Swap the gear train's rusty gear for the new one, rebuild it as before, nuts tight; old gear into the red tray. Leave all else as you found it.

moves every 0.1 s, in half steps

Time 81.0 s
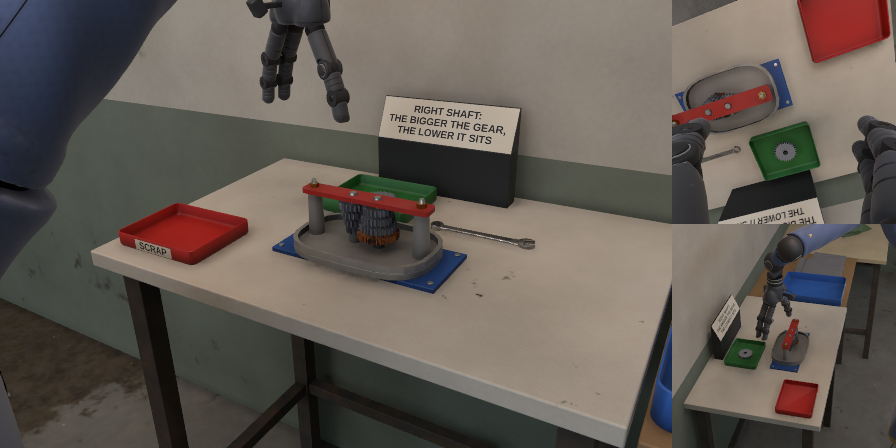C524 R490556489500600500443499582152t500408677i515590678m485590678e505455379

R497498499
hold
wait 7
Rt500501500i500499500m500499500
R498502497500508500500t500509500i500491500m500491500
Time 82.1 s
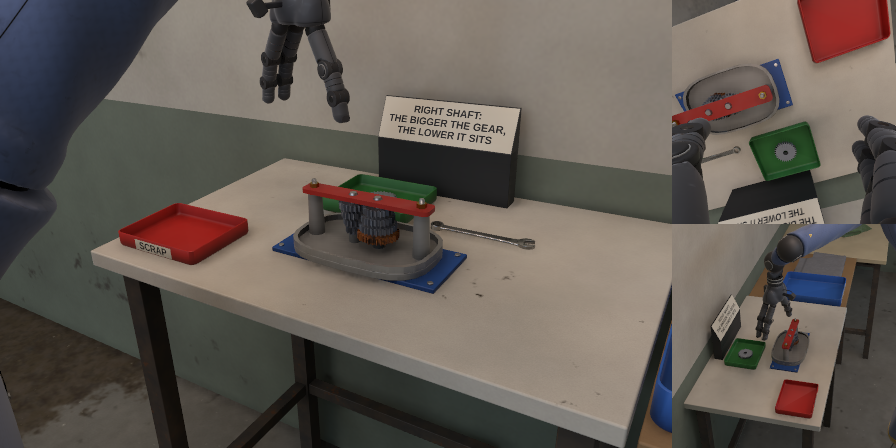C524 R490556489499600500443499582152t500408677i515590678m485590678e506455378

R499506491500518500500t500512500i500488500m500488500e499498496
R502508489499522498500t500511499i500489499m500489499e492488491
R500506488499522498500t500508499i500490499m500490499e500496493
R500508488500524500500t500507500i500489500m500489500e514508493
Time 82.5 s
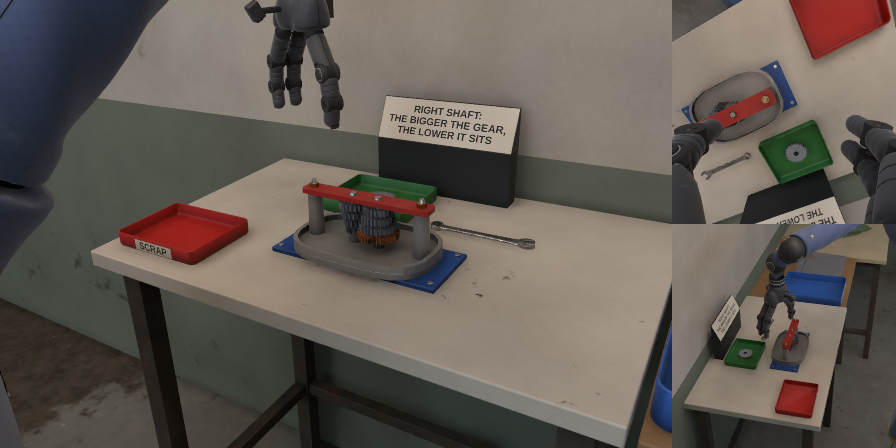C524 R491558487500600500456500590131t500422676i515575678m485575678e505454377

R502510489500524500500t500506500i500488500m500488500
R504508488500522500500t500506500i500488500m500488500
R501508487500522500500t500507500i500488500m500488500
R501508487500522500500t500508500i500488500m500488500
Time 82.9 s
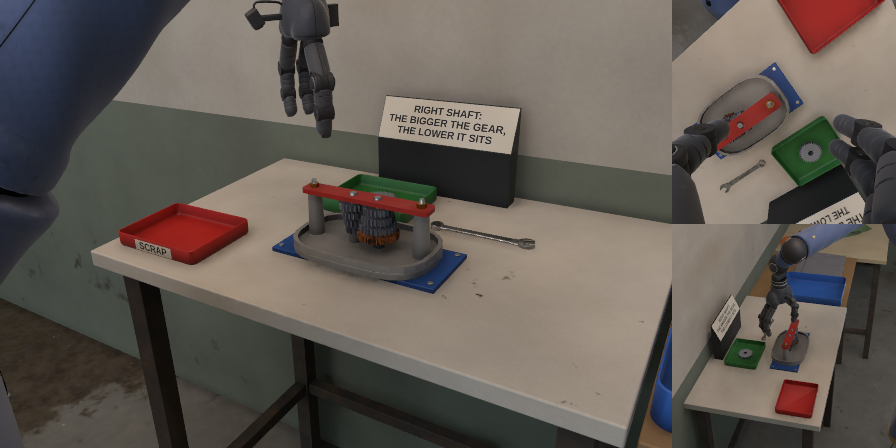C524 R492560484500600500470500595111t500429677i515563678m485563678e509456375

R500508488500522500500t500508500i500488500m500488500
R500508488500524500500t500509500i500488498m500488498
R501508487500522500500t500509500i500488493m500488493
R501510490500520500500t500510500i500488488m500488488e511508495
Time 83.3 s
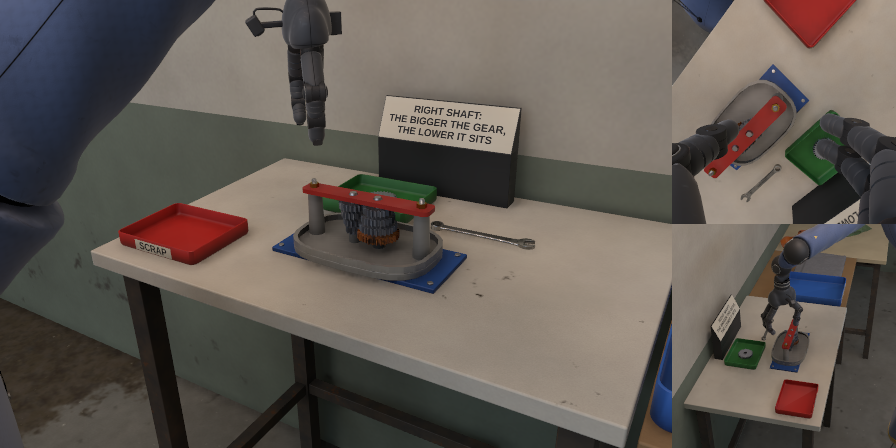C524 R493562481499600500489499599083t500440677i515546676m485546676e513459373

R499510491500518500500t500510500i500487485m500487485e511508498
R499510491500516500500t500510499i500489489m500489489
R500512493500514500500t500512491i500490494m500490494
R500514493500512500500t500512486i500491498m500491498
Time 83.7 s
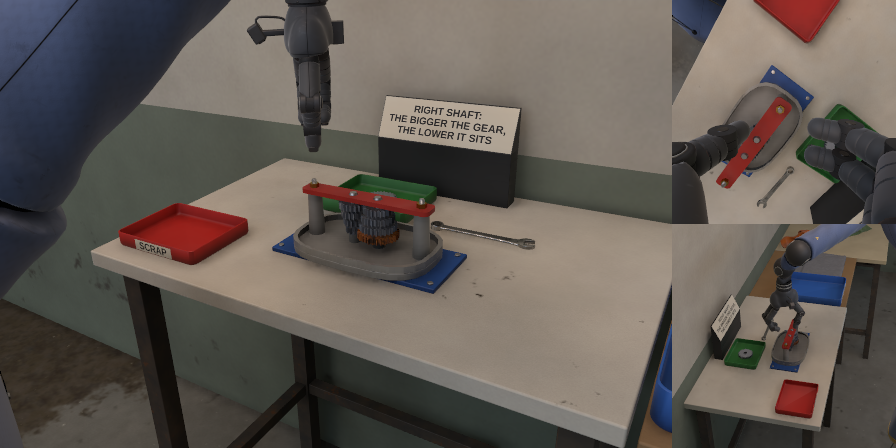C524 R494565479499600501501499600058t500451676i515532661m485532661e516461371

R498514494499510498500t500511484i500494499m500494499
R498514497499508498500t500510490i500494500m500494500
R497514499500506500500t500508495i500495500m500495500
R499514498500506500500t500507499
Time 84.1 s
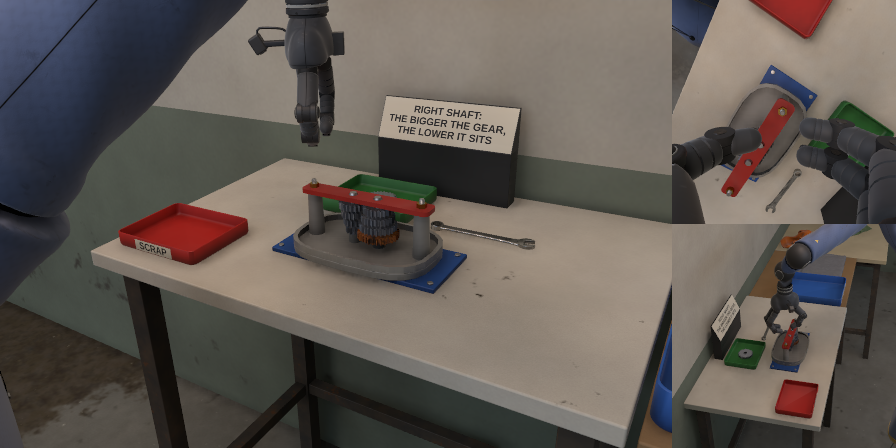C524 R494569478500600500509500600033t500468659i515523660m485523660e518463372

R498514497500504500500t500506500
R498514497500502500500t500506500
R497514499500502500500t500503499i500499499m500499499
R497514499t500505498i500496498m500496498
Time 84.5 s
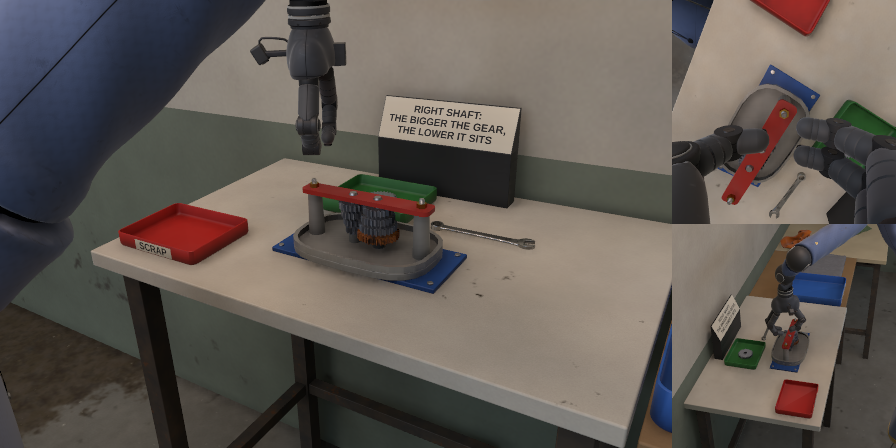C524 R494573478500600500511500599024t500475659i515521660m485521660e520465372

R497514499t500501500i500499500m500499500
Rt500504499i500497499m500497499
Rt500501501i500502501m500502501
hold
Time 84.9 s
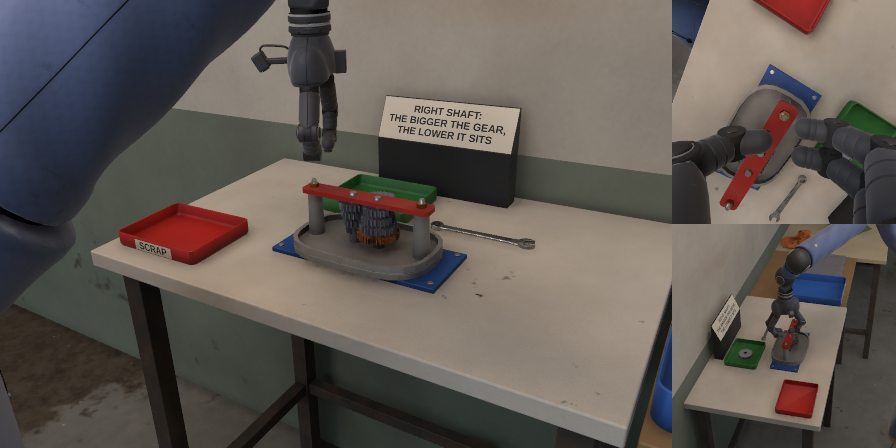C524 R494575478500600500511500599019t500478658i515520660m485520660e521466372

hold
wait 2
R496498501
R494498502
hold
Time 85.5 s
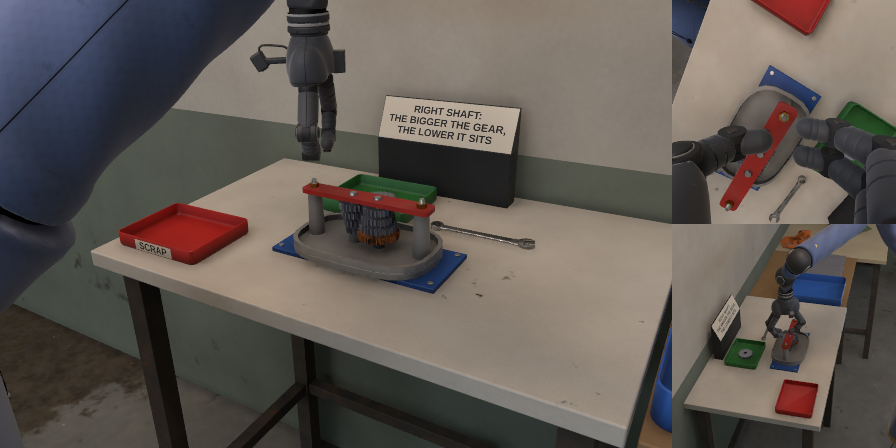C524 R494575478500600500511500599020t500477658i515521660m485521660e521466372

hold
hold
R500516500e503508505
R501534502e508516509
R499540503
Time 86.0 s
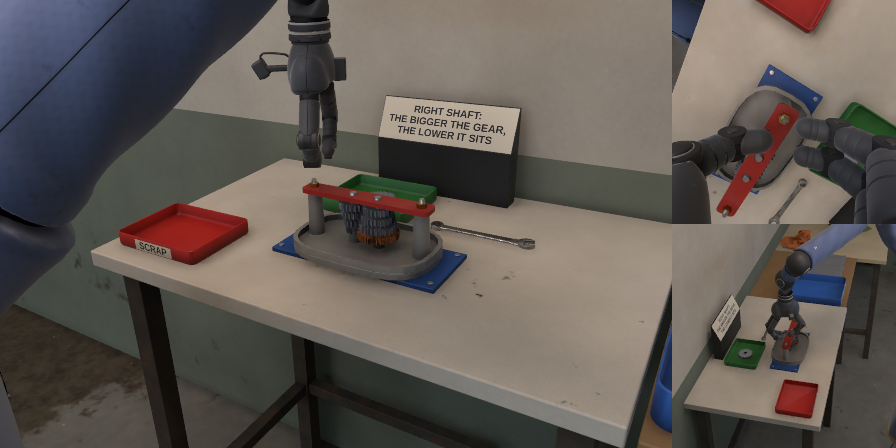C524 R494577478500600500511500599020t500477658i515521660m485521660e521468373

R498536501
R497522499
hold
R497498499
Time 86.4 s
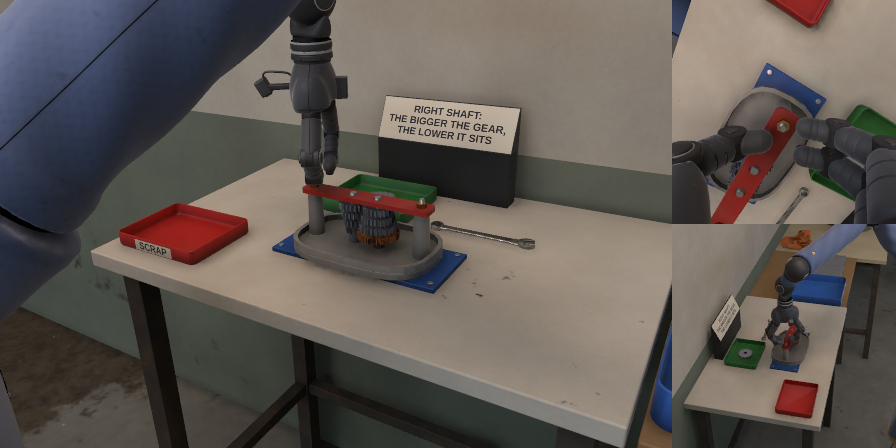C524 R494584478499600500511500599020t500477658i515521660m485521660e523471375

hold
R498500501t500505500i500496500m500496500
R498510501500502500500i500495500m500495500
R497518499499504498500t500505500i500495500m500495500
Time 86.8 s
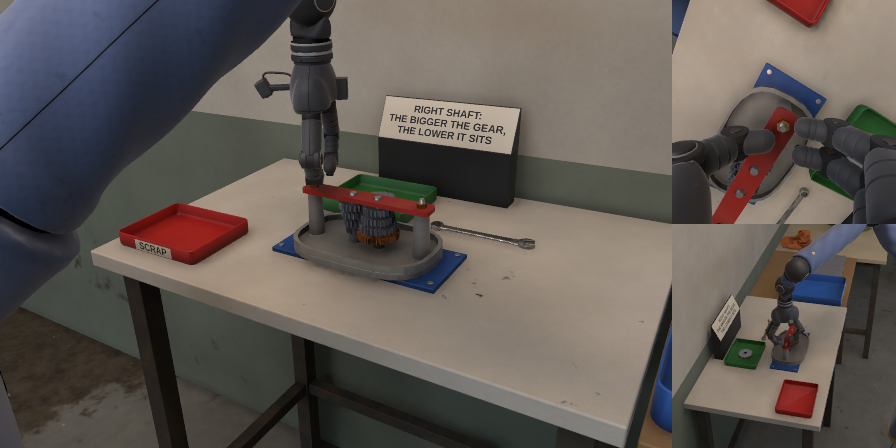C524 R494585478500600500512500599014t500481658i515518660m485518660e524472375

R497514499t500504500i500495500m500495500
Ri500495500m500495500
Rt500503500i500495500m500495500
Rt500499500i500495500m500495500
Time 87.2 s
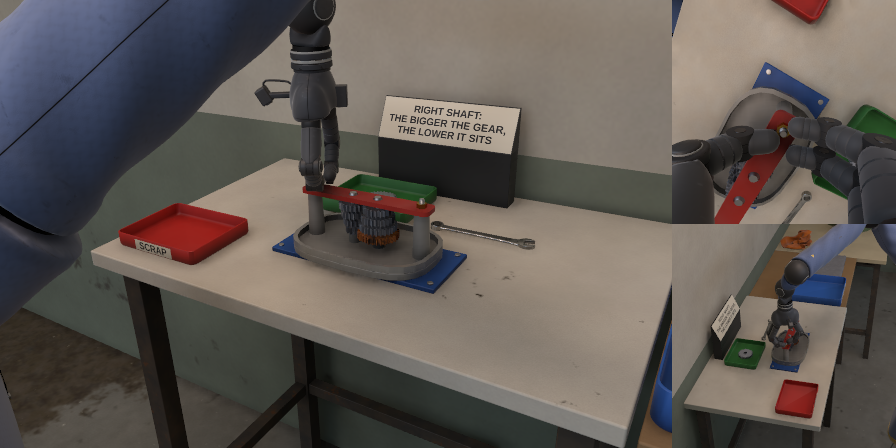C524 R494587478500600500513500599006t500484659i515513660m485512660e524473376

Rt500498500i500499500m500495500
Rt500502498i500498498m500499499
R497498499500494500500t500509496i500493496m500496497
R497498499500482500500t500514492i500489493m500492494
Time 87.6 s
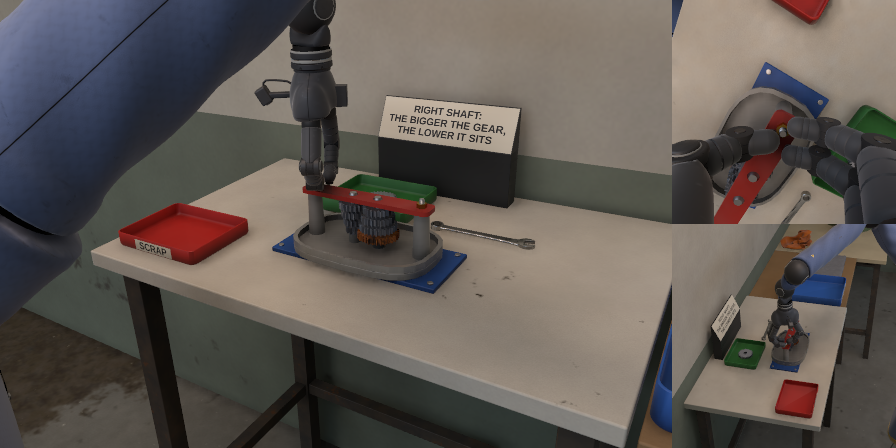C524 R494587478500600500511500599003t500484658i515513660m485508659e524472376

R497498502500456500500e491488501
R498498504500432500500t500513492i500486493m500494497
R496498505500414500500t500514491i500484492m500497499e479478502
R496498505500404500500i500483491m500497499
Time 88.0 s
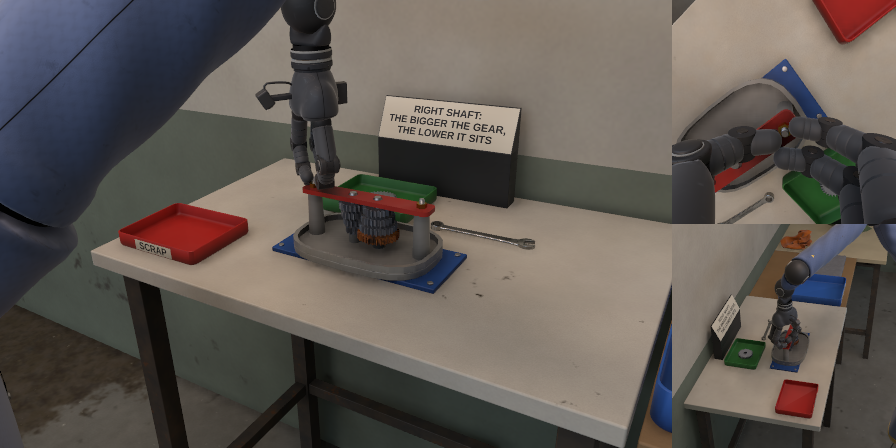C524 R494587478500600500473500596000t500486658i515514661m485501655e521468376

R493498504500402500500t500515491i500482491m500497499e474474505
R493498504500400500500m500497499e471472507
R492498503500400500500t500515490m500497499e470472505
R492500503500400500500e470474505
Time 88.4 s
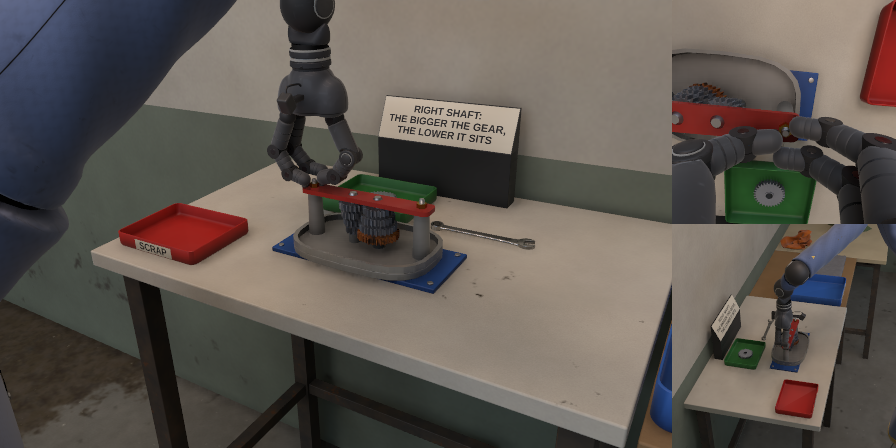C524 R493587479499600500410499543000t500487659i515514661m485500655e514462376

R491500501500402500500e470474505
R492500498502402499500e470474505
R492500498502400499500
R493500497499398498500t500516490i500480490m500496498
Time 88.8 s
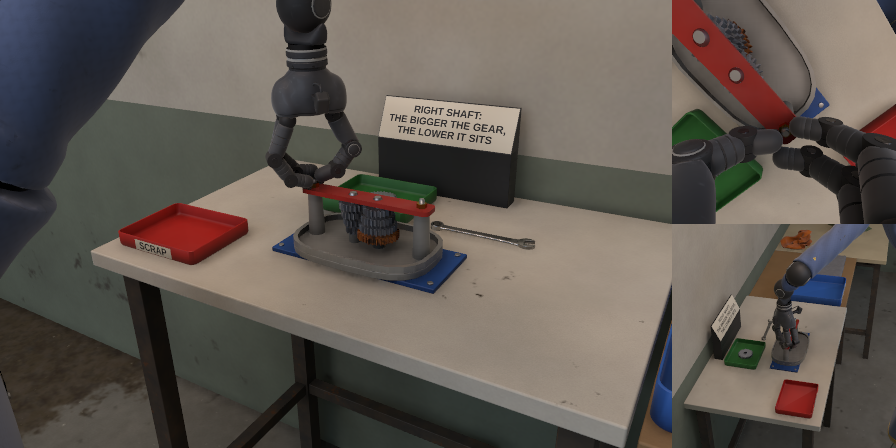C524 R492587480500600500405500469000t500487659i515514661m485500655e507455377

R492500496499400498500e461472506
R494500494500400500500e461470502
R496500493500400500500e464474500
R496500493500400500500e463476503
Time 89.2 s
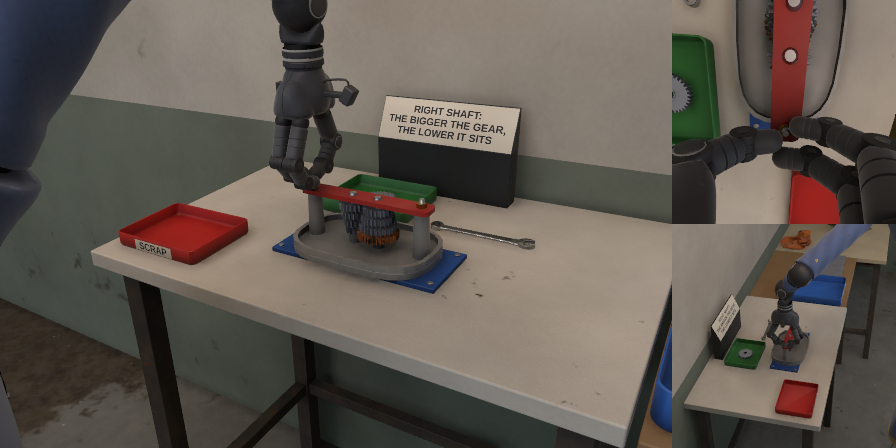C524 R491587479500600500453500412000t500487659i515514662m485500656e498449377

R497500492500402500500e463476503
R500500493500402500500e462476504
R500500493500400500500
R503500493502400499500
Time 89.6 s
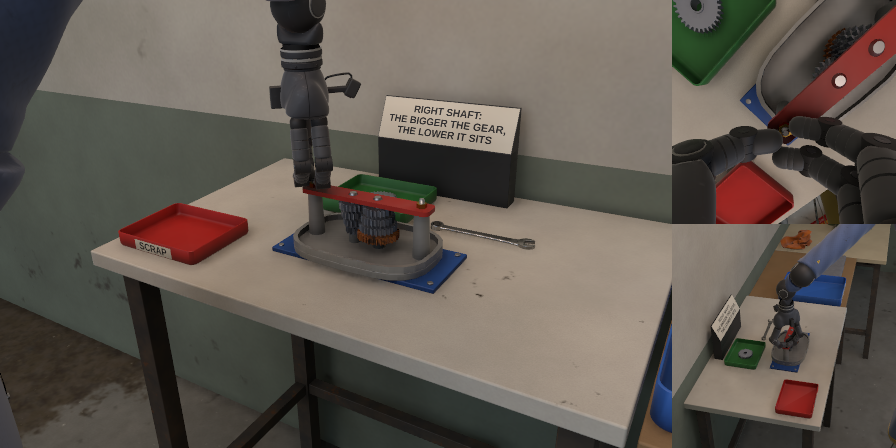C524 R491586478500600500517500401000t500487660i515514662m485500656e489443378

R503500493500400500500e459480507
R504500495500400500500
R505500497500400500500e456482512
R505500497500400500500
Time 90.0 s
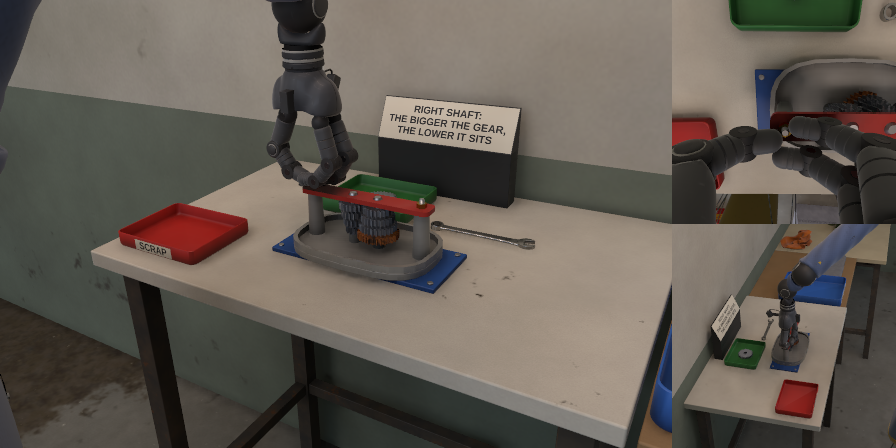C524 R491586476500600500586500448000t500487660i515514662m485500656e479438379

R506500498500400500500
R506500498500402500500
R506500501500410500500e493500507
R504500502500420500500e539514494
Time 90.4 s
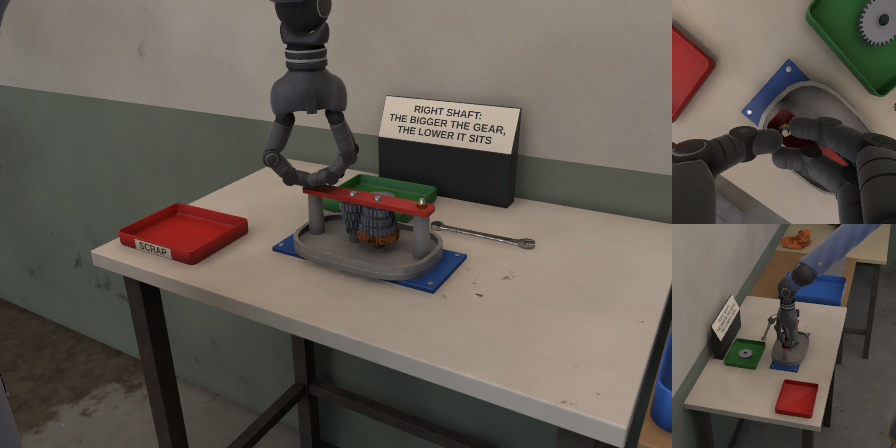C524 R493586476500600500598500519000t500487660i515514662m485500656e472436381

R503500501500450500500e547516491
R501500502500482500500
hold
hold
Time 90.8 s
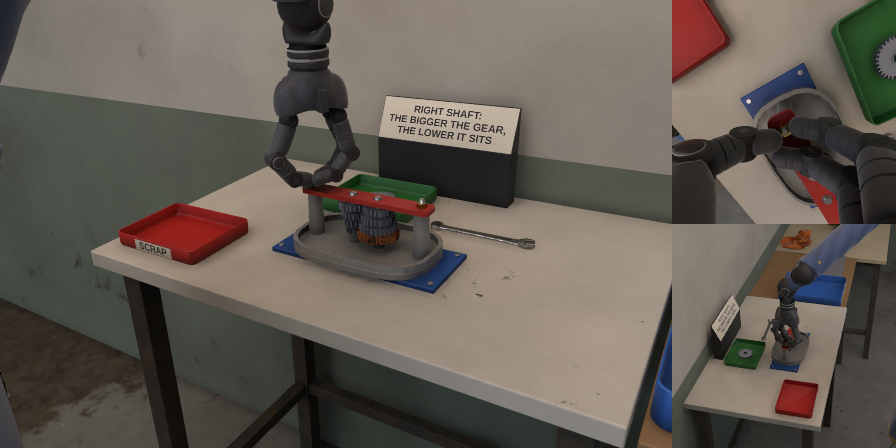C524 R493586476500600500591500541000t500487660i515514662m485500656e478437379

R497498499500500500500
hold
hold
hold
R497498499500500500500
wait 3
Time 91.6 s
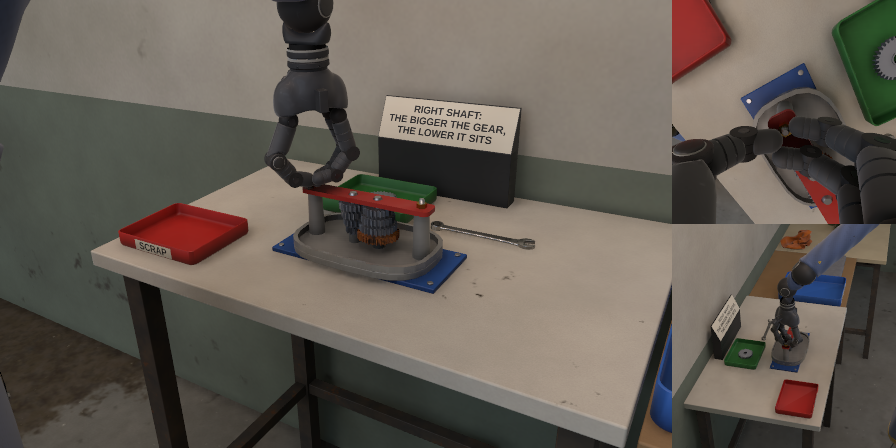C524 R493586476500600500591500542000t500487660i515514662m485500656e478437379

R498498501500504500500t500513491i500484491m500497498e514508503
R499500503500510500500t500505497i500493497m500499499e531514499
R499500503500528500500t500499500i500501500m500501500e557526492
R497500502500550500500t500498500i500502500m500502500e577536486
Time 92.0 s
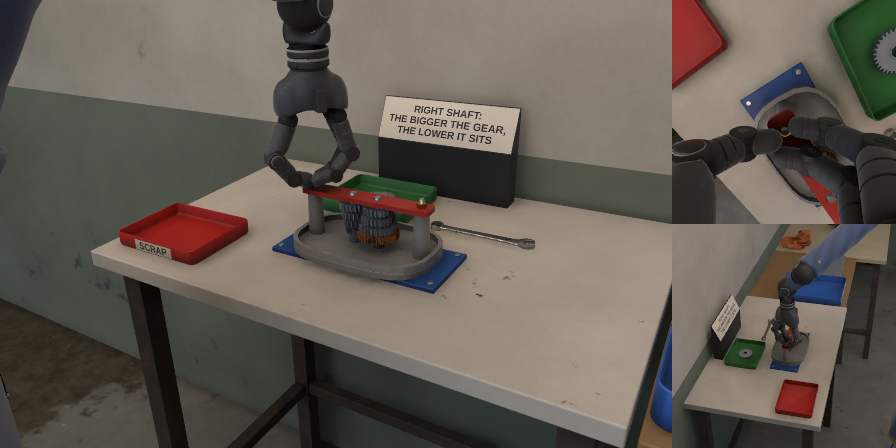C524 R493586476500600500594500533000t500486660i515513662m485500656e483439378

R494498502500576500500t500497500i500504500m500504500
R493496500499594498500t500496500i500506500m500505500
R489496502499600498500t500494499i500505499m500513502
R489498502500598500500t500496498i500501498m500512503
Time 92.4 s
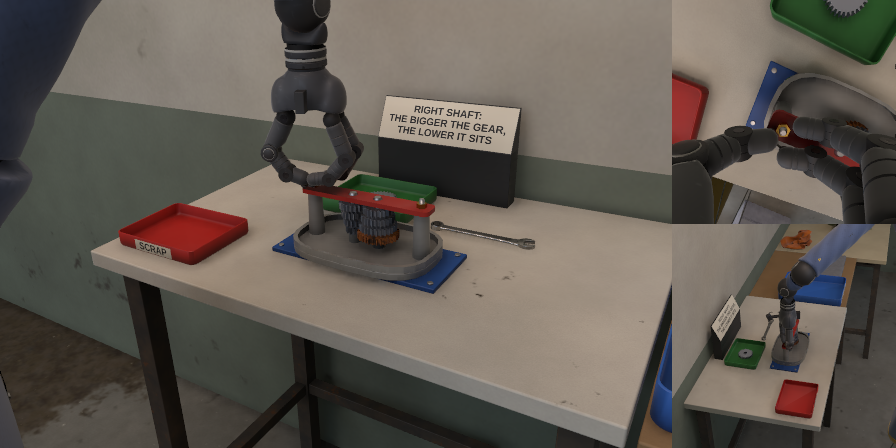C524 R492586476500600500595500468008t500482660i515519662m485506656e496446375

R492498503500598500500t500499498m500510503
R493498504500598500500t500501499i500498499m500506502
R493498504500596500500t500502500e535530506
R493498504499598498500m500502501e529528507
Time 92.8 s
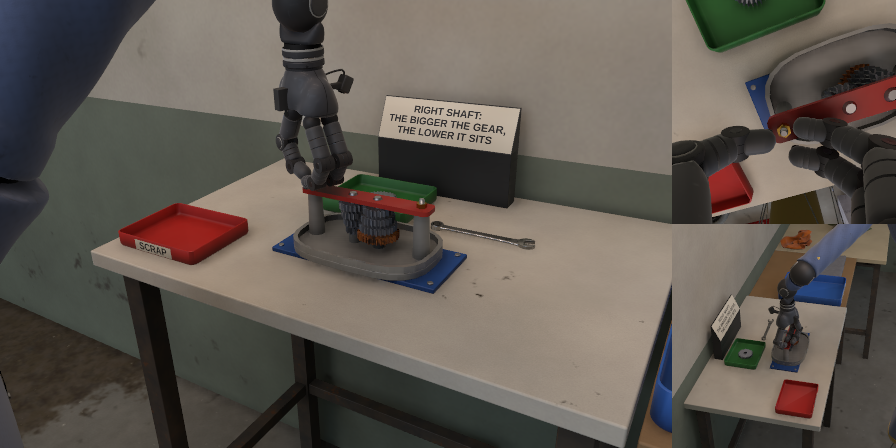C524 R491586477500600501556501417014t500480658i515518660m485516659e505452374

R494500506499598498500e530532509
R496500508500598500500e533534507
R497498507500598500500e533532507
R499496506500598500500
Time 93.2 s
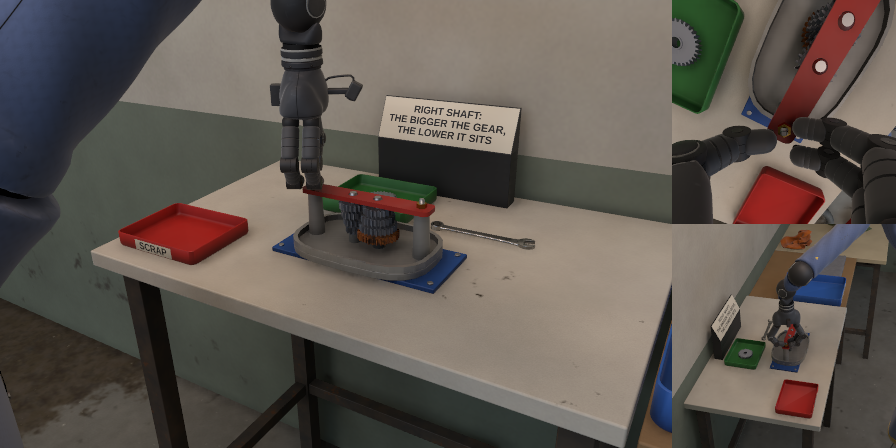C524 R491586478500600500476500403013t500481659i515517660m485517660e511458375

R499498506500598500500
R501500504499598498500e527532509
R503500505499598498500
R501498504500596500500e523530506
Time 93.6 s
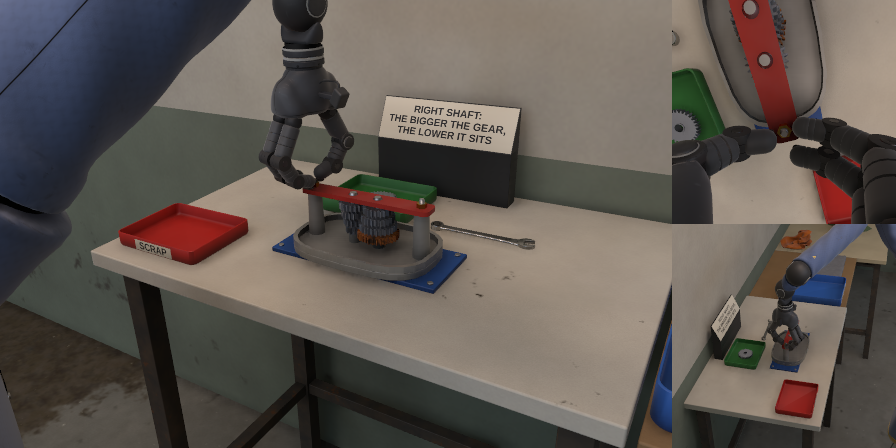C524 R492586479500600500416500446013t500481659i515517660m485517660e518466377

R502498503500590500500
R503498501500588500500e509514503
R503498501500586500500
R500496500499590498500e517522503
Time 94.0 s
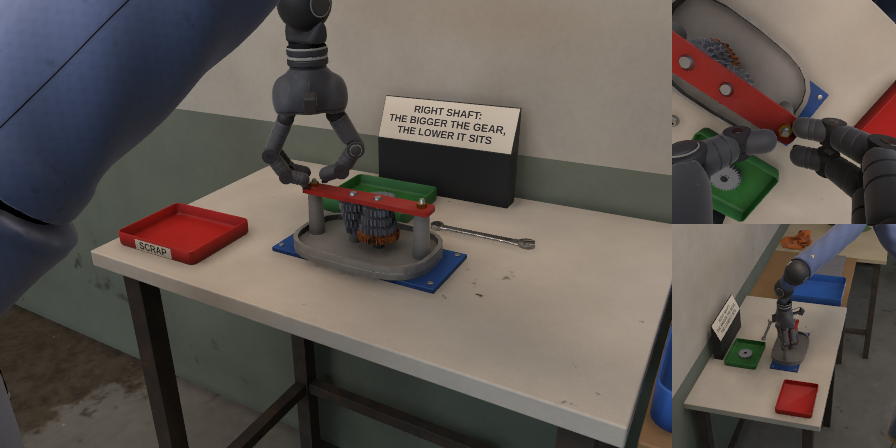C524 R493586480500600500401500510013t500481659i515517660m485517660e521469377

R502500499499596498500
R502500499500598500500e524530501
R503498498500598500500
R502496496500596500500
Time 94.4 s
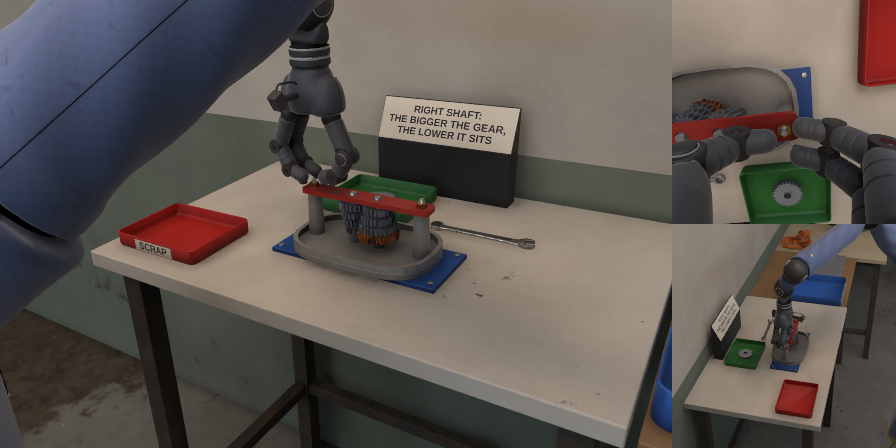C524 R494586479500600500427500568013t500481659i515517660m485517660e526475377

R499498496500596500500e522528500
R499500496500594500500e503504498
R498500497499584498500e485478495
R497500495499564498500e488482496
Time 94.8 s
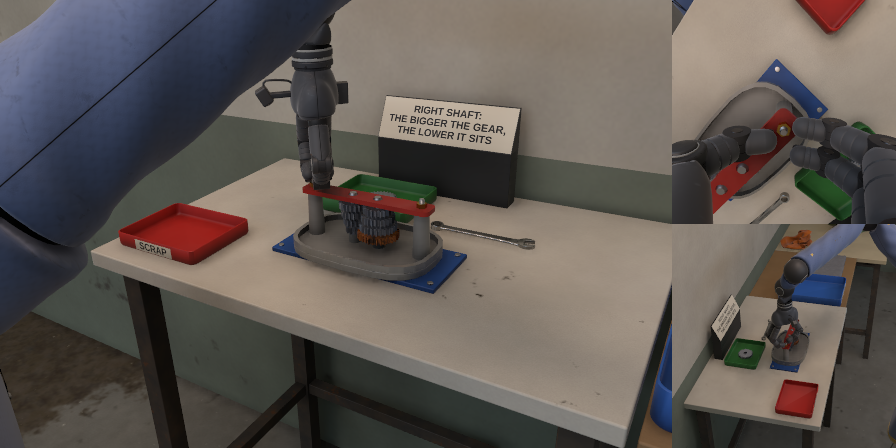C524 R494586478500600500490500599013t500481659i515517660m485517660e527476376

R496500498500532500500
hold
hold
hold
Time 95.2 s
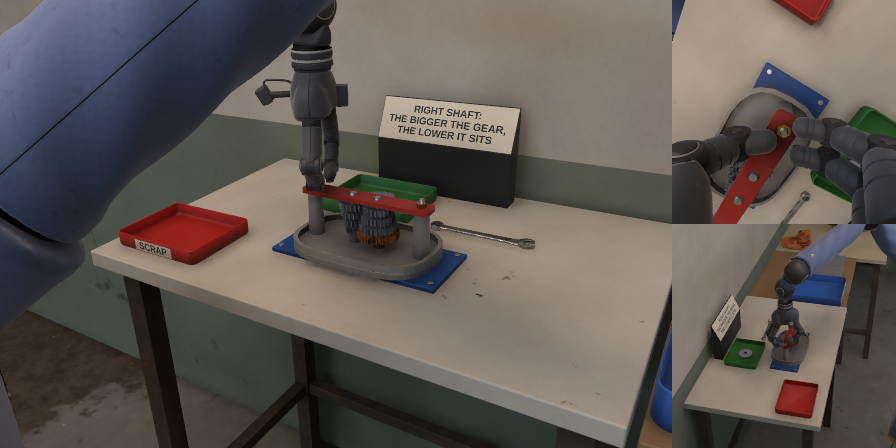C524 R494587478500600500511500599013t500481659i515517660m485517660e526475376

R496496501502508499500t500505500i500495500m500495500
R498496501502516499500
Ri500495500
Rt500499500i500495500m500495501
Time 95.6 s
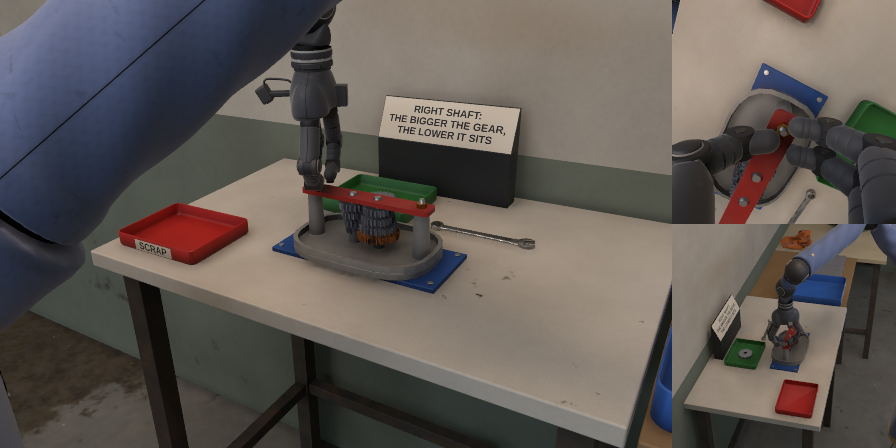C524 R494587478500600501518499598006t500484659i515513660m485513660e527476375

Ri500495499m500495500
Ri500500499m500495500
R497500499499494498500t500503499i500498499m500500499
R497498499499482498500t500506497i500496497m500499498
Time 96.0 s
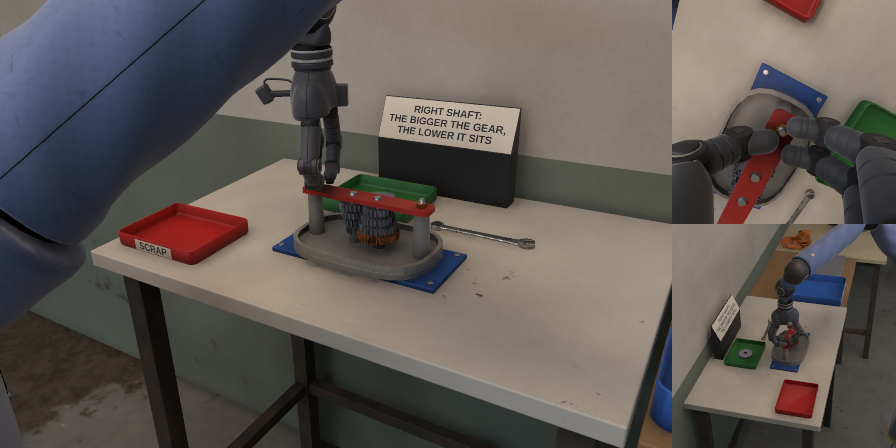C524 R495587478500600501518499598004t500483659i515512660m485508660e527476376

R496498501500456500500t500508495i500493496m500497497e491488501
R497498502500432500500t500508495
R495498503500416500500t500508496i500491496m500497499
R495498503498408501500e479478504
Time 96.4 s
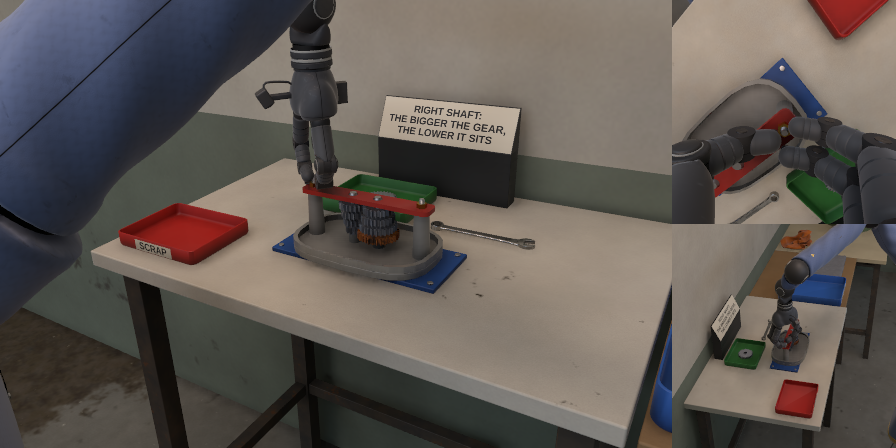C524 R494587478500600501470500595001t500486658i515514661m485505657e524472376

R493498504500404500500i500489495
R493498504500402500500e474472505
R492498503500402500500t500508496m500499500e473472506
R492498503499400498500e473472506
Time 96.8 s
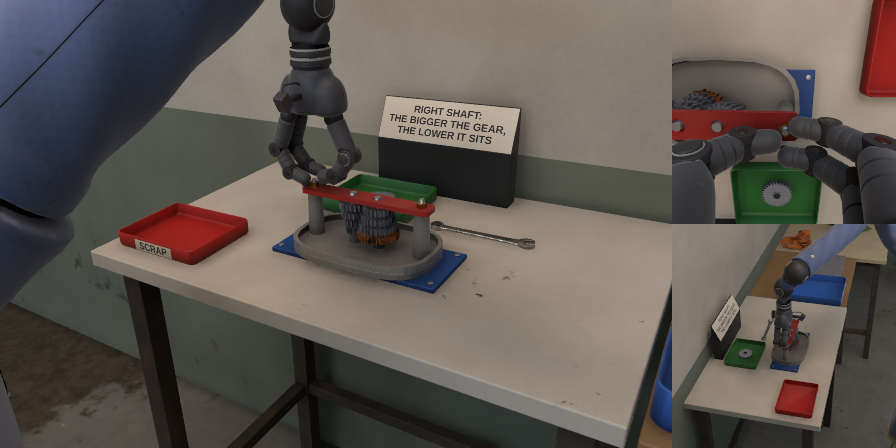C524 R494586480500600500414500551001t500486659i515514661m485505657e518466376

R493498500500398500500e472474504
R493500500500398500500
R492500498500400500500e471472503
R493500497500398500500
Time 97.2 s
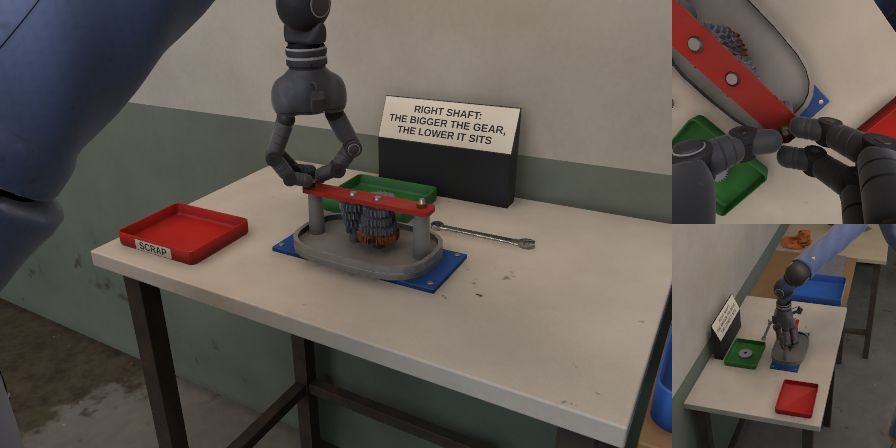C524 R492586480500600500403500477000t500486659i515514662m485504657e511459377

R493500497500398500500
R494500494500400500500e467472500
R494500494500398500500t500507496i500487494e461470499
R496500493500398500500e464472500
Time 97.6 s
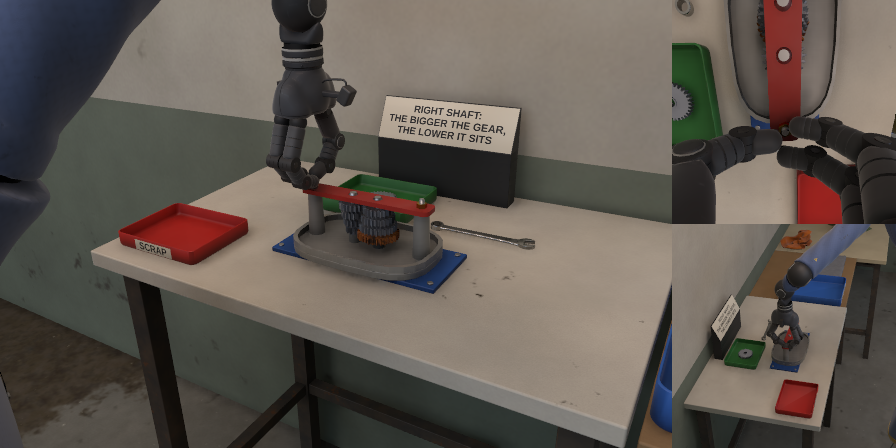C524 R491586479500600500446500416000t500486659i515514662m485504657e503452377

R498500494500400500500e467474500
R498500494500400500500
R499500496500398500500e463474503
R501500494500398500500
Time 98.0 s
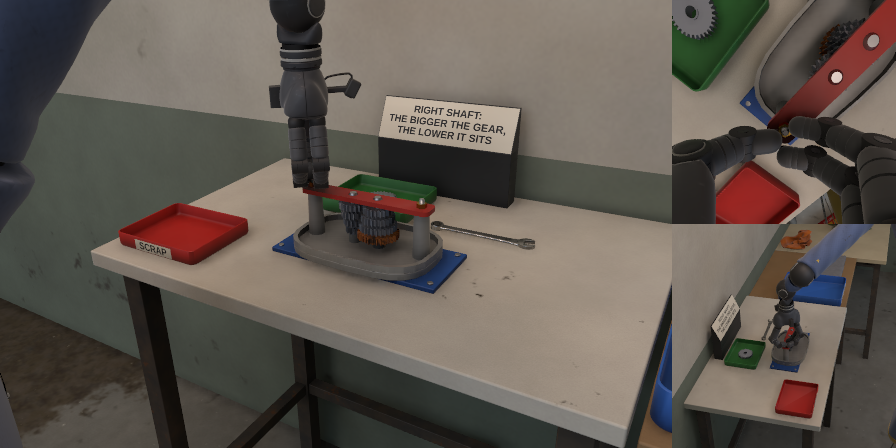C524 R491586478500600500510500401000t500486659i515514662m485504657e495446377

R502500496500398500500e460476505
R502498496500398500500
R503498498500398500500
R503500498500400500500e458482509
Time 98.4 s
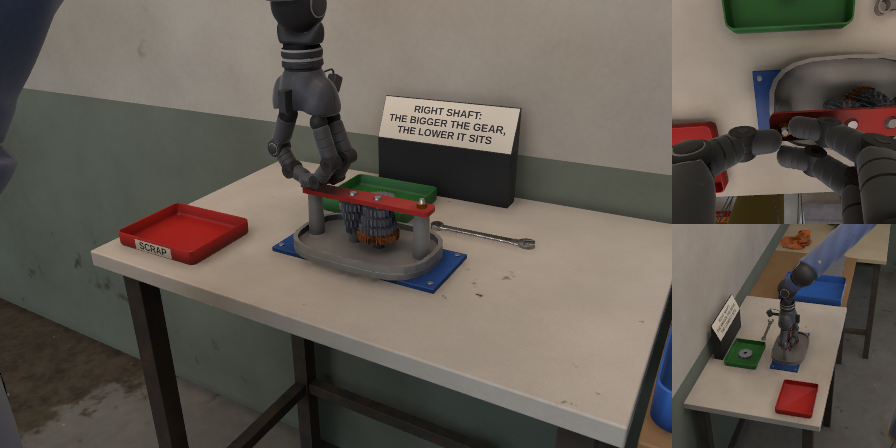C524 R491586476500600500583500444000t500486659i515514662m485504657e485440378

R504498499501400502500
R504498499500398500500e457484514
R504498502500404500500e482496509
R502500503500416500500e534516497
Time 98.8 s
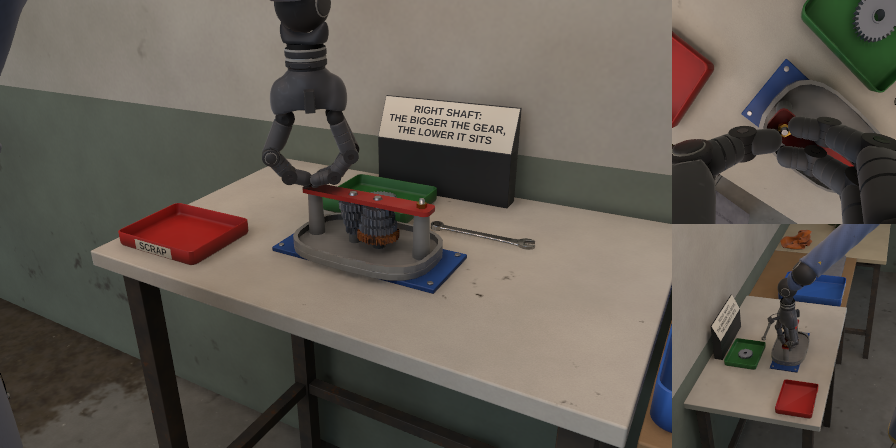C524 R493586476500600500599500515000t500486660i515514662m485504657e477437379

R501500502500442500500e549522491
R499500503500476500500
R497500502500496500500
hold
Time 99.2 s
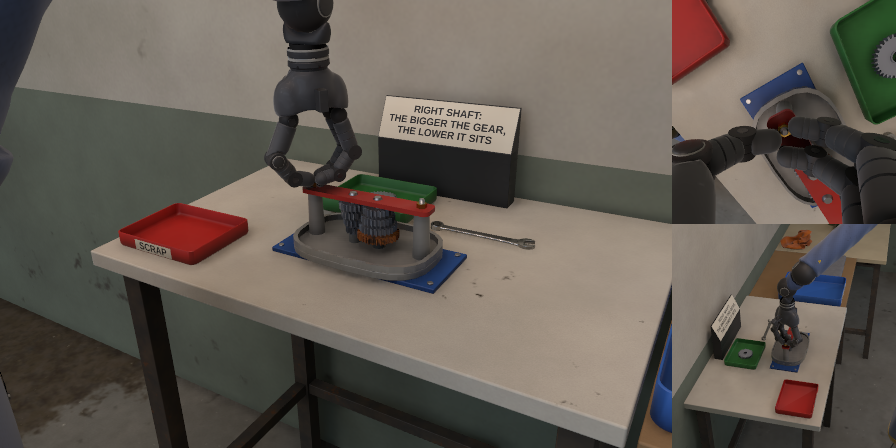C524 R493586476500600500591500541000t500486660i515513662m485504657e483439378

R497498499500500500500
hold
Ri500487492
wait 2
R497498502500502500500t500504498i500493496e512508504
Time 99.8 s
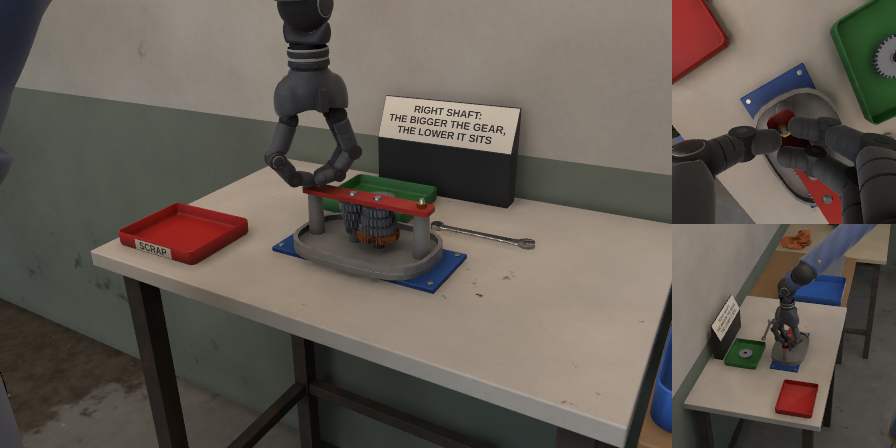C524 R493586476500600500591500541000t500486660i515513662m485504657e483439377

R497498502500508500500t500501500i500499500e527516501
R497498502500526500500t500499500i500501500m500501500e544524495
R494498502500548500500t500497500i500503500m500503500e564536492
R494498502499572498500t500496499i500505500m500505500e573542491
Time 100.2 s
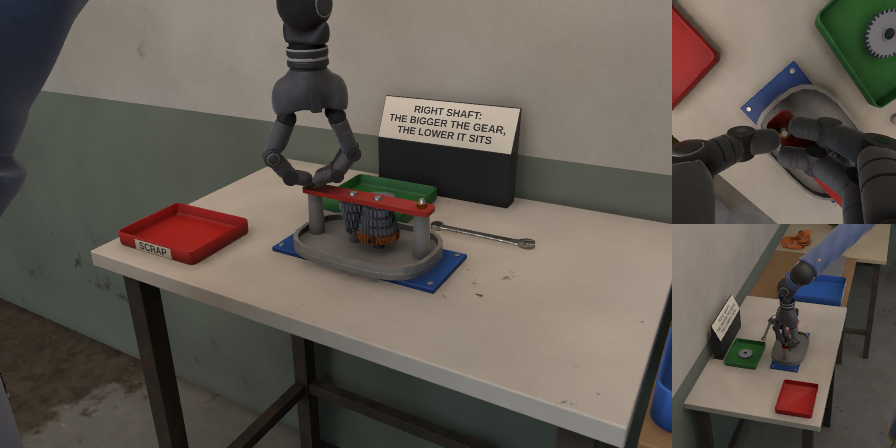C524 R493586476500600500599500515003t500484660i515515662m485506657e492444376

R493496500499590498500t500495499i500505499m500510501
R491496501500598500500t500497499i500503499m500509502
R489498502500598500500i500501498m500507502
R492500503499598498500t500501500i500499499m500504502e532528505
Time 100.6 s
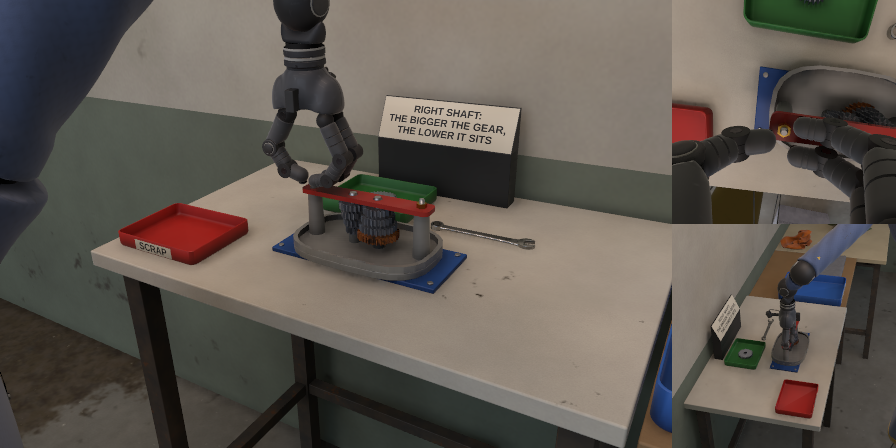C524 R492586477500600500583501444013t500481659i515518660m485515659e504451374

R493498504499598498500t500501500e529526507
R492498505500596500500m500502501e532530505
R493498504500598500500e532532505
R496498505500598500500e530532509
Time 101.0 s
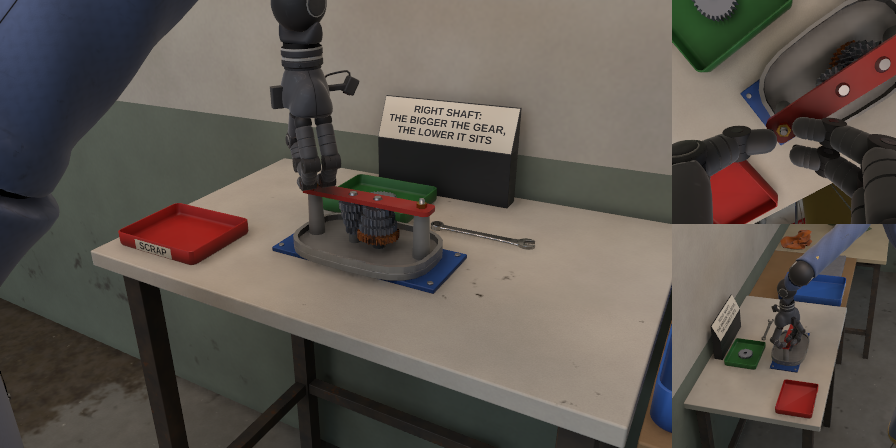C524 R491586477500600500523500403013t500481659i515517660m485517660e510457375

R496498508500598500500
R497500507499598498500
R499500506499598498500e525532510
R499498506500596500500
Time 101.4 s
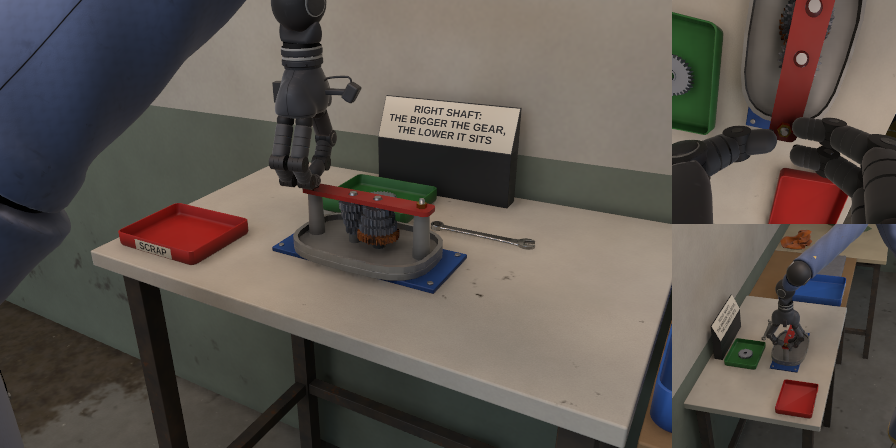C524 R491586479500600500459500409013t500481659i515517660m485517660e516464376

R501498504500596500500
R502498503499590498500e514520507
R501498504499586498500e503508505
R501498504502588499500
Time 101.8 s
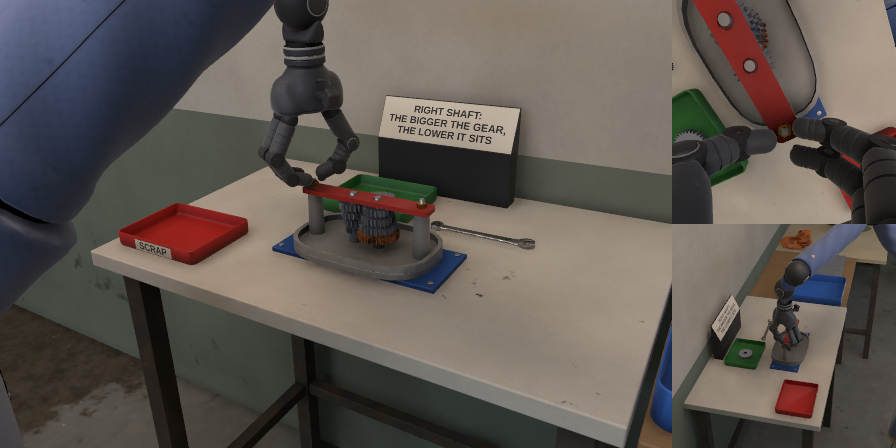C524 R492586480500600500407500464013t500481659i515517660m485517660e520468377

R502498503500592500500e521528503
R506498501500596500500
R504498499500598500500e522528505
R503498498500600500500
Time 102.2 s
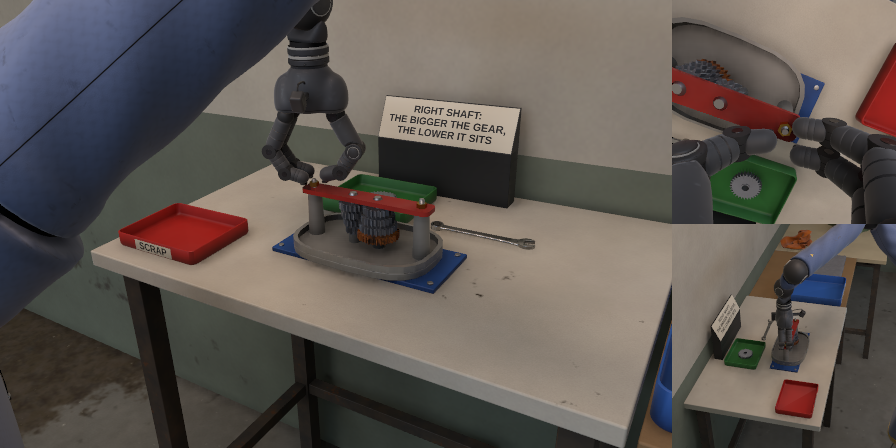C524 R493586480500600500407500536013t500481659i515517660m485517660e525474377

R501498497499598498500
R501500497499598498500e518530502
R501498497500598500500
R501498497500598500500e519526500
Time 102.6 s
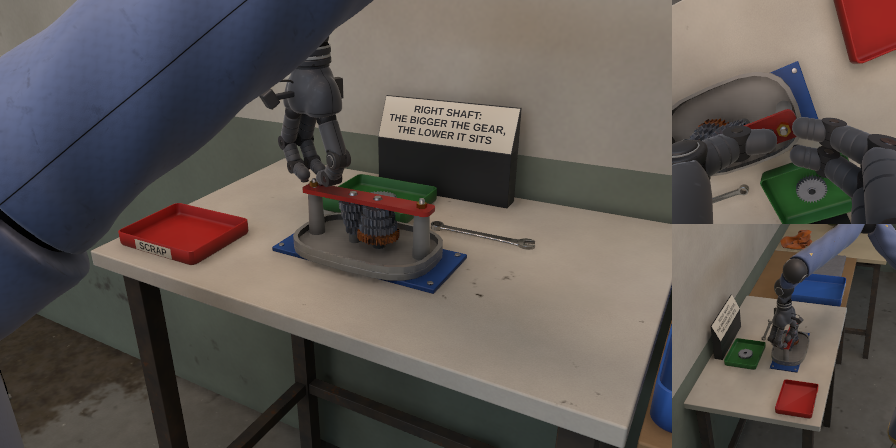C524 R494586479500600500448500586013t500481659i515517660m485517660e529480377

R501498494500594500500e506506498
R498500497500584500500e481468493
R498500497500568500500e467450490
R496498498502536499500
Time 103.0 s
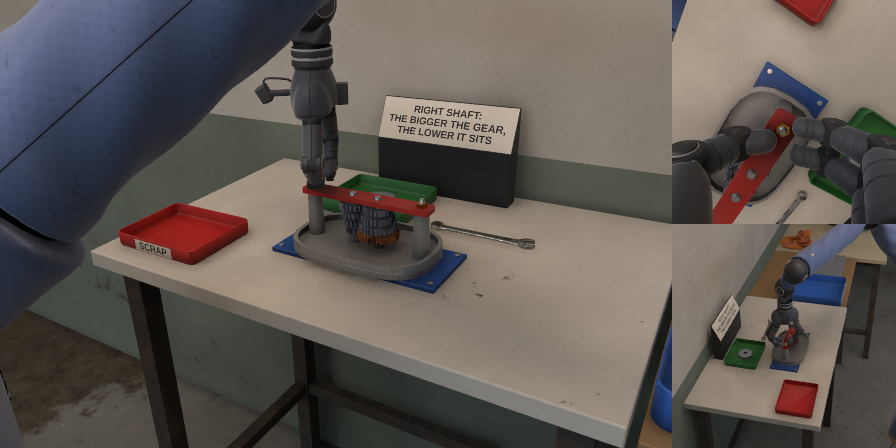C524 R494586478500600500512500599013t500481659i515517660m485517660e526475376

hold
R500500500500500500500
hold
Rt500505500i500495500m500495500
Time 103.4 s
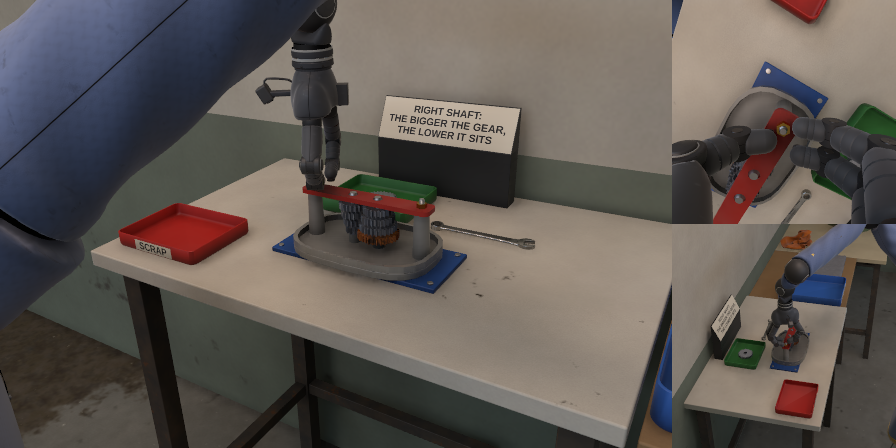C524 R495586478500600500513500599013t500482659i515517660m485517660e526474375

hold
R497498499500502500500t500505500i500495500m500495500
R498500501500500500500t500499500i500495500m500495500
R497500502i500499500m500495500
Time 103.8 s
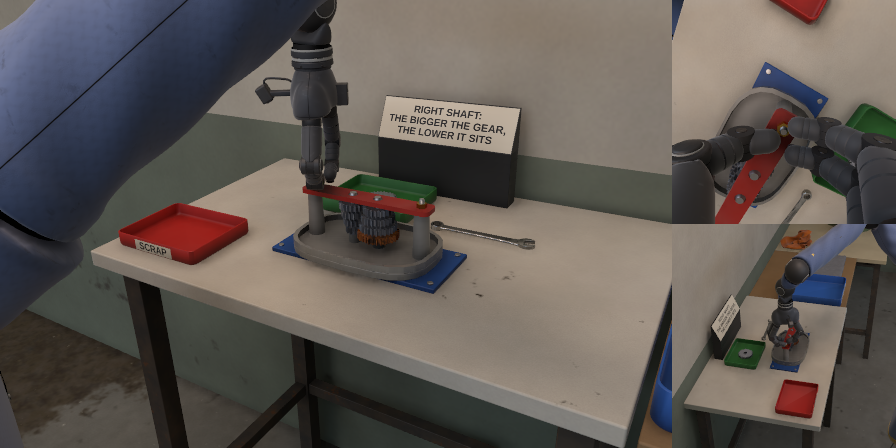C524 R495586478500600500513500599005t500484659i515512661m485511660e526474375

Rt500500499m500498500
R497498499500496500500t500504498i500498498m500499499
R497498499500490500500t500507496i500495497m500498497e495494503
R498498501499476498500t500509495i500493496m500496497
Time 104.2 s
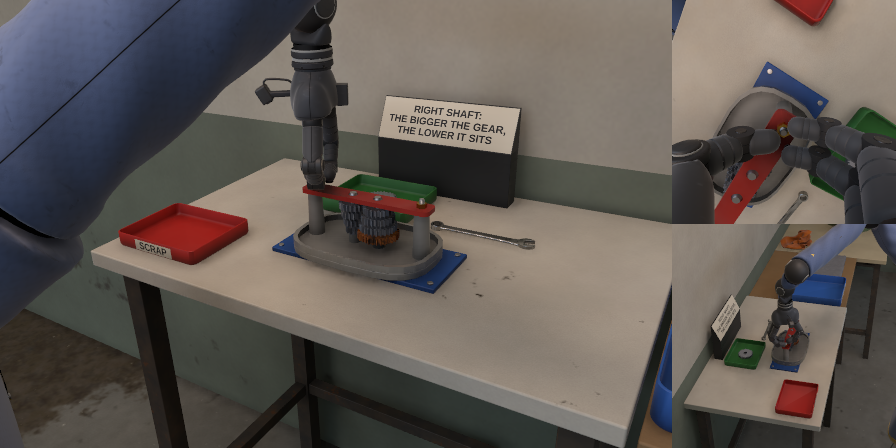C524 R494586478500600500507500600003t500485659i515513660m485508658e525473375

R497498502499450498500t500508496
R498498504500426500500i500491496e484482501
R496498505500412500500t500508496
R495498503500406500500m500499500
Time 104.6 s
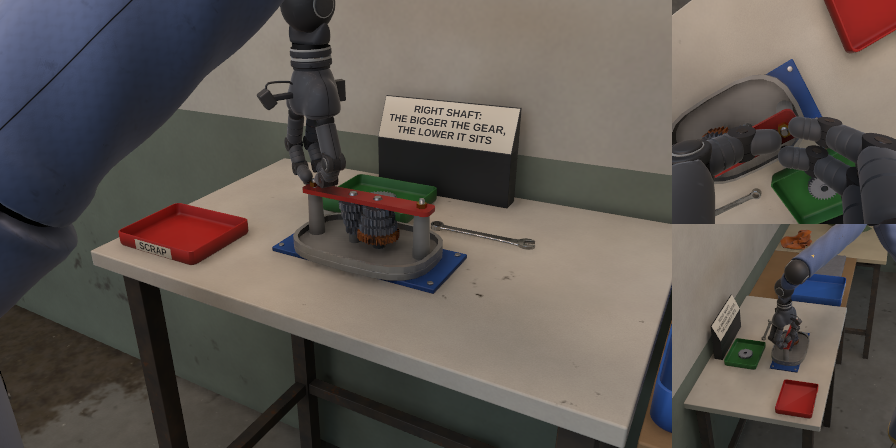C524 R494586479500600500452500588001t500486659i515514661m485505657e521469376

R495498503500402500500e476474504
R495498503500402500500
R492498503500400500500e470472505
R494498502500400500500e467472505
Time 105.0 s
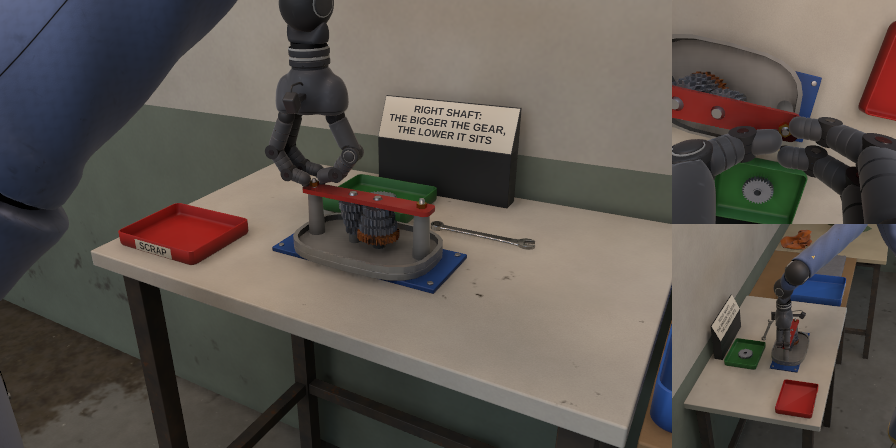C524 R493586480500600500405500531000t500486659i515514661m485505657e515463376

R493498500500400500500
R493498500500400500500e470474505
R492498498500400500500
R493498497500400500500e464470504
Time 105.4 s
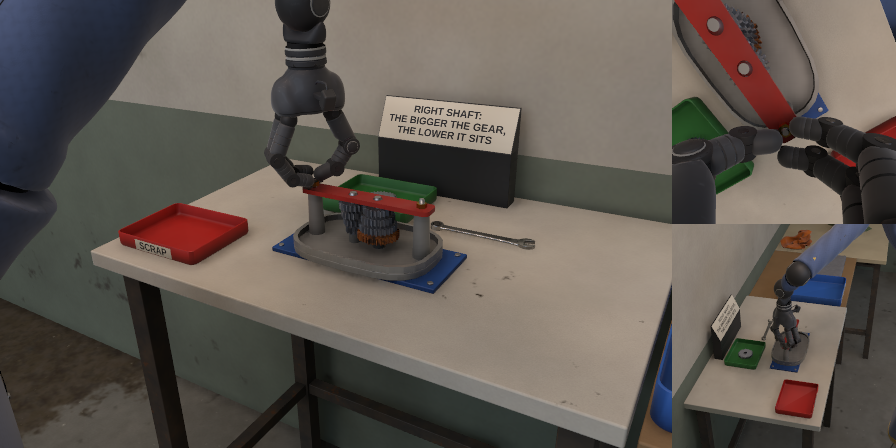C524 R492586480500600500410500457000t500487659i515514661m485505657e508456377

R493498497500400500500t500508495i500488494m500499499
R494498494502400499500
R494498494502400499500e465474501
R496498493500400500500e458472506
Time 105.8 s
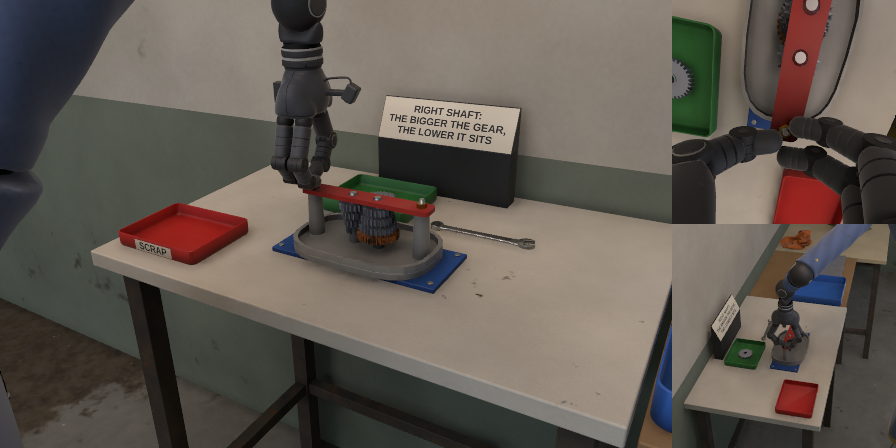C524 R491586479500600500465500406000t500487659i515514662m485504656e500449377

R497498495500400500500e458474506
R498498494500402500500
R498498494500400500500
R499498496500400500500e459478507
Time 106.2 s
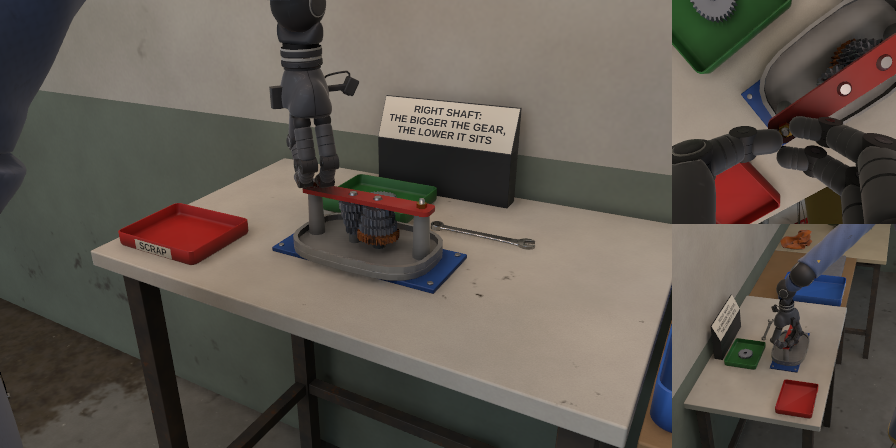C524 R491586478500600500530500405000t500487659i515514662m485504656e491444377

R501498494500400500500
R502498496500400500500
R503498498500400500500e454482511
R503498498500400500500
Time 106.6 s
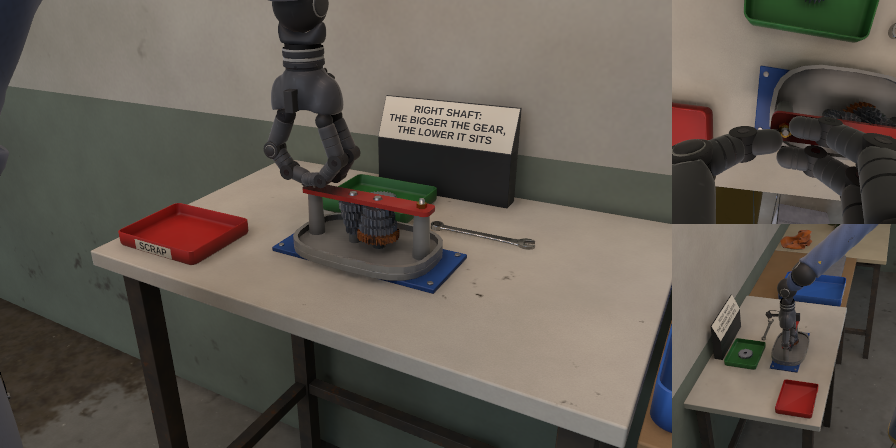C524 R491586476500600500588500452000t500487659i515514662m485504656e481439379

R504498499500402500500
R506498501500402500500
R504498502500410500500e502502503
R502498503500426500500e547516491
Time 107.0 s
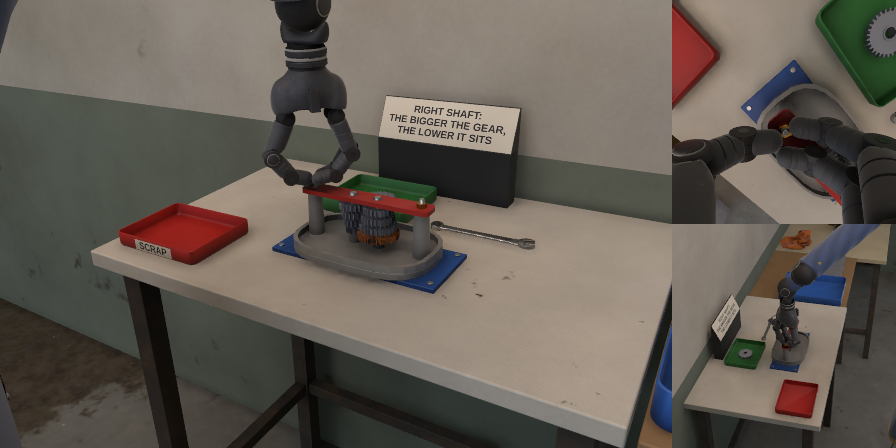C524 R493586476500600500596500529000t500487659i515514662m485504656e474437380

R501498502500456500500t500507496i500487493m500499500e544516490
R499498503500484500500
hold
hold
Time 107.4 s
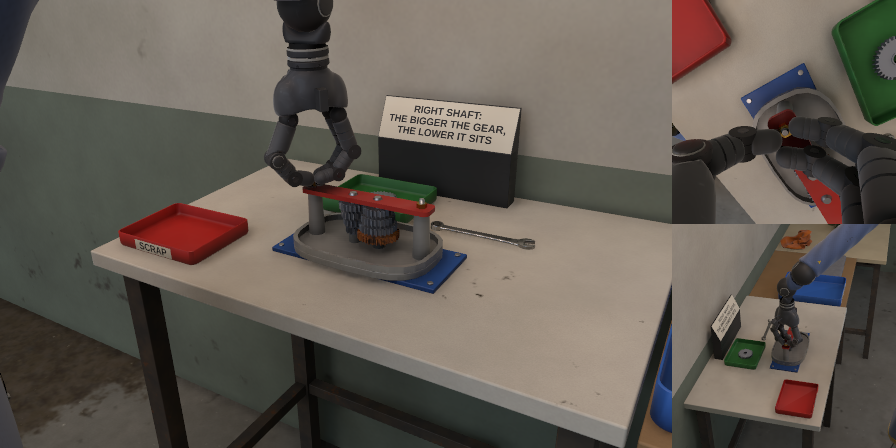C524 R493586476500600500591500542000t500486659i515514662m485503656e480438379

R498498501502504499500t500506497i500490495e514506500
R499498503502510499500t500502499i500497498e528512496
R498498501500528500500t500499500i500501500m500501500e555526493
R496498501500548500500t500498500i500503500m500503500e576538488
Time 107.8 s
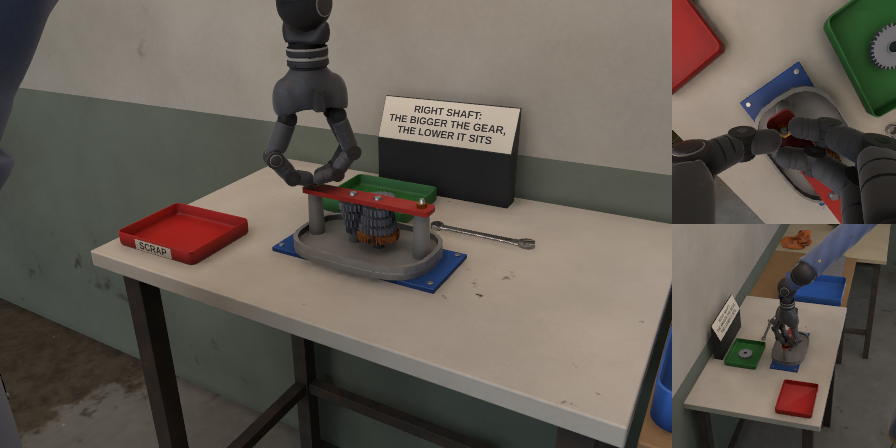C524 R493586476500600500596500528001t500485660i515514661m485503656e486440377

R494496502500572500500t500496499i500505500m500504500
R491496501500590500500t500496499i500505500m500505500
R489496502499598498500t500496499i500503499m500509502
R489496502499598498500t500498500i500500499m500509503
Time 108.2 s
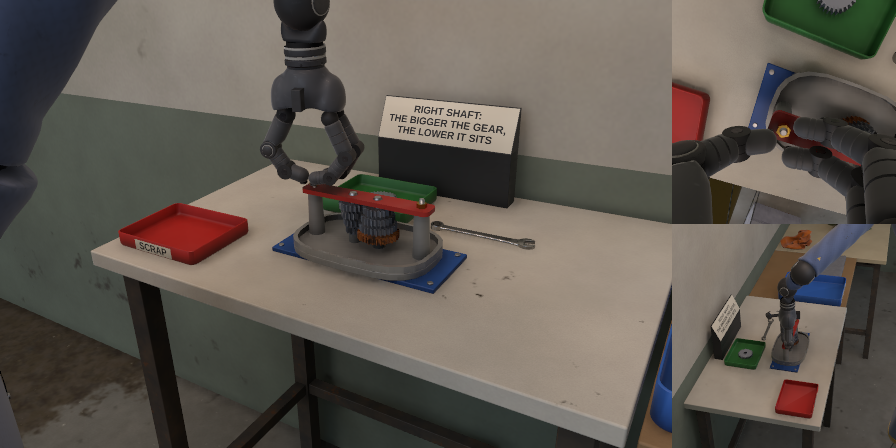C524 R492585477500600500592500461011t500481659i515518661m485511657e498447375

R491500504500598500500m500508503
R493500504500598500500t500501500
R495498503500598500500e532530505
R493498504500598500500
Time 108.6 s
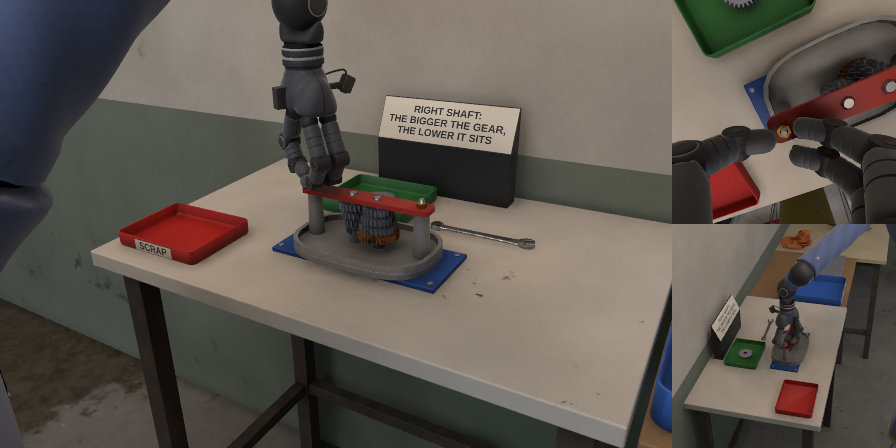C524 R491586477500600500550500413014t500481659i515518661m485516660e506453375

R494498506499598498500
R497498507499598498500e530532509
R497498507500598500500
R497498507500598500500e529532507
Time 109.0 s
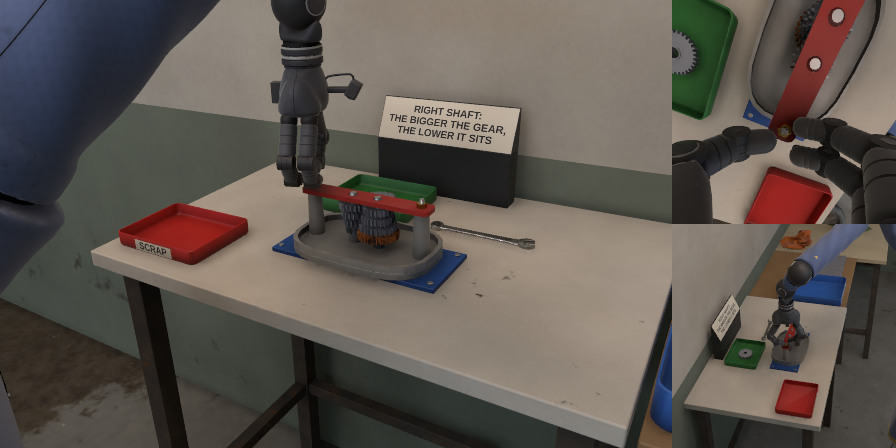C524 R491586478500600500468500405013t500481659i515518661m485517660e513460375

R499498506500598500500
R501498504499596498500
R502500503499590498500e522528507
R502500503500586500500e515520505
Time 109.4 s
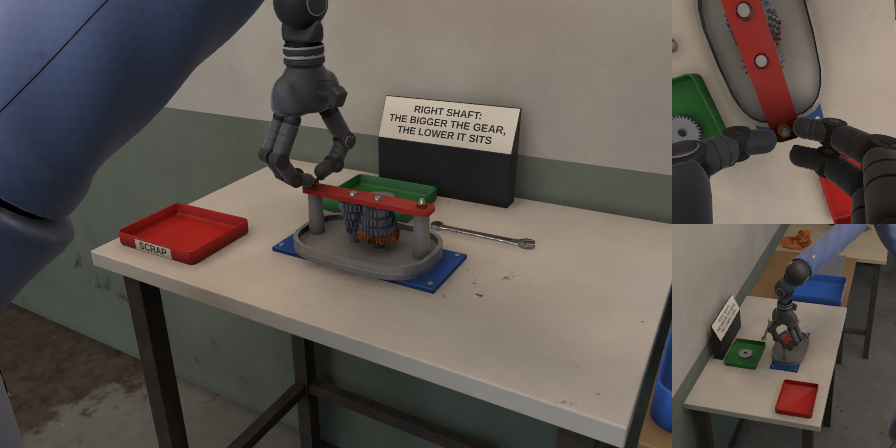C524 R492586479500600500414500449013t500481659i515518661m485517660e519466377

R501498502500588500500e509514503
R501498502499592498500
R501498502499596498500e520528506
R504498499500598500500
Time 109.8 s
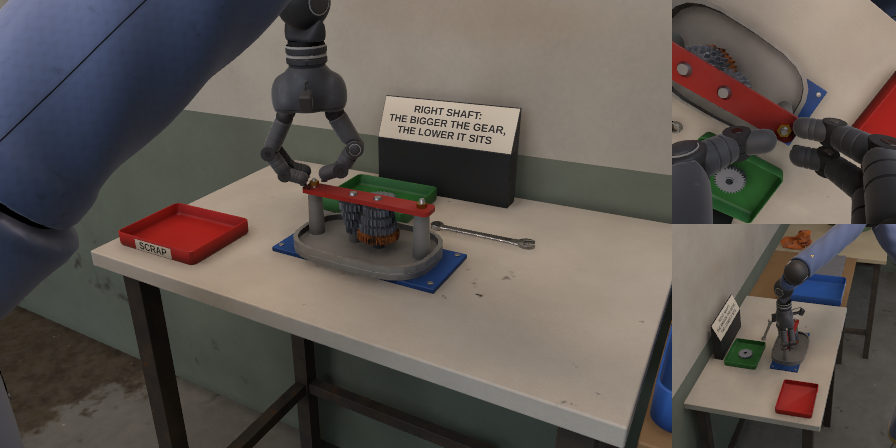C524 R493586480500600500402500518013t500481659i515518661m485517660e522470377

R504498499502598499500e524530501
R503498498500598500500
R501498497500598500500e521528503
R502500496499598498500
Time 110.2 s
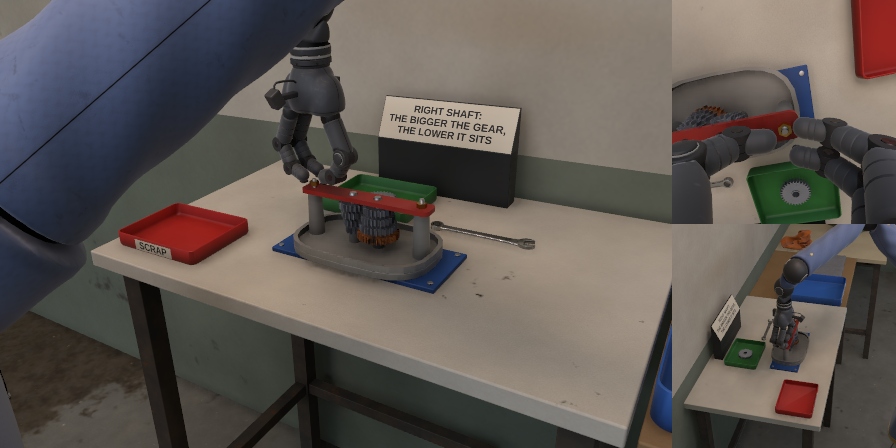C524 R494586479500600500440500580013t500481659i515518661m485517660e527476377

R499498496499598498500
R499500496500596500500e508512497
R499500496502586499500e478466493
R497498495500566500500e466446491
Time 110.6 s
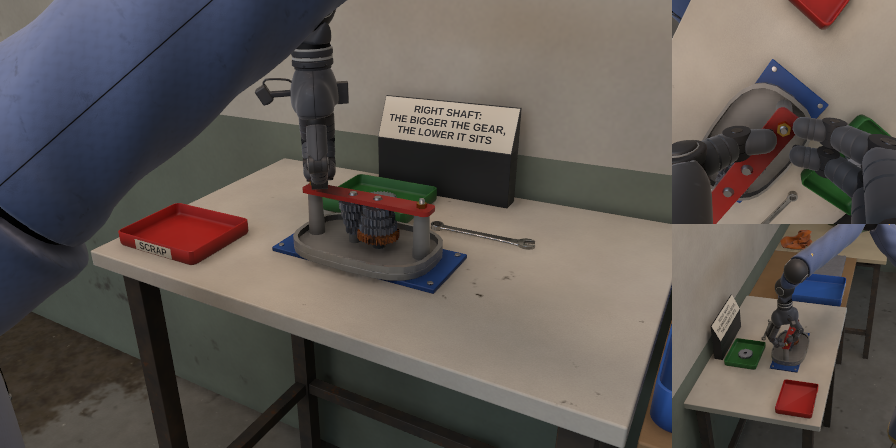C524 R495586478500600500504500600013t500481659i515518661m485517660e527476376

R496496498500534500500
R498500501
hold
hold
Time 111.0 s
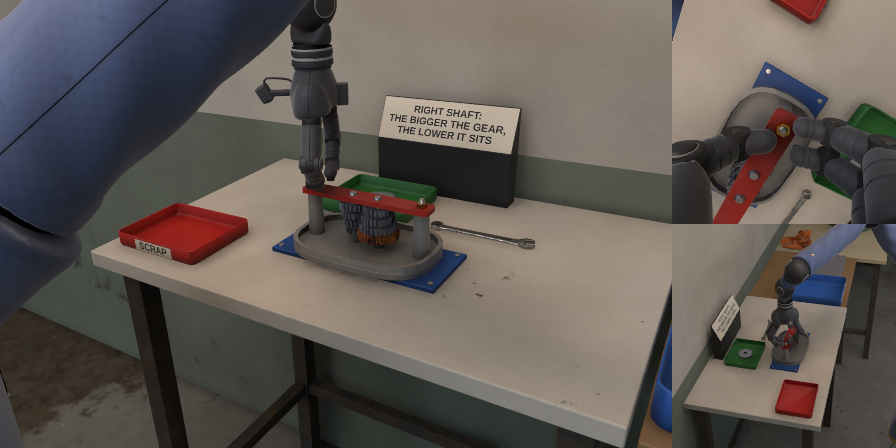C524 R495586478500600500513500599013t500481659i515518661m485517660e524472375

R497496499500500500500t500506500i500494500m500496501
R496496501500502500500
R496498501i500494499m500495500
Rt500499499i500494499m500494499
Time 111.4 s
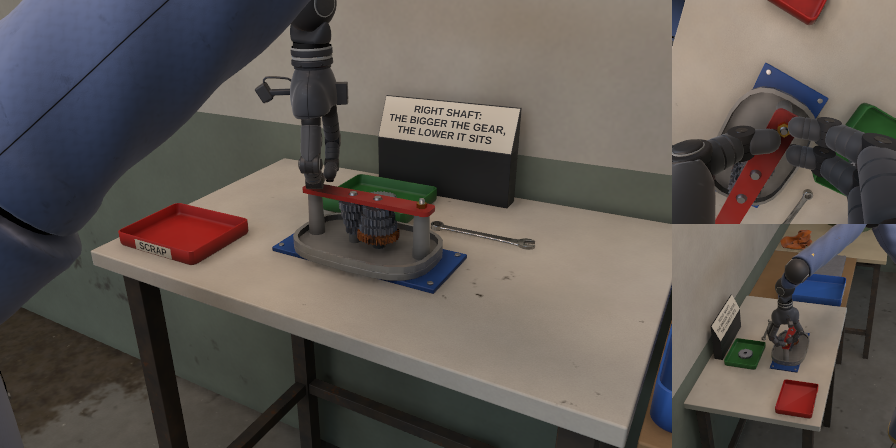C524 R494586478500600500514500599005t500485659i515513661m485512660e525472375

Rt500499499i500499499
R498500501500498500500m500495500
R497498499500492500500t500504498i500498498m500500499
R497498499500482500500t500507497i500495498m500498498e491492501
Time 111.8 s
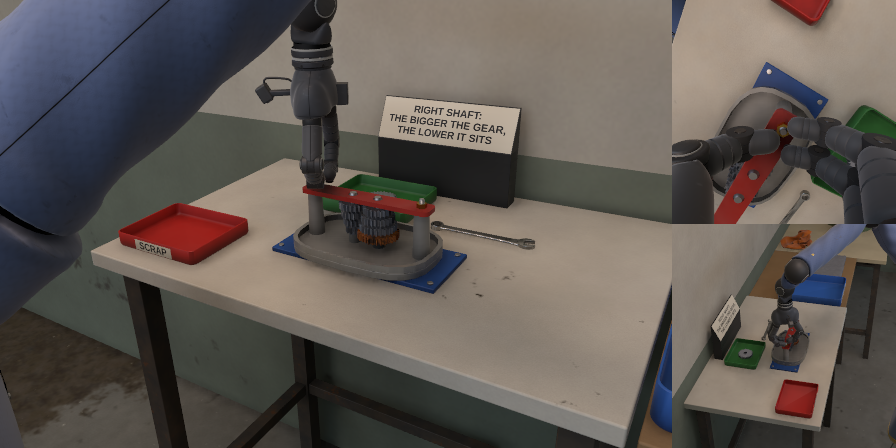C524 R494586478499600500510500600003t500485658i515513660m485508659e525472375

R497498502499458498500t500508495i500493496m500497497
R497498502499432498500t500508496
R496498505500416500500i500491496e484480501
R495498503500408500500
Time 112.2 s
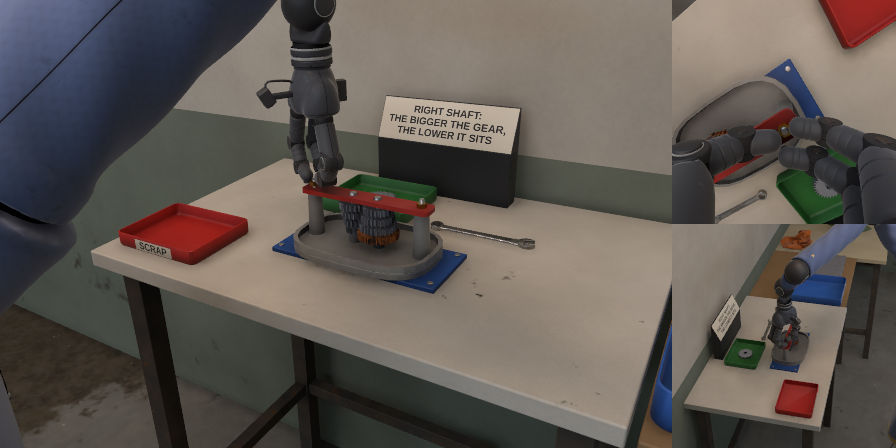C524 R494586479500600500458500591001t500486659i515514661m485505657e520468376

R495498503500404500500i500490496m500499500e476476504
R493498504500402500500t500508496i500489495
R492498503500400500500e472472504
R494498502500398500500e467470505
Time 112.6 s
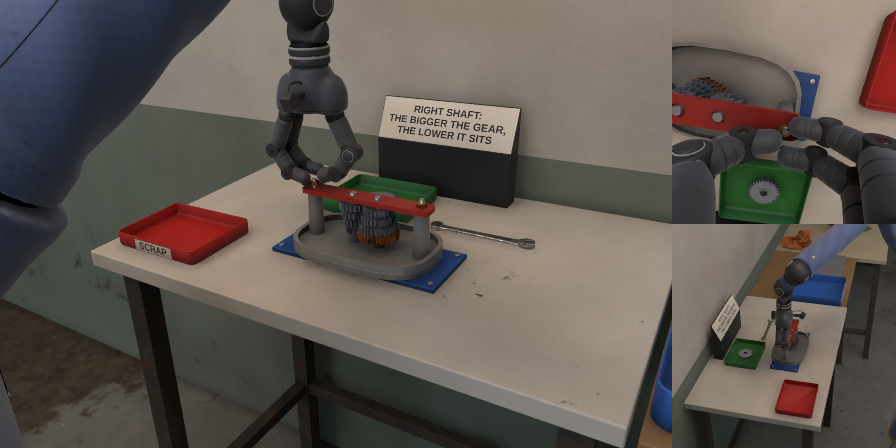C524 R493586480500600500407500537000t500487659i515514661m485505657e514462376

R493498500500400500500
R492500498500400500500e469474504
R492500498500398500500
R493498497500400500500e464474504
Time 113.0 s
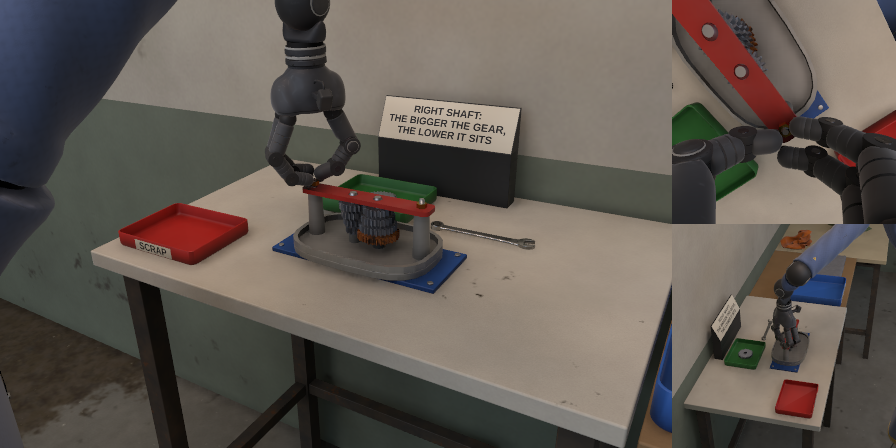C524 R492586480500600500407500462000t500487659i515514661m485505657e507455377

R492498496500400500500
R494498494500402500500e464474504
R494500494500400500500e463472505
R496498493500400500500e462474504
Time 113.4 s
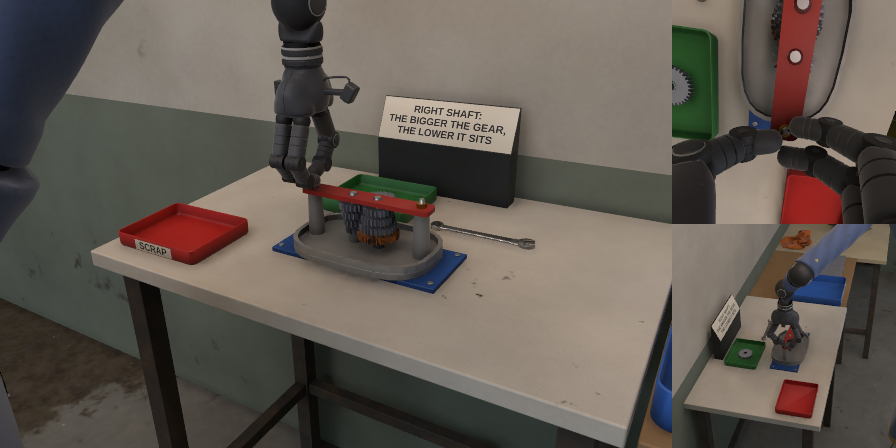C524 R491586479500600500459500409000t500487659i515514661m485505657e498448377

R497498495500400500500e462476504
R498498494500400500500
R498498494500400500500e460478505
R501498494500400500500
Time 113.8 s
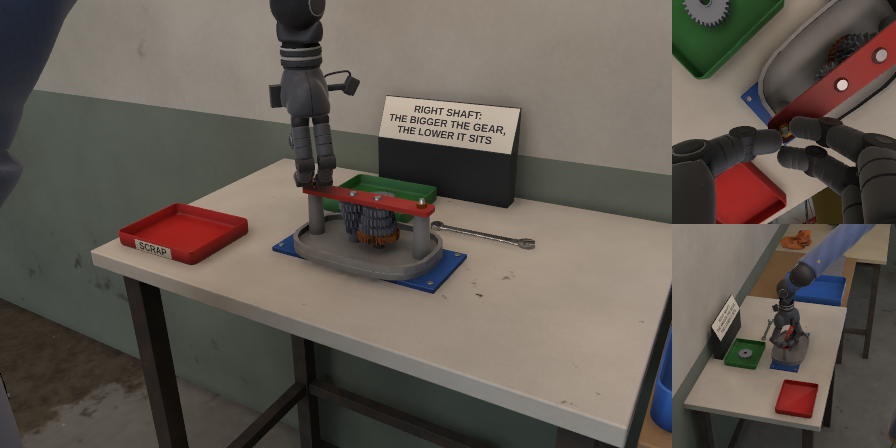C524 R491586478500600500524500403000t500487659i515514662m485505657e489443378

R501498494500398500500e458478509
R502498496500400500500
R503498498500402500500e457484511
R503498498500400500500
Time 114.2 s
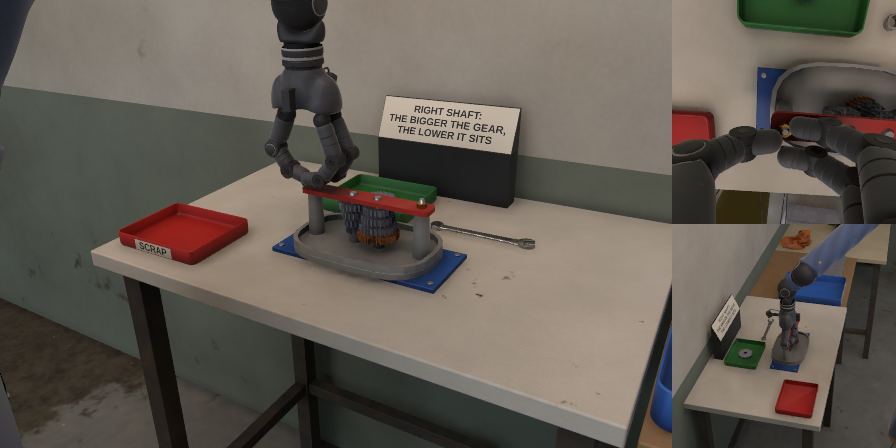C524 R491586476500600500589500455000t500487659i515514662m485505657e479438379

R504498499500400500500e455486515
R506498501501402502500
R504498502500408500500e492500505
R504498502500418500500e536514493
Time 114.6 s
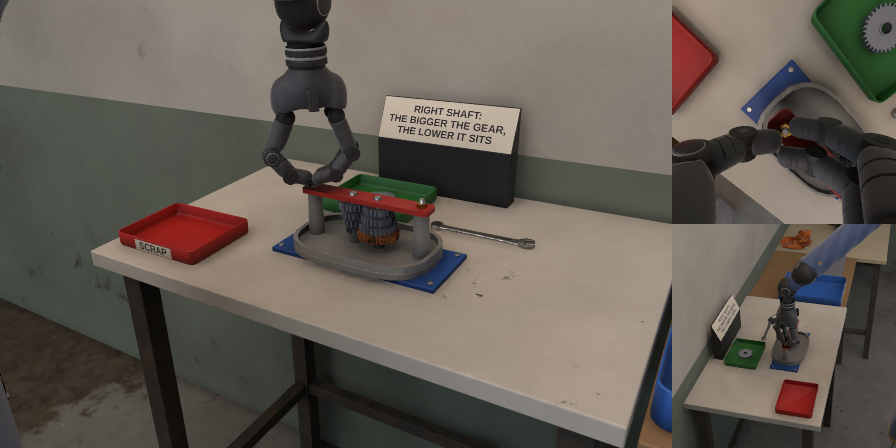C524 R492586476500600500598500518000t500487659i515514662m485505657e471435381

R501498502500446500500e545516492
R499498503500478500500
hold
hold
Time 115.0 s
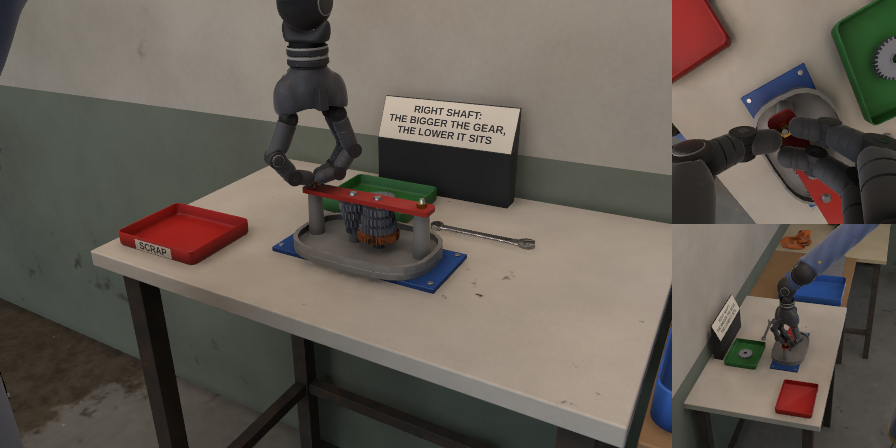C524 R493586476500600500591500542000t500486659i515514662m485505657e476437379

R499498503500504500500t500505497i500492496e517508501
R499498503500508500500t500501499i500498499e531514496
R497498502500526500500t500499500i500501500m500501500e557524489
R496498501502550499500t500498500i500503500m500503500e578534484
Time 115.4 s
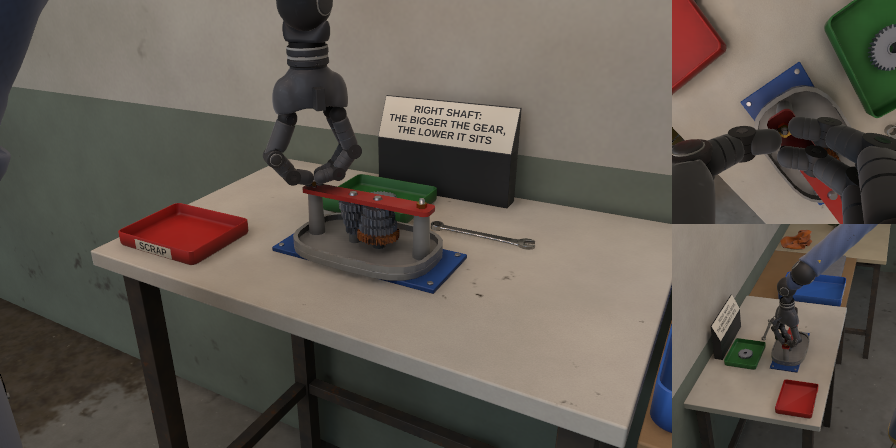C524 R493586476500600500596500529001t500486659i515514661m485505657e483439378

R494496502500574500500t500496500i500505500m500504500
R493496500500590500500t500495500i500506500m500508501
R489496502499598498500t500496499i500502499m500508502
R489498502499600498500t500499499m500507502
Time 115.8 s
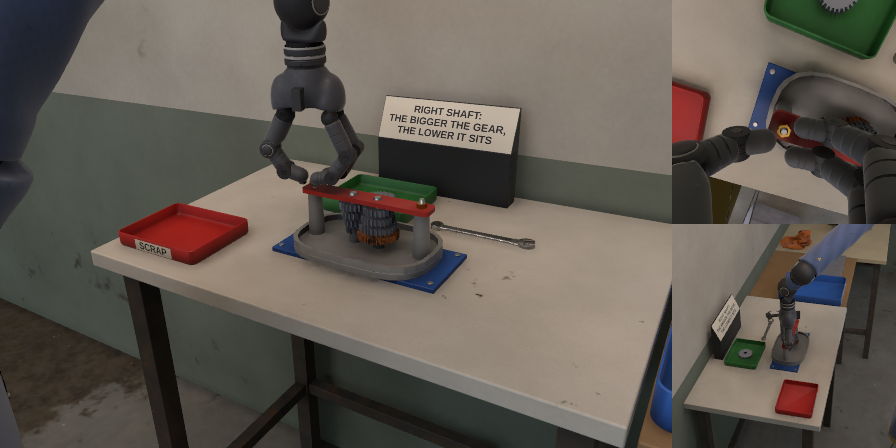C524 R492585477500600500592500462013t500480659i515519661m485513658e495445375

R492498503500598500500m500505502
R492500503500598500500e539530501
R493498504500598500500i500499499m500502501e532530505
R494498506499598498500e533530507
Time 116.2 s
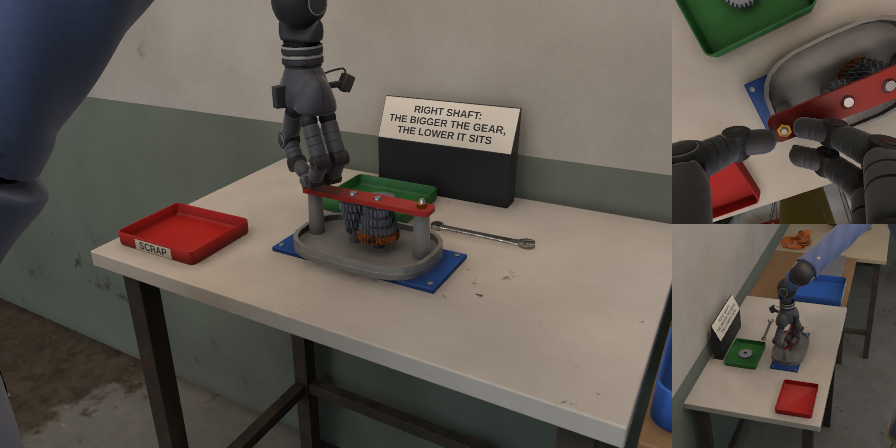C524 R491585477500600500541500409013t500481658i515518660m485516660e504451375

R494498506499598498500e533532507
R496498505500598500500e533532507
R497498507500598500500
R500498507500598500500
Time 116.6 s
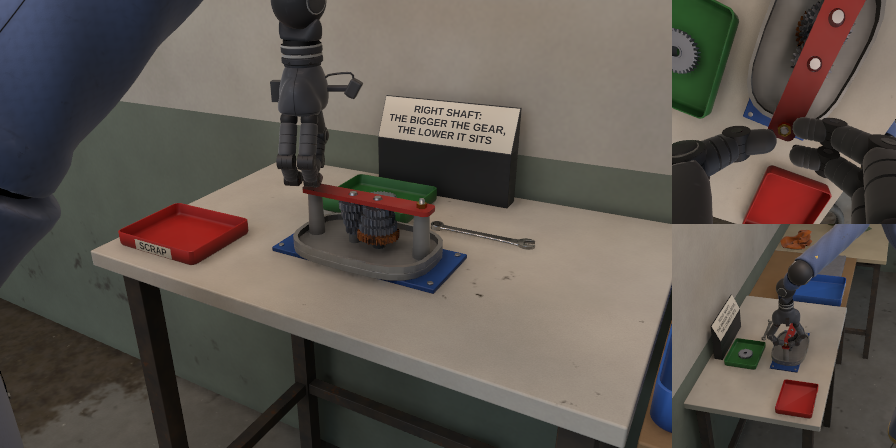C524 R491585478500600500469500405013t500481659i515518660m485517660e511458375

R499500506499600498500e530534509
R501498504499600498500
R501498504499598498500e526532507
R504498502500598500500
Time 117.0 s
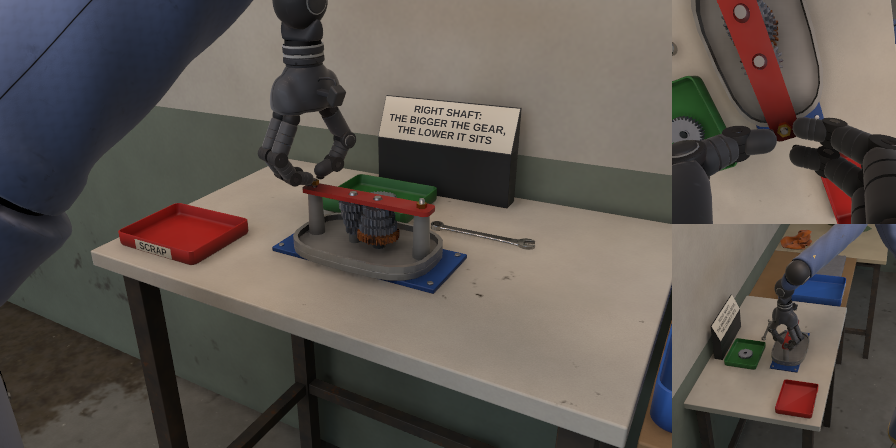C524 R492585479500600500412500452013t500481659i515518660m485517660e517465376

R504498502500592500500e522528505
R503498501500586500500e508510504
R501500502499586498500
R500498500499592498500e519524504
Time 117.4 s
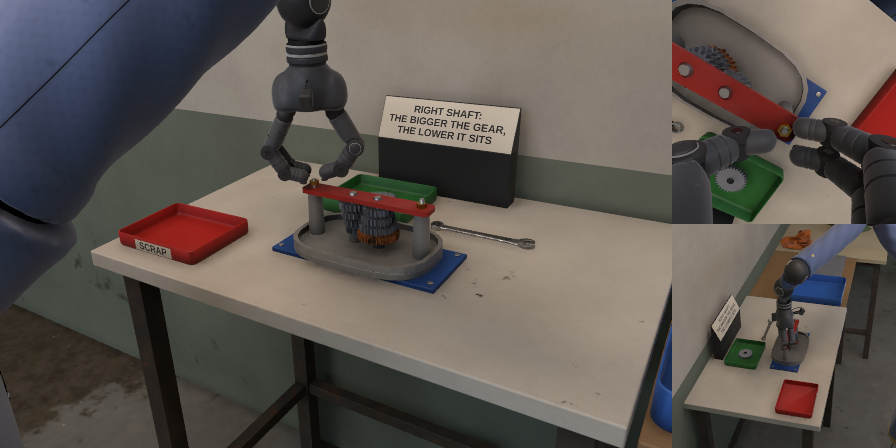C524 R493585479500600500402500519013t500481659i515518660m485517660e521469377

R504500499500596500500
R503498498502596499500e523530499
R502498496500598500500
R501496497500598500500e520528501
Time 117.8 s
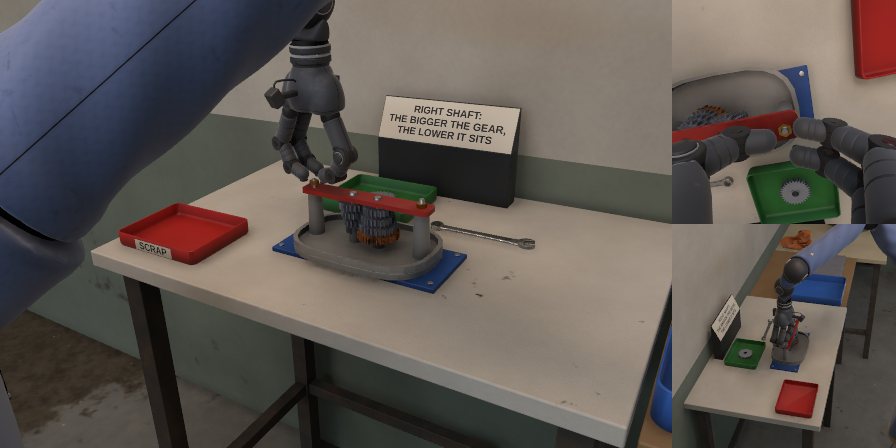C524 R494585479500600500441500580013t500481659i515518660m485517660e526475376

R501498497499598498500
R499498496499594498500e507510500
R498502494500586500500e488480493
R497500495500568500500e489480495
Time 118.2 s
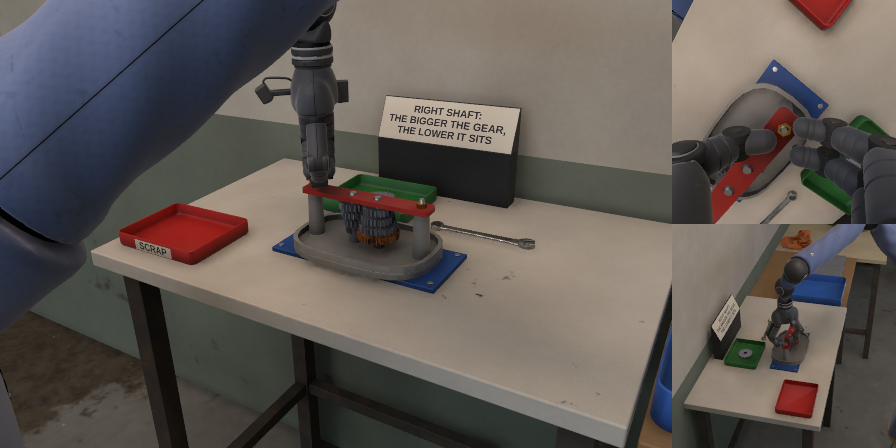C524 R495586478500600500504500600013t500481659i515518660m485517660e526475376

R496498498500536500500
hold
R498500501
hold
Rt500505500i500495500m500495500
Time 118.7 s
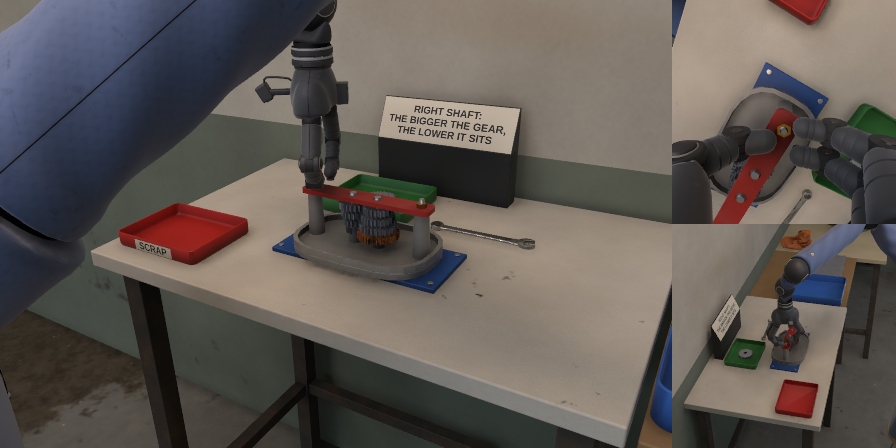C524 R494586478500600500514500599013t500481659i515518660m485517660e526475376

hold
R497498502502502499500t500505500i500495500
Rt500504500i500495500m500495500
Rt500499499i500495500m500495500
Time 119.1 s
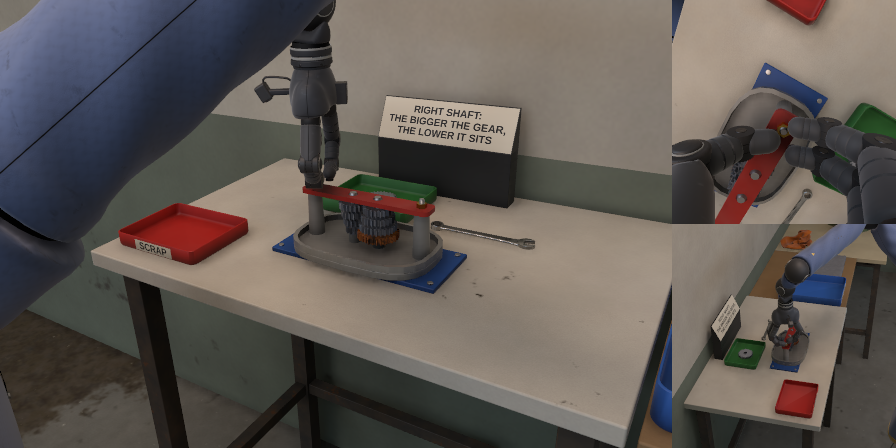C524 R494586478500600501514499599005t500485659i515513660m485512660e527475375

Rt500499499i500500499m500495500
R498500501499496498500t500503498i500498498m500500499
R497498499499490498500t500507497i500496497m500499498
R497498499500476500500t500509495i500494497m500497497
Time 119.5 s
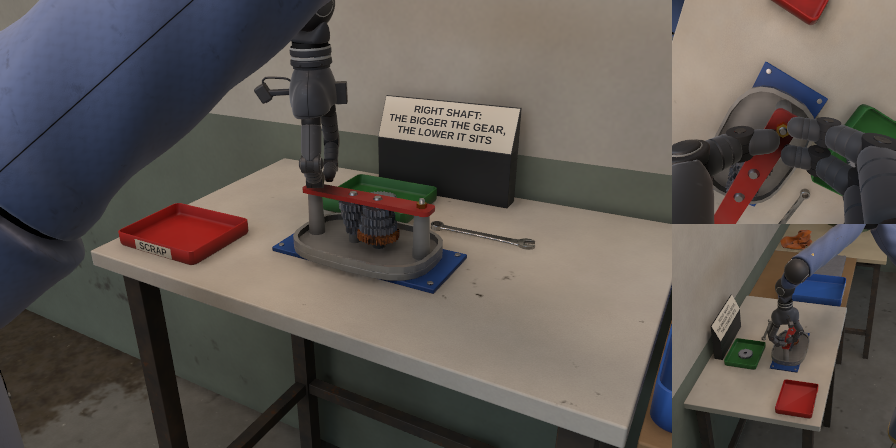C524 R494586478501600500511500599003t500485659i515513660m485508659e526475376

R497498502498450501500e489488502
R498498504498426501500t500508495i500492496
R496498505500412500500i500491496e479478502
R496498505500404500500m500499500
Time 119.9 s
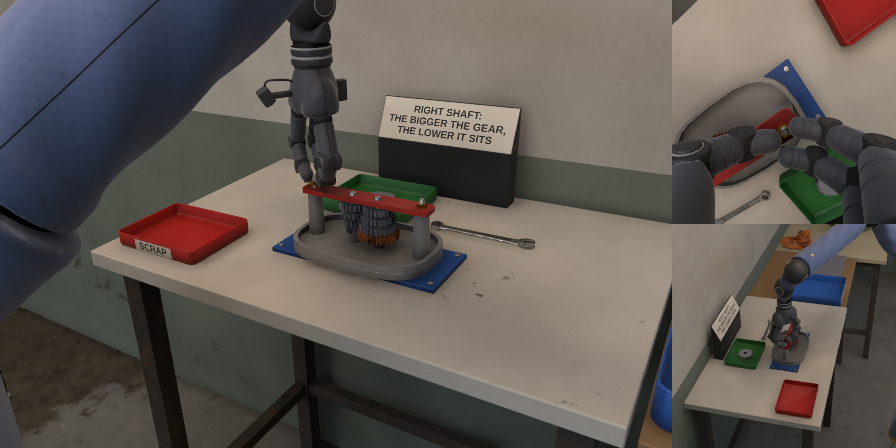C524 R494586478500600500469500595001t500486659i515514660m485505657e523471376

R495498503500402500500e476474504
R493498504500402500500
R492498503500402500500
R492498503500402500500e472472504
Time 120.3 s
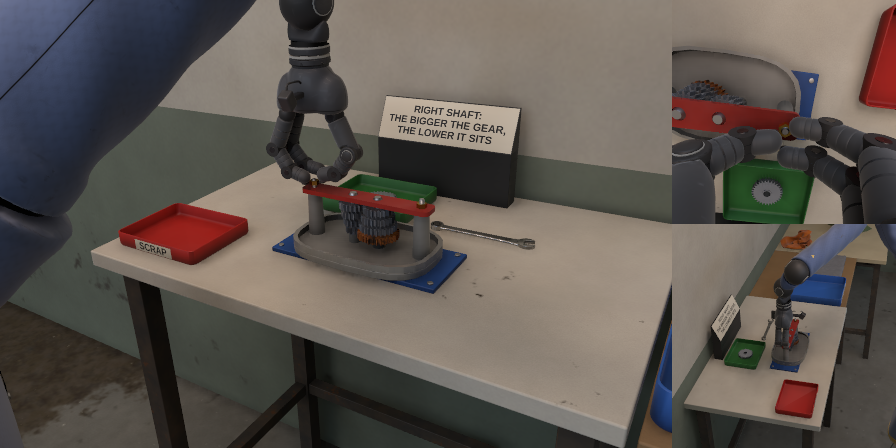C524 R493586480500600500409500541000t500486659i515514661m485504657e517465376

R493498500500400500500t500508496i500489495e466468503
R492498498500398500500
R492498498500398500500
R492498498502398499500e466470503
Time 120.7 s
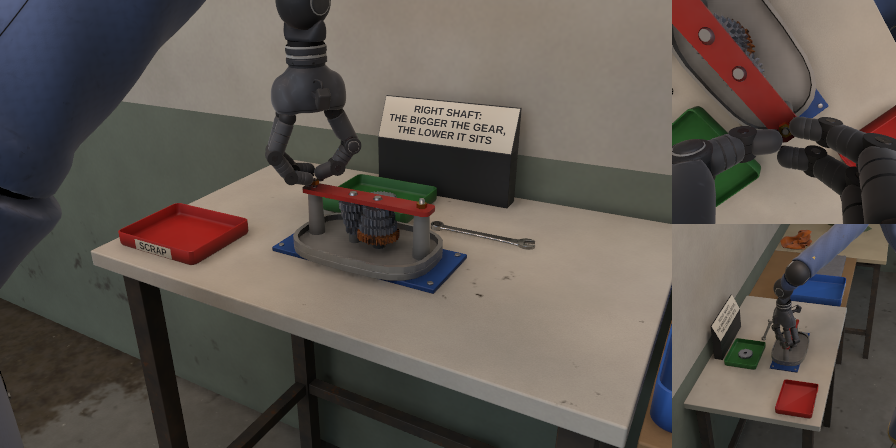C524 R492586480500600500403500476000t500487659i515514661m485504657e510458377

R492498496502398499500
R492498496500396500500e463472503
R494500494500396500500e462472504
R496500493500396500500e463472503
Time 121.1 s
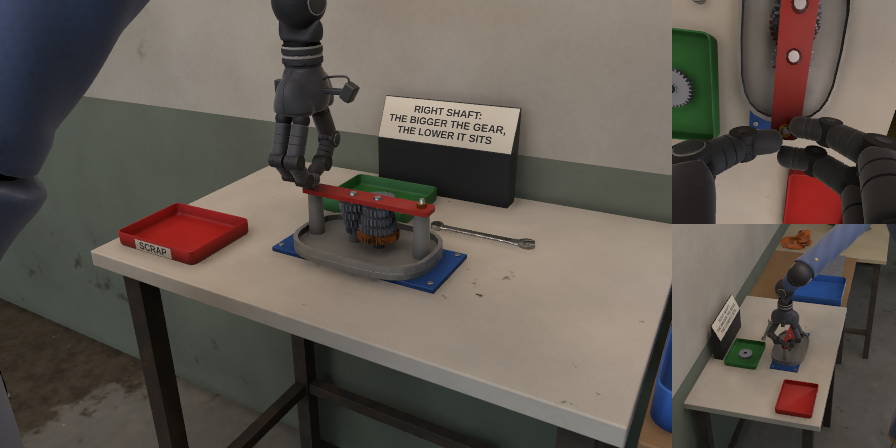C524 R491586479500600500457500410000t500487659i515514661m485504657e501450377

R497498495500398500500e464476504
R498500494500398500500
R498498494500398500500
R501498494500396500500e458476506
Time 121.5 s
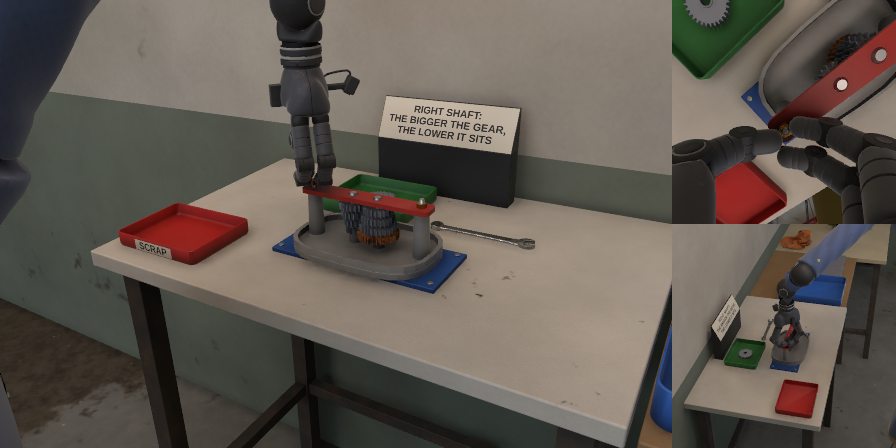C524 R491586478500600500533500406000t500487659i515514661m485504657e493445377

R501498494500398500500
R502496496500398500500
R503496498500398500500e453480509
R504494499500398500500
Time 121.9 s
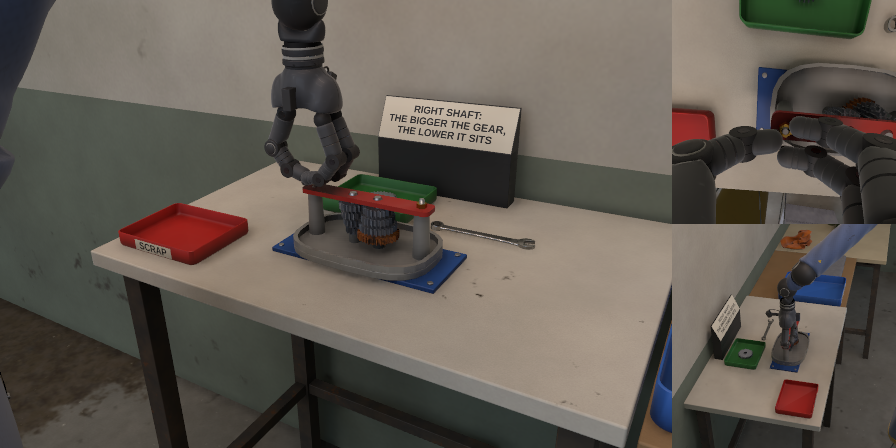C524 R491585476500600500590500456000t500487659i515514662m485504657e483439378

R503494501500400500500
R503496501500408500500t500507496i500488493e493498504
R504496502500424500500e530512495
R501498502500454500500
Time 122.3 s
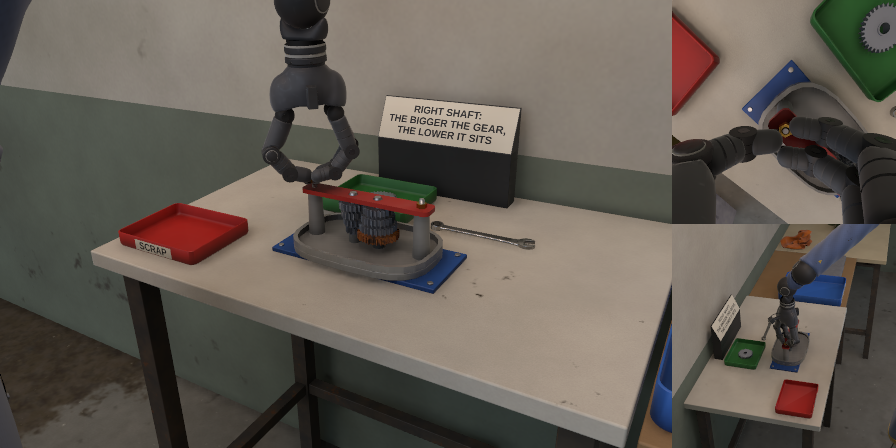C524 R492585476500600500599500517000t500487659i515514662m485504657e480438378

R498498501500484500500e514506500
hold
hold
Re512506500
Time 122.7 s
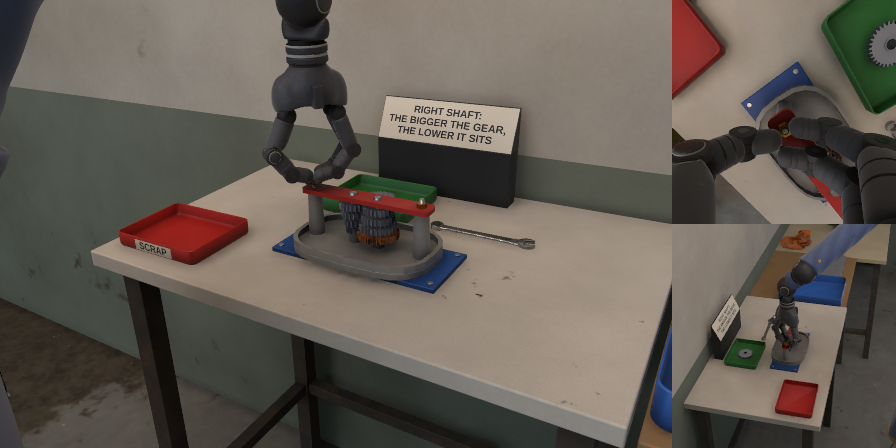C524 R493585476500600500595500530000t500486660i515514661m485504657e481438378

R498496501e521510496
R498494501e526510495
R498492501e523510495
R496488501e520508494
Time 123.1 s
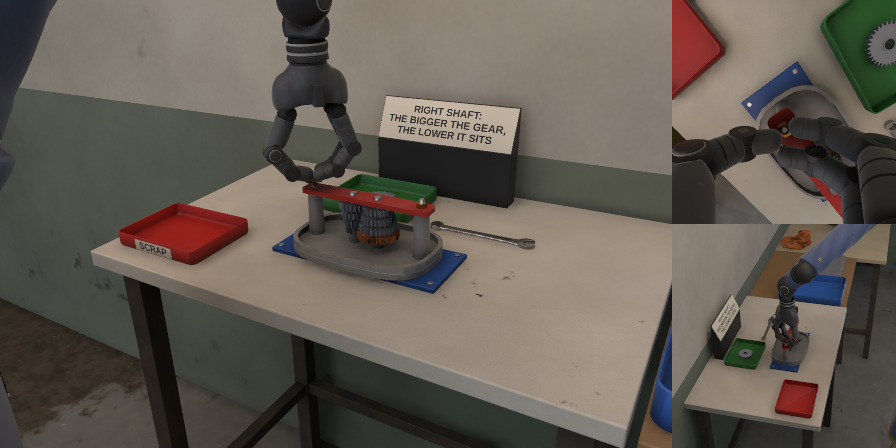C524 R493584476500600500595500530000t500486660i515514661m485504657e486440376

R496486501e520508494
R495476503500502500500e523508492
R491470508500508500500e514506493
R475478521500526500500
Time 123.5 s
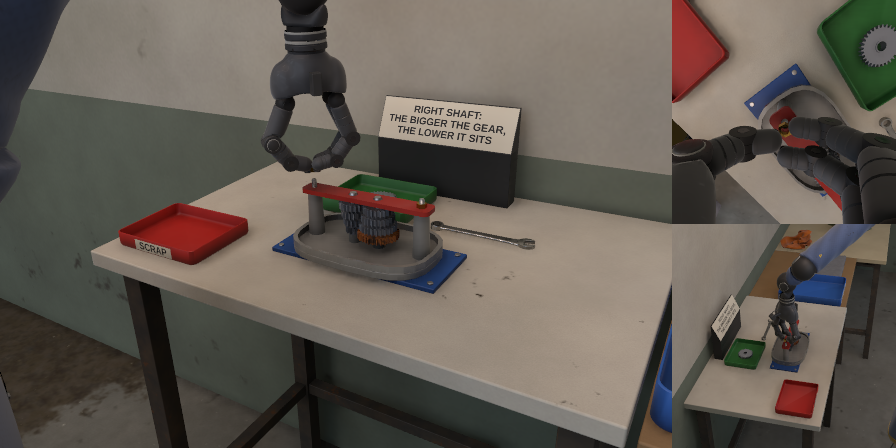C524 R493580477500600500596500529000t500486660i515514661m485504657e489441374

R456488536499544498500
R439502552499562498500
R428514562500576500500
R431540562500576500500
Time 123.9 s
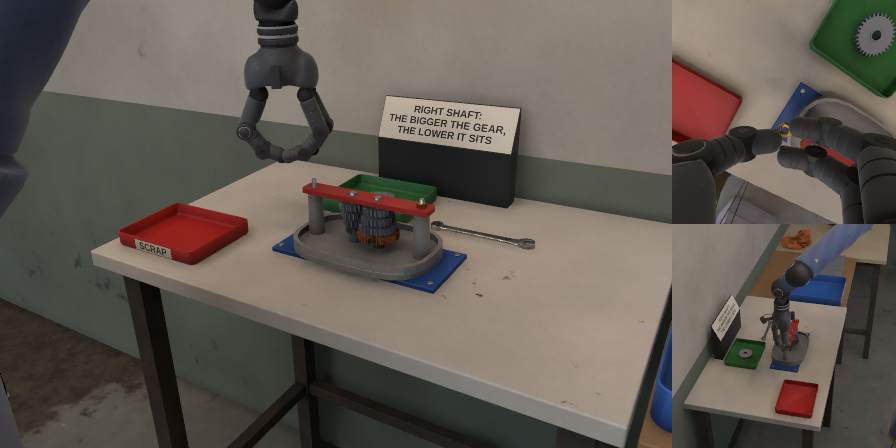C524 R482579486500600500600500491000t500486660i515514661m485504657e490446383

R440566551500564500500
R456588536502544499500
R473598520502528499500e524560558
R487590509e521552546
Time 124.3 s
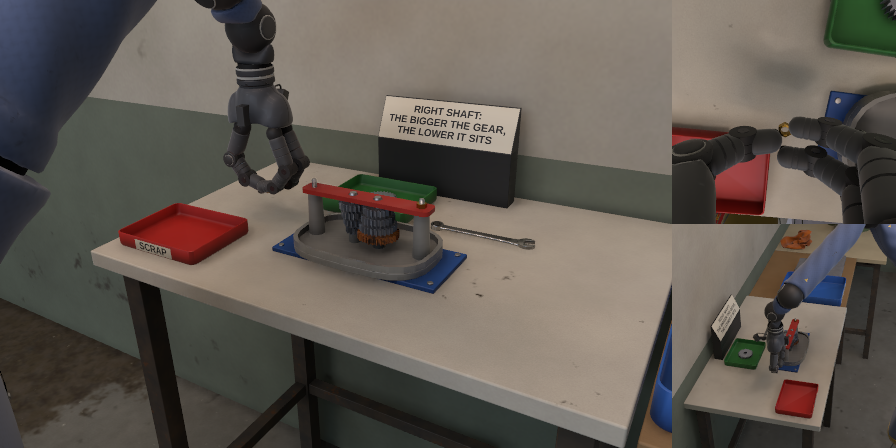C524 R471598496500600499586499449000t500486660i515514661m485504657e494459399

R494574502502504499500e521544532
R497550499e516532521
R497528499e510520512
R497510499e506510506
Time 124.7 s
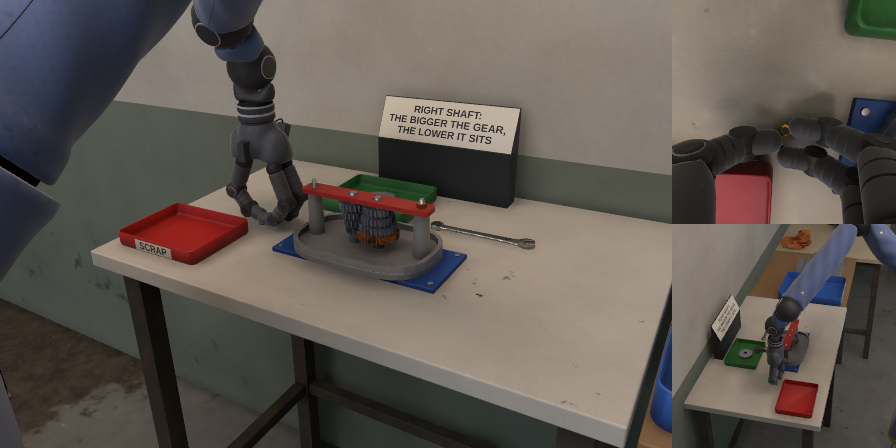C524 R470610496501600500585499447000t500486660i515514661m485504657e497466404

Re504504502
hold
hold
Rt500505497i500491495
R498492501t500502499i500497498
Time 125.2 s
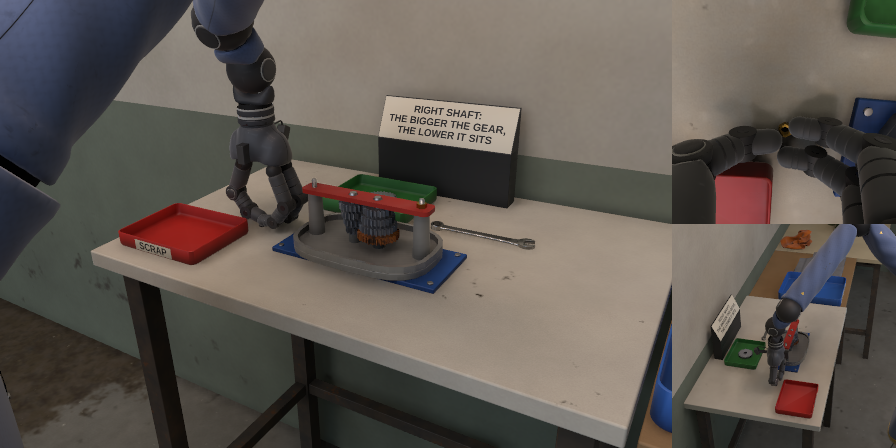C524 R470611496501600500585500447000t500486660i515514661m485504657e497466404

R498476501t500499500i500501500m500501500
R499454498t500498500i500502500m500502500
R501424497500504500500t500496500i500504500m500504500
R505396497500512500500t500492499i500508499m500512501
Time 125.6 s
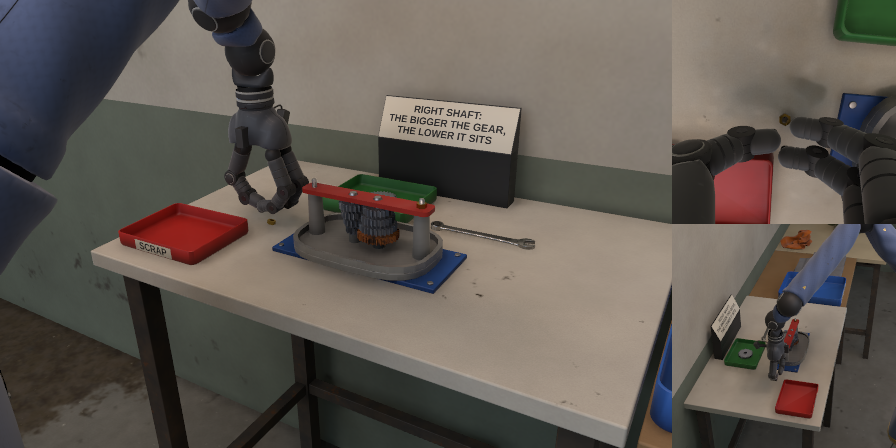C524 R471601496501600500584500446004t500484660i515515661m485506657e495461400

R512386490500530500500t500492499i500506499m500513502e490454449
R524388482500552500500t500495499m500511502e502462444
R539412472498578501500m500507502e525484447
R552438463498600501500e546502450
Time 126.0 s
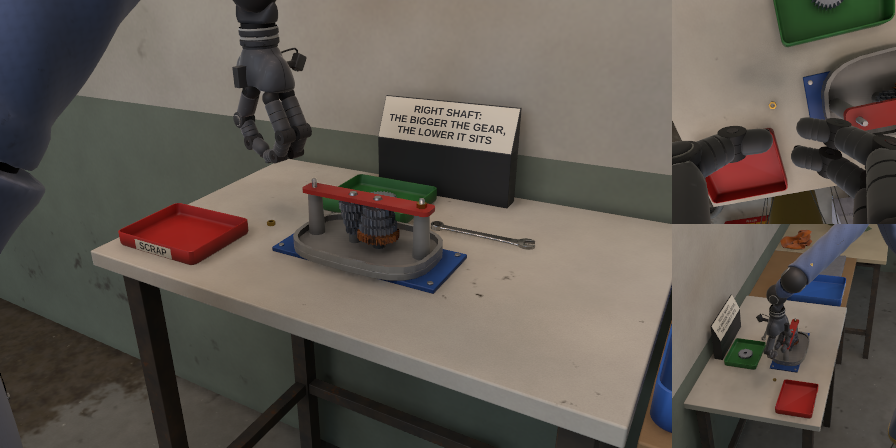C524 R476578492500600501558500418020t500477659i515521660m485519659e497453387

R556466461500610500500e557518455
R555488459499612498500e560528463
R553498460497610499500e558534469
R552498463500608500500e556532468
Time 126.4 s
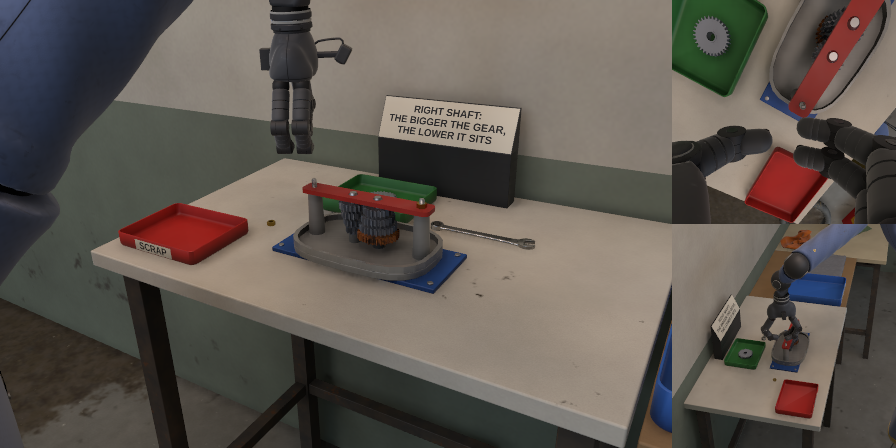C524 R489574483500600501478501403021t500477659i515521660m485521660e510458377

R550500463499608498500e552532466
R551498462499606498500e547532466
R551500462497606499500e547534466
R551498462500606500500e545532463
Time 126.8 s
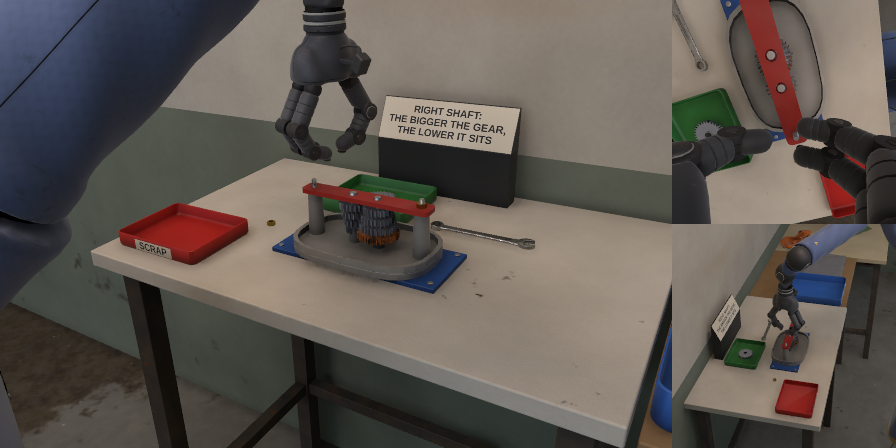C524 R501574475500600500413500450021t500477659i515521660m485521660e521465368

R550498463499606498500e542532463
R551498462499608498500e539532465
R552498463499608498500e536530464
R551498462500606500500e535530463
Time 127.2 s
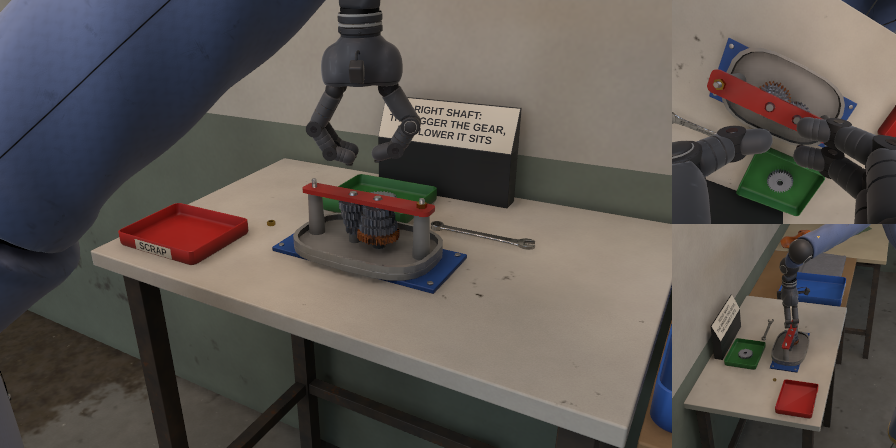C524 R513574466500600500404500529021t500477659i515521660m485521660e530471359

R550498463500604500500e534530464
R548498464499600498500e529528467
R547498466499598498500e509500466
R545498466500596500500e481464464
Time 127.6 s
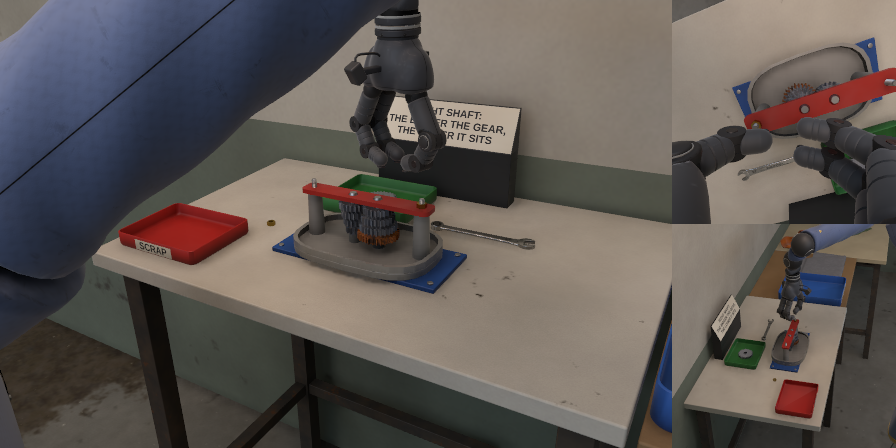C524 R525575458500600500452500588021t500477659i515521660m485521660e535475350

R541500468500590500500e472452468
R531518475499568498500e494484480
R521536484499542498500e517520493
R510548493500520500500e523532499
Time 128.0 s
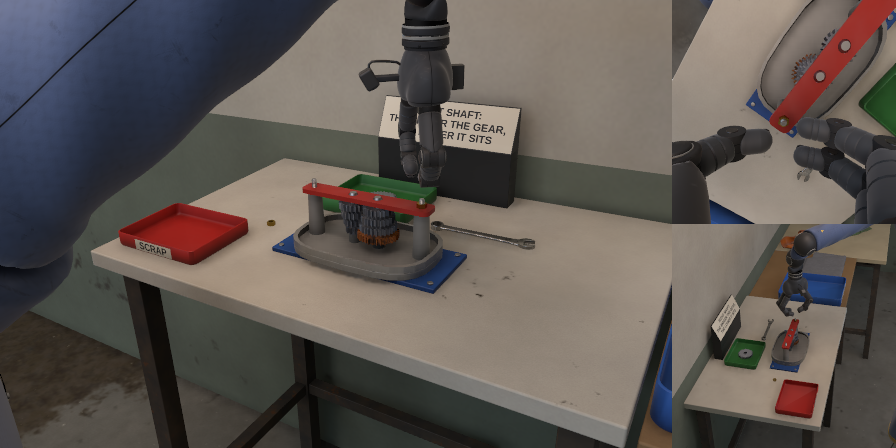C524 R532577453500600500499500600021t500477659i515521660m485521660e533470345

R500542500
R494520502
hold
hold
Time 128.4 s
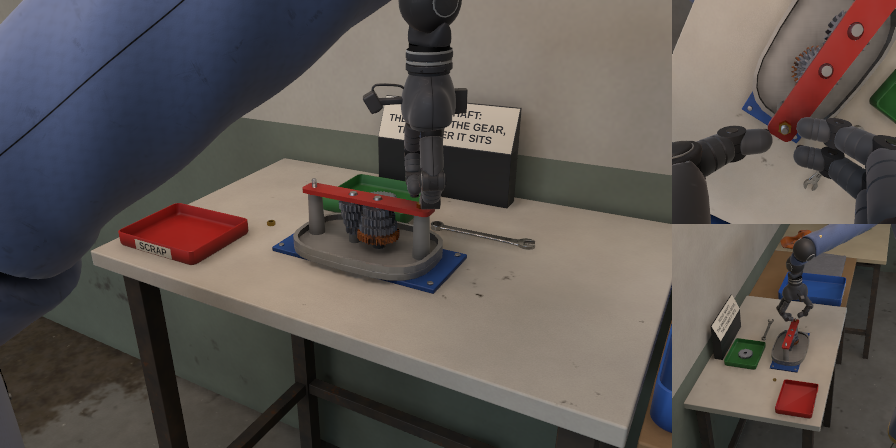C524 R533585453500600500504500600021t500477659i515521660m485521660e536474346

hold
R500506500500508500500t500507500i500495500m500496500
R501512502500516500500
R499508503500512500500i500495500m500495500
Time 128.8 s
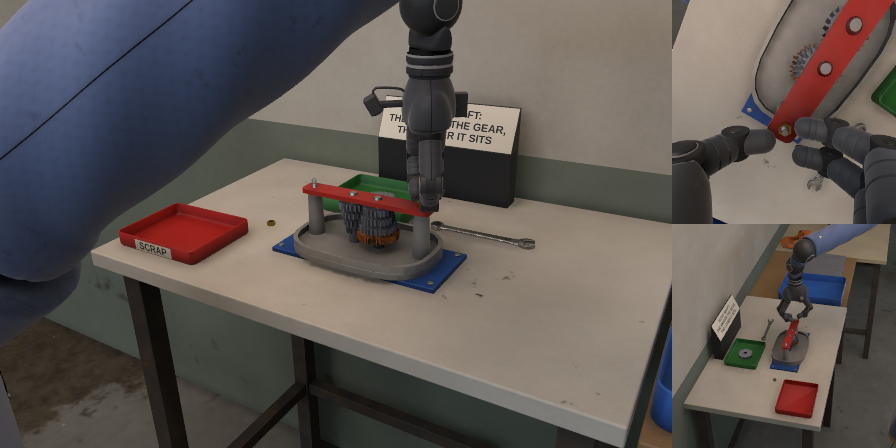C524 R533586453500600500509500600016t500480659i515519660m485519660e537475346

Rt500503500i500495500m500495500
R496498501501502497500t500503500i500495500m500495500
Rt500498500i500495500m500495500
R497498499500500500500i500495500m500495501
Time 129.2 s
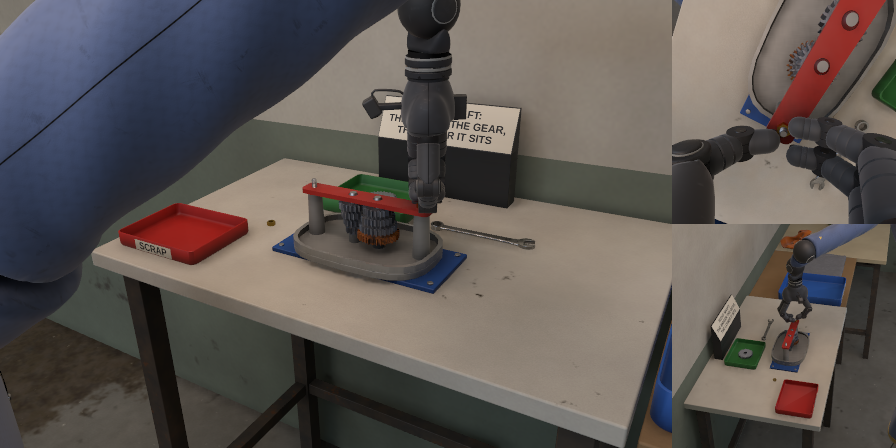C524 R533587453501600500513500599006t500484659i515513660m485513660e537475346

R498498501i500498500m500495501
R498498501500492500500i500500499m500495500
R497498499500480500500t500505498i500496498m500499498
R496498501500456500500t500510495i500492496m500496496e492490505
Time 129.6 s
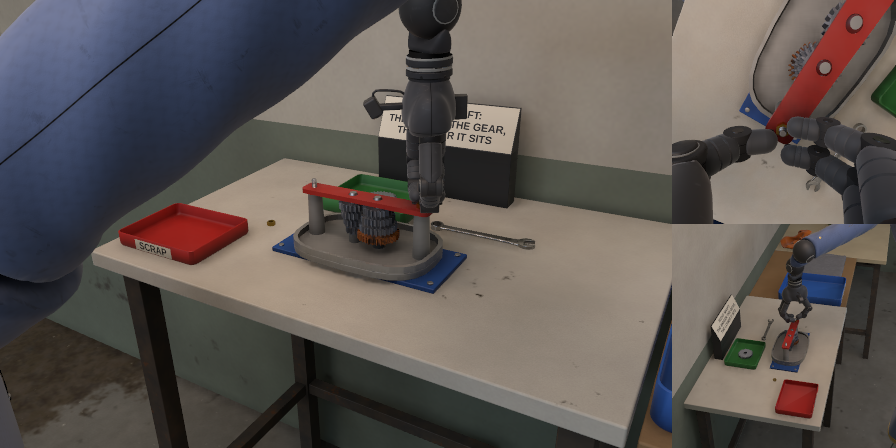C524 R533587453500600500506500600005t500483658i515512661m485508660e537475346

R497496502500432500500t500514492i500488493m500493494
R495496503500414500500t500514492i500486492m500492495
R495498503500404500500t500515491i500484491m500493496e482478509
R493498504499402498500i500482491m500495499
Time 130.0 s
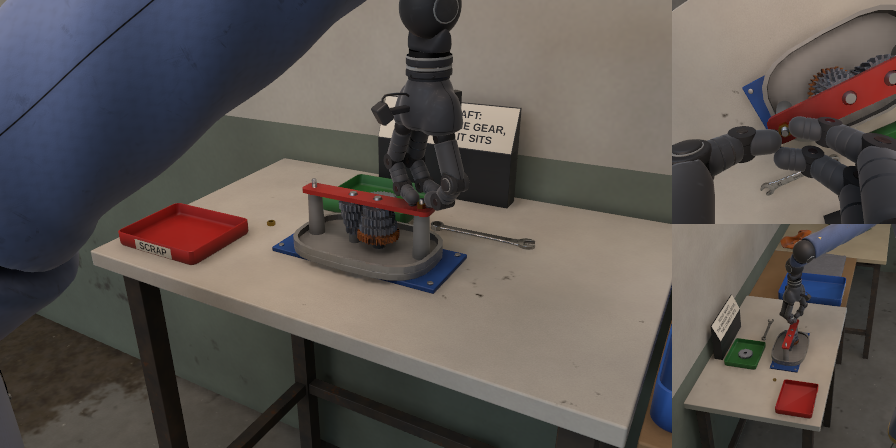C524 R533587454500600500448499585000t500486658i515514661m485501654e533471347

R493498504499402498500e477476513
R492498503500400500500t500515491i500481490e479476511
R492498503500402500500i500480490e479476509
R491498501500402500500e478476510
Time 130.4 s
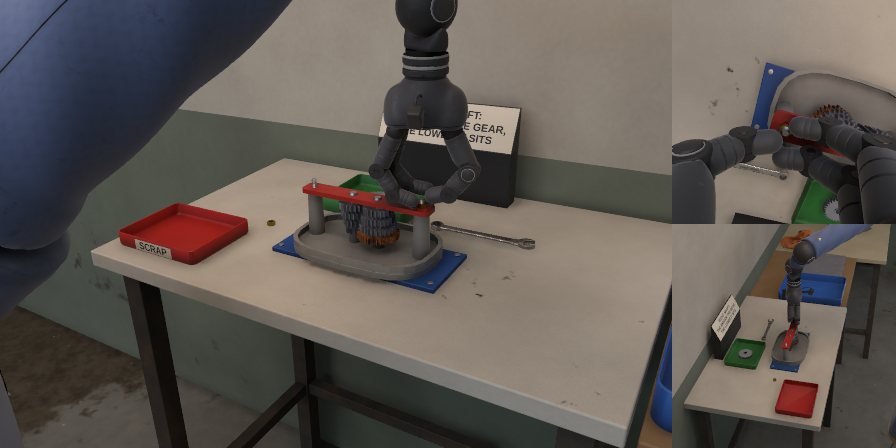C524 R532587455500600500404500527000t500487659i515514662m485500656e528464349

R490498499500400500500t500515490i500479489m500496498e475476509
R492500498500400500500e477476508
R493500497500400500500
R492500496499402498500
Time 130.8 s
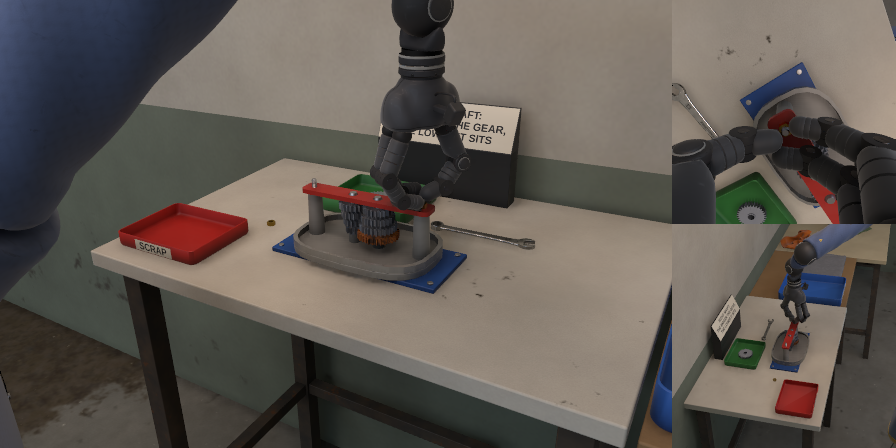C524 R530586455500600500412500453000t500487659i515514662m485499656e522458351

R494500494500402500500e472476509
R496500493500402500500e470474505
R496500493500402500500e471476507
R498500494500402500500e472476509
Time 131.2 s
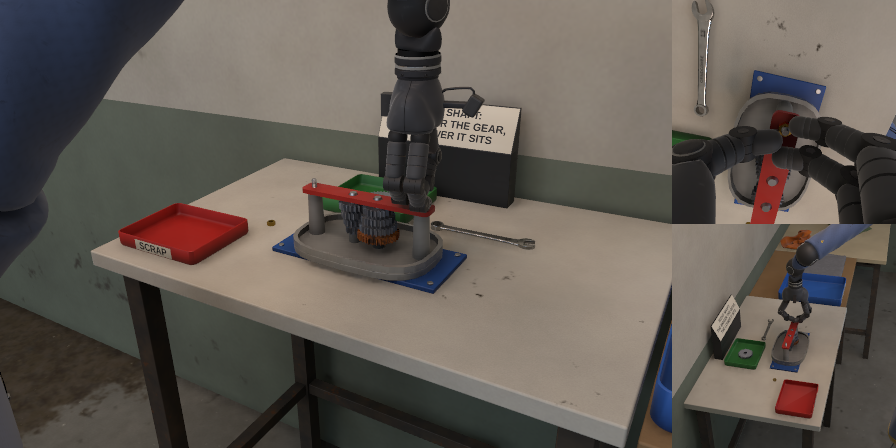C524 R529586454500600500467500406000t500487659i515514662m485499656e515452352

R498500494500400500500
R500500493500400500500
R501500494500402500500e469478511
R503500493500402500500
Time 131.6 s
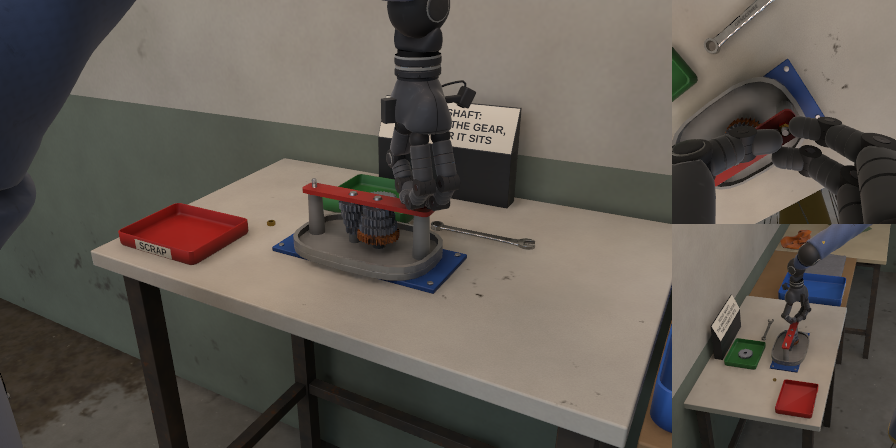C524 R529586453500600500532500405000t500487659i515514662m485499656e508446354

R504498495500400500500
R505498497500402500500e469482515
R505500497500406500500e481488510
R504500499500410500500e499500503
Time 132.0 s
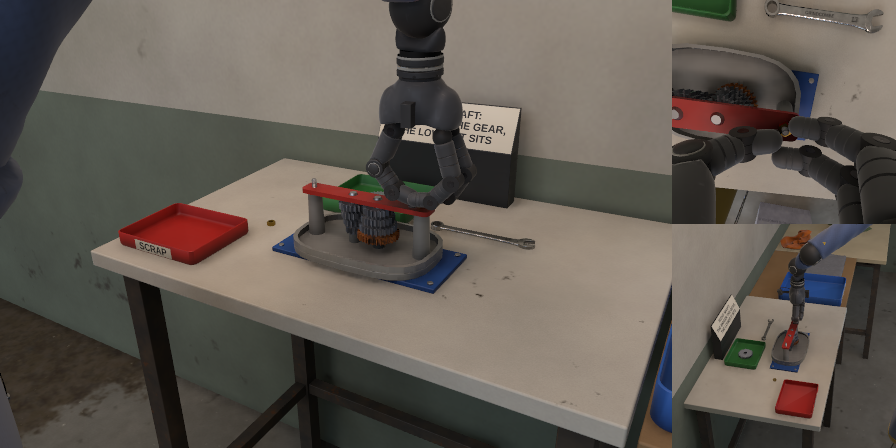C524 R530586451501600500592499460000t500487659i515514662m485499656e501442356

R504500499501414502500e528518489
R504500499500420500500e555534478
R503500501500448500500e547530484
hold
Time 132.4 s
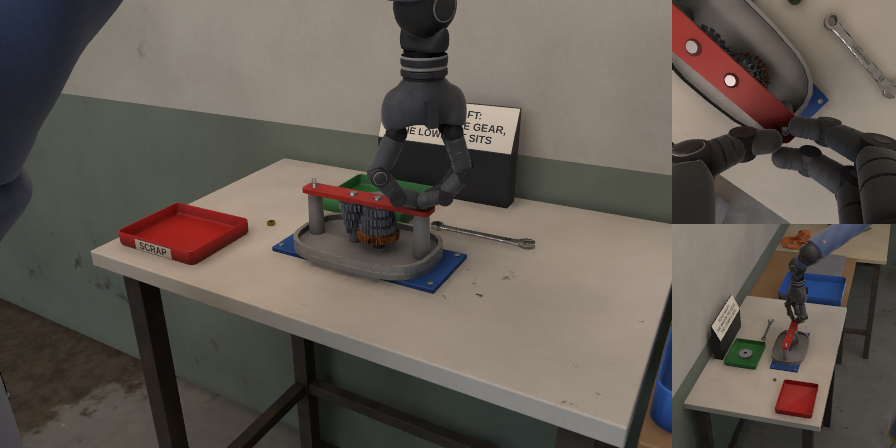C524 R531586451500600500599500514000t500486659i515514662m485499656e508446353

hold
R499500503t500514491i500482490e516514502
R499498503500508500500t500506496i500492496m500499499e528522496
R498498504500528500500t500499500i500501500m500501500e548538485
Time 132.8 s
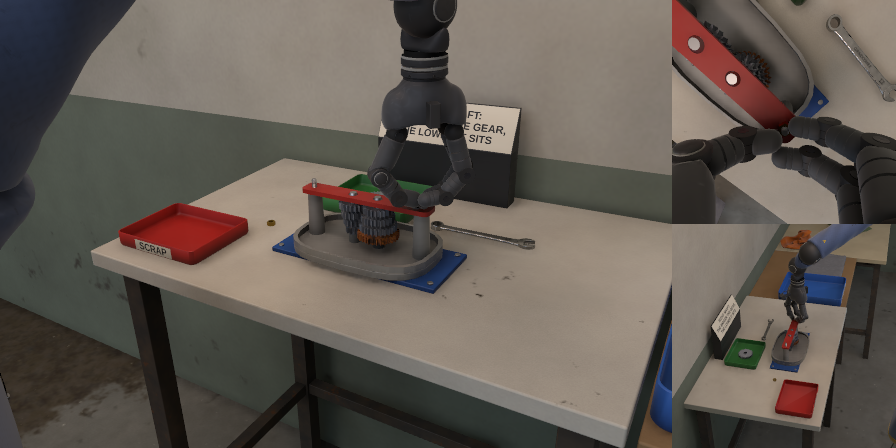C524 R531586451500600500599500513000t500486659i515514662m485499656e510448352

R495498503500550500500t500498500i500502500m500502500e569558478
R495498503500572500500t500497500i500504500m500503500e580572476
R494496502500590500500t500496500i500505500m500506501
R492496503500598500500t500495500i500504499m500514503
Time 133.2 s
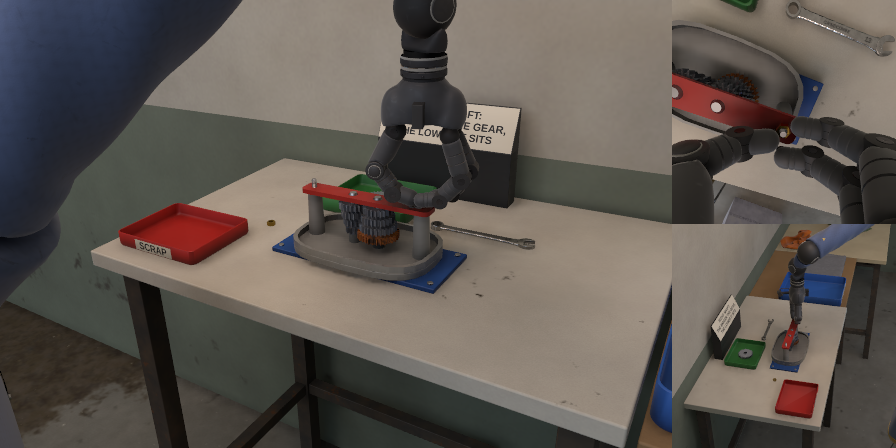C524 R531586451500600500593500463004t500483659i515517662m485502656e524460347

R489496505499600498500t500497499i500501498m500513503
R492498505499598498500t500499499m500510502
R493498504500598500500m500505502
R496498505500600500500t500501500m500503501e523528502
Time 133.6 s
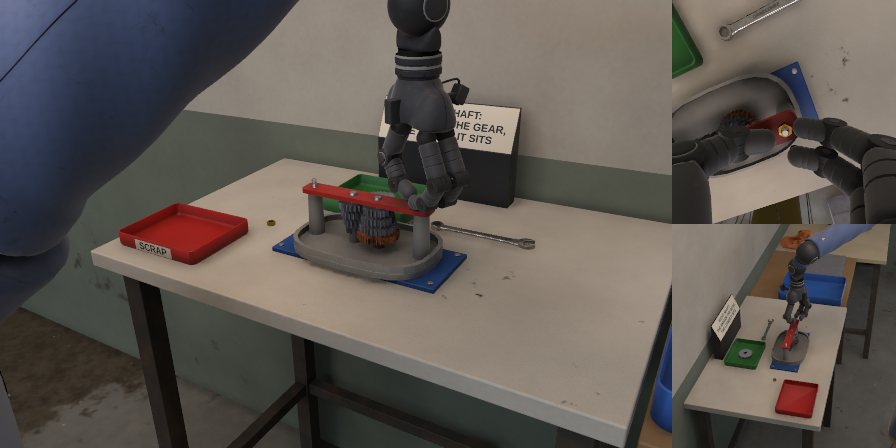C524 R530586452500600500542500409013t500480658i515518661m485515659e530466346

R496498505500598500500
R496498508500596500500
R497498507499594498500e513518506
R499498506499588498500e503506508
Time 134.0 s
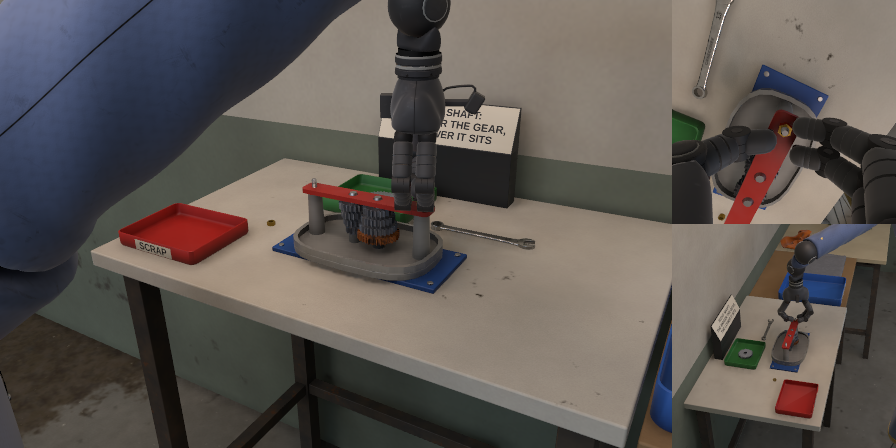C524 R529586453500600500479500402013t500481659i515518660m485517660e533471347

R499496506500586500500
R501498504500590500500e516522502
R504498502500596500500
R502498503501598497500
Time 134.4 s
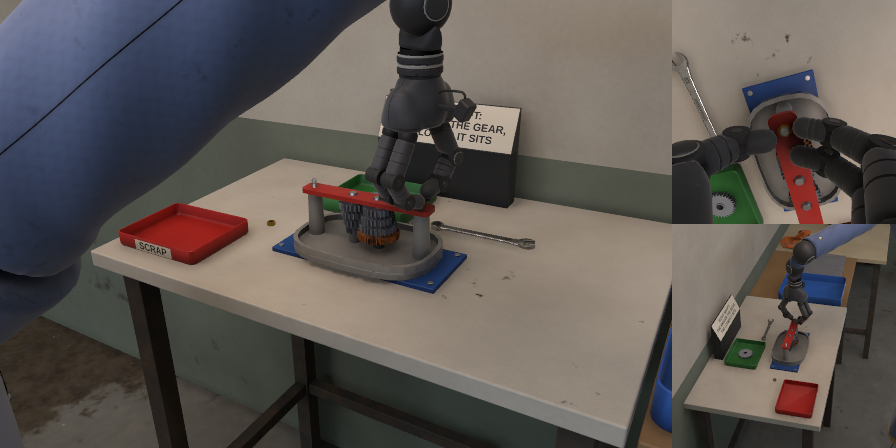C524 R530586454500600500416500446013t500481659i515518660m485517660e536475347

R502498503501598497500e518526502
R501498502500598500500
R503496501500598500500e516524502
R503498501500598500500
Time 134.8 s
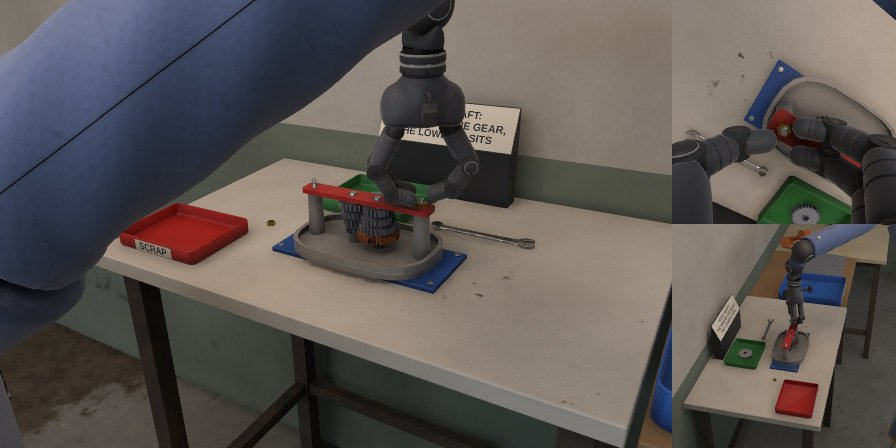C524 R531586455500600500401500517013t500481659i515518660m485517660e539480347

R503498498500598500500
R503498498500598500500e515524497
R501498497500594500500
R499496498499588498500e511518498
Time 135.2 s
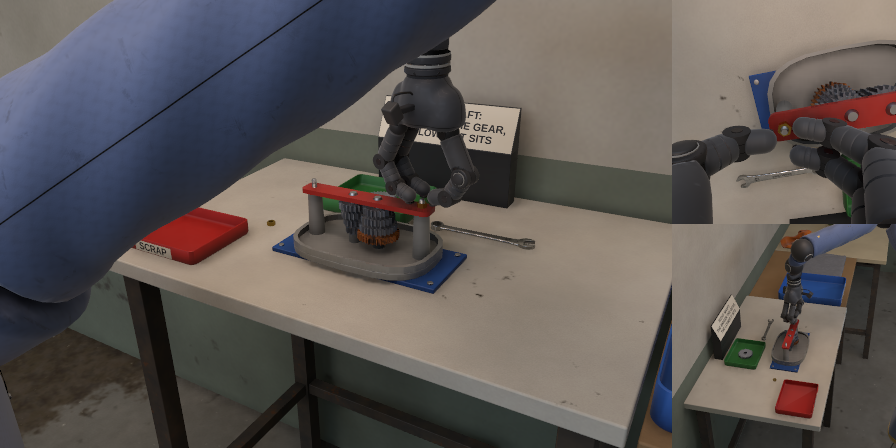C524 R532586454500600500439500579013t500481659i515518660m485517660e542485347

R499498496499588498500e496494498
R499498496502586499500e494488494
R498496494502586499500
R498500494500584500500e495488496
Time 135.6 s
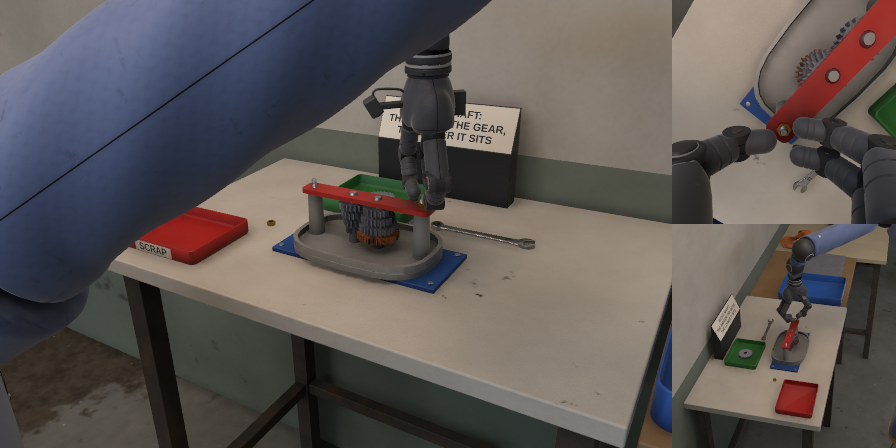C524 R533586453500600500501500600013t500481659i515518660m485517660e542484345

R498502497500578500500e468448502
R494498499500554500500e468450502
R496496498500522500500
hold
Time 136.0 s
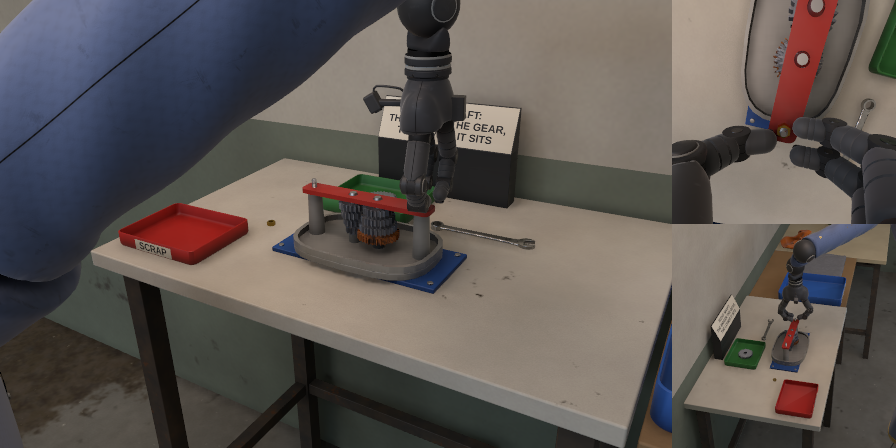C524 R533586452500600500540500592013t500481659i515518660m485517660e537475346

hold
R497500499500506500500t500502500i500498500m500499500
R496500501500514500500t500505500i500495500m500495500
Rt500505500i500495500
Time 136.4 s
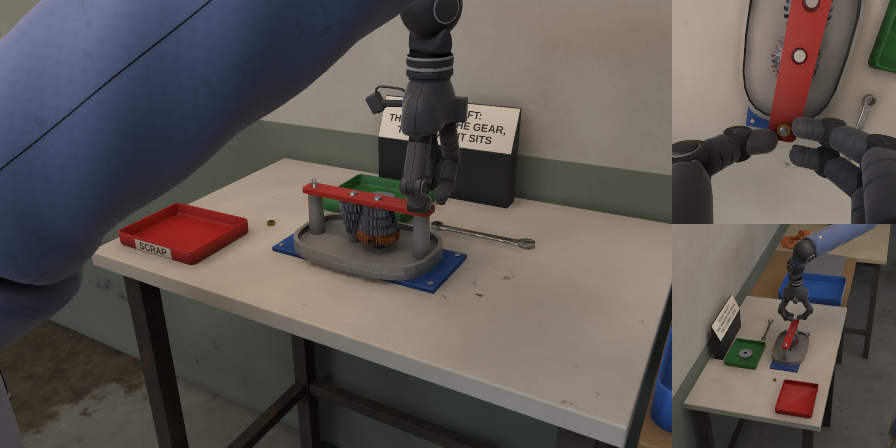C524 R533587452500600500545500589010t500483659i515516660m485516660e538476345

Rt500504500i500494500m500495500
Rt500499499i500494499m500495500
Rt500499499i500499499m500495500
R498500501500494500500t500501499i500498499m500501500
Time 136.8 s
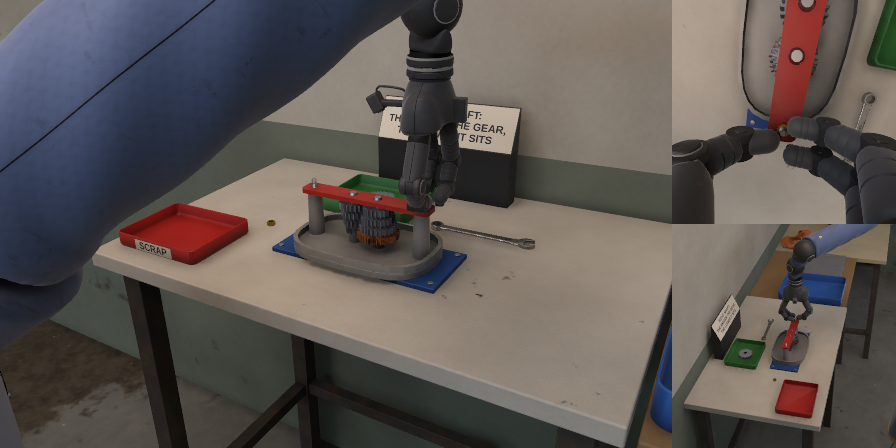C524 R533587452500600500546500589004t500484659i515512661m485509660e538476345

R497498499500482500500t500504498i500497498m500500499
R497496502500456500500t500507497i500495498m500498498e492490503
R497498502500432500500t500509495i500492496m500495497
R498498504499416498500e486482507
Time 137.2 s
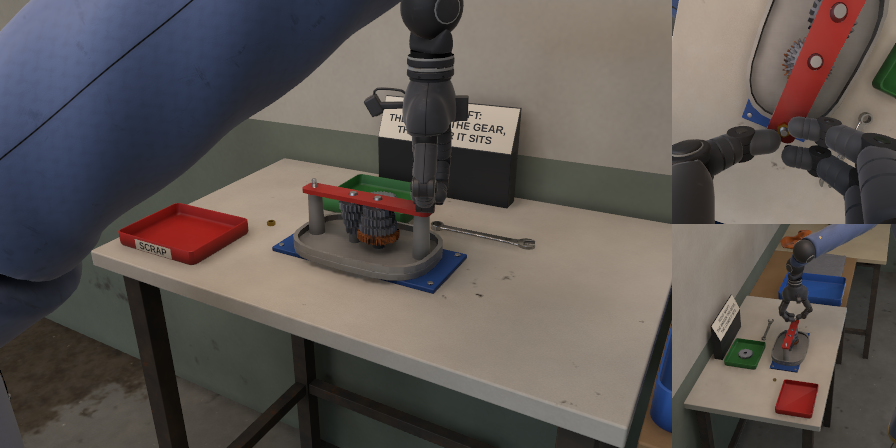C524 R533587453500600500516500599002t500485659i515513661m485508658e536474346

R496498505500406500500t500508496i500490496
R496498505500404500500e481478508
R495498503500404500500i500490495
R493498504500402500500e481476510
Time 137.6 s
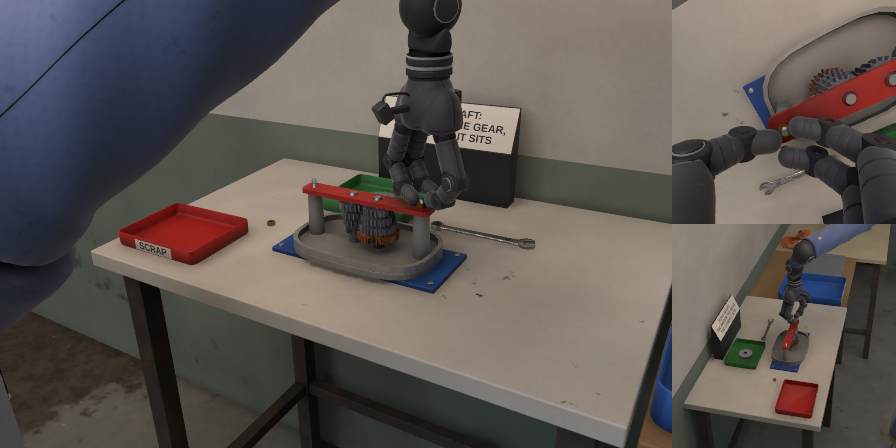C524 R533587454500600500447500585001t500486659i515514661m485505657e532469347

R493498504500402500500e481476510
R492498503500402500500e478476510
R493498500500402500500e477476508
R493498500500400500500
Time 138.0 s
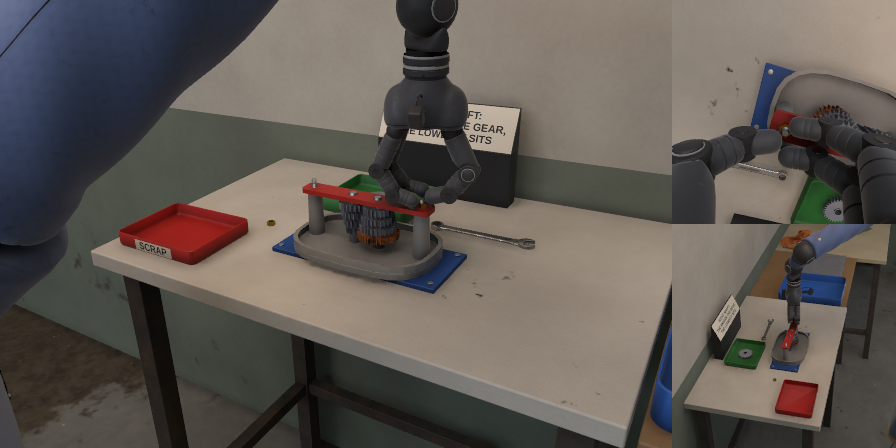C524 R532587455500600500406500535001t500486659i515514661m485505657e526463350

R492498498500398500500e477476508
R492498498500400500500
R493498497502400499500e472474509
R493498497502398499500
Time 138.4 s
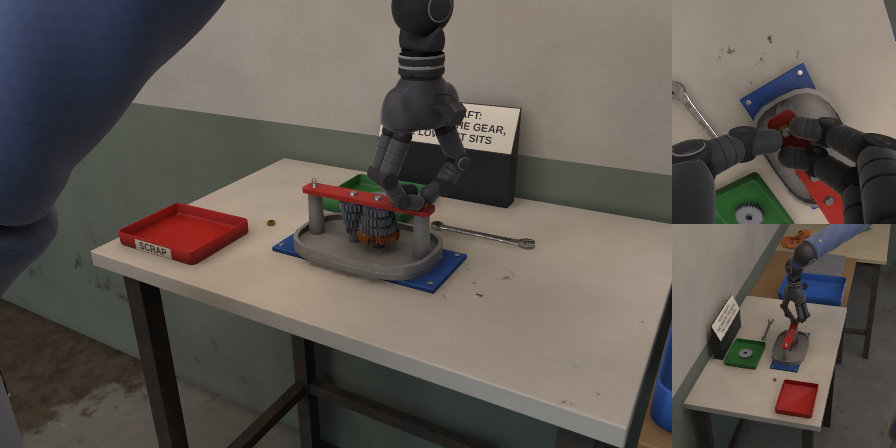C524 R530587455500600500413500451001t500487659i515514662m485505657e520456351

R494498494500398500500
R495498496500398500500e469474511
R495498496500398500500
R497498495500398500500
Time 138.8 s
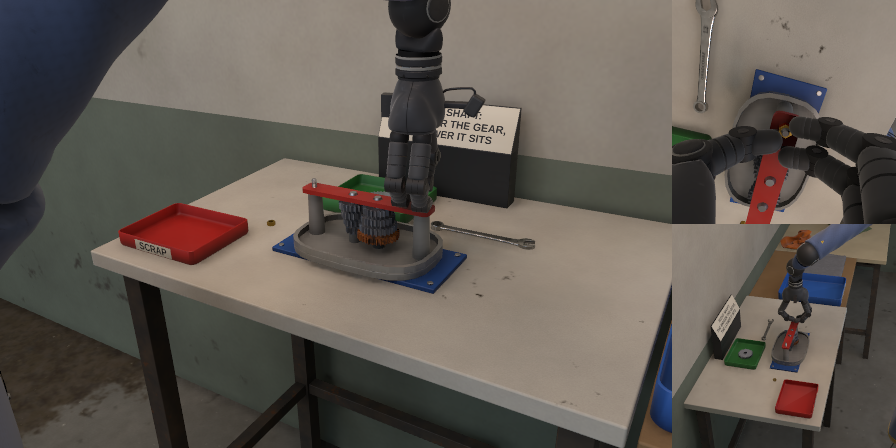C524 R529587454500600500472500404001t500487659i515514662m485505657e513450353

R498498494500398500500e467476512
R498498494500398500500
R499498496500400500500
R501498494500402500500e467480515
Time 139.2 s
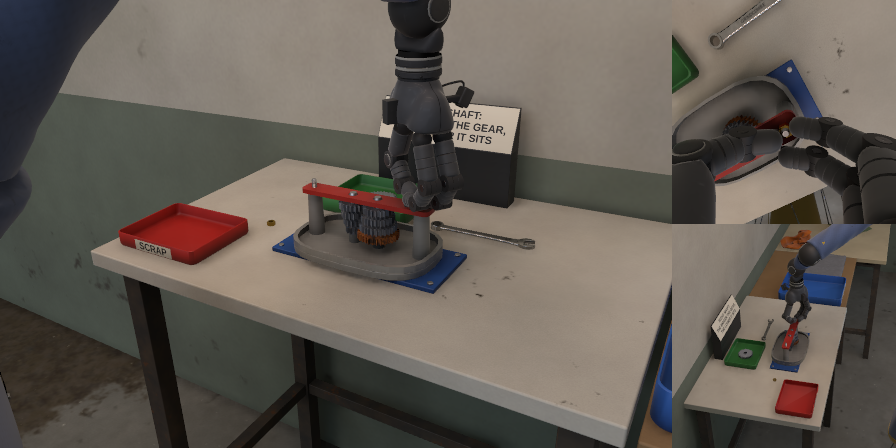C524 R529587452500600500547500412001t500487659i515514662m485505657e505445355

R502498496500404500500
R503498498500406500500e488494508
R503498498500408500500t500506496i500488493e506504498
R504498499500410500500e516508495
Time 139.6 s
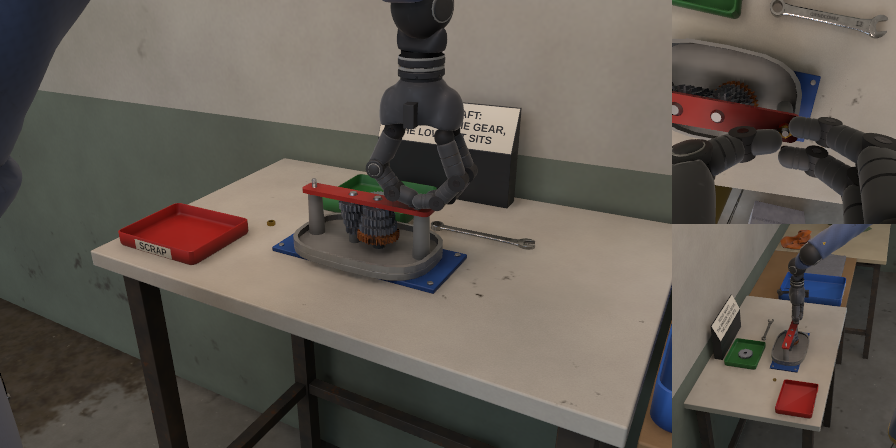C524 R530586451500600500593500464001t500486659i515514661m485505657e501442356

R503498501500414500500e538522485
R503498501500428500500e553534479
R501498502500460500500
Re517512496
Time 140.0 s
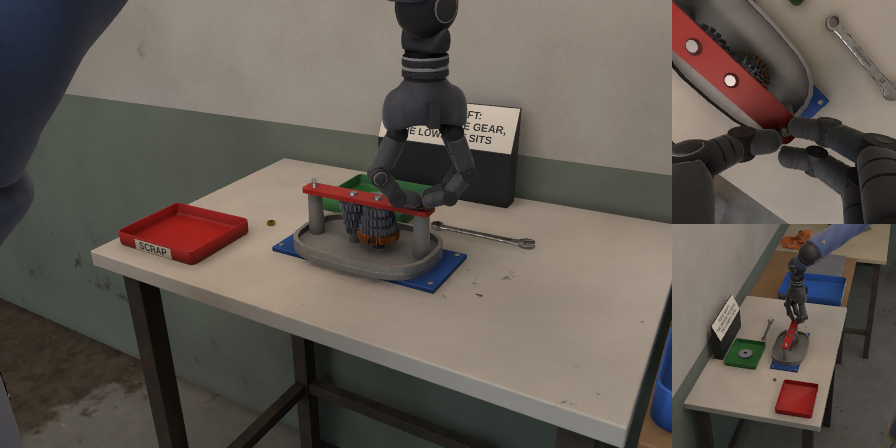C524 R531586451500600500599500514001t500486659i515513661m485505657e507446353

hold
hold
Rt500505498i500492496m500499500e513510498
R498498501500508500500t500502499i500498499e524518494
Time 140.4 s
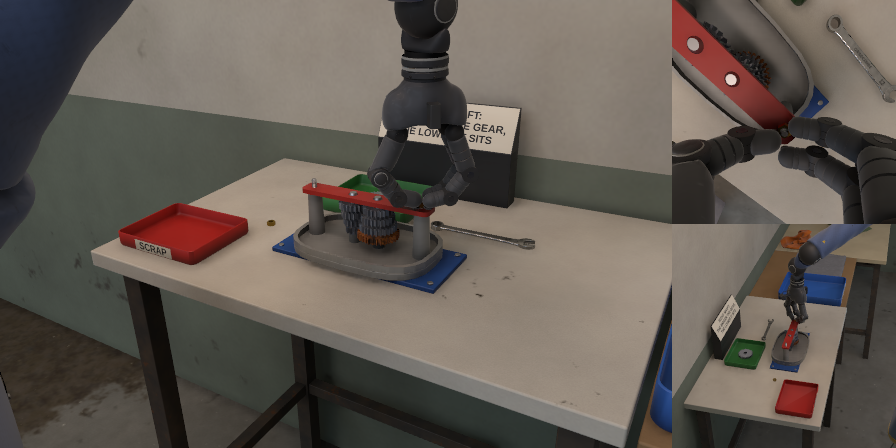C524 R531586451500600500599500515001t500486659i515513661m485505657e509447352

R497498502500528500500t500499500i500501500m500501500e547534484
R494496502500548500500t500497500i500503500m500503500e568556477
R494496502500572500500t500496500i500504500m500505500e582572475
R493496500499590498500t500496500i500504500m500509501
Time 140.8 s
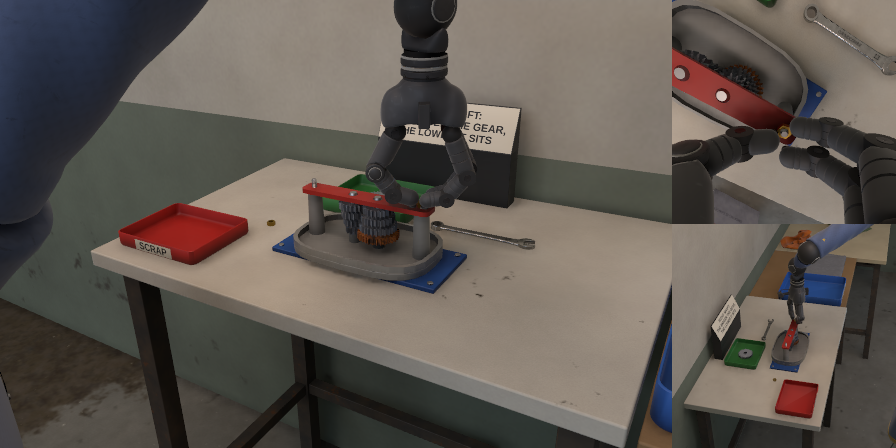C524 R531586452500600500598500480006t500483659i515515661m485507657e522457347

R491496501499598498500i500502499m500508502
R489496505499598498500m500507503
R492498505500600500500
R494500506500598500500
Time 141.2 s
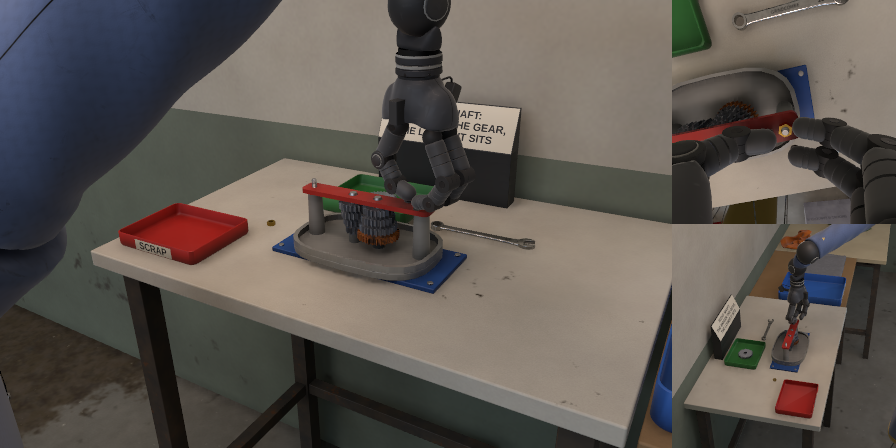C524 R530586452500600500565500424013t500481659i515517660m485515659e529465346

R496498505500598500500e521528503
R496498505500598500500m500501500
R497496507499598498500
R497498507499594498500e512518507
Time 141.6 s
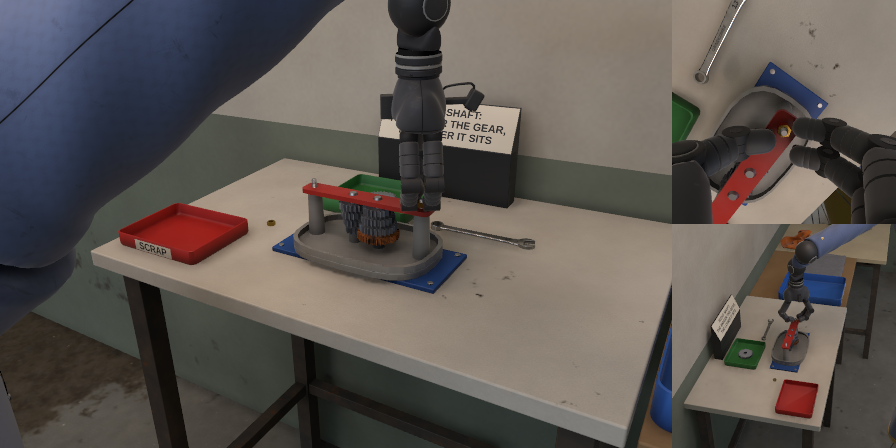C524 R530586453500600500487500401014t500481659i515517660m485517660e533471347

R499498506500588500500t500501500e503506505
R498496504500586500500
R499498503500590500500
R503500505502594499500e518526502
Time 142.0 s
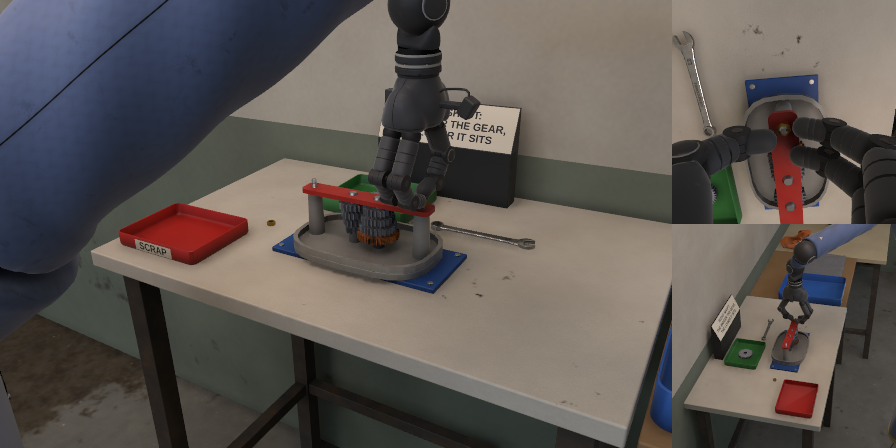C524 R530586454500600500427500432013t500481659i515517660m485517660e535474347

R505498504501596497500
R502496503499598498500
R501498502500600500500e518528502
R503498501500600500500
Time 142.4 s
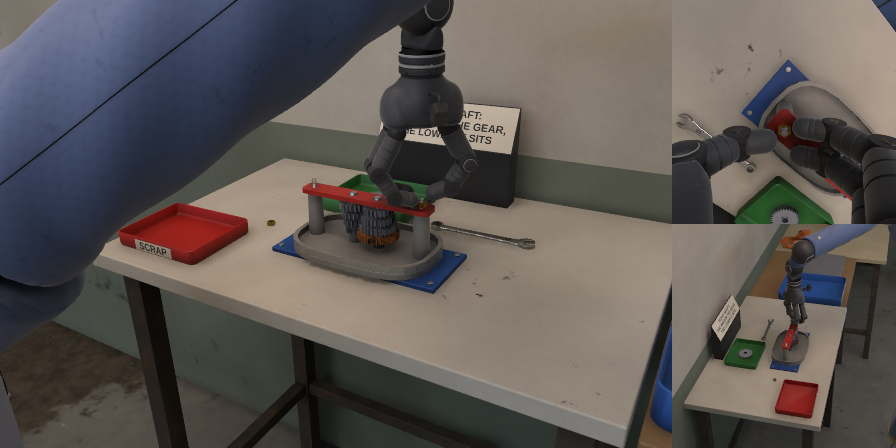C524 R531586455500600500400500500013t500482659i515517660m485517660e539478347

R502498499500598500500
R503500498500598500500e516526499
R503498498500596500500
R502496496500594500500
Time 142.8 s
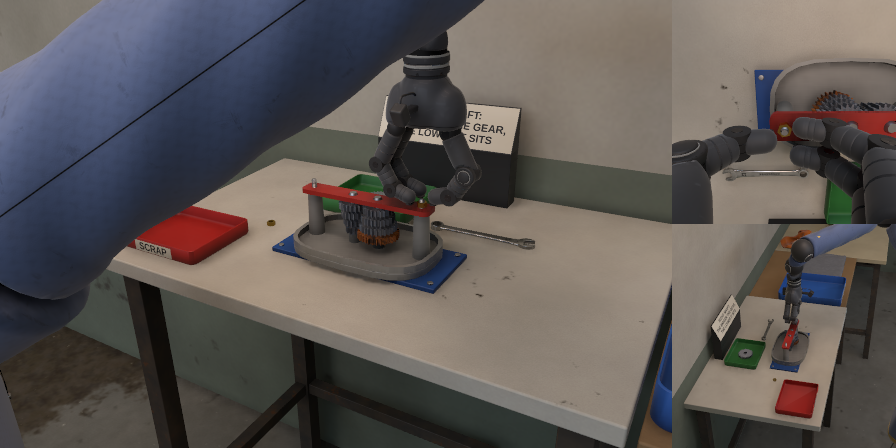C524 R532586454500600500426500568013t500482659i515517660m485517660e542483347

R501498497500588500500e511518498
R499498496499588498500e493490497
R498496497499588498500e492486498
R498494497502586499500
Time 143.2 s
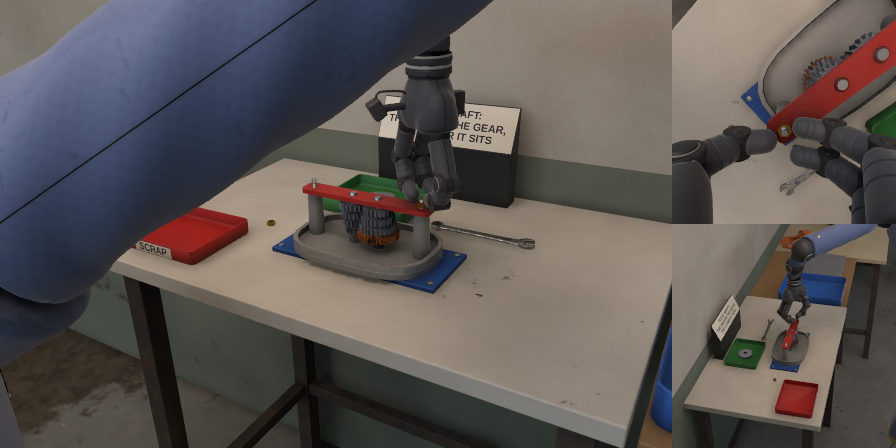C524 R533586453500600500485500599013t500482659i515517660m485517660e542483346

R499500496502584499500e496488493
R498504494500578500500e468448499
R493498497500554500500e469452501
hold
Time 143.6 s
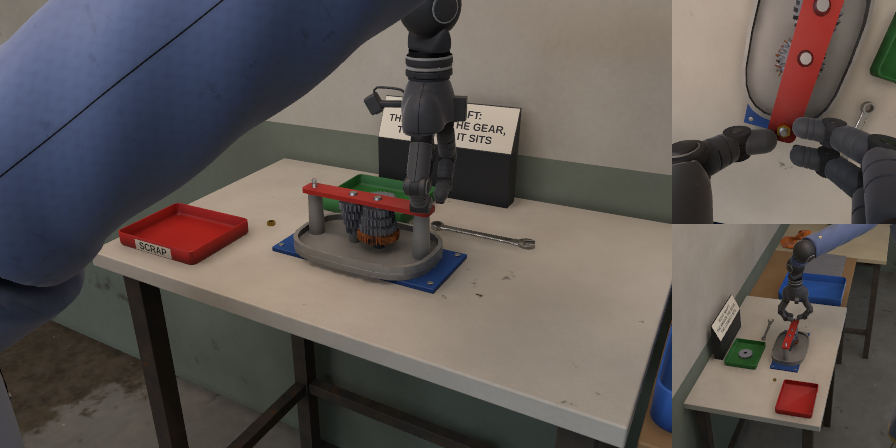C524 R533586452500600500539500592013t500482659i515517660m485517660e537476346

hold
R500500500500500500500
hold
Rt500502500i500498500m500499500
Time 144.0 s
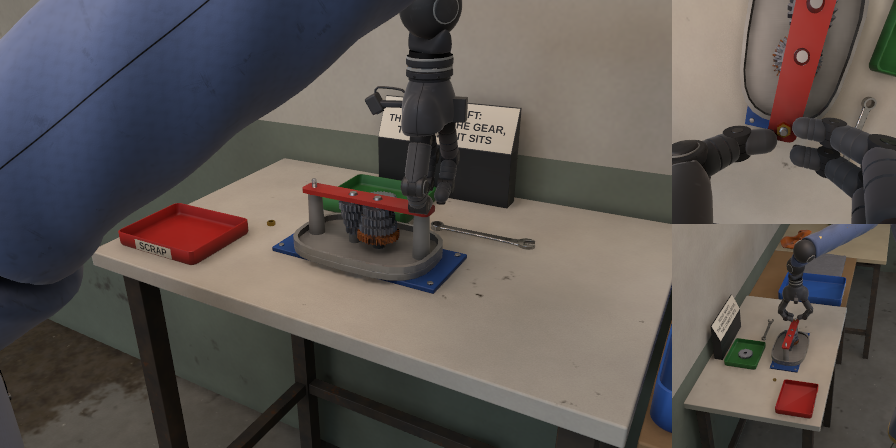C524 R533587452500600500540500591013t500482659i515517660m485517660e537476345

R497496499t500505500i500495500m500495500
R498496501500502500500i500495500
Rt500504500i500495500m500495500
Rt500499499i500495499m500495500
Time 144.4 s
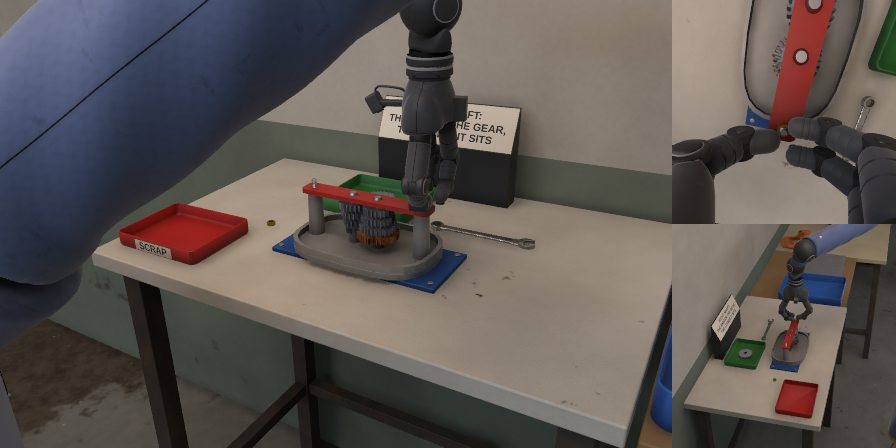C524 R533586452500600500541500591006t500485659i515513660m485513660e537476345

Rt500499499i500499499m500495500
Ri500500499m500495500
R497498499500494500500t500504498i500498499m500500499
R497496499500486500500t500507497i500495498m500499498
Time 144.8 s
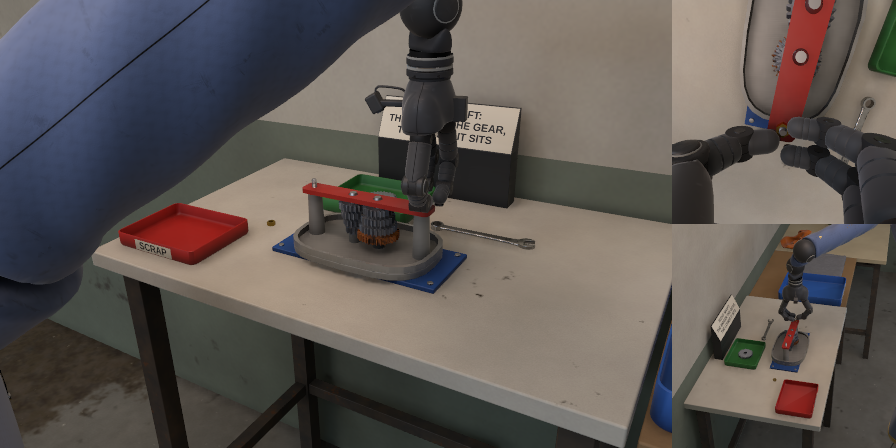C524 R533587452500600500539500592003t500484658i515512660m485508660e537476345

R497496502500466500500t500509496i500492497m500497497e493492504
R498498504500440500500i500492496
R496498505500420500500i500491496e486482507
R496498505500410500500
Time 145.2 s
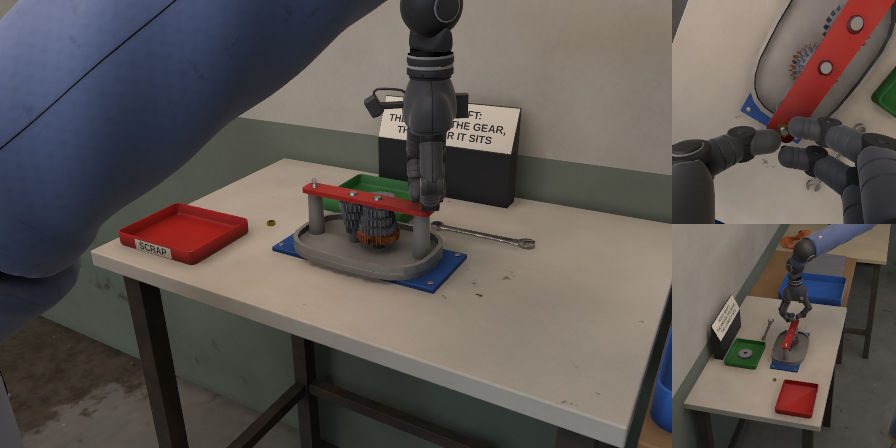C524 R533586453500600500499500600001t500486659i515513661m485505657e535473346

R496498505499404498500
R495498503500404500500i500490495e481478510
R495498503500404500500
R494498502500400500500e478476510
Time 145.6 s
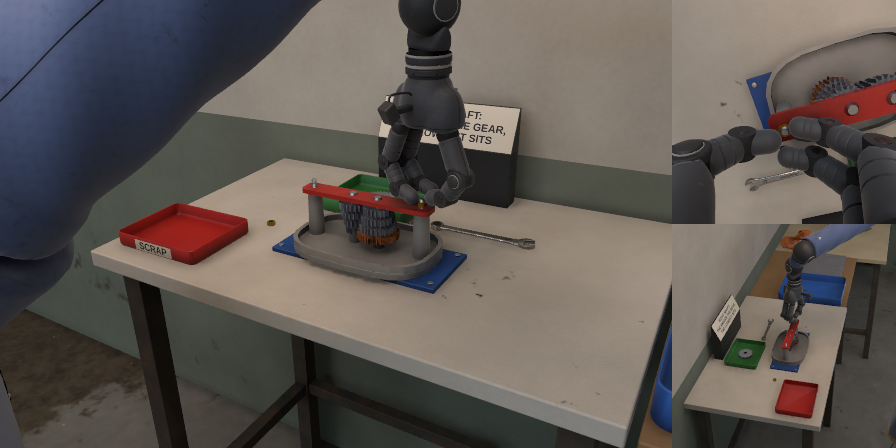C524 R533586454500600500433500574001t500486659i515514661m485505657e530467348

R492498503500400500500
R491498501500400500500e478476510
R493498500500400500500e475474509
R492498498500400500500
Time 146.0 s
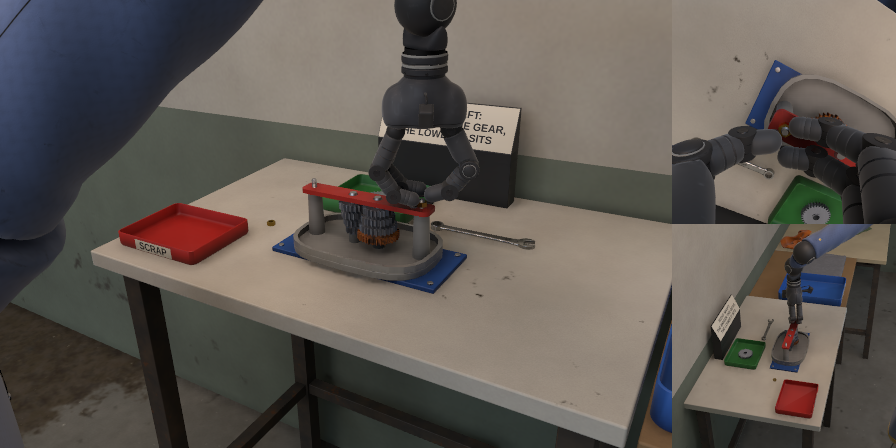C524 R531586455500600500400500507001t500486659i515514661m485505657e524461350

R492498498500400500500e475476509
R493498497500400500500
R493498497502400499500e472474509
R495498496502400499500
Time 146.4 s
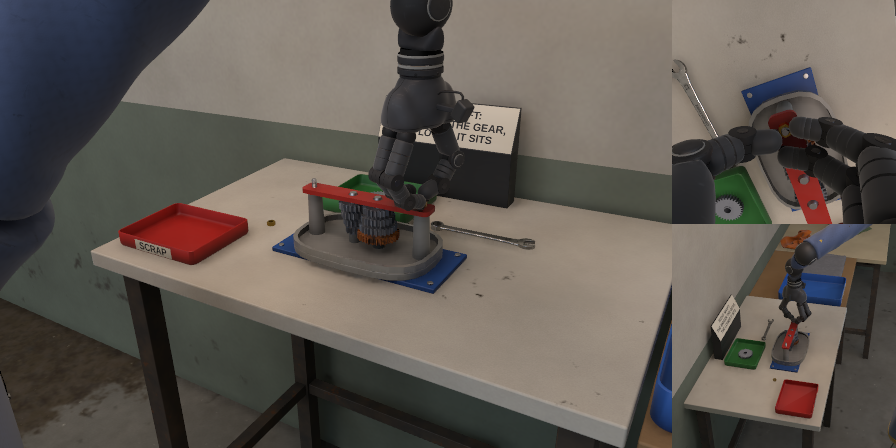C524 R530586455500600500423500436001t500486659i515514661m485505657e518455351

R494498494500400500500
R497498495500400500500e467474512
R497498495500400500500
R497498495500400500500
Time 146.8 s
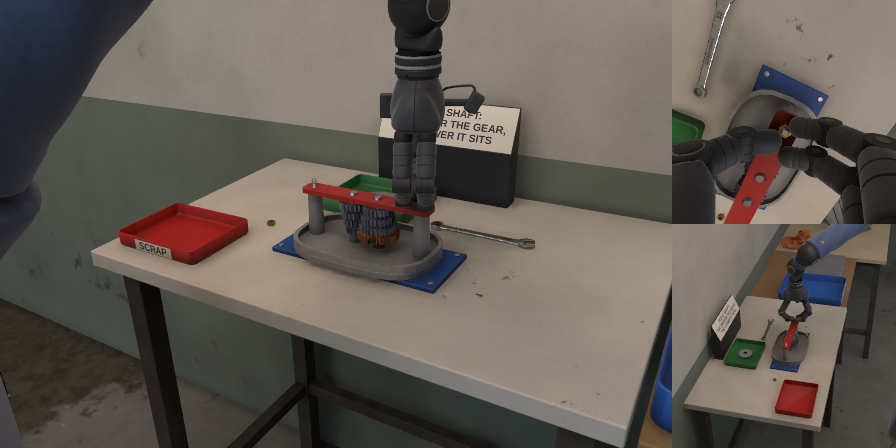C524 R529586453500600500488500401001t500486659i515514661m485505657e510448353

R498498494500398500500t500507496i500488494m500499500e467478512
R499498496500400500500
R501498497500402500500
R502498496500404500500
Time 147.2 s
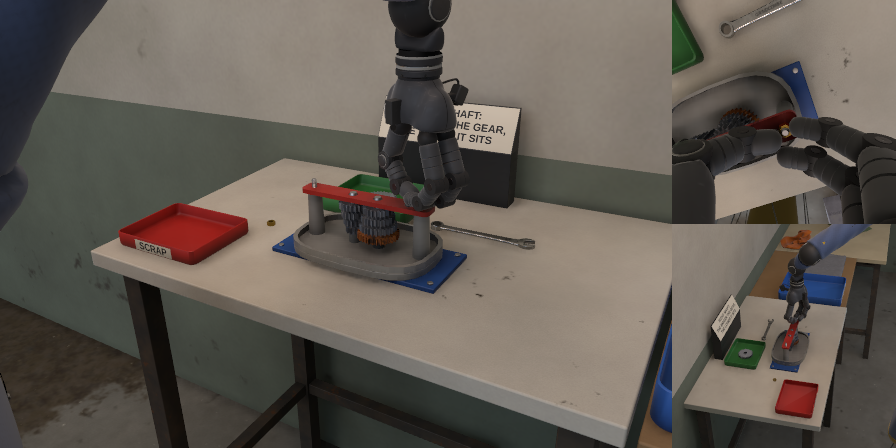C524 R530586452500600500560500420000t500487659i515514661m485504657e503443356

R503498498500408500500e484490508
R503498498500408500500e499500503
R504498499500408500500e511506498
R503498501500416500500e533520488
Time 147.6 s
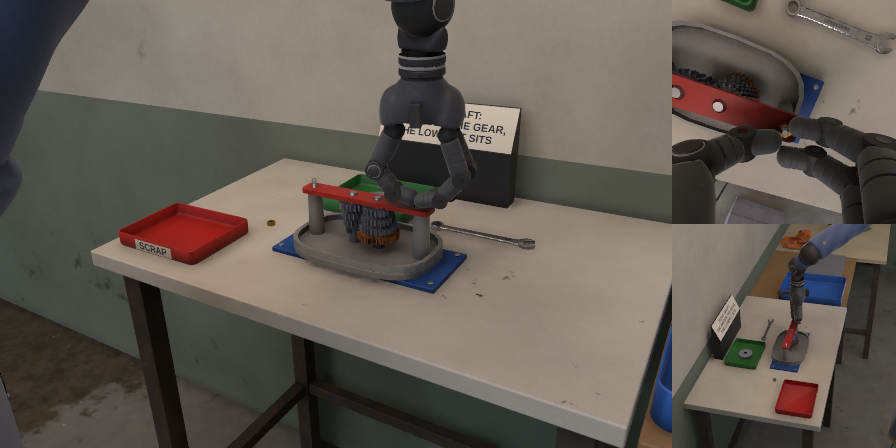C524 R531586451500600500598500479000t500486659i515514661m485504657e501442356

R501498502500426500500e555534478
R501498502500454500500e542530484
R498498501500482500500
R497498502
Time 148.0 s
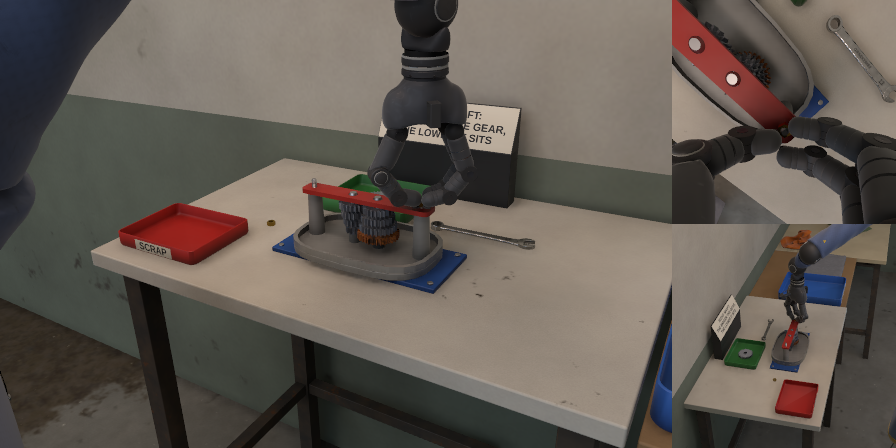C524 R531586451500600500599500516000t500486659i515514661m485504657e508446352

hold
R497498502500502500500t500506497i500490495
R497498502500504500500t500502499i500496498e514510500
R498498501500508500500t500499500i500501500m500501500e526518495
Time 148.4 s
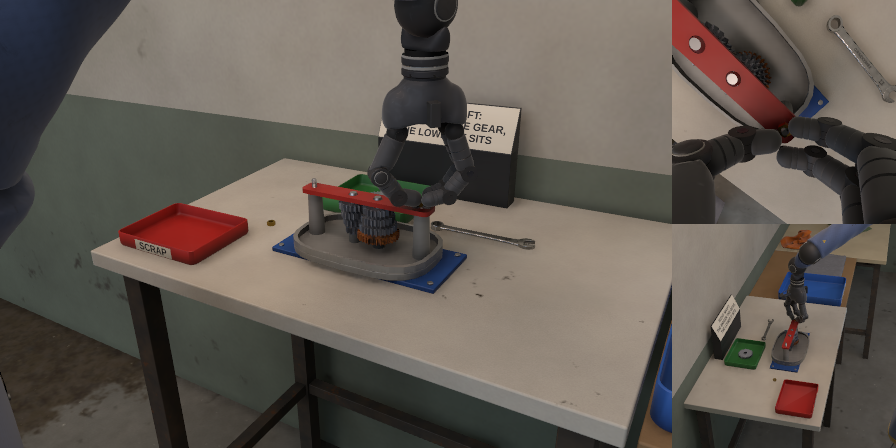C524 R531586451500600500599500515000t500486659i515514661m485504657e508447352

R497498502500524500500t500498500i500502500m500502500e546534486
R496496501500546500500t500496500i500504500m500504500e567554478
R494496502500570500500t500495500i500505500m500510501e582572475
R491496501499588498500t500497499i500503499m500510502
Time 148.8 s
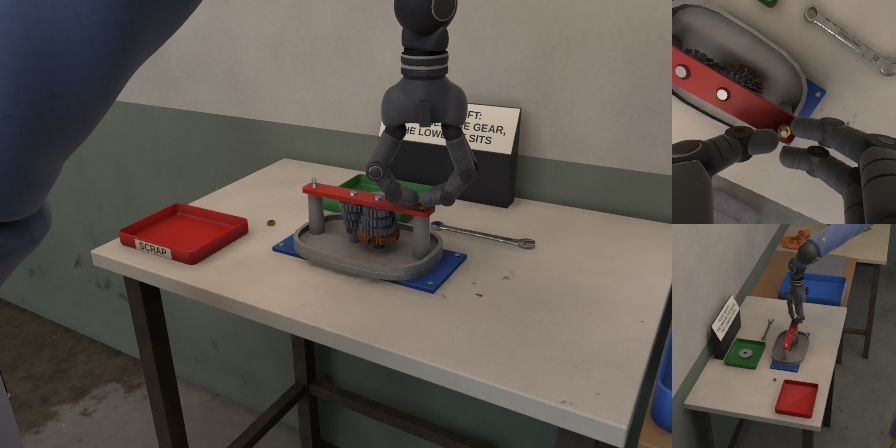C524 R531586451500600500598500482008t500482659i515517661m485508657e521457347

R492496503499598498500i500501499m500508502
R489496505499598498500m500505502
R492498505500598500500
R494498506500598500500
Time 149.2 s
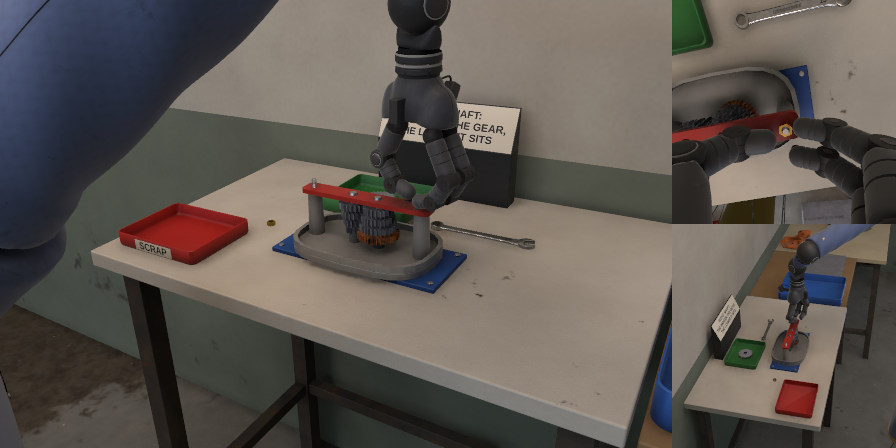C524 R530585452500600500560500420013t500481658i515518660m485516659e528464346

R496498505500598500500e523528502
R496498505500598500500
R496498505499598498500i500499500
R497498507499594498500e514520507
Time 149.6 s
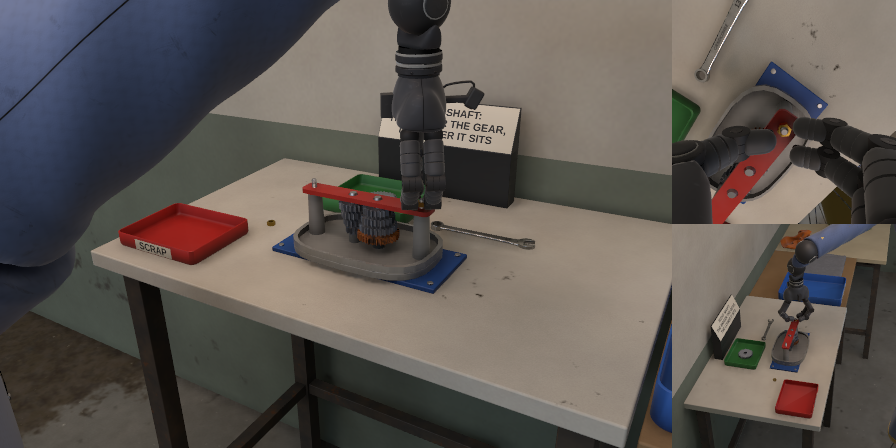C524 R530585453500600500489500401014t500481658i515518660m485517660e533470347

R497498507500588500500e504508507
R499496506500584500500
R501498504499590498500e515522505
R502500503502594499500
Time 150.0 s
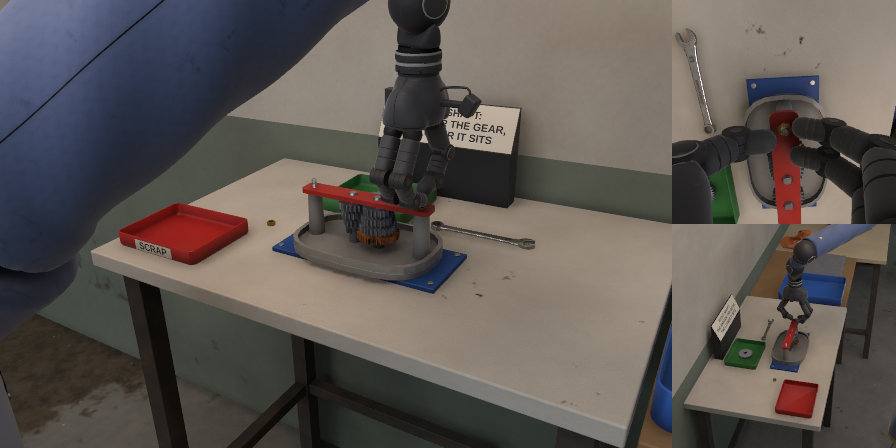C524 R530586454500600500429500430013t500481658i515517660m485517660e535473348

R502498503502598499500e519526500
R504498502500598500500
R502498503500598500500
R503498501499598498500e516526502
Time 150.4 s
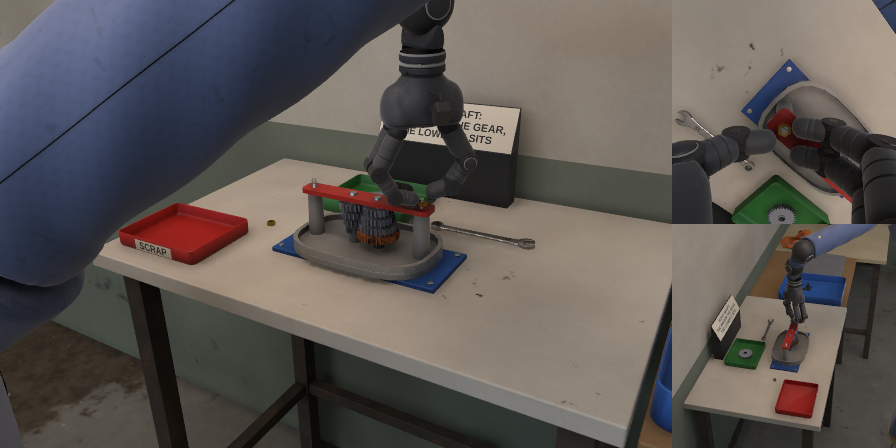C524 R531586455500600500400500496013t500481658i515517660m485517660e539479347

R503496498499598498500
R503498498500598500500e514524500
R502498499500598500500
R502498496500594500500
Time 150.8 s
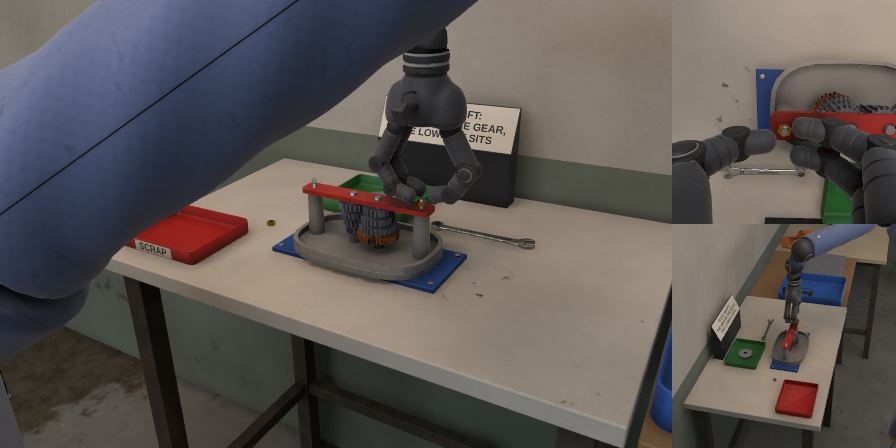C524 R532586454500600500419500558013t500481658i515517660m485517660e541483347

R501498497500590500500e514522496
R501498497500588500500e496492498
R498496497501588497500e491484497
R497496495499586498500
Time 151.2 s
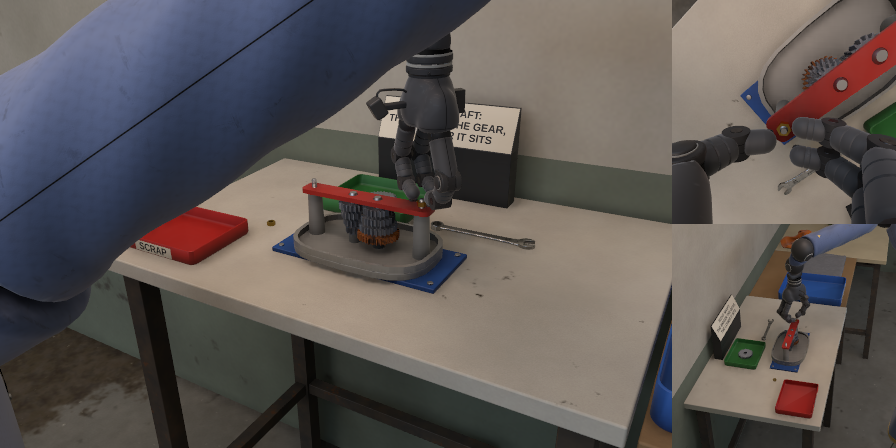C524 R533586454500600500475500597013t500481658i515517660m485517660e541483346

R497498495500582500500e497492495
R499502496500580500500e473452496
R496498498502558499500e469450496
R496498498502524499500
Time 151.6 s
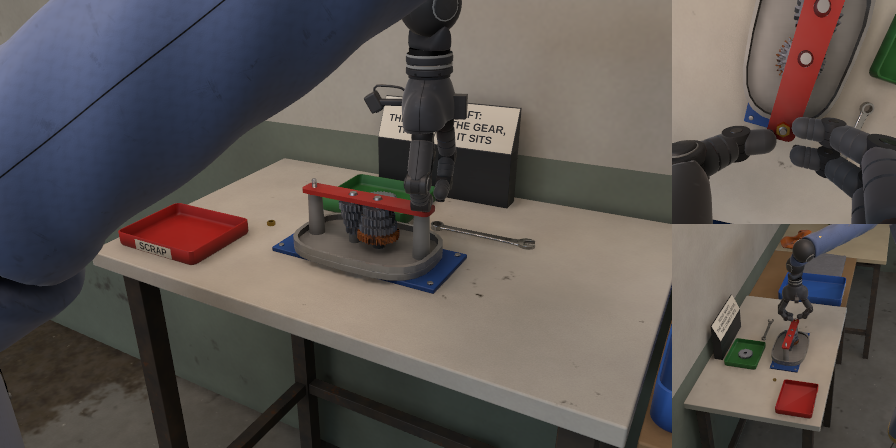C524 R533586453500600500537500593013t500481658i515517660m485517660e537476346

hold
hold
Ri500499500
Rt500505501i500495500m500496501
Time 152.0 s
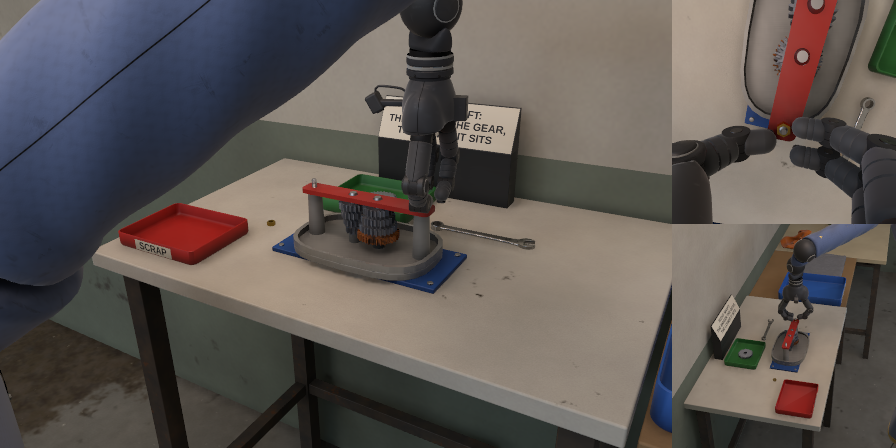C524 R533586452500600500539500592013t500481658i515517660m485517660e537476345

R497496502500498500500
Rt500505500i500495499m500495500
Rt500499500i500494500m500494500
Rt500499499i500499500m500494500
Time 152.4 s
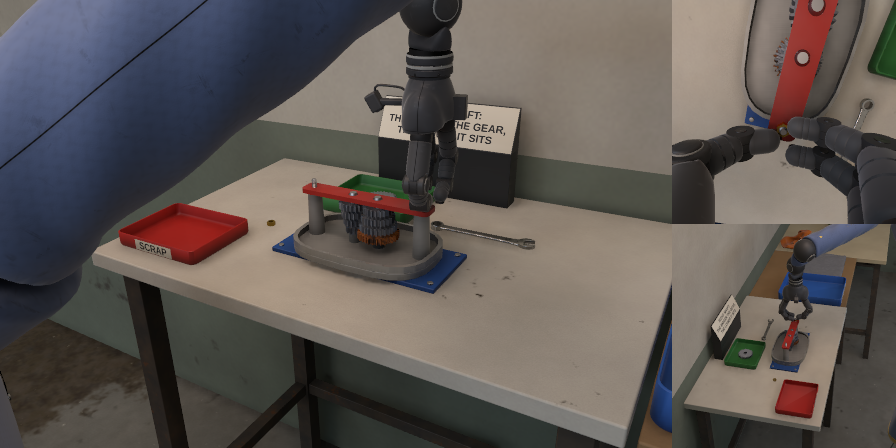C524 R533586452500600500539500592006t500484659i515513660m485513660e537476345

R498498501500498500500m500495500
R497498499500492500500t500504498i500498498m500499499
R497498499500482500500t500507497i500495497m500499497
R498498501499456498500t500505498i500496498m500500498e490488507
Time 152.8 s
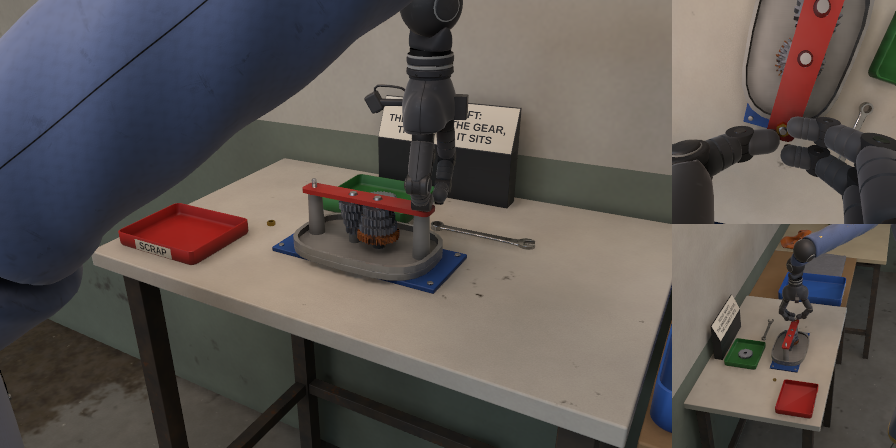C524 R533586453500600500532500595003t500484659i515512661m485508659e537476345

R498498504499432498500t500505497i500494497m500499499
R496498505500418500500t500506497i500493497m500499500e486480507
R498498504498408501500i500492496m500498499
R495498503500402500500t500507496i500491496m500498499
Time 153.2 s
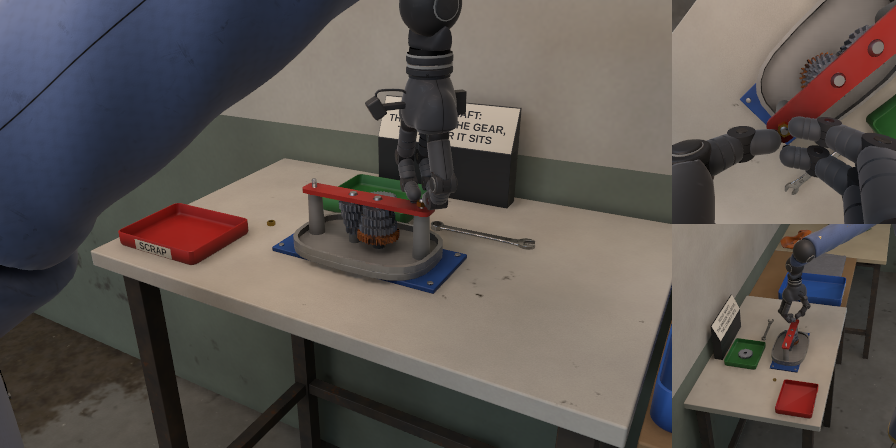C524 R533586453500600500473500596002t500485659i515513661m485507658e533471347

R495498503500400500500t500508496i500490495m500498499e481478508
R495498503500402500500
R492498503500400500500t500507496e476474511
R494498502500400500500e473474510
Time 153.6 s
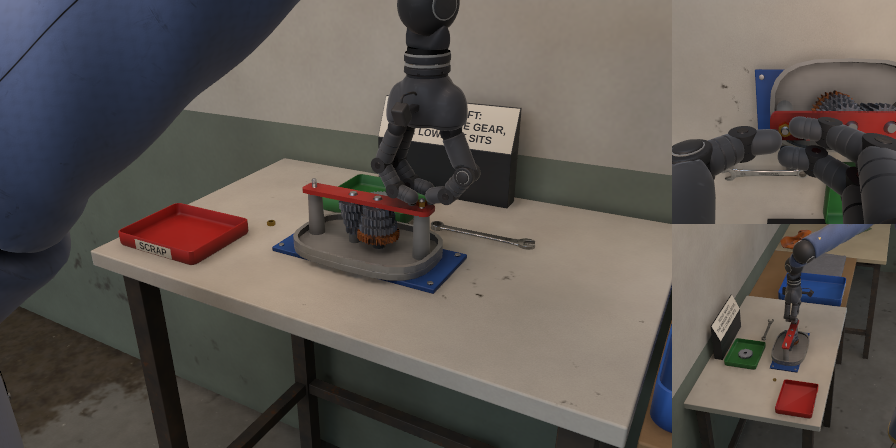C524 R532586455500600500414500552001t500486659i515514661m485505657e528465349

R493498500500400500500
R493498500500402500500e478476510
R493498500500400500500
R492498498502400499500e472474509
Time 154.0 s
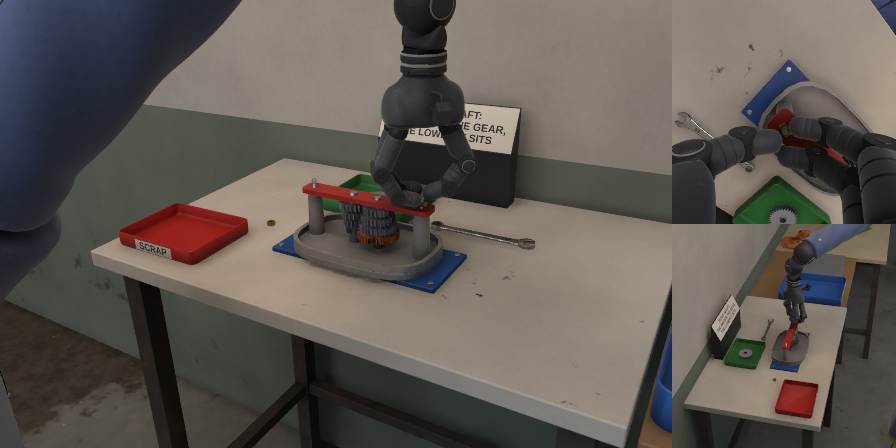C524 R531586455499600500402499479000t500487659i515514661m485505657e522459351

R493498497502400499500
R493498497500398500500
R495498496500400500500e470474513
R495498496500400500500
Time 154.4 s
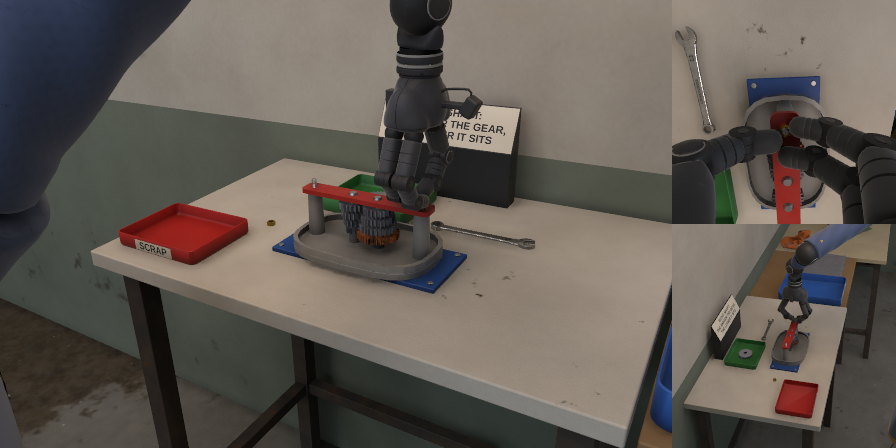C524 R530586454500600500444500417000t500487659i515514661m485505657e515452352

R497498495500402500500
R497498495500400500500e468476509
R498498494502400499500
R499498496500400500500e466476513
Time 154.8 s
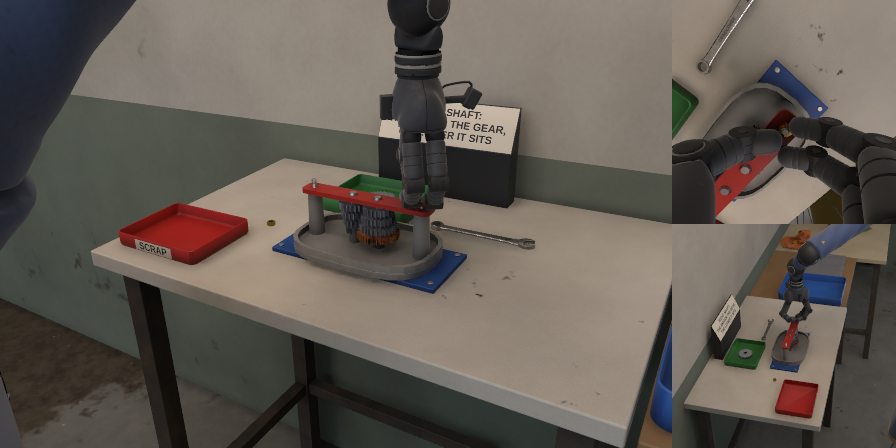C524 R529586453500600500508500400000t500487659i515514661m485505657e508447354

R501498494500402500500
R502498496500404500500
R503498498500408500500
R503498498500408500500e490496507
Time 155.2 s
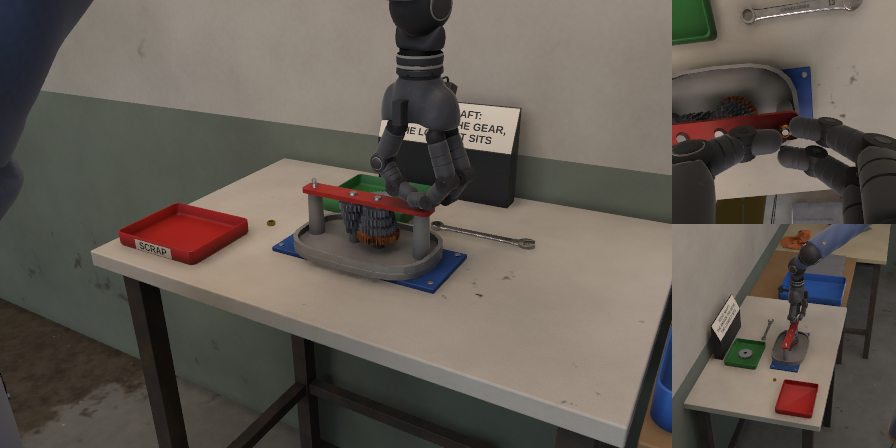C524 R530586452500600500578500438001t500486659i515514661m485505657e500442357

R504498499500408500500e506504498
R503498501500412500500e520512494
R503498501500418500500e542526484
R501498502500434500500e552534480
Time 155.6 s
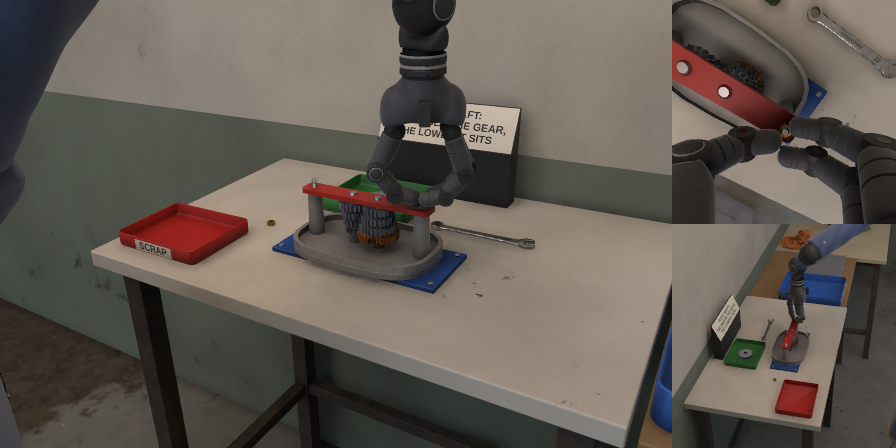C524 R531586451500600500600500500001t500486659i515514661m485505657e504444354

R499498503500466500500t500507496i500488494m500498500
hold
hold
hold
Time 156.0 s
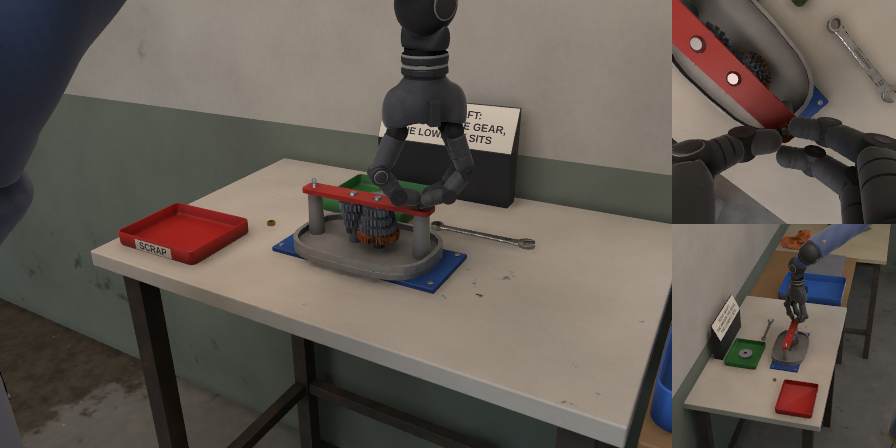C524 R531586451500600500599500516000t500486659i515514662m485503657e507446353

R497498499500500500500
hold
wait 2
R498498501500504500500t500505498i500491496e513510501
R499498503500510500500t500501499i500497499e526520495
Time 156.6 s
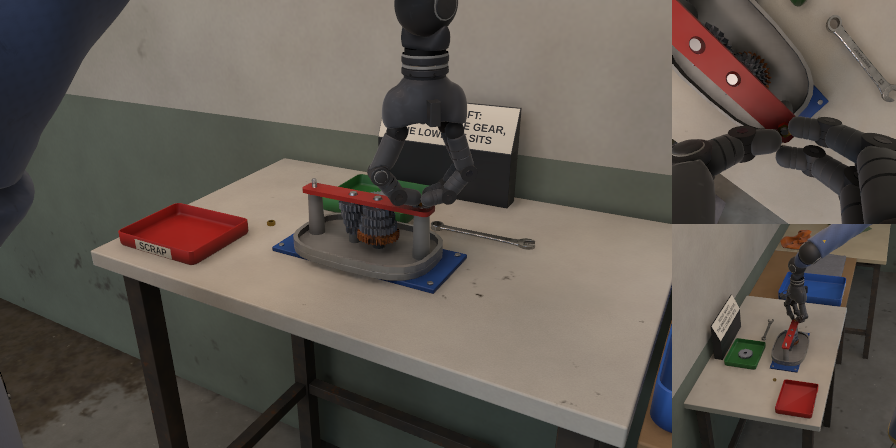C524 R531586451500600500599500513000t500486659i515513662m485503657e508446352

R497498502500526500500t500499500i500501500m500501500e548536485
R495496503500548500500t500498500i500503500m500503500e569556478
R492496503500572500500t500496500i500505500m500504500e580570476
R491496501499590498500t500494500i500505500m500511501e562558485
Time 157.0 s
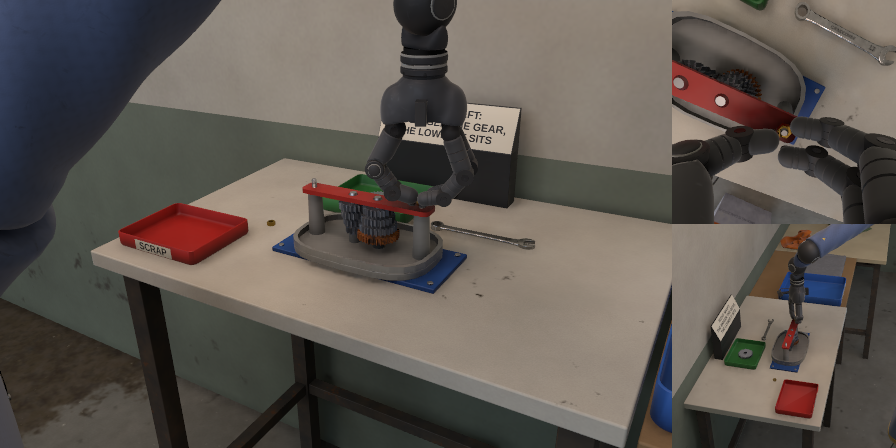C524 R531586451500600500596500471006t500483659i515516662m485506657e521457347

R492496503499598498500t500497499i500502499m500511502e538540496
R492496505499598498500m500509502e526530500
R492498505500598500500e525530502
R493498504500598500500t500501500m500502501e524530501
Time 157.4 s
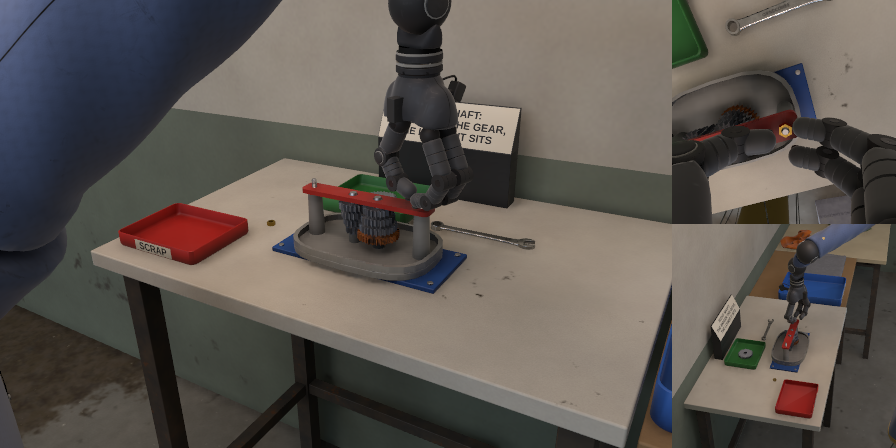C524 R530585452500600500550500413014t500481658i515518661m485516659e527464346

R496498505500600500500i500500499e525530502
R497498507500598500500m500501501
R496498508499598498500
R496498505499594498500e512520507
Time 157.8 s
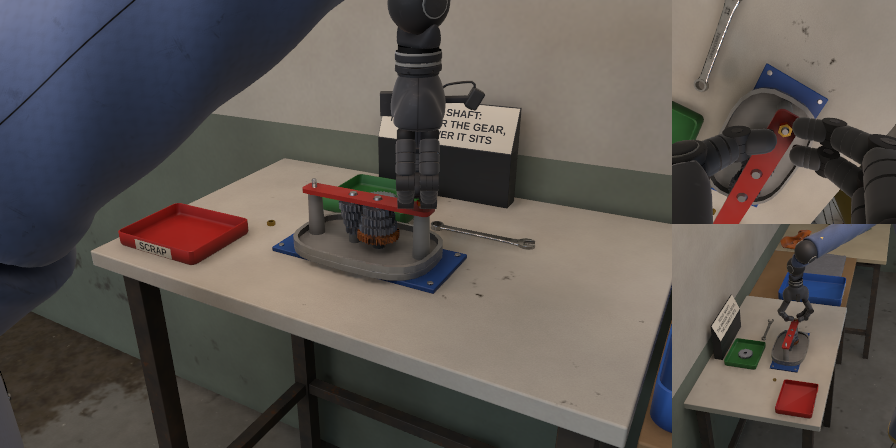C524 R529585454500600500478500403013t500481659i515517660m485517660e533470347

R498498504500588500500e503508505
R499496506500584500500
R501496504499590498500
R503500505499596498500e518526502
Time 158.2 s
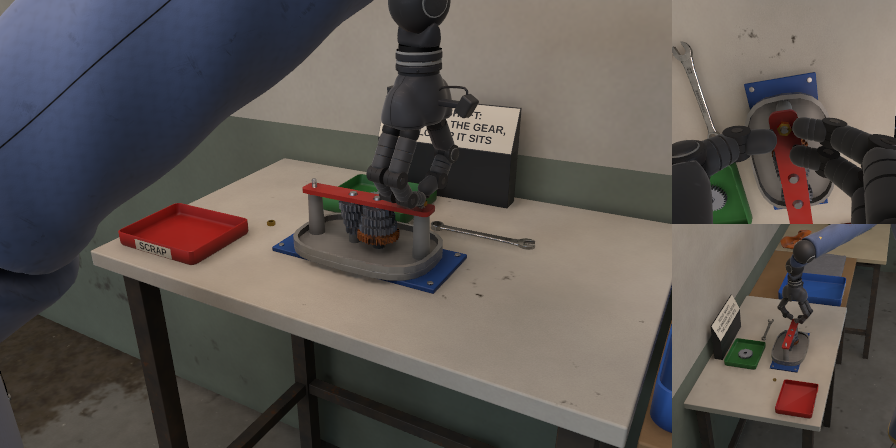C524 R530585454500600500421500438013t500481659i515517660m485517660e534473348

R504500502502598499500
R504498502502598499500
R503496501500598500500e517524503
R503498501500600500500
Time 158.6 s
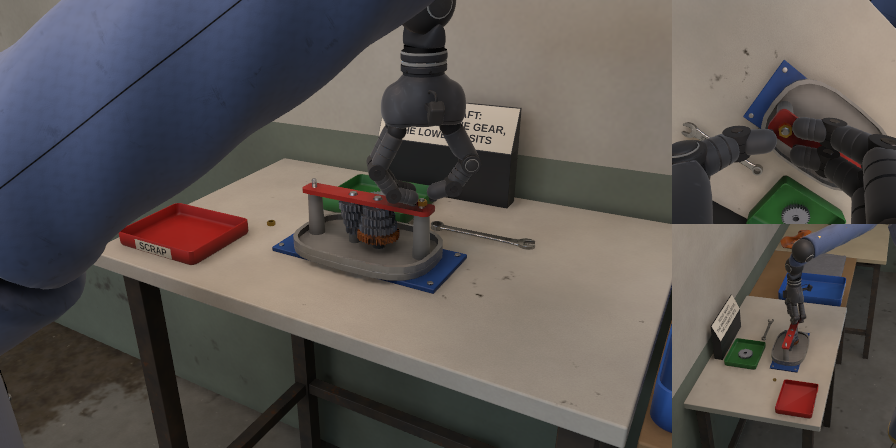C524 R532585455500600500400500508013t500481659i515517660m485517660e538478347

R501496502499598498500
R503500498499600498500e516526502
R503498498500598500500
R502496496500594500500e514522496
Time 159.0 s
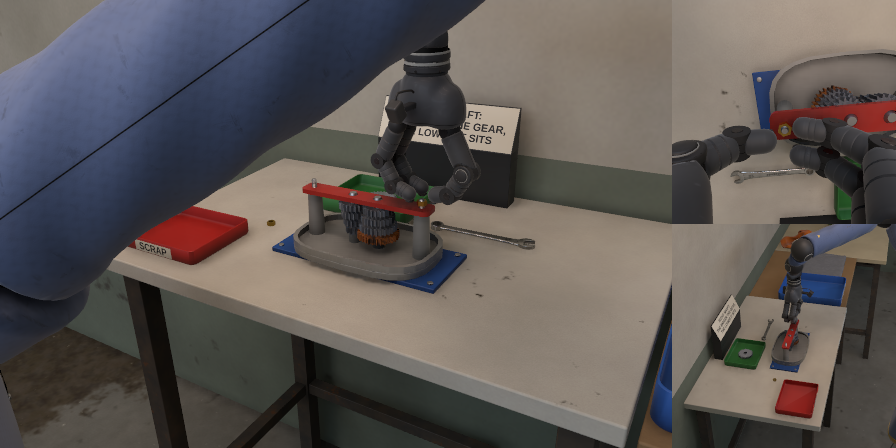C524 R533585454500600500426500568013t500481659i515517660m485517660e541483347

R501498497500588500500
R498498497500588500500e498494497
R498498497500586500500e492486496
R497494495499586498500
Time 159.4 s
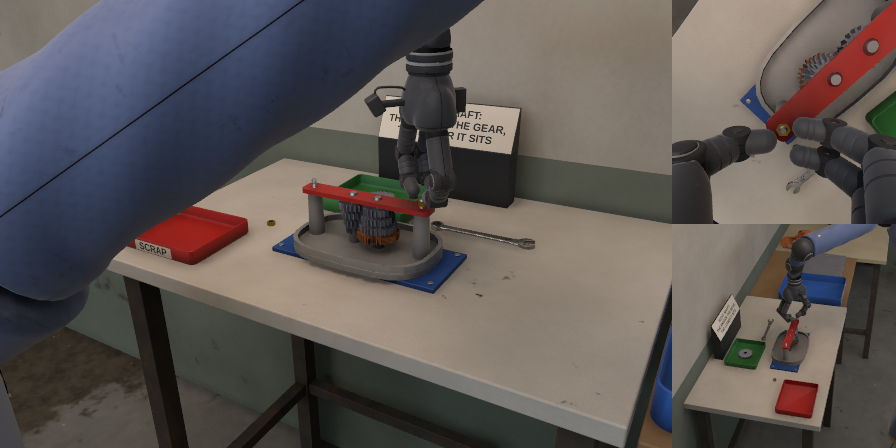C524 R533585453500600500493500600013t500481659i515517660m485517660e541482346

R498500494500584500500e494490494
R499502496502580499500e469450496
R496498498501554497500e470452498
R494496499500522500500
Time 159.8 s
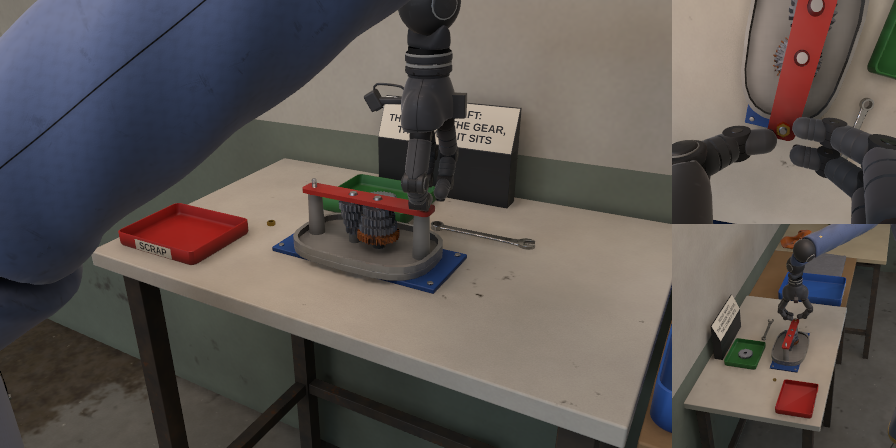C524 R533586452500600500540500592013t500481659i515517660m485517660e537475346

hold
hold
R498498501500500500500t500502500i500499500m500498500
Rt500505500i500495500m500495500
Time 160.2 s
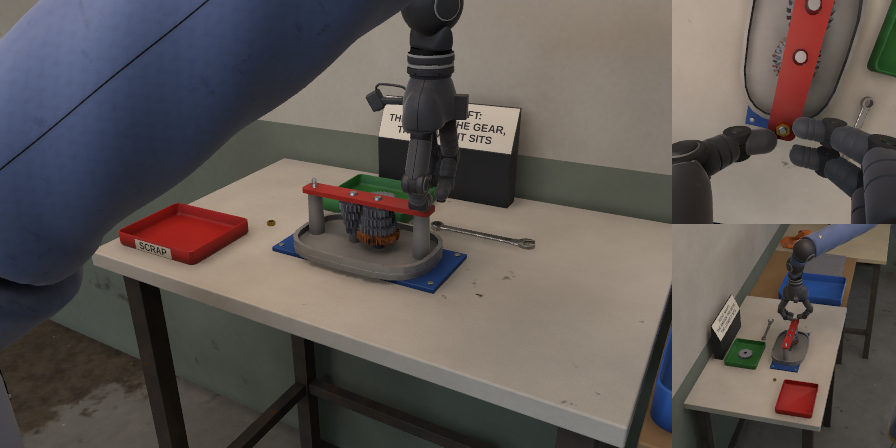C524 R533586452500600500541500591012t500482659i515517660m485516660e537476345

R497498499
Rt500504500i500495500m500495500
R498498501t500499500i500495500m500495500
R498498501502498499500i500499500m500495500
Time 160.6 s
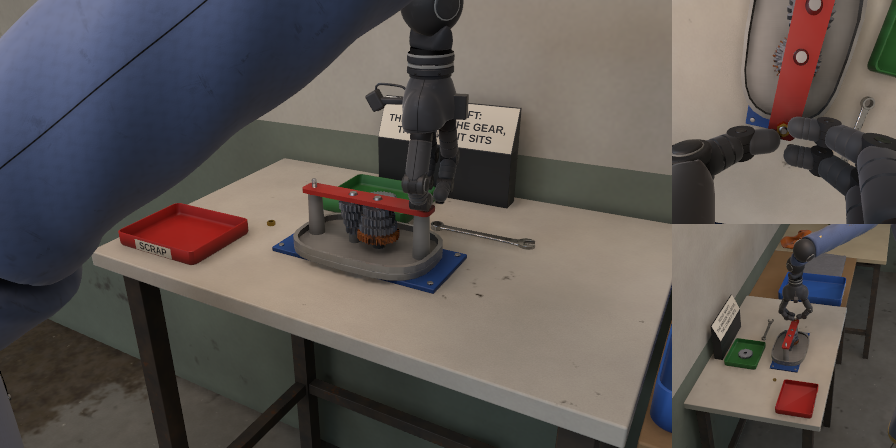C524 R533586452500600500540500592004t500484659i515512660m485510660e537476345

R498498501499492498500t500502498i500499499m500499499
R497498499499482498500t500505497i500497498m500499498
R497498502500456500500t500507496i500496497m500498497e492490503
R498498504500432500500i500495497
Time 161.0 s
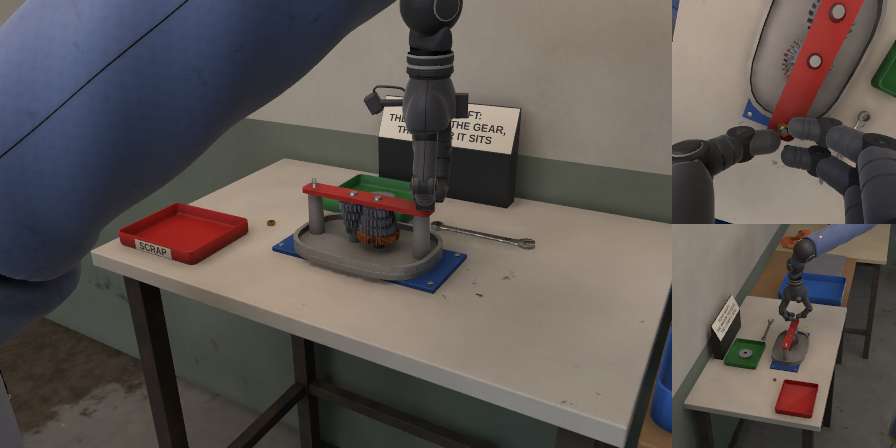C524 R533586453500600500517500599003t500485658i515514660m485508658e536474345

R496496505500416500500t500507497i500493497m500497499e484480508
R496496505500406500500
R496496505500402500500t500508496i500491496m500498500e482478509
R495498503500400500500m500498500
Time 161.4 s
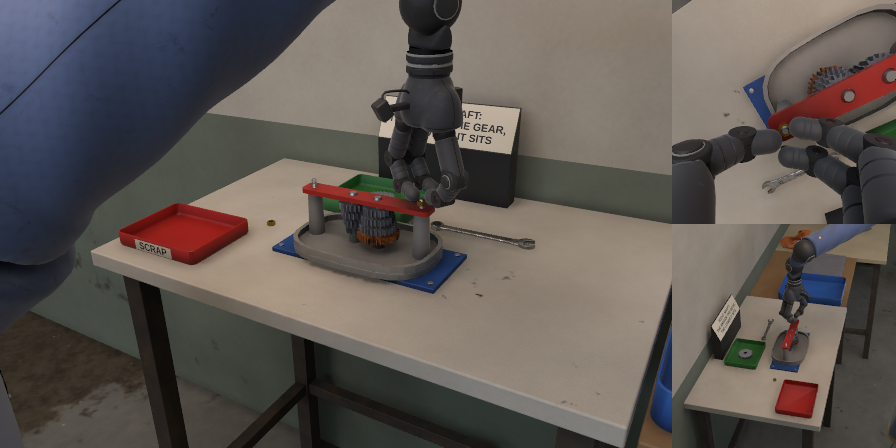C524 R533586454500600500448500585001t500486659i515514661m485505657e532469347

R493498504500400500500e479476511
R492498503500402500500e475474514
R492498503500402500500e476476511
R491498501500400500500i500489495e478478510
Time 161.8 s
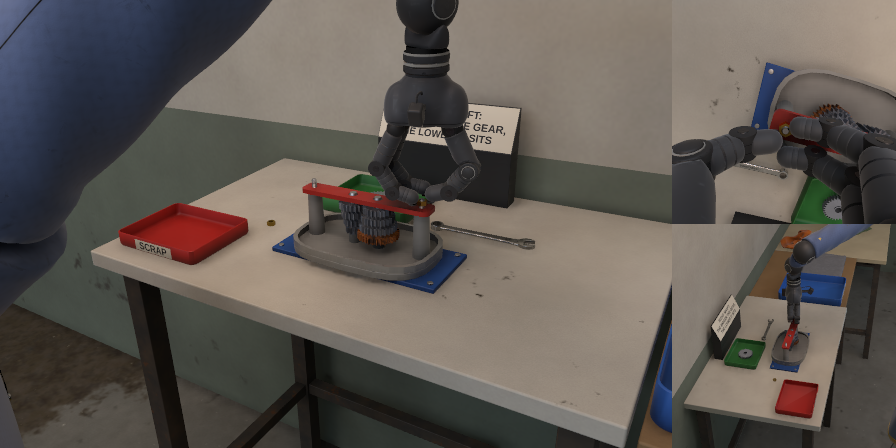C524 R532586455500600500404500526000t500487659i515515661m485504657e526463349

R493498500500402500500e478478510
R492498498500402500500
R493498497500402500500e474476508
R493498497500402500500
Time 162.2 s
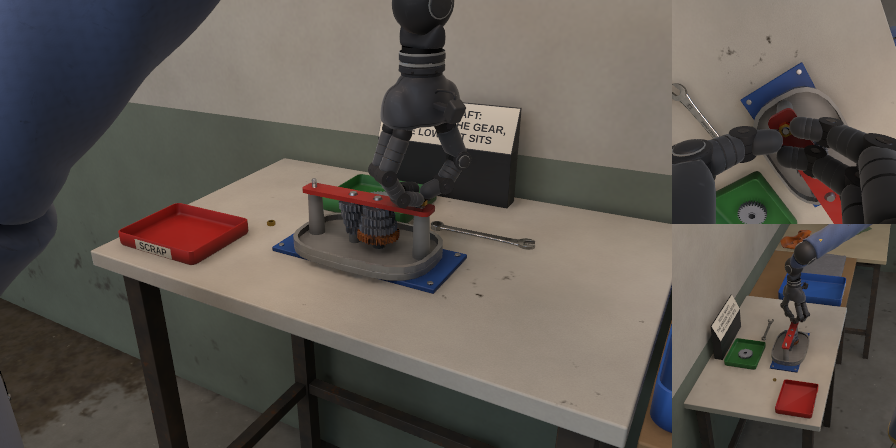C524 R531586455500600500408499462000t500487659i515515661m485504657e520457351

R494498494500402500500
R494498494500400500500e471474507
R496498493500400500500e466472510
R497498495502402499500e468474509
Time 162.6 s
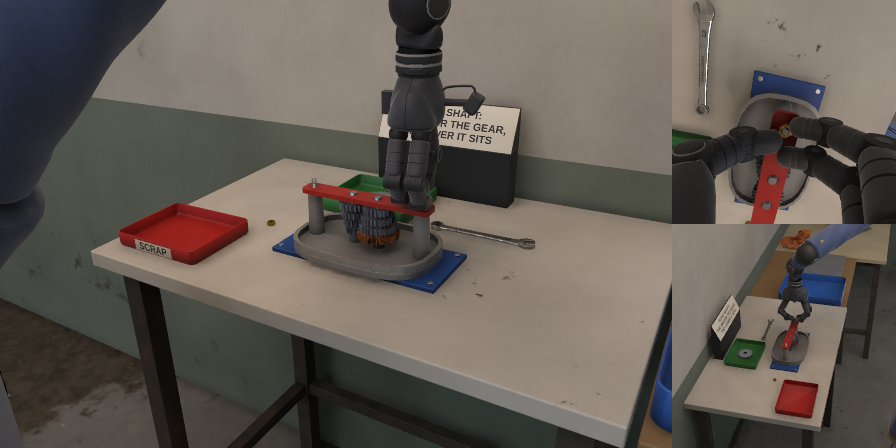C524 R530586454500600500459500409000t500487659i515514661m485504657e513451353

R497498495502400499500
R498498494500400500500
R501498494500402500500e468478514
R501498494500402500500
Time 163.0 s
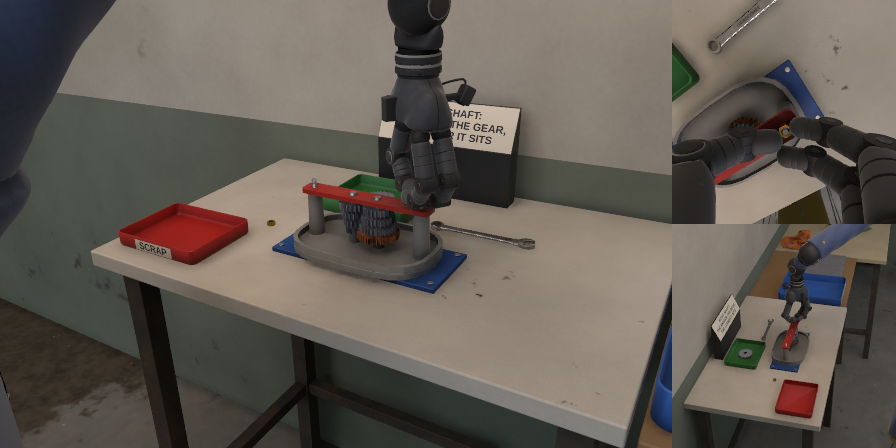C524 R529586452500600500541500409000t500487659i515514661m485504657e505445355

R502496496500404500500
R502496496500404500500
R503494498500408500500e491496504
R504494499500410500500e506504498
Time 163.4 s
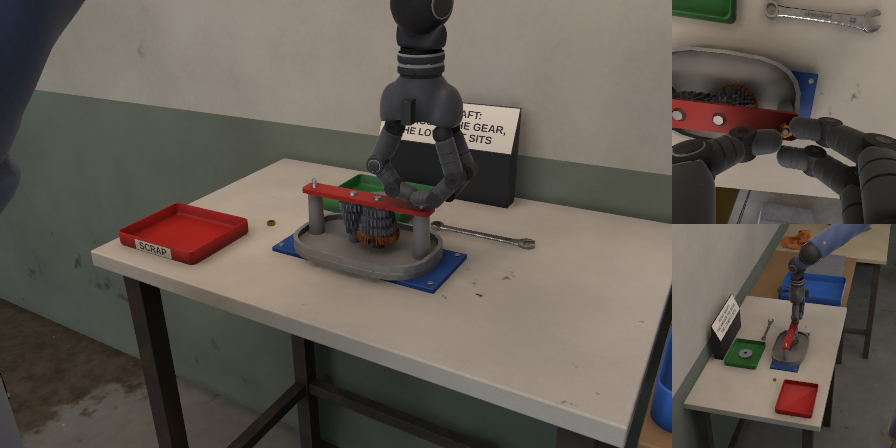C524 R530585452500600500591500458000t500487659i515514661m485504657e500441356

R504494499500408500500t500508496i500488494m500499500e509506496
R503494501500410500500e517510493
R503496501500418500500e541526485
R503496501500434500500e552532480
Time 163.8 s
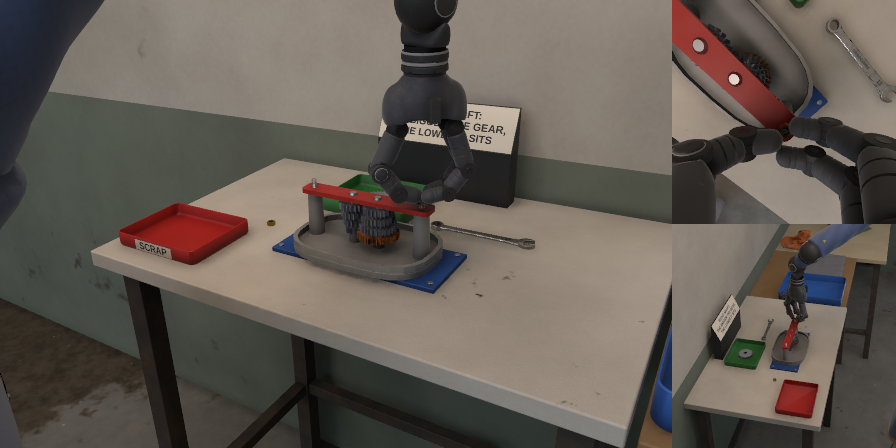C524 R531585451500600500598500521000t500487659i515514662m485503657e504444354

R501498502500464500500
Rt500509494i500490495
hold
hold
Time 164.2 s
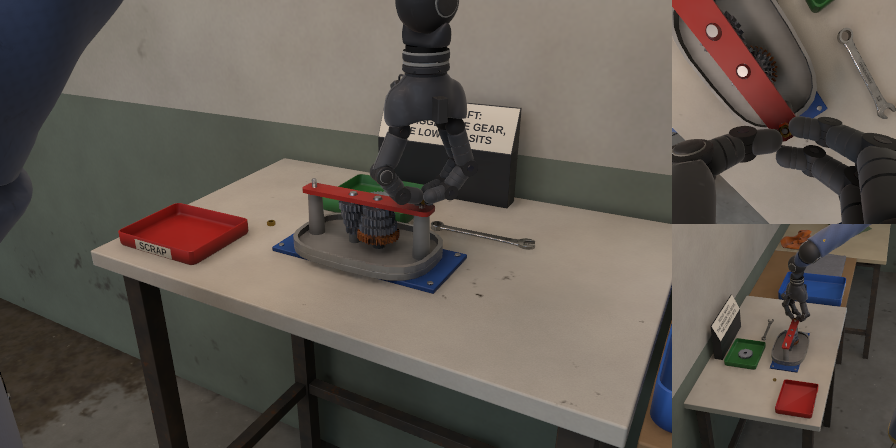C524 R532585451500600500595500531000t500487660i515514662m485503657e507446352

R498496501e515512497
R497496499e522516493
R497494499e522516493
R497490499e518514495
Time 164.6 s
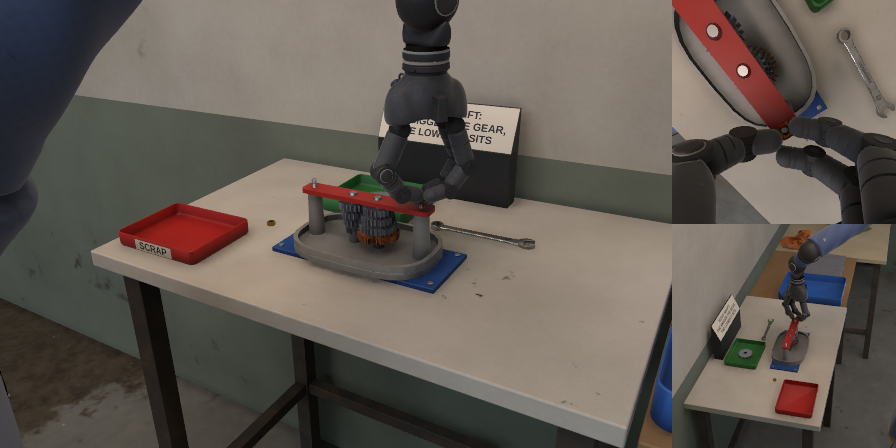C524 R532584451500600500595500531000t500487659i515514662m485503657e510448351

R497488502e511508498
R497486502
R497476499500506500500
R501468497500514500500
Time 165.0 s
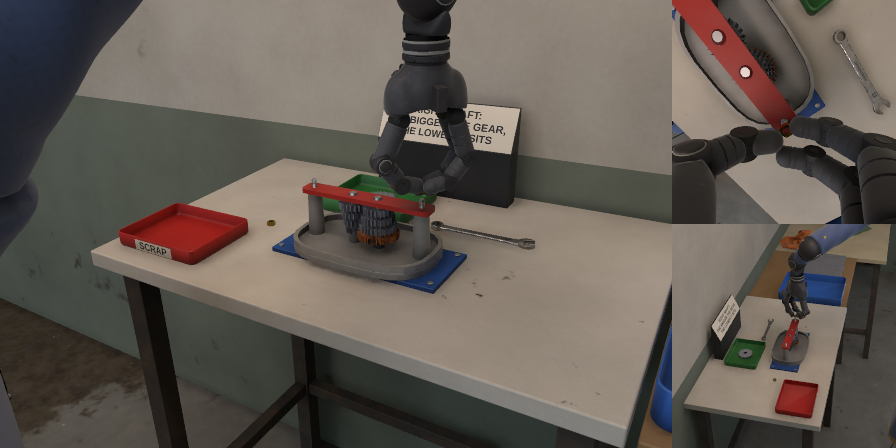C524 R532580451500600500596500528000t500488659i515515663m485503657e510447349

R508474495499538498500e518514488
R514488493499564498500e550540481
R521498491500586500500t500507496i500488493e578566473
R524498489500600500500e572564474
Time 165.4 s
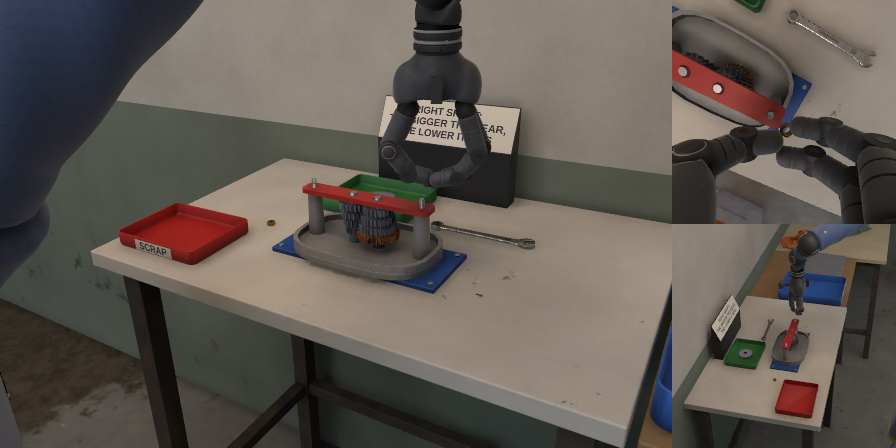C524 R536578449500600500597500475000t500488659i515515663m485503657e520455344

R524498489500604500500e548546483
R521496489499606498500
R521496489499604498500
R523500487499604498500
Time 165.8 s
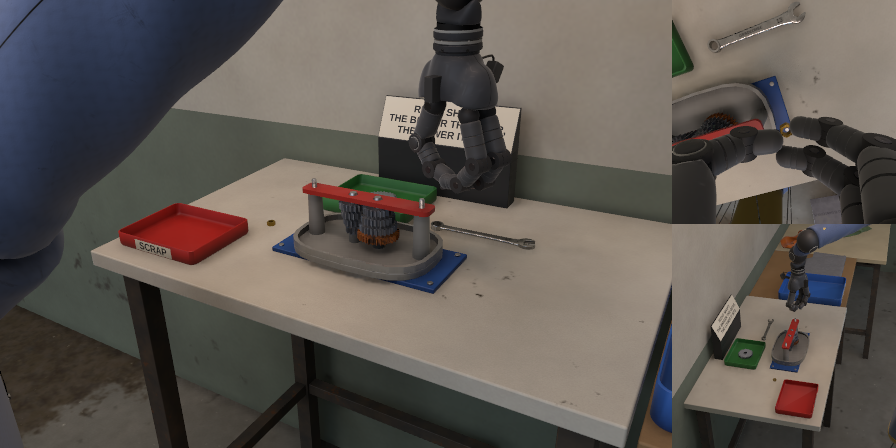C524 R542578447500600500550500413000t500488659i515515663m485503657e528463340

R526504488500604500500e528534489
R524510489500602500500e527534490
R523532487499600498500e535546491
R521560489499596498500e546560496
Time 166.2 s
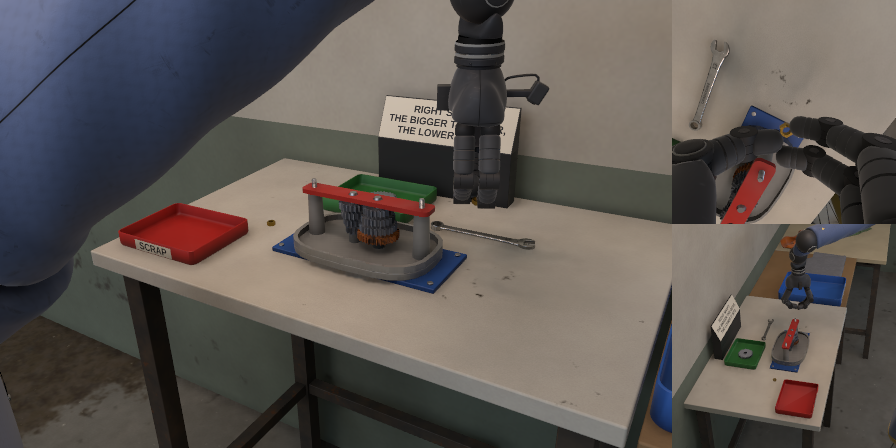C524 R547584444500600500475500403000t500488659i515515663m485503657e535471337

R514586493499572498500e546566501
R508600495500546500500e540566507
R501596497502524499500
R499576498
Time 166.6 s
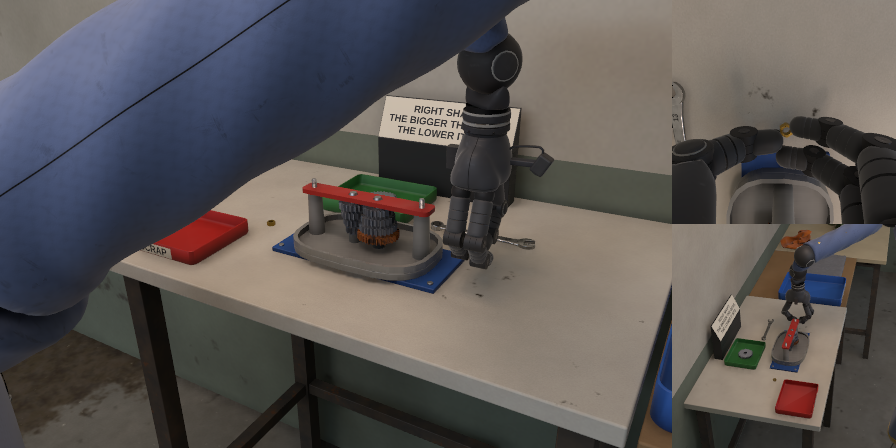C524 R550605443500600500446500416000t500488659i515515663m485503657e543484338

R497552499
R496530501500500500500
R497510499
R497500499
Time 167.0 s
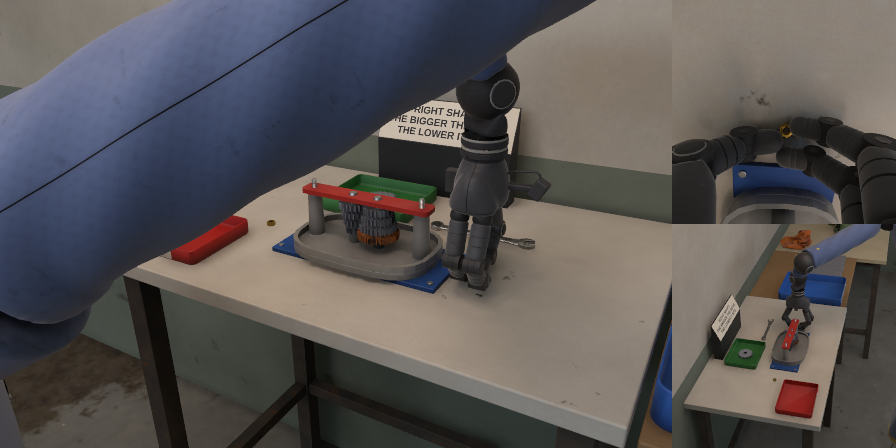C524 R550611443500600500446500416000t500487659i515515662m485503657e546489339

hold
hold
R498496501t500505497i500490494
R498492501t500502499i500496498
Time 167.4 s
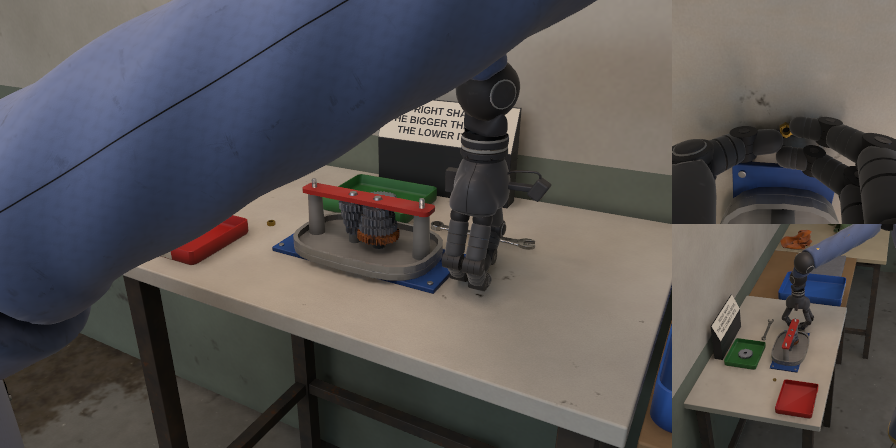C524 R550611443500600500446500416000t500487659i515515662m485503657e546489339

R497476499t500499500i500501500m500501500
R497454499t500498500i500502500m500502500
R497424502t500496500i500504500m500504500e480460494
R493400504t500492500i500508499m500512501
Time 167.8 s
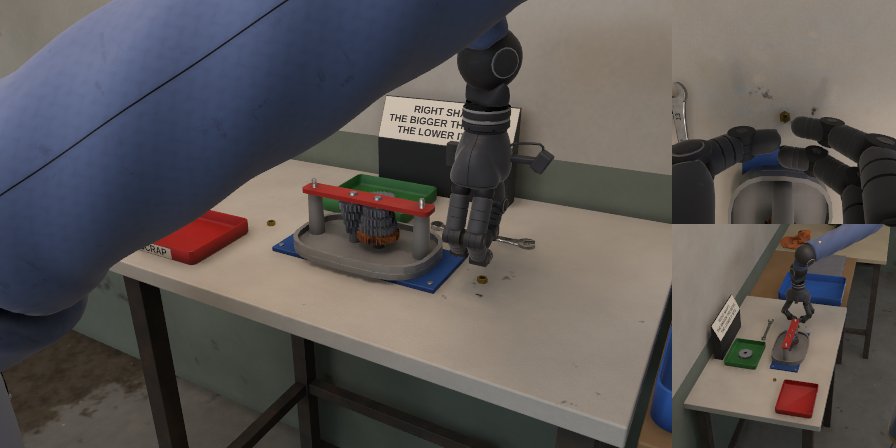C524 R550599443500600500446500416004t500484659i515517662m485506657e543484337

R483388511t500485500i500514498m500520502
R467392519t500481500i500517498m500520502
R442414536i500512499m500519502e464454529
R420438550e453446548
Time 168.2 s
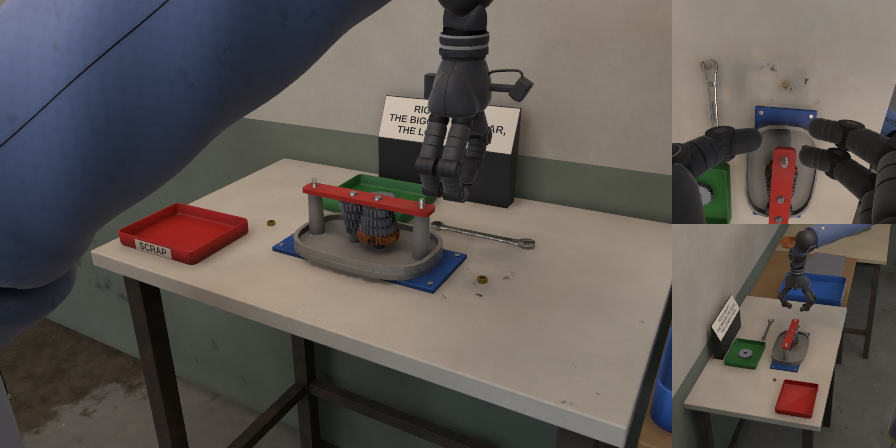C524 R540578448500600501446500416042t500466659i515533660m485529660e536472339

R404464558i500501500e451448556
R400484559m500503500e465470559
R403496556t500501500
R411502551
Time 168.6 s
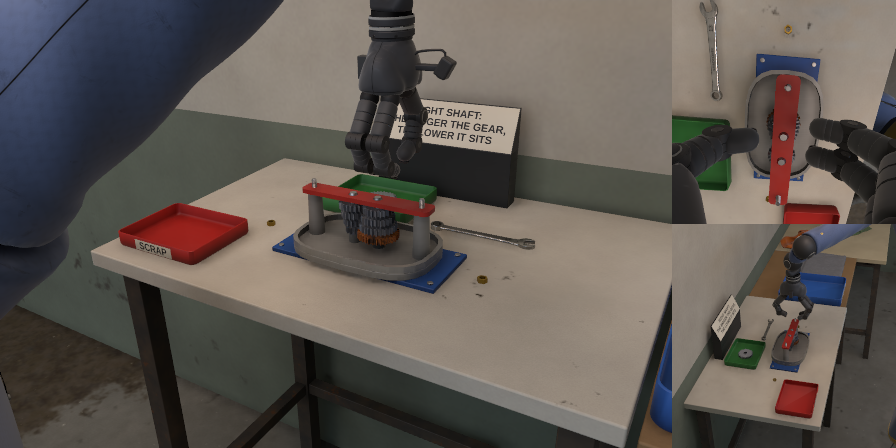C524 R519575461500600500447500416046t500465659i515533660m485533660e527464351

R433520539
R458538523
R482544509
R494542502e515522512
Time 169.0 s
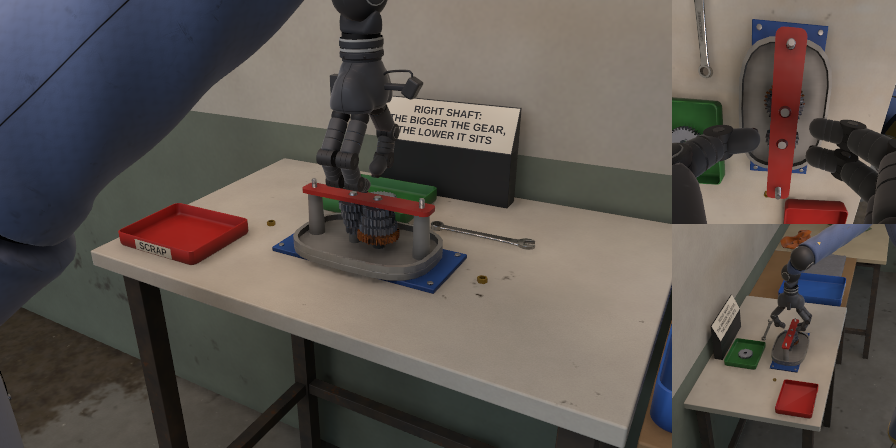C524 R512583465500600500446500416046t500465659i515533660m485533660e527468359

R497524499e509512506
R496506501
R496498501
hold
R498500501t500503500i500495500m500496500
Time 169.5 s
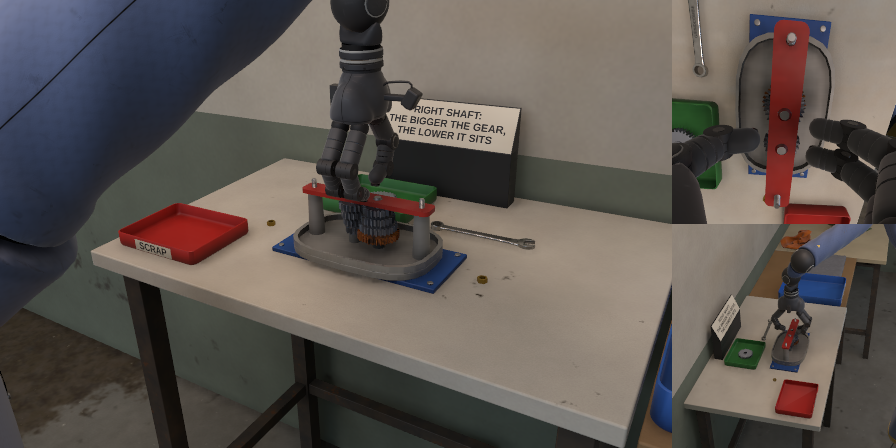C524 R512585465500600500447500415046t500465659i515533660m485533660e528469360

R497508499500502500500m500495500
R496516501500504500500t500504500i500495500m500495500
R496512501t500505500i500495500m500495500
Rt500505500i500495500m500495500
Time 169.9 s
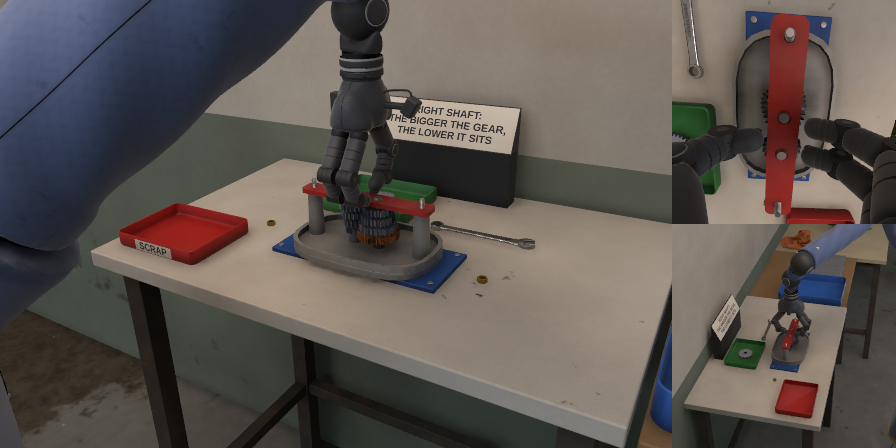C524 R512588465500600500445500416036t500470659i515528660m485528660e529471361

Ri500495499m500495500
Rt500503499i500495499m500495500
Rt500503499i500495500m500495500
Rt500503499i500495500m500495500
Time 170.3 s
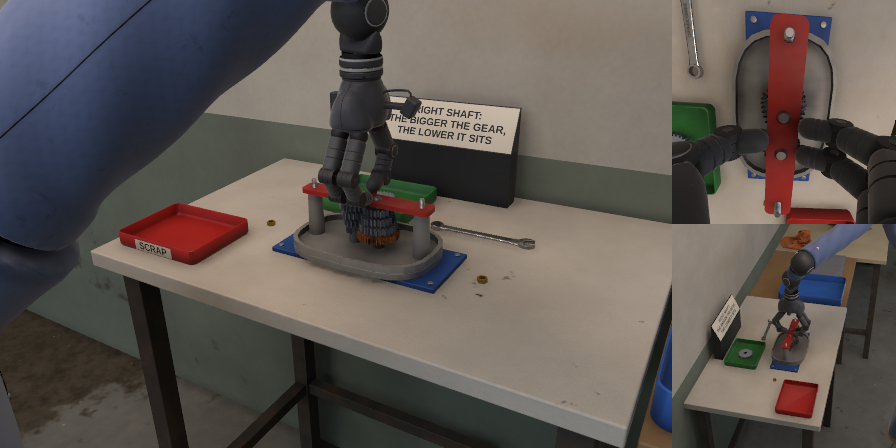C524 R511588465500600500445500416025t500474658i515522660m485522660e529471361

Rt500504500i500496500m500495500
Rt500502499i500498499m500498499
R498498501t500508496i500494497m500494497
R498496501t500513492i500490494m500490494
Rt500514492i500488494m500488494
R497492499t500516491i500486493m500486493
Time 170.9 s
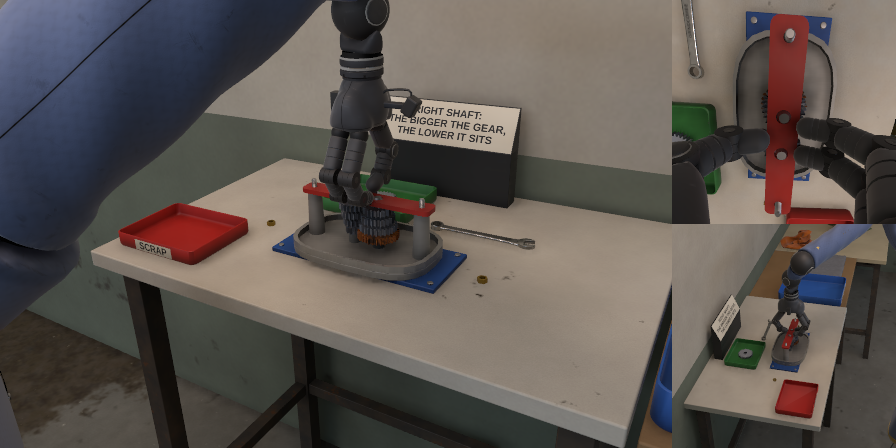C524 R512588465500600500445500416024t500475659i515521660m485521660e529471360

R497480499
R498468501
R498460501
R501460497499498498500
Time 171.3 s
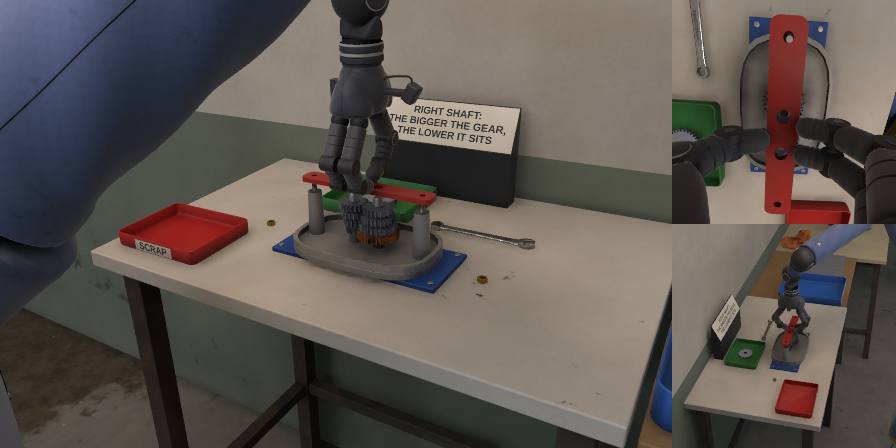C524 R512583465500600500445500416024t500474659i515521660m485521660e528468359

R516466485499480498500
R536476467500458500500e495482460
R557488448500440500500e500484445
R571494437500426500500e503486438
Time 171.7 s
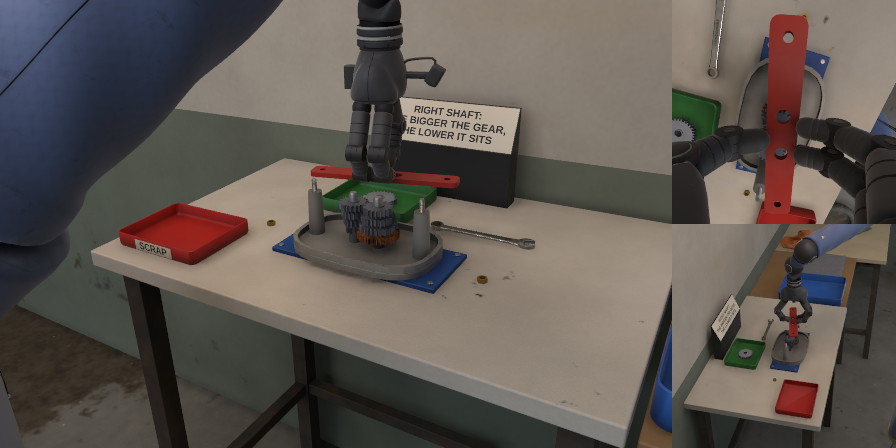C524 R520578458500600500471500404024t500474659i515521660m485521660e526464351

R574498435500422500500e503486438
R574496435499420498500
R574496437499420498500
R574498437499422498500
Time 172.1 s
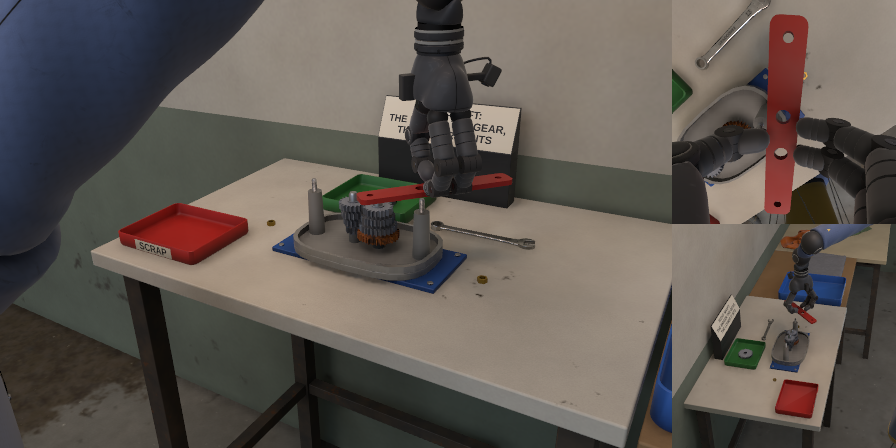C524 R537578444500600500531500405024t500474659i515521660m485521660e526460337

R573504436499422498500
R568526439500424500500e527528454
R560554446500432500500e558566457
R544586461499452498500e561576477
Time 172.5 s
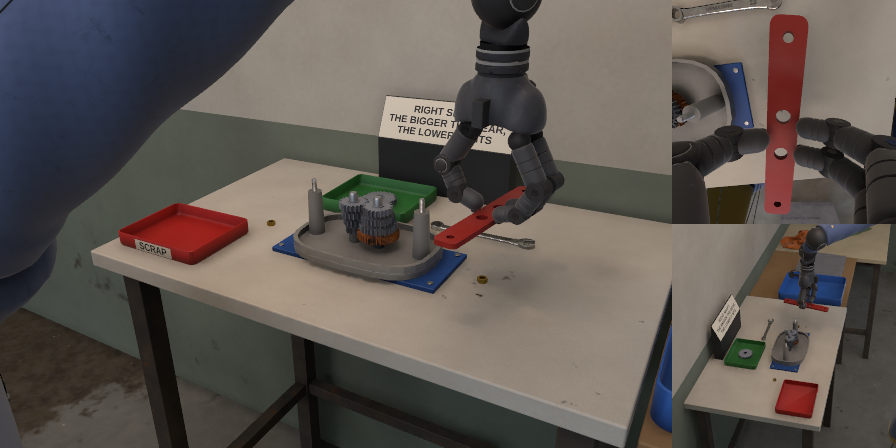C524 R552584431499600501577501436024t500474659i515521660m485521660e532466326

R525604476499472498500e551570498
R504598492499488498500e553580504
R497582499e556588502
R496558501e544574498
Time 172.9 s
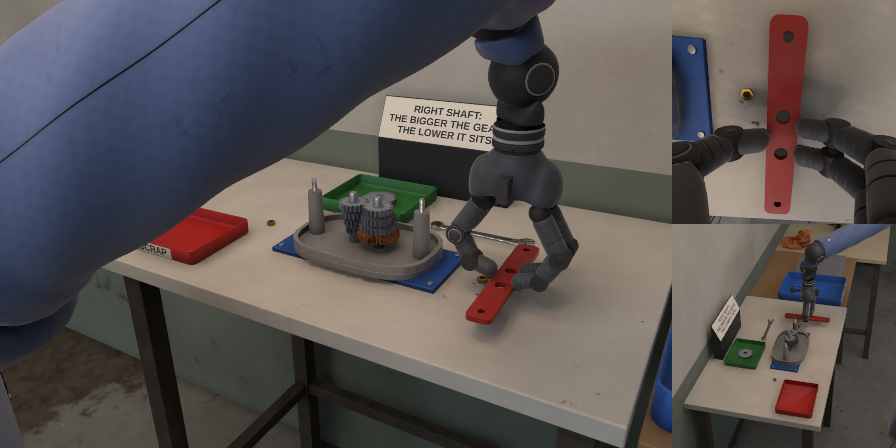C524 R556606428500600500584500446024t500474659i515521660m485521660e544483325

R497532499e527548497
R497510502e513524498
R496500501
hold
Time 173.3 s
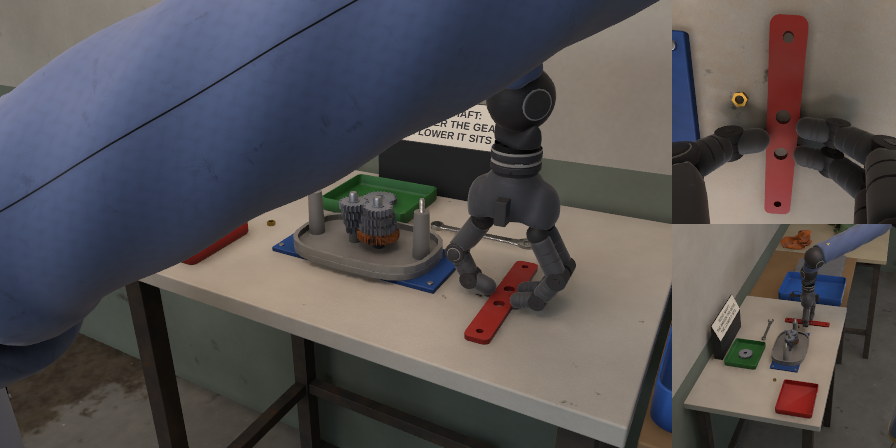C524 R556611428500600500584500446024t500474659i515521660m485521660e547489325

hold
Rt500513493i500490495m500490495
R498492501t500504498i500496499m500496499
R498474501t500499500i500501500m500501500
R497452502t500498500i500502500m500502500
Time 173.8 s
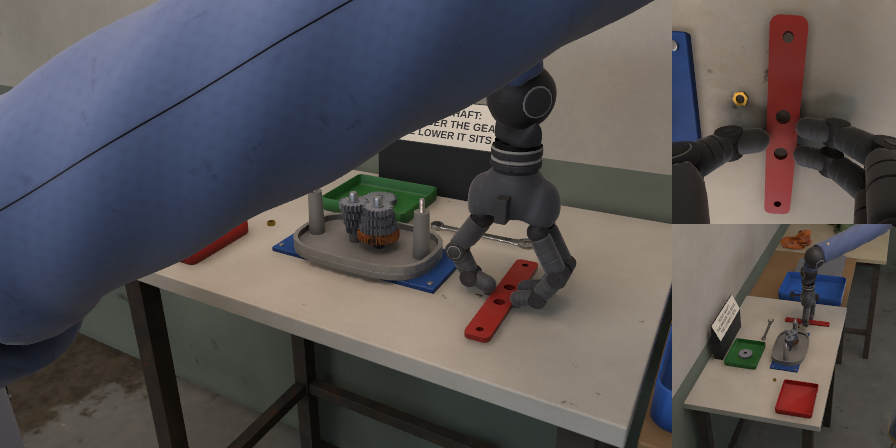C524 R556609428500600500584500446024t500474659i515521661m485521661e546488324

R493418504500504500500t500496500i500504500m500504500
R486396512499512498500t500492500i500509500m500509500
R469390525499530498500t500491500i500512500m500512500e469450515
R453404541497548499500e461440535
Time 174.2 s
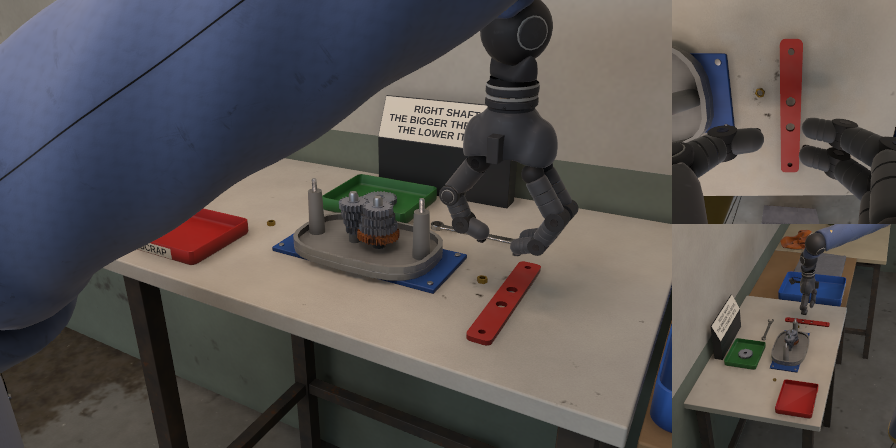C524 R554592429501600500580500440035t500469659i515527661m485526661e541478324

R443438552498560501500t500497500e462448551
R435468557500568500500t500499499e479476555
R433484558500572500500
R430492561500574500500
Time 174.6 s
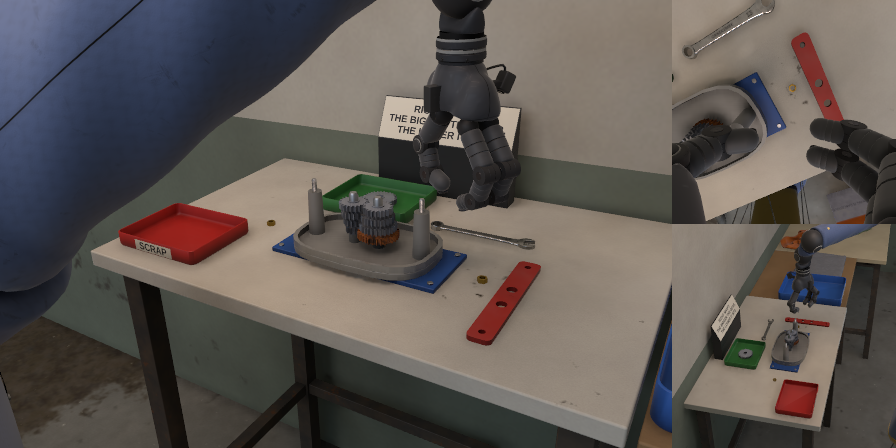C524 R540580442501600499538499407047t500464658i515534661m485534661e535471335

R427496564500578500500
R424498567500580500500e498514570
R422498568500580500500e495514573
R432508557500570500500e490506562
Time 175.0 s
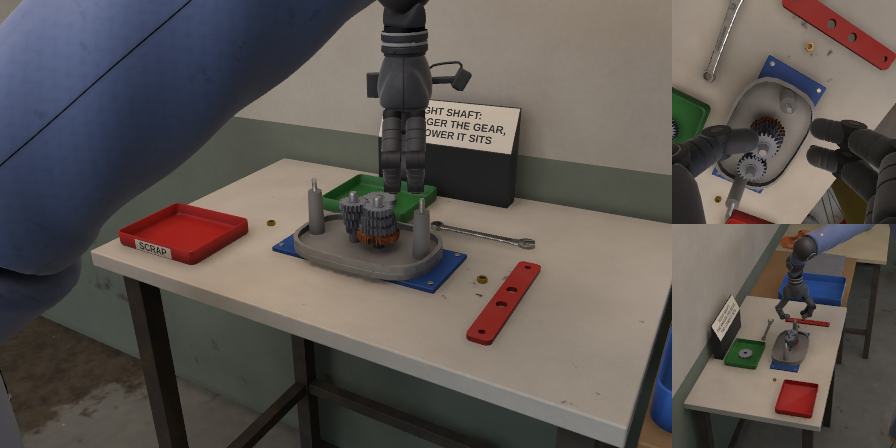C524 R523579457500600498478498402047t500464658i515534661m485534661e534473351

R449522543501554502500e480490546
R467532526501534502500e478482531
R487540509e492496517
R497532499e506510506
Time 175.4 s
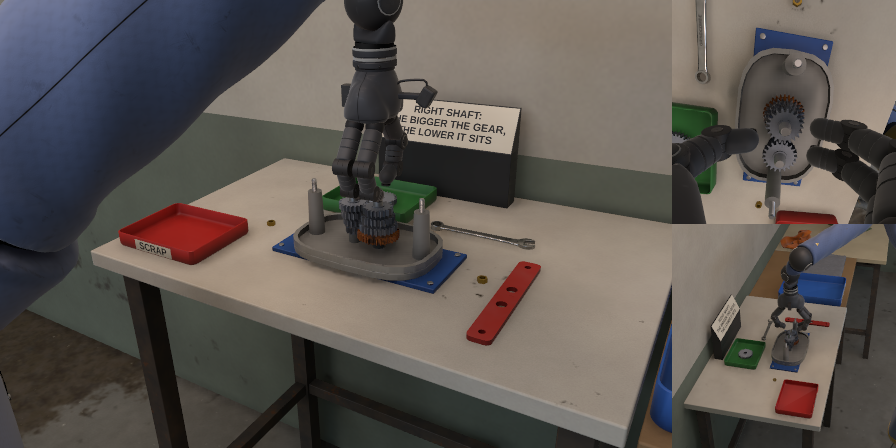C524 R516586463500600498453498412048t500464658i515534661m485534661e530470359

hold
R499500498
hold
hold
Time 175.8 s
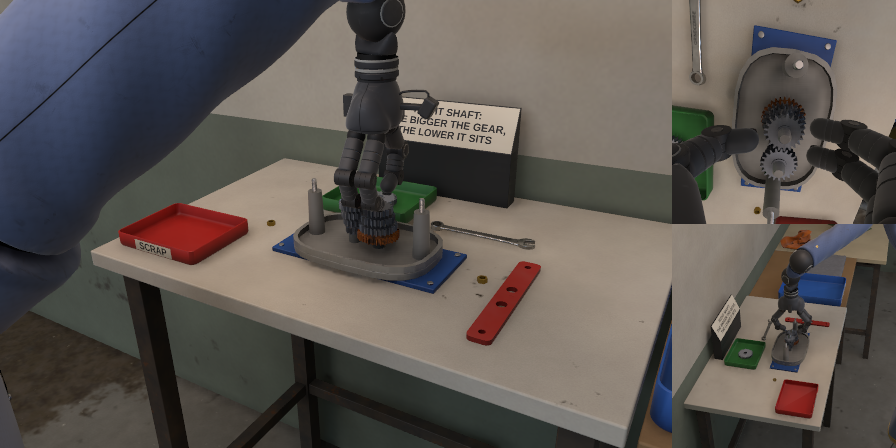C524 R516588463499600499453498412048t500464658i515534661m485534661e530471359

R497504502500502500500t500504500i500496499m500496499
R498514501500504500500
R498514501i500495500m500495500
R497506499t500506500i500495500m500495500
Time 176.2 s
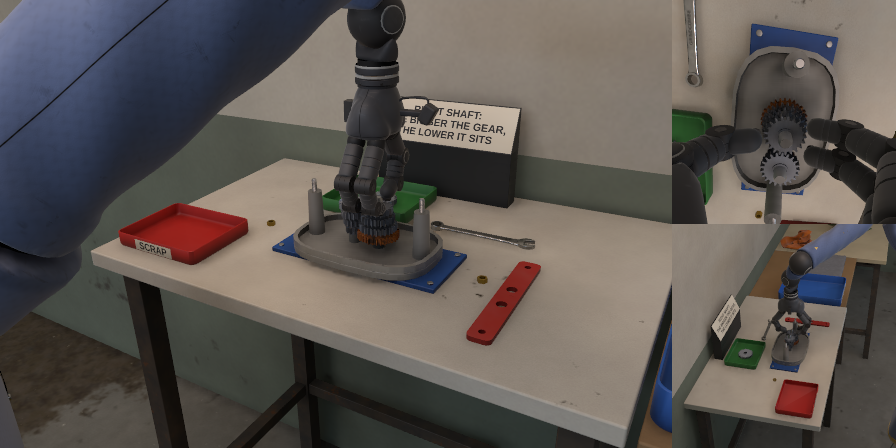C524 R516591463499600499451498413040t500467658i515531660m485531660e531473359

Ri500495500m500495500
Ri500495500m500495500
Rt500498500i500495500m500495500
Rt500501499i500499499m500498499
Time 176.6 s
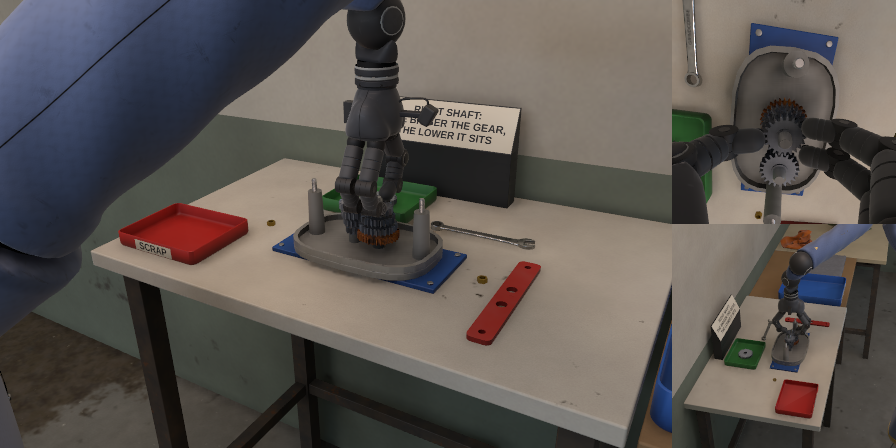C524 R516591463499600499451498413033t500469659i515525660m485525660e532473359

Rt500506497i500496498m500496498
Rt500511496i500494497m500494497
R498498501t500511495i500492496m500492496
R498496501t500512495i500491496m500491496
hold
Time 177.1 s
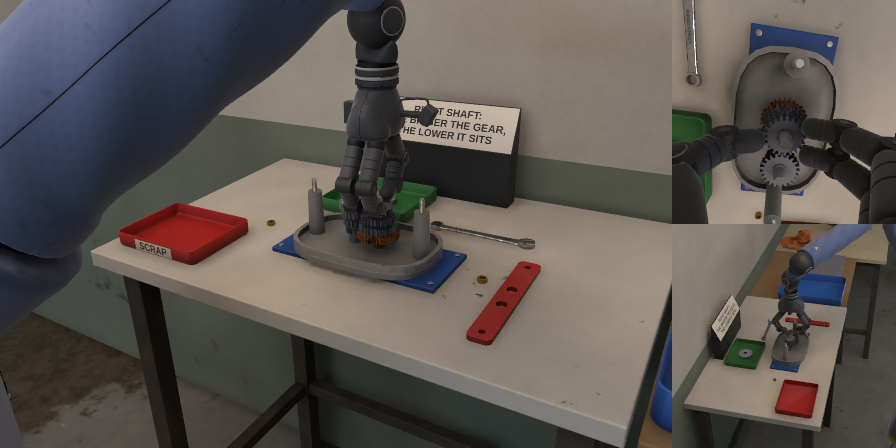C524 R516591463499600499451498413033t500470659i515526660m485526660e532473359

R498494501i500490496m500490496
hold
R498494501
R498492501
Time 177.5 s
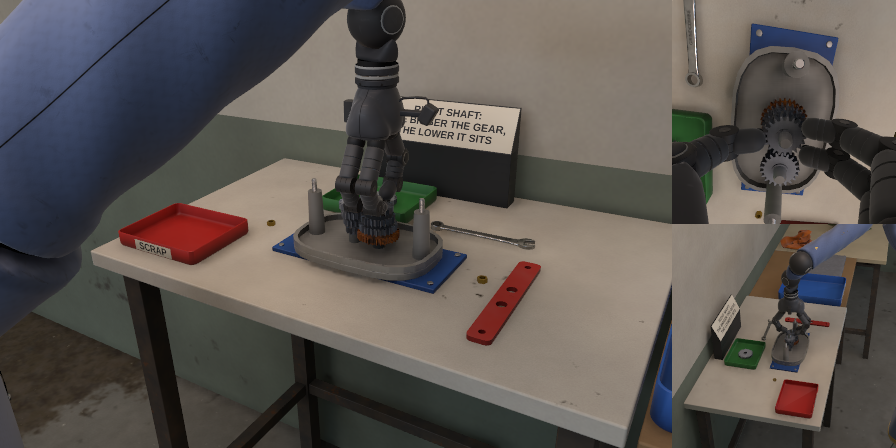C524 R516591463499600499451498413033t500470659i515526660m485526660e531473359

R498490501
R497480499
R498464501
R498450501
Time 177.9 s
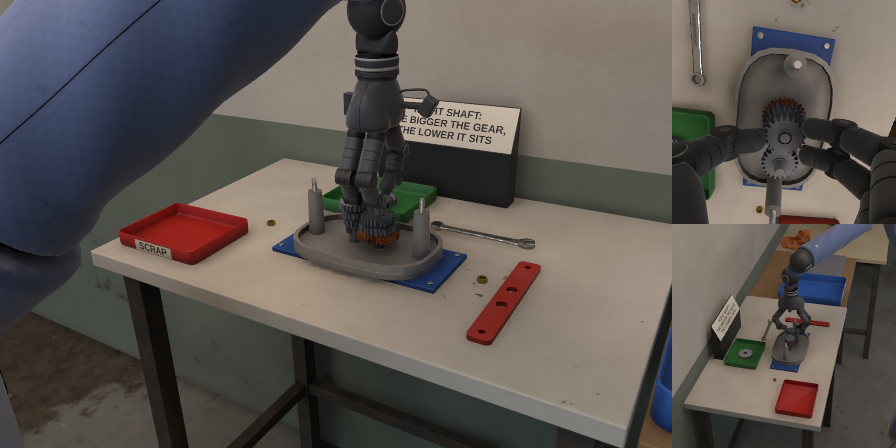C524 R516587463499600499451498413033t500471659i515526660m485526660e530471358

R498442501
R525454484500502500500e489478476
R567474456
R594488439500502500500
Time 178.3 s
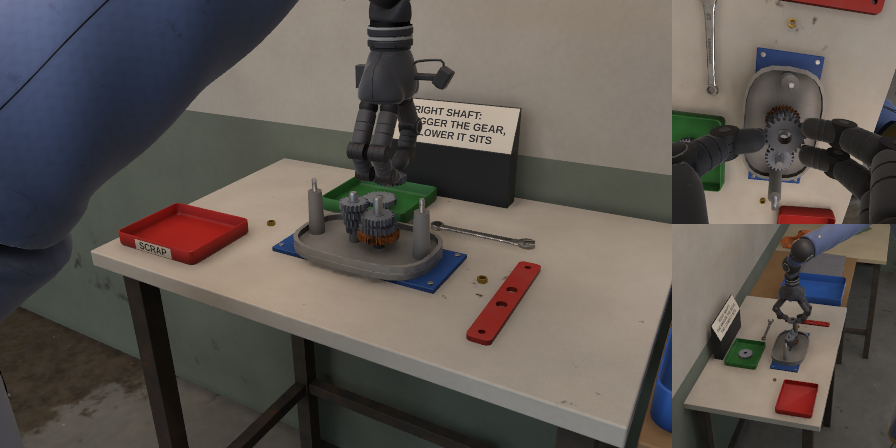C524 R523578459499600499451499413033t500470659i515526660m485526660e529467351

R600496434499504498500
R597498436499504498500e517508446
R594496439e514506448
R594498439499502498500e514510452
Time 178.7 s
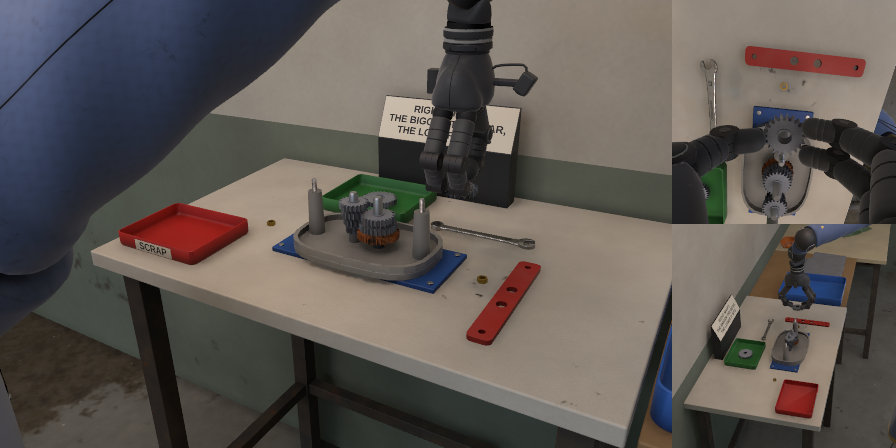C524 R546578444499600499449499414033t500470659i515526660m485526660e533468338

R595504437499504498500e516516459
R592522440499504498500e519524464
R584544445e526534471
R567568456499502498500e533544481
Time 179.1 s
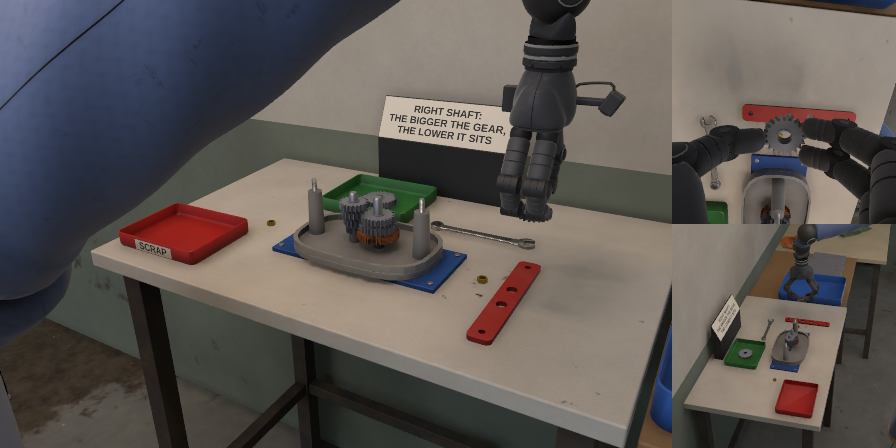C524 R564581433498600499447498415033t500470659i515526660m485526660e537473329

R548590468e537552490
R526596481e535554499
R509588492e534558501
R499564498e532558498
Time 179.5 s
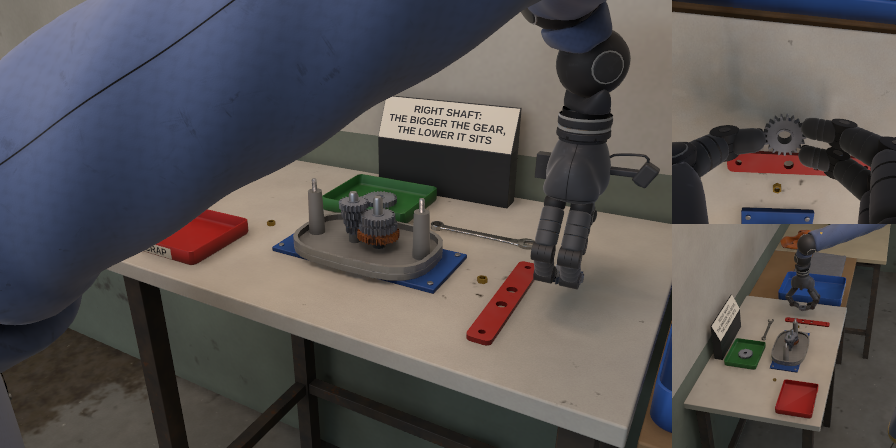C524 R574603426498600498446498416033t500470659i515526660m485526660e544484327

R496540501e527550497
R497518502e516532499
hold
hold
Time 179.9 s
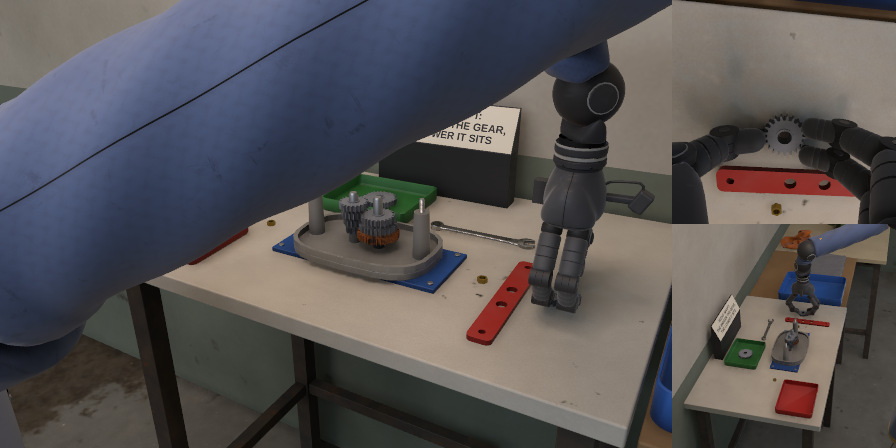C524 R574609426499600499446498416033t500470659i515526660m485526660e548490326

hold
Ri500491496
Rt500506497i500496498m500495498
R497492499t500499500i500500501m500500501
R497476499t500498500i500502500m500502500
R497454502t500497500i500503500m500503500
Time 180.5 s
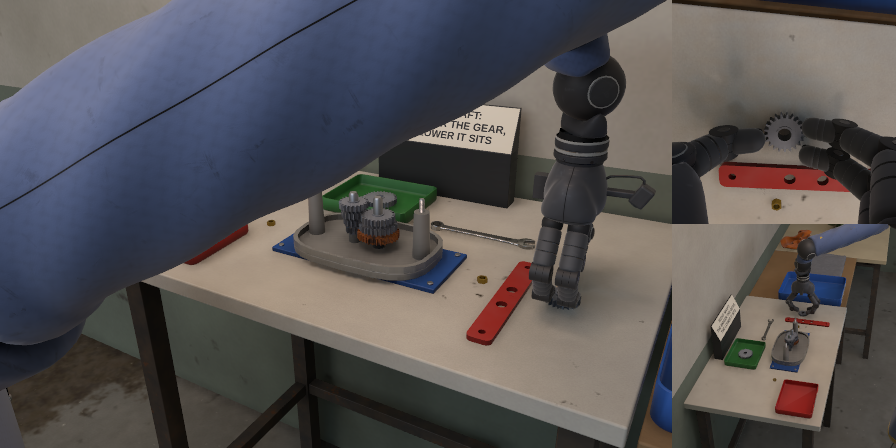C524 R574608426499600499446498416034t500470659i515526661m485526661e547489326

R492424505t500493500i500508500m500508500
R483402511t500495500i500507500m500507500
R464398521e471450514
R442410536e469452525
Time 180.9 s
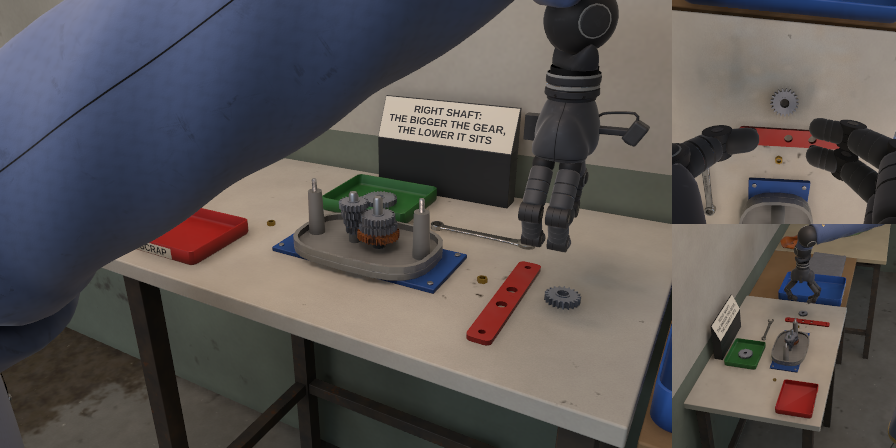C524 R569587430499600499446499416047t500464659i515534660m485534661e542480326

R423434550500498500500e475464535
R411460558498496501500e479472545
R404480561498496501500e469460554
R400492563500496500500e470468556
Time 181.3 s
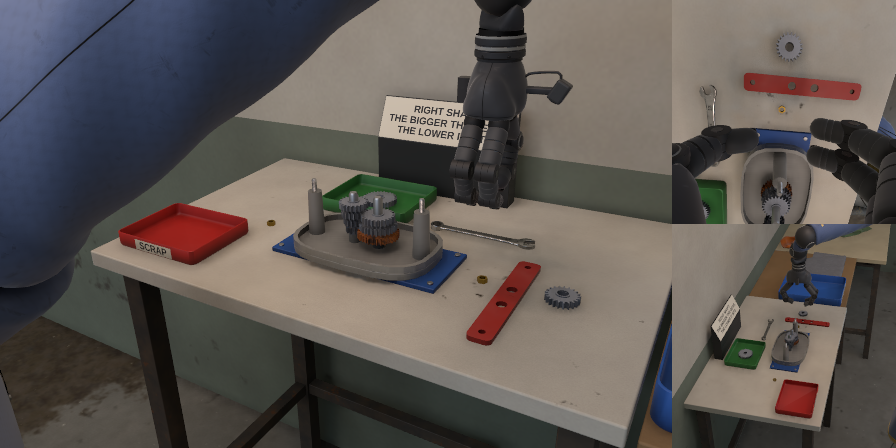C524 R549580442500600498448498414048t500464659i515534660m485534661e535471335

R397496563e481486555
R399498561501498502500e489496555
R400498563501496502500e488498558
R400498563t500501500e486500562
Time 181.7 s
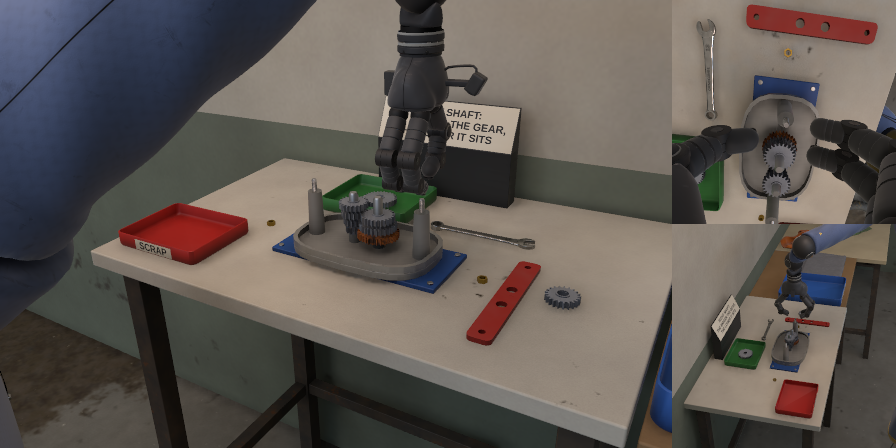C524 R528579456500600498451498413048t500464659i515534660m485534661e530467348

R400498563501496502500e484502563
R405500560e484504563
R424514548501498502500e491510556
R445530533
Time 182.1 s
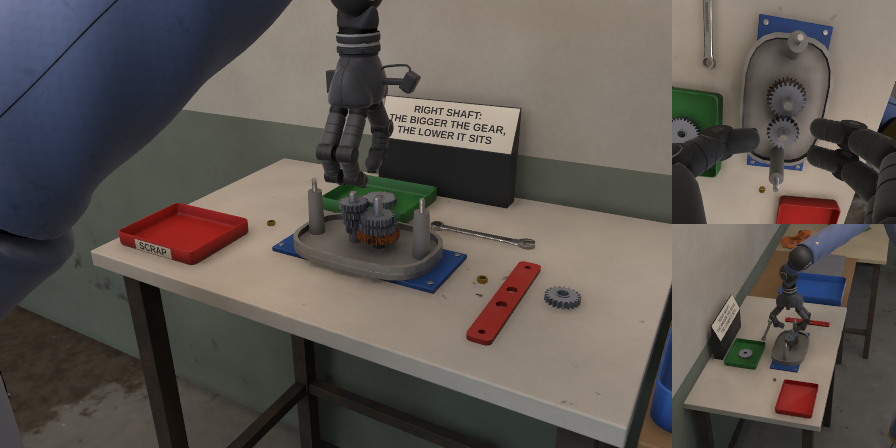C524 R509582467500600498452498412047t500465659i515534660m485534661e526467362

R470540517
R491538504
R497522499
hold
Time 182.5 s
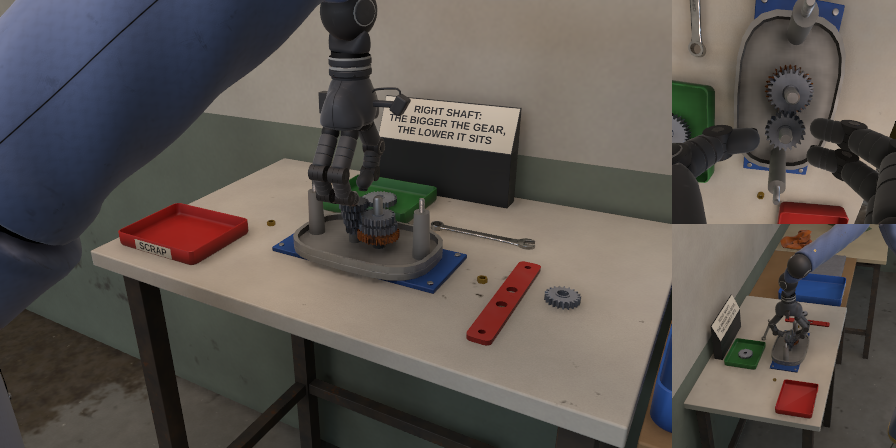C524 R508589469499600499452498412047t500465659i515534660m485534661e528471366

hold
hold
R499510498t500503500i500496500m500497500
R499518498t500504500m500496500
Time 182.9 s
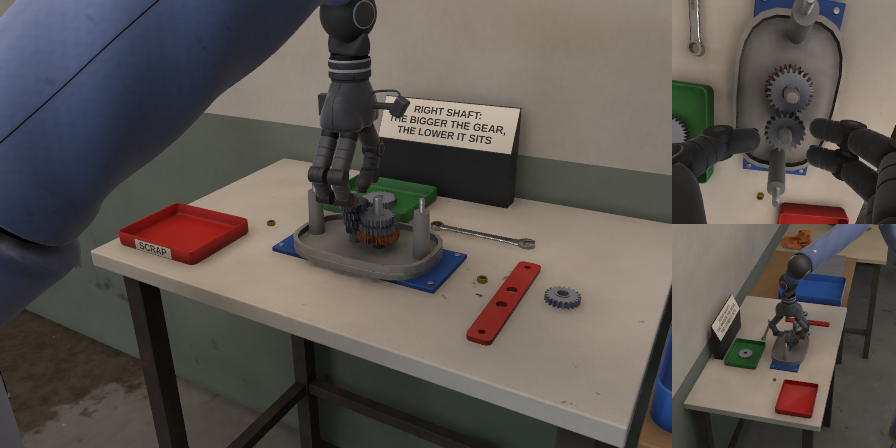C524 R507590468499600499452498412044t500466659i515533660m485533661e528472366

R497514499i500495500
Rt500506500i500495500m500494500
Ri500495500m500494500
R498496501i500495500m500494500
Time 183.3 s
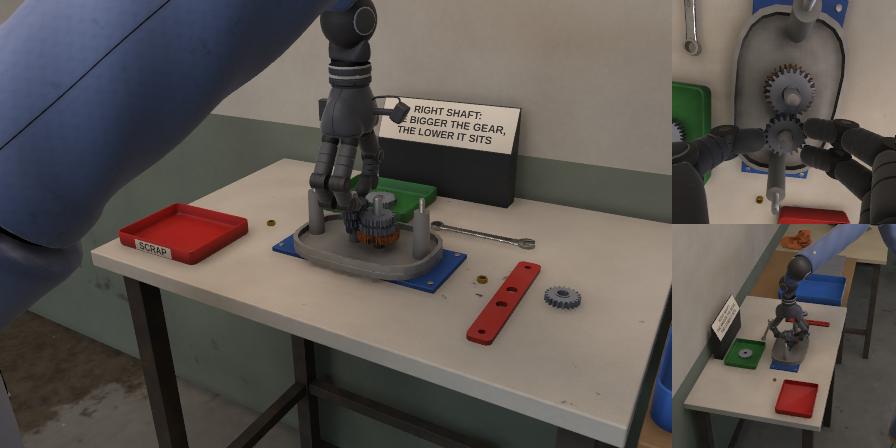C524 R507591469499600499452498412035t500471659i515528660m485528661e529473366

Rt500498500i500498500m500494500
Rt500502498i500497498m500497498
Ri500498499
Rt500504498i500497499m500497498
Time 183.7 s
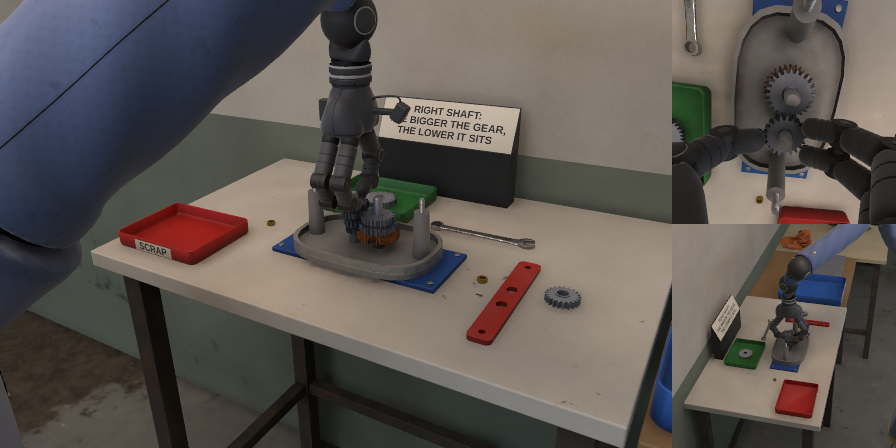C524 R508591469499600499452498412033t500470659i515526660m485526660e529473366

Rt500505498
R497496499
Rt500505498i500496499m500495498
R498494501
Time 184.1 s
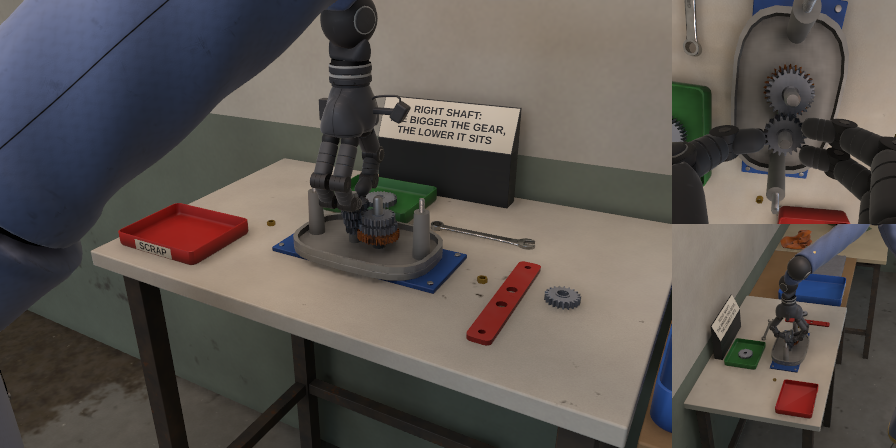C524 R508591468499600499452498412033t500470659i515526660m485526660e529473366

Rt500506497i500495498m500494498
R498494501
R498492501t500507497i500494498
R498488501
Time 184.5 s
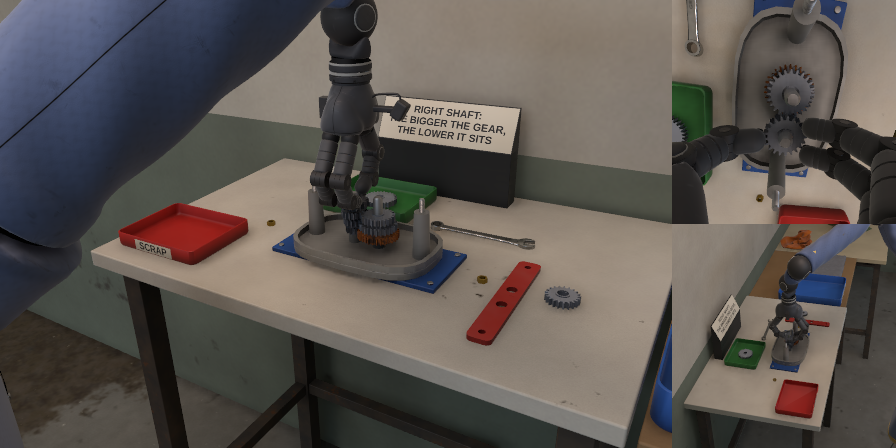C524 R508590469499600499452498412033t500471659i515526660m485526661e529473366

R498476501t500508497i500493497m500492497
R497460499
R497448499t500509496i500492496m500491496
R493444507e476470499
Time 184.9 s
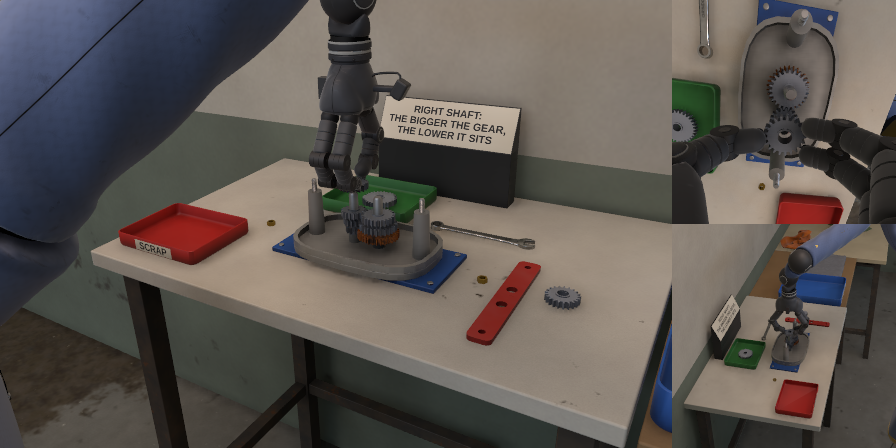C524 R508583468499600499452499412033t500471659i515526660m485526661e527469364

R471458540499490498500t500511495i500491496m500491496
R448480575499478498500
R437494594499472498500m500490496
R437500597500470500500
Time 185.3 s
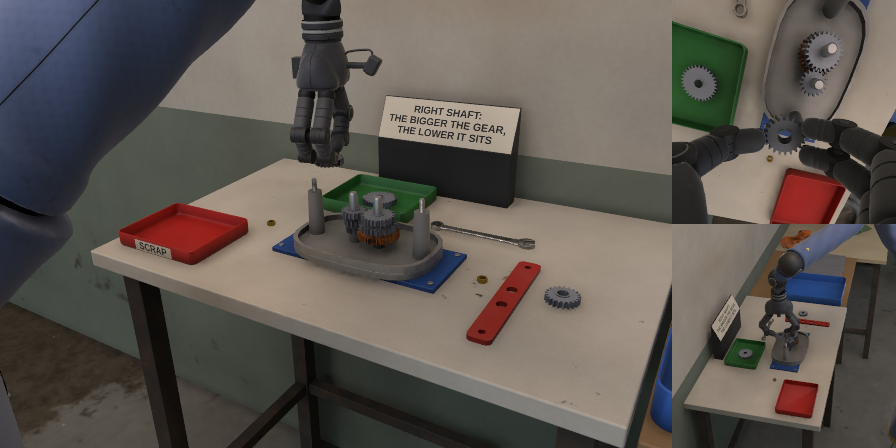C524 R497578485500600498467498405033t500471659i515526660m485526661e517465377

R436504595500470500500t500512494i500490496m500489495e445506591
R438512591500472500500e442510591
R441534584502474499500e453524586
R447558576503476501500e467538581
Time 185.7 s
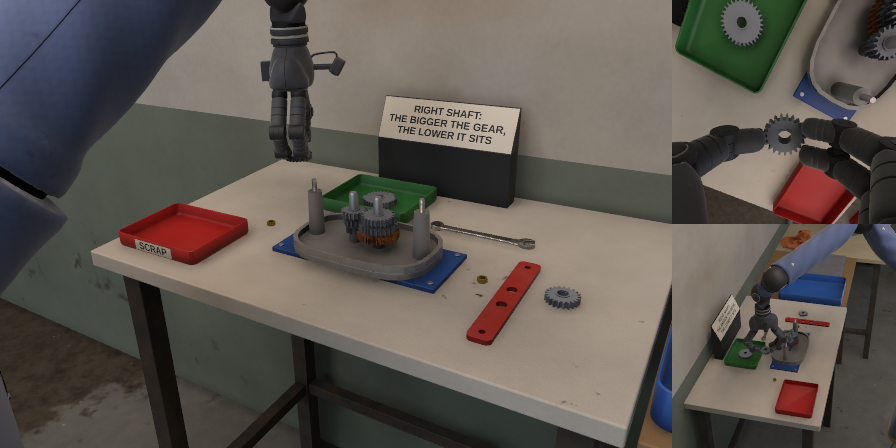C524 R484584504500600497488497401033t500471659i515526660m485526661e504467398

R461582554503482501500
R475596535503490501500
R487594516502494499500
R493578504
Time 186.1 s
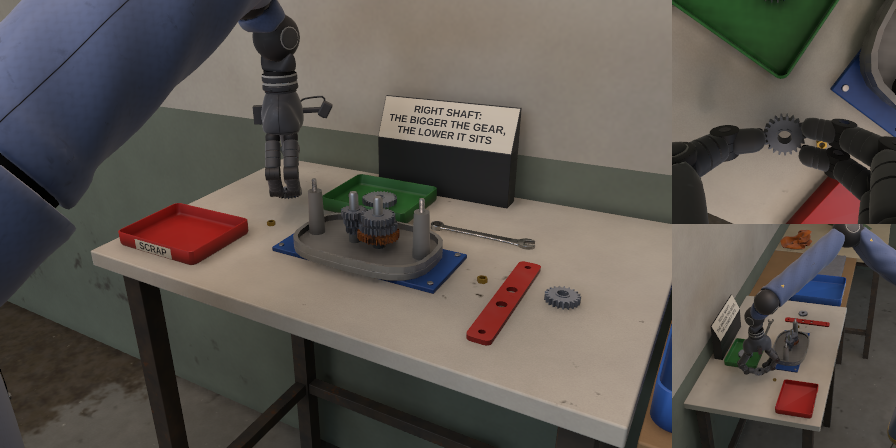C524 R479604511500600497496497400033t500471659i515526660m485526661e503479410

R499552498
R499530498
R499510498
hold
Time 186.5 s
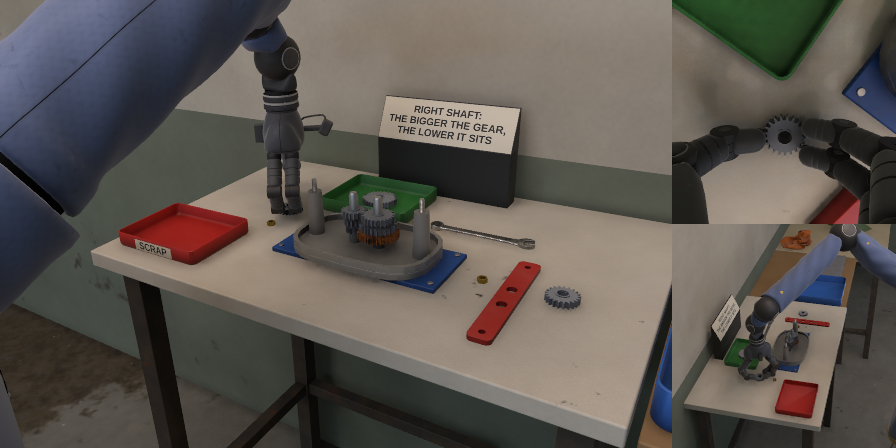C524 R479609511501600498496498400033t500471659i515526660m485526660e505483412

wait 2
Rt500506497i500495498m500494498
R497494499t500500501i500499500m500499500
R497478499t500498500i500502500m500502500
R497456499t500497500i500503500m500503500
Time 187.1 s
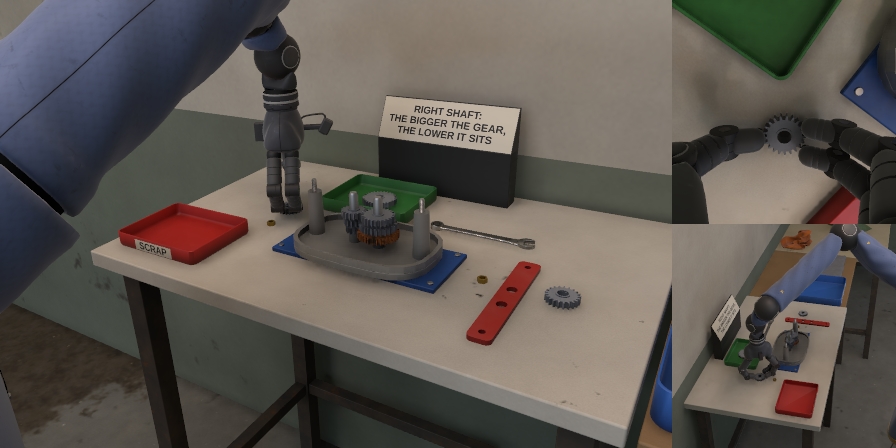C524 R479608511500600498496498400033t500470660i515526660m485526661e505482412

R501424494500502500500t500494499i500507500m500507500e486460478
R510402486500504500500t500494500i500508500m500508500e485448467
R522398469500510500500e499448451
R536408450500516500500e514454438
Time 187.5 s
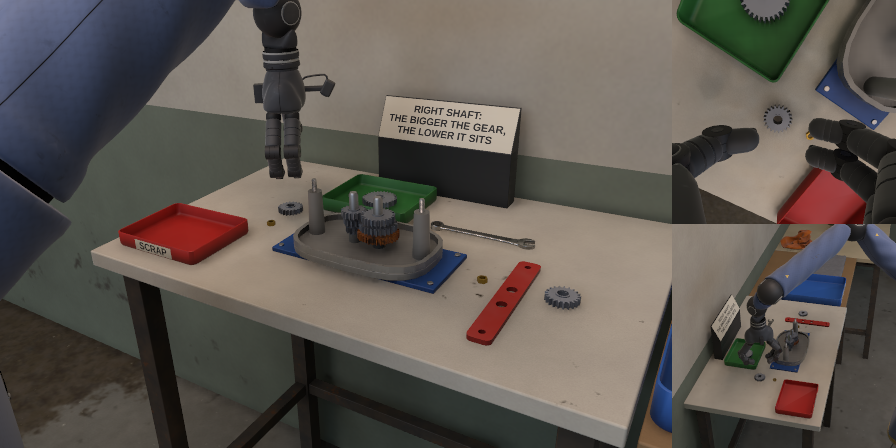C524 R482589508501600499492499400047t500464659i515534660m485534661e503472403

R554434429498522501500e534468425
R564460415498526501500e551482417
R568482410498528501500t500501500e558494417
R569492409497528499500e558502417
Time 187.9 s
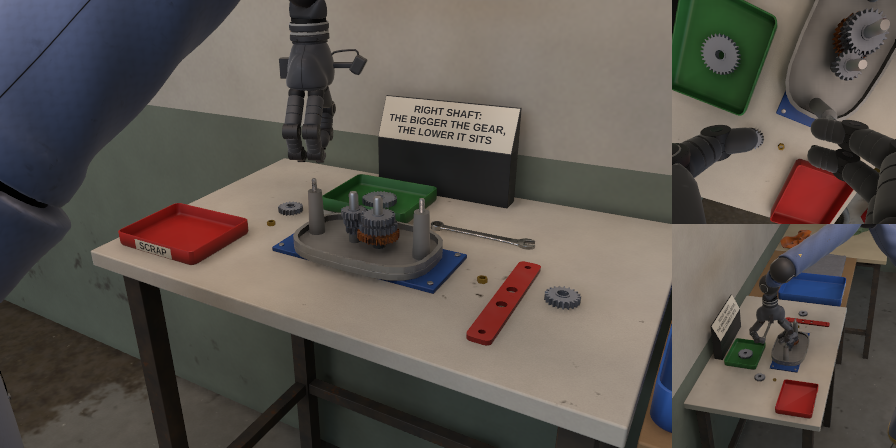C524 R495579490499600499473499404049t500463659i515535660m485535661e513466384

R568498407499530498500e556506413
R567500408499530498500e550506412
R568500407497528499500e546508413
R563506413498526501500e543514419
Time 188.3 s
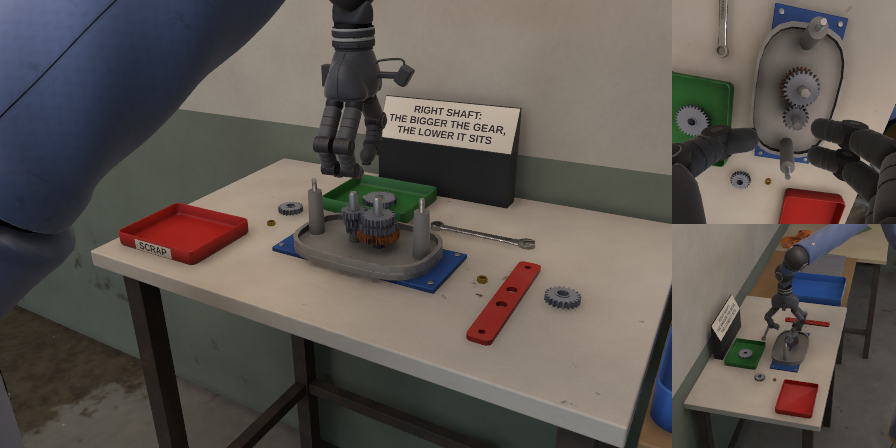C524 R511580470500600499453499412049t500464659i515535660m485535661e525467364

R537528447498516501500
R511548483
R497554502
R495542503499500498500
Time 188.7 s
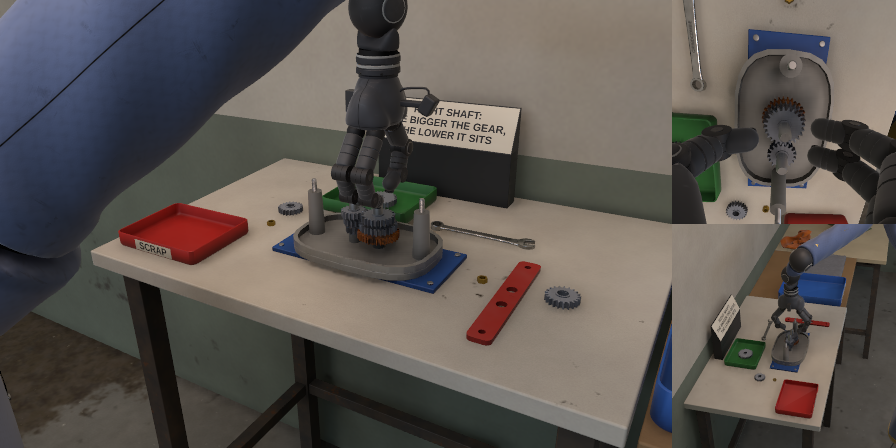C524 R517589463499600498446498416049t500464659i515535660m485535661e531473359

R496520501
hold
R497498499
hold
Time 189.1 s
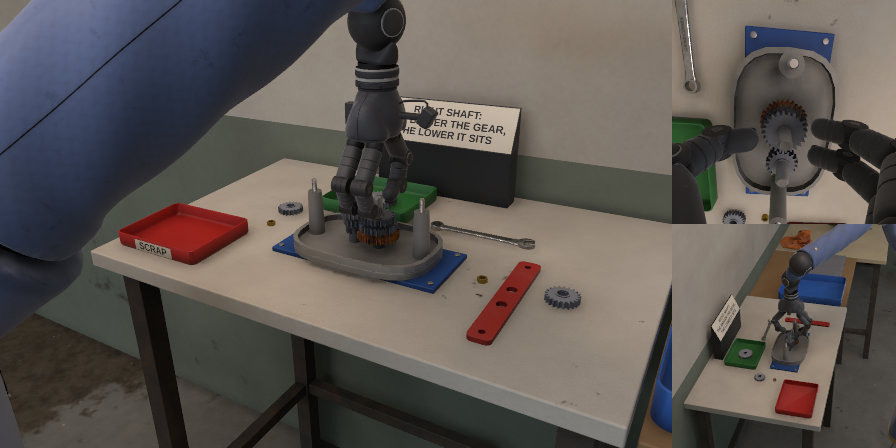C524 R517592463499600499446498416049t500464659i515535660m485535661e532474359

R498500501t500504499i500496499m500496499
R498510501500502500500t500505499i500495499m500495499
R497518499i500495500
R497512499500502500500t500505500i500495500m500495500
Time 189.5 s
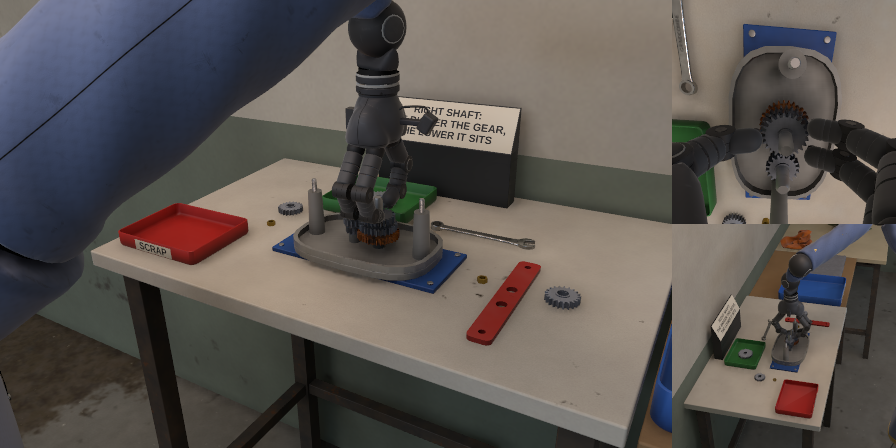C524 R517594463499600499446498416042t500467659i515532660m485532660e533476360

Rt500502500i500496500m500500501
Rt500501500i500496501
Rt500502499i500499500m500498499
Rt500506497i500496498m500494497
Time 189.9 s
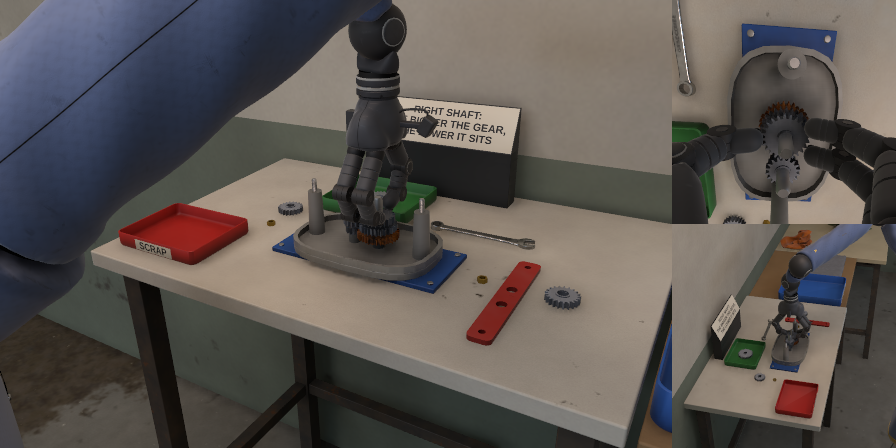C524 R517594463499600499445498417039t500468659i515529660m485531661e533476360

Rt500511496i500493497m500491497
Rt500512495i500491497m500490497
hold
Rm500490496
hold
R498496501
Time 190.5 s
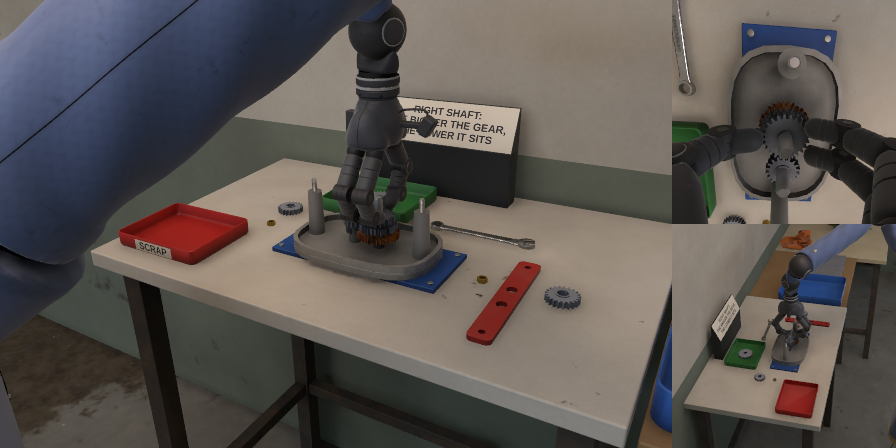C524 R517594463499600499445498417039t500468659i515529660m485531660e533476360

hold
R496494501
R496492501
R498492501
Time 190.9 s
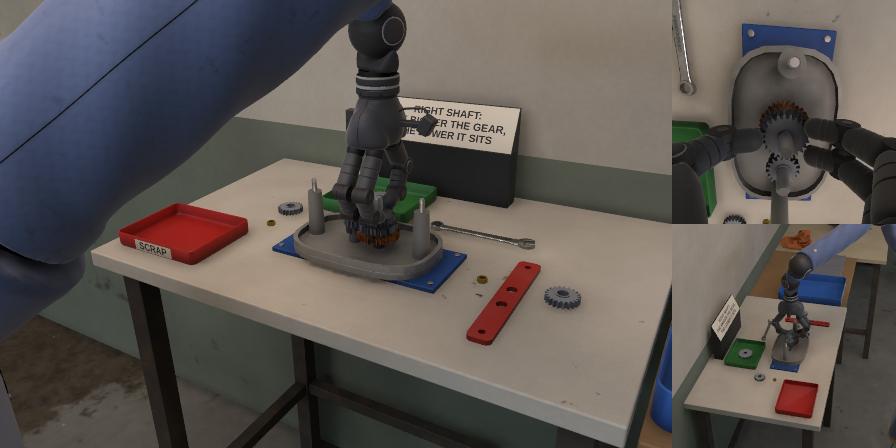C524 R517594463499600499445498417039t500468659i515529660m485531660e533476360

R498488501
R497474499e489484498
R496458501
R497442502
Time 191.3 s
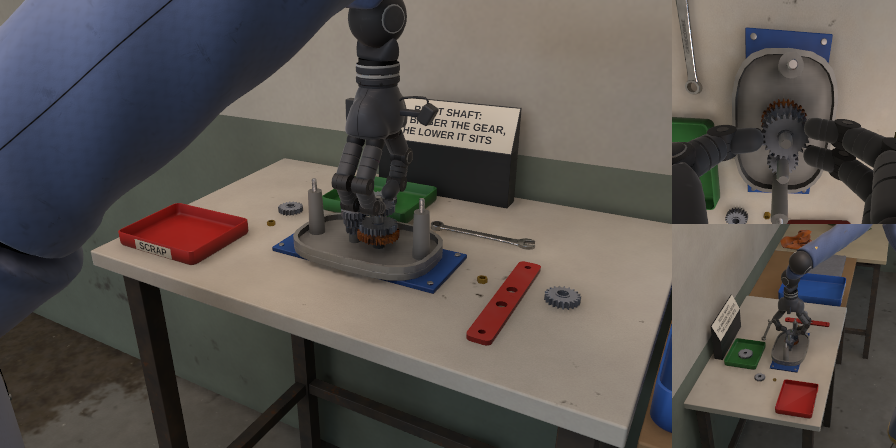C524 R517590463499600499445498416039t500468659i515529660m485531660e531472359

R496436498500496500500
R488444486500476500500
R480464470499450498500
R473482455499422498500e481466464
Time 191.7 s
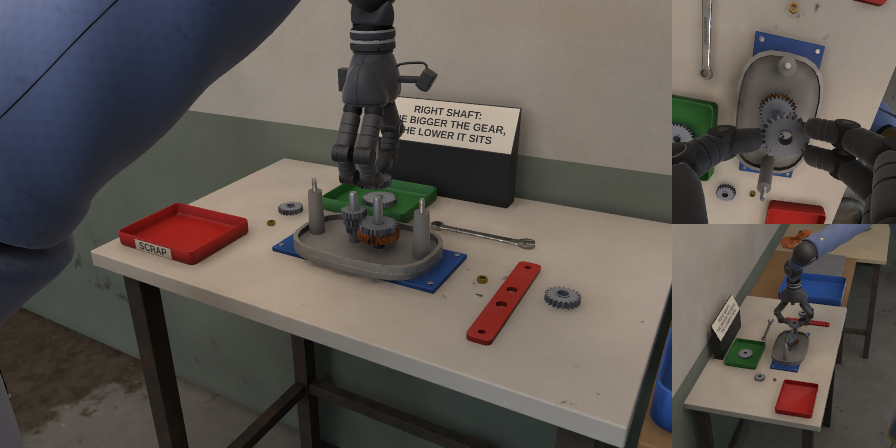C524 R515578459500600499462499408039t500468659i515529660m485531660e527466354

R464492445498402501500e483466456
R459498438498394501500e486470449
R460506435498394501500e489476450
R462526439498396501500e496488457
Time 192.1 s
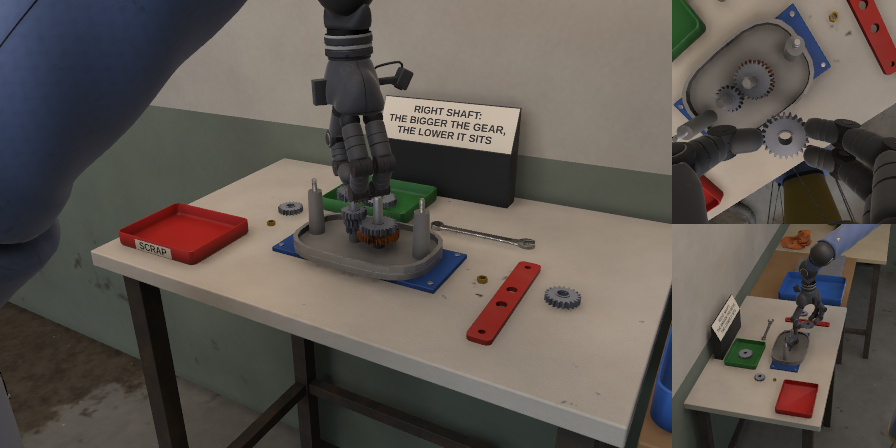C524 R507579446501600499538498408039t500468659i515529660m485531660e523458343

R465552444498404501500e509504470
R473582458498426501500e524524494
R481600472498452501500e536540515
R488598486498476501500e538548528
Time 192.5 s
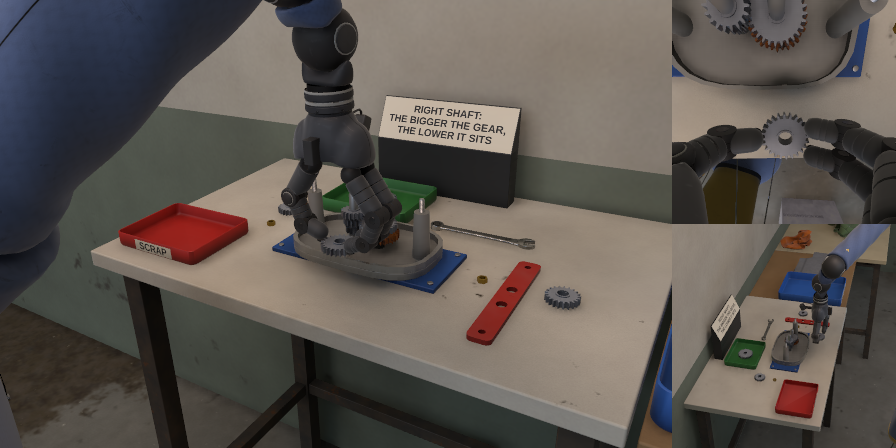C524 R502596437502600499582498443039t500468659i515529660m485531660e527462342

R494580494500490500500e532544527
R496552498e524532518
R496530498e515522509
Re508512502
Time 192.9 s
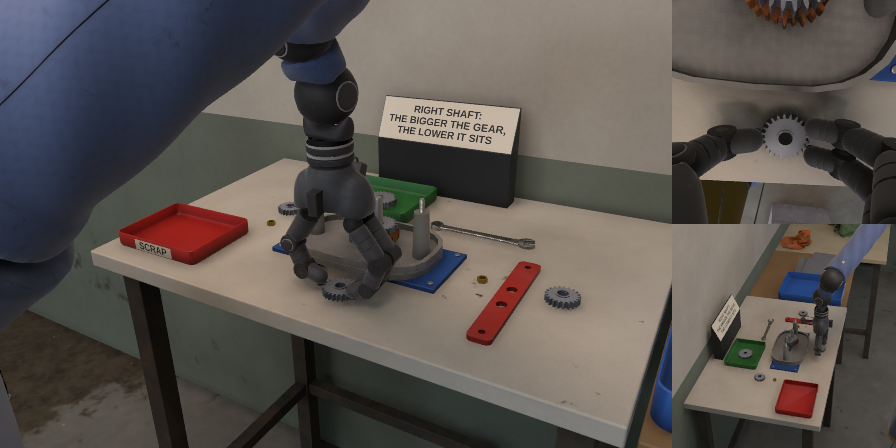C524 R501609436502600499584498447039t500468659i515529660m485531660e531469347

R498500501
hold
hold
Rt500509496i500493497m500493498
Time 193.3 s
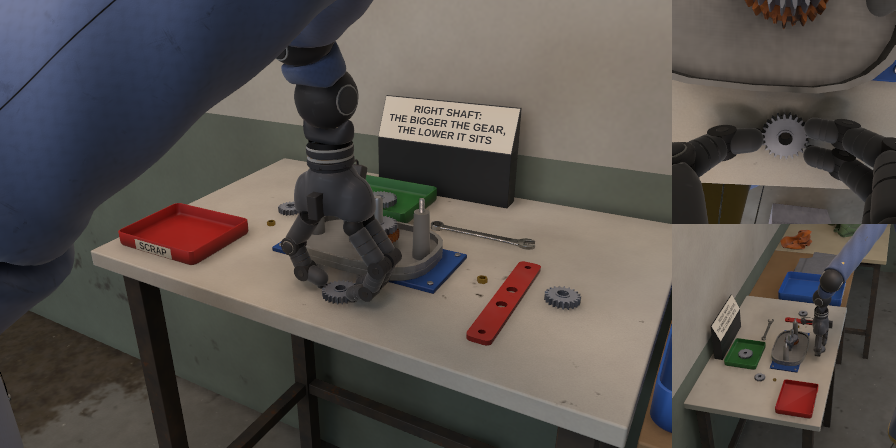C524 R501610436502600499584498446039t500468659i515529660m485531660e532469347

R496492501t500503499i500498499m500497499
R496476501t500499500i500501500m500501500
R498454501500502500500t500498500i500502500m500502500
R501422504500506500500t500497500i500503500m500503500e477462469
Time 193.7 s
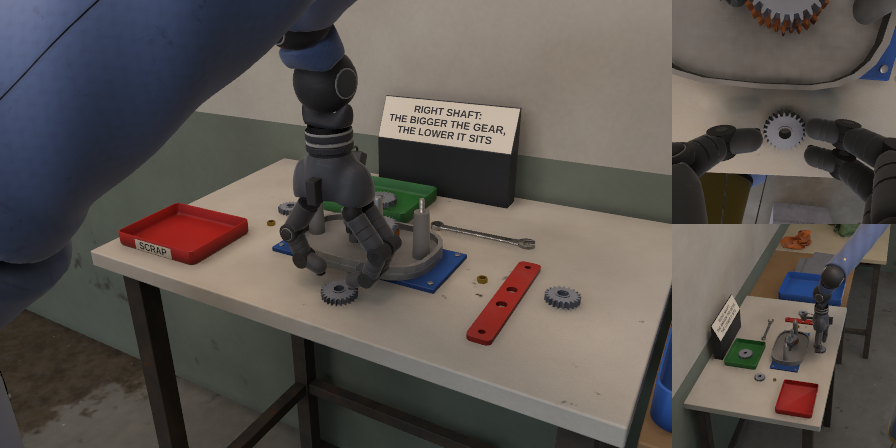C524 R501603436502600499584498445041t500467659i515530660m485532661e530467345

R500400512500514500500t500498500i500503500m500501500e467454469
R503396529500536500500e468462485
R506408546500562500500e474476508
R510438563500584500500e488494537
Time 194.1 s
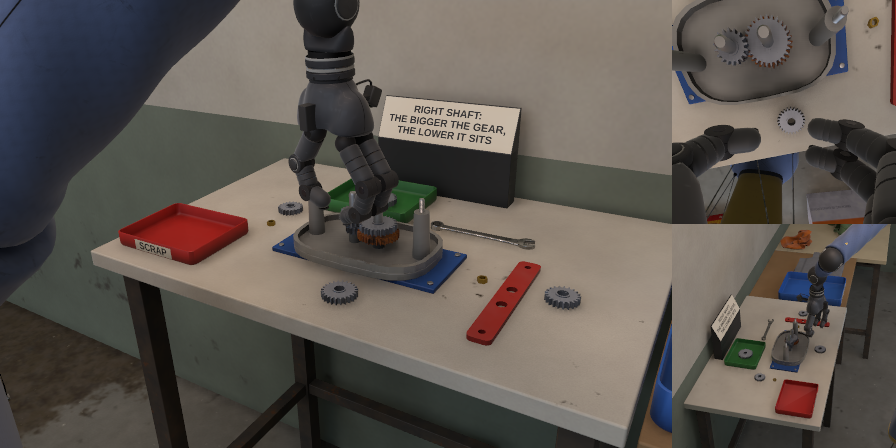C524 R502584441501600499566498425044t500466659i515532660m485533661e523458341

R514468572500598500500e501514557
R516488578500604500500t500500499e508526567
R514496579500606500500e512534569
R513500578499606498500e513538568
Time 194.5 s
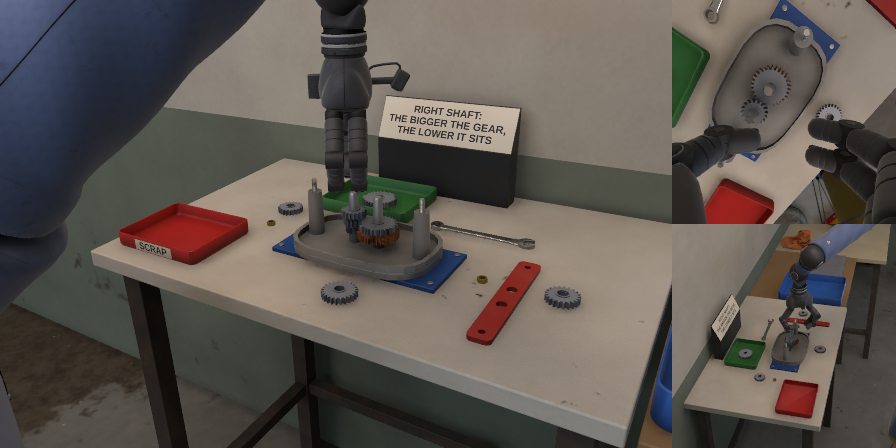C524 R506579458499600498495498400044t500466659i515532660m485533661e524462354

R511504574501604497500e513542568
R507524551501572497500e516540547
R500546519e521536525
R498552501502504499500e522532512
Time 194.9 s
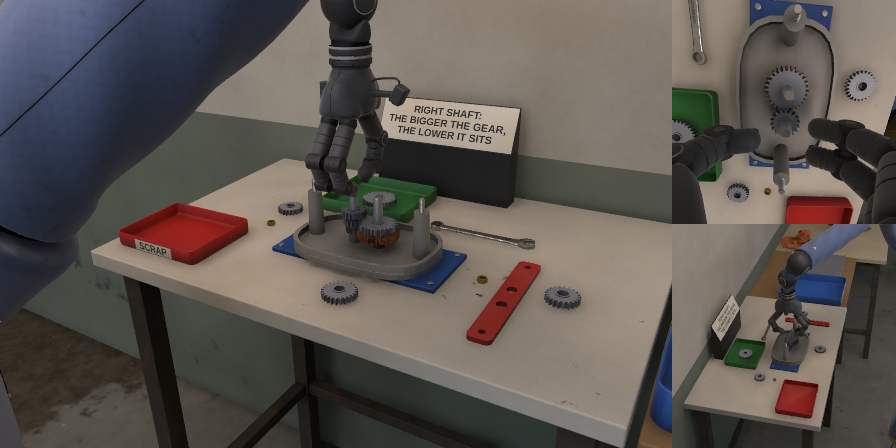C524 R508587469499600498446498416044t500466658i515532660m485533661e527470365

R496546498
R497528499
hold
hold
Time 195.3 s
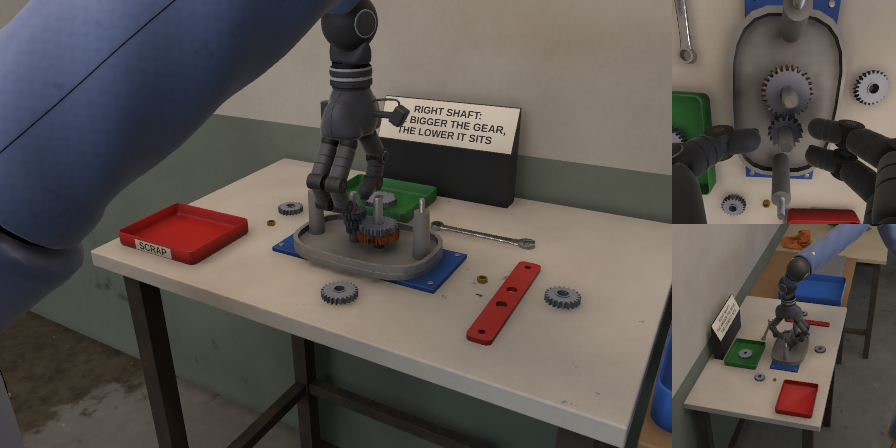C524 R508592469499600498446498416044t500466658i515532660m485533661e529474367

hold
R496508501t500504500i500497499m500497499
R496518501t500506500i500495499m500494499
Rt500506500i500495500
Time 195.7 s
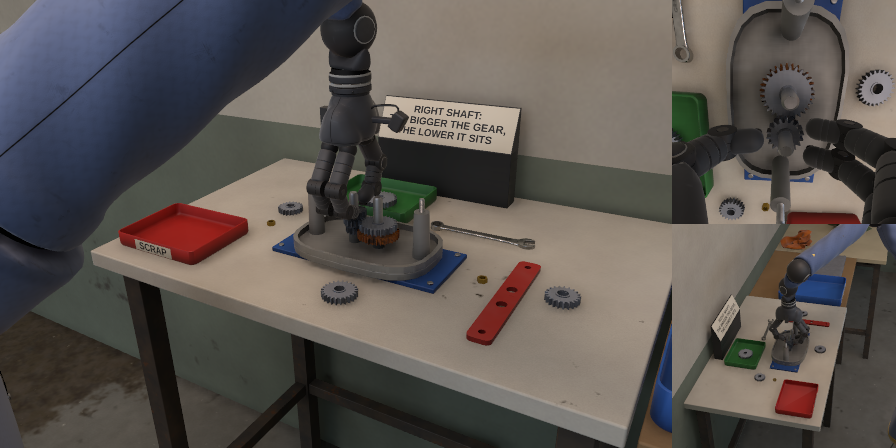C524 R508595469499600498446498416036t500470658i515529660m485529660e530475367

R497502499t500504500i500495500m500495500
Rt500503500i500496500m500495500
Ri500495500m500495500
Rt500502500i500495500m500495500
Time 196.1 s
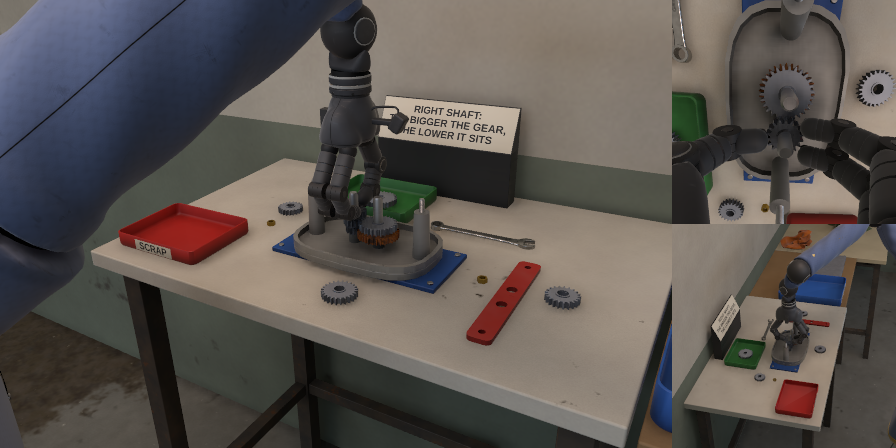C524 R507595468499600498446498416029t500473659i515525660m485525660e530475367

Rt500499500i500500501m500499500
Rt500503498i500498499m500497499
Rt500507496i500495497m500494497
Rt500510495i500492496m500492496
R498496501
R498494501t500512495i500490496m500490496
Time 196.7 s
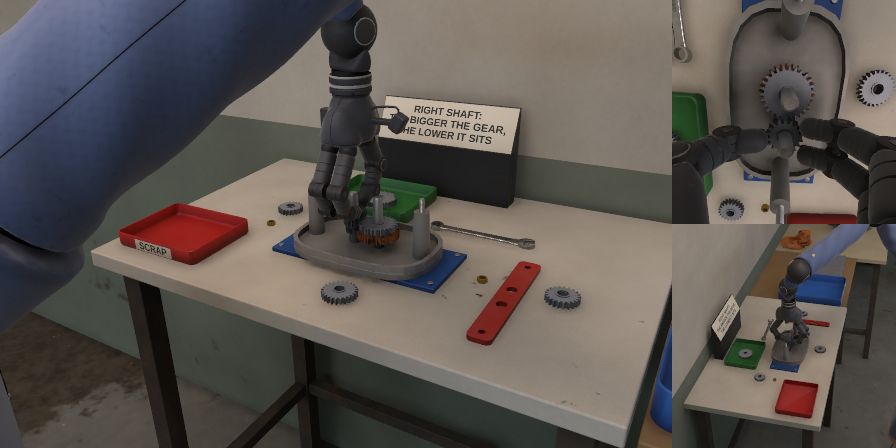C524 R508595468499600498446498416029t500473659i515524660m485524660e530475367

hold
R498494501
R498494501
R497492499
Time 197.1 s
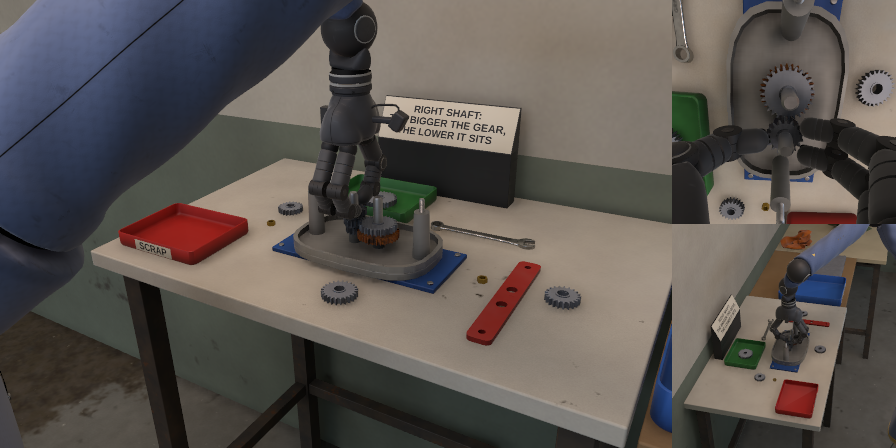C524 R508594469499600498446498416028t500473659i515524661m485524661e530475367

R497490499
R497476502
R497460502
R498444501
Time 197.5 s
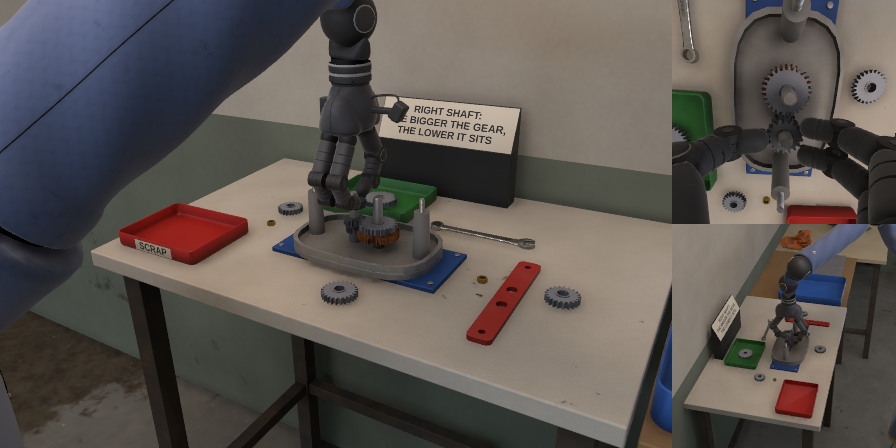C524 R507589469499600498446498416028t500473659i515524661m485524661e529473366

R493436500e480468487
R472446497e479470490
R445462493e483480497
R416480488e488488503
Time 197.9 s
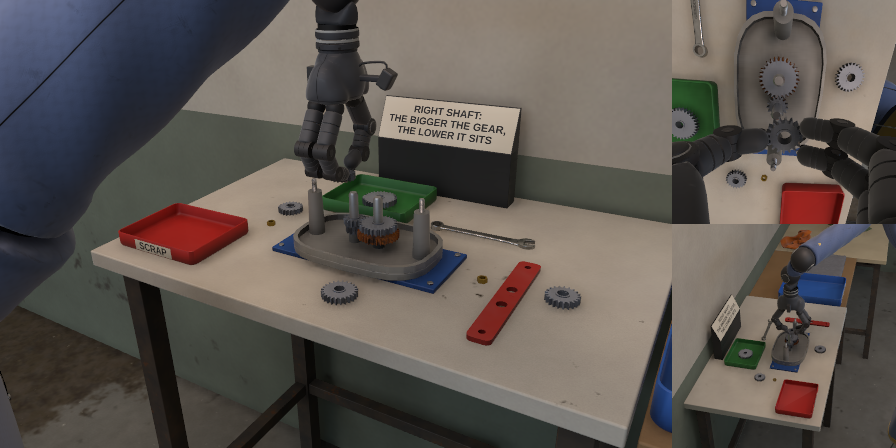C524 R504579468499600499446499416028t500473659i515524661m485524661e524466364

R395492485e490492511
R386504484e490498518
R385514482e492504524
R391534483e499516534
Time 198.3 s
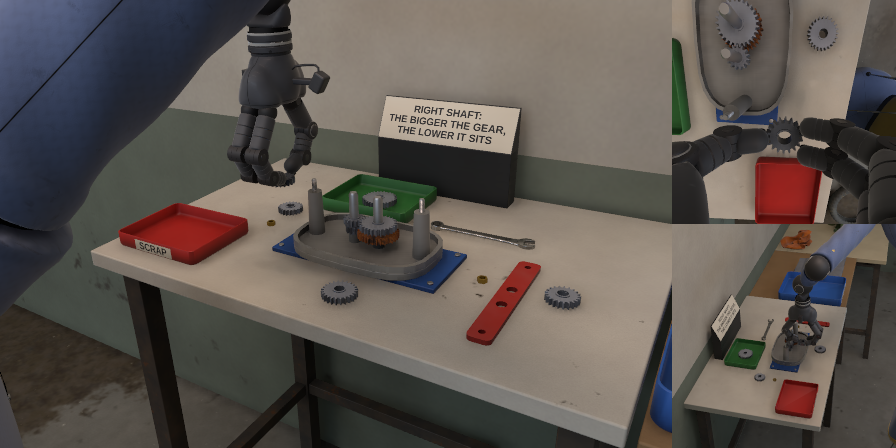C524 R478579464500600499446499416028t500473659i515524661m485524661e521464367

R405556486e505528544
R429582490e514542551
R450598492e521554553
R473592496e522556545
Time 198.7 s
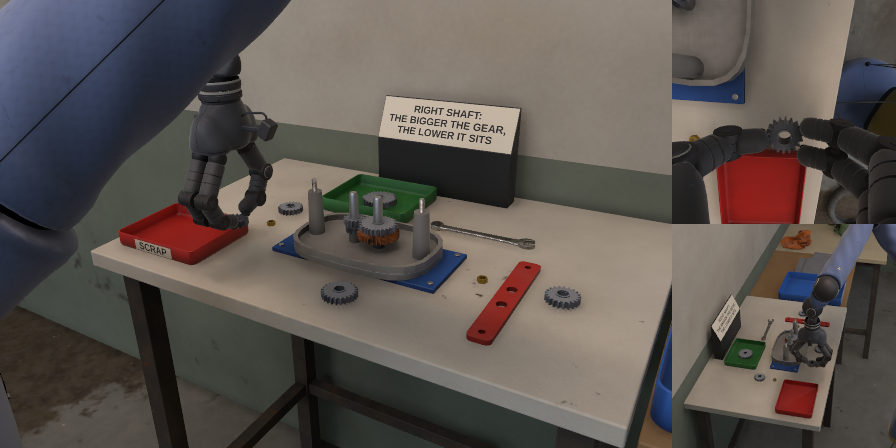C524 R463593461500600498446499416028t500473659i515524661m485524661e522472379

R487580499e522552533
R494556499e518538520
R497530499
R497510499m500489495
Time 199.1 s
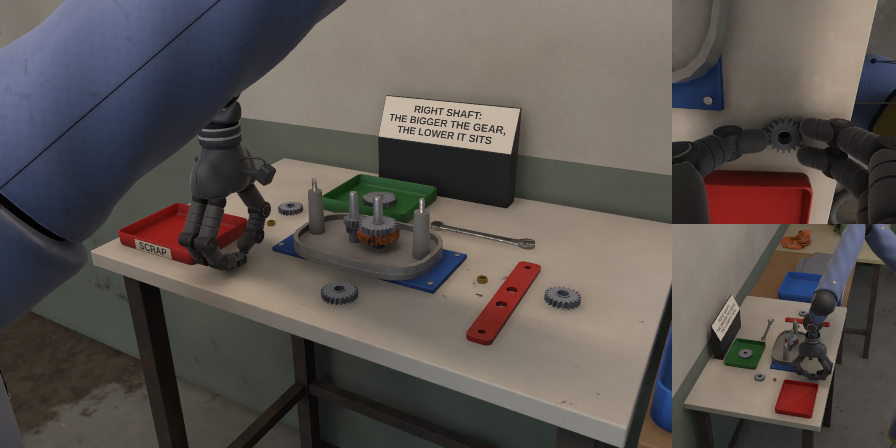C524 R461609461499600498446498416028t500473659i515524661m485524661e525480385

hold
hold
Rt500508496i500493497m500492496
R498492501t500503499i500497499m500497499
R498476501t500499500i500501500m500501500
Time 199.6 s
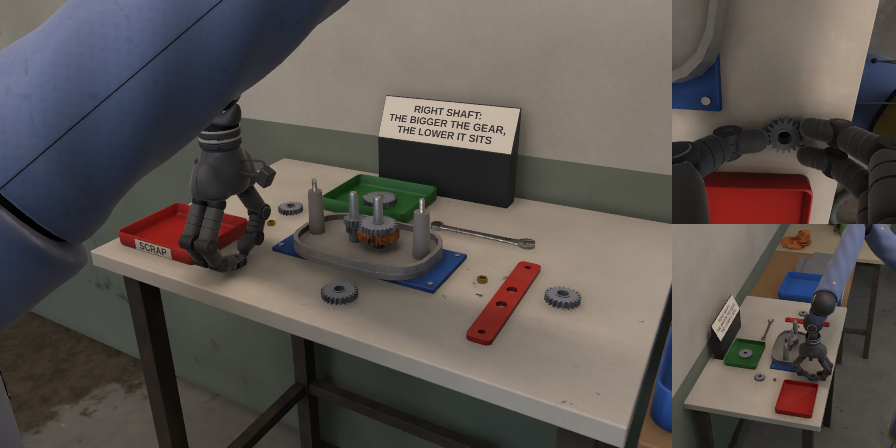C524 R461609461499600498446498416028t500473659i515524661m485524661e525480385

R498454501t500498500i500503500m500503500
R503424501t500496500i500504500m500504500
R513402501t500492500i500509500m500509500e487448451
R537400502t500489505i500513506m500513506e489448440
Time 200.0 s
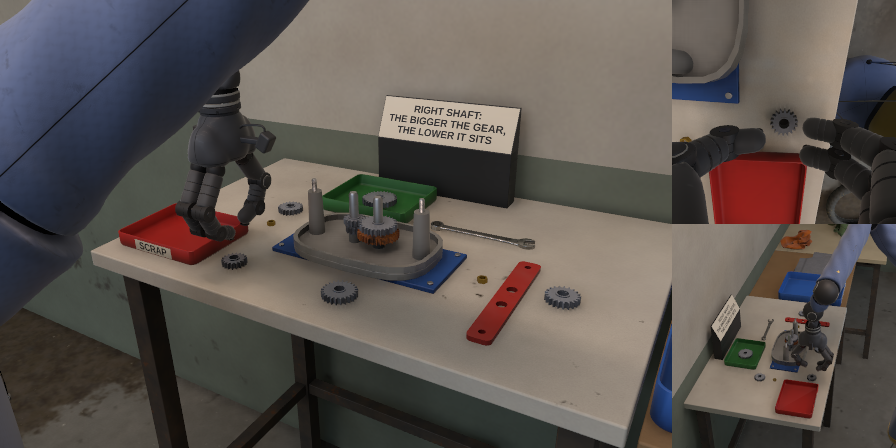C524 R462597461499600499446498416034t500471659i515527661m485527661e522471377

R559408502500502500500t500491505i500510505m500510505e494458437
R583430503i500506504m500506504e507474441
R602456502500504500500e512488449
R612478503499504498500
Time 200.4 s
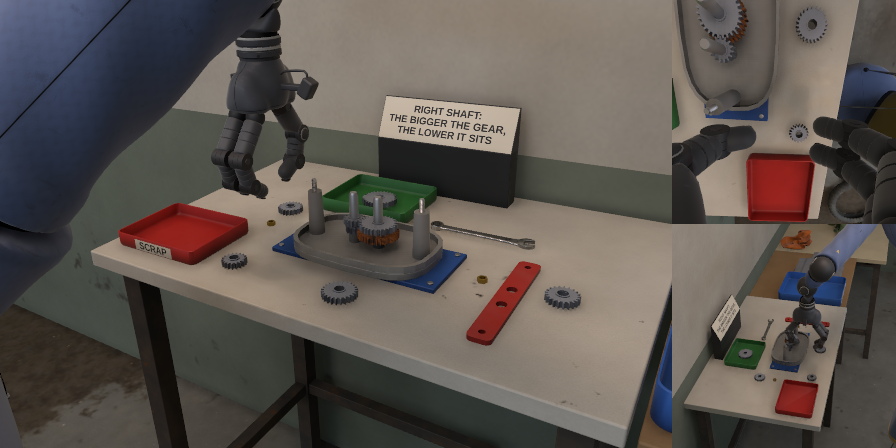C524 R480579462498600499444498417055t500460664i515538666m485538666e523465364

R615490504501504497500
R615498504501504497500
R612502503
R595510502501502497500e513512491
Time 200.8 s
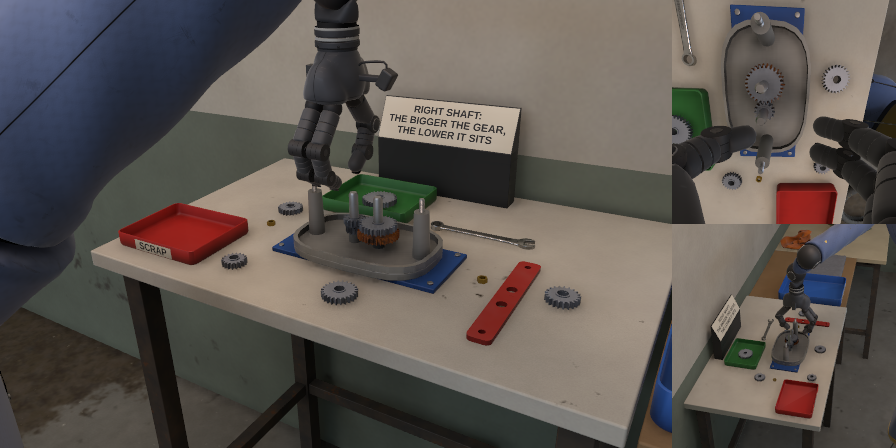C524 R506578462498600499443498418055t500460664i515538666m485538666e528467357

R572524503
R537544502499502496500
R510562501
R497560499
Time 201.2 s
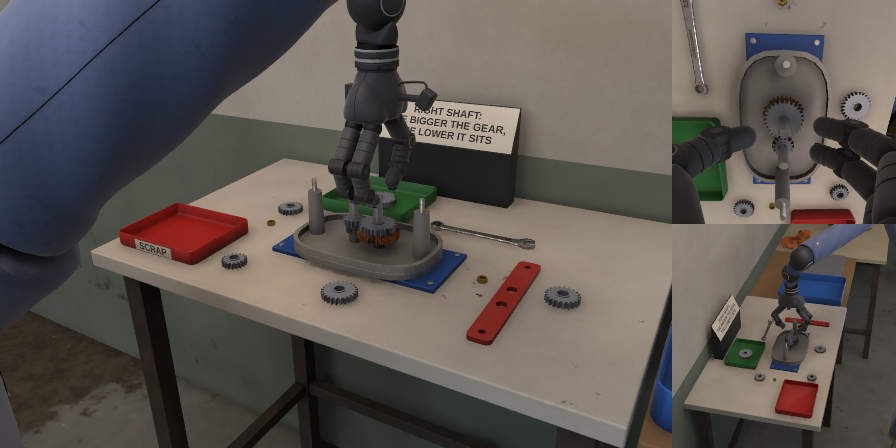C524 R516585463499600499442499419055t500460664i515538666m485538666e531472358

R496544501
R496524501
hold
hold
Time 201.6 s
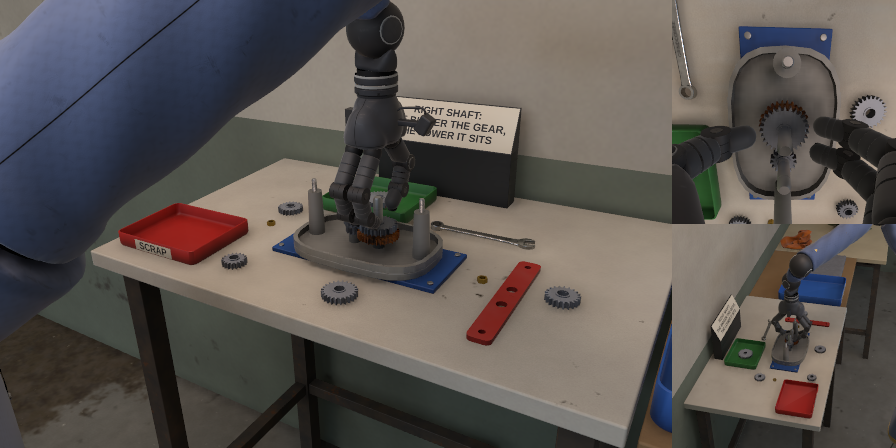C524 R516594463500600499441499419055t500460664i515538666m485538666e534476359

hold
R497512499500502500500t500502498i500496494m500496494
R497526499500504500500t500505494i500495494m500495494e509516503
R498520501i500495495m500495495
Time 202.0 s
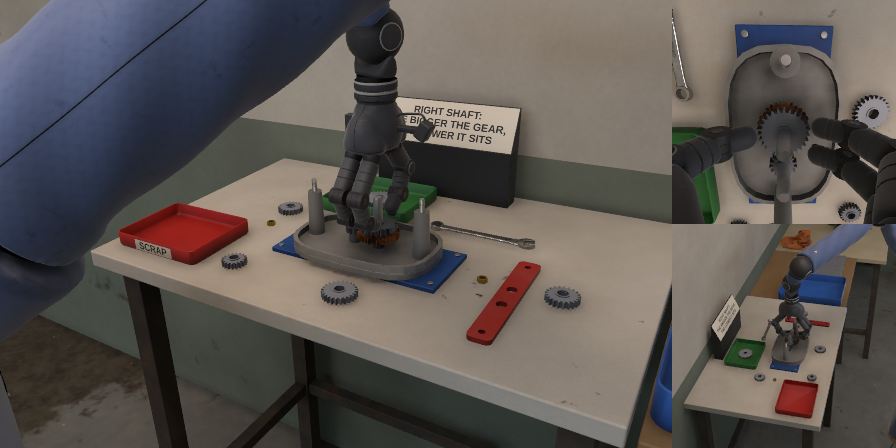C524 R516596463500600499441499420052t500461663i515536663m485536663e534477360

Ri500496499m500496499
Rt500498503i500495500m500495500
Rt500496505i500495500m500495500
Rt500499502i500498499m500499499
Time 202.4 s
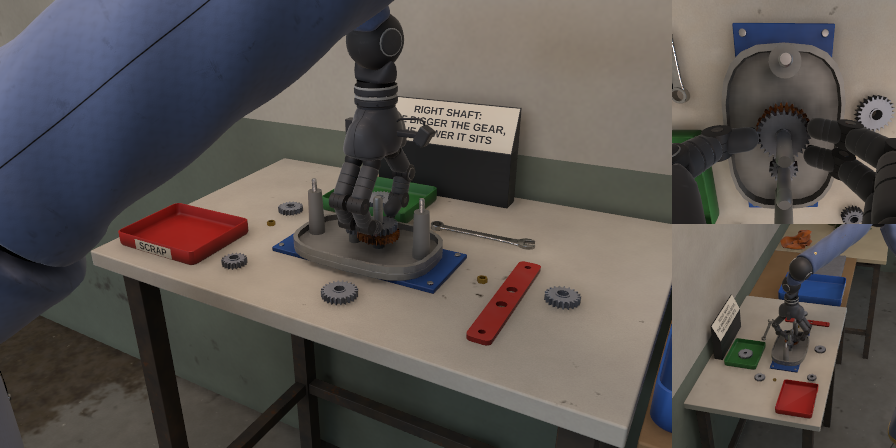C524 R516597463500600499440499420046t500463661i515531661m485531661e534477360

Rt500507498i500496498m500496498
Rt500512495i500493496m500493496
Rt500512495i500491496m500491496
Ri500490496m500490496
R497496499t500512494
R497494499
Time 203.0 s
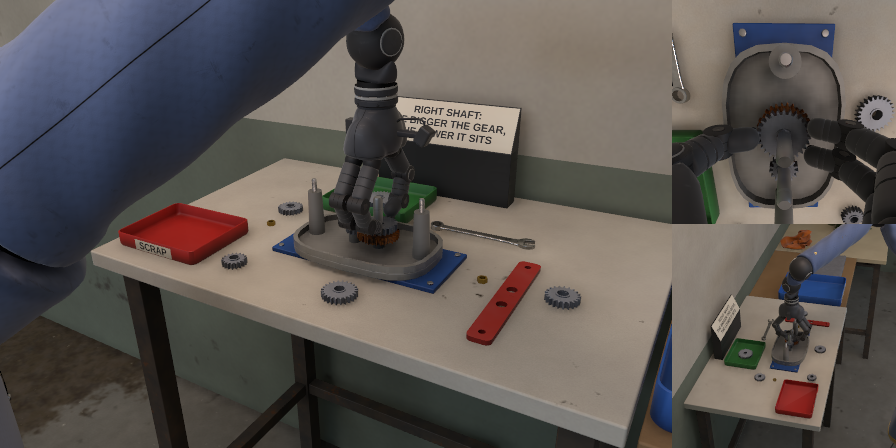C524 R516597463500600499440499420045t500464661i515532660m485531660e534477360

hold
R497492502
hold
R498492501
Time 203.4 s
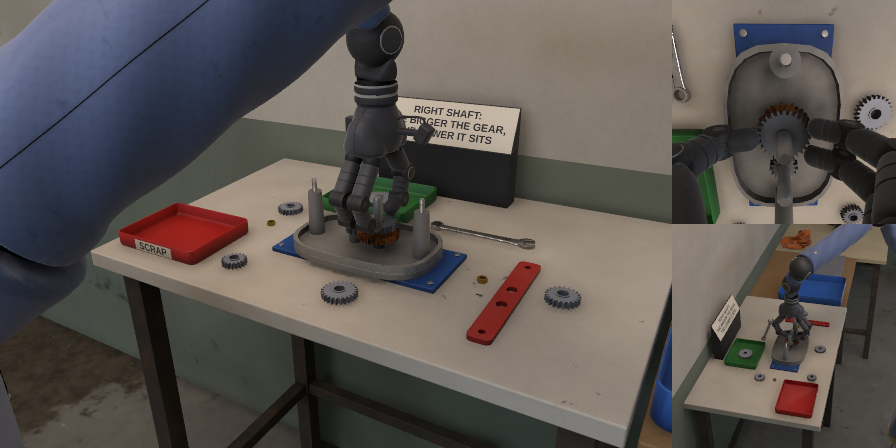C524 R516597463500600499440499420045t500464661i515532660m485532660e534477360

R498490501
R497476499
R497458499
R498444501
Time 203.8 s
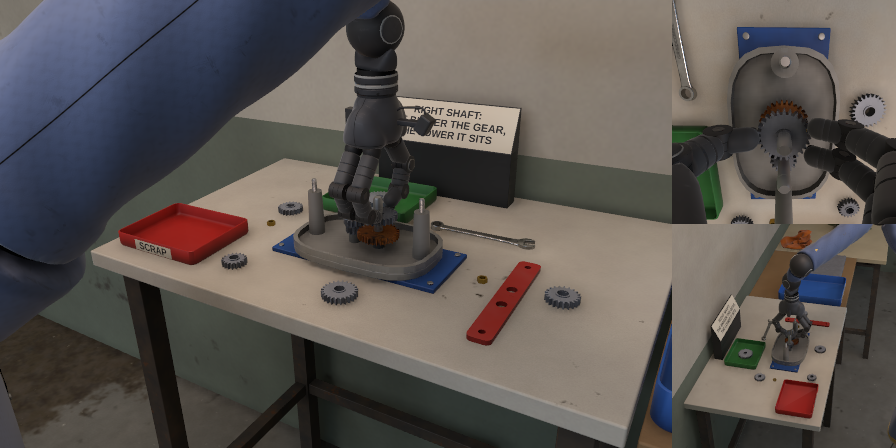C524 R516592463500600499440499420045t500464661i515532660m485531660e533475359

R498434501
R498434501e481468489
R500442493500502500500e483472482
R510464450500516500500e505488446
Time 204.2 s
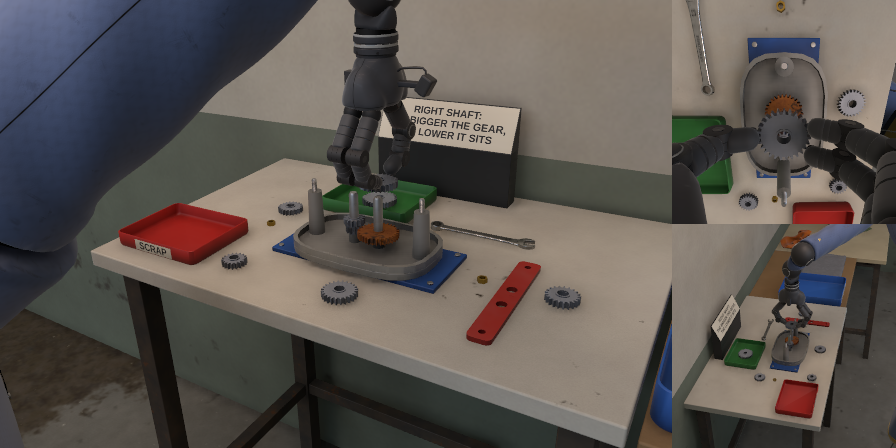C524 R517579462500600500440500420045t500464661i515532660m485531660e529468355

R525486403500532500500e526506404
R531498384500538500500e534516387
R529510388498536501500e516504396
R524530398498534501500e506500407
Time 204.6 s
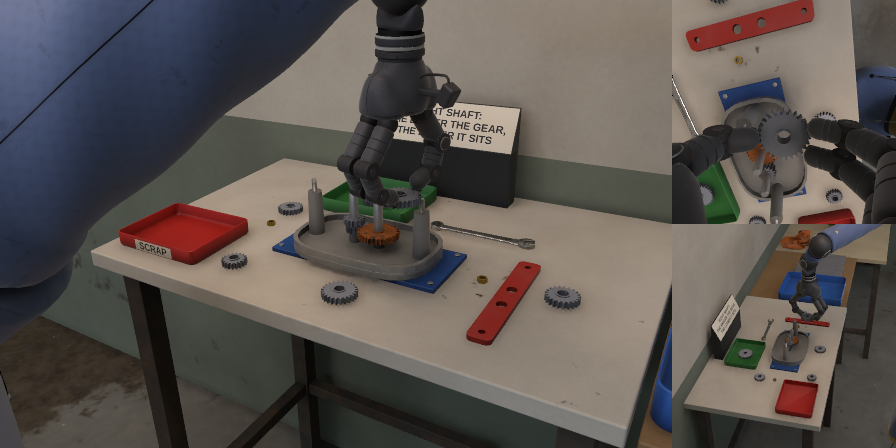C524 R523579439499600500421500438045t500464661i515532660m485531660e534469332

R518552411497530499500e518520421
R515578432499522498500e534544449
R511596455500514500500
R503594476e544570495
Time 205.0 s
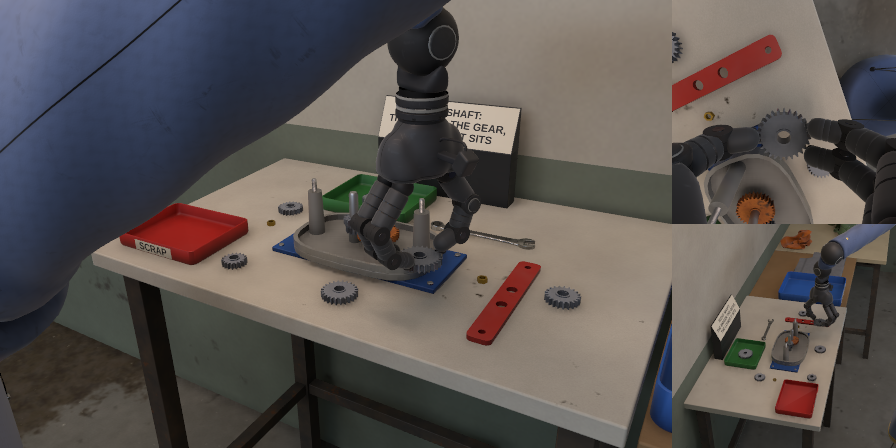C524 R527596424499600500412500453045t500464661i515532660m485531660e540477320

R499580491
R496552498
R497526499
R497508499
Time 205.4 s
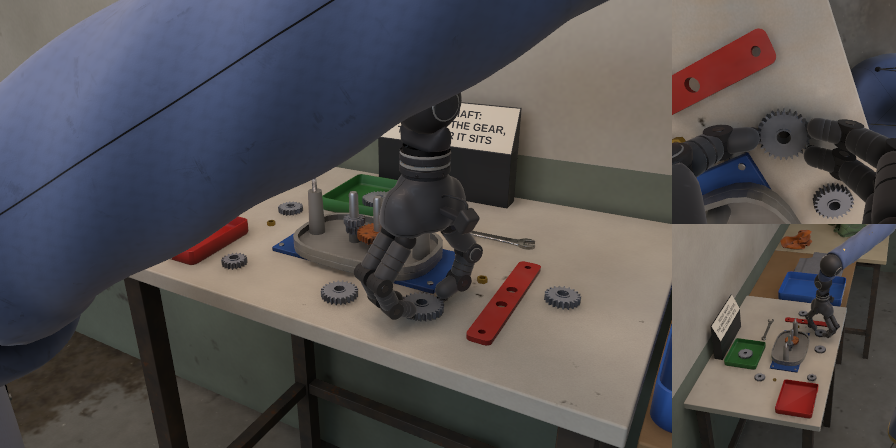C524 R528609423499600500411499453045t500464661i515532660m485531660e545486322

R497500499500502500500
hold
hold
Rt500509496i500493498m500493498
R498492501t500503499i500497500m500497500
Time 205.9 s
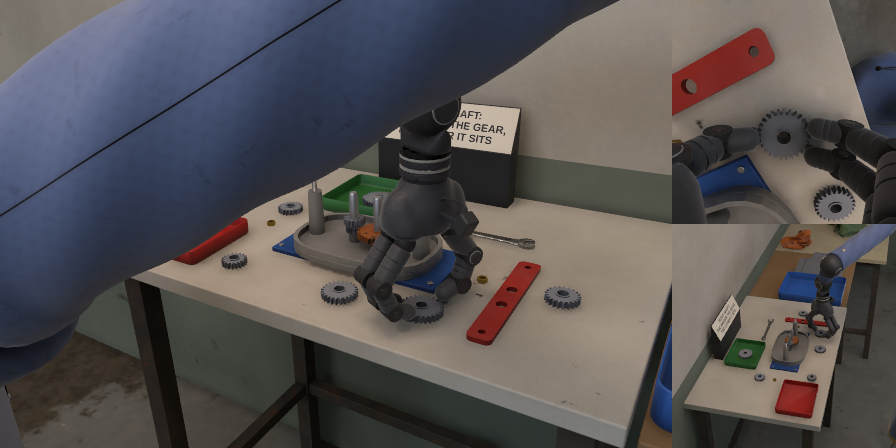C524 R528609422499600500411499454045t500464660i515532660m485532660e545486322

R498478501t500499501i500501500m500501500
R497458502t500498503i500502500m500502500
R494428506499498498500t500498503i500503499m500503499e478464493
R492406513499496498500t500499500i500504502m500504502e471452495
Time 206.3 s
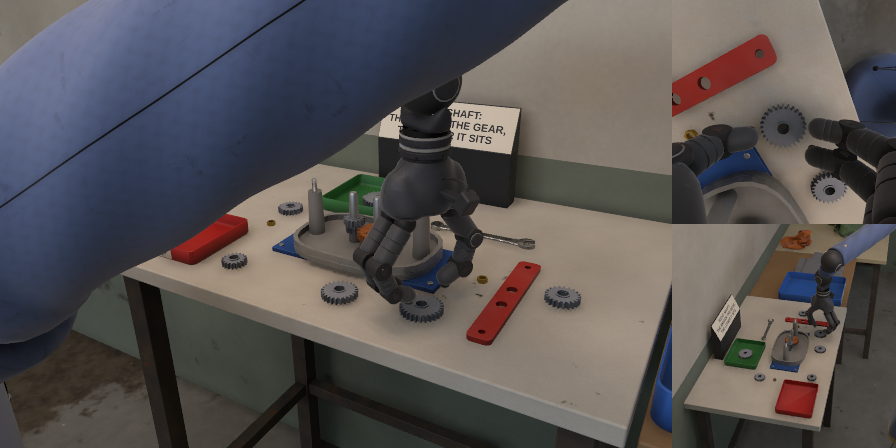C524 R528603423499600500411499454047t500463662i515533661m485532661e543481320

R483402533500492500500e468450514
R477408553498486501500e468452538
R468430576498480501500t500500499e470460567
R459454591498478501500e474470584
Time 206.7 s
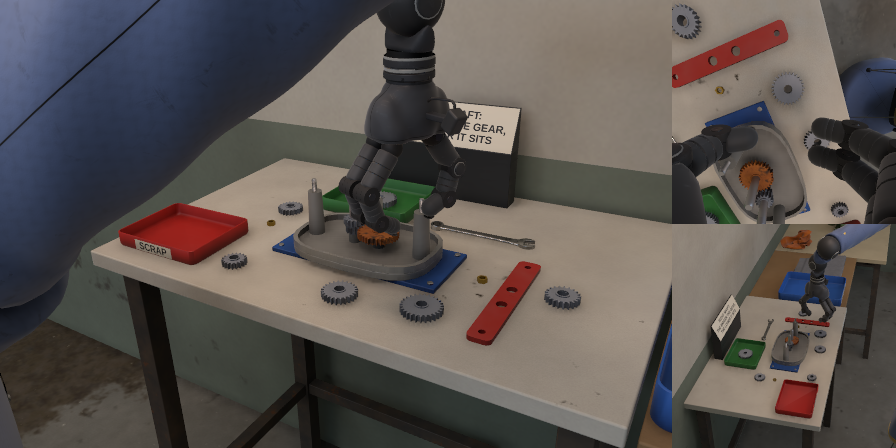C524 R523582434499600500417499445051t500463662i515536663m485536662e535470328

R457478598500476500500e477480596
R454492602500474500500e478490601
R453498600500472500500e476496602
R455500596502474499500e476500595
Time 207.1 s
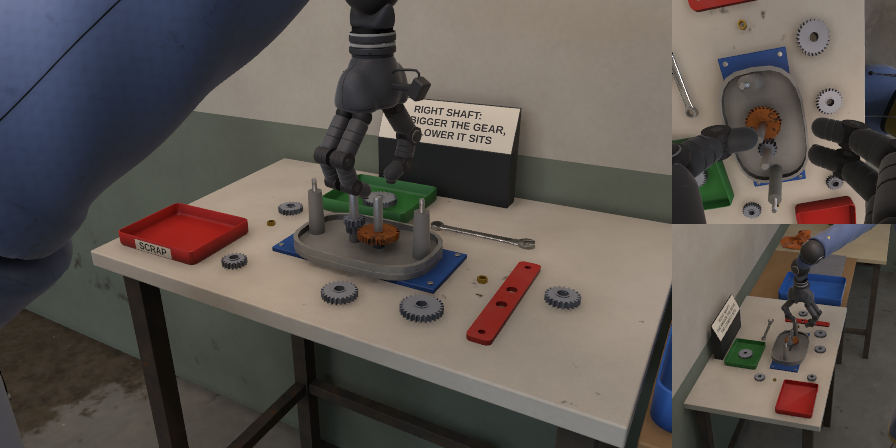C524 R513579456499600498429498430051t500463661i515536663m485536662e528466351

R463510579502480499500e483506576
R472528556501486502500e493518559
R485548529501492502500
R496558508
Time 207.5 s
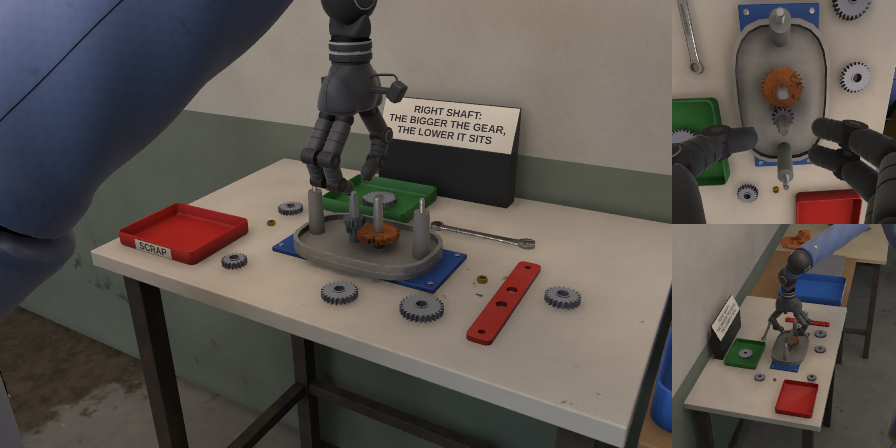C524 R508585469499600498438497422051t500463661i515536663m485536662e526469365

R499554498
R497540499
R496522501502500499500
hold
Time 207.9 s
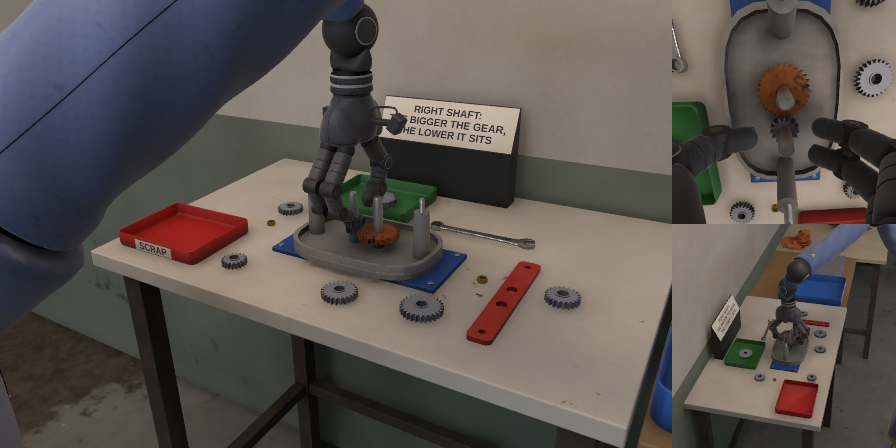C524 R508595469499600498438498422051t500463661i515536663m485536662e529474367

hold
hold
hold
hold
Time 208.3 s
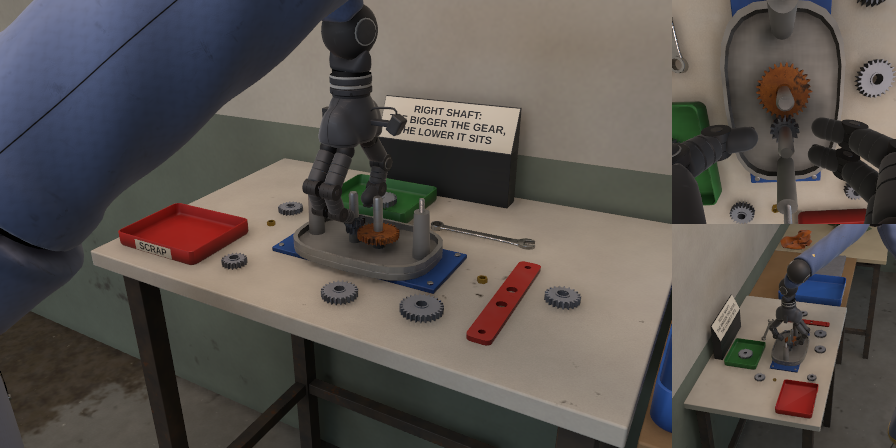C524 R508595469499600499438498422051t500463661i515536663m485536662e529474367

R499510498500502500500t500505498i500495498m500495498
R499522498
R500518500500502500500i500496498m500496498
R498504501t500502499i500497499m500497499
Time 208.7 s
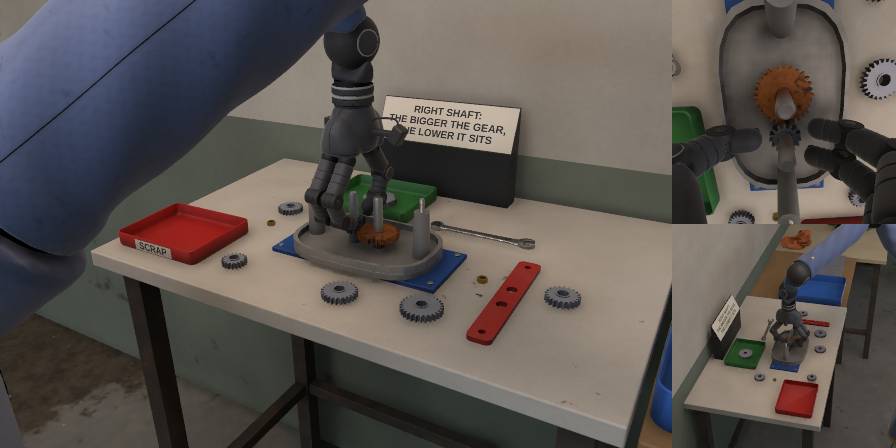C524 R508598468499600499437498423042t500467659i515532661m485532660e531476367

Ri500494499m500494499
Rt500506500
Ri500495500m500495500
Ri500495500m500495500
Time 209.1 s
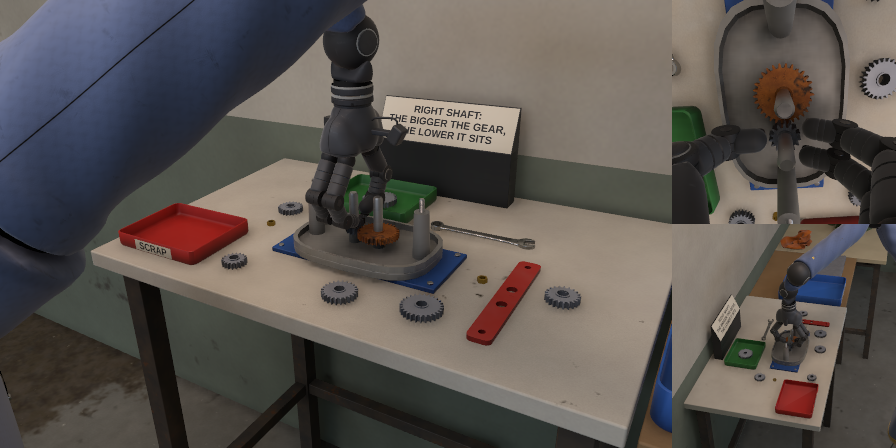C524 R508598468499600499437498423031t500472659i515526660m485526660e531476367

Rt500503500i500495500m500495500
Ri500495500m500495500
Rt500503499i500495500m500495500
Rt500504499i500495500m500495500
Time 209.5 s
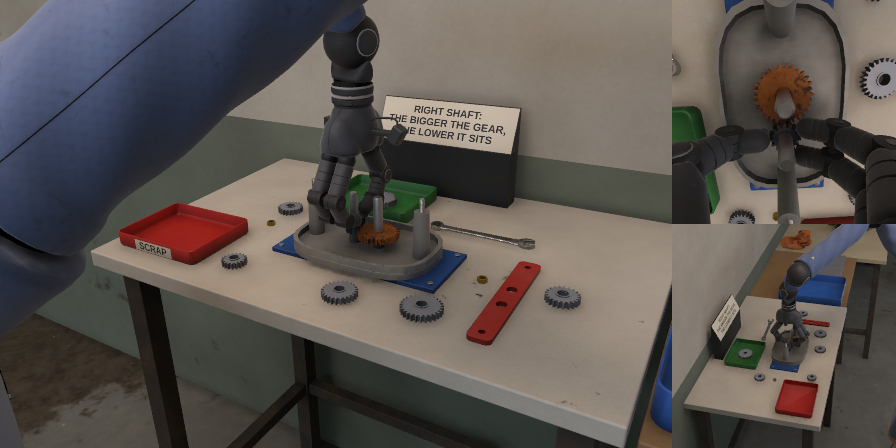C524 R508598468499600499437498423023t500475659i515521660m485521660e531476367

Rt500504500i500495500m500495500
Rt500501500i500500499m500500499
Rt500503498i500497498m500497498
Rt500507496i500494497m500494497
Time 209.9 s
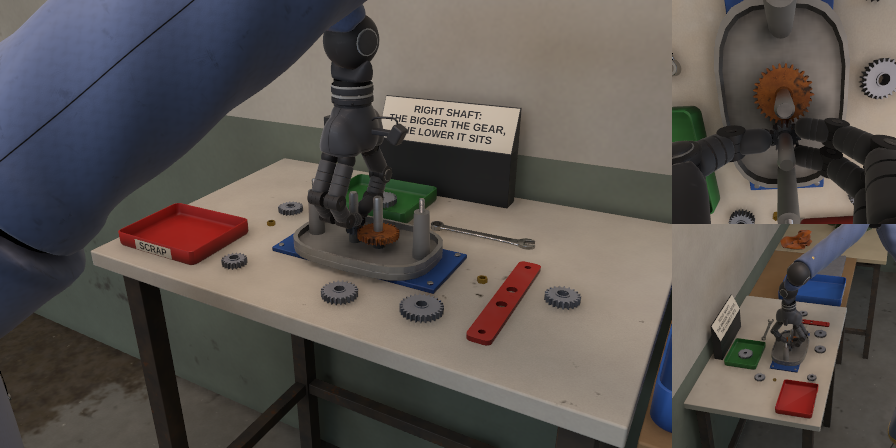C524 R508598468499600499437498423020t500476659i515520660m485519660e531476367

Rt500510494i500491495m500491496
R498496501t500510495
R498494501t500511494i500489495m500490496
Rt500510495i500490496m500491496
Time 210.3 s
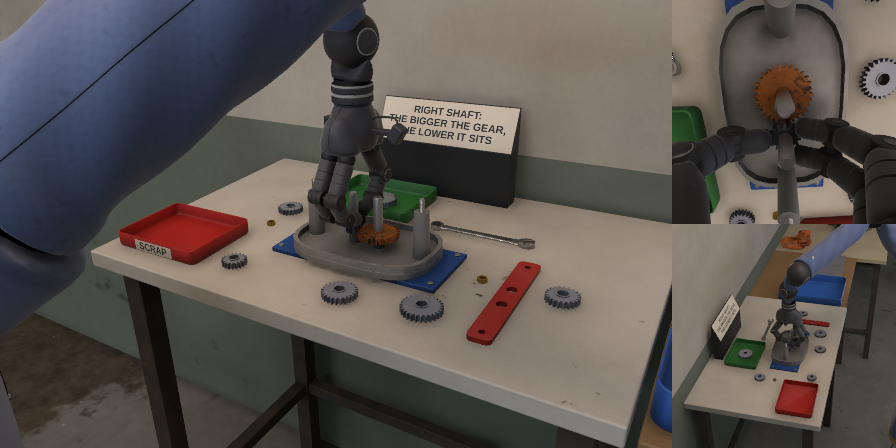C524 R508598468499600499437498423020t500477659i515519660m485519660e531476367

R498494501t500511495i500489496m500490496
R498492501t500511494
R498492501i500489495
R498490501
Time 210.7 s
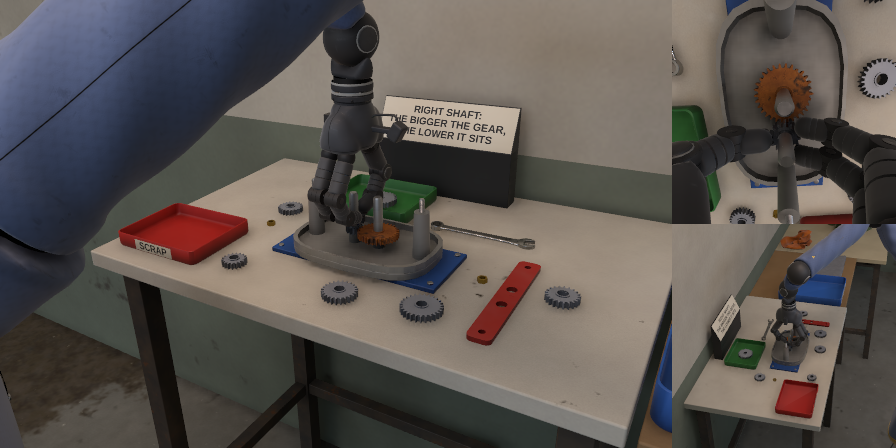C524 R508597468499600499437498423020t500477659i515519661m485519661e531476367

R498476501e492486498
R498460501
R498444501
R498436501
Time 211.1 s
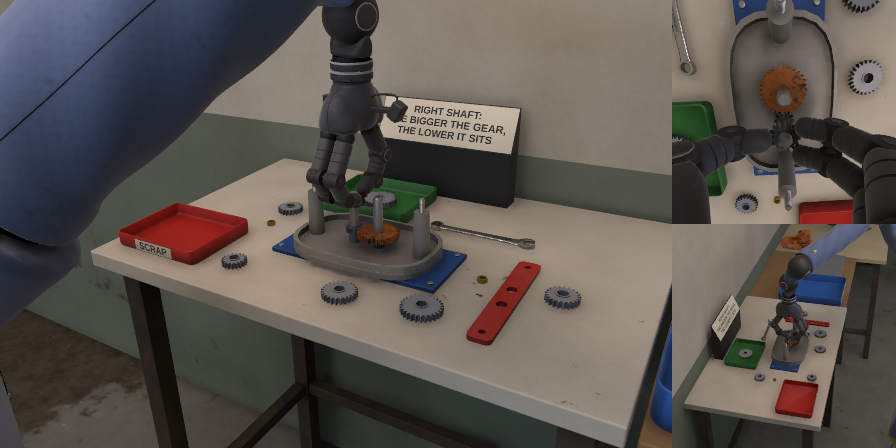C524 R508588468499600499437498423020t500477659i515519661m485519661e528472365

R498434501
R493438500500494500500
R464460485500464500500t500510495i500491495m500491496e475466488
R434482469499430498500t500508496m500493497e471462485
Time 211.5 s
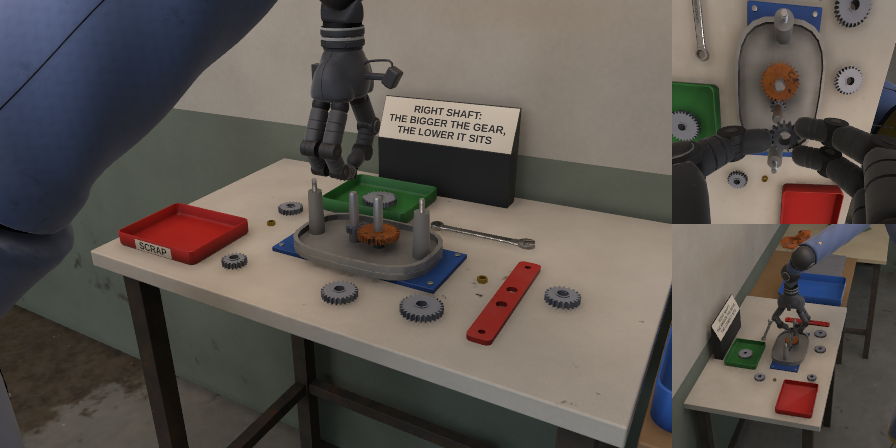C524 R503578466499600499452499412020t500477659i515519661m485519661e524464362

R413494459499406498500t500509495m500492496e471464485
R407506456498398501500t500511494i500490495m500491496e477470487
R414532461498406501500e487486499
R425560466498418501500e499504513
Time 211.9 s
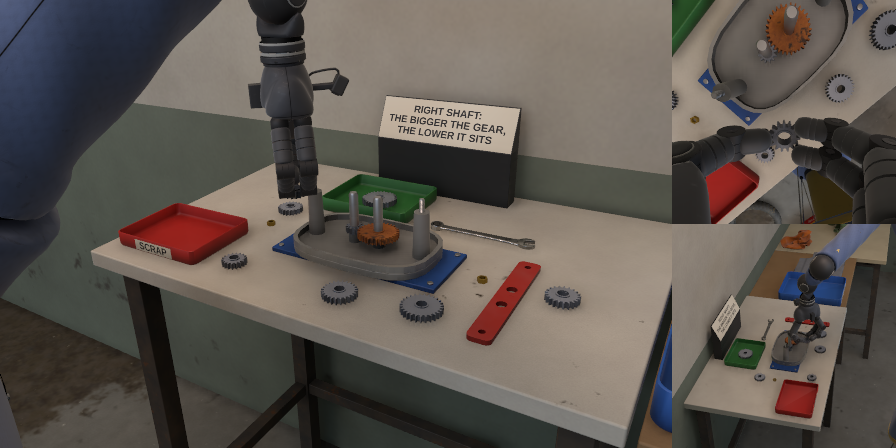C524 R485583457502600499522498403020t500476659i515519661m485519660e518458360

R446584476499440503500e513526527
R466598484499464503500e527542537
R482594490499482503500e530548538
R491580497
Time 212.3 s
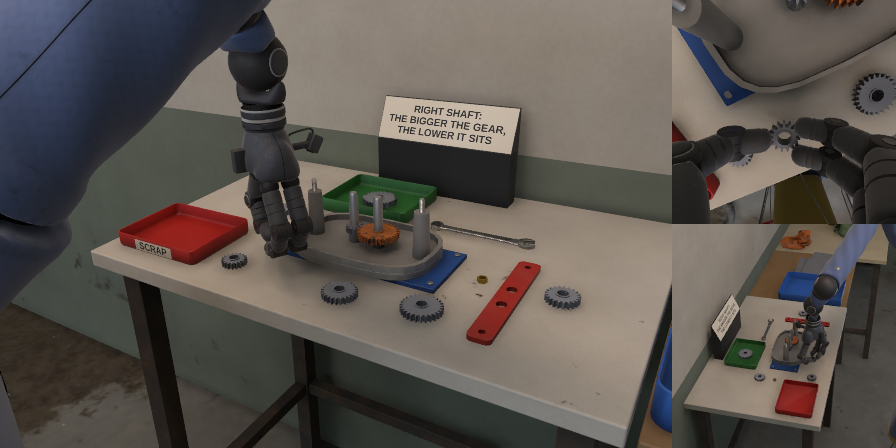C524 R479601454501600498546498411020t500476659i515519661m485519660e521464368

R496552498
R497528499502500499500
R496510501
Rt500508495i500492496m500493497
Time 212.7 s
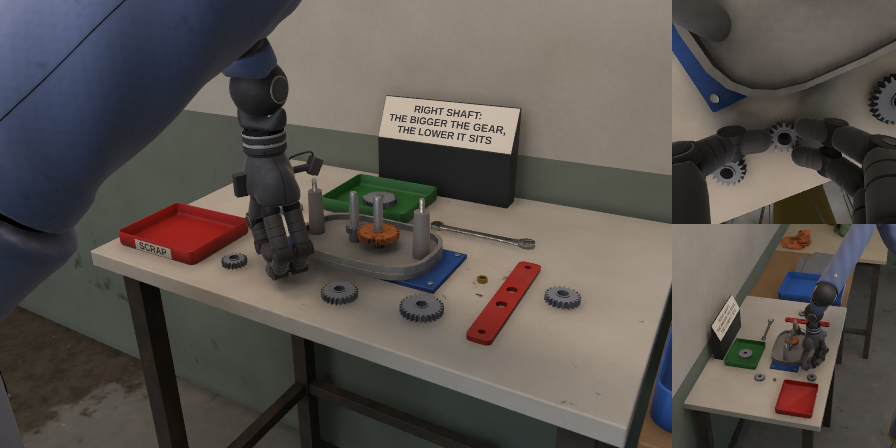C524 R478610454501600499546498411020t500476659i515519661m485519660e524469371

R498496501
hold
Rm500494497
hold
Rt500504498i500496498m500497499
Rt500500501i500499500m500499500
R498486501t500498500i500502500m500502500
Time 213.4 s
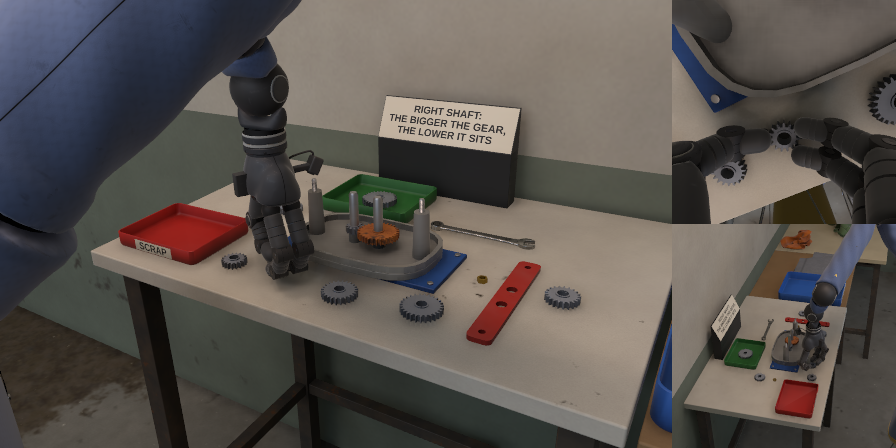C524 R478610454501600499546498411020t500476659i515519661m485519661e524469371

R498468501t500497500i500503500m500503500
R498442501500502500500t500495499i500507500m500507500
R501418502501504502500t500488501i500514500m500514500e484460458
R514400503503512501500t500487506i500520510m500520510e481454446
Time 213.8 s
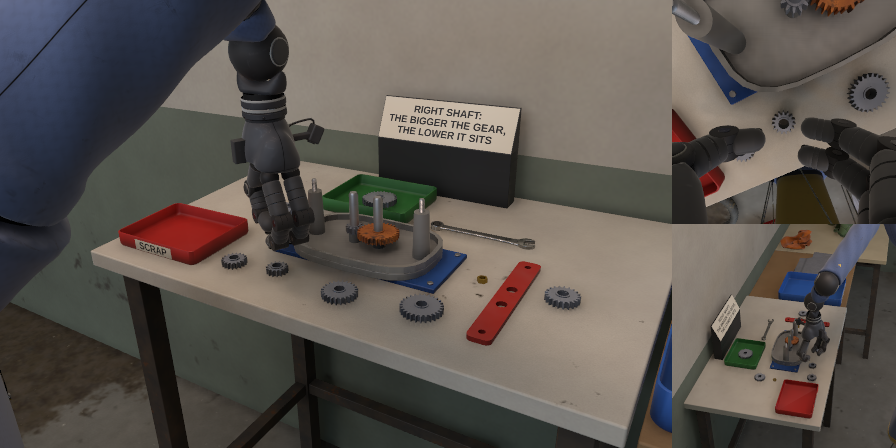C524 R479595454500600500544500410038t500468660i515529661m485528661e521463365

R528396506503526501500t500486510e487464444
R548408511503546501500t500492508e497480452
R574432518501566502500e507496464
R594458522502580499500
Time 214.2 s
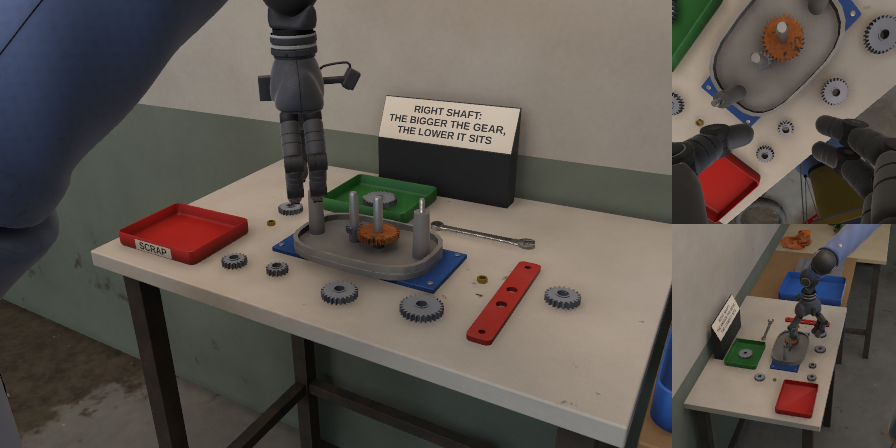C524 R492577457499600502505502400062t500457669i515542671m485542670e520458354

R602482524502590499500t500497501
R602496524503592498500t500500499
R595502521502586496500t500501499e525530505
R569516517502564496500e518526510
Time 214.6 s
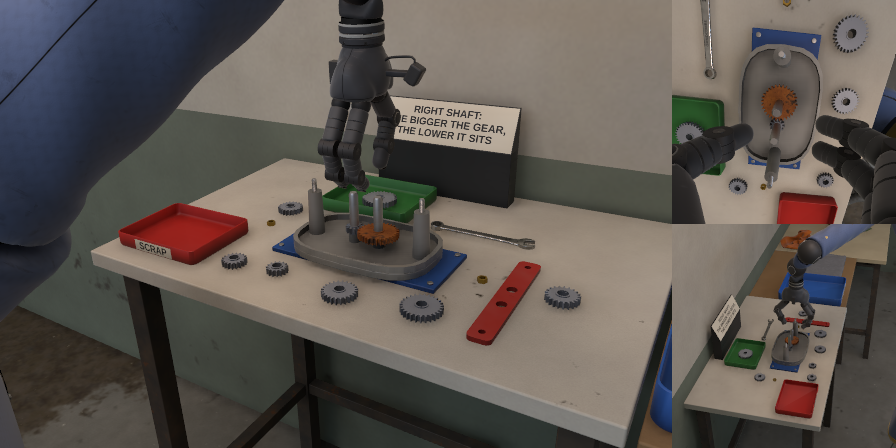C524 R514577462501600503443503418062t500457669i515542671m485542670e526464352

R529540507502530496500
R504558502
R496562501
R496558501501498497500
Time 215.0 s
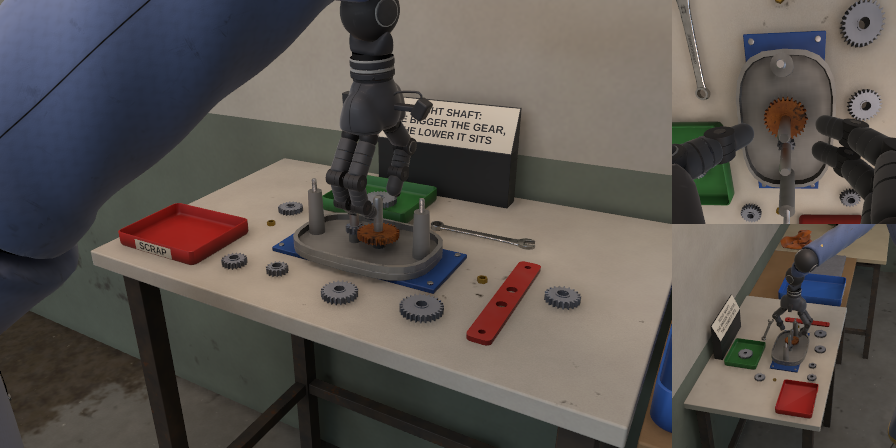C524 R516589462503600504437504422062t500457669i515542671m485542670e531470355

R497548499
R497532499
R497512499
hold
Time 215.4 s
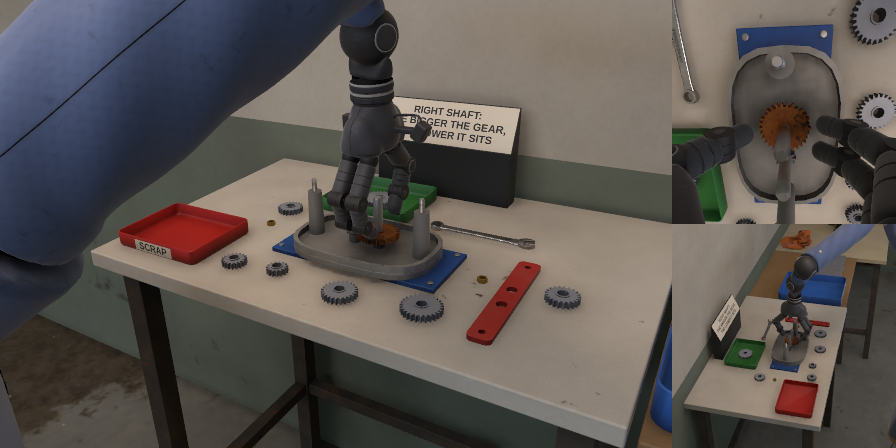C524 R516595462503600504438505422062t500457669i515542671m485542670e533474357

hold
hold
R496516501500502500500t500504495i500495492m500495492e506508506
R496530501500504500500t500505492e508514509
R497524499i500495492m500495492e509516506
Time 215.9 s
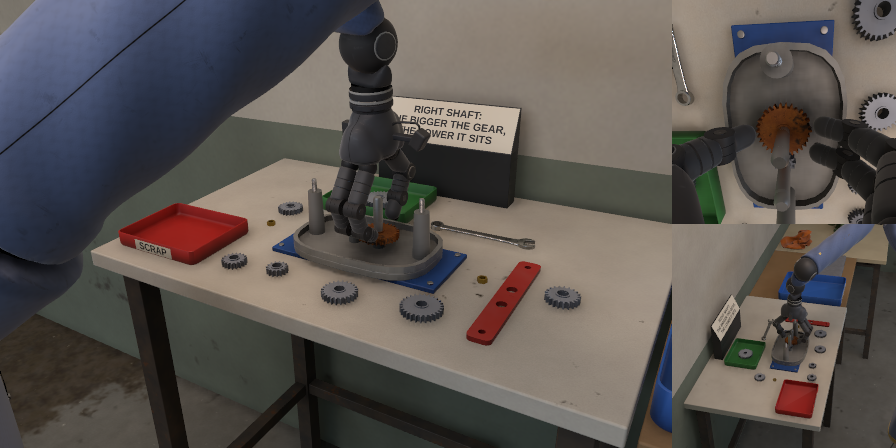C524 R516599462503600504437505423054t500461665i515537665m485537665e534475358

R498510501t500502496i500495495m500496495
Ri500495497m500495497
R496500501t500501499i500495499m500501500
Rt500502498i500501500m500501501
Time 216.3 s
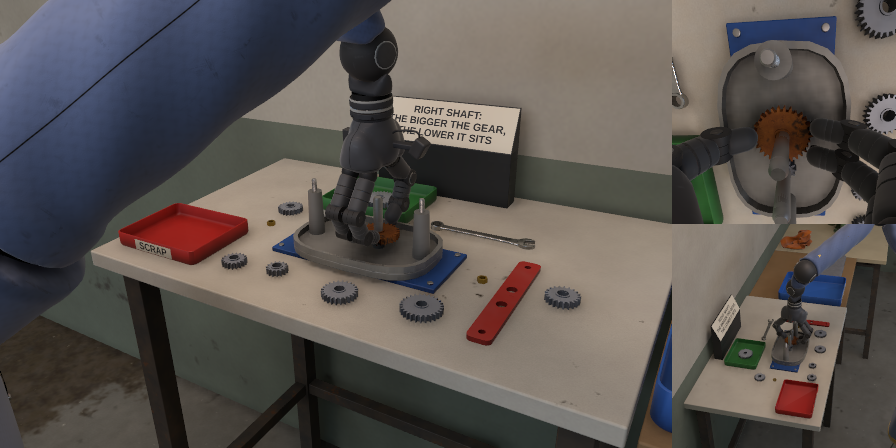C524 R516601462503600504437505423050t500462661i515534661m485534661e534477358

Rt500503502i500499499m500499499
Rt500508502i500495498m500494498
Rt500513500i500490497m500490497
R497498499t500514497i500489497m500489497
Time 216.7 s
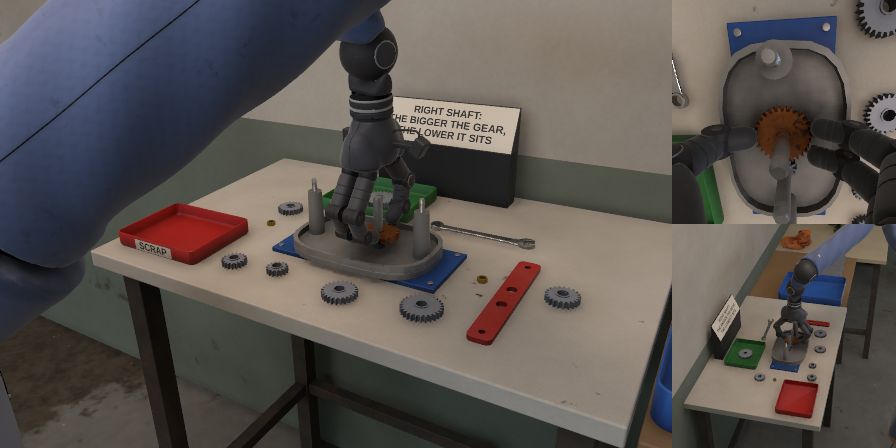C524 R516600462503600504437505423050t500462664i515535661m485535661e534477358

Rt500515494i500488496m500488496
R498498501t500516492
R498496501
hold
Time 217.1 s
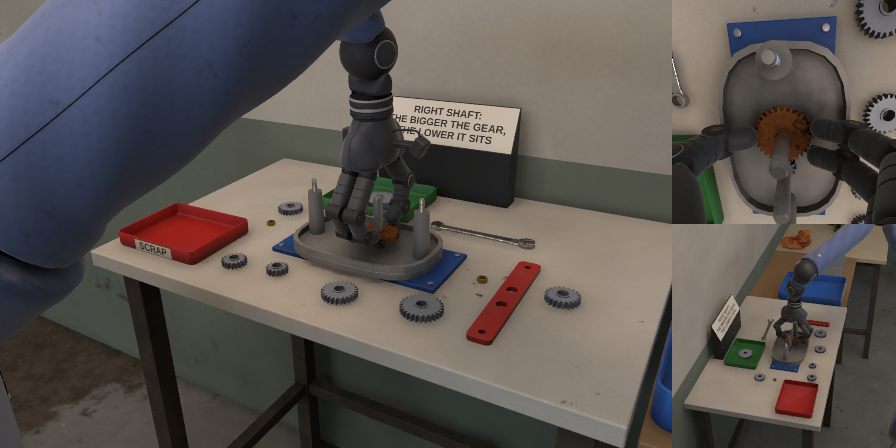C524 R516600462503600504437505423050t500462663i515535661m485535661e534477358

R497494502
R497492502
R498490501
hold
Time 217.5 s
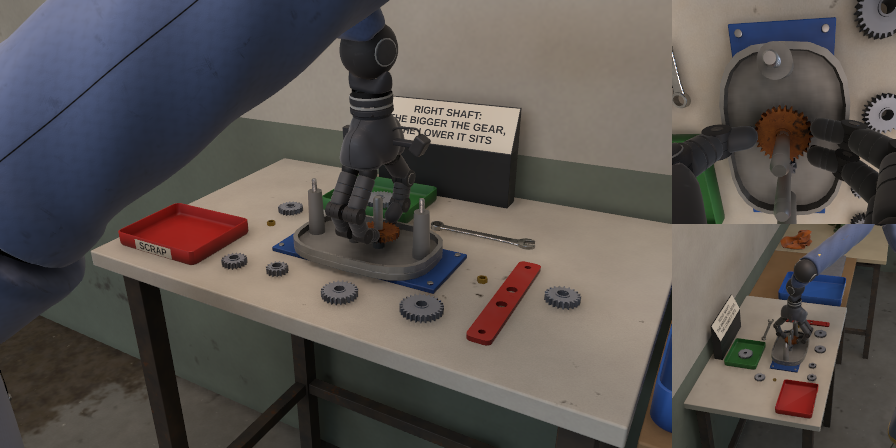C524 R516600462503600504437505423050t500462663i515535661m485535661e534476358

R497492499
R497492499
R498488501
R497472502
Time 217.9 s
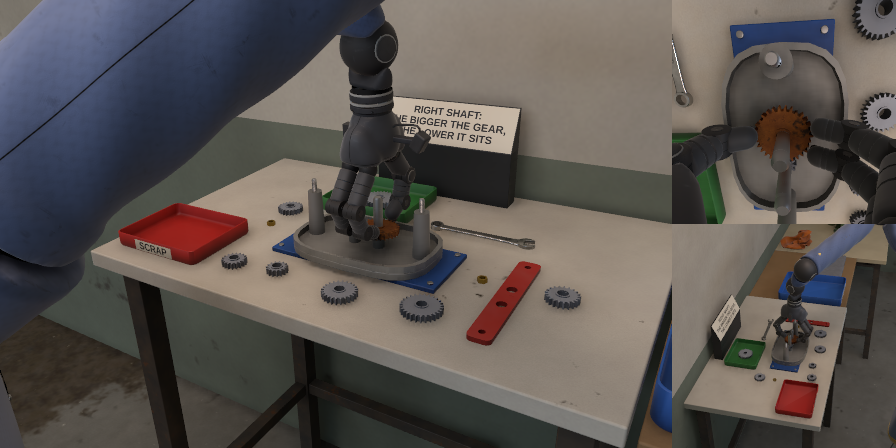C524 R516598462503600504437505423050t500462663i515535661m485535661e534476358

R497456502
R498440501
R498432501e480468484
R498428501e478464485
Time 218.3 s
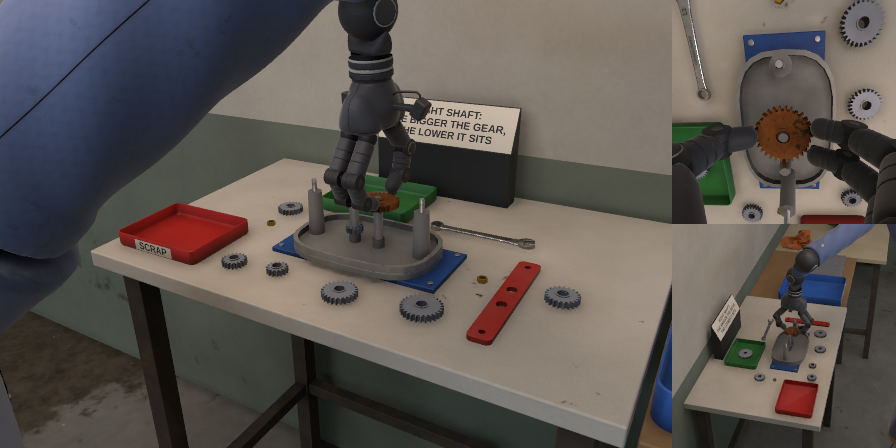C524 R516586462503600504437505423050t500462663i515535661m485535661e531470355

R491430504500504500500e479470490
R458452513500522500500t500516492i500489496m500489497e482482512
R420476524499540498500e481494541
R395490533499552498500e480500561
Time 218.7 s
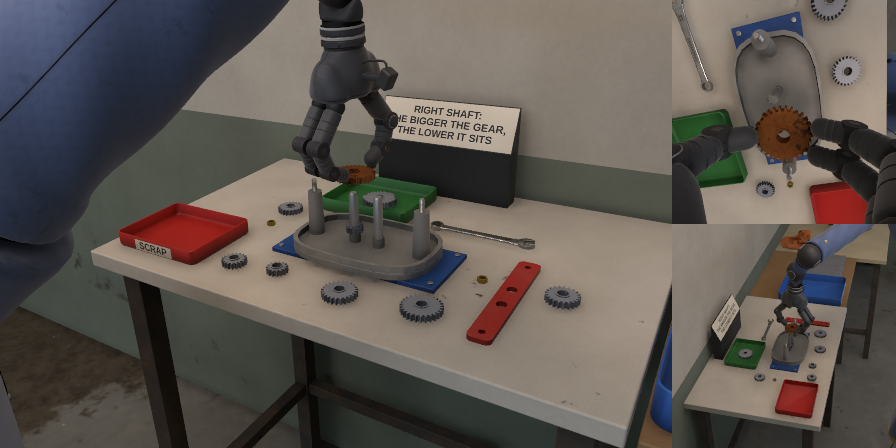C524 R505577466504600503422506438050t500462663i515535661m485535661e526465357

R383496536500560500500e478504569
R383496536500560500500e475506571
R382498535500560500500e471506576
R378498537501562502500e447484573
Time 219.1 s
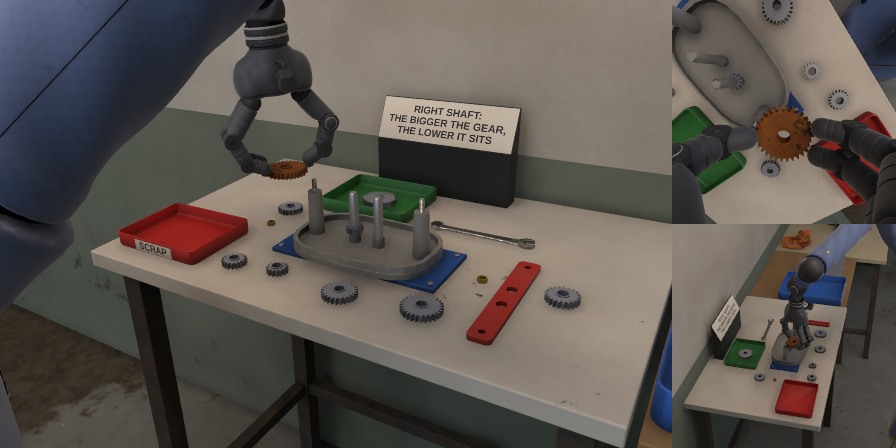C524 R479577473506600501402506480050t500462663i515535661m485535661e519465373

R378496537501562502500e439478571
R380496536501560502500e448496575
R384504535501560502500e459516580
R389522535501560502500e465532585
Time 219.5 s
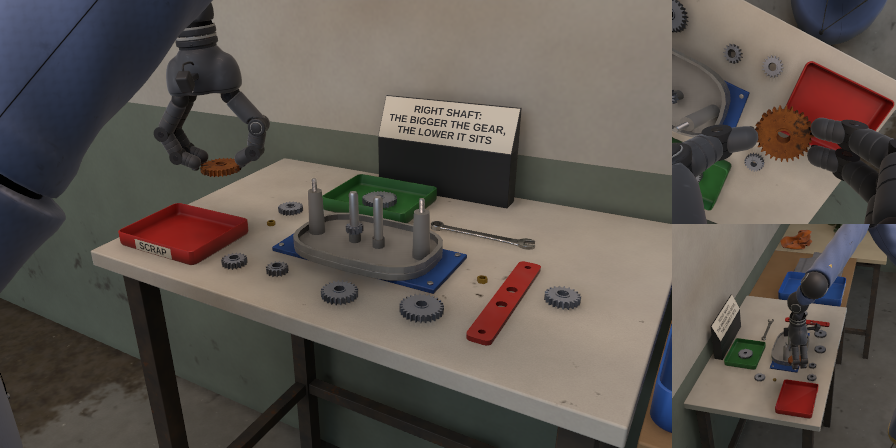C524 R456578480506600499402506520050t500462663i515535661m485535661e506463390

R397544532501554502500e472544585
R417572526501542502500e484558582
R443594516501528502500e497568572
R469600508501516502500e507568555
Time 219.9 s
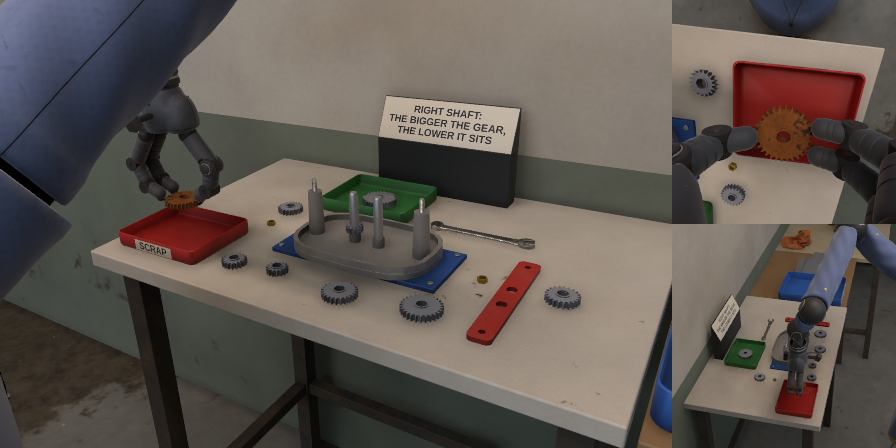C524 R438596486505600497415506552050t500462663i515535661m485535661e501474408

R487588502e514558539
R496560498
R499532498
R499512498
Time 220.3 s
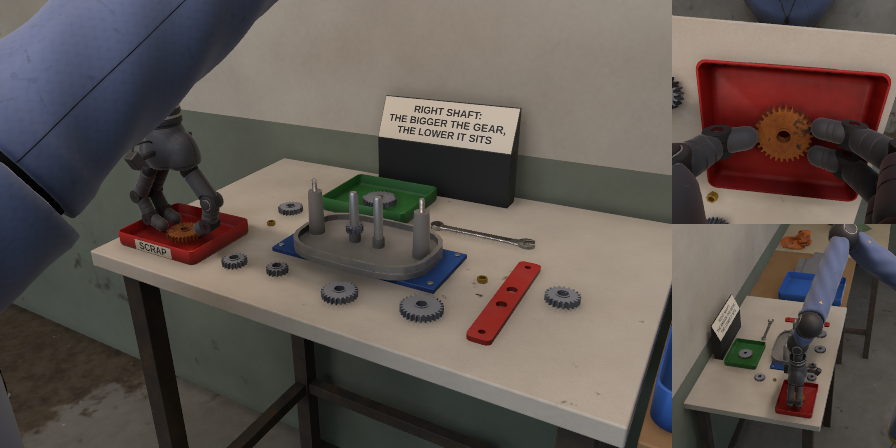C524 R437608486504600497415505553050t500462663i515535661m485535661e503483414

R499502498500500500500
hold
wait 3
Rt500516491m500489497
hold
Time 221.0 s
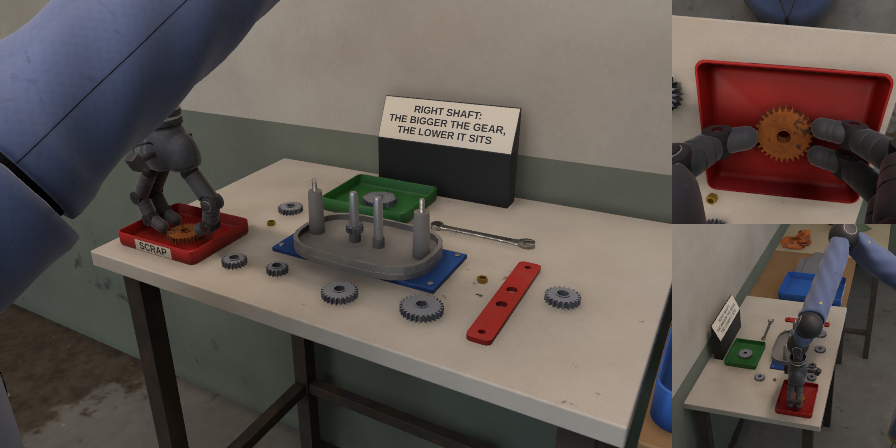C524 R437608486504600497415505553050t500462662i515535661m485535661e503483414

hold
Rt500508497i500494499m500494499
R499492498t500500501i500499500m500499500
R499474498t500498503i500501502m500501502
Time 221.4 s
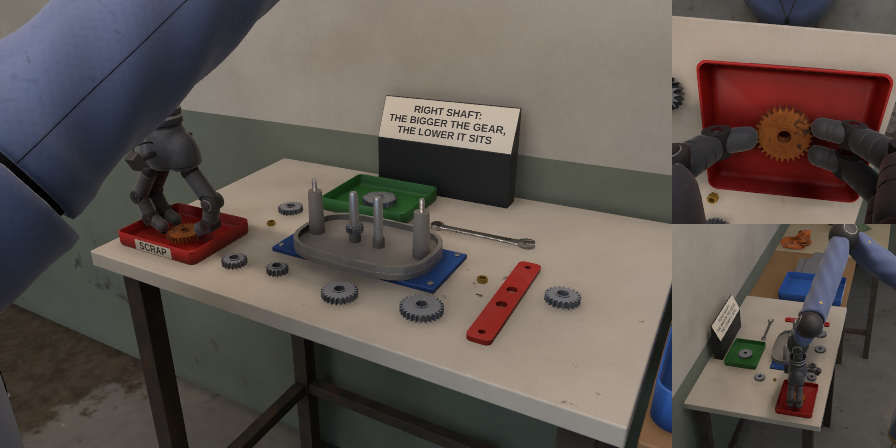C524 R437607486504600497415505553050t500462662i515535662m485535662e503483414

R501454502t500497505i500503505m500503505
R513432506t500495507i500505508m500505508
R531422511t500497505i500505507m500505507e497456463
R564438520e505466463
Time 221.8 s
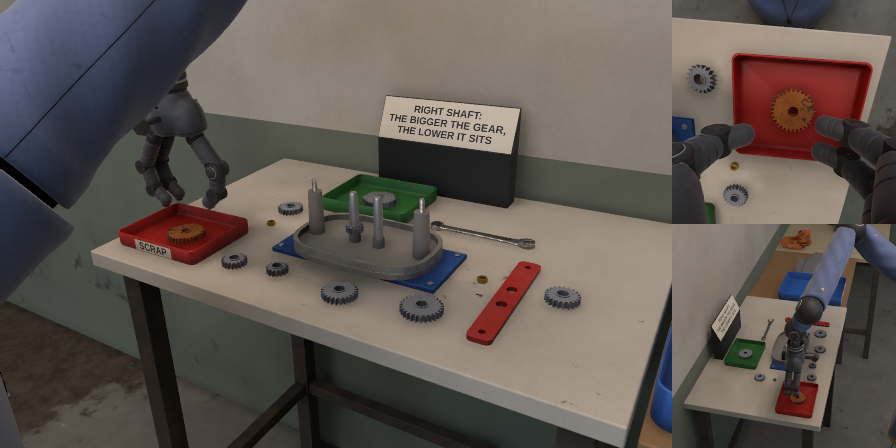C524 R442593488504600498415505553061t500458669i515541670m485541670e503476408

R592468531e517488472
R609488538t500500499e523504480
R615496540e521508484
R613498538501502497500t500499500e518510491
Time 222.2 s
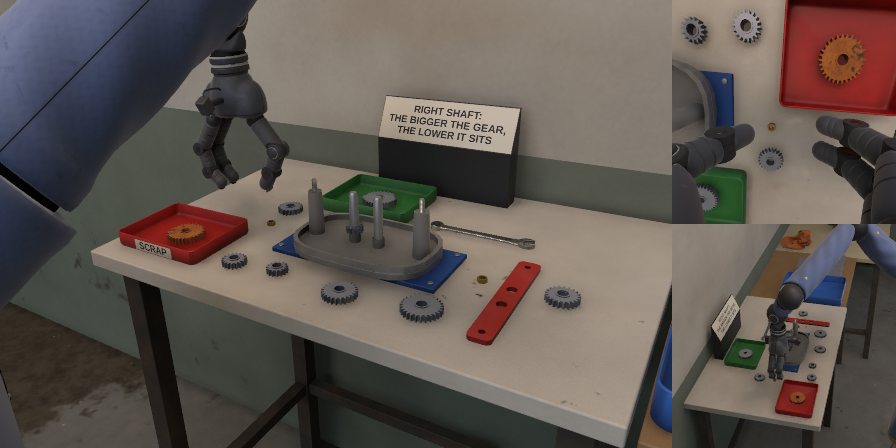C524 R467590496504600497415505553062t500458669i515542671m485542671e507475402

R613498538t500499500e514510496
R612498539e510512501
R615498540e506514506
R613500541e503516512
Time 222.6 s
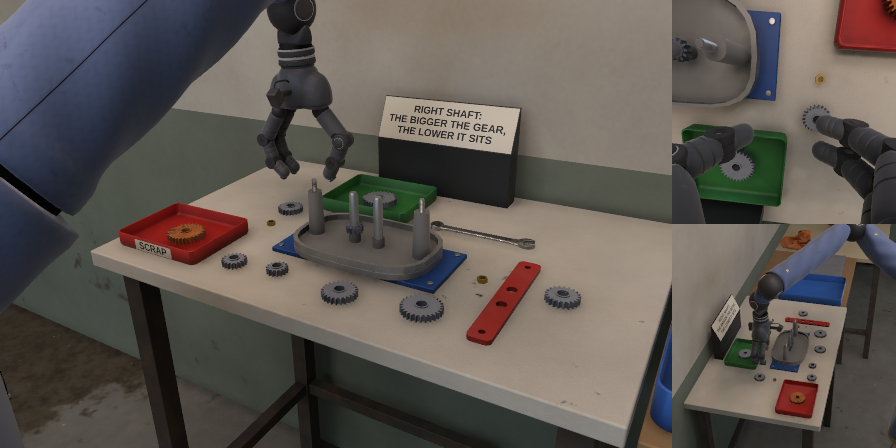C524 R492590505504600497416505553062t500457669i515542671m485542671e510477402

R613500541501502497500e500518519
R609498538e497520524
R602502536e494524528
R577518526
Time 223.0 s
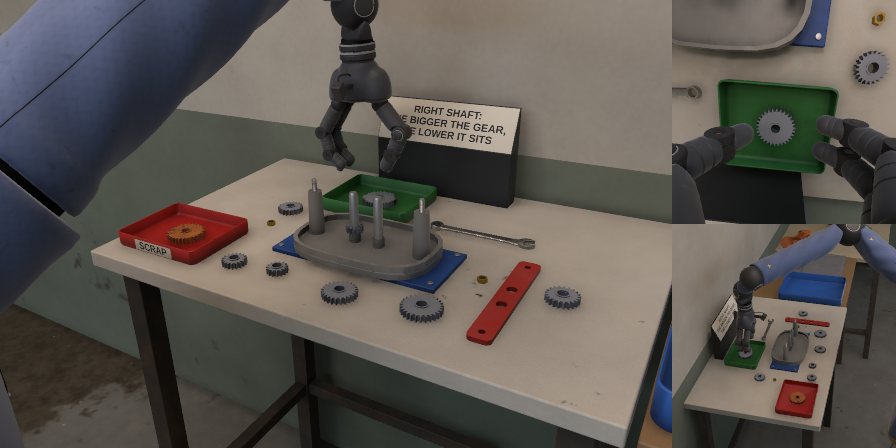C524 R516591513504600497416505554062t500457669i515542671m485542671e509481406

R547536517
R518546510
R502544503
R496526501
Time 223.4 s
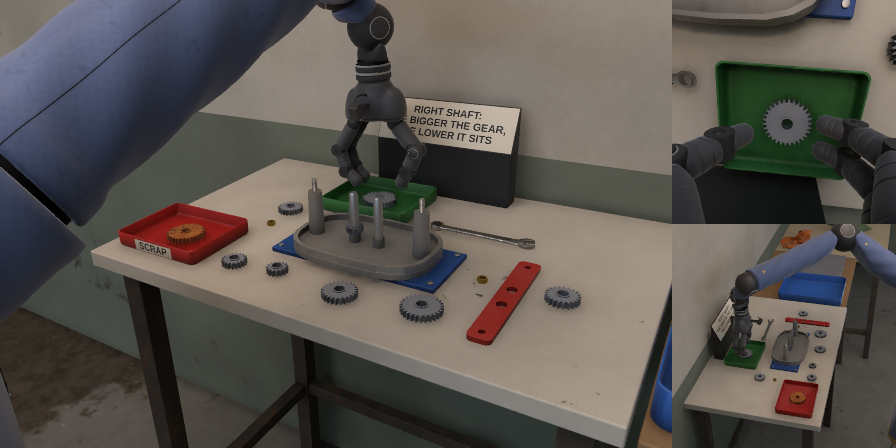C524 R521600515504600497416505554062t500457669i515542671m485542671e511487409

R497508499
hold
hold
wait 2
R496498501
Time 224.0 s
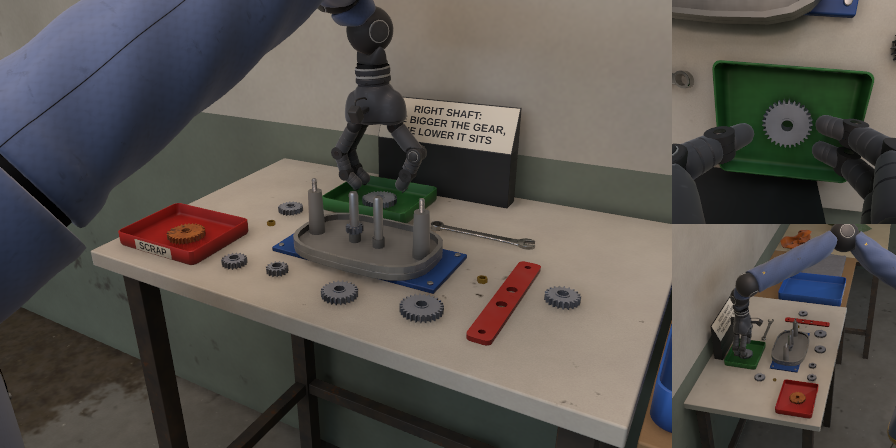C524 R521601515505600497416505554062t500457669i515542671m485542671e512488409

hold
hold
hold
R496520501500502500500t500504495i500495493m500495493
R494542502t500505492
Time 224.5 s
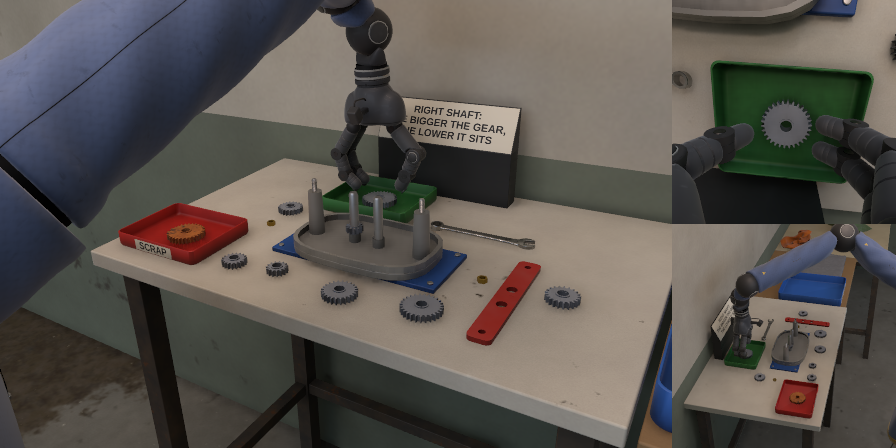C524 R520602515505600497416505555060t500458668i515541669m485540670e512489409

R494536502500502500500i500495492m500495492
R496514501t500502496i500496495m500496494
R497502499t500501498i500495496m500496496
R497500499i500496498m500496498
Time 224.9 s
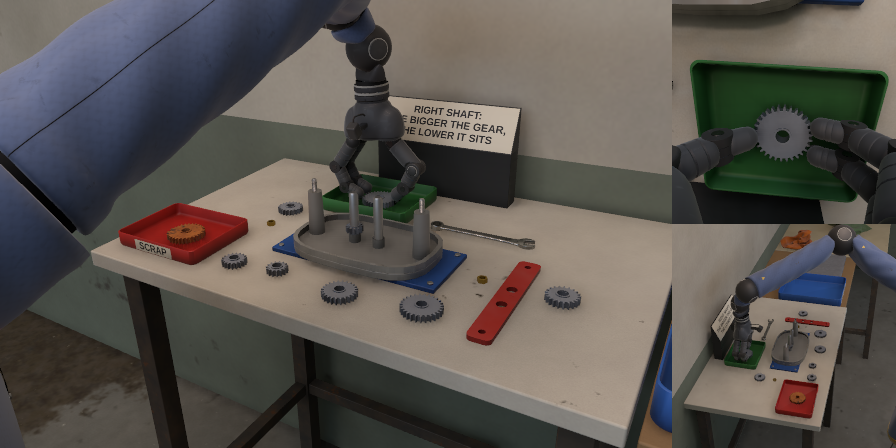C524 R520608515504600497417505555049t500463661i515534661m485534661e514492410

Rt500502498i500496500m500501501
Rt500503502i500499499m500497499
Rt500509501i500495498m500494498
Rt500514499i500491496m500489496
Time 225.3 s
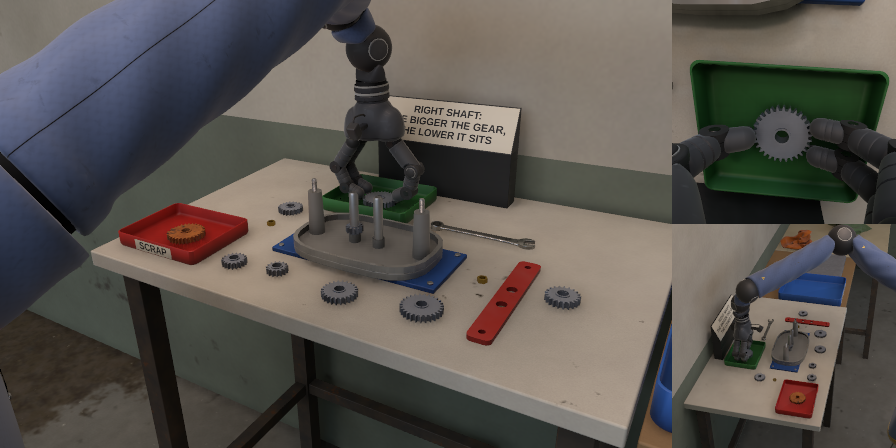C524 R520608515504600497417505555051t500460663i515534660m485534661e514492410

R497498499t500516496i500490496
R497498499t500517493i500489496m500487496
R497496499t500517492
hold
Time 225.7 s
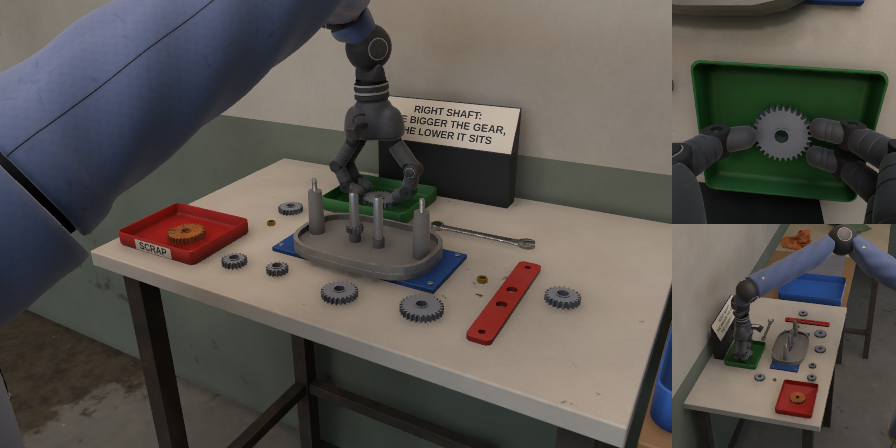C524 R520608515505600497417505555050t500461664i515534660m485534660e514492410

R497494499i500489497e494500506
Re493498504
R496492501
R497492499
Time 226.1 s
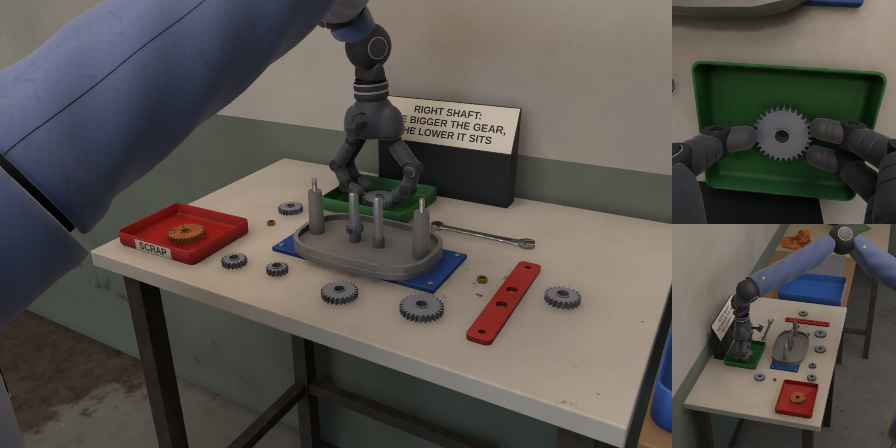C524 R520607515505600497417505555050t500461664i515534661m485534661e513491410

hold
R498494501
R498492501
R497488499
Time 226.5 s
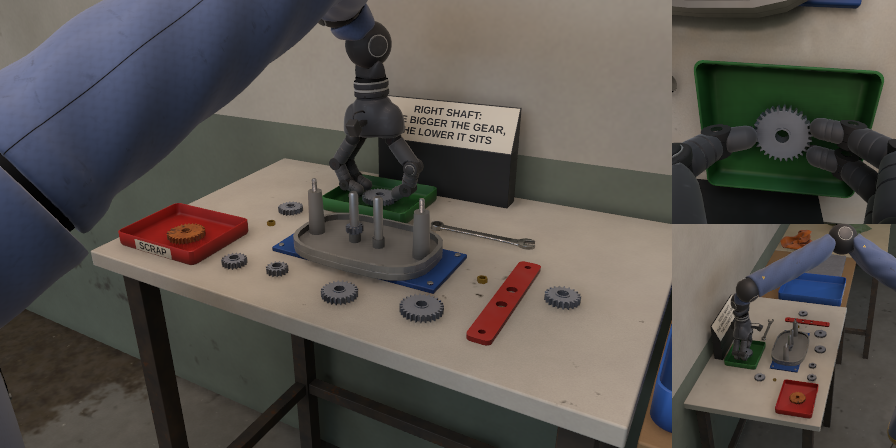C524 R520606515504600497417505555050t500461664i515534661m485534661e513490410

R497472499
R497454499
R497424495500496500500
R497402485500488500500
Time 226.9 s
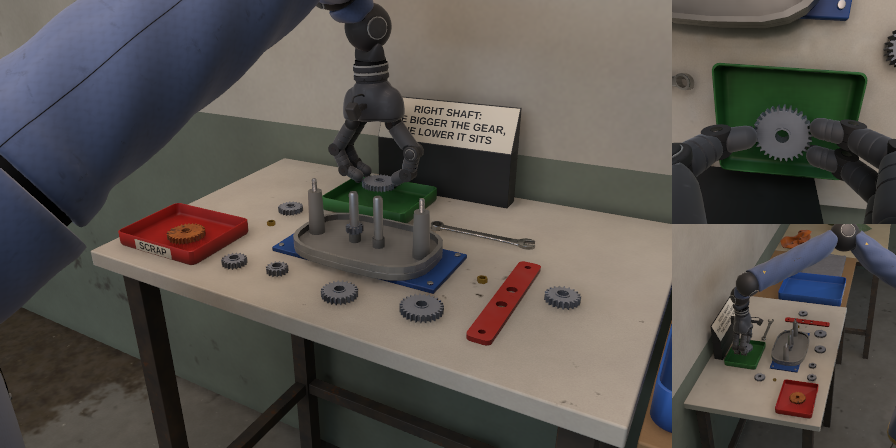C524 R520600515504600497417505555050t500461664i515534661m485534661e511485408

R495398467500470500500e479432464
R493410445498452501500e486424442
R494436418498430501500e506430417
R492464397498412501500e518436397
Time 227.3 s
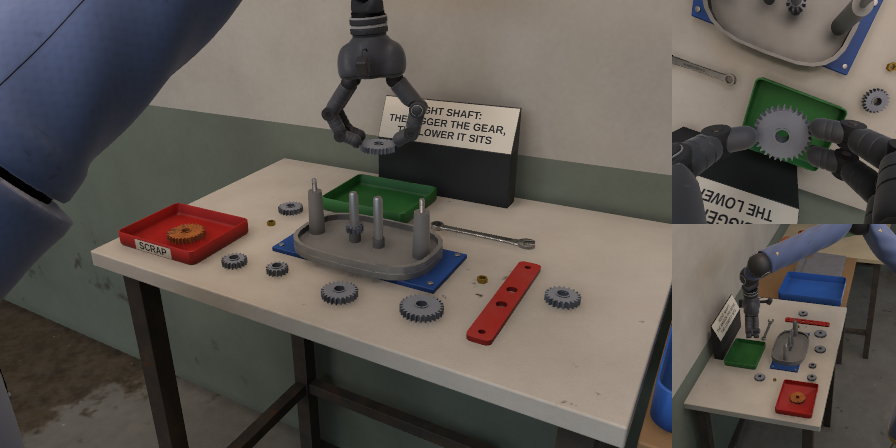C524 R519578502505600499402505521050t500461664i515534661m485534661e509469393

R492486386498402501500t500517491m500487496e520444389
R491494384498400501500e519450387
R489496388498402501500e514456390
R487496393498408501500e510462398
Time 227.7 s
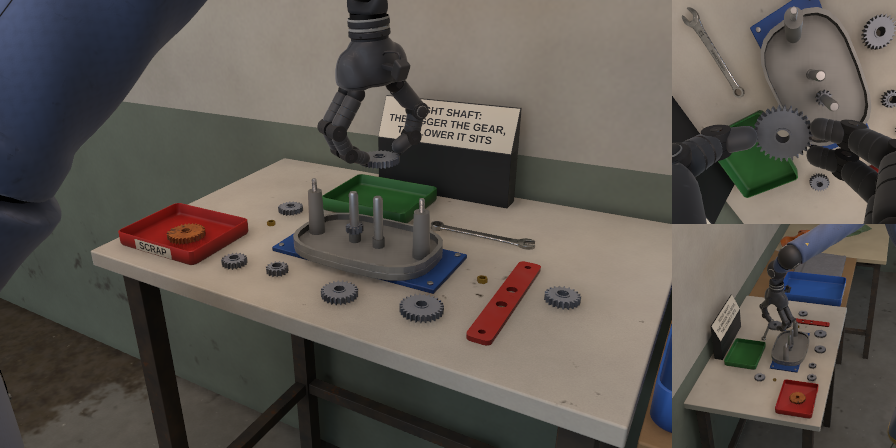C524 R517577478505600503414506449050t500462663i515534661m485534661e513456368

R490502408498420501500e507474416
R493508431498438501500e507486438
R496522464498466501500e512502475
R496530491e516514502
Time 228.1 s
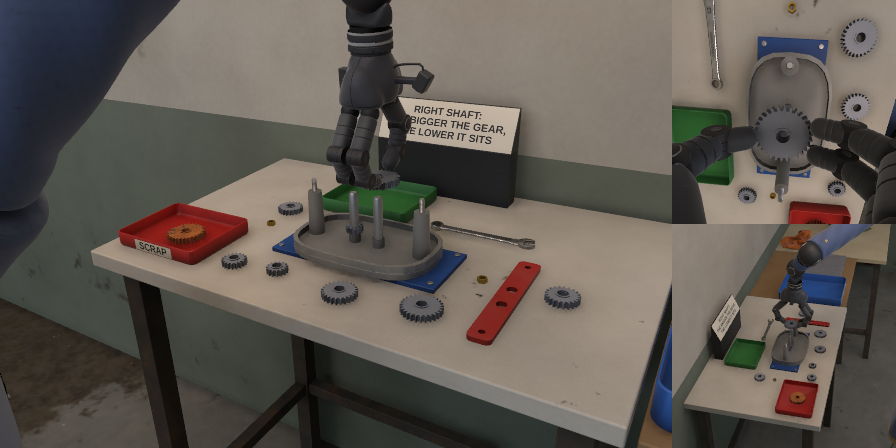C524 R516580462503600505446506416050t500462663i515535661m485535661e514452354

R497520502e511514510
Re505506504
hold
hold
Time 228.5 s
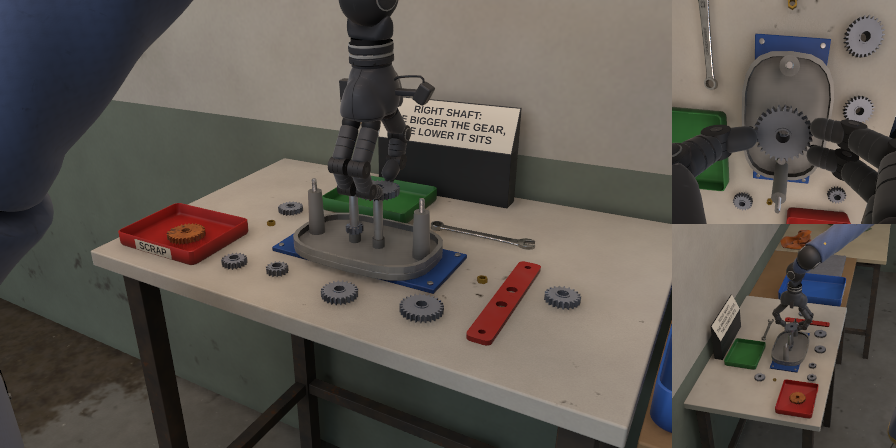C524 R516583462503600504446505416050t500462663i515535661m485535661e515453355

R497500499500492500500
R498502501500484500500
R498506501500488500500
R497512499
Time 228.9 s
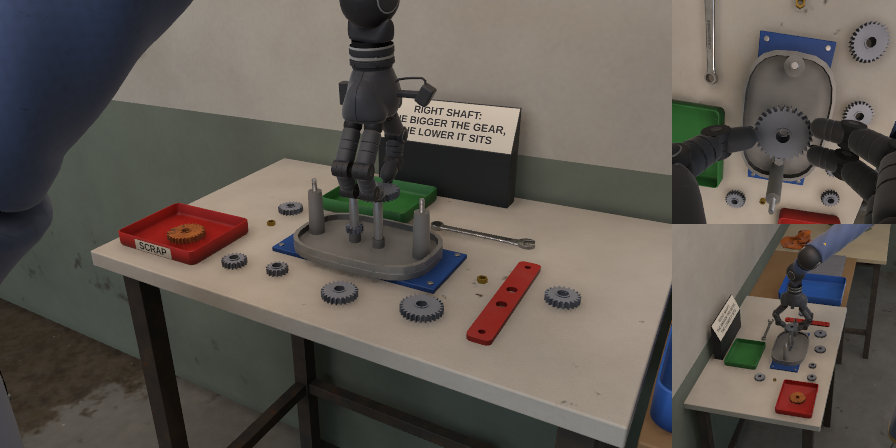C524 R516584462502600505453505412050t500462663i515535661m485535661e516454355

R497522499
R497530499
R497538499
R497542499e530536514
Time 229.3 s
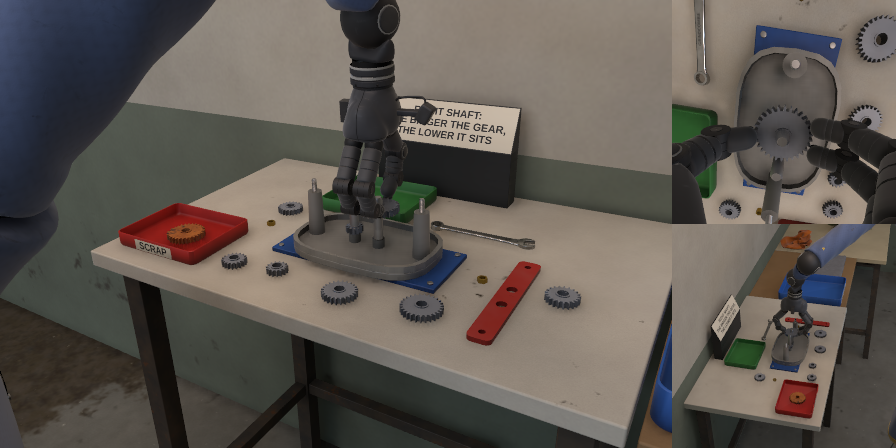C524 R516591462502600505453505412050t500462663i515535661m485535661e519457357

R497540499e540546510
R497532499e533540507
R496524501e520526508
R496516501e510514508
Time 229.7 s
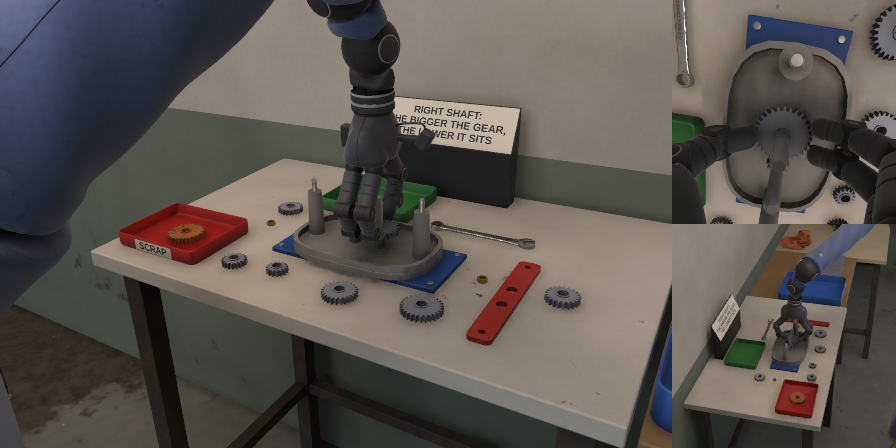C524 R516599462502600505453505412050t500462663i515534661m485534661e525465359

R497506499i500489497
hold
hold
Rt500509496i500494498m500493498
R498494501t500499500i500500499m500499500
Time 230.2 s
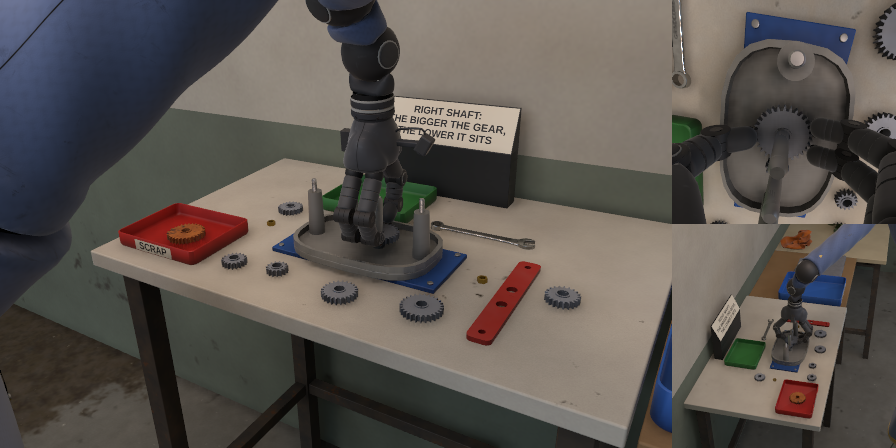C524 R516600462502600505453505412050t500462662i515534662m485534661e525465359

R498478501t500499501i500502502m500502502
R496458501t500498503i500503504m500503504
R497444499i500503505m500503504
R498438501498498501500t500500501i500502503m500502503
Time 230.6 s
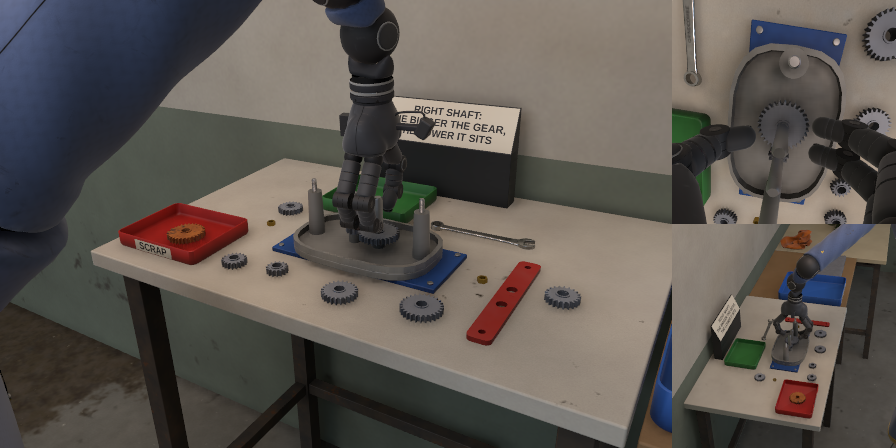C524 R516593462502600505453505412055t500460665i515538665m485537665e523462356

R498432504497498502500e474470493
R494436502496498501500t500501499
R476448497496484501500
R453462490497468502500t500499500
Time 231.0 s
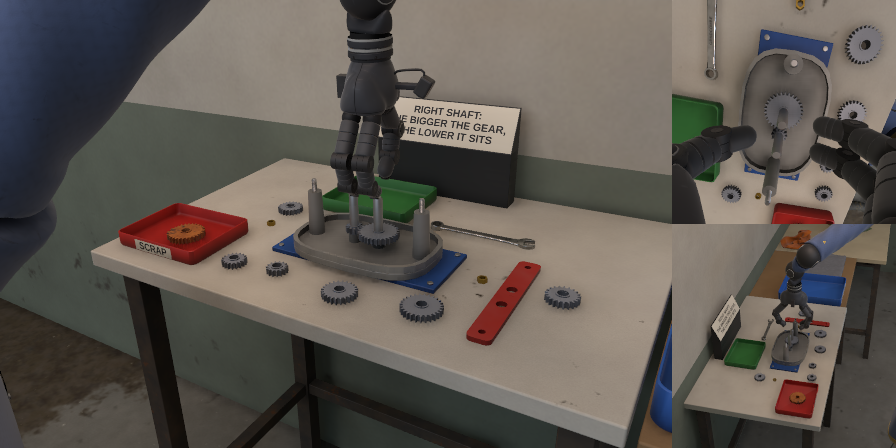C524 R514580462501600503458503409055t500461665i515538666m485538666e517455354

R425480484497448502500t500499500
R404494482496432501500e463470505
R391504480497422499500e459468510
R389516480497422499500e465476516
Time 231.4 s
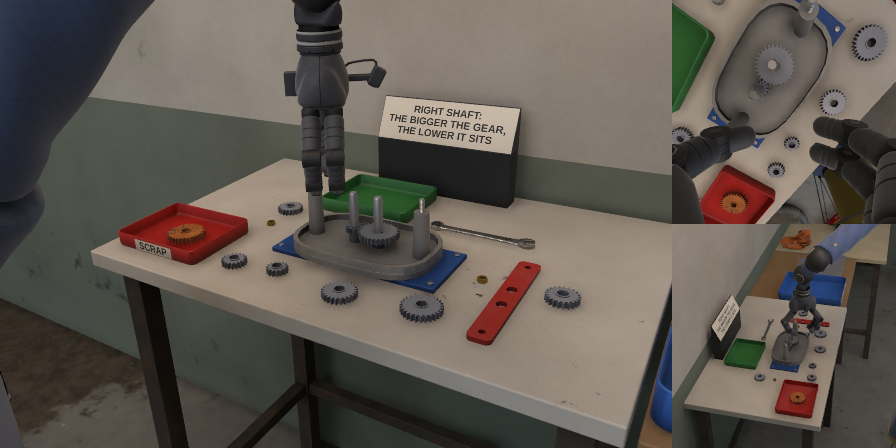C524 R495578458501600501505500400056t500460665i515538666m485538666e509448355

R406542480496434501500e484496530
R426572486497448502500e499514546
R454592492498466501500
R475596495498484501500
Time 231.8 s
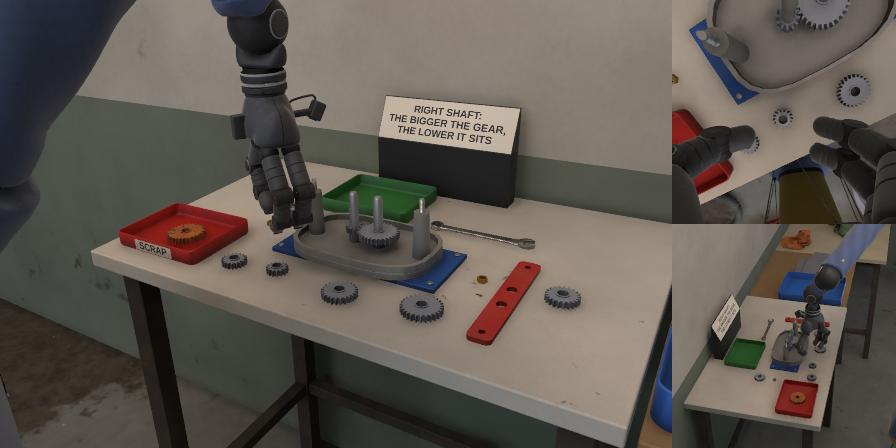C524 R479593454502600498544498410056t500460665i515538666m485538666e506449364

R489576498499494503500
R494550499501498502500
R497524499
hold
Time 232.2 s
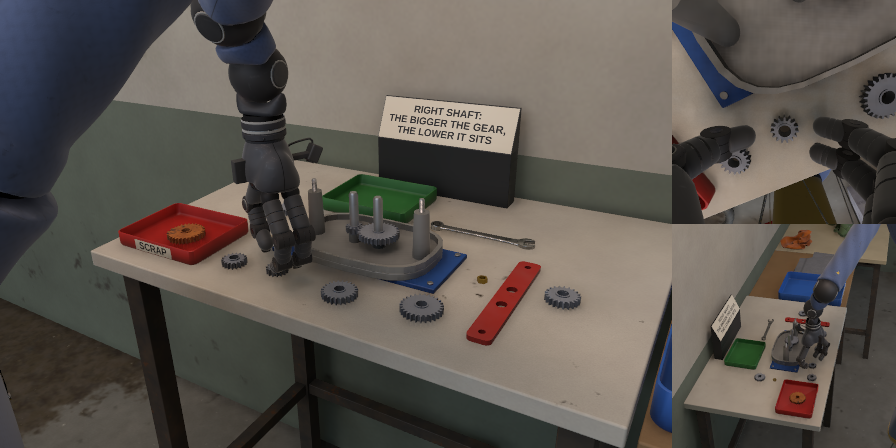C524 R478606454501600498546498411056t500460665i515538666m485538666e511456371

hold
hold
R497514499500504500500t500503498i500496494m500496494e502508511
R497528499500506500500t500505494i500495494
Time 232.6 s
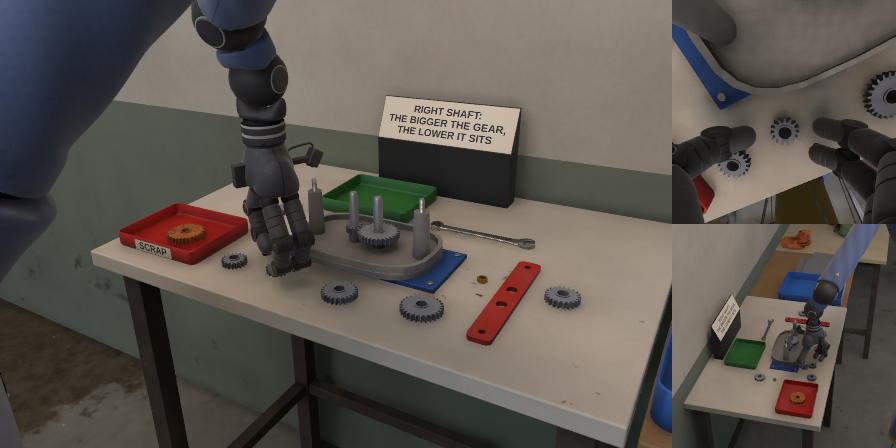C524 R478607454501600498545498411054t500460664i515537665m485537665e511456371

R497522499m500496495
R498506501t500503496i500496498m500496498
Ri500495500
Rt500501500i500495500m500495500
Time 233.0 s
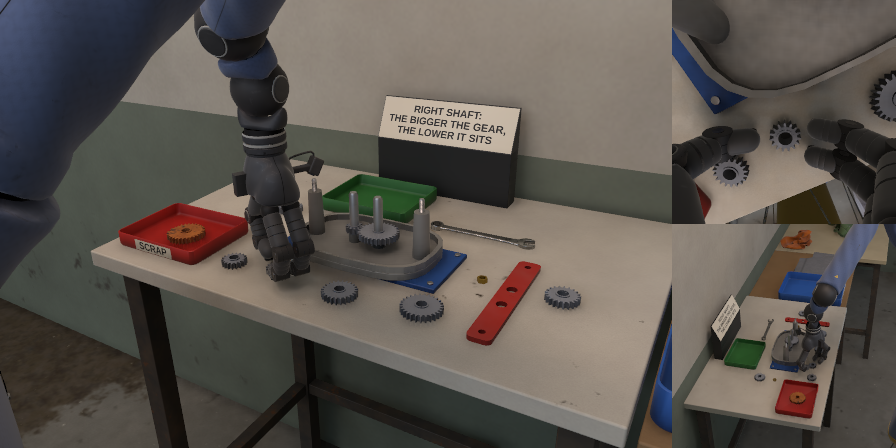C524 R478610454500600498544498410043t500465658i515530660m485531660e512458373

Rt500502500i500495500m500495500
R498500501500502500500t500503500i500495500m500495500
Rt500503500i500495500m500495500
R497498499t500506500i500495500m500495500
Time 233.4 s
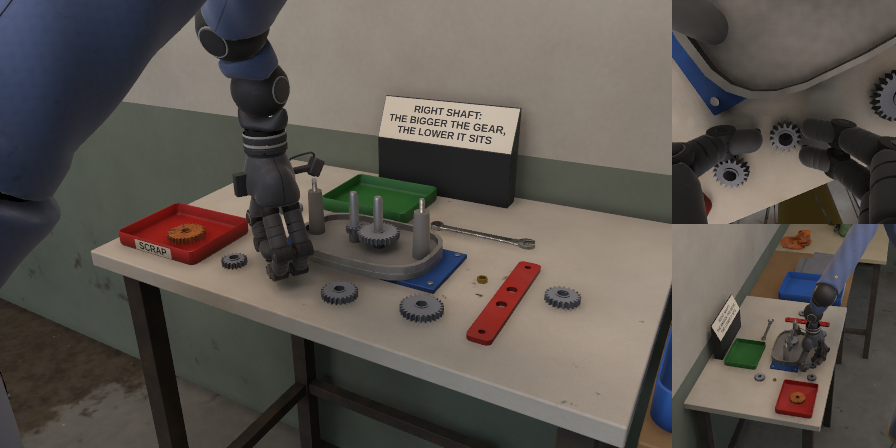C524 R478610454500600498543499410034t500468658i515525660m485525660e512458373

Ri500495500m500495500
Rt500505500i500495500m500495500
Rt500504500i500495500m500495500
Rt500504500i500495500m500495500
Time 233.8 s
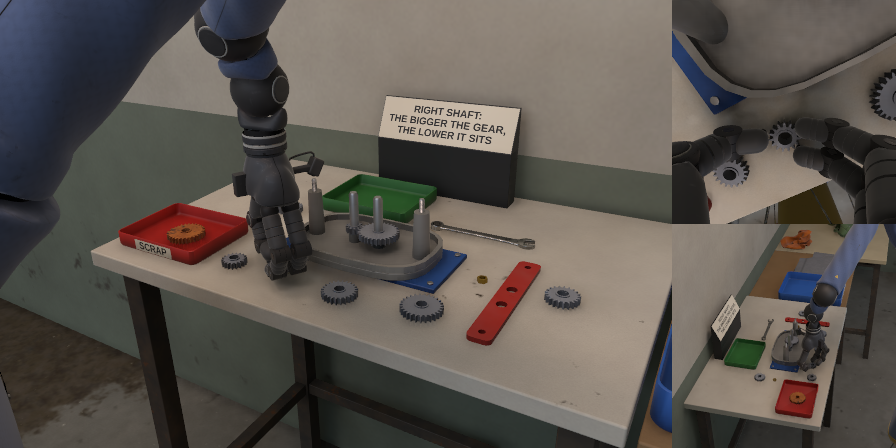C524 R478610454500600499543499410024t500474659i515520660m485520660e512458373

Rt500504500i500495500m500495500
Rt500504500i500495500m500495500
Rt500503498i500497498m500497498
Rt500508496i500494496m500494496
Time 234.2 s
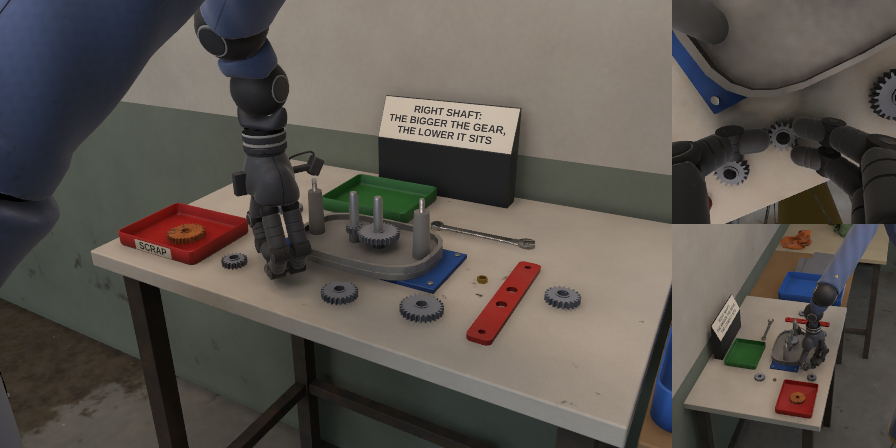C524 R478610454500600499543499410020t500475659i515517661m485518661e512458373

Rt500511493i500491494m500492494
R498496501t500511494m500492495
Rt500513494i500490495m500490496
R496494501
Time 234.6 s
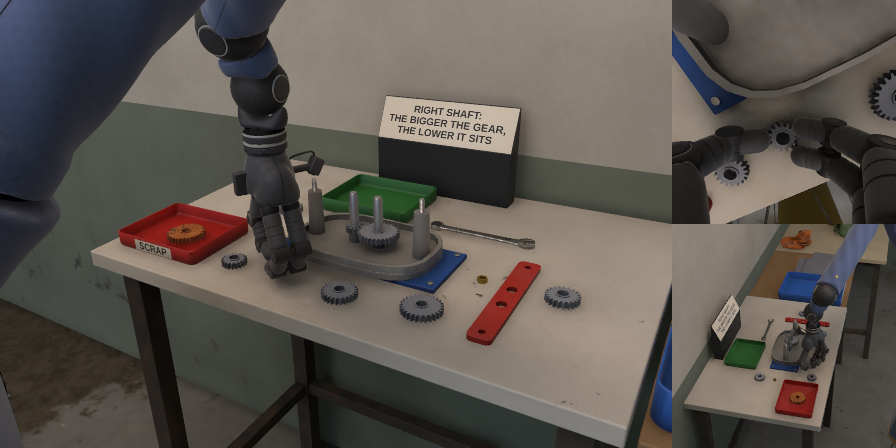C524 R478610454500600499543499410020t500475659i515517660m485518660e512458373

R496494501
R498494501
R498494501
R498490501
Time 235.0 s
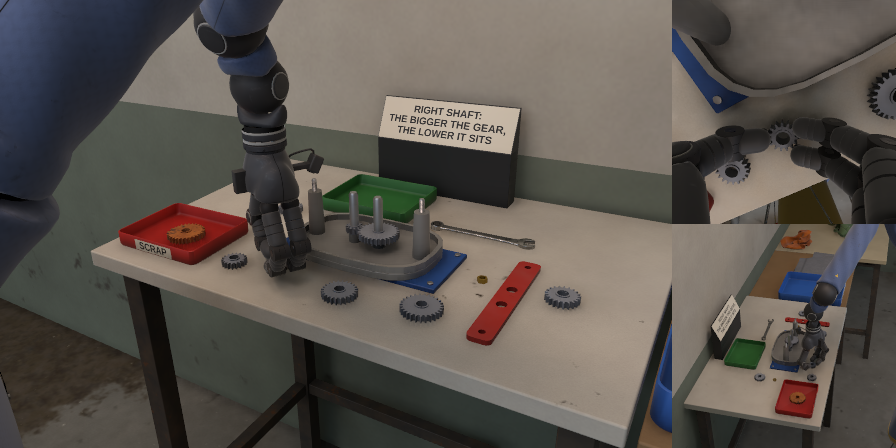C524 R478609454500600498543498410020t500475660i515517660m485518660e512458372

R497478499
R498460501
R499430503e478466467
R504408502499506498500e470456455
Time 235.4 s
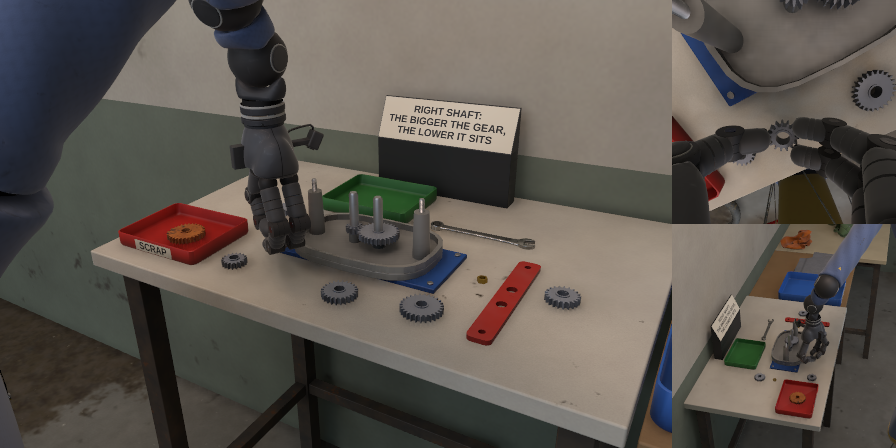C524 R478597454501600499543499409020t500475660i515517660m485518661e509453367

R515400509499520498500e476464453
R533404517500534500500e488476460
R557426529500556500500e503494479
R576452539500576500500e516512499
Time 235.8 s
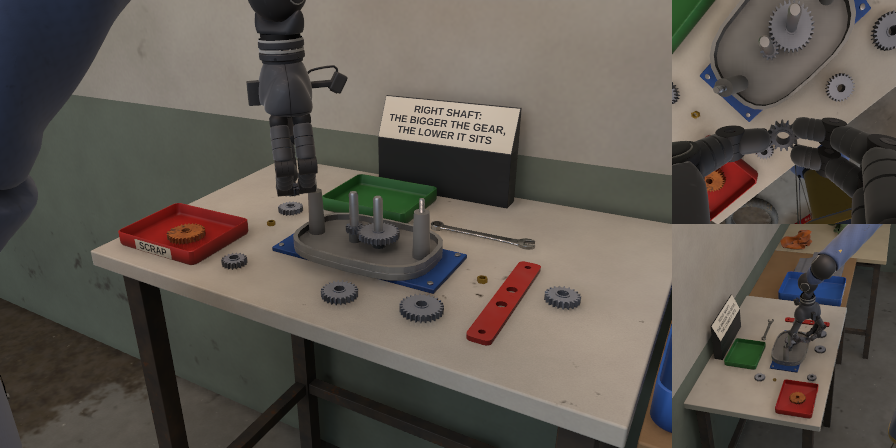C524 R488579459500600499510499401020t500475660i515517660m485518661e506447358

R585478542498586501500e529528515
R585494542499584498500e534536523
R571504535499572498500e531536525
R551512526501556497500
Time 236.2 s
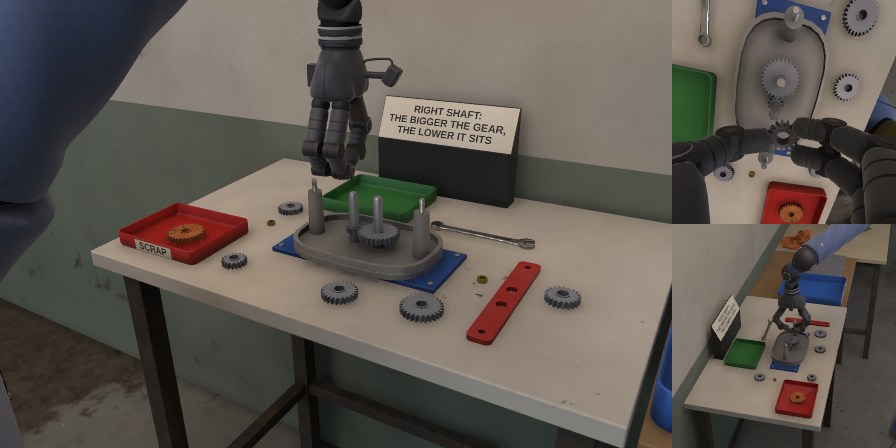C524 R505579467498600498453497412020t500475660i515517660m485518661e513453362

R526522514501530497500
R507530503
R497520499
R496504501501500497500
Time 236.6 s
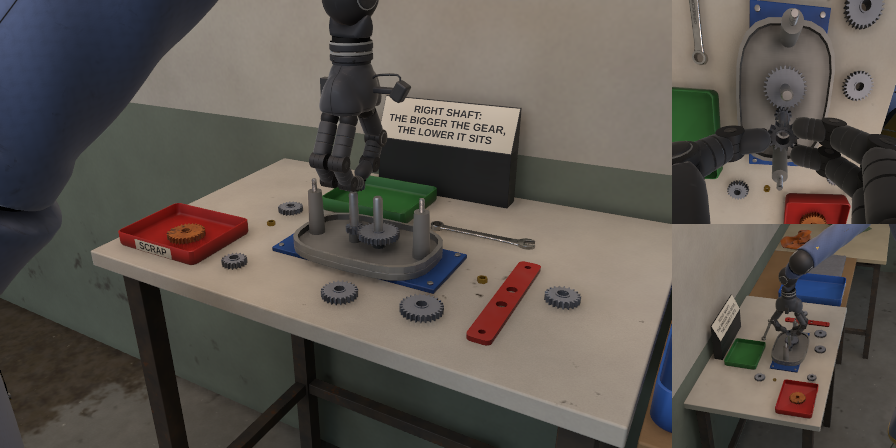C524 R508584468498600498446498416020t500475660i515517660m485518661e516458364

hold
hold
R497502499504500499500
R496506498506500498500
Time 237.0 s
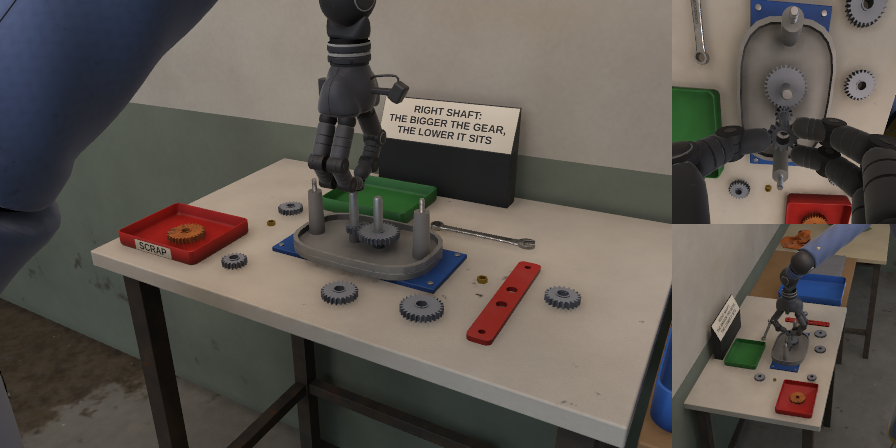C524 R507584468499600500446500416020t500475660i515517660m485518661e517458364

R496508498
R496510501502500499500
R496516501
R497524499
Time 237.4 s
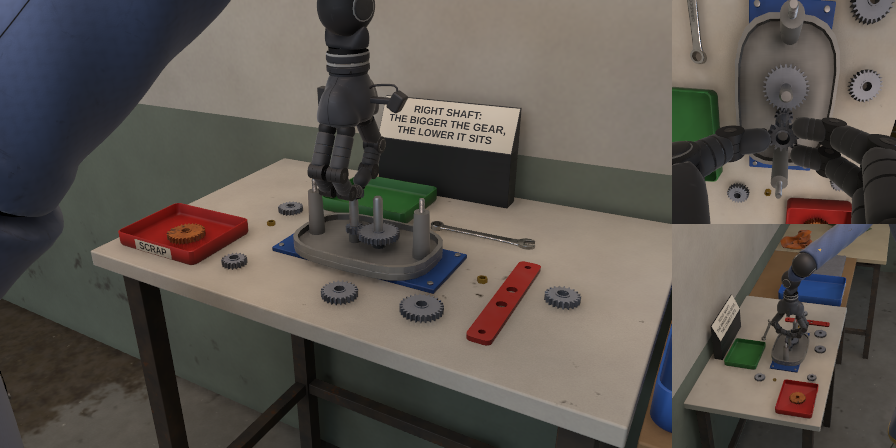C524 R507587468500600502446501416020t500475660i515517660m485518661e518459363

R497532499t500513492i500491496
R497538499e513520513
R497534499e510518512
R496524501e510516508
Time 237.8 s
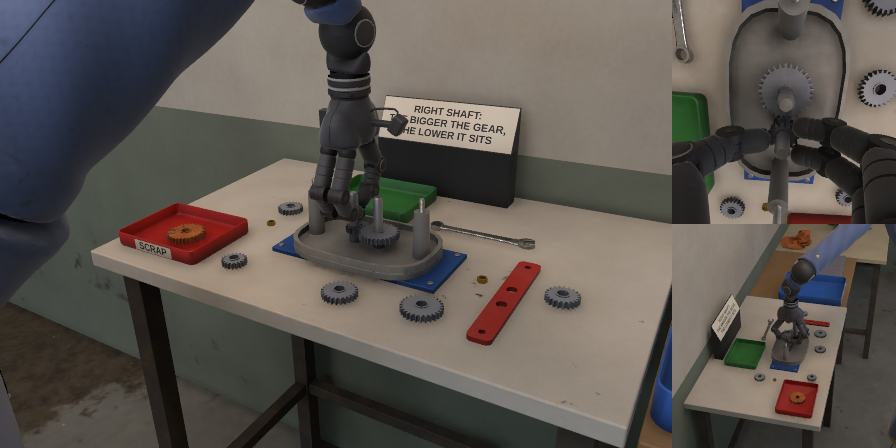C524 R507595468500600502446501416020t500475659i515517661m485518661e521463366

R496516501e509514506
R497512499e509512506
R497506499e507508503
Re504504502
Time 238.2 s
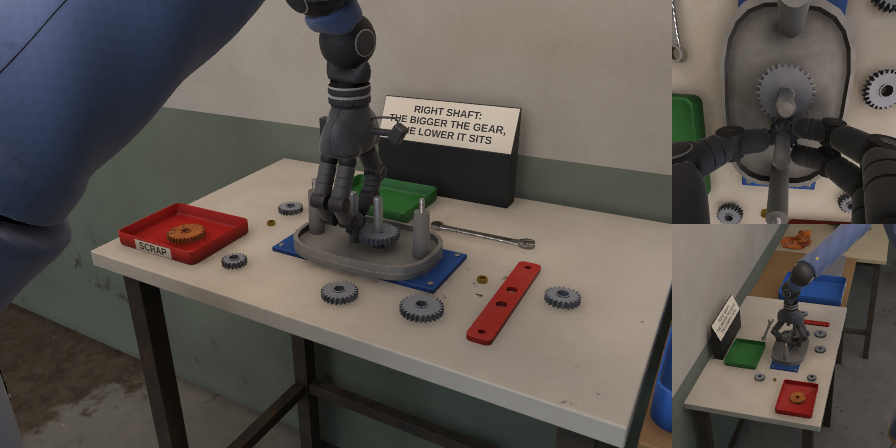C524 R507598468500600502446501416020t500475659i515517661m485518661e522465366

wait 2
Rt500510494i500493497m500493496
R497494499t500504498i500497499m500497499
R497478499t500499500i500501500m500501500
R497458502t500498500i500503500m500502500
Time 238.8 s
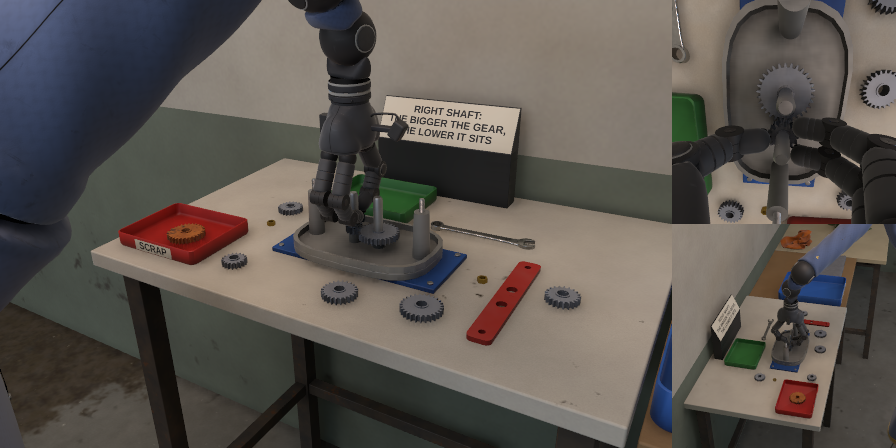C524 R507595468500600502446501416020t500475659i515517661m485518661e521464366

R497442502t500496500i500504500m500504500
R497436499t500492500i500510500m500510500e478472485
R498434501t500488502i500517502m500517502e477470487
R501438494498502501500t500489505i500517506m500517506e482474483
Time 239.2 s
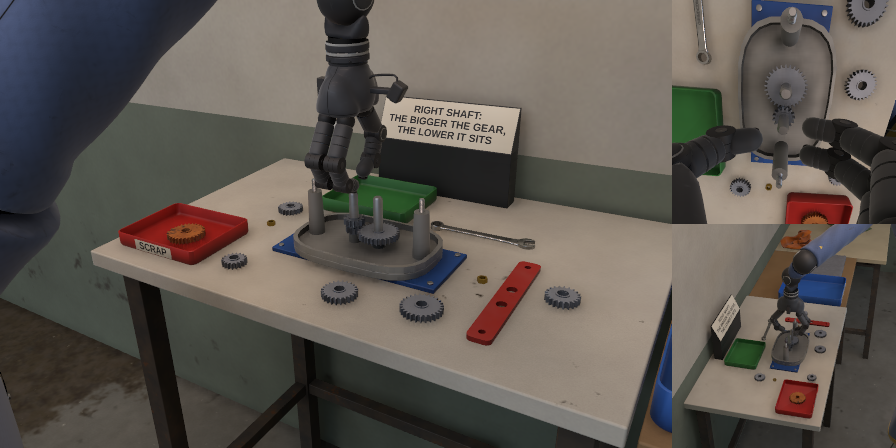C524 R507583468500600502446502416037t500467660i515527661m485527661e517457362

R517460457498514501500i500512505e503486453
R536482416497528499500m500505503
R547492393498534501500
R544496392498534501500e532510400
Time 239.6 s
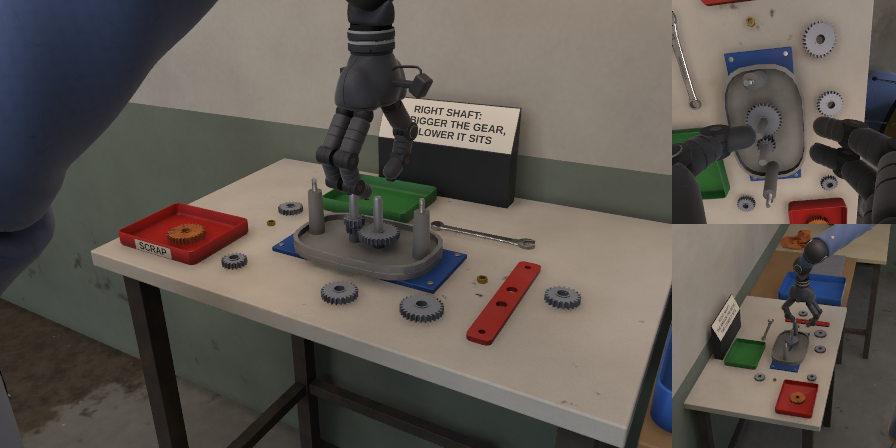C524 R516578449499600501430500429055t500460665i515538666m485538666e520456346

R544504392497536499500e527512403
R541514399497536499500e526518409
R539540407497532499500
R533568423498526501500e562572438
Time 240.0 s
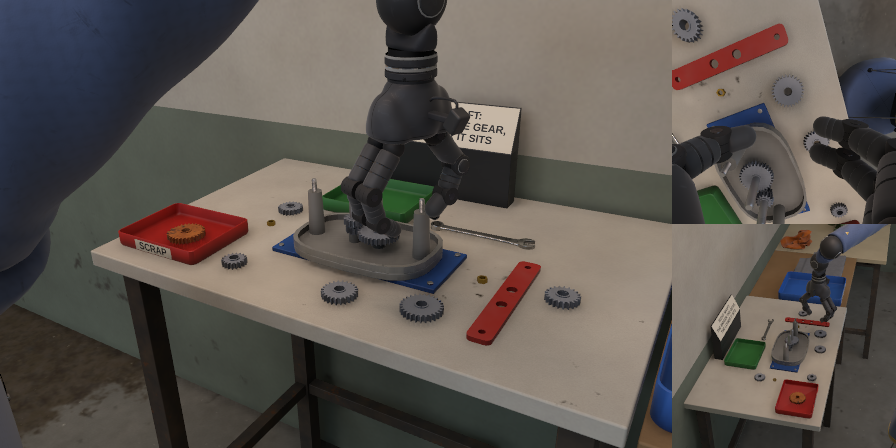C524 R525584428499600501414500448055t500460664i515538666m485538666e527460325

R519592449498516501500e568584469
R510600472497508499500
R500578493
R494552499
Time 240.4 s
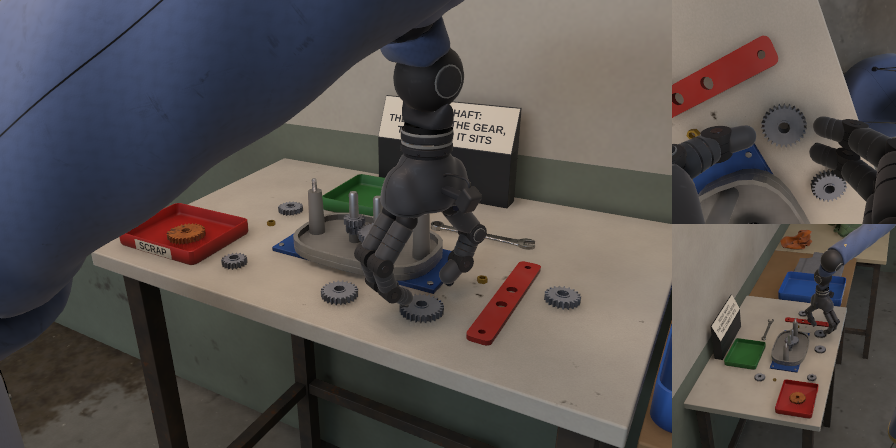C524 R528604423499600500411499454056t500460664i515538666m485538666e538475322

R494522499
R499506498
R500498500
hold
hold
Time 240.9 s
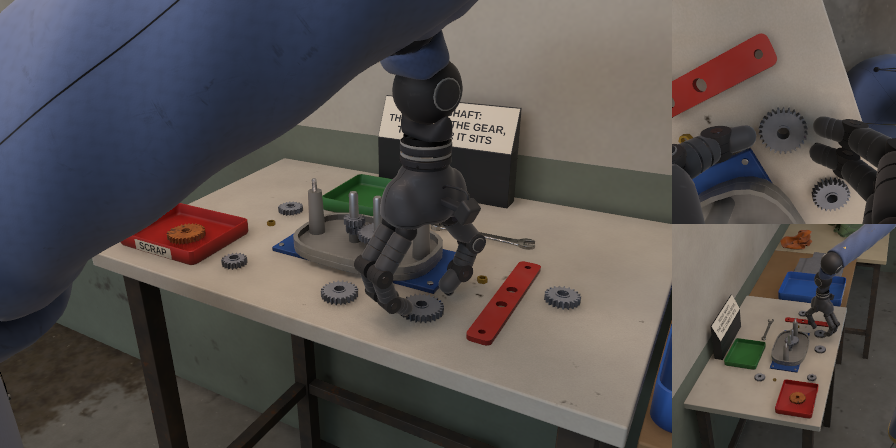C524 R528606423499600500411499454056t500460664i515538666m485538666e540476323

hold
R497512502500502500500t500505494i500495494m500495494
R496524505500504500500
R498520504i500496495m500496495
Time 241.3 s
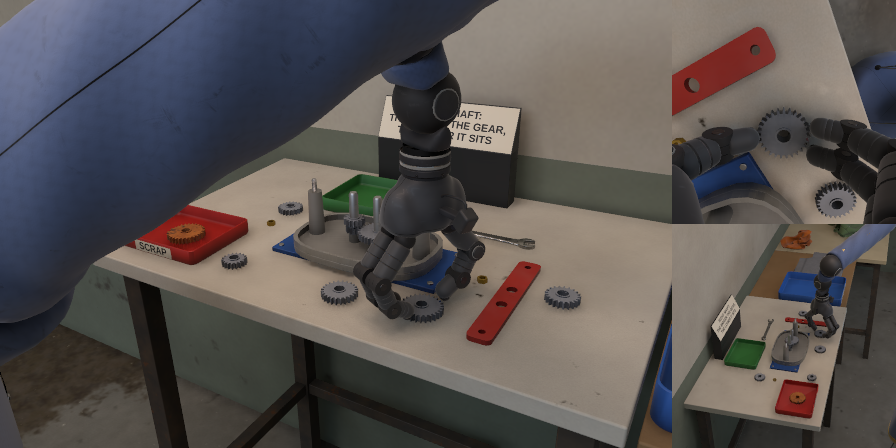C524 R528609423499600499411499455046t500465659i515534661m485534661e541478324

Ri500496499m500497499
Ri500495500m500495500
Rt500501500i500495500m500495500
Rt500498503i500499499m500499499
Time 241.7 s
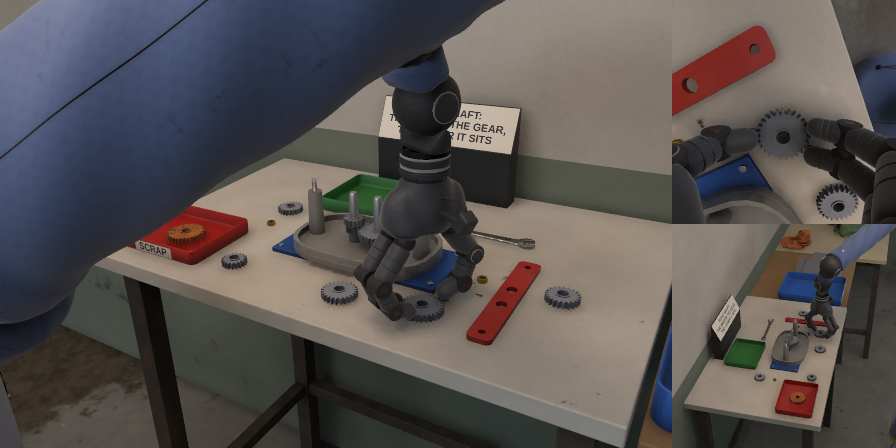C524 R528609423499600500411499455045t500463659i515531661m485531661e541479324

Rt500504501i500497498m500497498
Rt500509499i500494497m500494497
Rt500513496i500492497m500492497
R497496502
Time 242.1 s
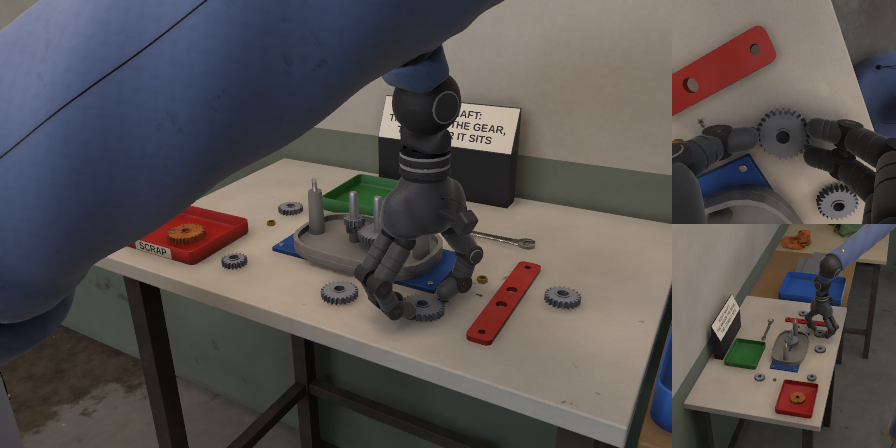C524 R528609423499600500411499455045t500464661i515531660m485531660e541479324

Rt500513494i500491497m500491497
R497494499
hold
R497494499
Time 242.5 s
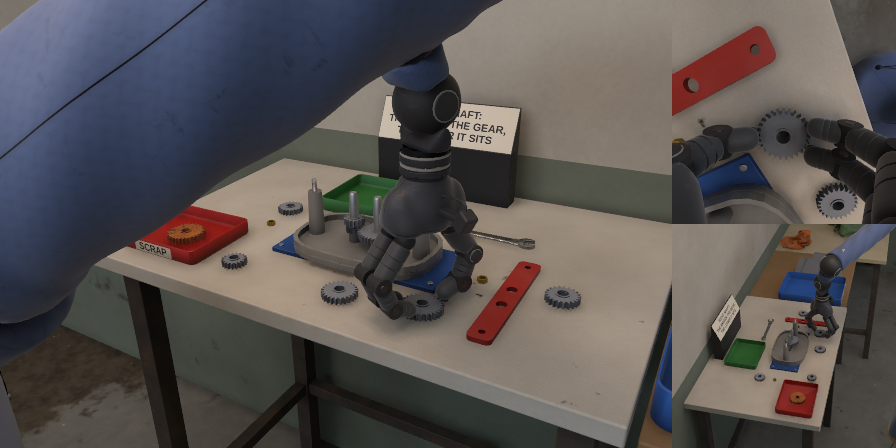C524 R528609423499600500411499455045t500464661i515531660m485531660e541479324

R498492501e497496499
R498492501
R497488502
R497474502
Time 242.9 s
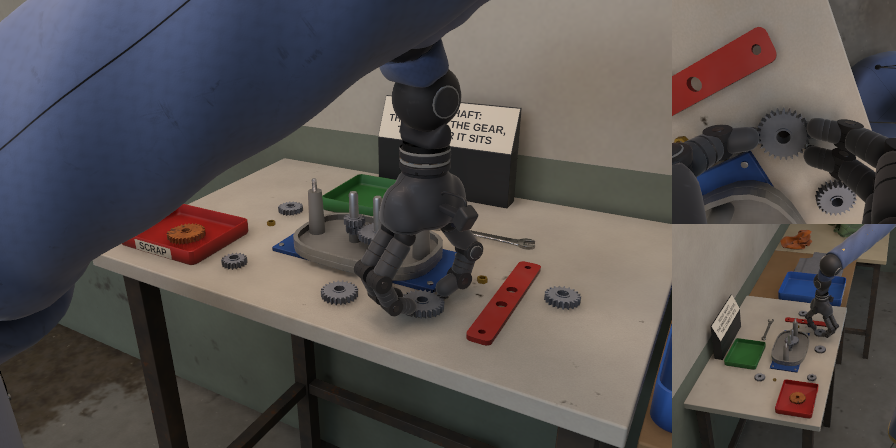C524 R528608423499600500411499455045t500464661i515531660m485531660e540477324

R498456501
R497426502500498500500e476468482
R494402509500496500500e467454486
R489394531500488500500e462450508
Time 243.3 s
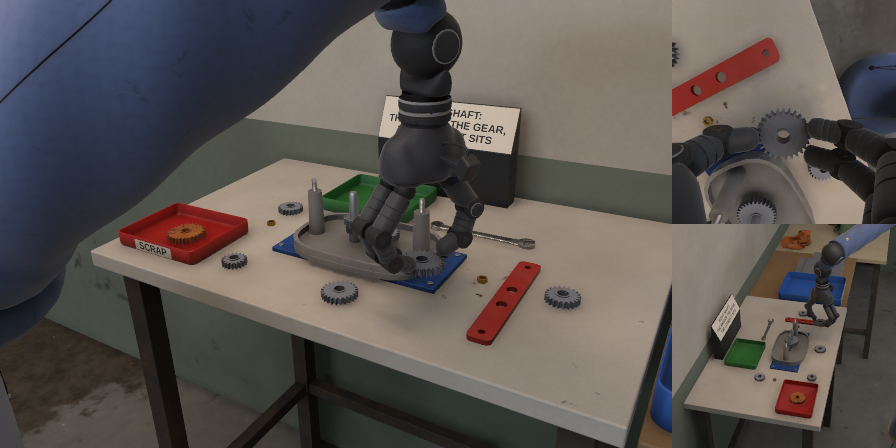C524 R527590425499600500412499453045t500464661i515531660m485531660e535470321

R483404554500480500500e464454536
R476432580497470499500e467462567
R471458598499462498500e469472592
R466480608500458500500e473482604
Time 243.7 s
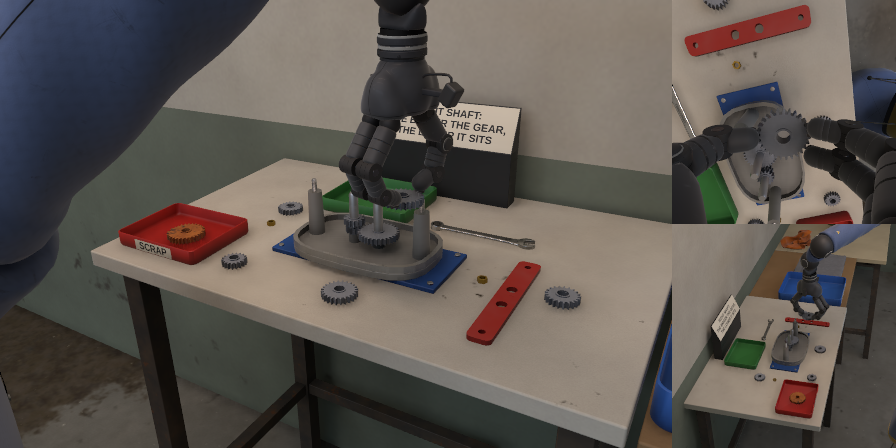C524 R522578443500600499426499433045t500464661i515531660m485531660e527461335

R467494606500460500500t500513493i500491497m500491497e476492602
R470502594502464499500e479500592
R476510576502470499500e486506574
R485522543503482501500e501514545
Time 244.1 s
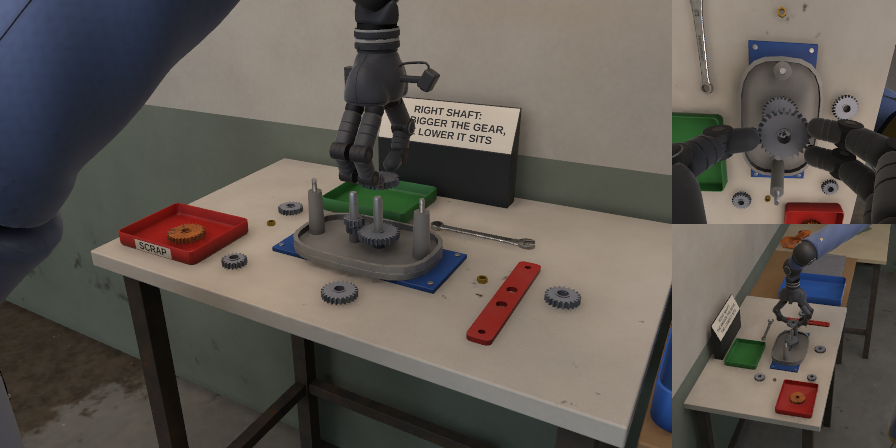C524 R516579462500600499445499416045t500464660i515532661m485532661e521459355

R493530512
R499520498
R499504498
hold
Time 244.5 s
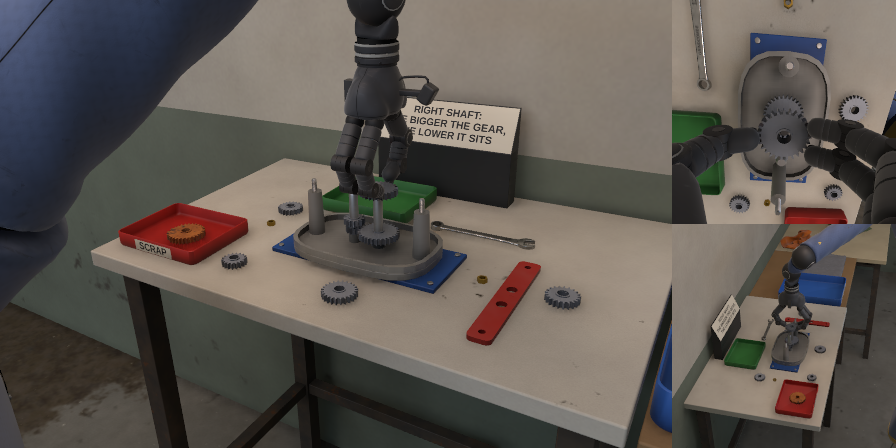C524 R516583462499600500446499416045t500464660i515532661m485532661e523462357

hold
R496498501500492500500
R497502499500484500500
R498506501
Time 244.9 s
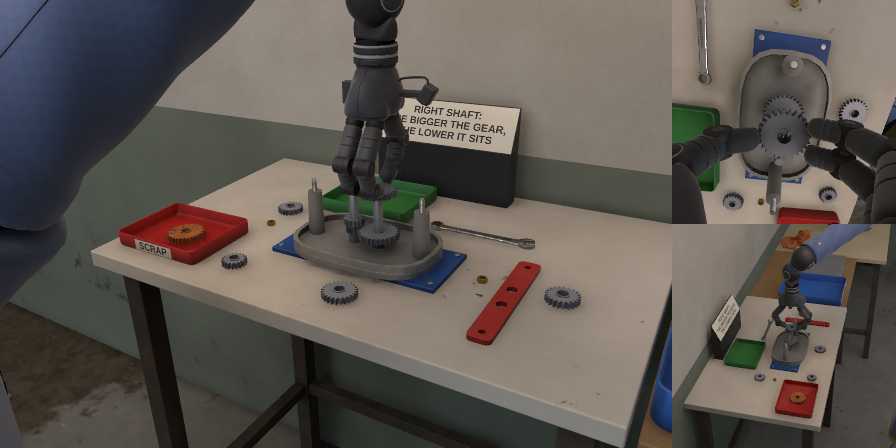C524 R516584463499600500452499412045t500464660i515532661m485532661e523461357

R498510501
R497516499
R497522499
R497530499
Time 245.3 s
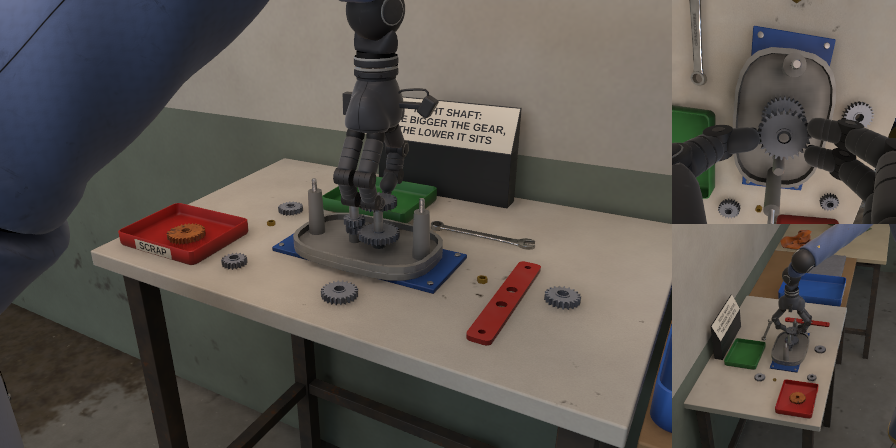C524 R516589463499600499452499412045t500464660i515532661m485532661e524464358

R498536501
R498534501e509516513
R496524501e505512511
R496516501
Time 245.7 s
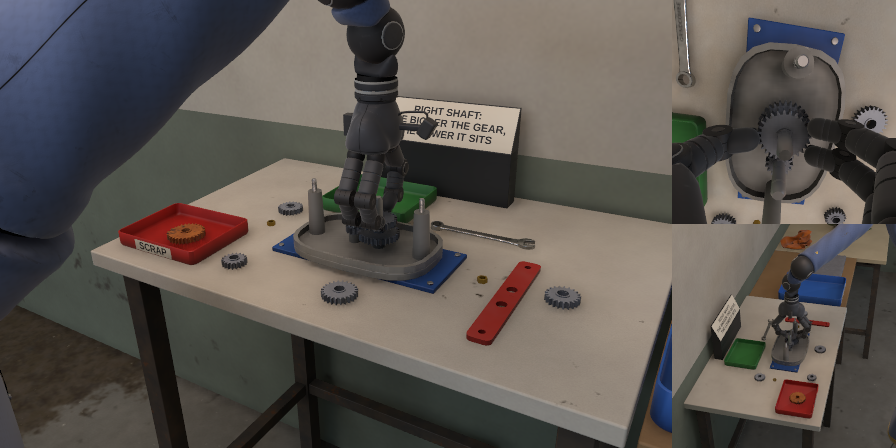C524 R516595463499600499452499412045t500464660i515532661m485532661e526467361

R497512499
R497506499
hold
hold
Rt500507497i500495499m500495499
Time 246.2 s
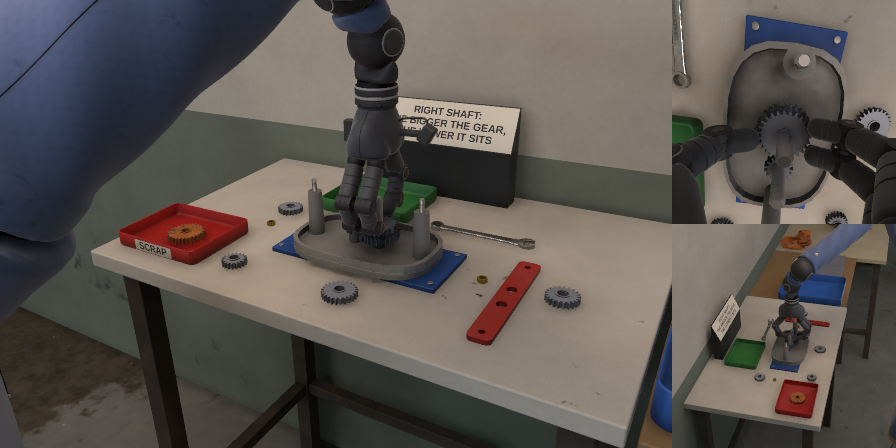C524 R516597463499600499452499412045t500464660i515532661m485532661e527468361

R497494499t500501500i500499500m500499500
R497476499t500499502i500502500m500502500
R498456501t500498504i500503500m500503500
R497442499t500499502i500505502m500505502
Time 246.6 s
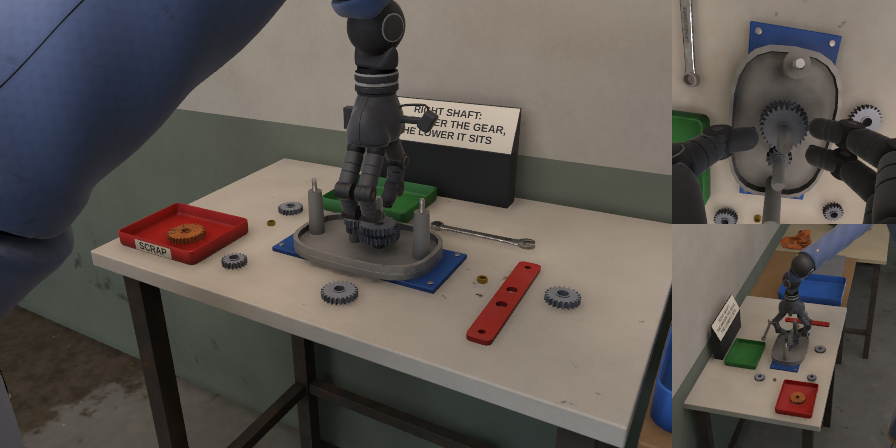C524 R516591463499600500452499412048t500463663i515533661m485534661e526466359

R494436502t500500499i500504501m500503501
R482436502t500500498i500502501
R462448501e473470499
R428468499497502499500
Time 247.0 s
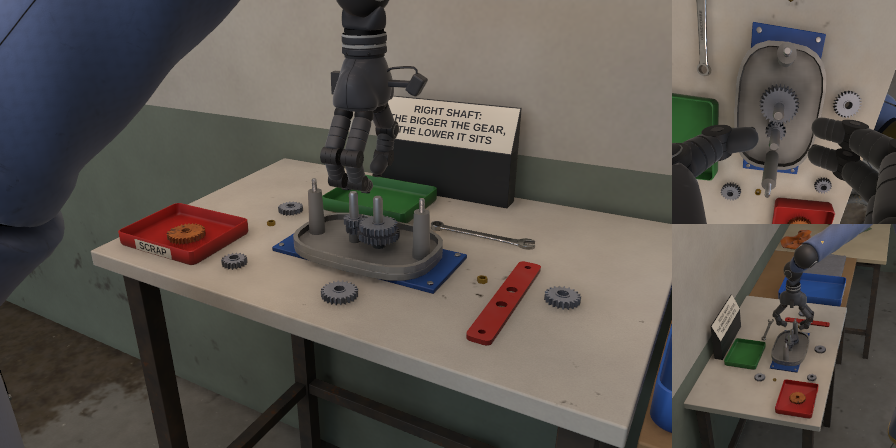C524 R512580462499600500452499412050t500463661i515536662m485536662e521459357

R399486499497504499500
R385498499500504500500
R379500498500504500500e487496523
R376504497499504503500e483496533
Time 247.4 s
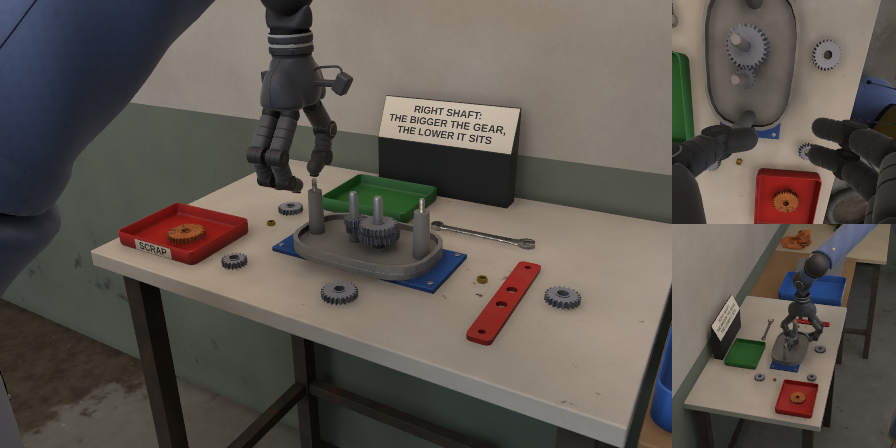C524 R485579462500600499449499414051t500463661i515536662m485536662e516457361

R380512500499504503500e488504539
R392540499499504503500e497518550
R409566500499504503500
R438590500
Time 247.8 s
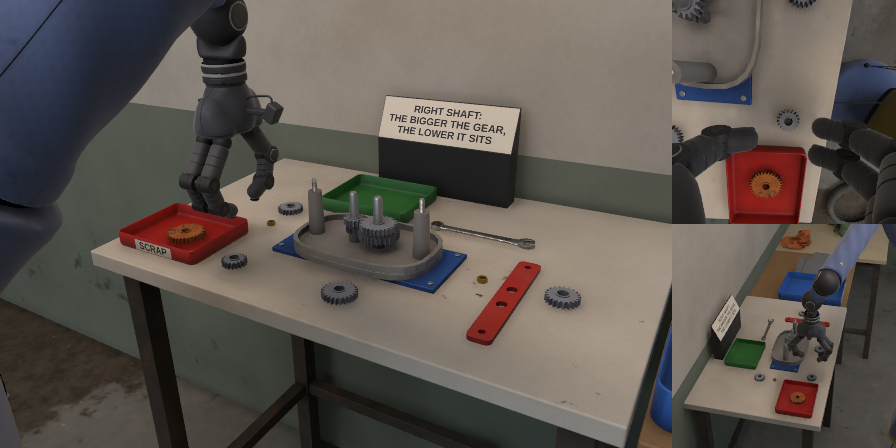C524 R465588461500600499446499416051t500463661i515536662m485536662e514459372

R466600499
R484584498e520548542
R493556500
R496524498
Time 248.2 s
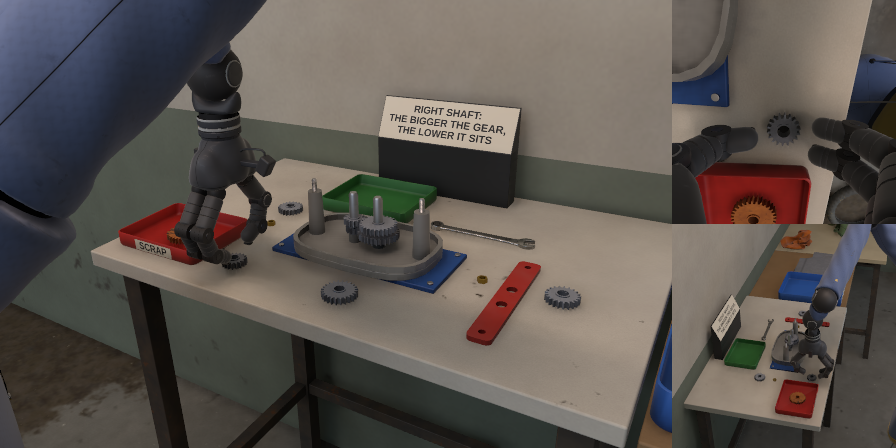C524 R461607461499600498446498416051t500463661i515536662m485536662e517468382

R497506499
hold
hold
R499510503500502500500t500504498i500496498m500496498
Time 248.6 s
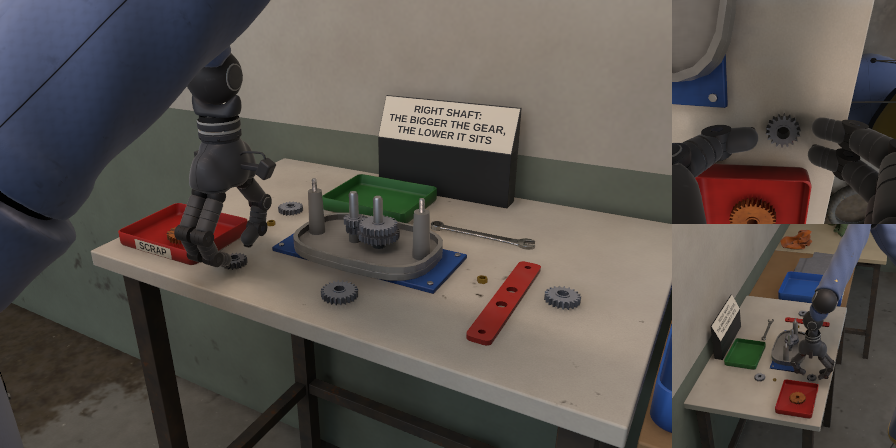C524 R461607461499600499446498416050t500463661i515536662m485536662e517469382

R501522504t500505498i500495498m500495498
R499516503500502500500
R498504501i500497499m500496499
Ri500494499m500495499
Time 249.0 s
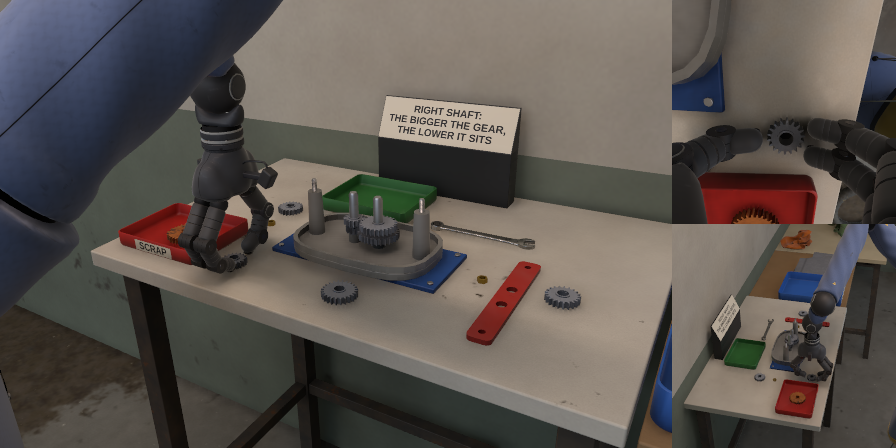C524 R461610462499600499445498416041t500468659i515531660m485530660e518472384

Rt500504500m500495500
Rt500506500i500495500m500495500
Ri500495500m500495500
Ri500495500m500495500
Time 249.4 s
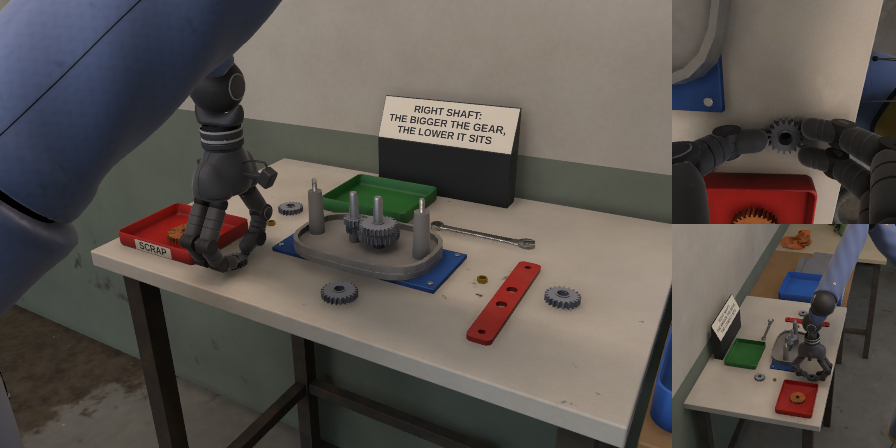C524 R461610462499600499445498416029t500473659i515525660m485525660e518471384

Rt500502500i500495500m500495500
Rt500500499i500499499m500499499
Rt500505497i500496498m500496498
Rt500509495i500493496m500493496
R498496501t500507496i500495497m500495497
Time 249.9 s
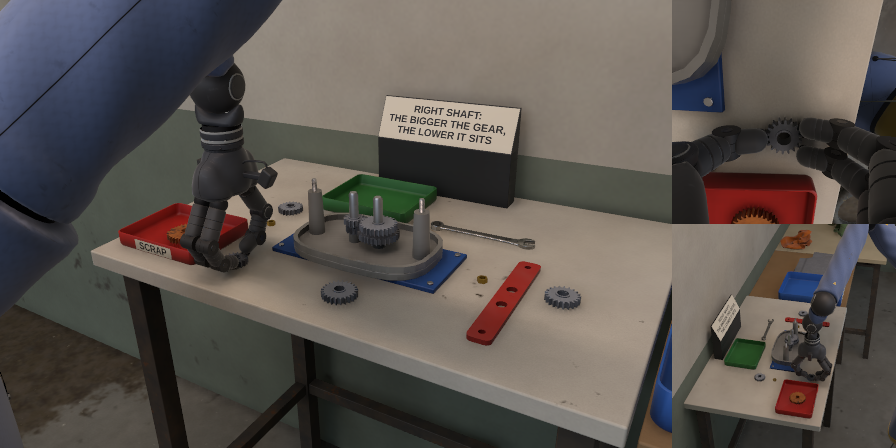C524 R461610462499600499445498416029t500472659i515524660m485524660e518471384

R497494499t500508496i500493497m500493497
R497494499
hold
R498494501
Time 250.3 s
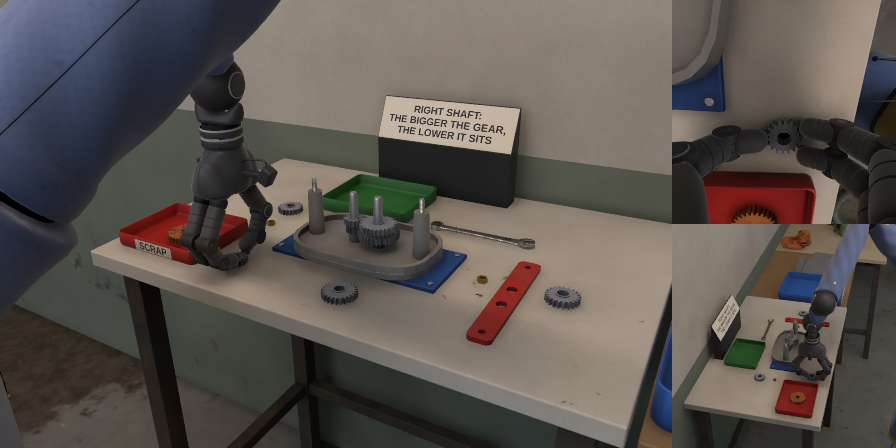C524 R461609462499600499445498416029t500473659i515524660m485524660e518471384

hold
R498490501
R497474499
R498452501
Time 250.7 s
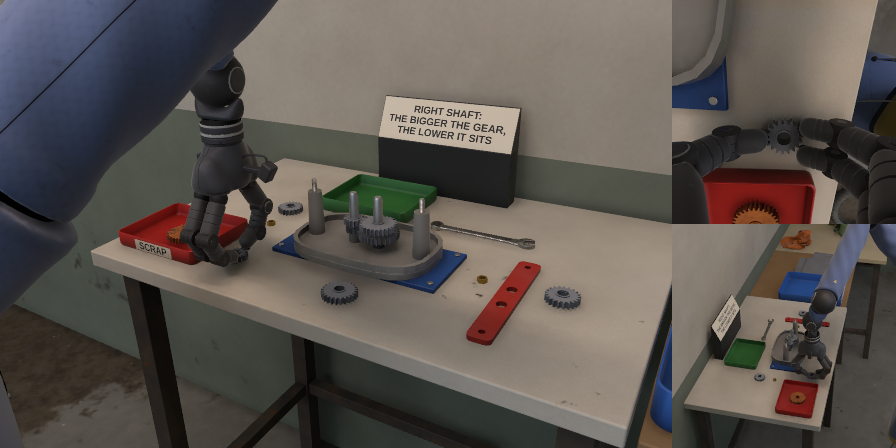C524 R462607462499600499445498417029t500473659i515524660m485524660e518470382

R503422501t500509496i500492497m500492497e481458464
R514398503499500498500t500510496e475446452
R536394507t500511495i500491496m500491496e483452444
R562410510i500490496m500490496e491464446
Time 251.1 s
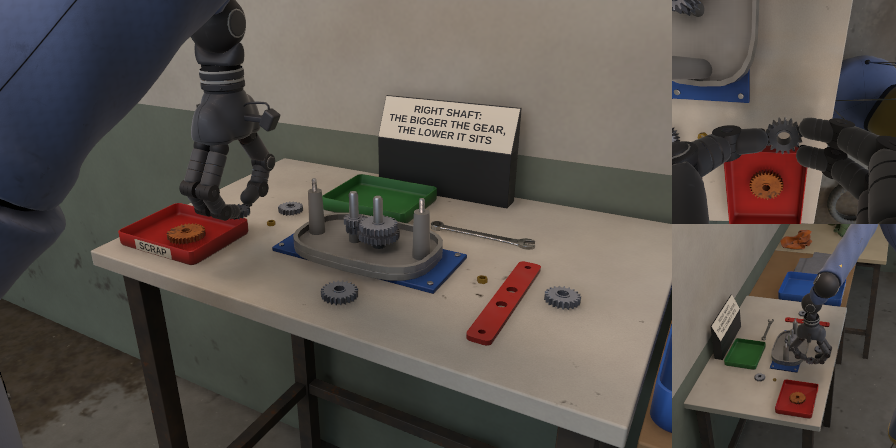C524 R466587462499600499445499416028t500473659i515524660m485524660e514459372

R591436515e502480456
R606462516e510494467
R614484516e513504480
R614496516499498498500e514508488
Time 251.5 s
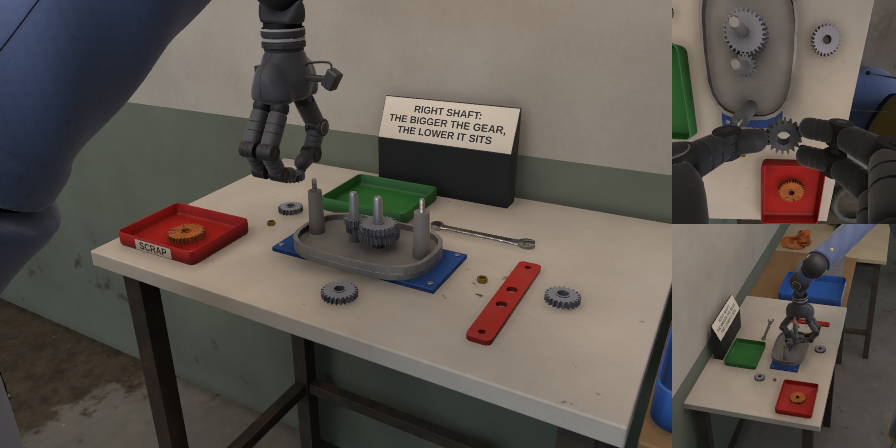C524 R488578466498600499445498416028t500472659i515524660m485523660e516457364

R608504515e514512496
R590510513e514514503
R552522506
R514532503
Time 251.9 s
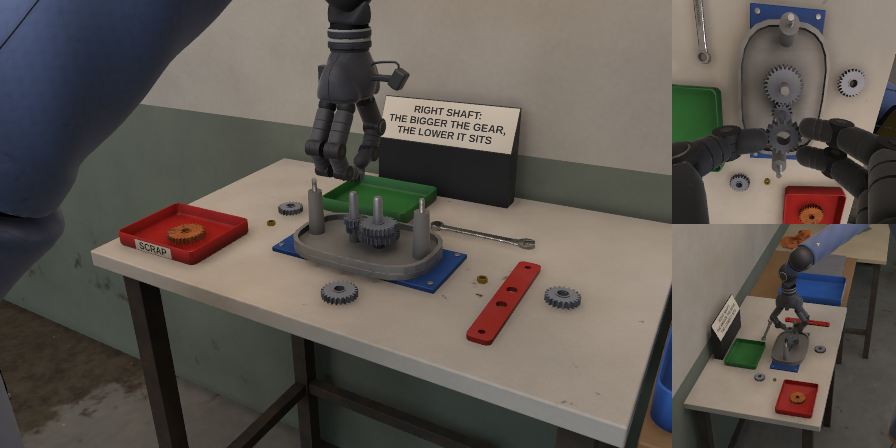C524 R508580468498600498446497416028t500472659i515524660m485523660e519460363

R497522502
hold
R496498501
hold
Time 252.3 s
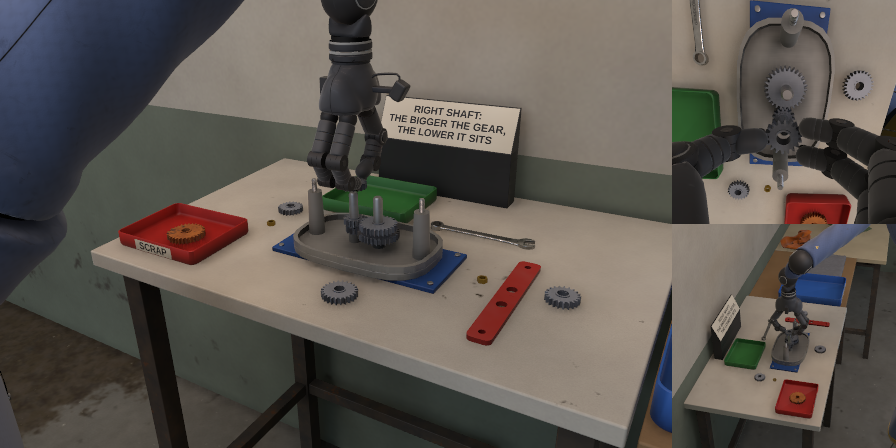C524 R508583468499600498446498416028t500472659i515524660m485523660e520461364

hold
R497502499
R496504498
R496508498
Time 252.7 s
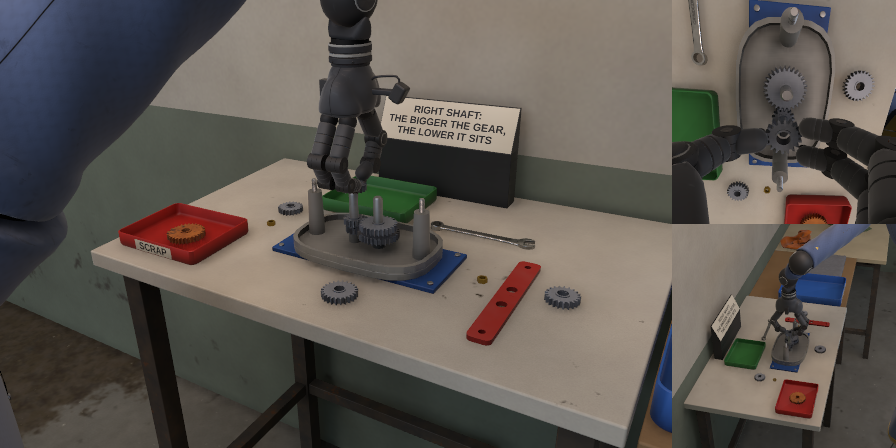C524 R508584468499600498446498416028t500472659i515524660m485523660e520462364

R496512501
R497520502
R497526499t500512494i500492497m500489495
R497528499
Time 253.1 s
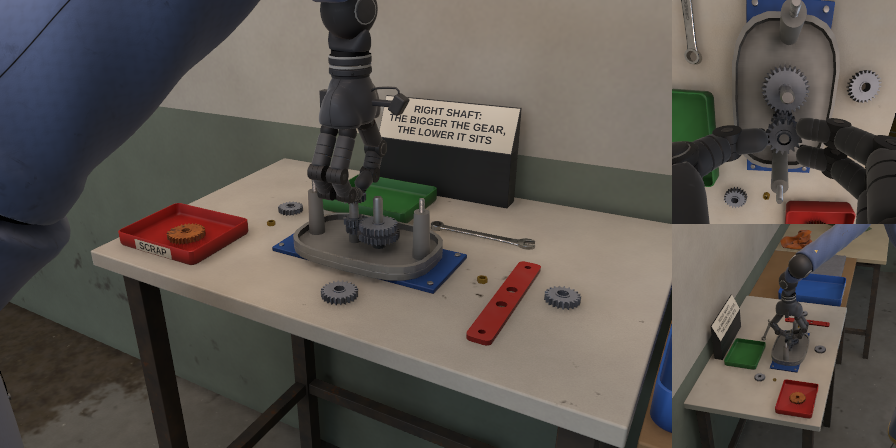C524 R507588468499600498446498416027t500473659i515521659m485524660e522464366

R497526499502500499500
R497522499
R497516499e504510507
hold
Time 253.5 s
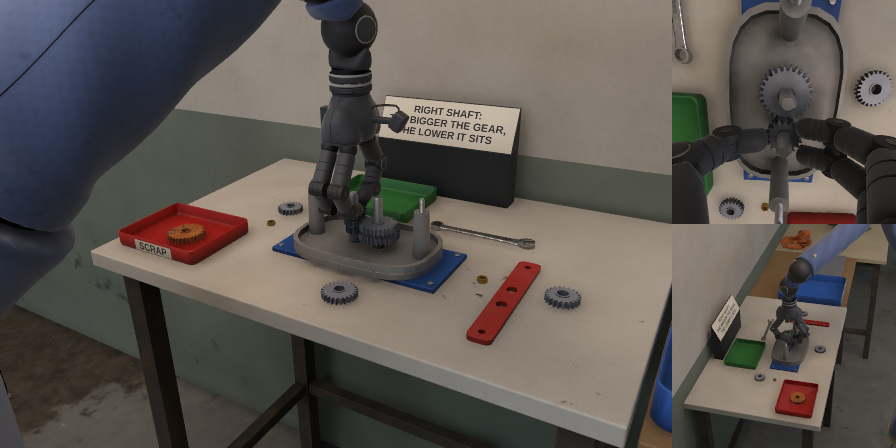C524 R508594468499600499446499416026t500473659i515520659m485523660e523467367

R496500501
hold
R497500499
Rt500509496i500495498m500492497
Rt500503499i500498499m500497499
R497494499t500499500i500501500m500501500
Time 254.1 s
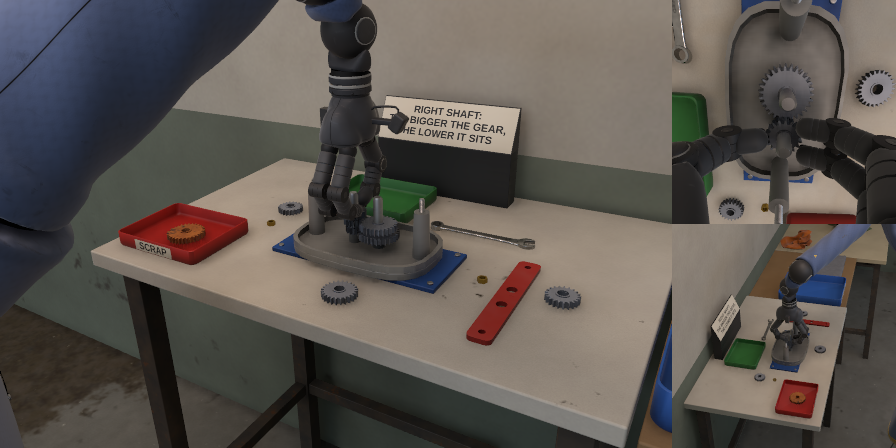C524 R507594468499600499446499416027t500473659i515520659m485523660e523467367

R497478499t500498500i500502500m500502500
R497458499t500496500i500504500m500504500
R497438502t500493500i500510501m500508500
R496432498500494500500t500492500i500513501m500510500
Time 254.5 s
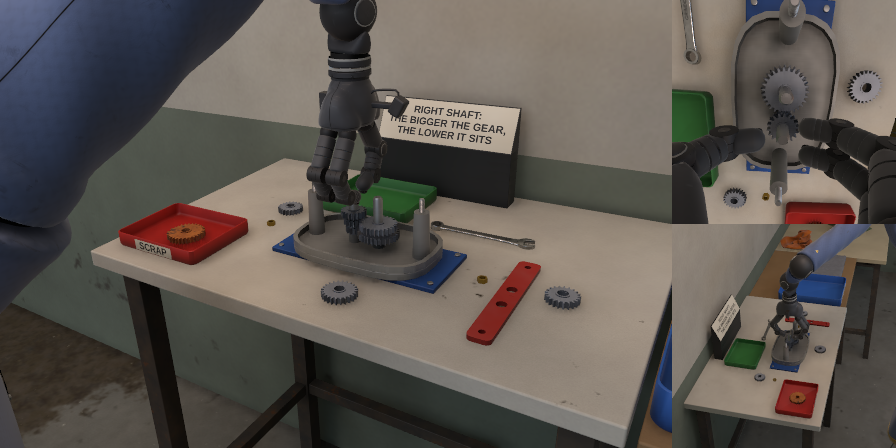C524 R507587468499600499446499416034t500469659i515525660m485527661e521463364

R493448478500468500500e475464473
R488472456498438501500t500497500e478462462
R484488439498416501500e483464452
R483496430500402500500
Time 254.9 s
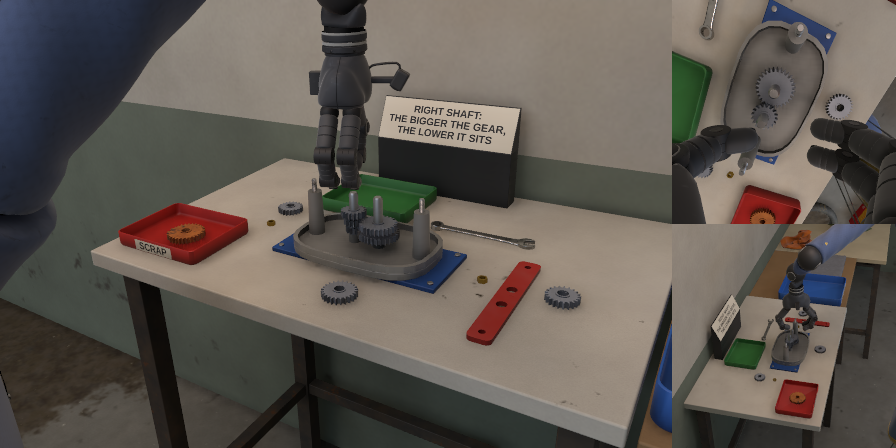C524 R506579459500600499485499401049t500463659i515535660m485535661e516454356

R483500427500398500500
R483502427497400499500e483472444
R482518433497402499500e488480456
R483548437498408501500
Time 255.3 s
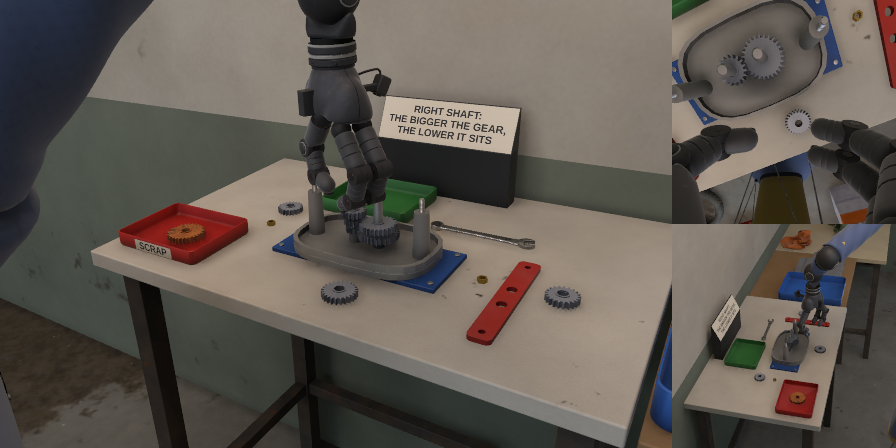C524 R503580445502600499550498413049t500463659i515535660m485535661e512448343

R486580449498428501500e538532489
R492602469500456500500e551550516
R496596486500480500500e553556530
R495570496e547552524
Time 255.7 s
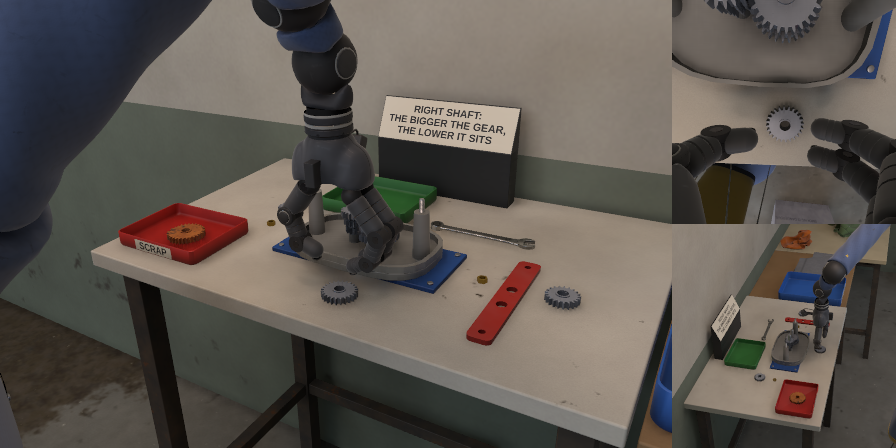C524 R501602436502600499584498446049t500463659i515535660m485535661e521457345

R494540499
R494514499500500500500
R497498499
hold
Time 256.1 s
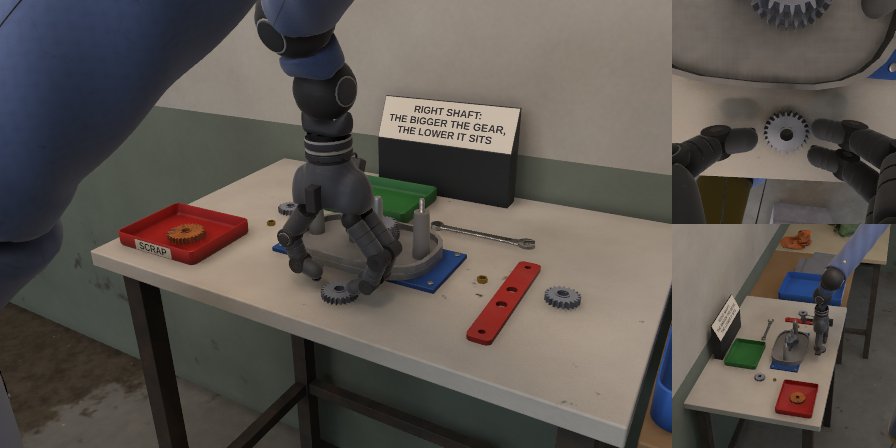C524 R501607436501600499584498446049t500463659i515535660m485535661e525461347

hold
hold
R497510499500504500500t500505499i500496499m500496499
R498520497500506500500i500495499m500495499
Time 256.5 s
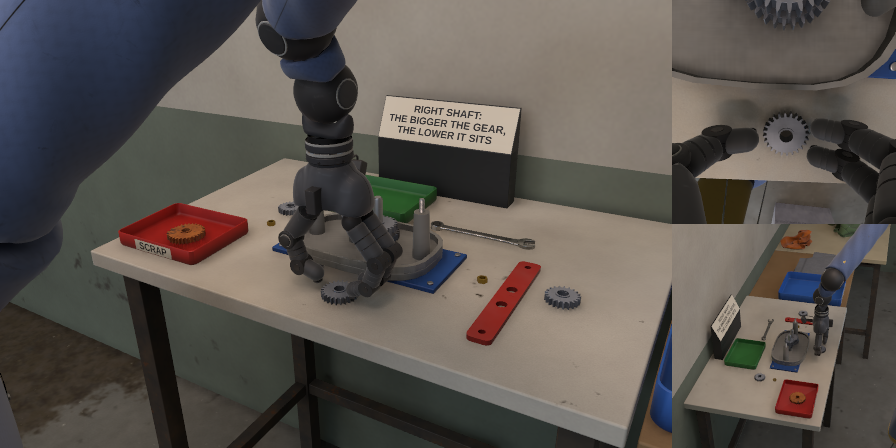C524 R501608436501600499584498445048t500464659i515534660m485534660e525462348

R499516498i500495500
R497504499500502500500t500505500i500495500m500495500
Rt500501500i500500501m500500501
Rt500504499i500498499m500498499
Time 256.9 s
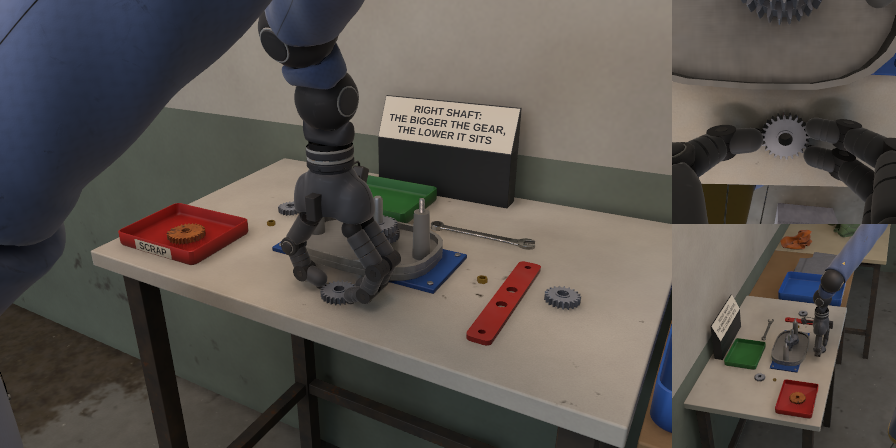C524 R501610435501600499582499443040t500468659i515530660m485531661e526463348

Rt500504498m500497498
hold
Rt500504499m500496499
Rt500505499i500498500m500495499
R498498501t500505498i500497499
R498496501t500506498m500494498
Rm500493498
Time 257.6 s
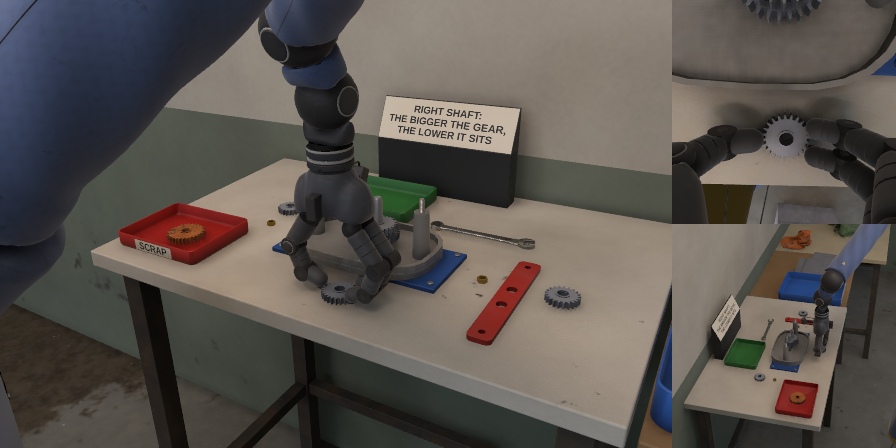C524 R501610435501600499582499443039t500469659i515530660m485532660e526463348

R498496501i500497499
R497494499t500507497i500496499m500492497
R497492499t500508497
Ri500495499m500491497
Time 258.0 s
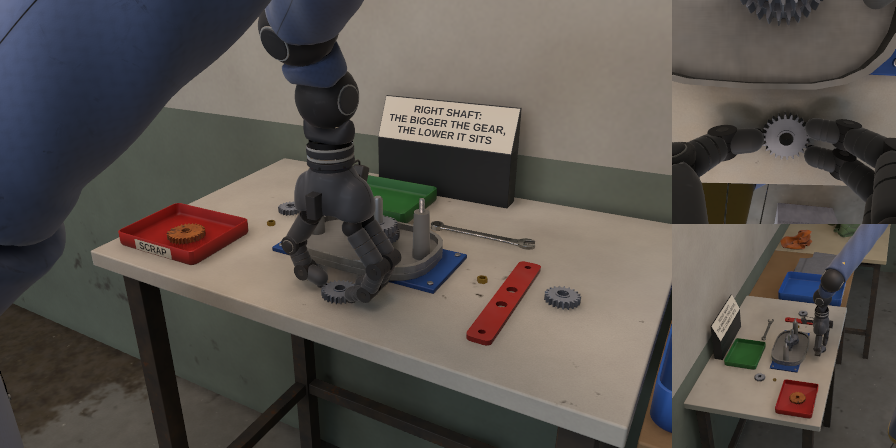C524 R501609435501600499582499443039t500469659i515530660m485532660e526463348

R497490502
R497472502
R498450501
R501420504499506498500t500509496i500495498e472462468
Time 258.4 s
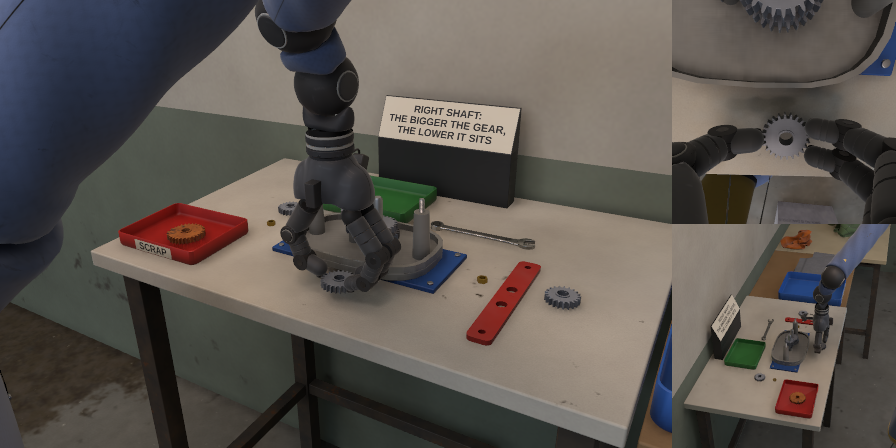C524 R501604435501600499582498443039t500469659i515529660m485532660e525460345

R502394511500518500500t500510495i500494498m500490496e461454463
R510390527500542500500t500511495i500493498m500489496
R523402542500566500500t500512494i500492497m500488495
R531436558500588500500
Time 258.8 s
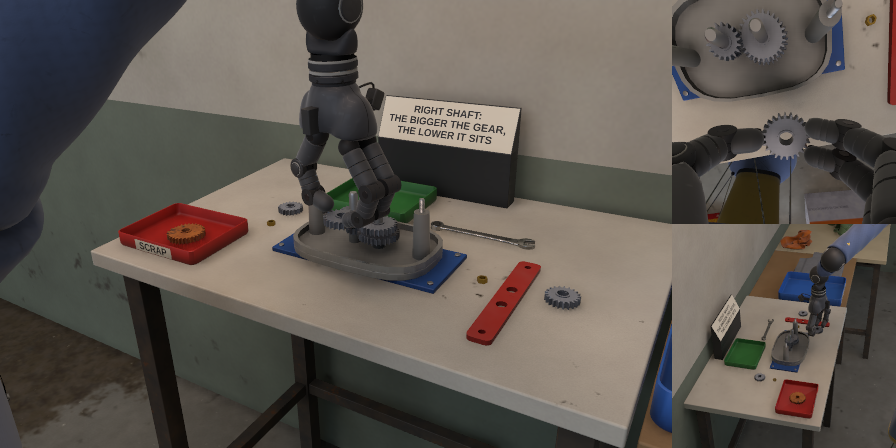C524 R504582441501600499562499421039t500469659i515529660m485532660e518452340

R536468565499602498500e509516547
R538488568499608498500e514526558
R535496568499608498500e520534556
R532500560500600500500e523538550
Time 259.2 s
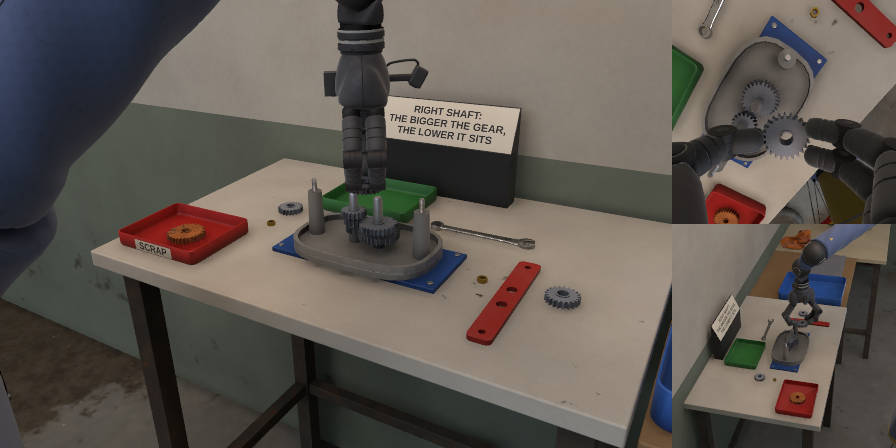C524 R512578455499600498486498401039t500469659i515529660m485532660e520457351

R527504552502586499500
R516518532501556497500
R503532512
R497524502
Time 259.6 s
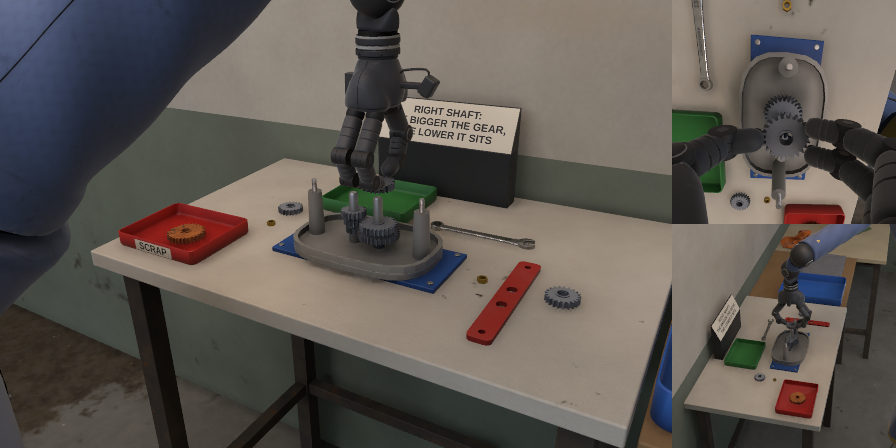C524 R517581463499600498446498416039t500469659i515529660m485532660e524464358

R496508501502500499500
hold
hold
R498498501497496495500
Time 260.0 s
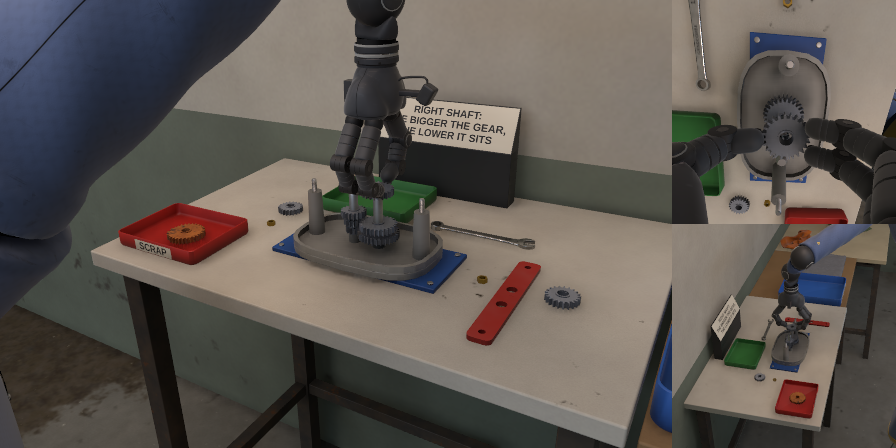C524 R516584463499600499446498416039t500469659i515529660m485532660e525465358

R499502503495494492500
R498506504
R498512501
R499520498
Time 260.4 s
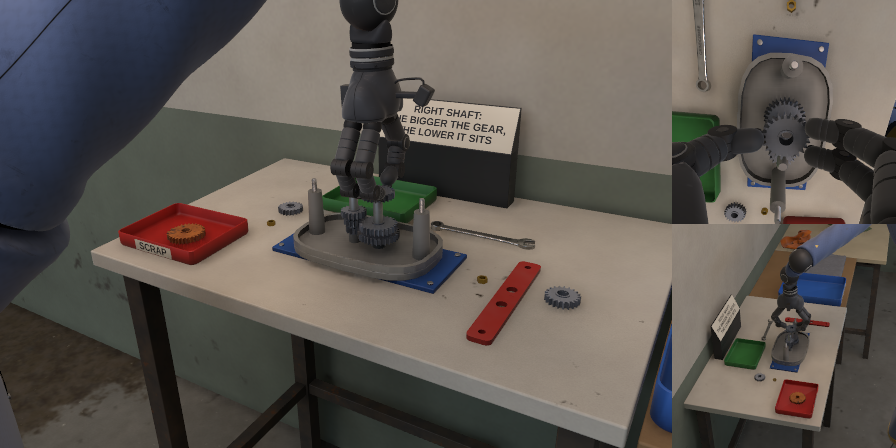C524 R517586463503600496448498415039t500469659i515529660m485532660e523464361

R497526499
R497528499
R497526499e508514512
R497522499
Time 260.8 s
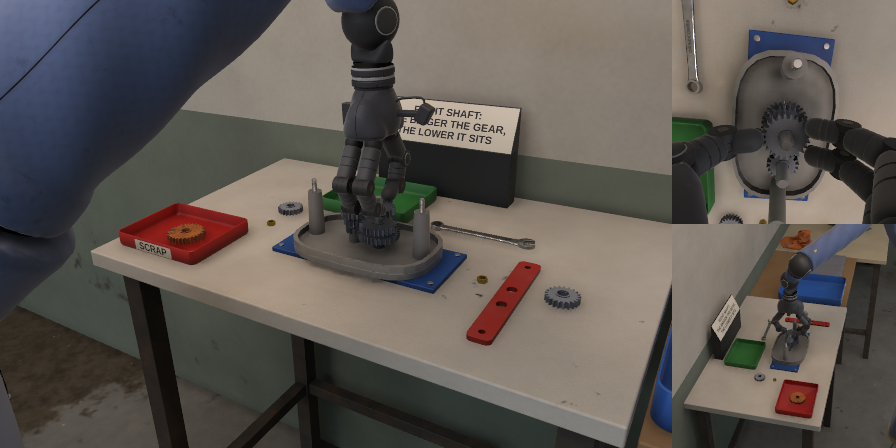C524 R517592463503600496448498415039t500469659i515529660m485532660e525467363

R496514501
R496506501
R498500501
hold
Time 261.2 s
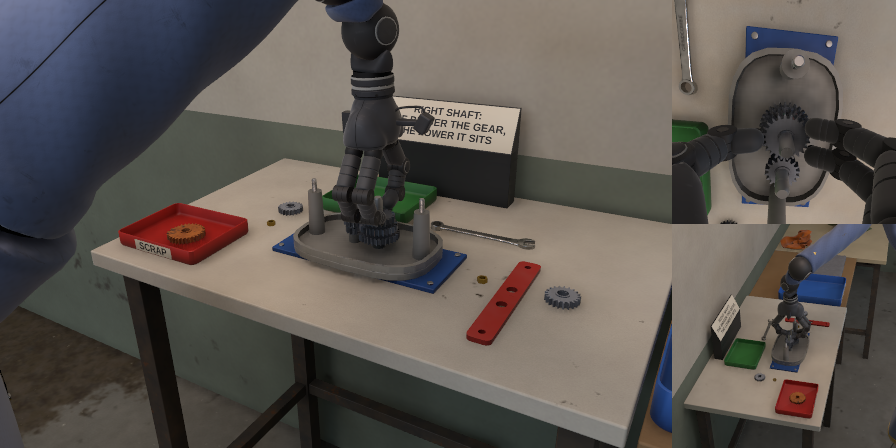C524 R517594463503600496448498415039t500469659i515529660m485532660e526468363

hold
Rt500509496i500495498m500491496
R497494499t500503499i500498500m500497499
R496476501t500499500i500501500m500501500
R496456501t500498500i500502500m500502500
R497440499t500496500i500504500m500504501
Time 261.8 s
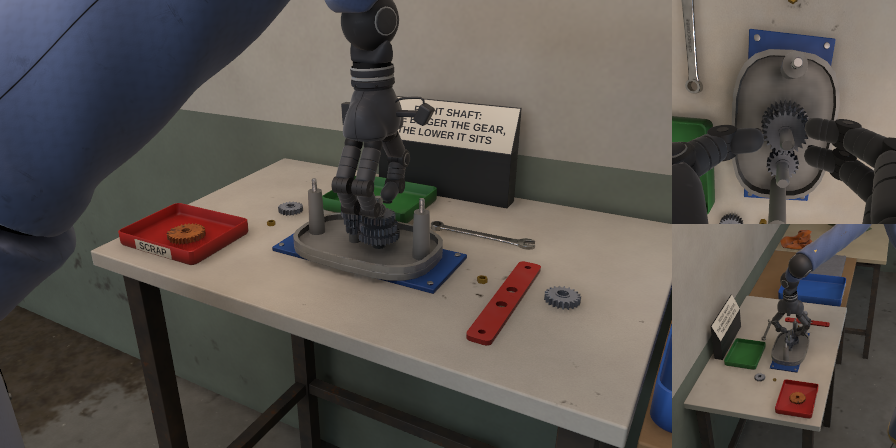C524 R517591463503600496448498415039t500469659i515529660m485532660e525466362

R495438503500498500500t500496500i500504500m500502500
R476450530499492503500e473478518
R455472558499484503500e466486551
R437488582500476500500e463496575
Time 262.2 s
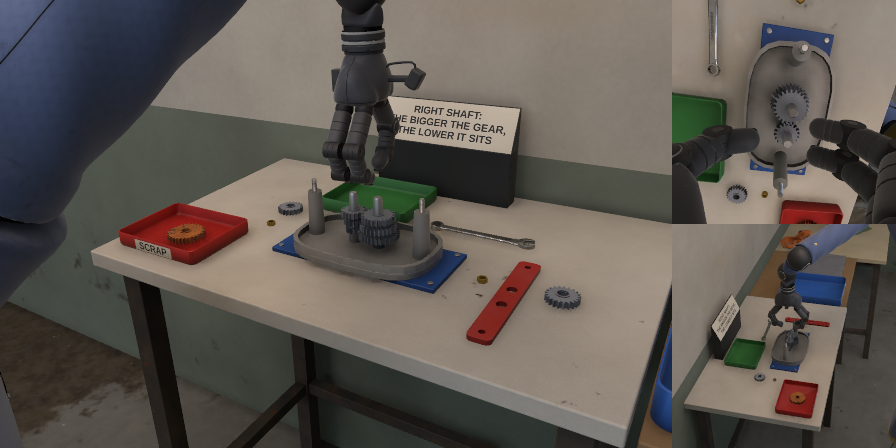C524 R512580469501600497454498411047t500465659i515534661m485534661e519461366

R429496592501472502500e458502585
R426498594501472502500
R426500594501472502500
R426504594503472501500
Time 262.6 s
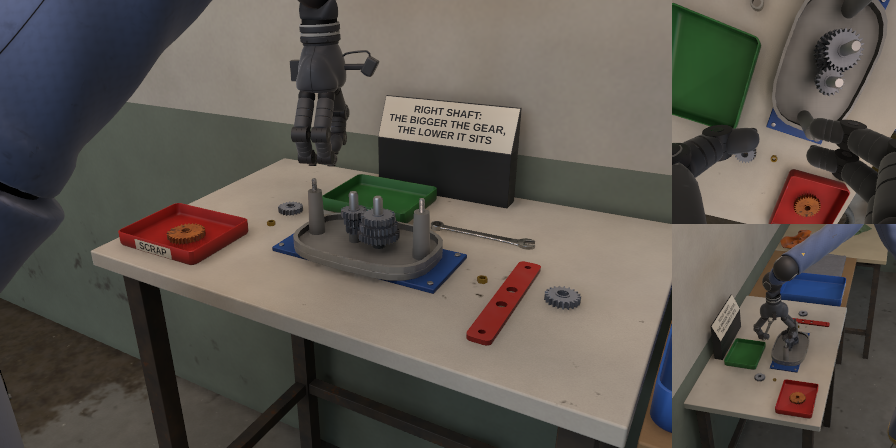C524 R496580490501600497473497404047t500464659i515534661m485534661e508461385

R427514593503472501500
R433538584502476503500e459530584
R442566572502480503500
R461590547503486501500
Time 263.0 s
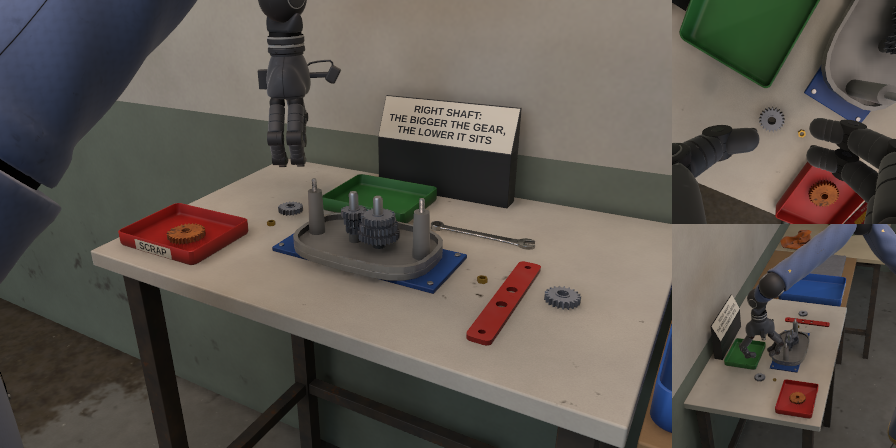C524 R482588508500600497492497400047t500464659i515534661m485534661e498467404

R479600523503492501500
R493584507
R497556499
R498526497502500499500
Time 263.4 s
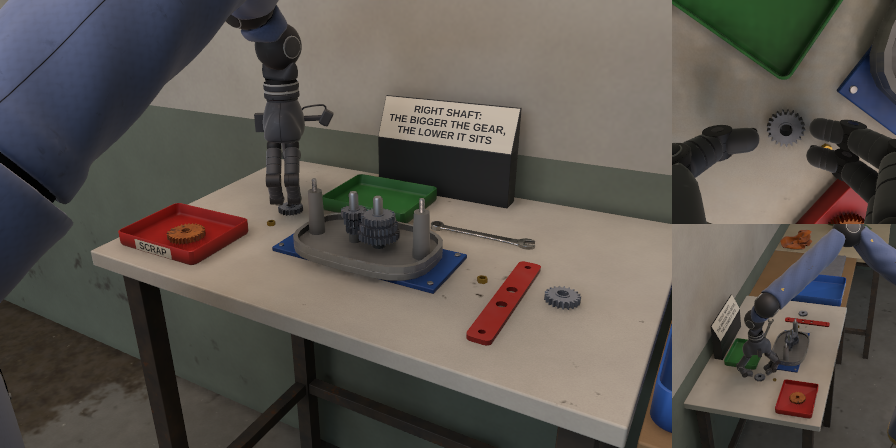C524 R479606512500600498496498400047t500464659i515534661m485534661e501478411

hold
hold
hold
hold
hold
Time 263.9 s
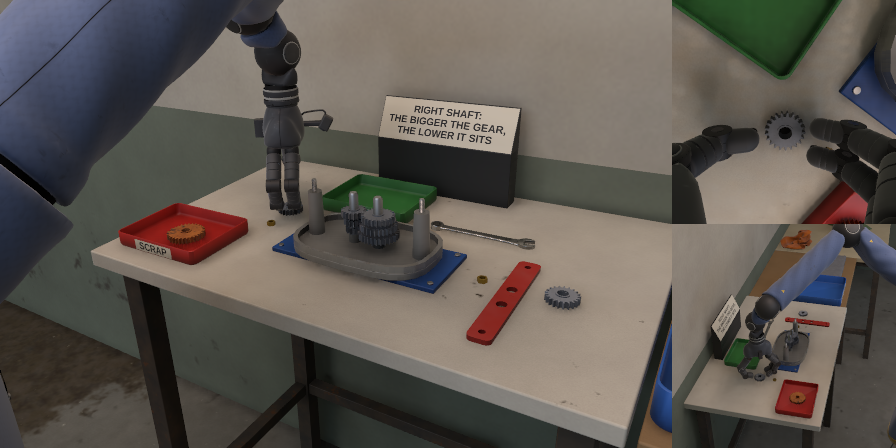C524 R479607511500600498496498400047t500464659i515534661m485534661e501478411

R500498500
hold
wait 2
R499508498500498500500t500504500i500494500m500496500
R499516498500496500500
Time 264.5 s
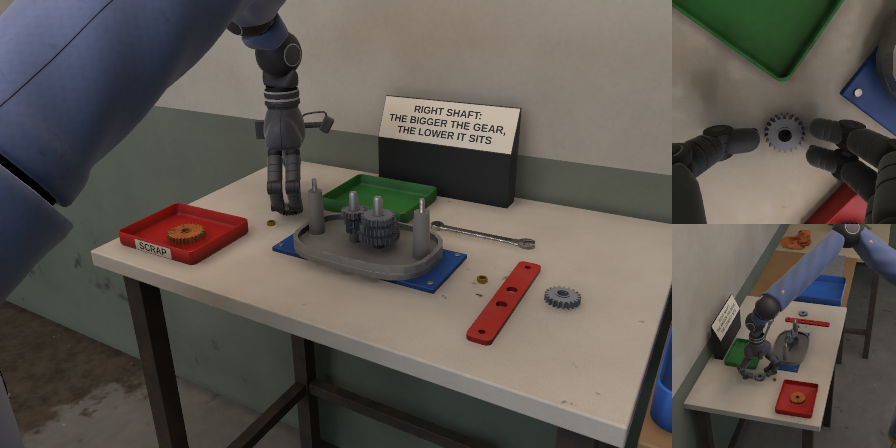C524 R480609511500600498497498400043t500466659i515531661m485533660e501478411

R499514498m500495500
Rt500506500i500494500m500495500
Ri500494500m500495500
Rt500499500m500495500
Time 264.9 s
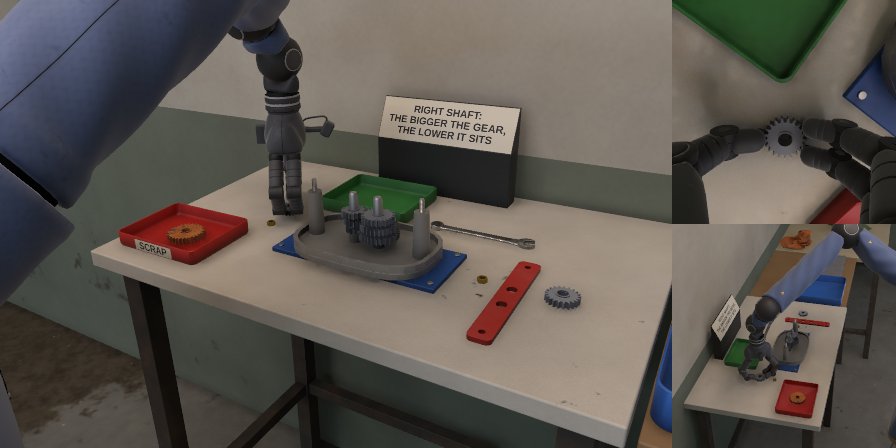C524 R480610511500600498497498400034t500470659i515526661m485527661e502479412

Rt500499499i500498499m500499499
Rt500503498i500497498m500498499
Rm500500499
R498498501t500505499i500497499m500498500
hold
R497496499
R497496499i500496498m500498499
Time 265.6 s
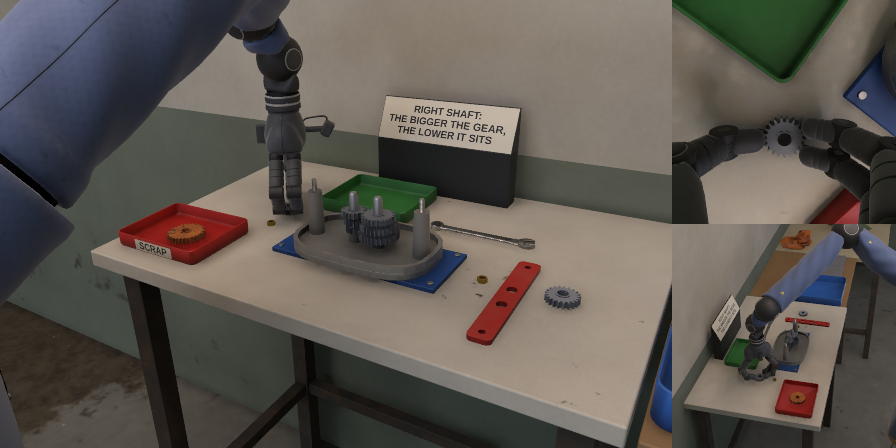C524 R480610511500600498497498400033t500470659i515526661m485526660e502479412

R498494501
hold
R499494498t500505498i500494498m500497499
R499494498
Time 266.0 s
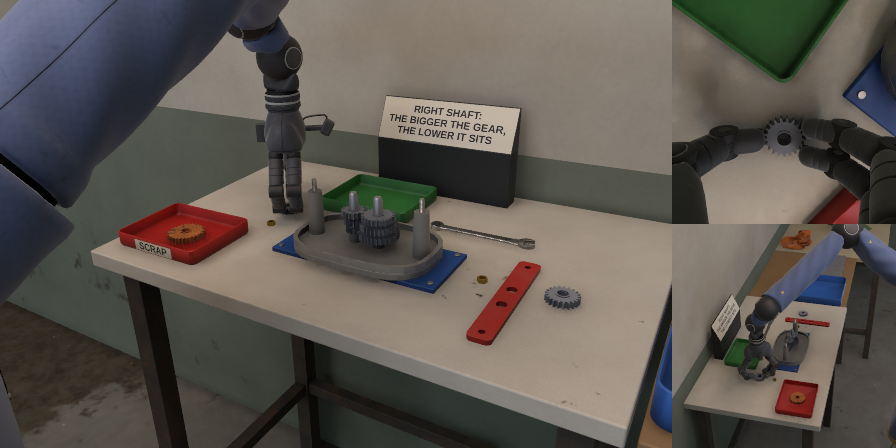C524 R480609511500600498497498400033t500470659i515526661m485526660e502479412

R497490499t500507497i500493497m500496498
R497476499
R499458498
R502430496500502500500t500508496i500492497m500495498e483462482
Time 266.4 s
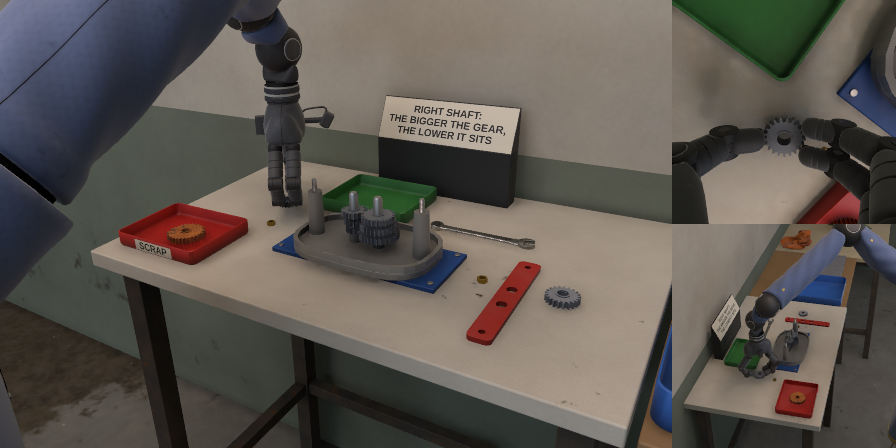C524 R480605511500600498497498400033t500470659i515526661m485526660e501476410

R505408489500504500500
R514398474500510500500t500509496i500491497m500494498
R526406456500516500500
R542426437500522500500t500510495i500490496m500493497
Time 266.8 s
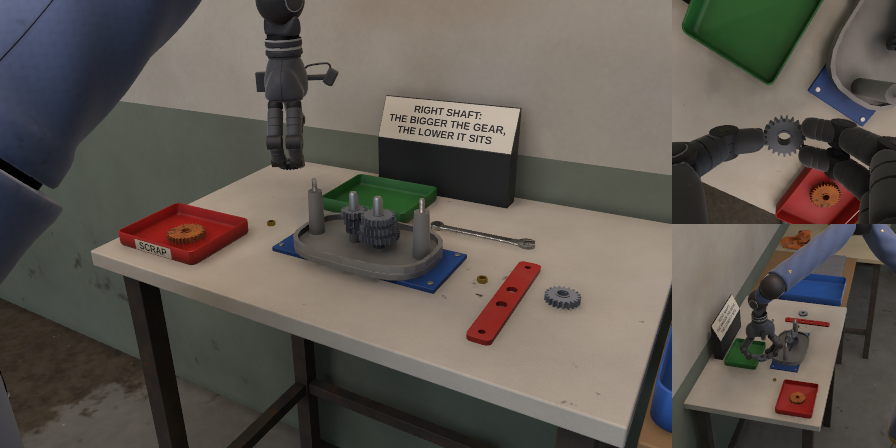C524 R483584506500600499490499401033t500470659i515526661m485526660e500465400

R551450421498528501500
R554474412497532499500t500511494m500492497
R557490408497534499500e552494418
R557496408498534501500t500512494i500489495e552500415
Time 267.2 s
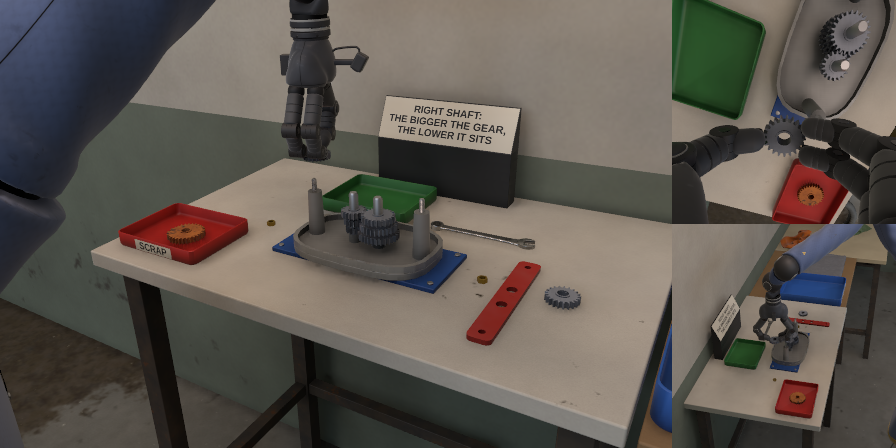C524 R496578487500600499467499406033t500470659i515526661m485526660e511461381

R555498409498532501500e551506417
R547504422499528498500e543510431
R539512439499522498500e535512448
R520524465497514499500
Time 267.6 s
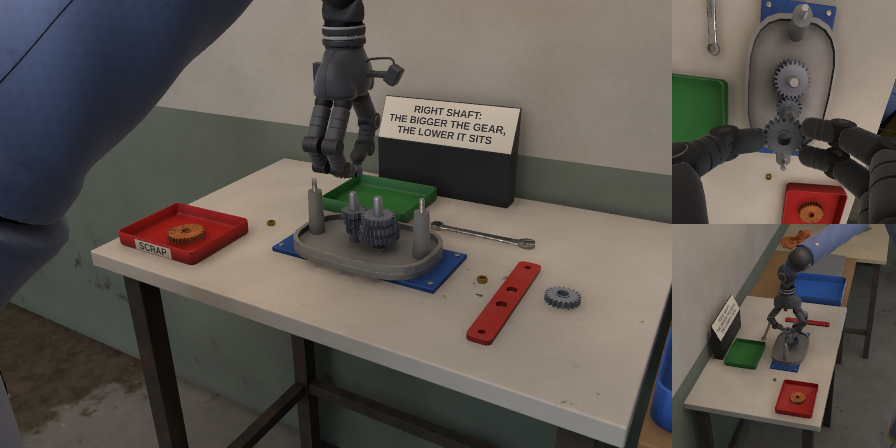C524 R506579471499600500449499414033t500470659i515526661m485526660e521462364

R503530491
R497520502
hold
hold
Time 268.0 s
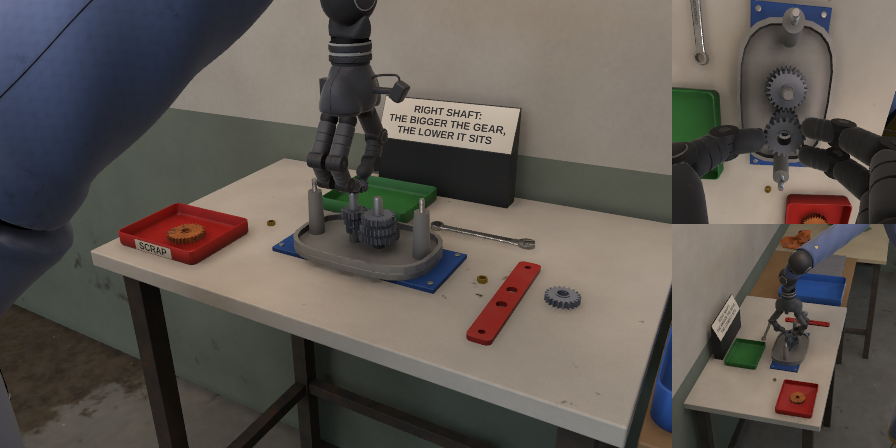C524 R508584468499600498446498416033t500470659i515526661m485526660e523465364

hold
hold
hold
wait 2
R496498501504500499500
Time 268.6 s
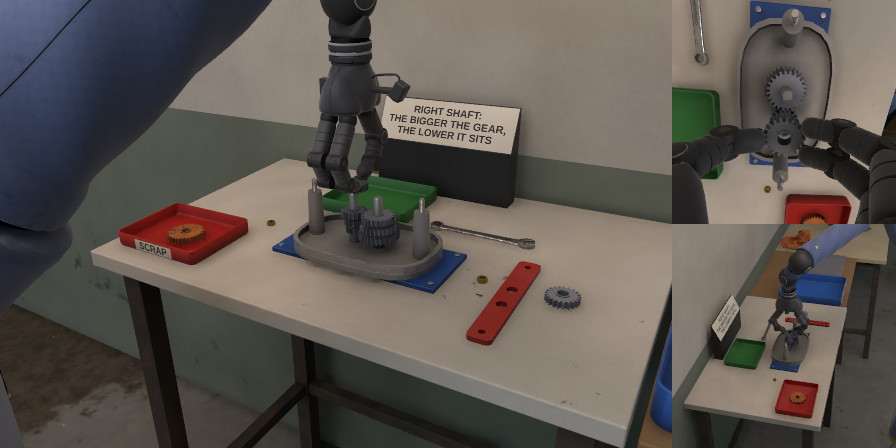C524 R508584468499600498446498416033t500470659i515526661m485526660e523465364

R494502499506500498500
R498508497506500498500
R497514499
R497518502
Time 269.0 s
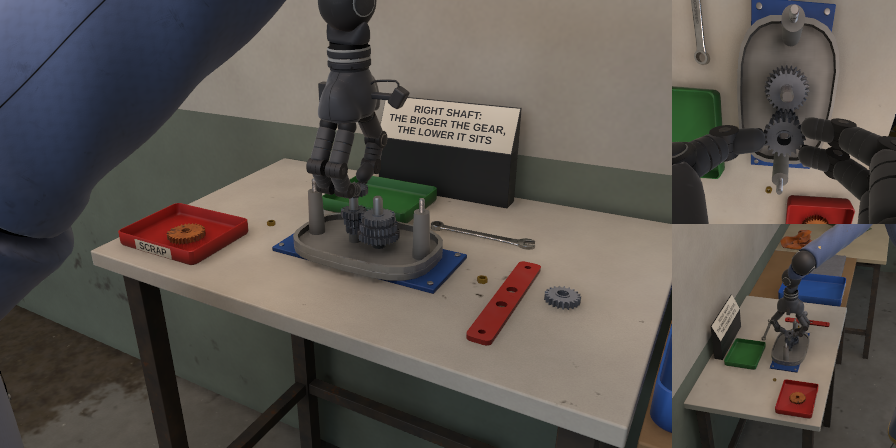C524 R508586468500600502446502416033t500470659i515526661m485526660e525466362

R497522502
R496522501
R496518501
hold
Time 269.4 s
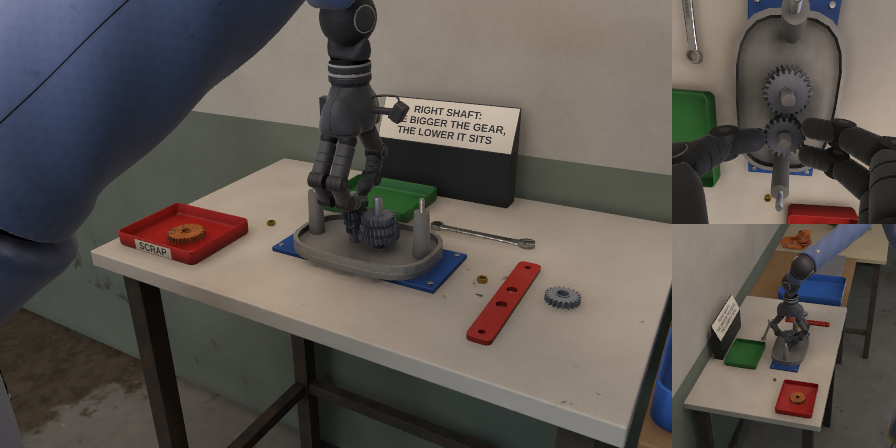C524 R508591468500600502446502416033t500470659i515526661m485526660e527469363

hold
R497500499
hold
hold
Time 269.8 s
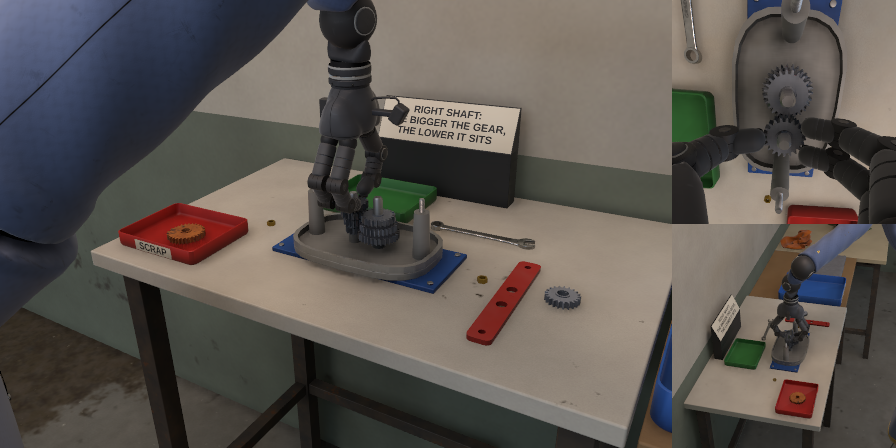C524 R508591468500600502446502416033t500470659i515526661m485526660e527469363

hold
hold
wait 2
Rt500507497i500493497m500495498
R496494501t500501500i500499500m500499500
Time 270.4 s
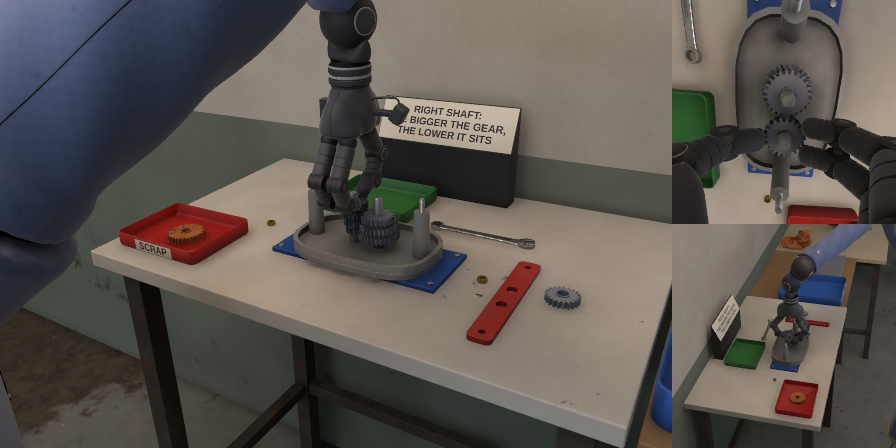C524 R508591468500600502446502416033t500470659i515526661m485526660e527469363

R496478501t500499500i500501500m500501500
R497460499t500497500i500503500m500503500e485480495
R498448501t500494500i500508500m500506500e480472492
R505446497498500501500i500508500m500508500
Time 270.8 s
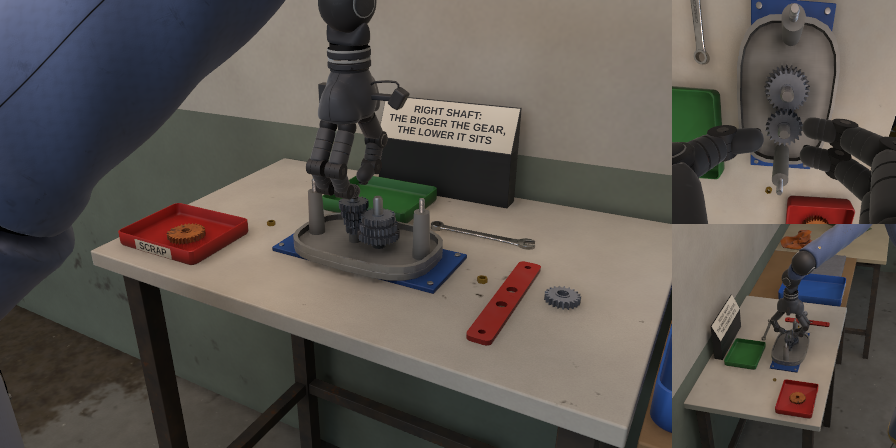C524 R508584468500600502446502416038t500467659i515528661m485528660e524465361

R548464471t500497499i500506499
R591486442497500499500
R607498430e524506434
R602498433e518504440
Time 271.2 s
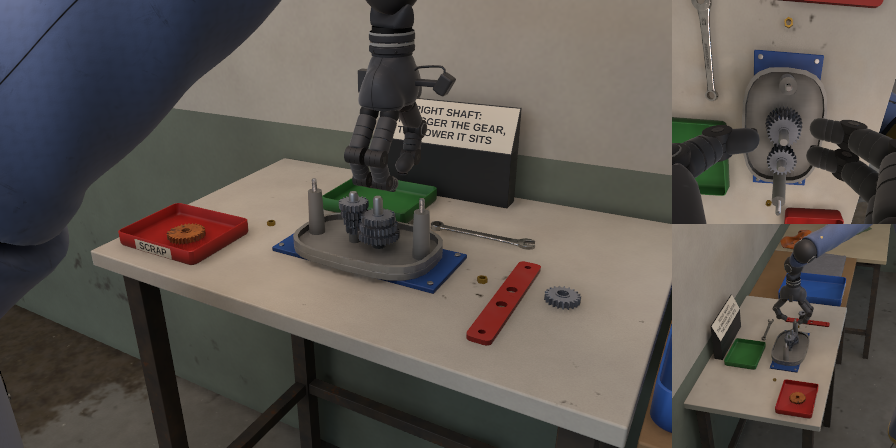C524 R524580458499600501446501416047t500465658i515534660m485534660e527464349

R595496440497500499500e516506449
R595496440e514508452
R596496439e514508455
R598498438e513510458
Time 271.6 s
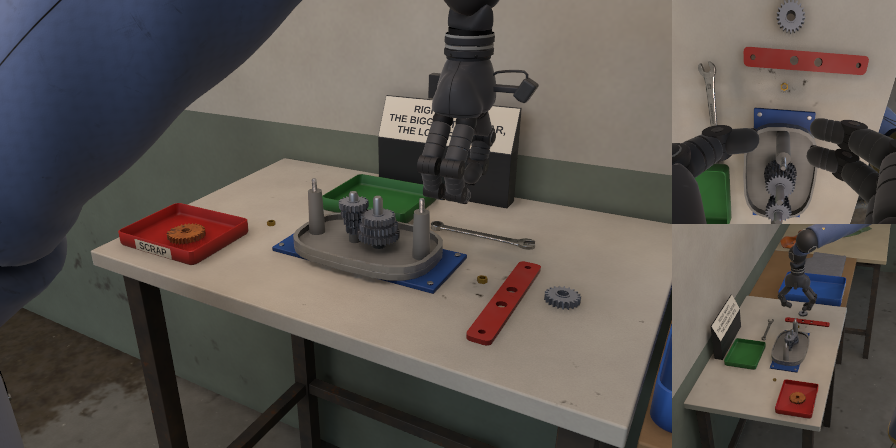C524 R543580446499600500446500416047t500464658i515534660m485534660e530465338

R597504436e515512464
R592514440497500499500e521524470
R583540448e543554471
R570570457e549568480
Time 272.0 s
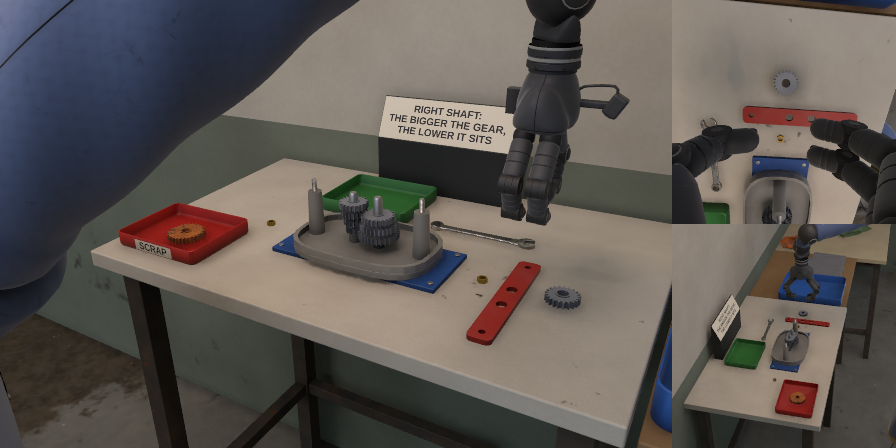C524 R567584431498600500446499416047t500464658i515534660m485534660e536471329

R547590469498500497500e543562493
R521596484e544570498
R502576496e543572496
R499554498e531554499
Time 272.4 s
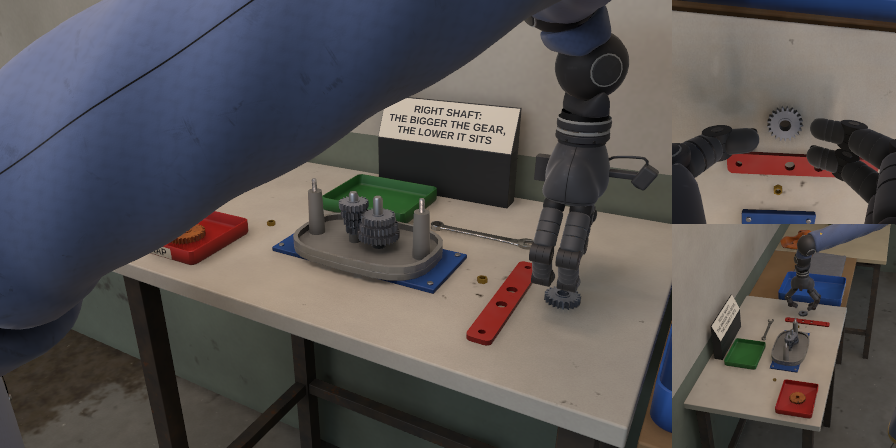C524 R574604427499600498446498416047t500464658i515534660m485534660e545485327

R497524499
hold
hold
hold
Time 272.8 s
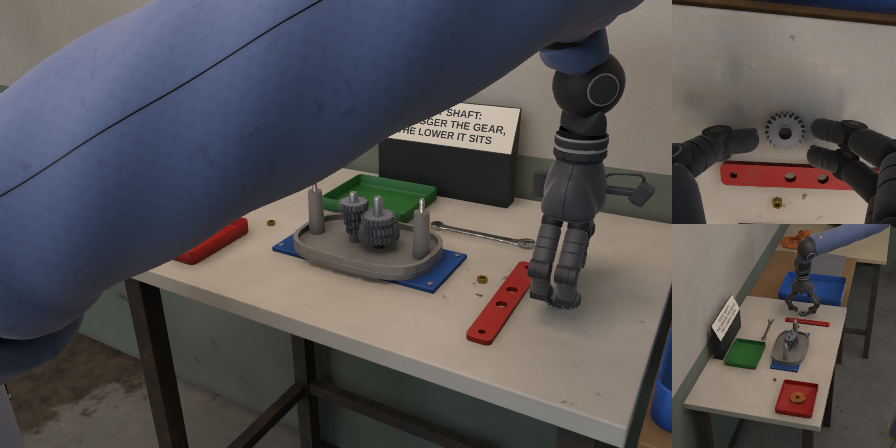C524 R574607427499600499446499416047t500464658i515534660m485534660e546488327

R498508501t500503500i500496500m500496500
R498518501t500504500i500495500m500495500
Ri500495500m500495500
R496502501t500506500i500495500m500495500
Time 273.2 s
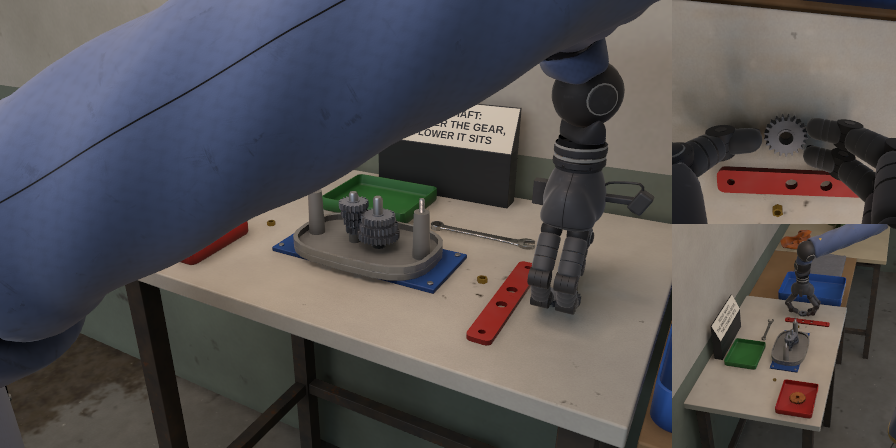C524 R574610427499600499446498416041t500467658i515531660m485531660e547489327

R496496501500498500500i500495500m500495500
Rt500504500i500495500m500495500
R498498501500500500500t500498500i500500499m500495500
Rt500502498i500498499m500497498
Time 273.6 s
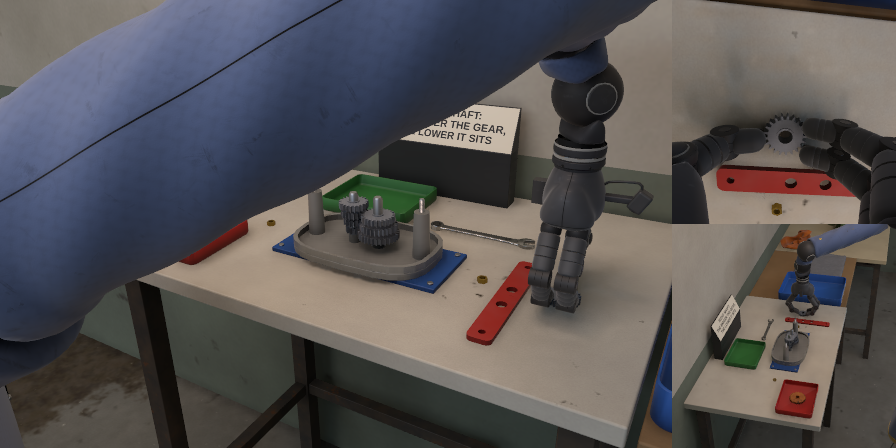C524 R574610427499600499447498415033t500471659i515527660m485527661e547489327

Rt500507497i500495498m500494497
R497498499t500512495i500492497m500493496
R497496499
Rt500512495i500491497m500490496
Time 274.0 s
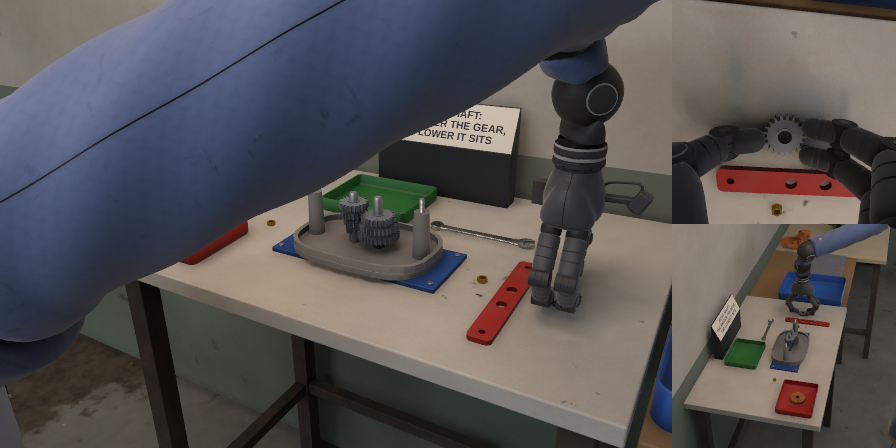C524 R574610427499600499447498415033t500470659i515526660m485526660e547489327

R498494501
Ri500490497
R498492501
R497492499
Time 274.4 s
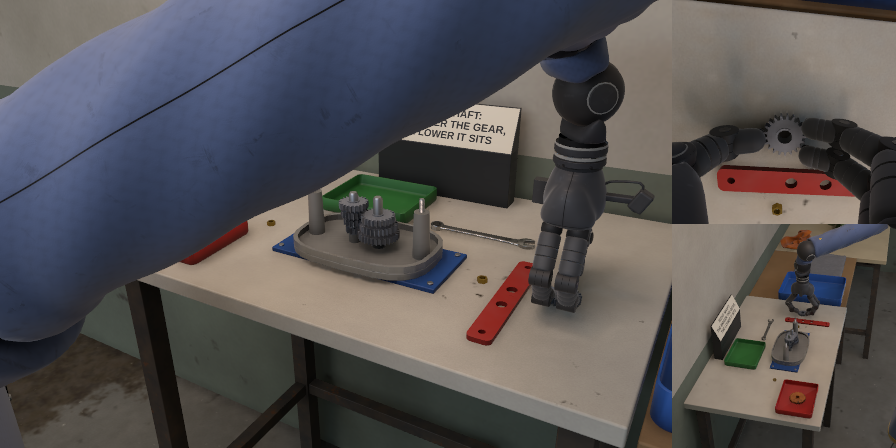C524 R574610427499600499447498415033t500470659i515526660m485526660e547489327

R496492501
R496490501
R498474501
R498454501
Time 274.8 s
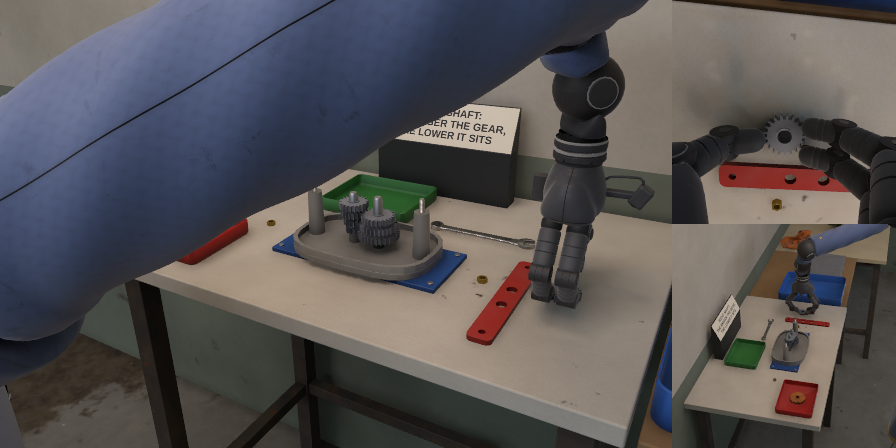C524 R574607427499600499447498415033t500470659i515526660m485526660e547488327

R493424504
R484402508e473454503
R465398520e468450514
R447408532e472456523
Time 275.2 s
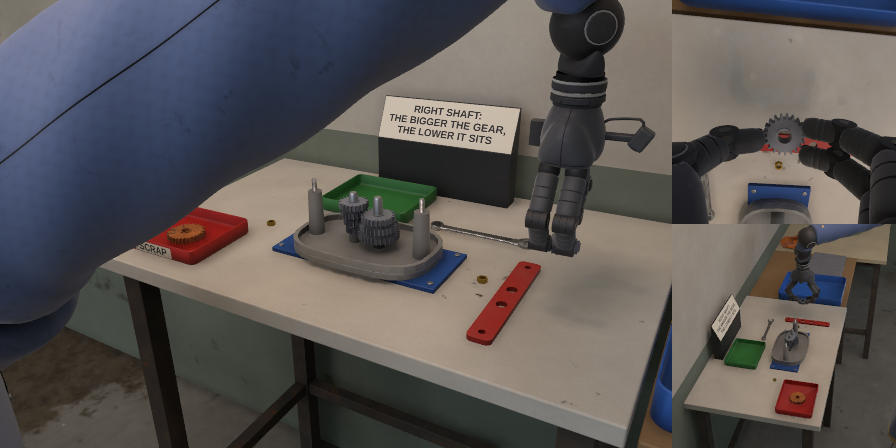C524 R572591428499600499447499415033t500470659i515526660m485526660e541478326

R427432546e476466533
R412454555e481476541
R405478560e487488547
R402488562e491492552
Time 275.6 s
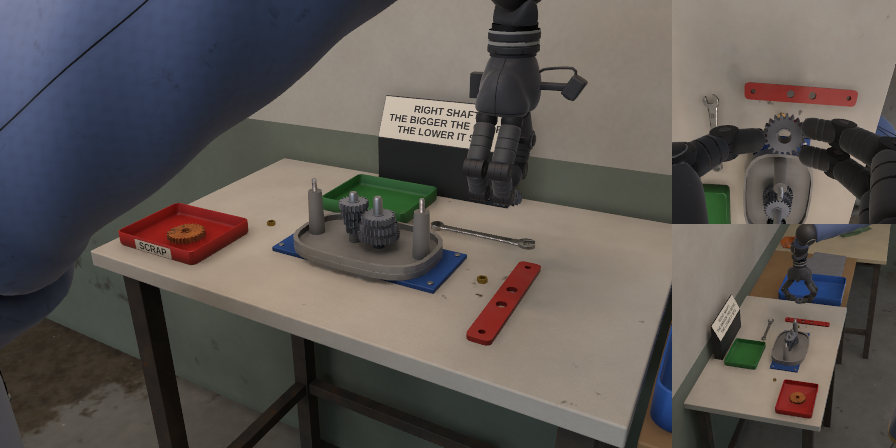C524 R553578440500600499447499415033t500470659i515526660m485526660e536472334

R401496560e492496553
R400498563e477482556
R400498563e466470561
R401496560e472480559
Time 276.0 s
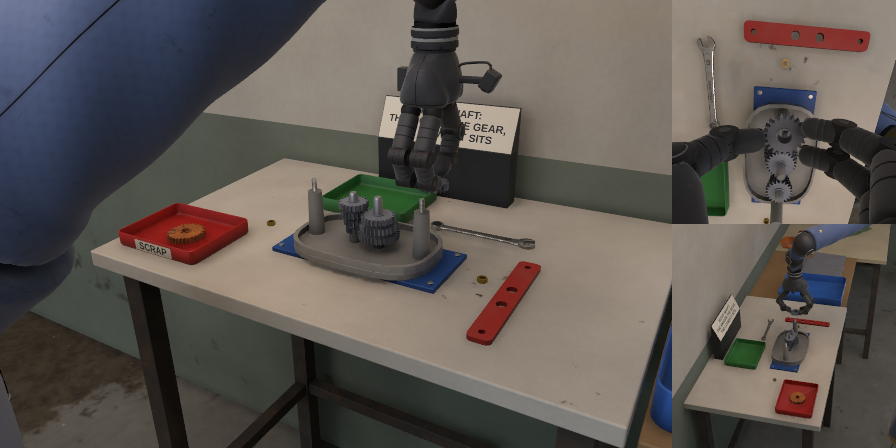C524 R532578453500600498447498415033t500470659i515526660m485526660e530467347

R411502554e485498553
R429512544501502502500e493510548
R457522526
R484528508
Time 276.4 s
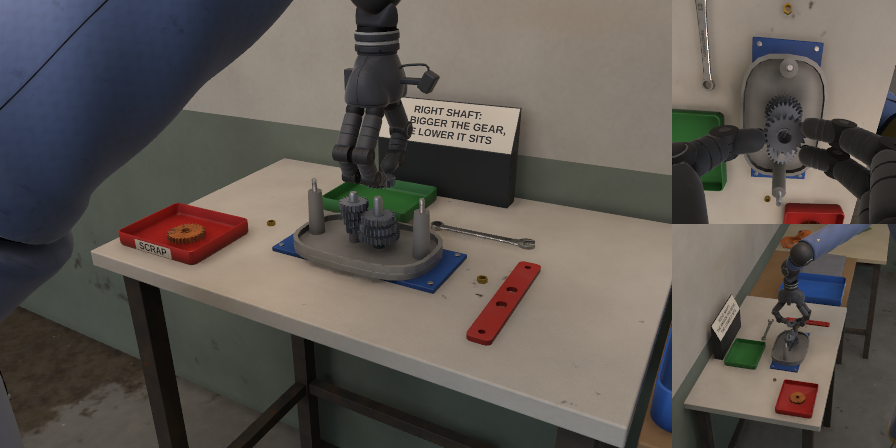C524 R516581463500600498446498416033t500470659i515526660m485526660e527467357

R497520499
hold
hold
hold
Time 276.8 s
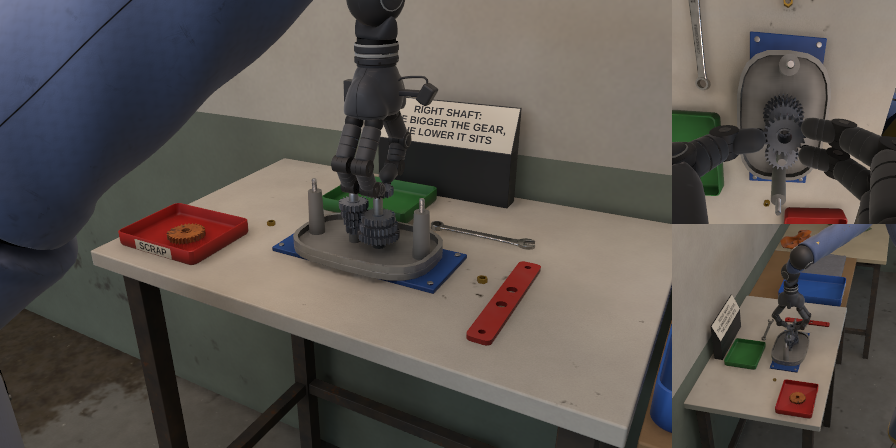C524 R516584463499600498446498416033t500470659i515526660m485526660e528468358

R498498501499486496500
R496502501497476492500i500490495m500491496
R494508502497484495500
R496514501
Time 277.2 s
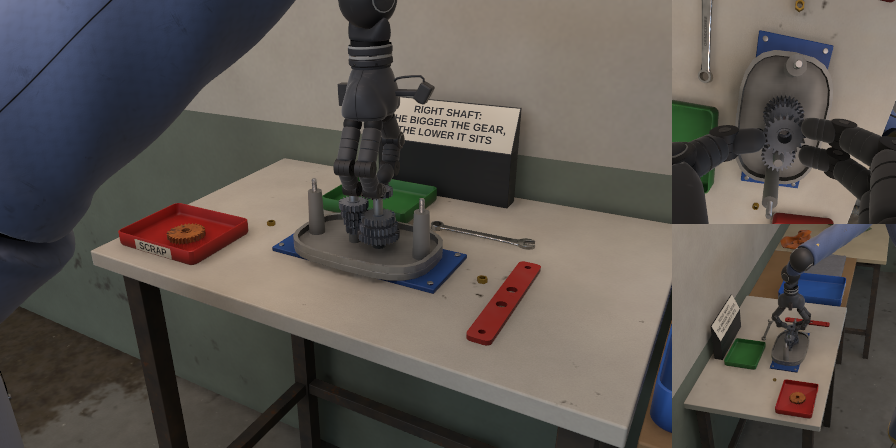C524 R516585463502600497456499410033t500470659i515526660m485526660e526467360

R497520499
R497522499
R498520501
R496516501
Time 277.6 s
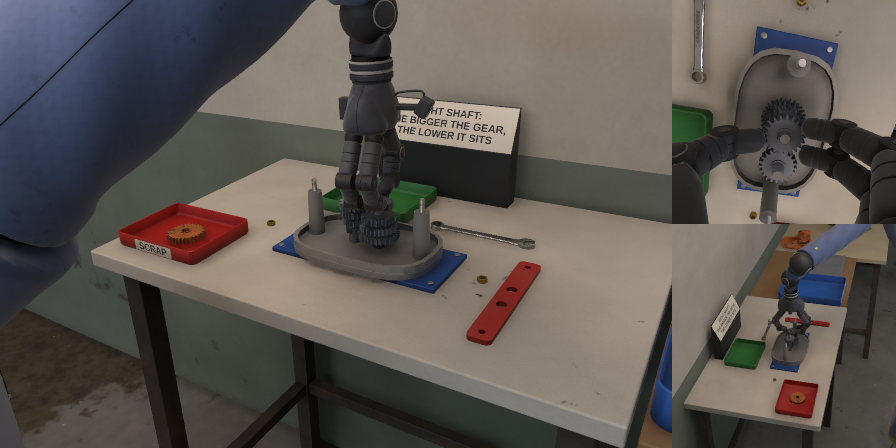C524 R516590463502600497456498410033t500470659i515526660m485526660e528470361

R496508501
hold
R498498501
hold
Rt500509496i500493497m500493498
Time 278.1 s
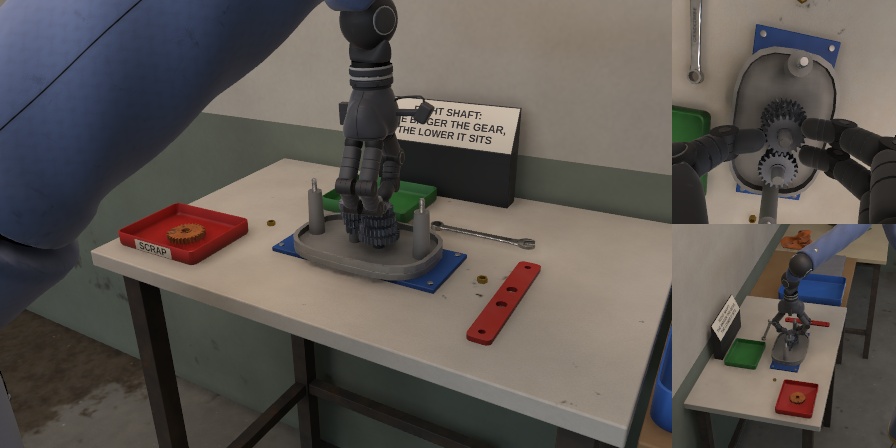C524 R516591463502600497456498410033t500470659i515526660m485526660e529471362

Rt500503498i500497499m500498499
R496494501t500499500i500501500m500501500
R496478501t500498500i500502500m500502500e492488496
R498462501t500496500i500504500m500504500e486480493
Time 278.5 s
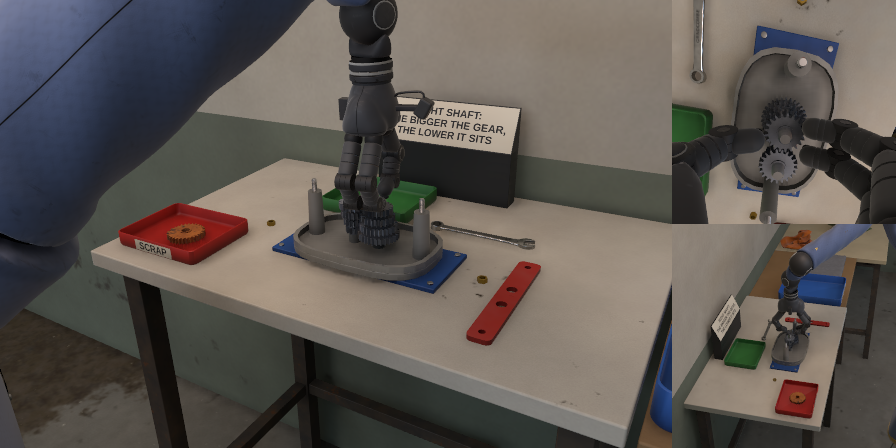C524 R516588463502600497456499410035t500469659i515527660m485527660e528469361

R497450499t500494500i500507500m500507500e486478490
R502448496500504500500t500496500e491482482
R527462475503534501500e512498463
R555484452503568501500e534520442
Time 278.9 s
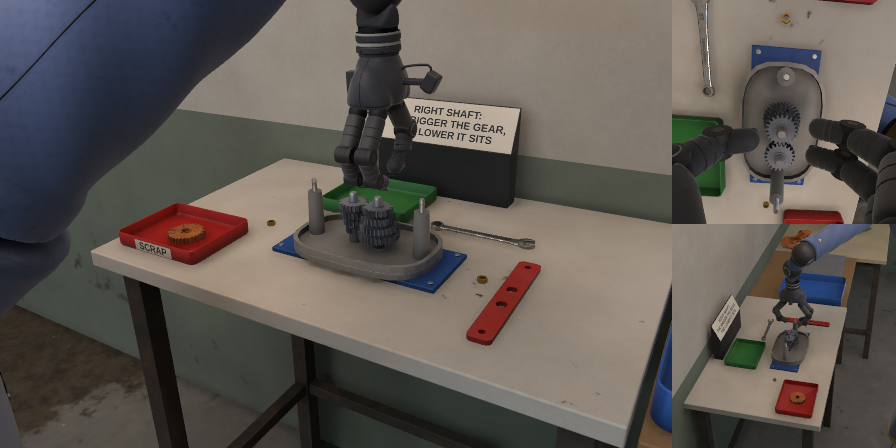C524 R520580459502600498440500420046t500465659i515533660m485533661e527465356

R573496436501588502500e543532431
R578498430500598500500e529518428
R577496428502600499500e517504427
R577498428501602497500e523516425
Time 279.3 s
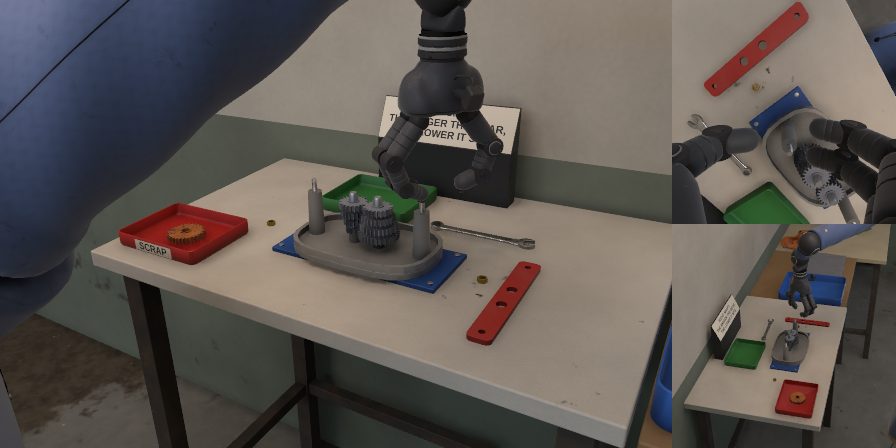C524 R538580444500600499402500481046t500464659i515533660m485534661e533469339

R575508429501598497500e532534431
R573524433500594500500e535544436
R560550446500576500500
R541576461501554497500
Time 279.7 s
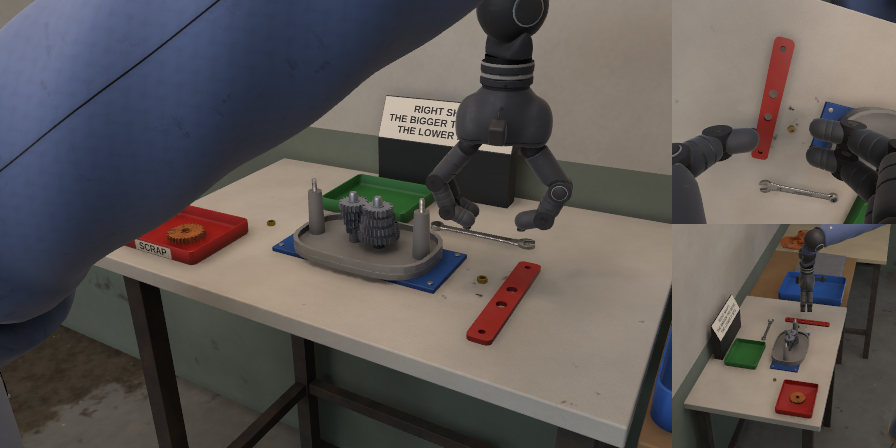C524 R552586432499600500408499539046t500464659i515533660m485534661e540478325

R523592477499534496500
R510592489499516498500e530552502
R501572497e522538507
R496546501e515528505
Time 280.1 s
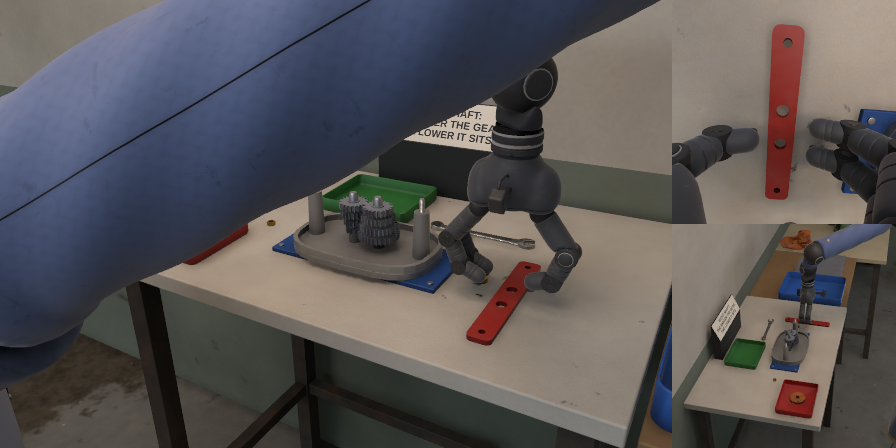C524 R556605428499600500416500554046t500464659i515533660m485534661e547488324

R496522501502500499500
hold
hold
hold
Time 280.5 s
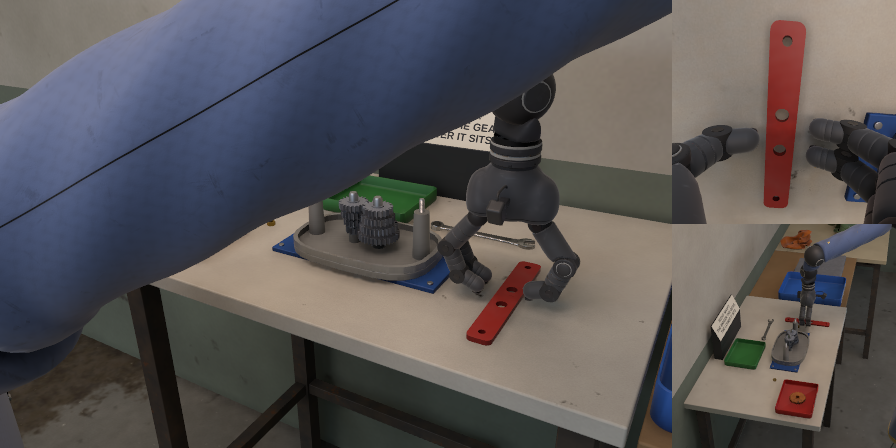C524 R556608428500600500416500554046t500464659i515533660m485534661e548490324

R500506500t500503500i500496500m500495500
R502512499499502498500t500504500i500495500
R502508499i500495500m500494500
R498500501t500506500i500495500m500494500
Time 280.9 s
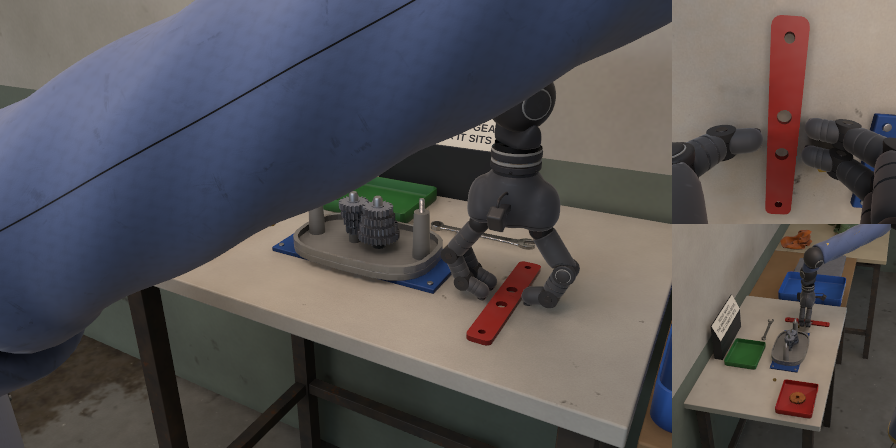C524 R556611428500600500416500555039t500468659i515529660m485529660e548491324

Ri500495500m500494500
Rt500504500i500495500m500494500
Rt500503500i500495500m500494500
Rt500503499i500495500m500494499
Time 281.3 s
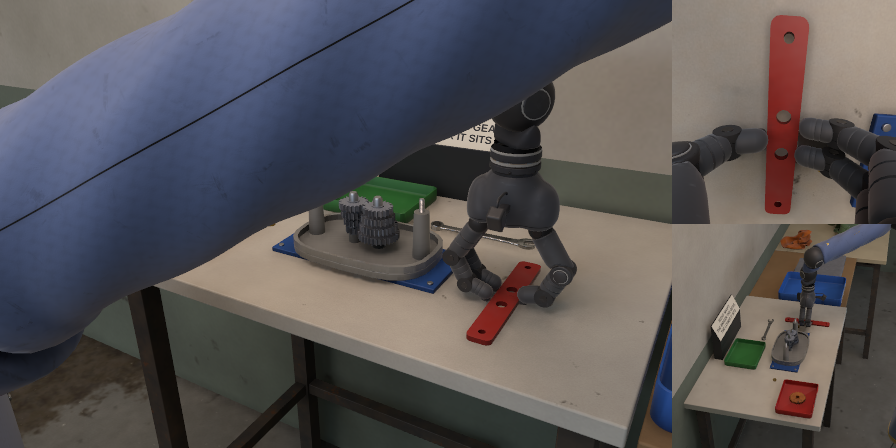C524 R556611428500600500416500555026t500473659i515523660m485521660e548491324

Rt500503499i500495500m500494499
Rt500499499i500495500m500500499
Rt500500499i500500501m500499499
R498494501t500506497i500497498m500495498
Rt500512495i500493496m500491496
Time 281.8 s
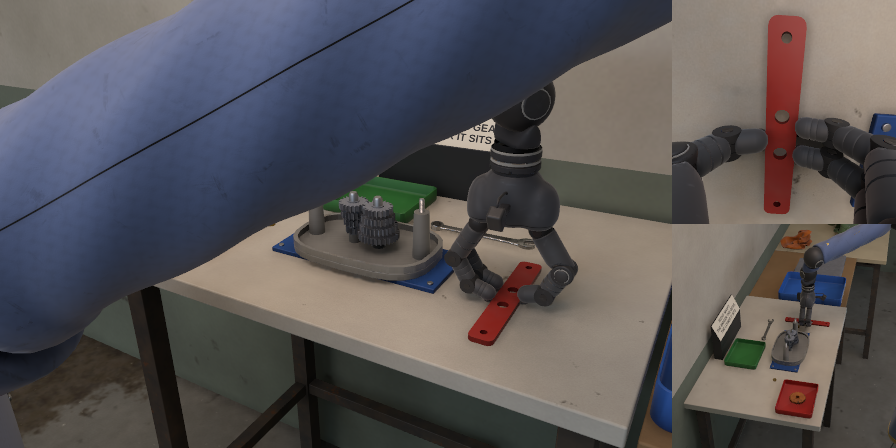C524 R556610428500600500416500555024t500473658i515520661m485520660e548491324

R497490499t500516493i500488494m500487494
R497474499
R498452501t500517491i500487493m500485493
R497420502e481464493
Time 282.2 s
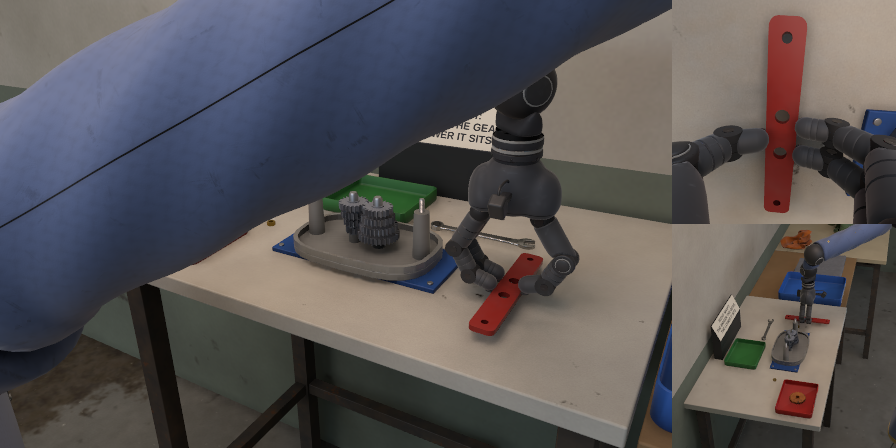C524 R556605428500600500416500554024t500474660i515520660m485520660e547489323

R496394501i500487494e471450493
R492384505500496500500e468446495
R486394512498488501500e466444506
R468424528498468501500e454430528
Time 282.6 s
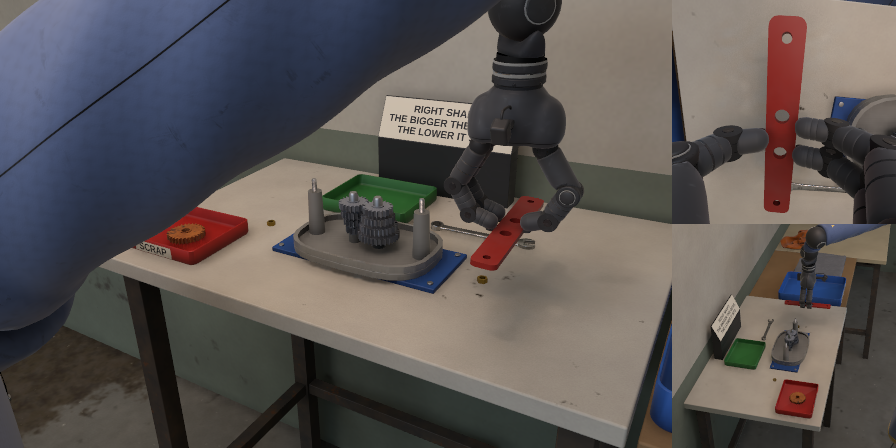C524 R555582429500600501414500551023t500473660i515519660m485519660e540477322

R446458545498448501500e456438546
R425480561499428498500e466458558
R413494571500414500500e479478566
R408498575500410500500e485490572
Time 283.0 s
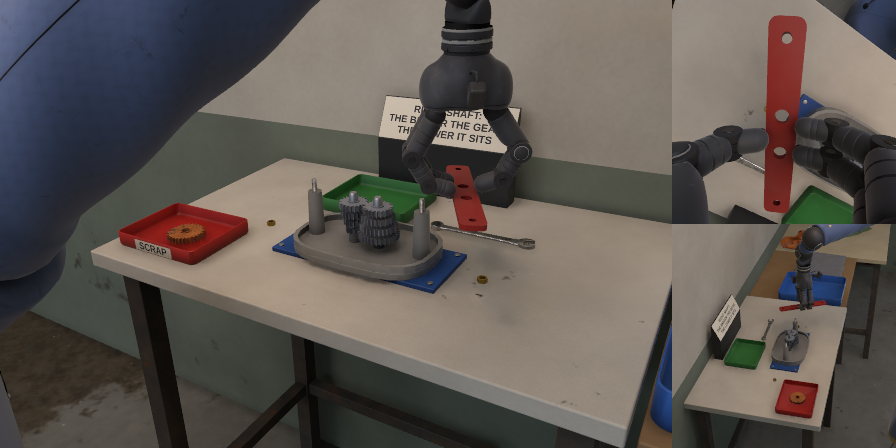C524 R540577442500600500400500501023t500473660i515519660m485519660e531466335

R406498576500410500500e479488574
R405498577501408502500e470482575
R408496575501410502500e465480574
R424498562501424502500e470484563
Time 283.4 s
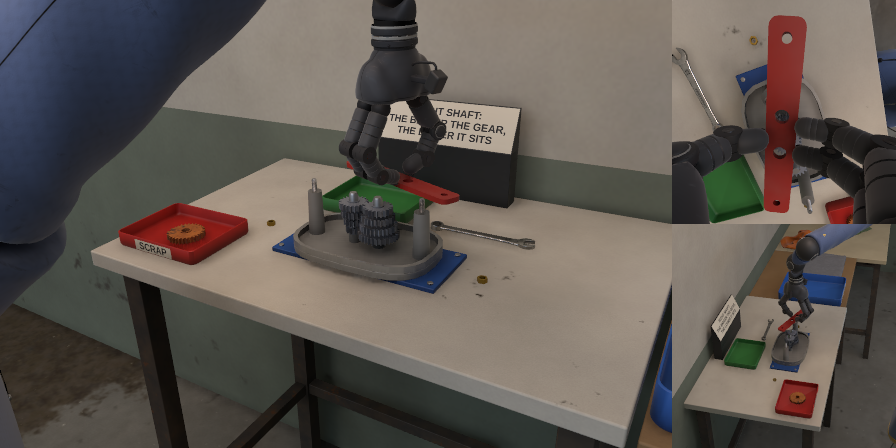C524 R520577458501600500422500437023t500473660i515519660m485519660e524461351

R441504548501442502500e478492550
R465516527501466502500
R482526512501484502500
R495520503
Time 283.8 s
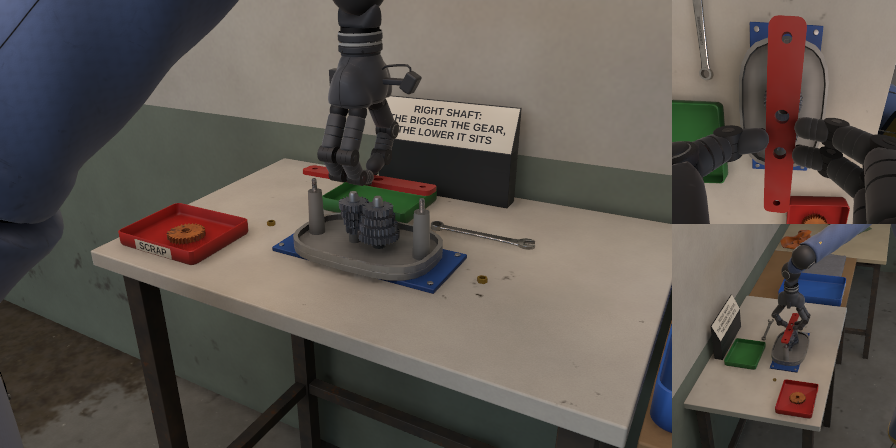C524 R511581465500600500445500417023t500473660i515519660m485519660e521460359

hold
hold
hold
hold
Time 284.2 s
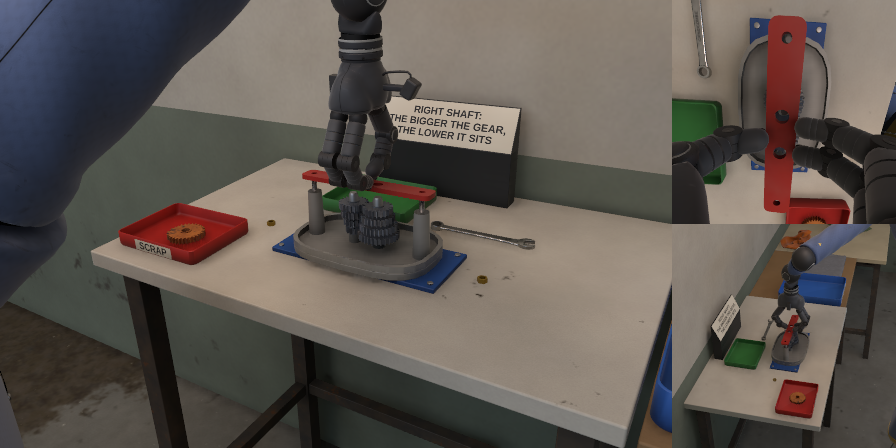C524 R511582465500600500445500417023t500473660i515519660m485519660e521461360

R496496498502500499500
R495498496503500498500
R496500498
R497502499
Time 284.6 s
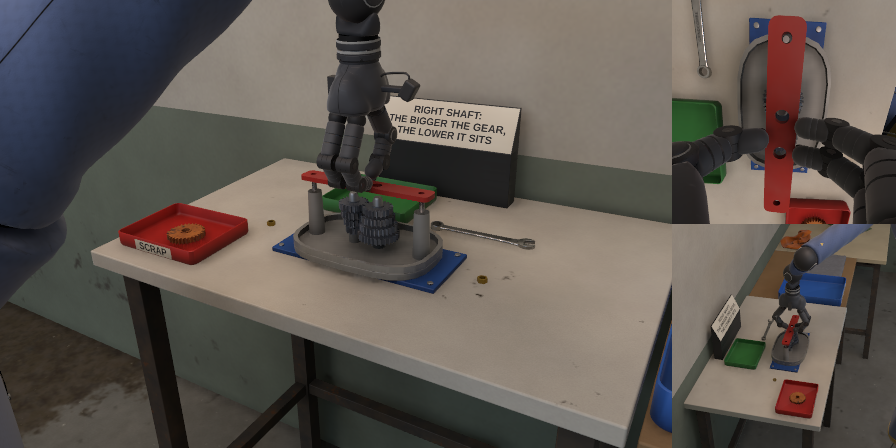C524 R511582465501600501445502417023t500473660i515519660m485519660e522461358

R497504502
R496506501
R497506499
R497506499
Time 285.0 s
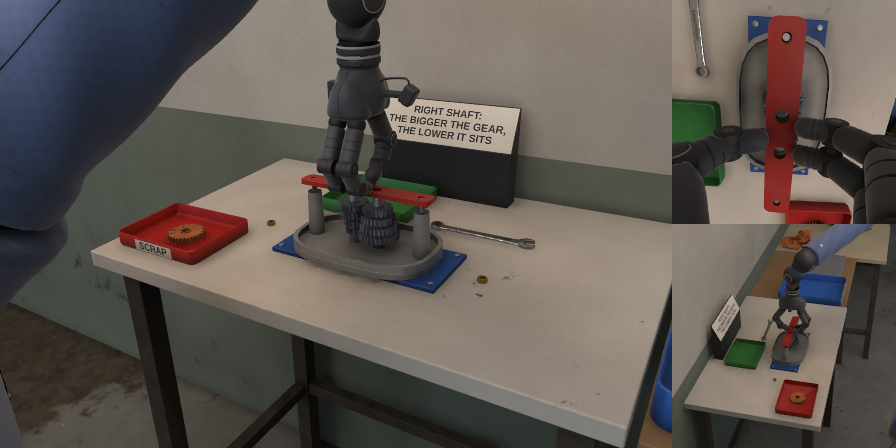C524 R511584465501600501445502417023t500473660i515519660m485519660e523462359

R497506499
R497508499
R497508499
R497506499t500518490i500488495
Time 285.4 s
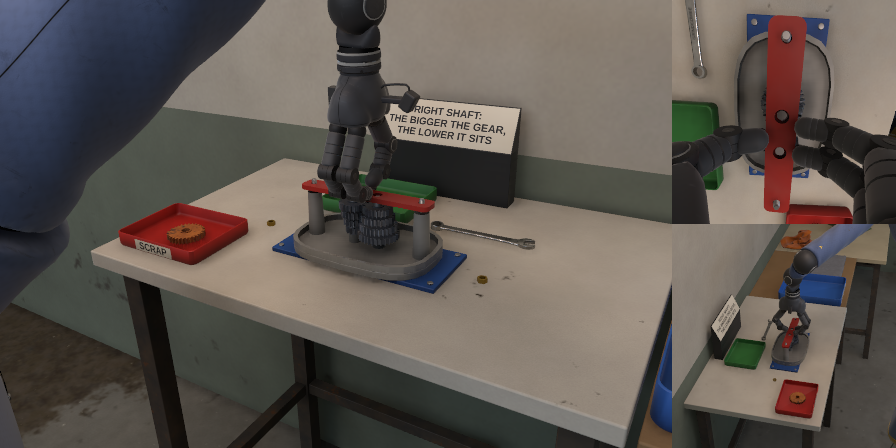C524 R511586465501600501445502417023t500473660i515519660m485519660e523463359

R496506501
R496504501
R497502499
hold
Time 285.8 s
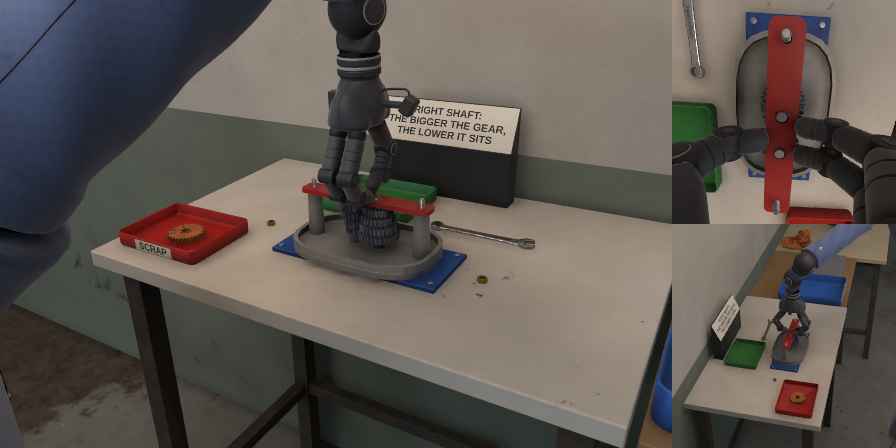C524 R511587465501600502445502417023t500473660i515519661m485519661e524464359

hold
R496498501499500498500t500510495i500494497m500493497
R496494501t500499500i500499500m500499500
R497480499t500498500i500502500m500502500
R496462501500498500500t500497500i500503500m500503500
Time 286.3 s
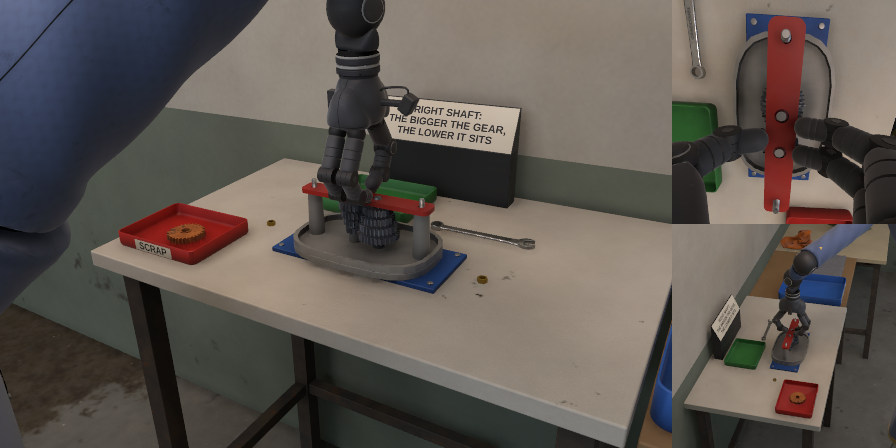C524 R511586465501600501445502417024t500473660i515519661m485519661e523463359

R490450507500492500500t500494500i500509500m500509500e478476495
R479452516500482500500t500498499e471472507
R462466530500460500500t500500499i500505499m500505499e467478526
R445488543498440501500t500502499e465484545
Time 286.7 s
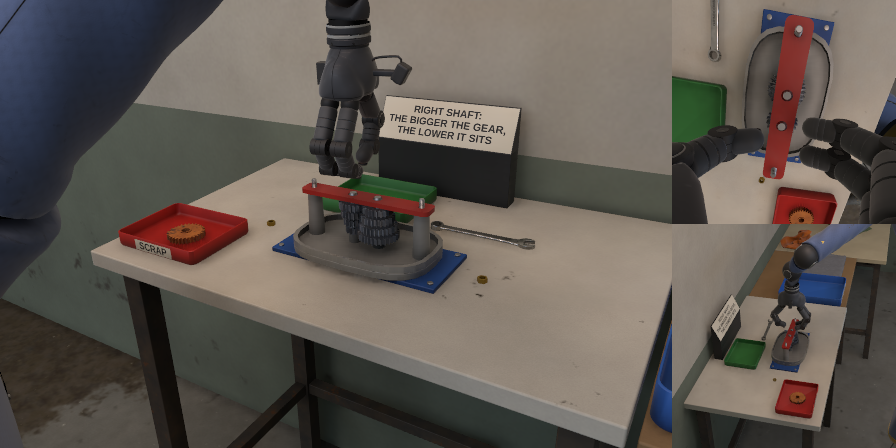C524 R507577468501600502459502409035t500469659i515527661m485527660e517457361

R429498556498422501500e454482564
R417498564500408500500t500501500
R411498568500402500500
R411502568500402500500
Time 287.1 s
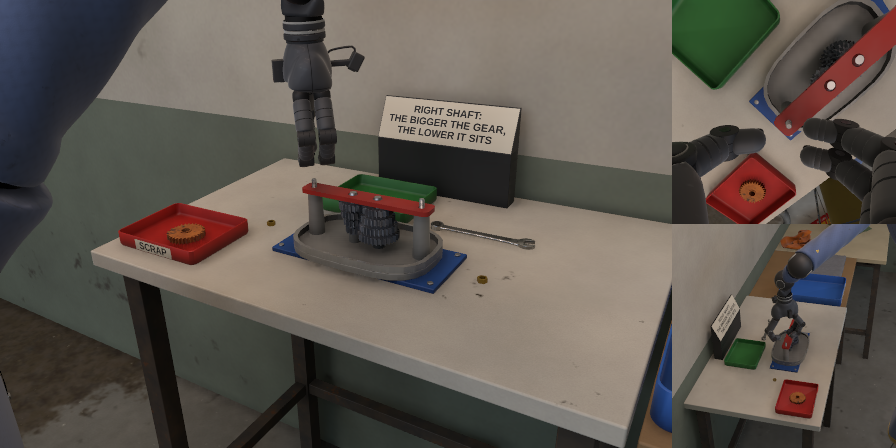C524 R490577481500600500525500403034t500471659i515527660m485527660e504452376

R416518565500408500500e436492573
R424540559500414500500e443504573
R440568547500432500500e465522571
R459590532501454502500e490538564
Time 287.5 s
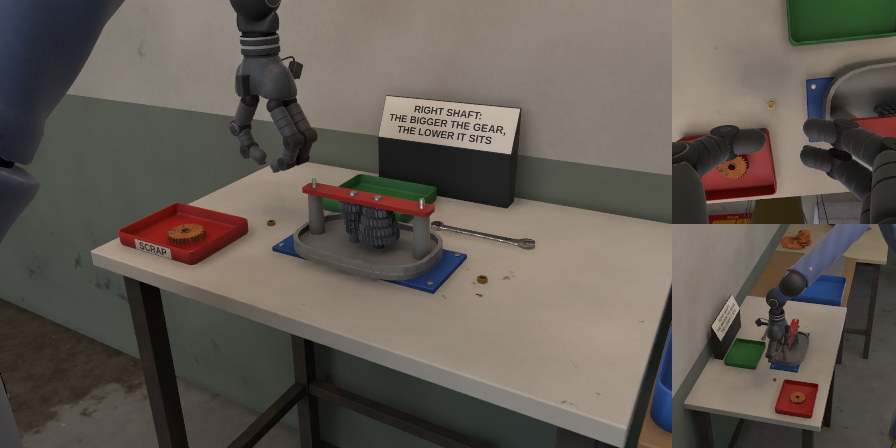C524 R474586494501600499577499436034t500471659i515527660m485528660e491452392

R477598515501474502500e512546554
R489594505503488501500e522550545
R496574501503496501500
R497548499
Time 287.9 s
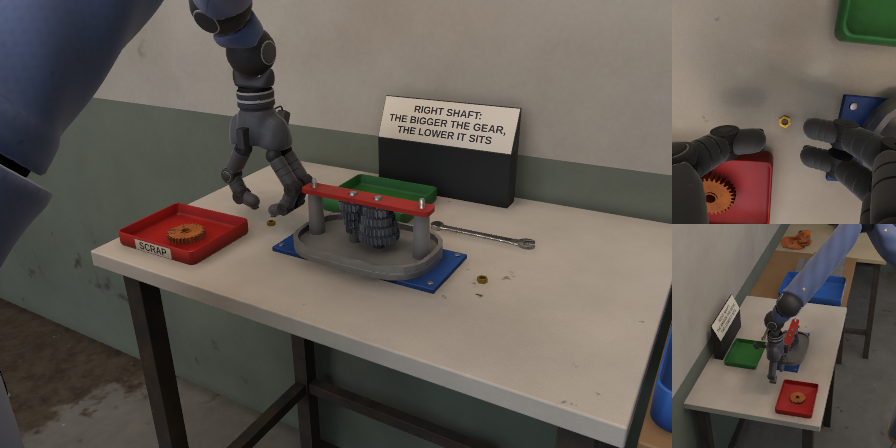C524 R470606496500600499585500447034t500471659i515527660m485528660e493462402

R497522499
hold
hold
hold
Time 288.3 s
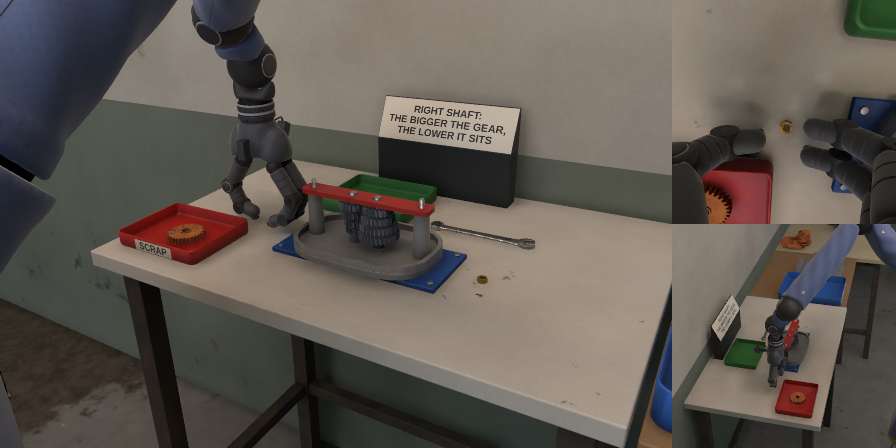C524 R470609496500600500585500447034t500471659i515527660m485528660e494463403

hold
hold
R503500498500480500500
R505502497500464500500
R503500498500476500500
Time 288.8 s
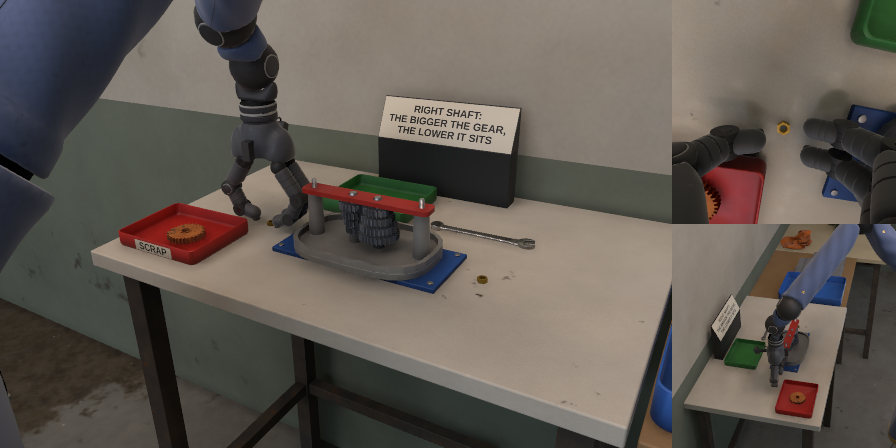C524 R471610496500600500591500459034t500471659i515527660m485528660e493462403

R500498500500492500500
hold
R497498499
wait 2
R498504501t500505500i500495500m500495500
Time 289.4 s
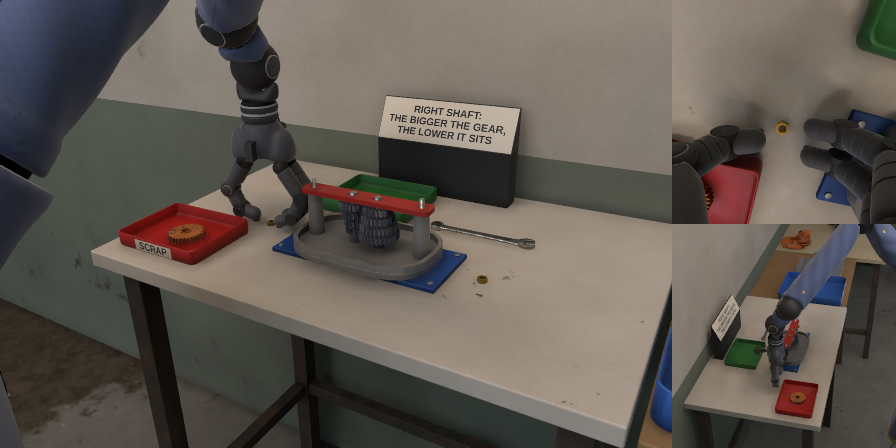C524 R471610496500600500593500463034t500471659i515527660m485528660e493462403

R498508501
R497506499i500495500
Rt500503500i500495500m500495500
Ri500495500m500496500
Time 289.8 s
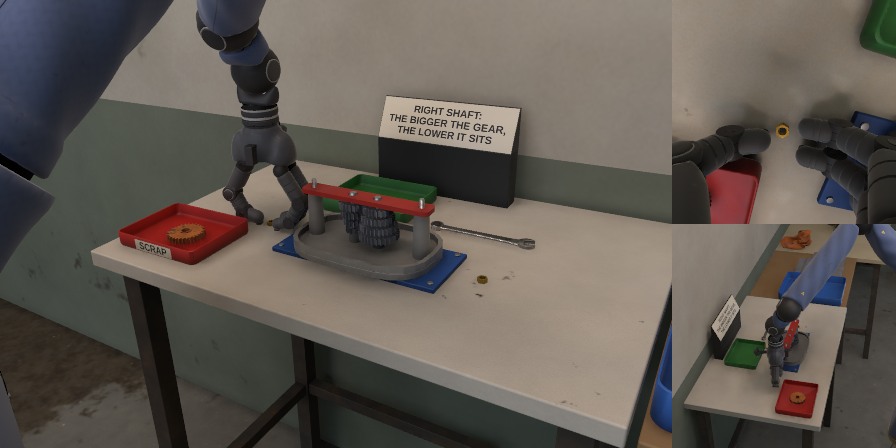C524 R471611496500600500593500462024t500476659i515522660m485522660e493463404

Rt500503500i500495500m500496500
Rt500503500i500495500m500495500
Rt500504500i500495500
Rt500504500i500495500m500496500
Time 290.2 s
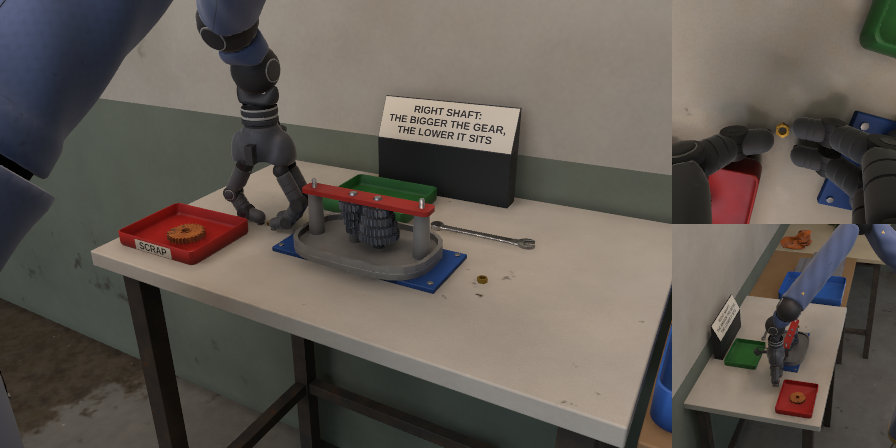C524 R471611496500600500593500462014t500479659i515516660m485517660e493463404

Rt500504500i500495500m500495500
Rt500504500i500495500
Rt500504499i500495500m500495500
Rt500501499i500498500m500495500
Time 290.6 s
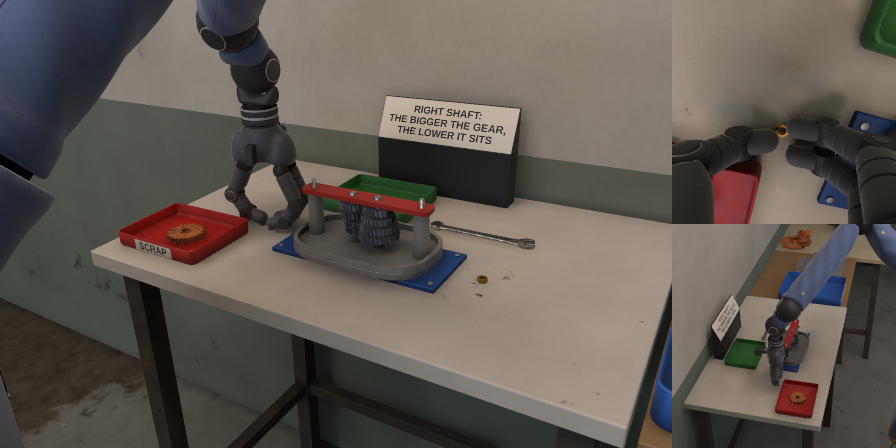C524 R471611496500600500593500462006t500483659i515511660m485513660e493463404

Rt500500499i500500499m500495500
R498496501t500502499i500498499m500500499
R498492501t500504498i500496498m500500499
R497476499t500507497i500493497m500498498
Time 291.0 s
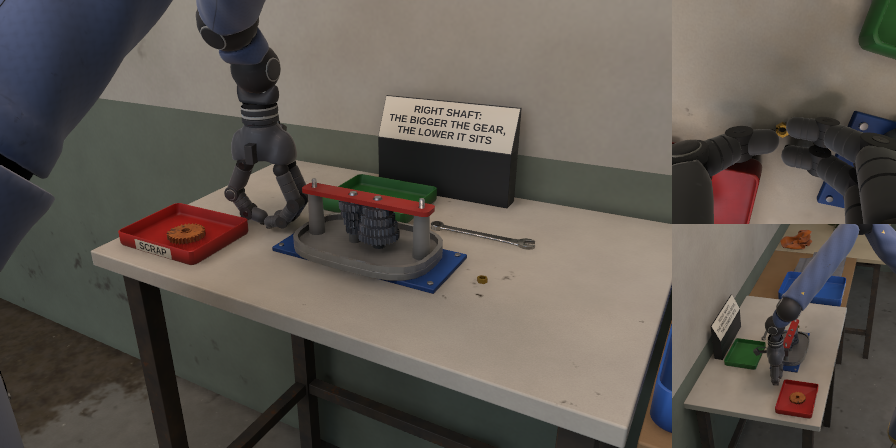C524 R472611496500600500593500462004t500484659i515512661m485509659e493463403

R497456499t500508496i500492496m500497498
R499428498i500491495m500496498
R502404496499494498500i500490495e471450464
R511392491499482498500e465442454
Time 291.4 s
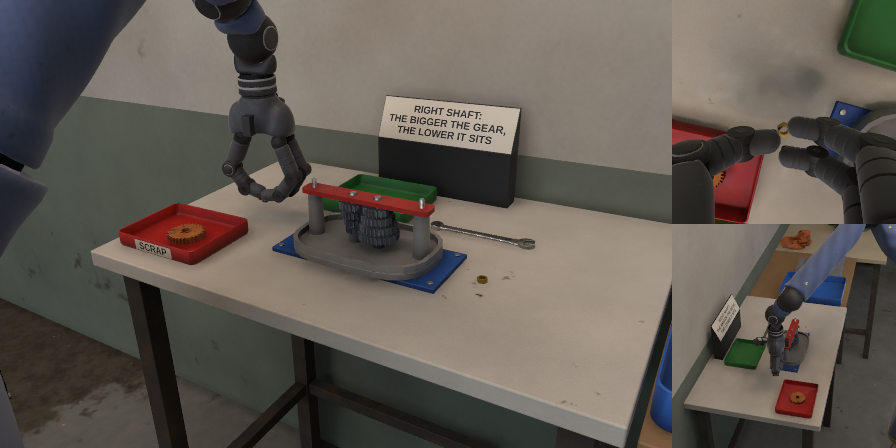C524 R472596495500600500593500464001t500485659i515513662m485505657e490455397

R521394481500466500500i500489494m500499500e467442445
R539418465498440501500e470446440
R554444450498418501500e472452442
R559472447498408501500
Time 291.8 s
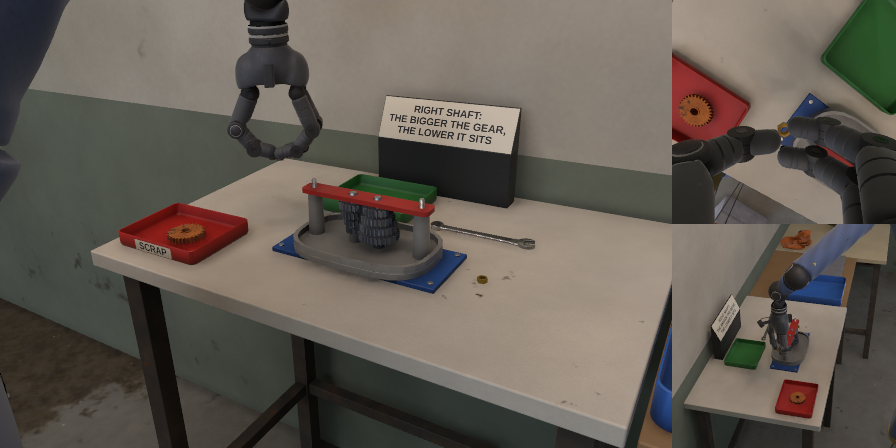C524 R480578488500600500600500507001t500485658i515513662m485505657e482442383

R560488446498410501500
R550500453497420499500
R541504464499436498500
R523516477500460500500
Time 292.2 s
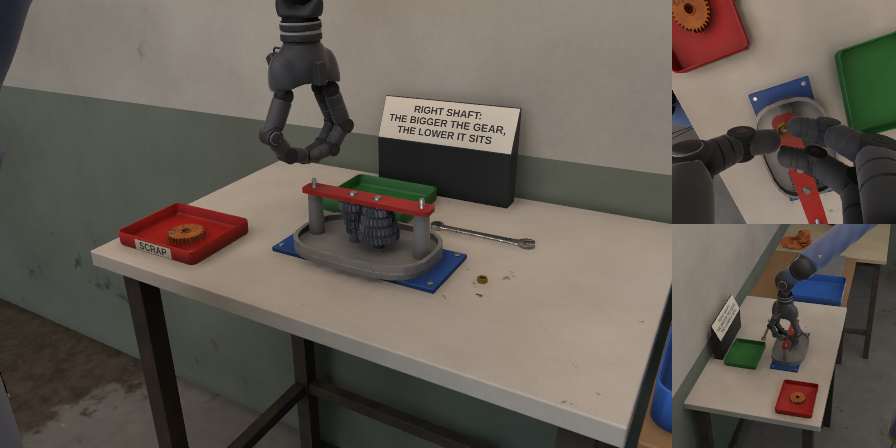C524 R492578478500600500579500562001t500485658i515513662m485505657e479437376

R510528489500480500500
R502522496
R498508501499498498500
R496498501t500507497i500488493
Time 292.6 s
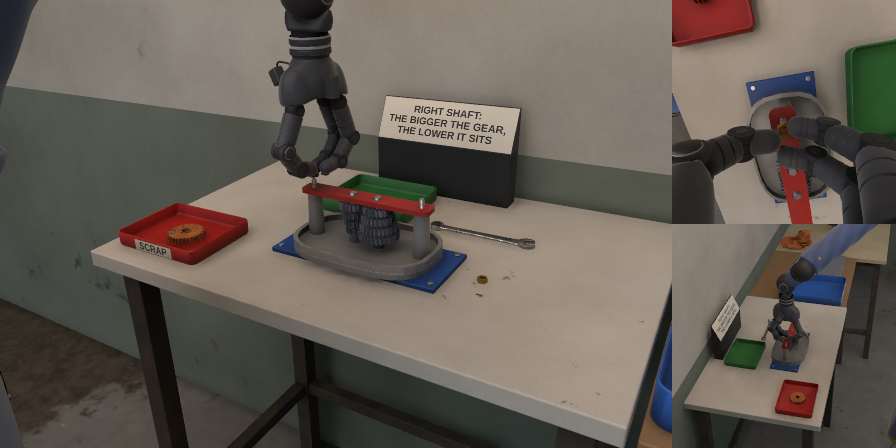C524 R494582477500600500573500569001t500485658i515513662m485505657e480438377

hold
hold
hold
R497500502
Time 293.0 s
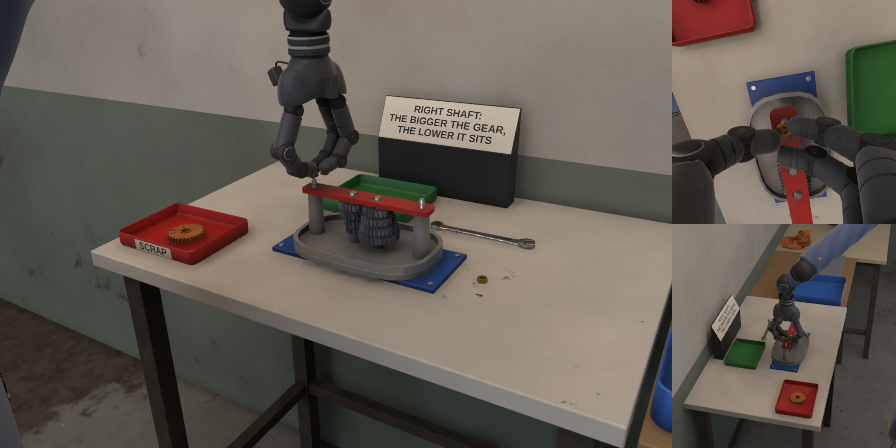C524 R494582477500600500573500569001t500485659i515513662m485505657e480437377

R498502504
R497502502
R498502501
R497504499
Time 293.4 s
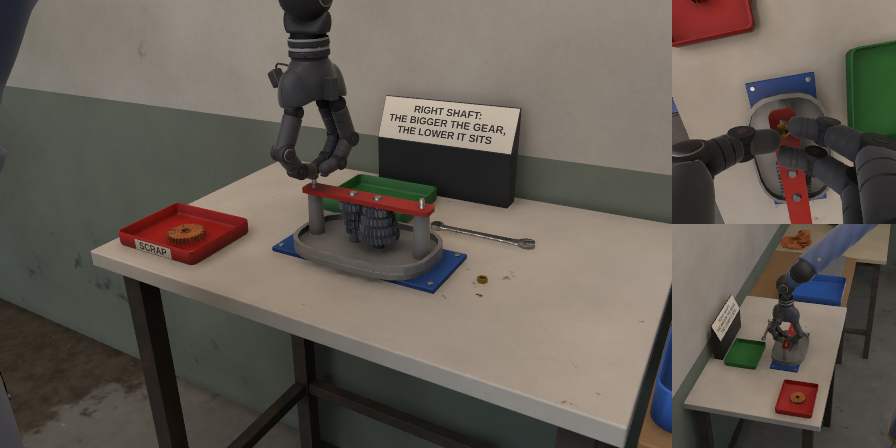C524 R494583477500600500573500569001t500485659i515513662m485505657e480438377

R497506499
R496506501
R496506501
R498504501
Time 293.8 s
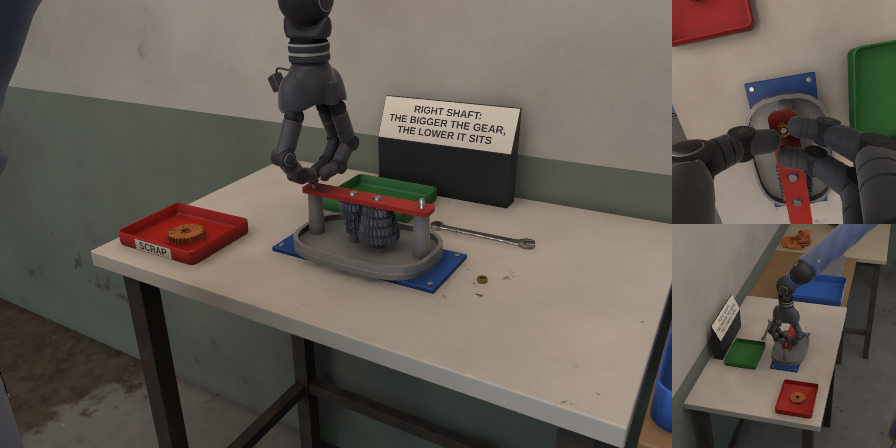C524 R494585477500600500573500569001t500485659i515513662m485505657e480439378

R498504501
hold
hold
R494500499500524500500i500487492m500499500
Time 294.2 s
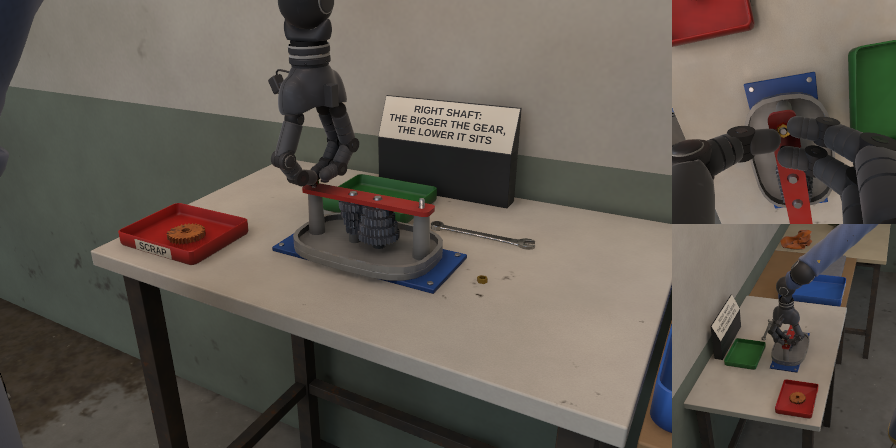C524 R494585477500600500573500569001t500485660i515512662m485505657e481439378

R493500497500550500500
R492500498500574500500e568530487
R490500499502592499500
R490500499500600500500
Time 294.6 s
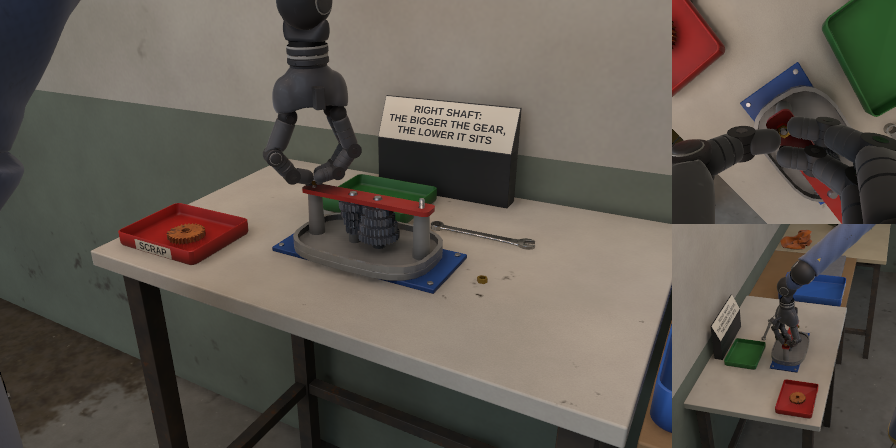C524 R493585476500600500597500523001t500485660i515512662m485504657e492443375

R488500500500602500500
R489500502500604500500
R491500504500602500500
R491500504500600500500e537530505
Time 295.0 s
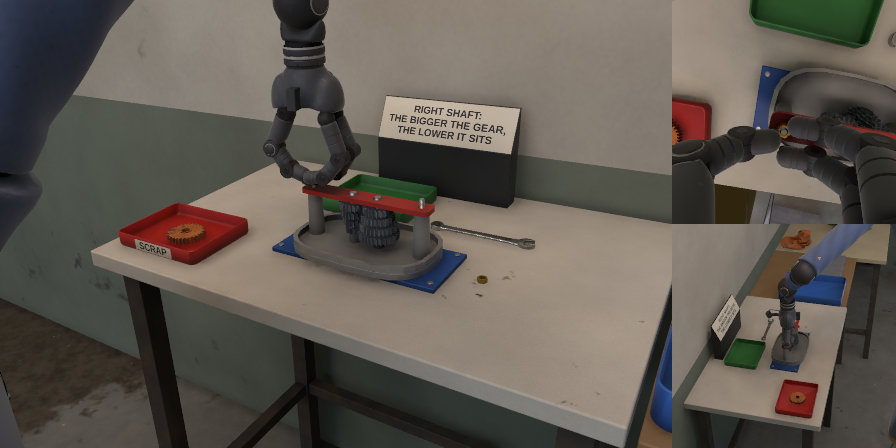C524 R492585477500600500586500449000t500485660i515513662m485504657e502450374

R490500507500602500500e533530507
R491500508500602500500
R493500507500600500500
R494500509500602500500
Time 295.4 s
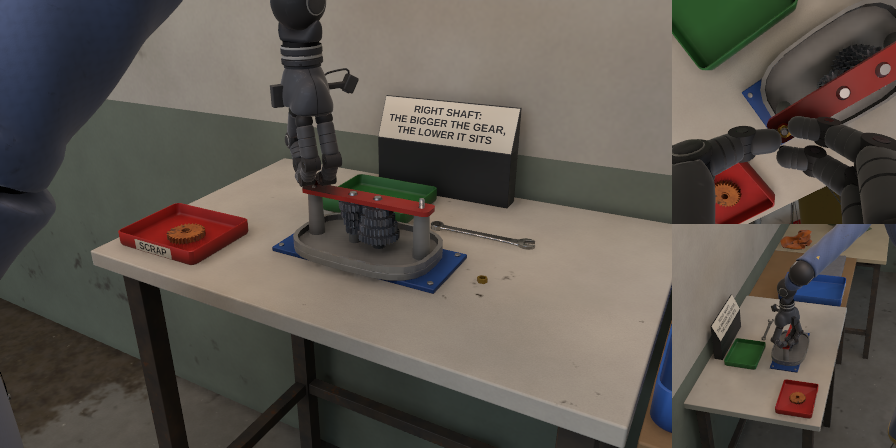C524 R491585477500600500526500403000t500486660i515513662m485504657e509456375

R496500508500602500500e530534509
R497500509500602500500e527532509
R498500508500600500500e528534510
R500500507500602500500
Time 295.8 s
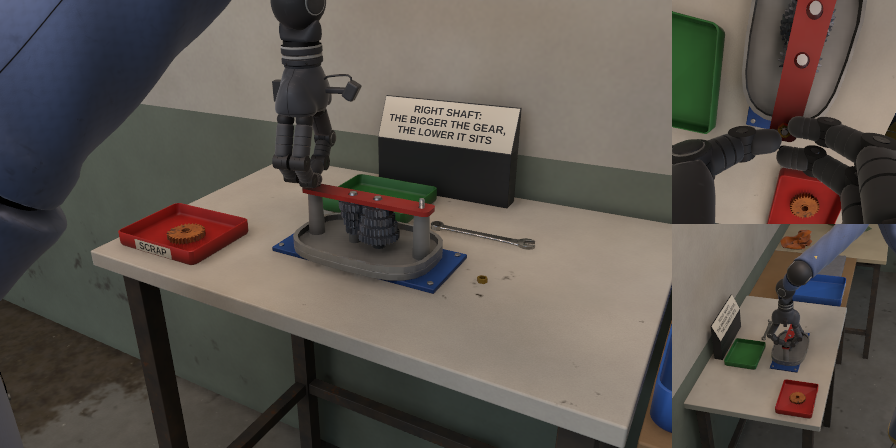C524 R491585479500600500460500408000t500486659i515513662m485504657e515463376

R500500507500600500500
R502500506500596500500e526532507
R502500506500592500500e511516505
R501500504500590500500
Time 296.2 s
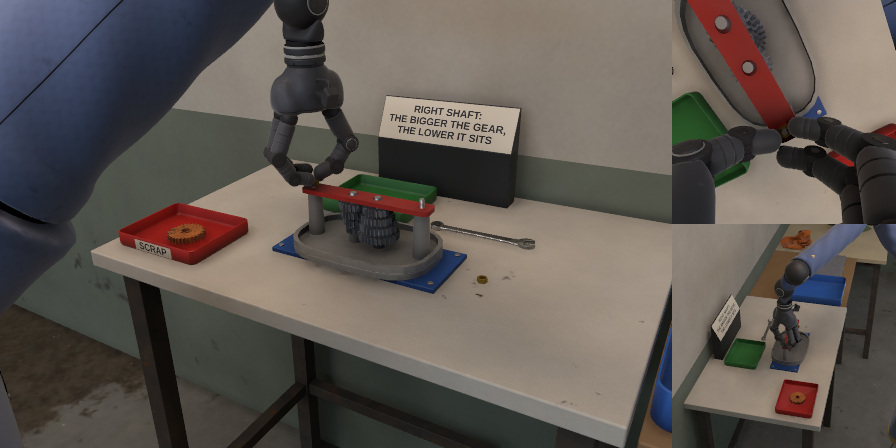C524 R492585479500600500409500460000t500486659i515513662m485504657e520468377

R502500503502592499500e521526503
R504500502502596499500
R503500501500598500500
R503500501500596500500e521530503
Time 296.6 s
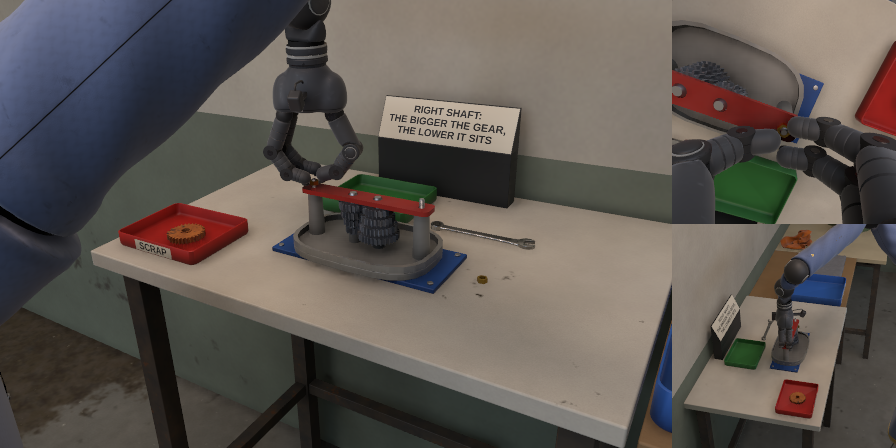C524 R493585479500600500407500537001t500485660i515512662m485504657e525474377

R502500499500598500500
R501500497500598500500e522530500
R501500497500598500500
R499500496499598498500
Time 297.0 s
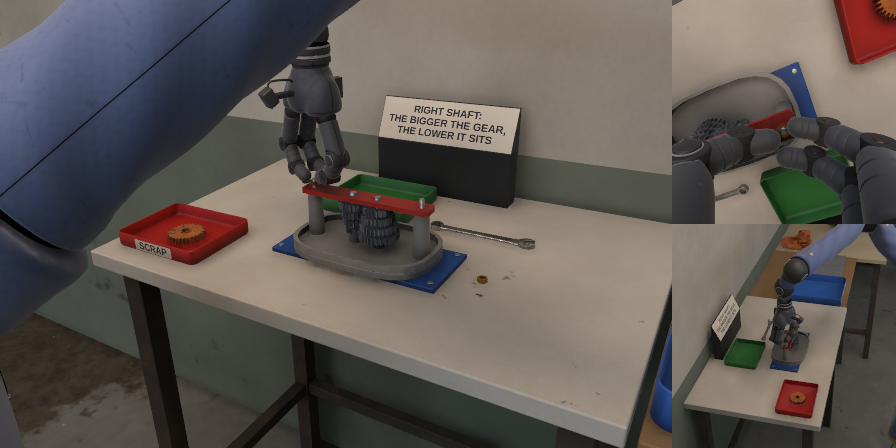C524 R494586479500600500456500590001t500485660i515512661m485504657e529479377

R499500496500598500500e517526501
R497500495500592500500e498494494
R497500495500584500500e473454491
R495500496502560499500e468450492
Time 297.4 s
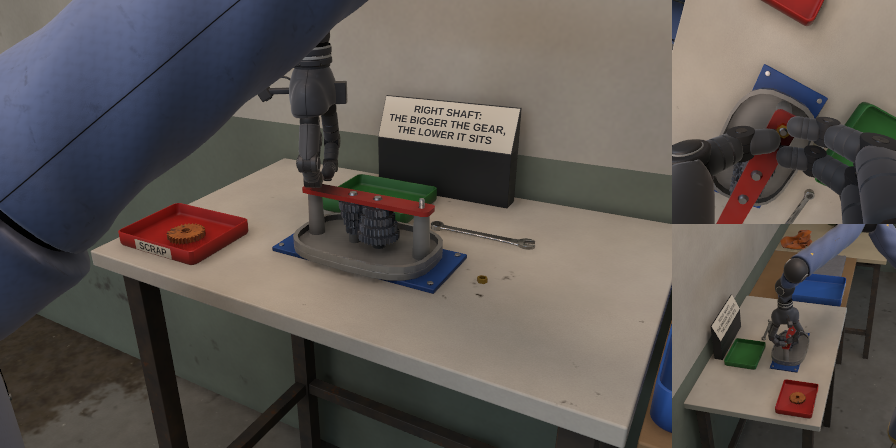C524 R494586478500600500524500597001t500485660i515512661m485504657e527477376

R496498498502526499500
R497498499500506500500
hold
Rt500507496i500488493
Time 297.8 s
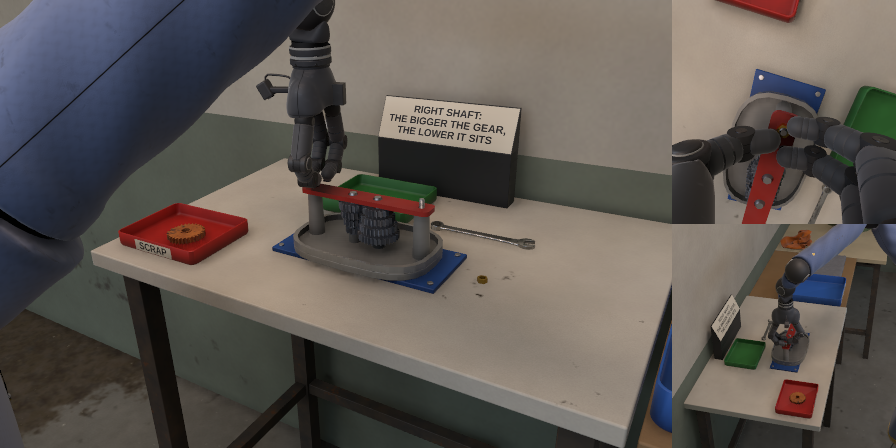C524 R494586477500600500536500593001t500485660i515512661m485504657e525474375

R497500499500498500500t500503498i500494497
R497500499500496500500t500499500i500500501
R498500501499482498500t500498500i500502500m500502500
R498498501499462498500t500497500i500503500m500503500
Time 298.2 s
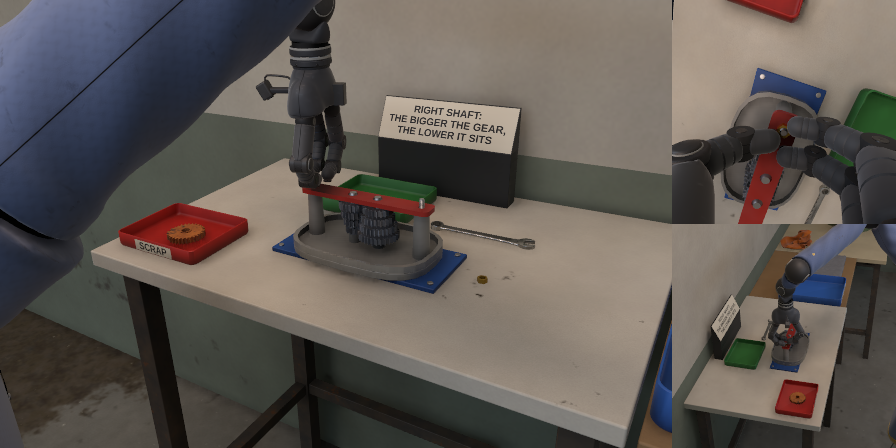C524 R494586478500600500530500595001t500484660i515513662m485504657e525473375

R498496504500438500500t500495500i500505499m500505500e486484500
R496496505500418500500i500505499m500509501
R496496505500406500500t500499499i500503499m500509502e478474503
R496496505500404500500m500508502
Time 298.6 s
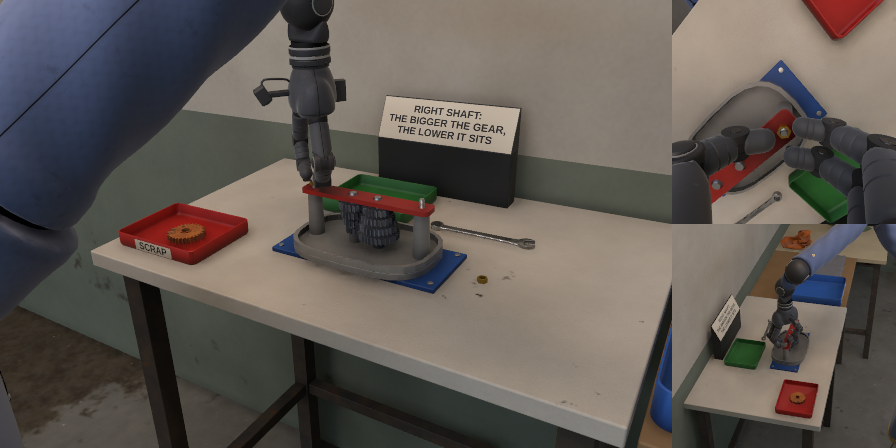C524 R494586478500600500473500596012t500480660i515518661m485512658e521468376

R496496505500402500500m500505502e474474505
R493498504500402500500
R492496505500400500500t500501500i500499500e472472504
R492498503500400500500e470472505
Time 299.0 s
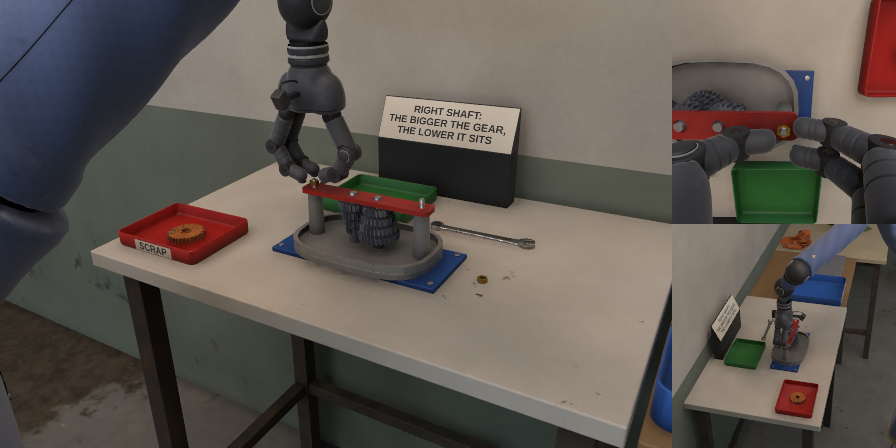C524 R493586479500600500414500551014t500481659i515518660m485517660e515462376

R491498501500400500500e469472504
R491498501500400500500e469474504
R493496500500400500500e468474502
R492496498500398500500
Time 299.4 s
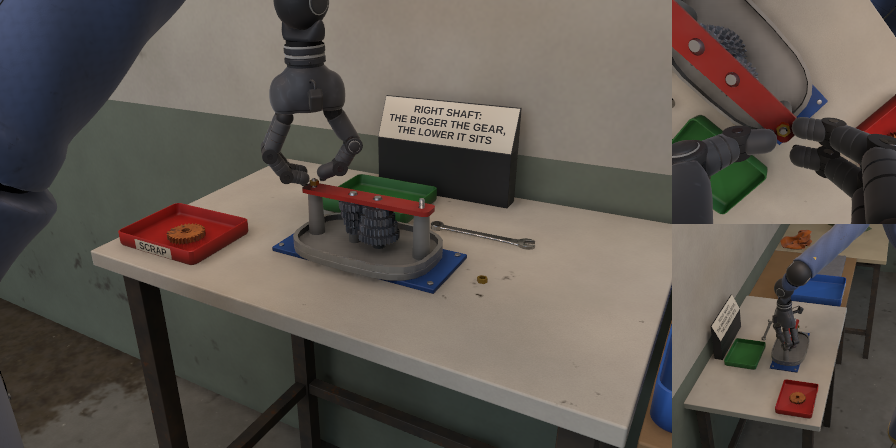C524 R492586479500600500403500477013t500481659i515517660m485517660e507455377

R492498498500400500500e466474503
R493498497500400500500
R493498497500398500500e463474503
R495498496500398500500
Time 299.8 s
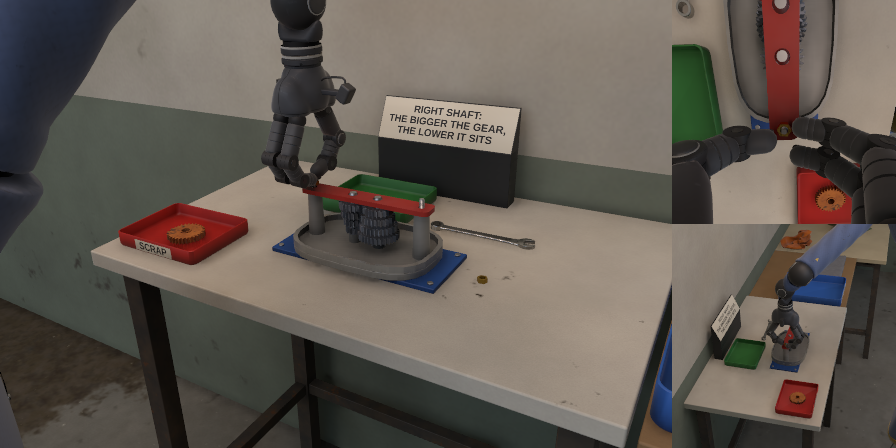C524 R491586479500600500446500416013t500481659i515517660m485517660e498449377

R497498495500400500500e462474504
R498496494500400500500
R497496495500398500500
R498498494500398500500e460478505
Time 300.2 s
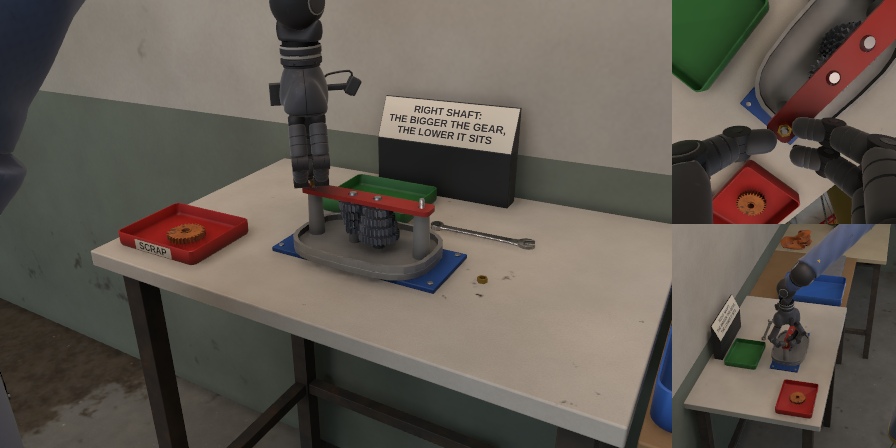C524 R491585478500600500520500402013t500481659i515517660m485517660e489443377

R501498494500400500500
R501496497500400500500e458482509
R502498496500400500500
R503498498500400500500e458484513
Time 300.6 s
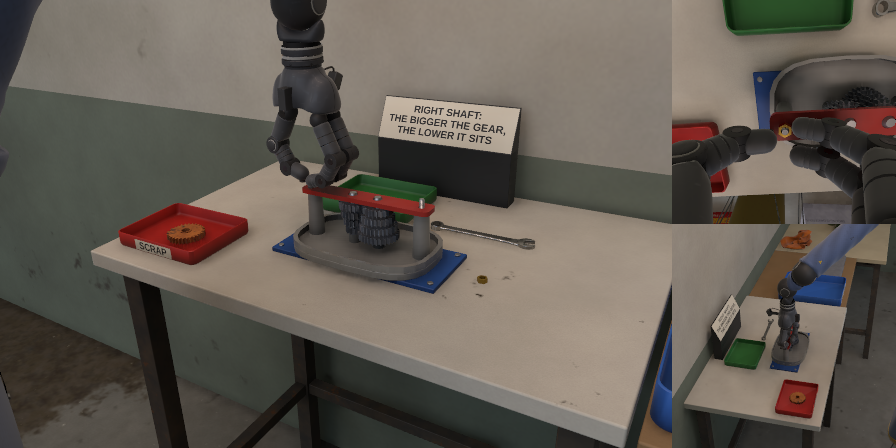C524 R491586477500600500582500443013t500481659i515517660m485517660e479438378

R503498498500400500500
R503498501500402500500
R503500501500412500500e511508502
R503500501500426500500e551520490
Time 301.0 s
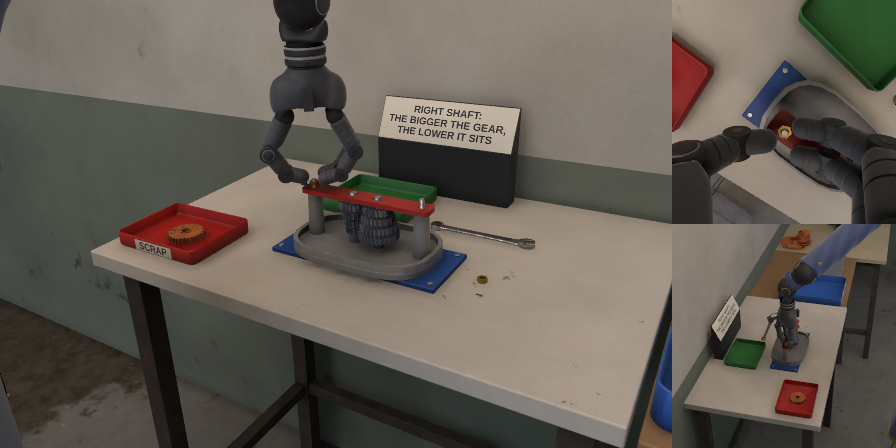C524 R492586477501600500599499512013t500481659i515517660m485517660e474436380

R503502501500456500500
hold
R494496502e508506502
Re510506501
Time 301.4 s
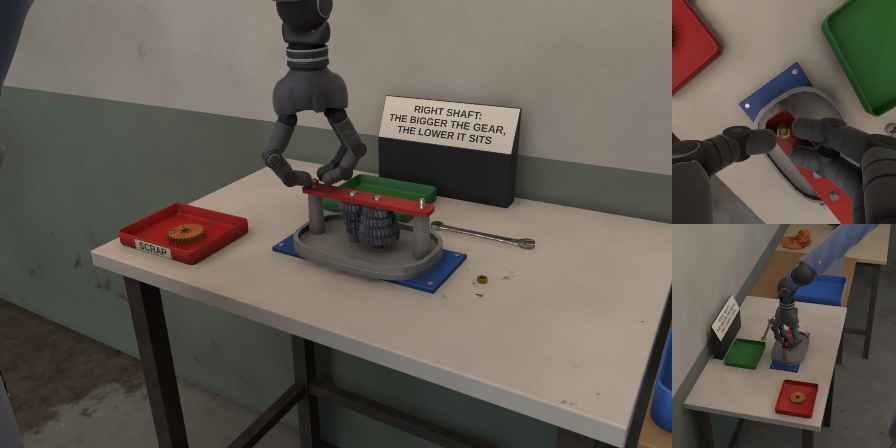C524 R493586477500600500595499531013t500481659i515517660m485517660e478438379

hold
hold
Rt500501500i500499500
R497498499500498500500t500505500i500495500m500495501e513506501
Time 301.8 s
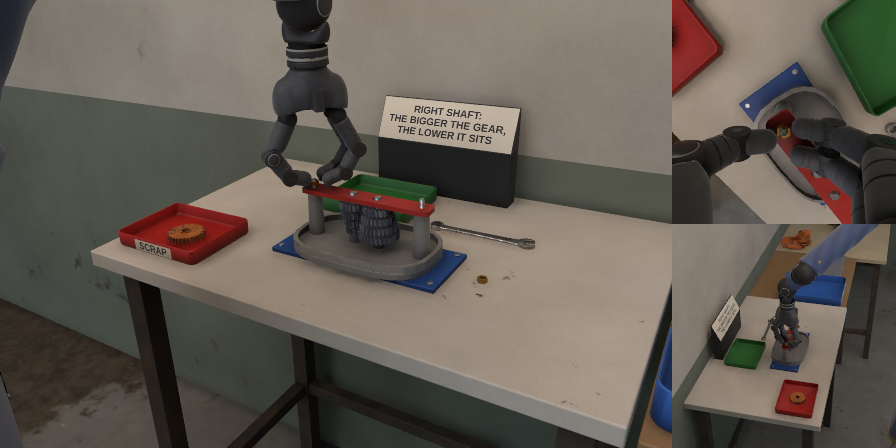C524 R493586477500600500595500531013t500482659i515517660m485517660e479438379

R500498500e523510499
R500498500t500505500i500495500m500495500e525512498
R498498501500502500500t500499500i500495500m500494500e523512499
Ri500499500m500494500e516510502
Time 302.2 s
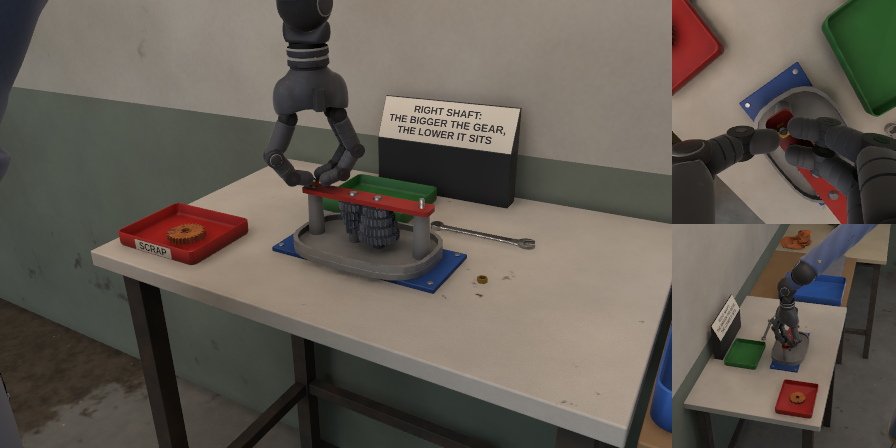C524 R493586476500600501595500532005t500484660i515512661m485511660e483439377

R497500499498504501500t500502498i500498498m500499499
R496498501498508501500t500506497i500497498m500499498e516510502
R496498501499518498500t500508496i500494497m500498497e534518497
R494498499501542497500t500508495i500493496m500496497e574540489
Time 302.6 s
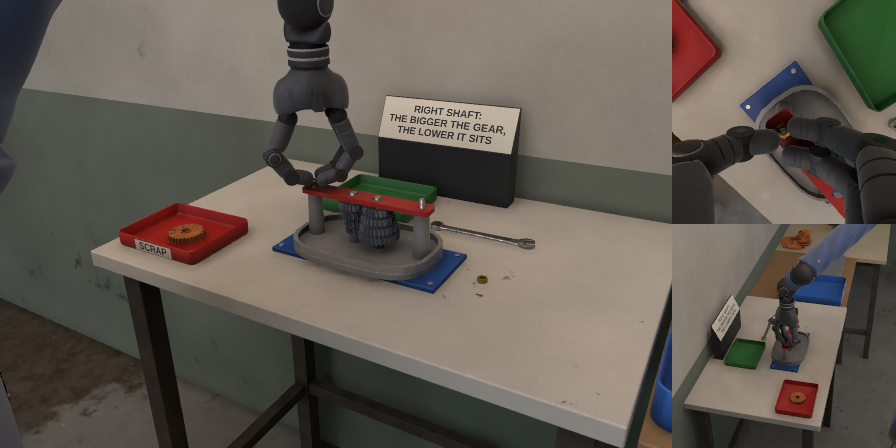C524 R493586476500600500597500524003t500485659i515513661m485508659e487441377

R493498500500568500500t500509495i500491495m500496498e583546488
R493500500500586500500
R489500502500596500500
R491498504500596500500
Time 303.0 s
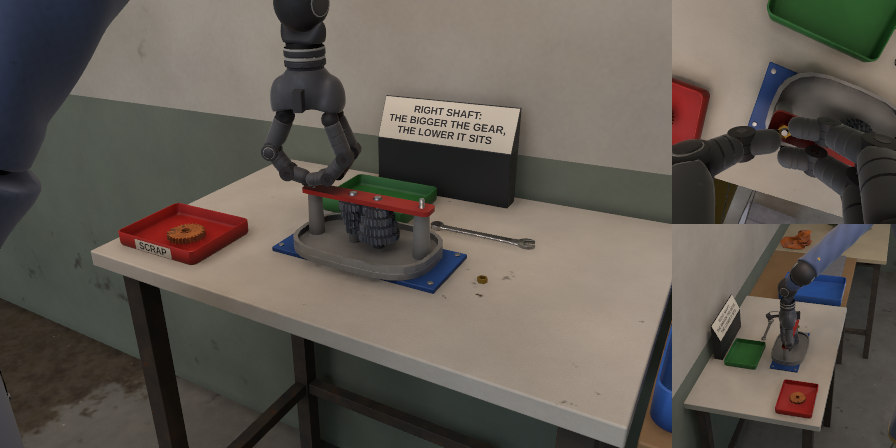C524 R492586476500600500596500474001t500486659i515513661m485505657e501449374

R493500504500598500500
R493500504499598498500e532530508
R494500506499598498500e527530509
R494500506500598500500e530532506
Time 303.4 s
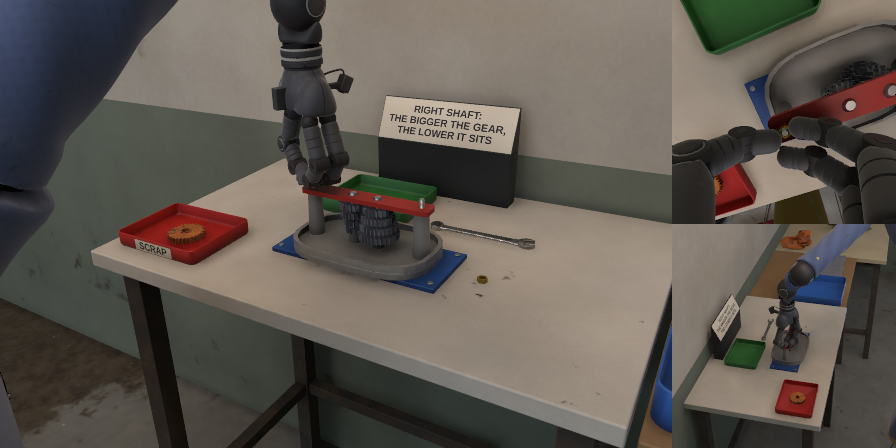C524 R491586477500600500553500415000t500486659i515514661m485504657e508455375

R497500507500596500500e533534507
R497500507500598500500
R499500506500598500500e530532506
R499500506500598500500
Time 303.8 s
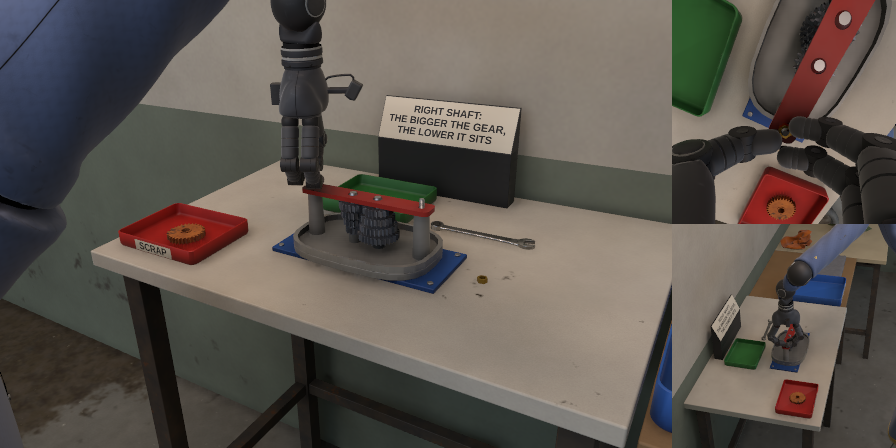C524 R491586478500600500472500404000t500486659i515514661m485504657e515462376

R501500504500596500500
R501500504500596500500e528534506
R502500503500596500500e515520505
R501500502500592500500t500507496i500488494e511514505
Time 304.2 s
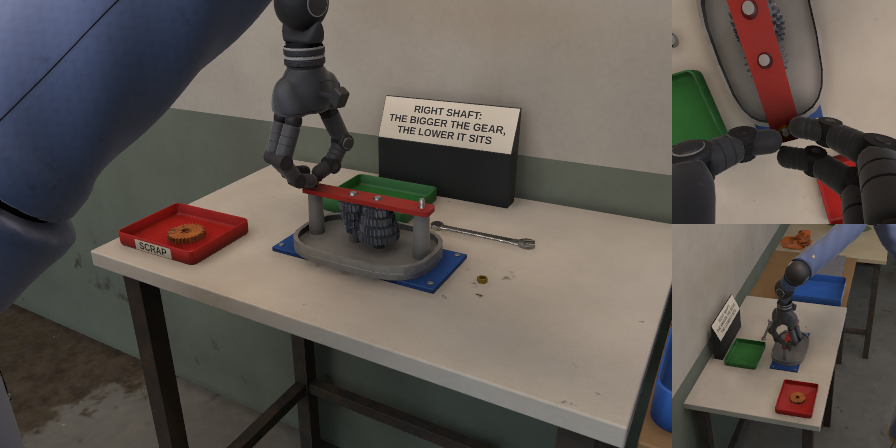C524 R492586479500600500415500447000t500486659i515514661m485504657e519468377

R501500502499586498500
R501500502500586500500
R502500499502592499500e524530501
R502500499502596499500
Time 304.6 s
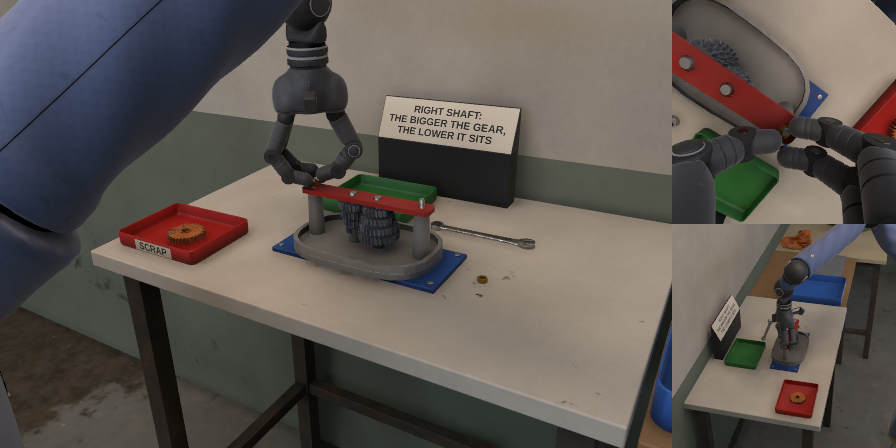C524 R493586479500600500401500512000t500486659i515514661m485504657e524472377

R501500497500598500500
R501500497500598500500e520530501
R501500497499598498500
R499500496500596500500
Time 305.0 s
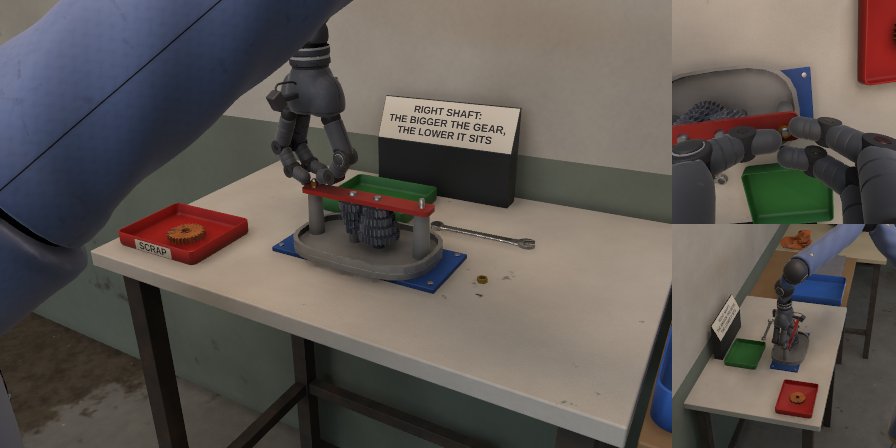C524 R494586479500600500435500576000t500486659i515514661m485504657e528478377

R499500496500596500500e519528500
R498500494500594500500
R497500495500592500500e509510499
R497500495500586500500e482468495
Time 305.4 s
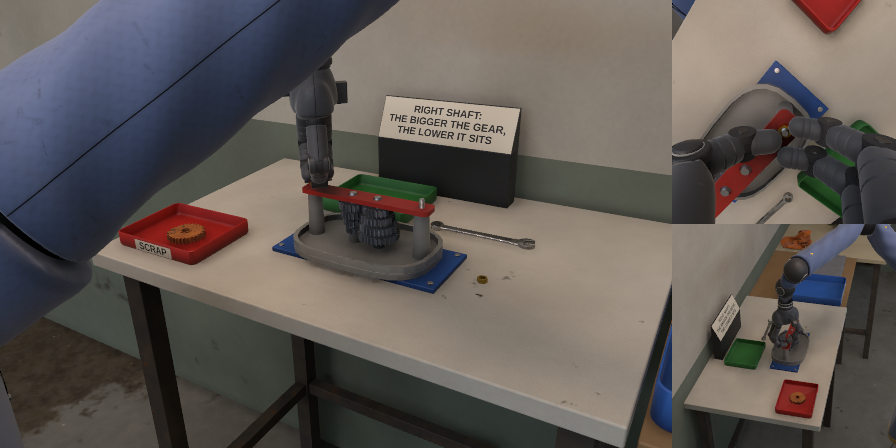C524 R494586478499600500502500600000t500486659i515514661m485504657e531482376

R495500496499568498500e464442493
R496500498499536498500
R497500499500512500500e493490497
hold
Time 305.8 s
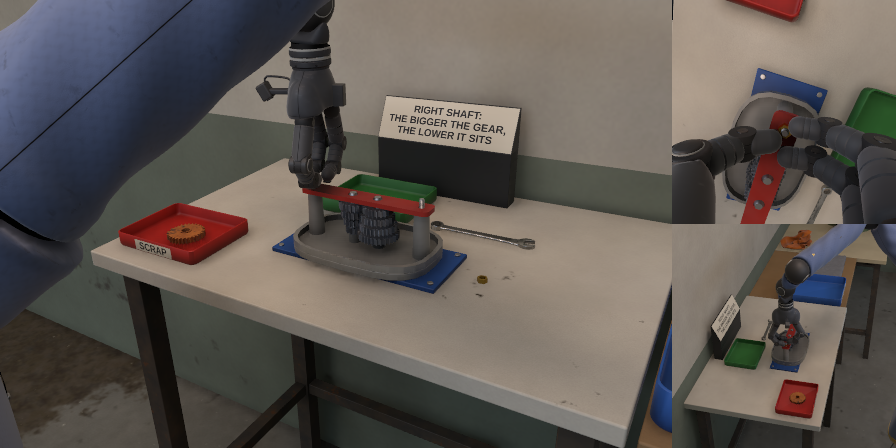C524 R494586477500600500534500594000t500486659i515514661m485504657e526474375

hold
R498500501500496500500t500504498i500492496
R499498503500490500500t500501499i500498499
R499498503500472500500t500499500i500501500m500501500
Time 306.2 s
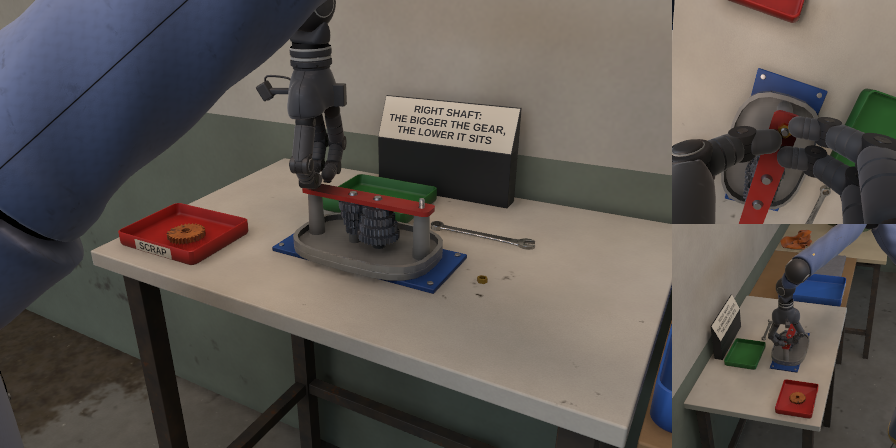C524 R494586477499600500531500595000t500486659i515513661m485504657e526474375

R498498504499452498500t500497500i500503500m500503500
R496496505499428498500t500496500i500505500m500504500e482480505
R494496506500412500500t500495500i500505500m500508501
R496496505500406500500t500497499i500502499m500509502e477474501
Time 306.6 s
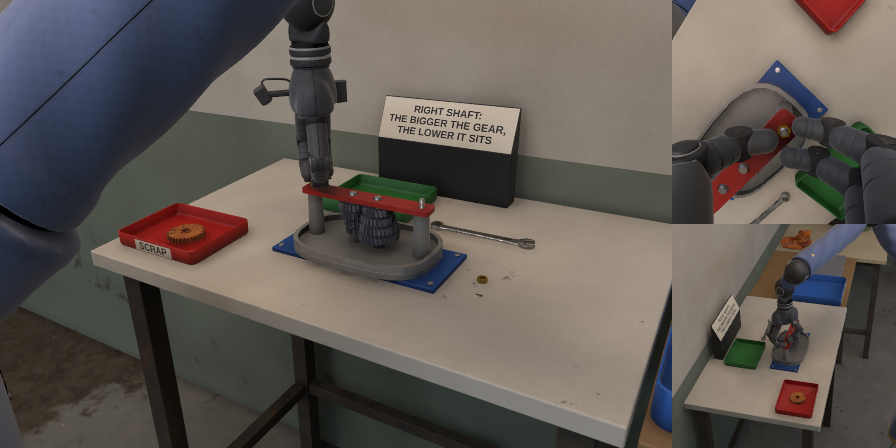C524 R494586478500600500482500598008t500482659i515518661m485508657e522470376

R496496505500402500500t500499499m500508502
R494496506500400500500i500499499m500505502e473472503
R493498504500400500500e473472503
R492498503500400500500e473472503
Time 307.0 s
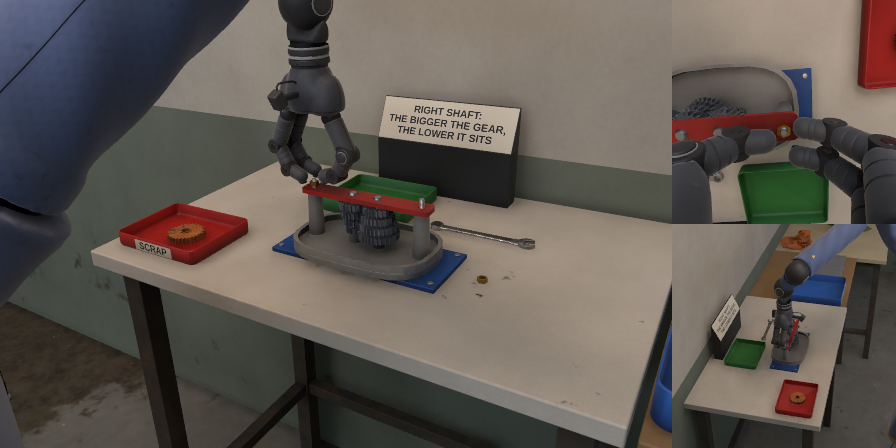C524 R493586479500600500419500559013t500481658i515518660m485516659e516463376

R492498503500400500500m500501501e473474503
R492496503500400500500e471474503
R491498501500400500500e468474502
R492498498500402500500e469474501
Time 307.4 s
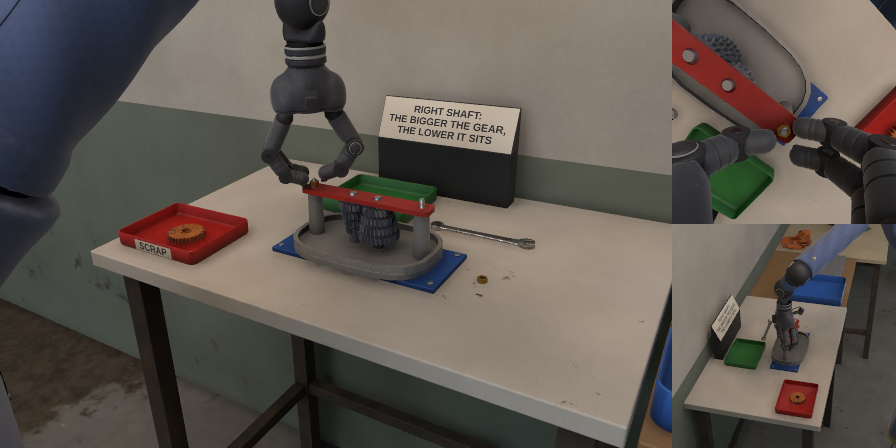C524 R492586480500600500401500487014t500481658i515518660m485517660e509457377

R492498498500400500500
R493496497500400500500e468474502
R494498494500400500500
R494496494500400500500e465472501
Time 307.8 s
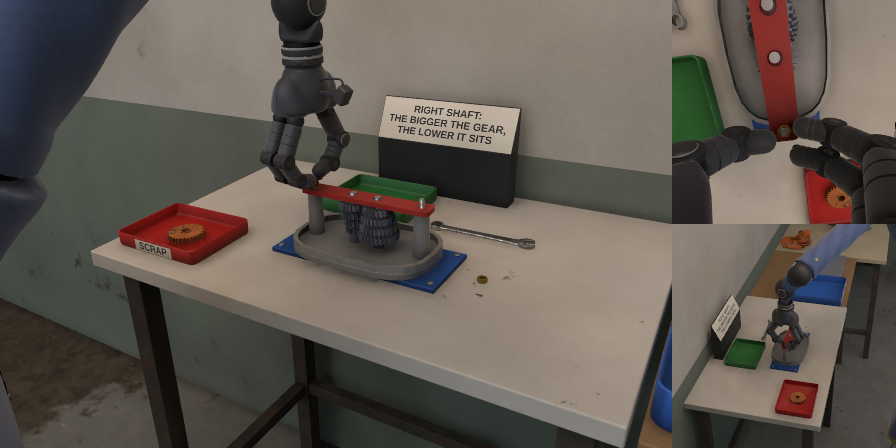C524 R491586479500600500437500422014t500481658i515518660m485517660e501451377

R495498496500400500500e462474504
R495498496500400500500
R498498494500402500500e463478503
R501496494500402500500
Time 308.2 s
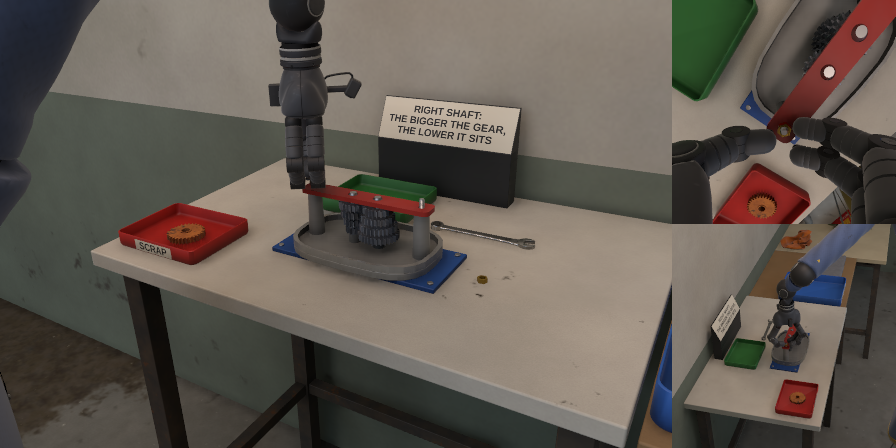C524 R491586478500600500509500400014t500481658i515518660m485517660e492444377

R499496496500402500500e459478507
R499498496498402501500
R502498496500400500500e458482509
R502498496500400500500
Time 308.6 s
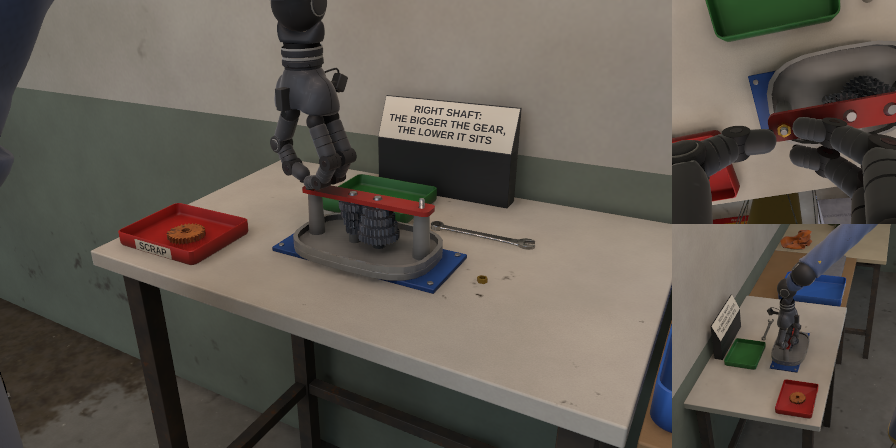C524 R491586477500600500575500433014t500481658i515518660m485517660e482439378

R503496498500400500500
R503498501501402502500e459488515
R504500499500406500500e487498509
R503500501500416500500e538514496
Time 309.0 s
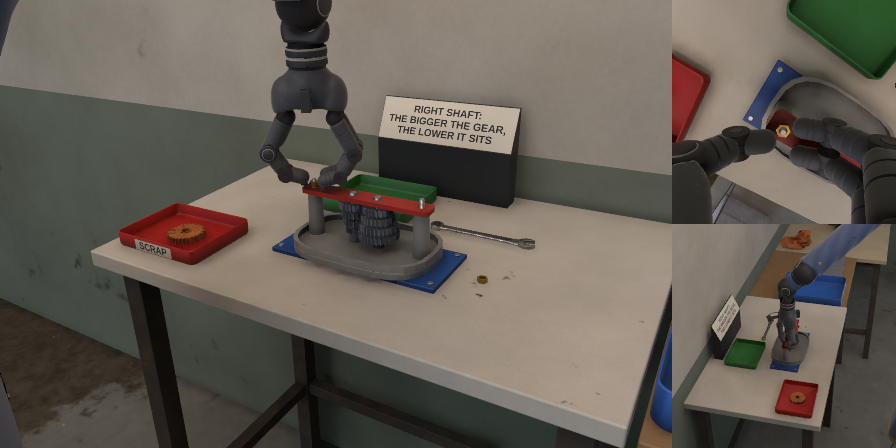C524 R493586476500600500600500501014t500481658i515518660m485517660e474436380

R503500501500440500500e552520492
R500500500500474500500
R496498501
hold
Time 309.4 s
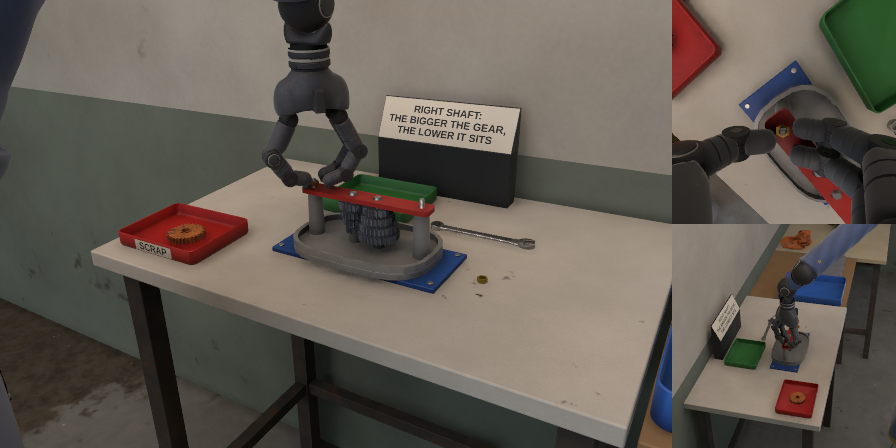C524 R493586476500600500596500528014t500481658i515518660m485517660e481438378

Rt500501500i500499500m500499500
Rt500505500i500495500m500495500
R498498501500498500500e517510501
R498498501500500500500t500504500i500495500m500495500e526514500
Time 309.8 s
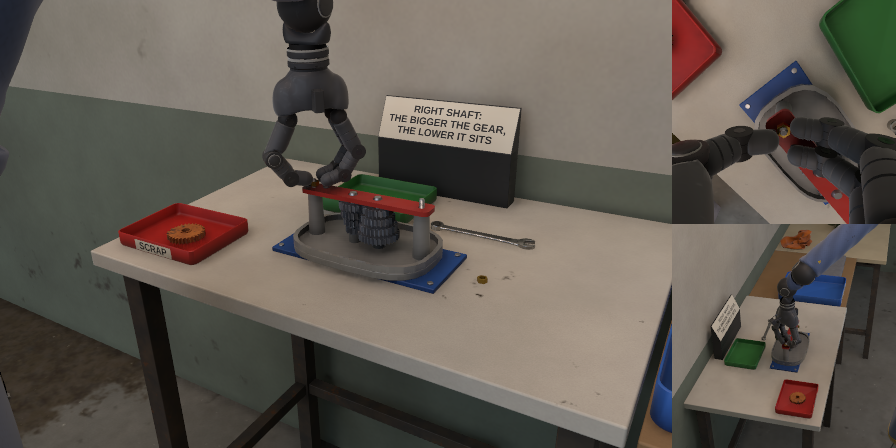C524 R493586476500600500596500529007t500484658i515514660m485514660e482439378

Rt500499500i500495500m500495500e526514500
R498498501500502500500i500498500m500495500
Rt500500499i500499499m500500499
R496498501499506498500t500504498i500498498m500499498e514510503
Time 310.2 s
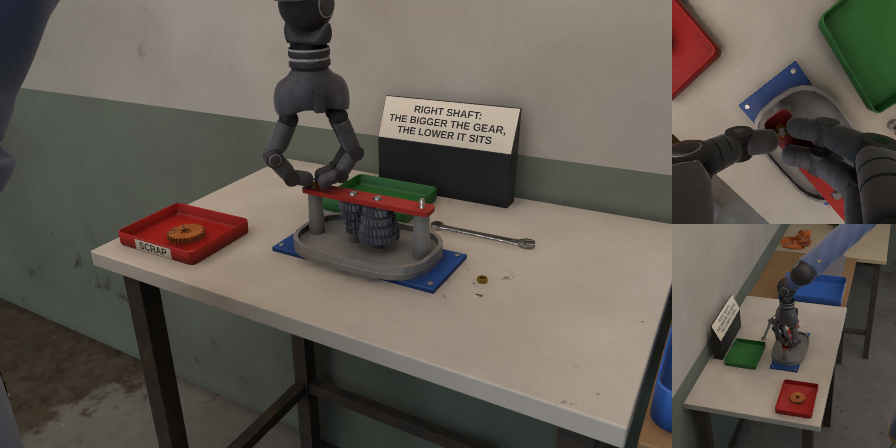C524 R493586476500600500596500528004t500483659i515512661m485509660e485440377

R494498499499514498500t500507497i500495497m500498498e526514500
R493498500500534500500t500508496i500493496m500496498e559532492
R493498500500558500500e583548488
R493500500500578500500t500507496i500490495m500496498
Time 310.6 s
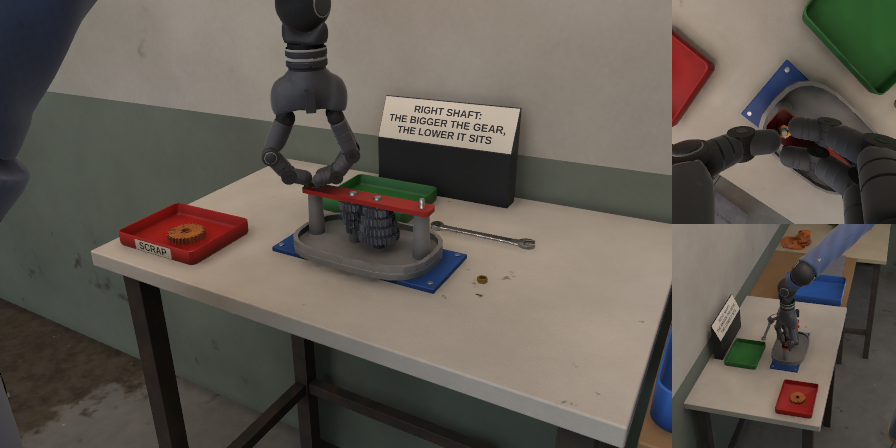C524 R492586476500600500600500502002t500485658i515513661m485506658e496446375

R491500501500590500500
R491500504499596498500t500508496
R491500504500596500500m500499500
R492500505500598500500
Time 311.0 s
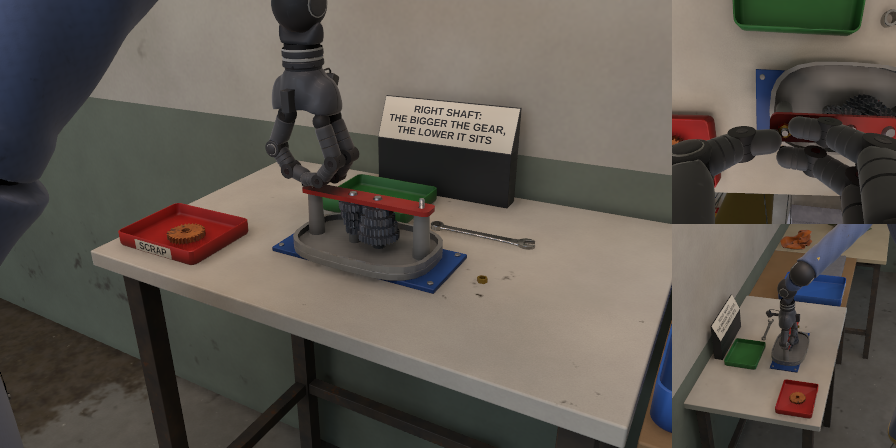C524 R491586477500600500577500436000t500486658i515514661m485504656e506453374

R493500504500596500500e532530508
R494500506500598500500e527530509
R494500506500598500500e530534509
R497500507500600500500e530536509
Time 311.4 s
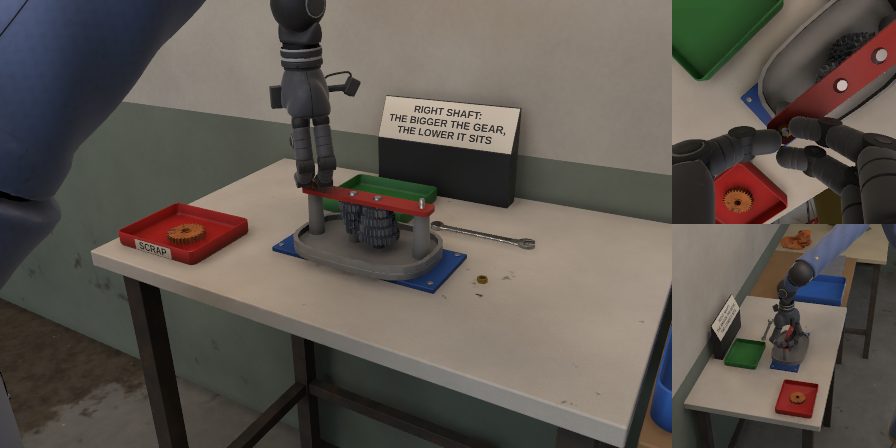C524 R491586478500600500514500401000t500486659i515514661m485504657e512459375

R497500507500602500500
R499500506500602500500
R499500506500598500500e527534509
R501500504500592500500
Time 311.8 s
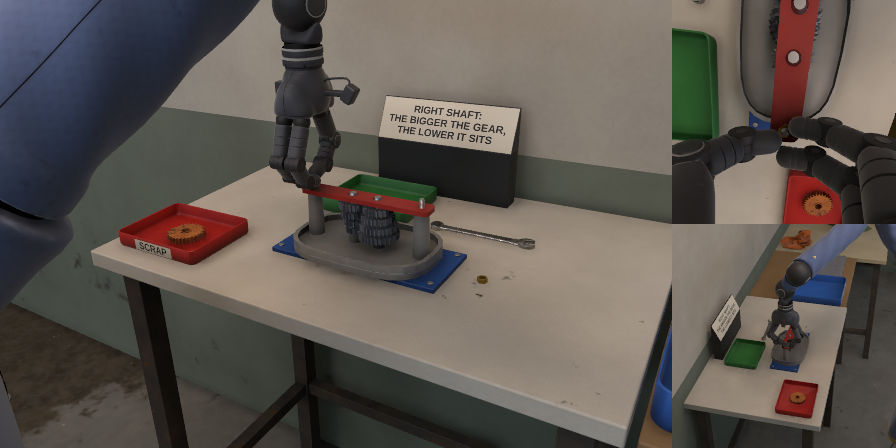C524 R491586479500600500441500419000t500486659i515514661m485504657e518466376

R501500504500588500500e512516507
R499500503500588500500
R501500502499592498500e516522506
R503500501500596500500
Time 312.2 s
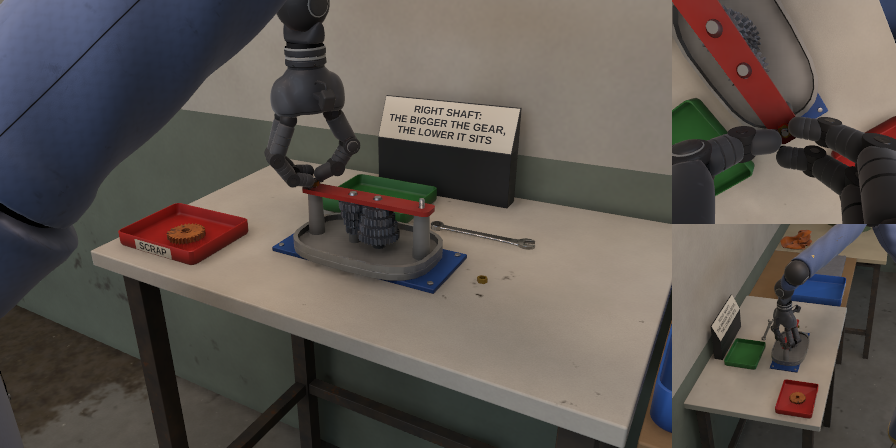C524 R492586479500600500403500475000t500486659i515514661m485504657e521470377

R503500501500598500500e524530503
R502500499500596500500
R502500499499596498500
R501500497499598498500e520530501
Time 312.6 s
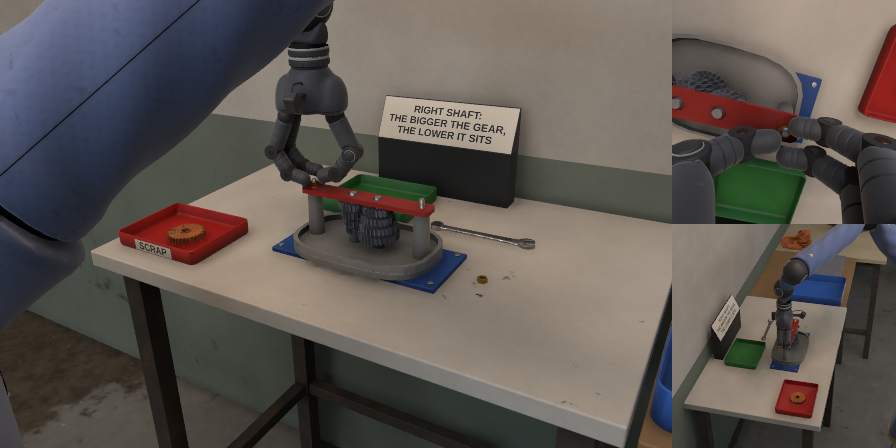C524 R493586479500600500412500547000t500486659i515514661m485504657e526477377

R501500497502596499500
R499500496502598499500e521528498
R499500496500598500500
R497500495500596500500
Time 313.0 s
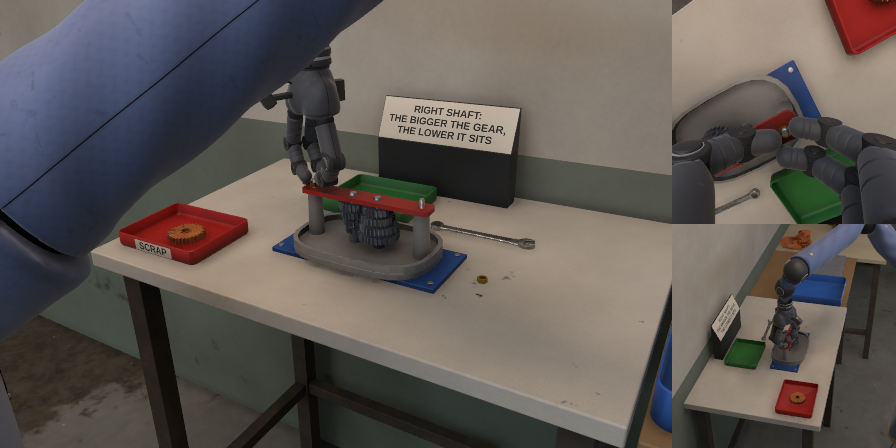C524 R494586478500600500467500595000t500486659i515514661m485504657e531482377

R497500495500594500500e507510500
R495500496499586498500e478464495
R495500496499568498500e462442494
R496500498500538500500e477464494
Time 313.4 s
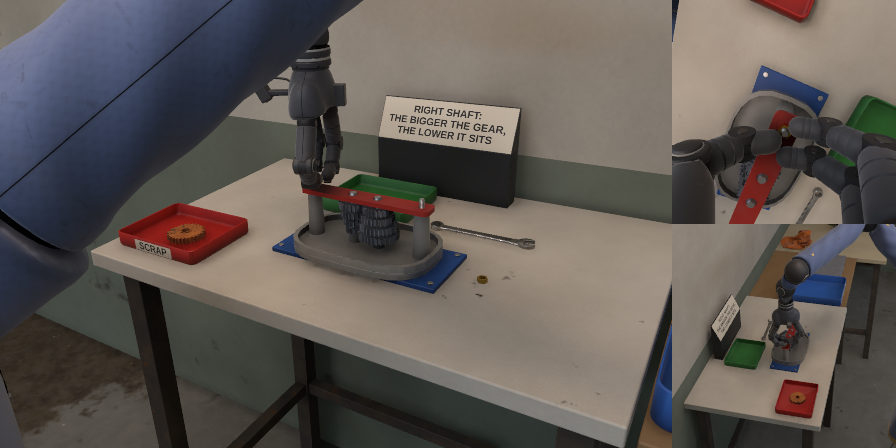C524 R494586477500600500530500595000t500486659i515514661m485504657e527477376

hold
hold
R498500501500496500500t500506497
R499500503500492500500t500503499i500495498
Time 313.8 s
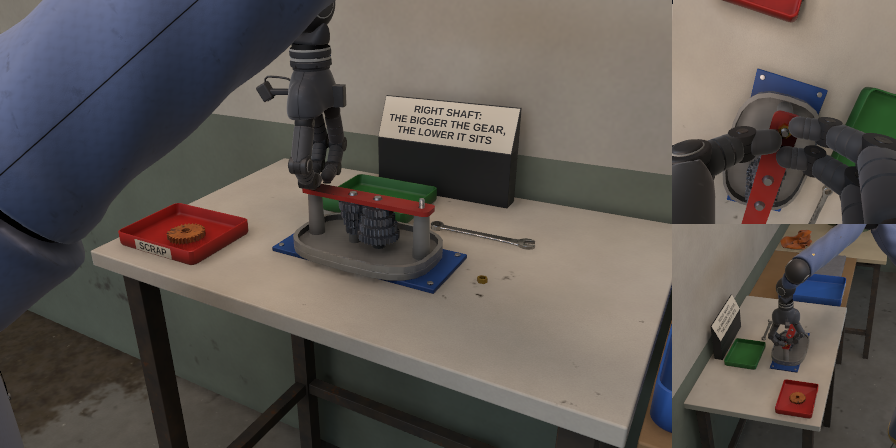C524 R494586477500600500534500594000t500486659i515514661m485504657e527475375

R499498503499474498500t500499500i500501500
R499498506499450498500t500498500i500502500m500502500e488486503
R497498507500428500500t500497499i500504500m500504500
R496496505500412500500t500496499i500505500m500505500e479476502
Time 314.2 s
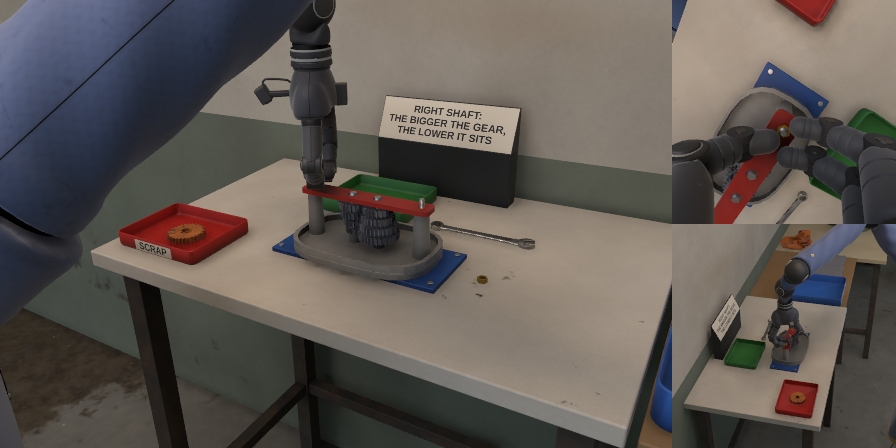C524 R494586478500600500509500600002t500484659i515515661m485504657e524473376

R496496505500404500500t500496500i500503500m500509502
R494496506500400500500t500498500i500501499m500509502e476474504
R494498506500400500500m500508502e473472503
R492496503500400500500i500499499m500505502e473472503
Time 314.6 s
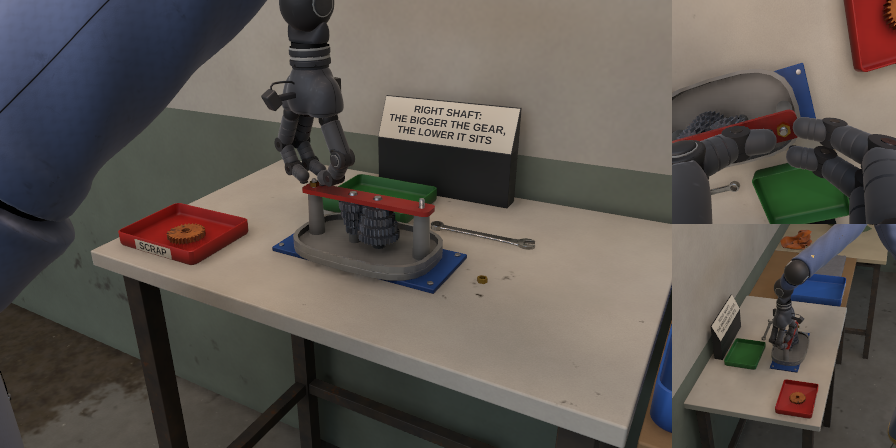C524 R494586479500600500433500574013t500481658i515518660m485515659e518466376

R492496503500400500500e473474503
R492496503500400500500e473474503
R491498501500400500500e471474503
R493498500500402500500e471474503
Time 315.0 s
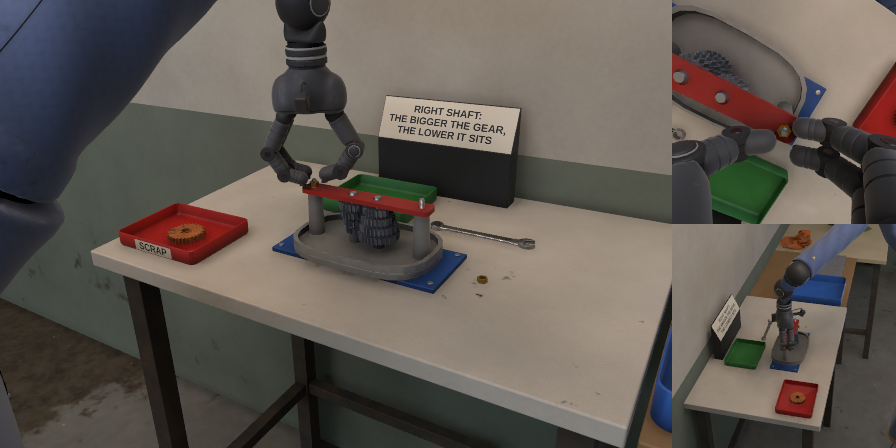C524 R492586480500600500400500506014t500481658i515517660m485517660e511459377

R493498500500402500500
R492498498500400500500e469474501
R492498496500400500500
R492496496500400500500e465472501
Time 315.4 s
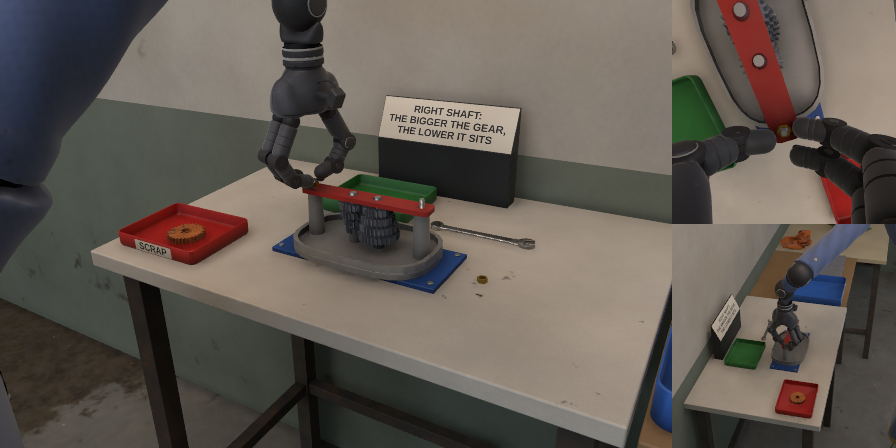C524 R491586479500600500423500436014t500481658i515517660m485517660e504453377

R495496496500400500500e463472503
R497498495500402500500
R497498495500400500500e463476503
R497498495500400500500
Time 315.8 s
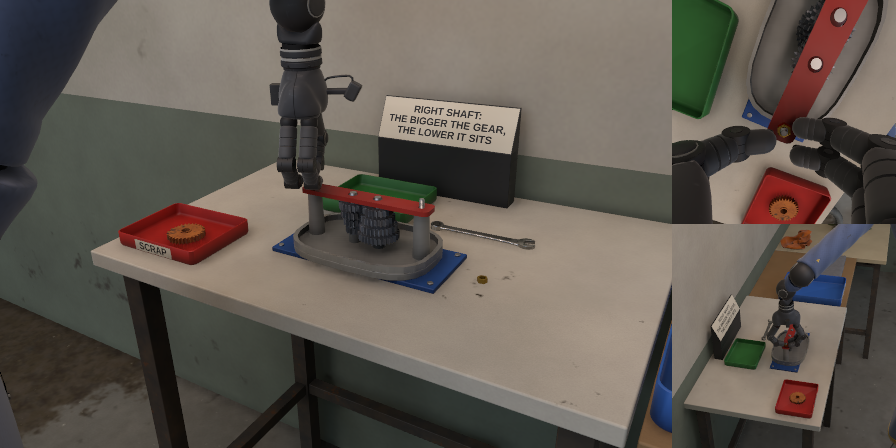C524 R491586478500600500479500402014t500481658i515517660m485517660e495447377

R497496495500400500500e460476505
R498498494498402501500
R501498494500400500500e461480506
R502498496501400502500
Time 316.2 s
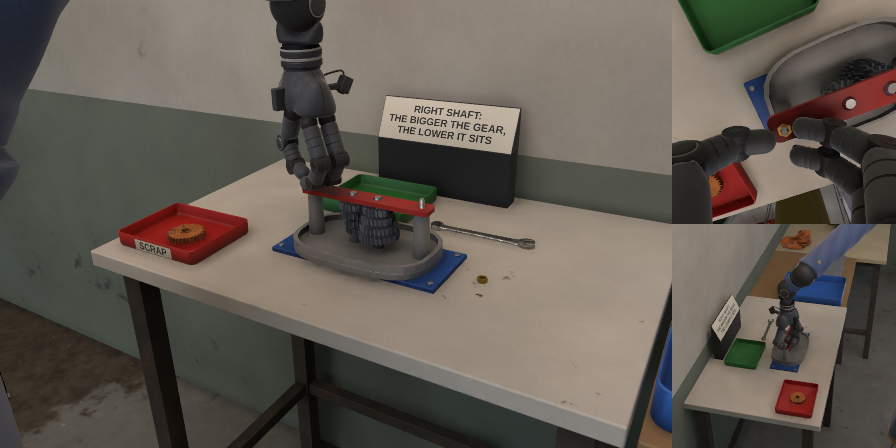C524 R491586477500600500560500420014t500481658i515517660m485517660e486441378

R502496496500402500500e459484510
R503496498500402500500
R504498499500400500500e455486515
R504500499500406500500e487498509
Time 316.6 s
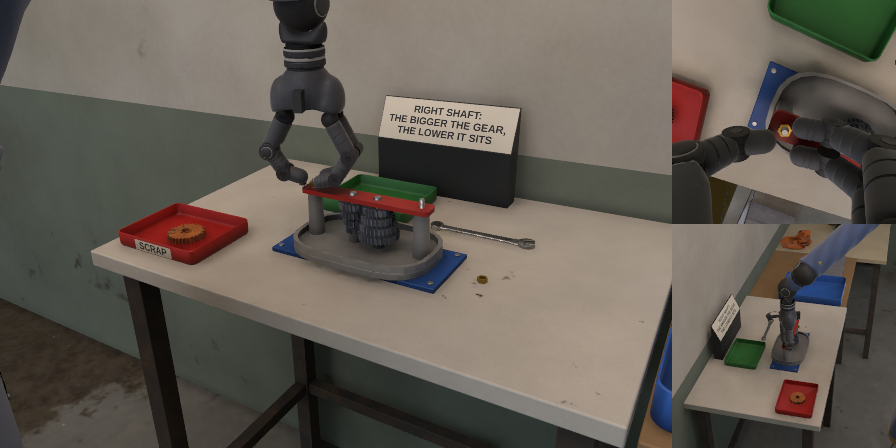C524 R492586476500600500597500474014t500481658i515517660m485517660e476437379

R503500501500416500500e538516496
R503502501500442500500e551520493
R500500500500476500500
hold
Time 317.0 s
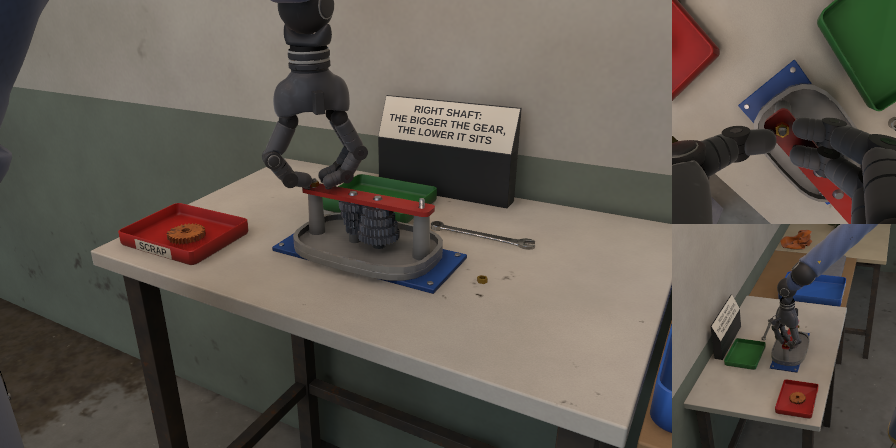C524 R493587476500600500596500526014t500481658i515517660m485517660e482439378

R494496502500500500500
hold
hold
hold
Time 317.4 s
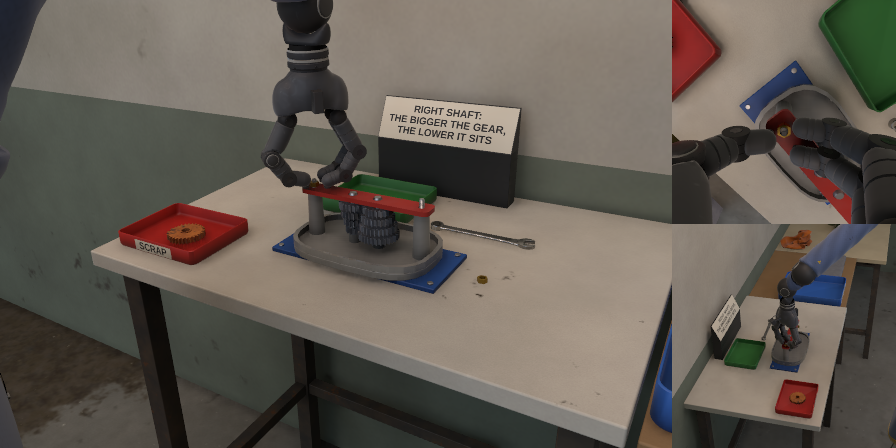C524 R493587476500600500596500527014t500481658i515517660m485517660e482439378

R498498501500498500500t500506500i500495500m500495500e511508502
Re520512501
Ri500495500m500495500e524514501
Rt500499500i500495500m500495500e523512499
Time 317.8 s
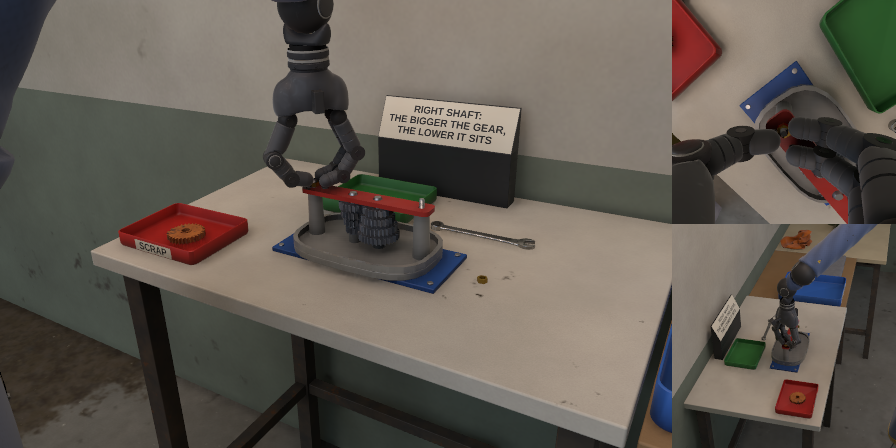C524 R493587476500600500596500528005t500485659i515513660m485512660e485440377

Ri500499500m500495500
R497500499499502498500m500495500
R496498501499508498500t500504498i500498498m500500499e516512502
R494498502500518500500t500507497i500495497m500499498e538522496
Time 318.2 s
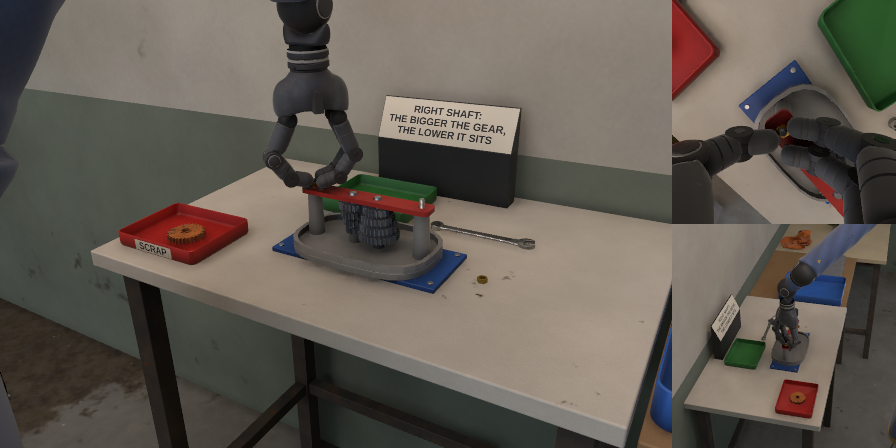C524 R493586476500600500597500525003t500484658i515513661m485508660e487442377

R494500499500542500500t500507496i500493496m500498497e553528494
R493498500500568500500t500507496
R491500501500586500500i500492496
R489500502499598498500t500508496i500491496m500498500
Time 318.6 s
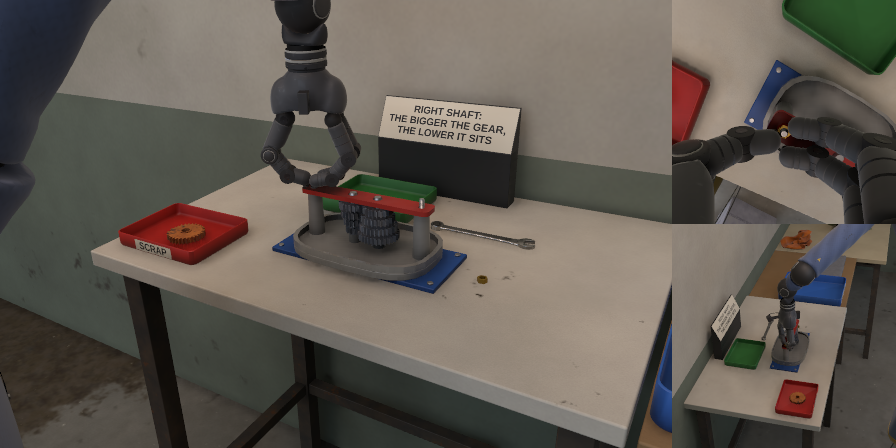C524 R492586476500600500598500479002t500485658i515513660m485506657e498447375

R491500504499600498500
R492500505500602500500e535530503
R493500504500602500500
R494500506500602500500
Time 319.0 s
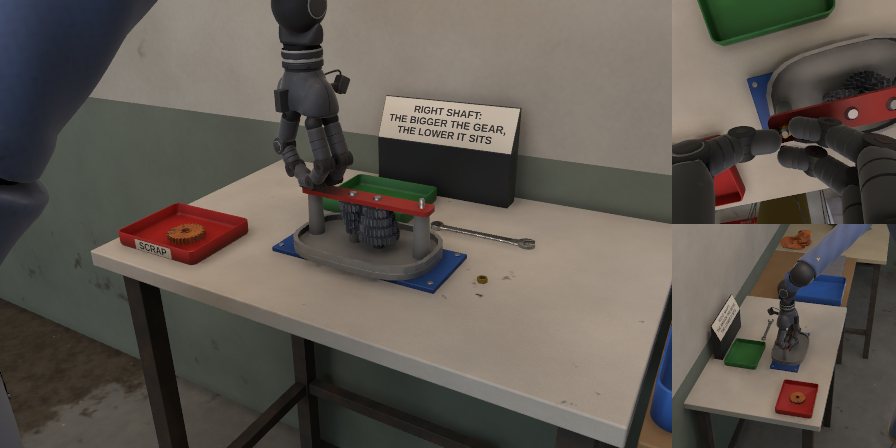C524 R491586477500600500563500422001t500486659i515514661m485505657e505453375

R494500506500602500500
R497500507500602500500e532534508
R497500507499602498500
R499500506499602498500
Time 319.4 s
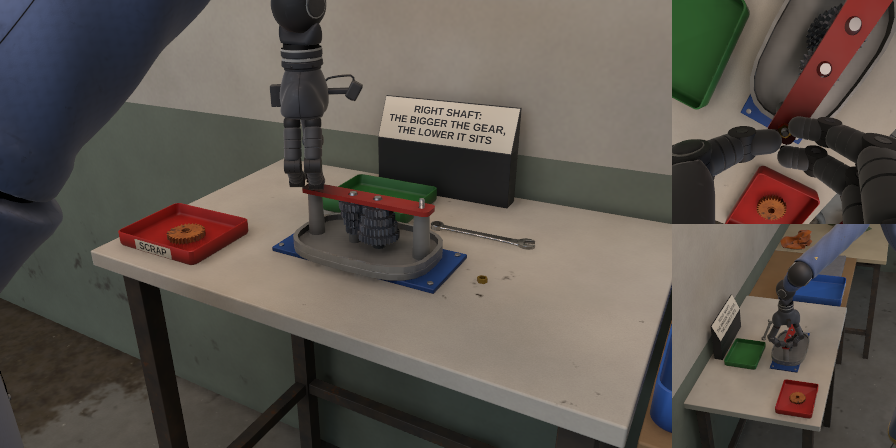C524 R491586478500600500481500402001t500486659i515514661m485505657e512460376

R499500506500600500500e532534505
R501500504502602499500t500508496i500489495m500499500
R502500503502602499500
R502500503500598500500e527532504
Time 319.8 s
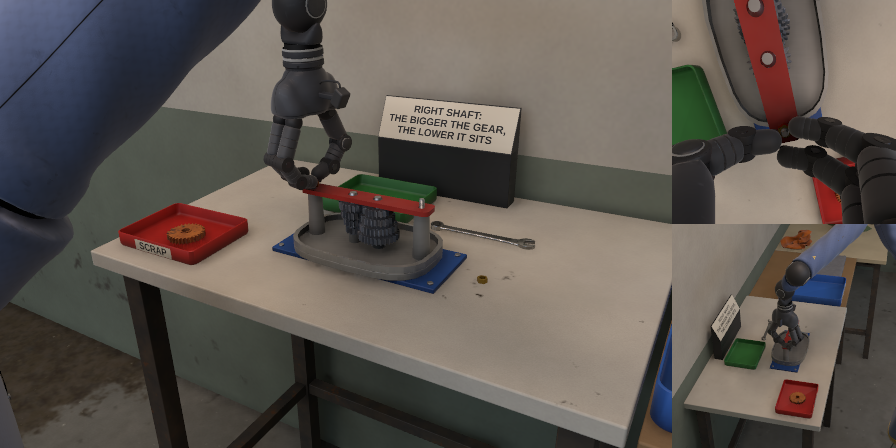C524 R492586479500600500418500443000t500486659i515514661m485504657e519467377

R502502503500590500500e511514505
R501502502500588500500
R503502501500590500500e518524502
R503502498500596500500
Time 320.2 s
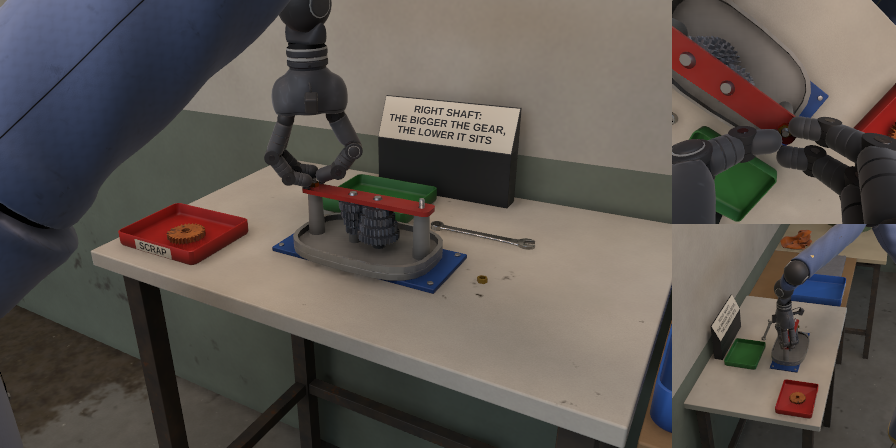C524 R493586479500600500400500509000t500486659i515514662m485504657e522471377

R502502499499598498500
R501502497499598498500e523530502
R501502497502598499500
R499502496502596499500
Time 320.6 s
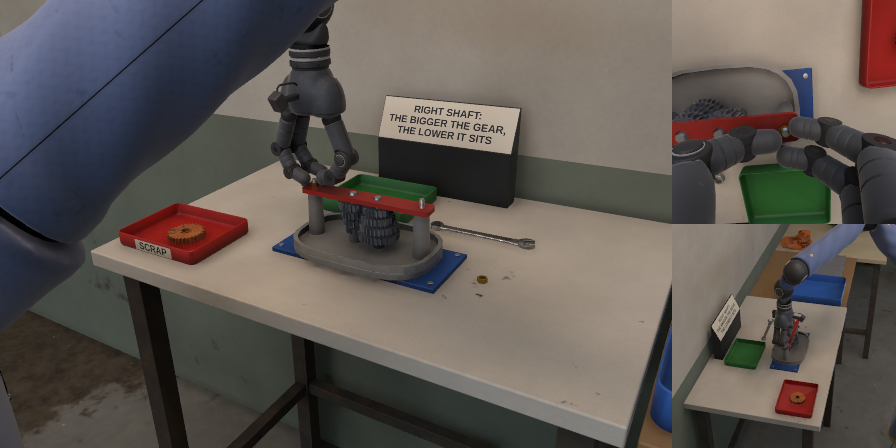C524 R494586479500600500426500567000t500486659i515514662m485504657e527477377

R499502496500596500500e520528501
R499502496500598500500
R497502495499596498500e513520501
R497502495499588498500e486480497
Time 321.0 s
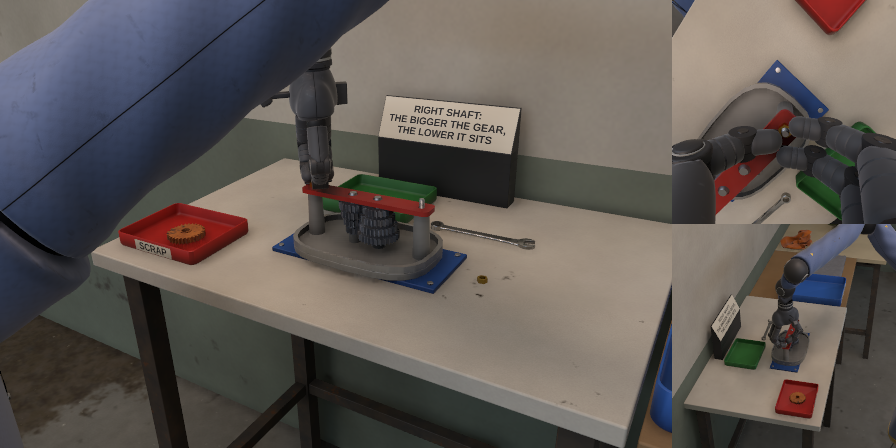C524 R494586478500600500500500600000t500486659i515514662m485504657e531482377

R496502498500576500500e464444493
R496500498500546500500e471456493
hold
hold
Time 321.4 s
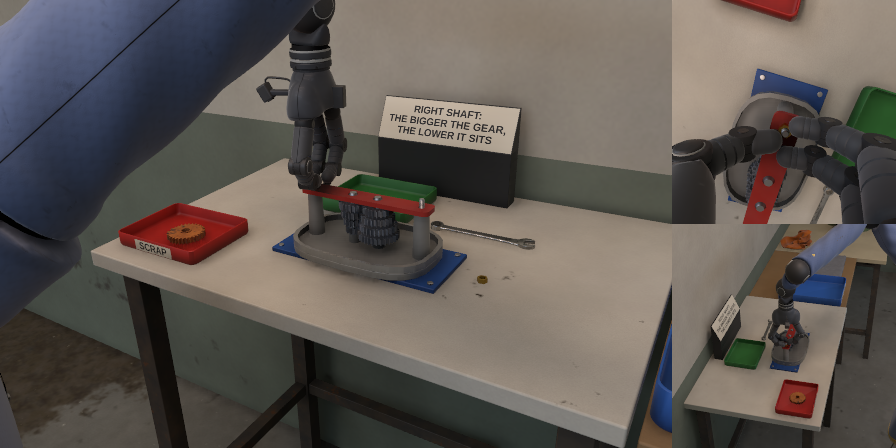C524 R494587477500600500535500593000t500486659i515514662m485504657e525474375

hold
R498500501t500504498i500494497
R499500503499492498500t500499500i500499500
R501500504499472498500t500498500i500502500m500502500
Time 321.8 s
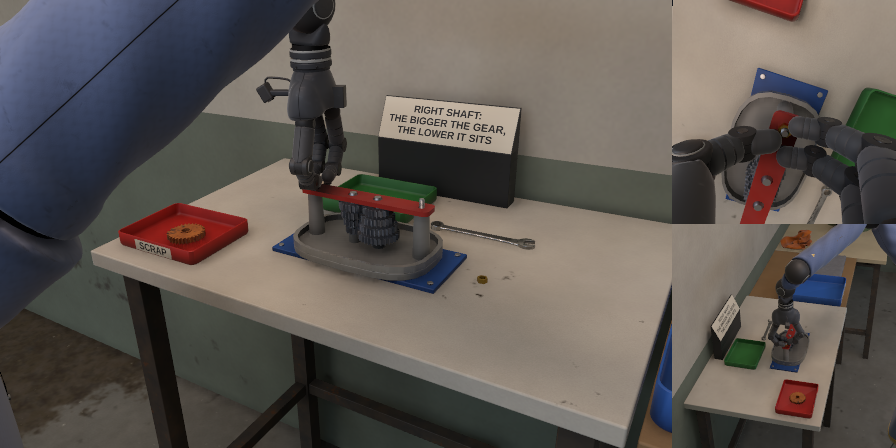C524 R494587477500600500531500595000t500486659i515513662m485504657e525473375

R499498506500450500500t500497500i500503500m500503500
R498496504500428500500t500496500i500505500m500505500e484480501
R496496505500412500500t500495500i500505500m500509501
R494494506500404500500t500498499i500502499m500509502e475472502
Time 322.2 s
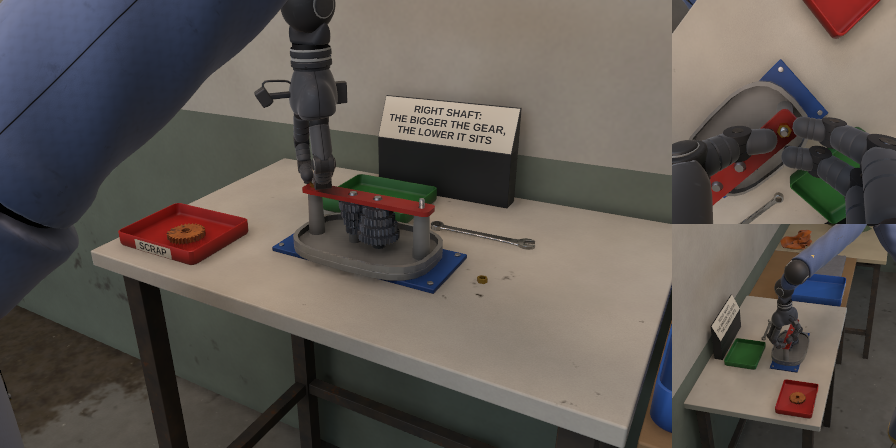C524 R494587478500600500474500597011t500481659i515518662m485511658e521469376

R496496505500404500500i500500499m500508502e473472503
R493496504500404500500
R493498504500402500500i500499499m500503501e474476505
R493498504500400500500e469472504
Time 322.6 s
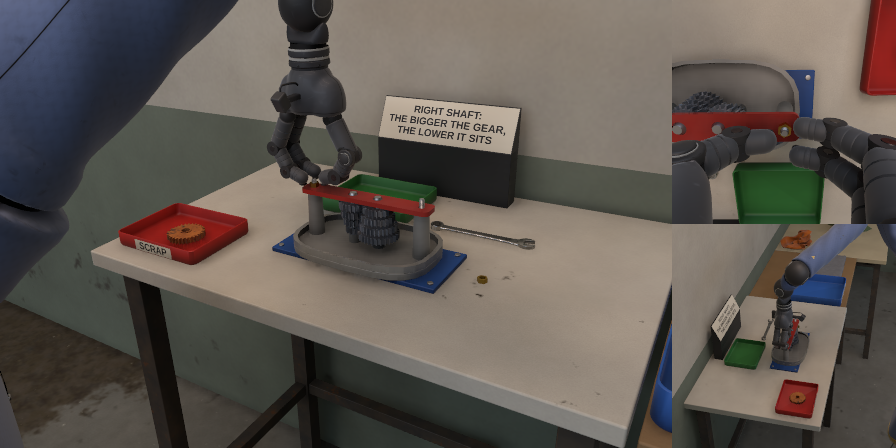C524 R494586479500600500416500554014t500481658i515518660m485517659e515463377

R492498503500400500500e469472504
R491498501500398500500e469472504
R493498500500400500500e471474503
R492498498500400500500
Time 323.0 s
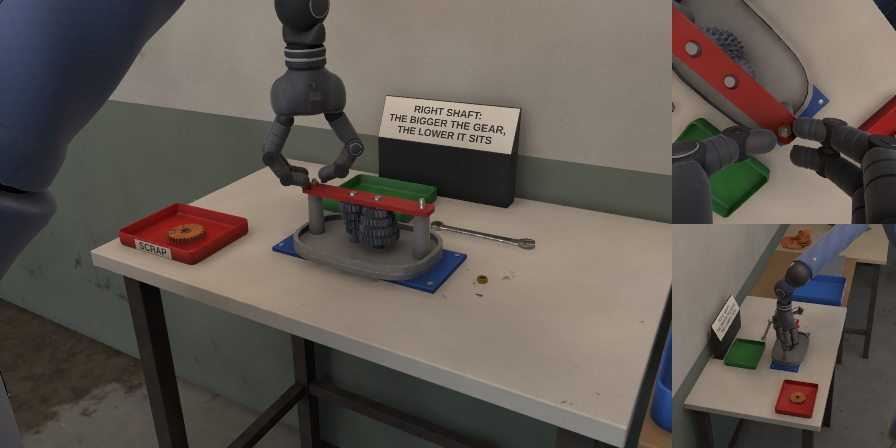C524 R492587479500600500402500479014t500481658i515518660m485517660e508456377

R492498498500398500500e466472503
R491498497498400501500
R492496496500398500500e463472503
R495498496500400500500e462474501
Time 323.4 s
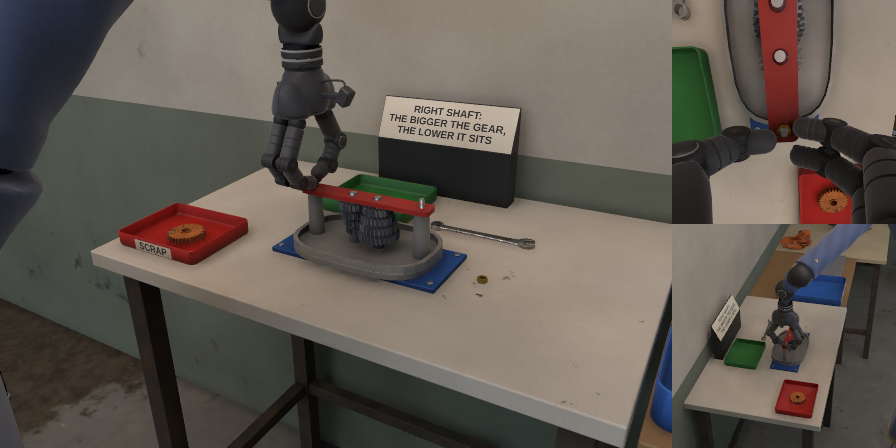C524 R491587479500600500444500417014t500481658i515518660m485517660e499449377

R497496495500400500500
R497498495500400500500e463478503
R497498495501400502500
R498498494500400500500e460478505
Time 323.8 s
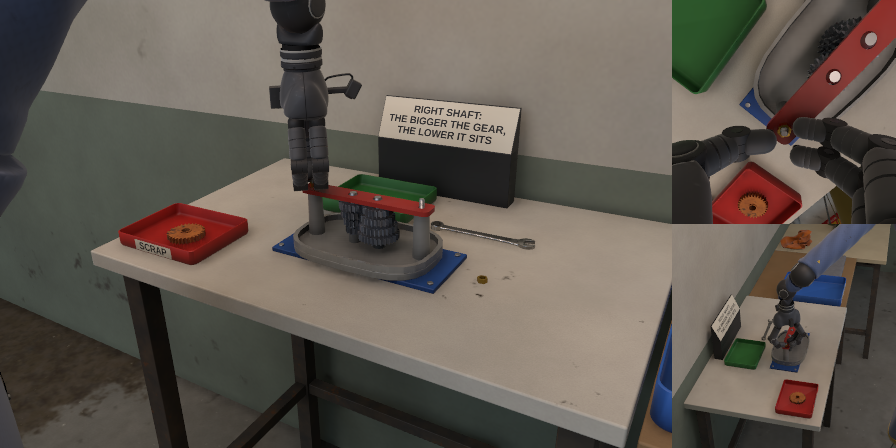C524 R491587478500600500508500400014t500481658i515518660m485517660e491444377

R501498494500402500500
R499498496500410500500e507504500
R498500497500426500500e553528494
R502502499500456500500
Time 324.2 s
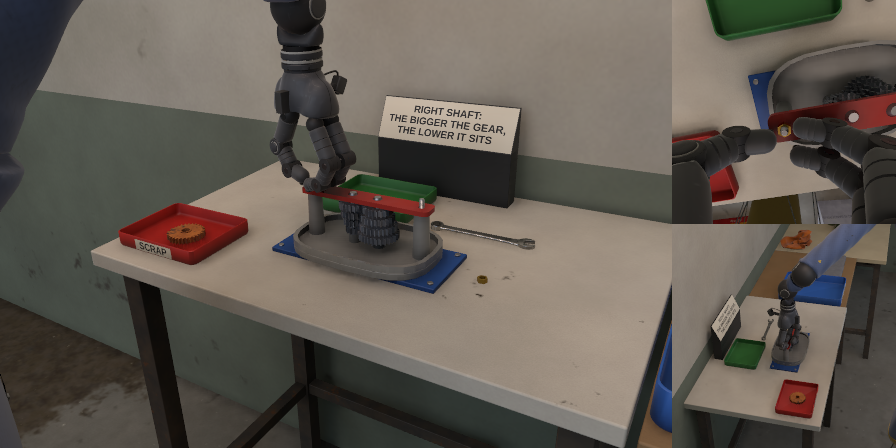C524 R491587477500600500571500430014t500481658i515518660m485517660e491443377

R500500500500486500500e517512501
hold
hold
R498496501500498500500t500504500i500496500m500496500e511508502
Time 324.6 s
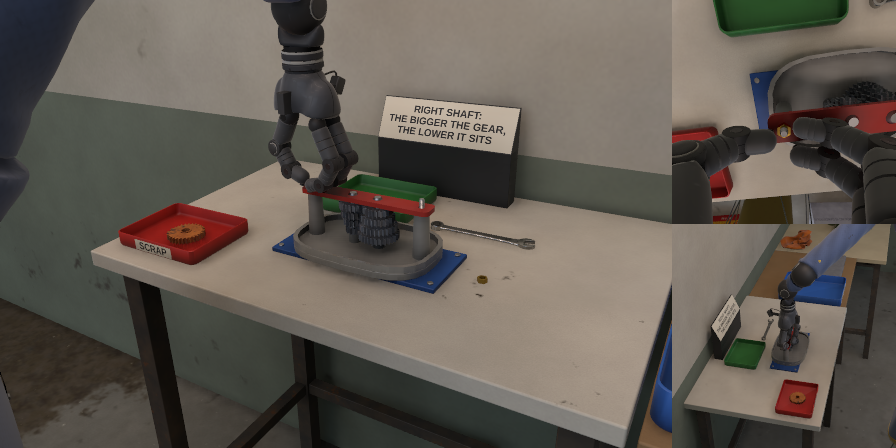C524 R491587476500600500573500431013t500481658i515518660m485517660e493445376

Rt500505500i500495500e520512501
R497498499500502500500t500505500i500495500m500496500e524516501
Rt500504500i500495500m500496500e522516500
Rt500499500i500495500m500496501
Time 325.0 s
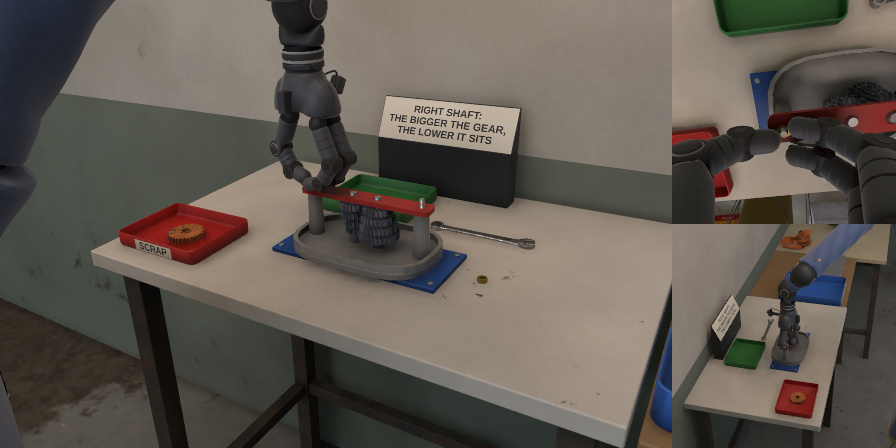C524 R491587476500600500573500431005t500485659i515513661m485512660e497447375

R497498499500502500500i500500499m500496500
R496500501500510500500i500500499m500495500
R495500503500520500500t500506497i500495497m500497498
R494498506499542498500t500512493i500490495m500494495
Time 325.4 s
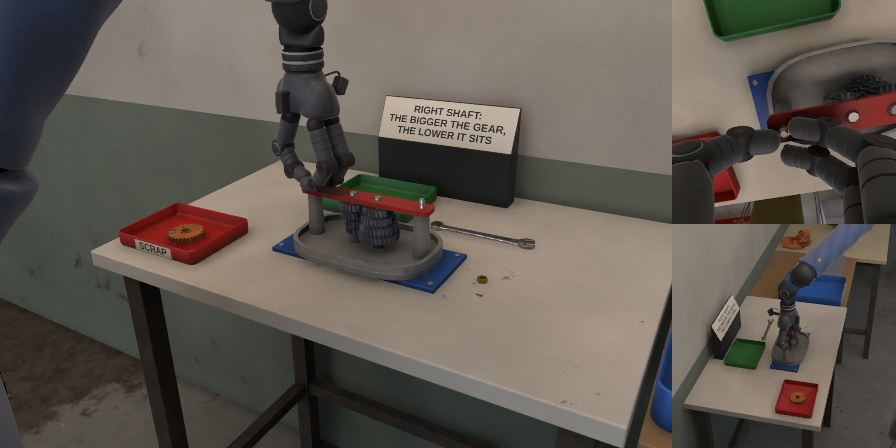C524 R491587477500600500564500423003t500485659i515513660m485507659e498448375

R494498506499566498500t500516491i500486493m500491494
R494498506500584500500i500485492
R497498507500596500500t500515490i500483491e538532504
R497500507500600500500t500516490i500482491m500497499
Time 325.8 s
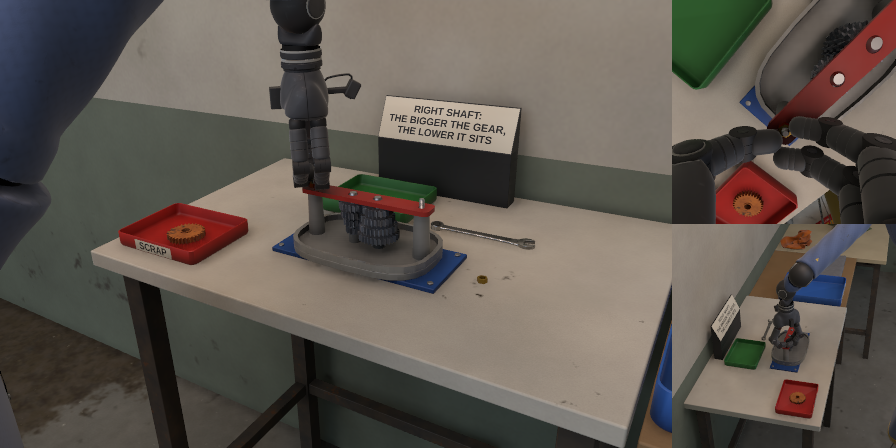C524 R491587478500600500503500400000t500487659i515514661m485501655e505453376

R499500506500600500500m500497499
R499500506500598500500i500481491e534532504
R501500504500600500500
R501500504499600498500
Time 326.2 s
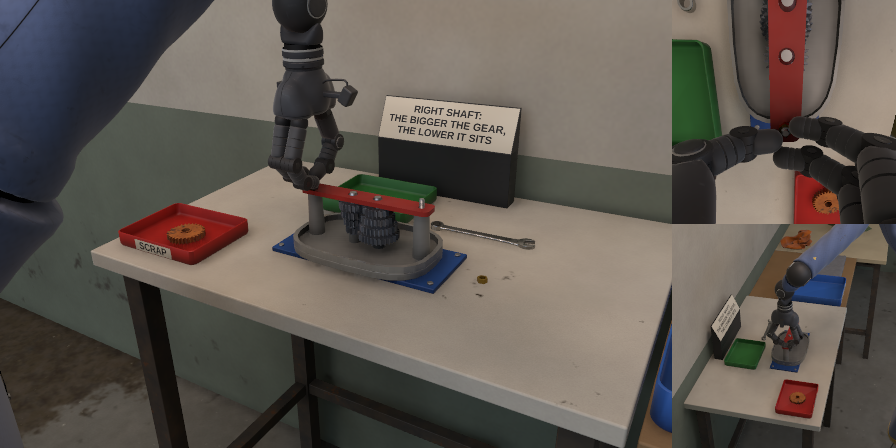C524 R491586479500600500434500425000t500487660i515514662m485500656e512460377

R501502502499600498500t500516489i500480489m500496498e532534505
R503502501502602499500
R503502501502600499500e532534501
R504502499500600500500
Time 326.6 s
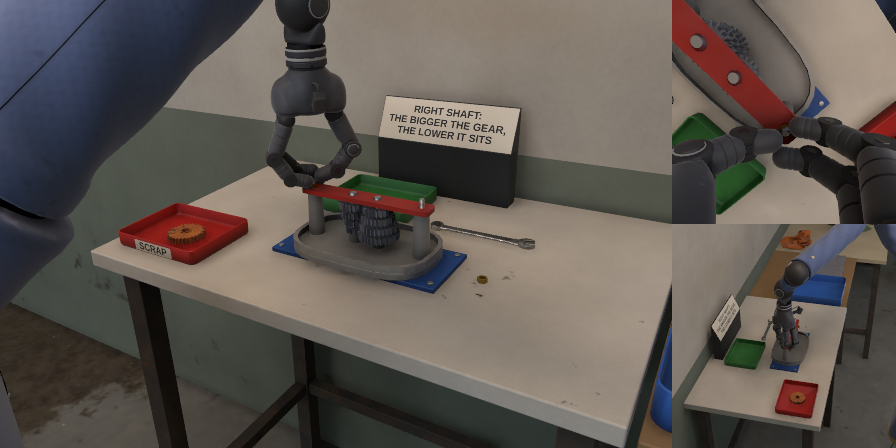C524 R493587480500600500400500492000t500487660i515514662m485500656e518466377

R502502499500596500500e516520502
R501502497500592500500
R501502497499586498500e517522501
R501502497499588498500
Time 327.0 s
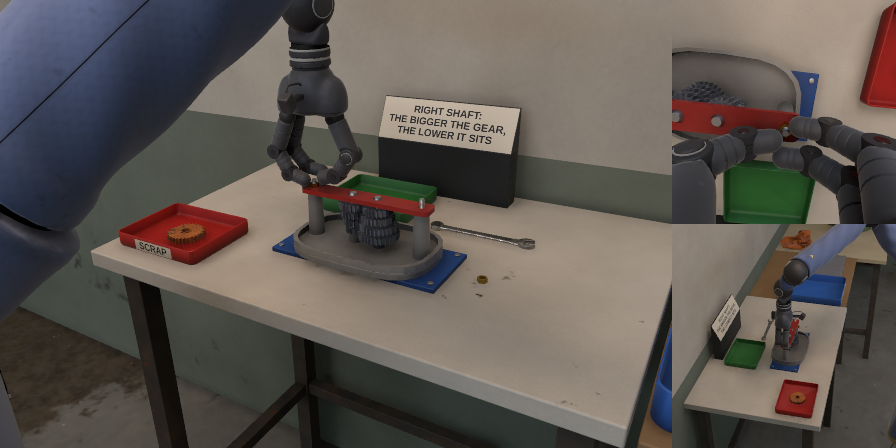C524 R494587479500600500418500558000t500487660i515514662m485500656e522471377

R499502496501592497500e524528501
R499502496502594499500
R499502496500596500500e523530499
R498502494500596500500
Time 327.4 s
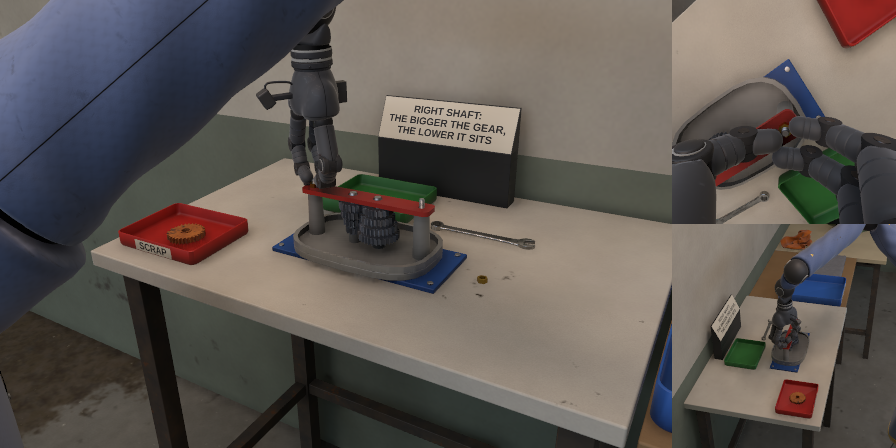C524 R494587478500600500477500597000t500487660i515514662m485500656e527476376

R497502495499596498500e518528502
R495502496500596500500
R495502496500590500500e499498498
R495502496500584500500e481470496
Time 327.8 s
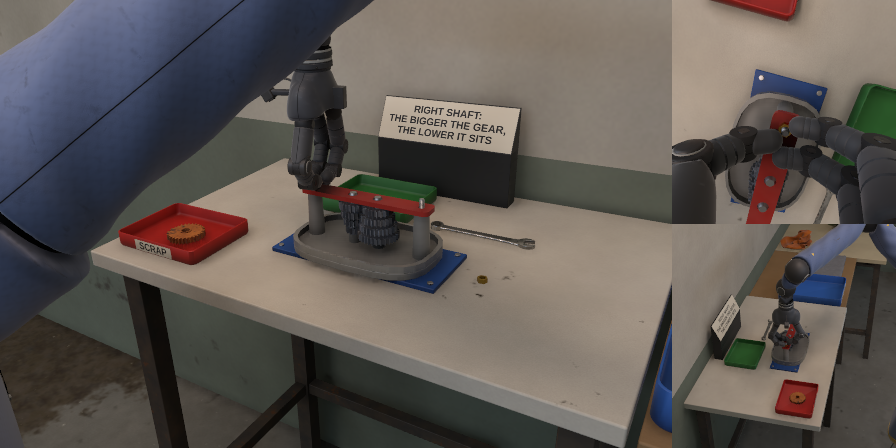C524 R494587477500600500545500589000t500487660i515514662m485500656e529479375

R494500499499558498500
R496500501499526498500
R498502501500506500500
hold
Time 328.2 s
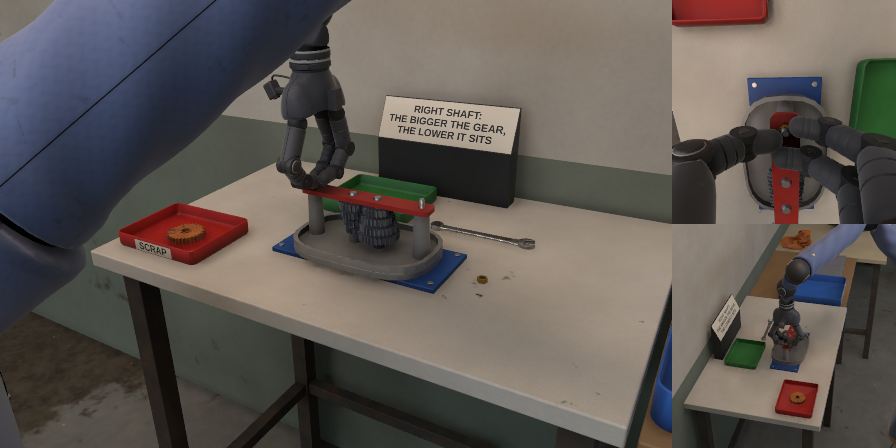C524 R494587477500600500561500579000t500487660i515514662m485500656e528477375

Rt500516490i500481490
R498500501t500508495i500490495m500499499
Rt500499500i500499500m500501500
R498486501t500498500i500502500m500502500
R498468501t500497500i500503500m500503500
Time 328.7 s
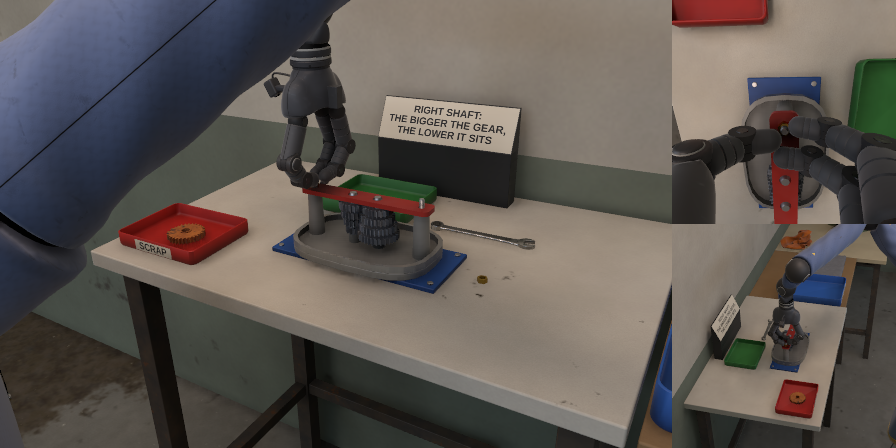C524 R494585477500600500561500579000t500485660i515514662m485501656e528477375

R502454499500490500500t500496500i500505500m500504500e477462487
R509448492499478498500t500490499i500510499m500516502e470450479
R522460483500456500500t500493499i500506498m500517503e481460472
R538482475500432500500t500496499i500503498m500514503e496474464
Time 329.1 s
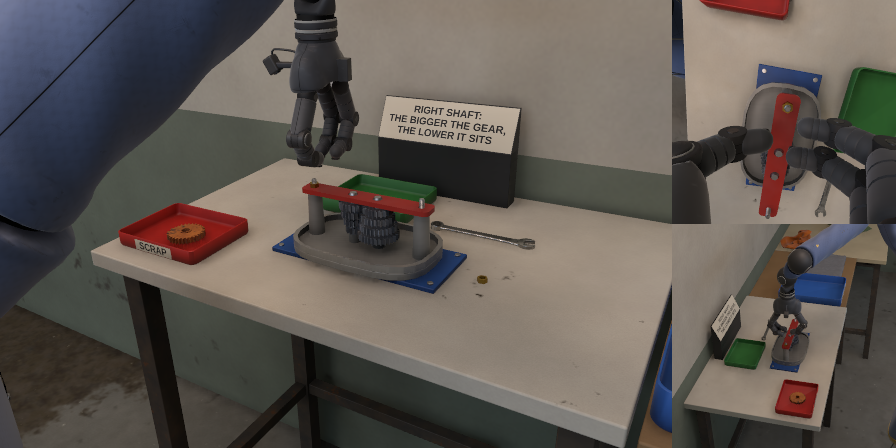C524 R497576475500600500546500589017t500478659i515522661m485513657e523468370

R550496470500418500500m500507502e501482461
R550498467500412500500i500499500m500503502e499482462
R548496468500412500500m500502501e497482463
R547498466499412498500e495482467
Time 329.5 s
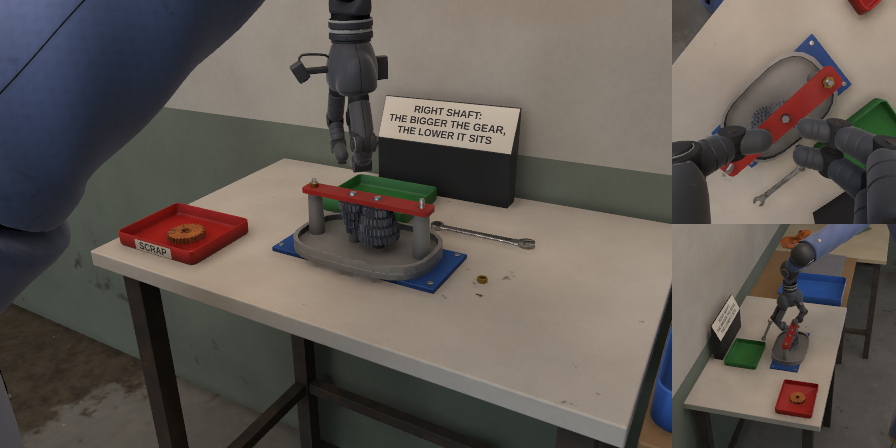C524 R508576468500600500483500598021t500477659i515521660m485520660e523463361

R548498468499414498500e495482470
R548496468500414500500e495482470
R548496468500412500500e490482471
R548498468500412500500e488482474
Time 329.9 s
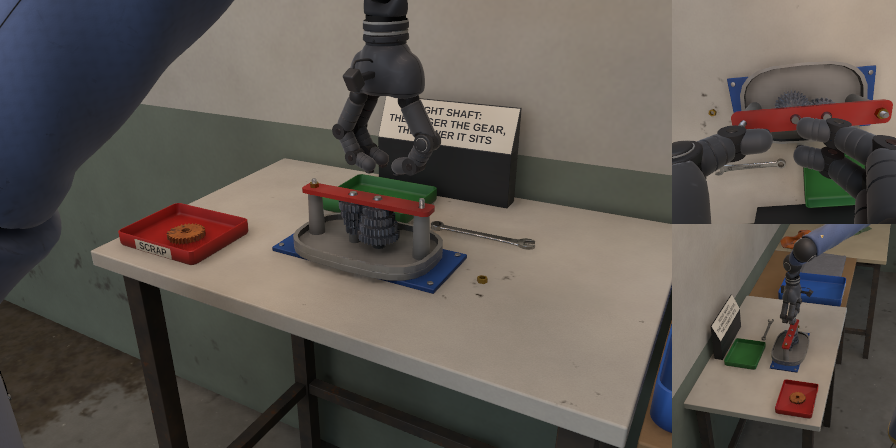C524 R521576460500600500420500560021t500477659i515521660m485521660e521458353

R548496468499412498500e489482476
R548496468499414498500e489482479
R548498468500414500500e487482480
R548498468500412500500e486482483
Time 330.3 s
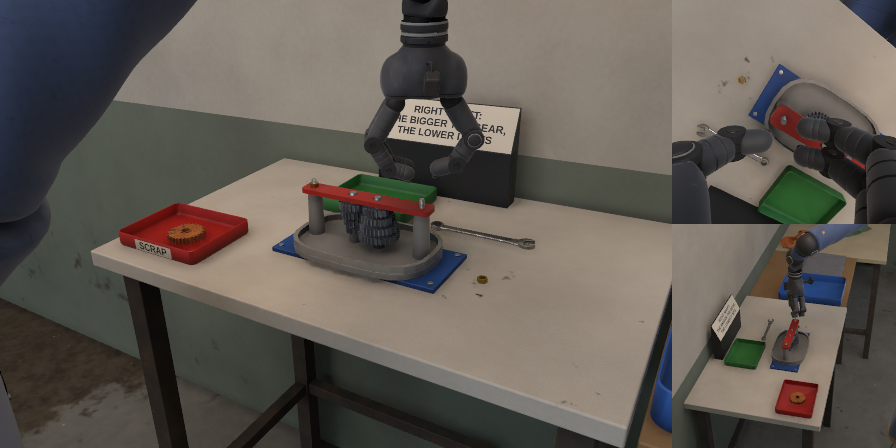C524 R533576453499600500400499498021t500477659i515521660m485521660e518454347

R550500467499412498500e486482485
R548512468499412498500e490488492
R548524468500412500500e494494494
R545550470500420500500e524522494
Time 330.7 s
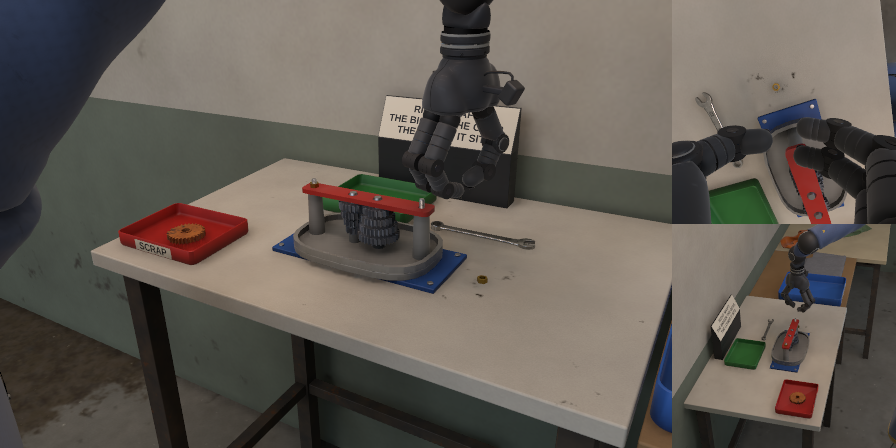C524 R544581446500600500423500437021t500477659i515521660m485521660e515450345

R536580474500432500500e567562489
R524602482500452500500e593594489
R513608491501472497500e599614490
R502590496501488497500e583606491
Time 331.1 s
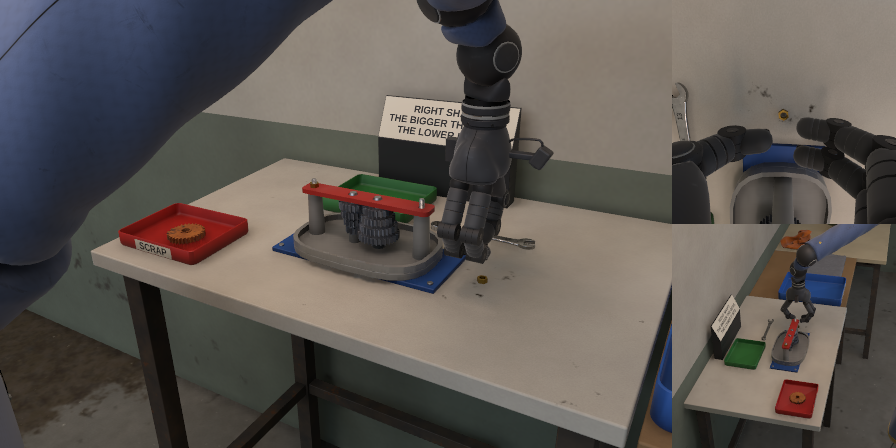C524 R549603442500600500446500416021t500477659i515521660m485521660e532468342

R497560499e561584494
R496530501e537552497
hold
hold
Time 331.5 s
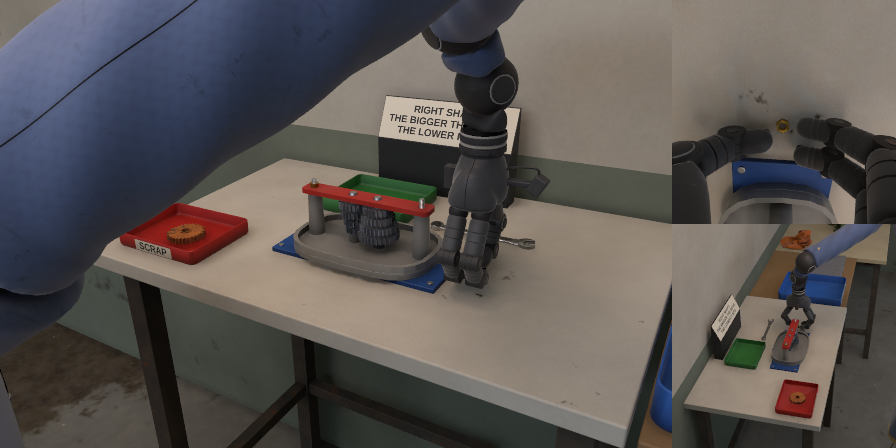C524 R549609442500600500446500416021t500477659i515521660m485521660e540479341

R498498501500498500500t500501500i500499500m500499500
R499506498500486500500t500505500i500495500m500495500e513522498
R501512497500474500500t500505500e523536495
R502508499500480500500t500505500i500495500m500495500e517528496
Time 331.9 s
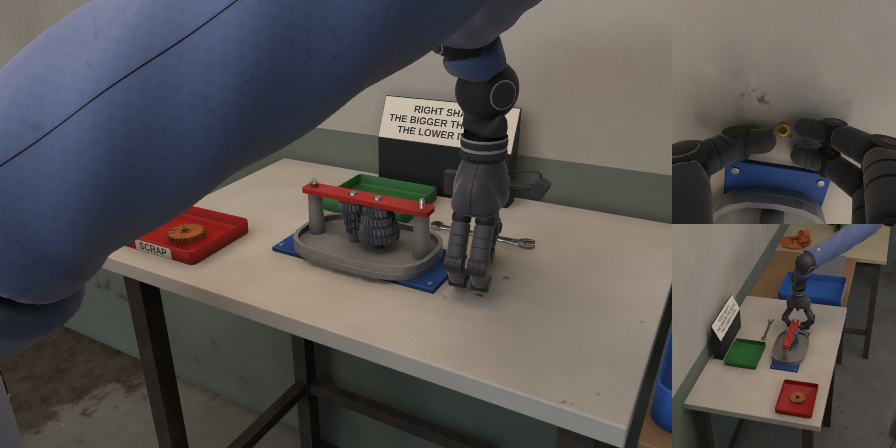C524 R550611442500600500457500410013t500482659i515517660m485517660e542483340

Rt500503500i500495500m500495500
Rt500503500i500495500m500495500
R496496501t500503500i500495500m500495500
Rt500504500i500495500m500495500
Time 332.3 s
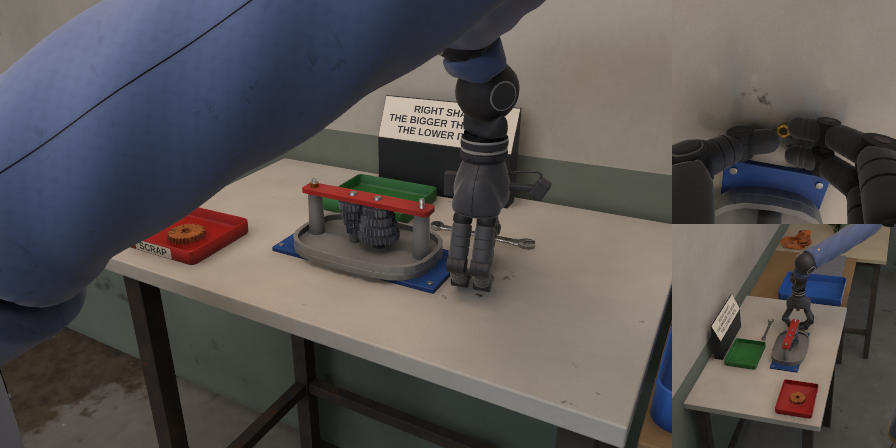C524 R550611442500600500458500409005t500484659i515513661m485511660e543484340

Rt500499499i500499499m500495500
Rt500501498i500498498m500500499
Rt500504497i500496497m500499498
Rt500507497i500494497m500498498e507512500
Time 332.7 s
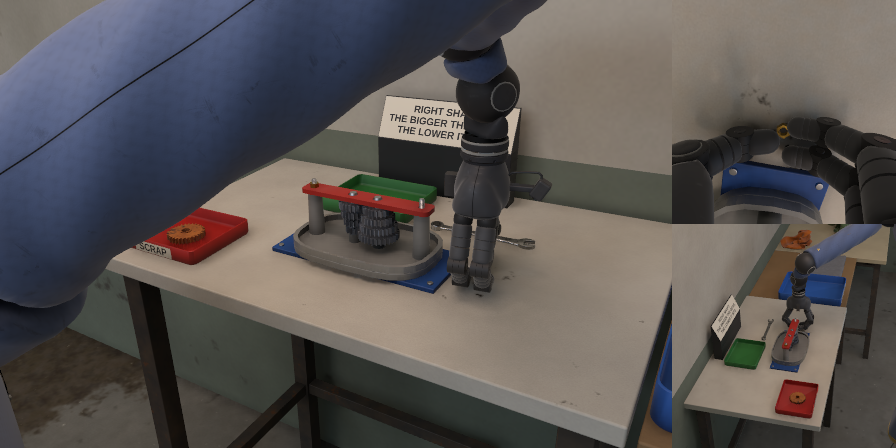C524 R550611442500600500458500409004t500484658i515512660m485509659e543484340

R496496501t500507496m500497498e512520497
R497494502t500507496i500492496m500497499e514524496
R498490501i500491495m500497499e511520495
R498476501t500507497e503504493
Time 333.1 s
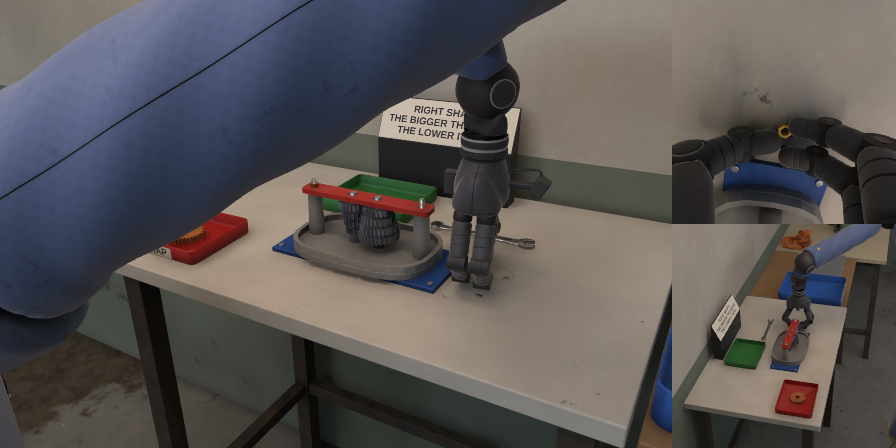C524 R550610442500600500458500409001t500486658i515513661m485505657e545487339

R497454499i500490495
R496420501500496500500
R494396502500486500500
R487384506500462500500e460436497
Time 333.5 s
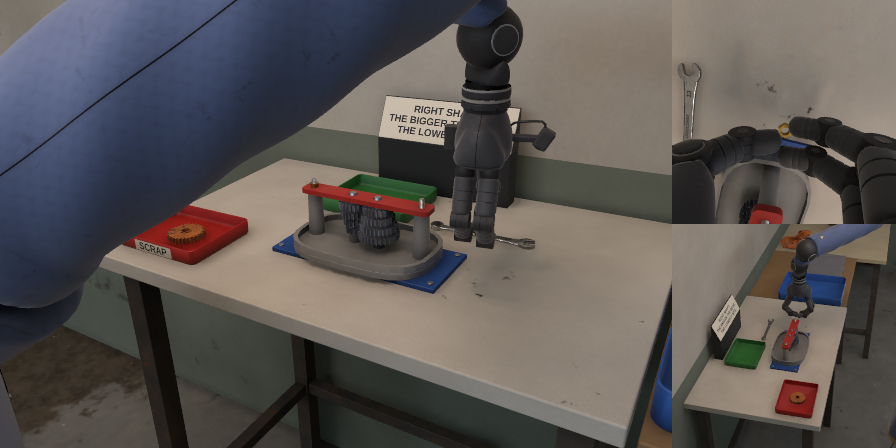C524 R549595442500600501462501407000t500486659i515514662m485504657e541480336

R482394509497438499500e452432507
R475422514497416499500e457442514
R471454514498404501500e465458516
R473478513498398501500e472466516
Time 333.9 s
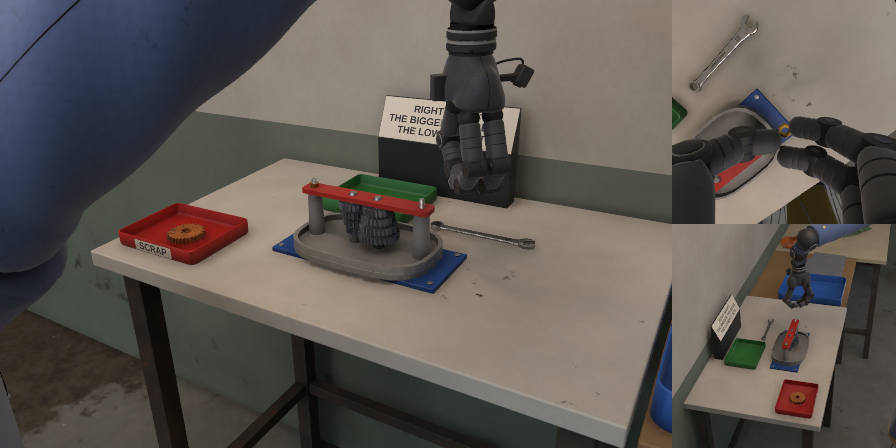C524 R544578445500600500530500405000t500486659i515514662m485504657e531466337

R473492513500396500500e475472516
R471496514501398502500e477476515
R471496514501400502500e476476518
R471496514500398500500
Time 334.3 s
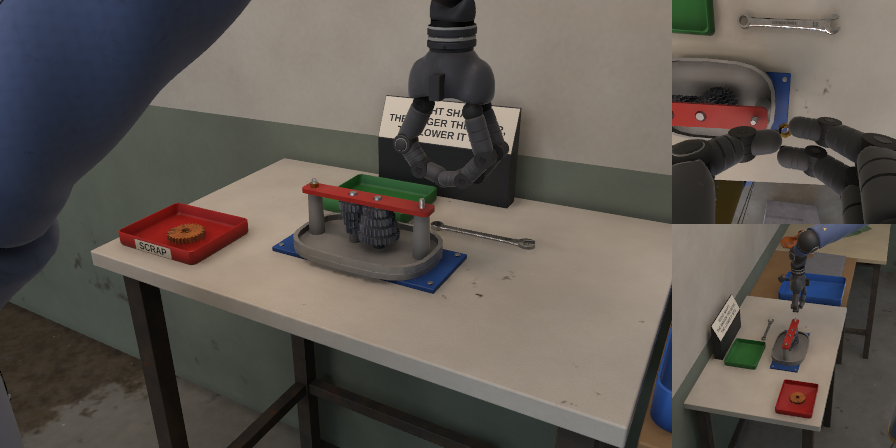C524 R538577448500600500589500454000t500486659i515514662m485504657e525459341

R470498513500394500500
R470498513500398500500
R474500512500406500500
R479508511500426500500t500506497i500489494e475482521
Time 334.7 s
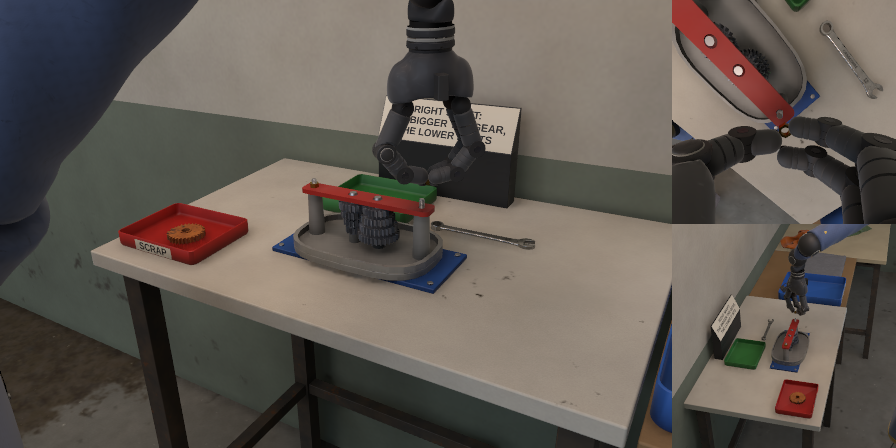C524 R533577450501600500598499519000t500486659i515514662m485504657e519454345

R487522506501456502500e475484521
R491526501501482502500e480488520
R497514499500494500500
hold
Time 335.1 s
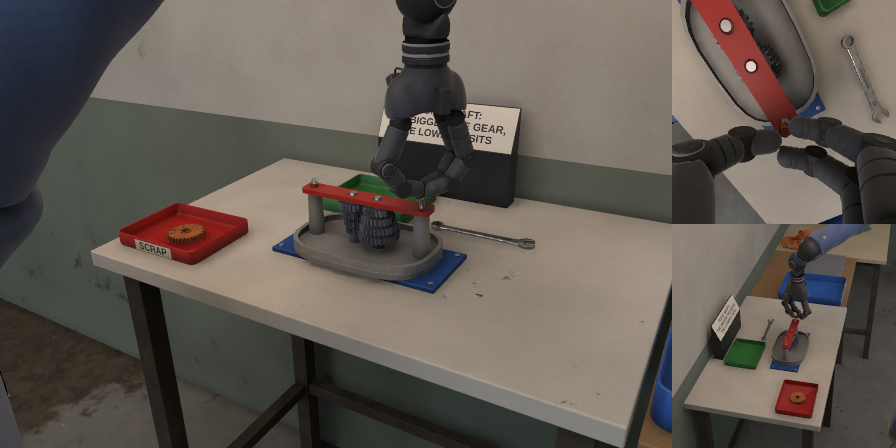C524 R532582451500600500592500539000t500486659i515514662m485504657e514450349

hold
hold
R497498502
R496500505
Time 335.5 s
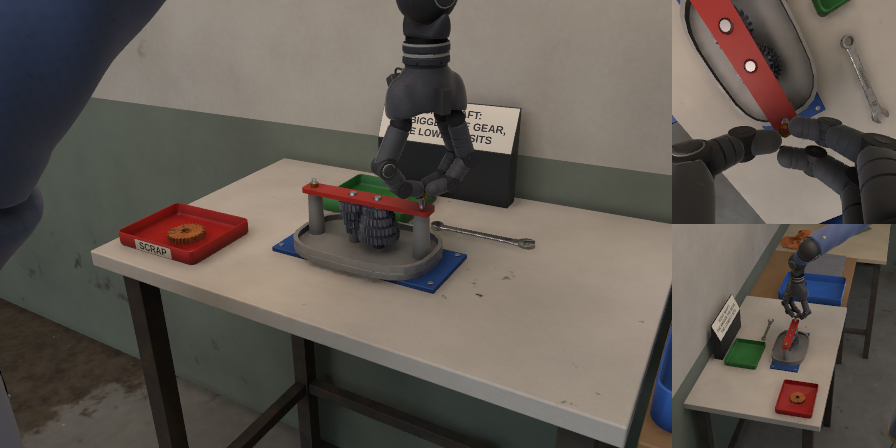C524 R532582451500600500592500539000t500486659i515514662m485504657e514450349

R496502505
R497502502
R497504499
R497504499
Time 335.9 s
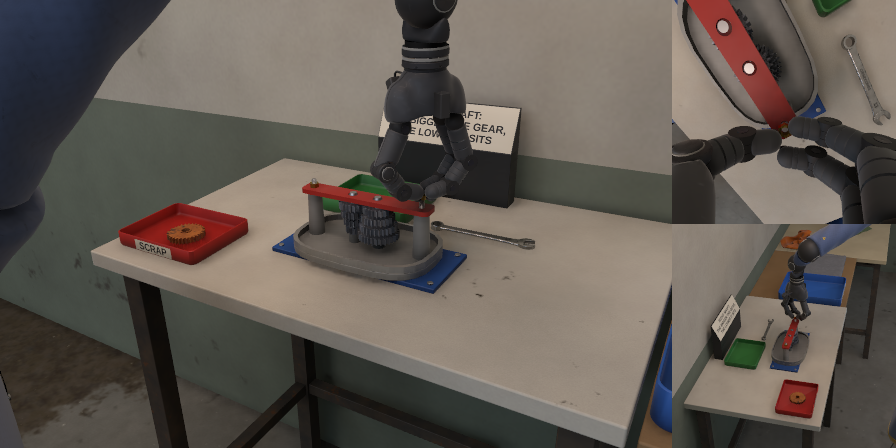C524 R532584451500600500592500539000t500486659i515514662m485504657e514451349

R498506501
R498506501
R498504501
R497502499
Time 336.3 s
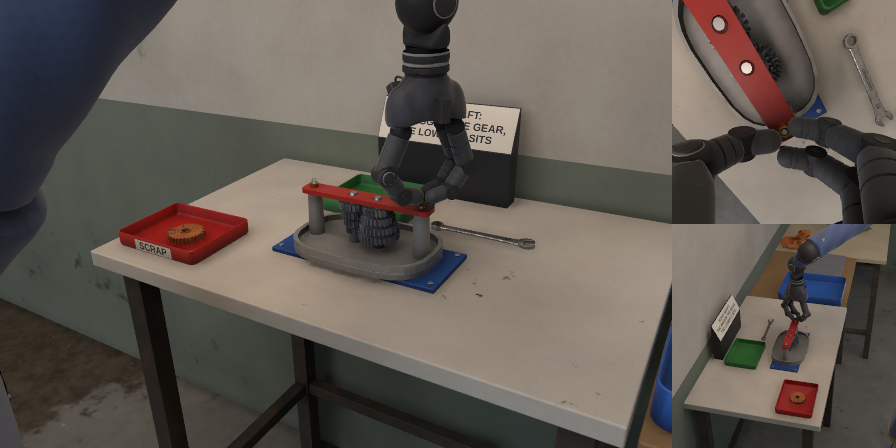C524 R532585451500600500592500539000t500486659i515513662m485504657e515452350

hold
Ri500488493m500499500
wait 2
R496498501500524500500
R493498500500550500500
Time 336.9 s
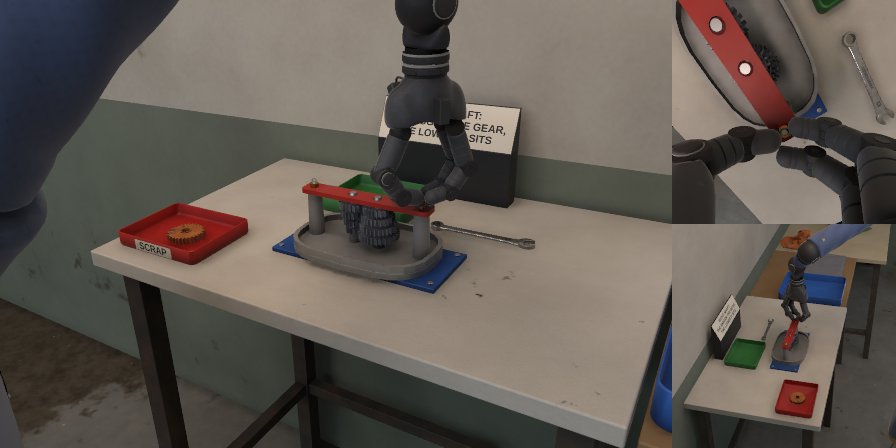C524 R532585451500600500595500532000t500486659i515513662m485504657e516452349

R493498500500574500500e549544484
R491498501500590500500
R491498501500596500500
R492498503499598498500
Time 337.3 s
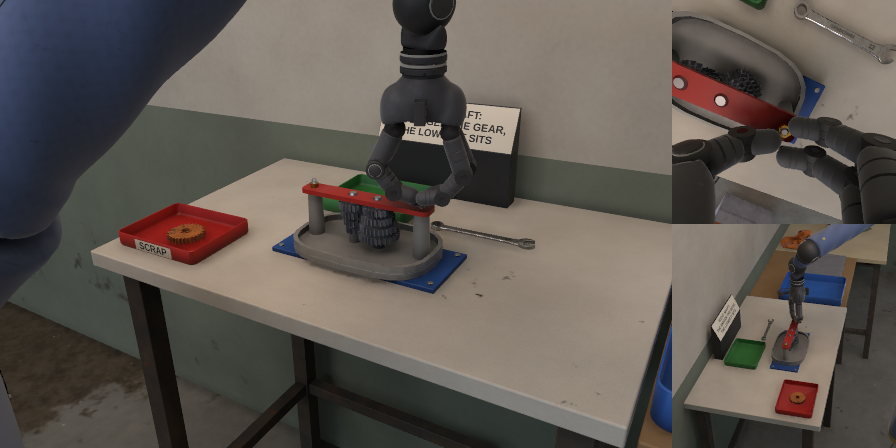C524 R531585451500600500595500470000t500486659i515513662m485504657e524460347

R491498504500598500500
R492498505502598499500
R493498504500598500500e523528502
R494498506500598500500e519524507
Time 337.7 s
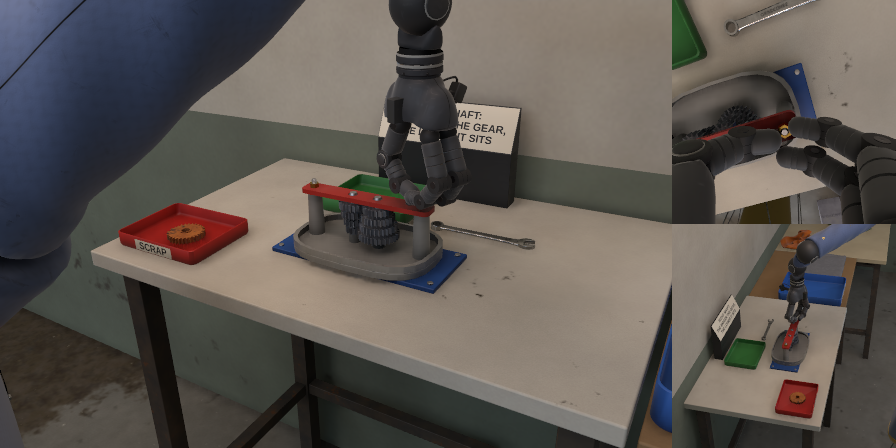C524 R530585452500600500549500413000t500486659i515513662m485504657e530466346

R494498506499596498500e520528506
R497498507499594498500e520528506
R497498507500592500500e511514505
R499498506500588500500
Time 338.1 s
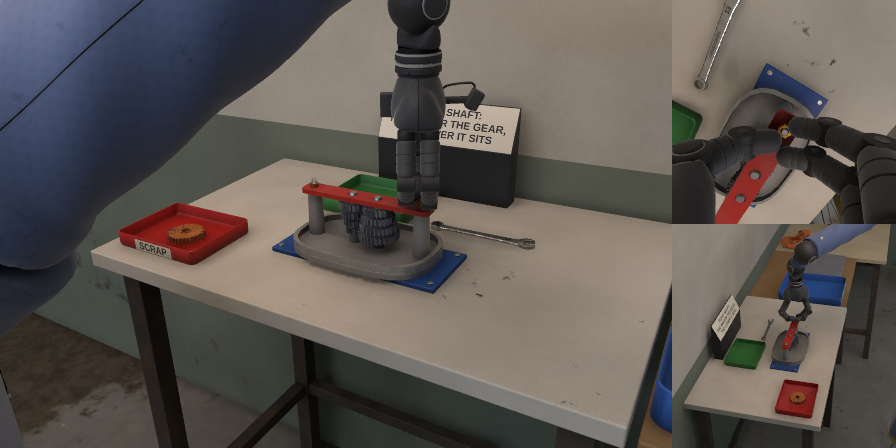C524 R530586453500600500480500402000t500486659i515513662m485504657e533470347

R499498506500590500500e514520503
R501498504502594499500t500508496i500487492m500499500
R501498504501598497500
R502498503499598498500e518528505
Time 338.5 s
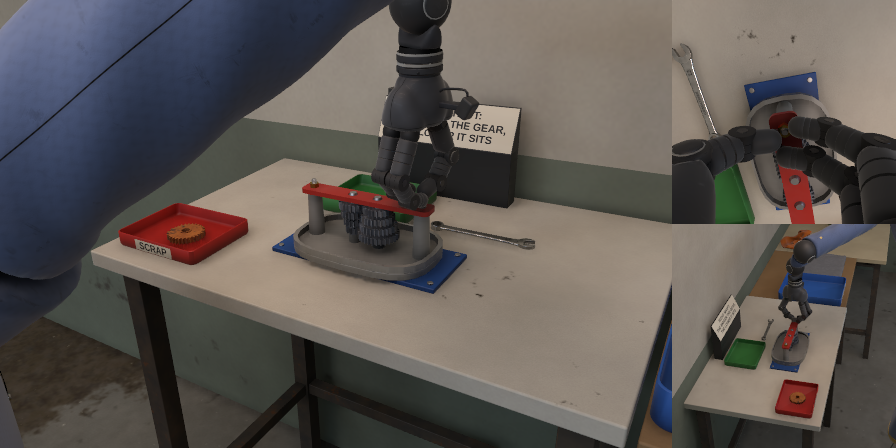C524 R530586454500600500420500439000t500486660i515513662m485503657e536475347

R502498503500596500500
R502498503500596500500e517526501
R503498501500598500500
R503498501500598500500e516524499
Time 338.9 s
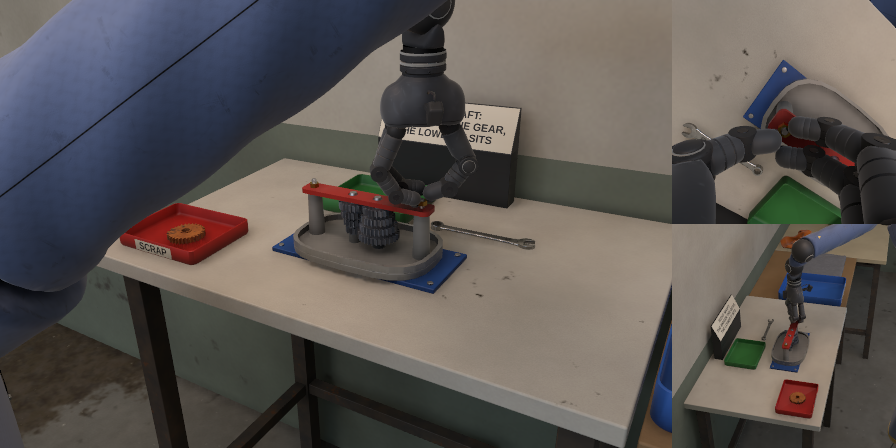C524 R531586455500600500400500509000t500486660i515513662m485503657e540480347

R502500499500596500500
R502500499499596498500
R501500497500594500500e513522498
R501498497502590499500e506510494
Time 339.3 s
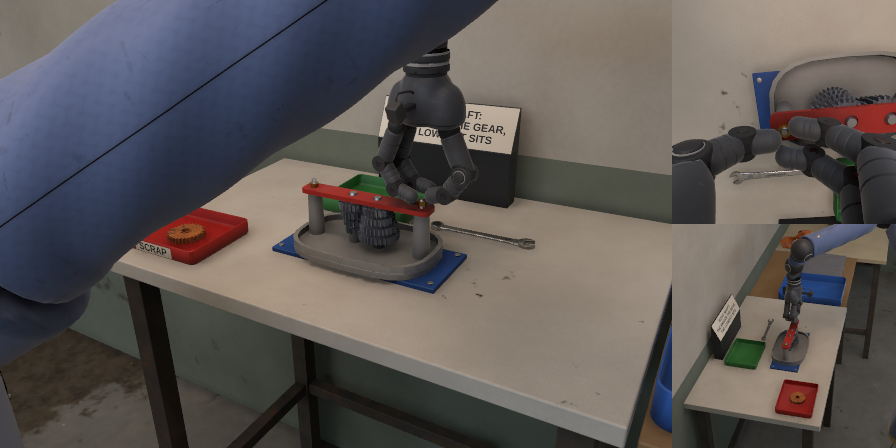C524 R532586454500600500432500573000t500486660i515513661m485503657e542484347

R499498496500586500500e504506495
R499498496500586500500e505508497
R498500497499588498500e495490496
R497498495499588498500e495490496
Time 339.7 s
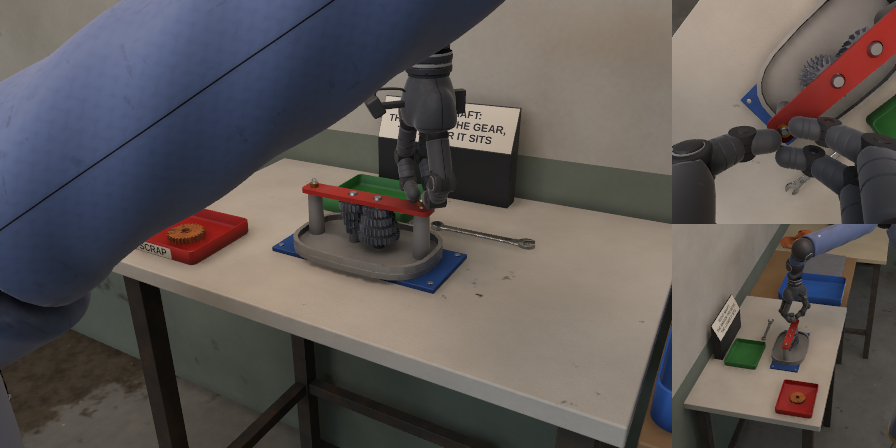C524 R533586453500600500491500600000t500486660i515513661m485503657e542484346

R495498496500592500500
R495500496502592499500e507508493
R495500496502586499500e481466496
R493498497500572500500e466444499
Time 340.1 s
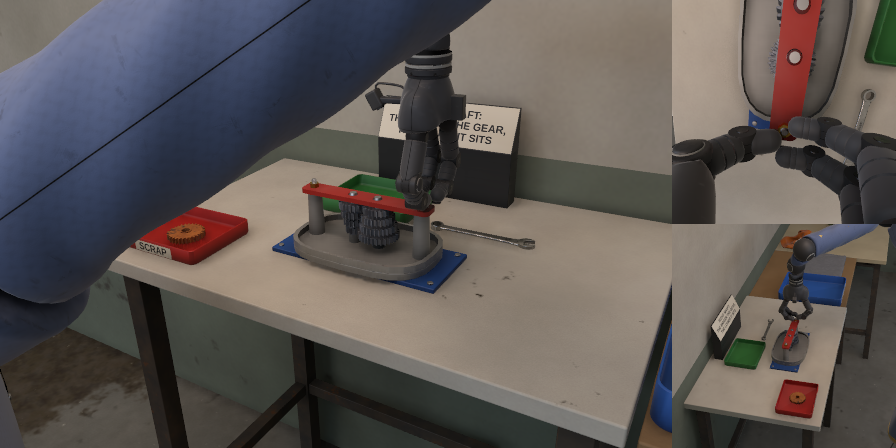C524 R533586452500600500556500583000t500486660i515513661m485503657e540481345

R494498499500540500500
hold
hold
R498500501t500507496i500488493
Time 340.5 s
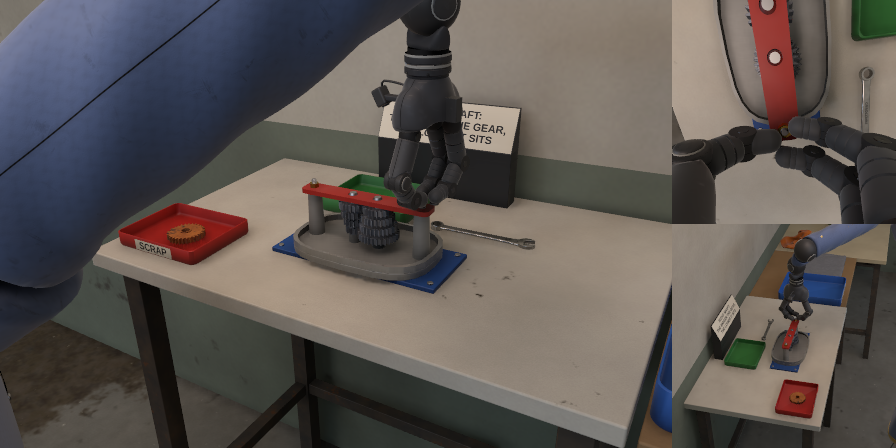C524 R532586452500600500570500572000t500486660i515513661m485503657e538476345

R498500501500492500500t500503498i500494497e497498502
R499498503500472500500t500499500i500501500
R499498503499452498500t500498500i500502500m500502500
R501498504499430498500t500497500i500504500m500504500e490486507
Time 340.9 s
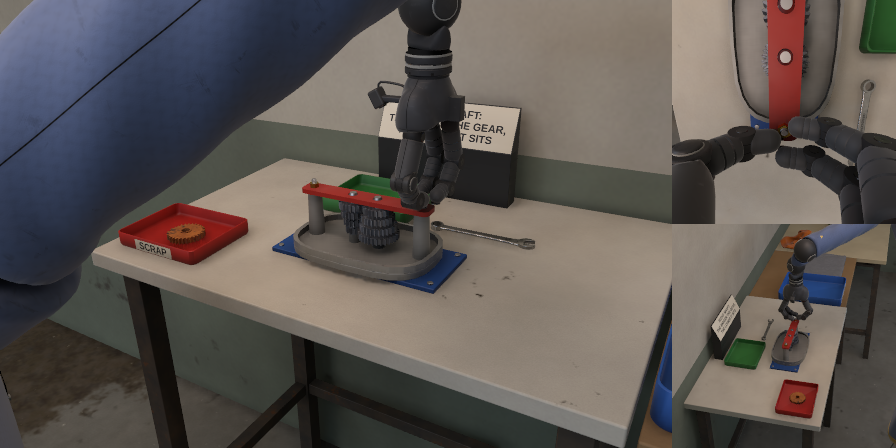C524 R533586452500600500554500584001t500485660i515514661m485503657e536475345

R499496506500412500500t500496500i500505500m500505500
R497494507500406500500t500495500m500510502e483478507
R498496504500406500500t500498499i500501499m500510502
R496496505500402500500m500508502e481476510
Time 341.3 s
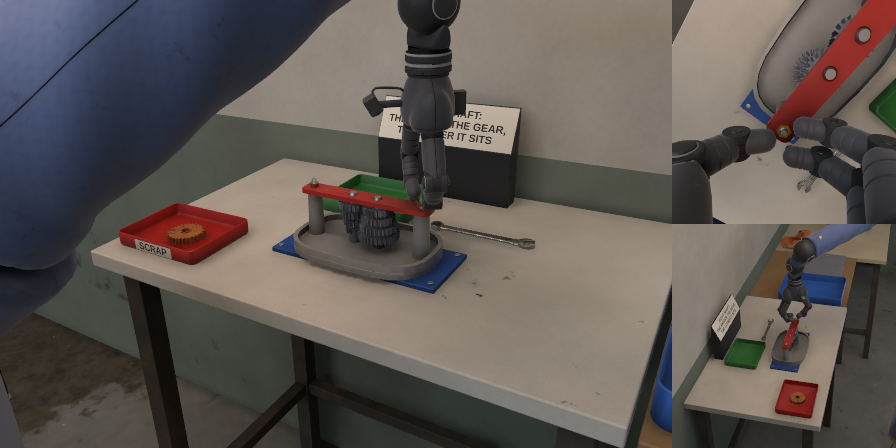C524 R533585453500600500488500599012t500480660i515518661m485512658e532470347

R496498505500402500500
R494498506500400500500m500503501e477476513
R493498504500402500500e476476511
R492496503500402500500e476476511
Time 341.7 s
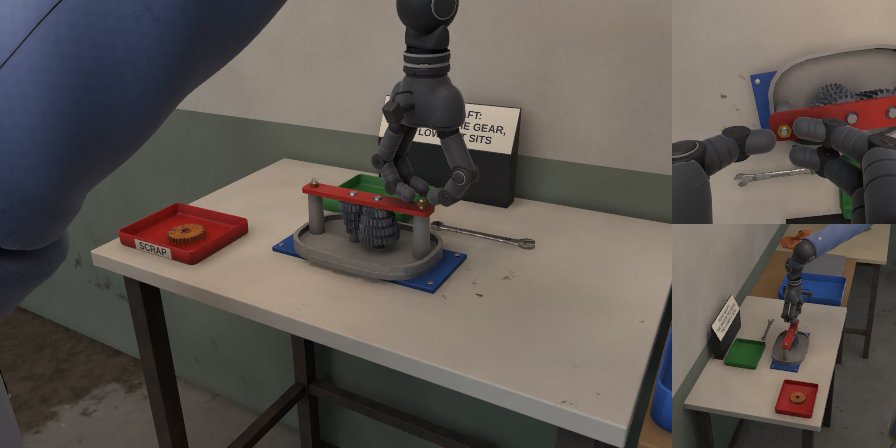C524 R532586454500600500424500565014t500481659i515518660m485517659e527464349

R492496503500400500500e476476511
R492496503500400500500e476476511
R491496501500402500500e475476509
R490498499500400500500e475476509
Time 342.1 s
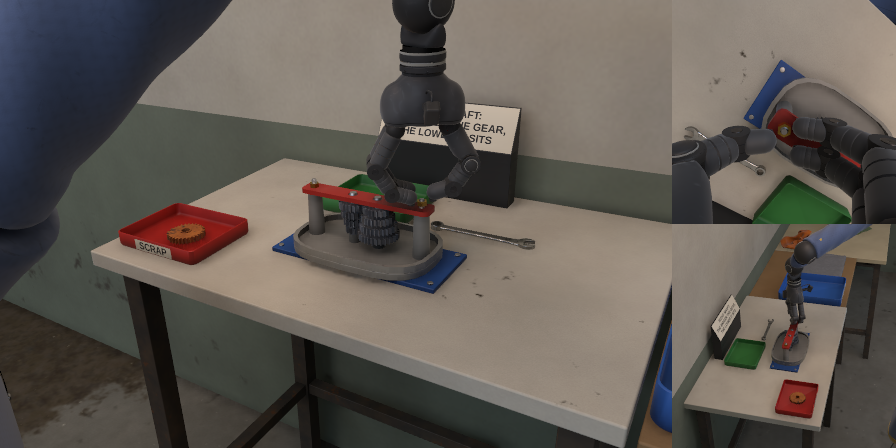C524 R531585455500600500400500504014t500481659i515518660m485517660e521457351

R492498498500400500500e474478508
R493496497500402500500
R492498496500400500500e471476510
R493496497500402500500e469474511
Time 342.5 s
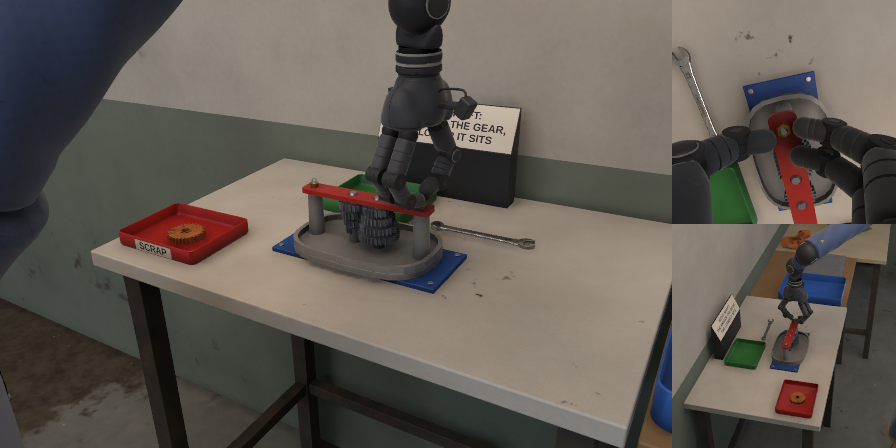C524 R530586454500600500431500427014t500481659i515518660m485517660e514451352

R495496496500400500500
R496498493500402500500e471478510
R497498492500402500500e467478512
R497496495500402500500e467478512
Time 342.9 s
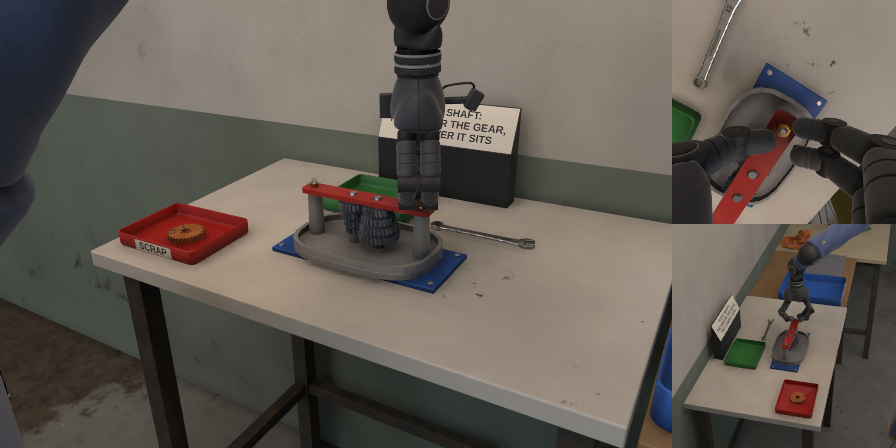C524 R529586453500600500500500400014t500481659i515518660m485517660e506445354

R498496497500404500500
R501496497500406500500
R502498496498408501500e485492510
R502498496500408500500e499500503
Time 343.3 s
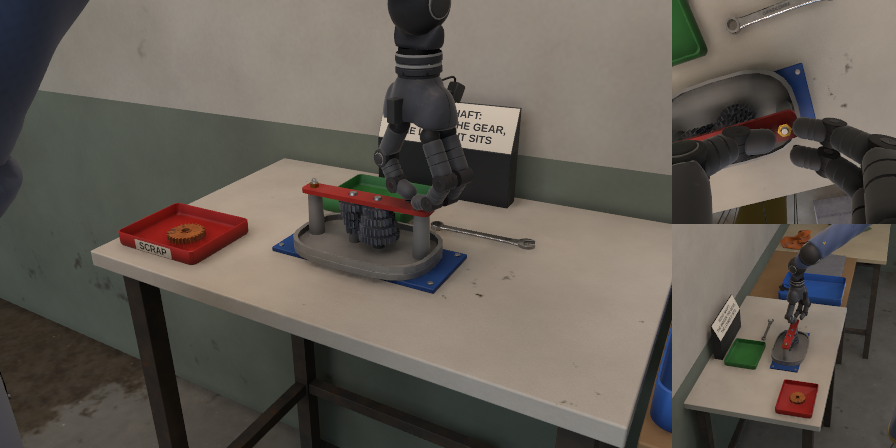C524 R530586452500600500566500425014t500481659i515518660m485517660e500442356

R502498496501410502500e513508494
R501500497500416500500e538524485
R502500499500428500500e554536481
R500500500500458500500e538526489
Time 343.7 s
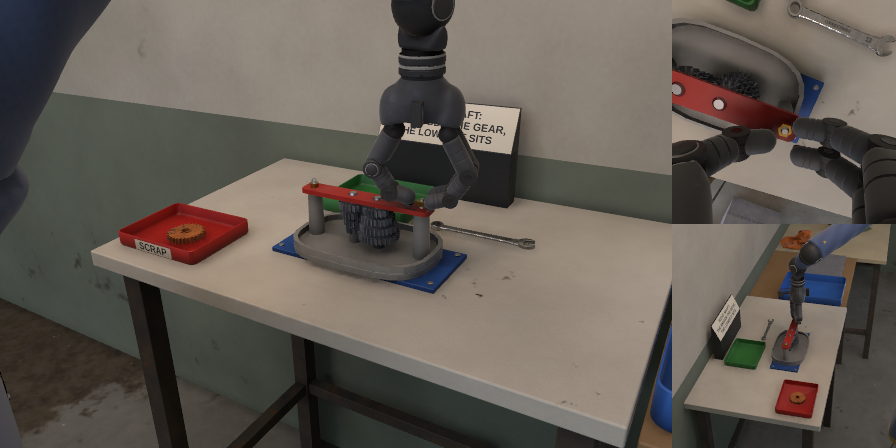C524 R531586451500600500598500478014t500481659i515518660m485517660e506445353

R498498501
hold
hold
R497498499500496500500t500506500i500495500m500496501e511510502
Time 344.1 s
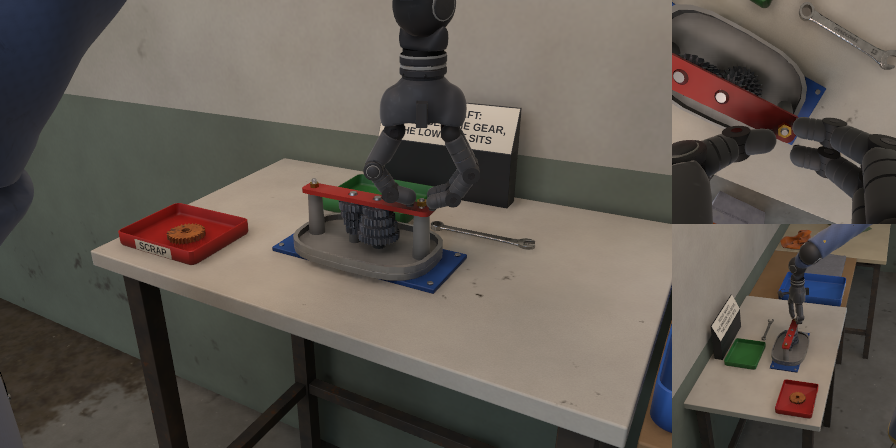C524 R531586451500600500599500484014t500481659i515518660m485517660e507446352

R500498500500492500500e516514499
R500498500500494500500i500495500m500495500e513512501
Rt500499500i500494500m500495500e508506504
Rt500499499i500495500m500495500
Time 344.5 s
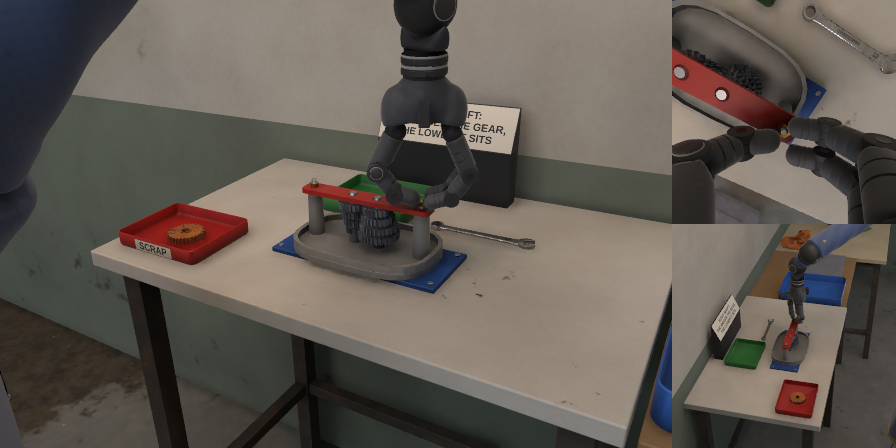C524 R531586451500600500599500488005t500485660i515513661m485512660e509447352

R497498499500502500500i500499499m500495500
R496498501500508500500t500503498i500498498m500499499e514514500
R494498502500518500500t500506497i500495497m500499498e530524495
R492498503500542500500t500508496i500493496m500497497e541534490
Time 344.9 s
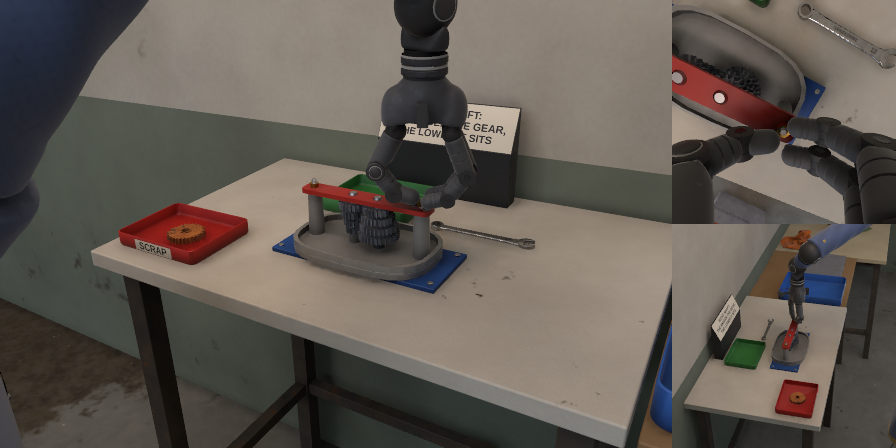C524 R531586451500600500599500483003t500484658i515513661m485509660e512449351

R492498503499568498500t500508496i500492496e539534491
R492498503499584498500t500508496i500490495m500496498e534532494
R492500505500592500500e532530498
R492500505500596500500e531530499
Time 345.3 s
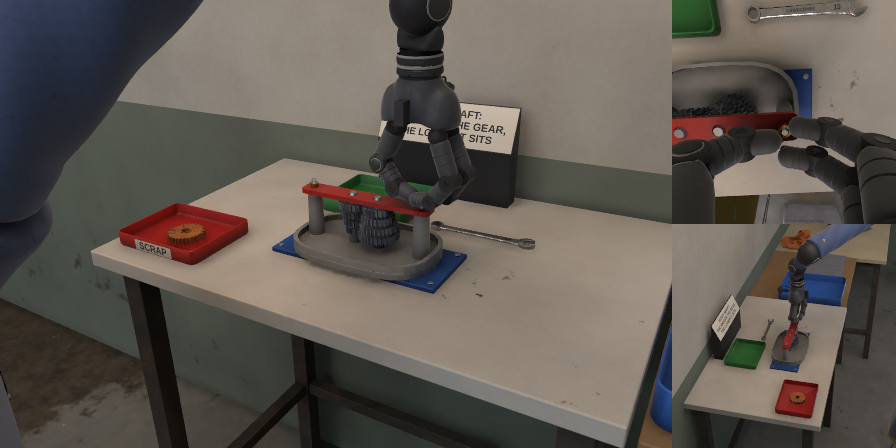C524 R530586452500600500571500429001t500486659i515514661m485505657e519455349

R494500506500598500500e531530499
R494500506500596500500
R496500505500594500500
R497500507500596500500
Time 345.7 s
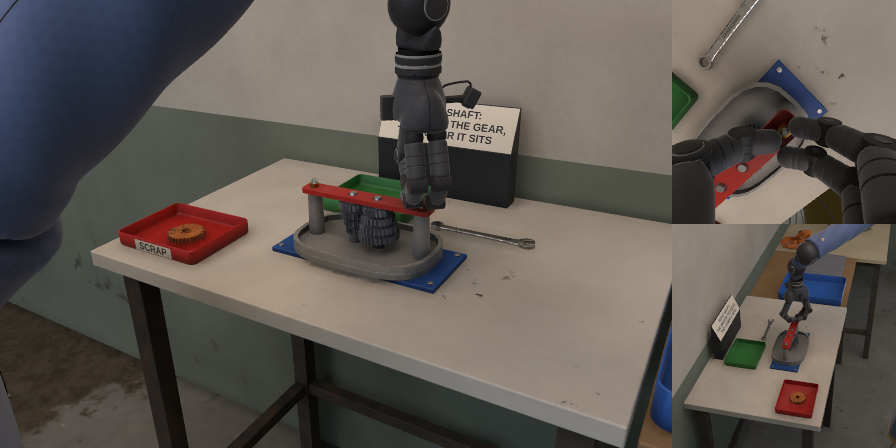C524 R529586453500600500505500400000t500486659i515514662m485504657e525461348

R497500507499596498500e524528503
R499500506499596498500
R499500506500598500500e523530502
R501500504500596500500
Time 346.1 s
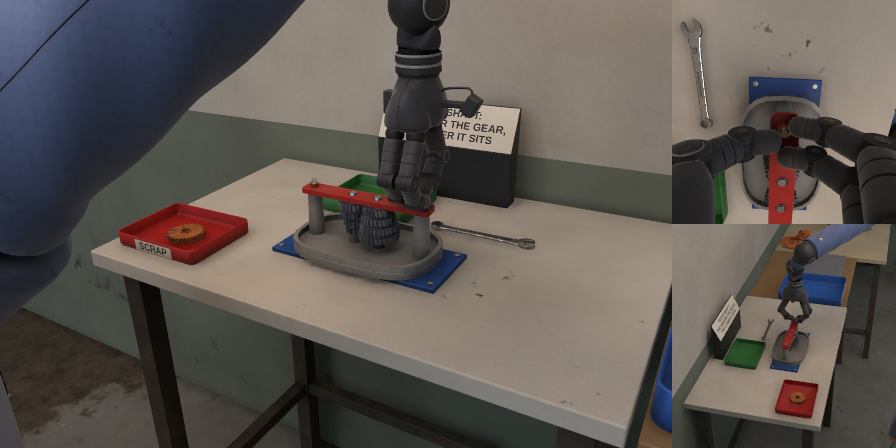C524 R530586454500600500436500423000t500486659i515514662m485504657e530467348

R502500503500596500500
R501500502500596500500e523530499
R503500501502596499500
R503500501501596497500
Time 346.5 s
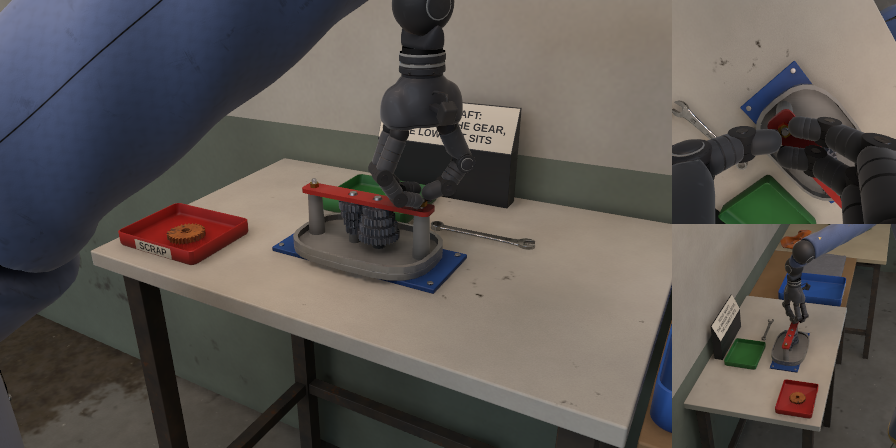C524 R531586455500600500401500486000t500486659i515514662m485504657e535473347

R502500499500596500500e519526500
R502500499500596500500
R501500497500598500500
R501500497500596500500e518526498
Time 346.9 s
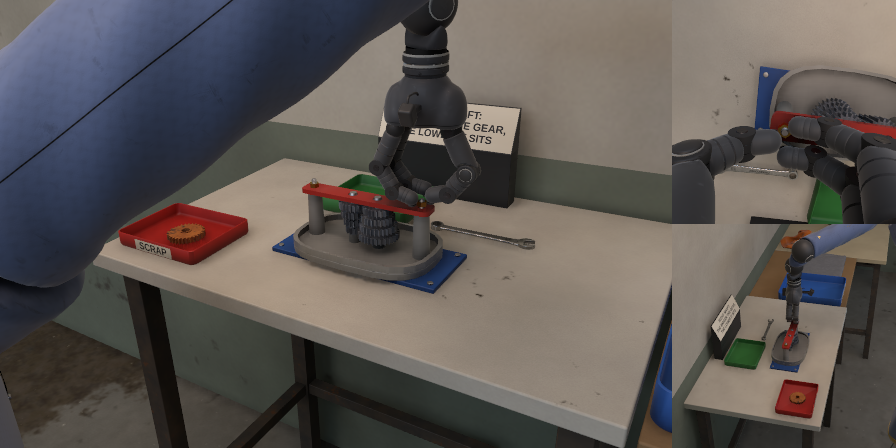C524 R532586454500600500417500556000t500486659i515514662m485504657e539479347

R499500496499596498500
R499500496499596498500
R498500494500598500500e516526495
R498500494502596499500
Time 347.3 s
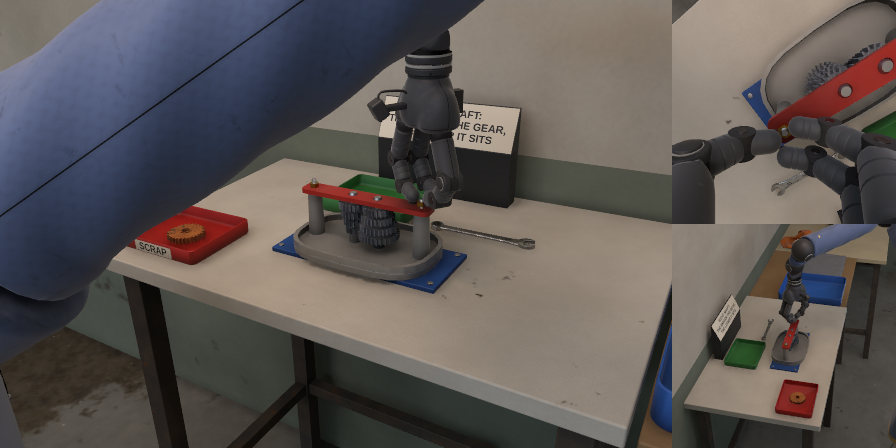C524 R533586453500600500476500597000t500486659i515514662m485504657e541483346

R497500495499592498500
R495500496500588500500e499496498
R495500496500582500500e479464497
R495500496499578498500e471454500
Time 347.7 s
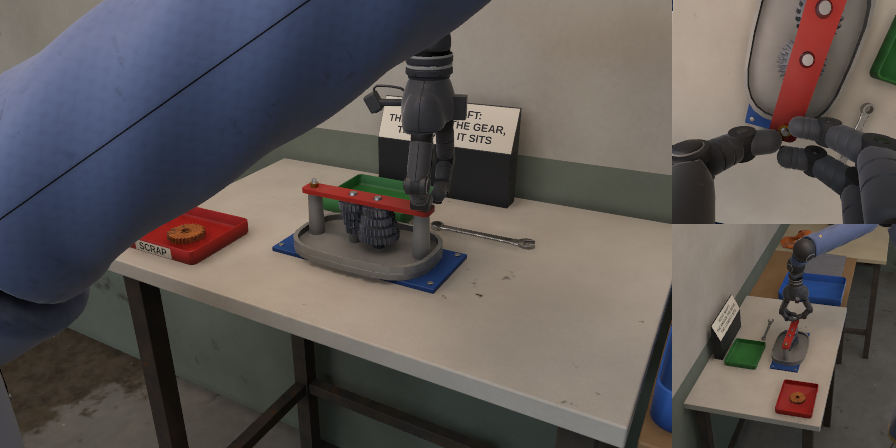C524 R533586452500600500535500594000t500486659i515514661m485504657e541481345

R495500496499562498500e484474501
R496500498500532500500
R497500499
hold
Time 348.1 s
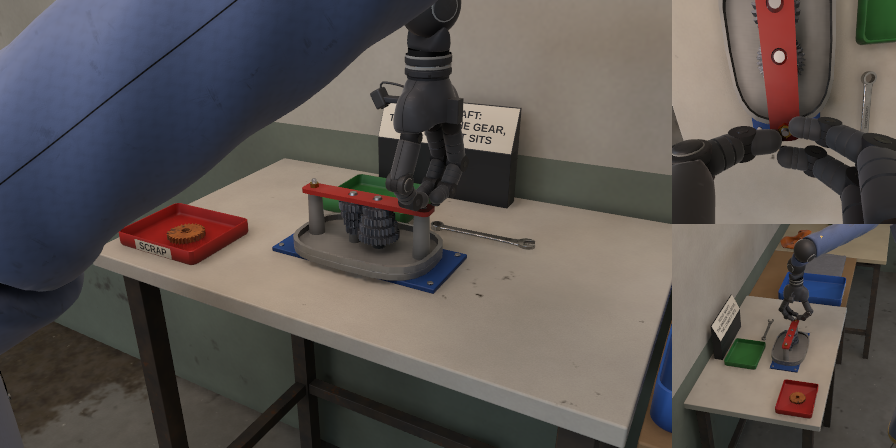C524 R532586452499600500566500575000t500486659i515514662m485504657e539478345

hold
R498498501499496498500t500504498i500493497
R499498503499490498500t500501500i500499500
R499498503500474500500t500499500i500501500m500501500
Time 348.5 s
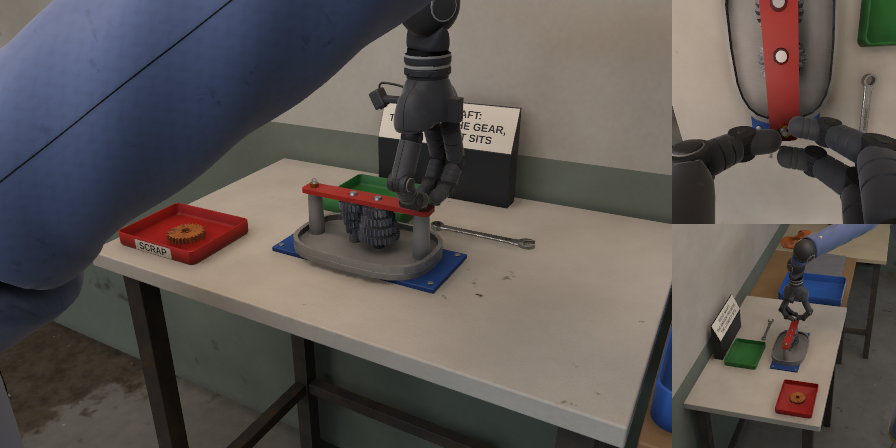C524 R532586452500600500562500579001t500486659i515513662m485504657e538478345

R501498504500452500500t500497500i500503500m500503500e494492502
R501496504500428500500t500496499i500505500m500505500
R499494506500412500500t500495500i500505500m500509501e484480505
R497496507500406500500t500498500i500502499m500509502
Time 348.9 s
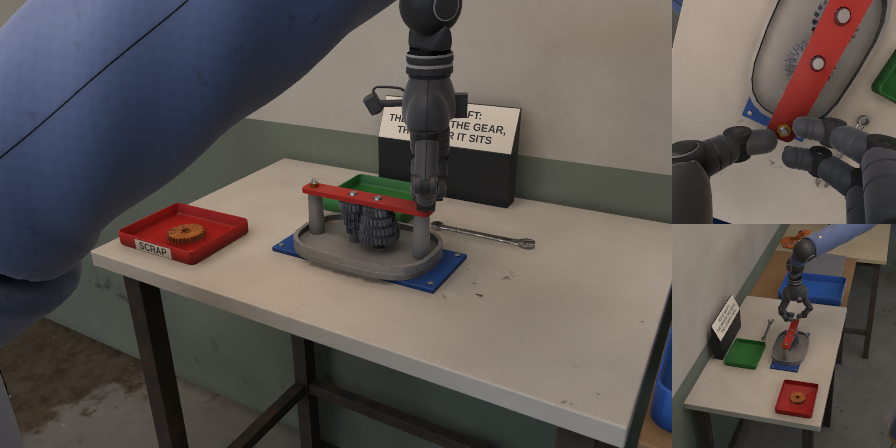C524 R533586453500600500519500598009t500482659i515518662m485509657e536474346

R496496505500404500500m500507503e482478509
R496498505500404500500i500499499m500504502
R494496506500402500500e482478509
R493498504500402500500m500502501e479476511
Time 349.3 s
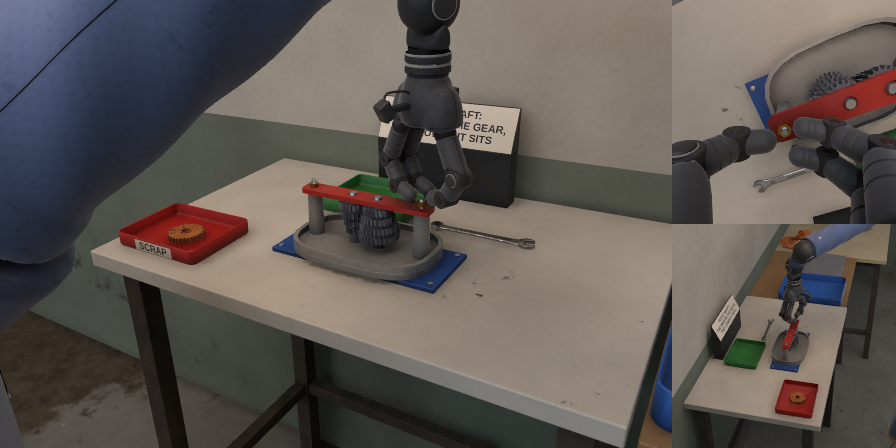C524 R533586454500600500440500580013t500481659i515518661m485516659e531469348

R492498505500400500500e478474510
R492496503500400500500e479476509
R492496503500400500500e478476507
R491496501500400500500e477478508
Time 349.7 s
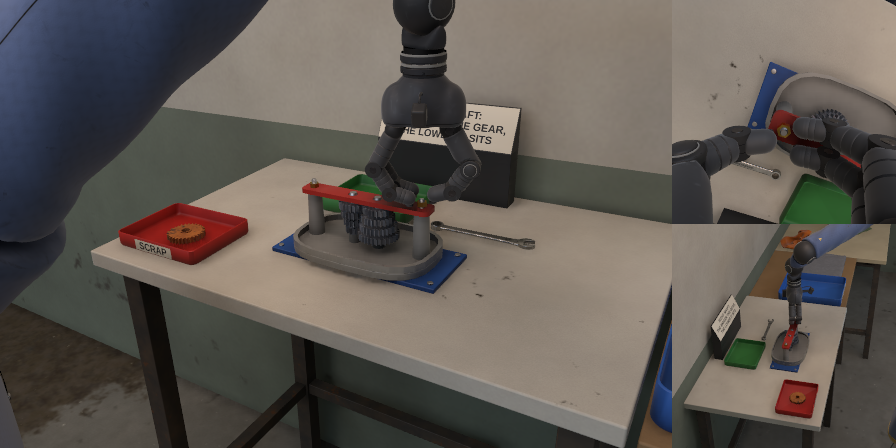C524 R531586455500600500401500516013t500481659i515518661m485517660e526462349

R493498500500400500500e475476509
R492498498500400500500
R490496499500400500500e474476508
R492498498500400500500e472476509
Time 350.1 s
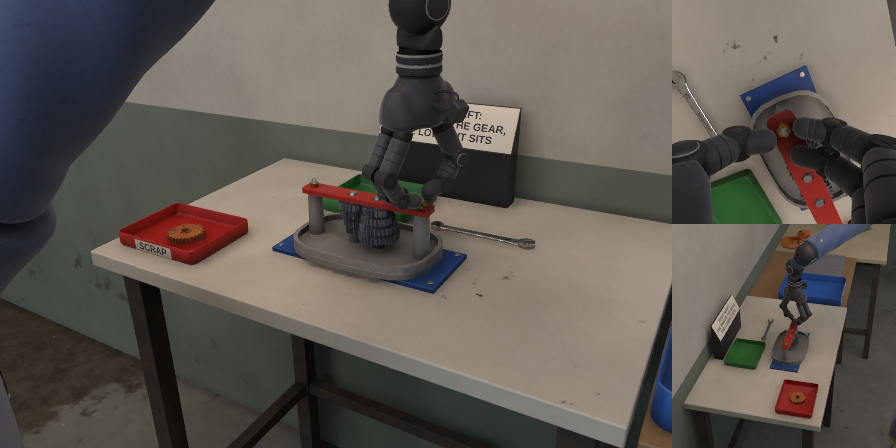C524 R530586454500600500417500444013t500481659i515518661m485517660e519456351

R493496497500402500500
R494496494498400501500e472476509
R494496494498402501500e469476508
R497498495501402502500e469476508
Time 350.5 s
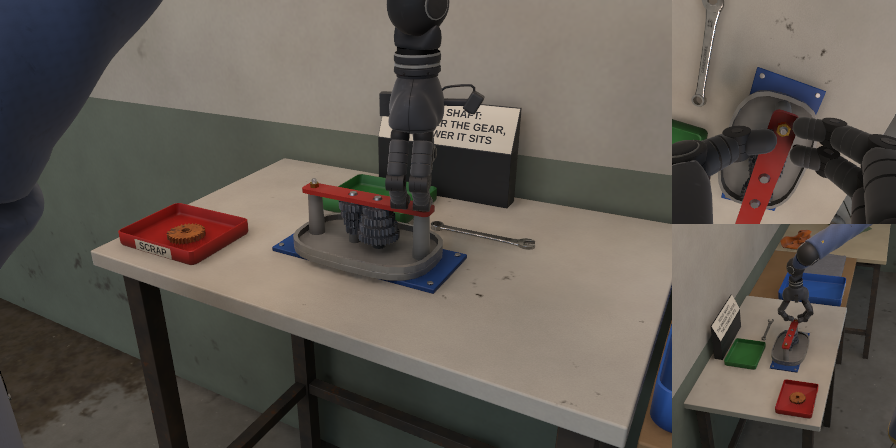C524 R529586453500600499479499402013t500481659i515518660m485517660e512450353

R498498494501400502500
R498496494500400500500
R499496496500400500500
R499498496500400500500e467480515
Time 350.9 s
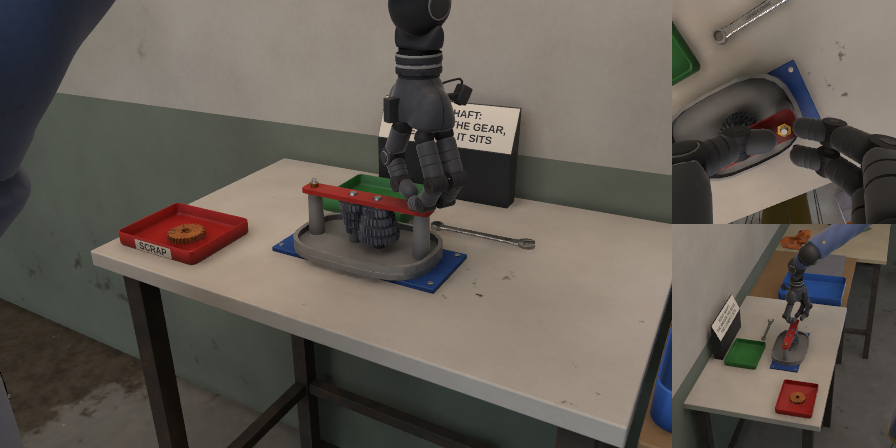C524 R530586452500600499552500415013t500481659i515518660m485517660e505445355

R502498496500402500500
R501496497500406500500e485492510
R503498498501410502500e514508496
R503500498501416502500e544526483
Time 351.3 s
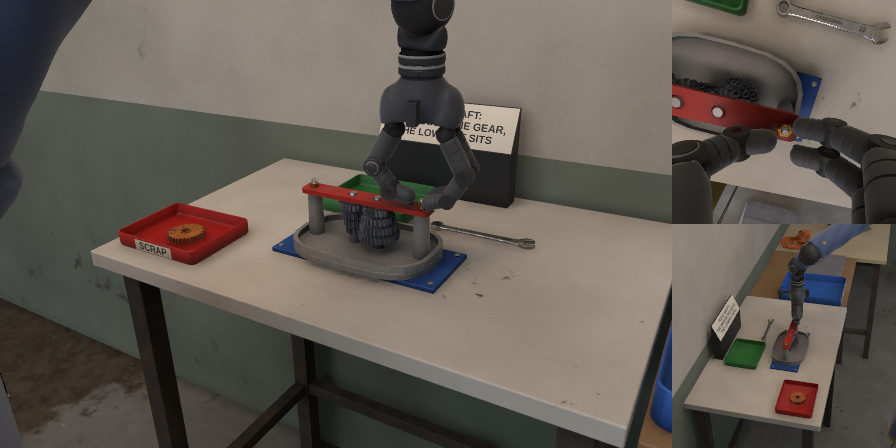C524 R531586451500600500595500469013t500481659i515518660m485517660e501442356

R502502499500434500500e554534481
R500500500500464500500
hold
hold
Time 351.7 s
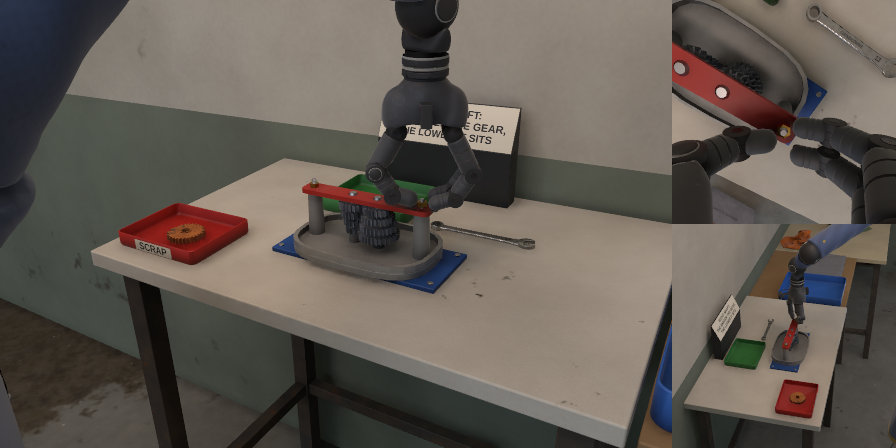C524 R531586451499600500600501492013t500481659i515518660m485517660e507446353

hold
R498498501499498498500t500505500i500494500m500495500e514512500
Re521518496
Rt500505500m500495500e523518495
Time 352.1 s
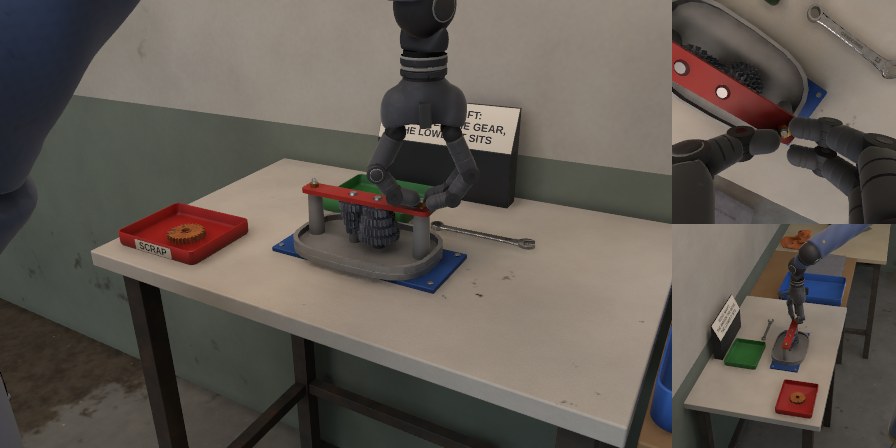C524 R531586451500600500600500493006t500485659i515513661m485513660e509448352

R497498499t500504500i500494500m500495500
Rt500499499i500499499m500495500e515510497
R497498499500502500500t500500499i500498499m500498500
R496500501500508500500t500503498i500496497m500499499e517514496
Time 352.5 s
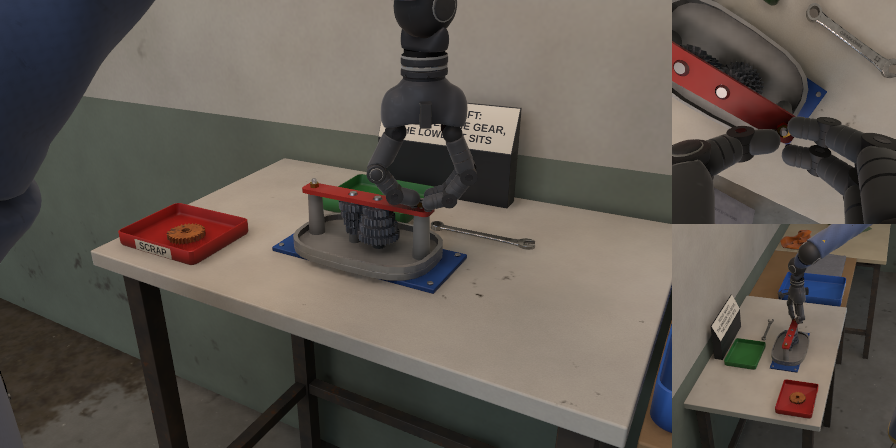C524 R531586451500600500600500491004t500485659i515513661m485509660e512449351

R496498501500518500500t500506497i500494497m500498498e523520495
R494498502500542500500t500507496i500492496m500497497
R492498503500568500500t500507496m500497498
R491498504499584498500t500508495
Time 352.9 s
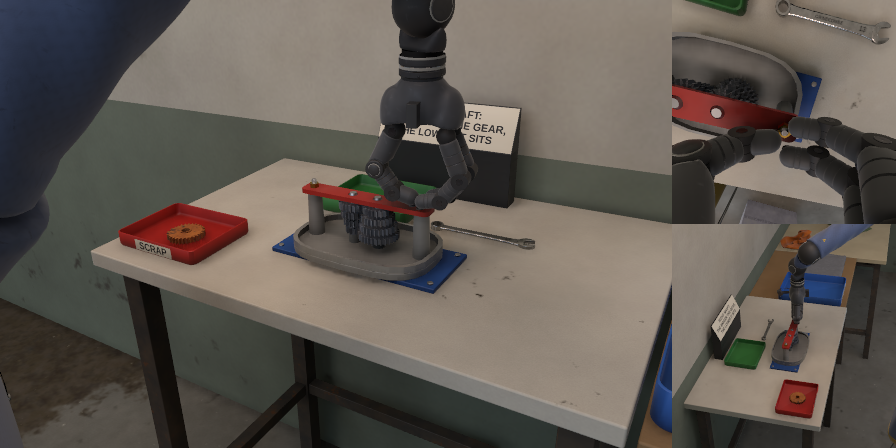C524 R530586451500600500589500454002t500486659i515513661m485506658e517453349

R492498505499592498500t500508495i500490495m500498499
R492498505500596500500e529528497
R494498506502598499500e529528497
R494498506502598499500e529530500
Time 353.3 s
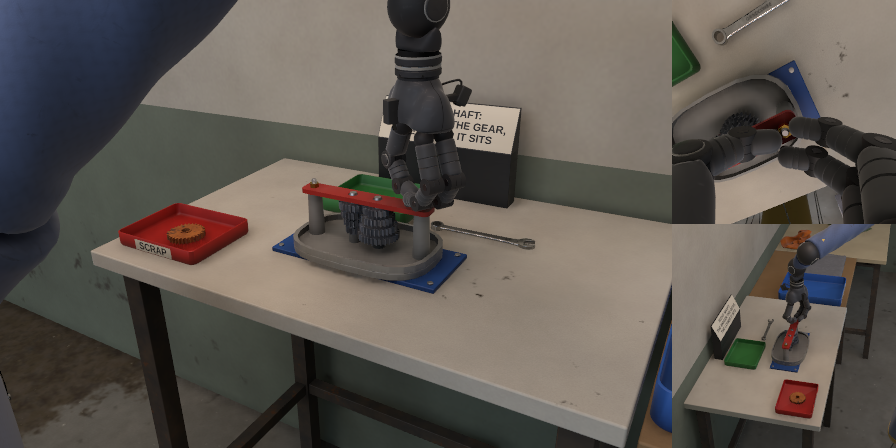C524 R529586452500600500535500406001t500486659i515514661m485505657e523459348

R494500506500598500500e529532500
R497500507500598500500e528532503
R497498507500596500500
R499500506500596500500
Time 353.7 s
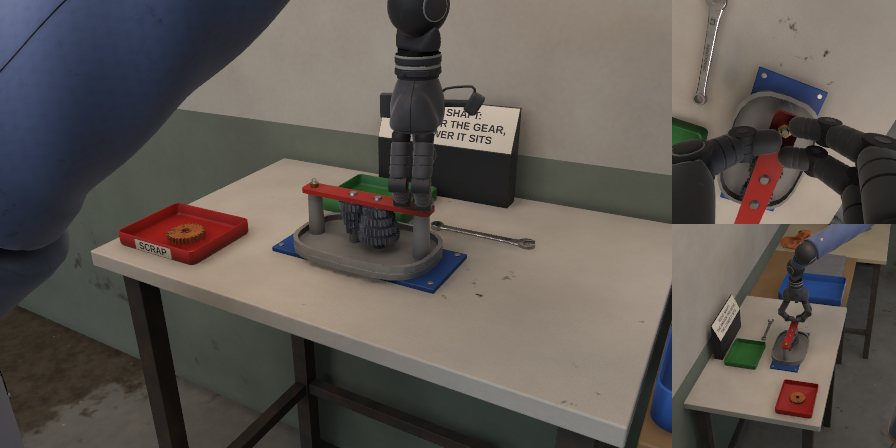C524 R529586454500600500471500404001t500486659i515514661m485505657e528465348

R499500506500596500500e523530502
R501498504499598498500
R502500503499598498500
R501500502502598499500e523530499
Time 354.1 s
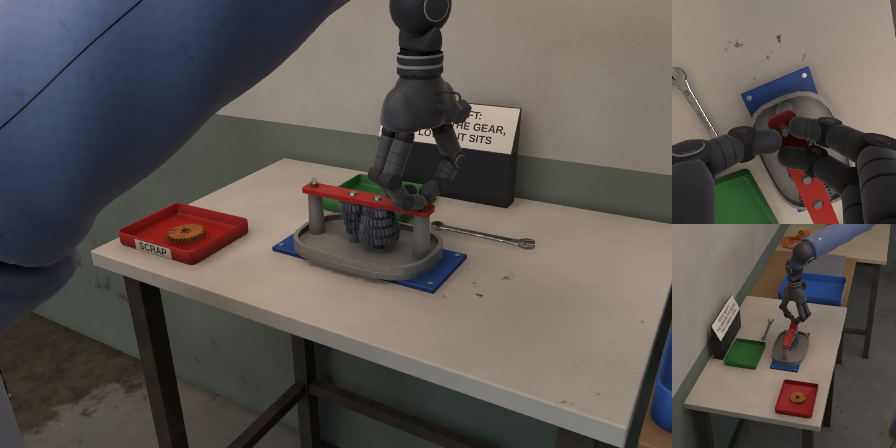C524 R531586455500600500410500457001t500486659i515514661m485505657e533471348

R503498501502598499500
R503500501500598500500
R503500498500598500500e519530500
R503500498500596500500
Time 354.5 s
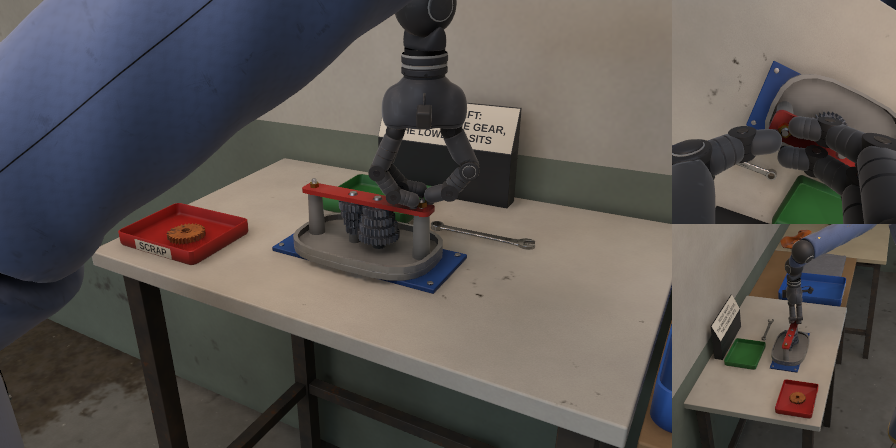C524 R532586455500600500404500529001t500486659i515514661m485505657e537476348

R502500496499598498500
R502500496499598498500e518524498
R499500496502598499500
R499500496502598499500e516524495
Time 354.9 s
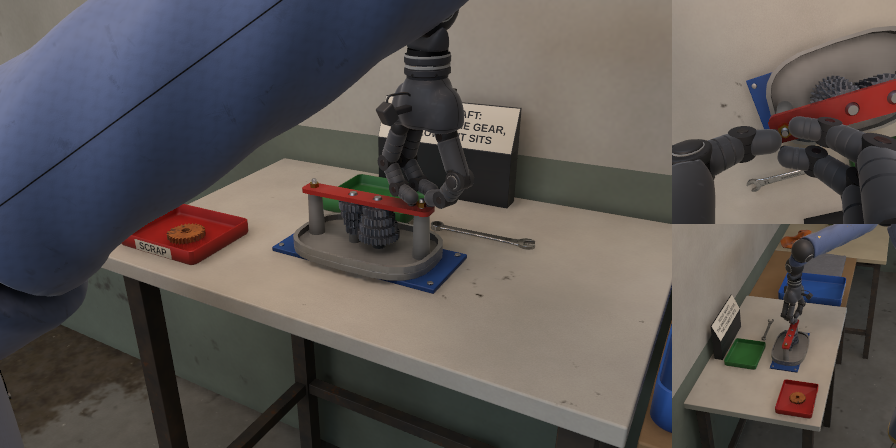C524 R533586454500600500449500586001t500486659i515514661m485505657e541481346

R498500494500598500500
R497500495499596498500
R497500495499592498500e511516498
R495500496500588500500e493488497
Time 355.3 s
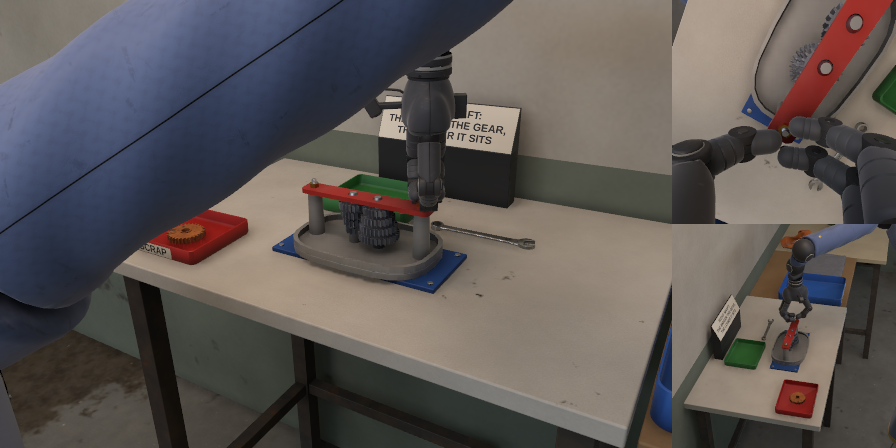C524 R533586452500600500519500598001t500486659i515514661m485505657e543485345

R495500496500584500500e482470498
R495500496499580498500e474458500
R496498498499564498500e476462499
R497498499500530500500
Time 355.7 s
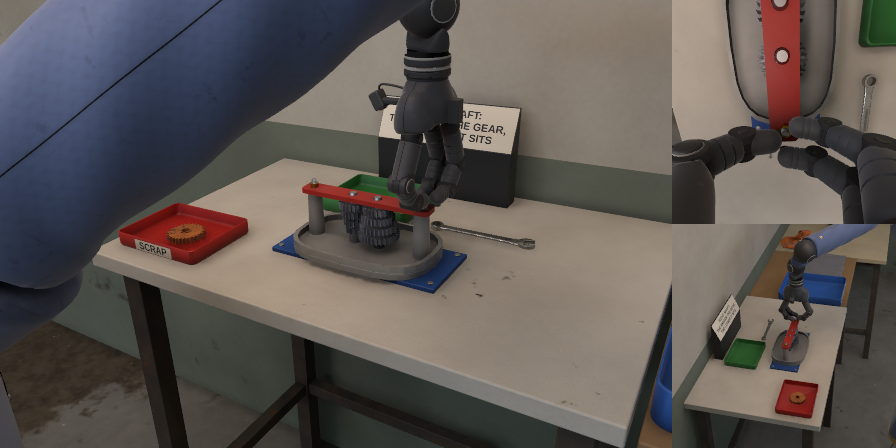C524 R532586452500600500565500576001t500486659i515514661m485505657e538477345

hold
R497500499500500500500
hold
hold
R498498501500498500500t500504498i500494497
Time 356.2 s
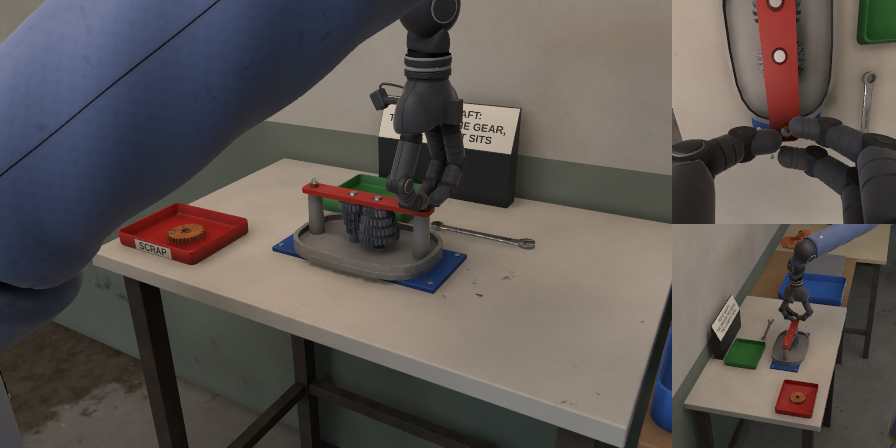C524 R532586452500600500566500575001t500486659i515514661m485505657e538477345

R499498503500492500500t500501500i500499500
R499498503500474500500t500499500i500501500m500501500e495492503
R501498504500452500500t500497500i500503500m500503500
R501496504500428500500t500496499i500505500m500505500
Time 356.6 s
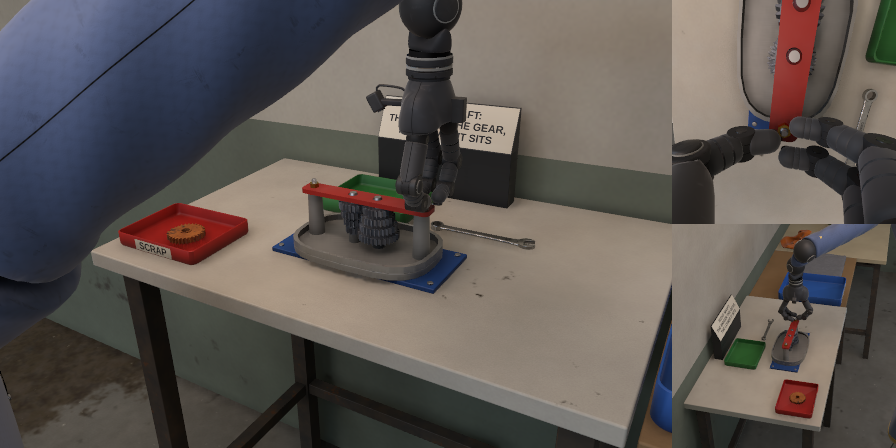C524 R533587452500600500543500590004t500484659i515515661m485506657e536475345

R499494506500412500500t500495500m500508501e484480508
R497494507500406500500t500498500i500502499m500508502
R496496505500404500500t500499500i500500499m500507502e481476510
R496498505500404500500m500504502
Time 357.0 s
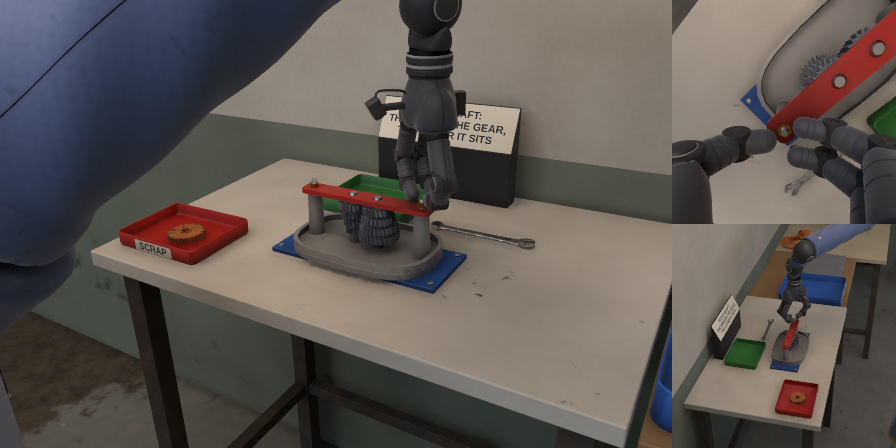C524 R533586453500600500473500596013t500481659i515518661m485515659e532470347

R494496506500404500500m500503502e481478510
R493498504500400500500e478476510
R493496504500400500500e477476508
R492498503500400500500e478478510
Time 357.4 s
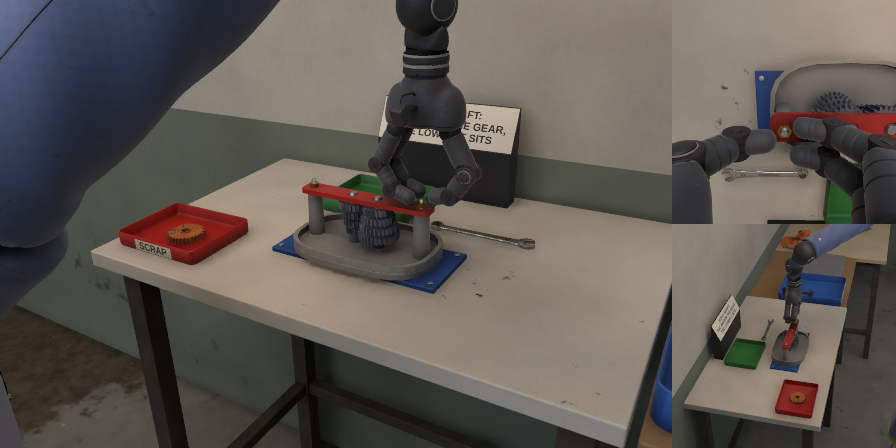C524 R532586454500600500414500552014t500481659i515518661m485517660e527464349

R492498503500400500500e478476510
R491496501500402500500e477476508
R491496501500402500500e474476508
R490498499500400500500e472476509
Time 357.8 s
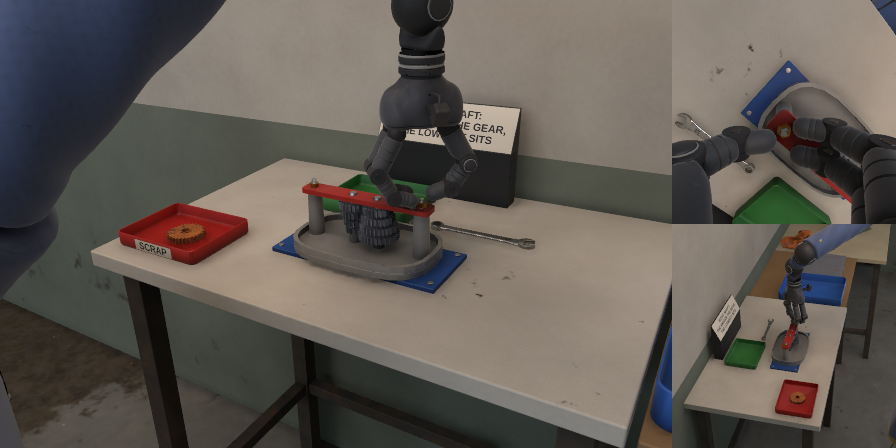C524 R531586455500600500402500478014t500481659i515518661m485517660e521458351

R492498498500400500500e472474509
R492496496500402500500
R492496496500402500500e472476509
R493496497500402500500e471476510
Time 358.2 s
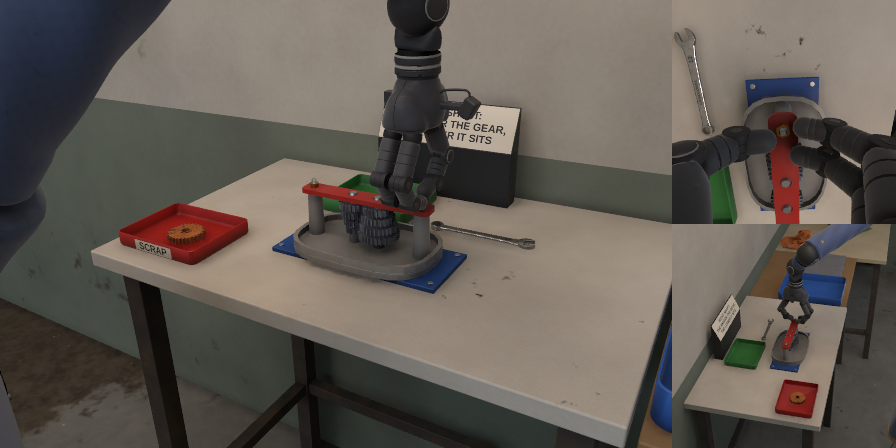C524 R529586454500600500444500417014t500481659i515518661m485517660e514451352

R495498496500400500500
R496498493498400501500e469478511
R497498492498400501500e466478513
R497496495501402502500e467478512
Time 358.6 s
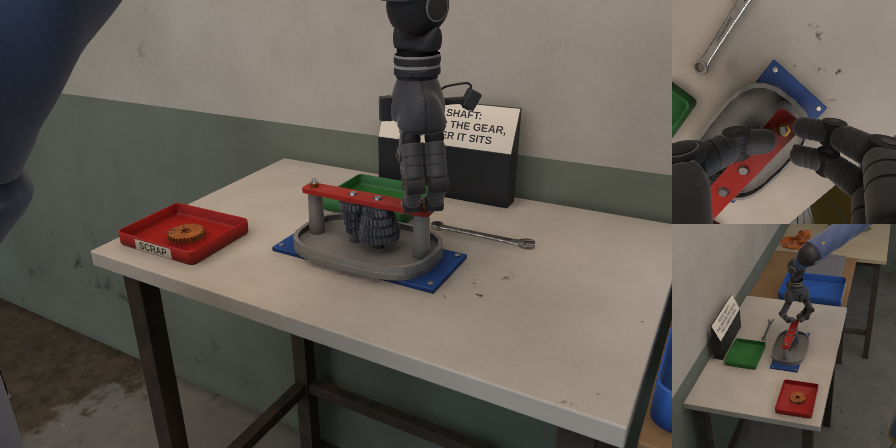C524 R529586453500600499507499400014t500481659i515518661m485517660e506445355

R499496496501404502500
R502496496500406500500
R501498497500408500500e488496508
R501496497500408500500e504504499
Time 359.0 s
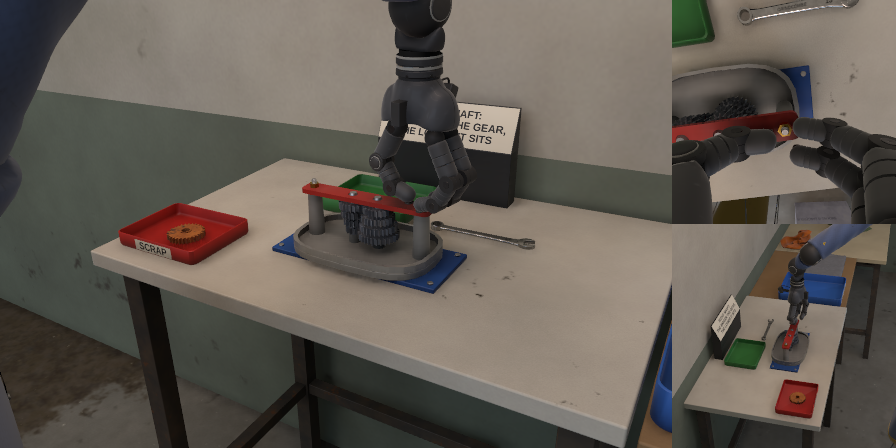C524 R530586452500600500577500436014t500481659i515518661m485517660e500442357

R503498498500408500500e516508495
R503500498500414500500e539524486
R502502499500428500500e556536480
R500500500500458500500
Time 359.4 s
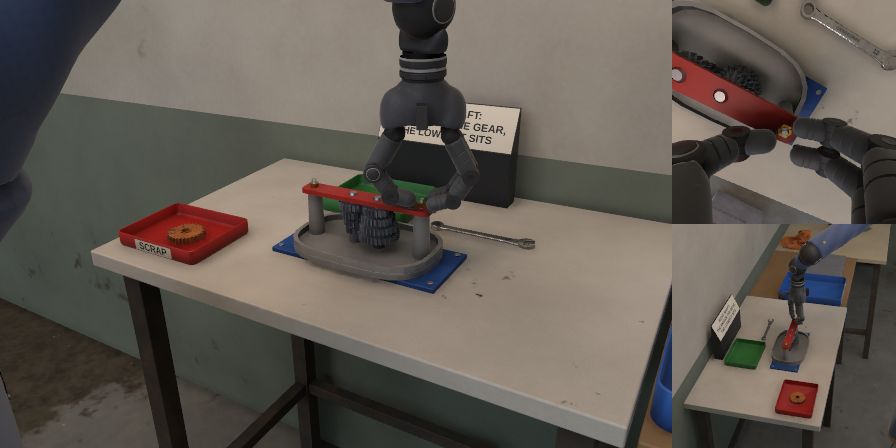C524 R531587451500600500599500489014t500481659i515518661m485517660e506445353

hold
Re508508502
hold
hold
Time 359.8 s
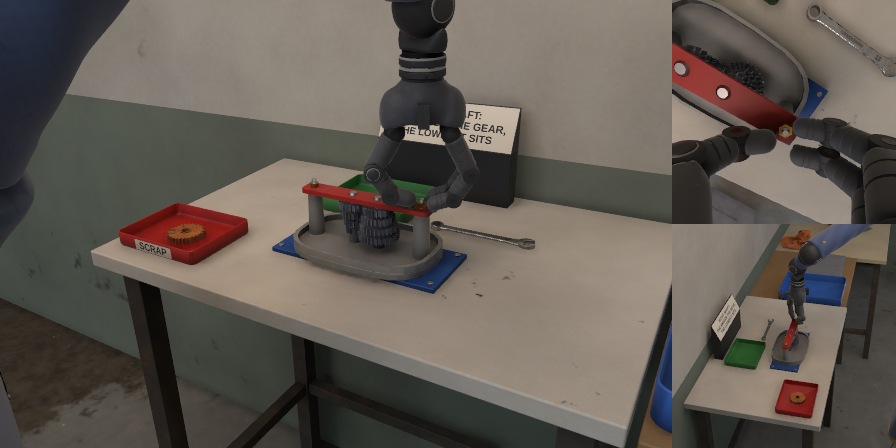C524 R531586451500600500600500491014t500481659i515518661m485517660e508446353

R500500500500498500500t500505500i500494500m500495500e513510501
R501498502e521516498
R499498503500500500500t500505500m500495500e522518497
R498498501500502500500t500501500i500494500m500495500e521516496
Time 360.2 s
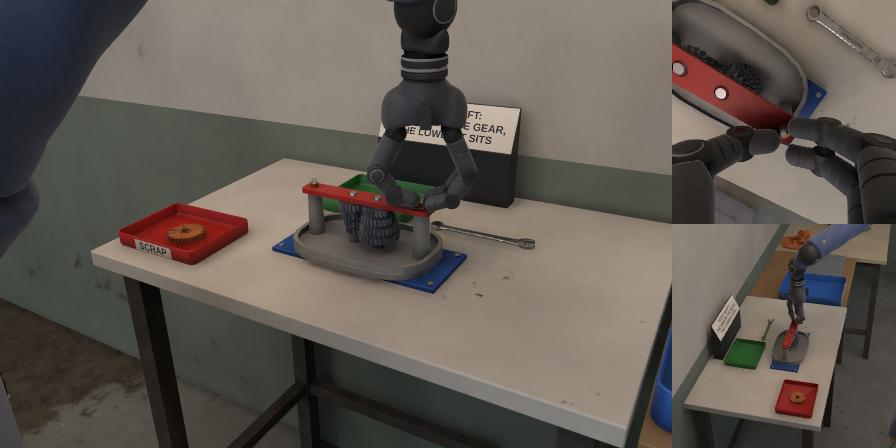C524 R531587451500600500600500492005t500485659i515513661m485512660e511448352

Rt500499500i500499500m500495500e515512497
R497498499500502500500t500500499i500499499m500500499
R496498501500508500500t500504497i500497497m500499498e514512500
R496498501500520500500t500507496i500495496m500497497e522520497
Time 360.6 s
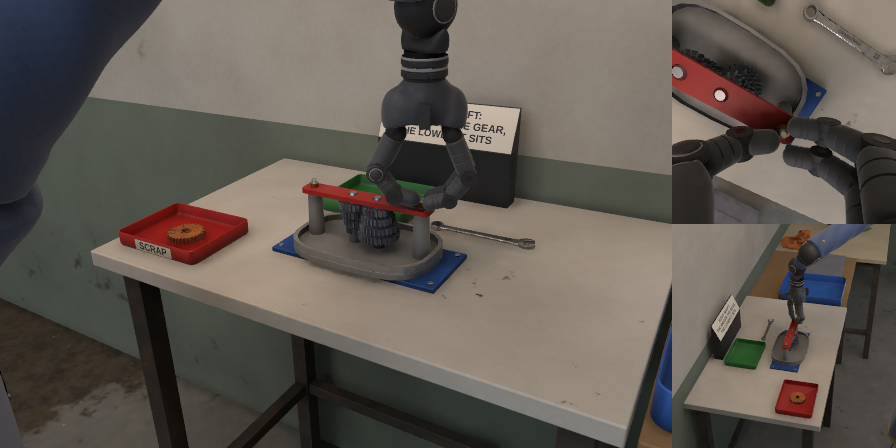C524 R531587451500600500599500487004t500485658i515513661m485510659e513450351

R494498502500544500500t500508496i500492496m500495498
R492498503499568498500m500496498
R492498503499584498500i500491496
R492498505500594500500t500508496i500490495m500498499
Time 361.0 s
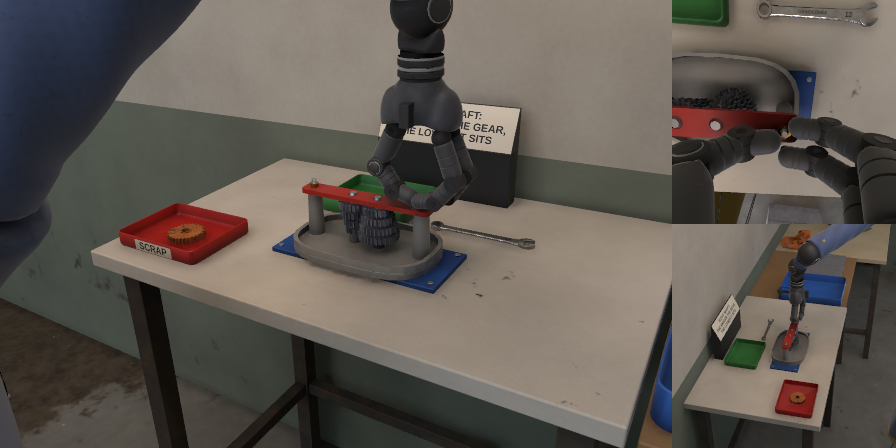C524 R530586452500600500579500438001t500486658i515513661m485505657e518455349

R493500504500596500500
R494500506500598500500m500499500e529528500
R494500506500598500500
R497500507499596498500
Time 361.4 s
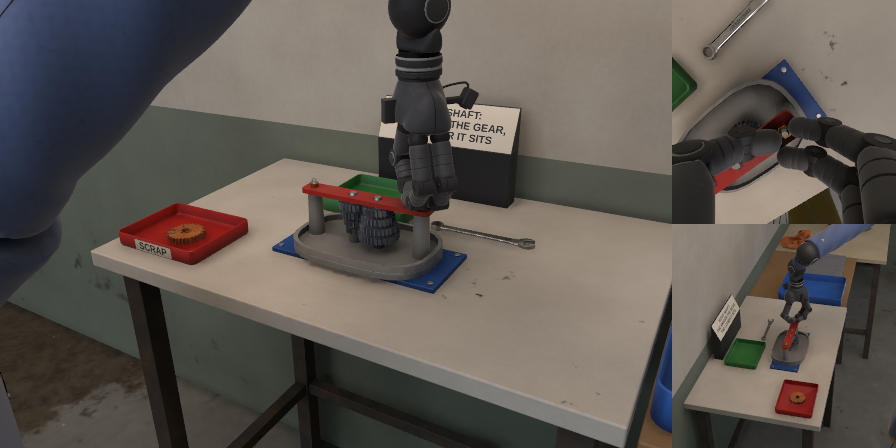C524 R530586453500600500516500401000t500486659i515514661m485504657e524460348

R497500507499598498500
R498500508500598500500e524530501
R500500507502596499500
R501500504500596500500
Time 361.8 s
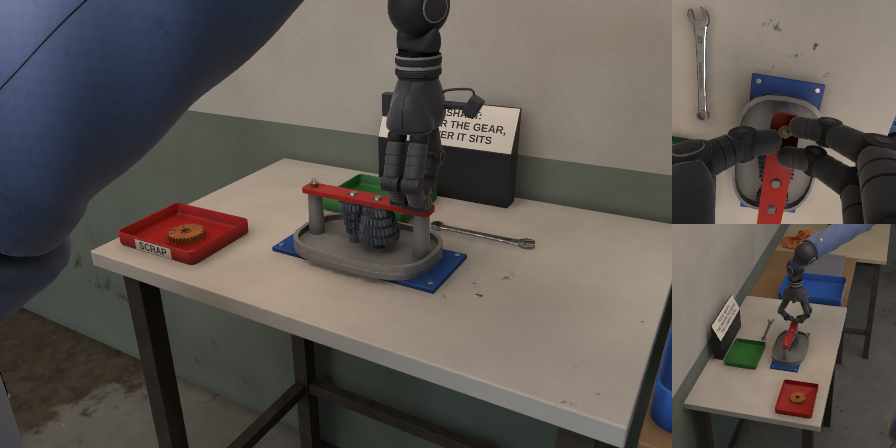C524 R530587454500600500445500416000t500486659i515514661m485504657e529466348

R501500504500596500500e524530501
R503500505500598500500
R504500502499596498500
R504500502499598498500e520528501
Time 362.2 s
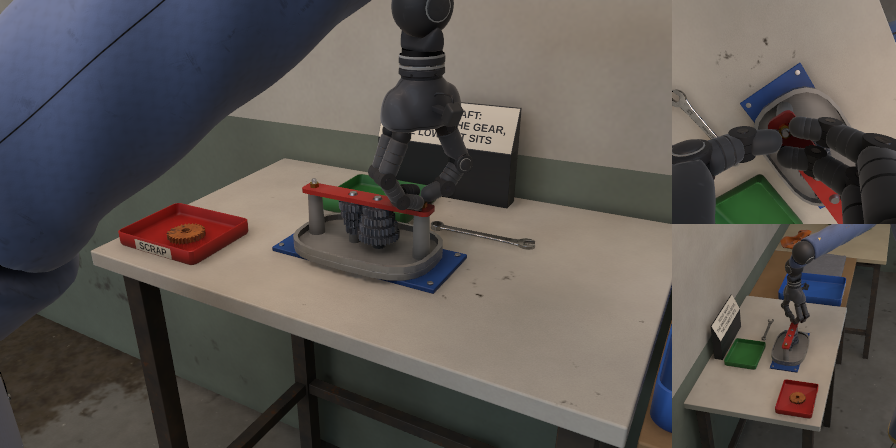C524 R531587455500600499403500475000t500486659i515514661m485504657e534473348

R504500502502598499500
R504500499502598499500e521528496
R504500499500596500500
R504500499499596498500
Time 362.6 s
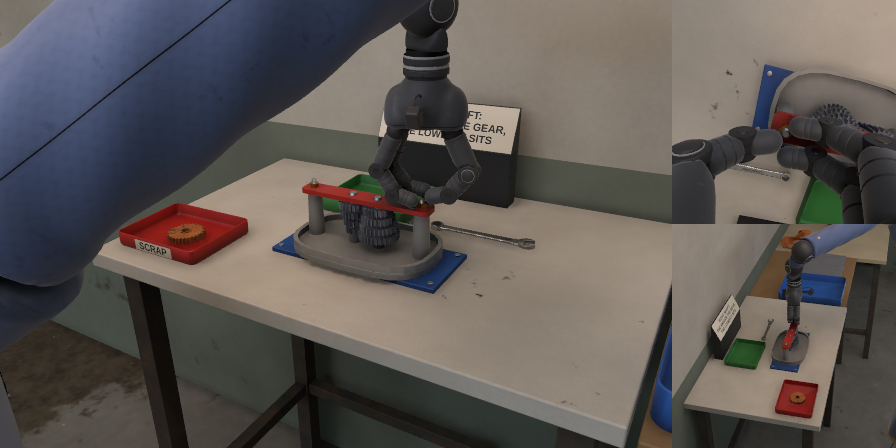C524 R532587454500600500412500547000t500487658i515514661m485504657e538478347

R503500498499596498500e515526497
R503500498502598499500
R502500496502598499500e516524495
R501500497500598500500
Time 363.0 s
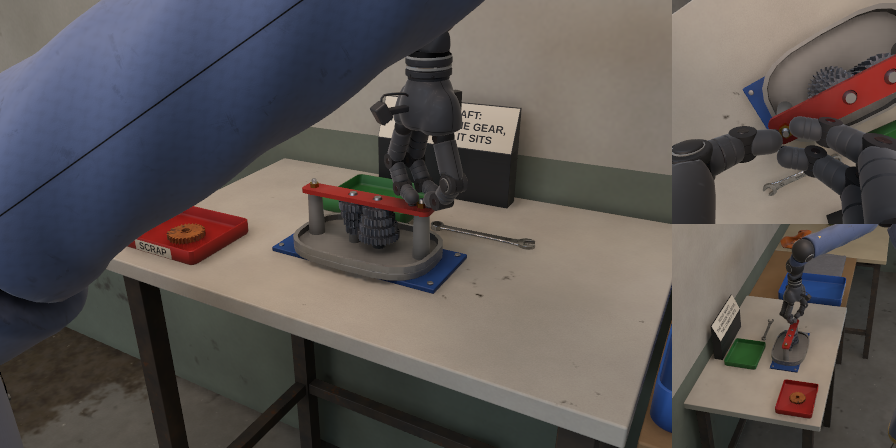C524 R533587453500600500466500594000t500487659i515514662m485504657e541483346

R501500497499596498500
R499500498499592498500e509516499
R498500497500588500500e493488497
R498500497500584500500e482468495
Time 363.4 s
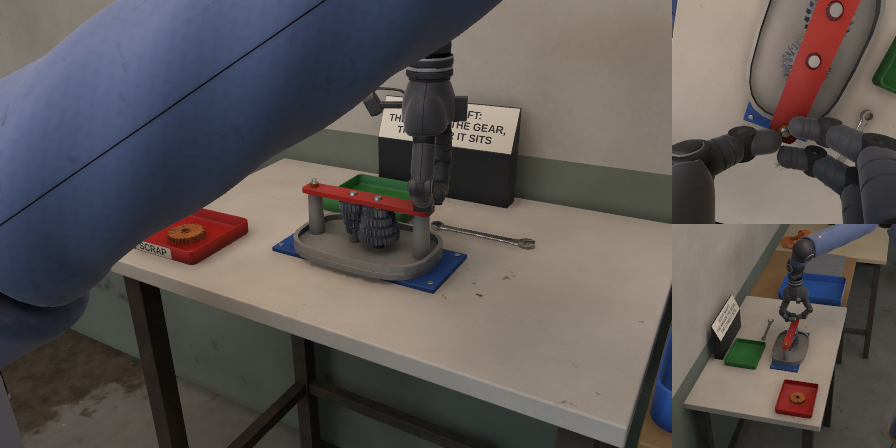C524 R533587452499600500534500594000t500486659i515514661m485504657e542484345

R498500497501578497500e474458500
R496500498501564497500e476462499
R497500499500532500500
hold
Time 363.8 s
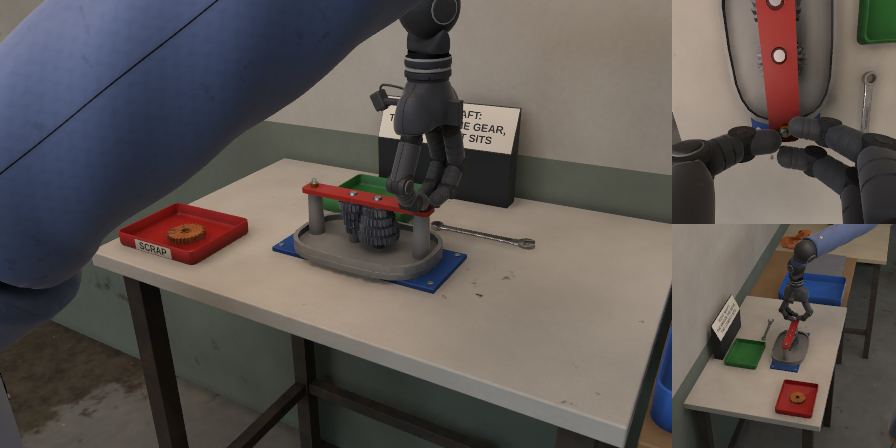C524 R532587452500600500566500575000t500486659i515514661m485504657e538477345

R500498500500500500500
hold
Rt500504498i500494497
R501498502500496500500t500501500i500499500
R501498502500486500500t500499500i500501500m500501500
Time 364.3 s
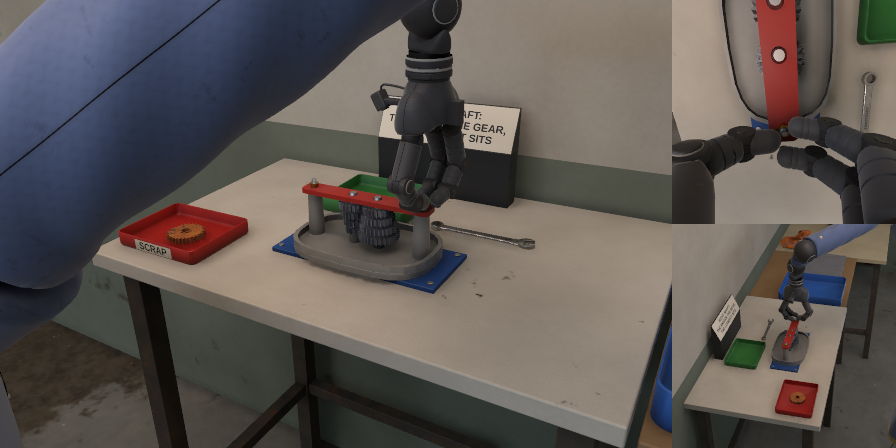C524 R533587452500600500564500577001t500485659i515513661m485504657e538477345

R501498504500464500500t500497500i500503500m500503500e493490504
R499496506500442500500t500496499i500505500m500505500
R499494506500420500500t500495500i500505500m500509501e486482507
R499496506500408500500t500498499i500502499m500509502
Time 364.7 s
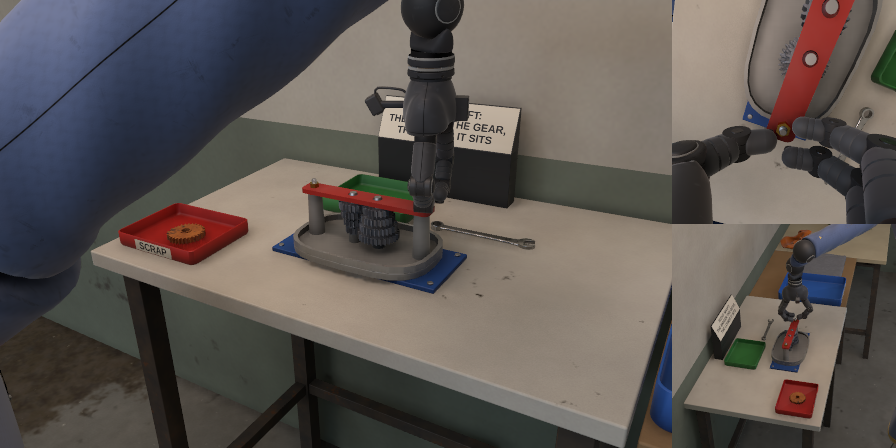C524 R533587453500600500520500598011t500481659i515518661m485511657e535474346

R496496505500406500500m500507503e482478509
R496496505500404500500t500501500m500504502
R496496505500404500500m500503501e481476510
R494498506500404500500m500502501
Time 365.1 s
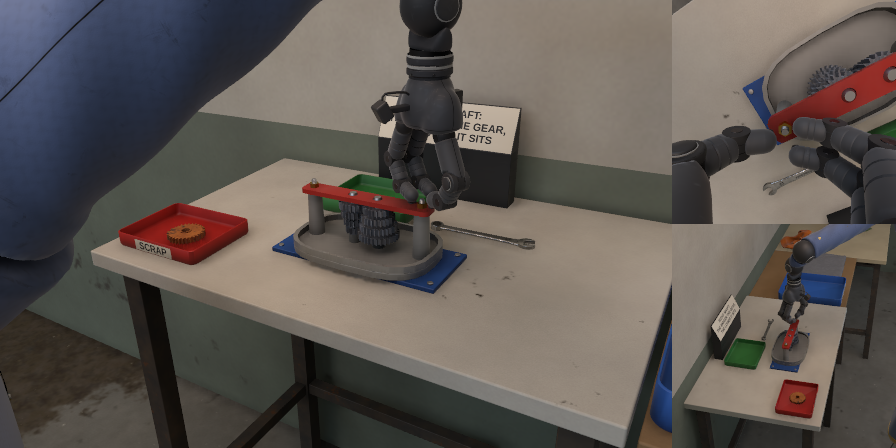C524 R533587454500600500450500587013t500481659i515518660m485516660e531468348

R493498504500402500500e478476510
R492498503500400500500e477476508
R492496503500398500500e475476509
R492496503500400500500e475476509
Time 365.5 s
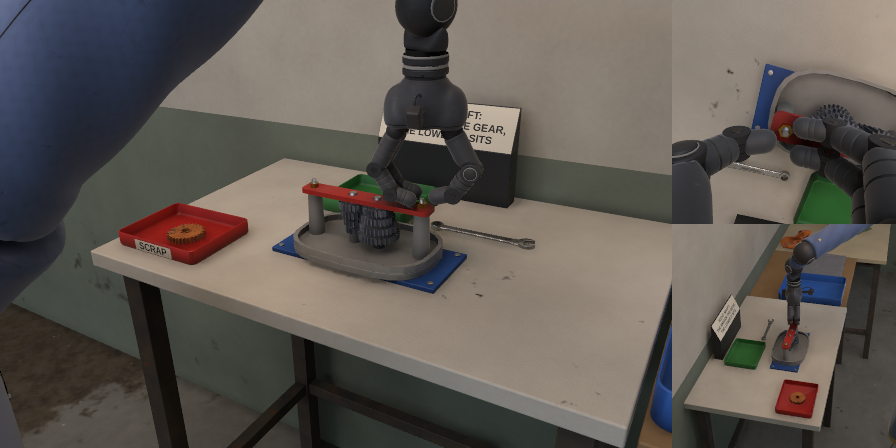C524 R532586455500600500404500528013t500481659i515518660m485517660e525462350

R491496501500400500500e477476508
R491496501500400500500e475474509
R490498499500400500500e473474510
R491498497500400500500e472476509
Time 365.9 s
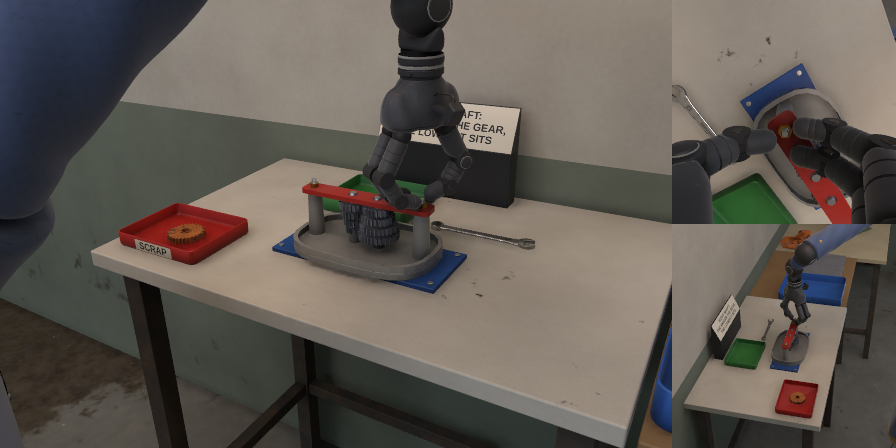C524 R530586454500600500412500453013t500481659i515518660m485517660e518455352

R491498497500400500500e472476509
R493496497501400502500e472476509
R495496496501400502500
R496498493500400500500
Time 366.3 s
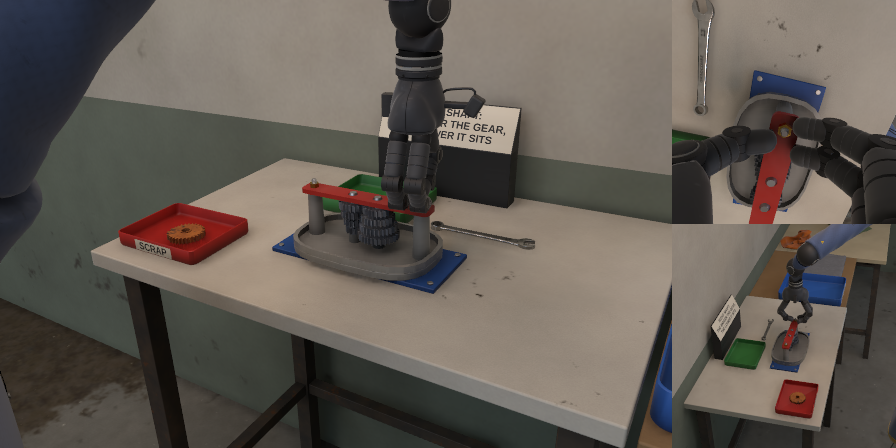C524 R529586454500600500468500405013t500481659i515518660m485517660e512449353

R496498493500400500500e466478513
R498498494500402500500e478486507
R498498497500414500500e522516490
R499500496500434500500e550536481
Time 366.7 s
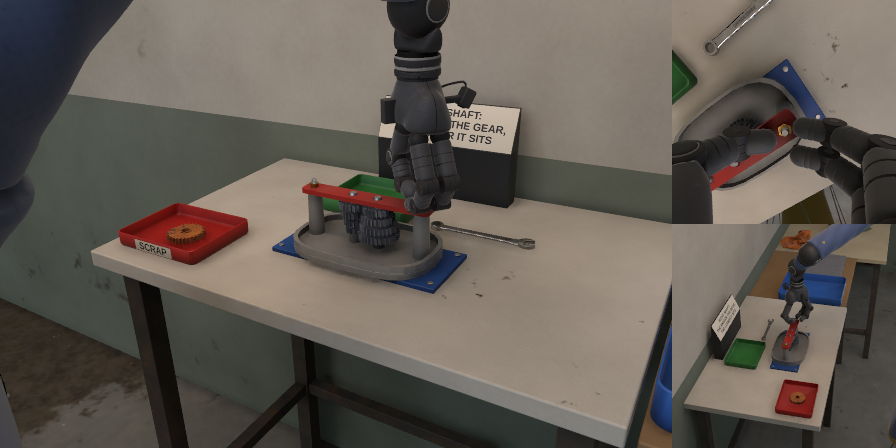C524 R529587452500600500536500407013t500481659i515518660m485517660e509447353

R501502497500466500500
hold
hold
hold
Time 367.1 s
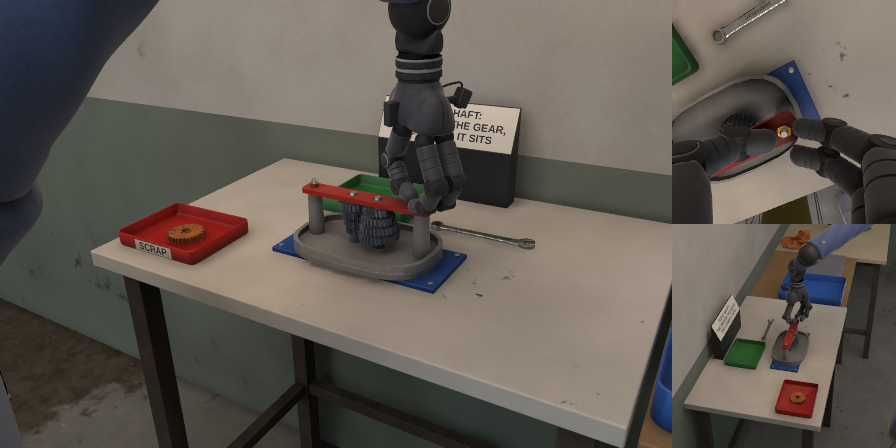C524 R530587452500600500544500410013t500481659i515518660m485517660e512450352

hold
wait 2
R497498499
hold
hold
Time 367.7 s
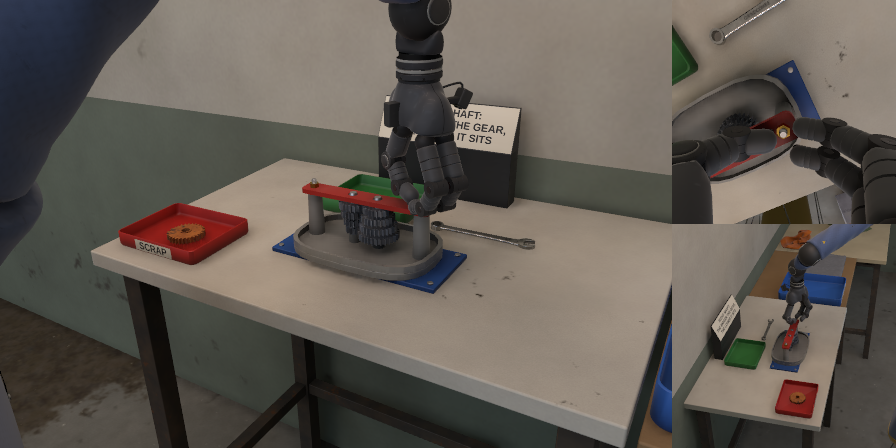C524 R530587452500600500544500410013t500481659i515518660m485517660e512450352

R498496501500498500500t500503500i500497500m500497500e515512497
Rt500505500i500495500m500495500e520516494
R499496498t500505500i500495500m500495500
R497496499500502500500t500504500i500495500m500495500
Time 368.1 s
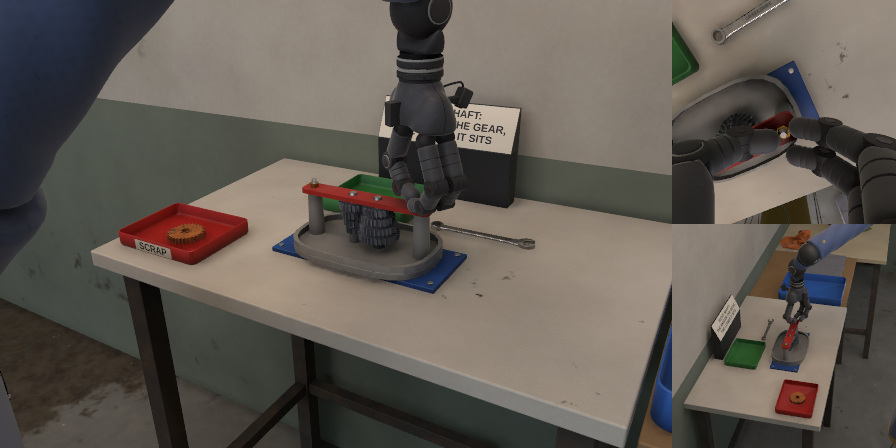C524 R530587452500600500544500410006t500484659i515513660m485513660e514451351

Rt500499500i500495500m500495500
R499498498500502500500i500499500m500495500
R497498499500508500500t500503498i500497498m500498499
R497498502500518500500t500510494i500493495m500495496
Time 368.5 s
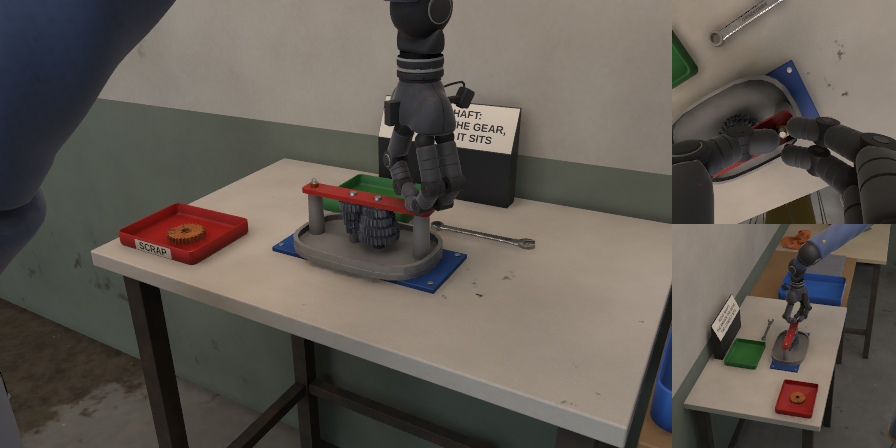C524 R530587452500600500540500408003t500484659i515512661m485508660e515452350

R496498505499544498500t500509495i500494496m500497497
R496498505499568498500t500510495i500492496m500496498
R499498506500584500500i500490495
R499498506500594500500t500510494m500498499e532530498
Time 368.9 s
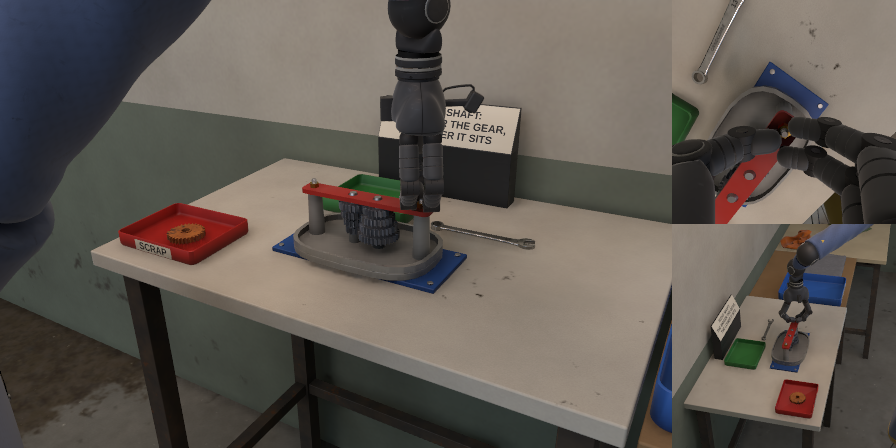C524 R530587453500600500487500401000t500486659i515513661m485504657e519456350

R502498506500600500500t500511494i500488494m500498499
R502498506500600500500m500498499e531532499
R503500505500598500500t500512493i500487493m500498499
R502500503499598498500
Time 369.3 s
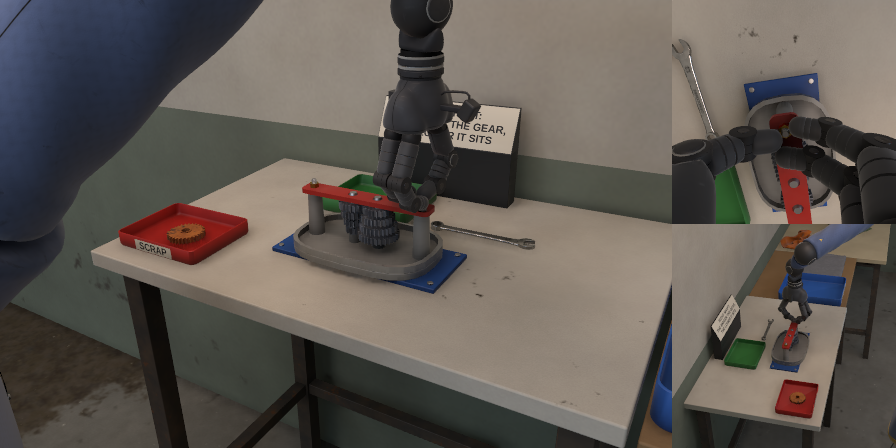C524 R530587454500600500423500437000t500487659i515514661m485502656e525462349

R504500502499598498500t500512492i500485492m500498499e526530500
R506500501502600499500
R504500499502600499500t500513492i500483492m500497499e526532495
R506500498500600500500
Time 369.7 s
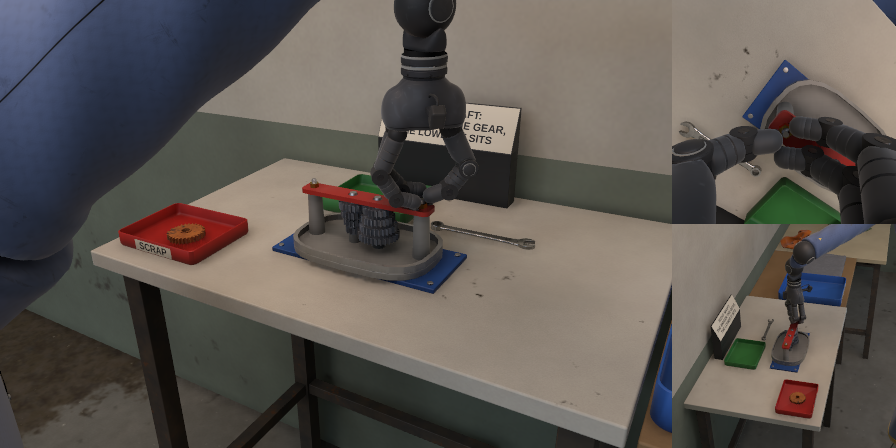C524 R531587455500600500400500497000t500487659i515514662m485501656e531468348

R506500498499600498500
R503500498499598498500t500514490i500482490m500497498e522528497
R503500498499600498500
R502500496502598499500e522528493
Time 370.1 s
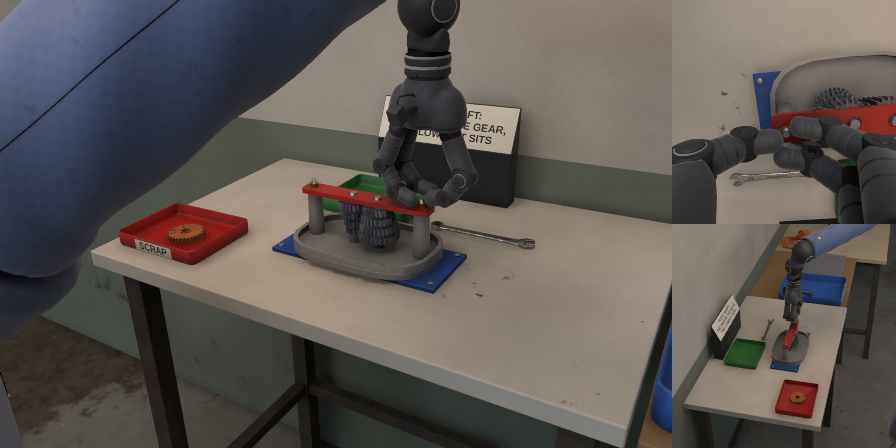C524 R533587454500600500432500574000t500488660i515515662m485501656e535474347

R502500496502596499500t500515490i500480489m500496498
R502500496499596498500e519526497
R502500496499596498500
R501500497499594498500e517524496
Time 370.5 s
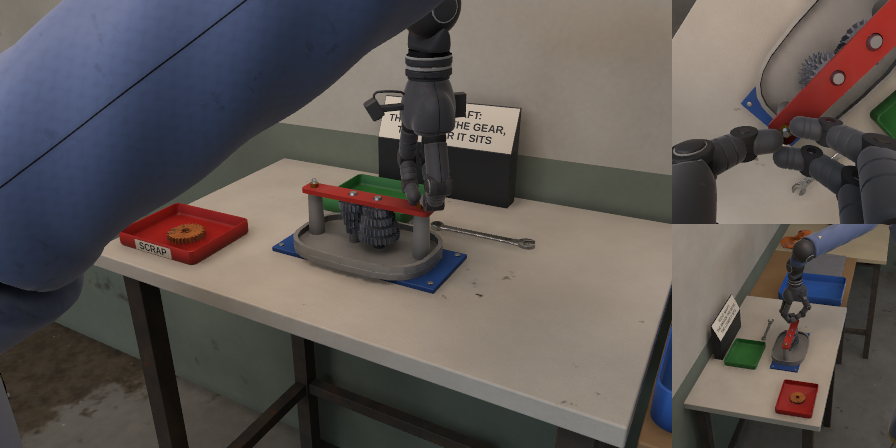C524 R533587453500600500490500599000t500488660i515515662m485500656e539479346

R501500497500594500500
R499500496500596500500e514524496
R499500496499594498500e508514495
R499500498499588498500e488482500
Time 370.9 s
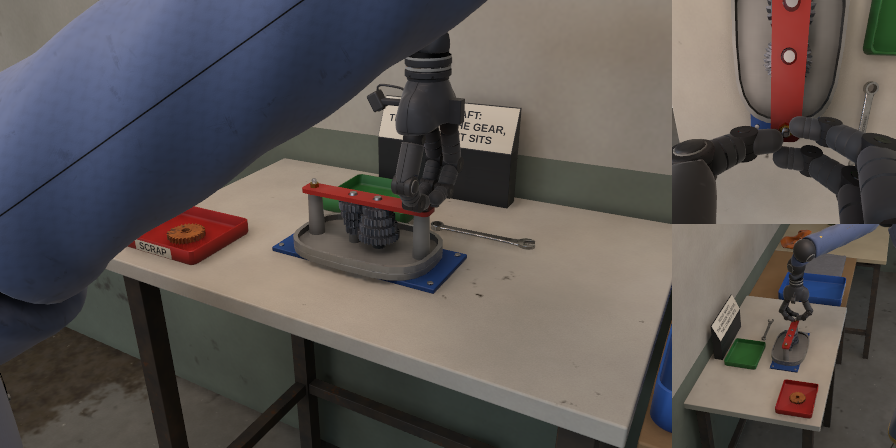C524 R532587452500600500557500582000t500487660i515514662m485500656e542483345

R499500498499576498500e484474498
R499500498501546497500
R502500499500516500500
hold
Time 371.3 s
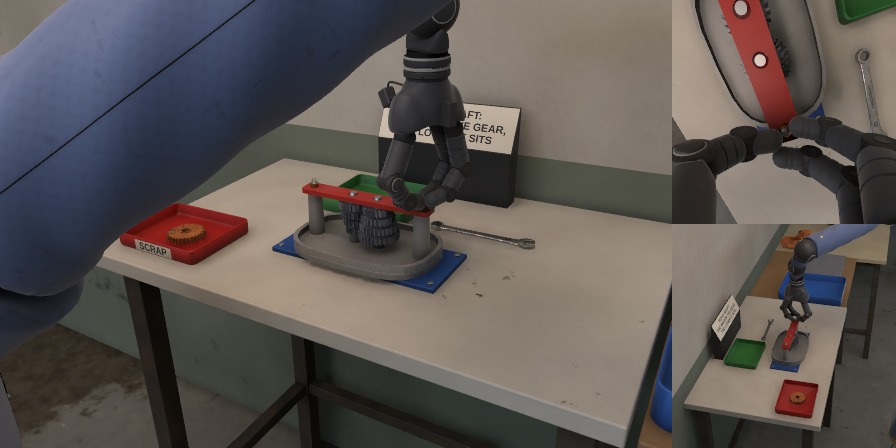C524 R532587451500600500583500556000t500487660i515514662m485500656e540479344

hold
Rt500512492i500485491m500498498
R503496501t500504497i500495497m500499499e497494499
R503478501t500499500i500501500m500501500e482472498
R502458503t500498500i500503500m500502500e468452499
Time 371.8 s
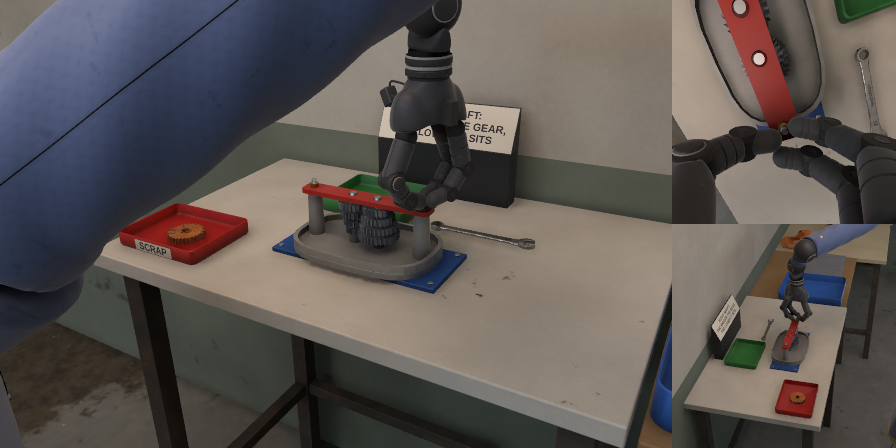C524 R533585451499600499583501556000t500486660i515513662m485500656e538477344

R504446514502496499500t500497499i500505500m500505500e468456506
R510450529501488497500t500489501i500511499m500513501
R528472558501478497500t500489499i500510499m500520503
R544494581500470500500i500506498m500518503e482502579
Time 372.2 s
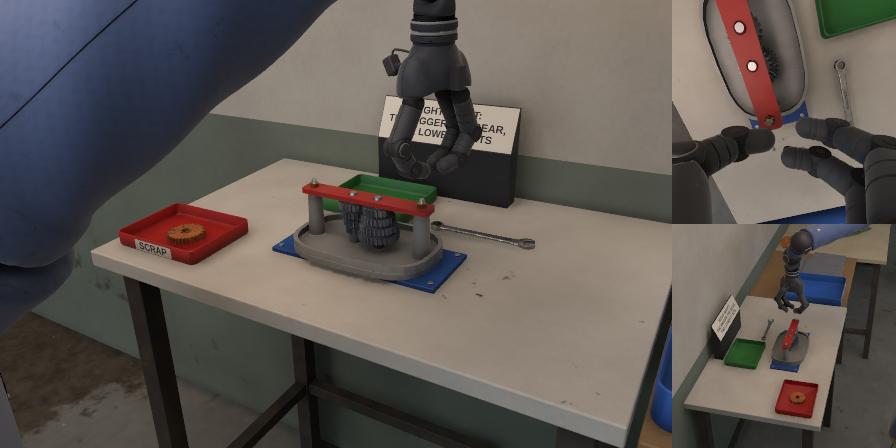C524 R536576458500600500578499563017t500477660i515522661m485512657e532470350

R550518594500466500500i500502499e483514595
R550534594501464497500t500499499m500506501e495536594
R543562580502470496500
R532584560503476498500m500501501
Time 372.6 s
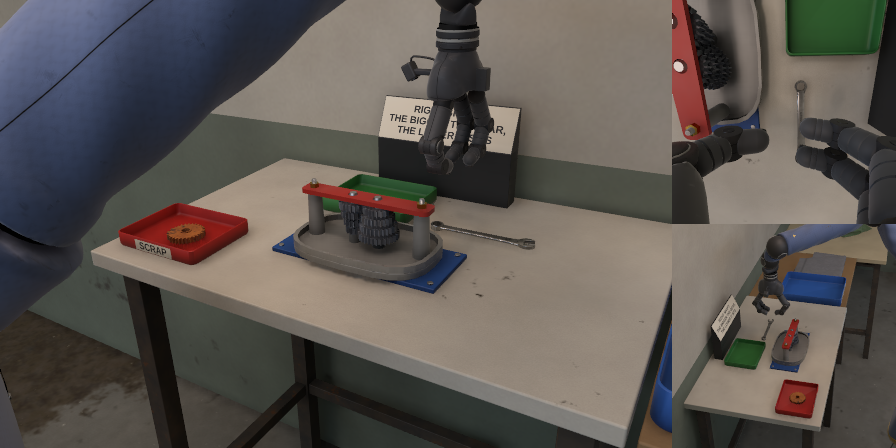C524 R547584477500600500560500580027t500474658i515524660m485524659e530476369

R518600538503484498500
R508602519503492498500e526560528
R500582507
R497554499
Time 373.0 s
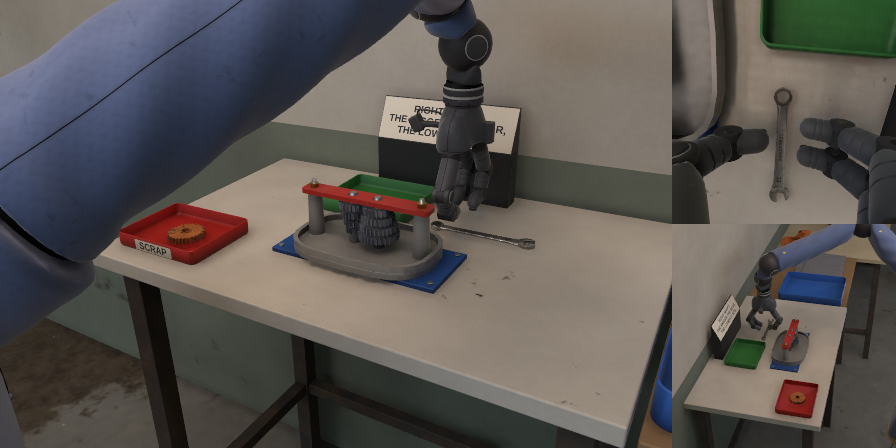C524 R550605483500600501554499584027t500474658i515524660m485524660e534487377

R496526498
hold
hold
hold
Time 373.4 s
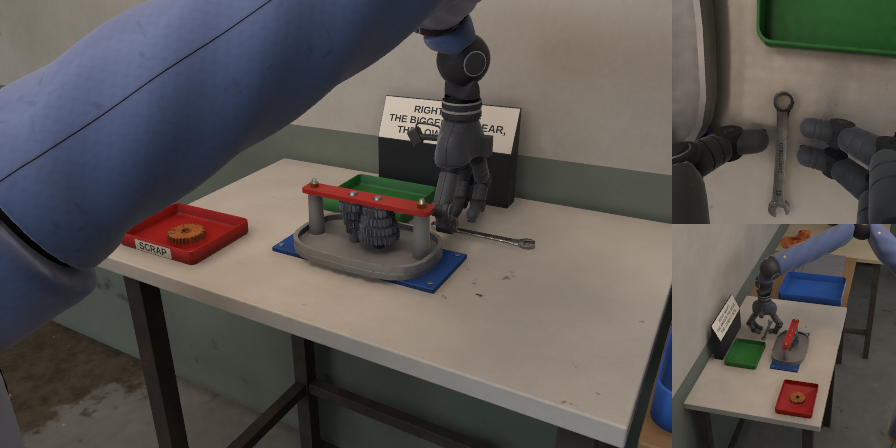C524 R550608483501600502554498584027t500474658i515524660m485524660e535490376

R498498501
hold
R497504499t500505500i500495500m500495500
R497514499
R497516499t500505500i500495500m500495500
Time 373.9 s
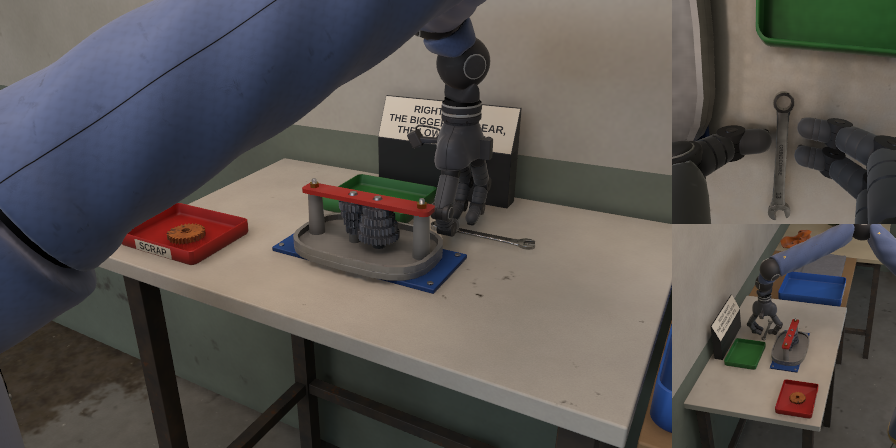C524 R550610483501600502554498584021t500477658i515521660m485521660e536491376

Rt500503500i500495500m500495500
Rt500503500i500495500m500495500
Rt500503500i500495500m500495500
Rt500503500i500495500m500495500
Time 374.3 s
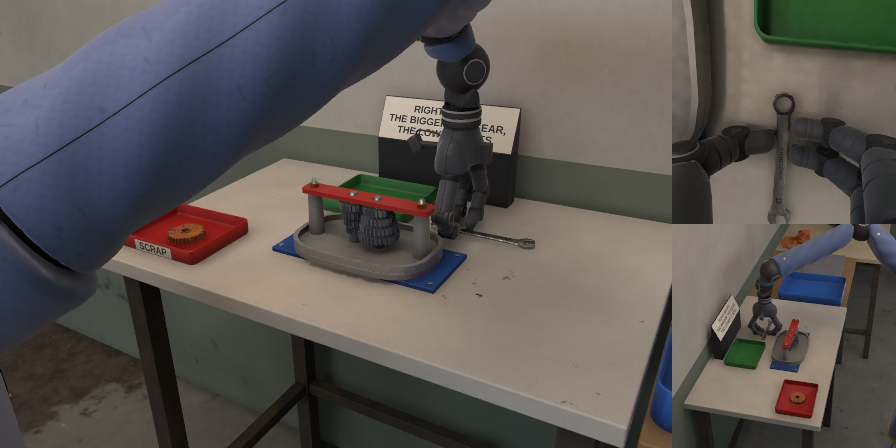C524 R550611483501600502554498584012t500481659i515515660m485515660e536491376

Rt500504500i500495500m500495500
Rt500504500i500495500m500495500
Rt500504500i500495500m500495500
Rt500501499i500499499m500499499
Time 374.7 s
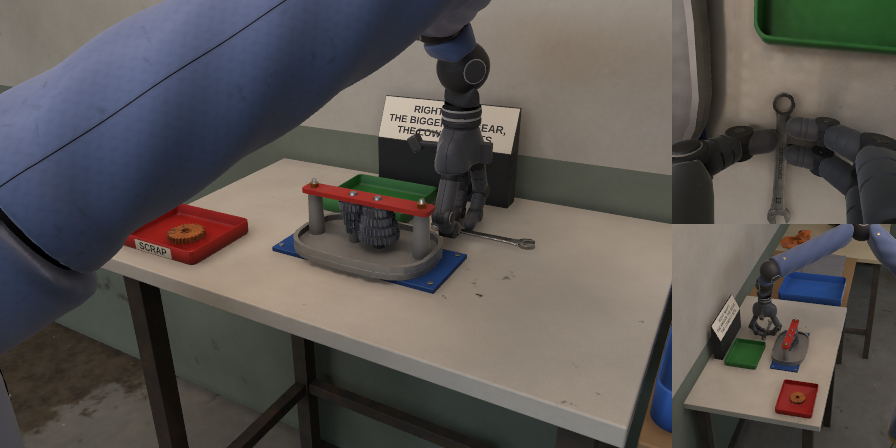C524 R550611483501600502554498584005t500484659i515512661m485512661e536491376

Rt500503498i500498498m500497498
Rt500503497m500497497
R496496501m500497498
R496484501
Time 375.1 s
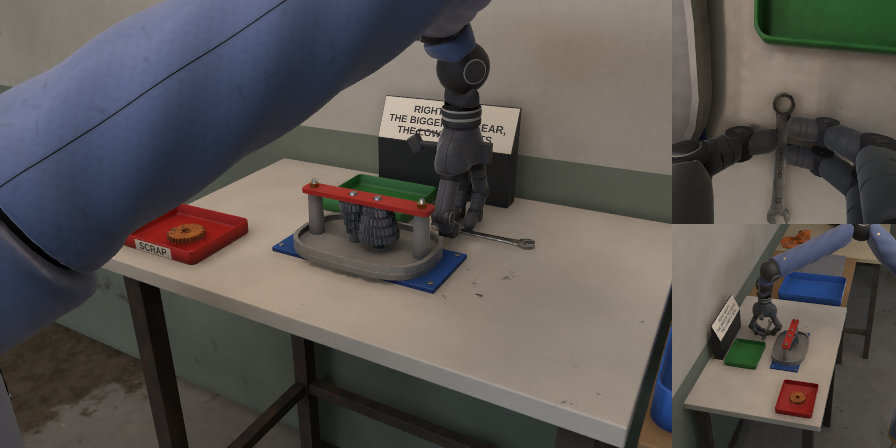C524 R550611483501600502554498584005t500484659i515512660m485512660e536491376

R498462501
R497432499499498498500t500504498i500497498m500496498e479464502
R494402494499494498500e469444496
R481386486500480500500e466436481
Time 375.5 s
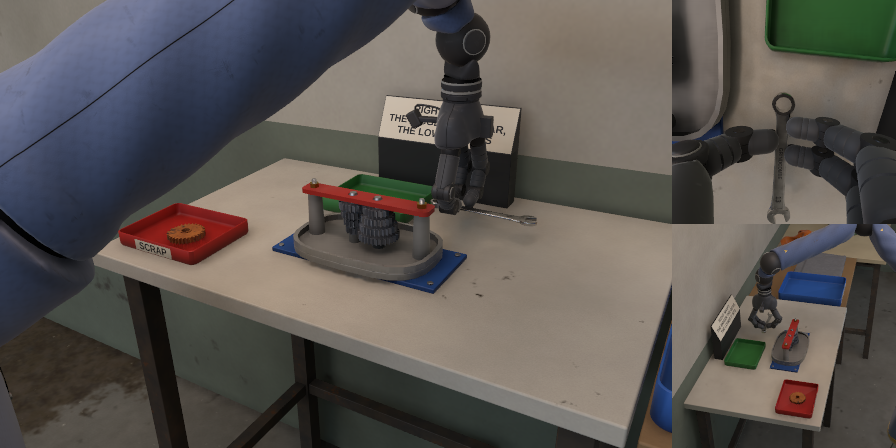C524 R550598482501600502552498585005t500483659i515511660m485512660e532483375

R469388470498460501500t500505497i500496498m500495497e466430467
R451412451498434501500e468430452
R431446431498408501500t500506496i500495497e474434435
R417474418498392501500e479444425
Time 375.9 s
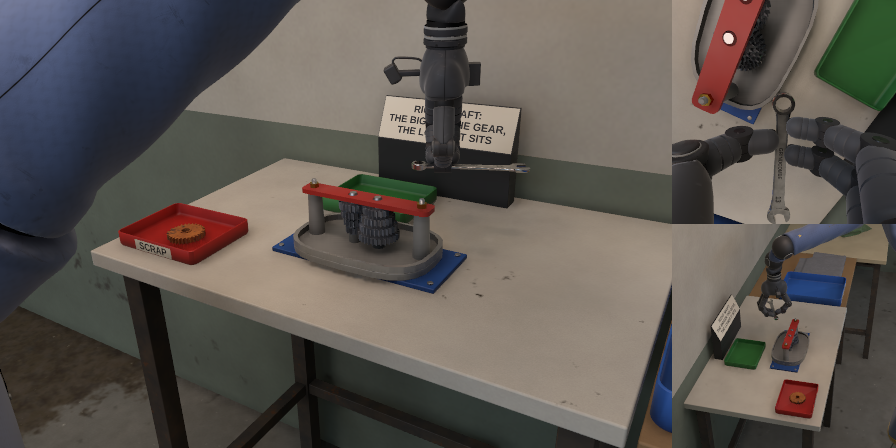C524 R539579472500600502506498600005t500484659i515511660m485512660e526467362

R412490414498386501500e481450427
R417498418498392501500t500507496m500494496e480458434
R426498427498402501500e480464444
R442510445497424502500e489480462
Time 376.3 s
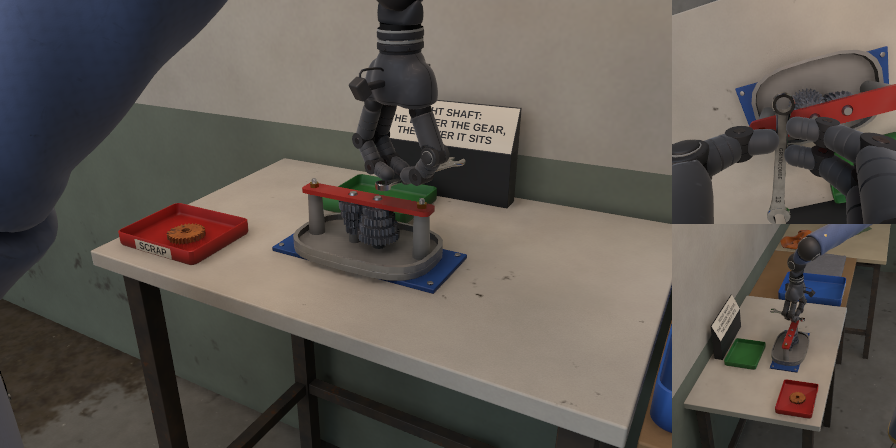C524 R522578454500600502432499573005t500484659i515511660m485512660e521456346

R463530465497452502500e505500485
R479542483499474503500e513514498
R491536494
R496520498
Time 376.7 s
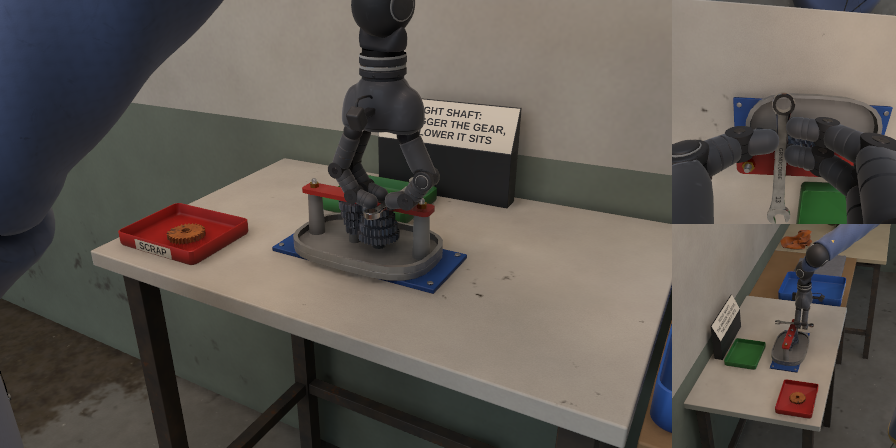C524 R517586449498600501416498555005t500484659i515511660m485512660e522457344

hold
R496498501
hold
hold
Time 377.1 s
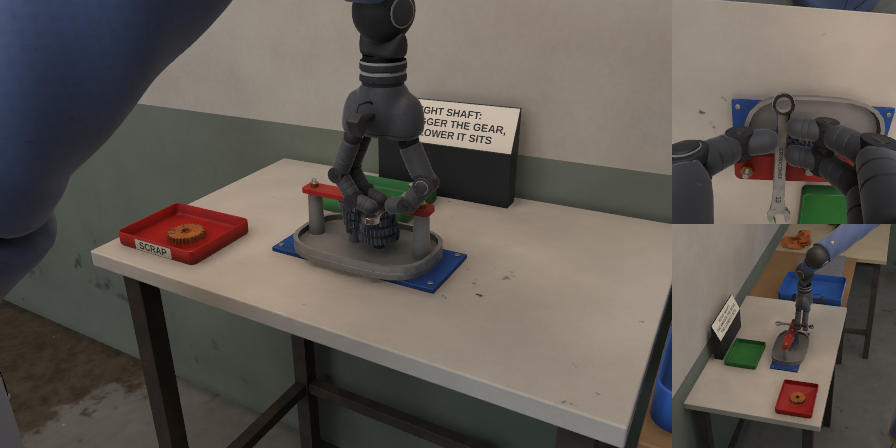C524 R517587449498600501417498555005t500484659i515511660m485512660e522458345

hold
Rt500505497i500496498m500495498
R497496499t500502499i500499499m500498499
R497496499499498498500t500499500i500501500m500501500
Rt500498500i500502500m500502500
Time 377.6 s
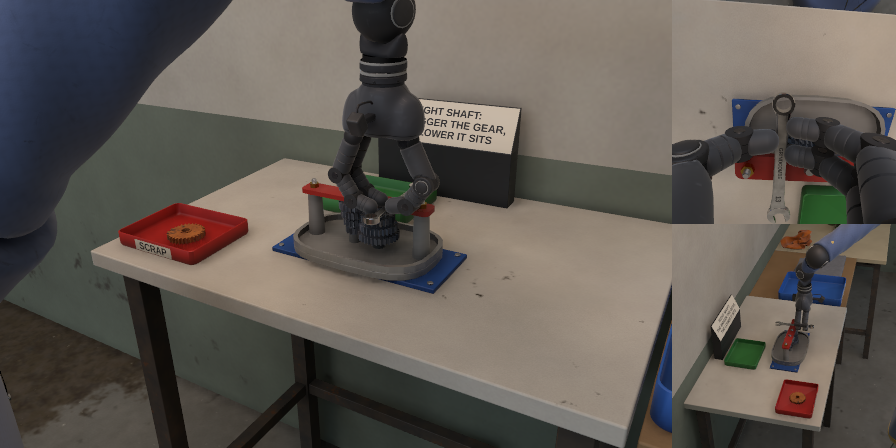C524 R517587449498600501417498555005t500484659i515511660m485512660e522457345

R496498501500496500500t500496500i500504500m500504500
R495502496500494500500t500494500i500507500m500507500
R495502492500490500500t500488500i500514500m500514500
R491502489501484502500t500491501
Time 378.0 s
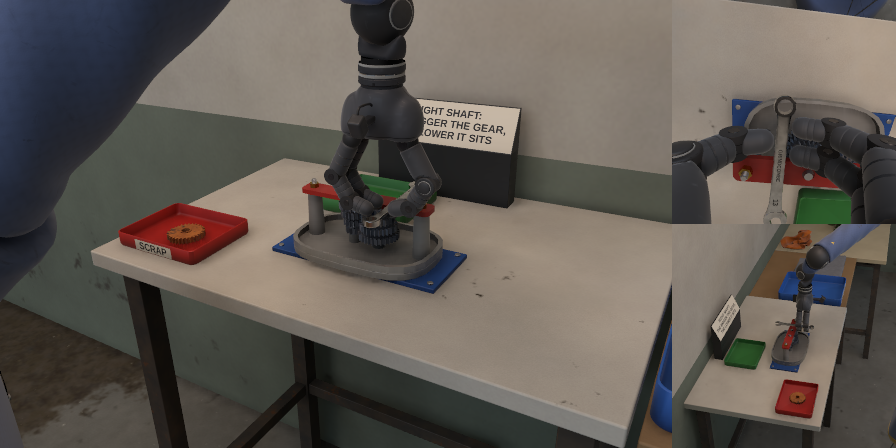C524 R517587448498600501414498551020t500477659i515519660m485519660e522457344

R488504486501476502500t500495500
R487506484500470500500e514512488
R486506483500468500500e526524485
R488506482499470503500
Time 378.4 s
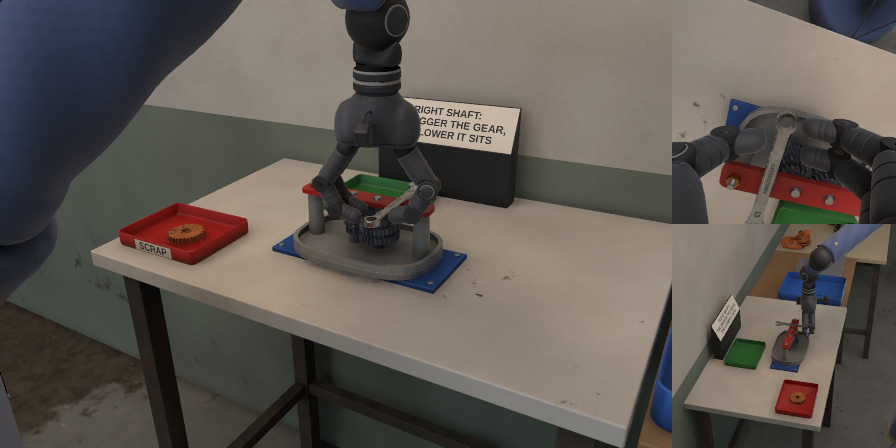C524 R515589445498600501406498534033t500471659i515527660m485527660e525459341

R491502487499476503500
R490500492501482502500
R492500496
hold
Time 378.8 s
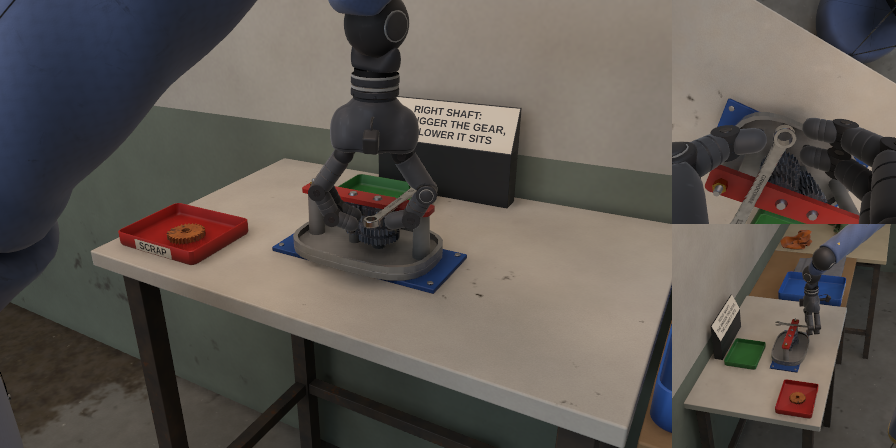C524 R513590442496600501402496518033t500471659i515527660m485527660e526460339

hold
hold
R500498500499498498500t500507500i500495500m500494500
R501498497
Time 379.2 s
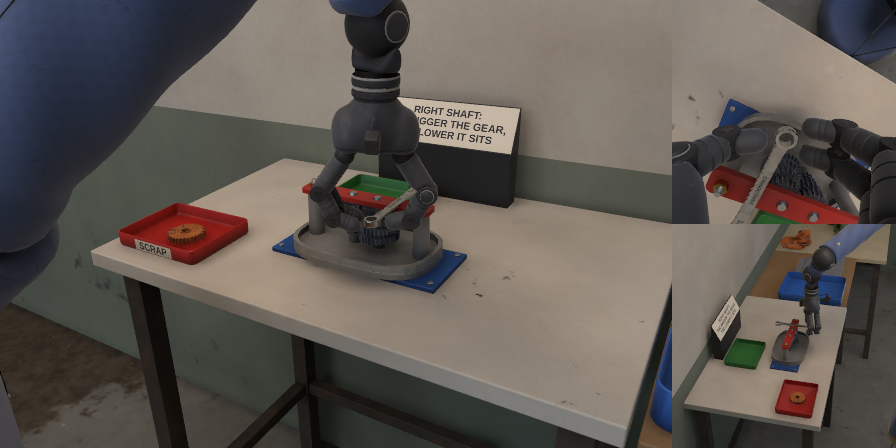C524 R513590442497600500402497517028t500475659i515525660m485525661e526460339

R499498498i500495500
Ri500495500m500494500
Rt500502500i500495500m500494500
Rt500502500i500495500m500494500
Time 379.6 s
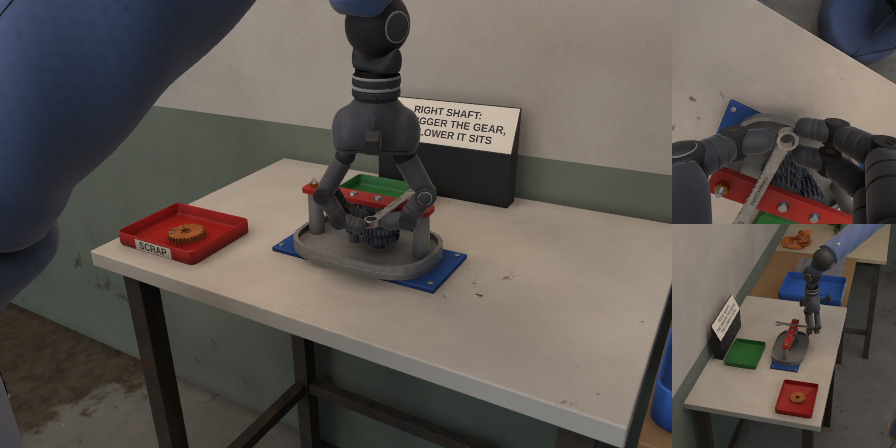C524 R514590442497600500402497517017t500479659i515519660m485518661e526460339

Rt500503500i500495500m500494500
Rt500504500i500495500m500494500
Rt500501500i500495500m500494500
Rt500499500i500500499m500494500
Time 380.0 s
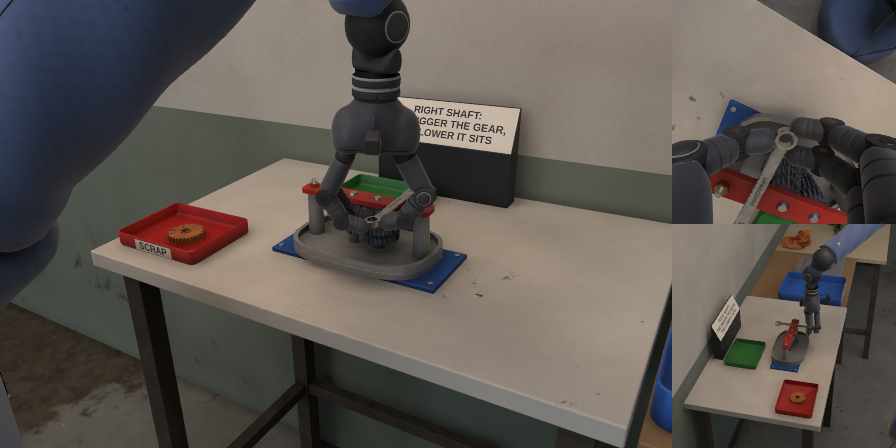C524 R514590442497600500402497517011t500480660i515515661m485512661e526460339

Rt500503497i500497498m500497498
Rt500511493i500492495m500493495
Rt500515492i500489495m500492494
Rt500513493
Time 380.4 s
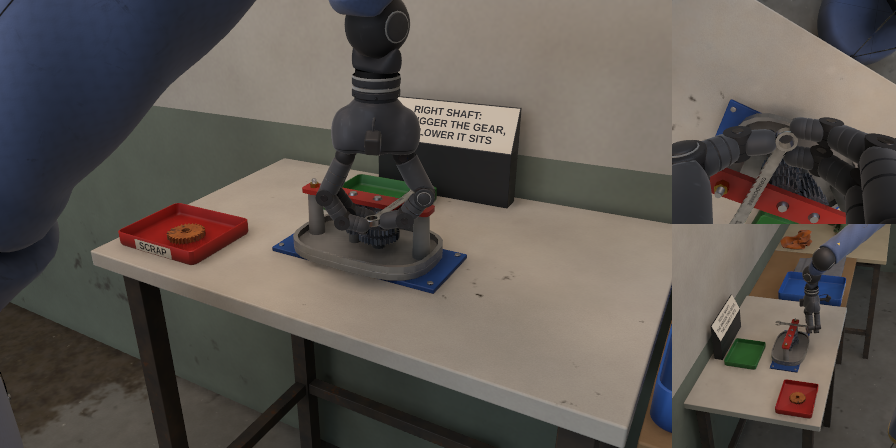C524 R514590442497600500402497517007t500483657i515515659m485510660e526460339

Rm500491495
Rt500512494i500489495
hold
hold
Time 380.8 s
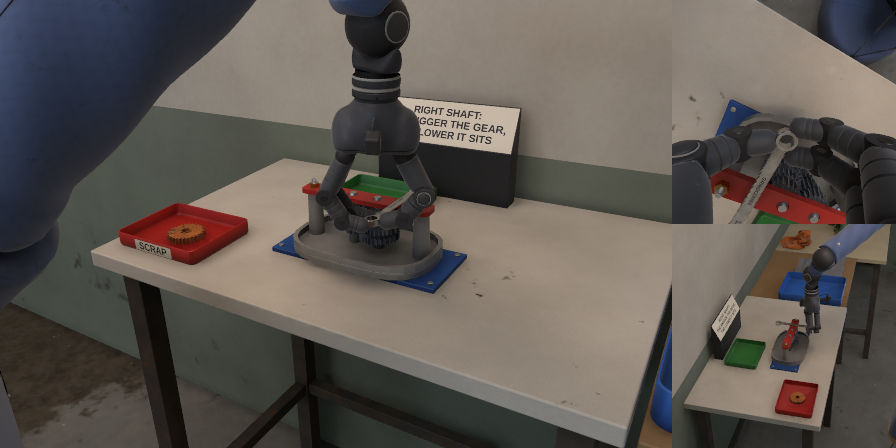C524 R514590442497600500402497517007t500483658i515515660m485510660e526460339

hold
hold
R496498501
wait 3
R497494499504500499500
R497488499509500499500
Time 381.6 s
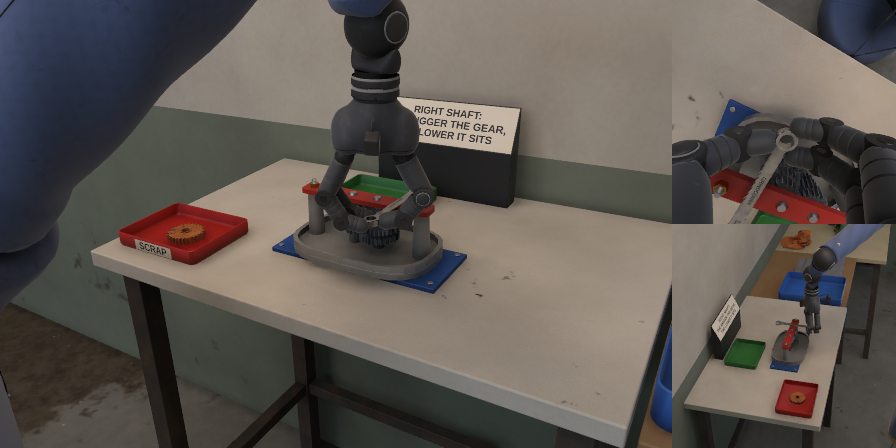C524 R513590442497600502402496517007t500483658i515515660m485510660e526460338

R497472499511500498500
R498458501511498498500
R507448503509490499500e490486466
R520448506503478501500t500513493i500488494m500489493
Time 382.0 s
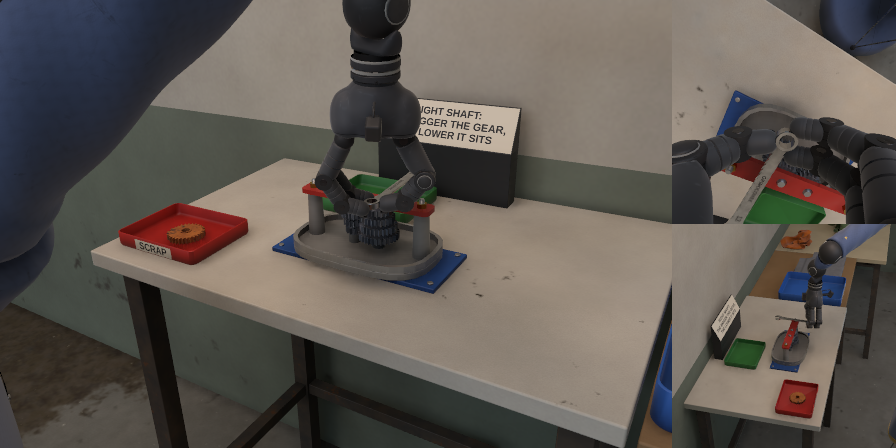C524 R514582442497600509401496514007t500483658i515515659m485510660e525458330

R544464512500456500500t500515491i500486493m500487492
R564488520500436500500t500517490i500485492m500486491e492494520
R575498523500426500500e478482536
R576498522502424499500i500485493e476482544
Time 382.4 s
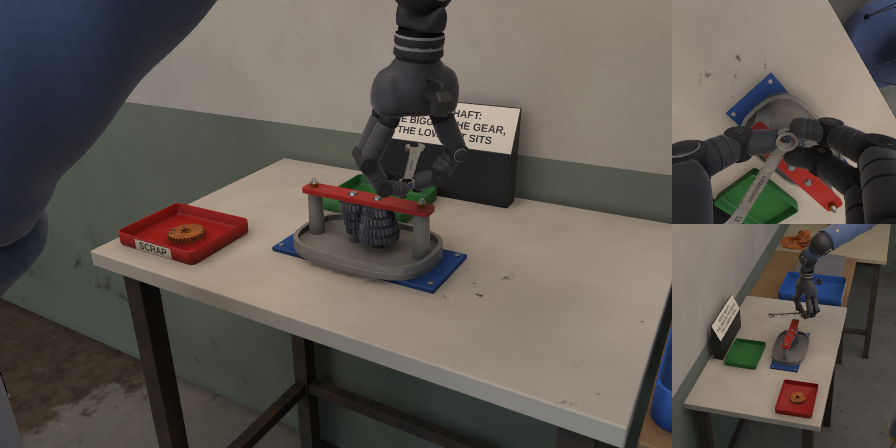C524 R527578446493600507405495470006t500483658i515514659m485510660e521455334

R575496520501424497500e481488548
R577496519501422497500e481492558
R579496522502420499500e477492568
R576496522502422499500
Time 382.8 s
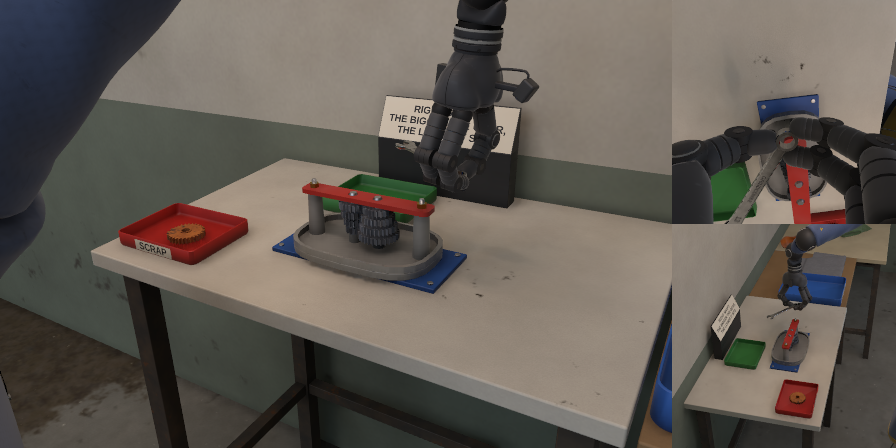C524 R545578450490599502437495422006t500483658i515514659m485510660e516452346

R573498519502426499500e484504570
R567498518501430497500e503520560
R567496518501430497500e519534554
R564498518500434500500e524540551
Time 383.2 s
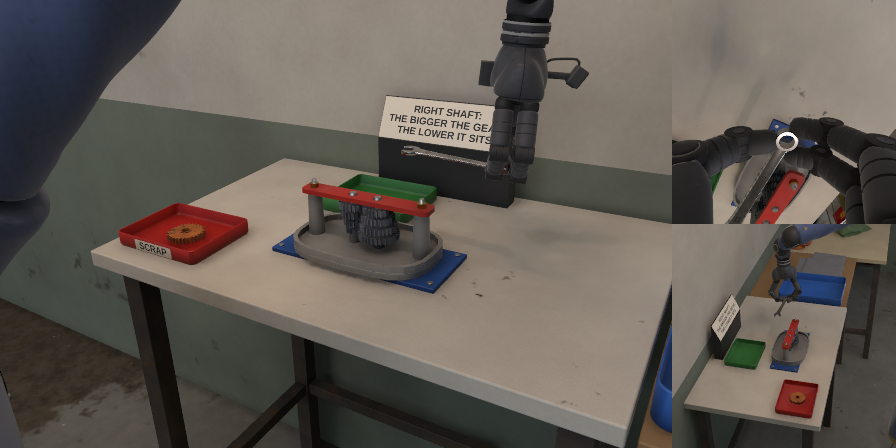C524 R561578454490599497487496401006t500483658i515514659m485510660e515454359

R563498519500434500500e522544552
R560504518499436498500e522546552
R553522515501442497500e525550548
R542538513501454497500e530552538
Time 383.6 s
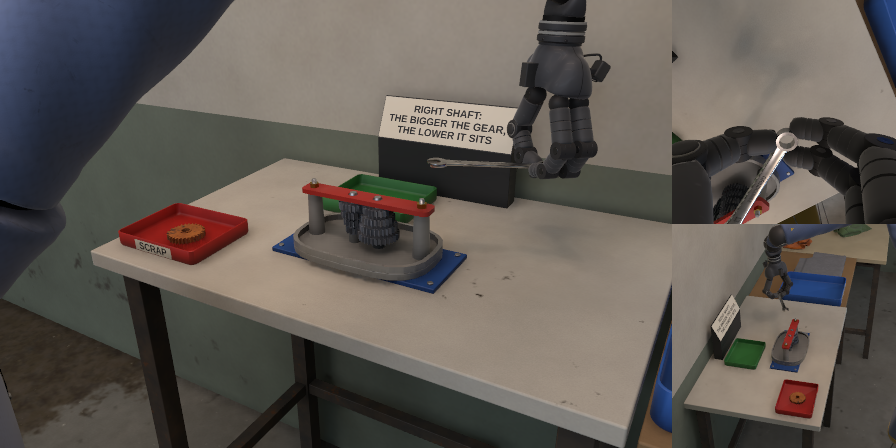C524 R575580458493599493534496406006t500483658i515514659m485510660e519463369

R523542506500474500500e535550520
R507536503500490500500e533542507
R499520498e521528503
hold
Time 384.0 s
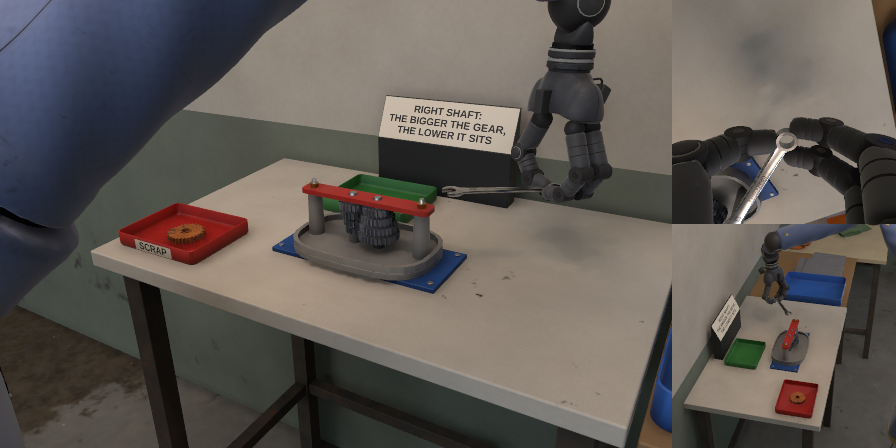C524 R579588459494600492545496411006t500483658i515514659m485510660e525471371

hold
hold
R484498505501494497500e508510502
R474498508501488494500e514512493
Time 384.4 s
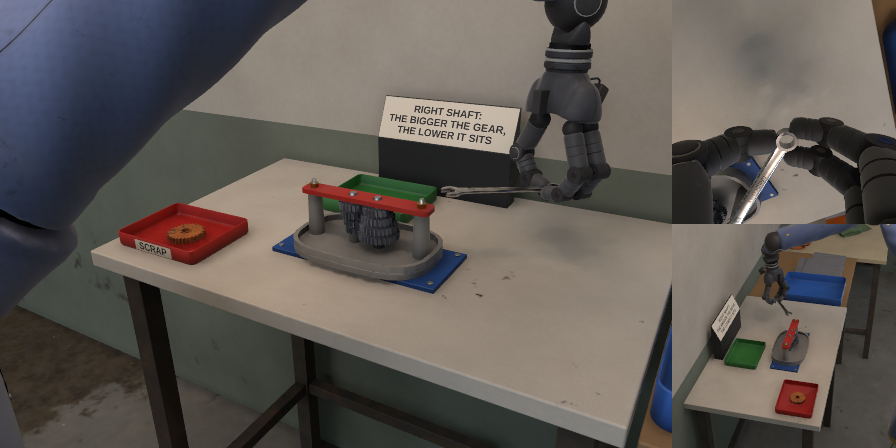C524 R578588459494600492546496411006t500483658i515514659m485510660e525471370

R471498503501492494500e516512487
R475500495e518514483
R480502494501500497500e518514483
R482502495e517516486
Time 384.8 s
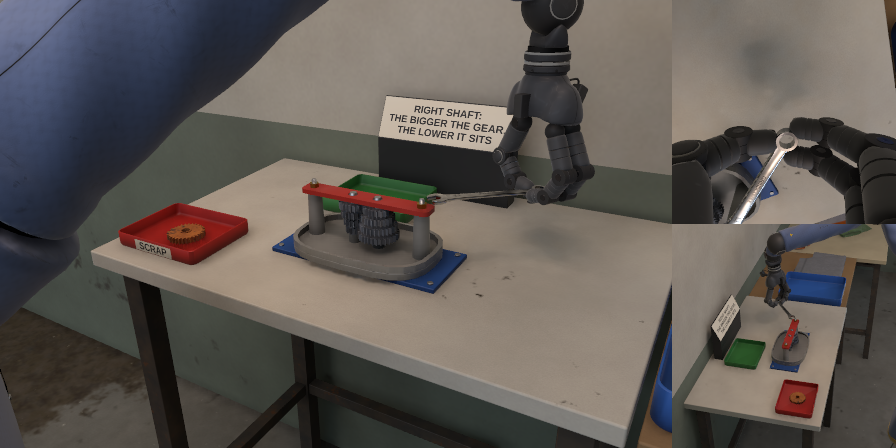C524 R572589459499600493550495413006t500483658i515514659m485510660e529472365

R486500497502500499500e517518486
R486500497503500498500e518516483
R486498497e520518482
R486496497503500498500e519518485
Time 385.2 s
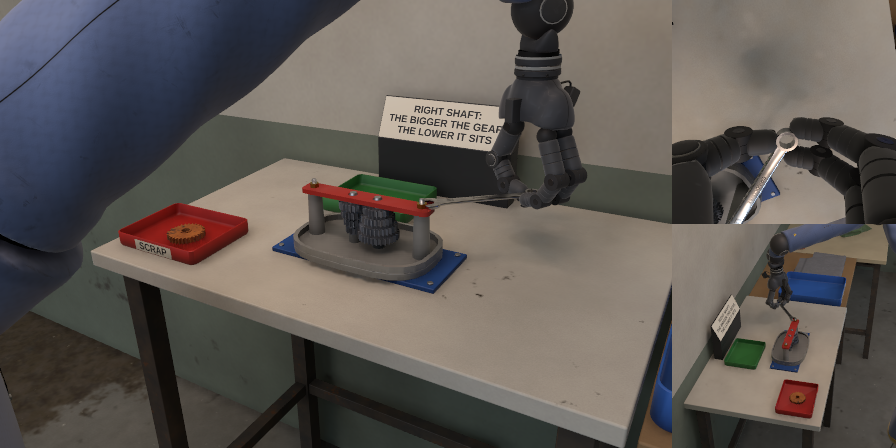C524 R570589458500600495550496413006t500483658i515514660m485510660e532474361

R487498499t500516491i500485492m500486491e512512490
R490498499502500499500e506506494
R491496501e503506498
hold
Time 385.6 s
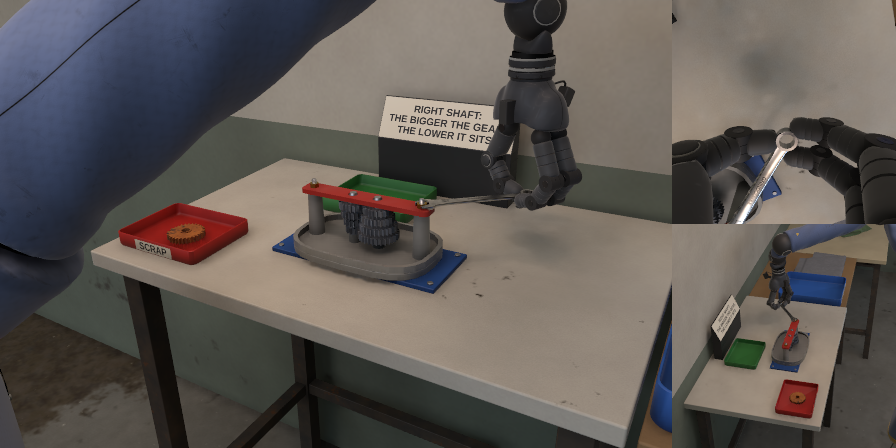C524 R569590458501600496550496413006t500483658i515514660m485510659e533475358

hold
hold
R498496487499510498500
R500496474499520498500
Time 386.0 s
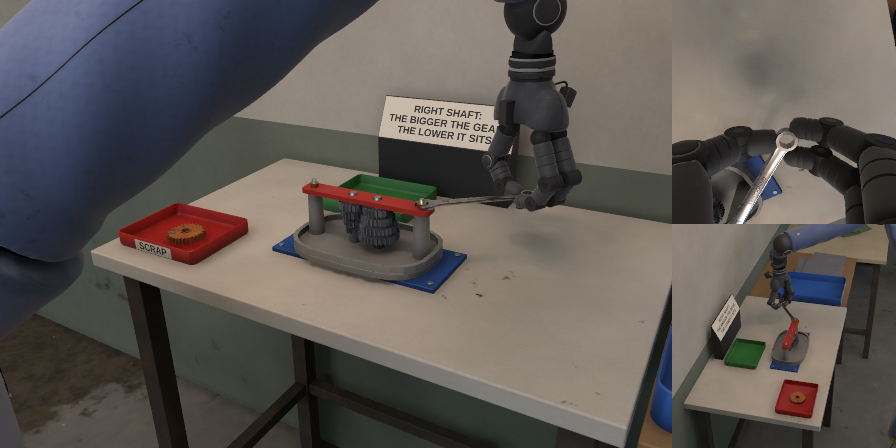C524 R568589456502600496545495411006t500483658i515514660m485510659e533475357

R497496463502528499500
R496498457500534500500
R493498452500536500500
R489496454500536500500
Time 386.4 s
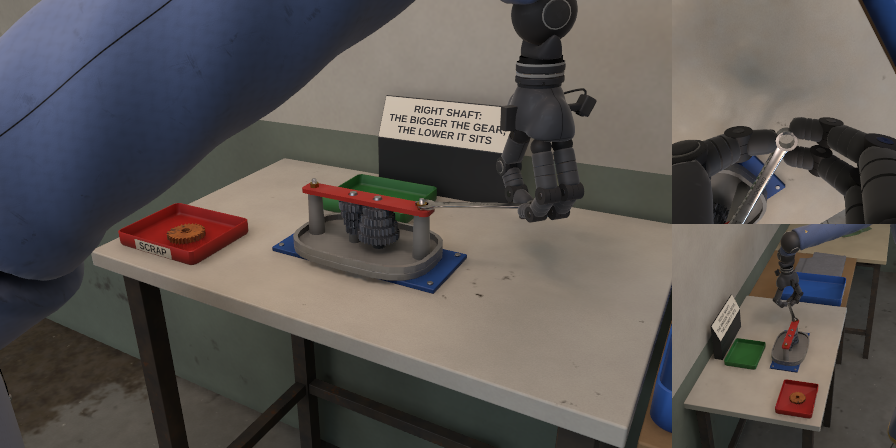C524 R568590446501600496522496402006t500483658i515514660m485510659e537476348

R486496454500536500500
R483498456498536501500
R480496458500536500500
R475496459500536500500
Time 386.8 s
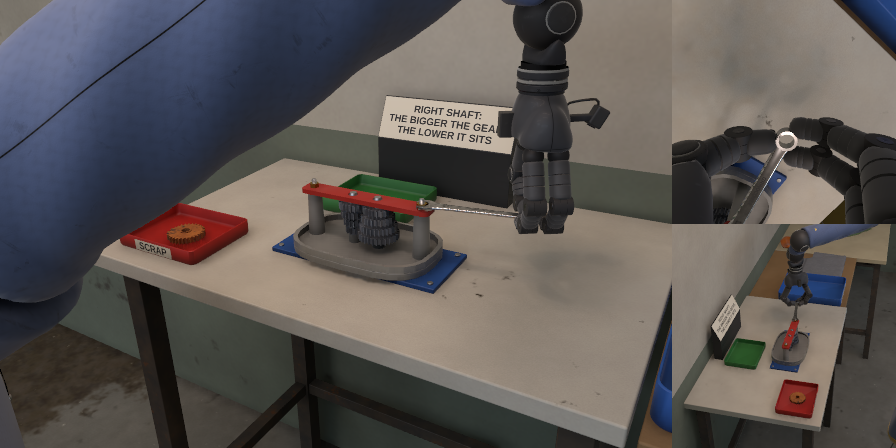C524 R565590438500600496498496400006t500483658i515514660m485510659e540478337

R473496458498536501500
R470496462498536501500e507506460
R466498463500538500500e505504461
R464494464499536498500
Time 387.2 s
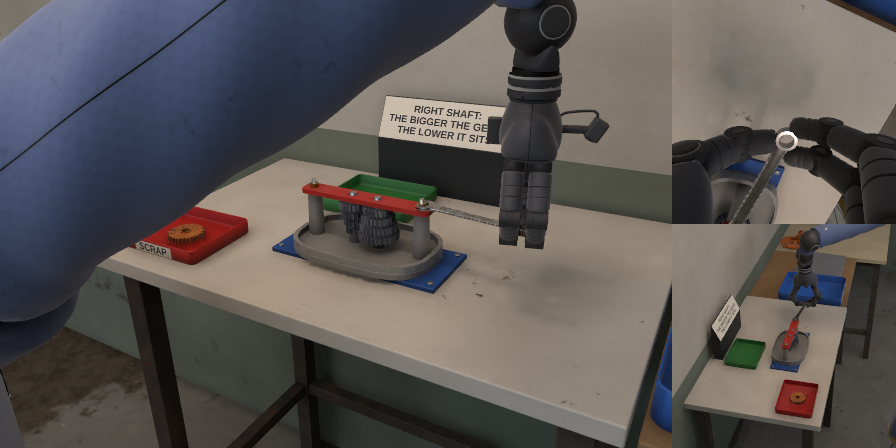C524 R559590428499600496467496406006t500483658i515514660m485510659e541479327

R462498468500536500500e497496466
R459498470498536501500e490486471
R455496472498536501500e493490471
R456496476500536500500
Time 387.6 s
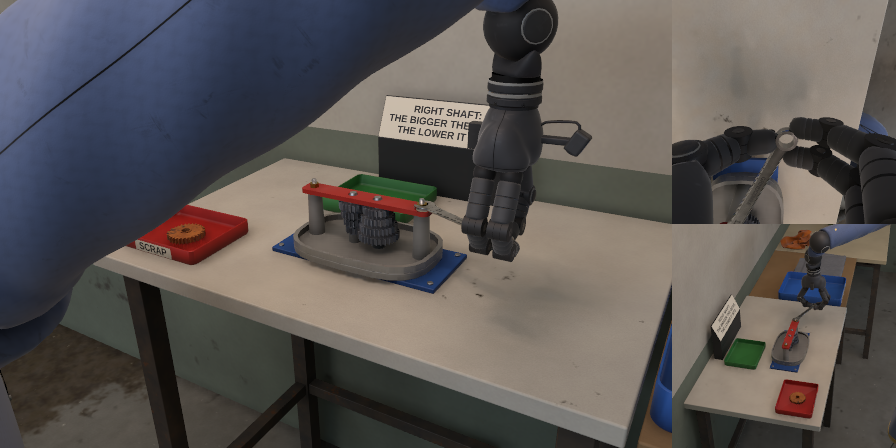C524 R551590421498600497442496419006t500483658i515514660m485510659e540477319

R454496480500536500500
R452496481500536500500
R450496485500536500500
R447496489498536501500
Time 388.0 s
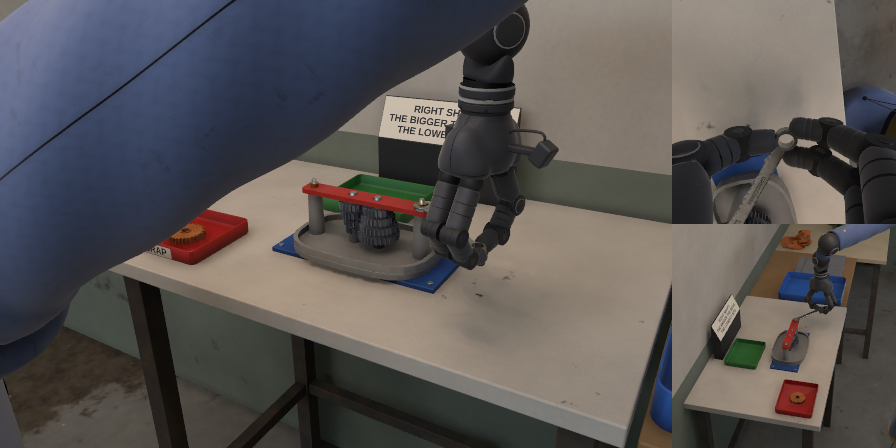C524 R541589417497600497422496438006t500483658i515514659m485509659e541479313

R447496492498536501500e502506489
R447498496500536500500e502504489
R445496500500536500500e504506492
R445496503500536500500e505506497
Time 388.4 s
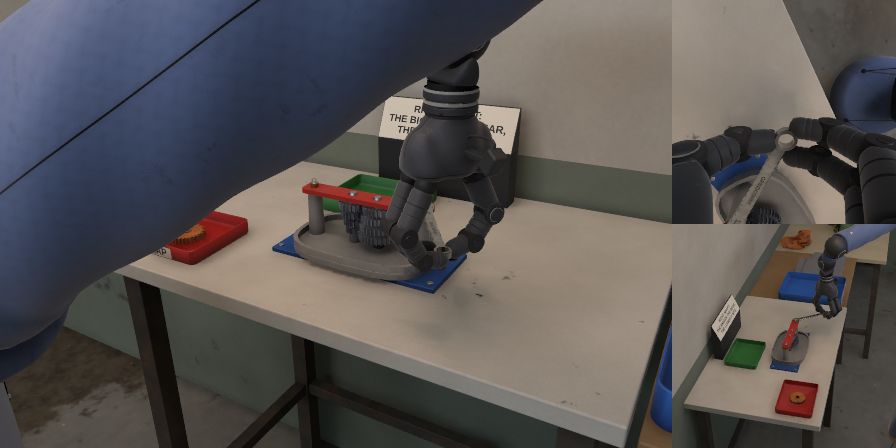C524 R531589416497600498408496462006t500483658i515514659m485509659e541479311

R445498507500536500500e504506502
R446498512500536500500e504506507
R448498512500534500500e505504511
R447498518500536500500e504502517
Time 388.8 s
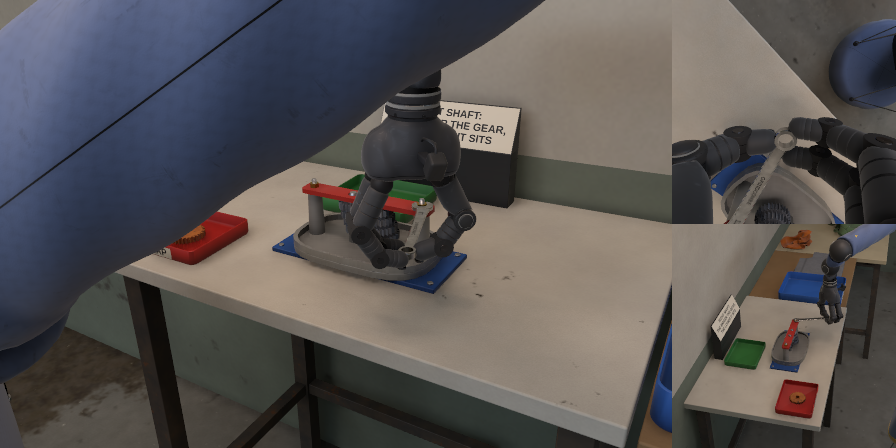C524 R521590417497600499401497488006t500482658i515514659m485509659e541479312

R448498522501536502500
R452498525501534502500
R459496525500528500500
R470498520500518500500m500488493
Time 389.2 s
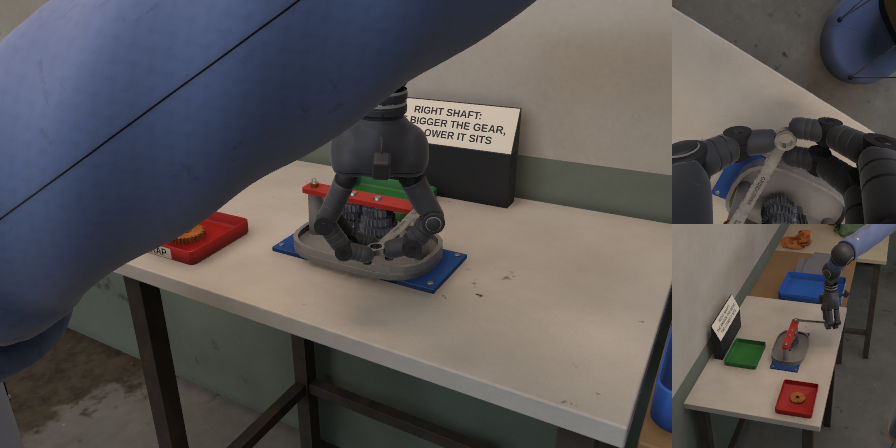C524 R513590420497600500401497512006t500482658i515514659m485509659e541479317

R486496512500504500500
R499496503500494500500
R503498501500492500500
hold
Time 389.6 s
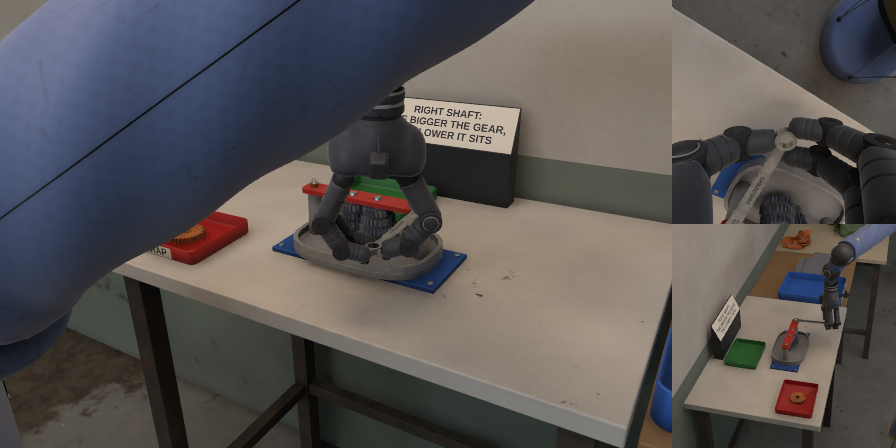C524 R513590420496600500401496511006t500482658i515514659m485509659e541480317

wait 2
R497496507500500500500
R494496509500502500500
R489496509500504500500
R488496510500506500500
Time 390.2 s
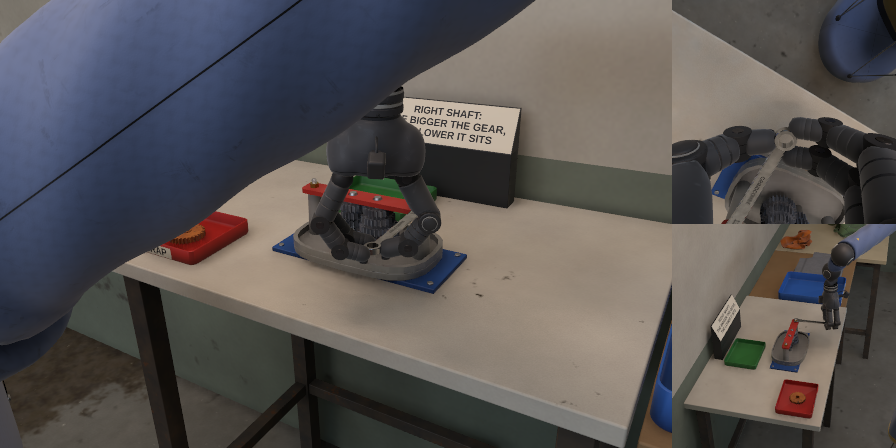C524 R512590421496600500401496513006t500482658i515514659m485509659e542480318

R486498512500506500500
R488498510500504500500
R488496510500504500500
R486496512500504500500
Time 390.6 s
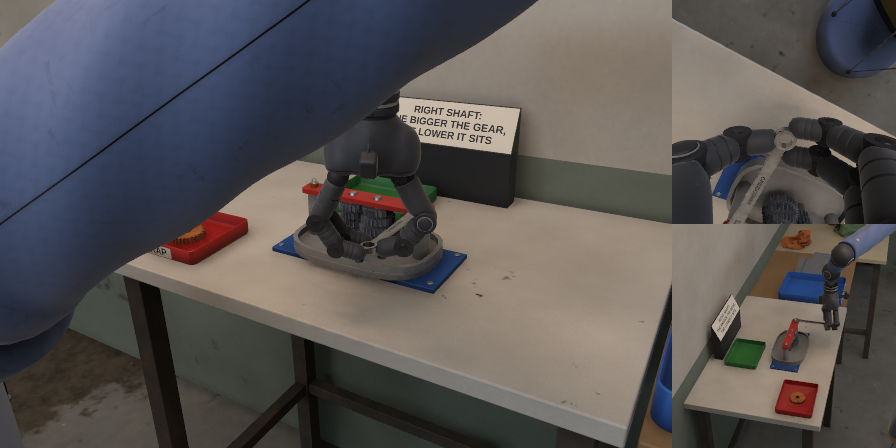C524 R511590421496600501402496517006t500482659i515513659m485509659e542480318

R485498514500506500500e498496511
R485498514500506500500
R489496512500504500500
R489496512500504500500
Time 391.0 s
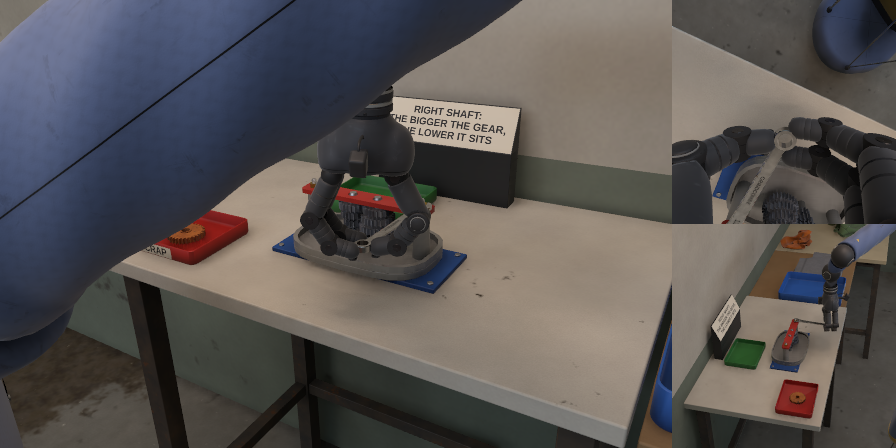C524 R509590422496600501402496522006t500482659i515513659m485508659e541479320

R489498512499504498500
R487498513499504498500
R485496514500506500500
R485496514500506500500
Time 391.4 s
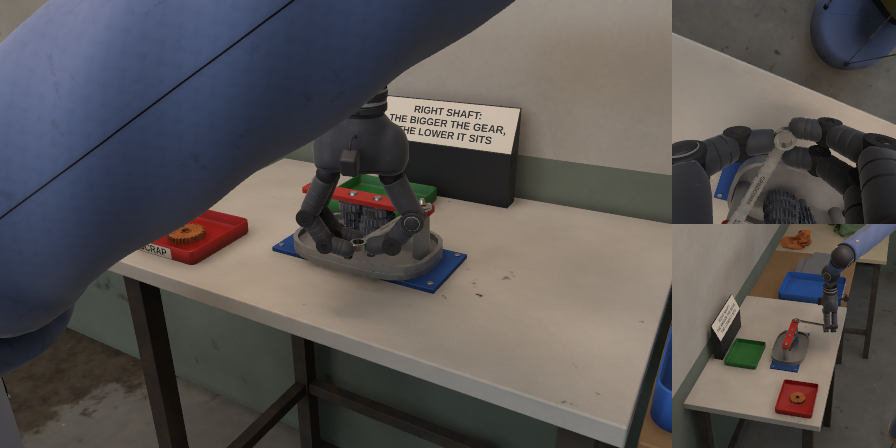C524 R508590424496600501404496527006t500482659i515513659m485508659e541479321

R489498512500504500500
R487498513500504500500
R487496516500506500500
R487494513498504501500
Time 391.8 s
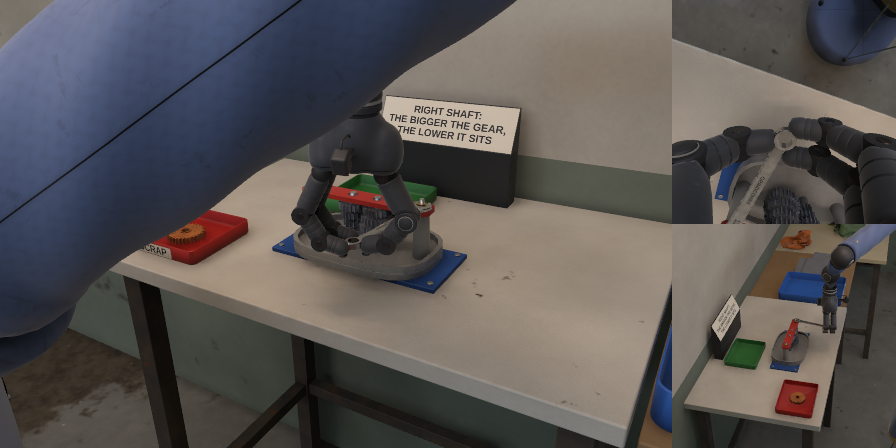C524 R507590425496600501405496531006t500482659i515513659m485508659e541479323

R490498514500504500500t500518489m500489494
R490498514499504498500
R487496516499506498500
R485496517500506500500
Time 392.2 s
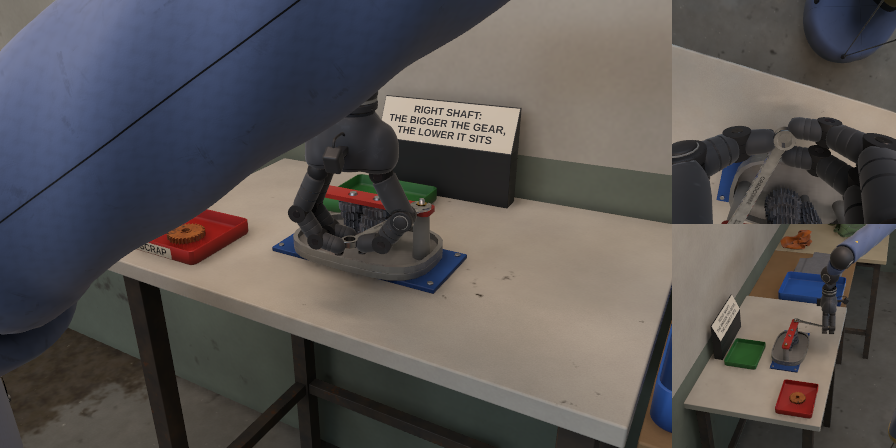C524 R505590426496600501407496536006t500482659i515513659m485508659e541479324

R488498515500504500500m500488493
R490496514500504500500
R490496514500504500500
R488496515500504500500
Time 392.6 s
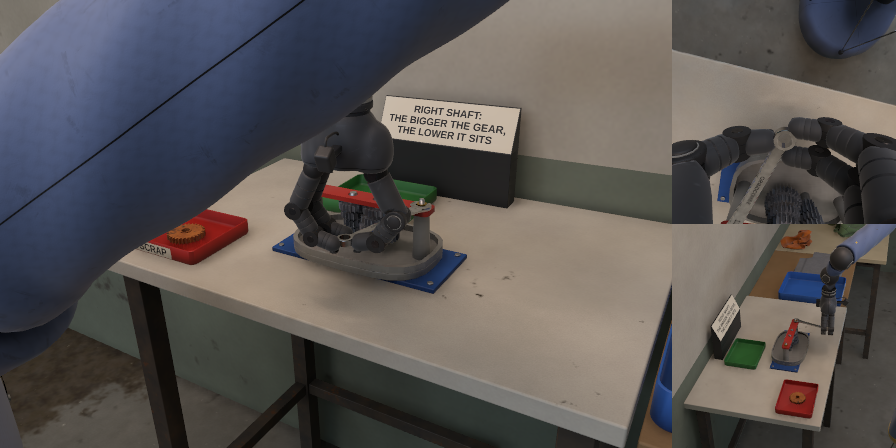C524 R504590427496600502408496540006t500482659i515513659m485508659e541479325

R488498515499504498500
R488498518499506498500
R488496518500506500500
R490496514500504500500
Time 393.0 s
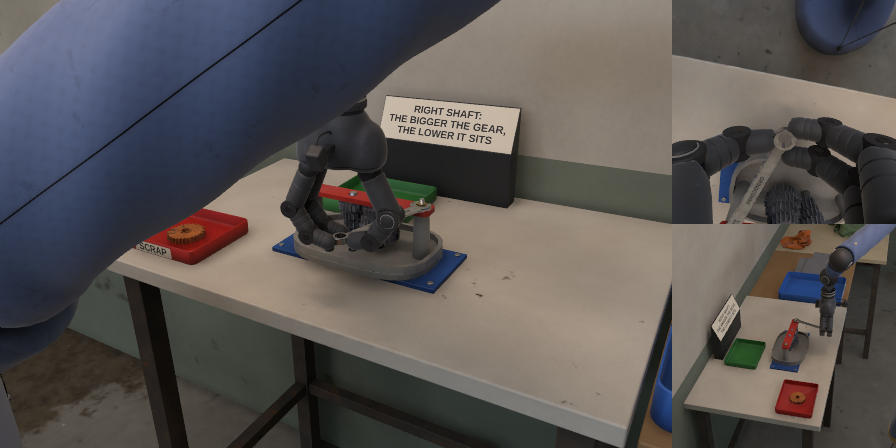C524 R503590429497600502411496545006t500481659i515513659m485508659e541479328

R490496514500504500500
R491498515500504500500
R488494518498506501500
R488496518500506500500
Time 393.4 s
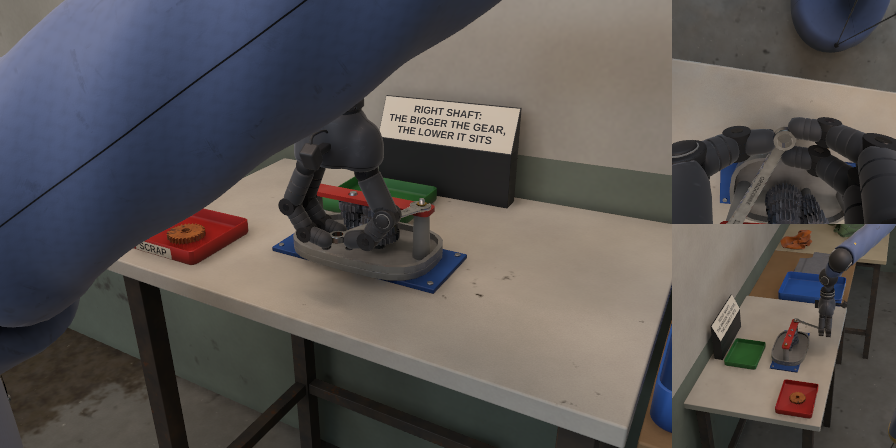C524 R502589430496600502413496549006t500481659i515513659m485508659e541479329

R489498517499504498500
R491498515499504498500e496494512
R491496515500504500500
R490496518500506500500
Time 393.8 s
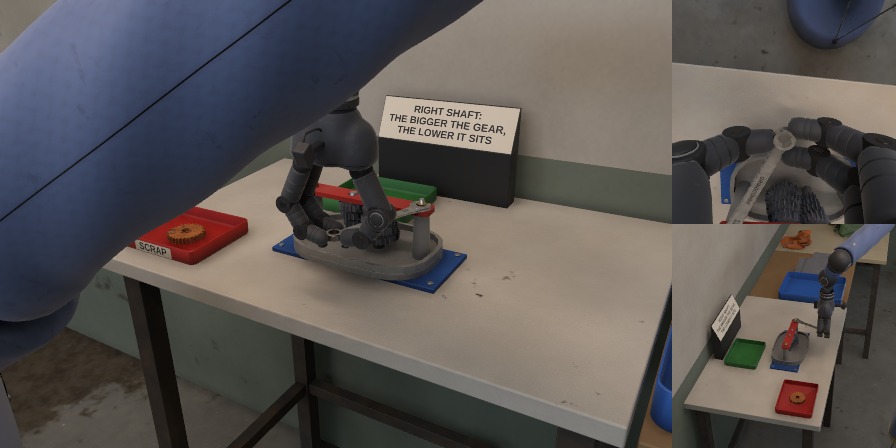C524 R501590431497600502415496552006t500481659i515513659m485508659e541478331

R489498519500506500500
R489498517500504500500
R491496515500504500500
R491496515500504500500
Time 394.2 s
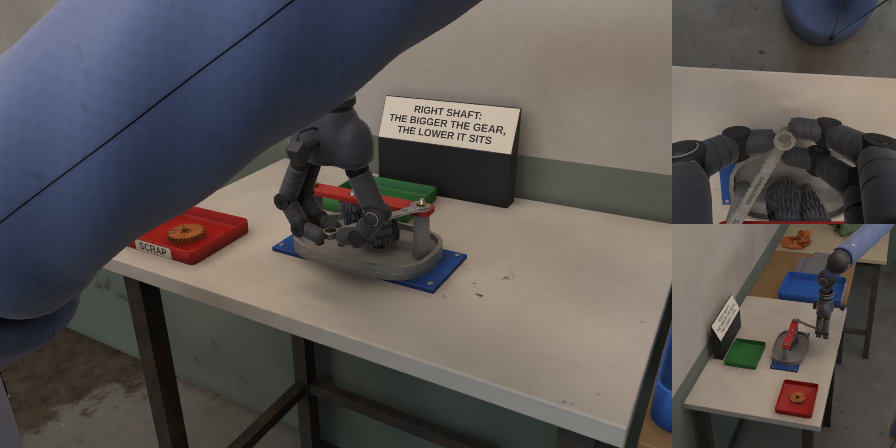C524 R500590433497600502418496556006t500481659i515513659m485508659e541479332

R492498517500504500500
R489498519500506500500
R489496519500506500500
R490496518500504500500
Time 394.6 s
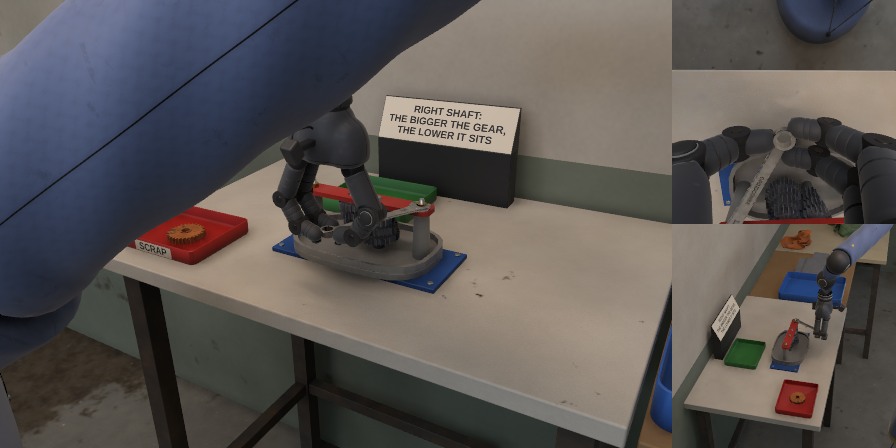C524 R499590434497600502420496560006t500481659i515513659m485508659e541479334

R492496517500504500500
R492496517500504500500
R492498520499506498500
R492498520499506498500
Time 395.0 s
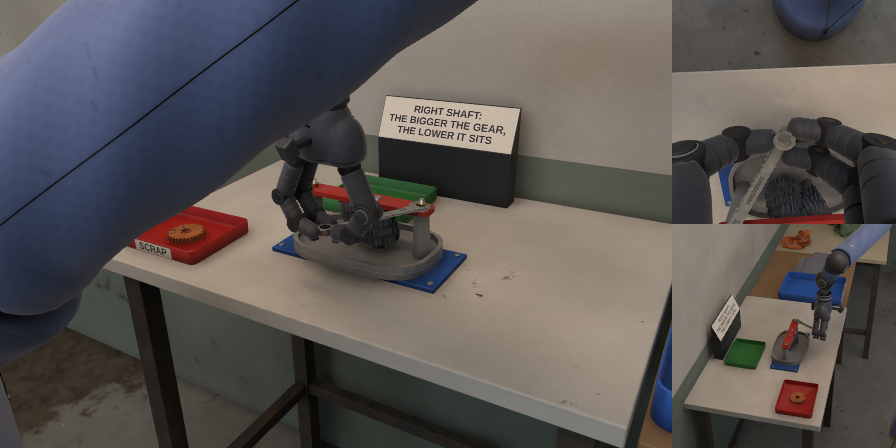C524 R498590436497600502423496564006t500481659i515513659m485508659e540479336

R490496518500504500500
R498498501500500500500
R500498500
hold
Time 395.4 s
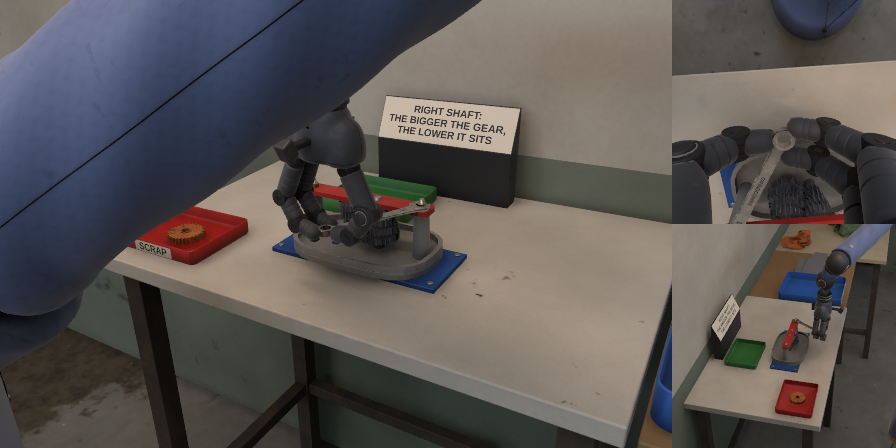C524 R498590436497600502424496565006t500481658i515512659m485507659e541479336

hold
hold
hold
R502496496500488500500
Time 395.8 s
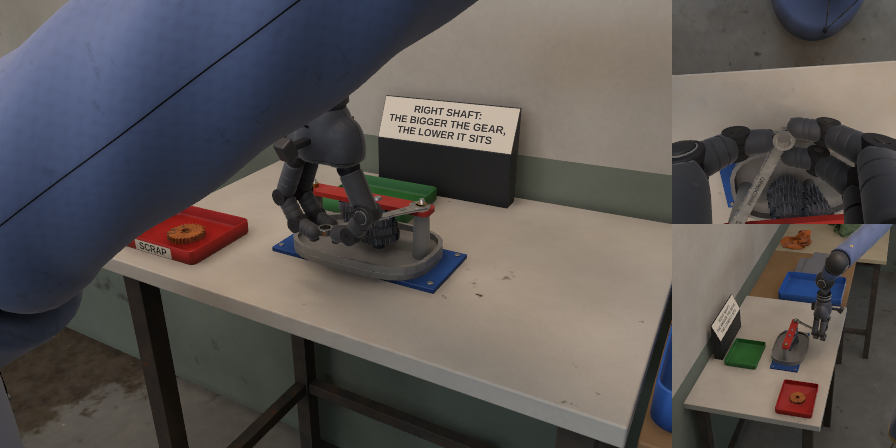C524 R498590435497600502423496564006t500481658i515512659m485507659e541479336

R505496489500478500500
R507496488500478500500
R505498489500482500500
R501498490500488500500
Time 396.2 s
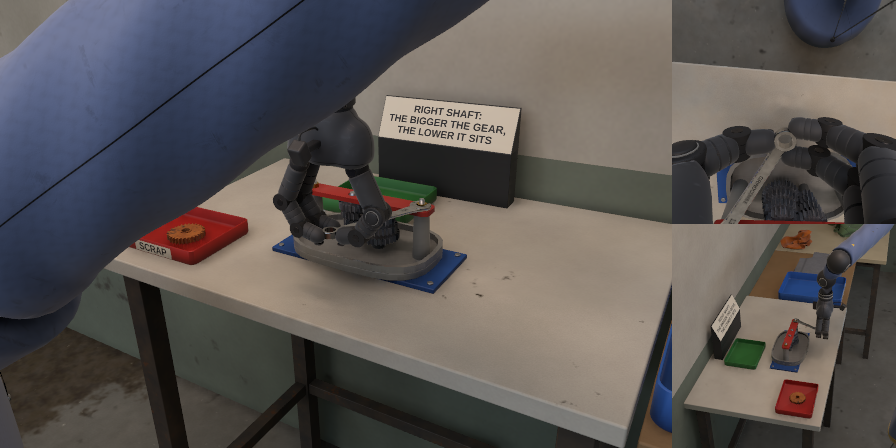C524 R500590433497600502415496553006t500482658i515513659m485508659e541479332

R493496490
R486496490
R485496488
R482496488502500499500t500518490i500485492m500488492
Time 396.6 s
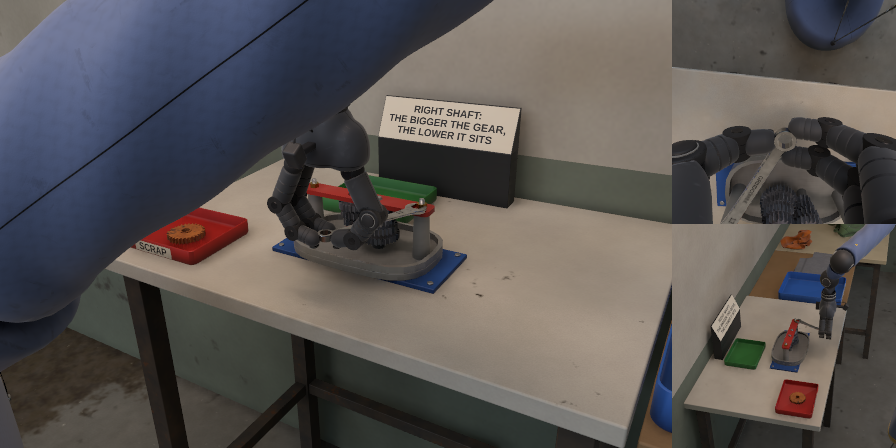C524 R498590430497600502414496552006t500482658i515513659m485508659e541479330

R481492486504500499500
R488476489506498498500e495490470
R495458496506496498500
R494446502503484498500
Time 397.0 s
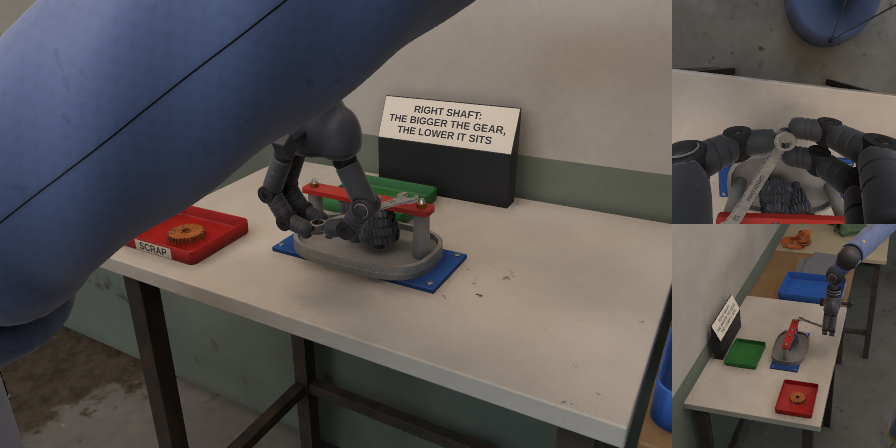C524 R496583428498600506413495549006t500482659i515513659m485508659e540477325

R489446505500466500500
R478466510500438500500e485480503
R469492511500416500500e490486514
R468518509500414500500e499500524
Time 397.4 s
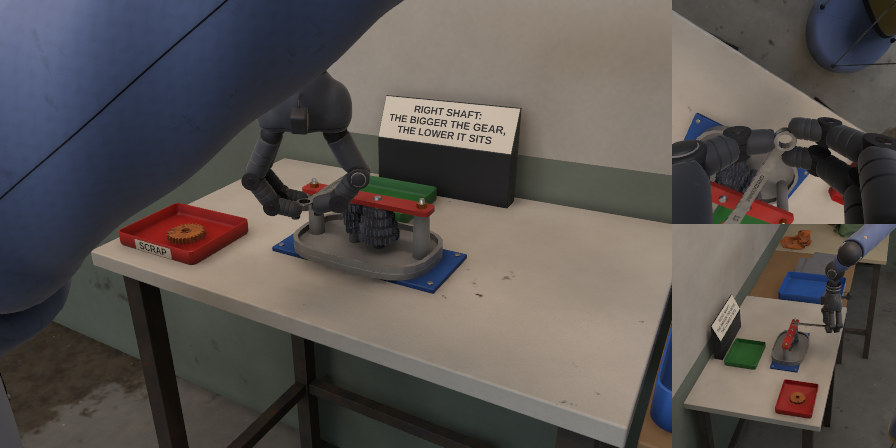C524 R492578430495600505401495509006t500482659i515513659m485508659e537472326

R476536506500428500500e508512526
R485544503500454500500e513520523
R491540501500482500500e514522515
R494522502
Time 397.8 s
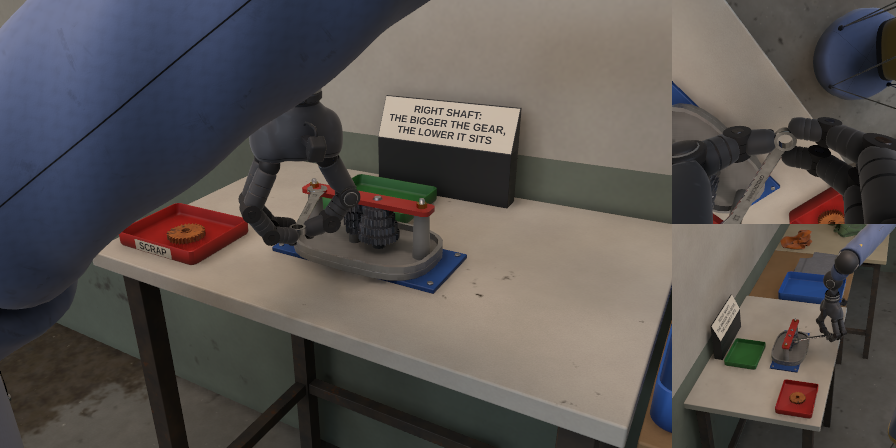C524 R489588431494600502404495473006t500482659i515513659m485508659e538475331

hold
hold
hold
R499498510502498499500
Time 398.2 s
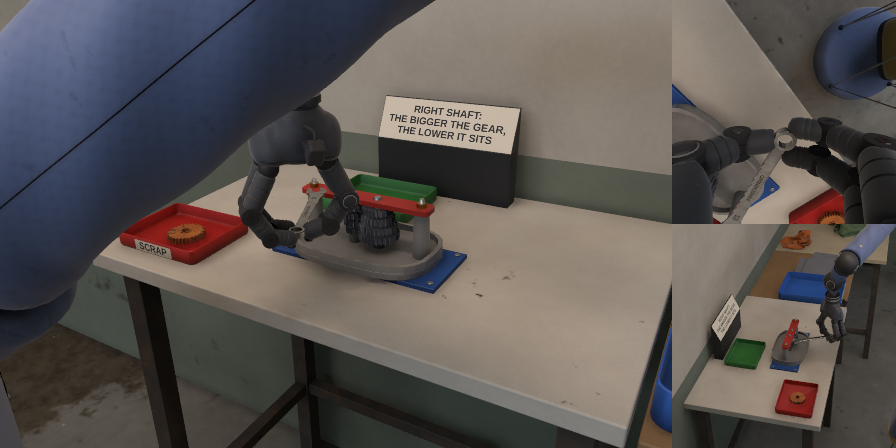C524 R488588431494600503404495473006t500482659i515513659m485508659e538475332

R497498521
R496500527502498499500
R495500525
R496502519501500497500
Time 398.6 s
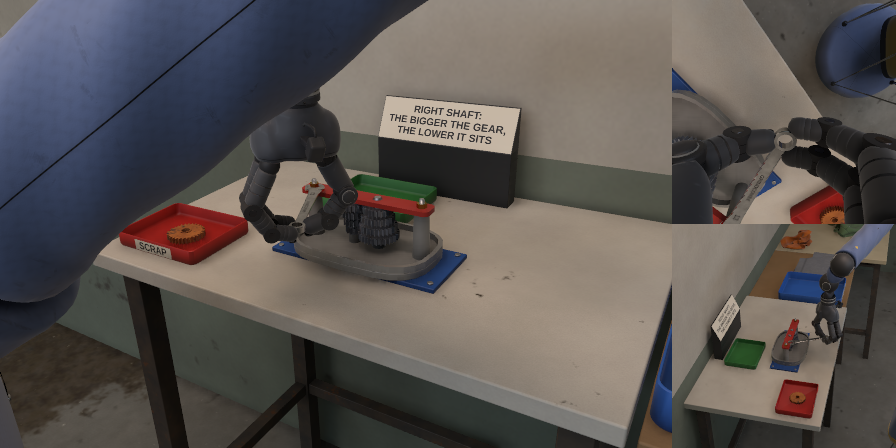C524 R488589436494600503404496471006t500482659i515513659m485508659e538475337

R495502515
R496502512499500498500t500517490m500487491
R498500511497500499500
R498498511496500498500
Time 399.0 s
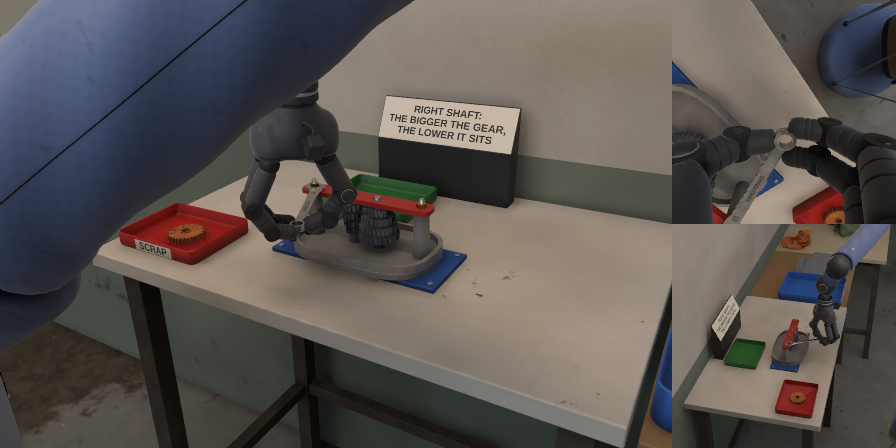C524 R488589438495600502404496471006t500482659i515513659m485508659e537475341

R497498509496500498500
R497500509
R498498508497500499500
hold
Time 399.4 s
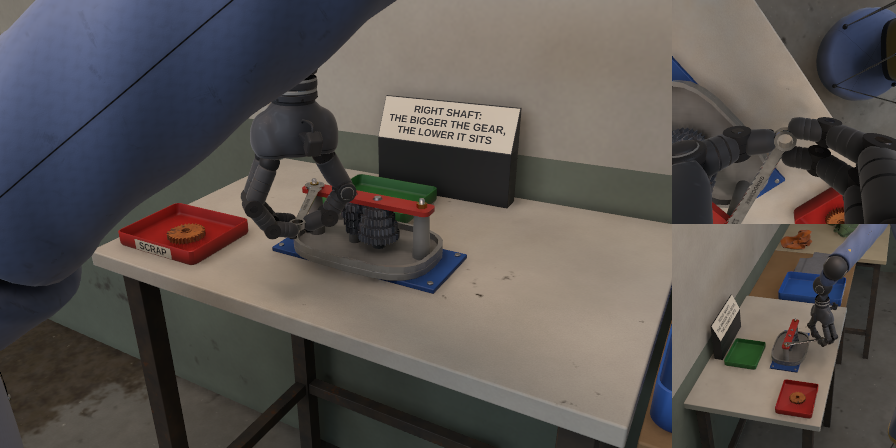C524 R488590440496600499404496471006t500482659i515513659m485508659e536474345

hold
hold
R497498502
R495498503500502500500
R486498504500508500500e497498507
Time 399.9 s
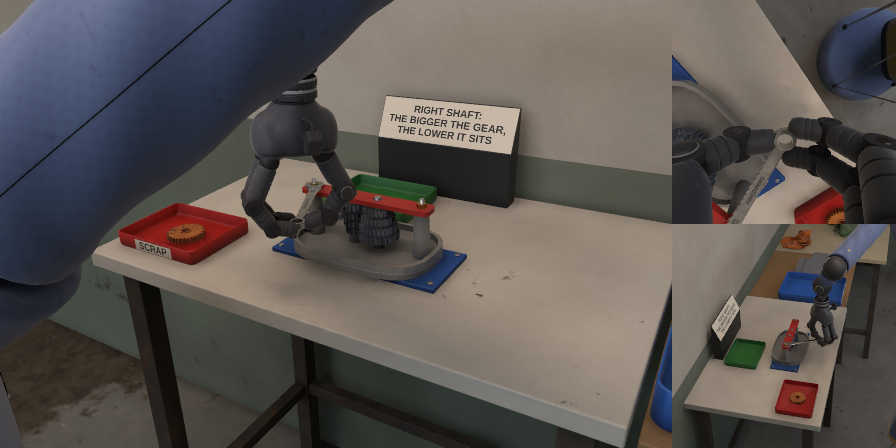C524 R488589441496600499404496472006t500482658i515513659m485508659e536474346

R474498508500518500500
R465496509499526498500
R458498513500532500500
R455498515500534500500
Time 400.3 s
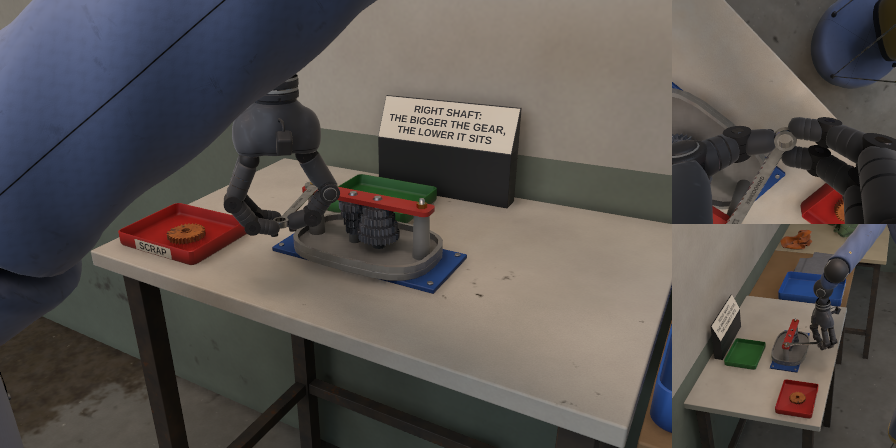C524 R481589442496600499401496490006t500482658i515513659m485508659e535474350

R457498519500534500500
R458496523500534500500e492502532
R457496526500536500500e491502534
R459496529500536500500e493504536
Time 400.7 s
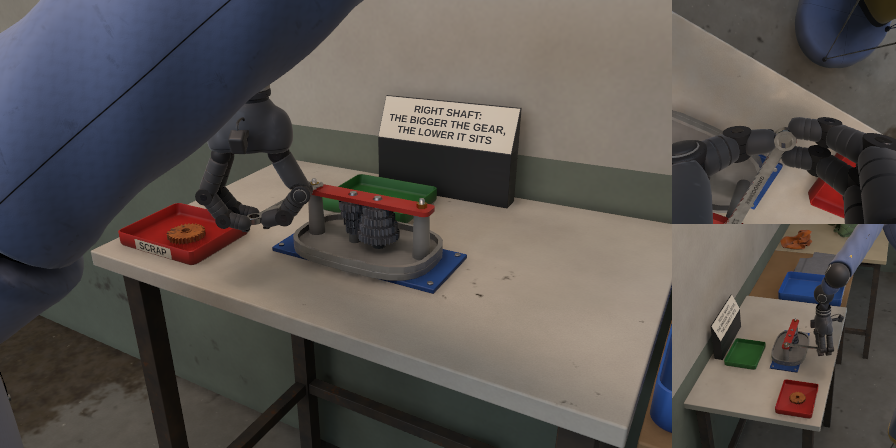C524 R473589446497600500401497513006t500482658i515513659m485508659e532474358

R462498530501534502500e493506533
R464500533503534501500
R467500534502534499500
R469498537500534500500
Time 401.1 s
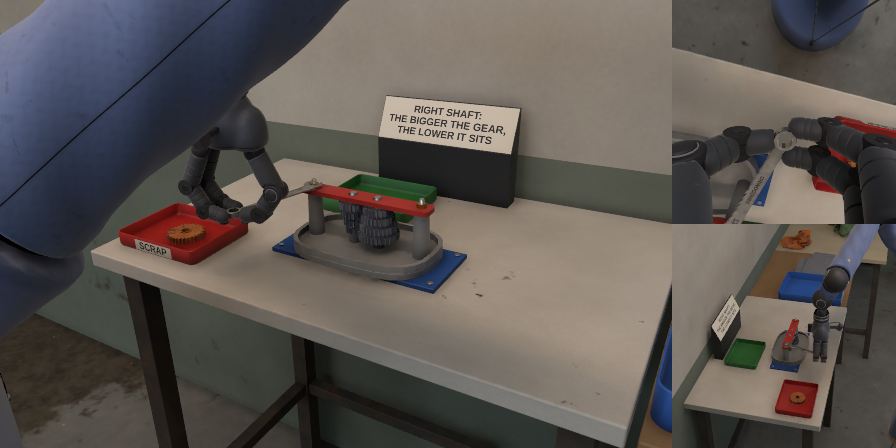C524 R465590453497600502409497542006t500482658i515513659m485508659e530474367

R471498540500534500500
R474498541500534500500
R477496541500534500500
R481496544500534500500e485506536
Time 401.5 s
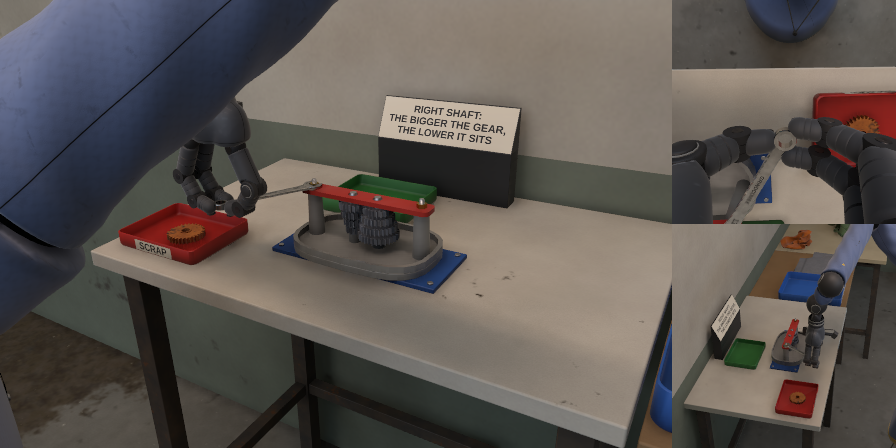C524 R460590460497600502421497561006t500482658i515513659m485508659e526476376

R483500547502534499500e487506535
R488500539502528499500e491508527
R493496526501518502500e495506518
R497494517501510502500e500506507
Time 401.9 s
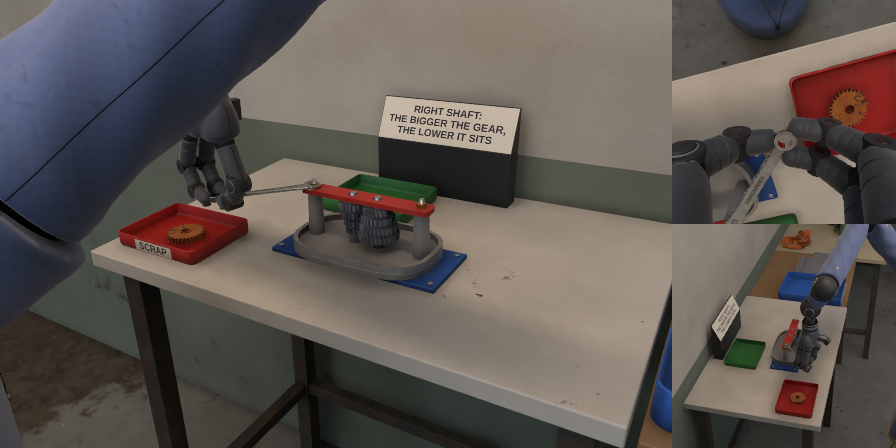C524 R456590469498600502438497578006t500482658i515513659m485508659e523477383

hold
hold
hold
R501498494500492500500
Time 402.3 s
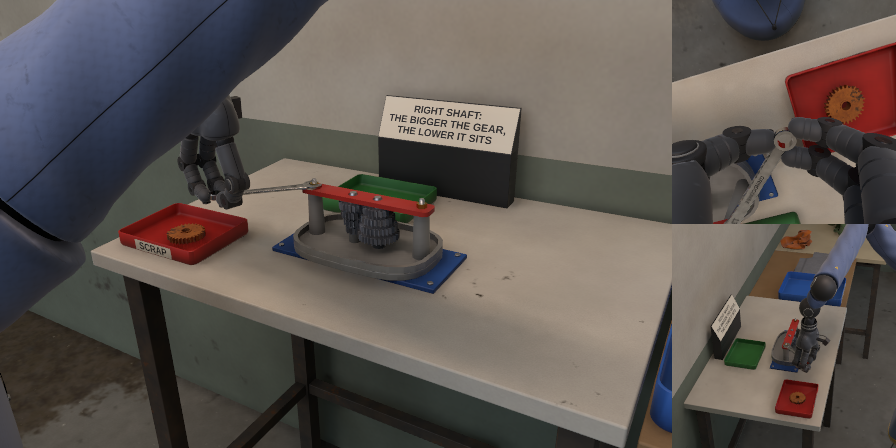C524 R456589469497600503440496580006t500482658i515513659m485508659e523477383

R504498488500486500500
R506498487500486500500
R504498488500488500500t500517491i500485491
R497498492
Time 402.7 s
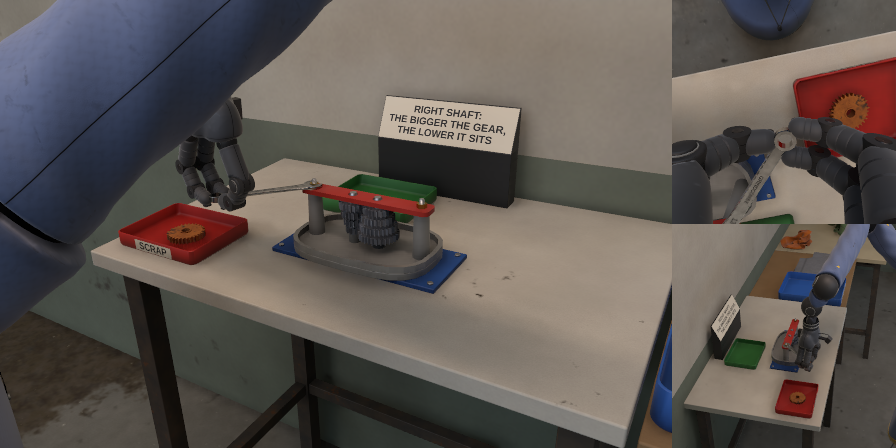C524 R457589467497600503433496574006t500482658i515513659m485508659e525477381

R491498494
R486498493
R482496490
R481498486502498496500
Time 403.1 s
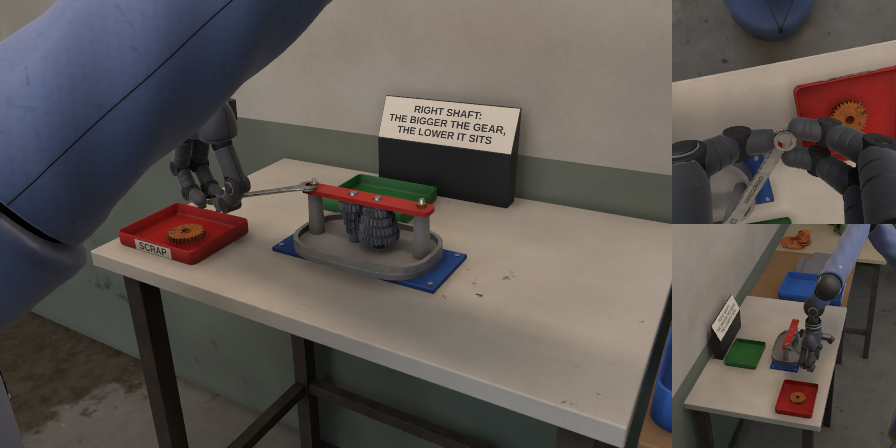C524 R455589465497600503432496573006t500482659i515513659m485508659e524476380

R481494489504500495500
R484478494504500495500
R493460497504498495500e485470484
R506450491502492496500
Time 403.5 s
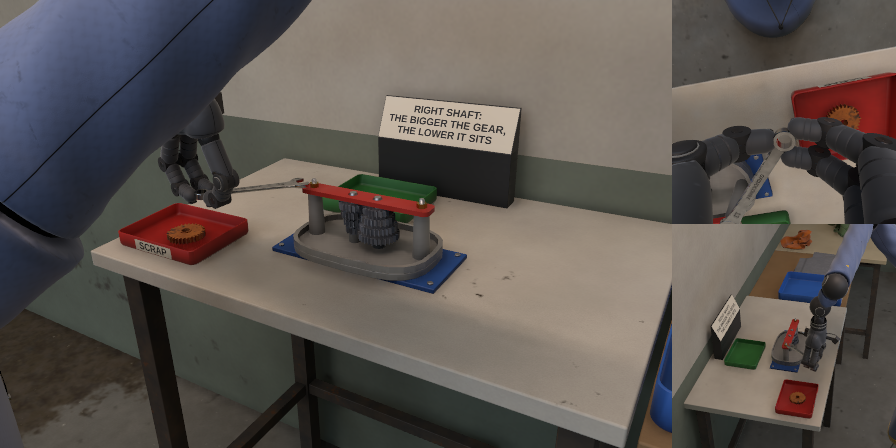C524 R453585463501600506432496573006t500481659i515513658m485508659e522472379

R518448481499482498500
R540468459500462500500
R561488441500444500500e539500410
R574498427500434500500e542504396
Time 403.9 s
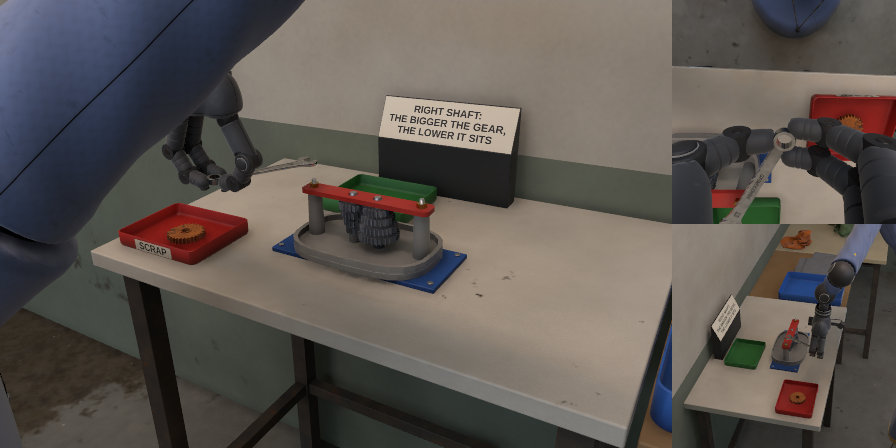C524 R462578455499600507414496552006t500481659i515513658m485508659e526469364

R578498422499428498500e541508387
R577498421499426498500e535512386
R575498425497428499500e529514395
R560514439497442499500e527518420
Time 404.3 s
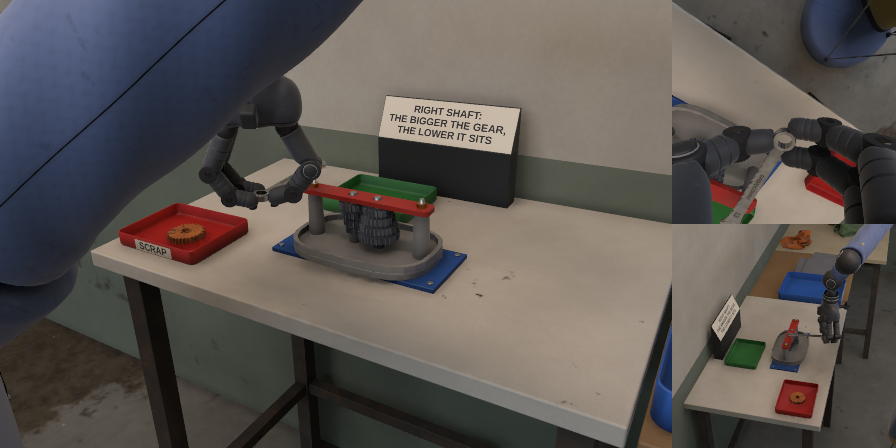C524 R477579440496600506400496506006t500481659i515513658m485508659e535471339

R545534456499456498500e523524451
R523542477499474498500e520526480
R508538490499490498500e516524499
R498522497e509514503
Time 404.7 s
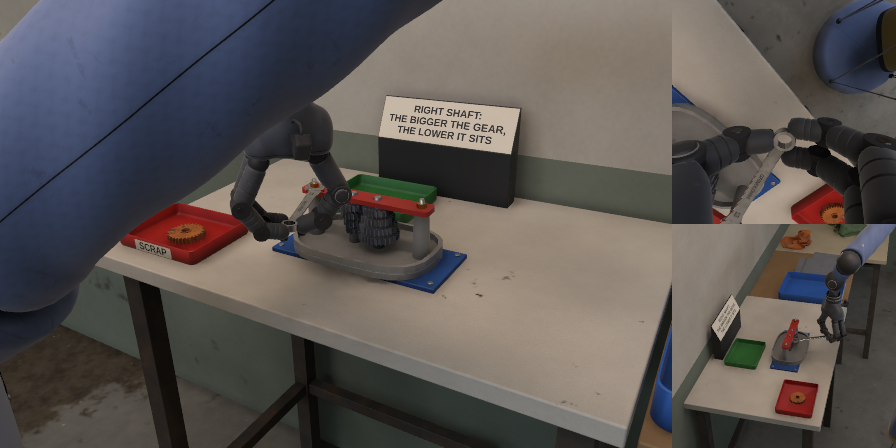C524 R486586431495600504403496478006t500481659i515513658m485508659e539476333

hold
hold
hold
R493496512502502499500
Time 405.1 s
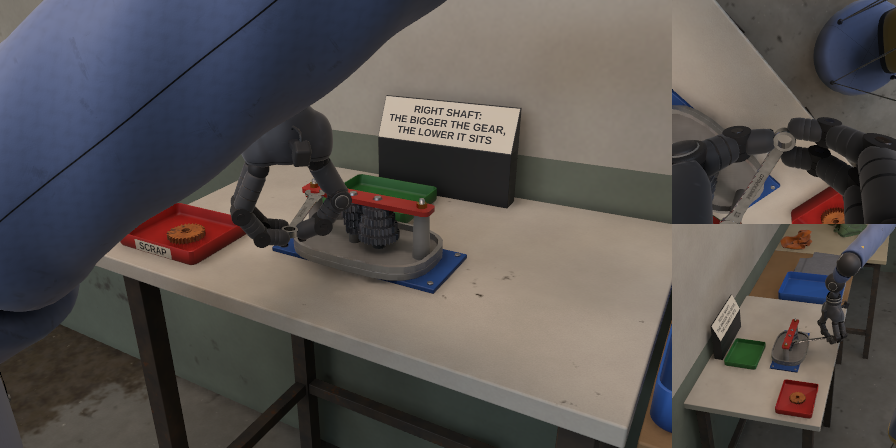C524 R486588431495600504403496478006t500481659i515513658m485508659e539476333

R490498521504504499500
R492500524504502499500
R495502522504500499500
R496502519502500499500
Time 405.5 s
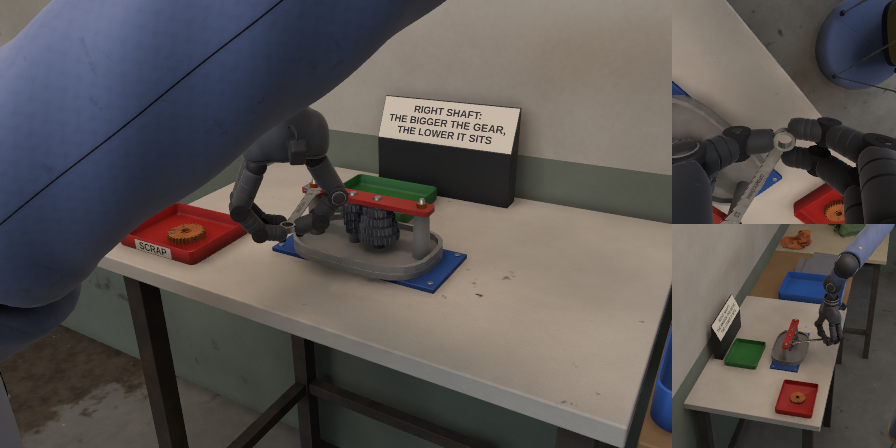C524 R485588436496600506402497479006t500481659i515513658m485508659e539477337

R497502517
R497502514497500499500
R498500511494500499500
R497498509494500499500
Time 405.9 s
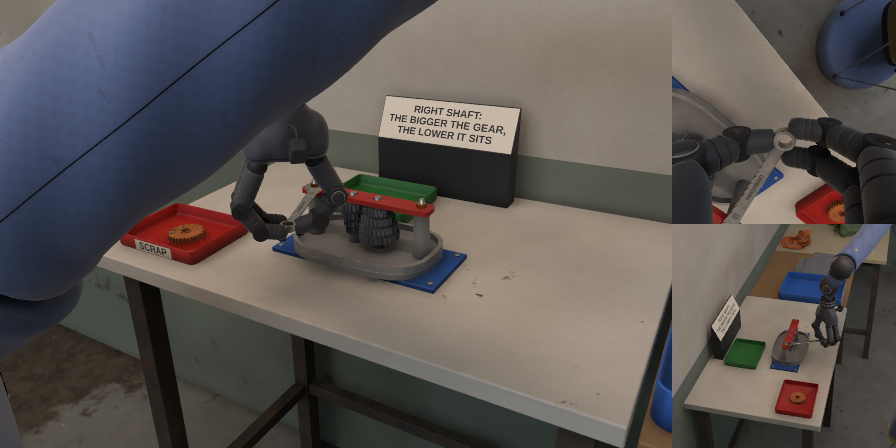C524 R485589438496600504402497479006t500482659i515513658m485508659e538477342

R497496514494500499500
R499500513494500499500
R499498510494500499500
R499498506
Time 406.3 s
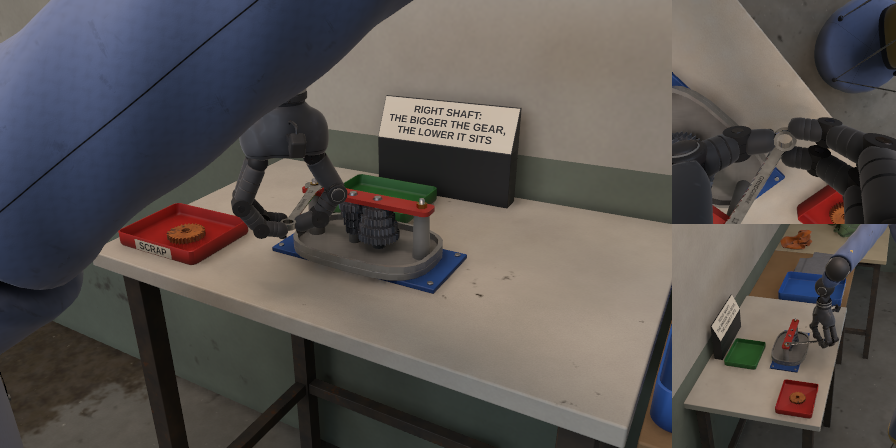C524 R485589440496600500402496479006t500482659i515513659m485508659e537476347

hold
hold
hold
R498498504
R496498505500502500500
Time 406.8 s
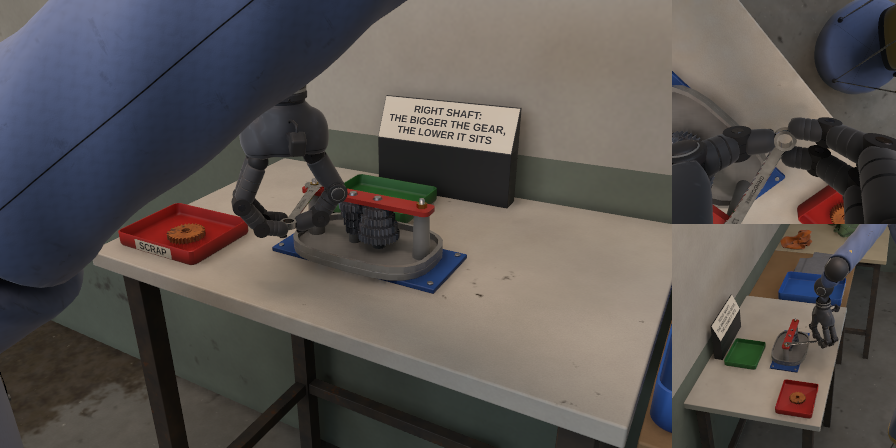C524 R485589441497600500402497479006t500482659i515513659m485508659e536476347

R486498507500510500500
R473498510500520500500e495498515
R462498515500528500500
R455496520500534500500
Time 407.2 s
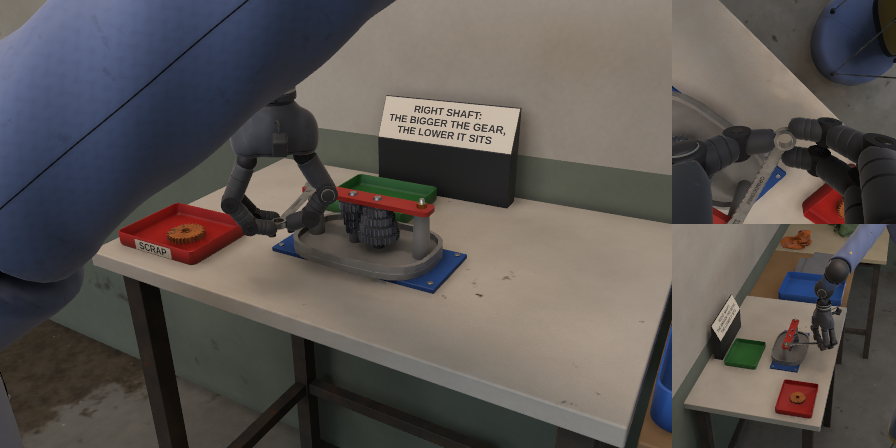C524 R481590442497600500400497492006t500482659i515513659m485508659e535475351

R450496526500538500500
R449496531500540500500
R451496535501540502500
R456494536499538503500e490504543
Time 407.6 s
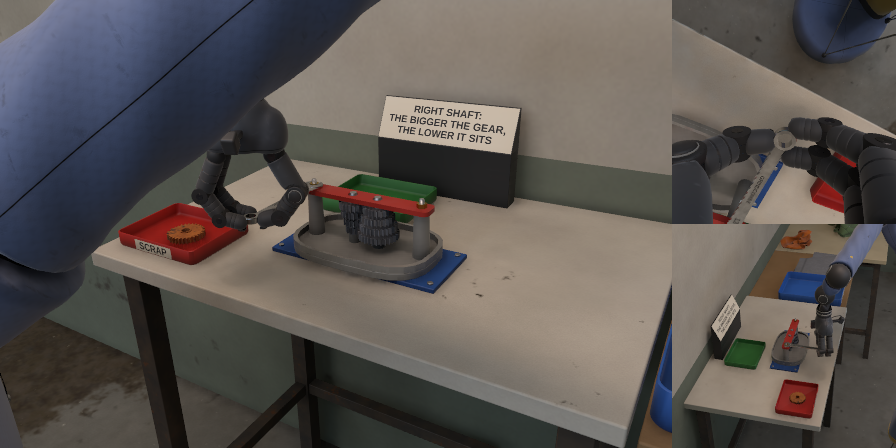C524 R471590447497600501402497521006t500481659i515513659m485508659e533476360

R460496541499538503500e486502545
R462498544500538500500
R465496549500540500500
R469494551501540502500
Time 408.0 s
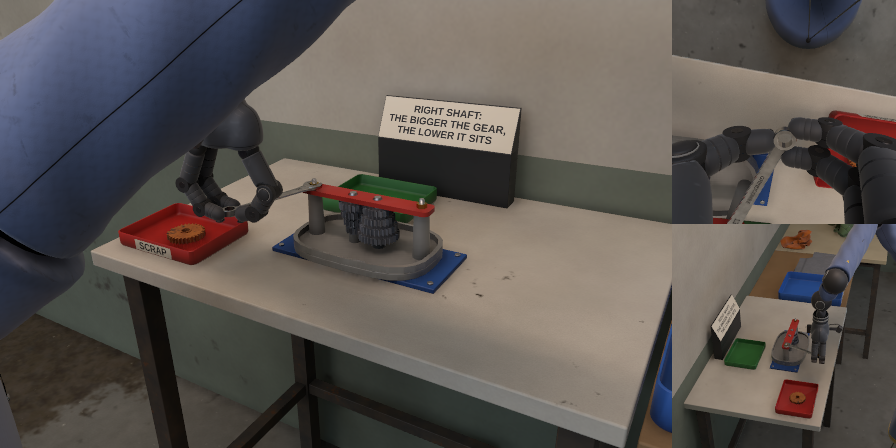C524 R464590454497600501411497545006t500481659i515513659m485508659e530476370

R474496551501538502500
R480498549500536500500t500519488i500486493m500489493
R485498546500530500500e484504534
R491496537500522500500
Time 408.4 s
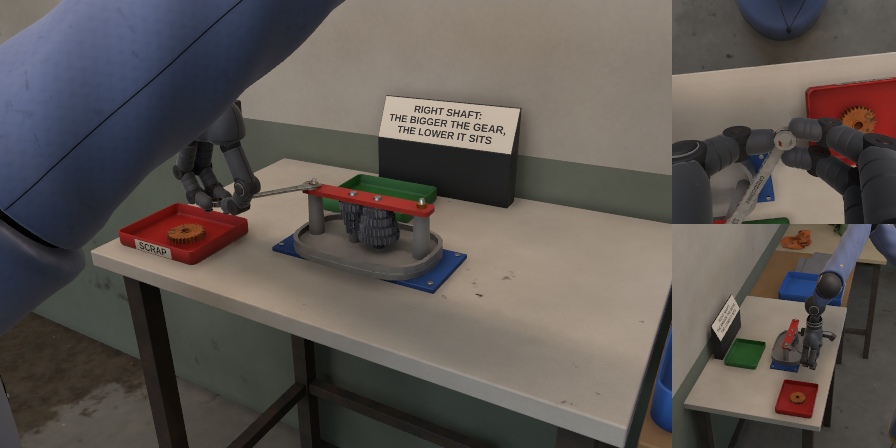C524 R458590464498600502428497569006t500482659i515513659m485508659e526477379

R499494517501508502500
R506494501501494502500
R506496498
hold
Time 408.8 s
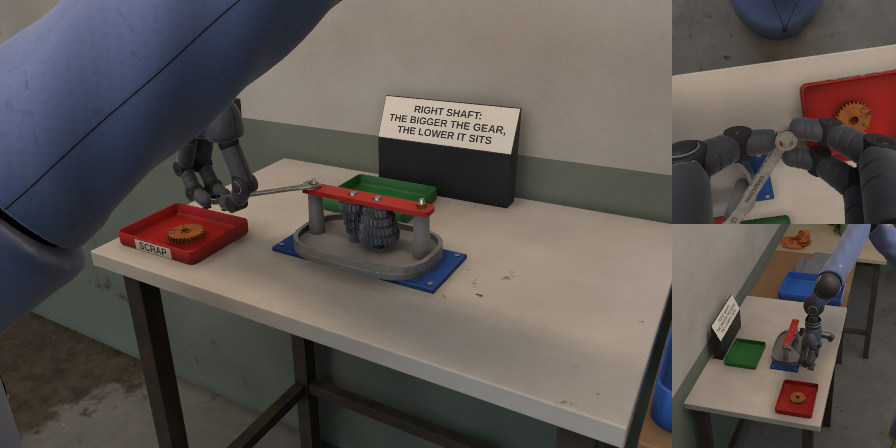C524 R458589465497600503429496570006t500482658i515514659m485509659e526478379

hold
hold
R503496508500504500500
R500498512500506500500
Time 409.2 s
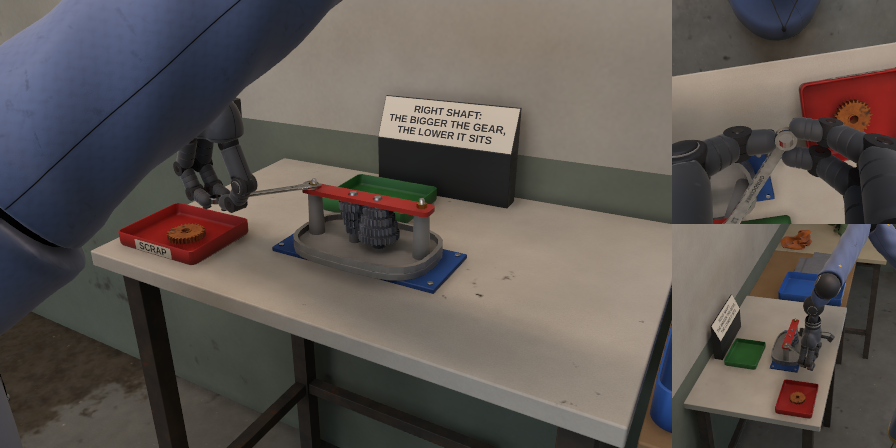C524 R458589465497600503430496572006t500482658i515514659m485509659e526478379

R502498513500506500500
R500496514500506500500
R501496516500506500500
R499498517500506500500
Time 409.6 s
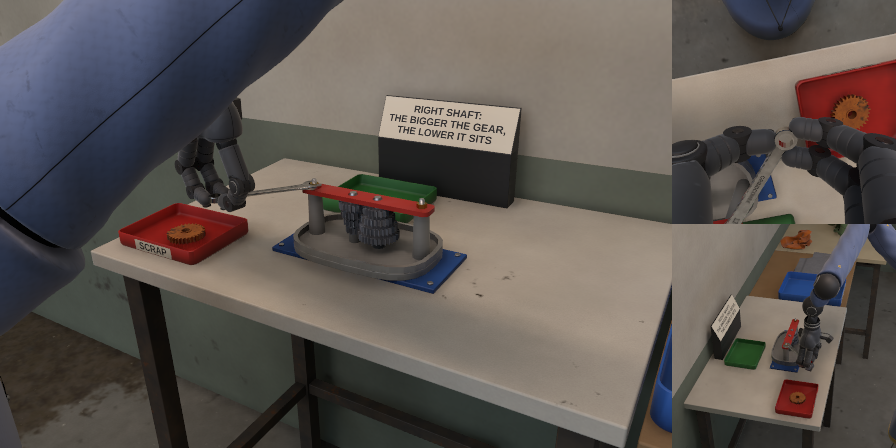C524 R457589466497600503434496575006t500482658i515514659m485508659e526478381

R501498516499506498500
R501496516500506500500
R499496517500506500500
R502498518500506500500
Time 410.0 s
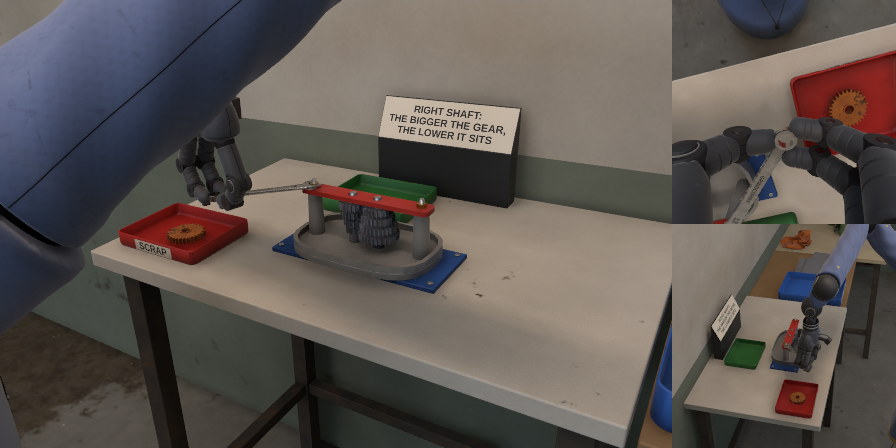C524 R457589468498600503437496578006t500482658i515514659m485508659e525478382

R502498518500506500500
R501498516500506500500
R501496516500506500500
R502494518498506501500
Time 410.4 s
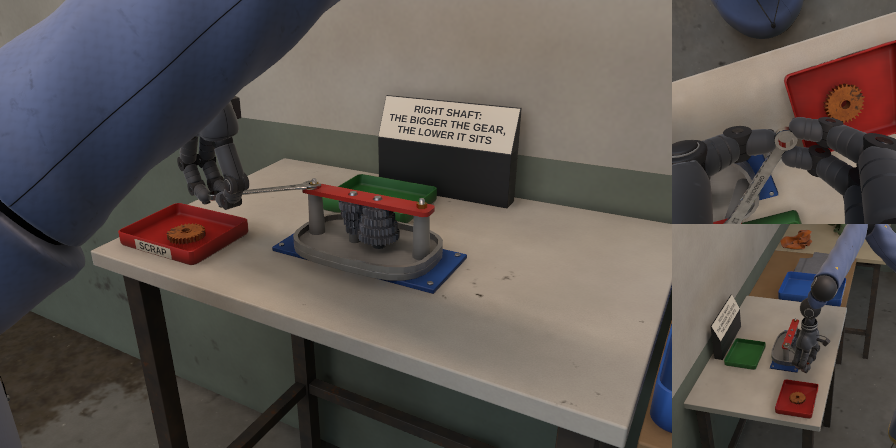C524 R456589470498600504440496580006t500482658i515514659m485508659e524479384

R502496518498506501500
R504498517500506500500
R503498515500506500500
R498498501500500500500
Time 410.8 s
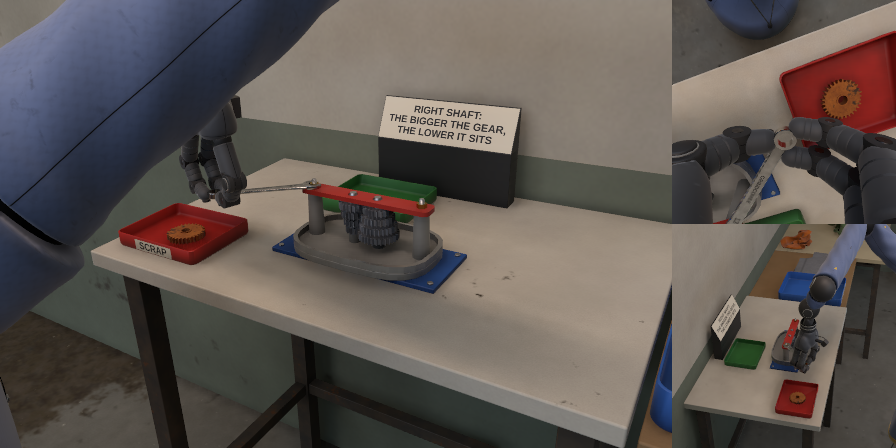C524 R456589471498600504444496583006t500482658i515513659m485508659e524479385

hold
hold
hold
hold
hold
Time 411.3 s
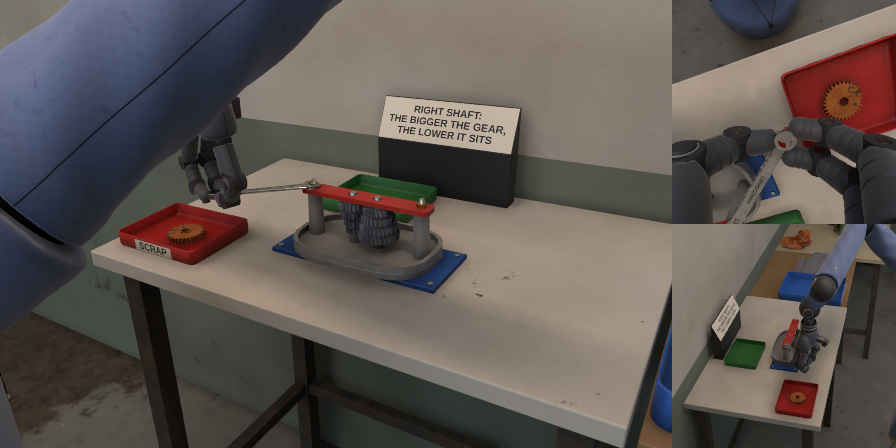C524 R456590470498600504443496582006t500482658i515513659m485508659e524479385

R501498494500488500500
R501498487500478500500
R503498486500478500500
R502496484500480500500
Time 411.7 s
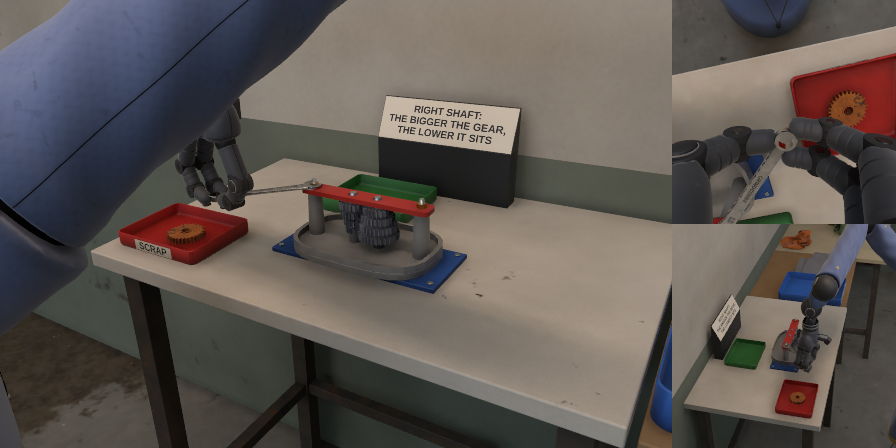C524 R457590468498600504433496574006t500482658i515514659m485508659e525479382

R495496489
R488498493
R484498494
R482498490499498498500
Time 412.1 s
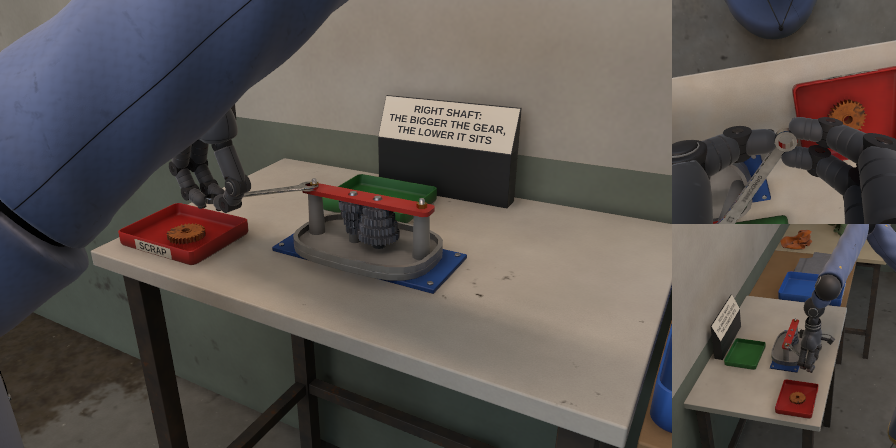C524 R455589466498600504431496572006t500482658i515514659m485508659e526479381

R481496489502498496500
R480494487504498492500e487482499
R486476493506500491500e480470494
R494456499504500492500
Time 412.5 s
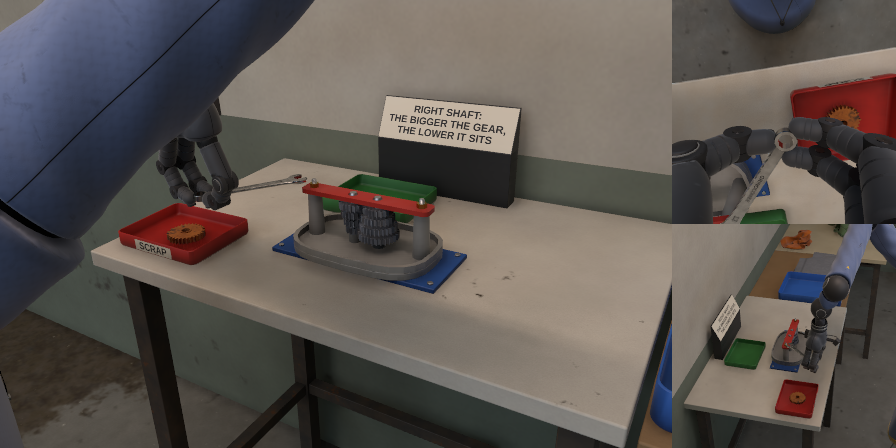C524 R452587464502600507430497572006t500482658i515514659m485509659e522474381

R508446502501502494500e480458473
R524446508501508497500e471442459
R555462514500516500500e487460458
R584482522500524500500e514496470
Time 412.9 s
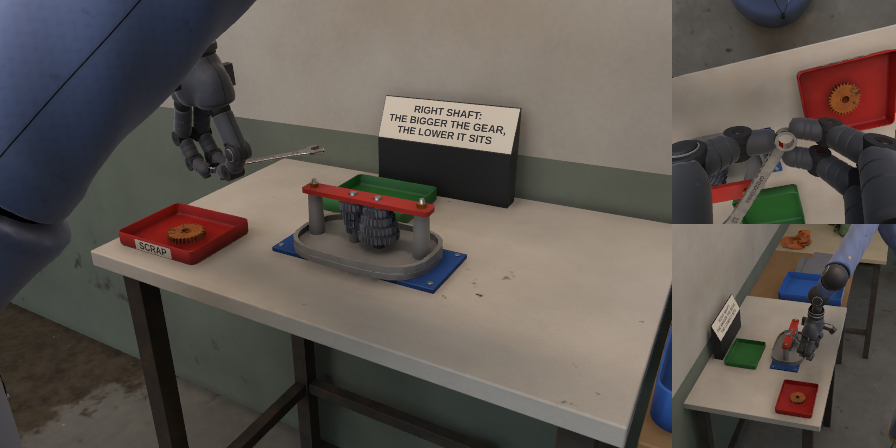C524 R461577466504600507437497577006t500482658i515514659m485509659e518464374

R602496528500530500500e525516479
R611502530501532497500e523518485
R610500529501532497500e512504485
R609498527501532497500e495486484
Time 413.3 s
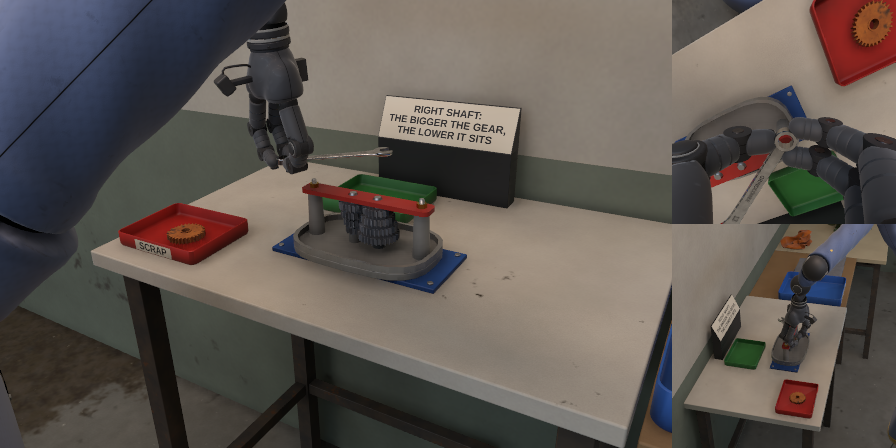C524 R486577473505600506457497590006t500482658i515514659m485509659e522467370

R610494529501532497500e496492493
R613496531501534497500e508510502
R615498530499534498500e514520510
R612498529500532500500e513524516
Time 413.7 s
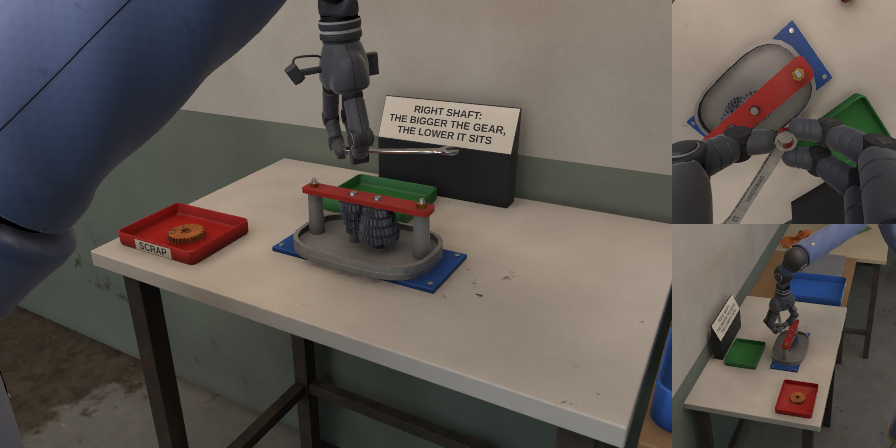C524 R508577478506600504478498597006t500482658i515514659m485509659e523468369

R611504530500532500500e513528523
R608514530500532500500e514534529
R601536527500530500500e519544536
R589562523500526500500
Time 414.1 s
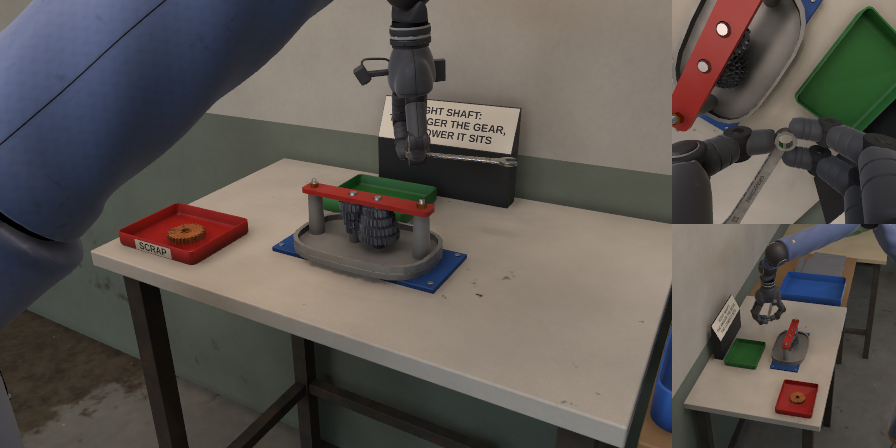C524 R534583485503600502504498600006t500482658i515514659m485509659e526475374

R565588519500520500500
R542602513500514500500e533572531
R516600506500506500500e528564525
R504586502500502500500e524554518
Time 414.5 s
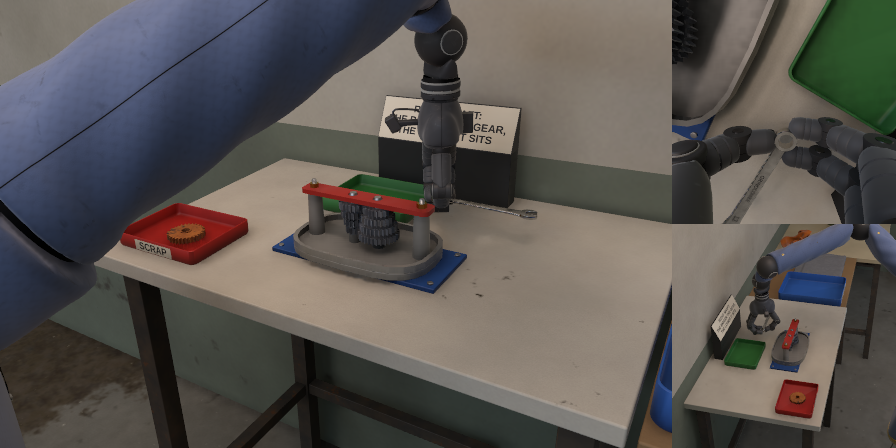C524 R543604487502600500512499599006t500482658i515514659m485509659e533488380

R496558501500500500500
R496532501
R496512501
hold
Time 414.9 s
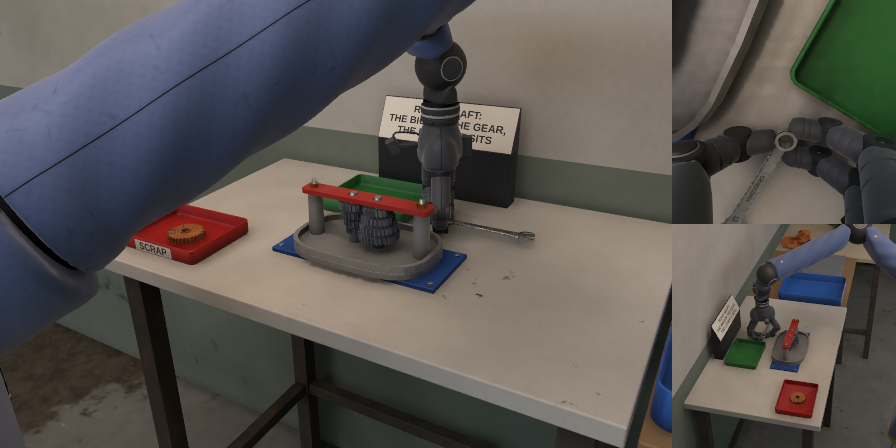C524 R543611487501600501512499599006t500482658i515514659m485509659e535494381

hold
hold
R498494501500500500500t500509495i500492496m500493496
R498490501t500500501i500499500m500499500
R498476501t500499500i500501500m500501500
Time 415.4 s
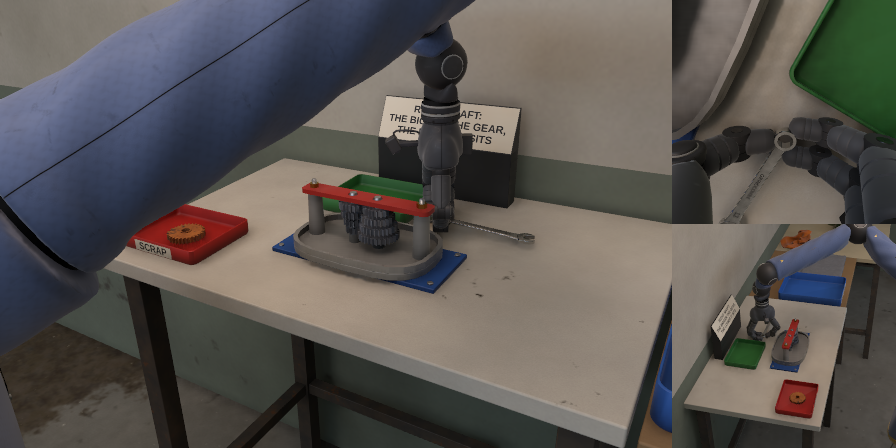C524 R543610487501600501512499599009t500480660i515514660m485509660e535494381

R496464501t500498499i500502500m500503500
R494458499t500497498i500504500m500504499
R492456496t500493499i500508500m500512499
R486444490498500501500t500484501i500518500m500521500e486470490
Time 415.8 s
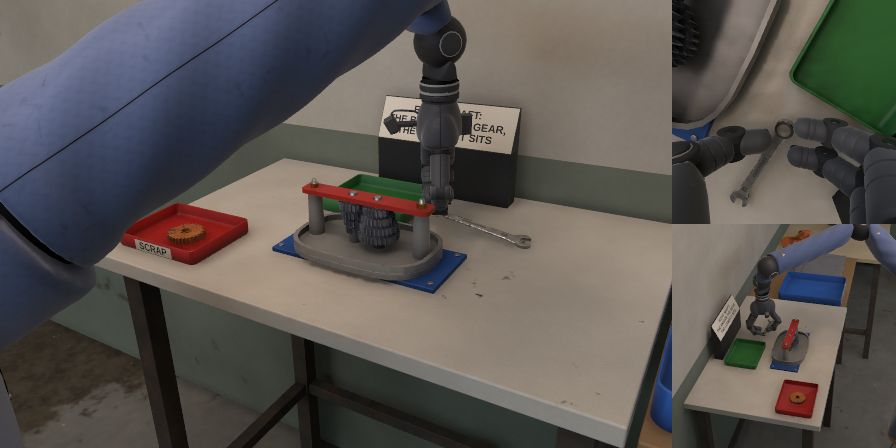C524 R542601487501600501512499599021t500475658i515520660m485517659e534489379

R477428484t500483506i500523509m500526509e483460485
R471412481t500486509i500516509m500520510e477450479
R468408480t500493507i500510507e462430479
R473424484i500503502e463438484
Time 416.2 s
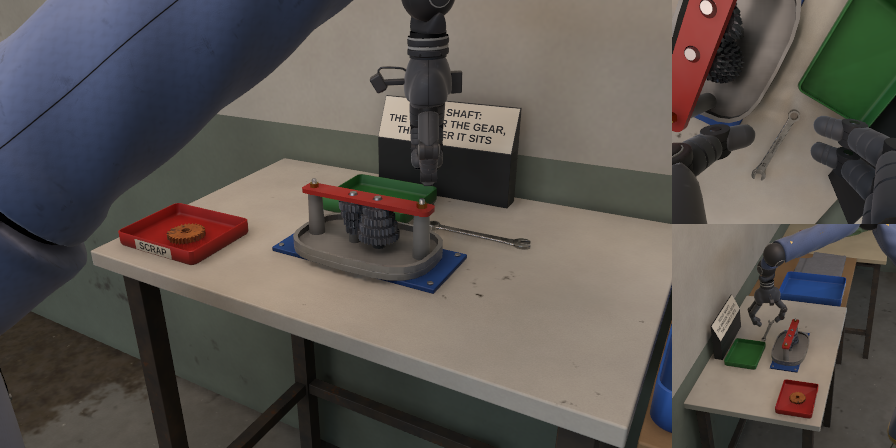C524 R536582483501600501512499599059t500458667i515540669m485540669e528476374

R482448488e477466491
R491478494e492492498
Re499502503
hold
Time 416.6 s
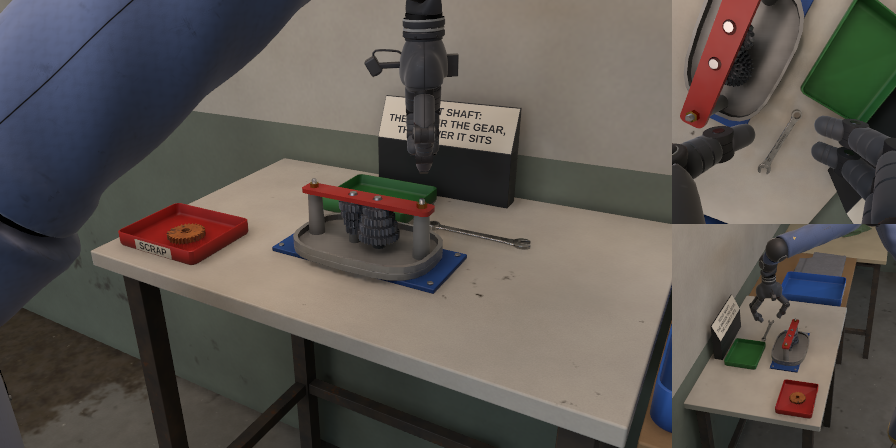C524 R535578481501600500512500599059t500458668i515540669m485541669e525471372

hold
hold
hold
hold
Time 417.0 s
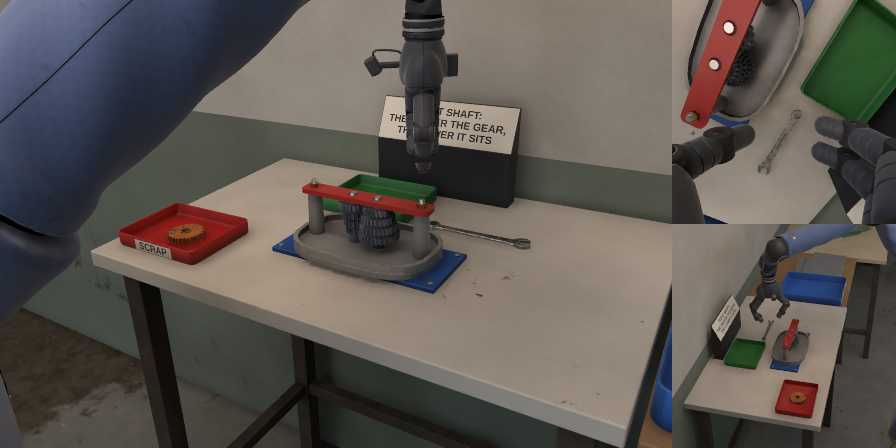C524 R535578481501600500512500599059t500459668i515540669m485541669e525471372

hold
hold
hold
hold
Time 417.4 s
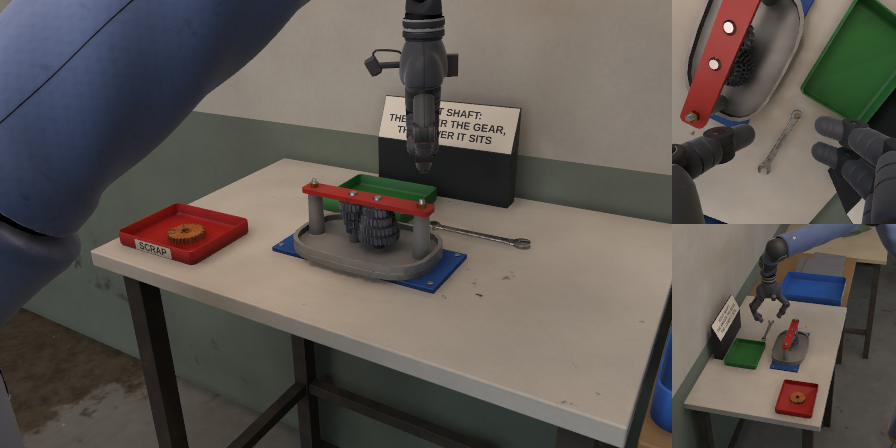C524 R535578481501600500512500599059t500459668i515540669m485541669e525471372

done
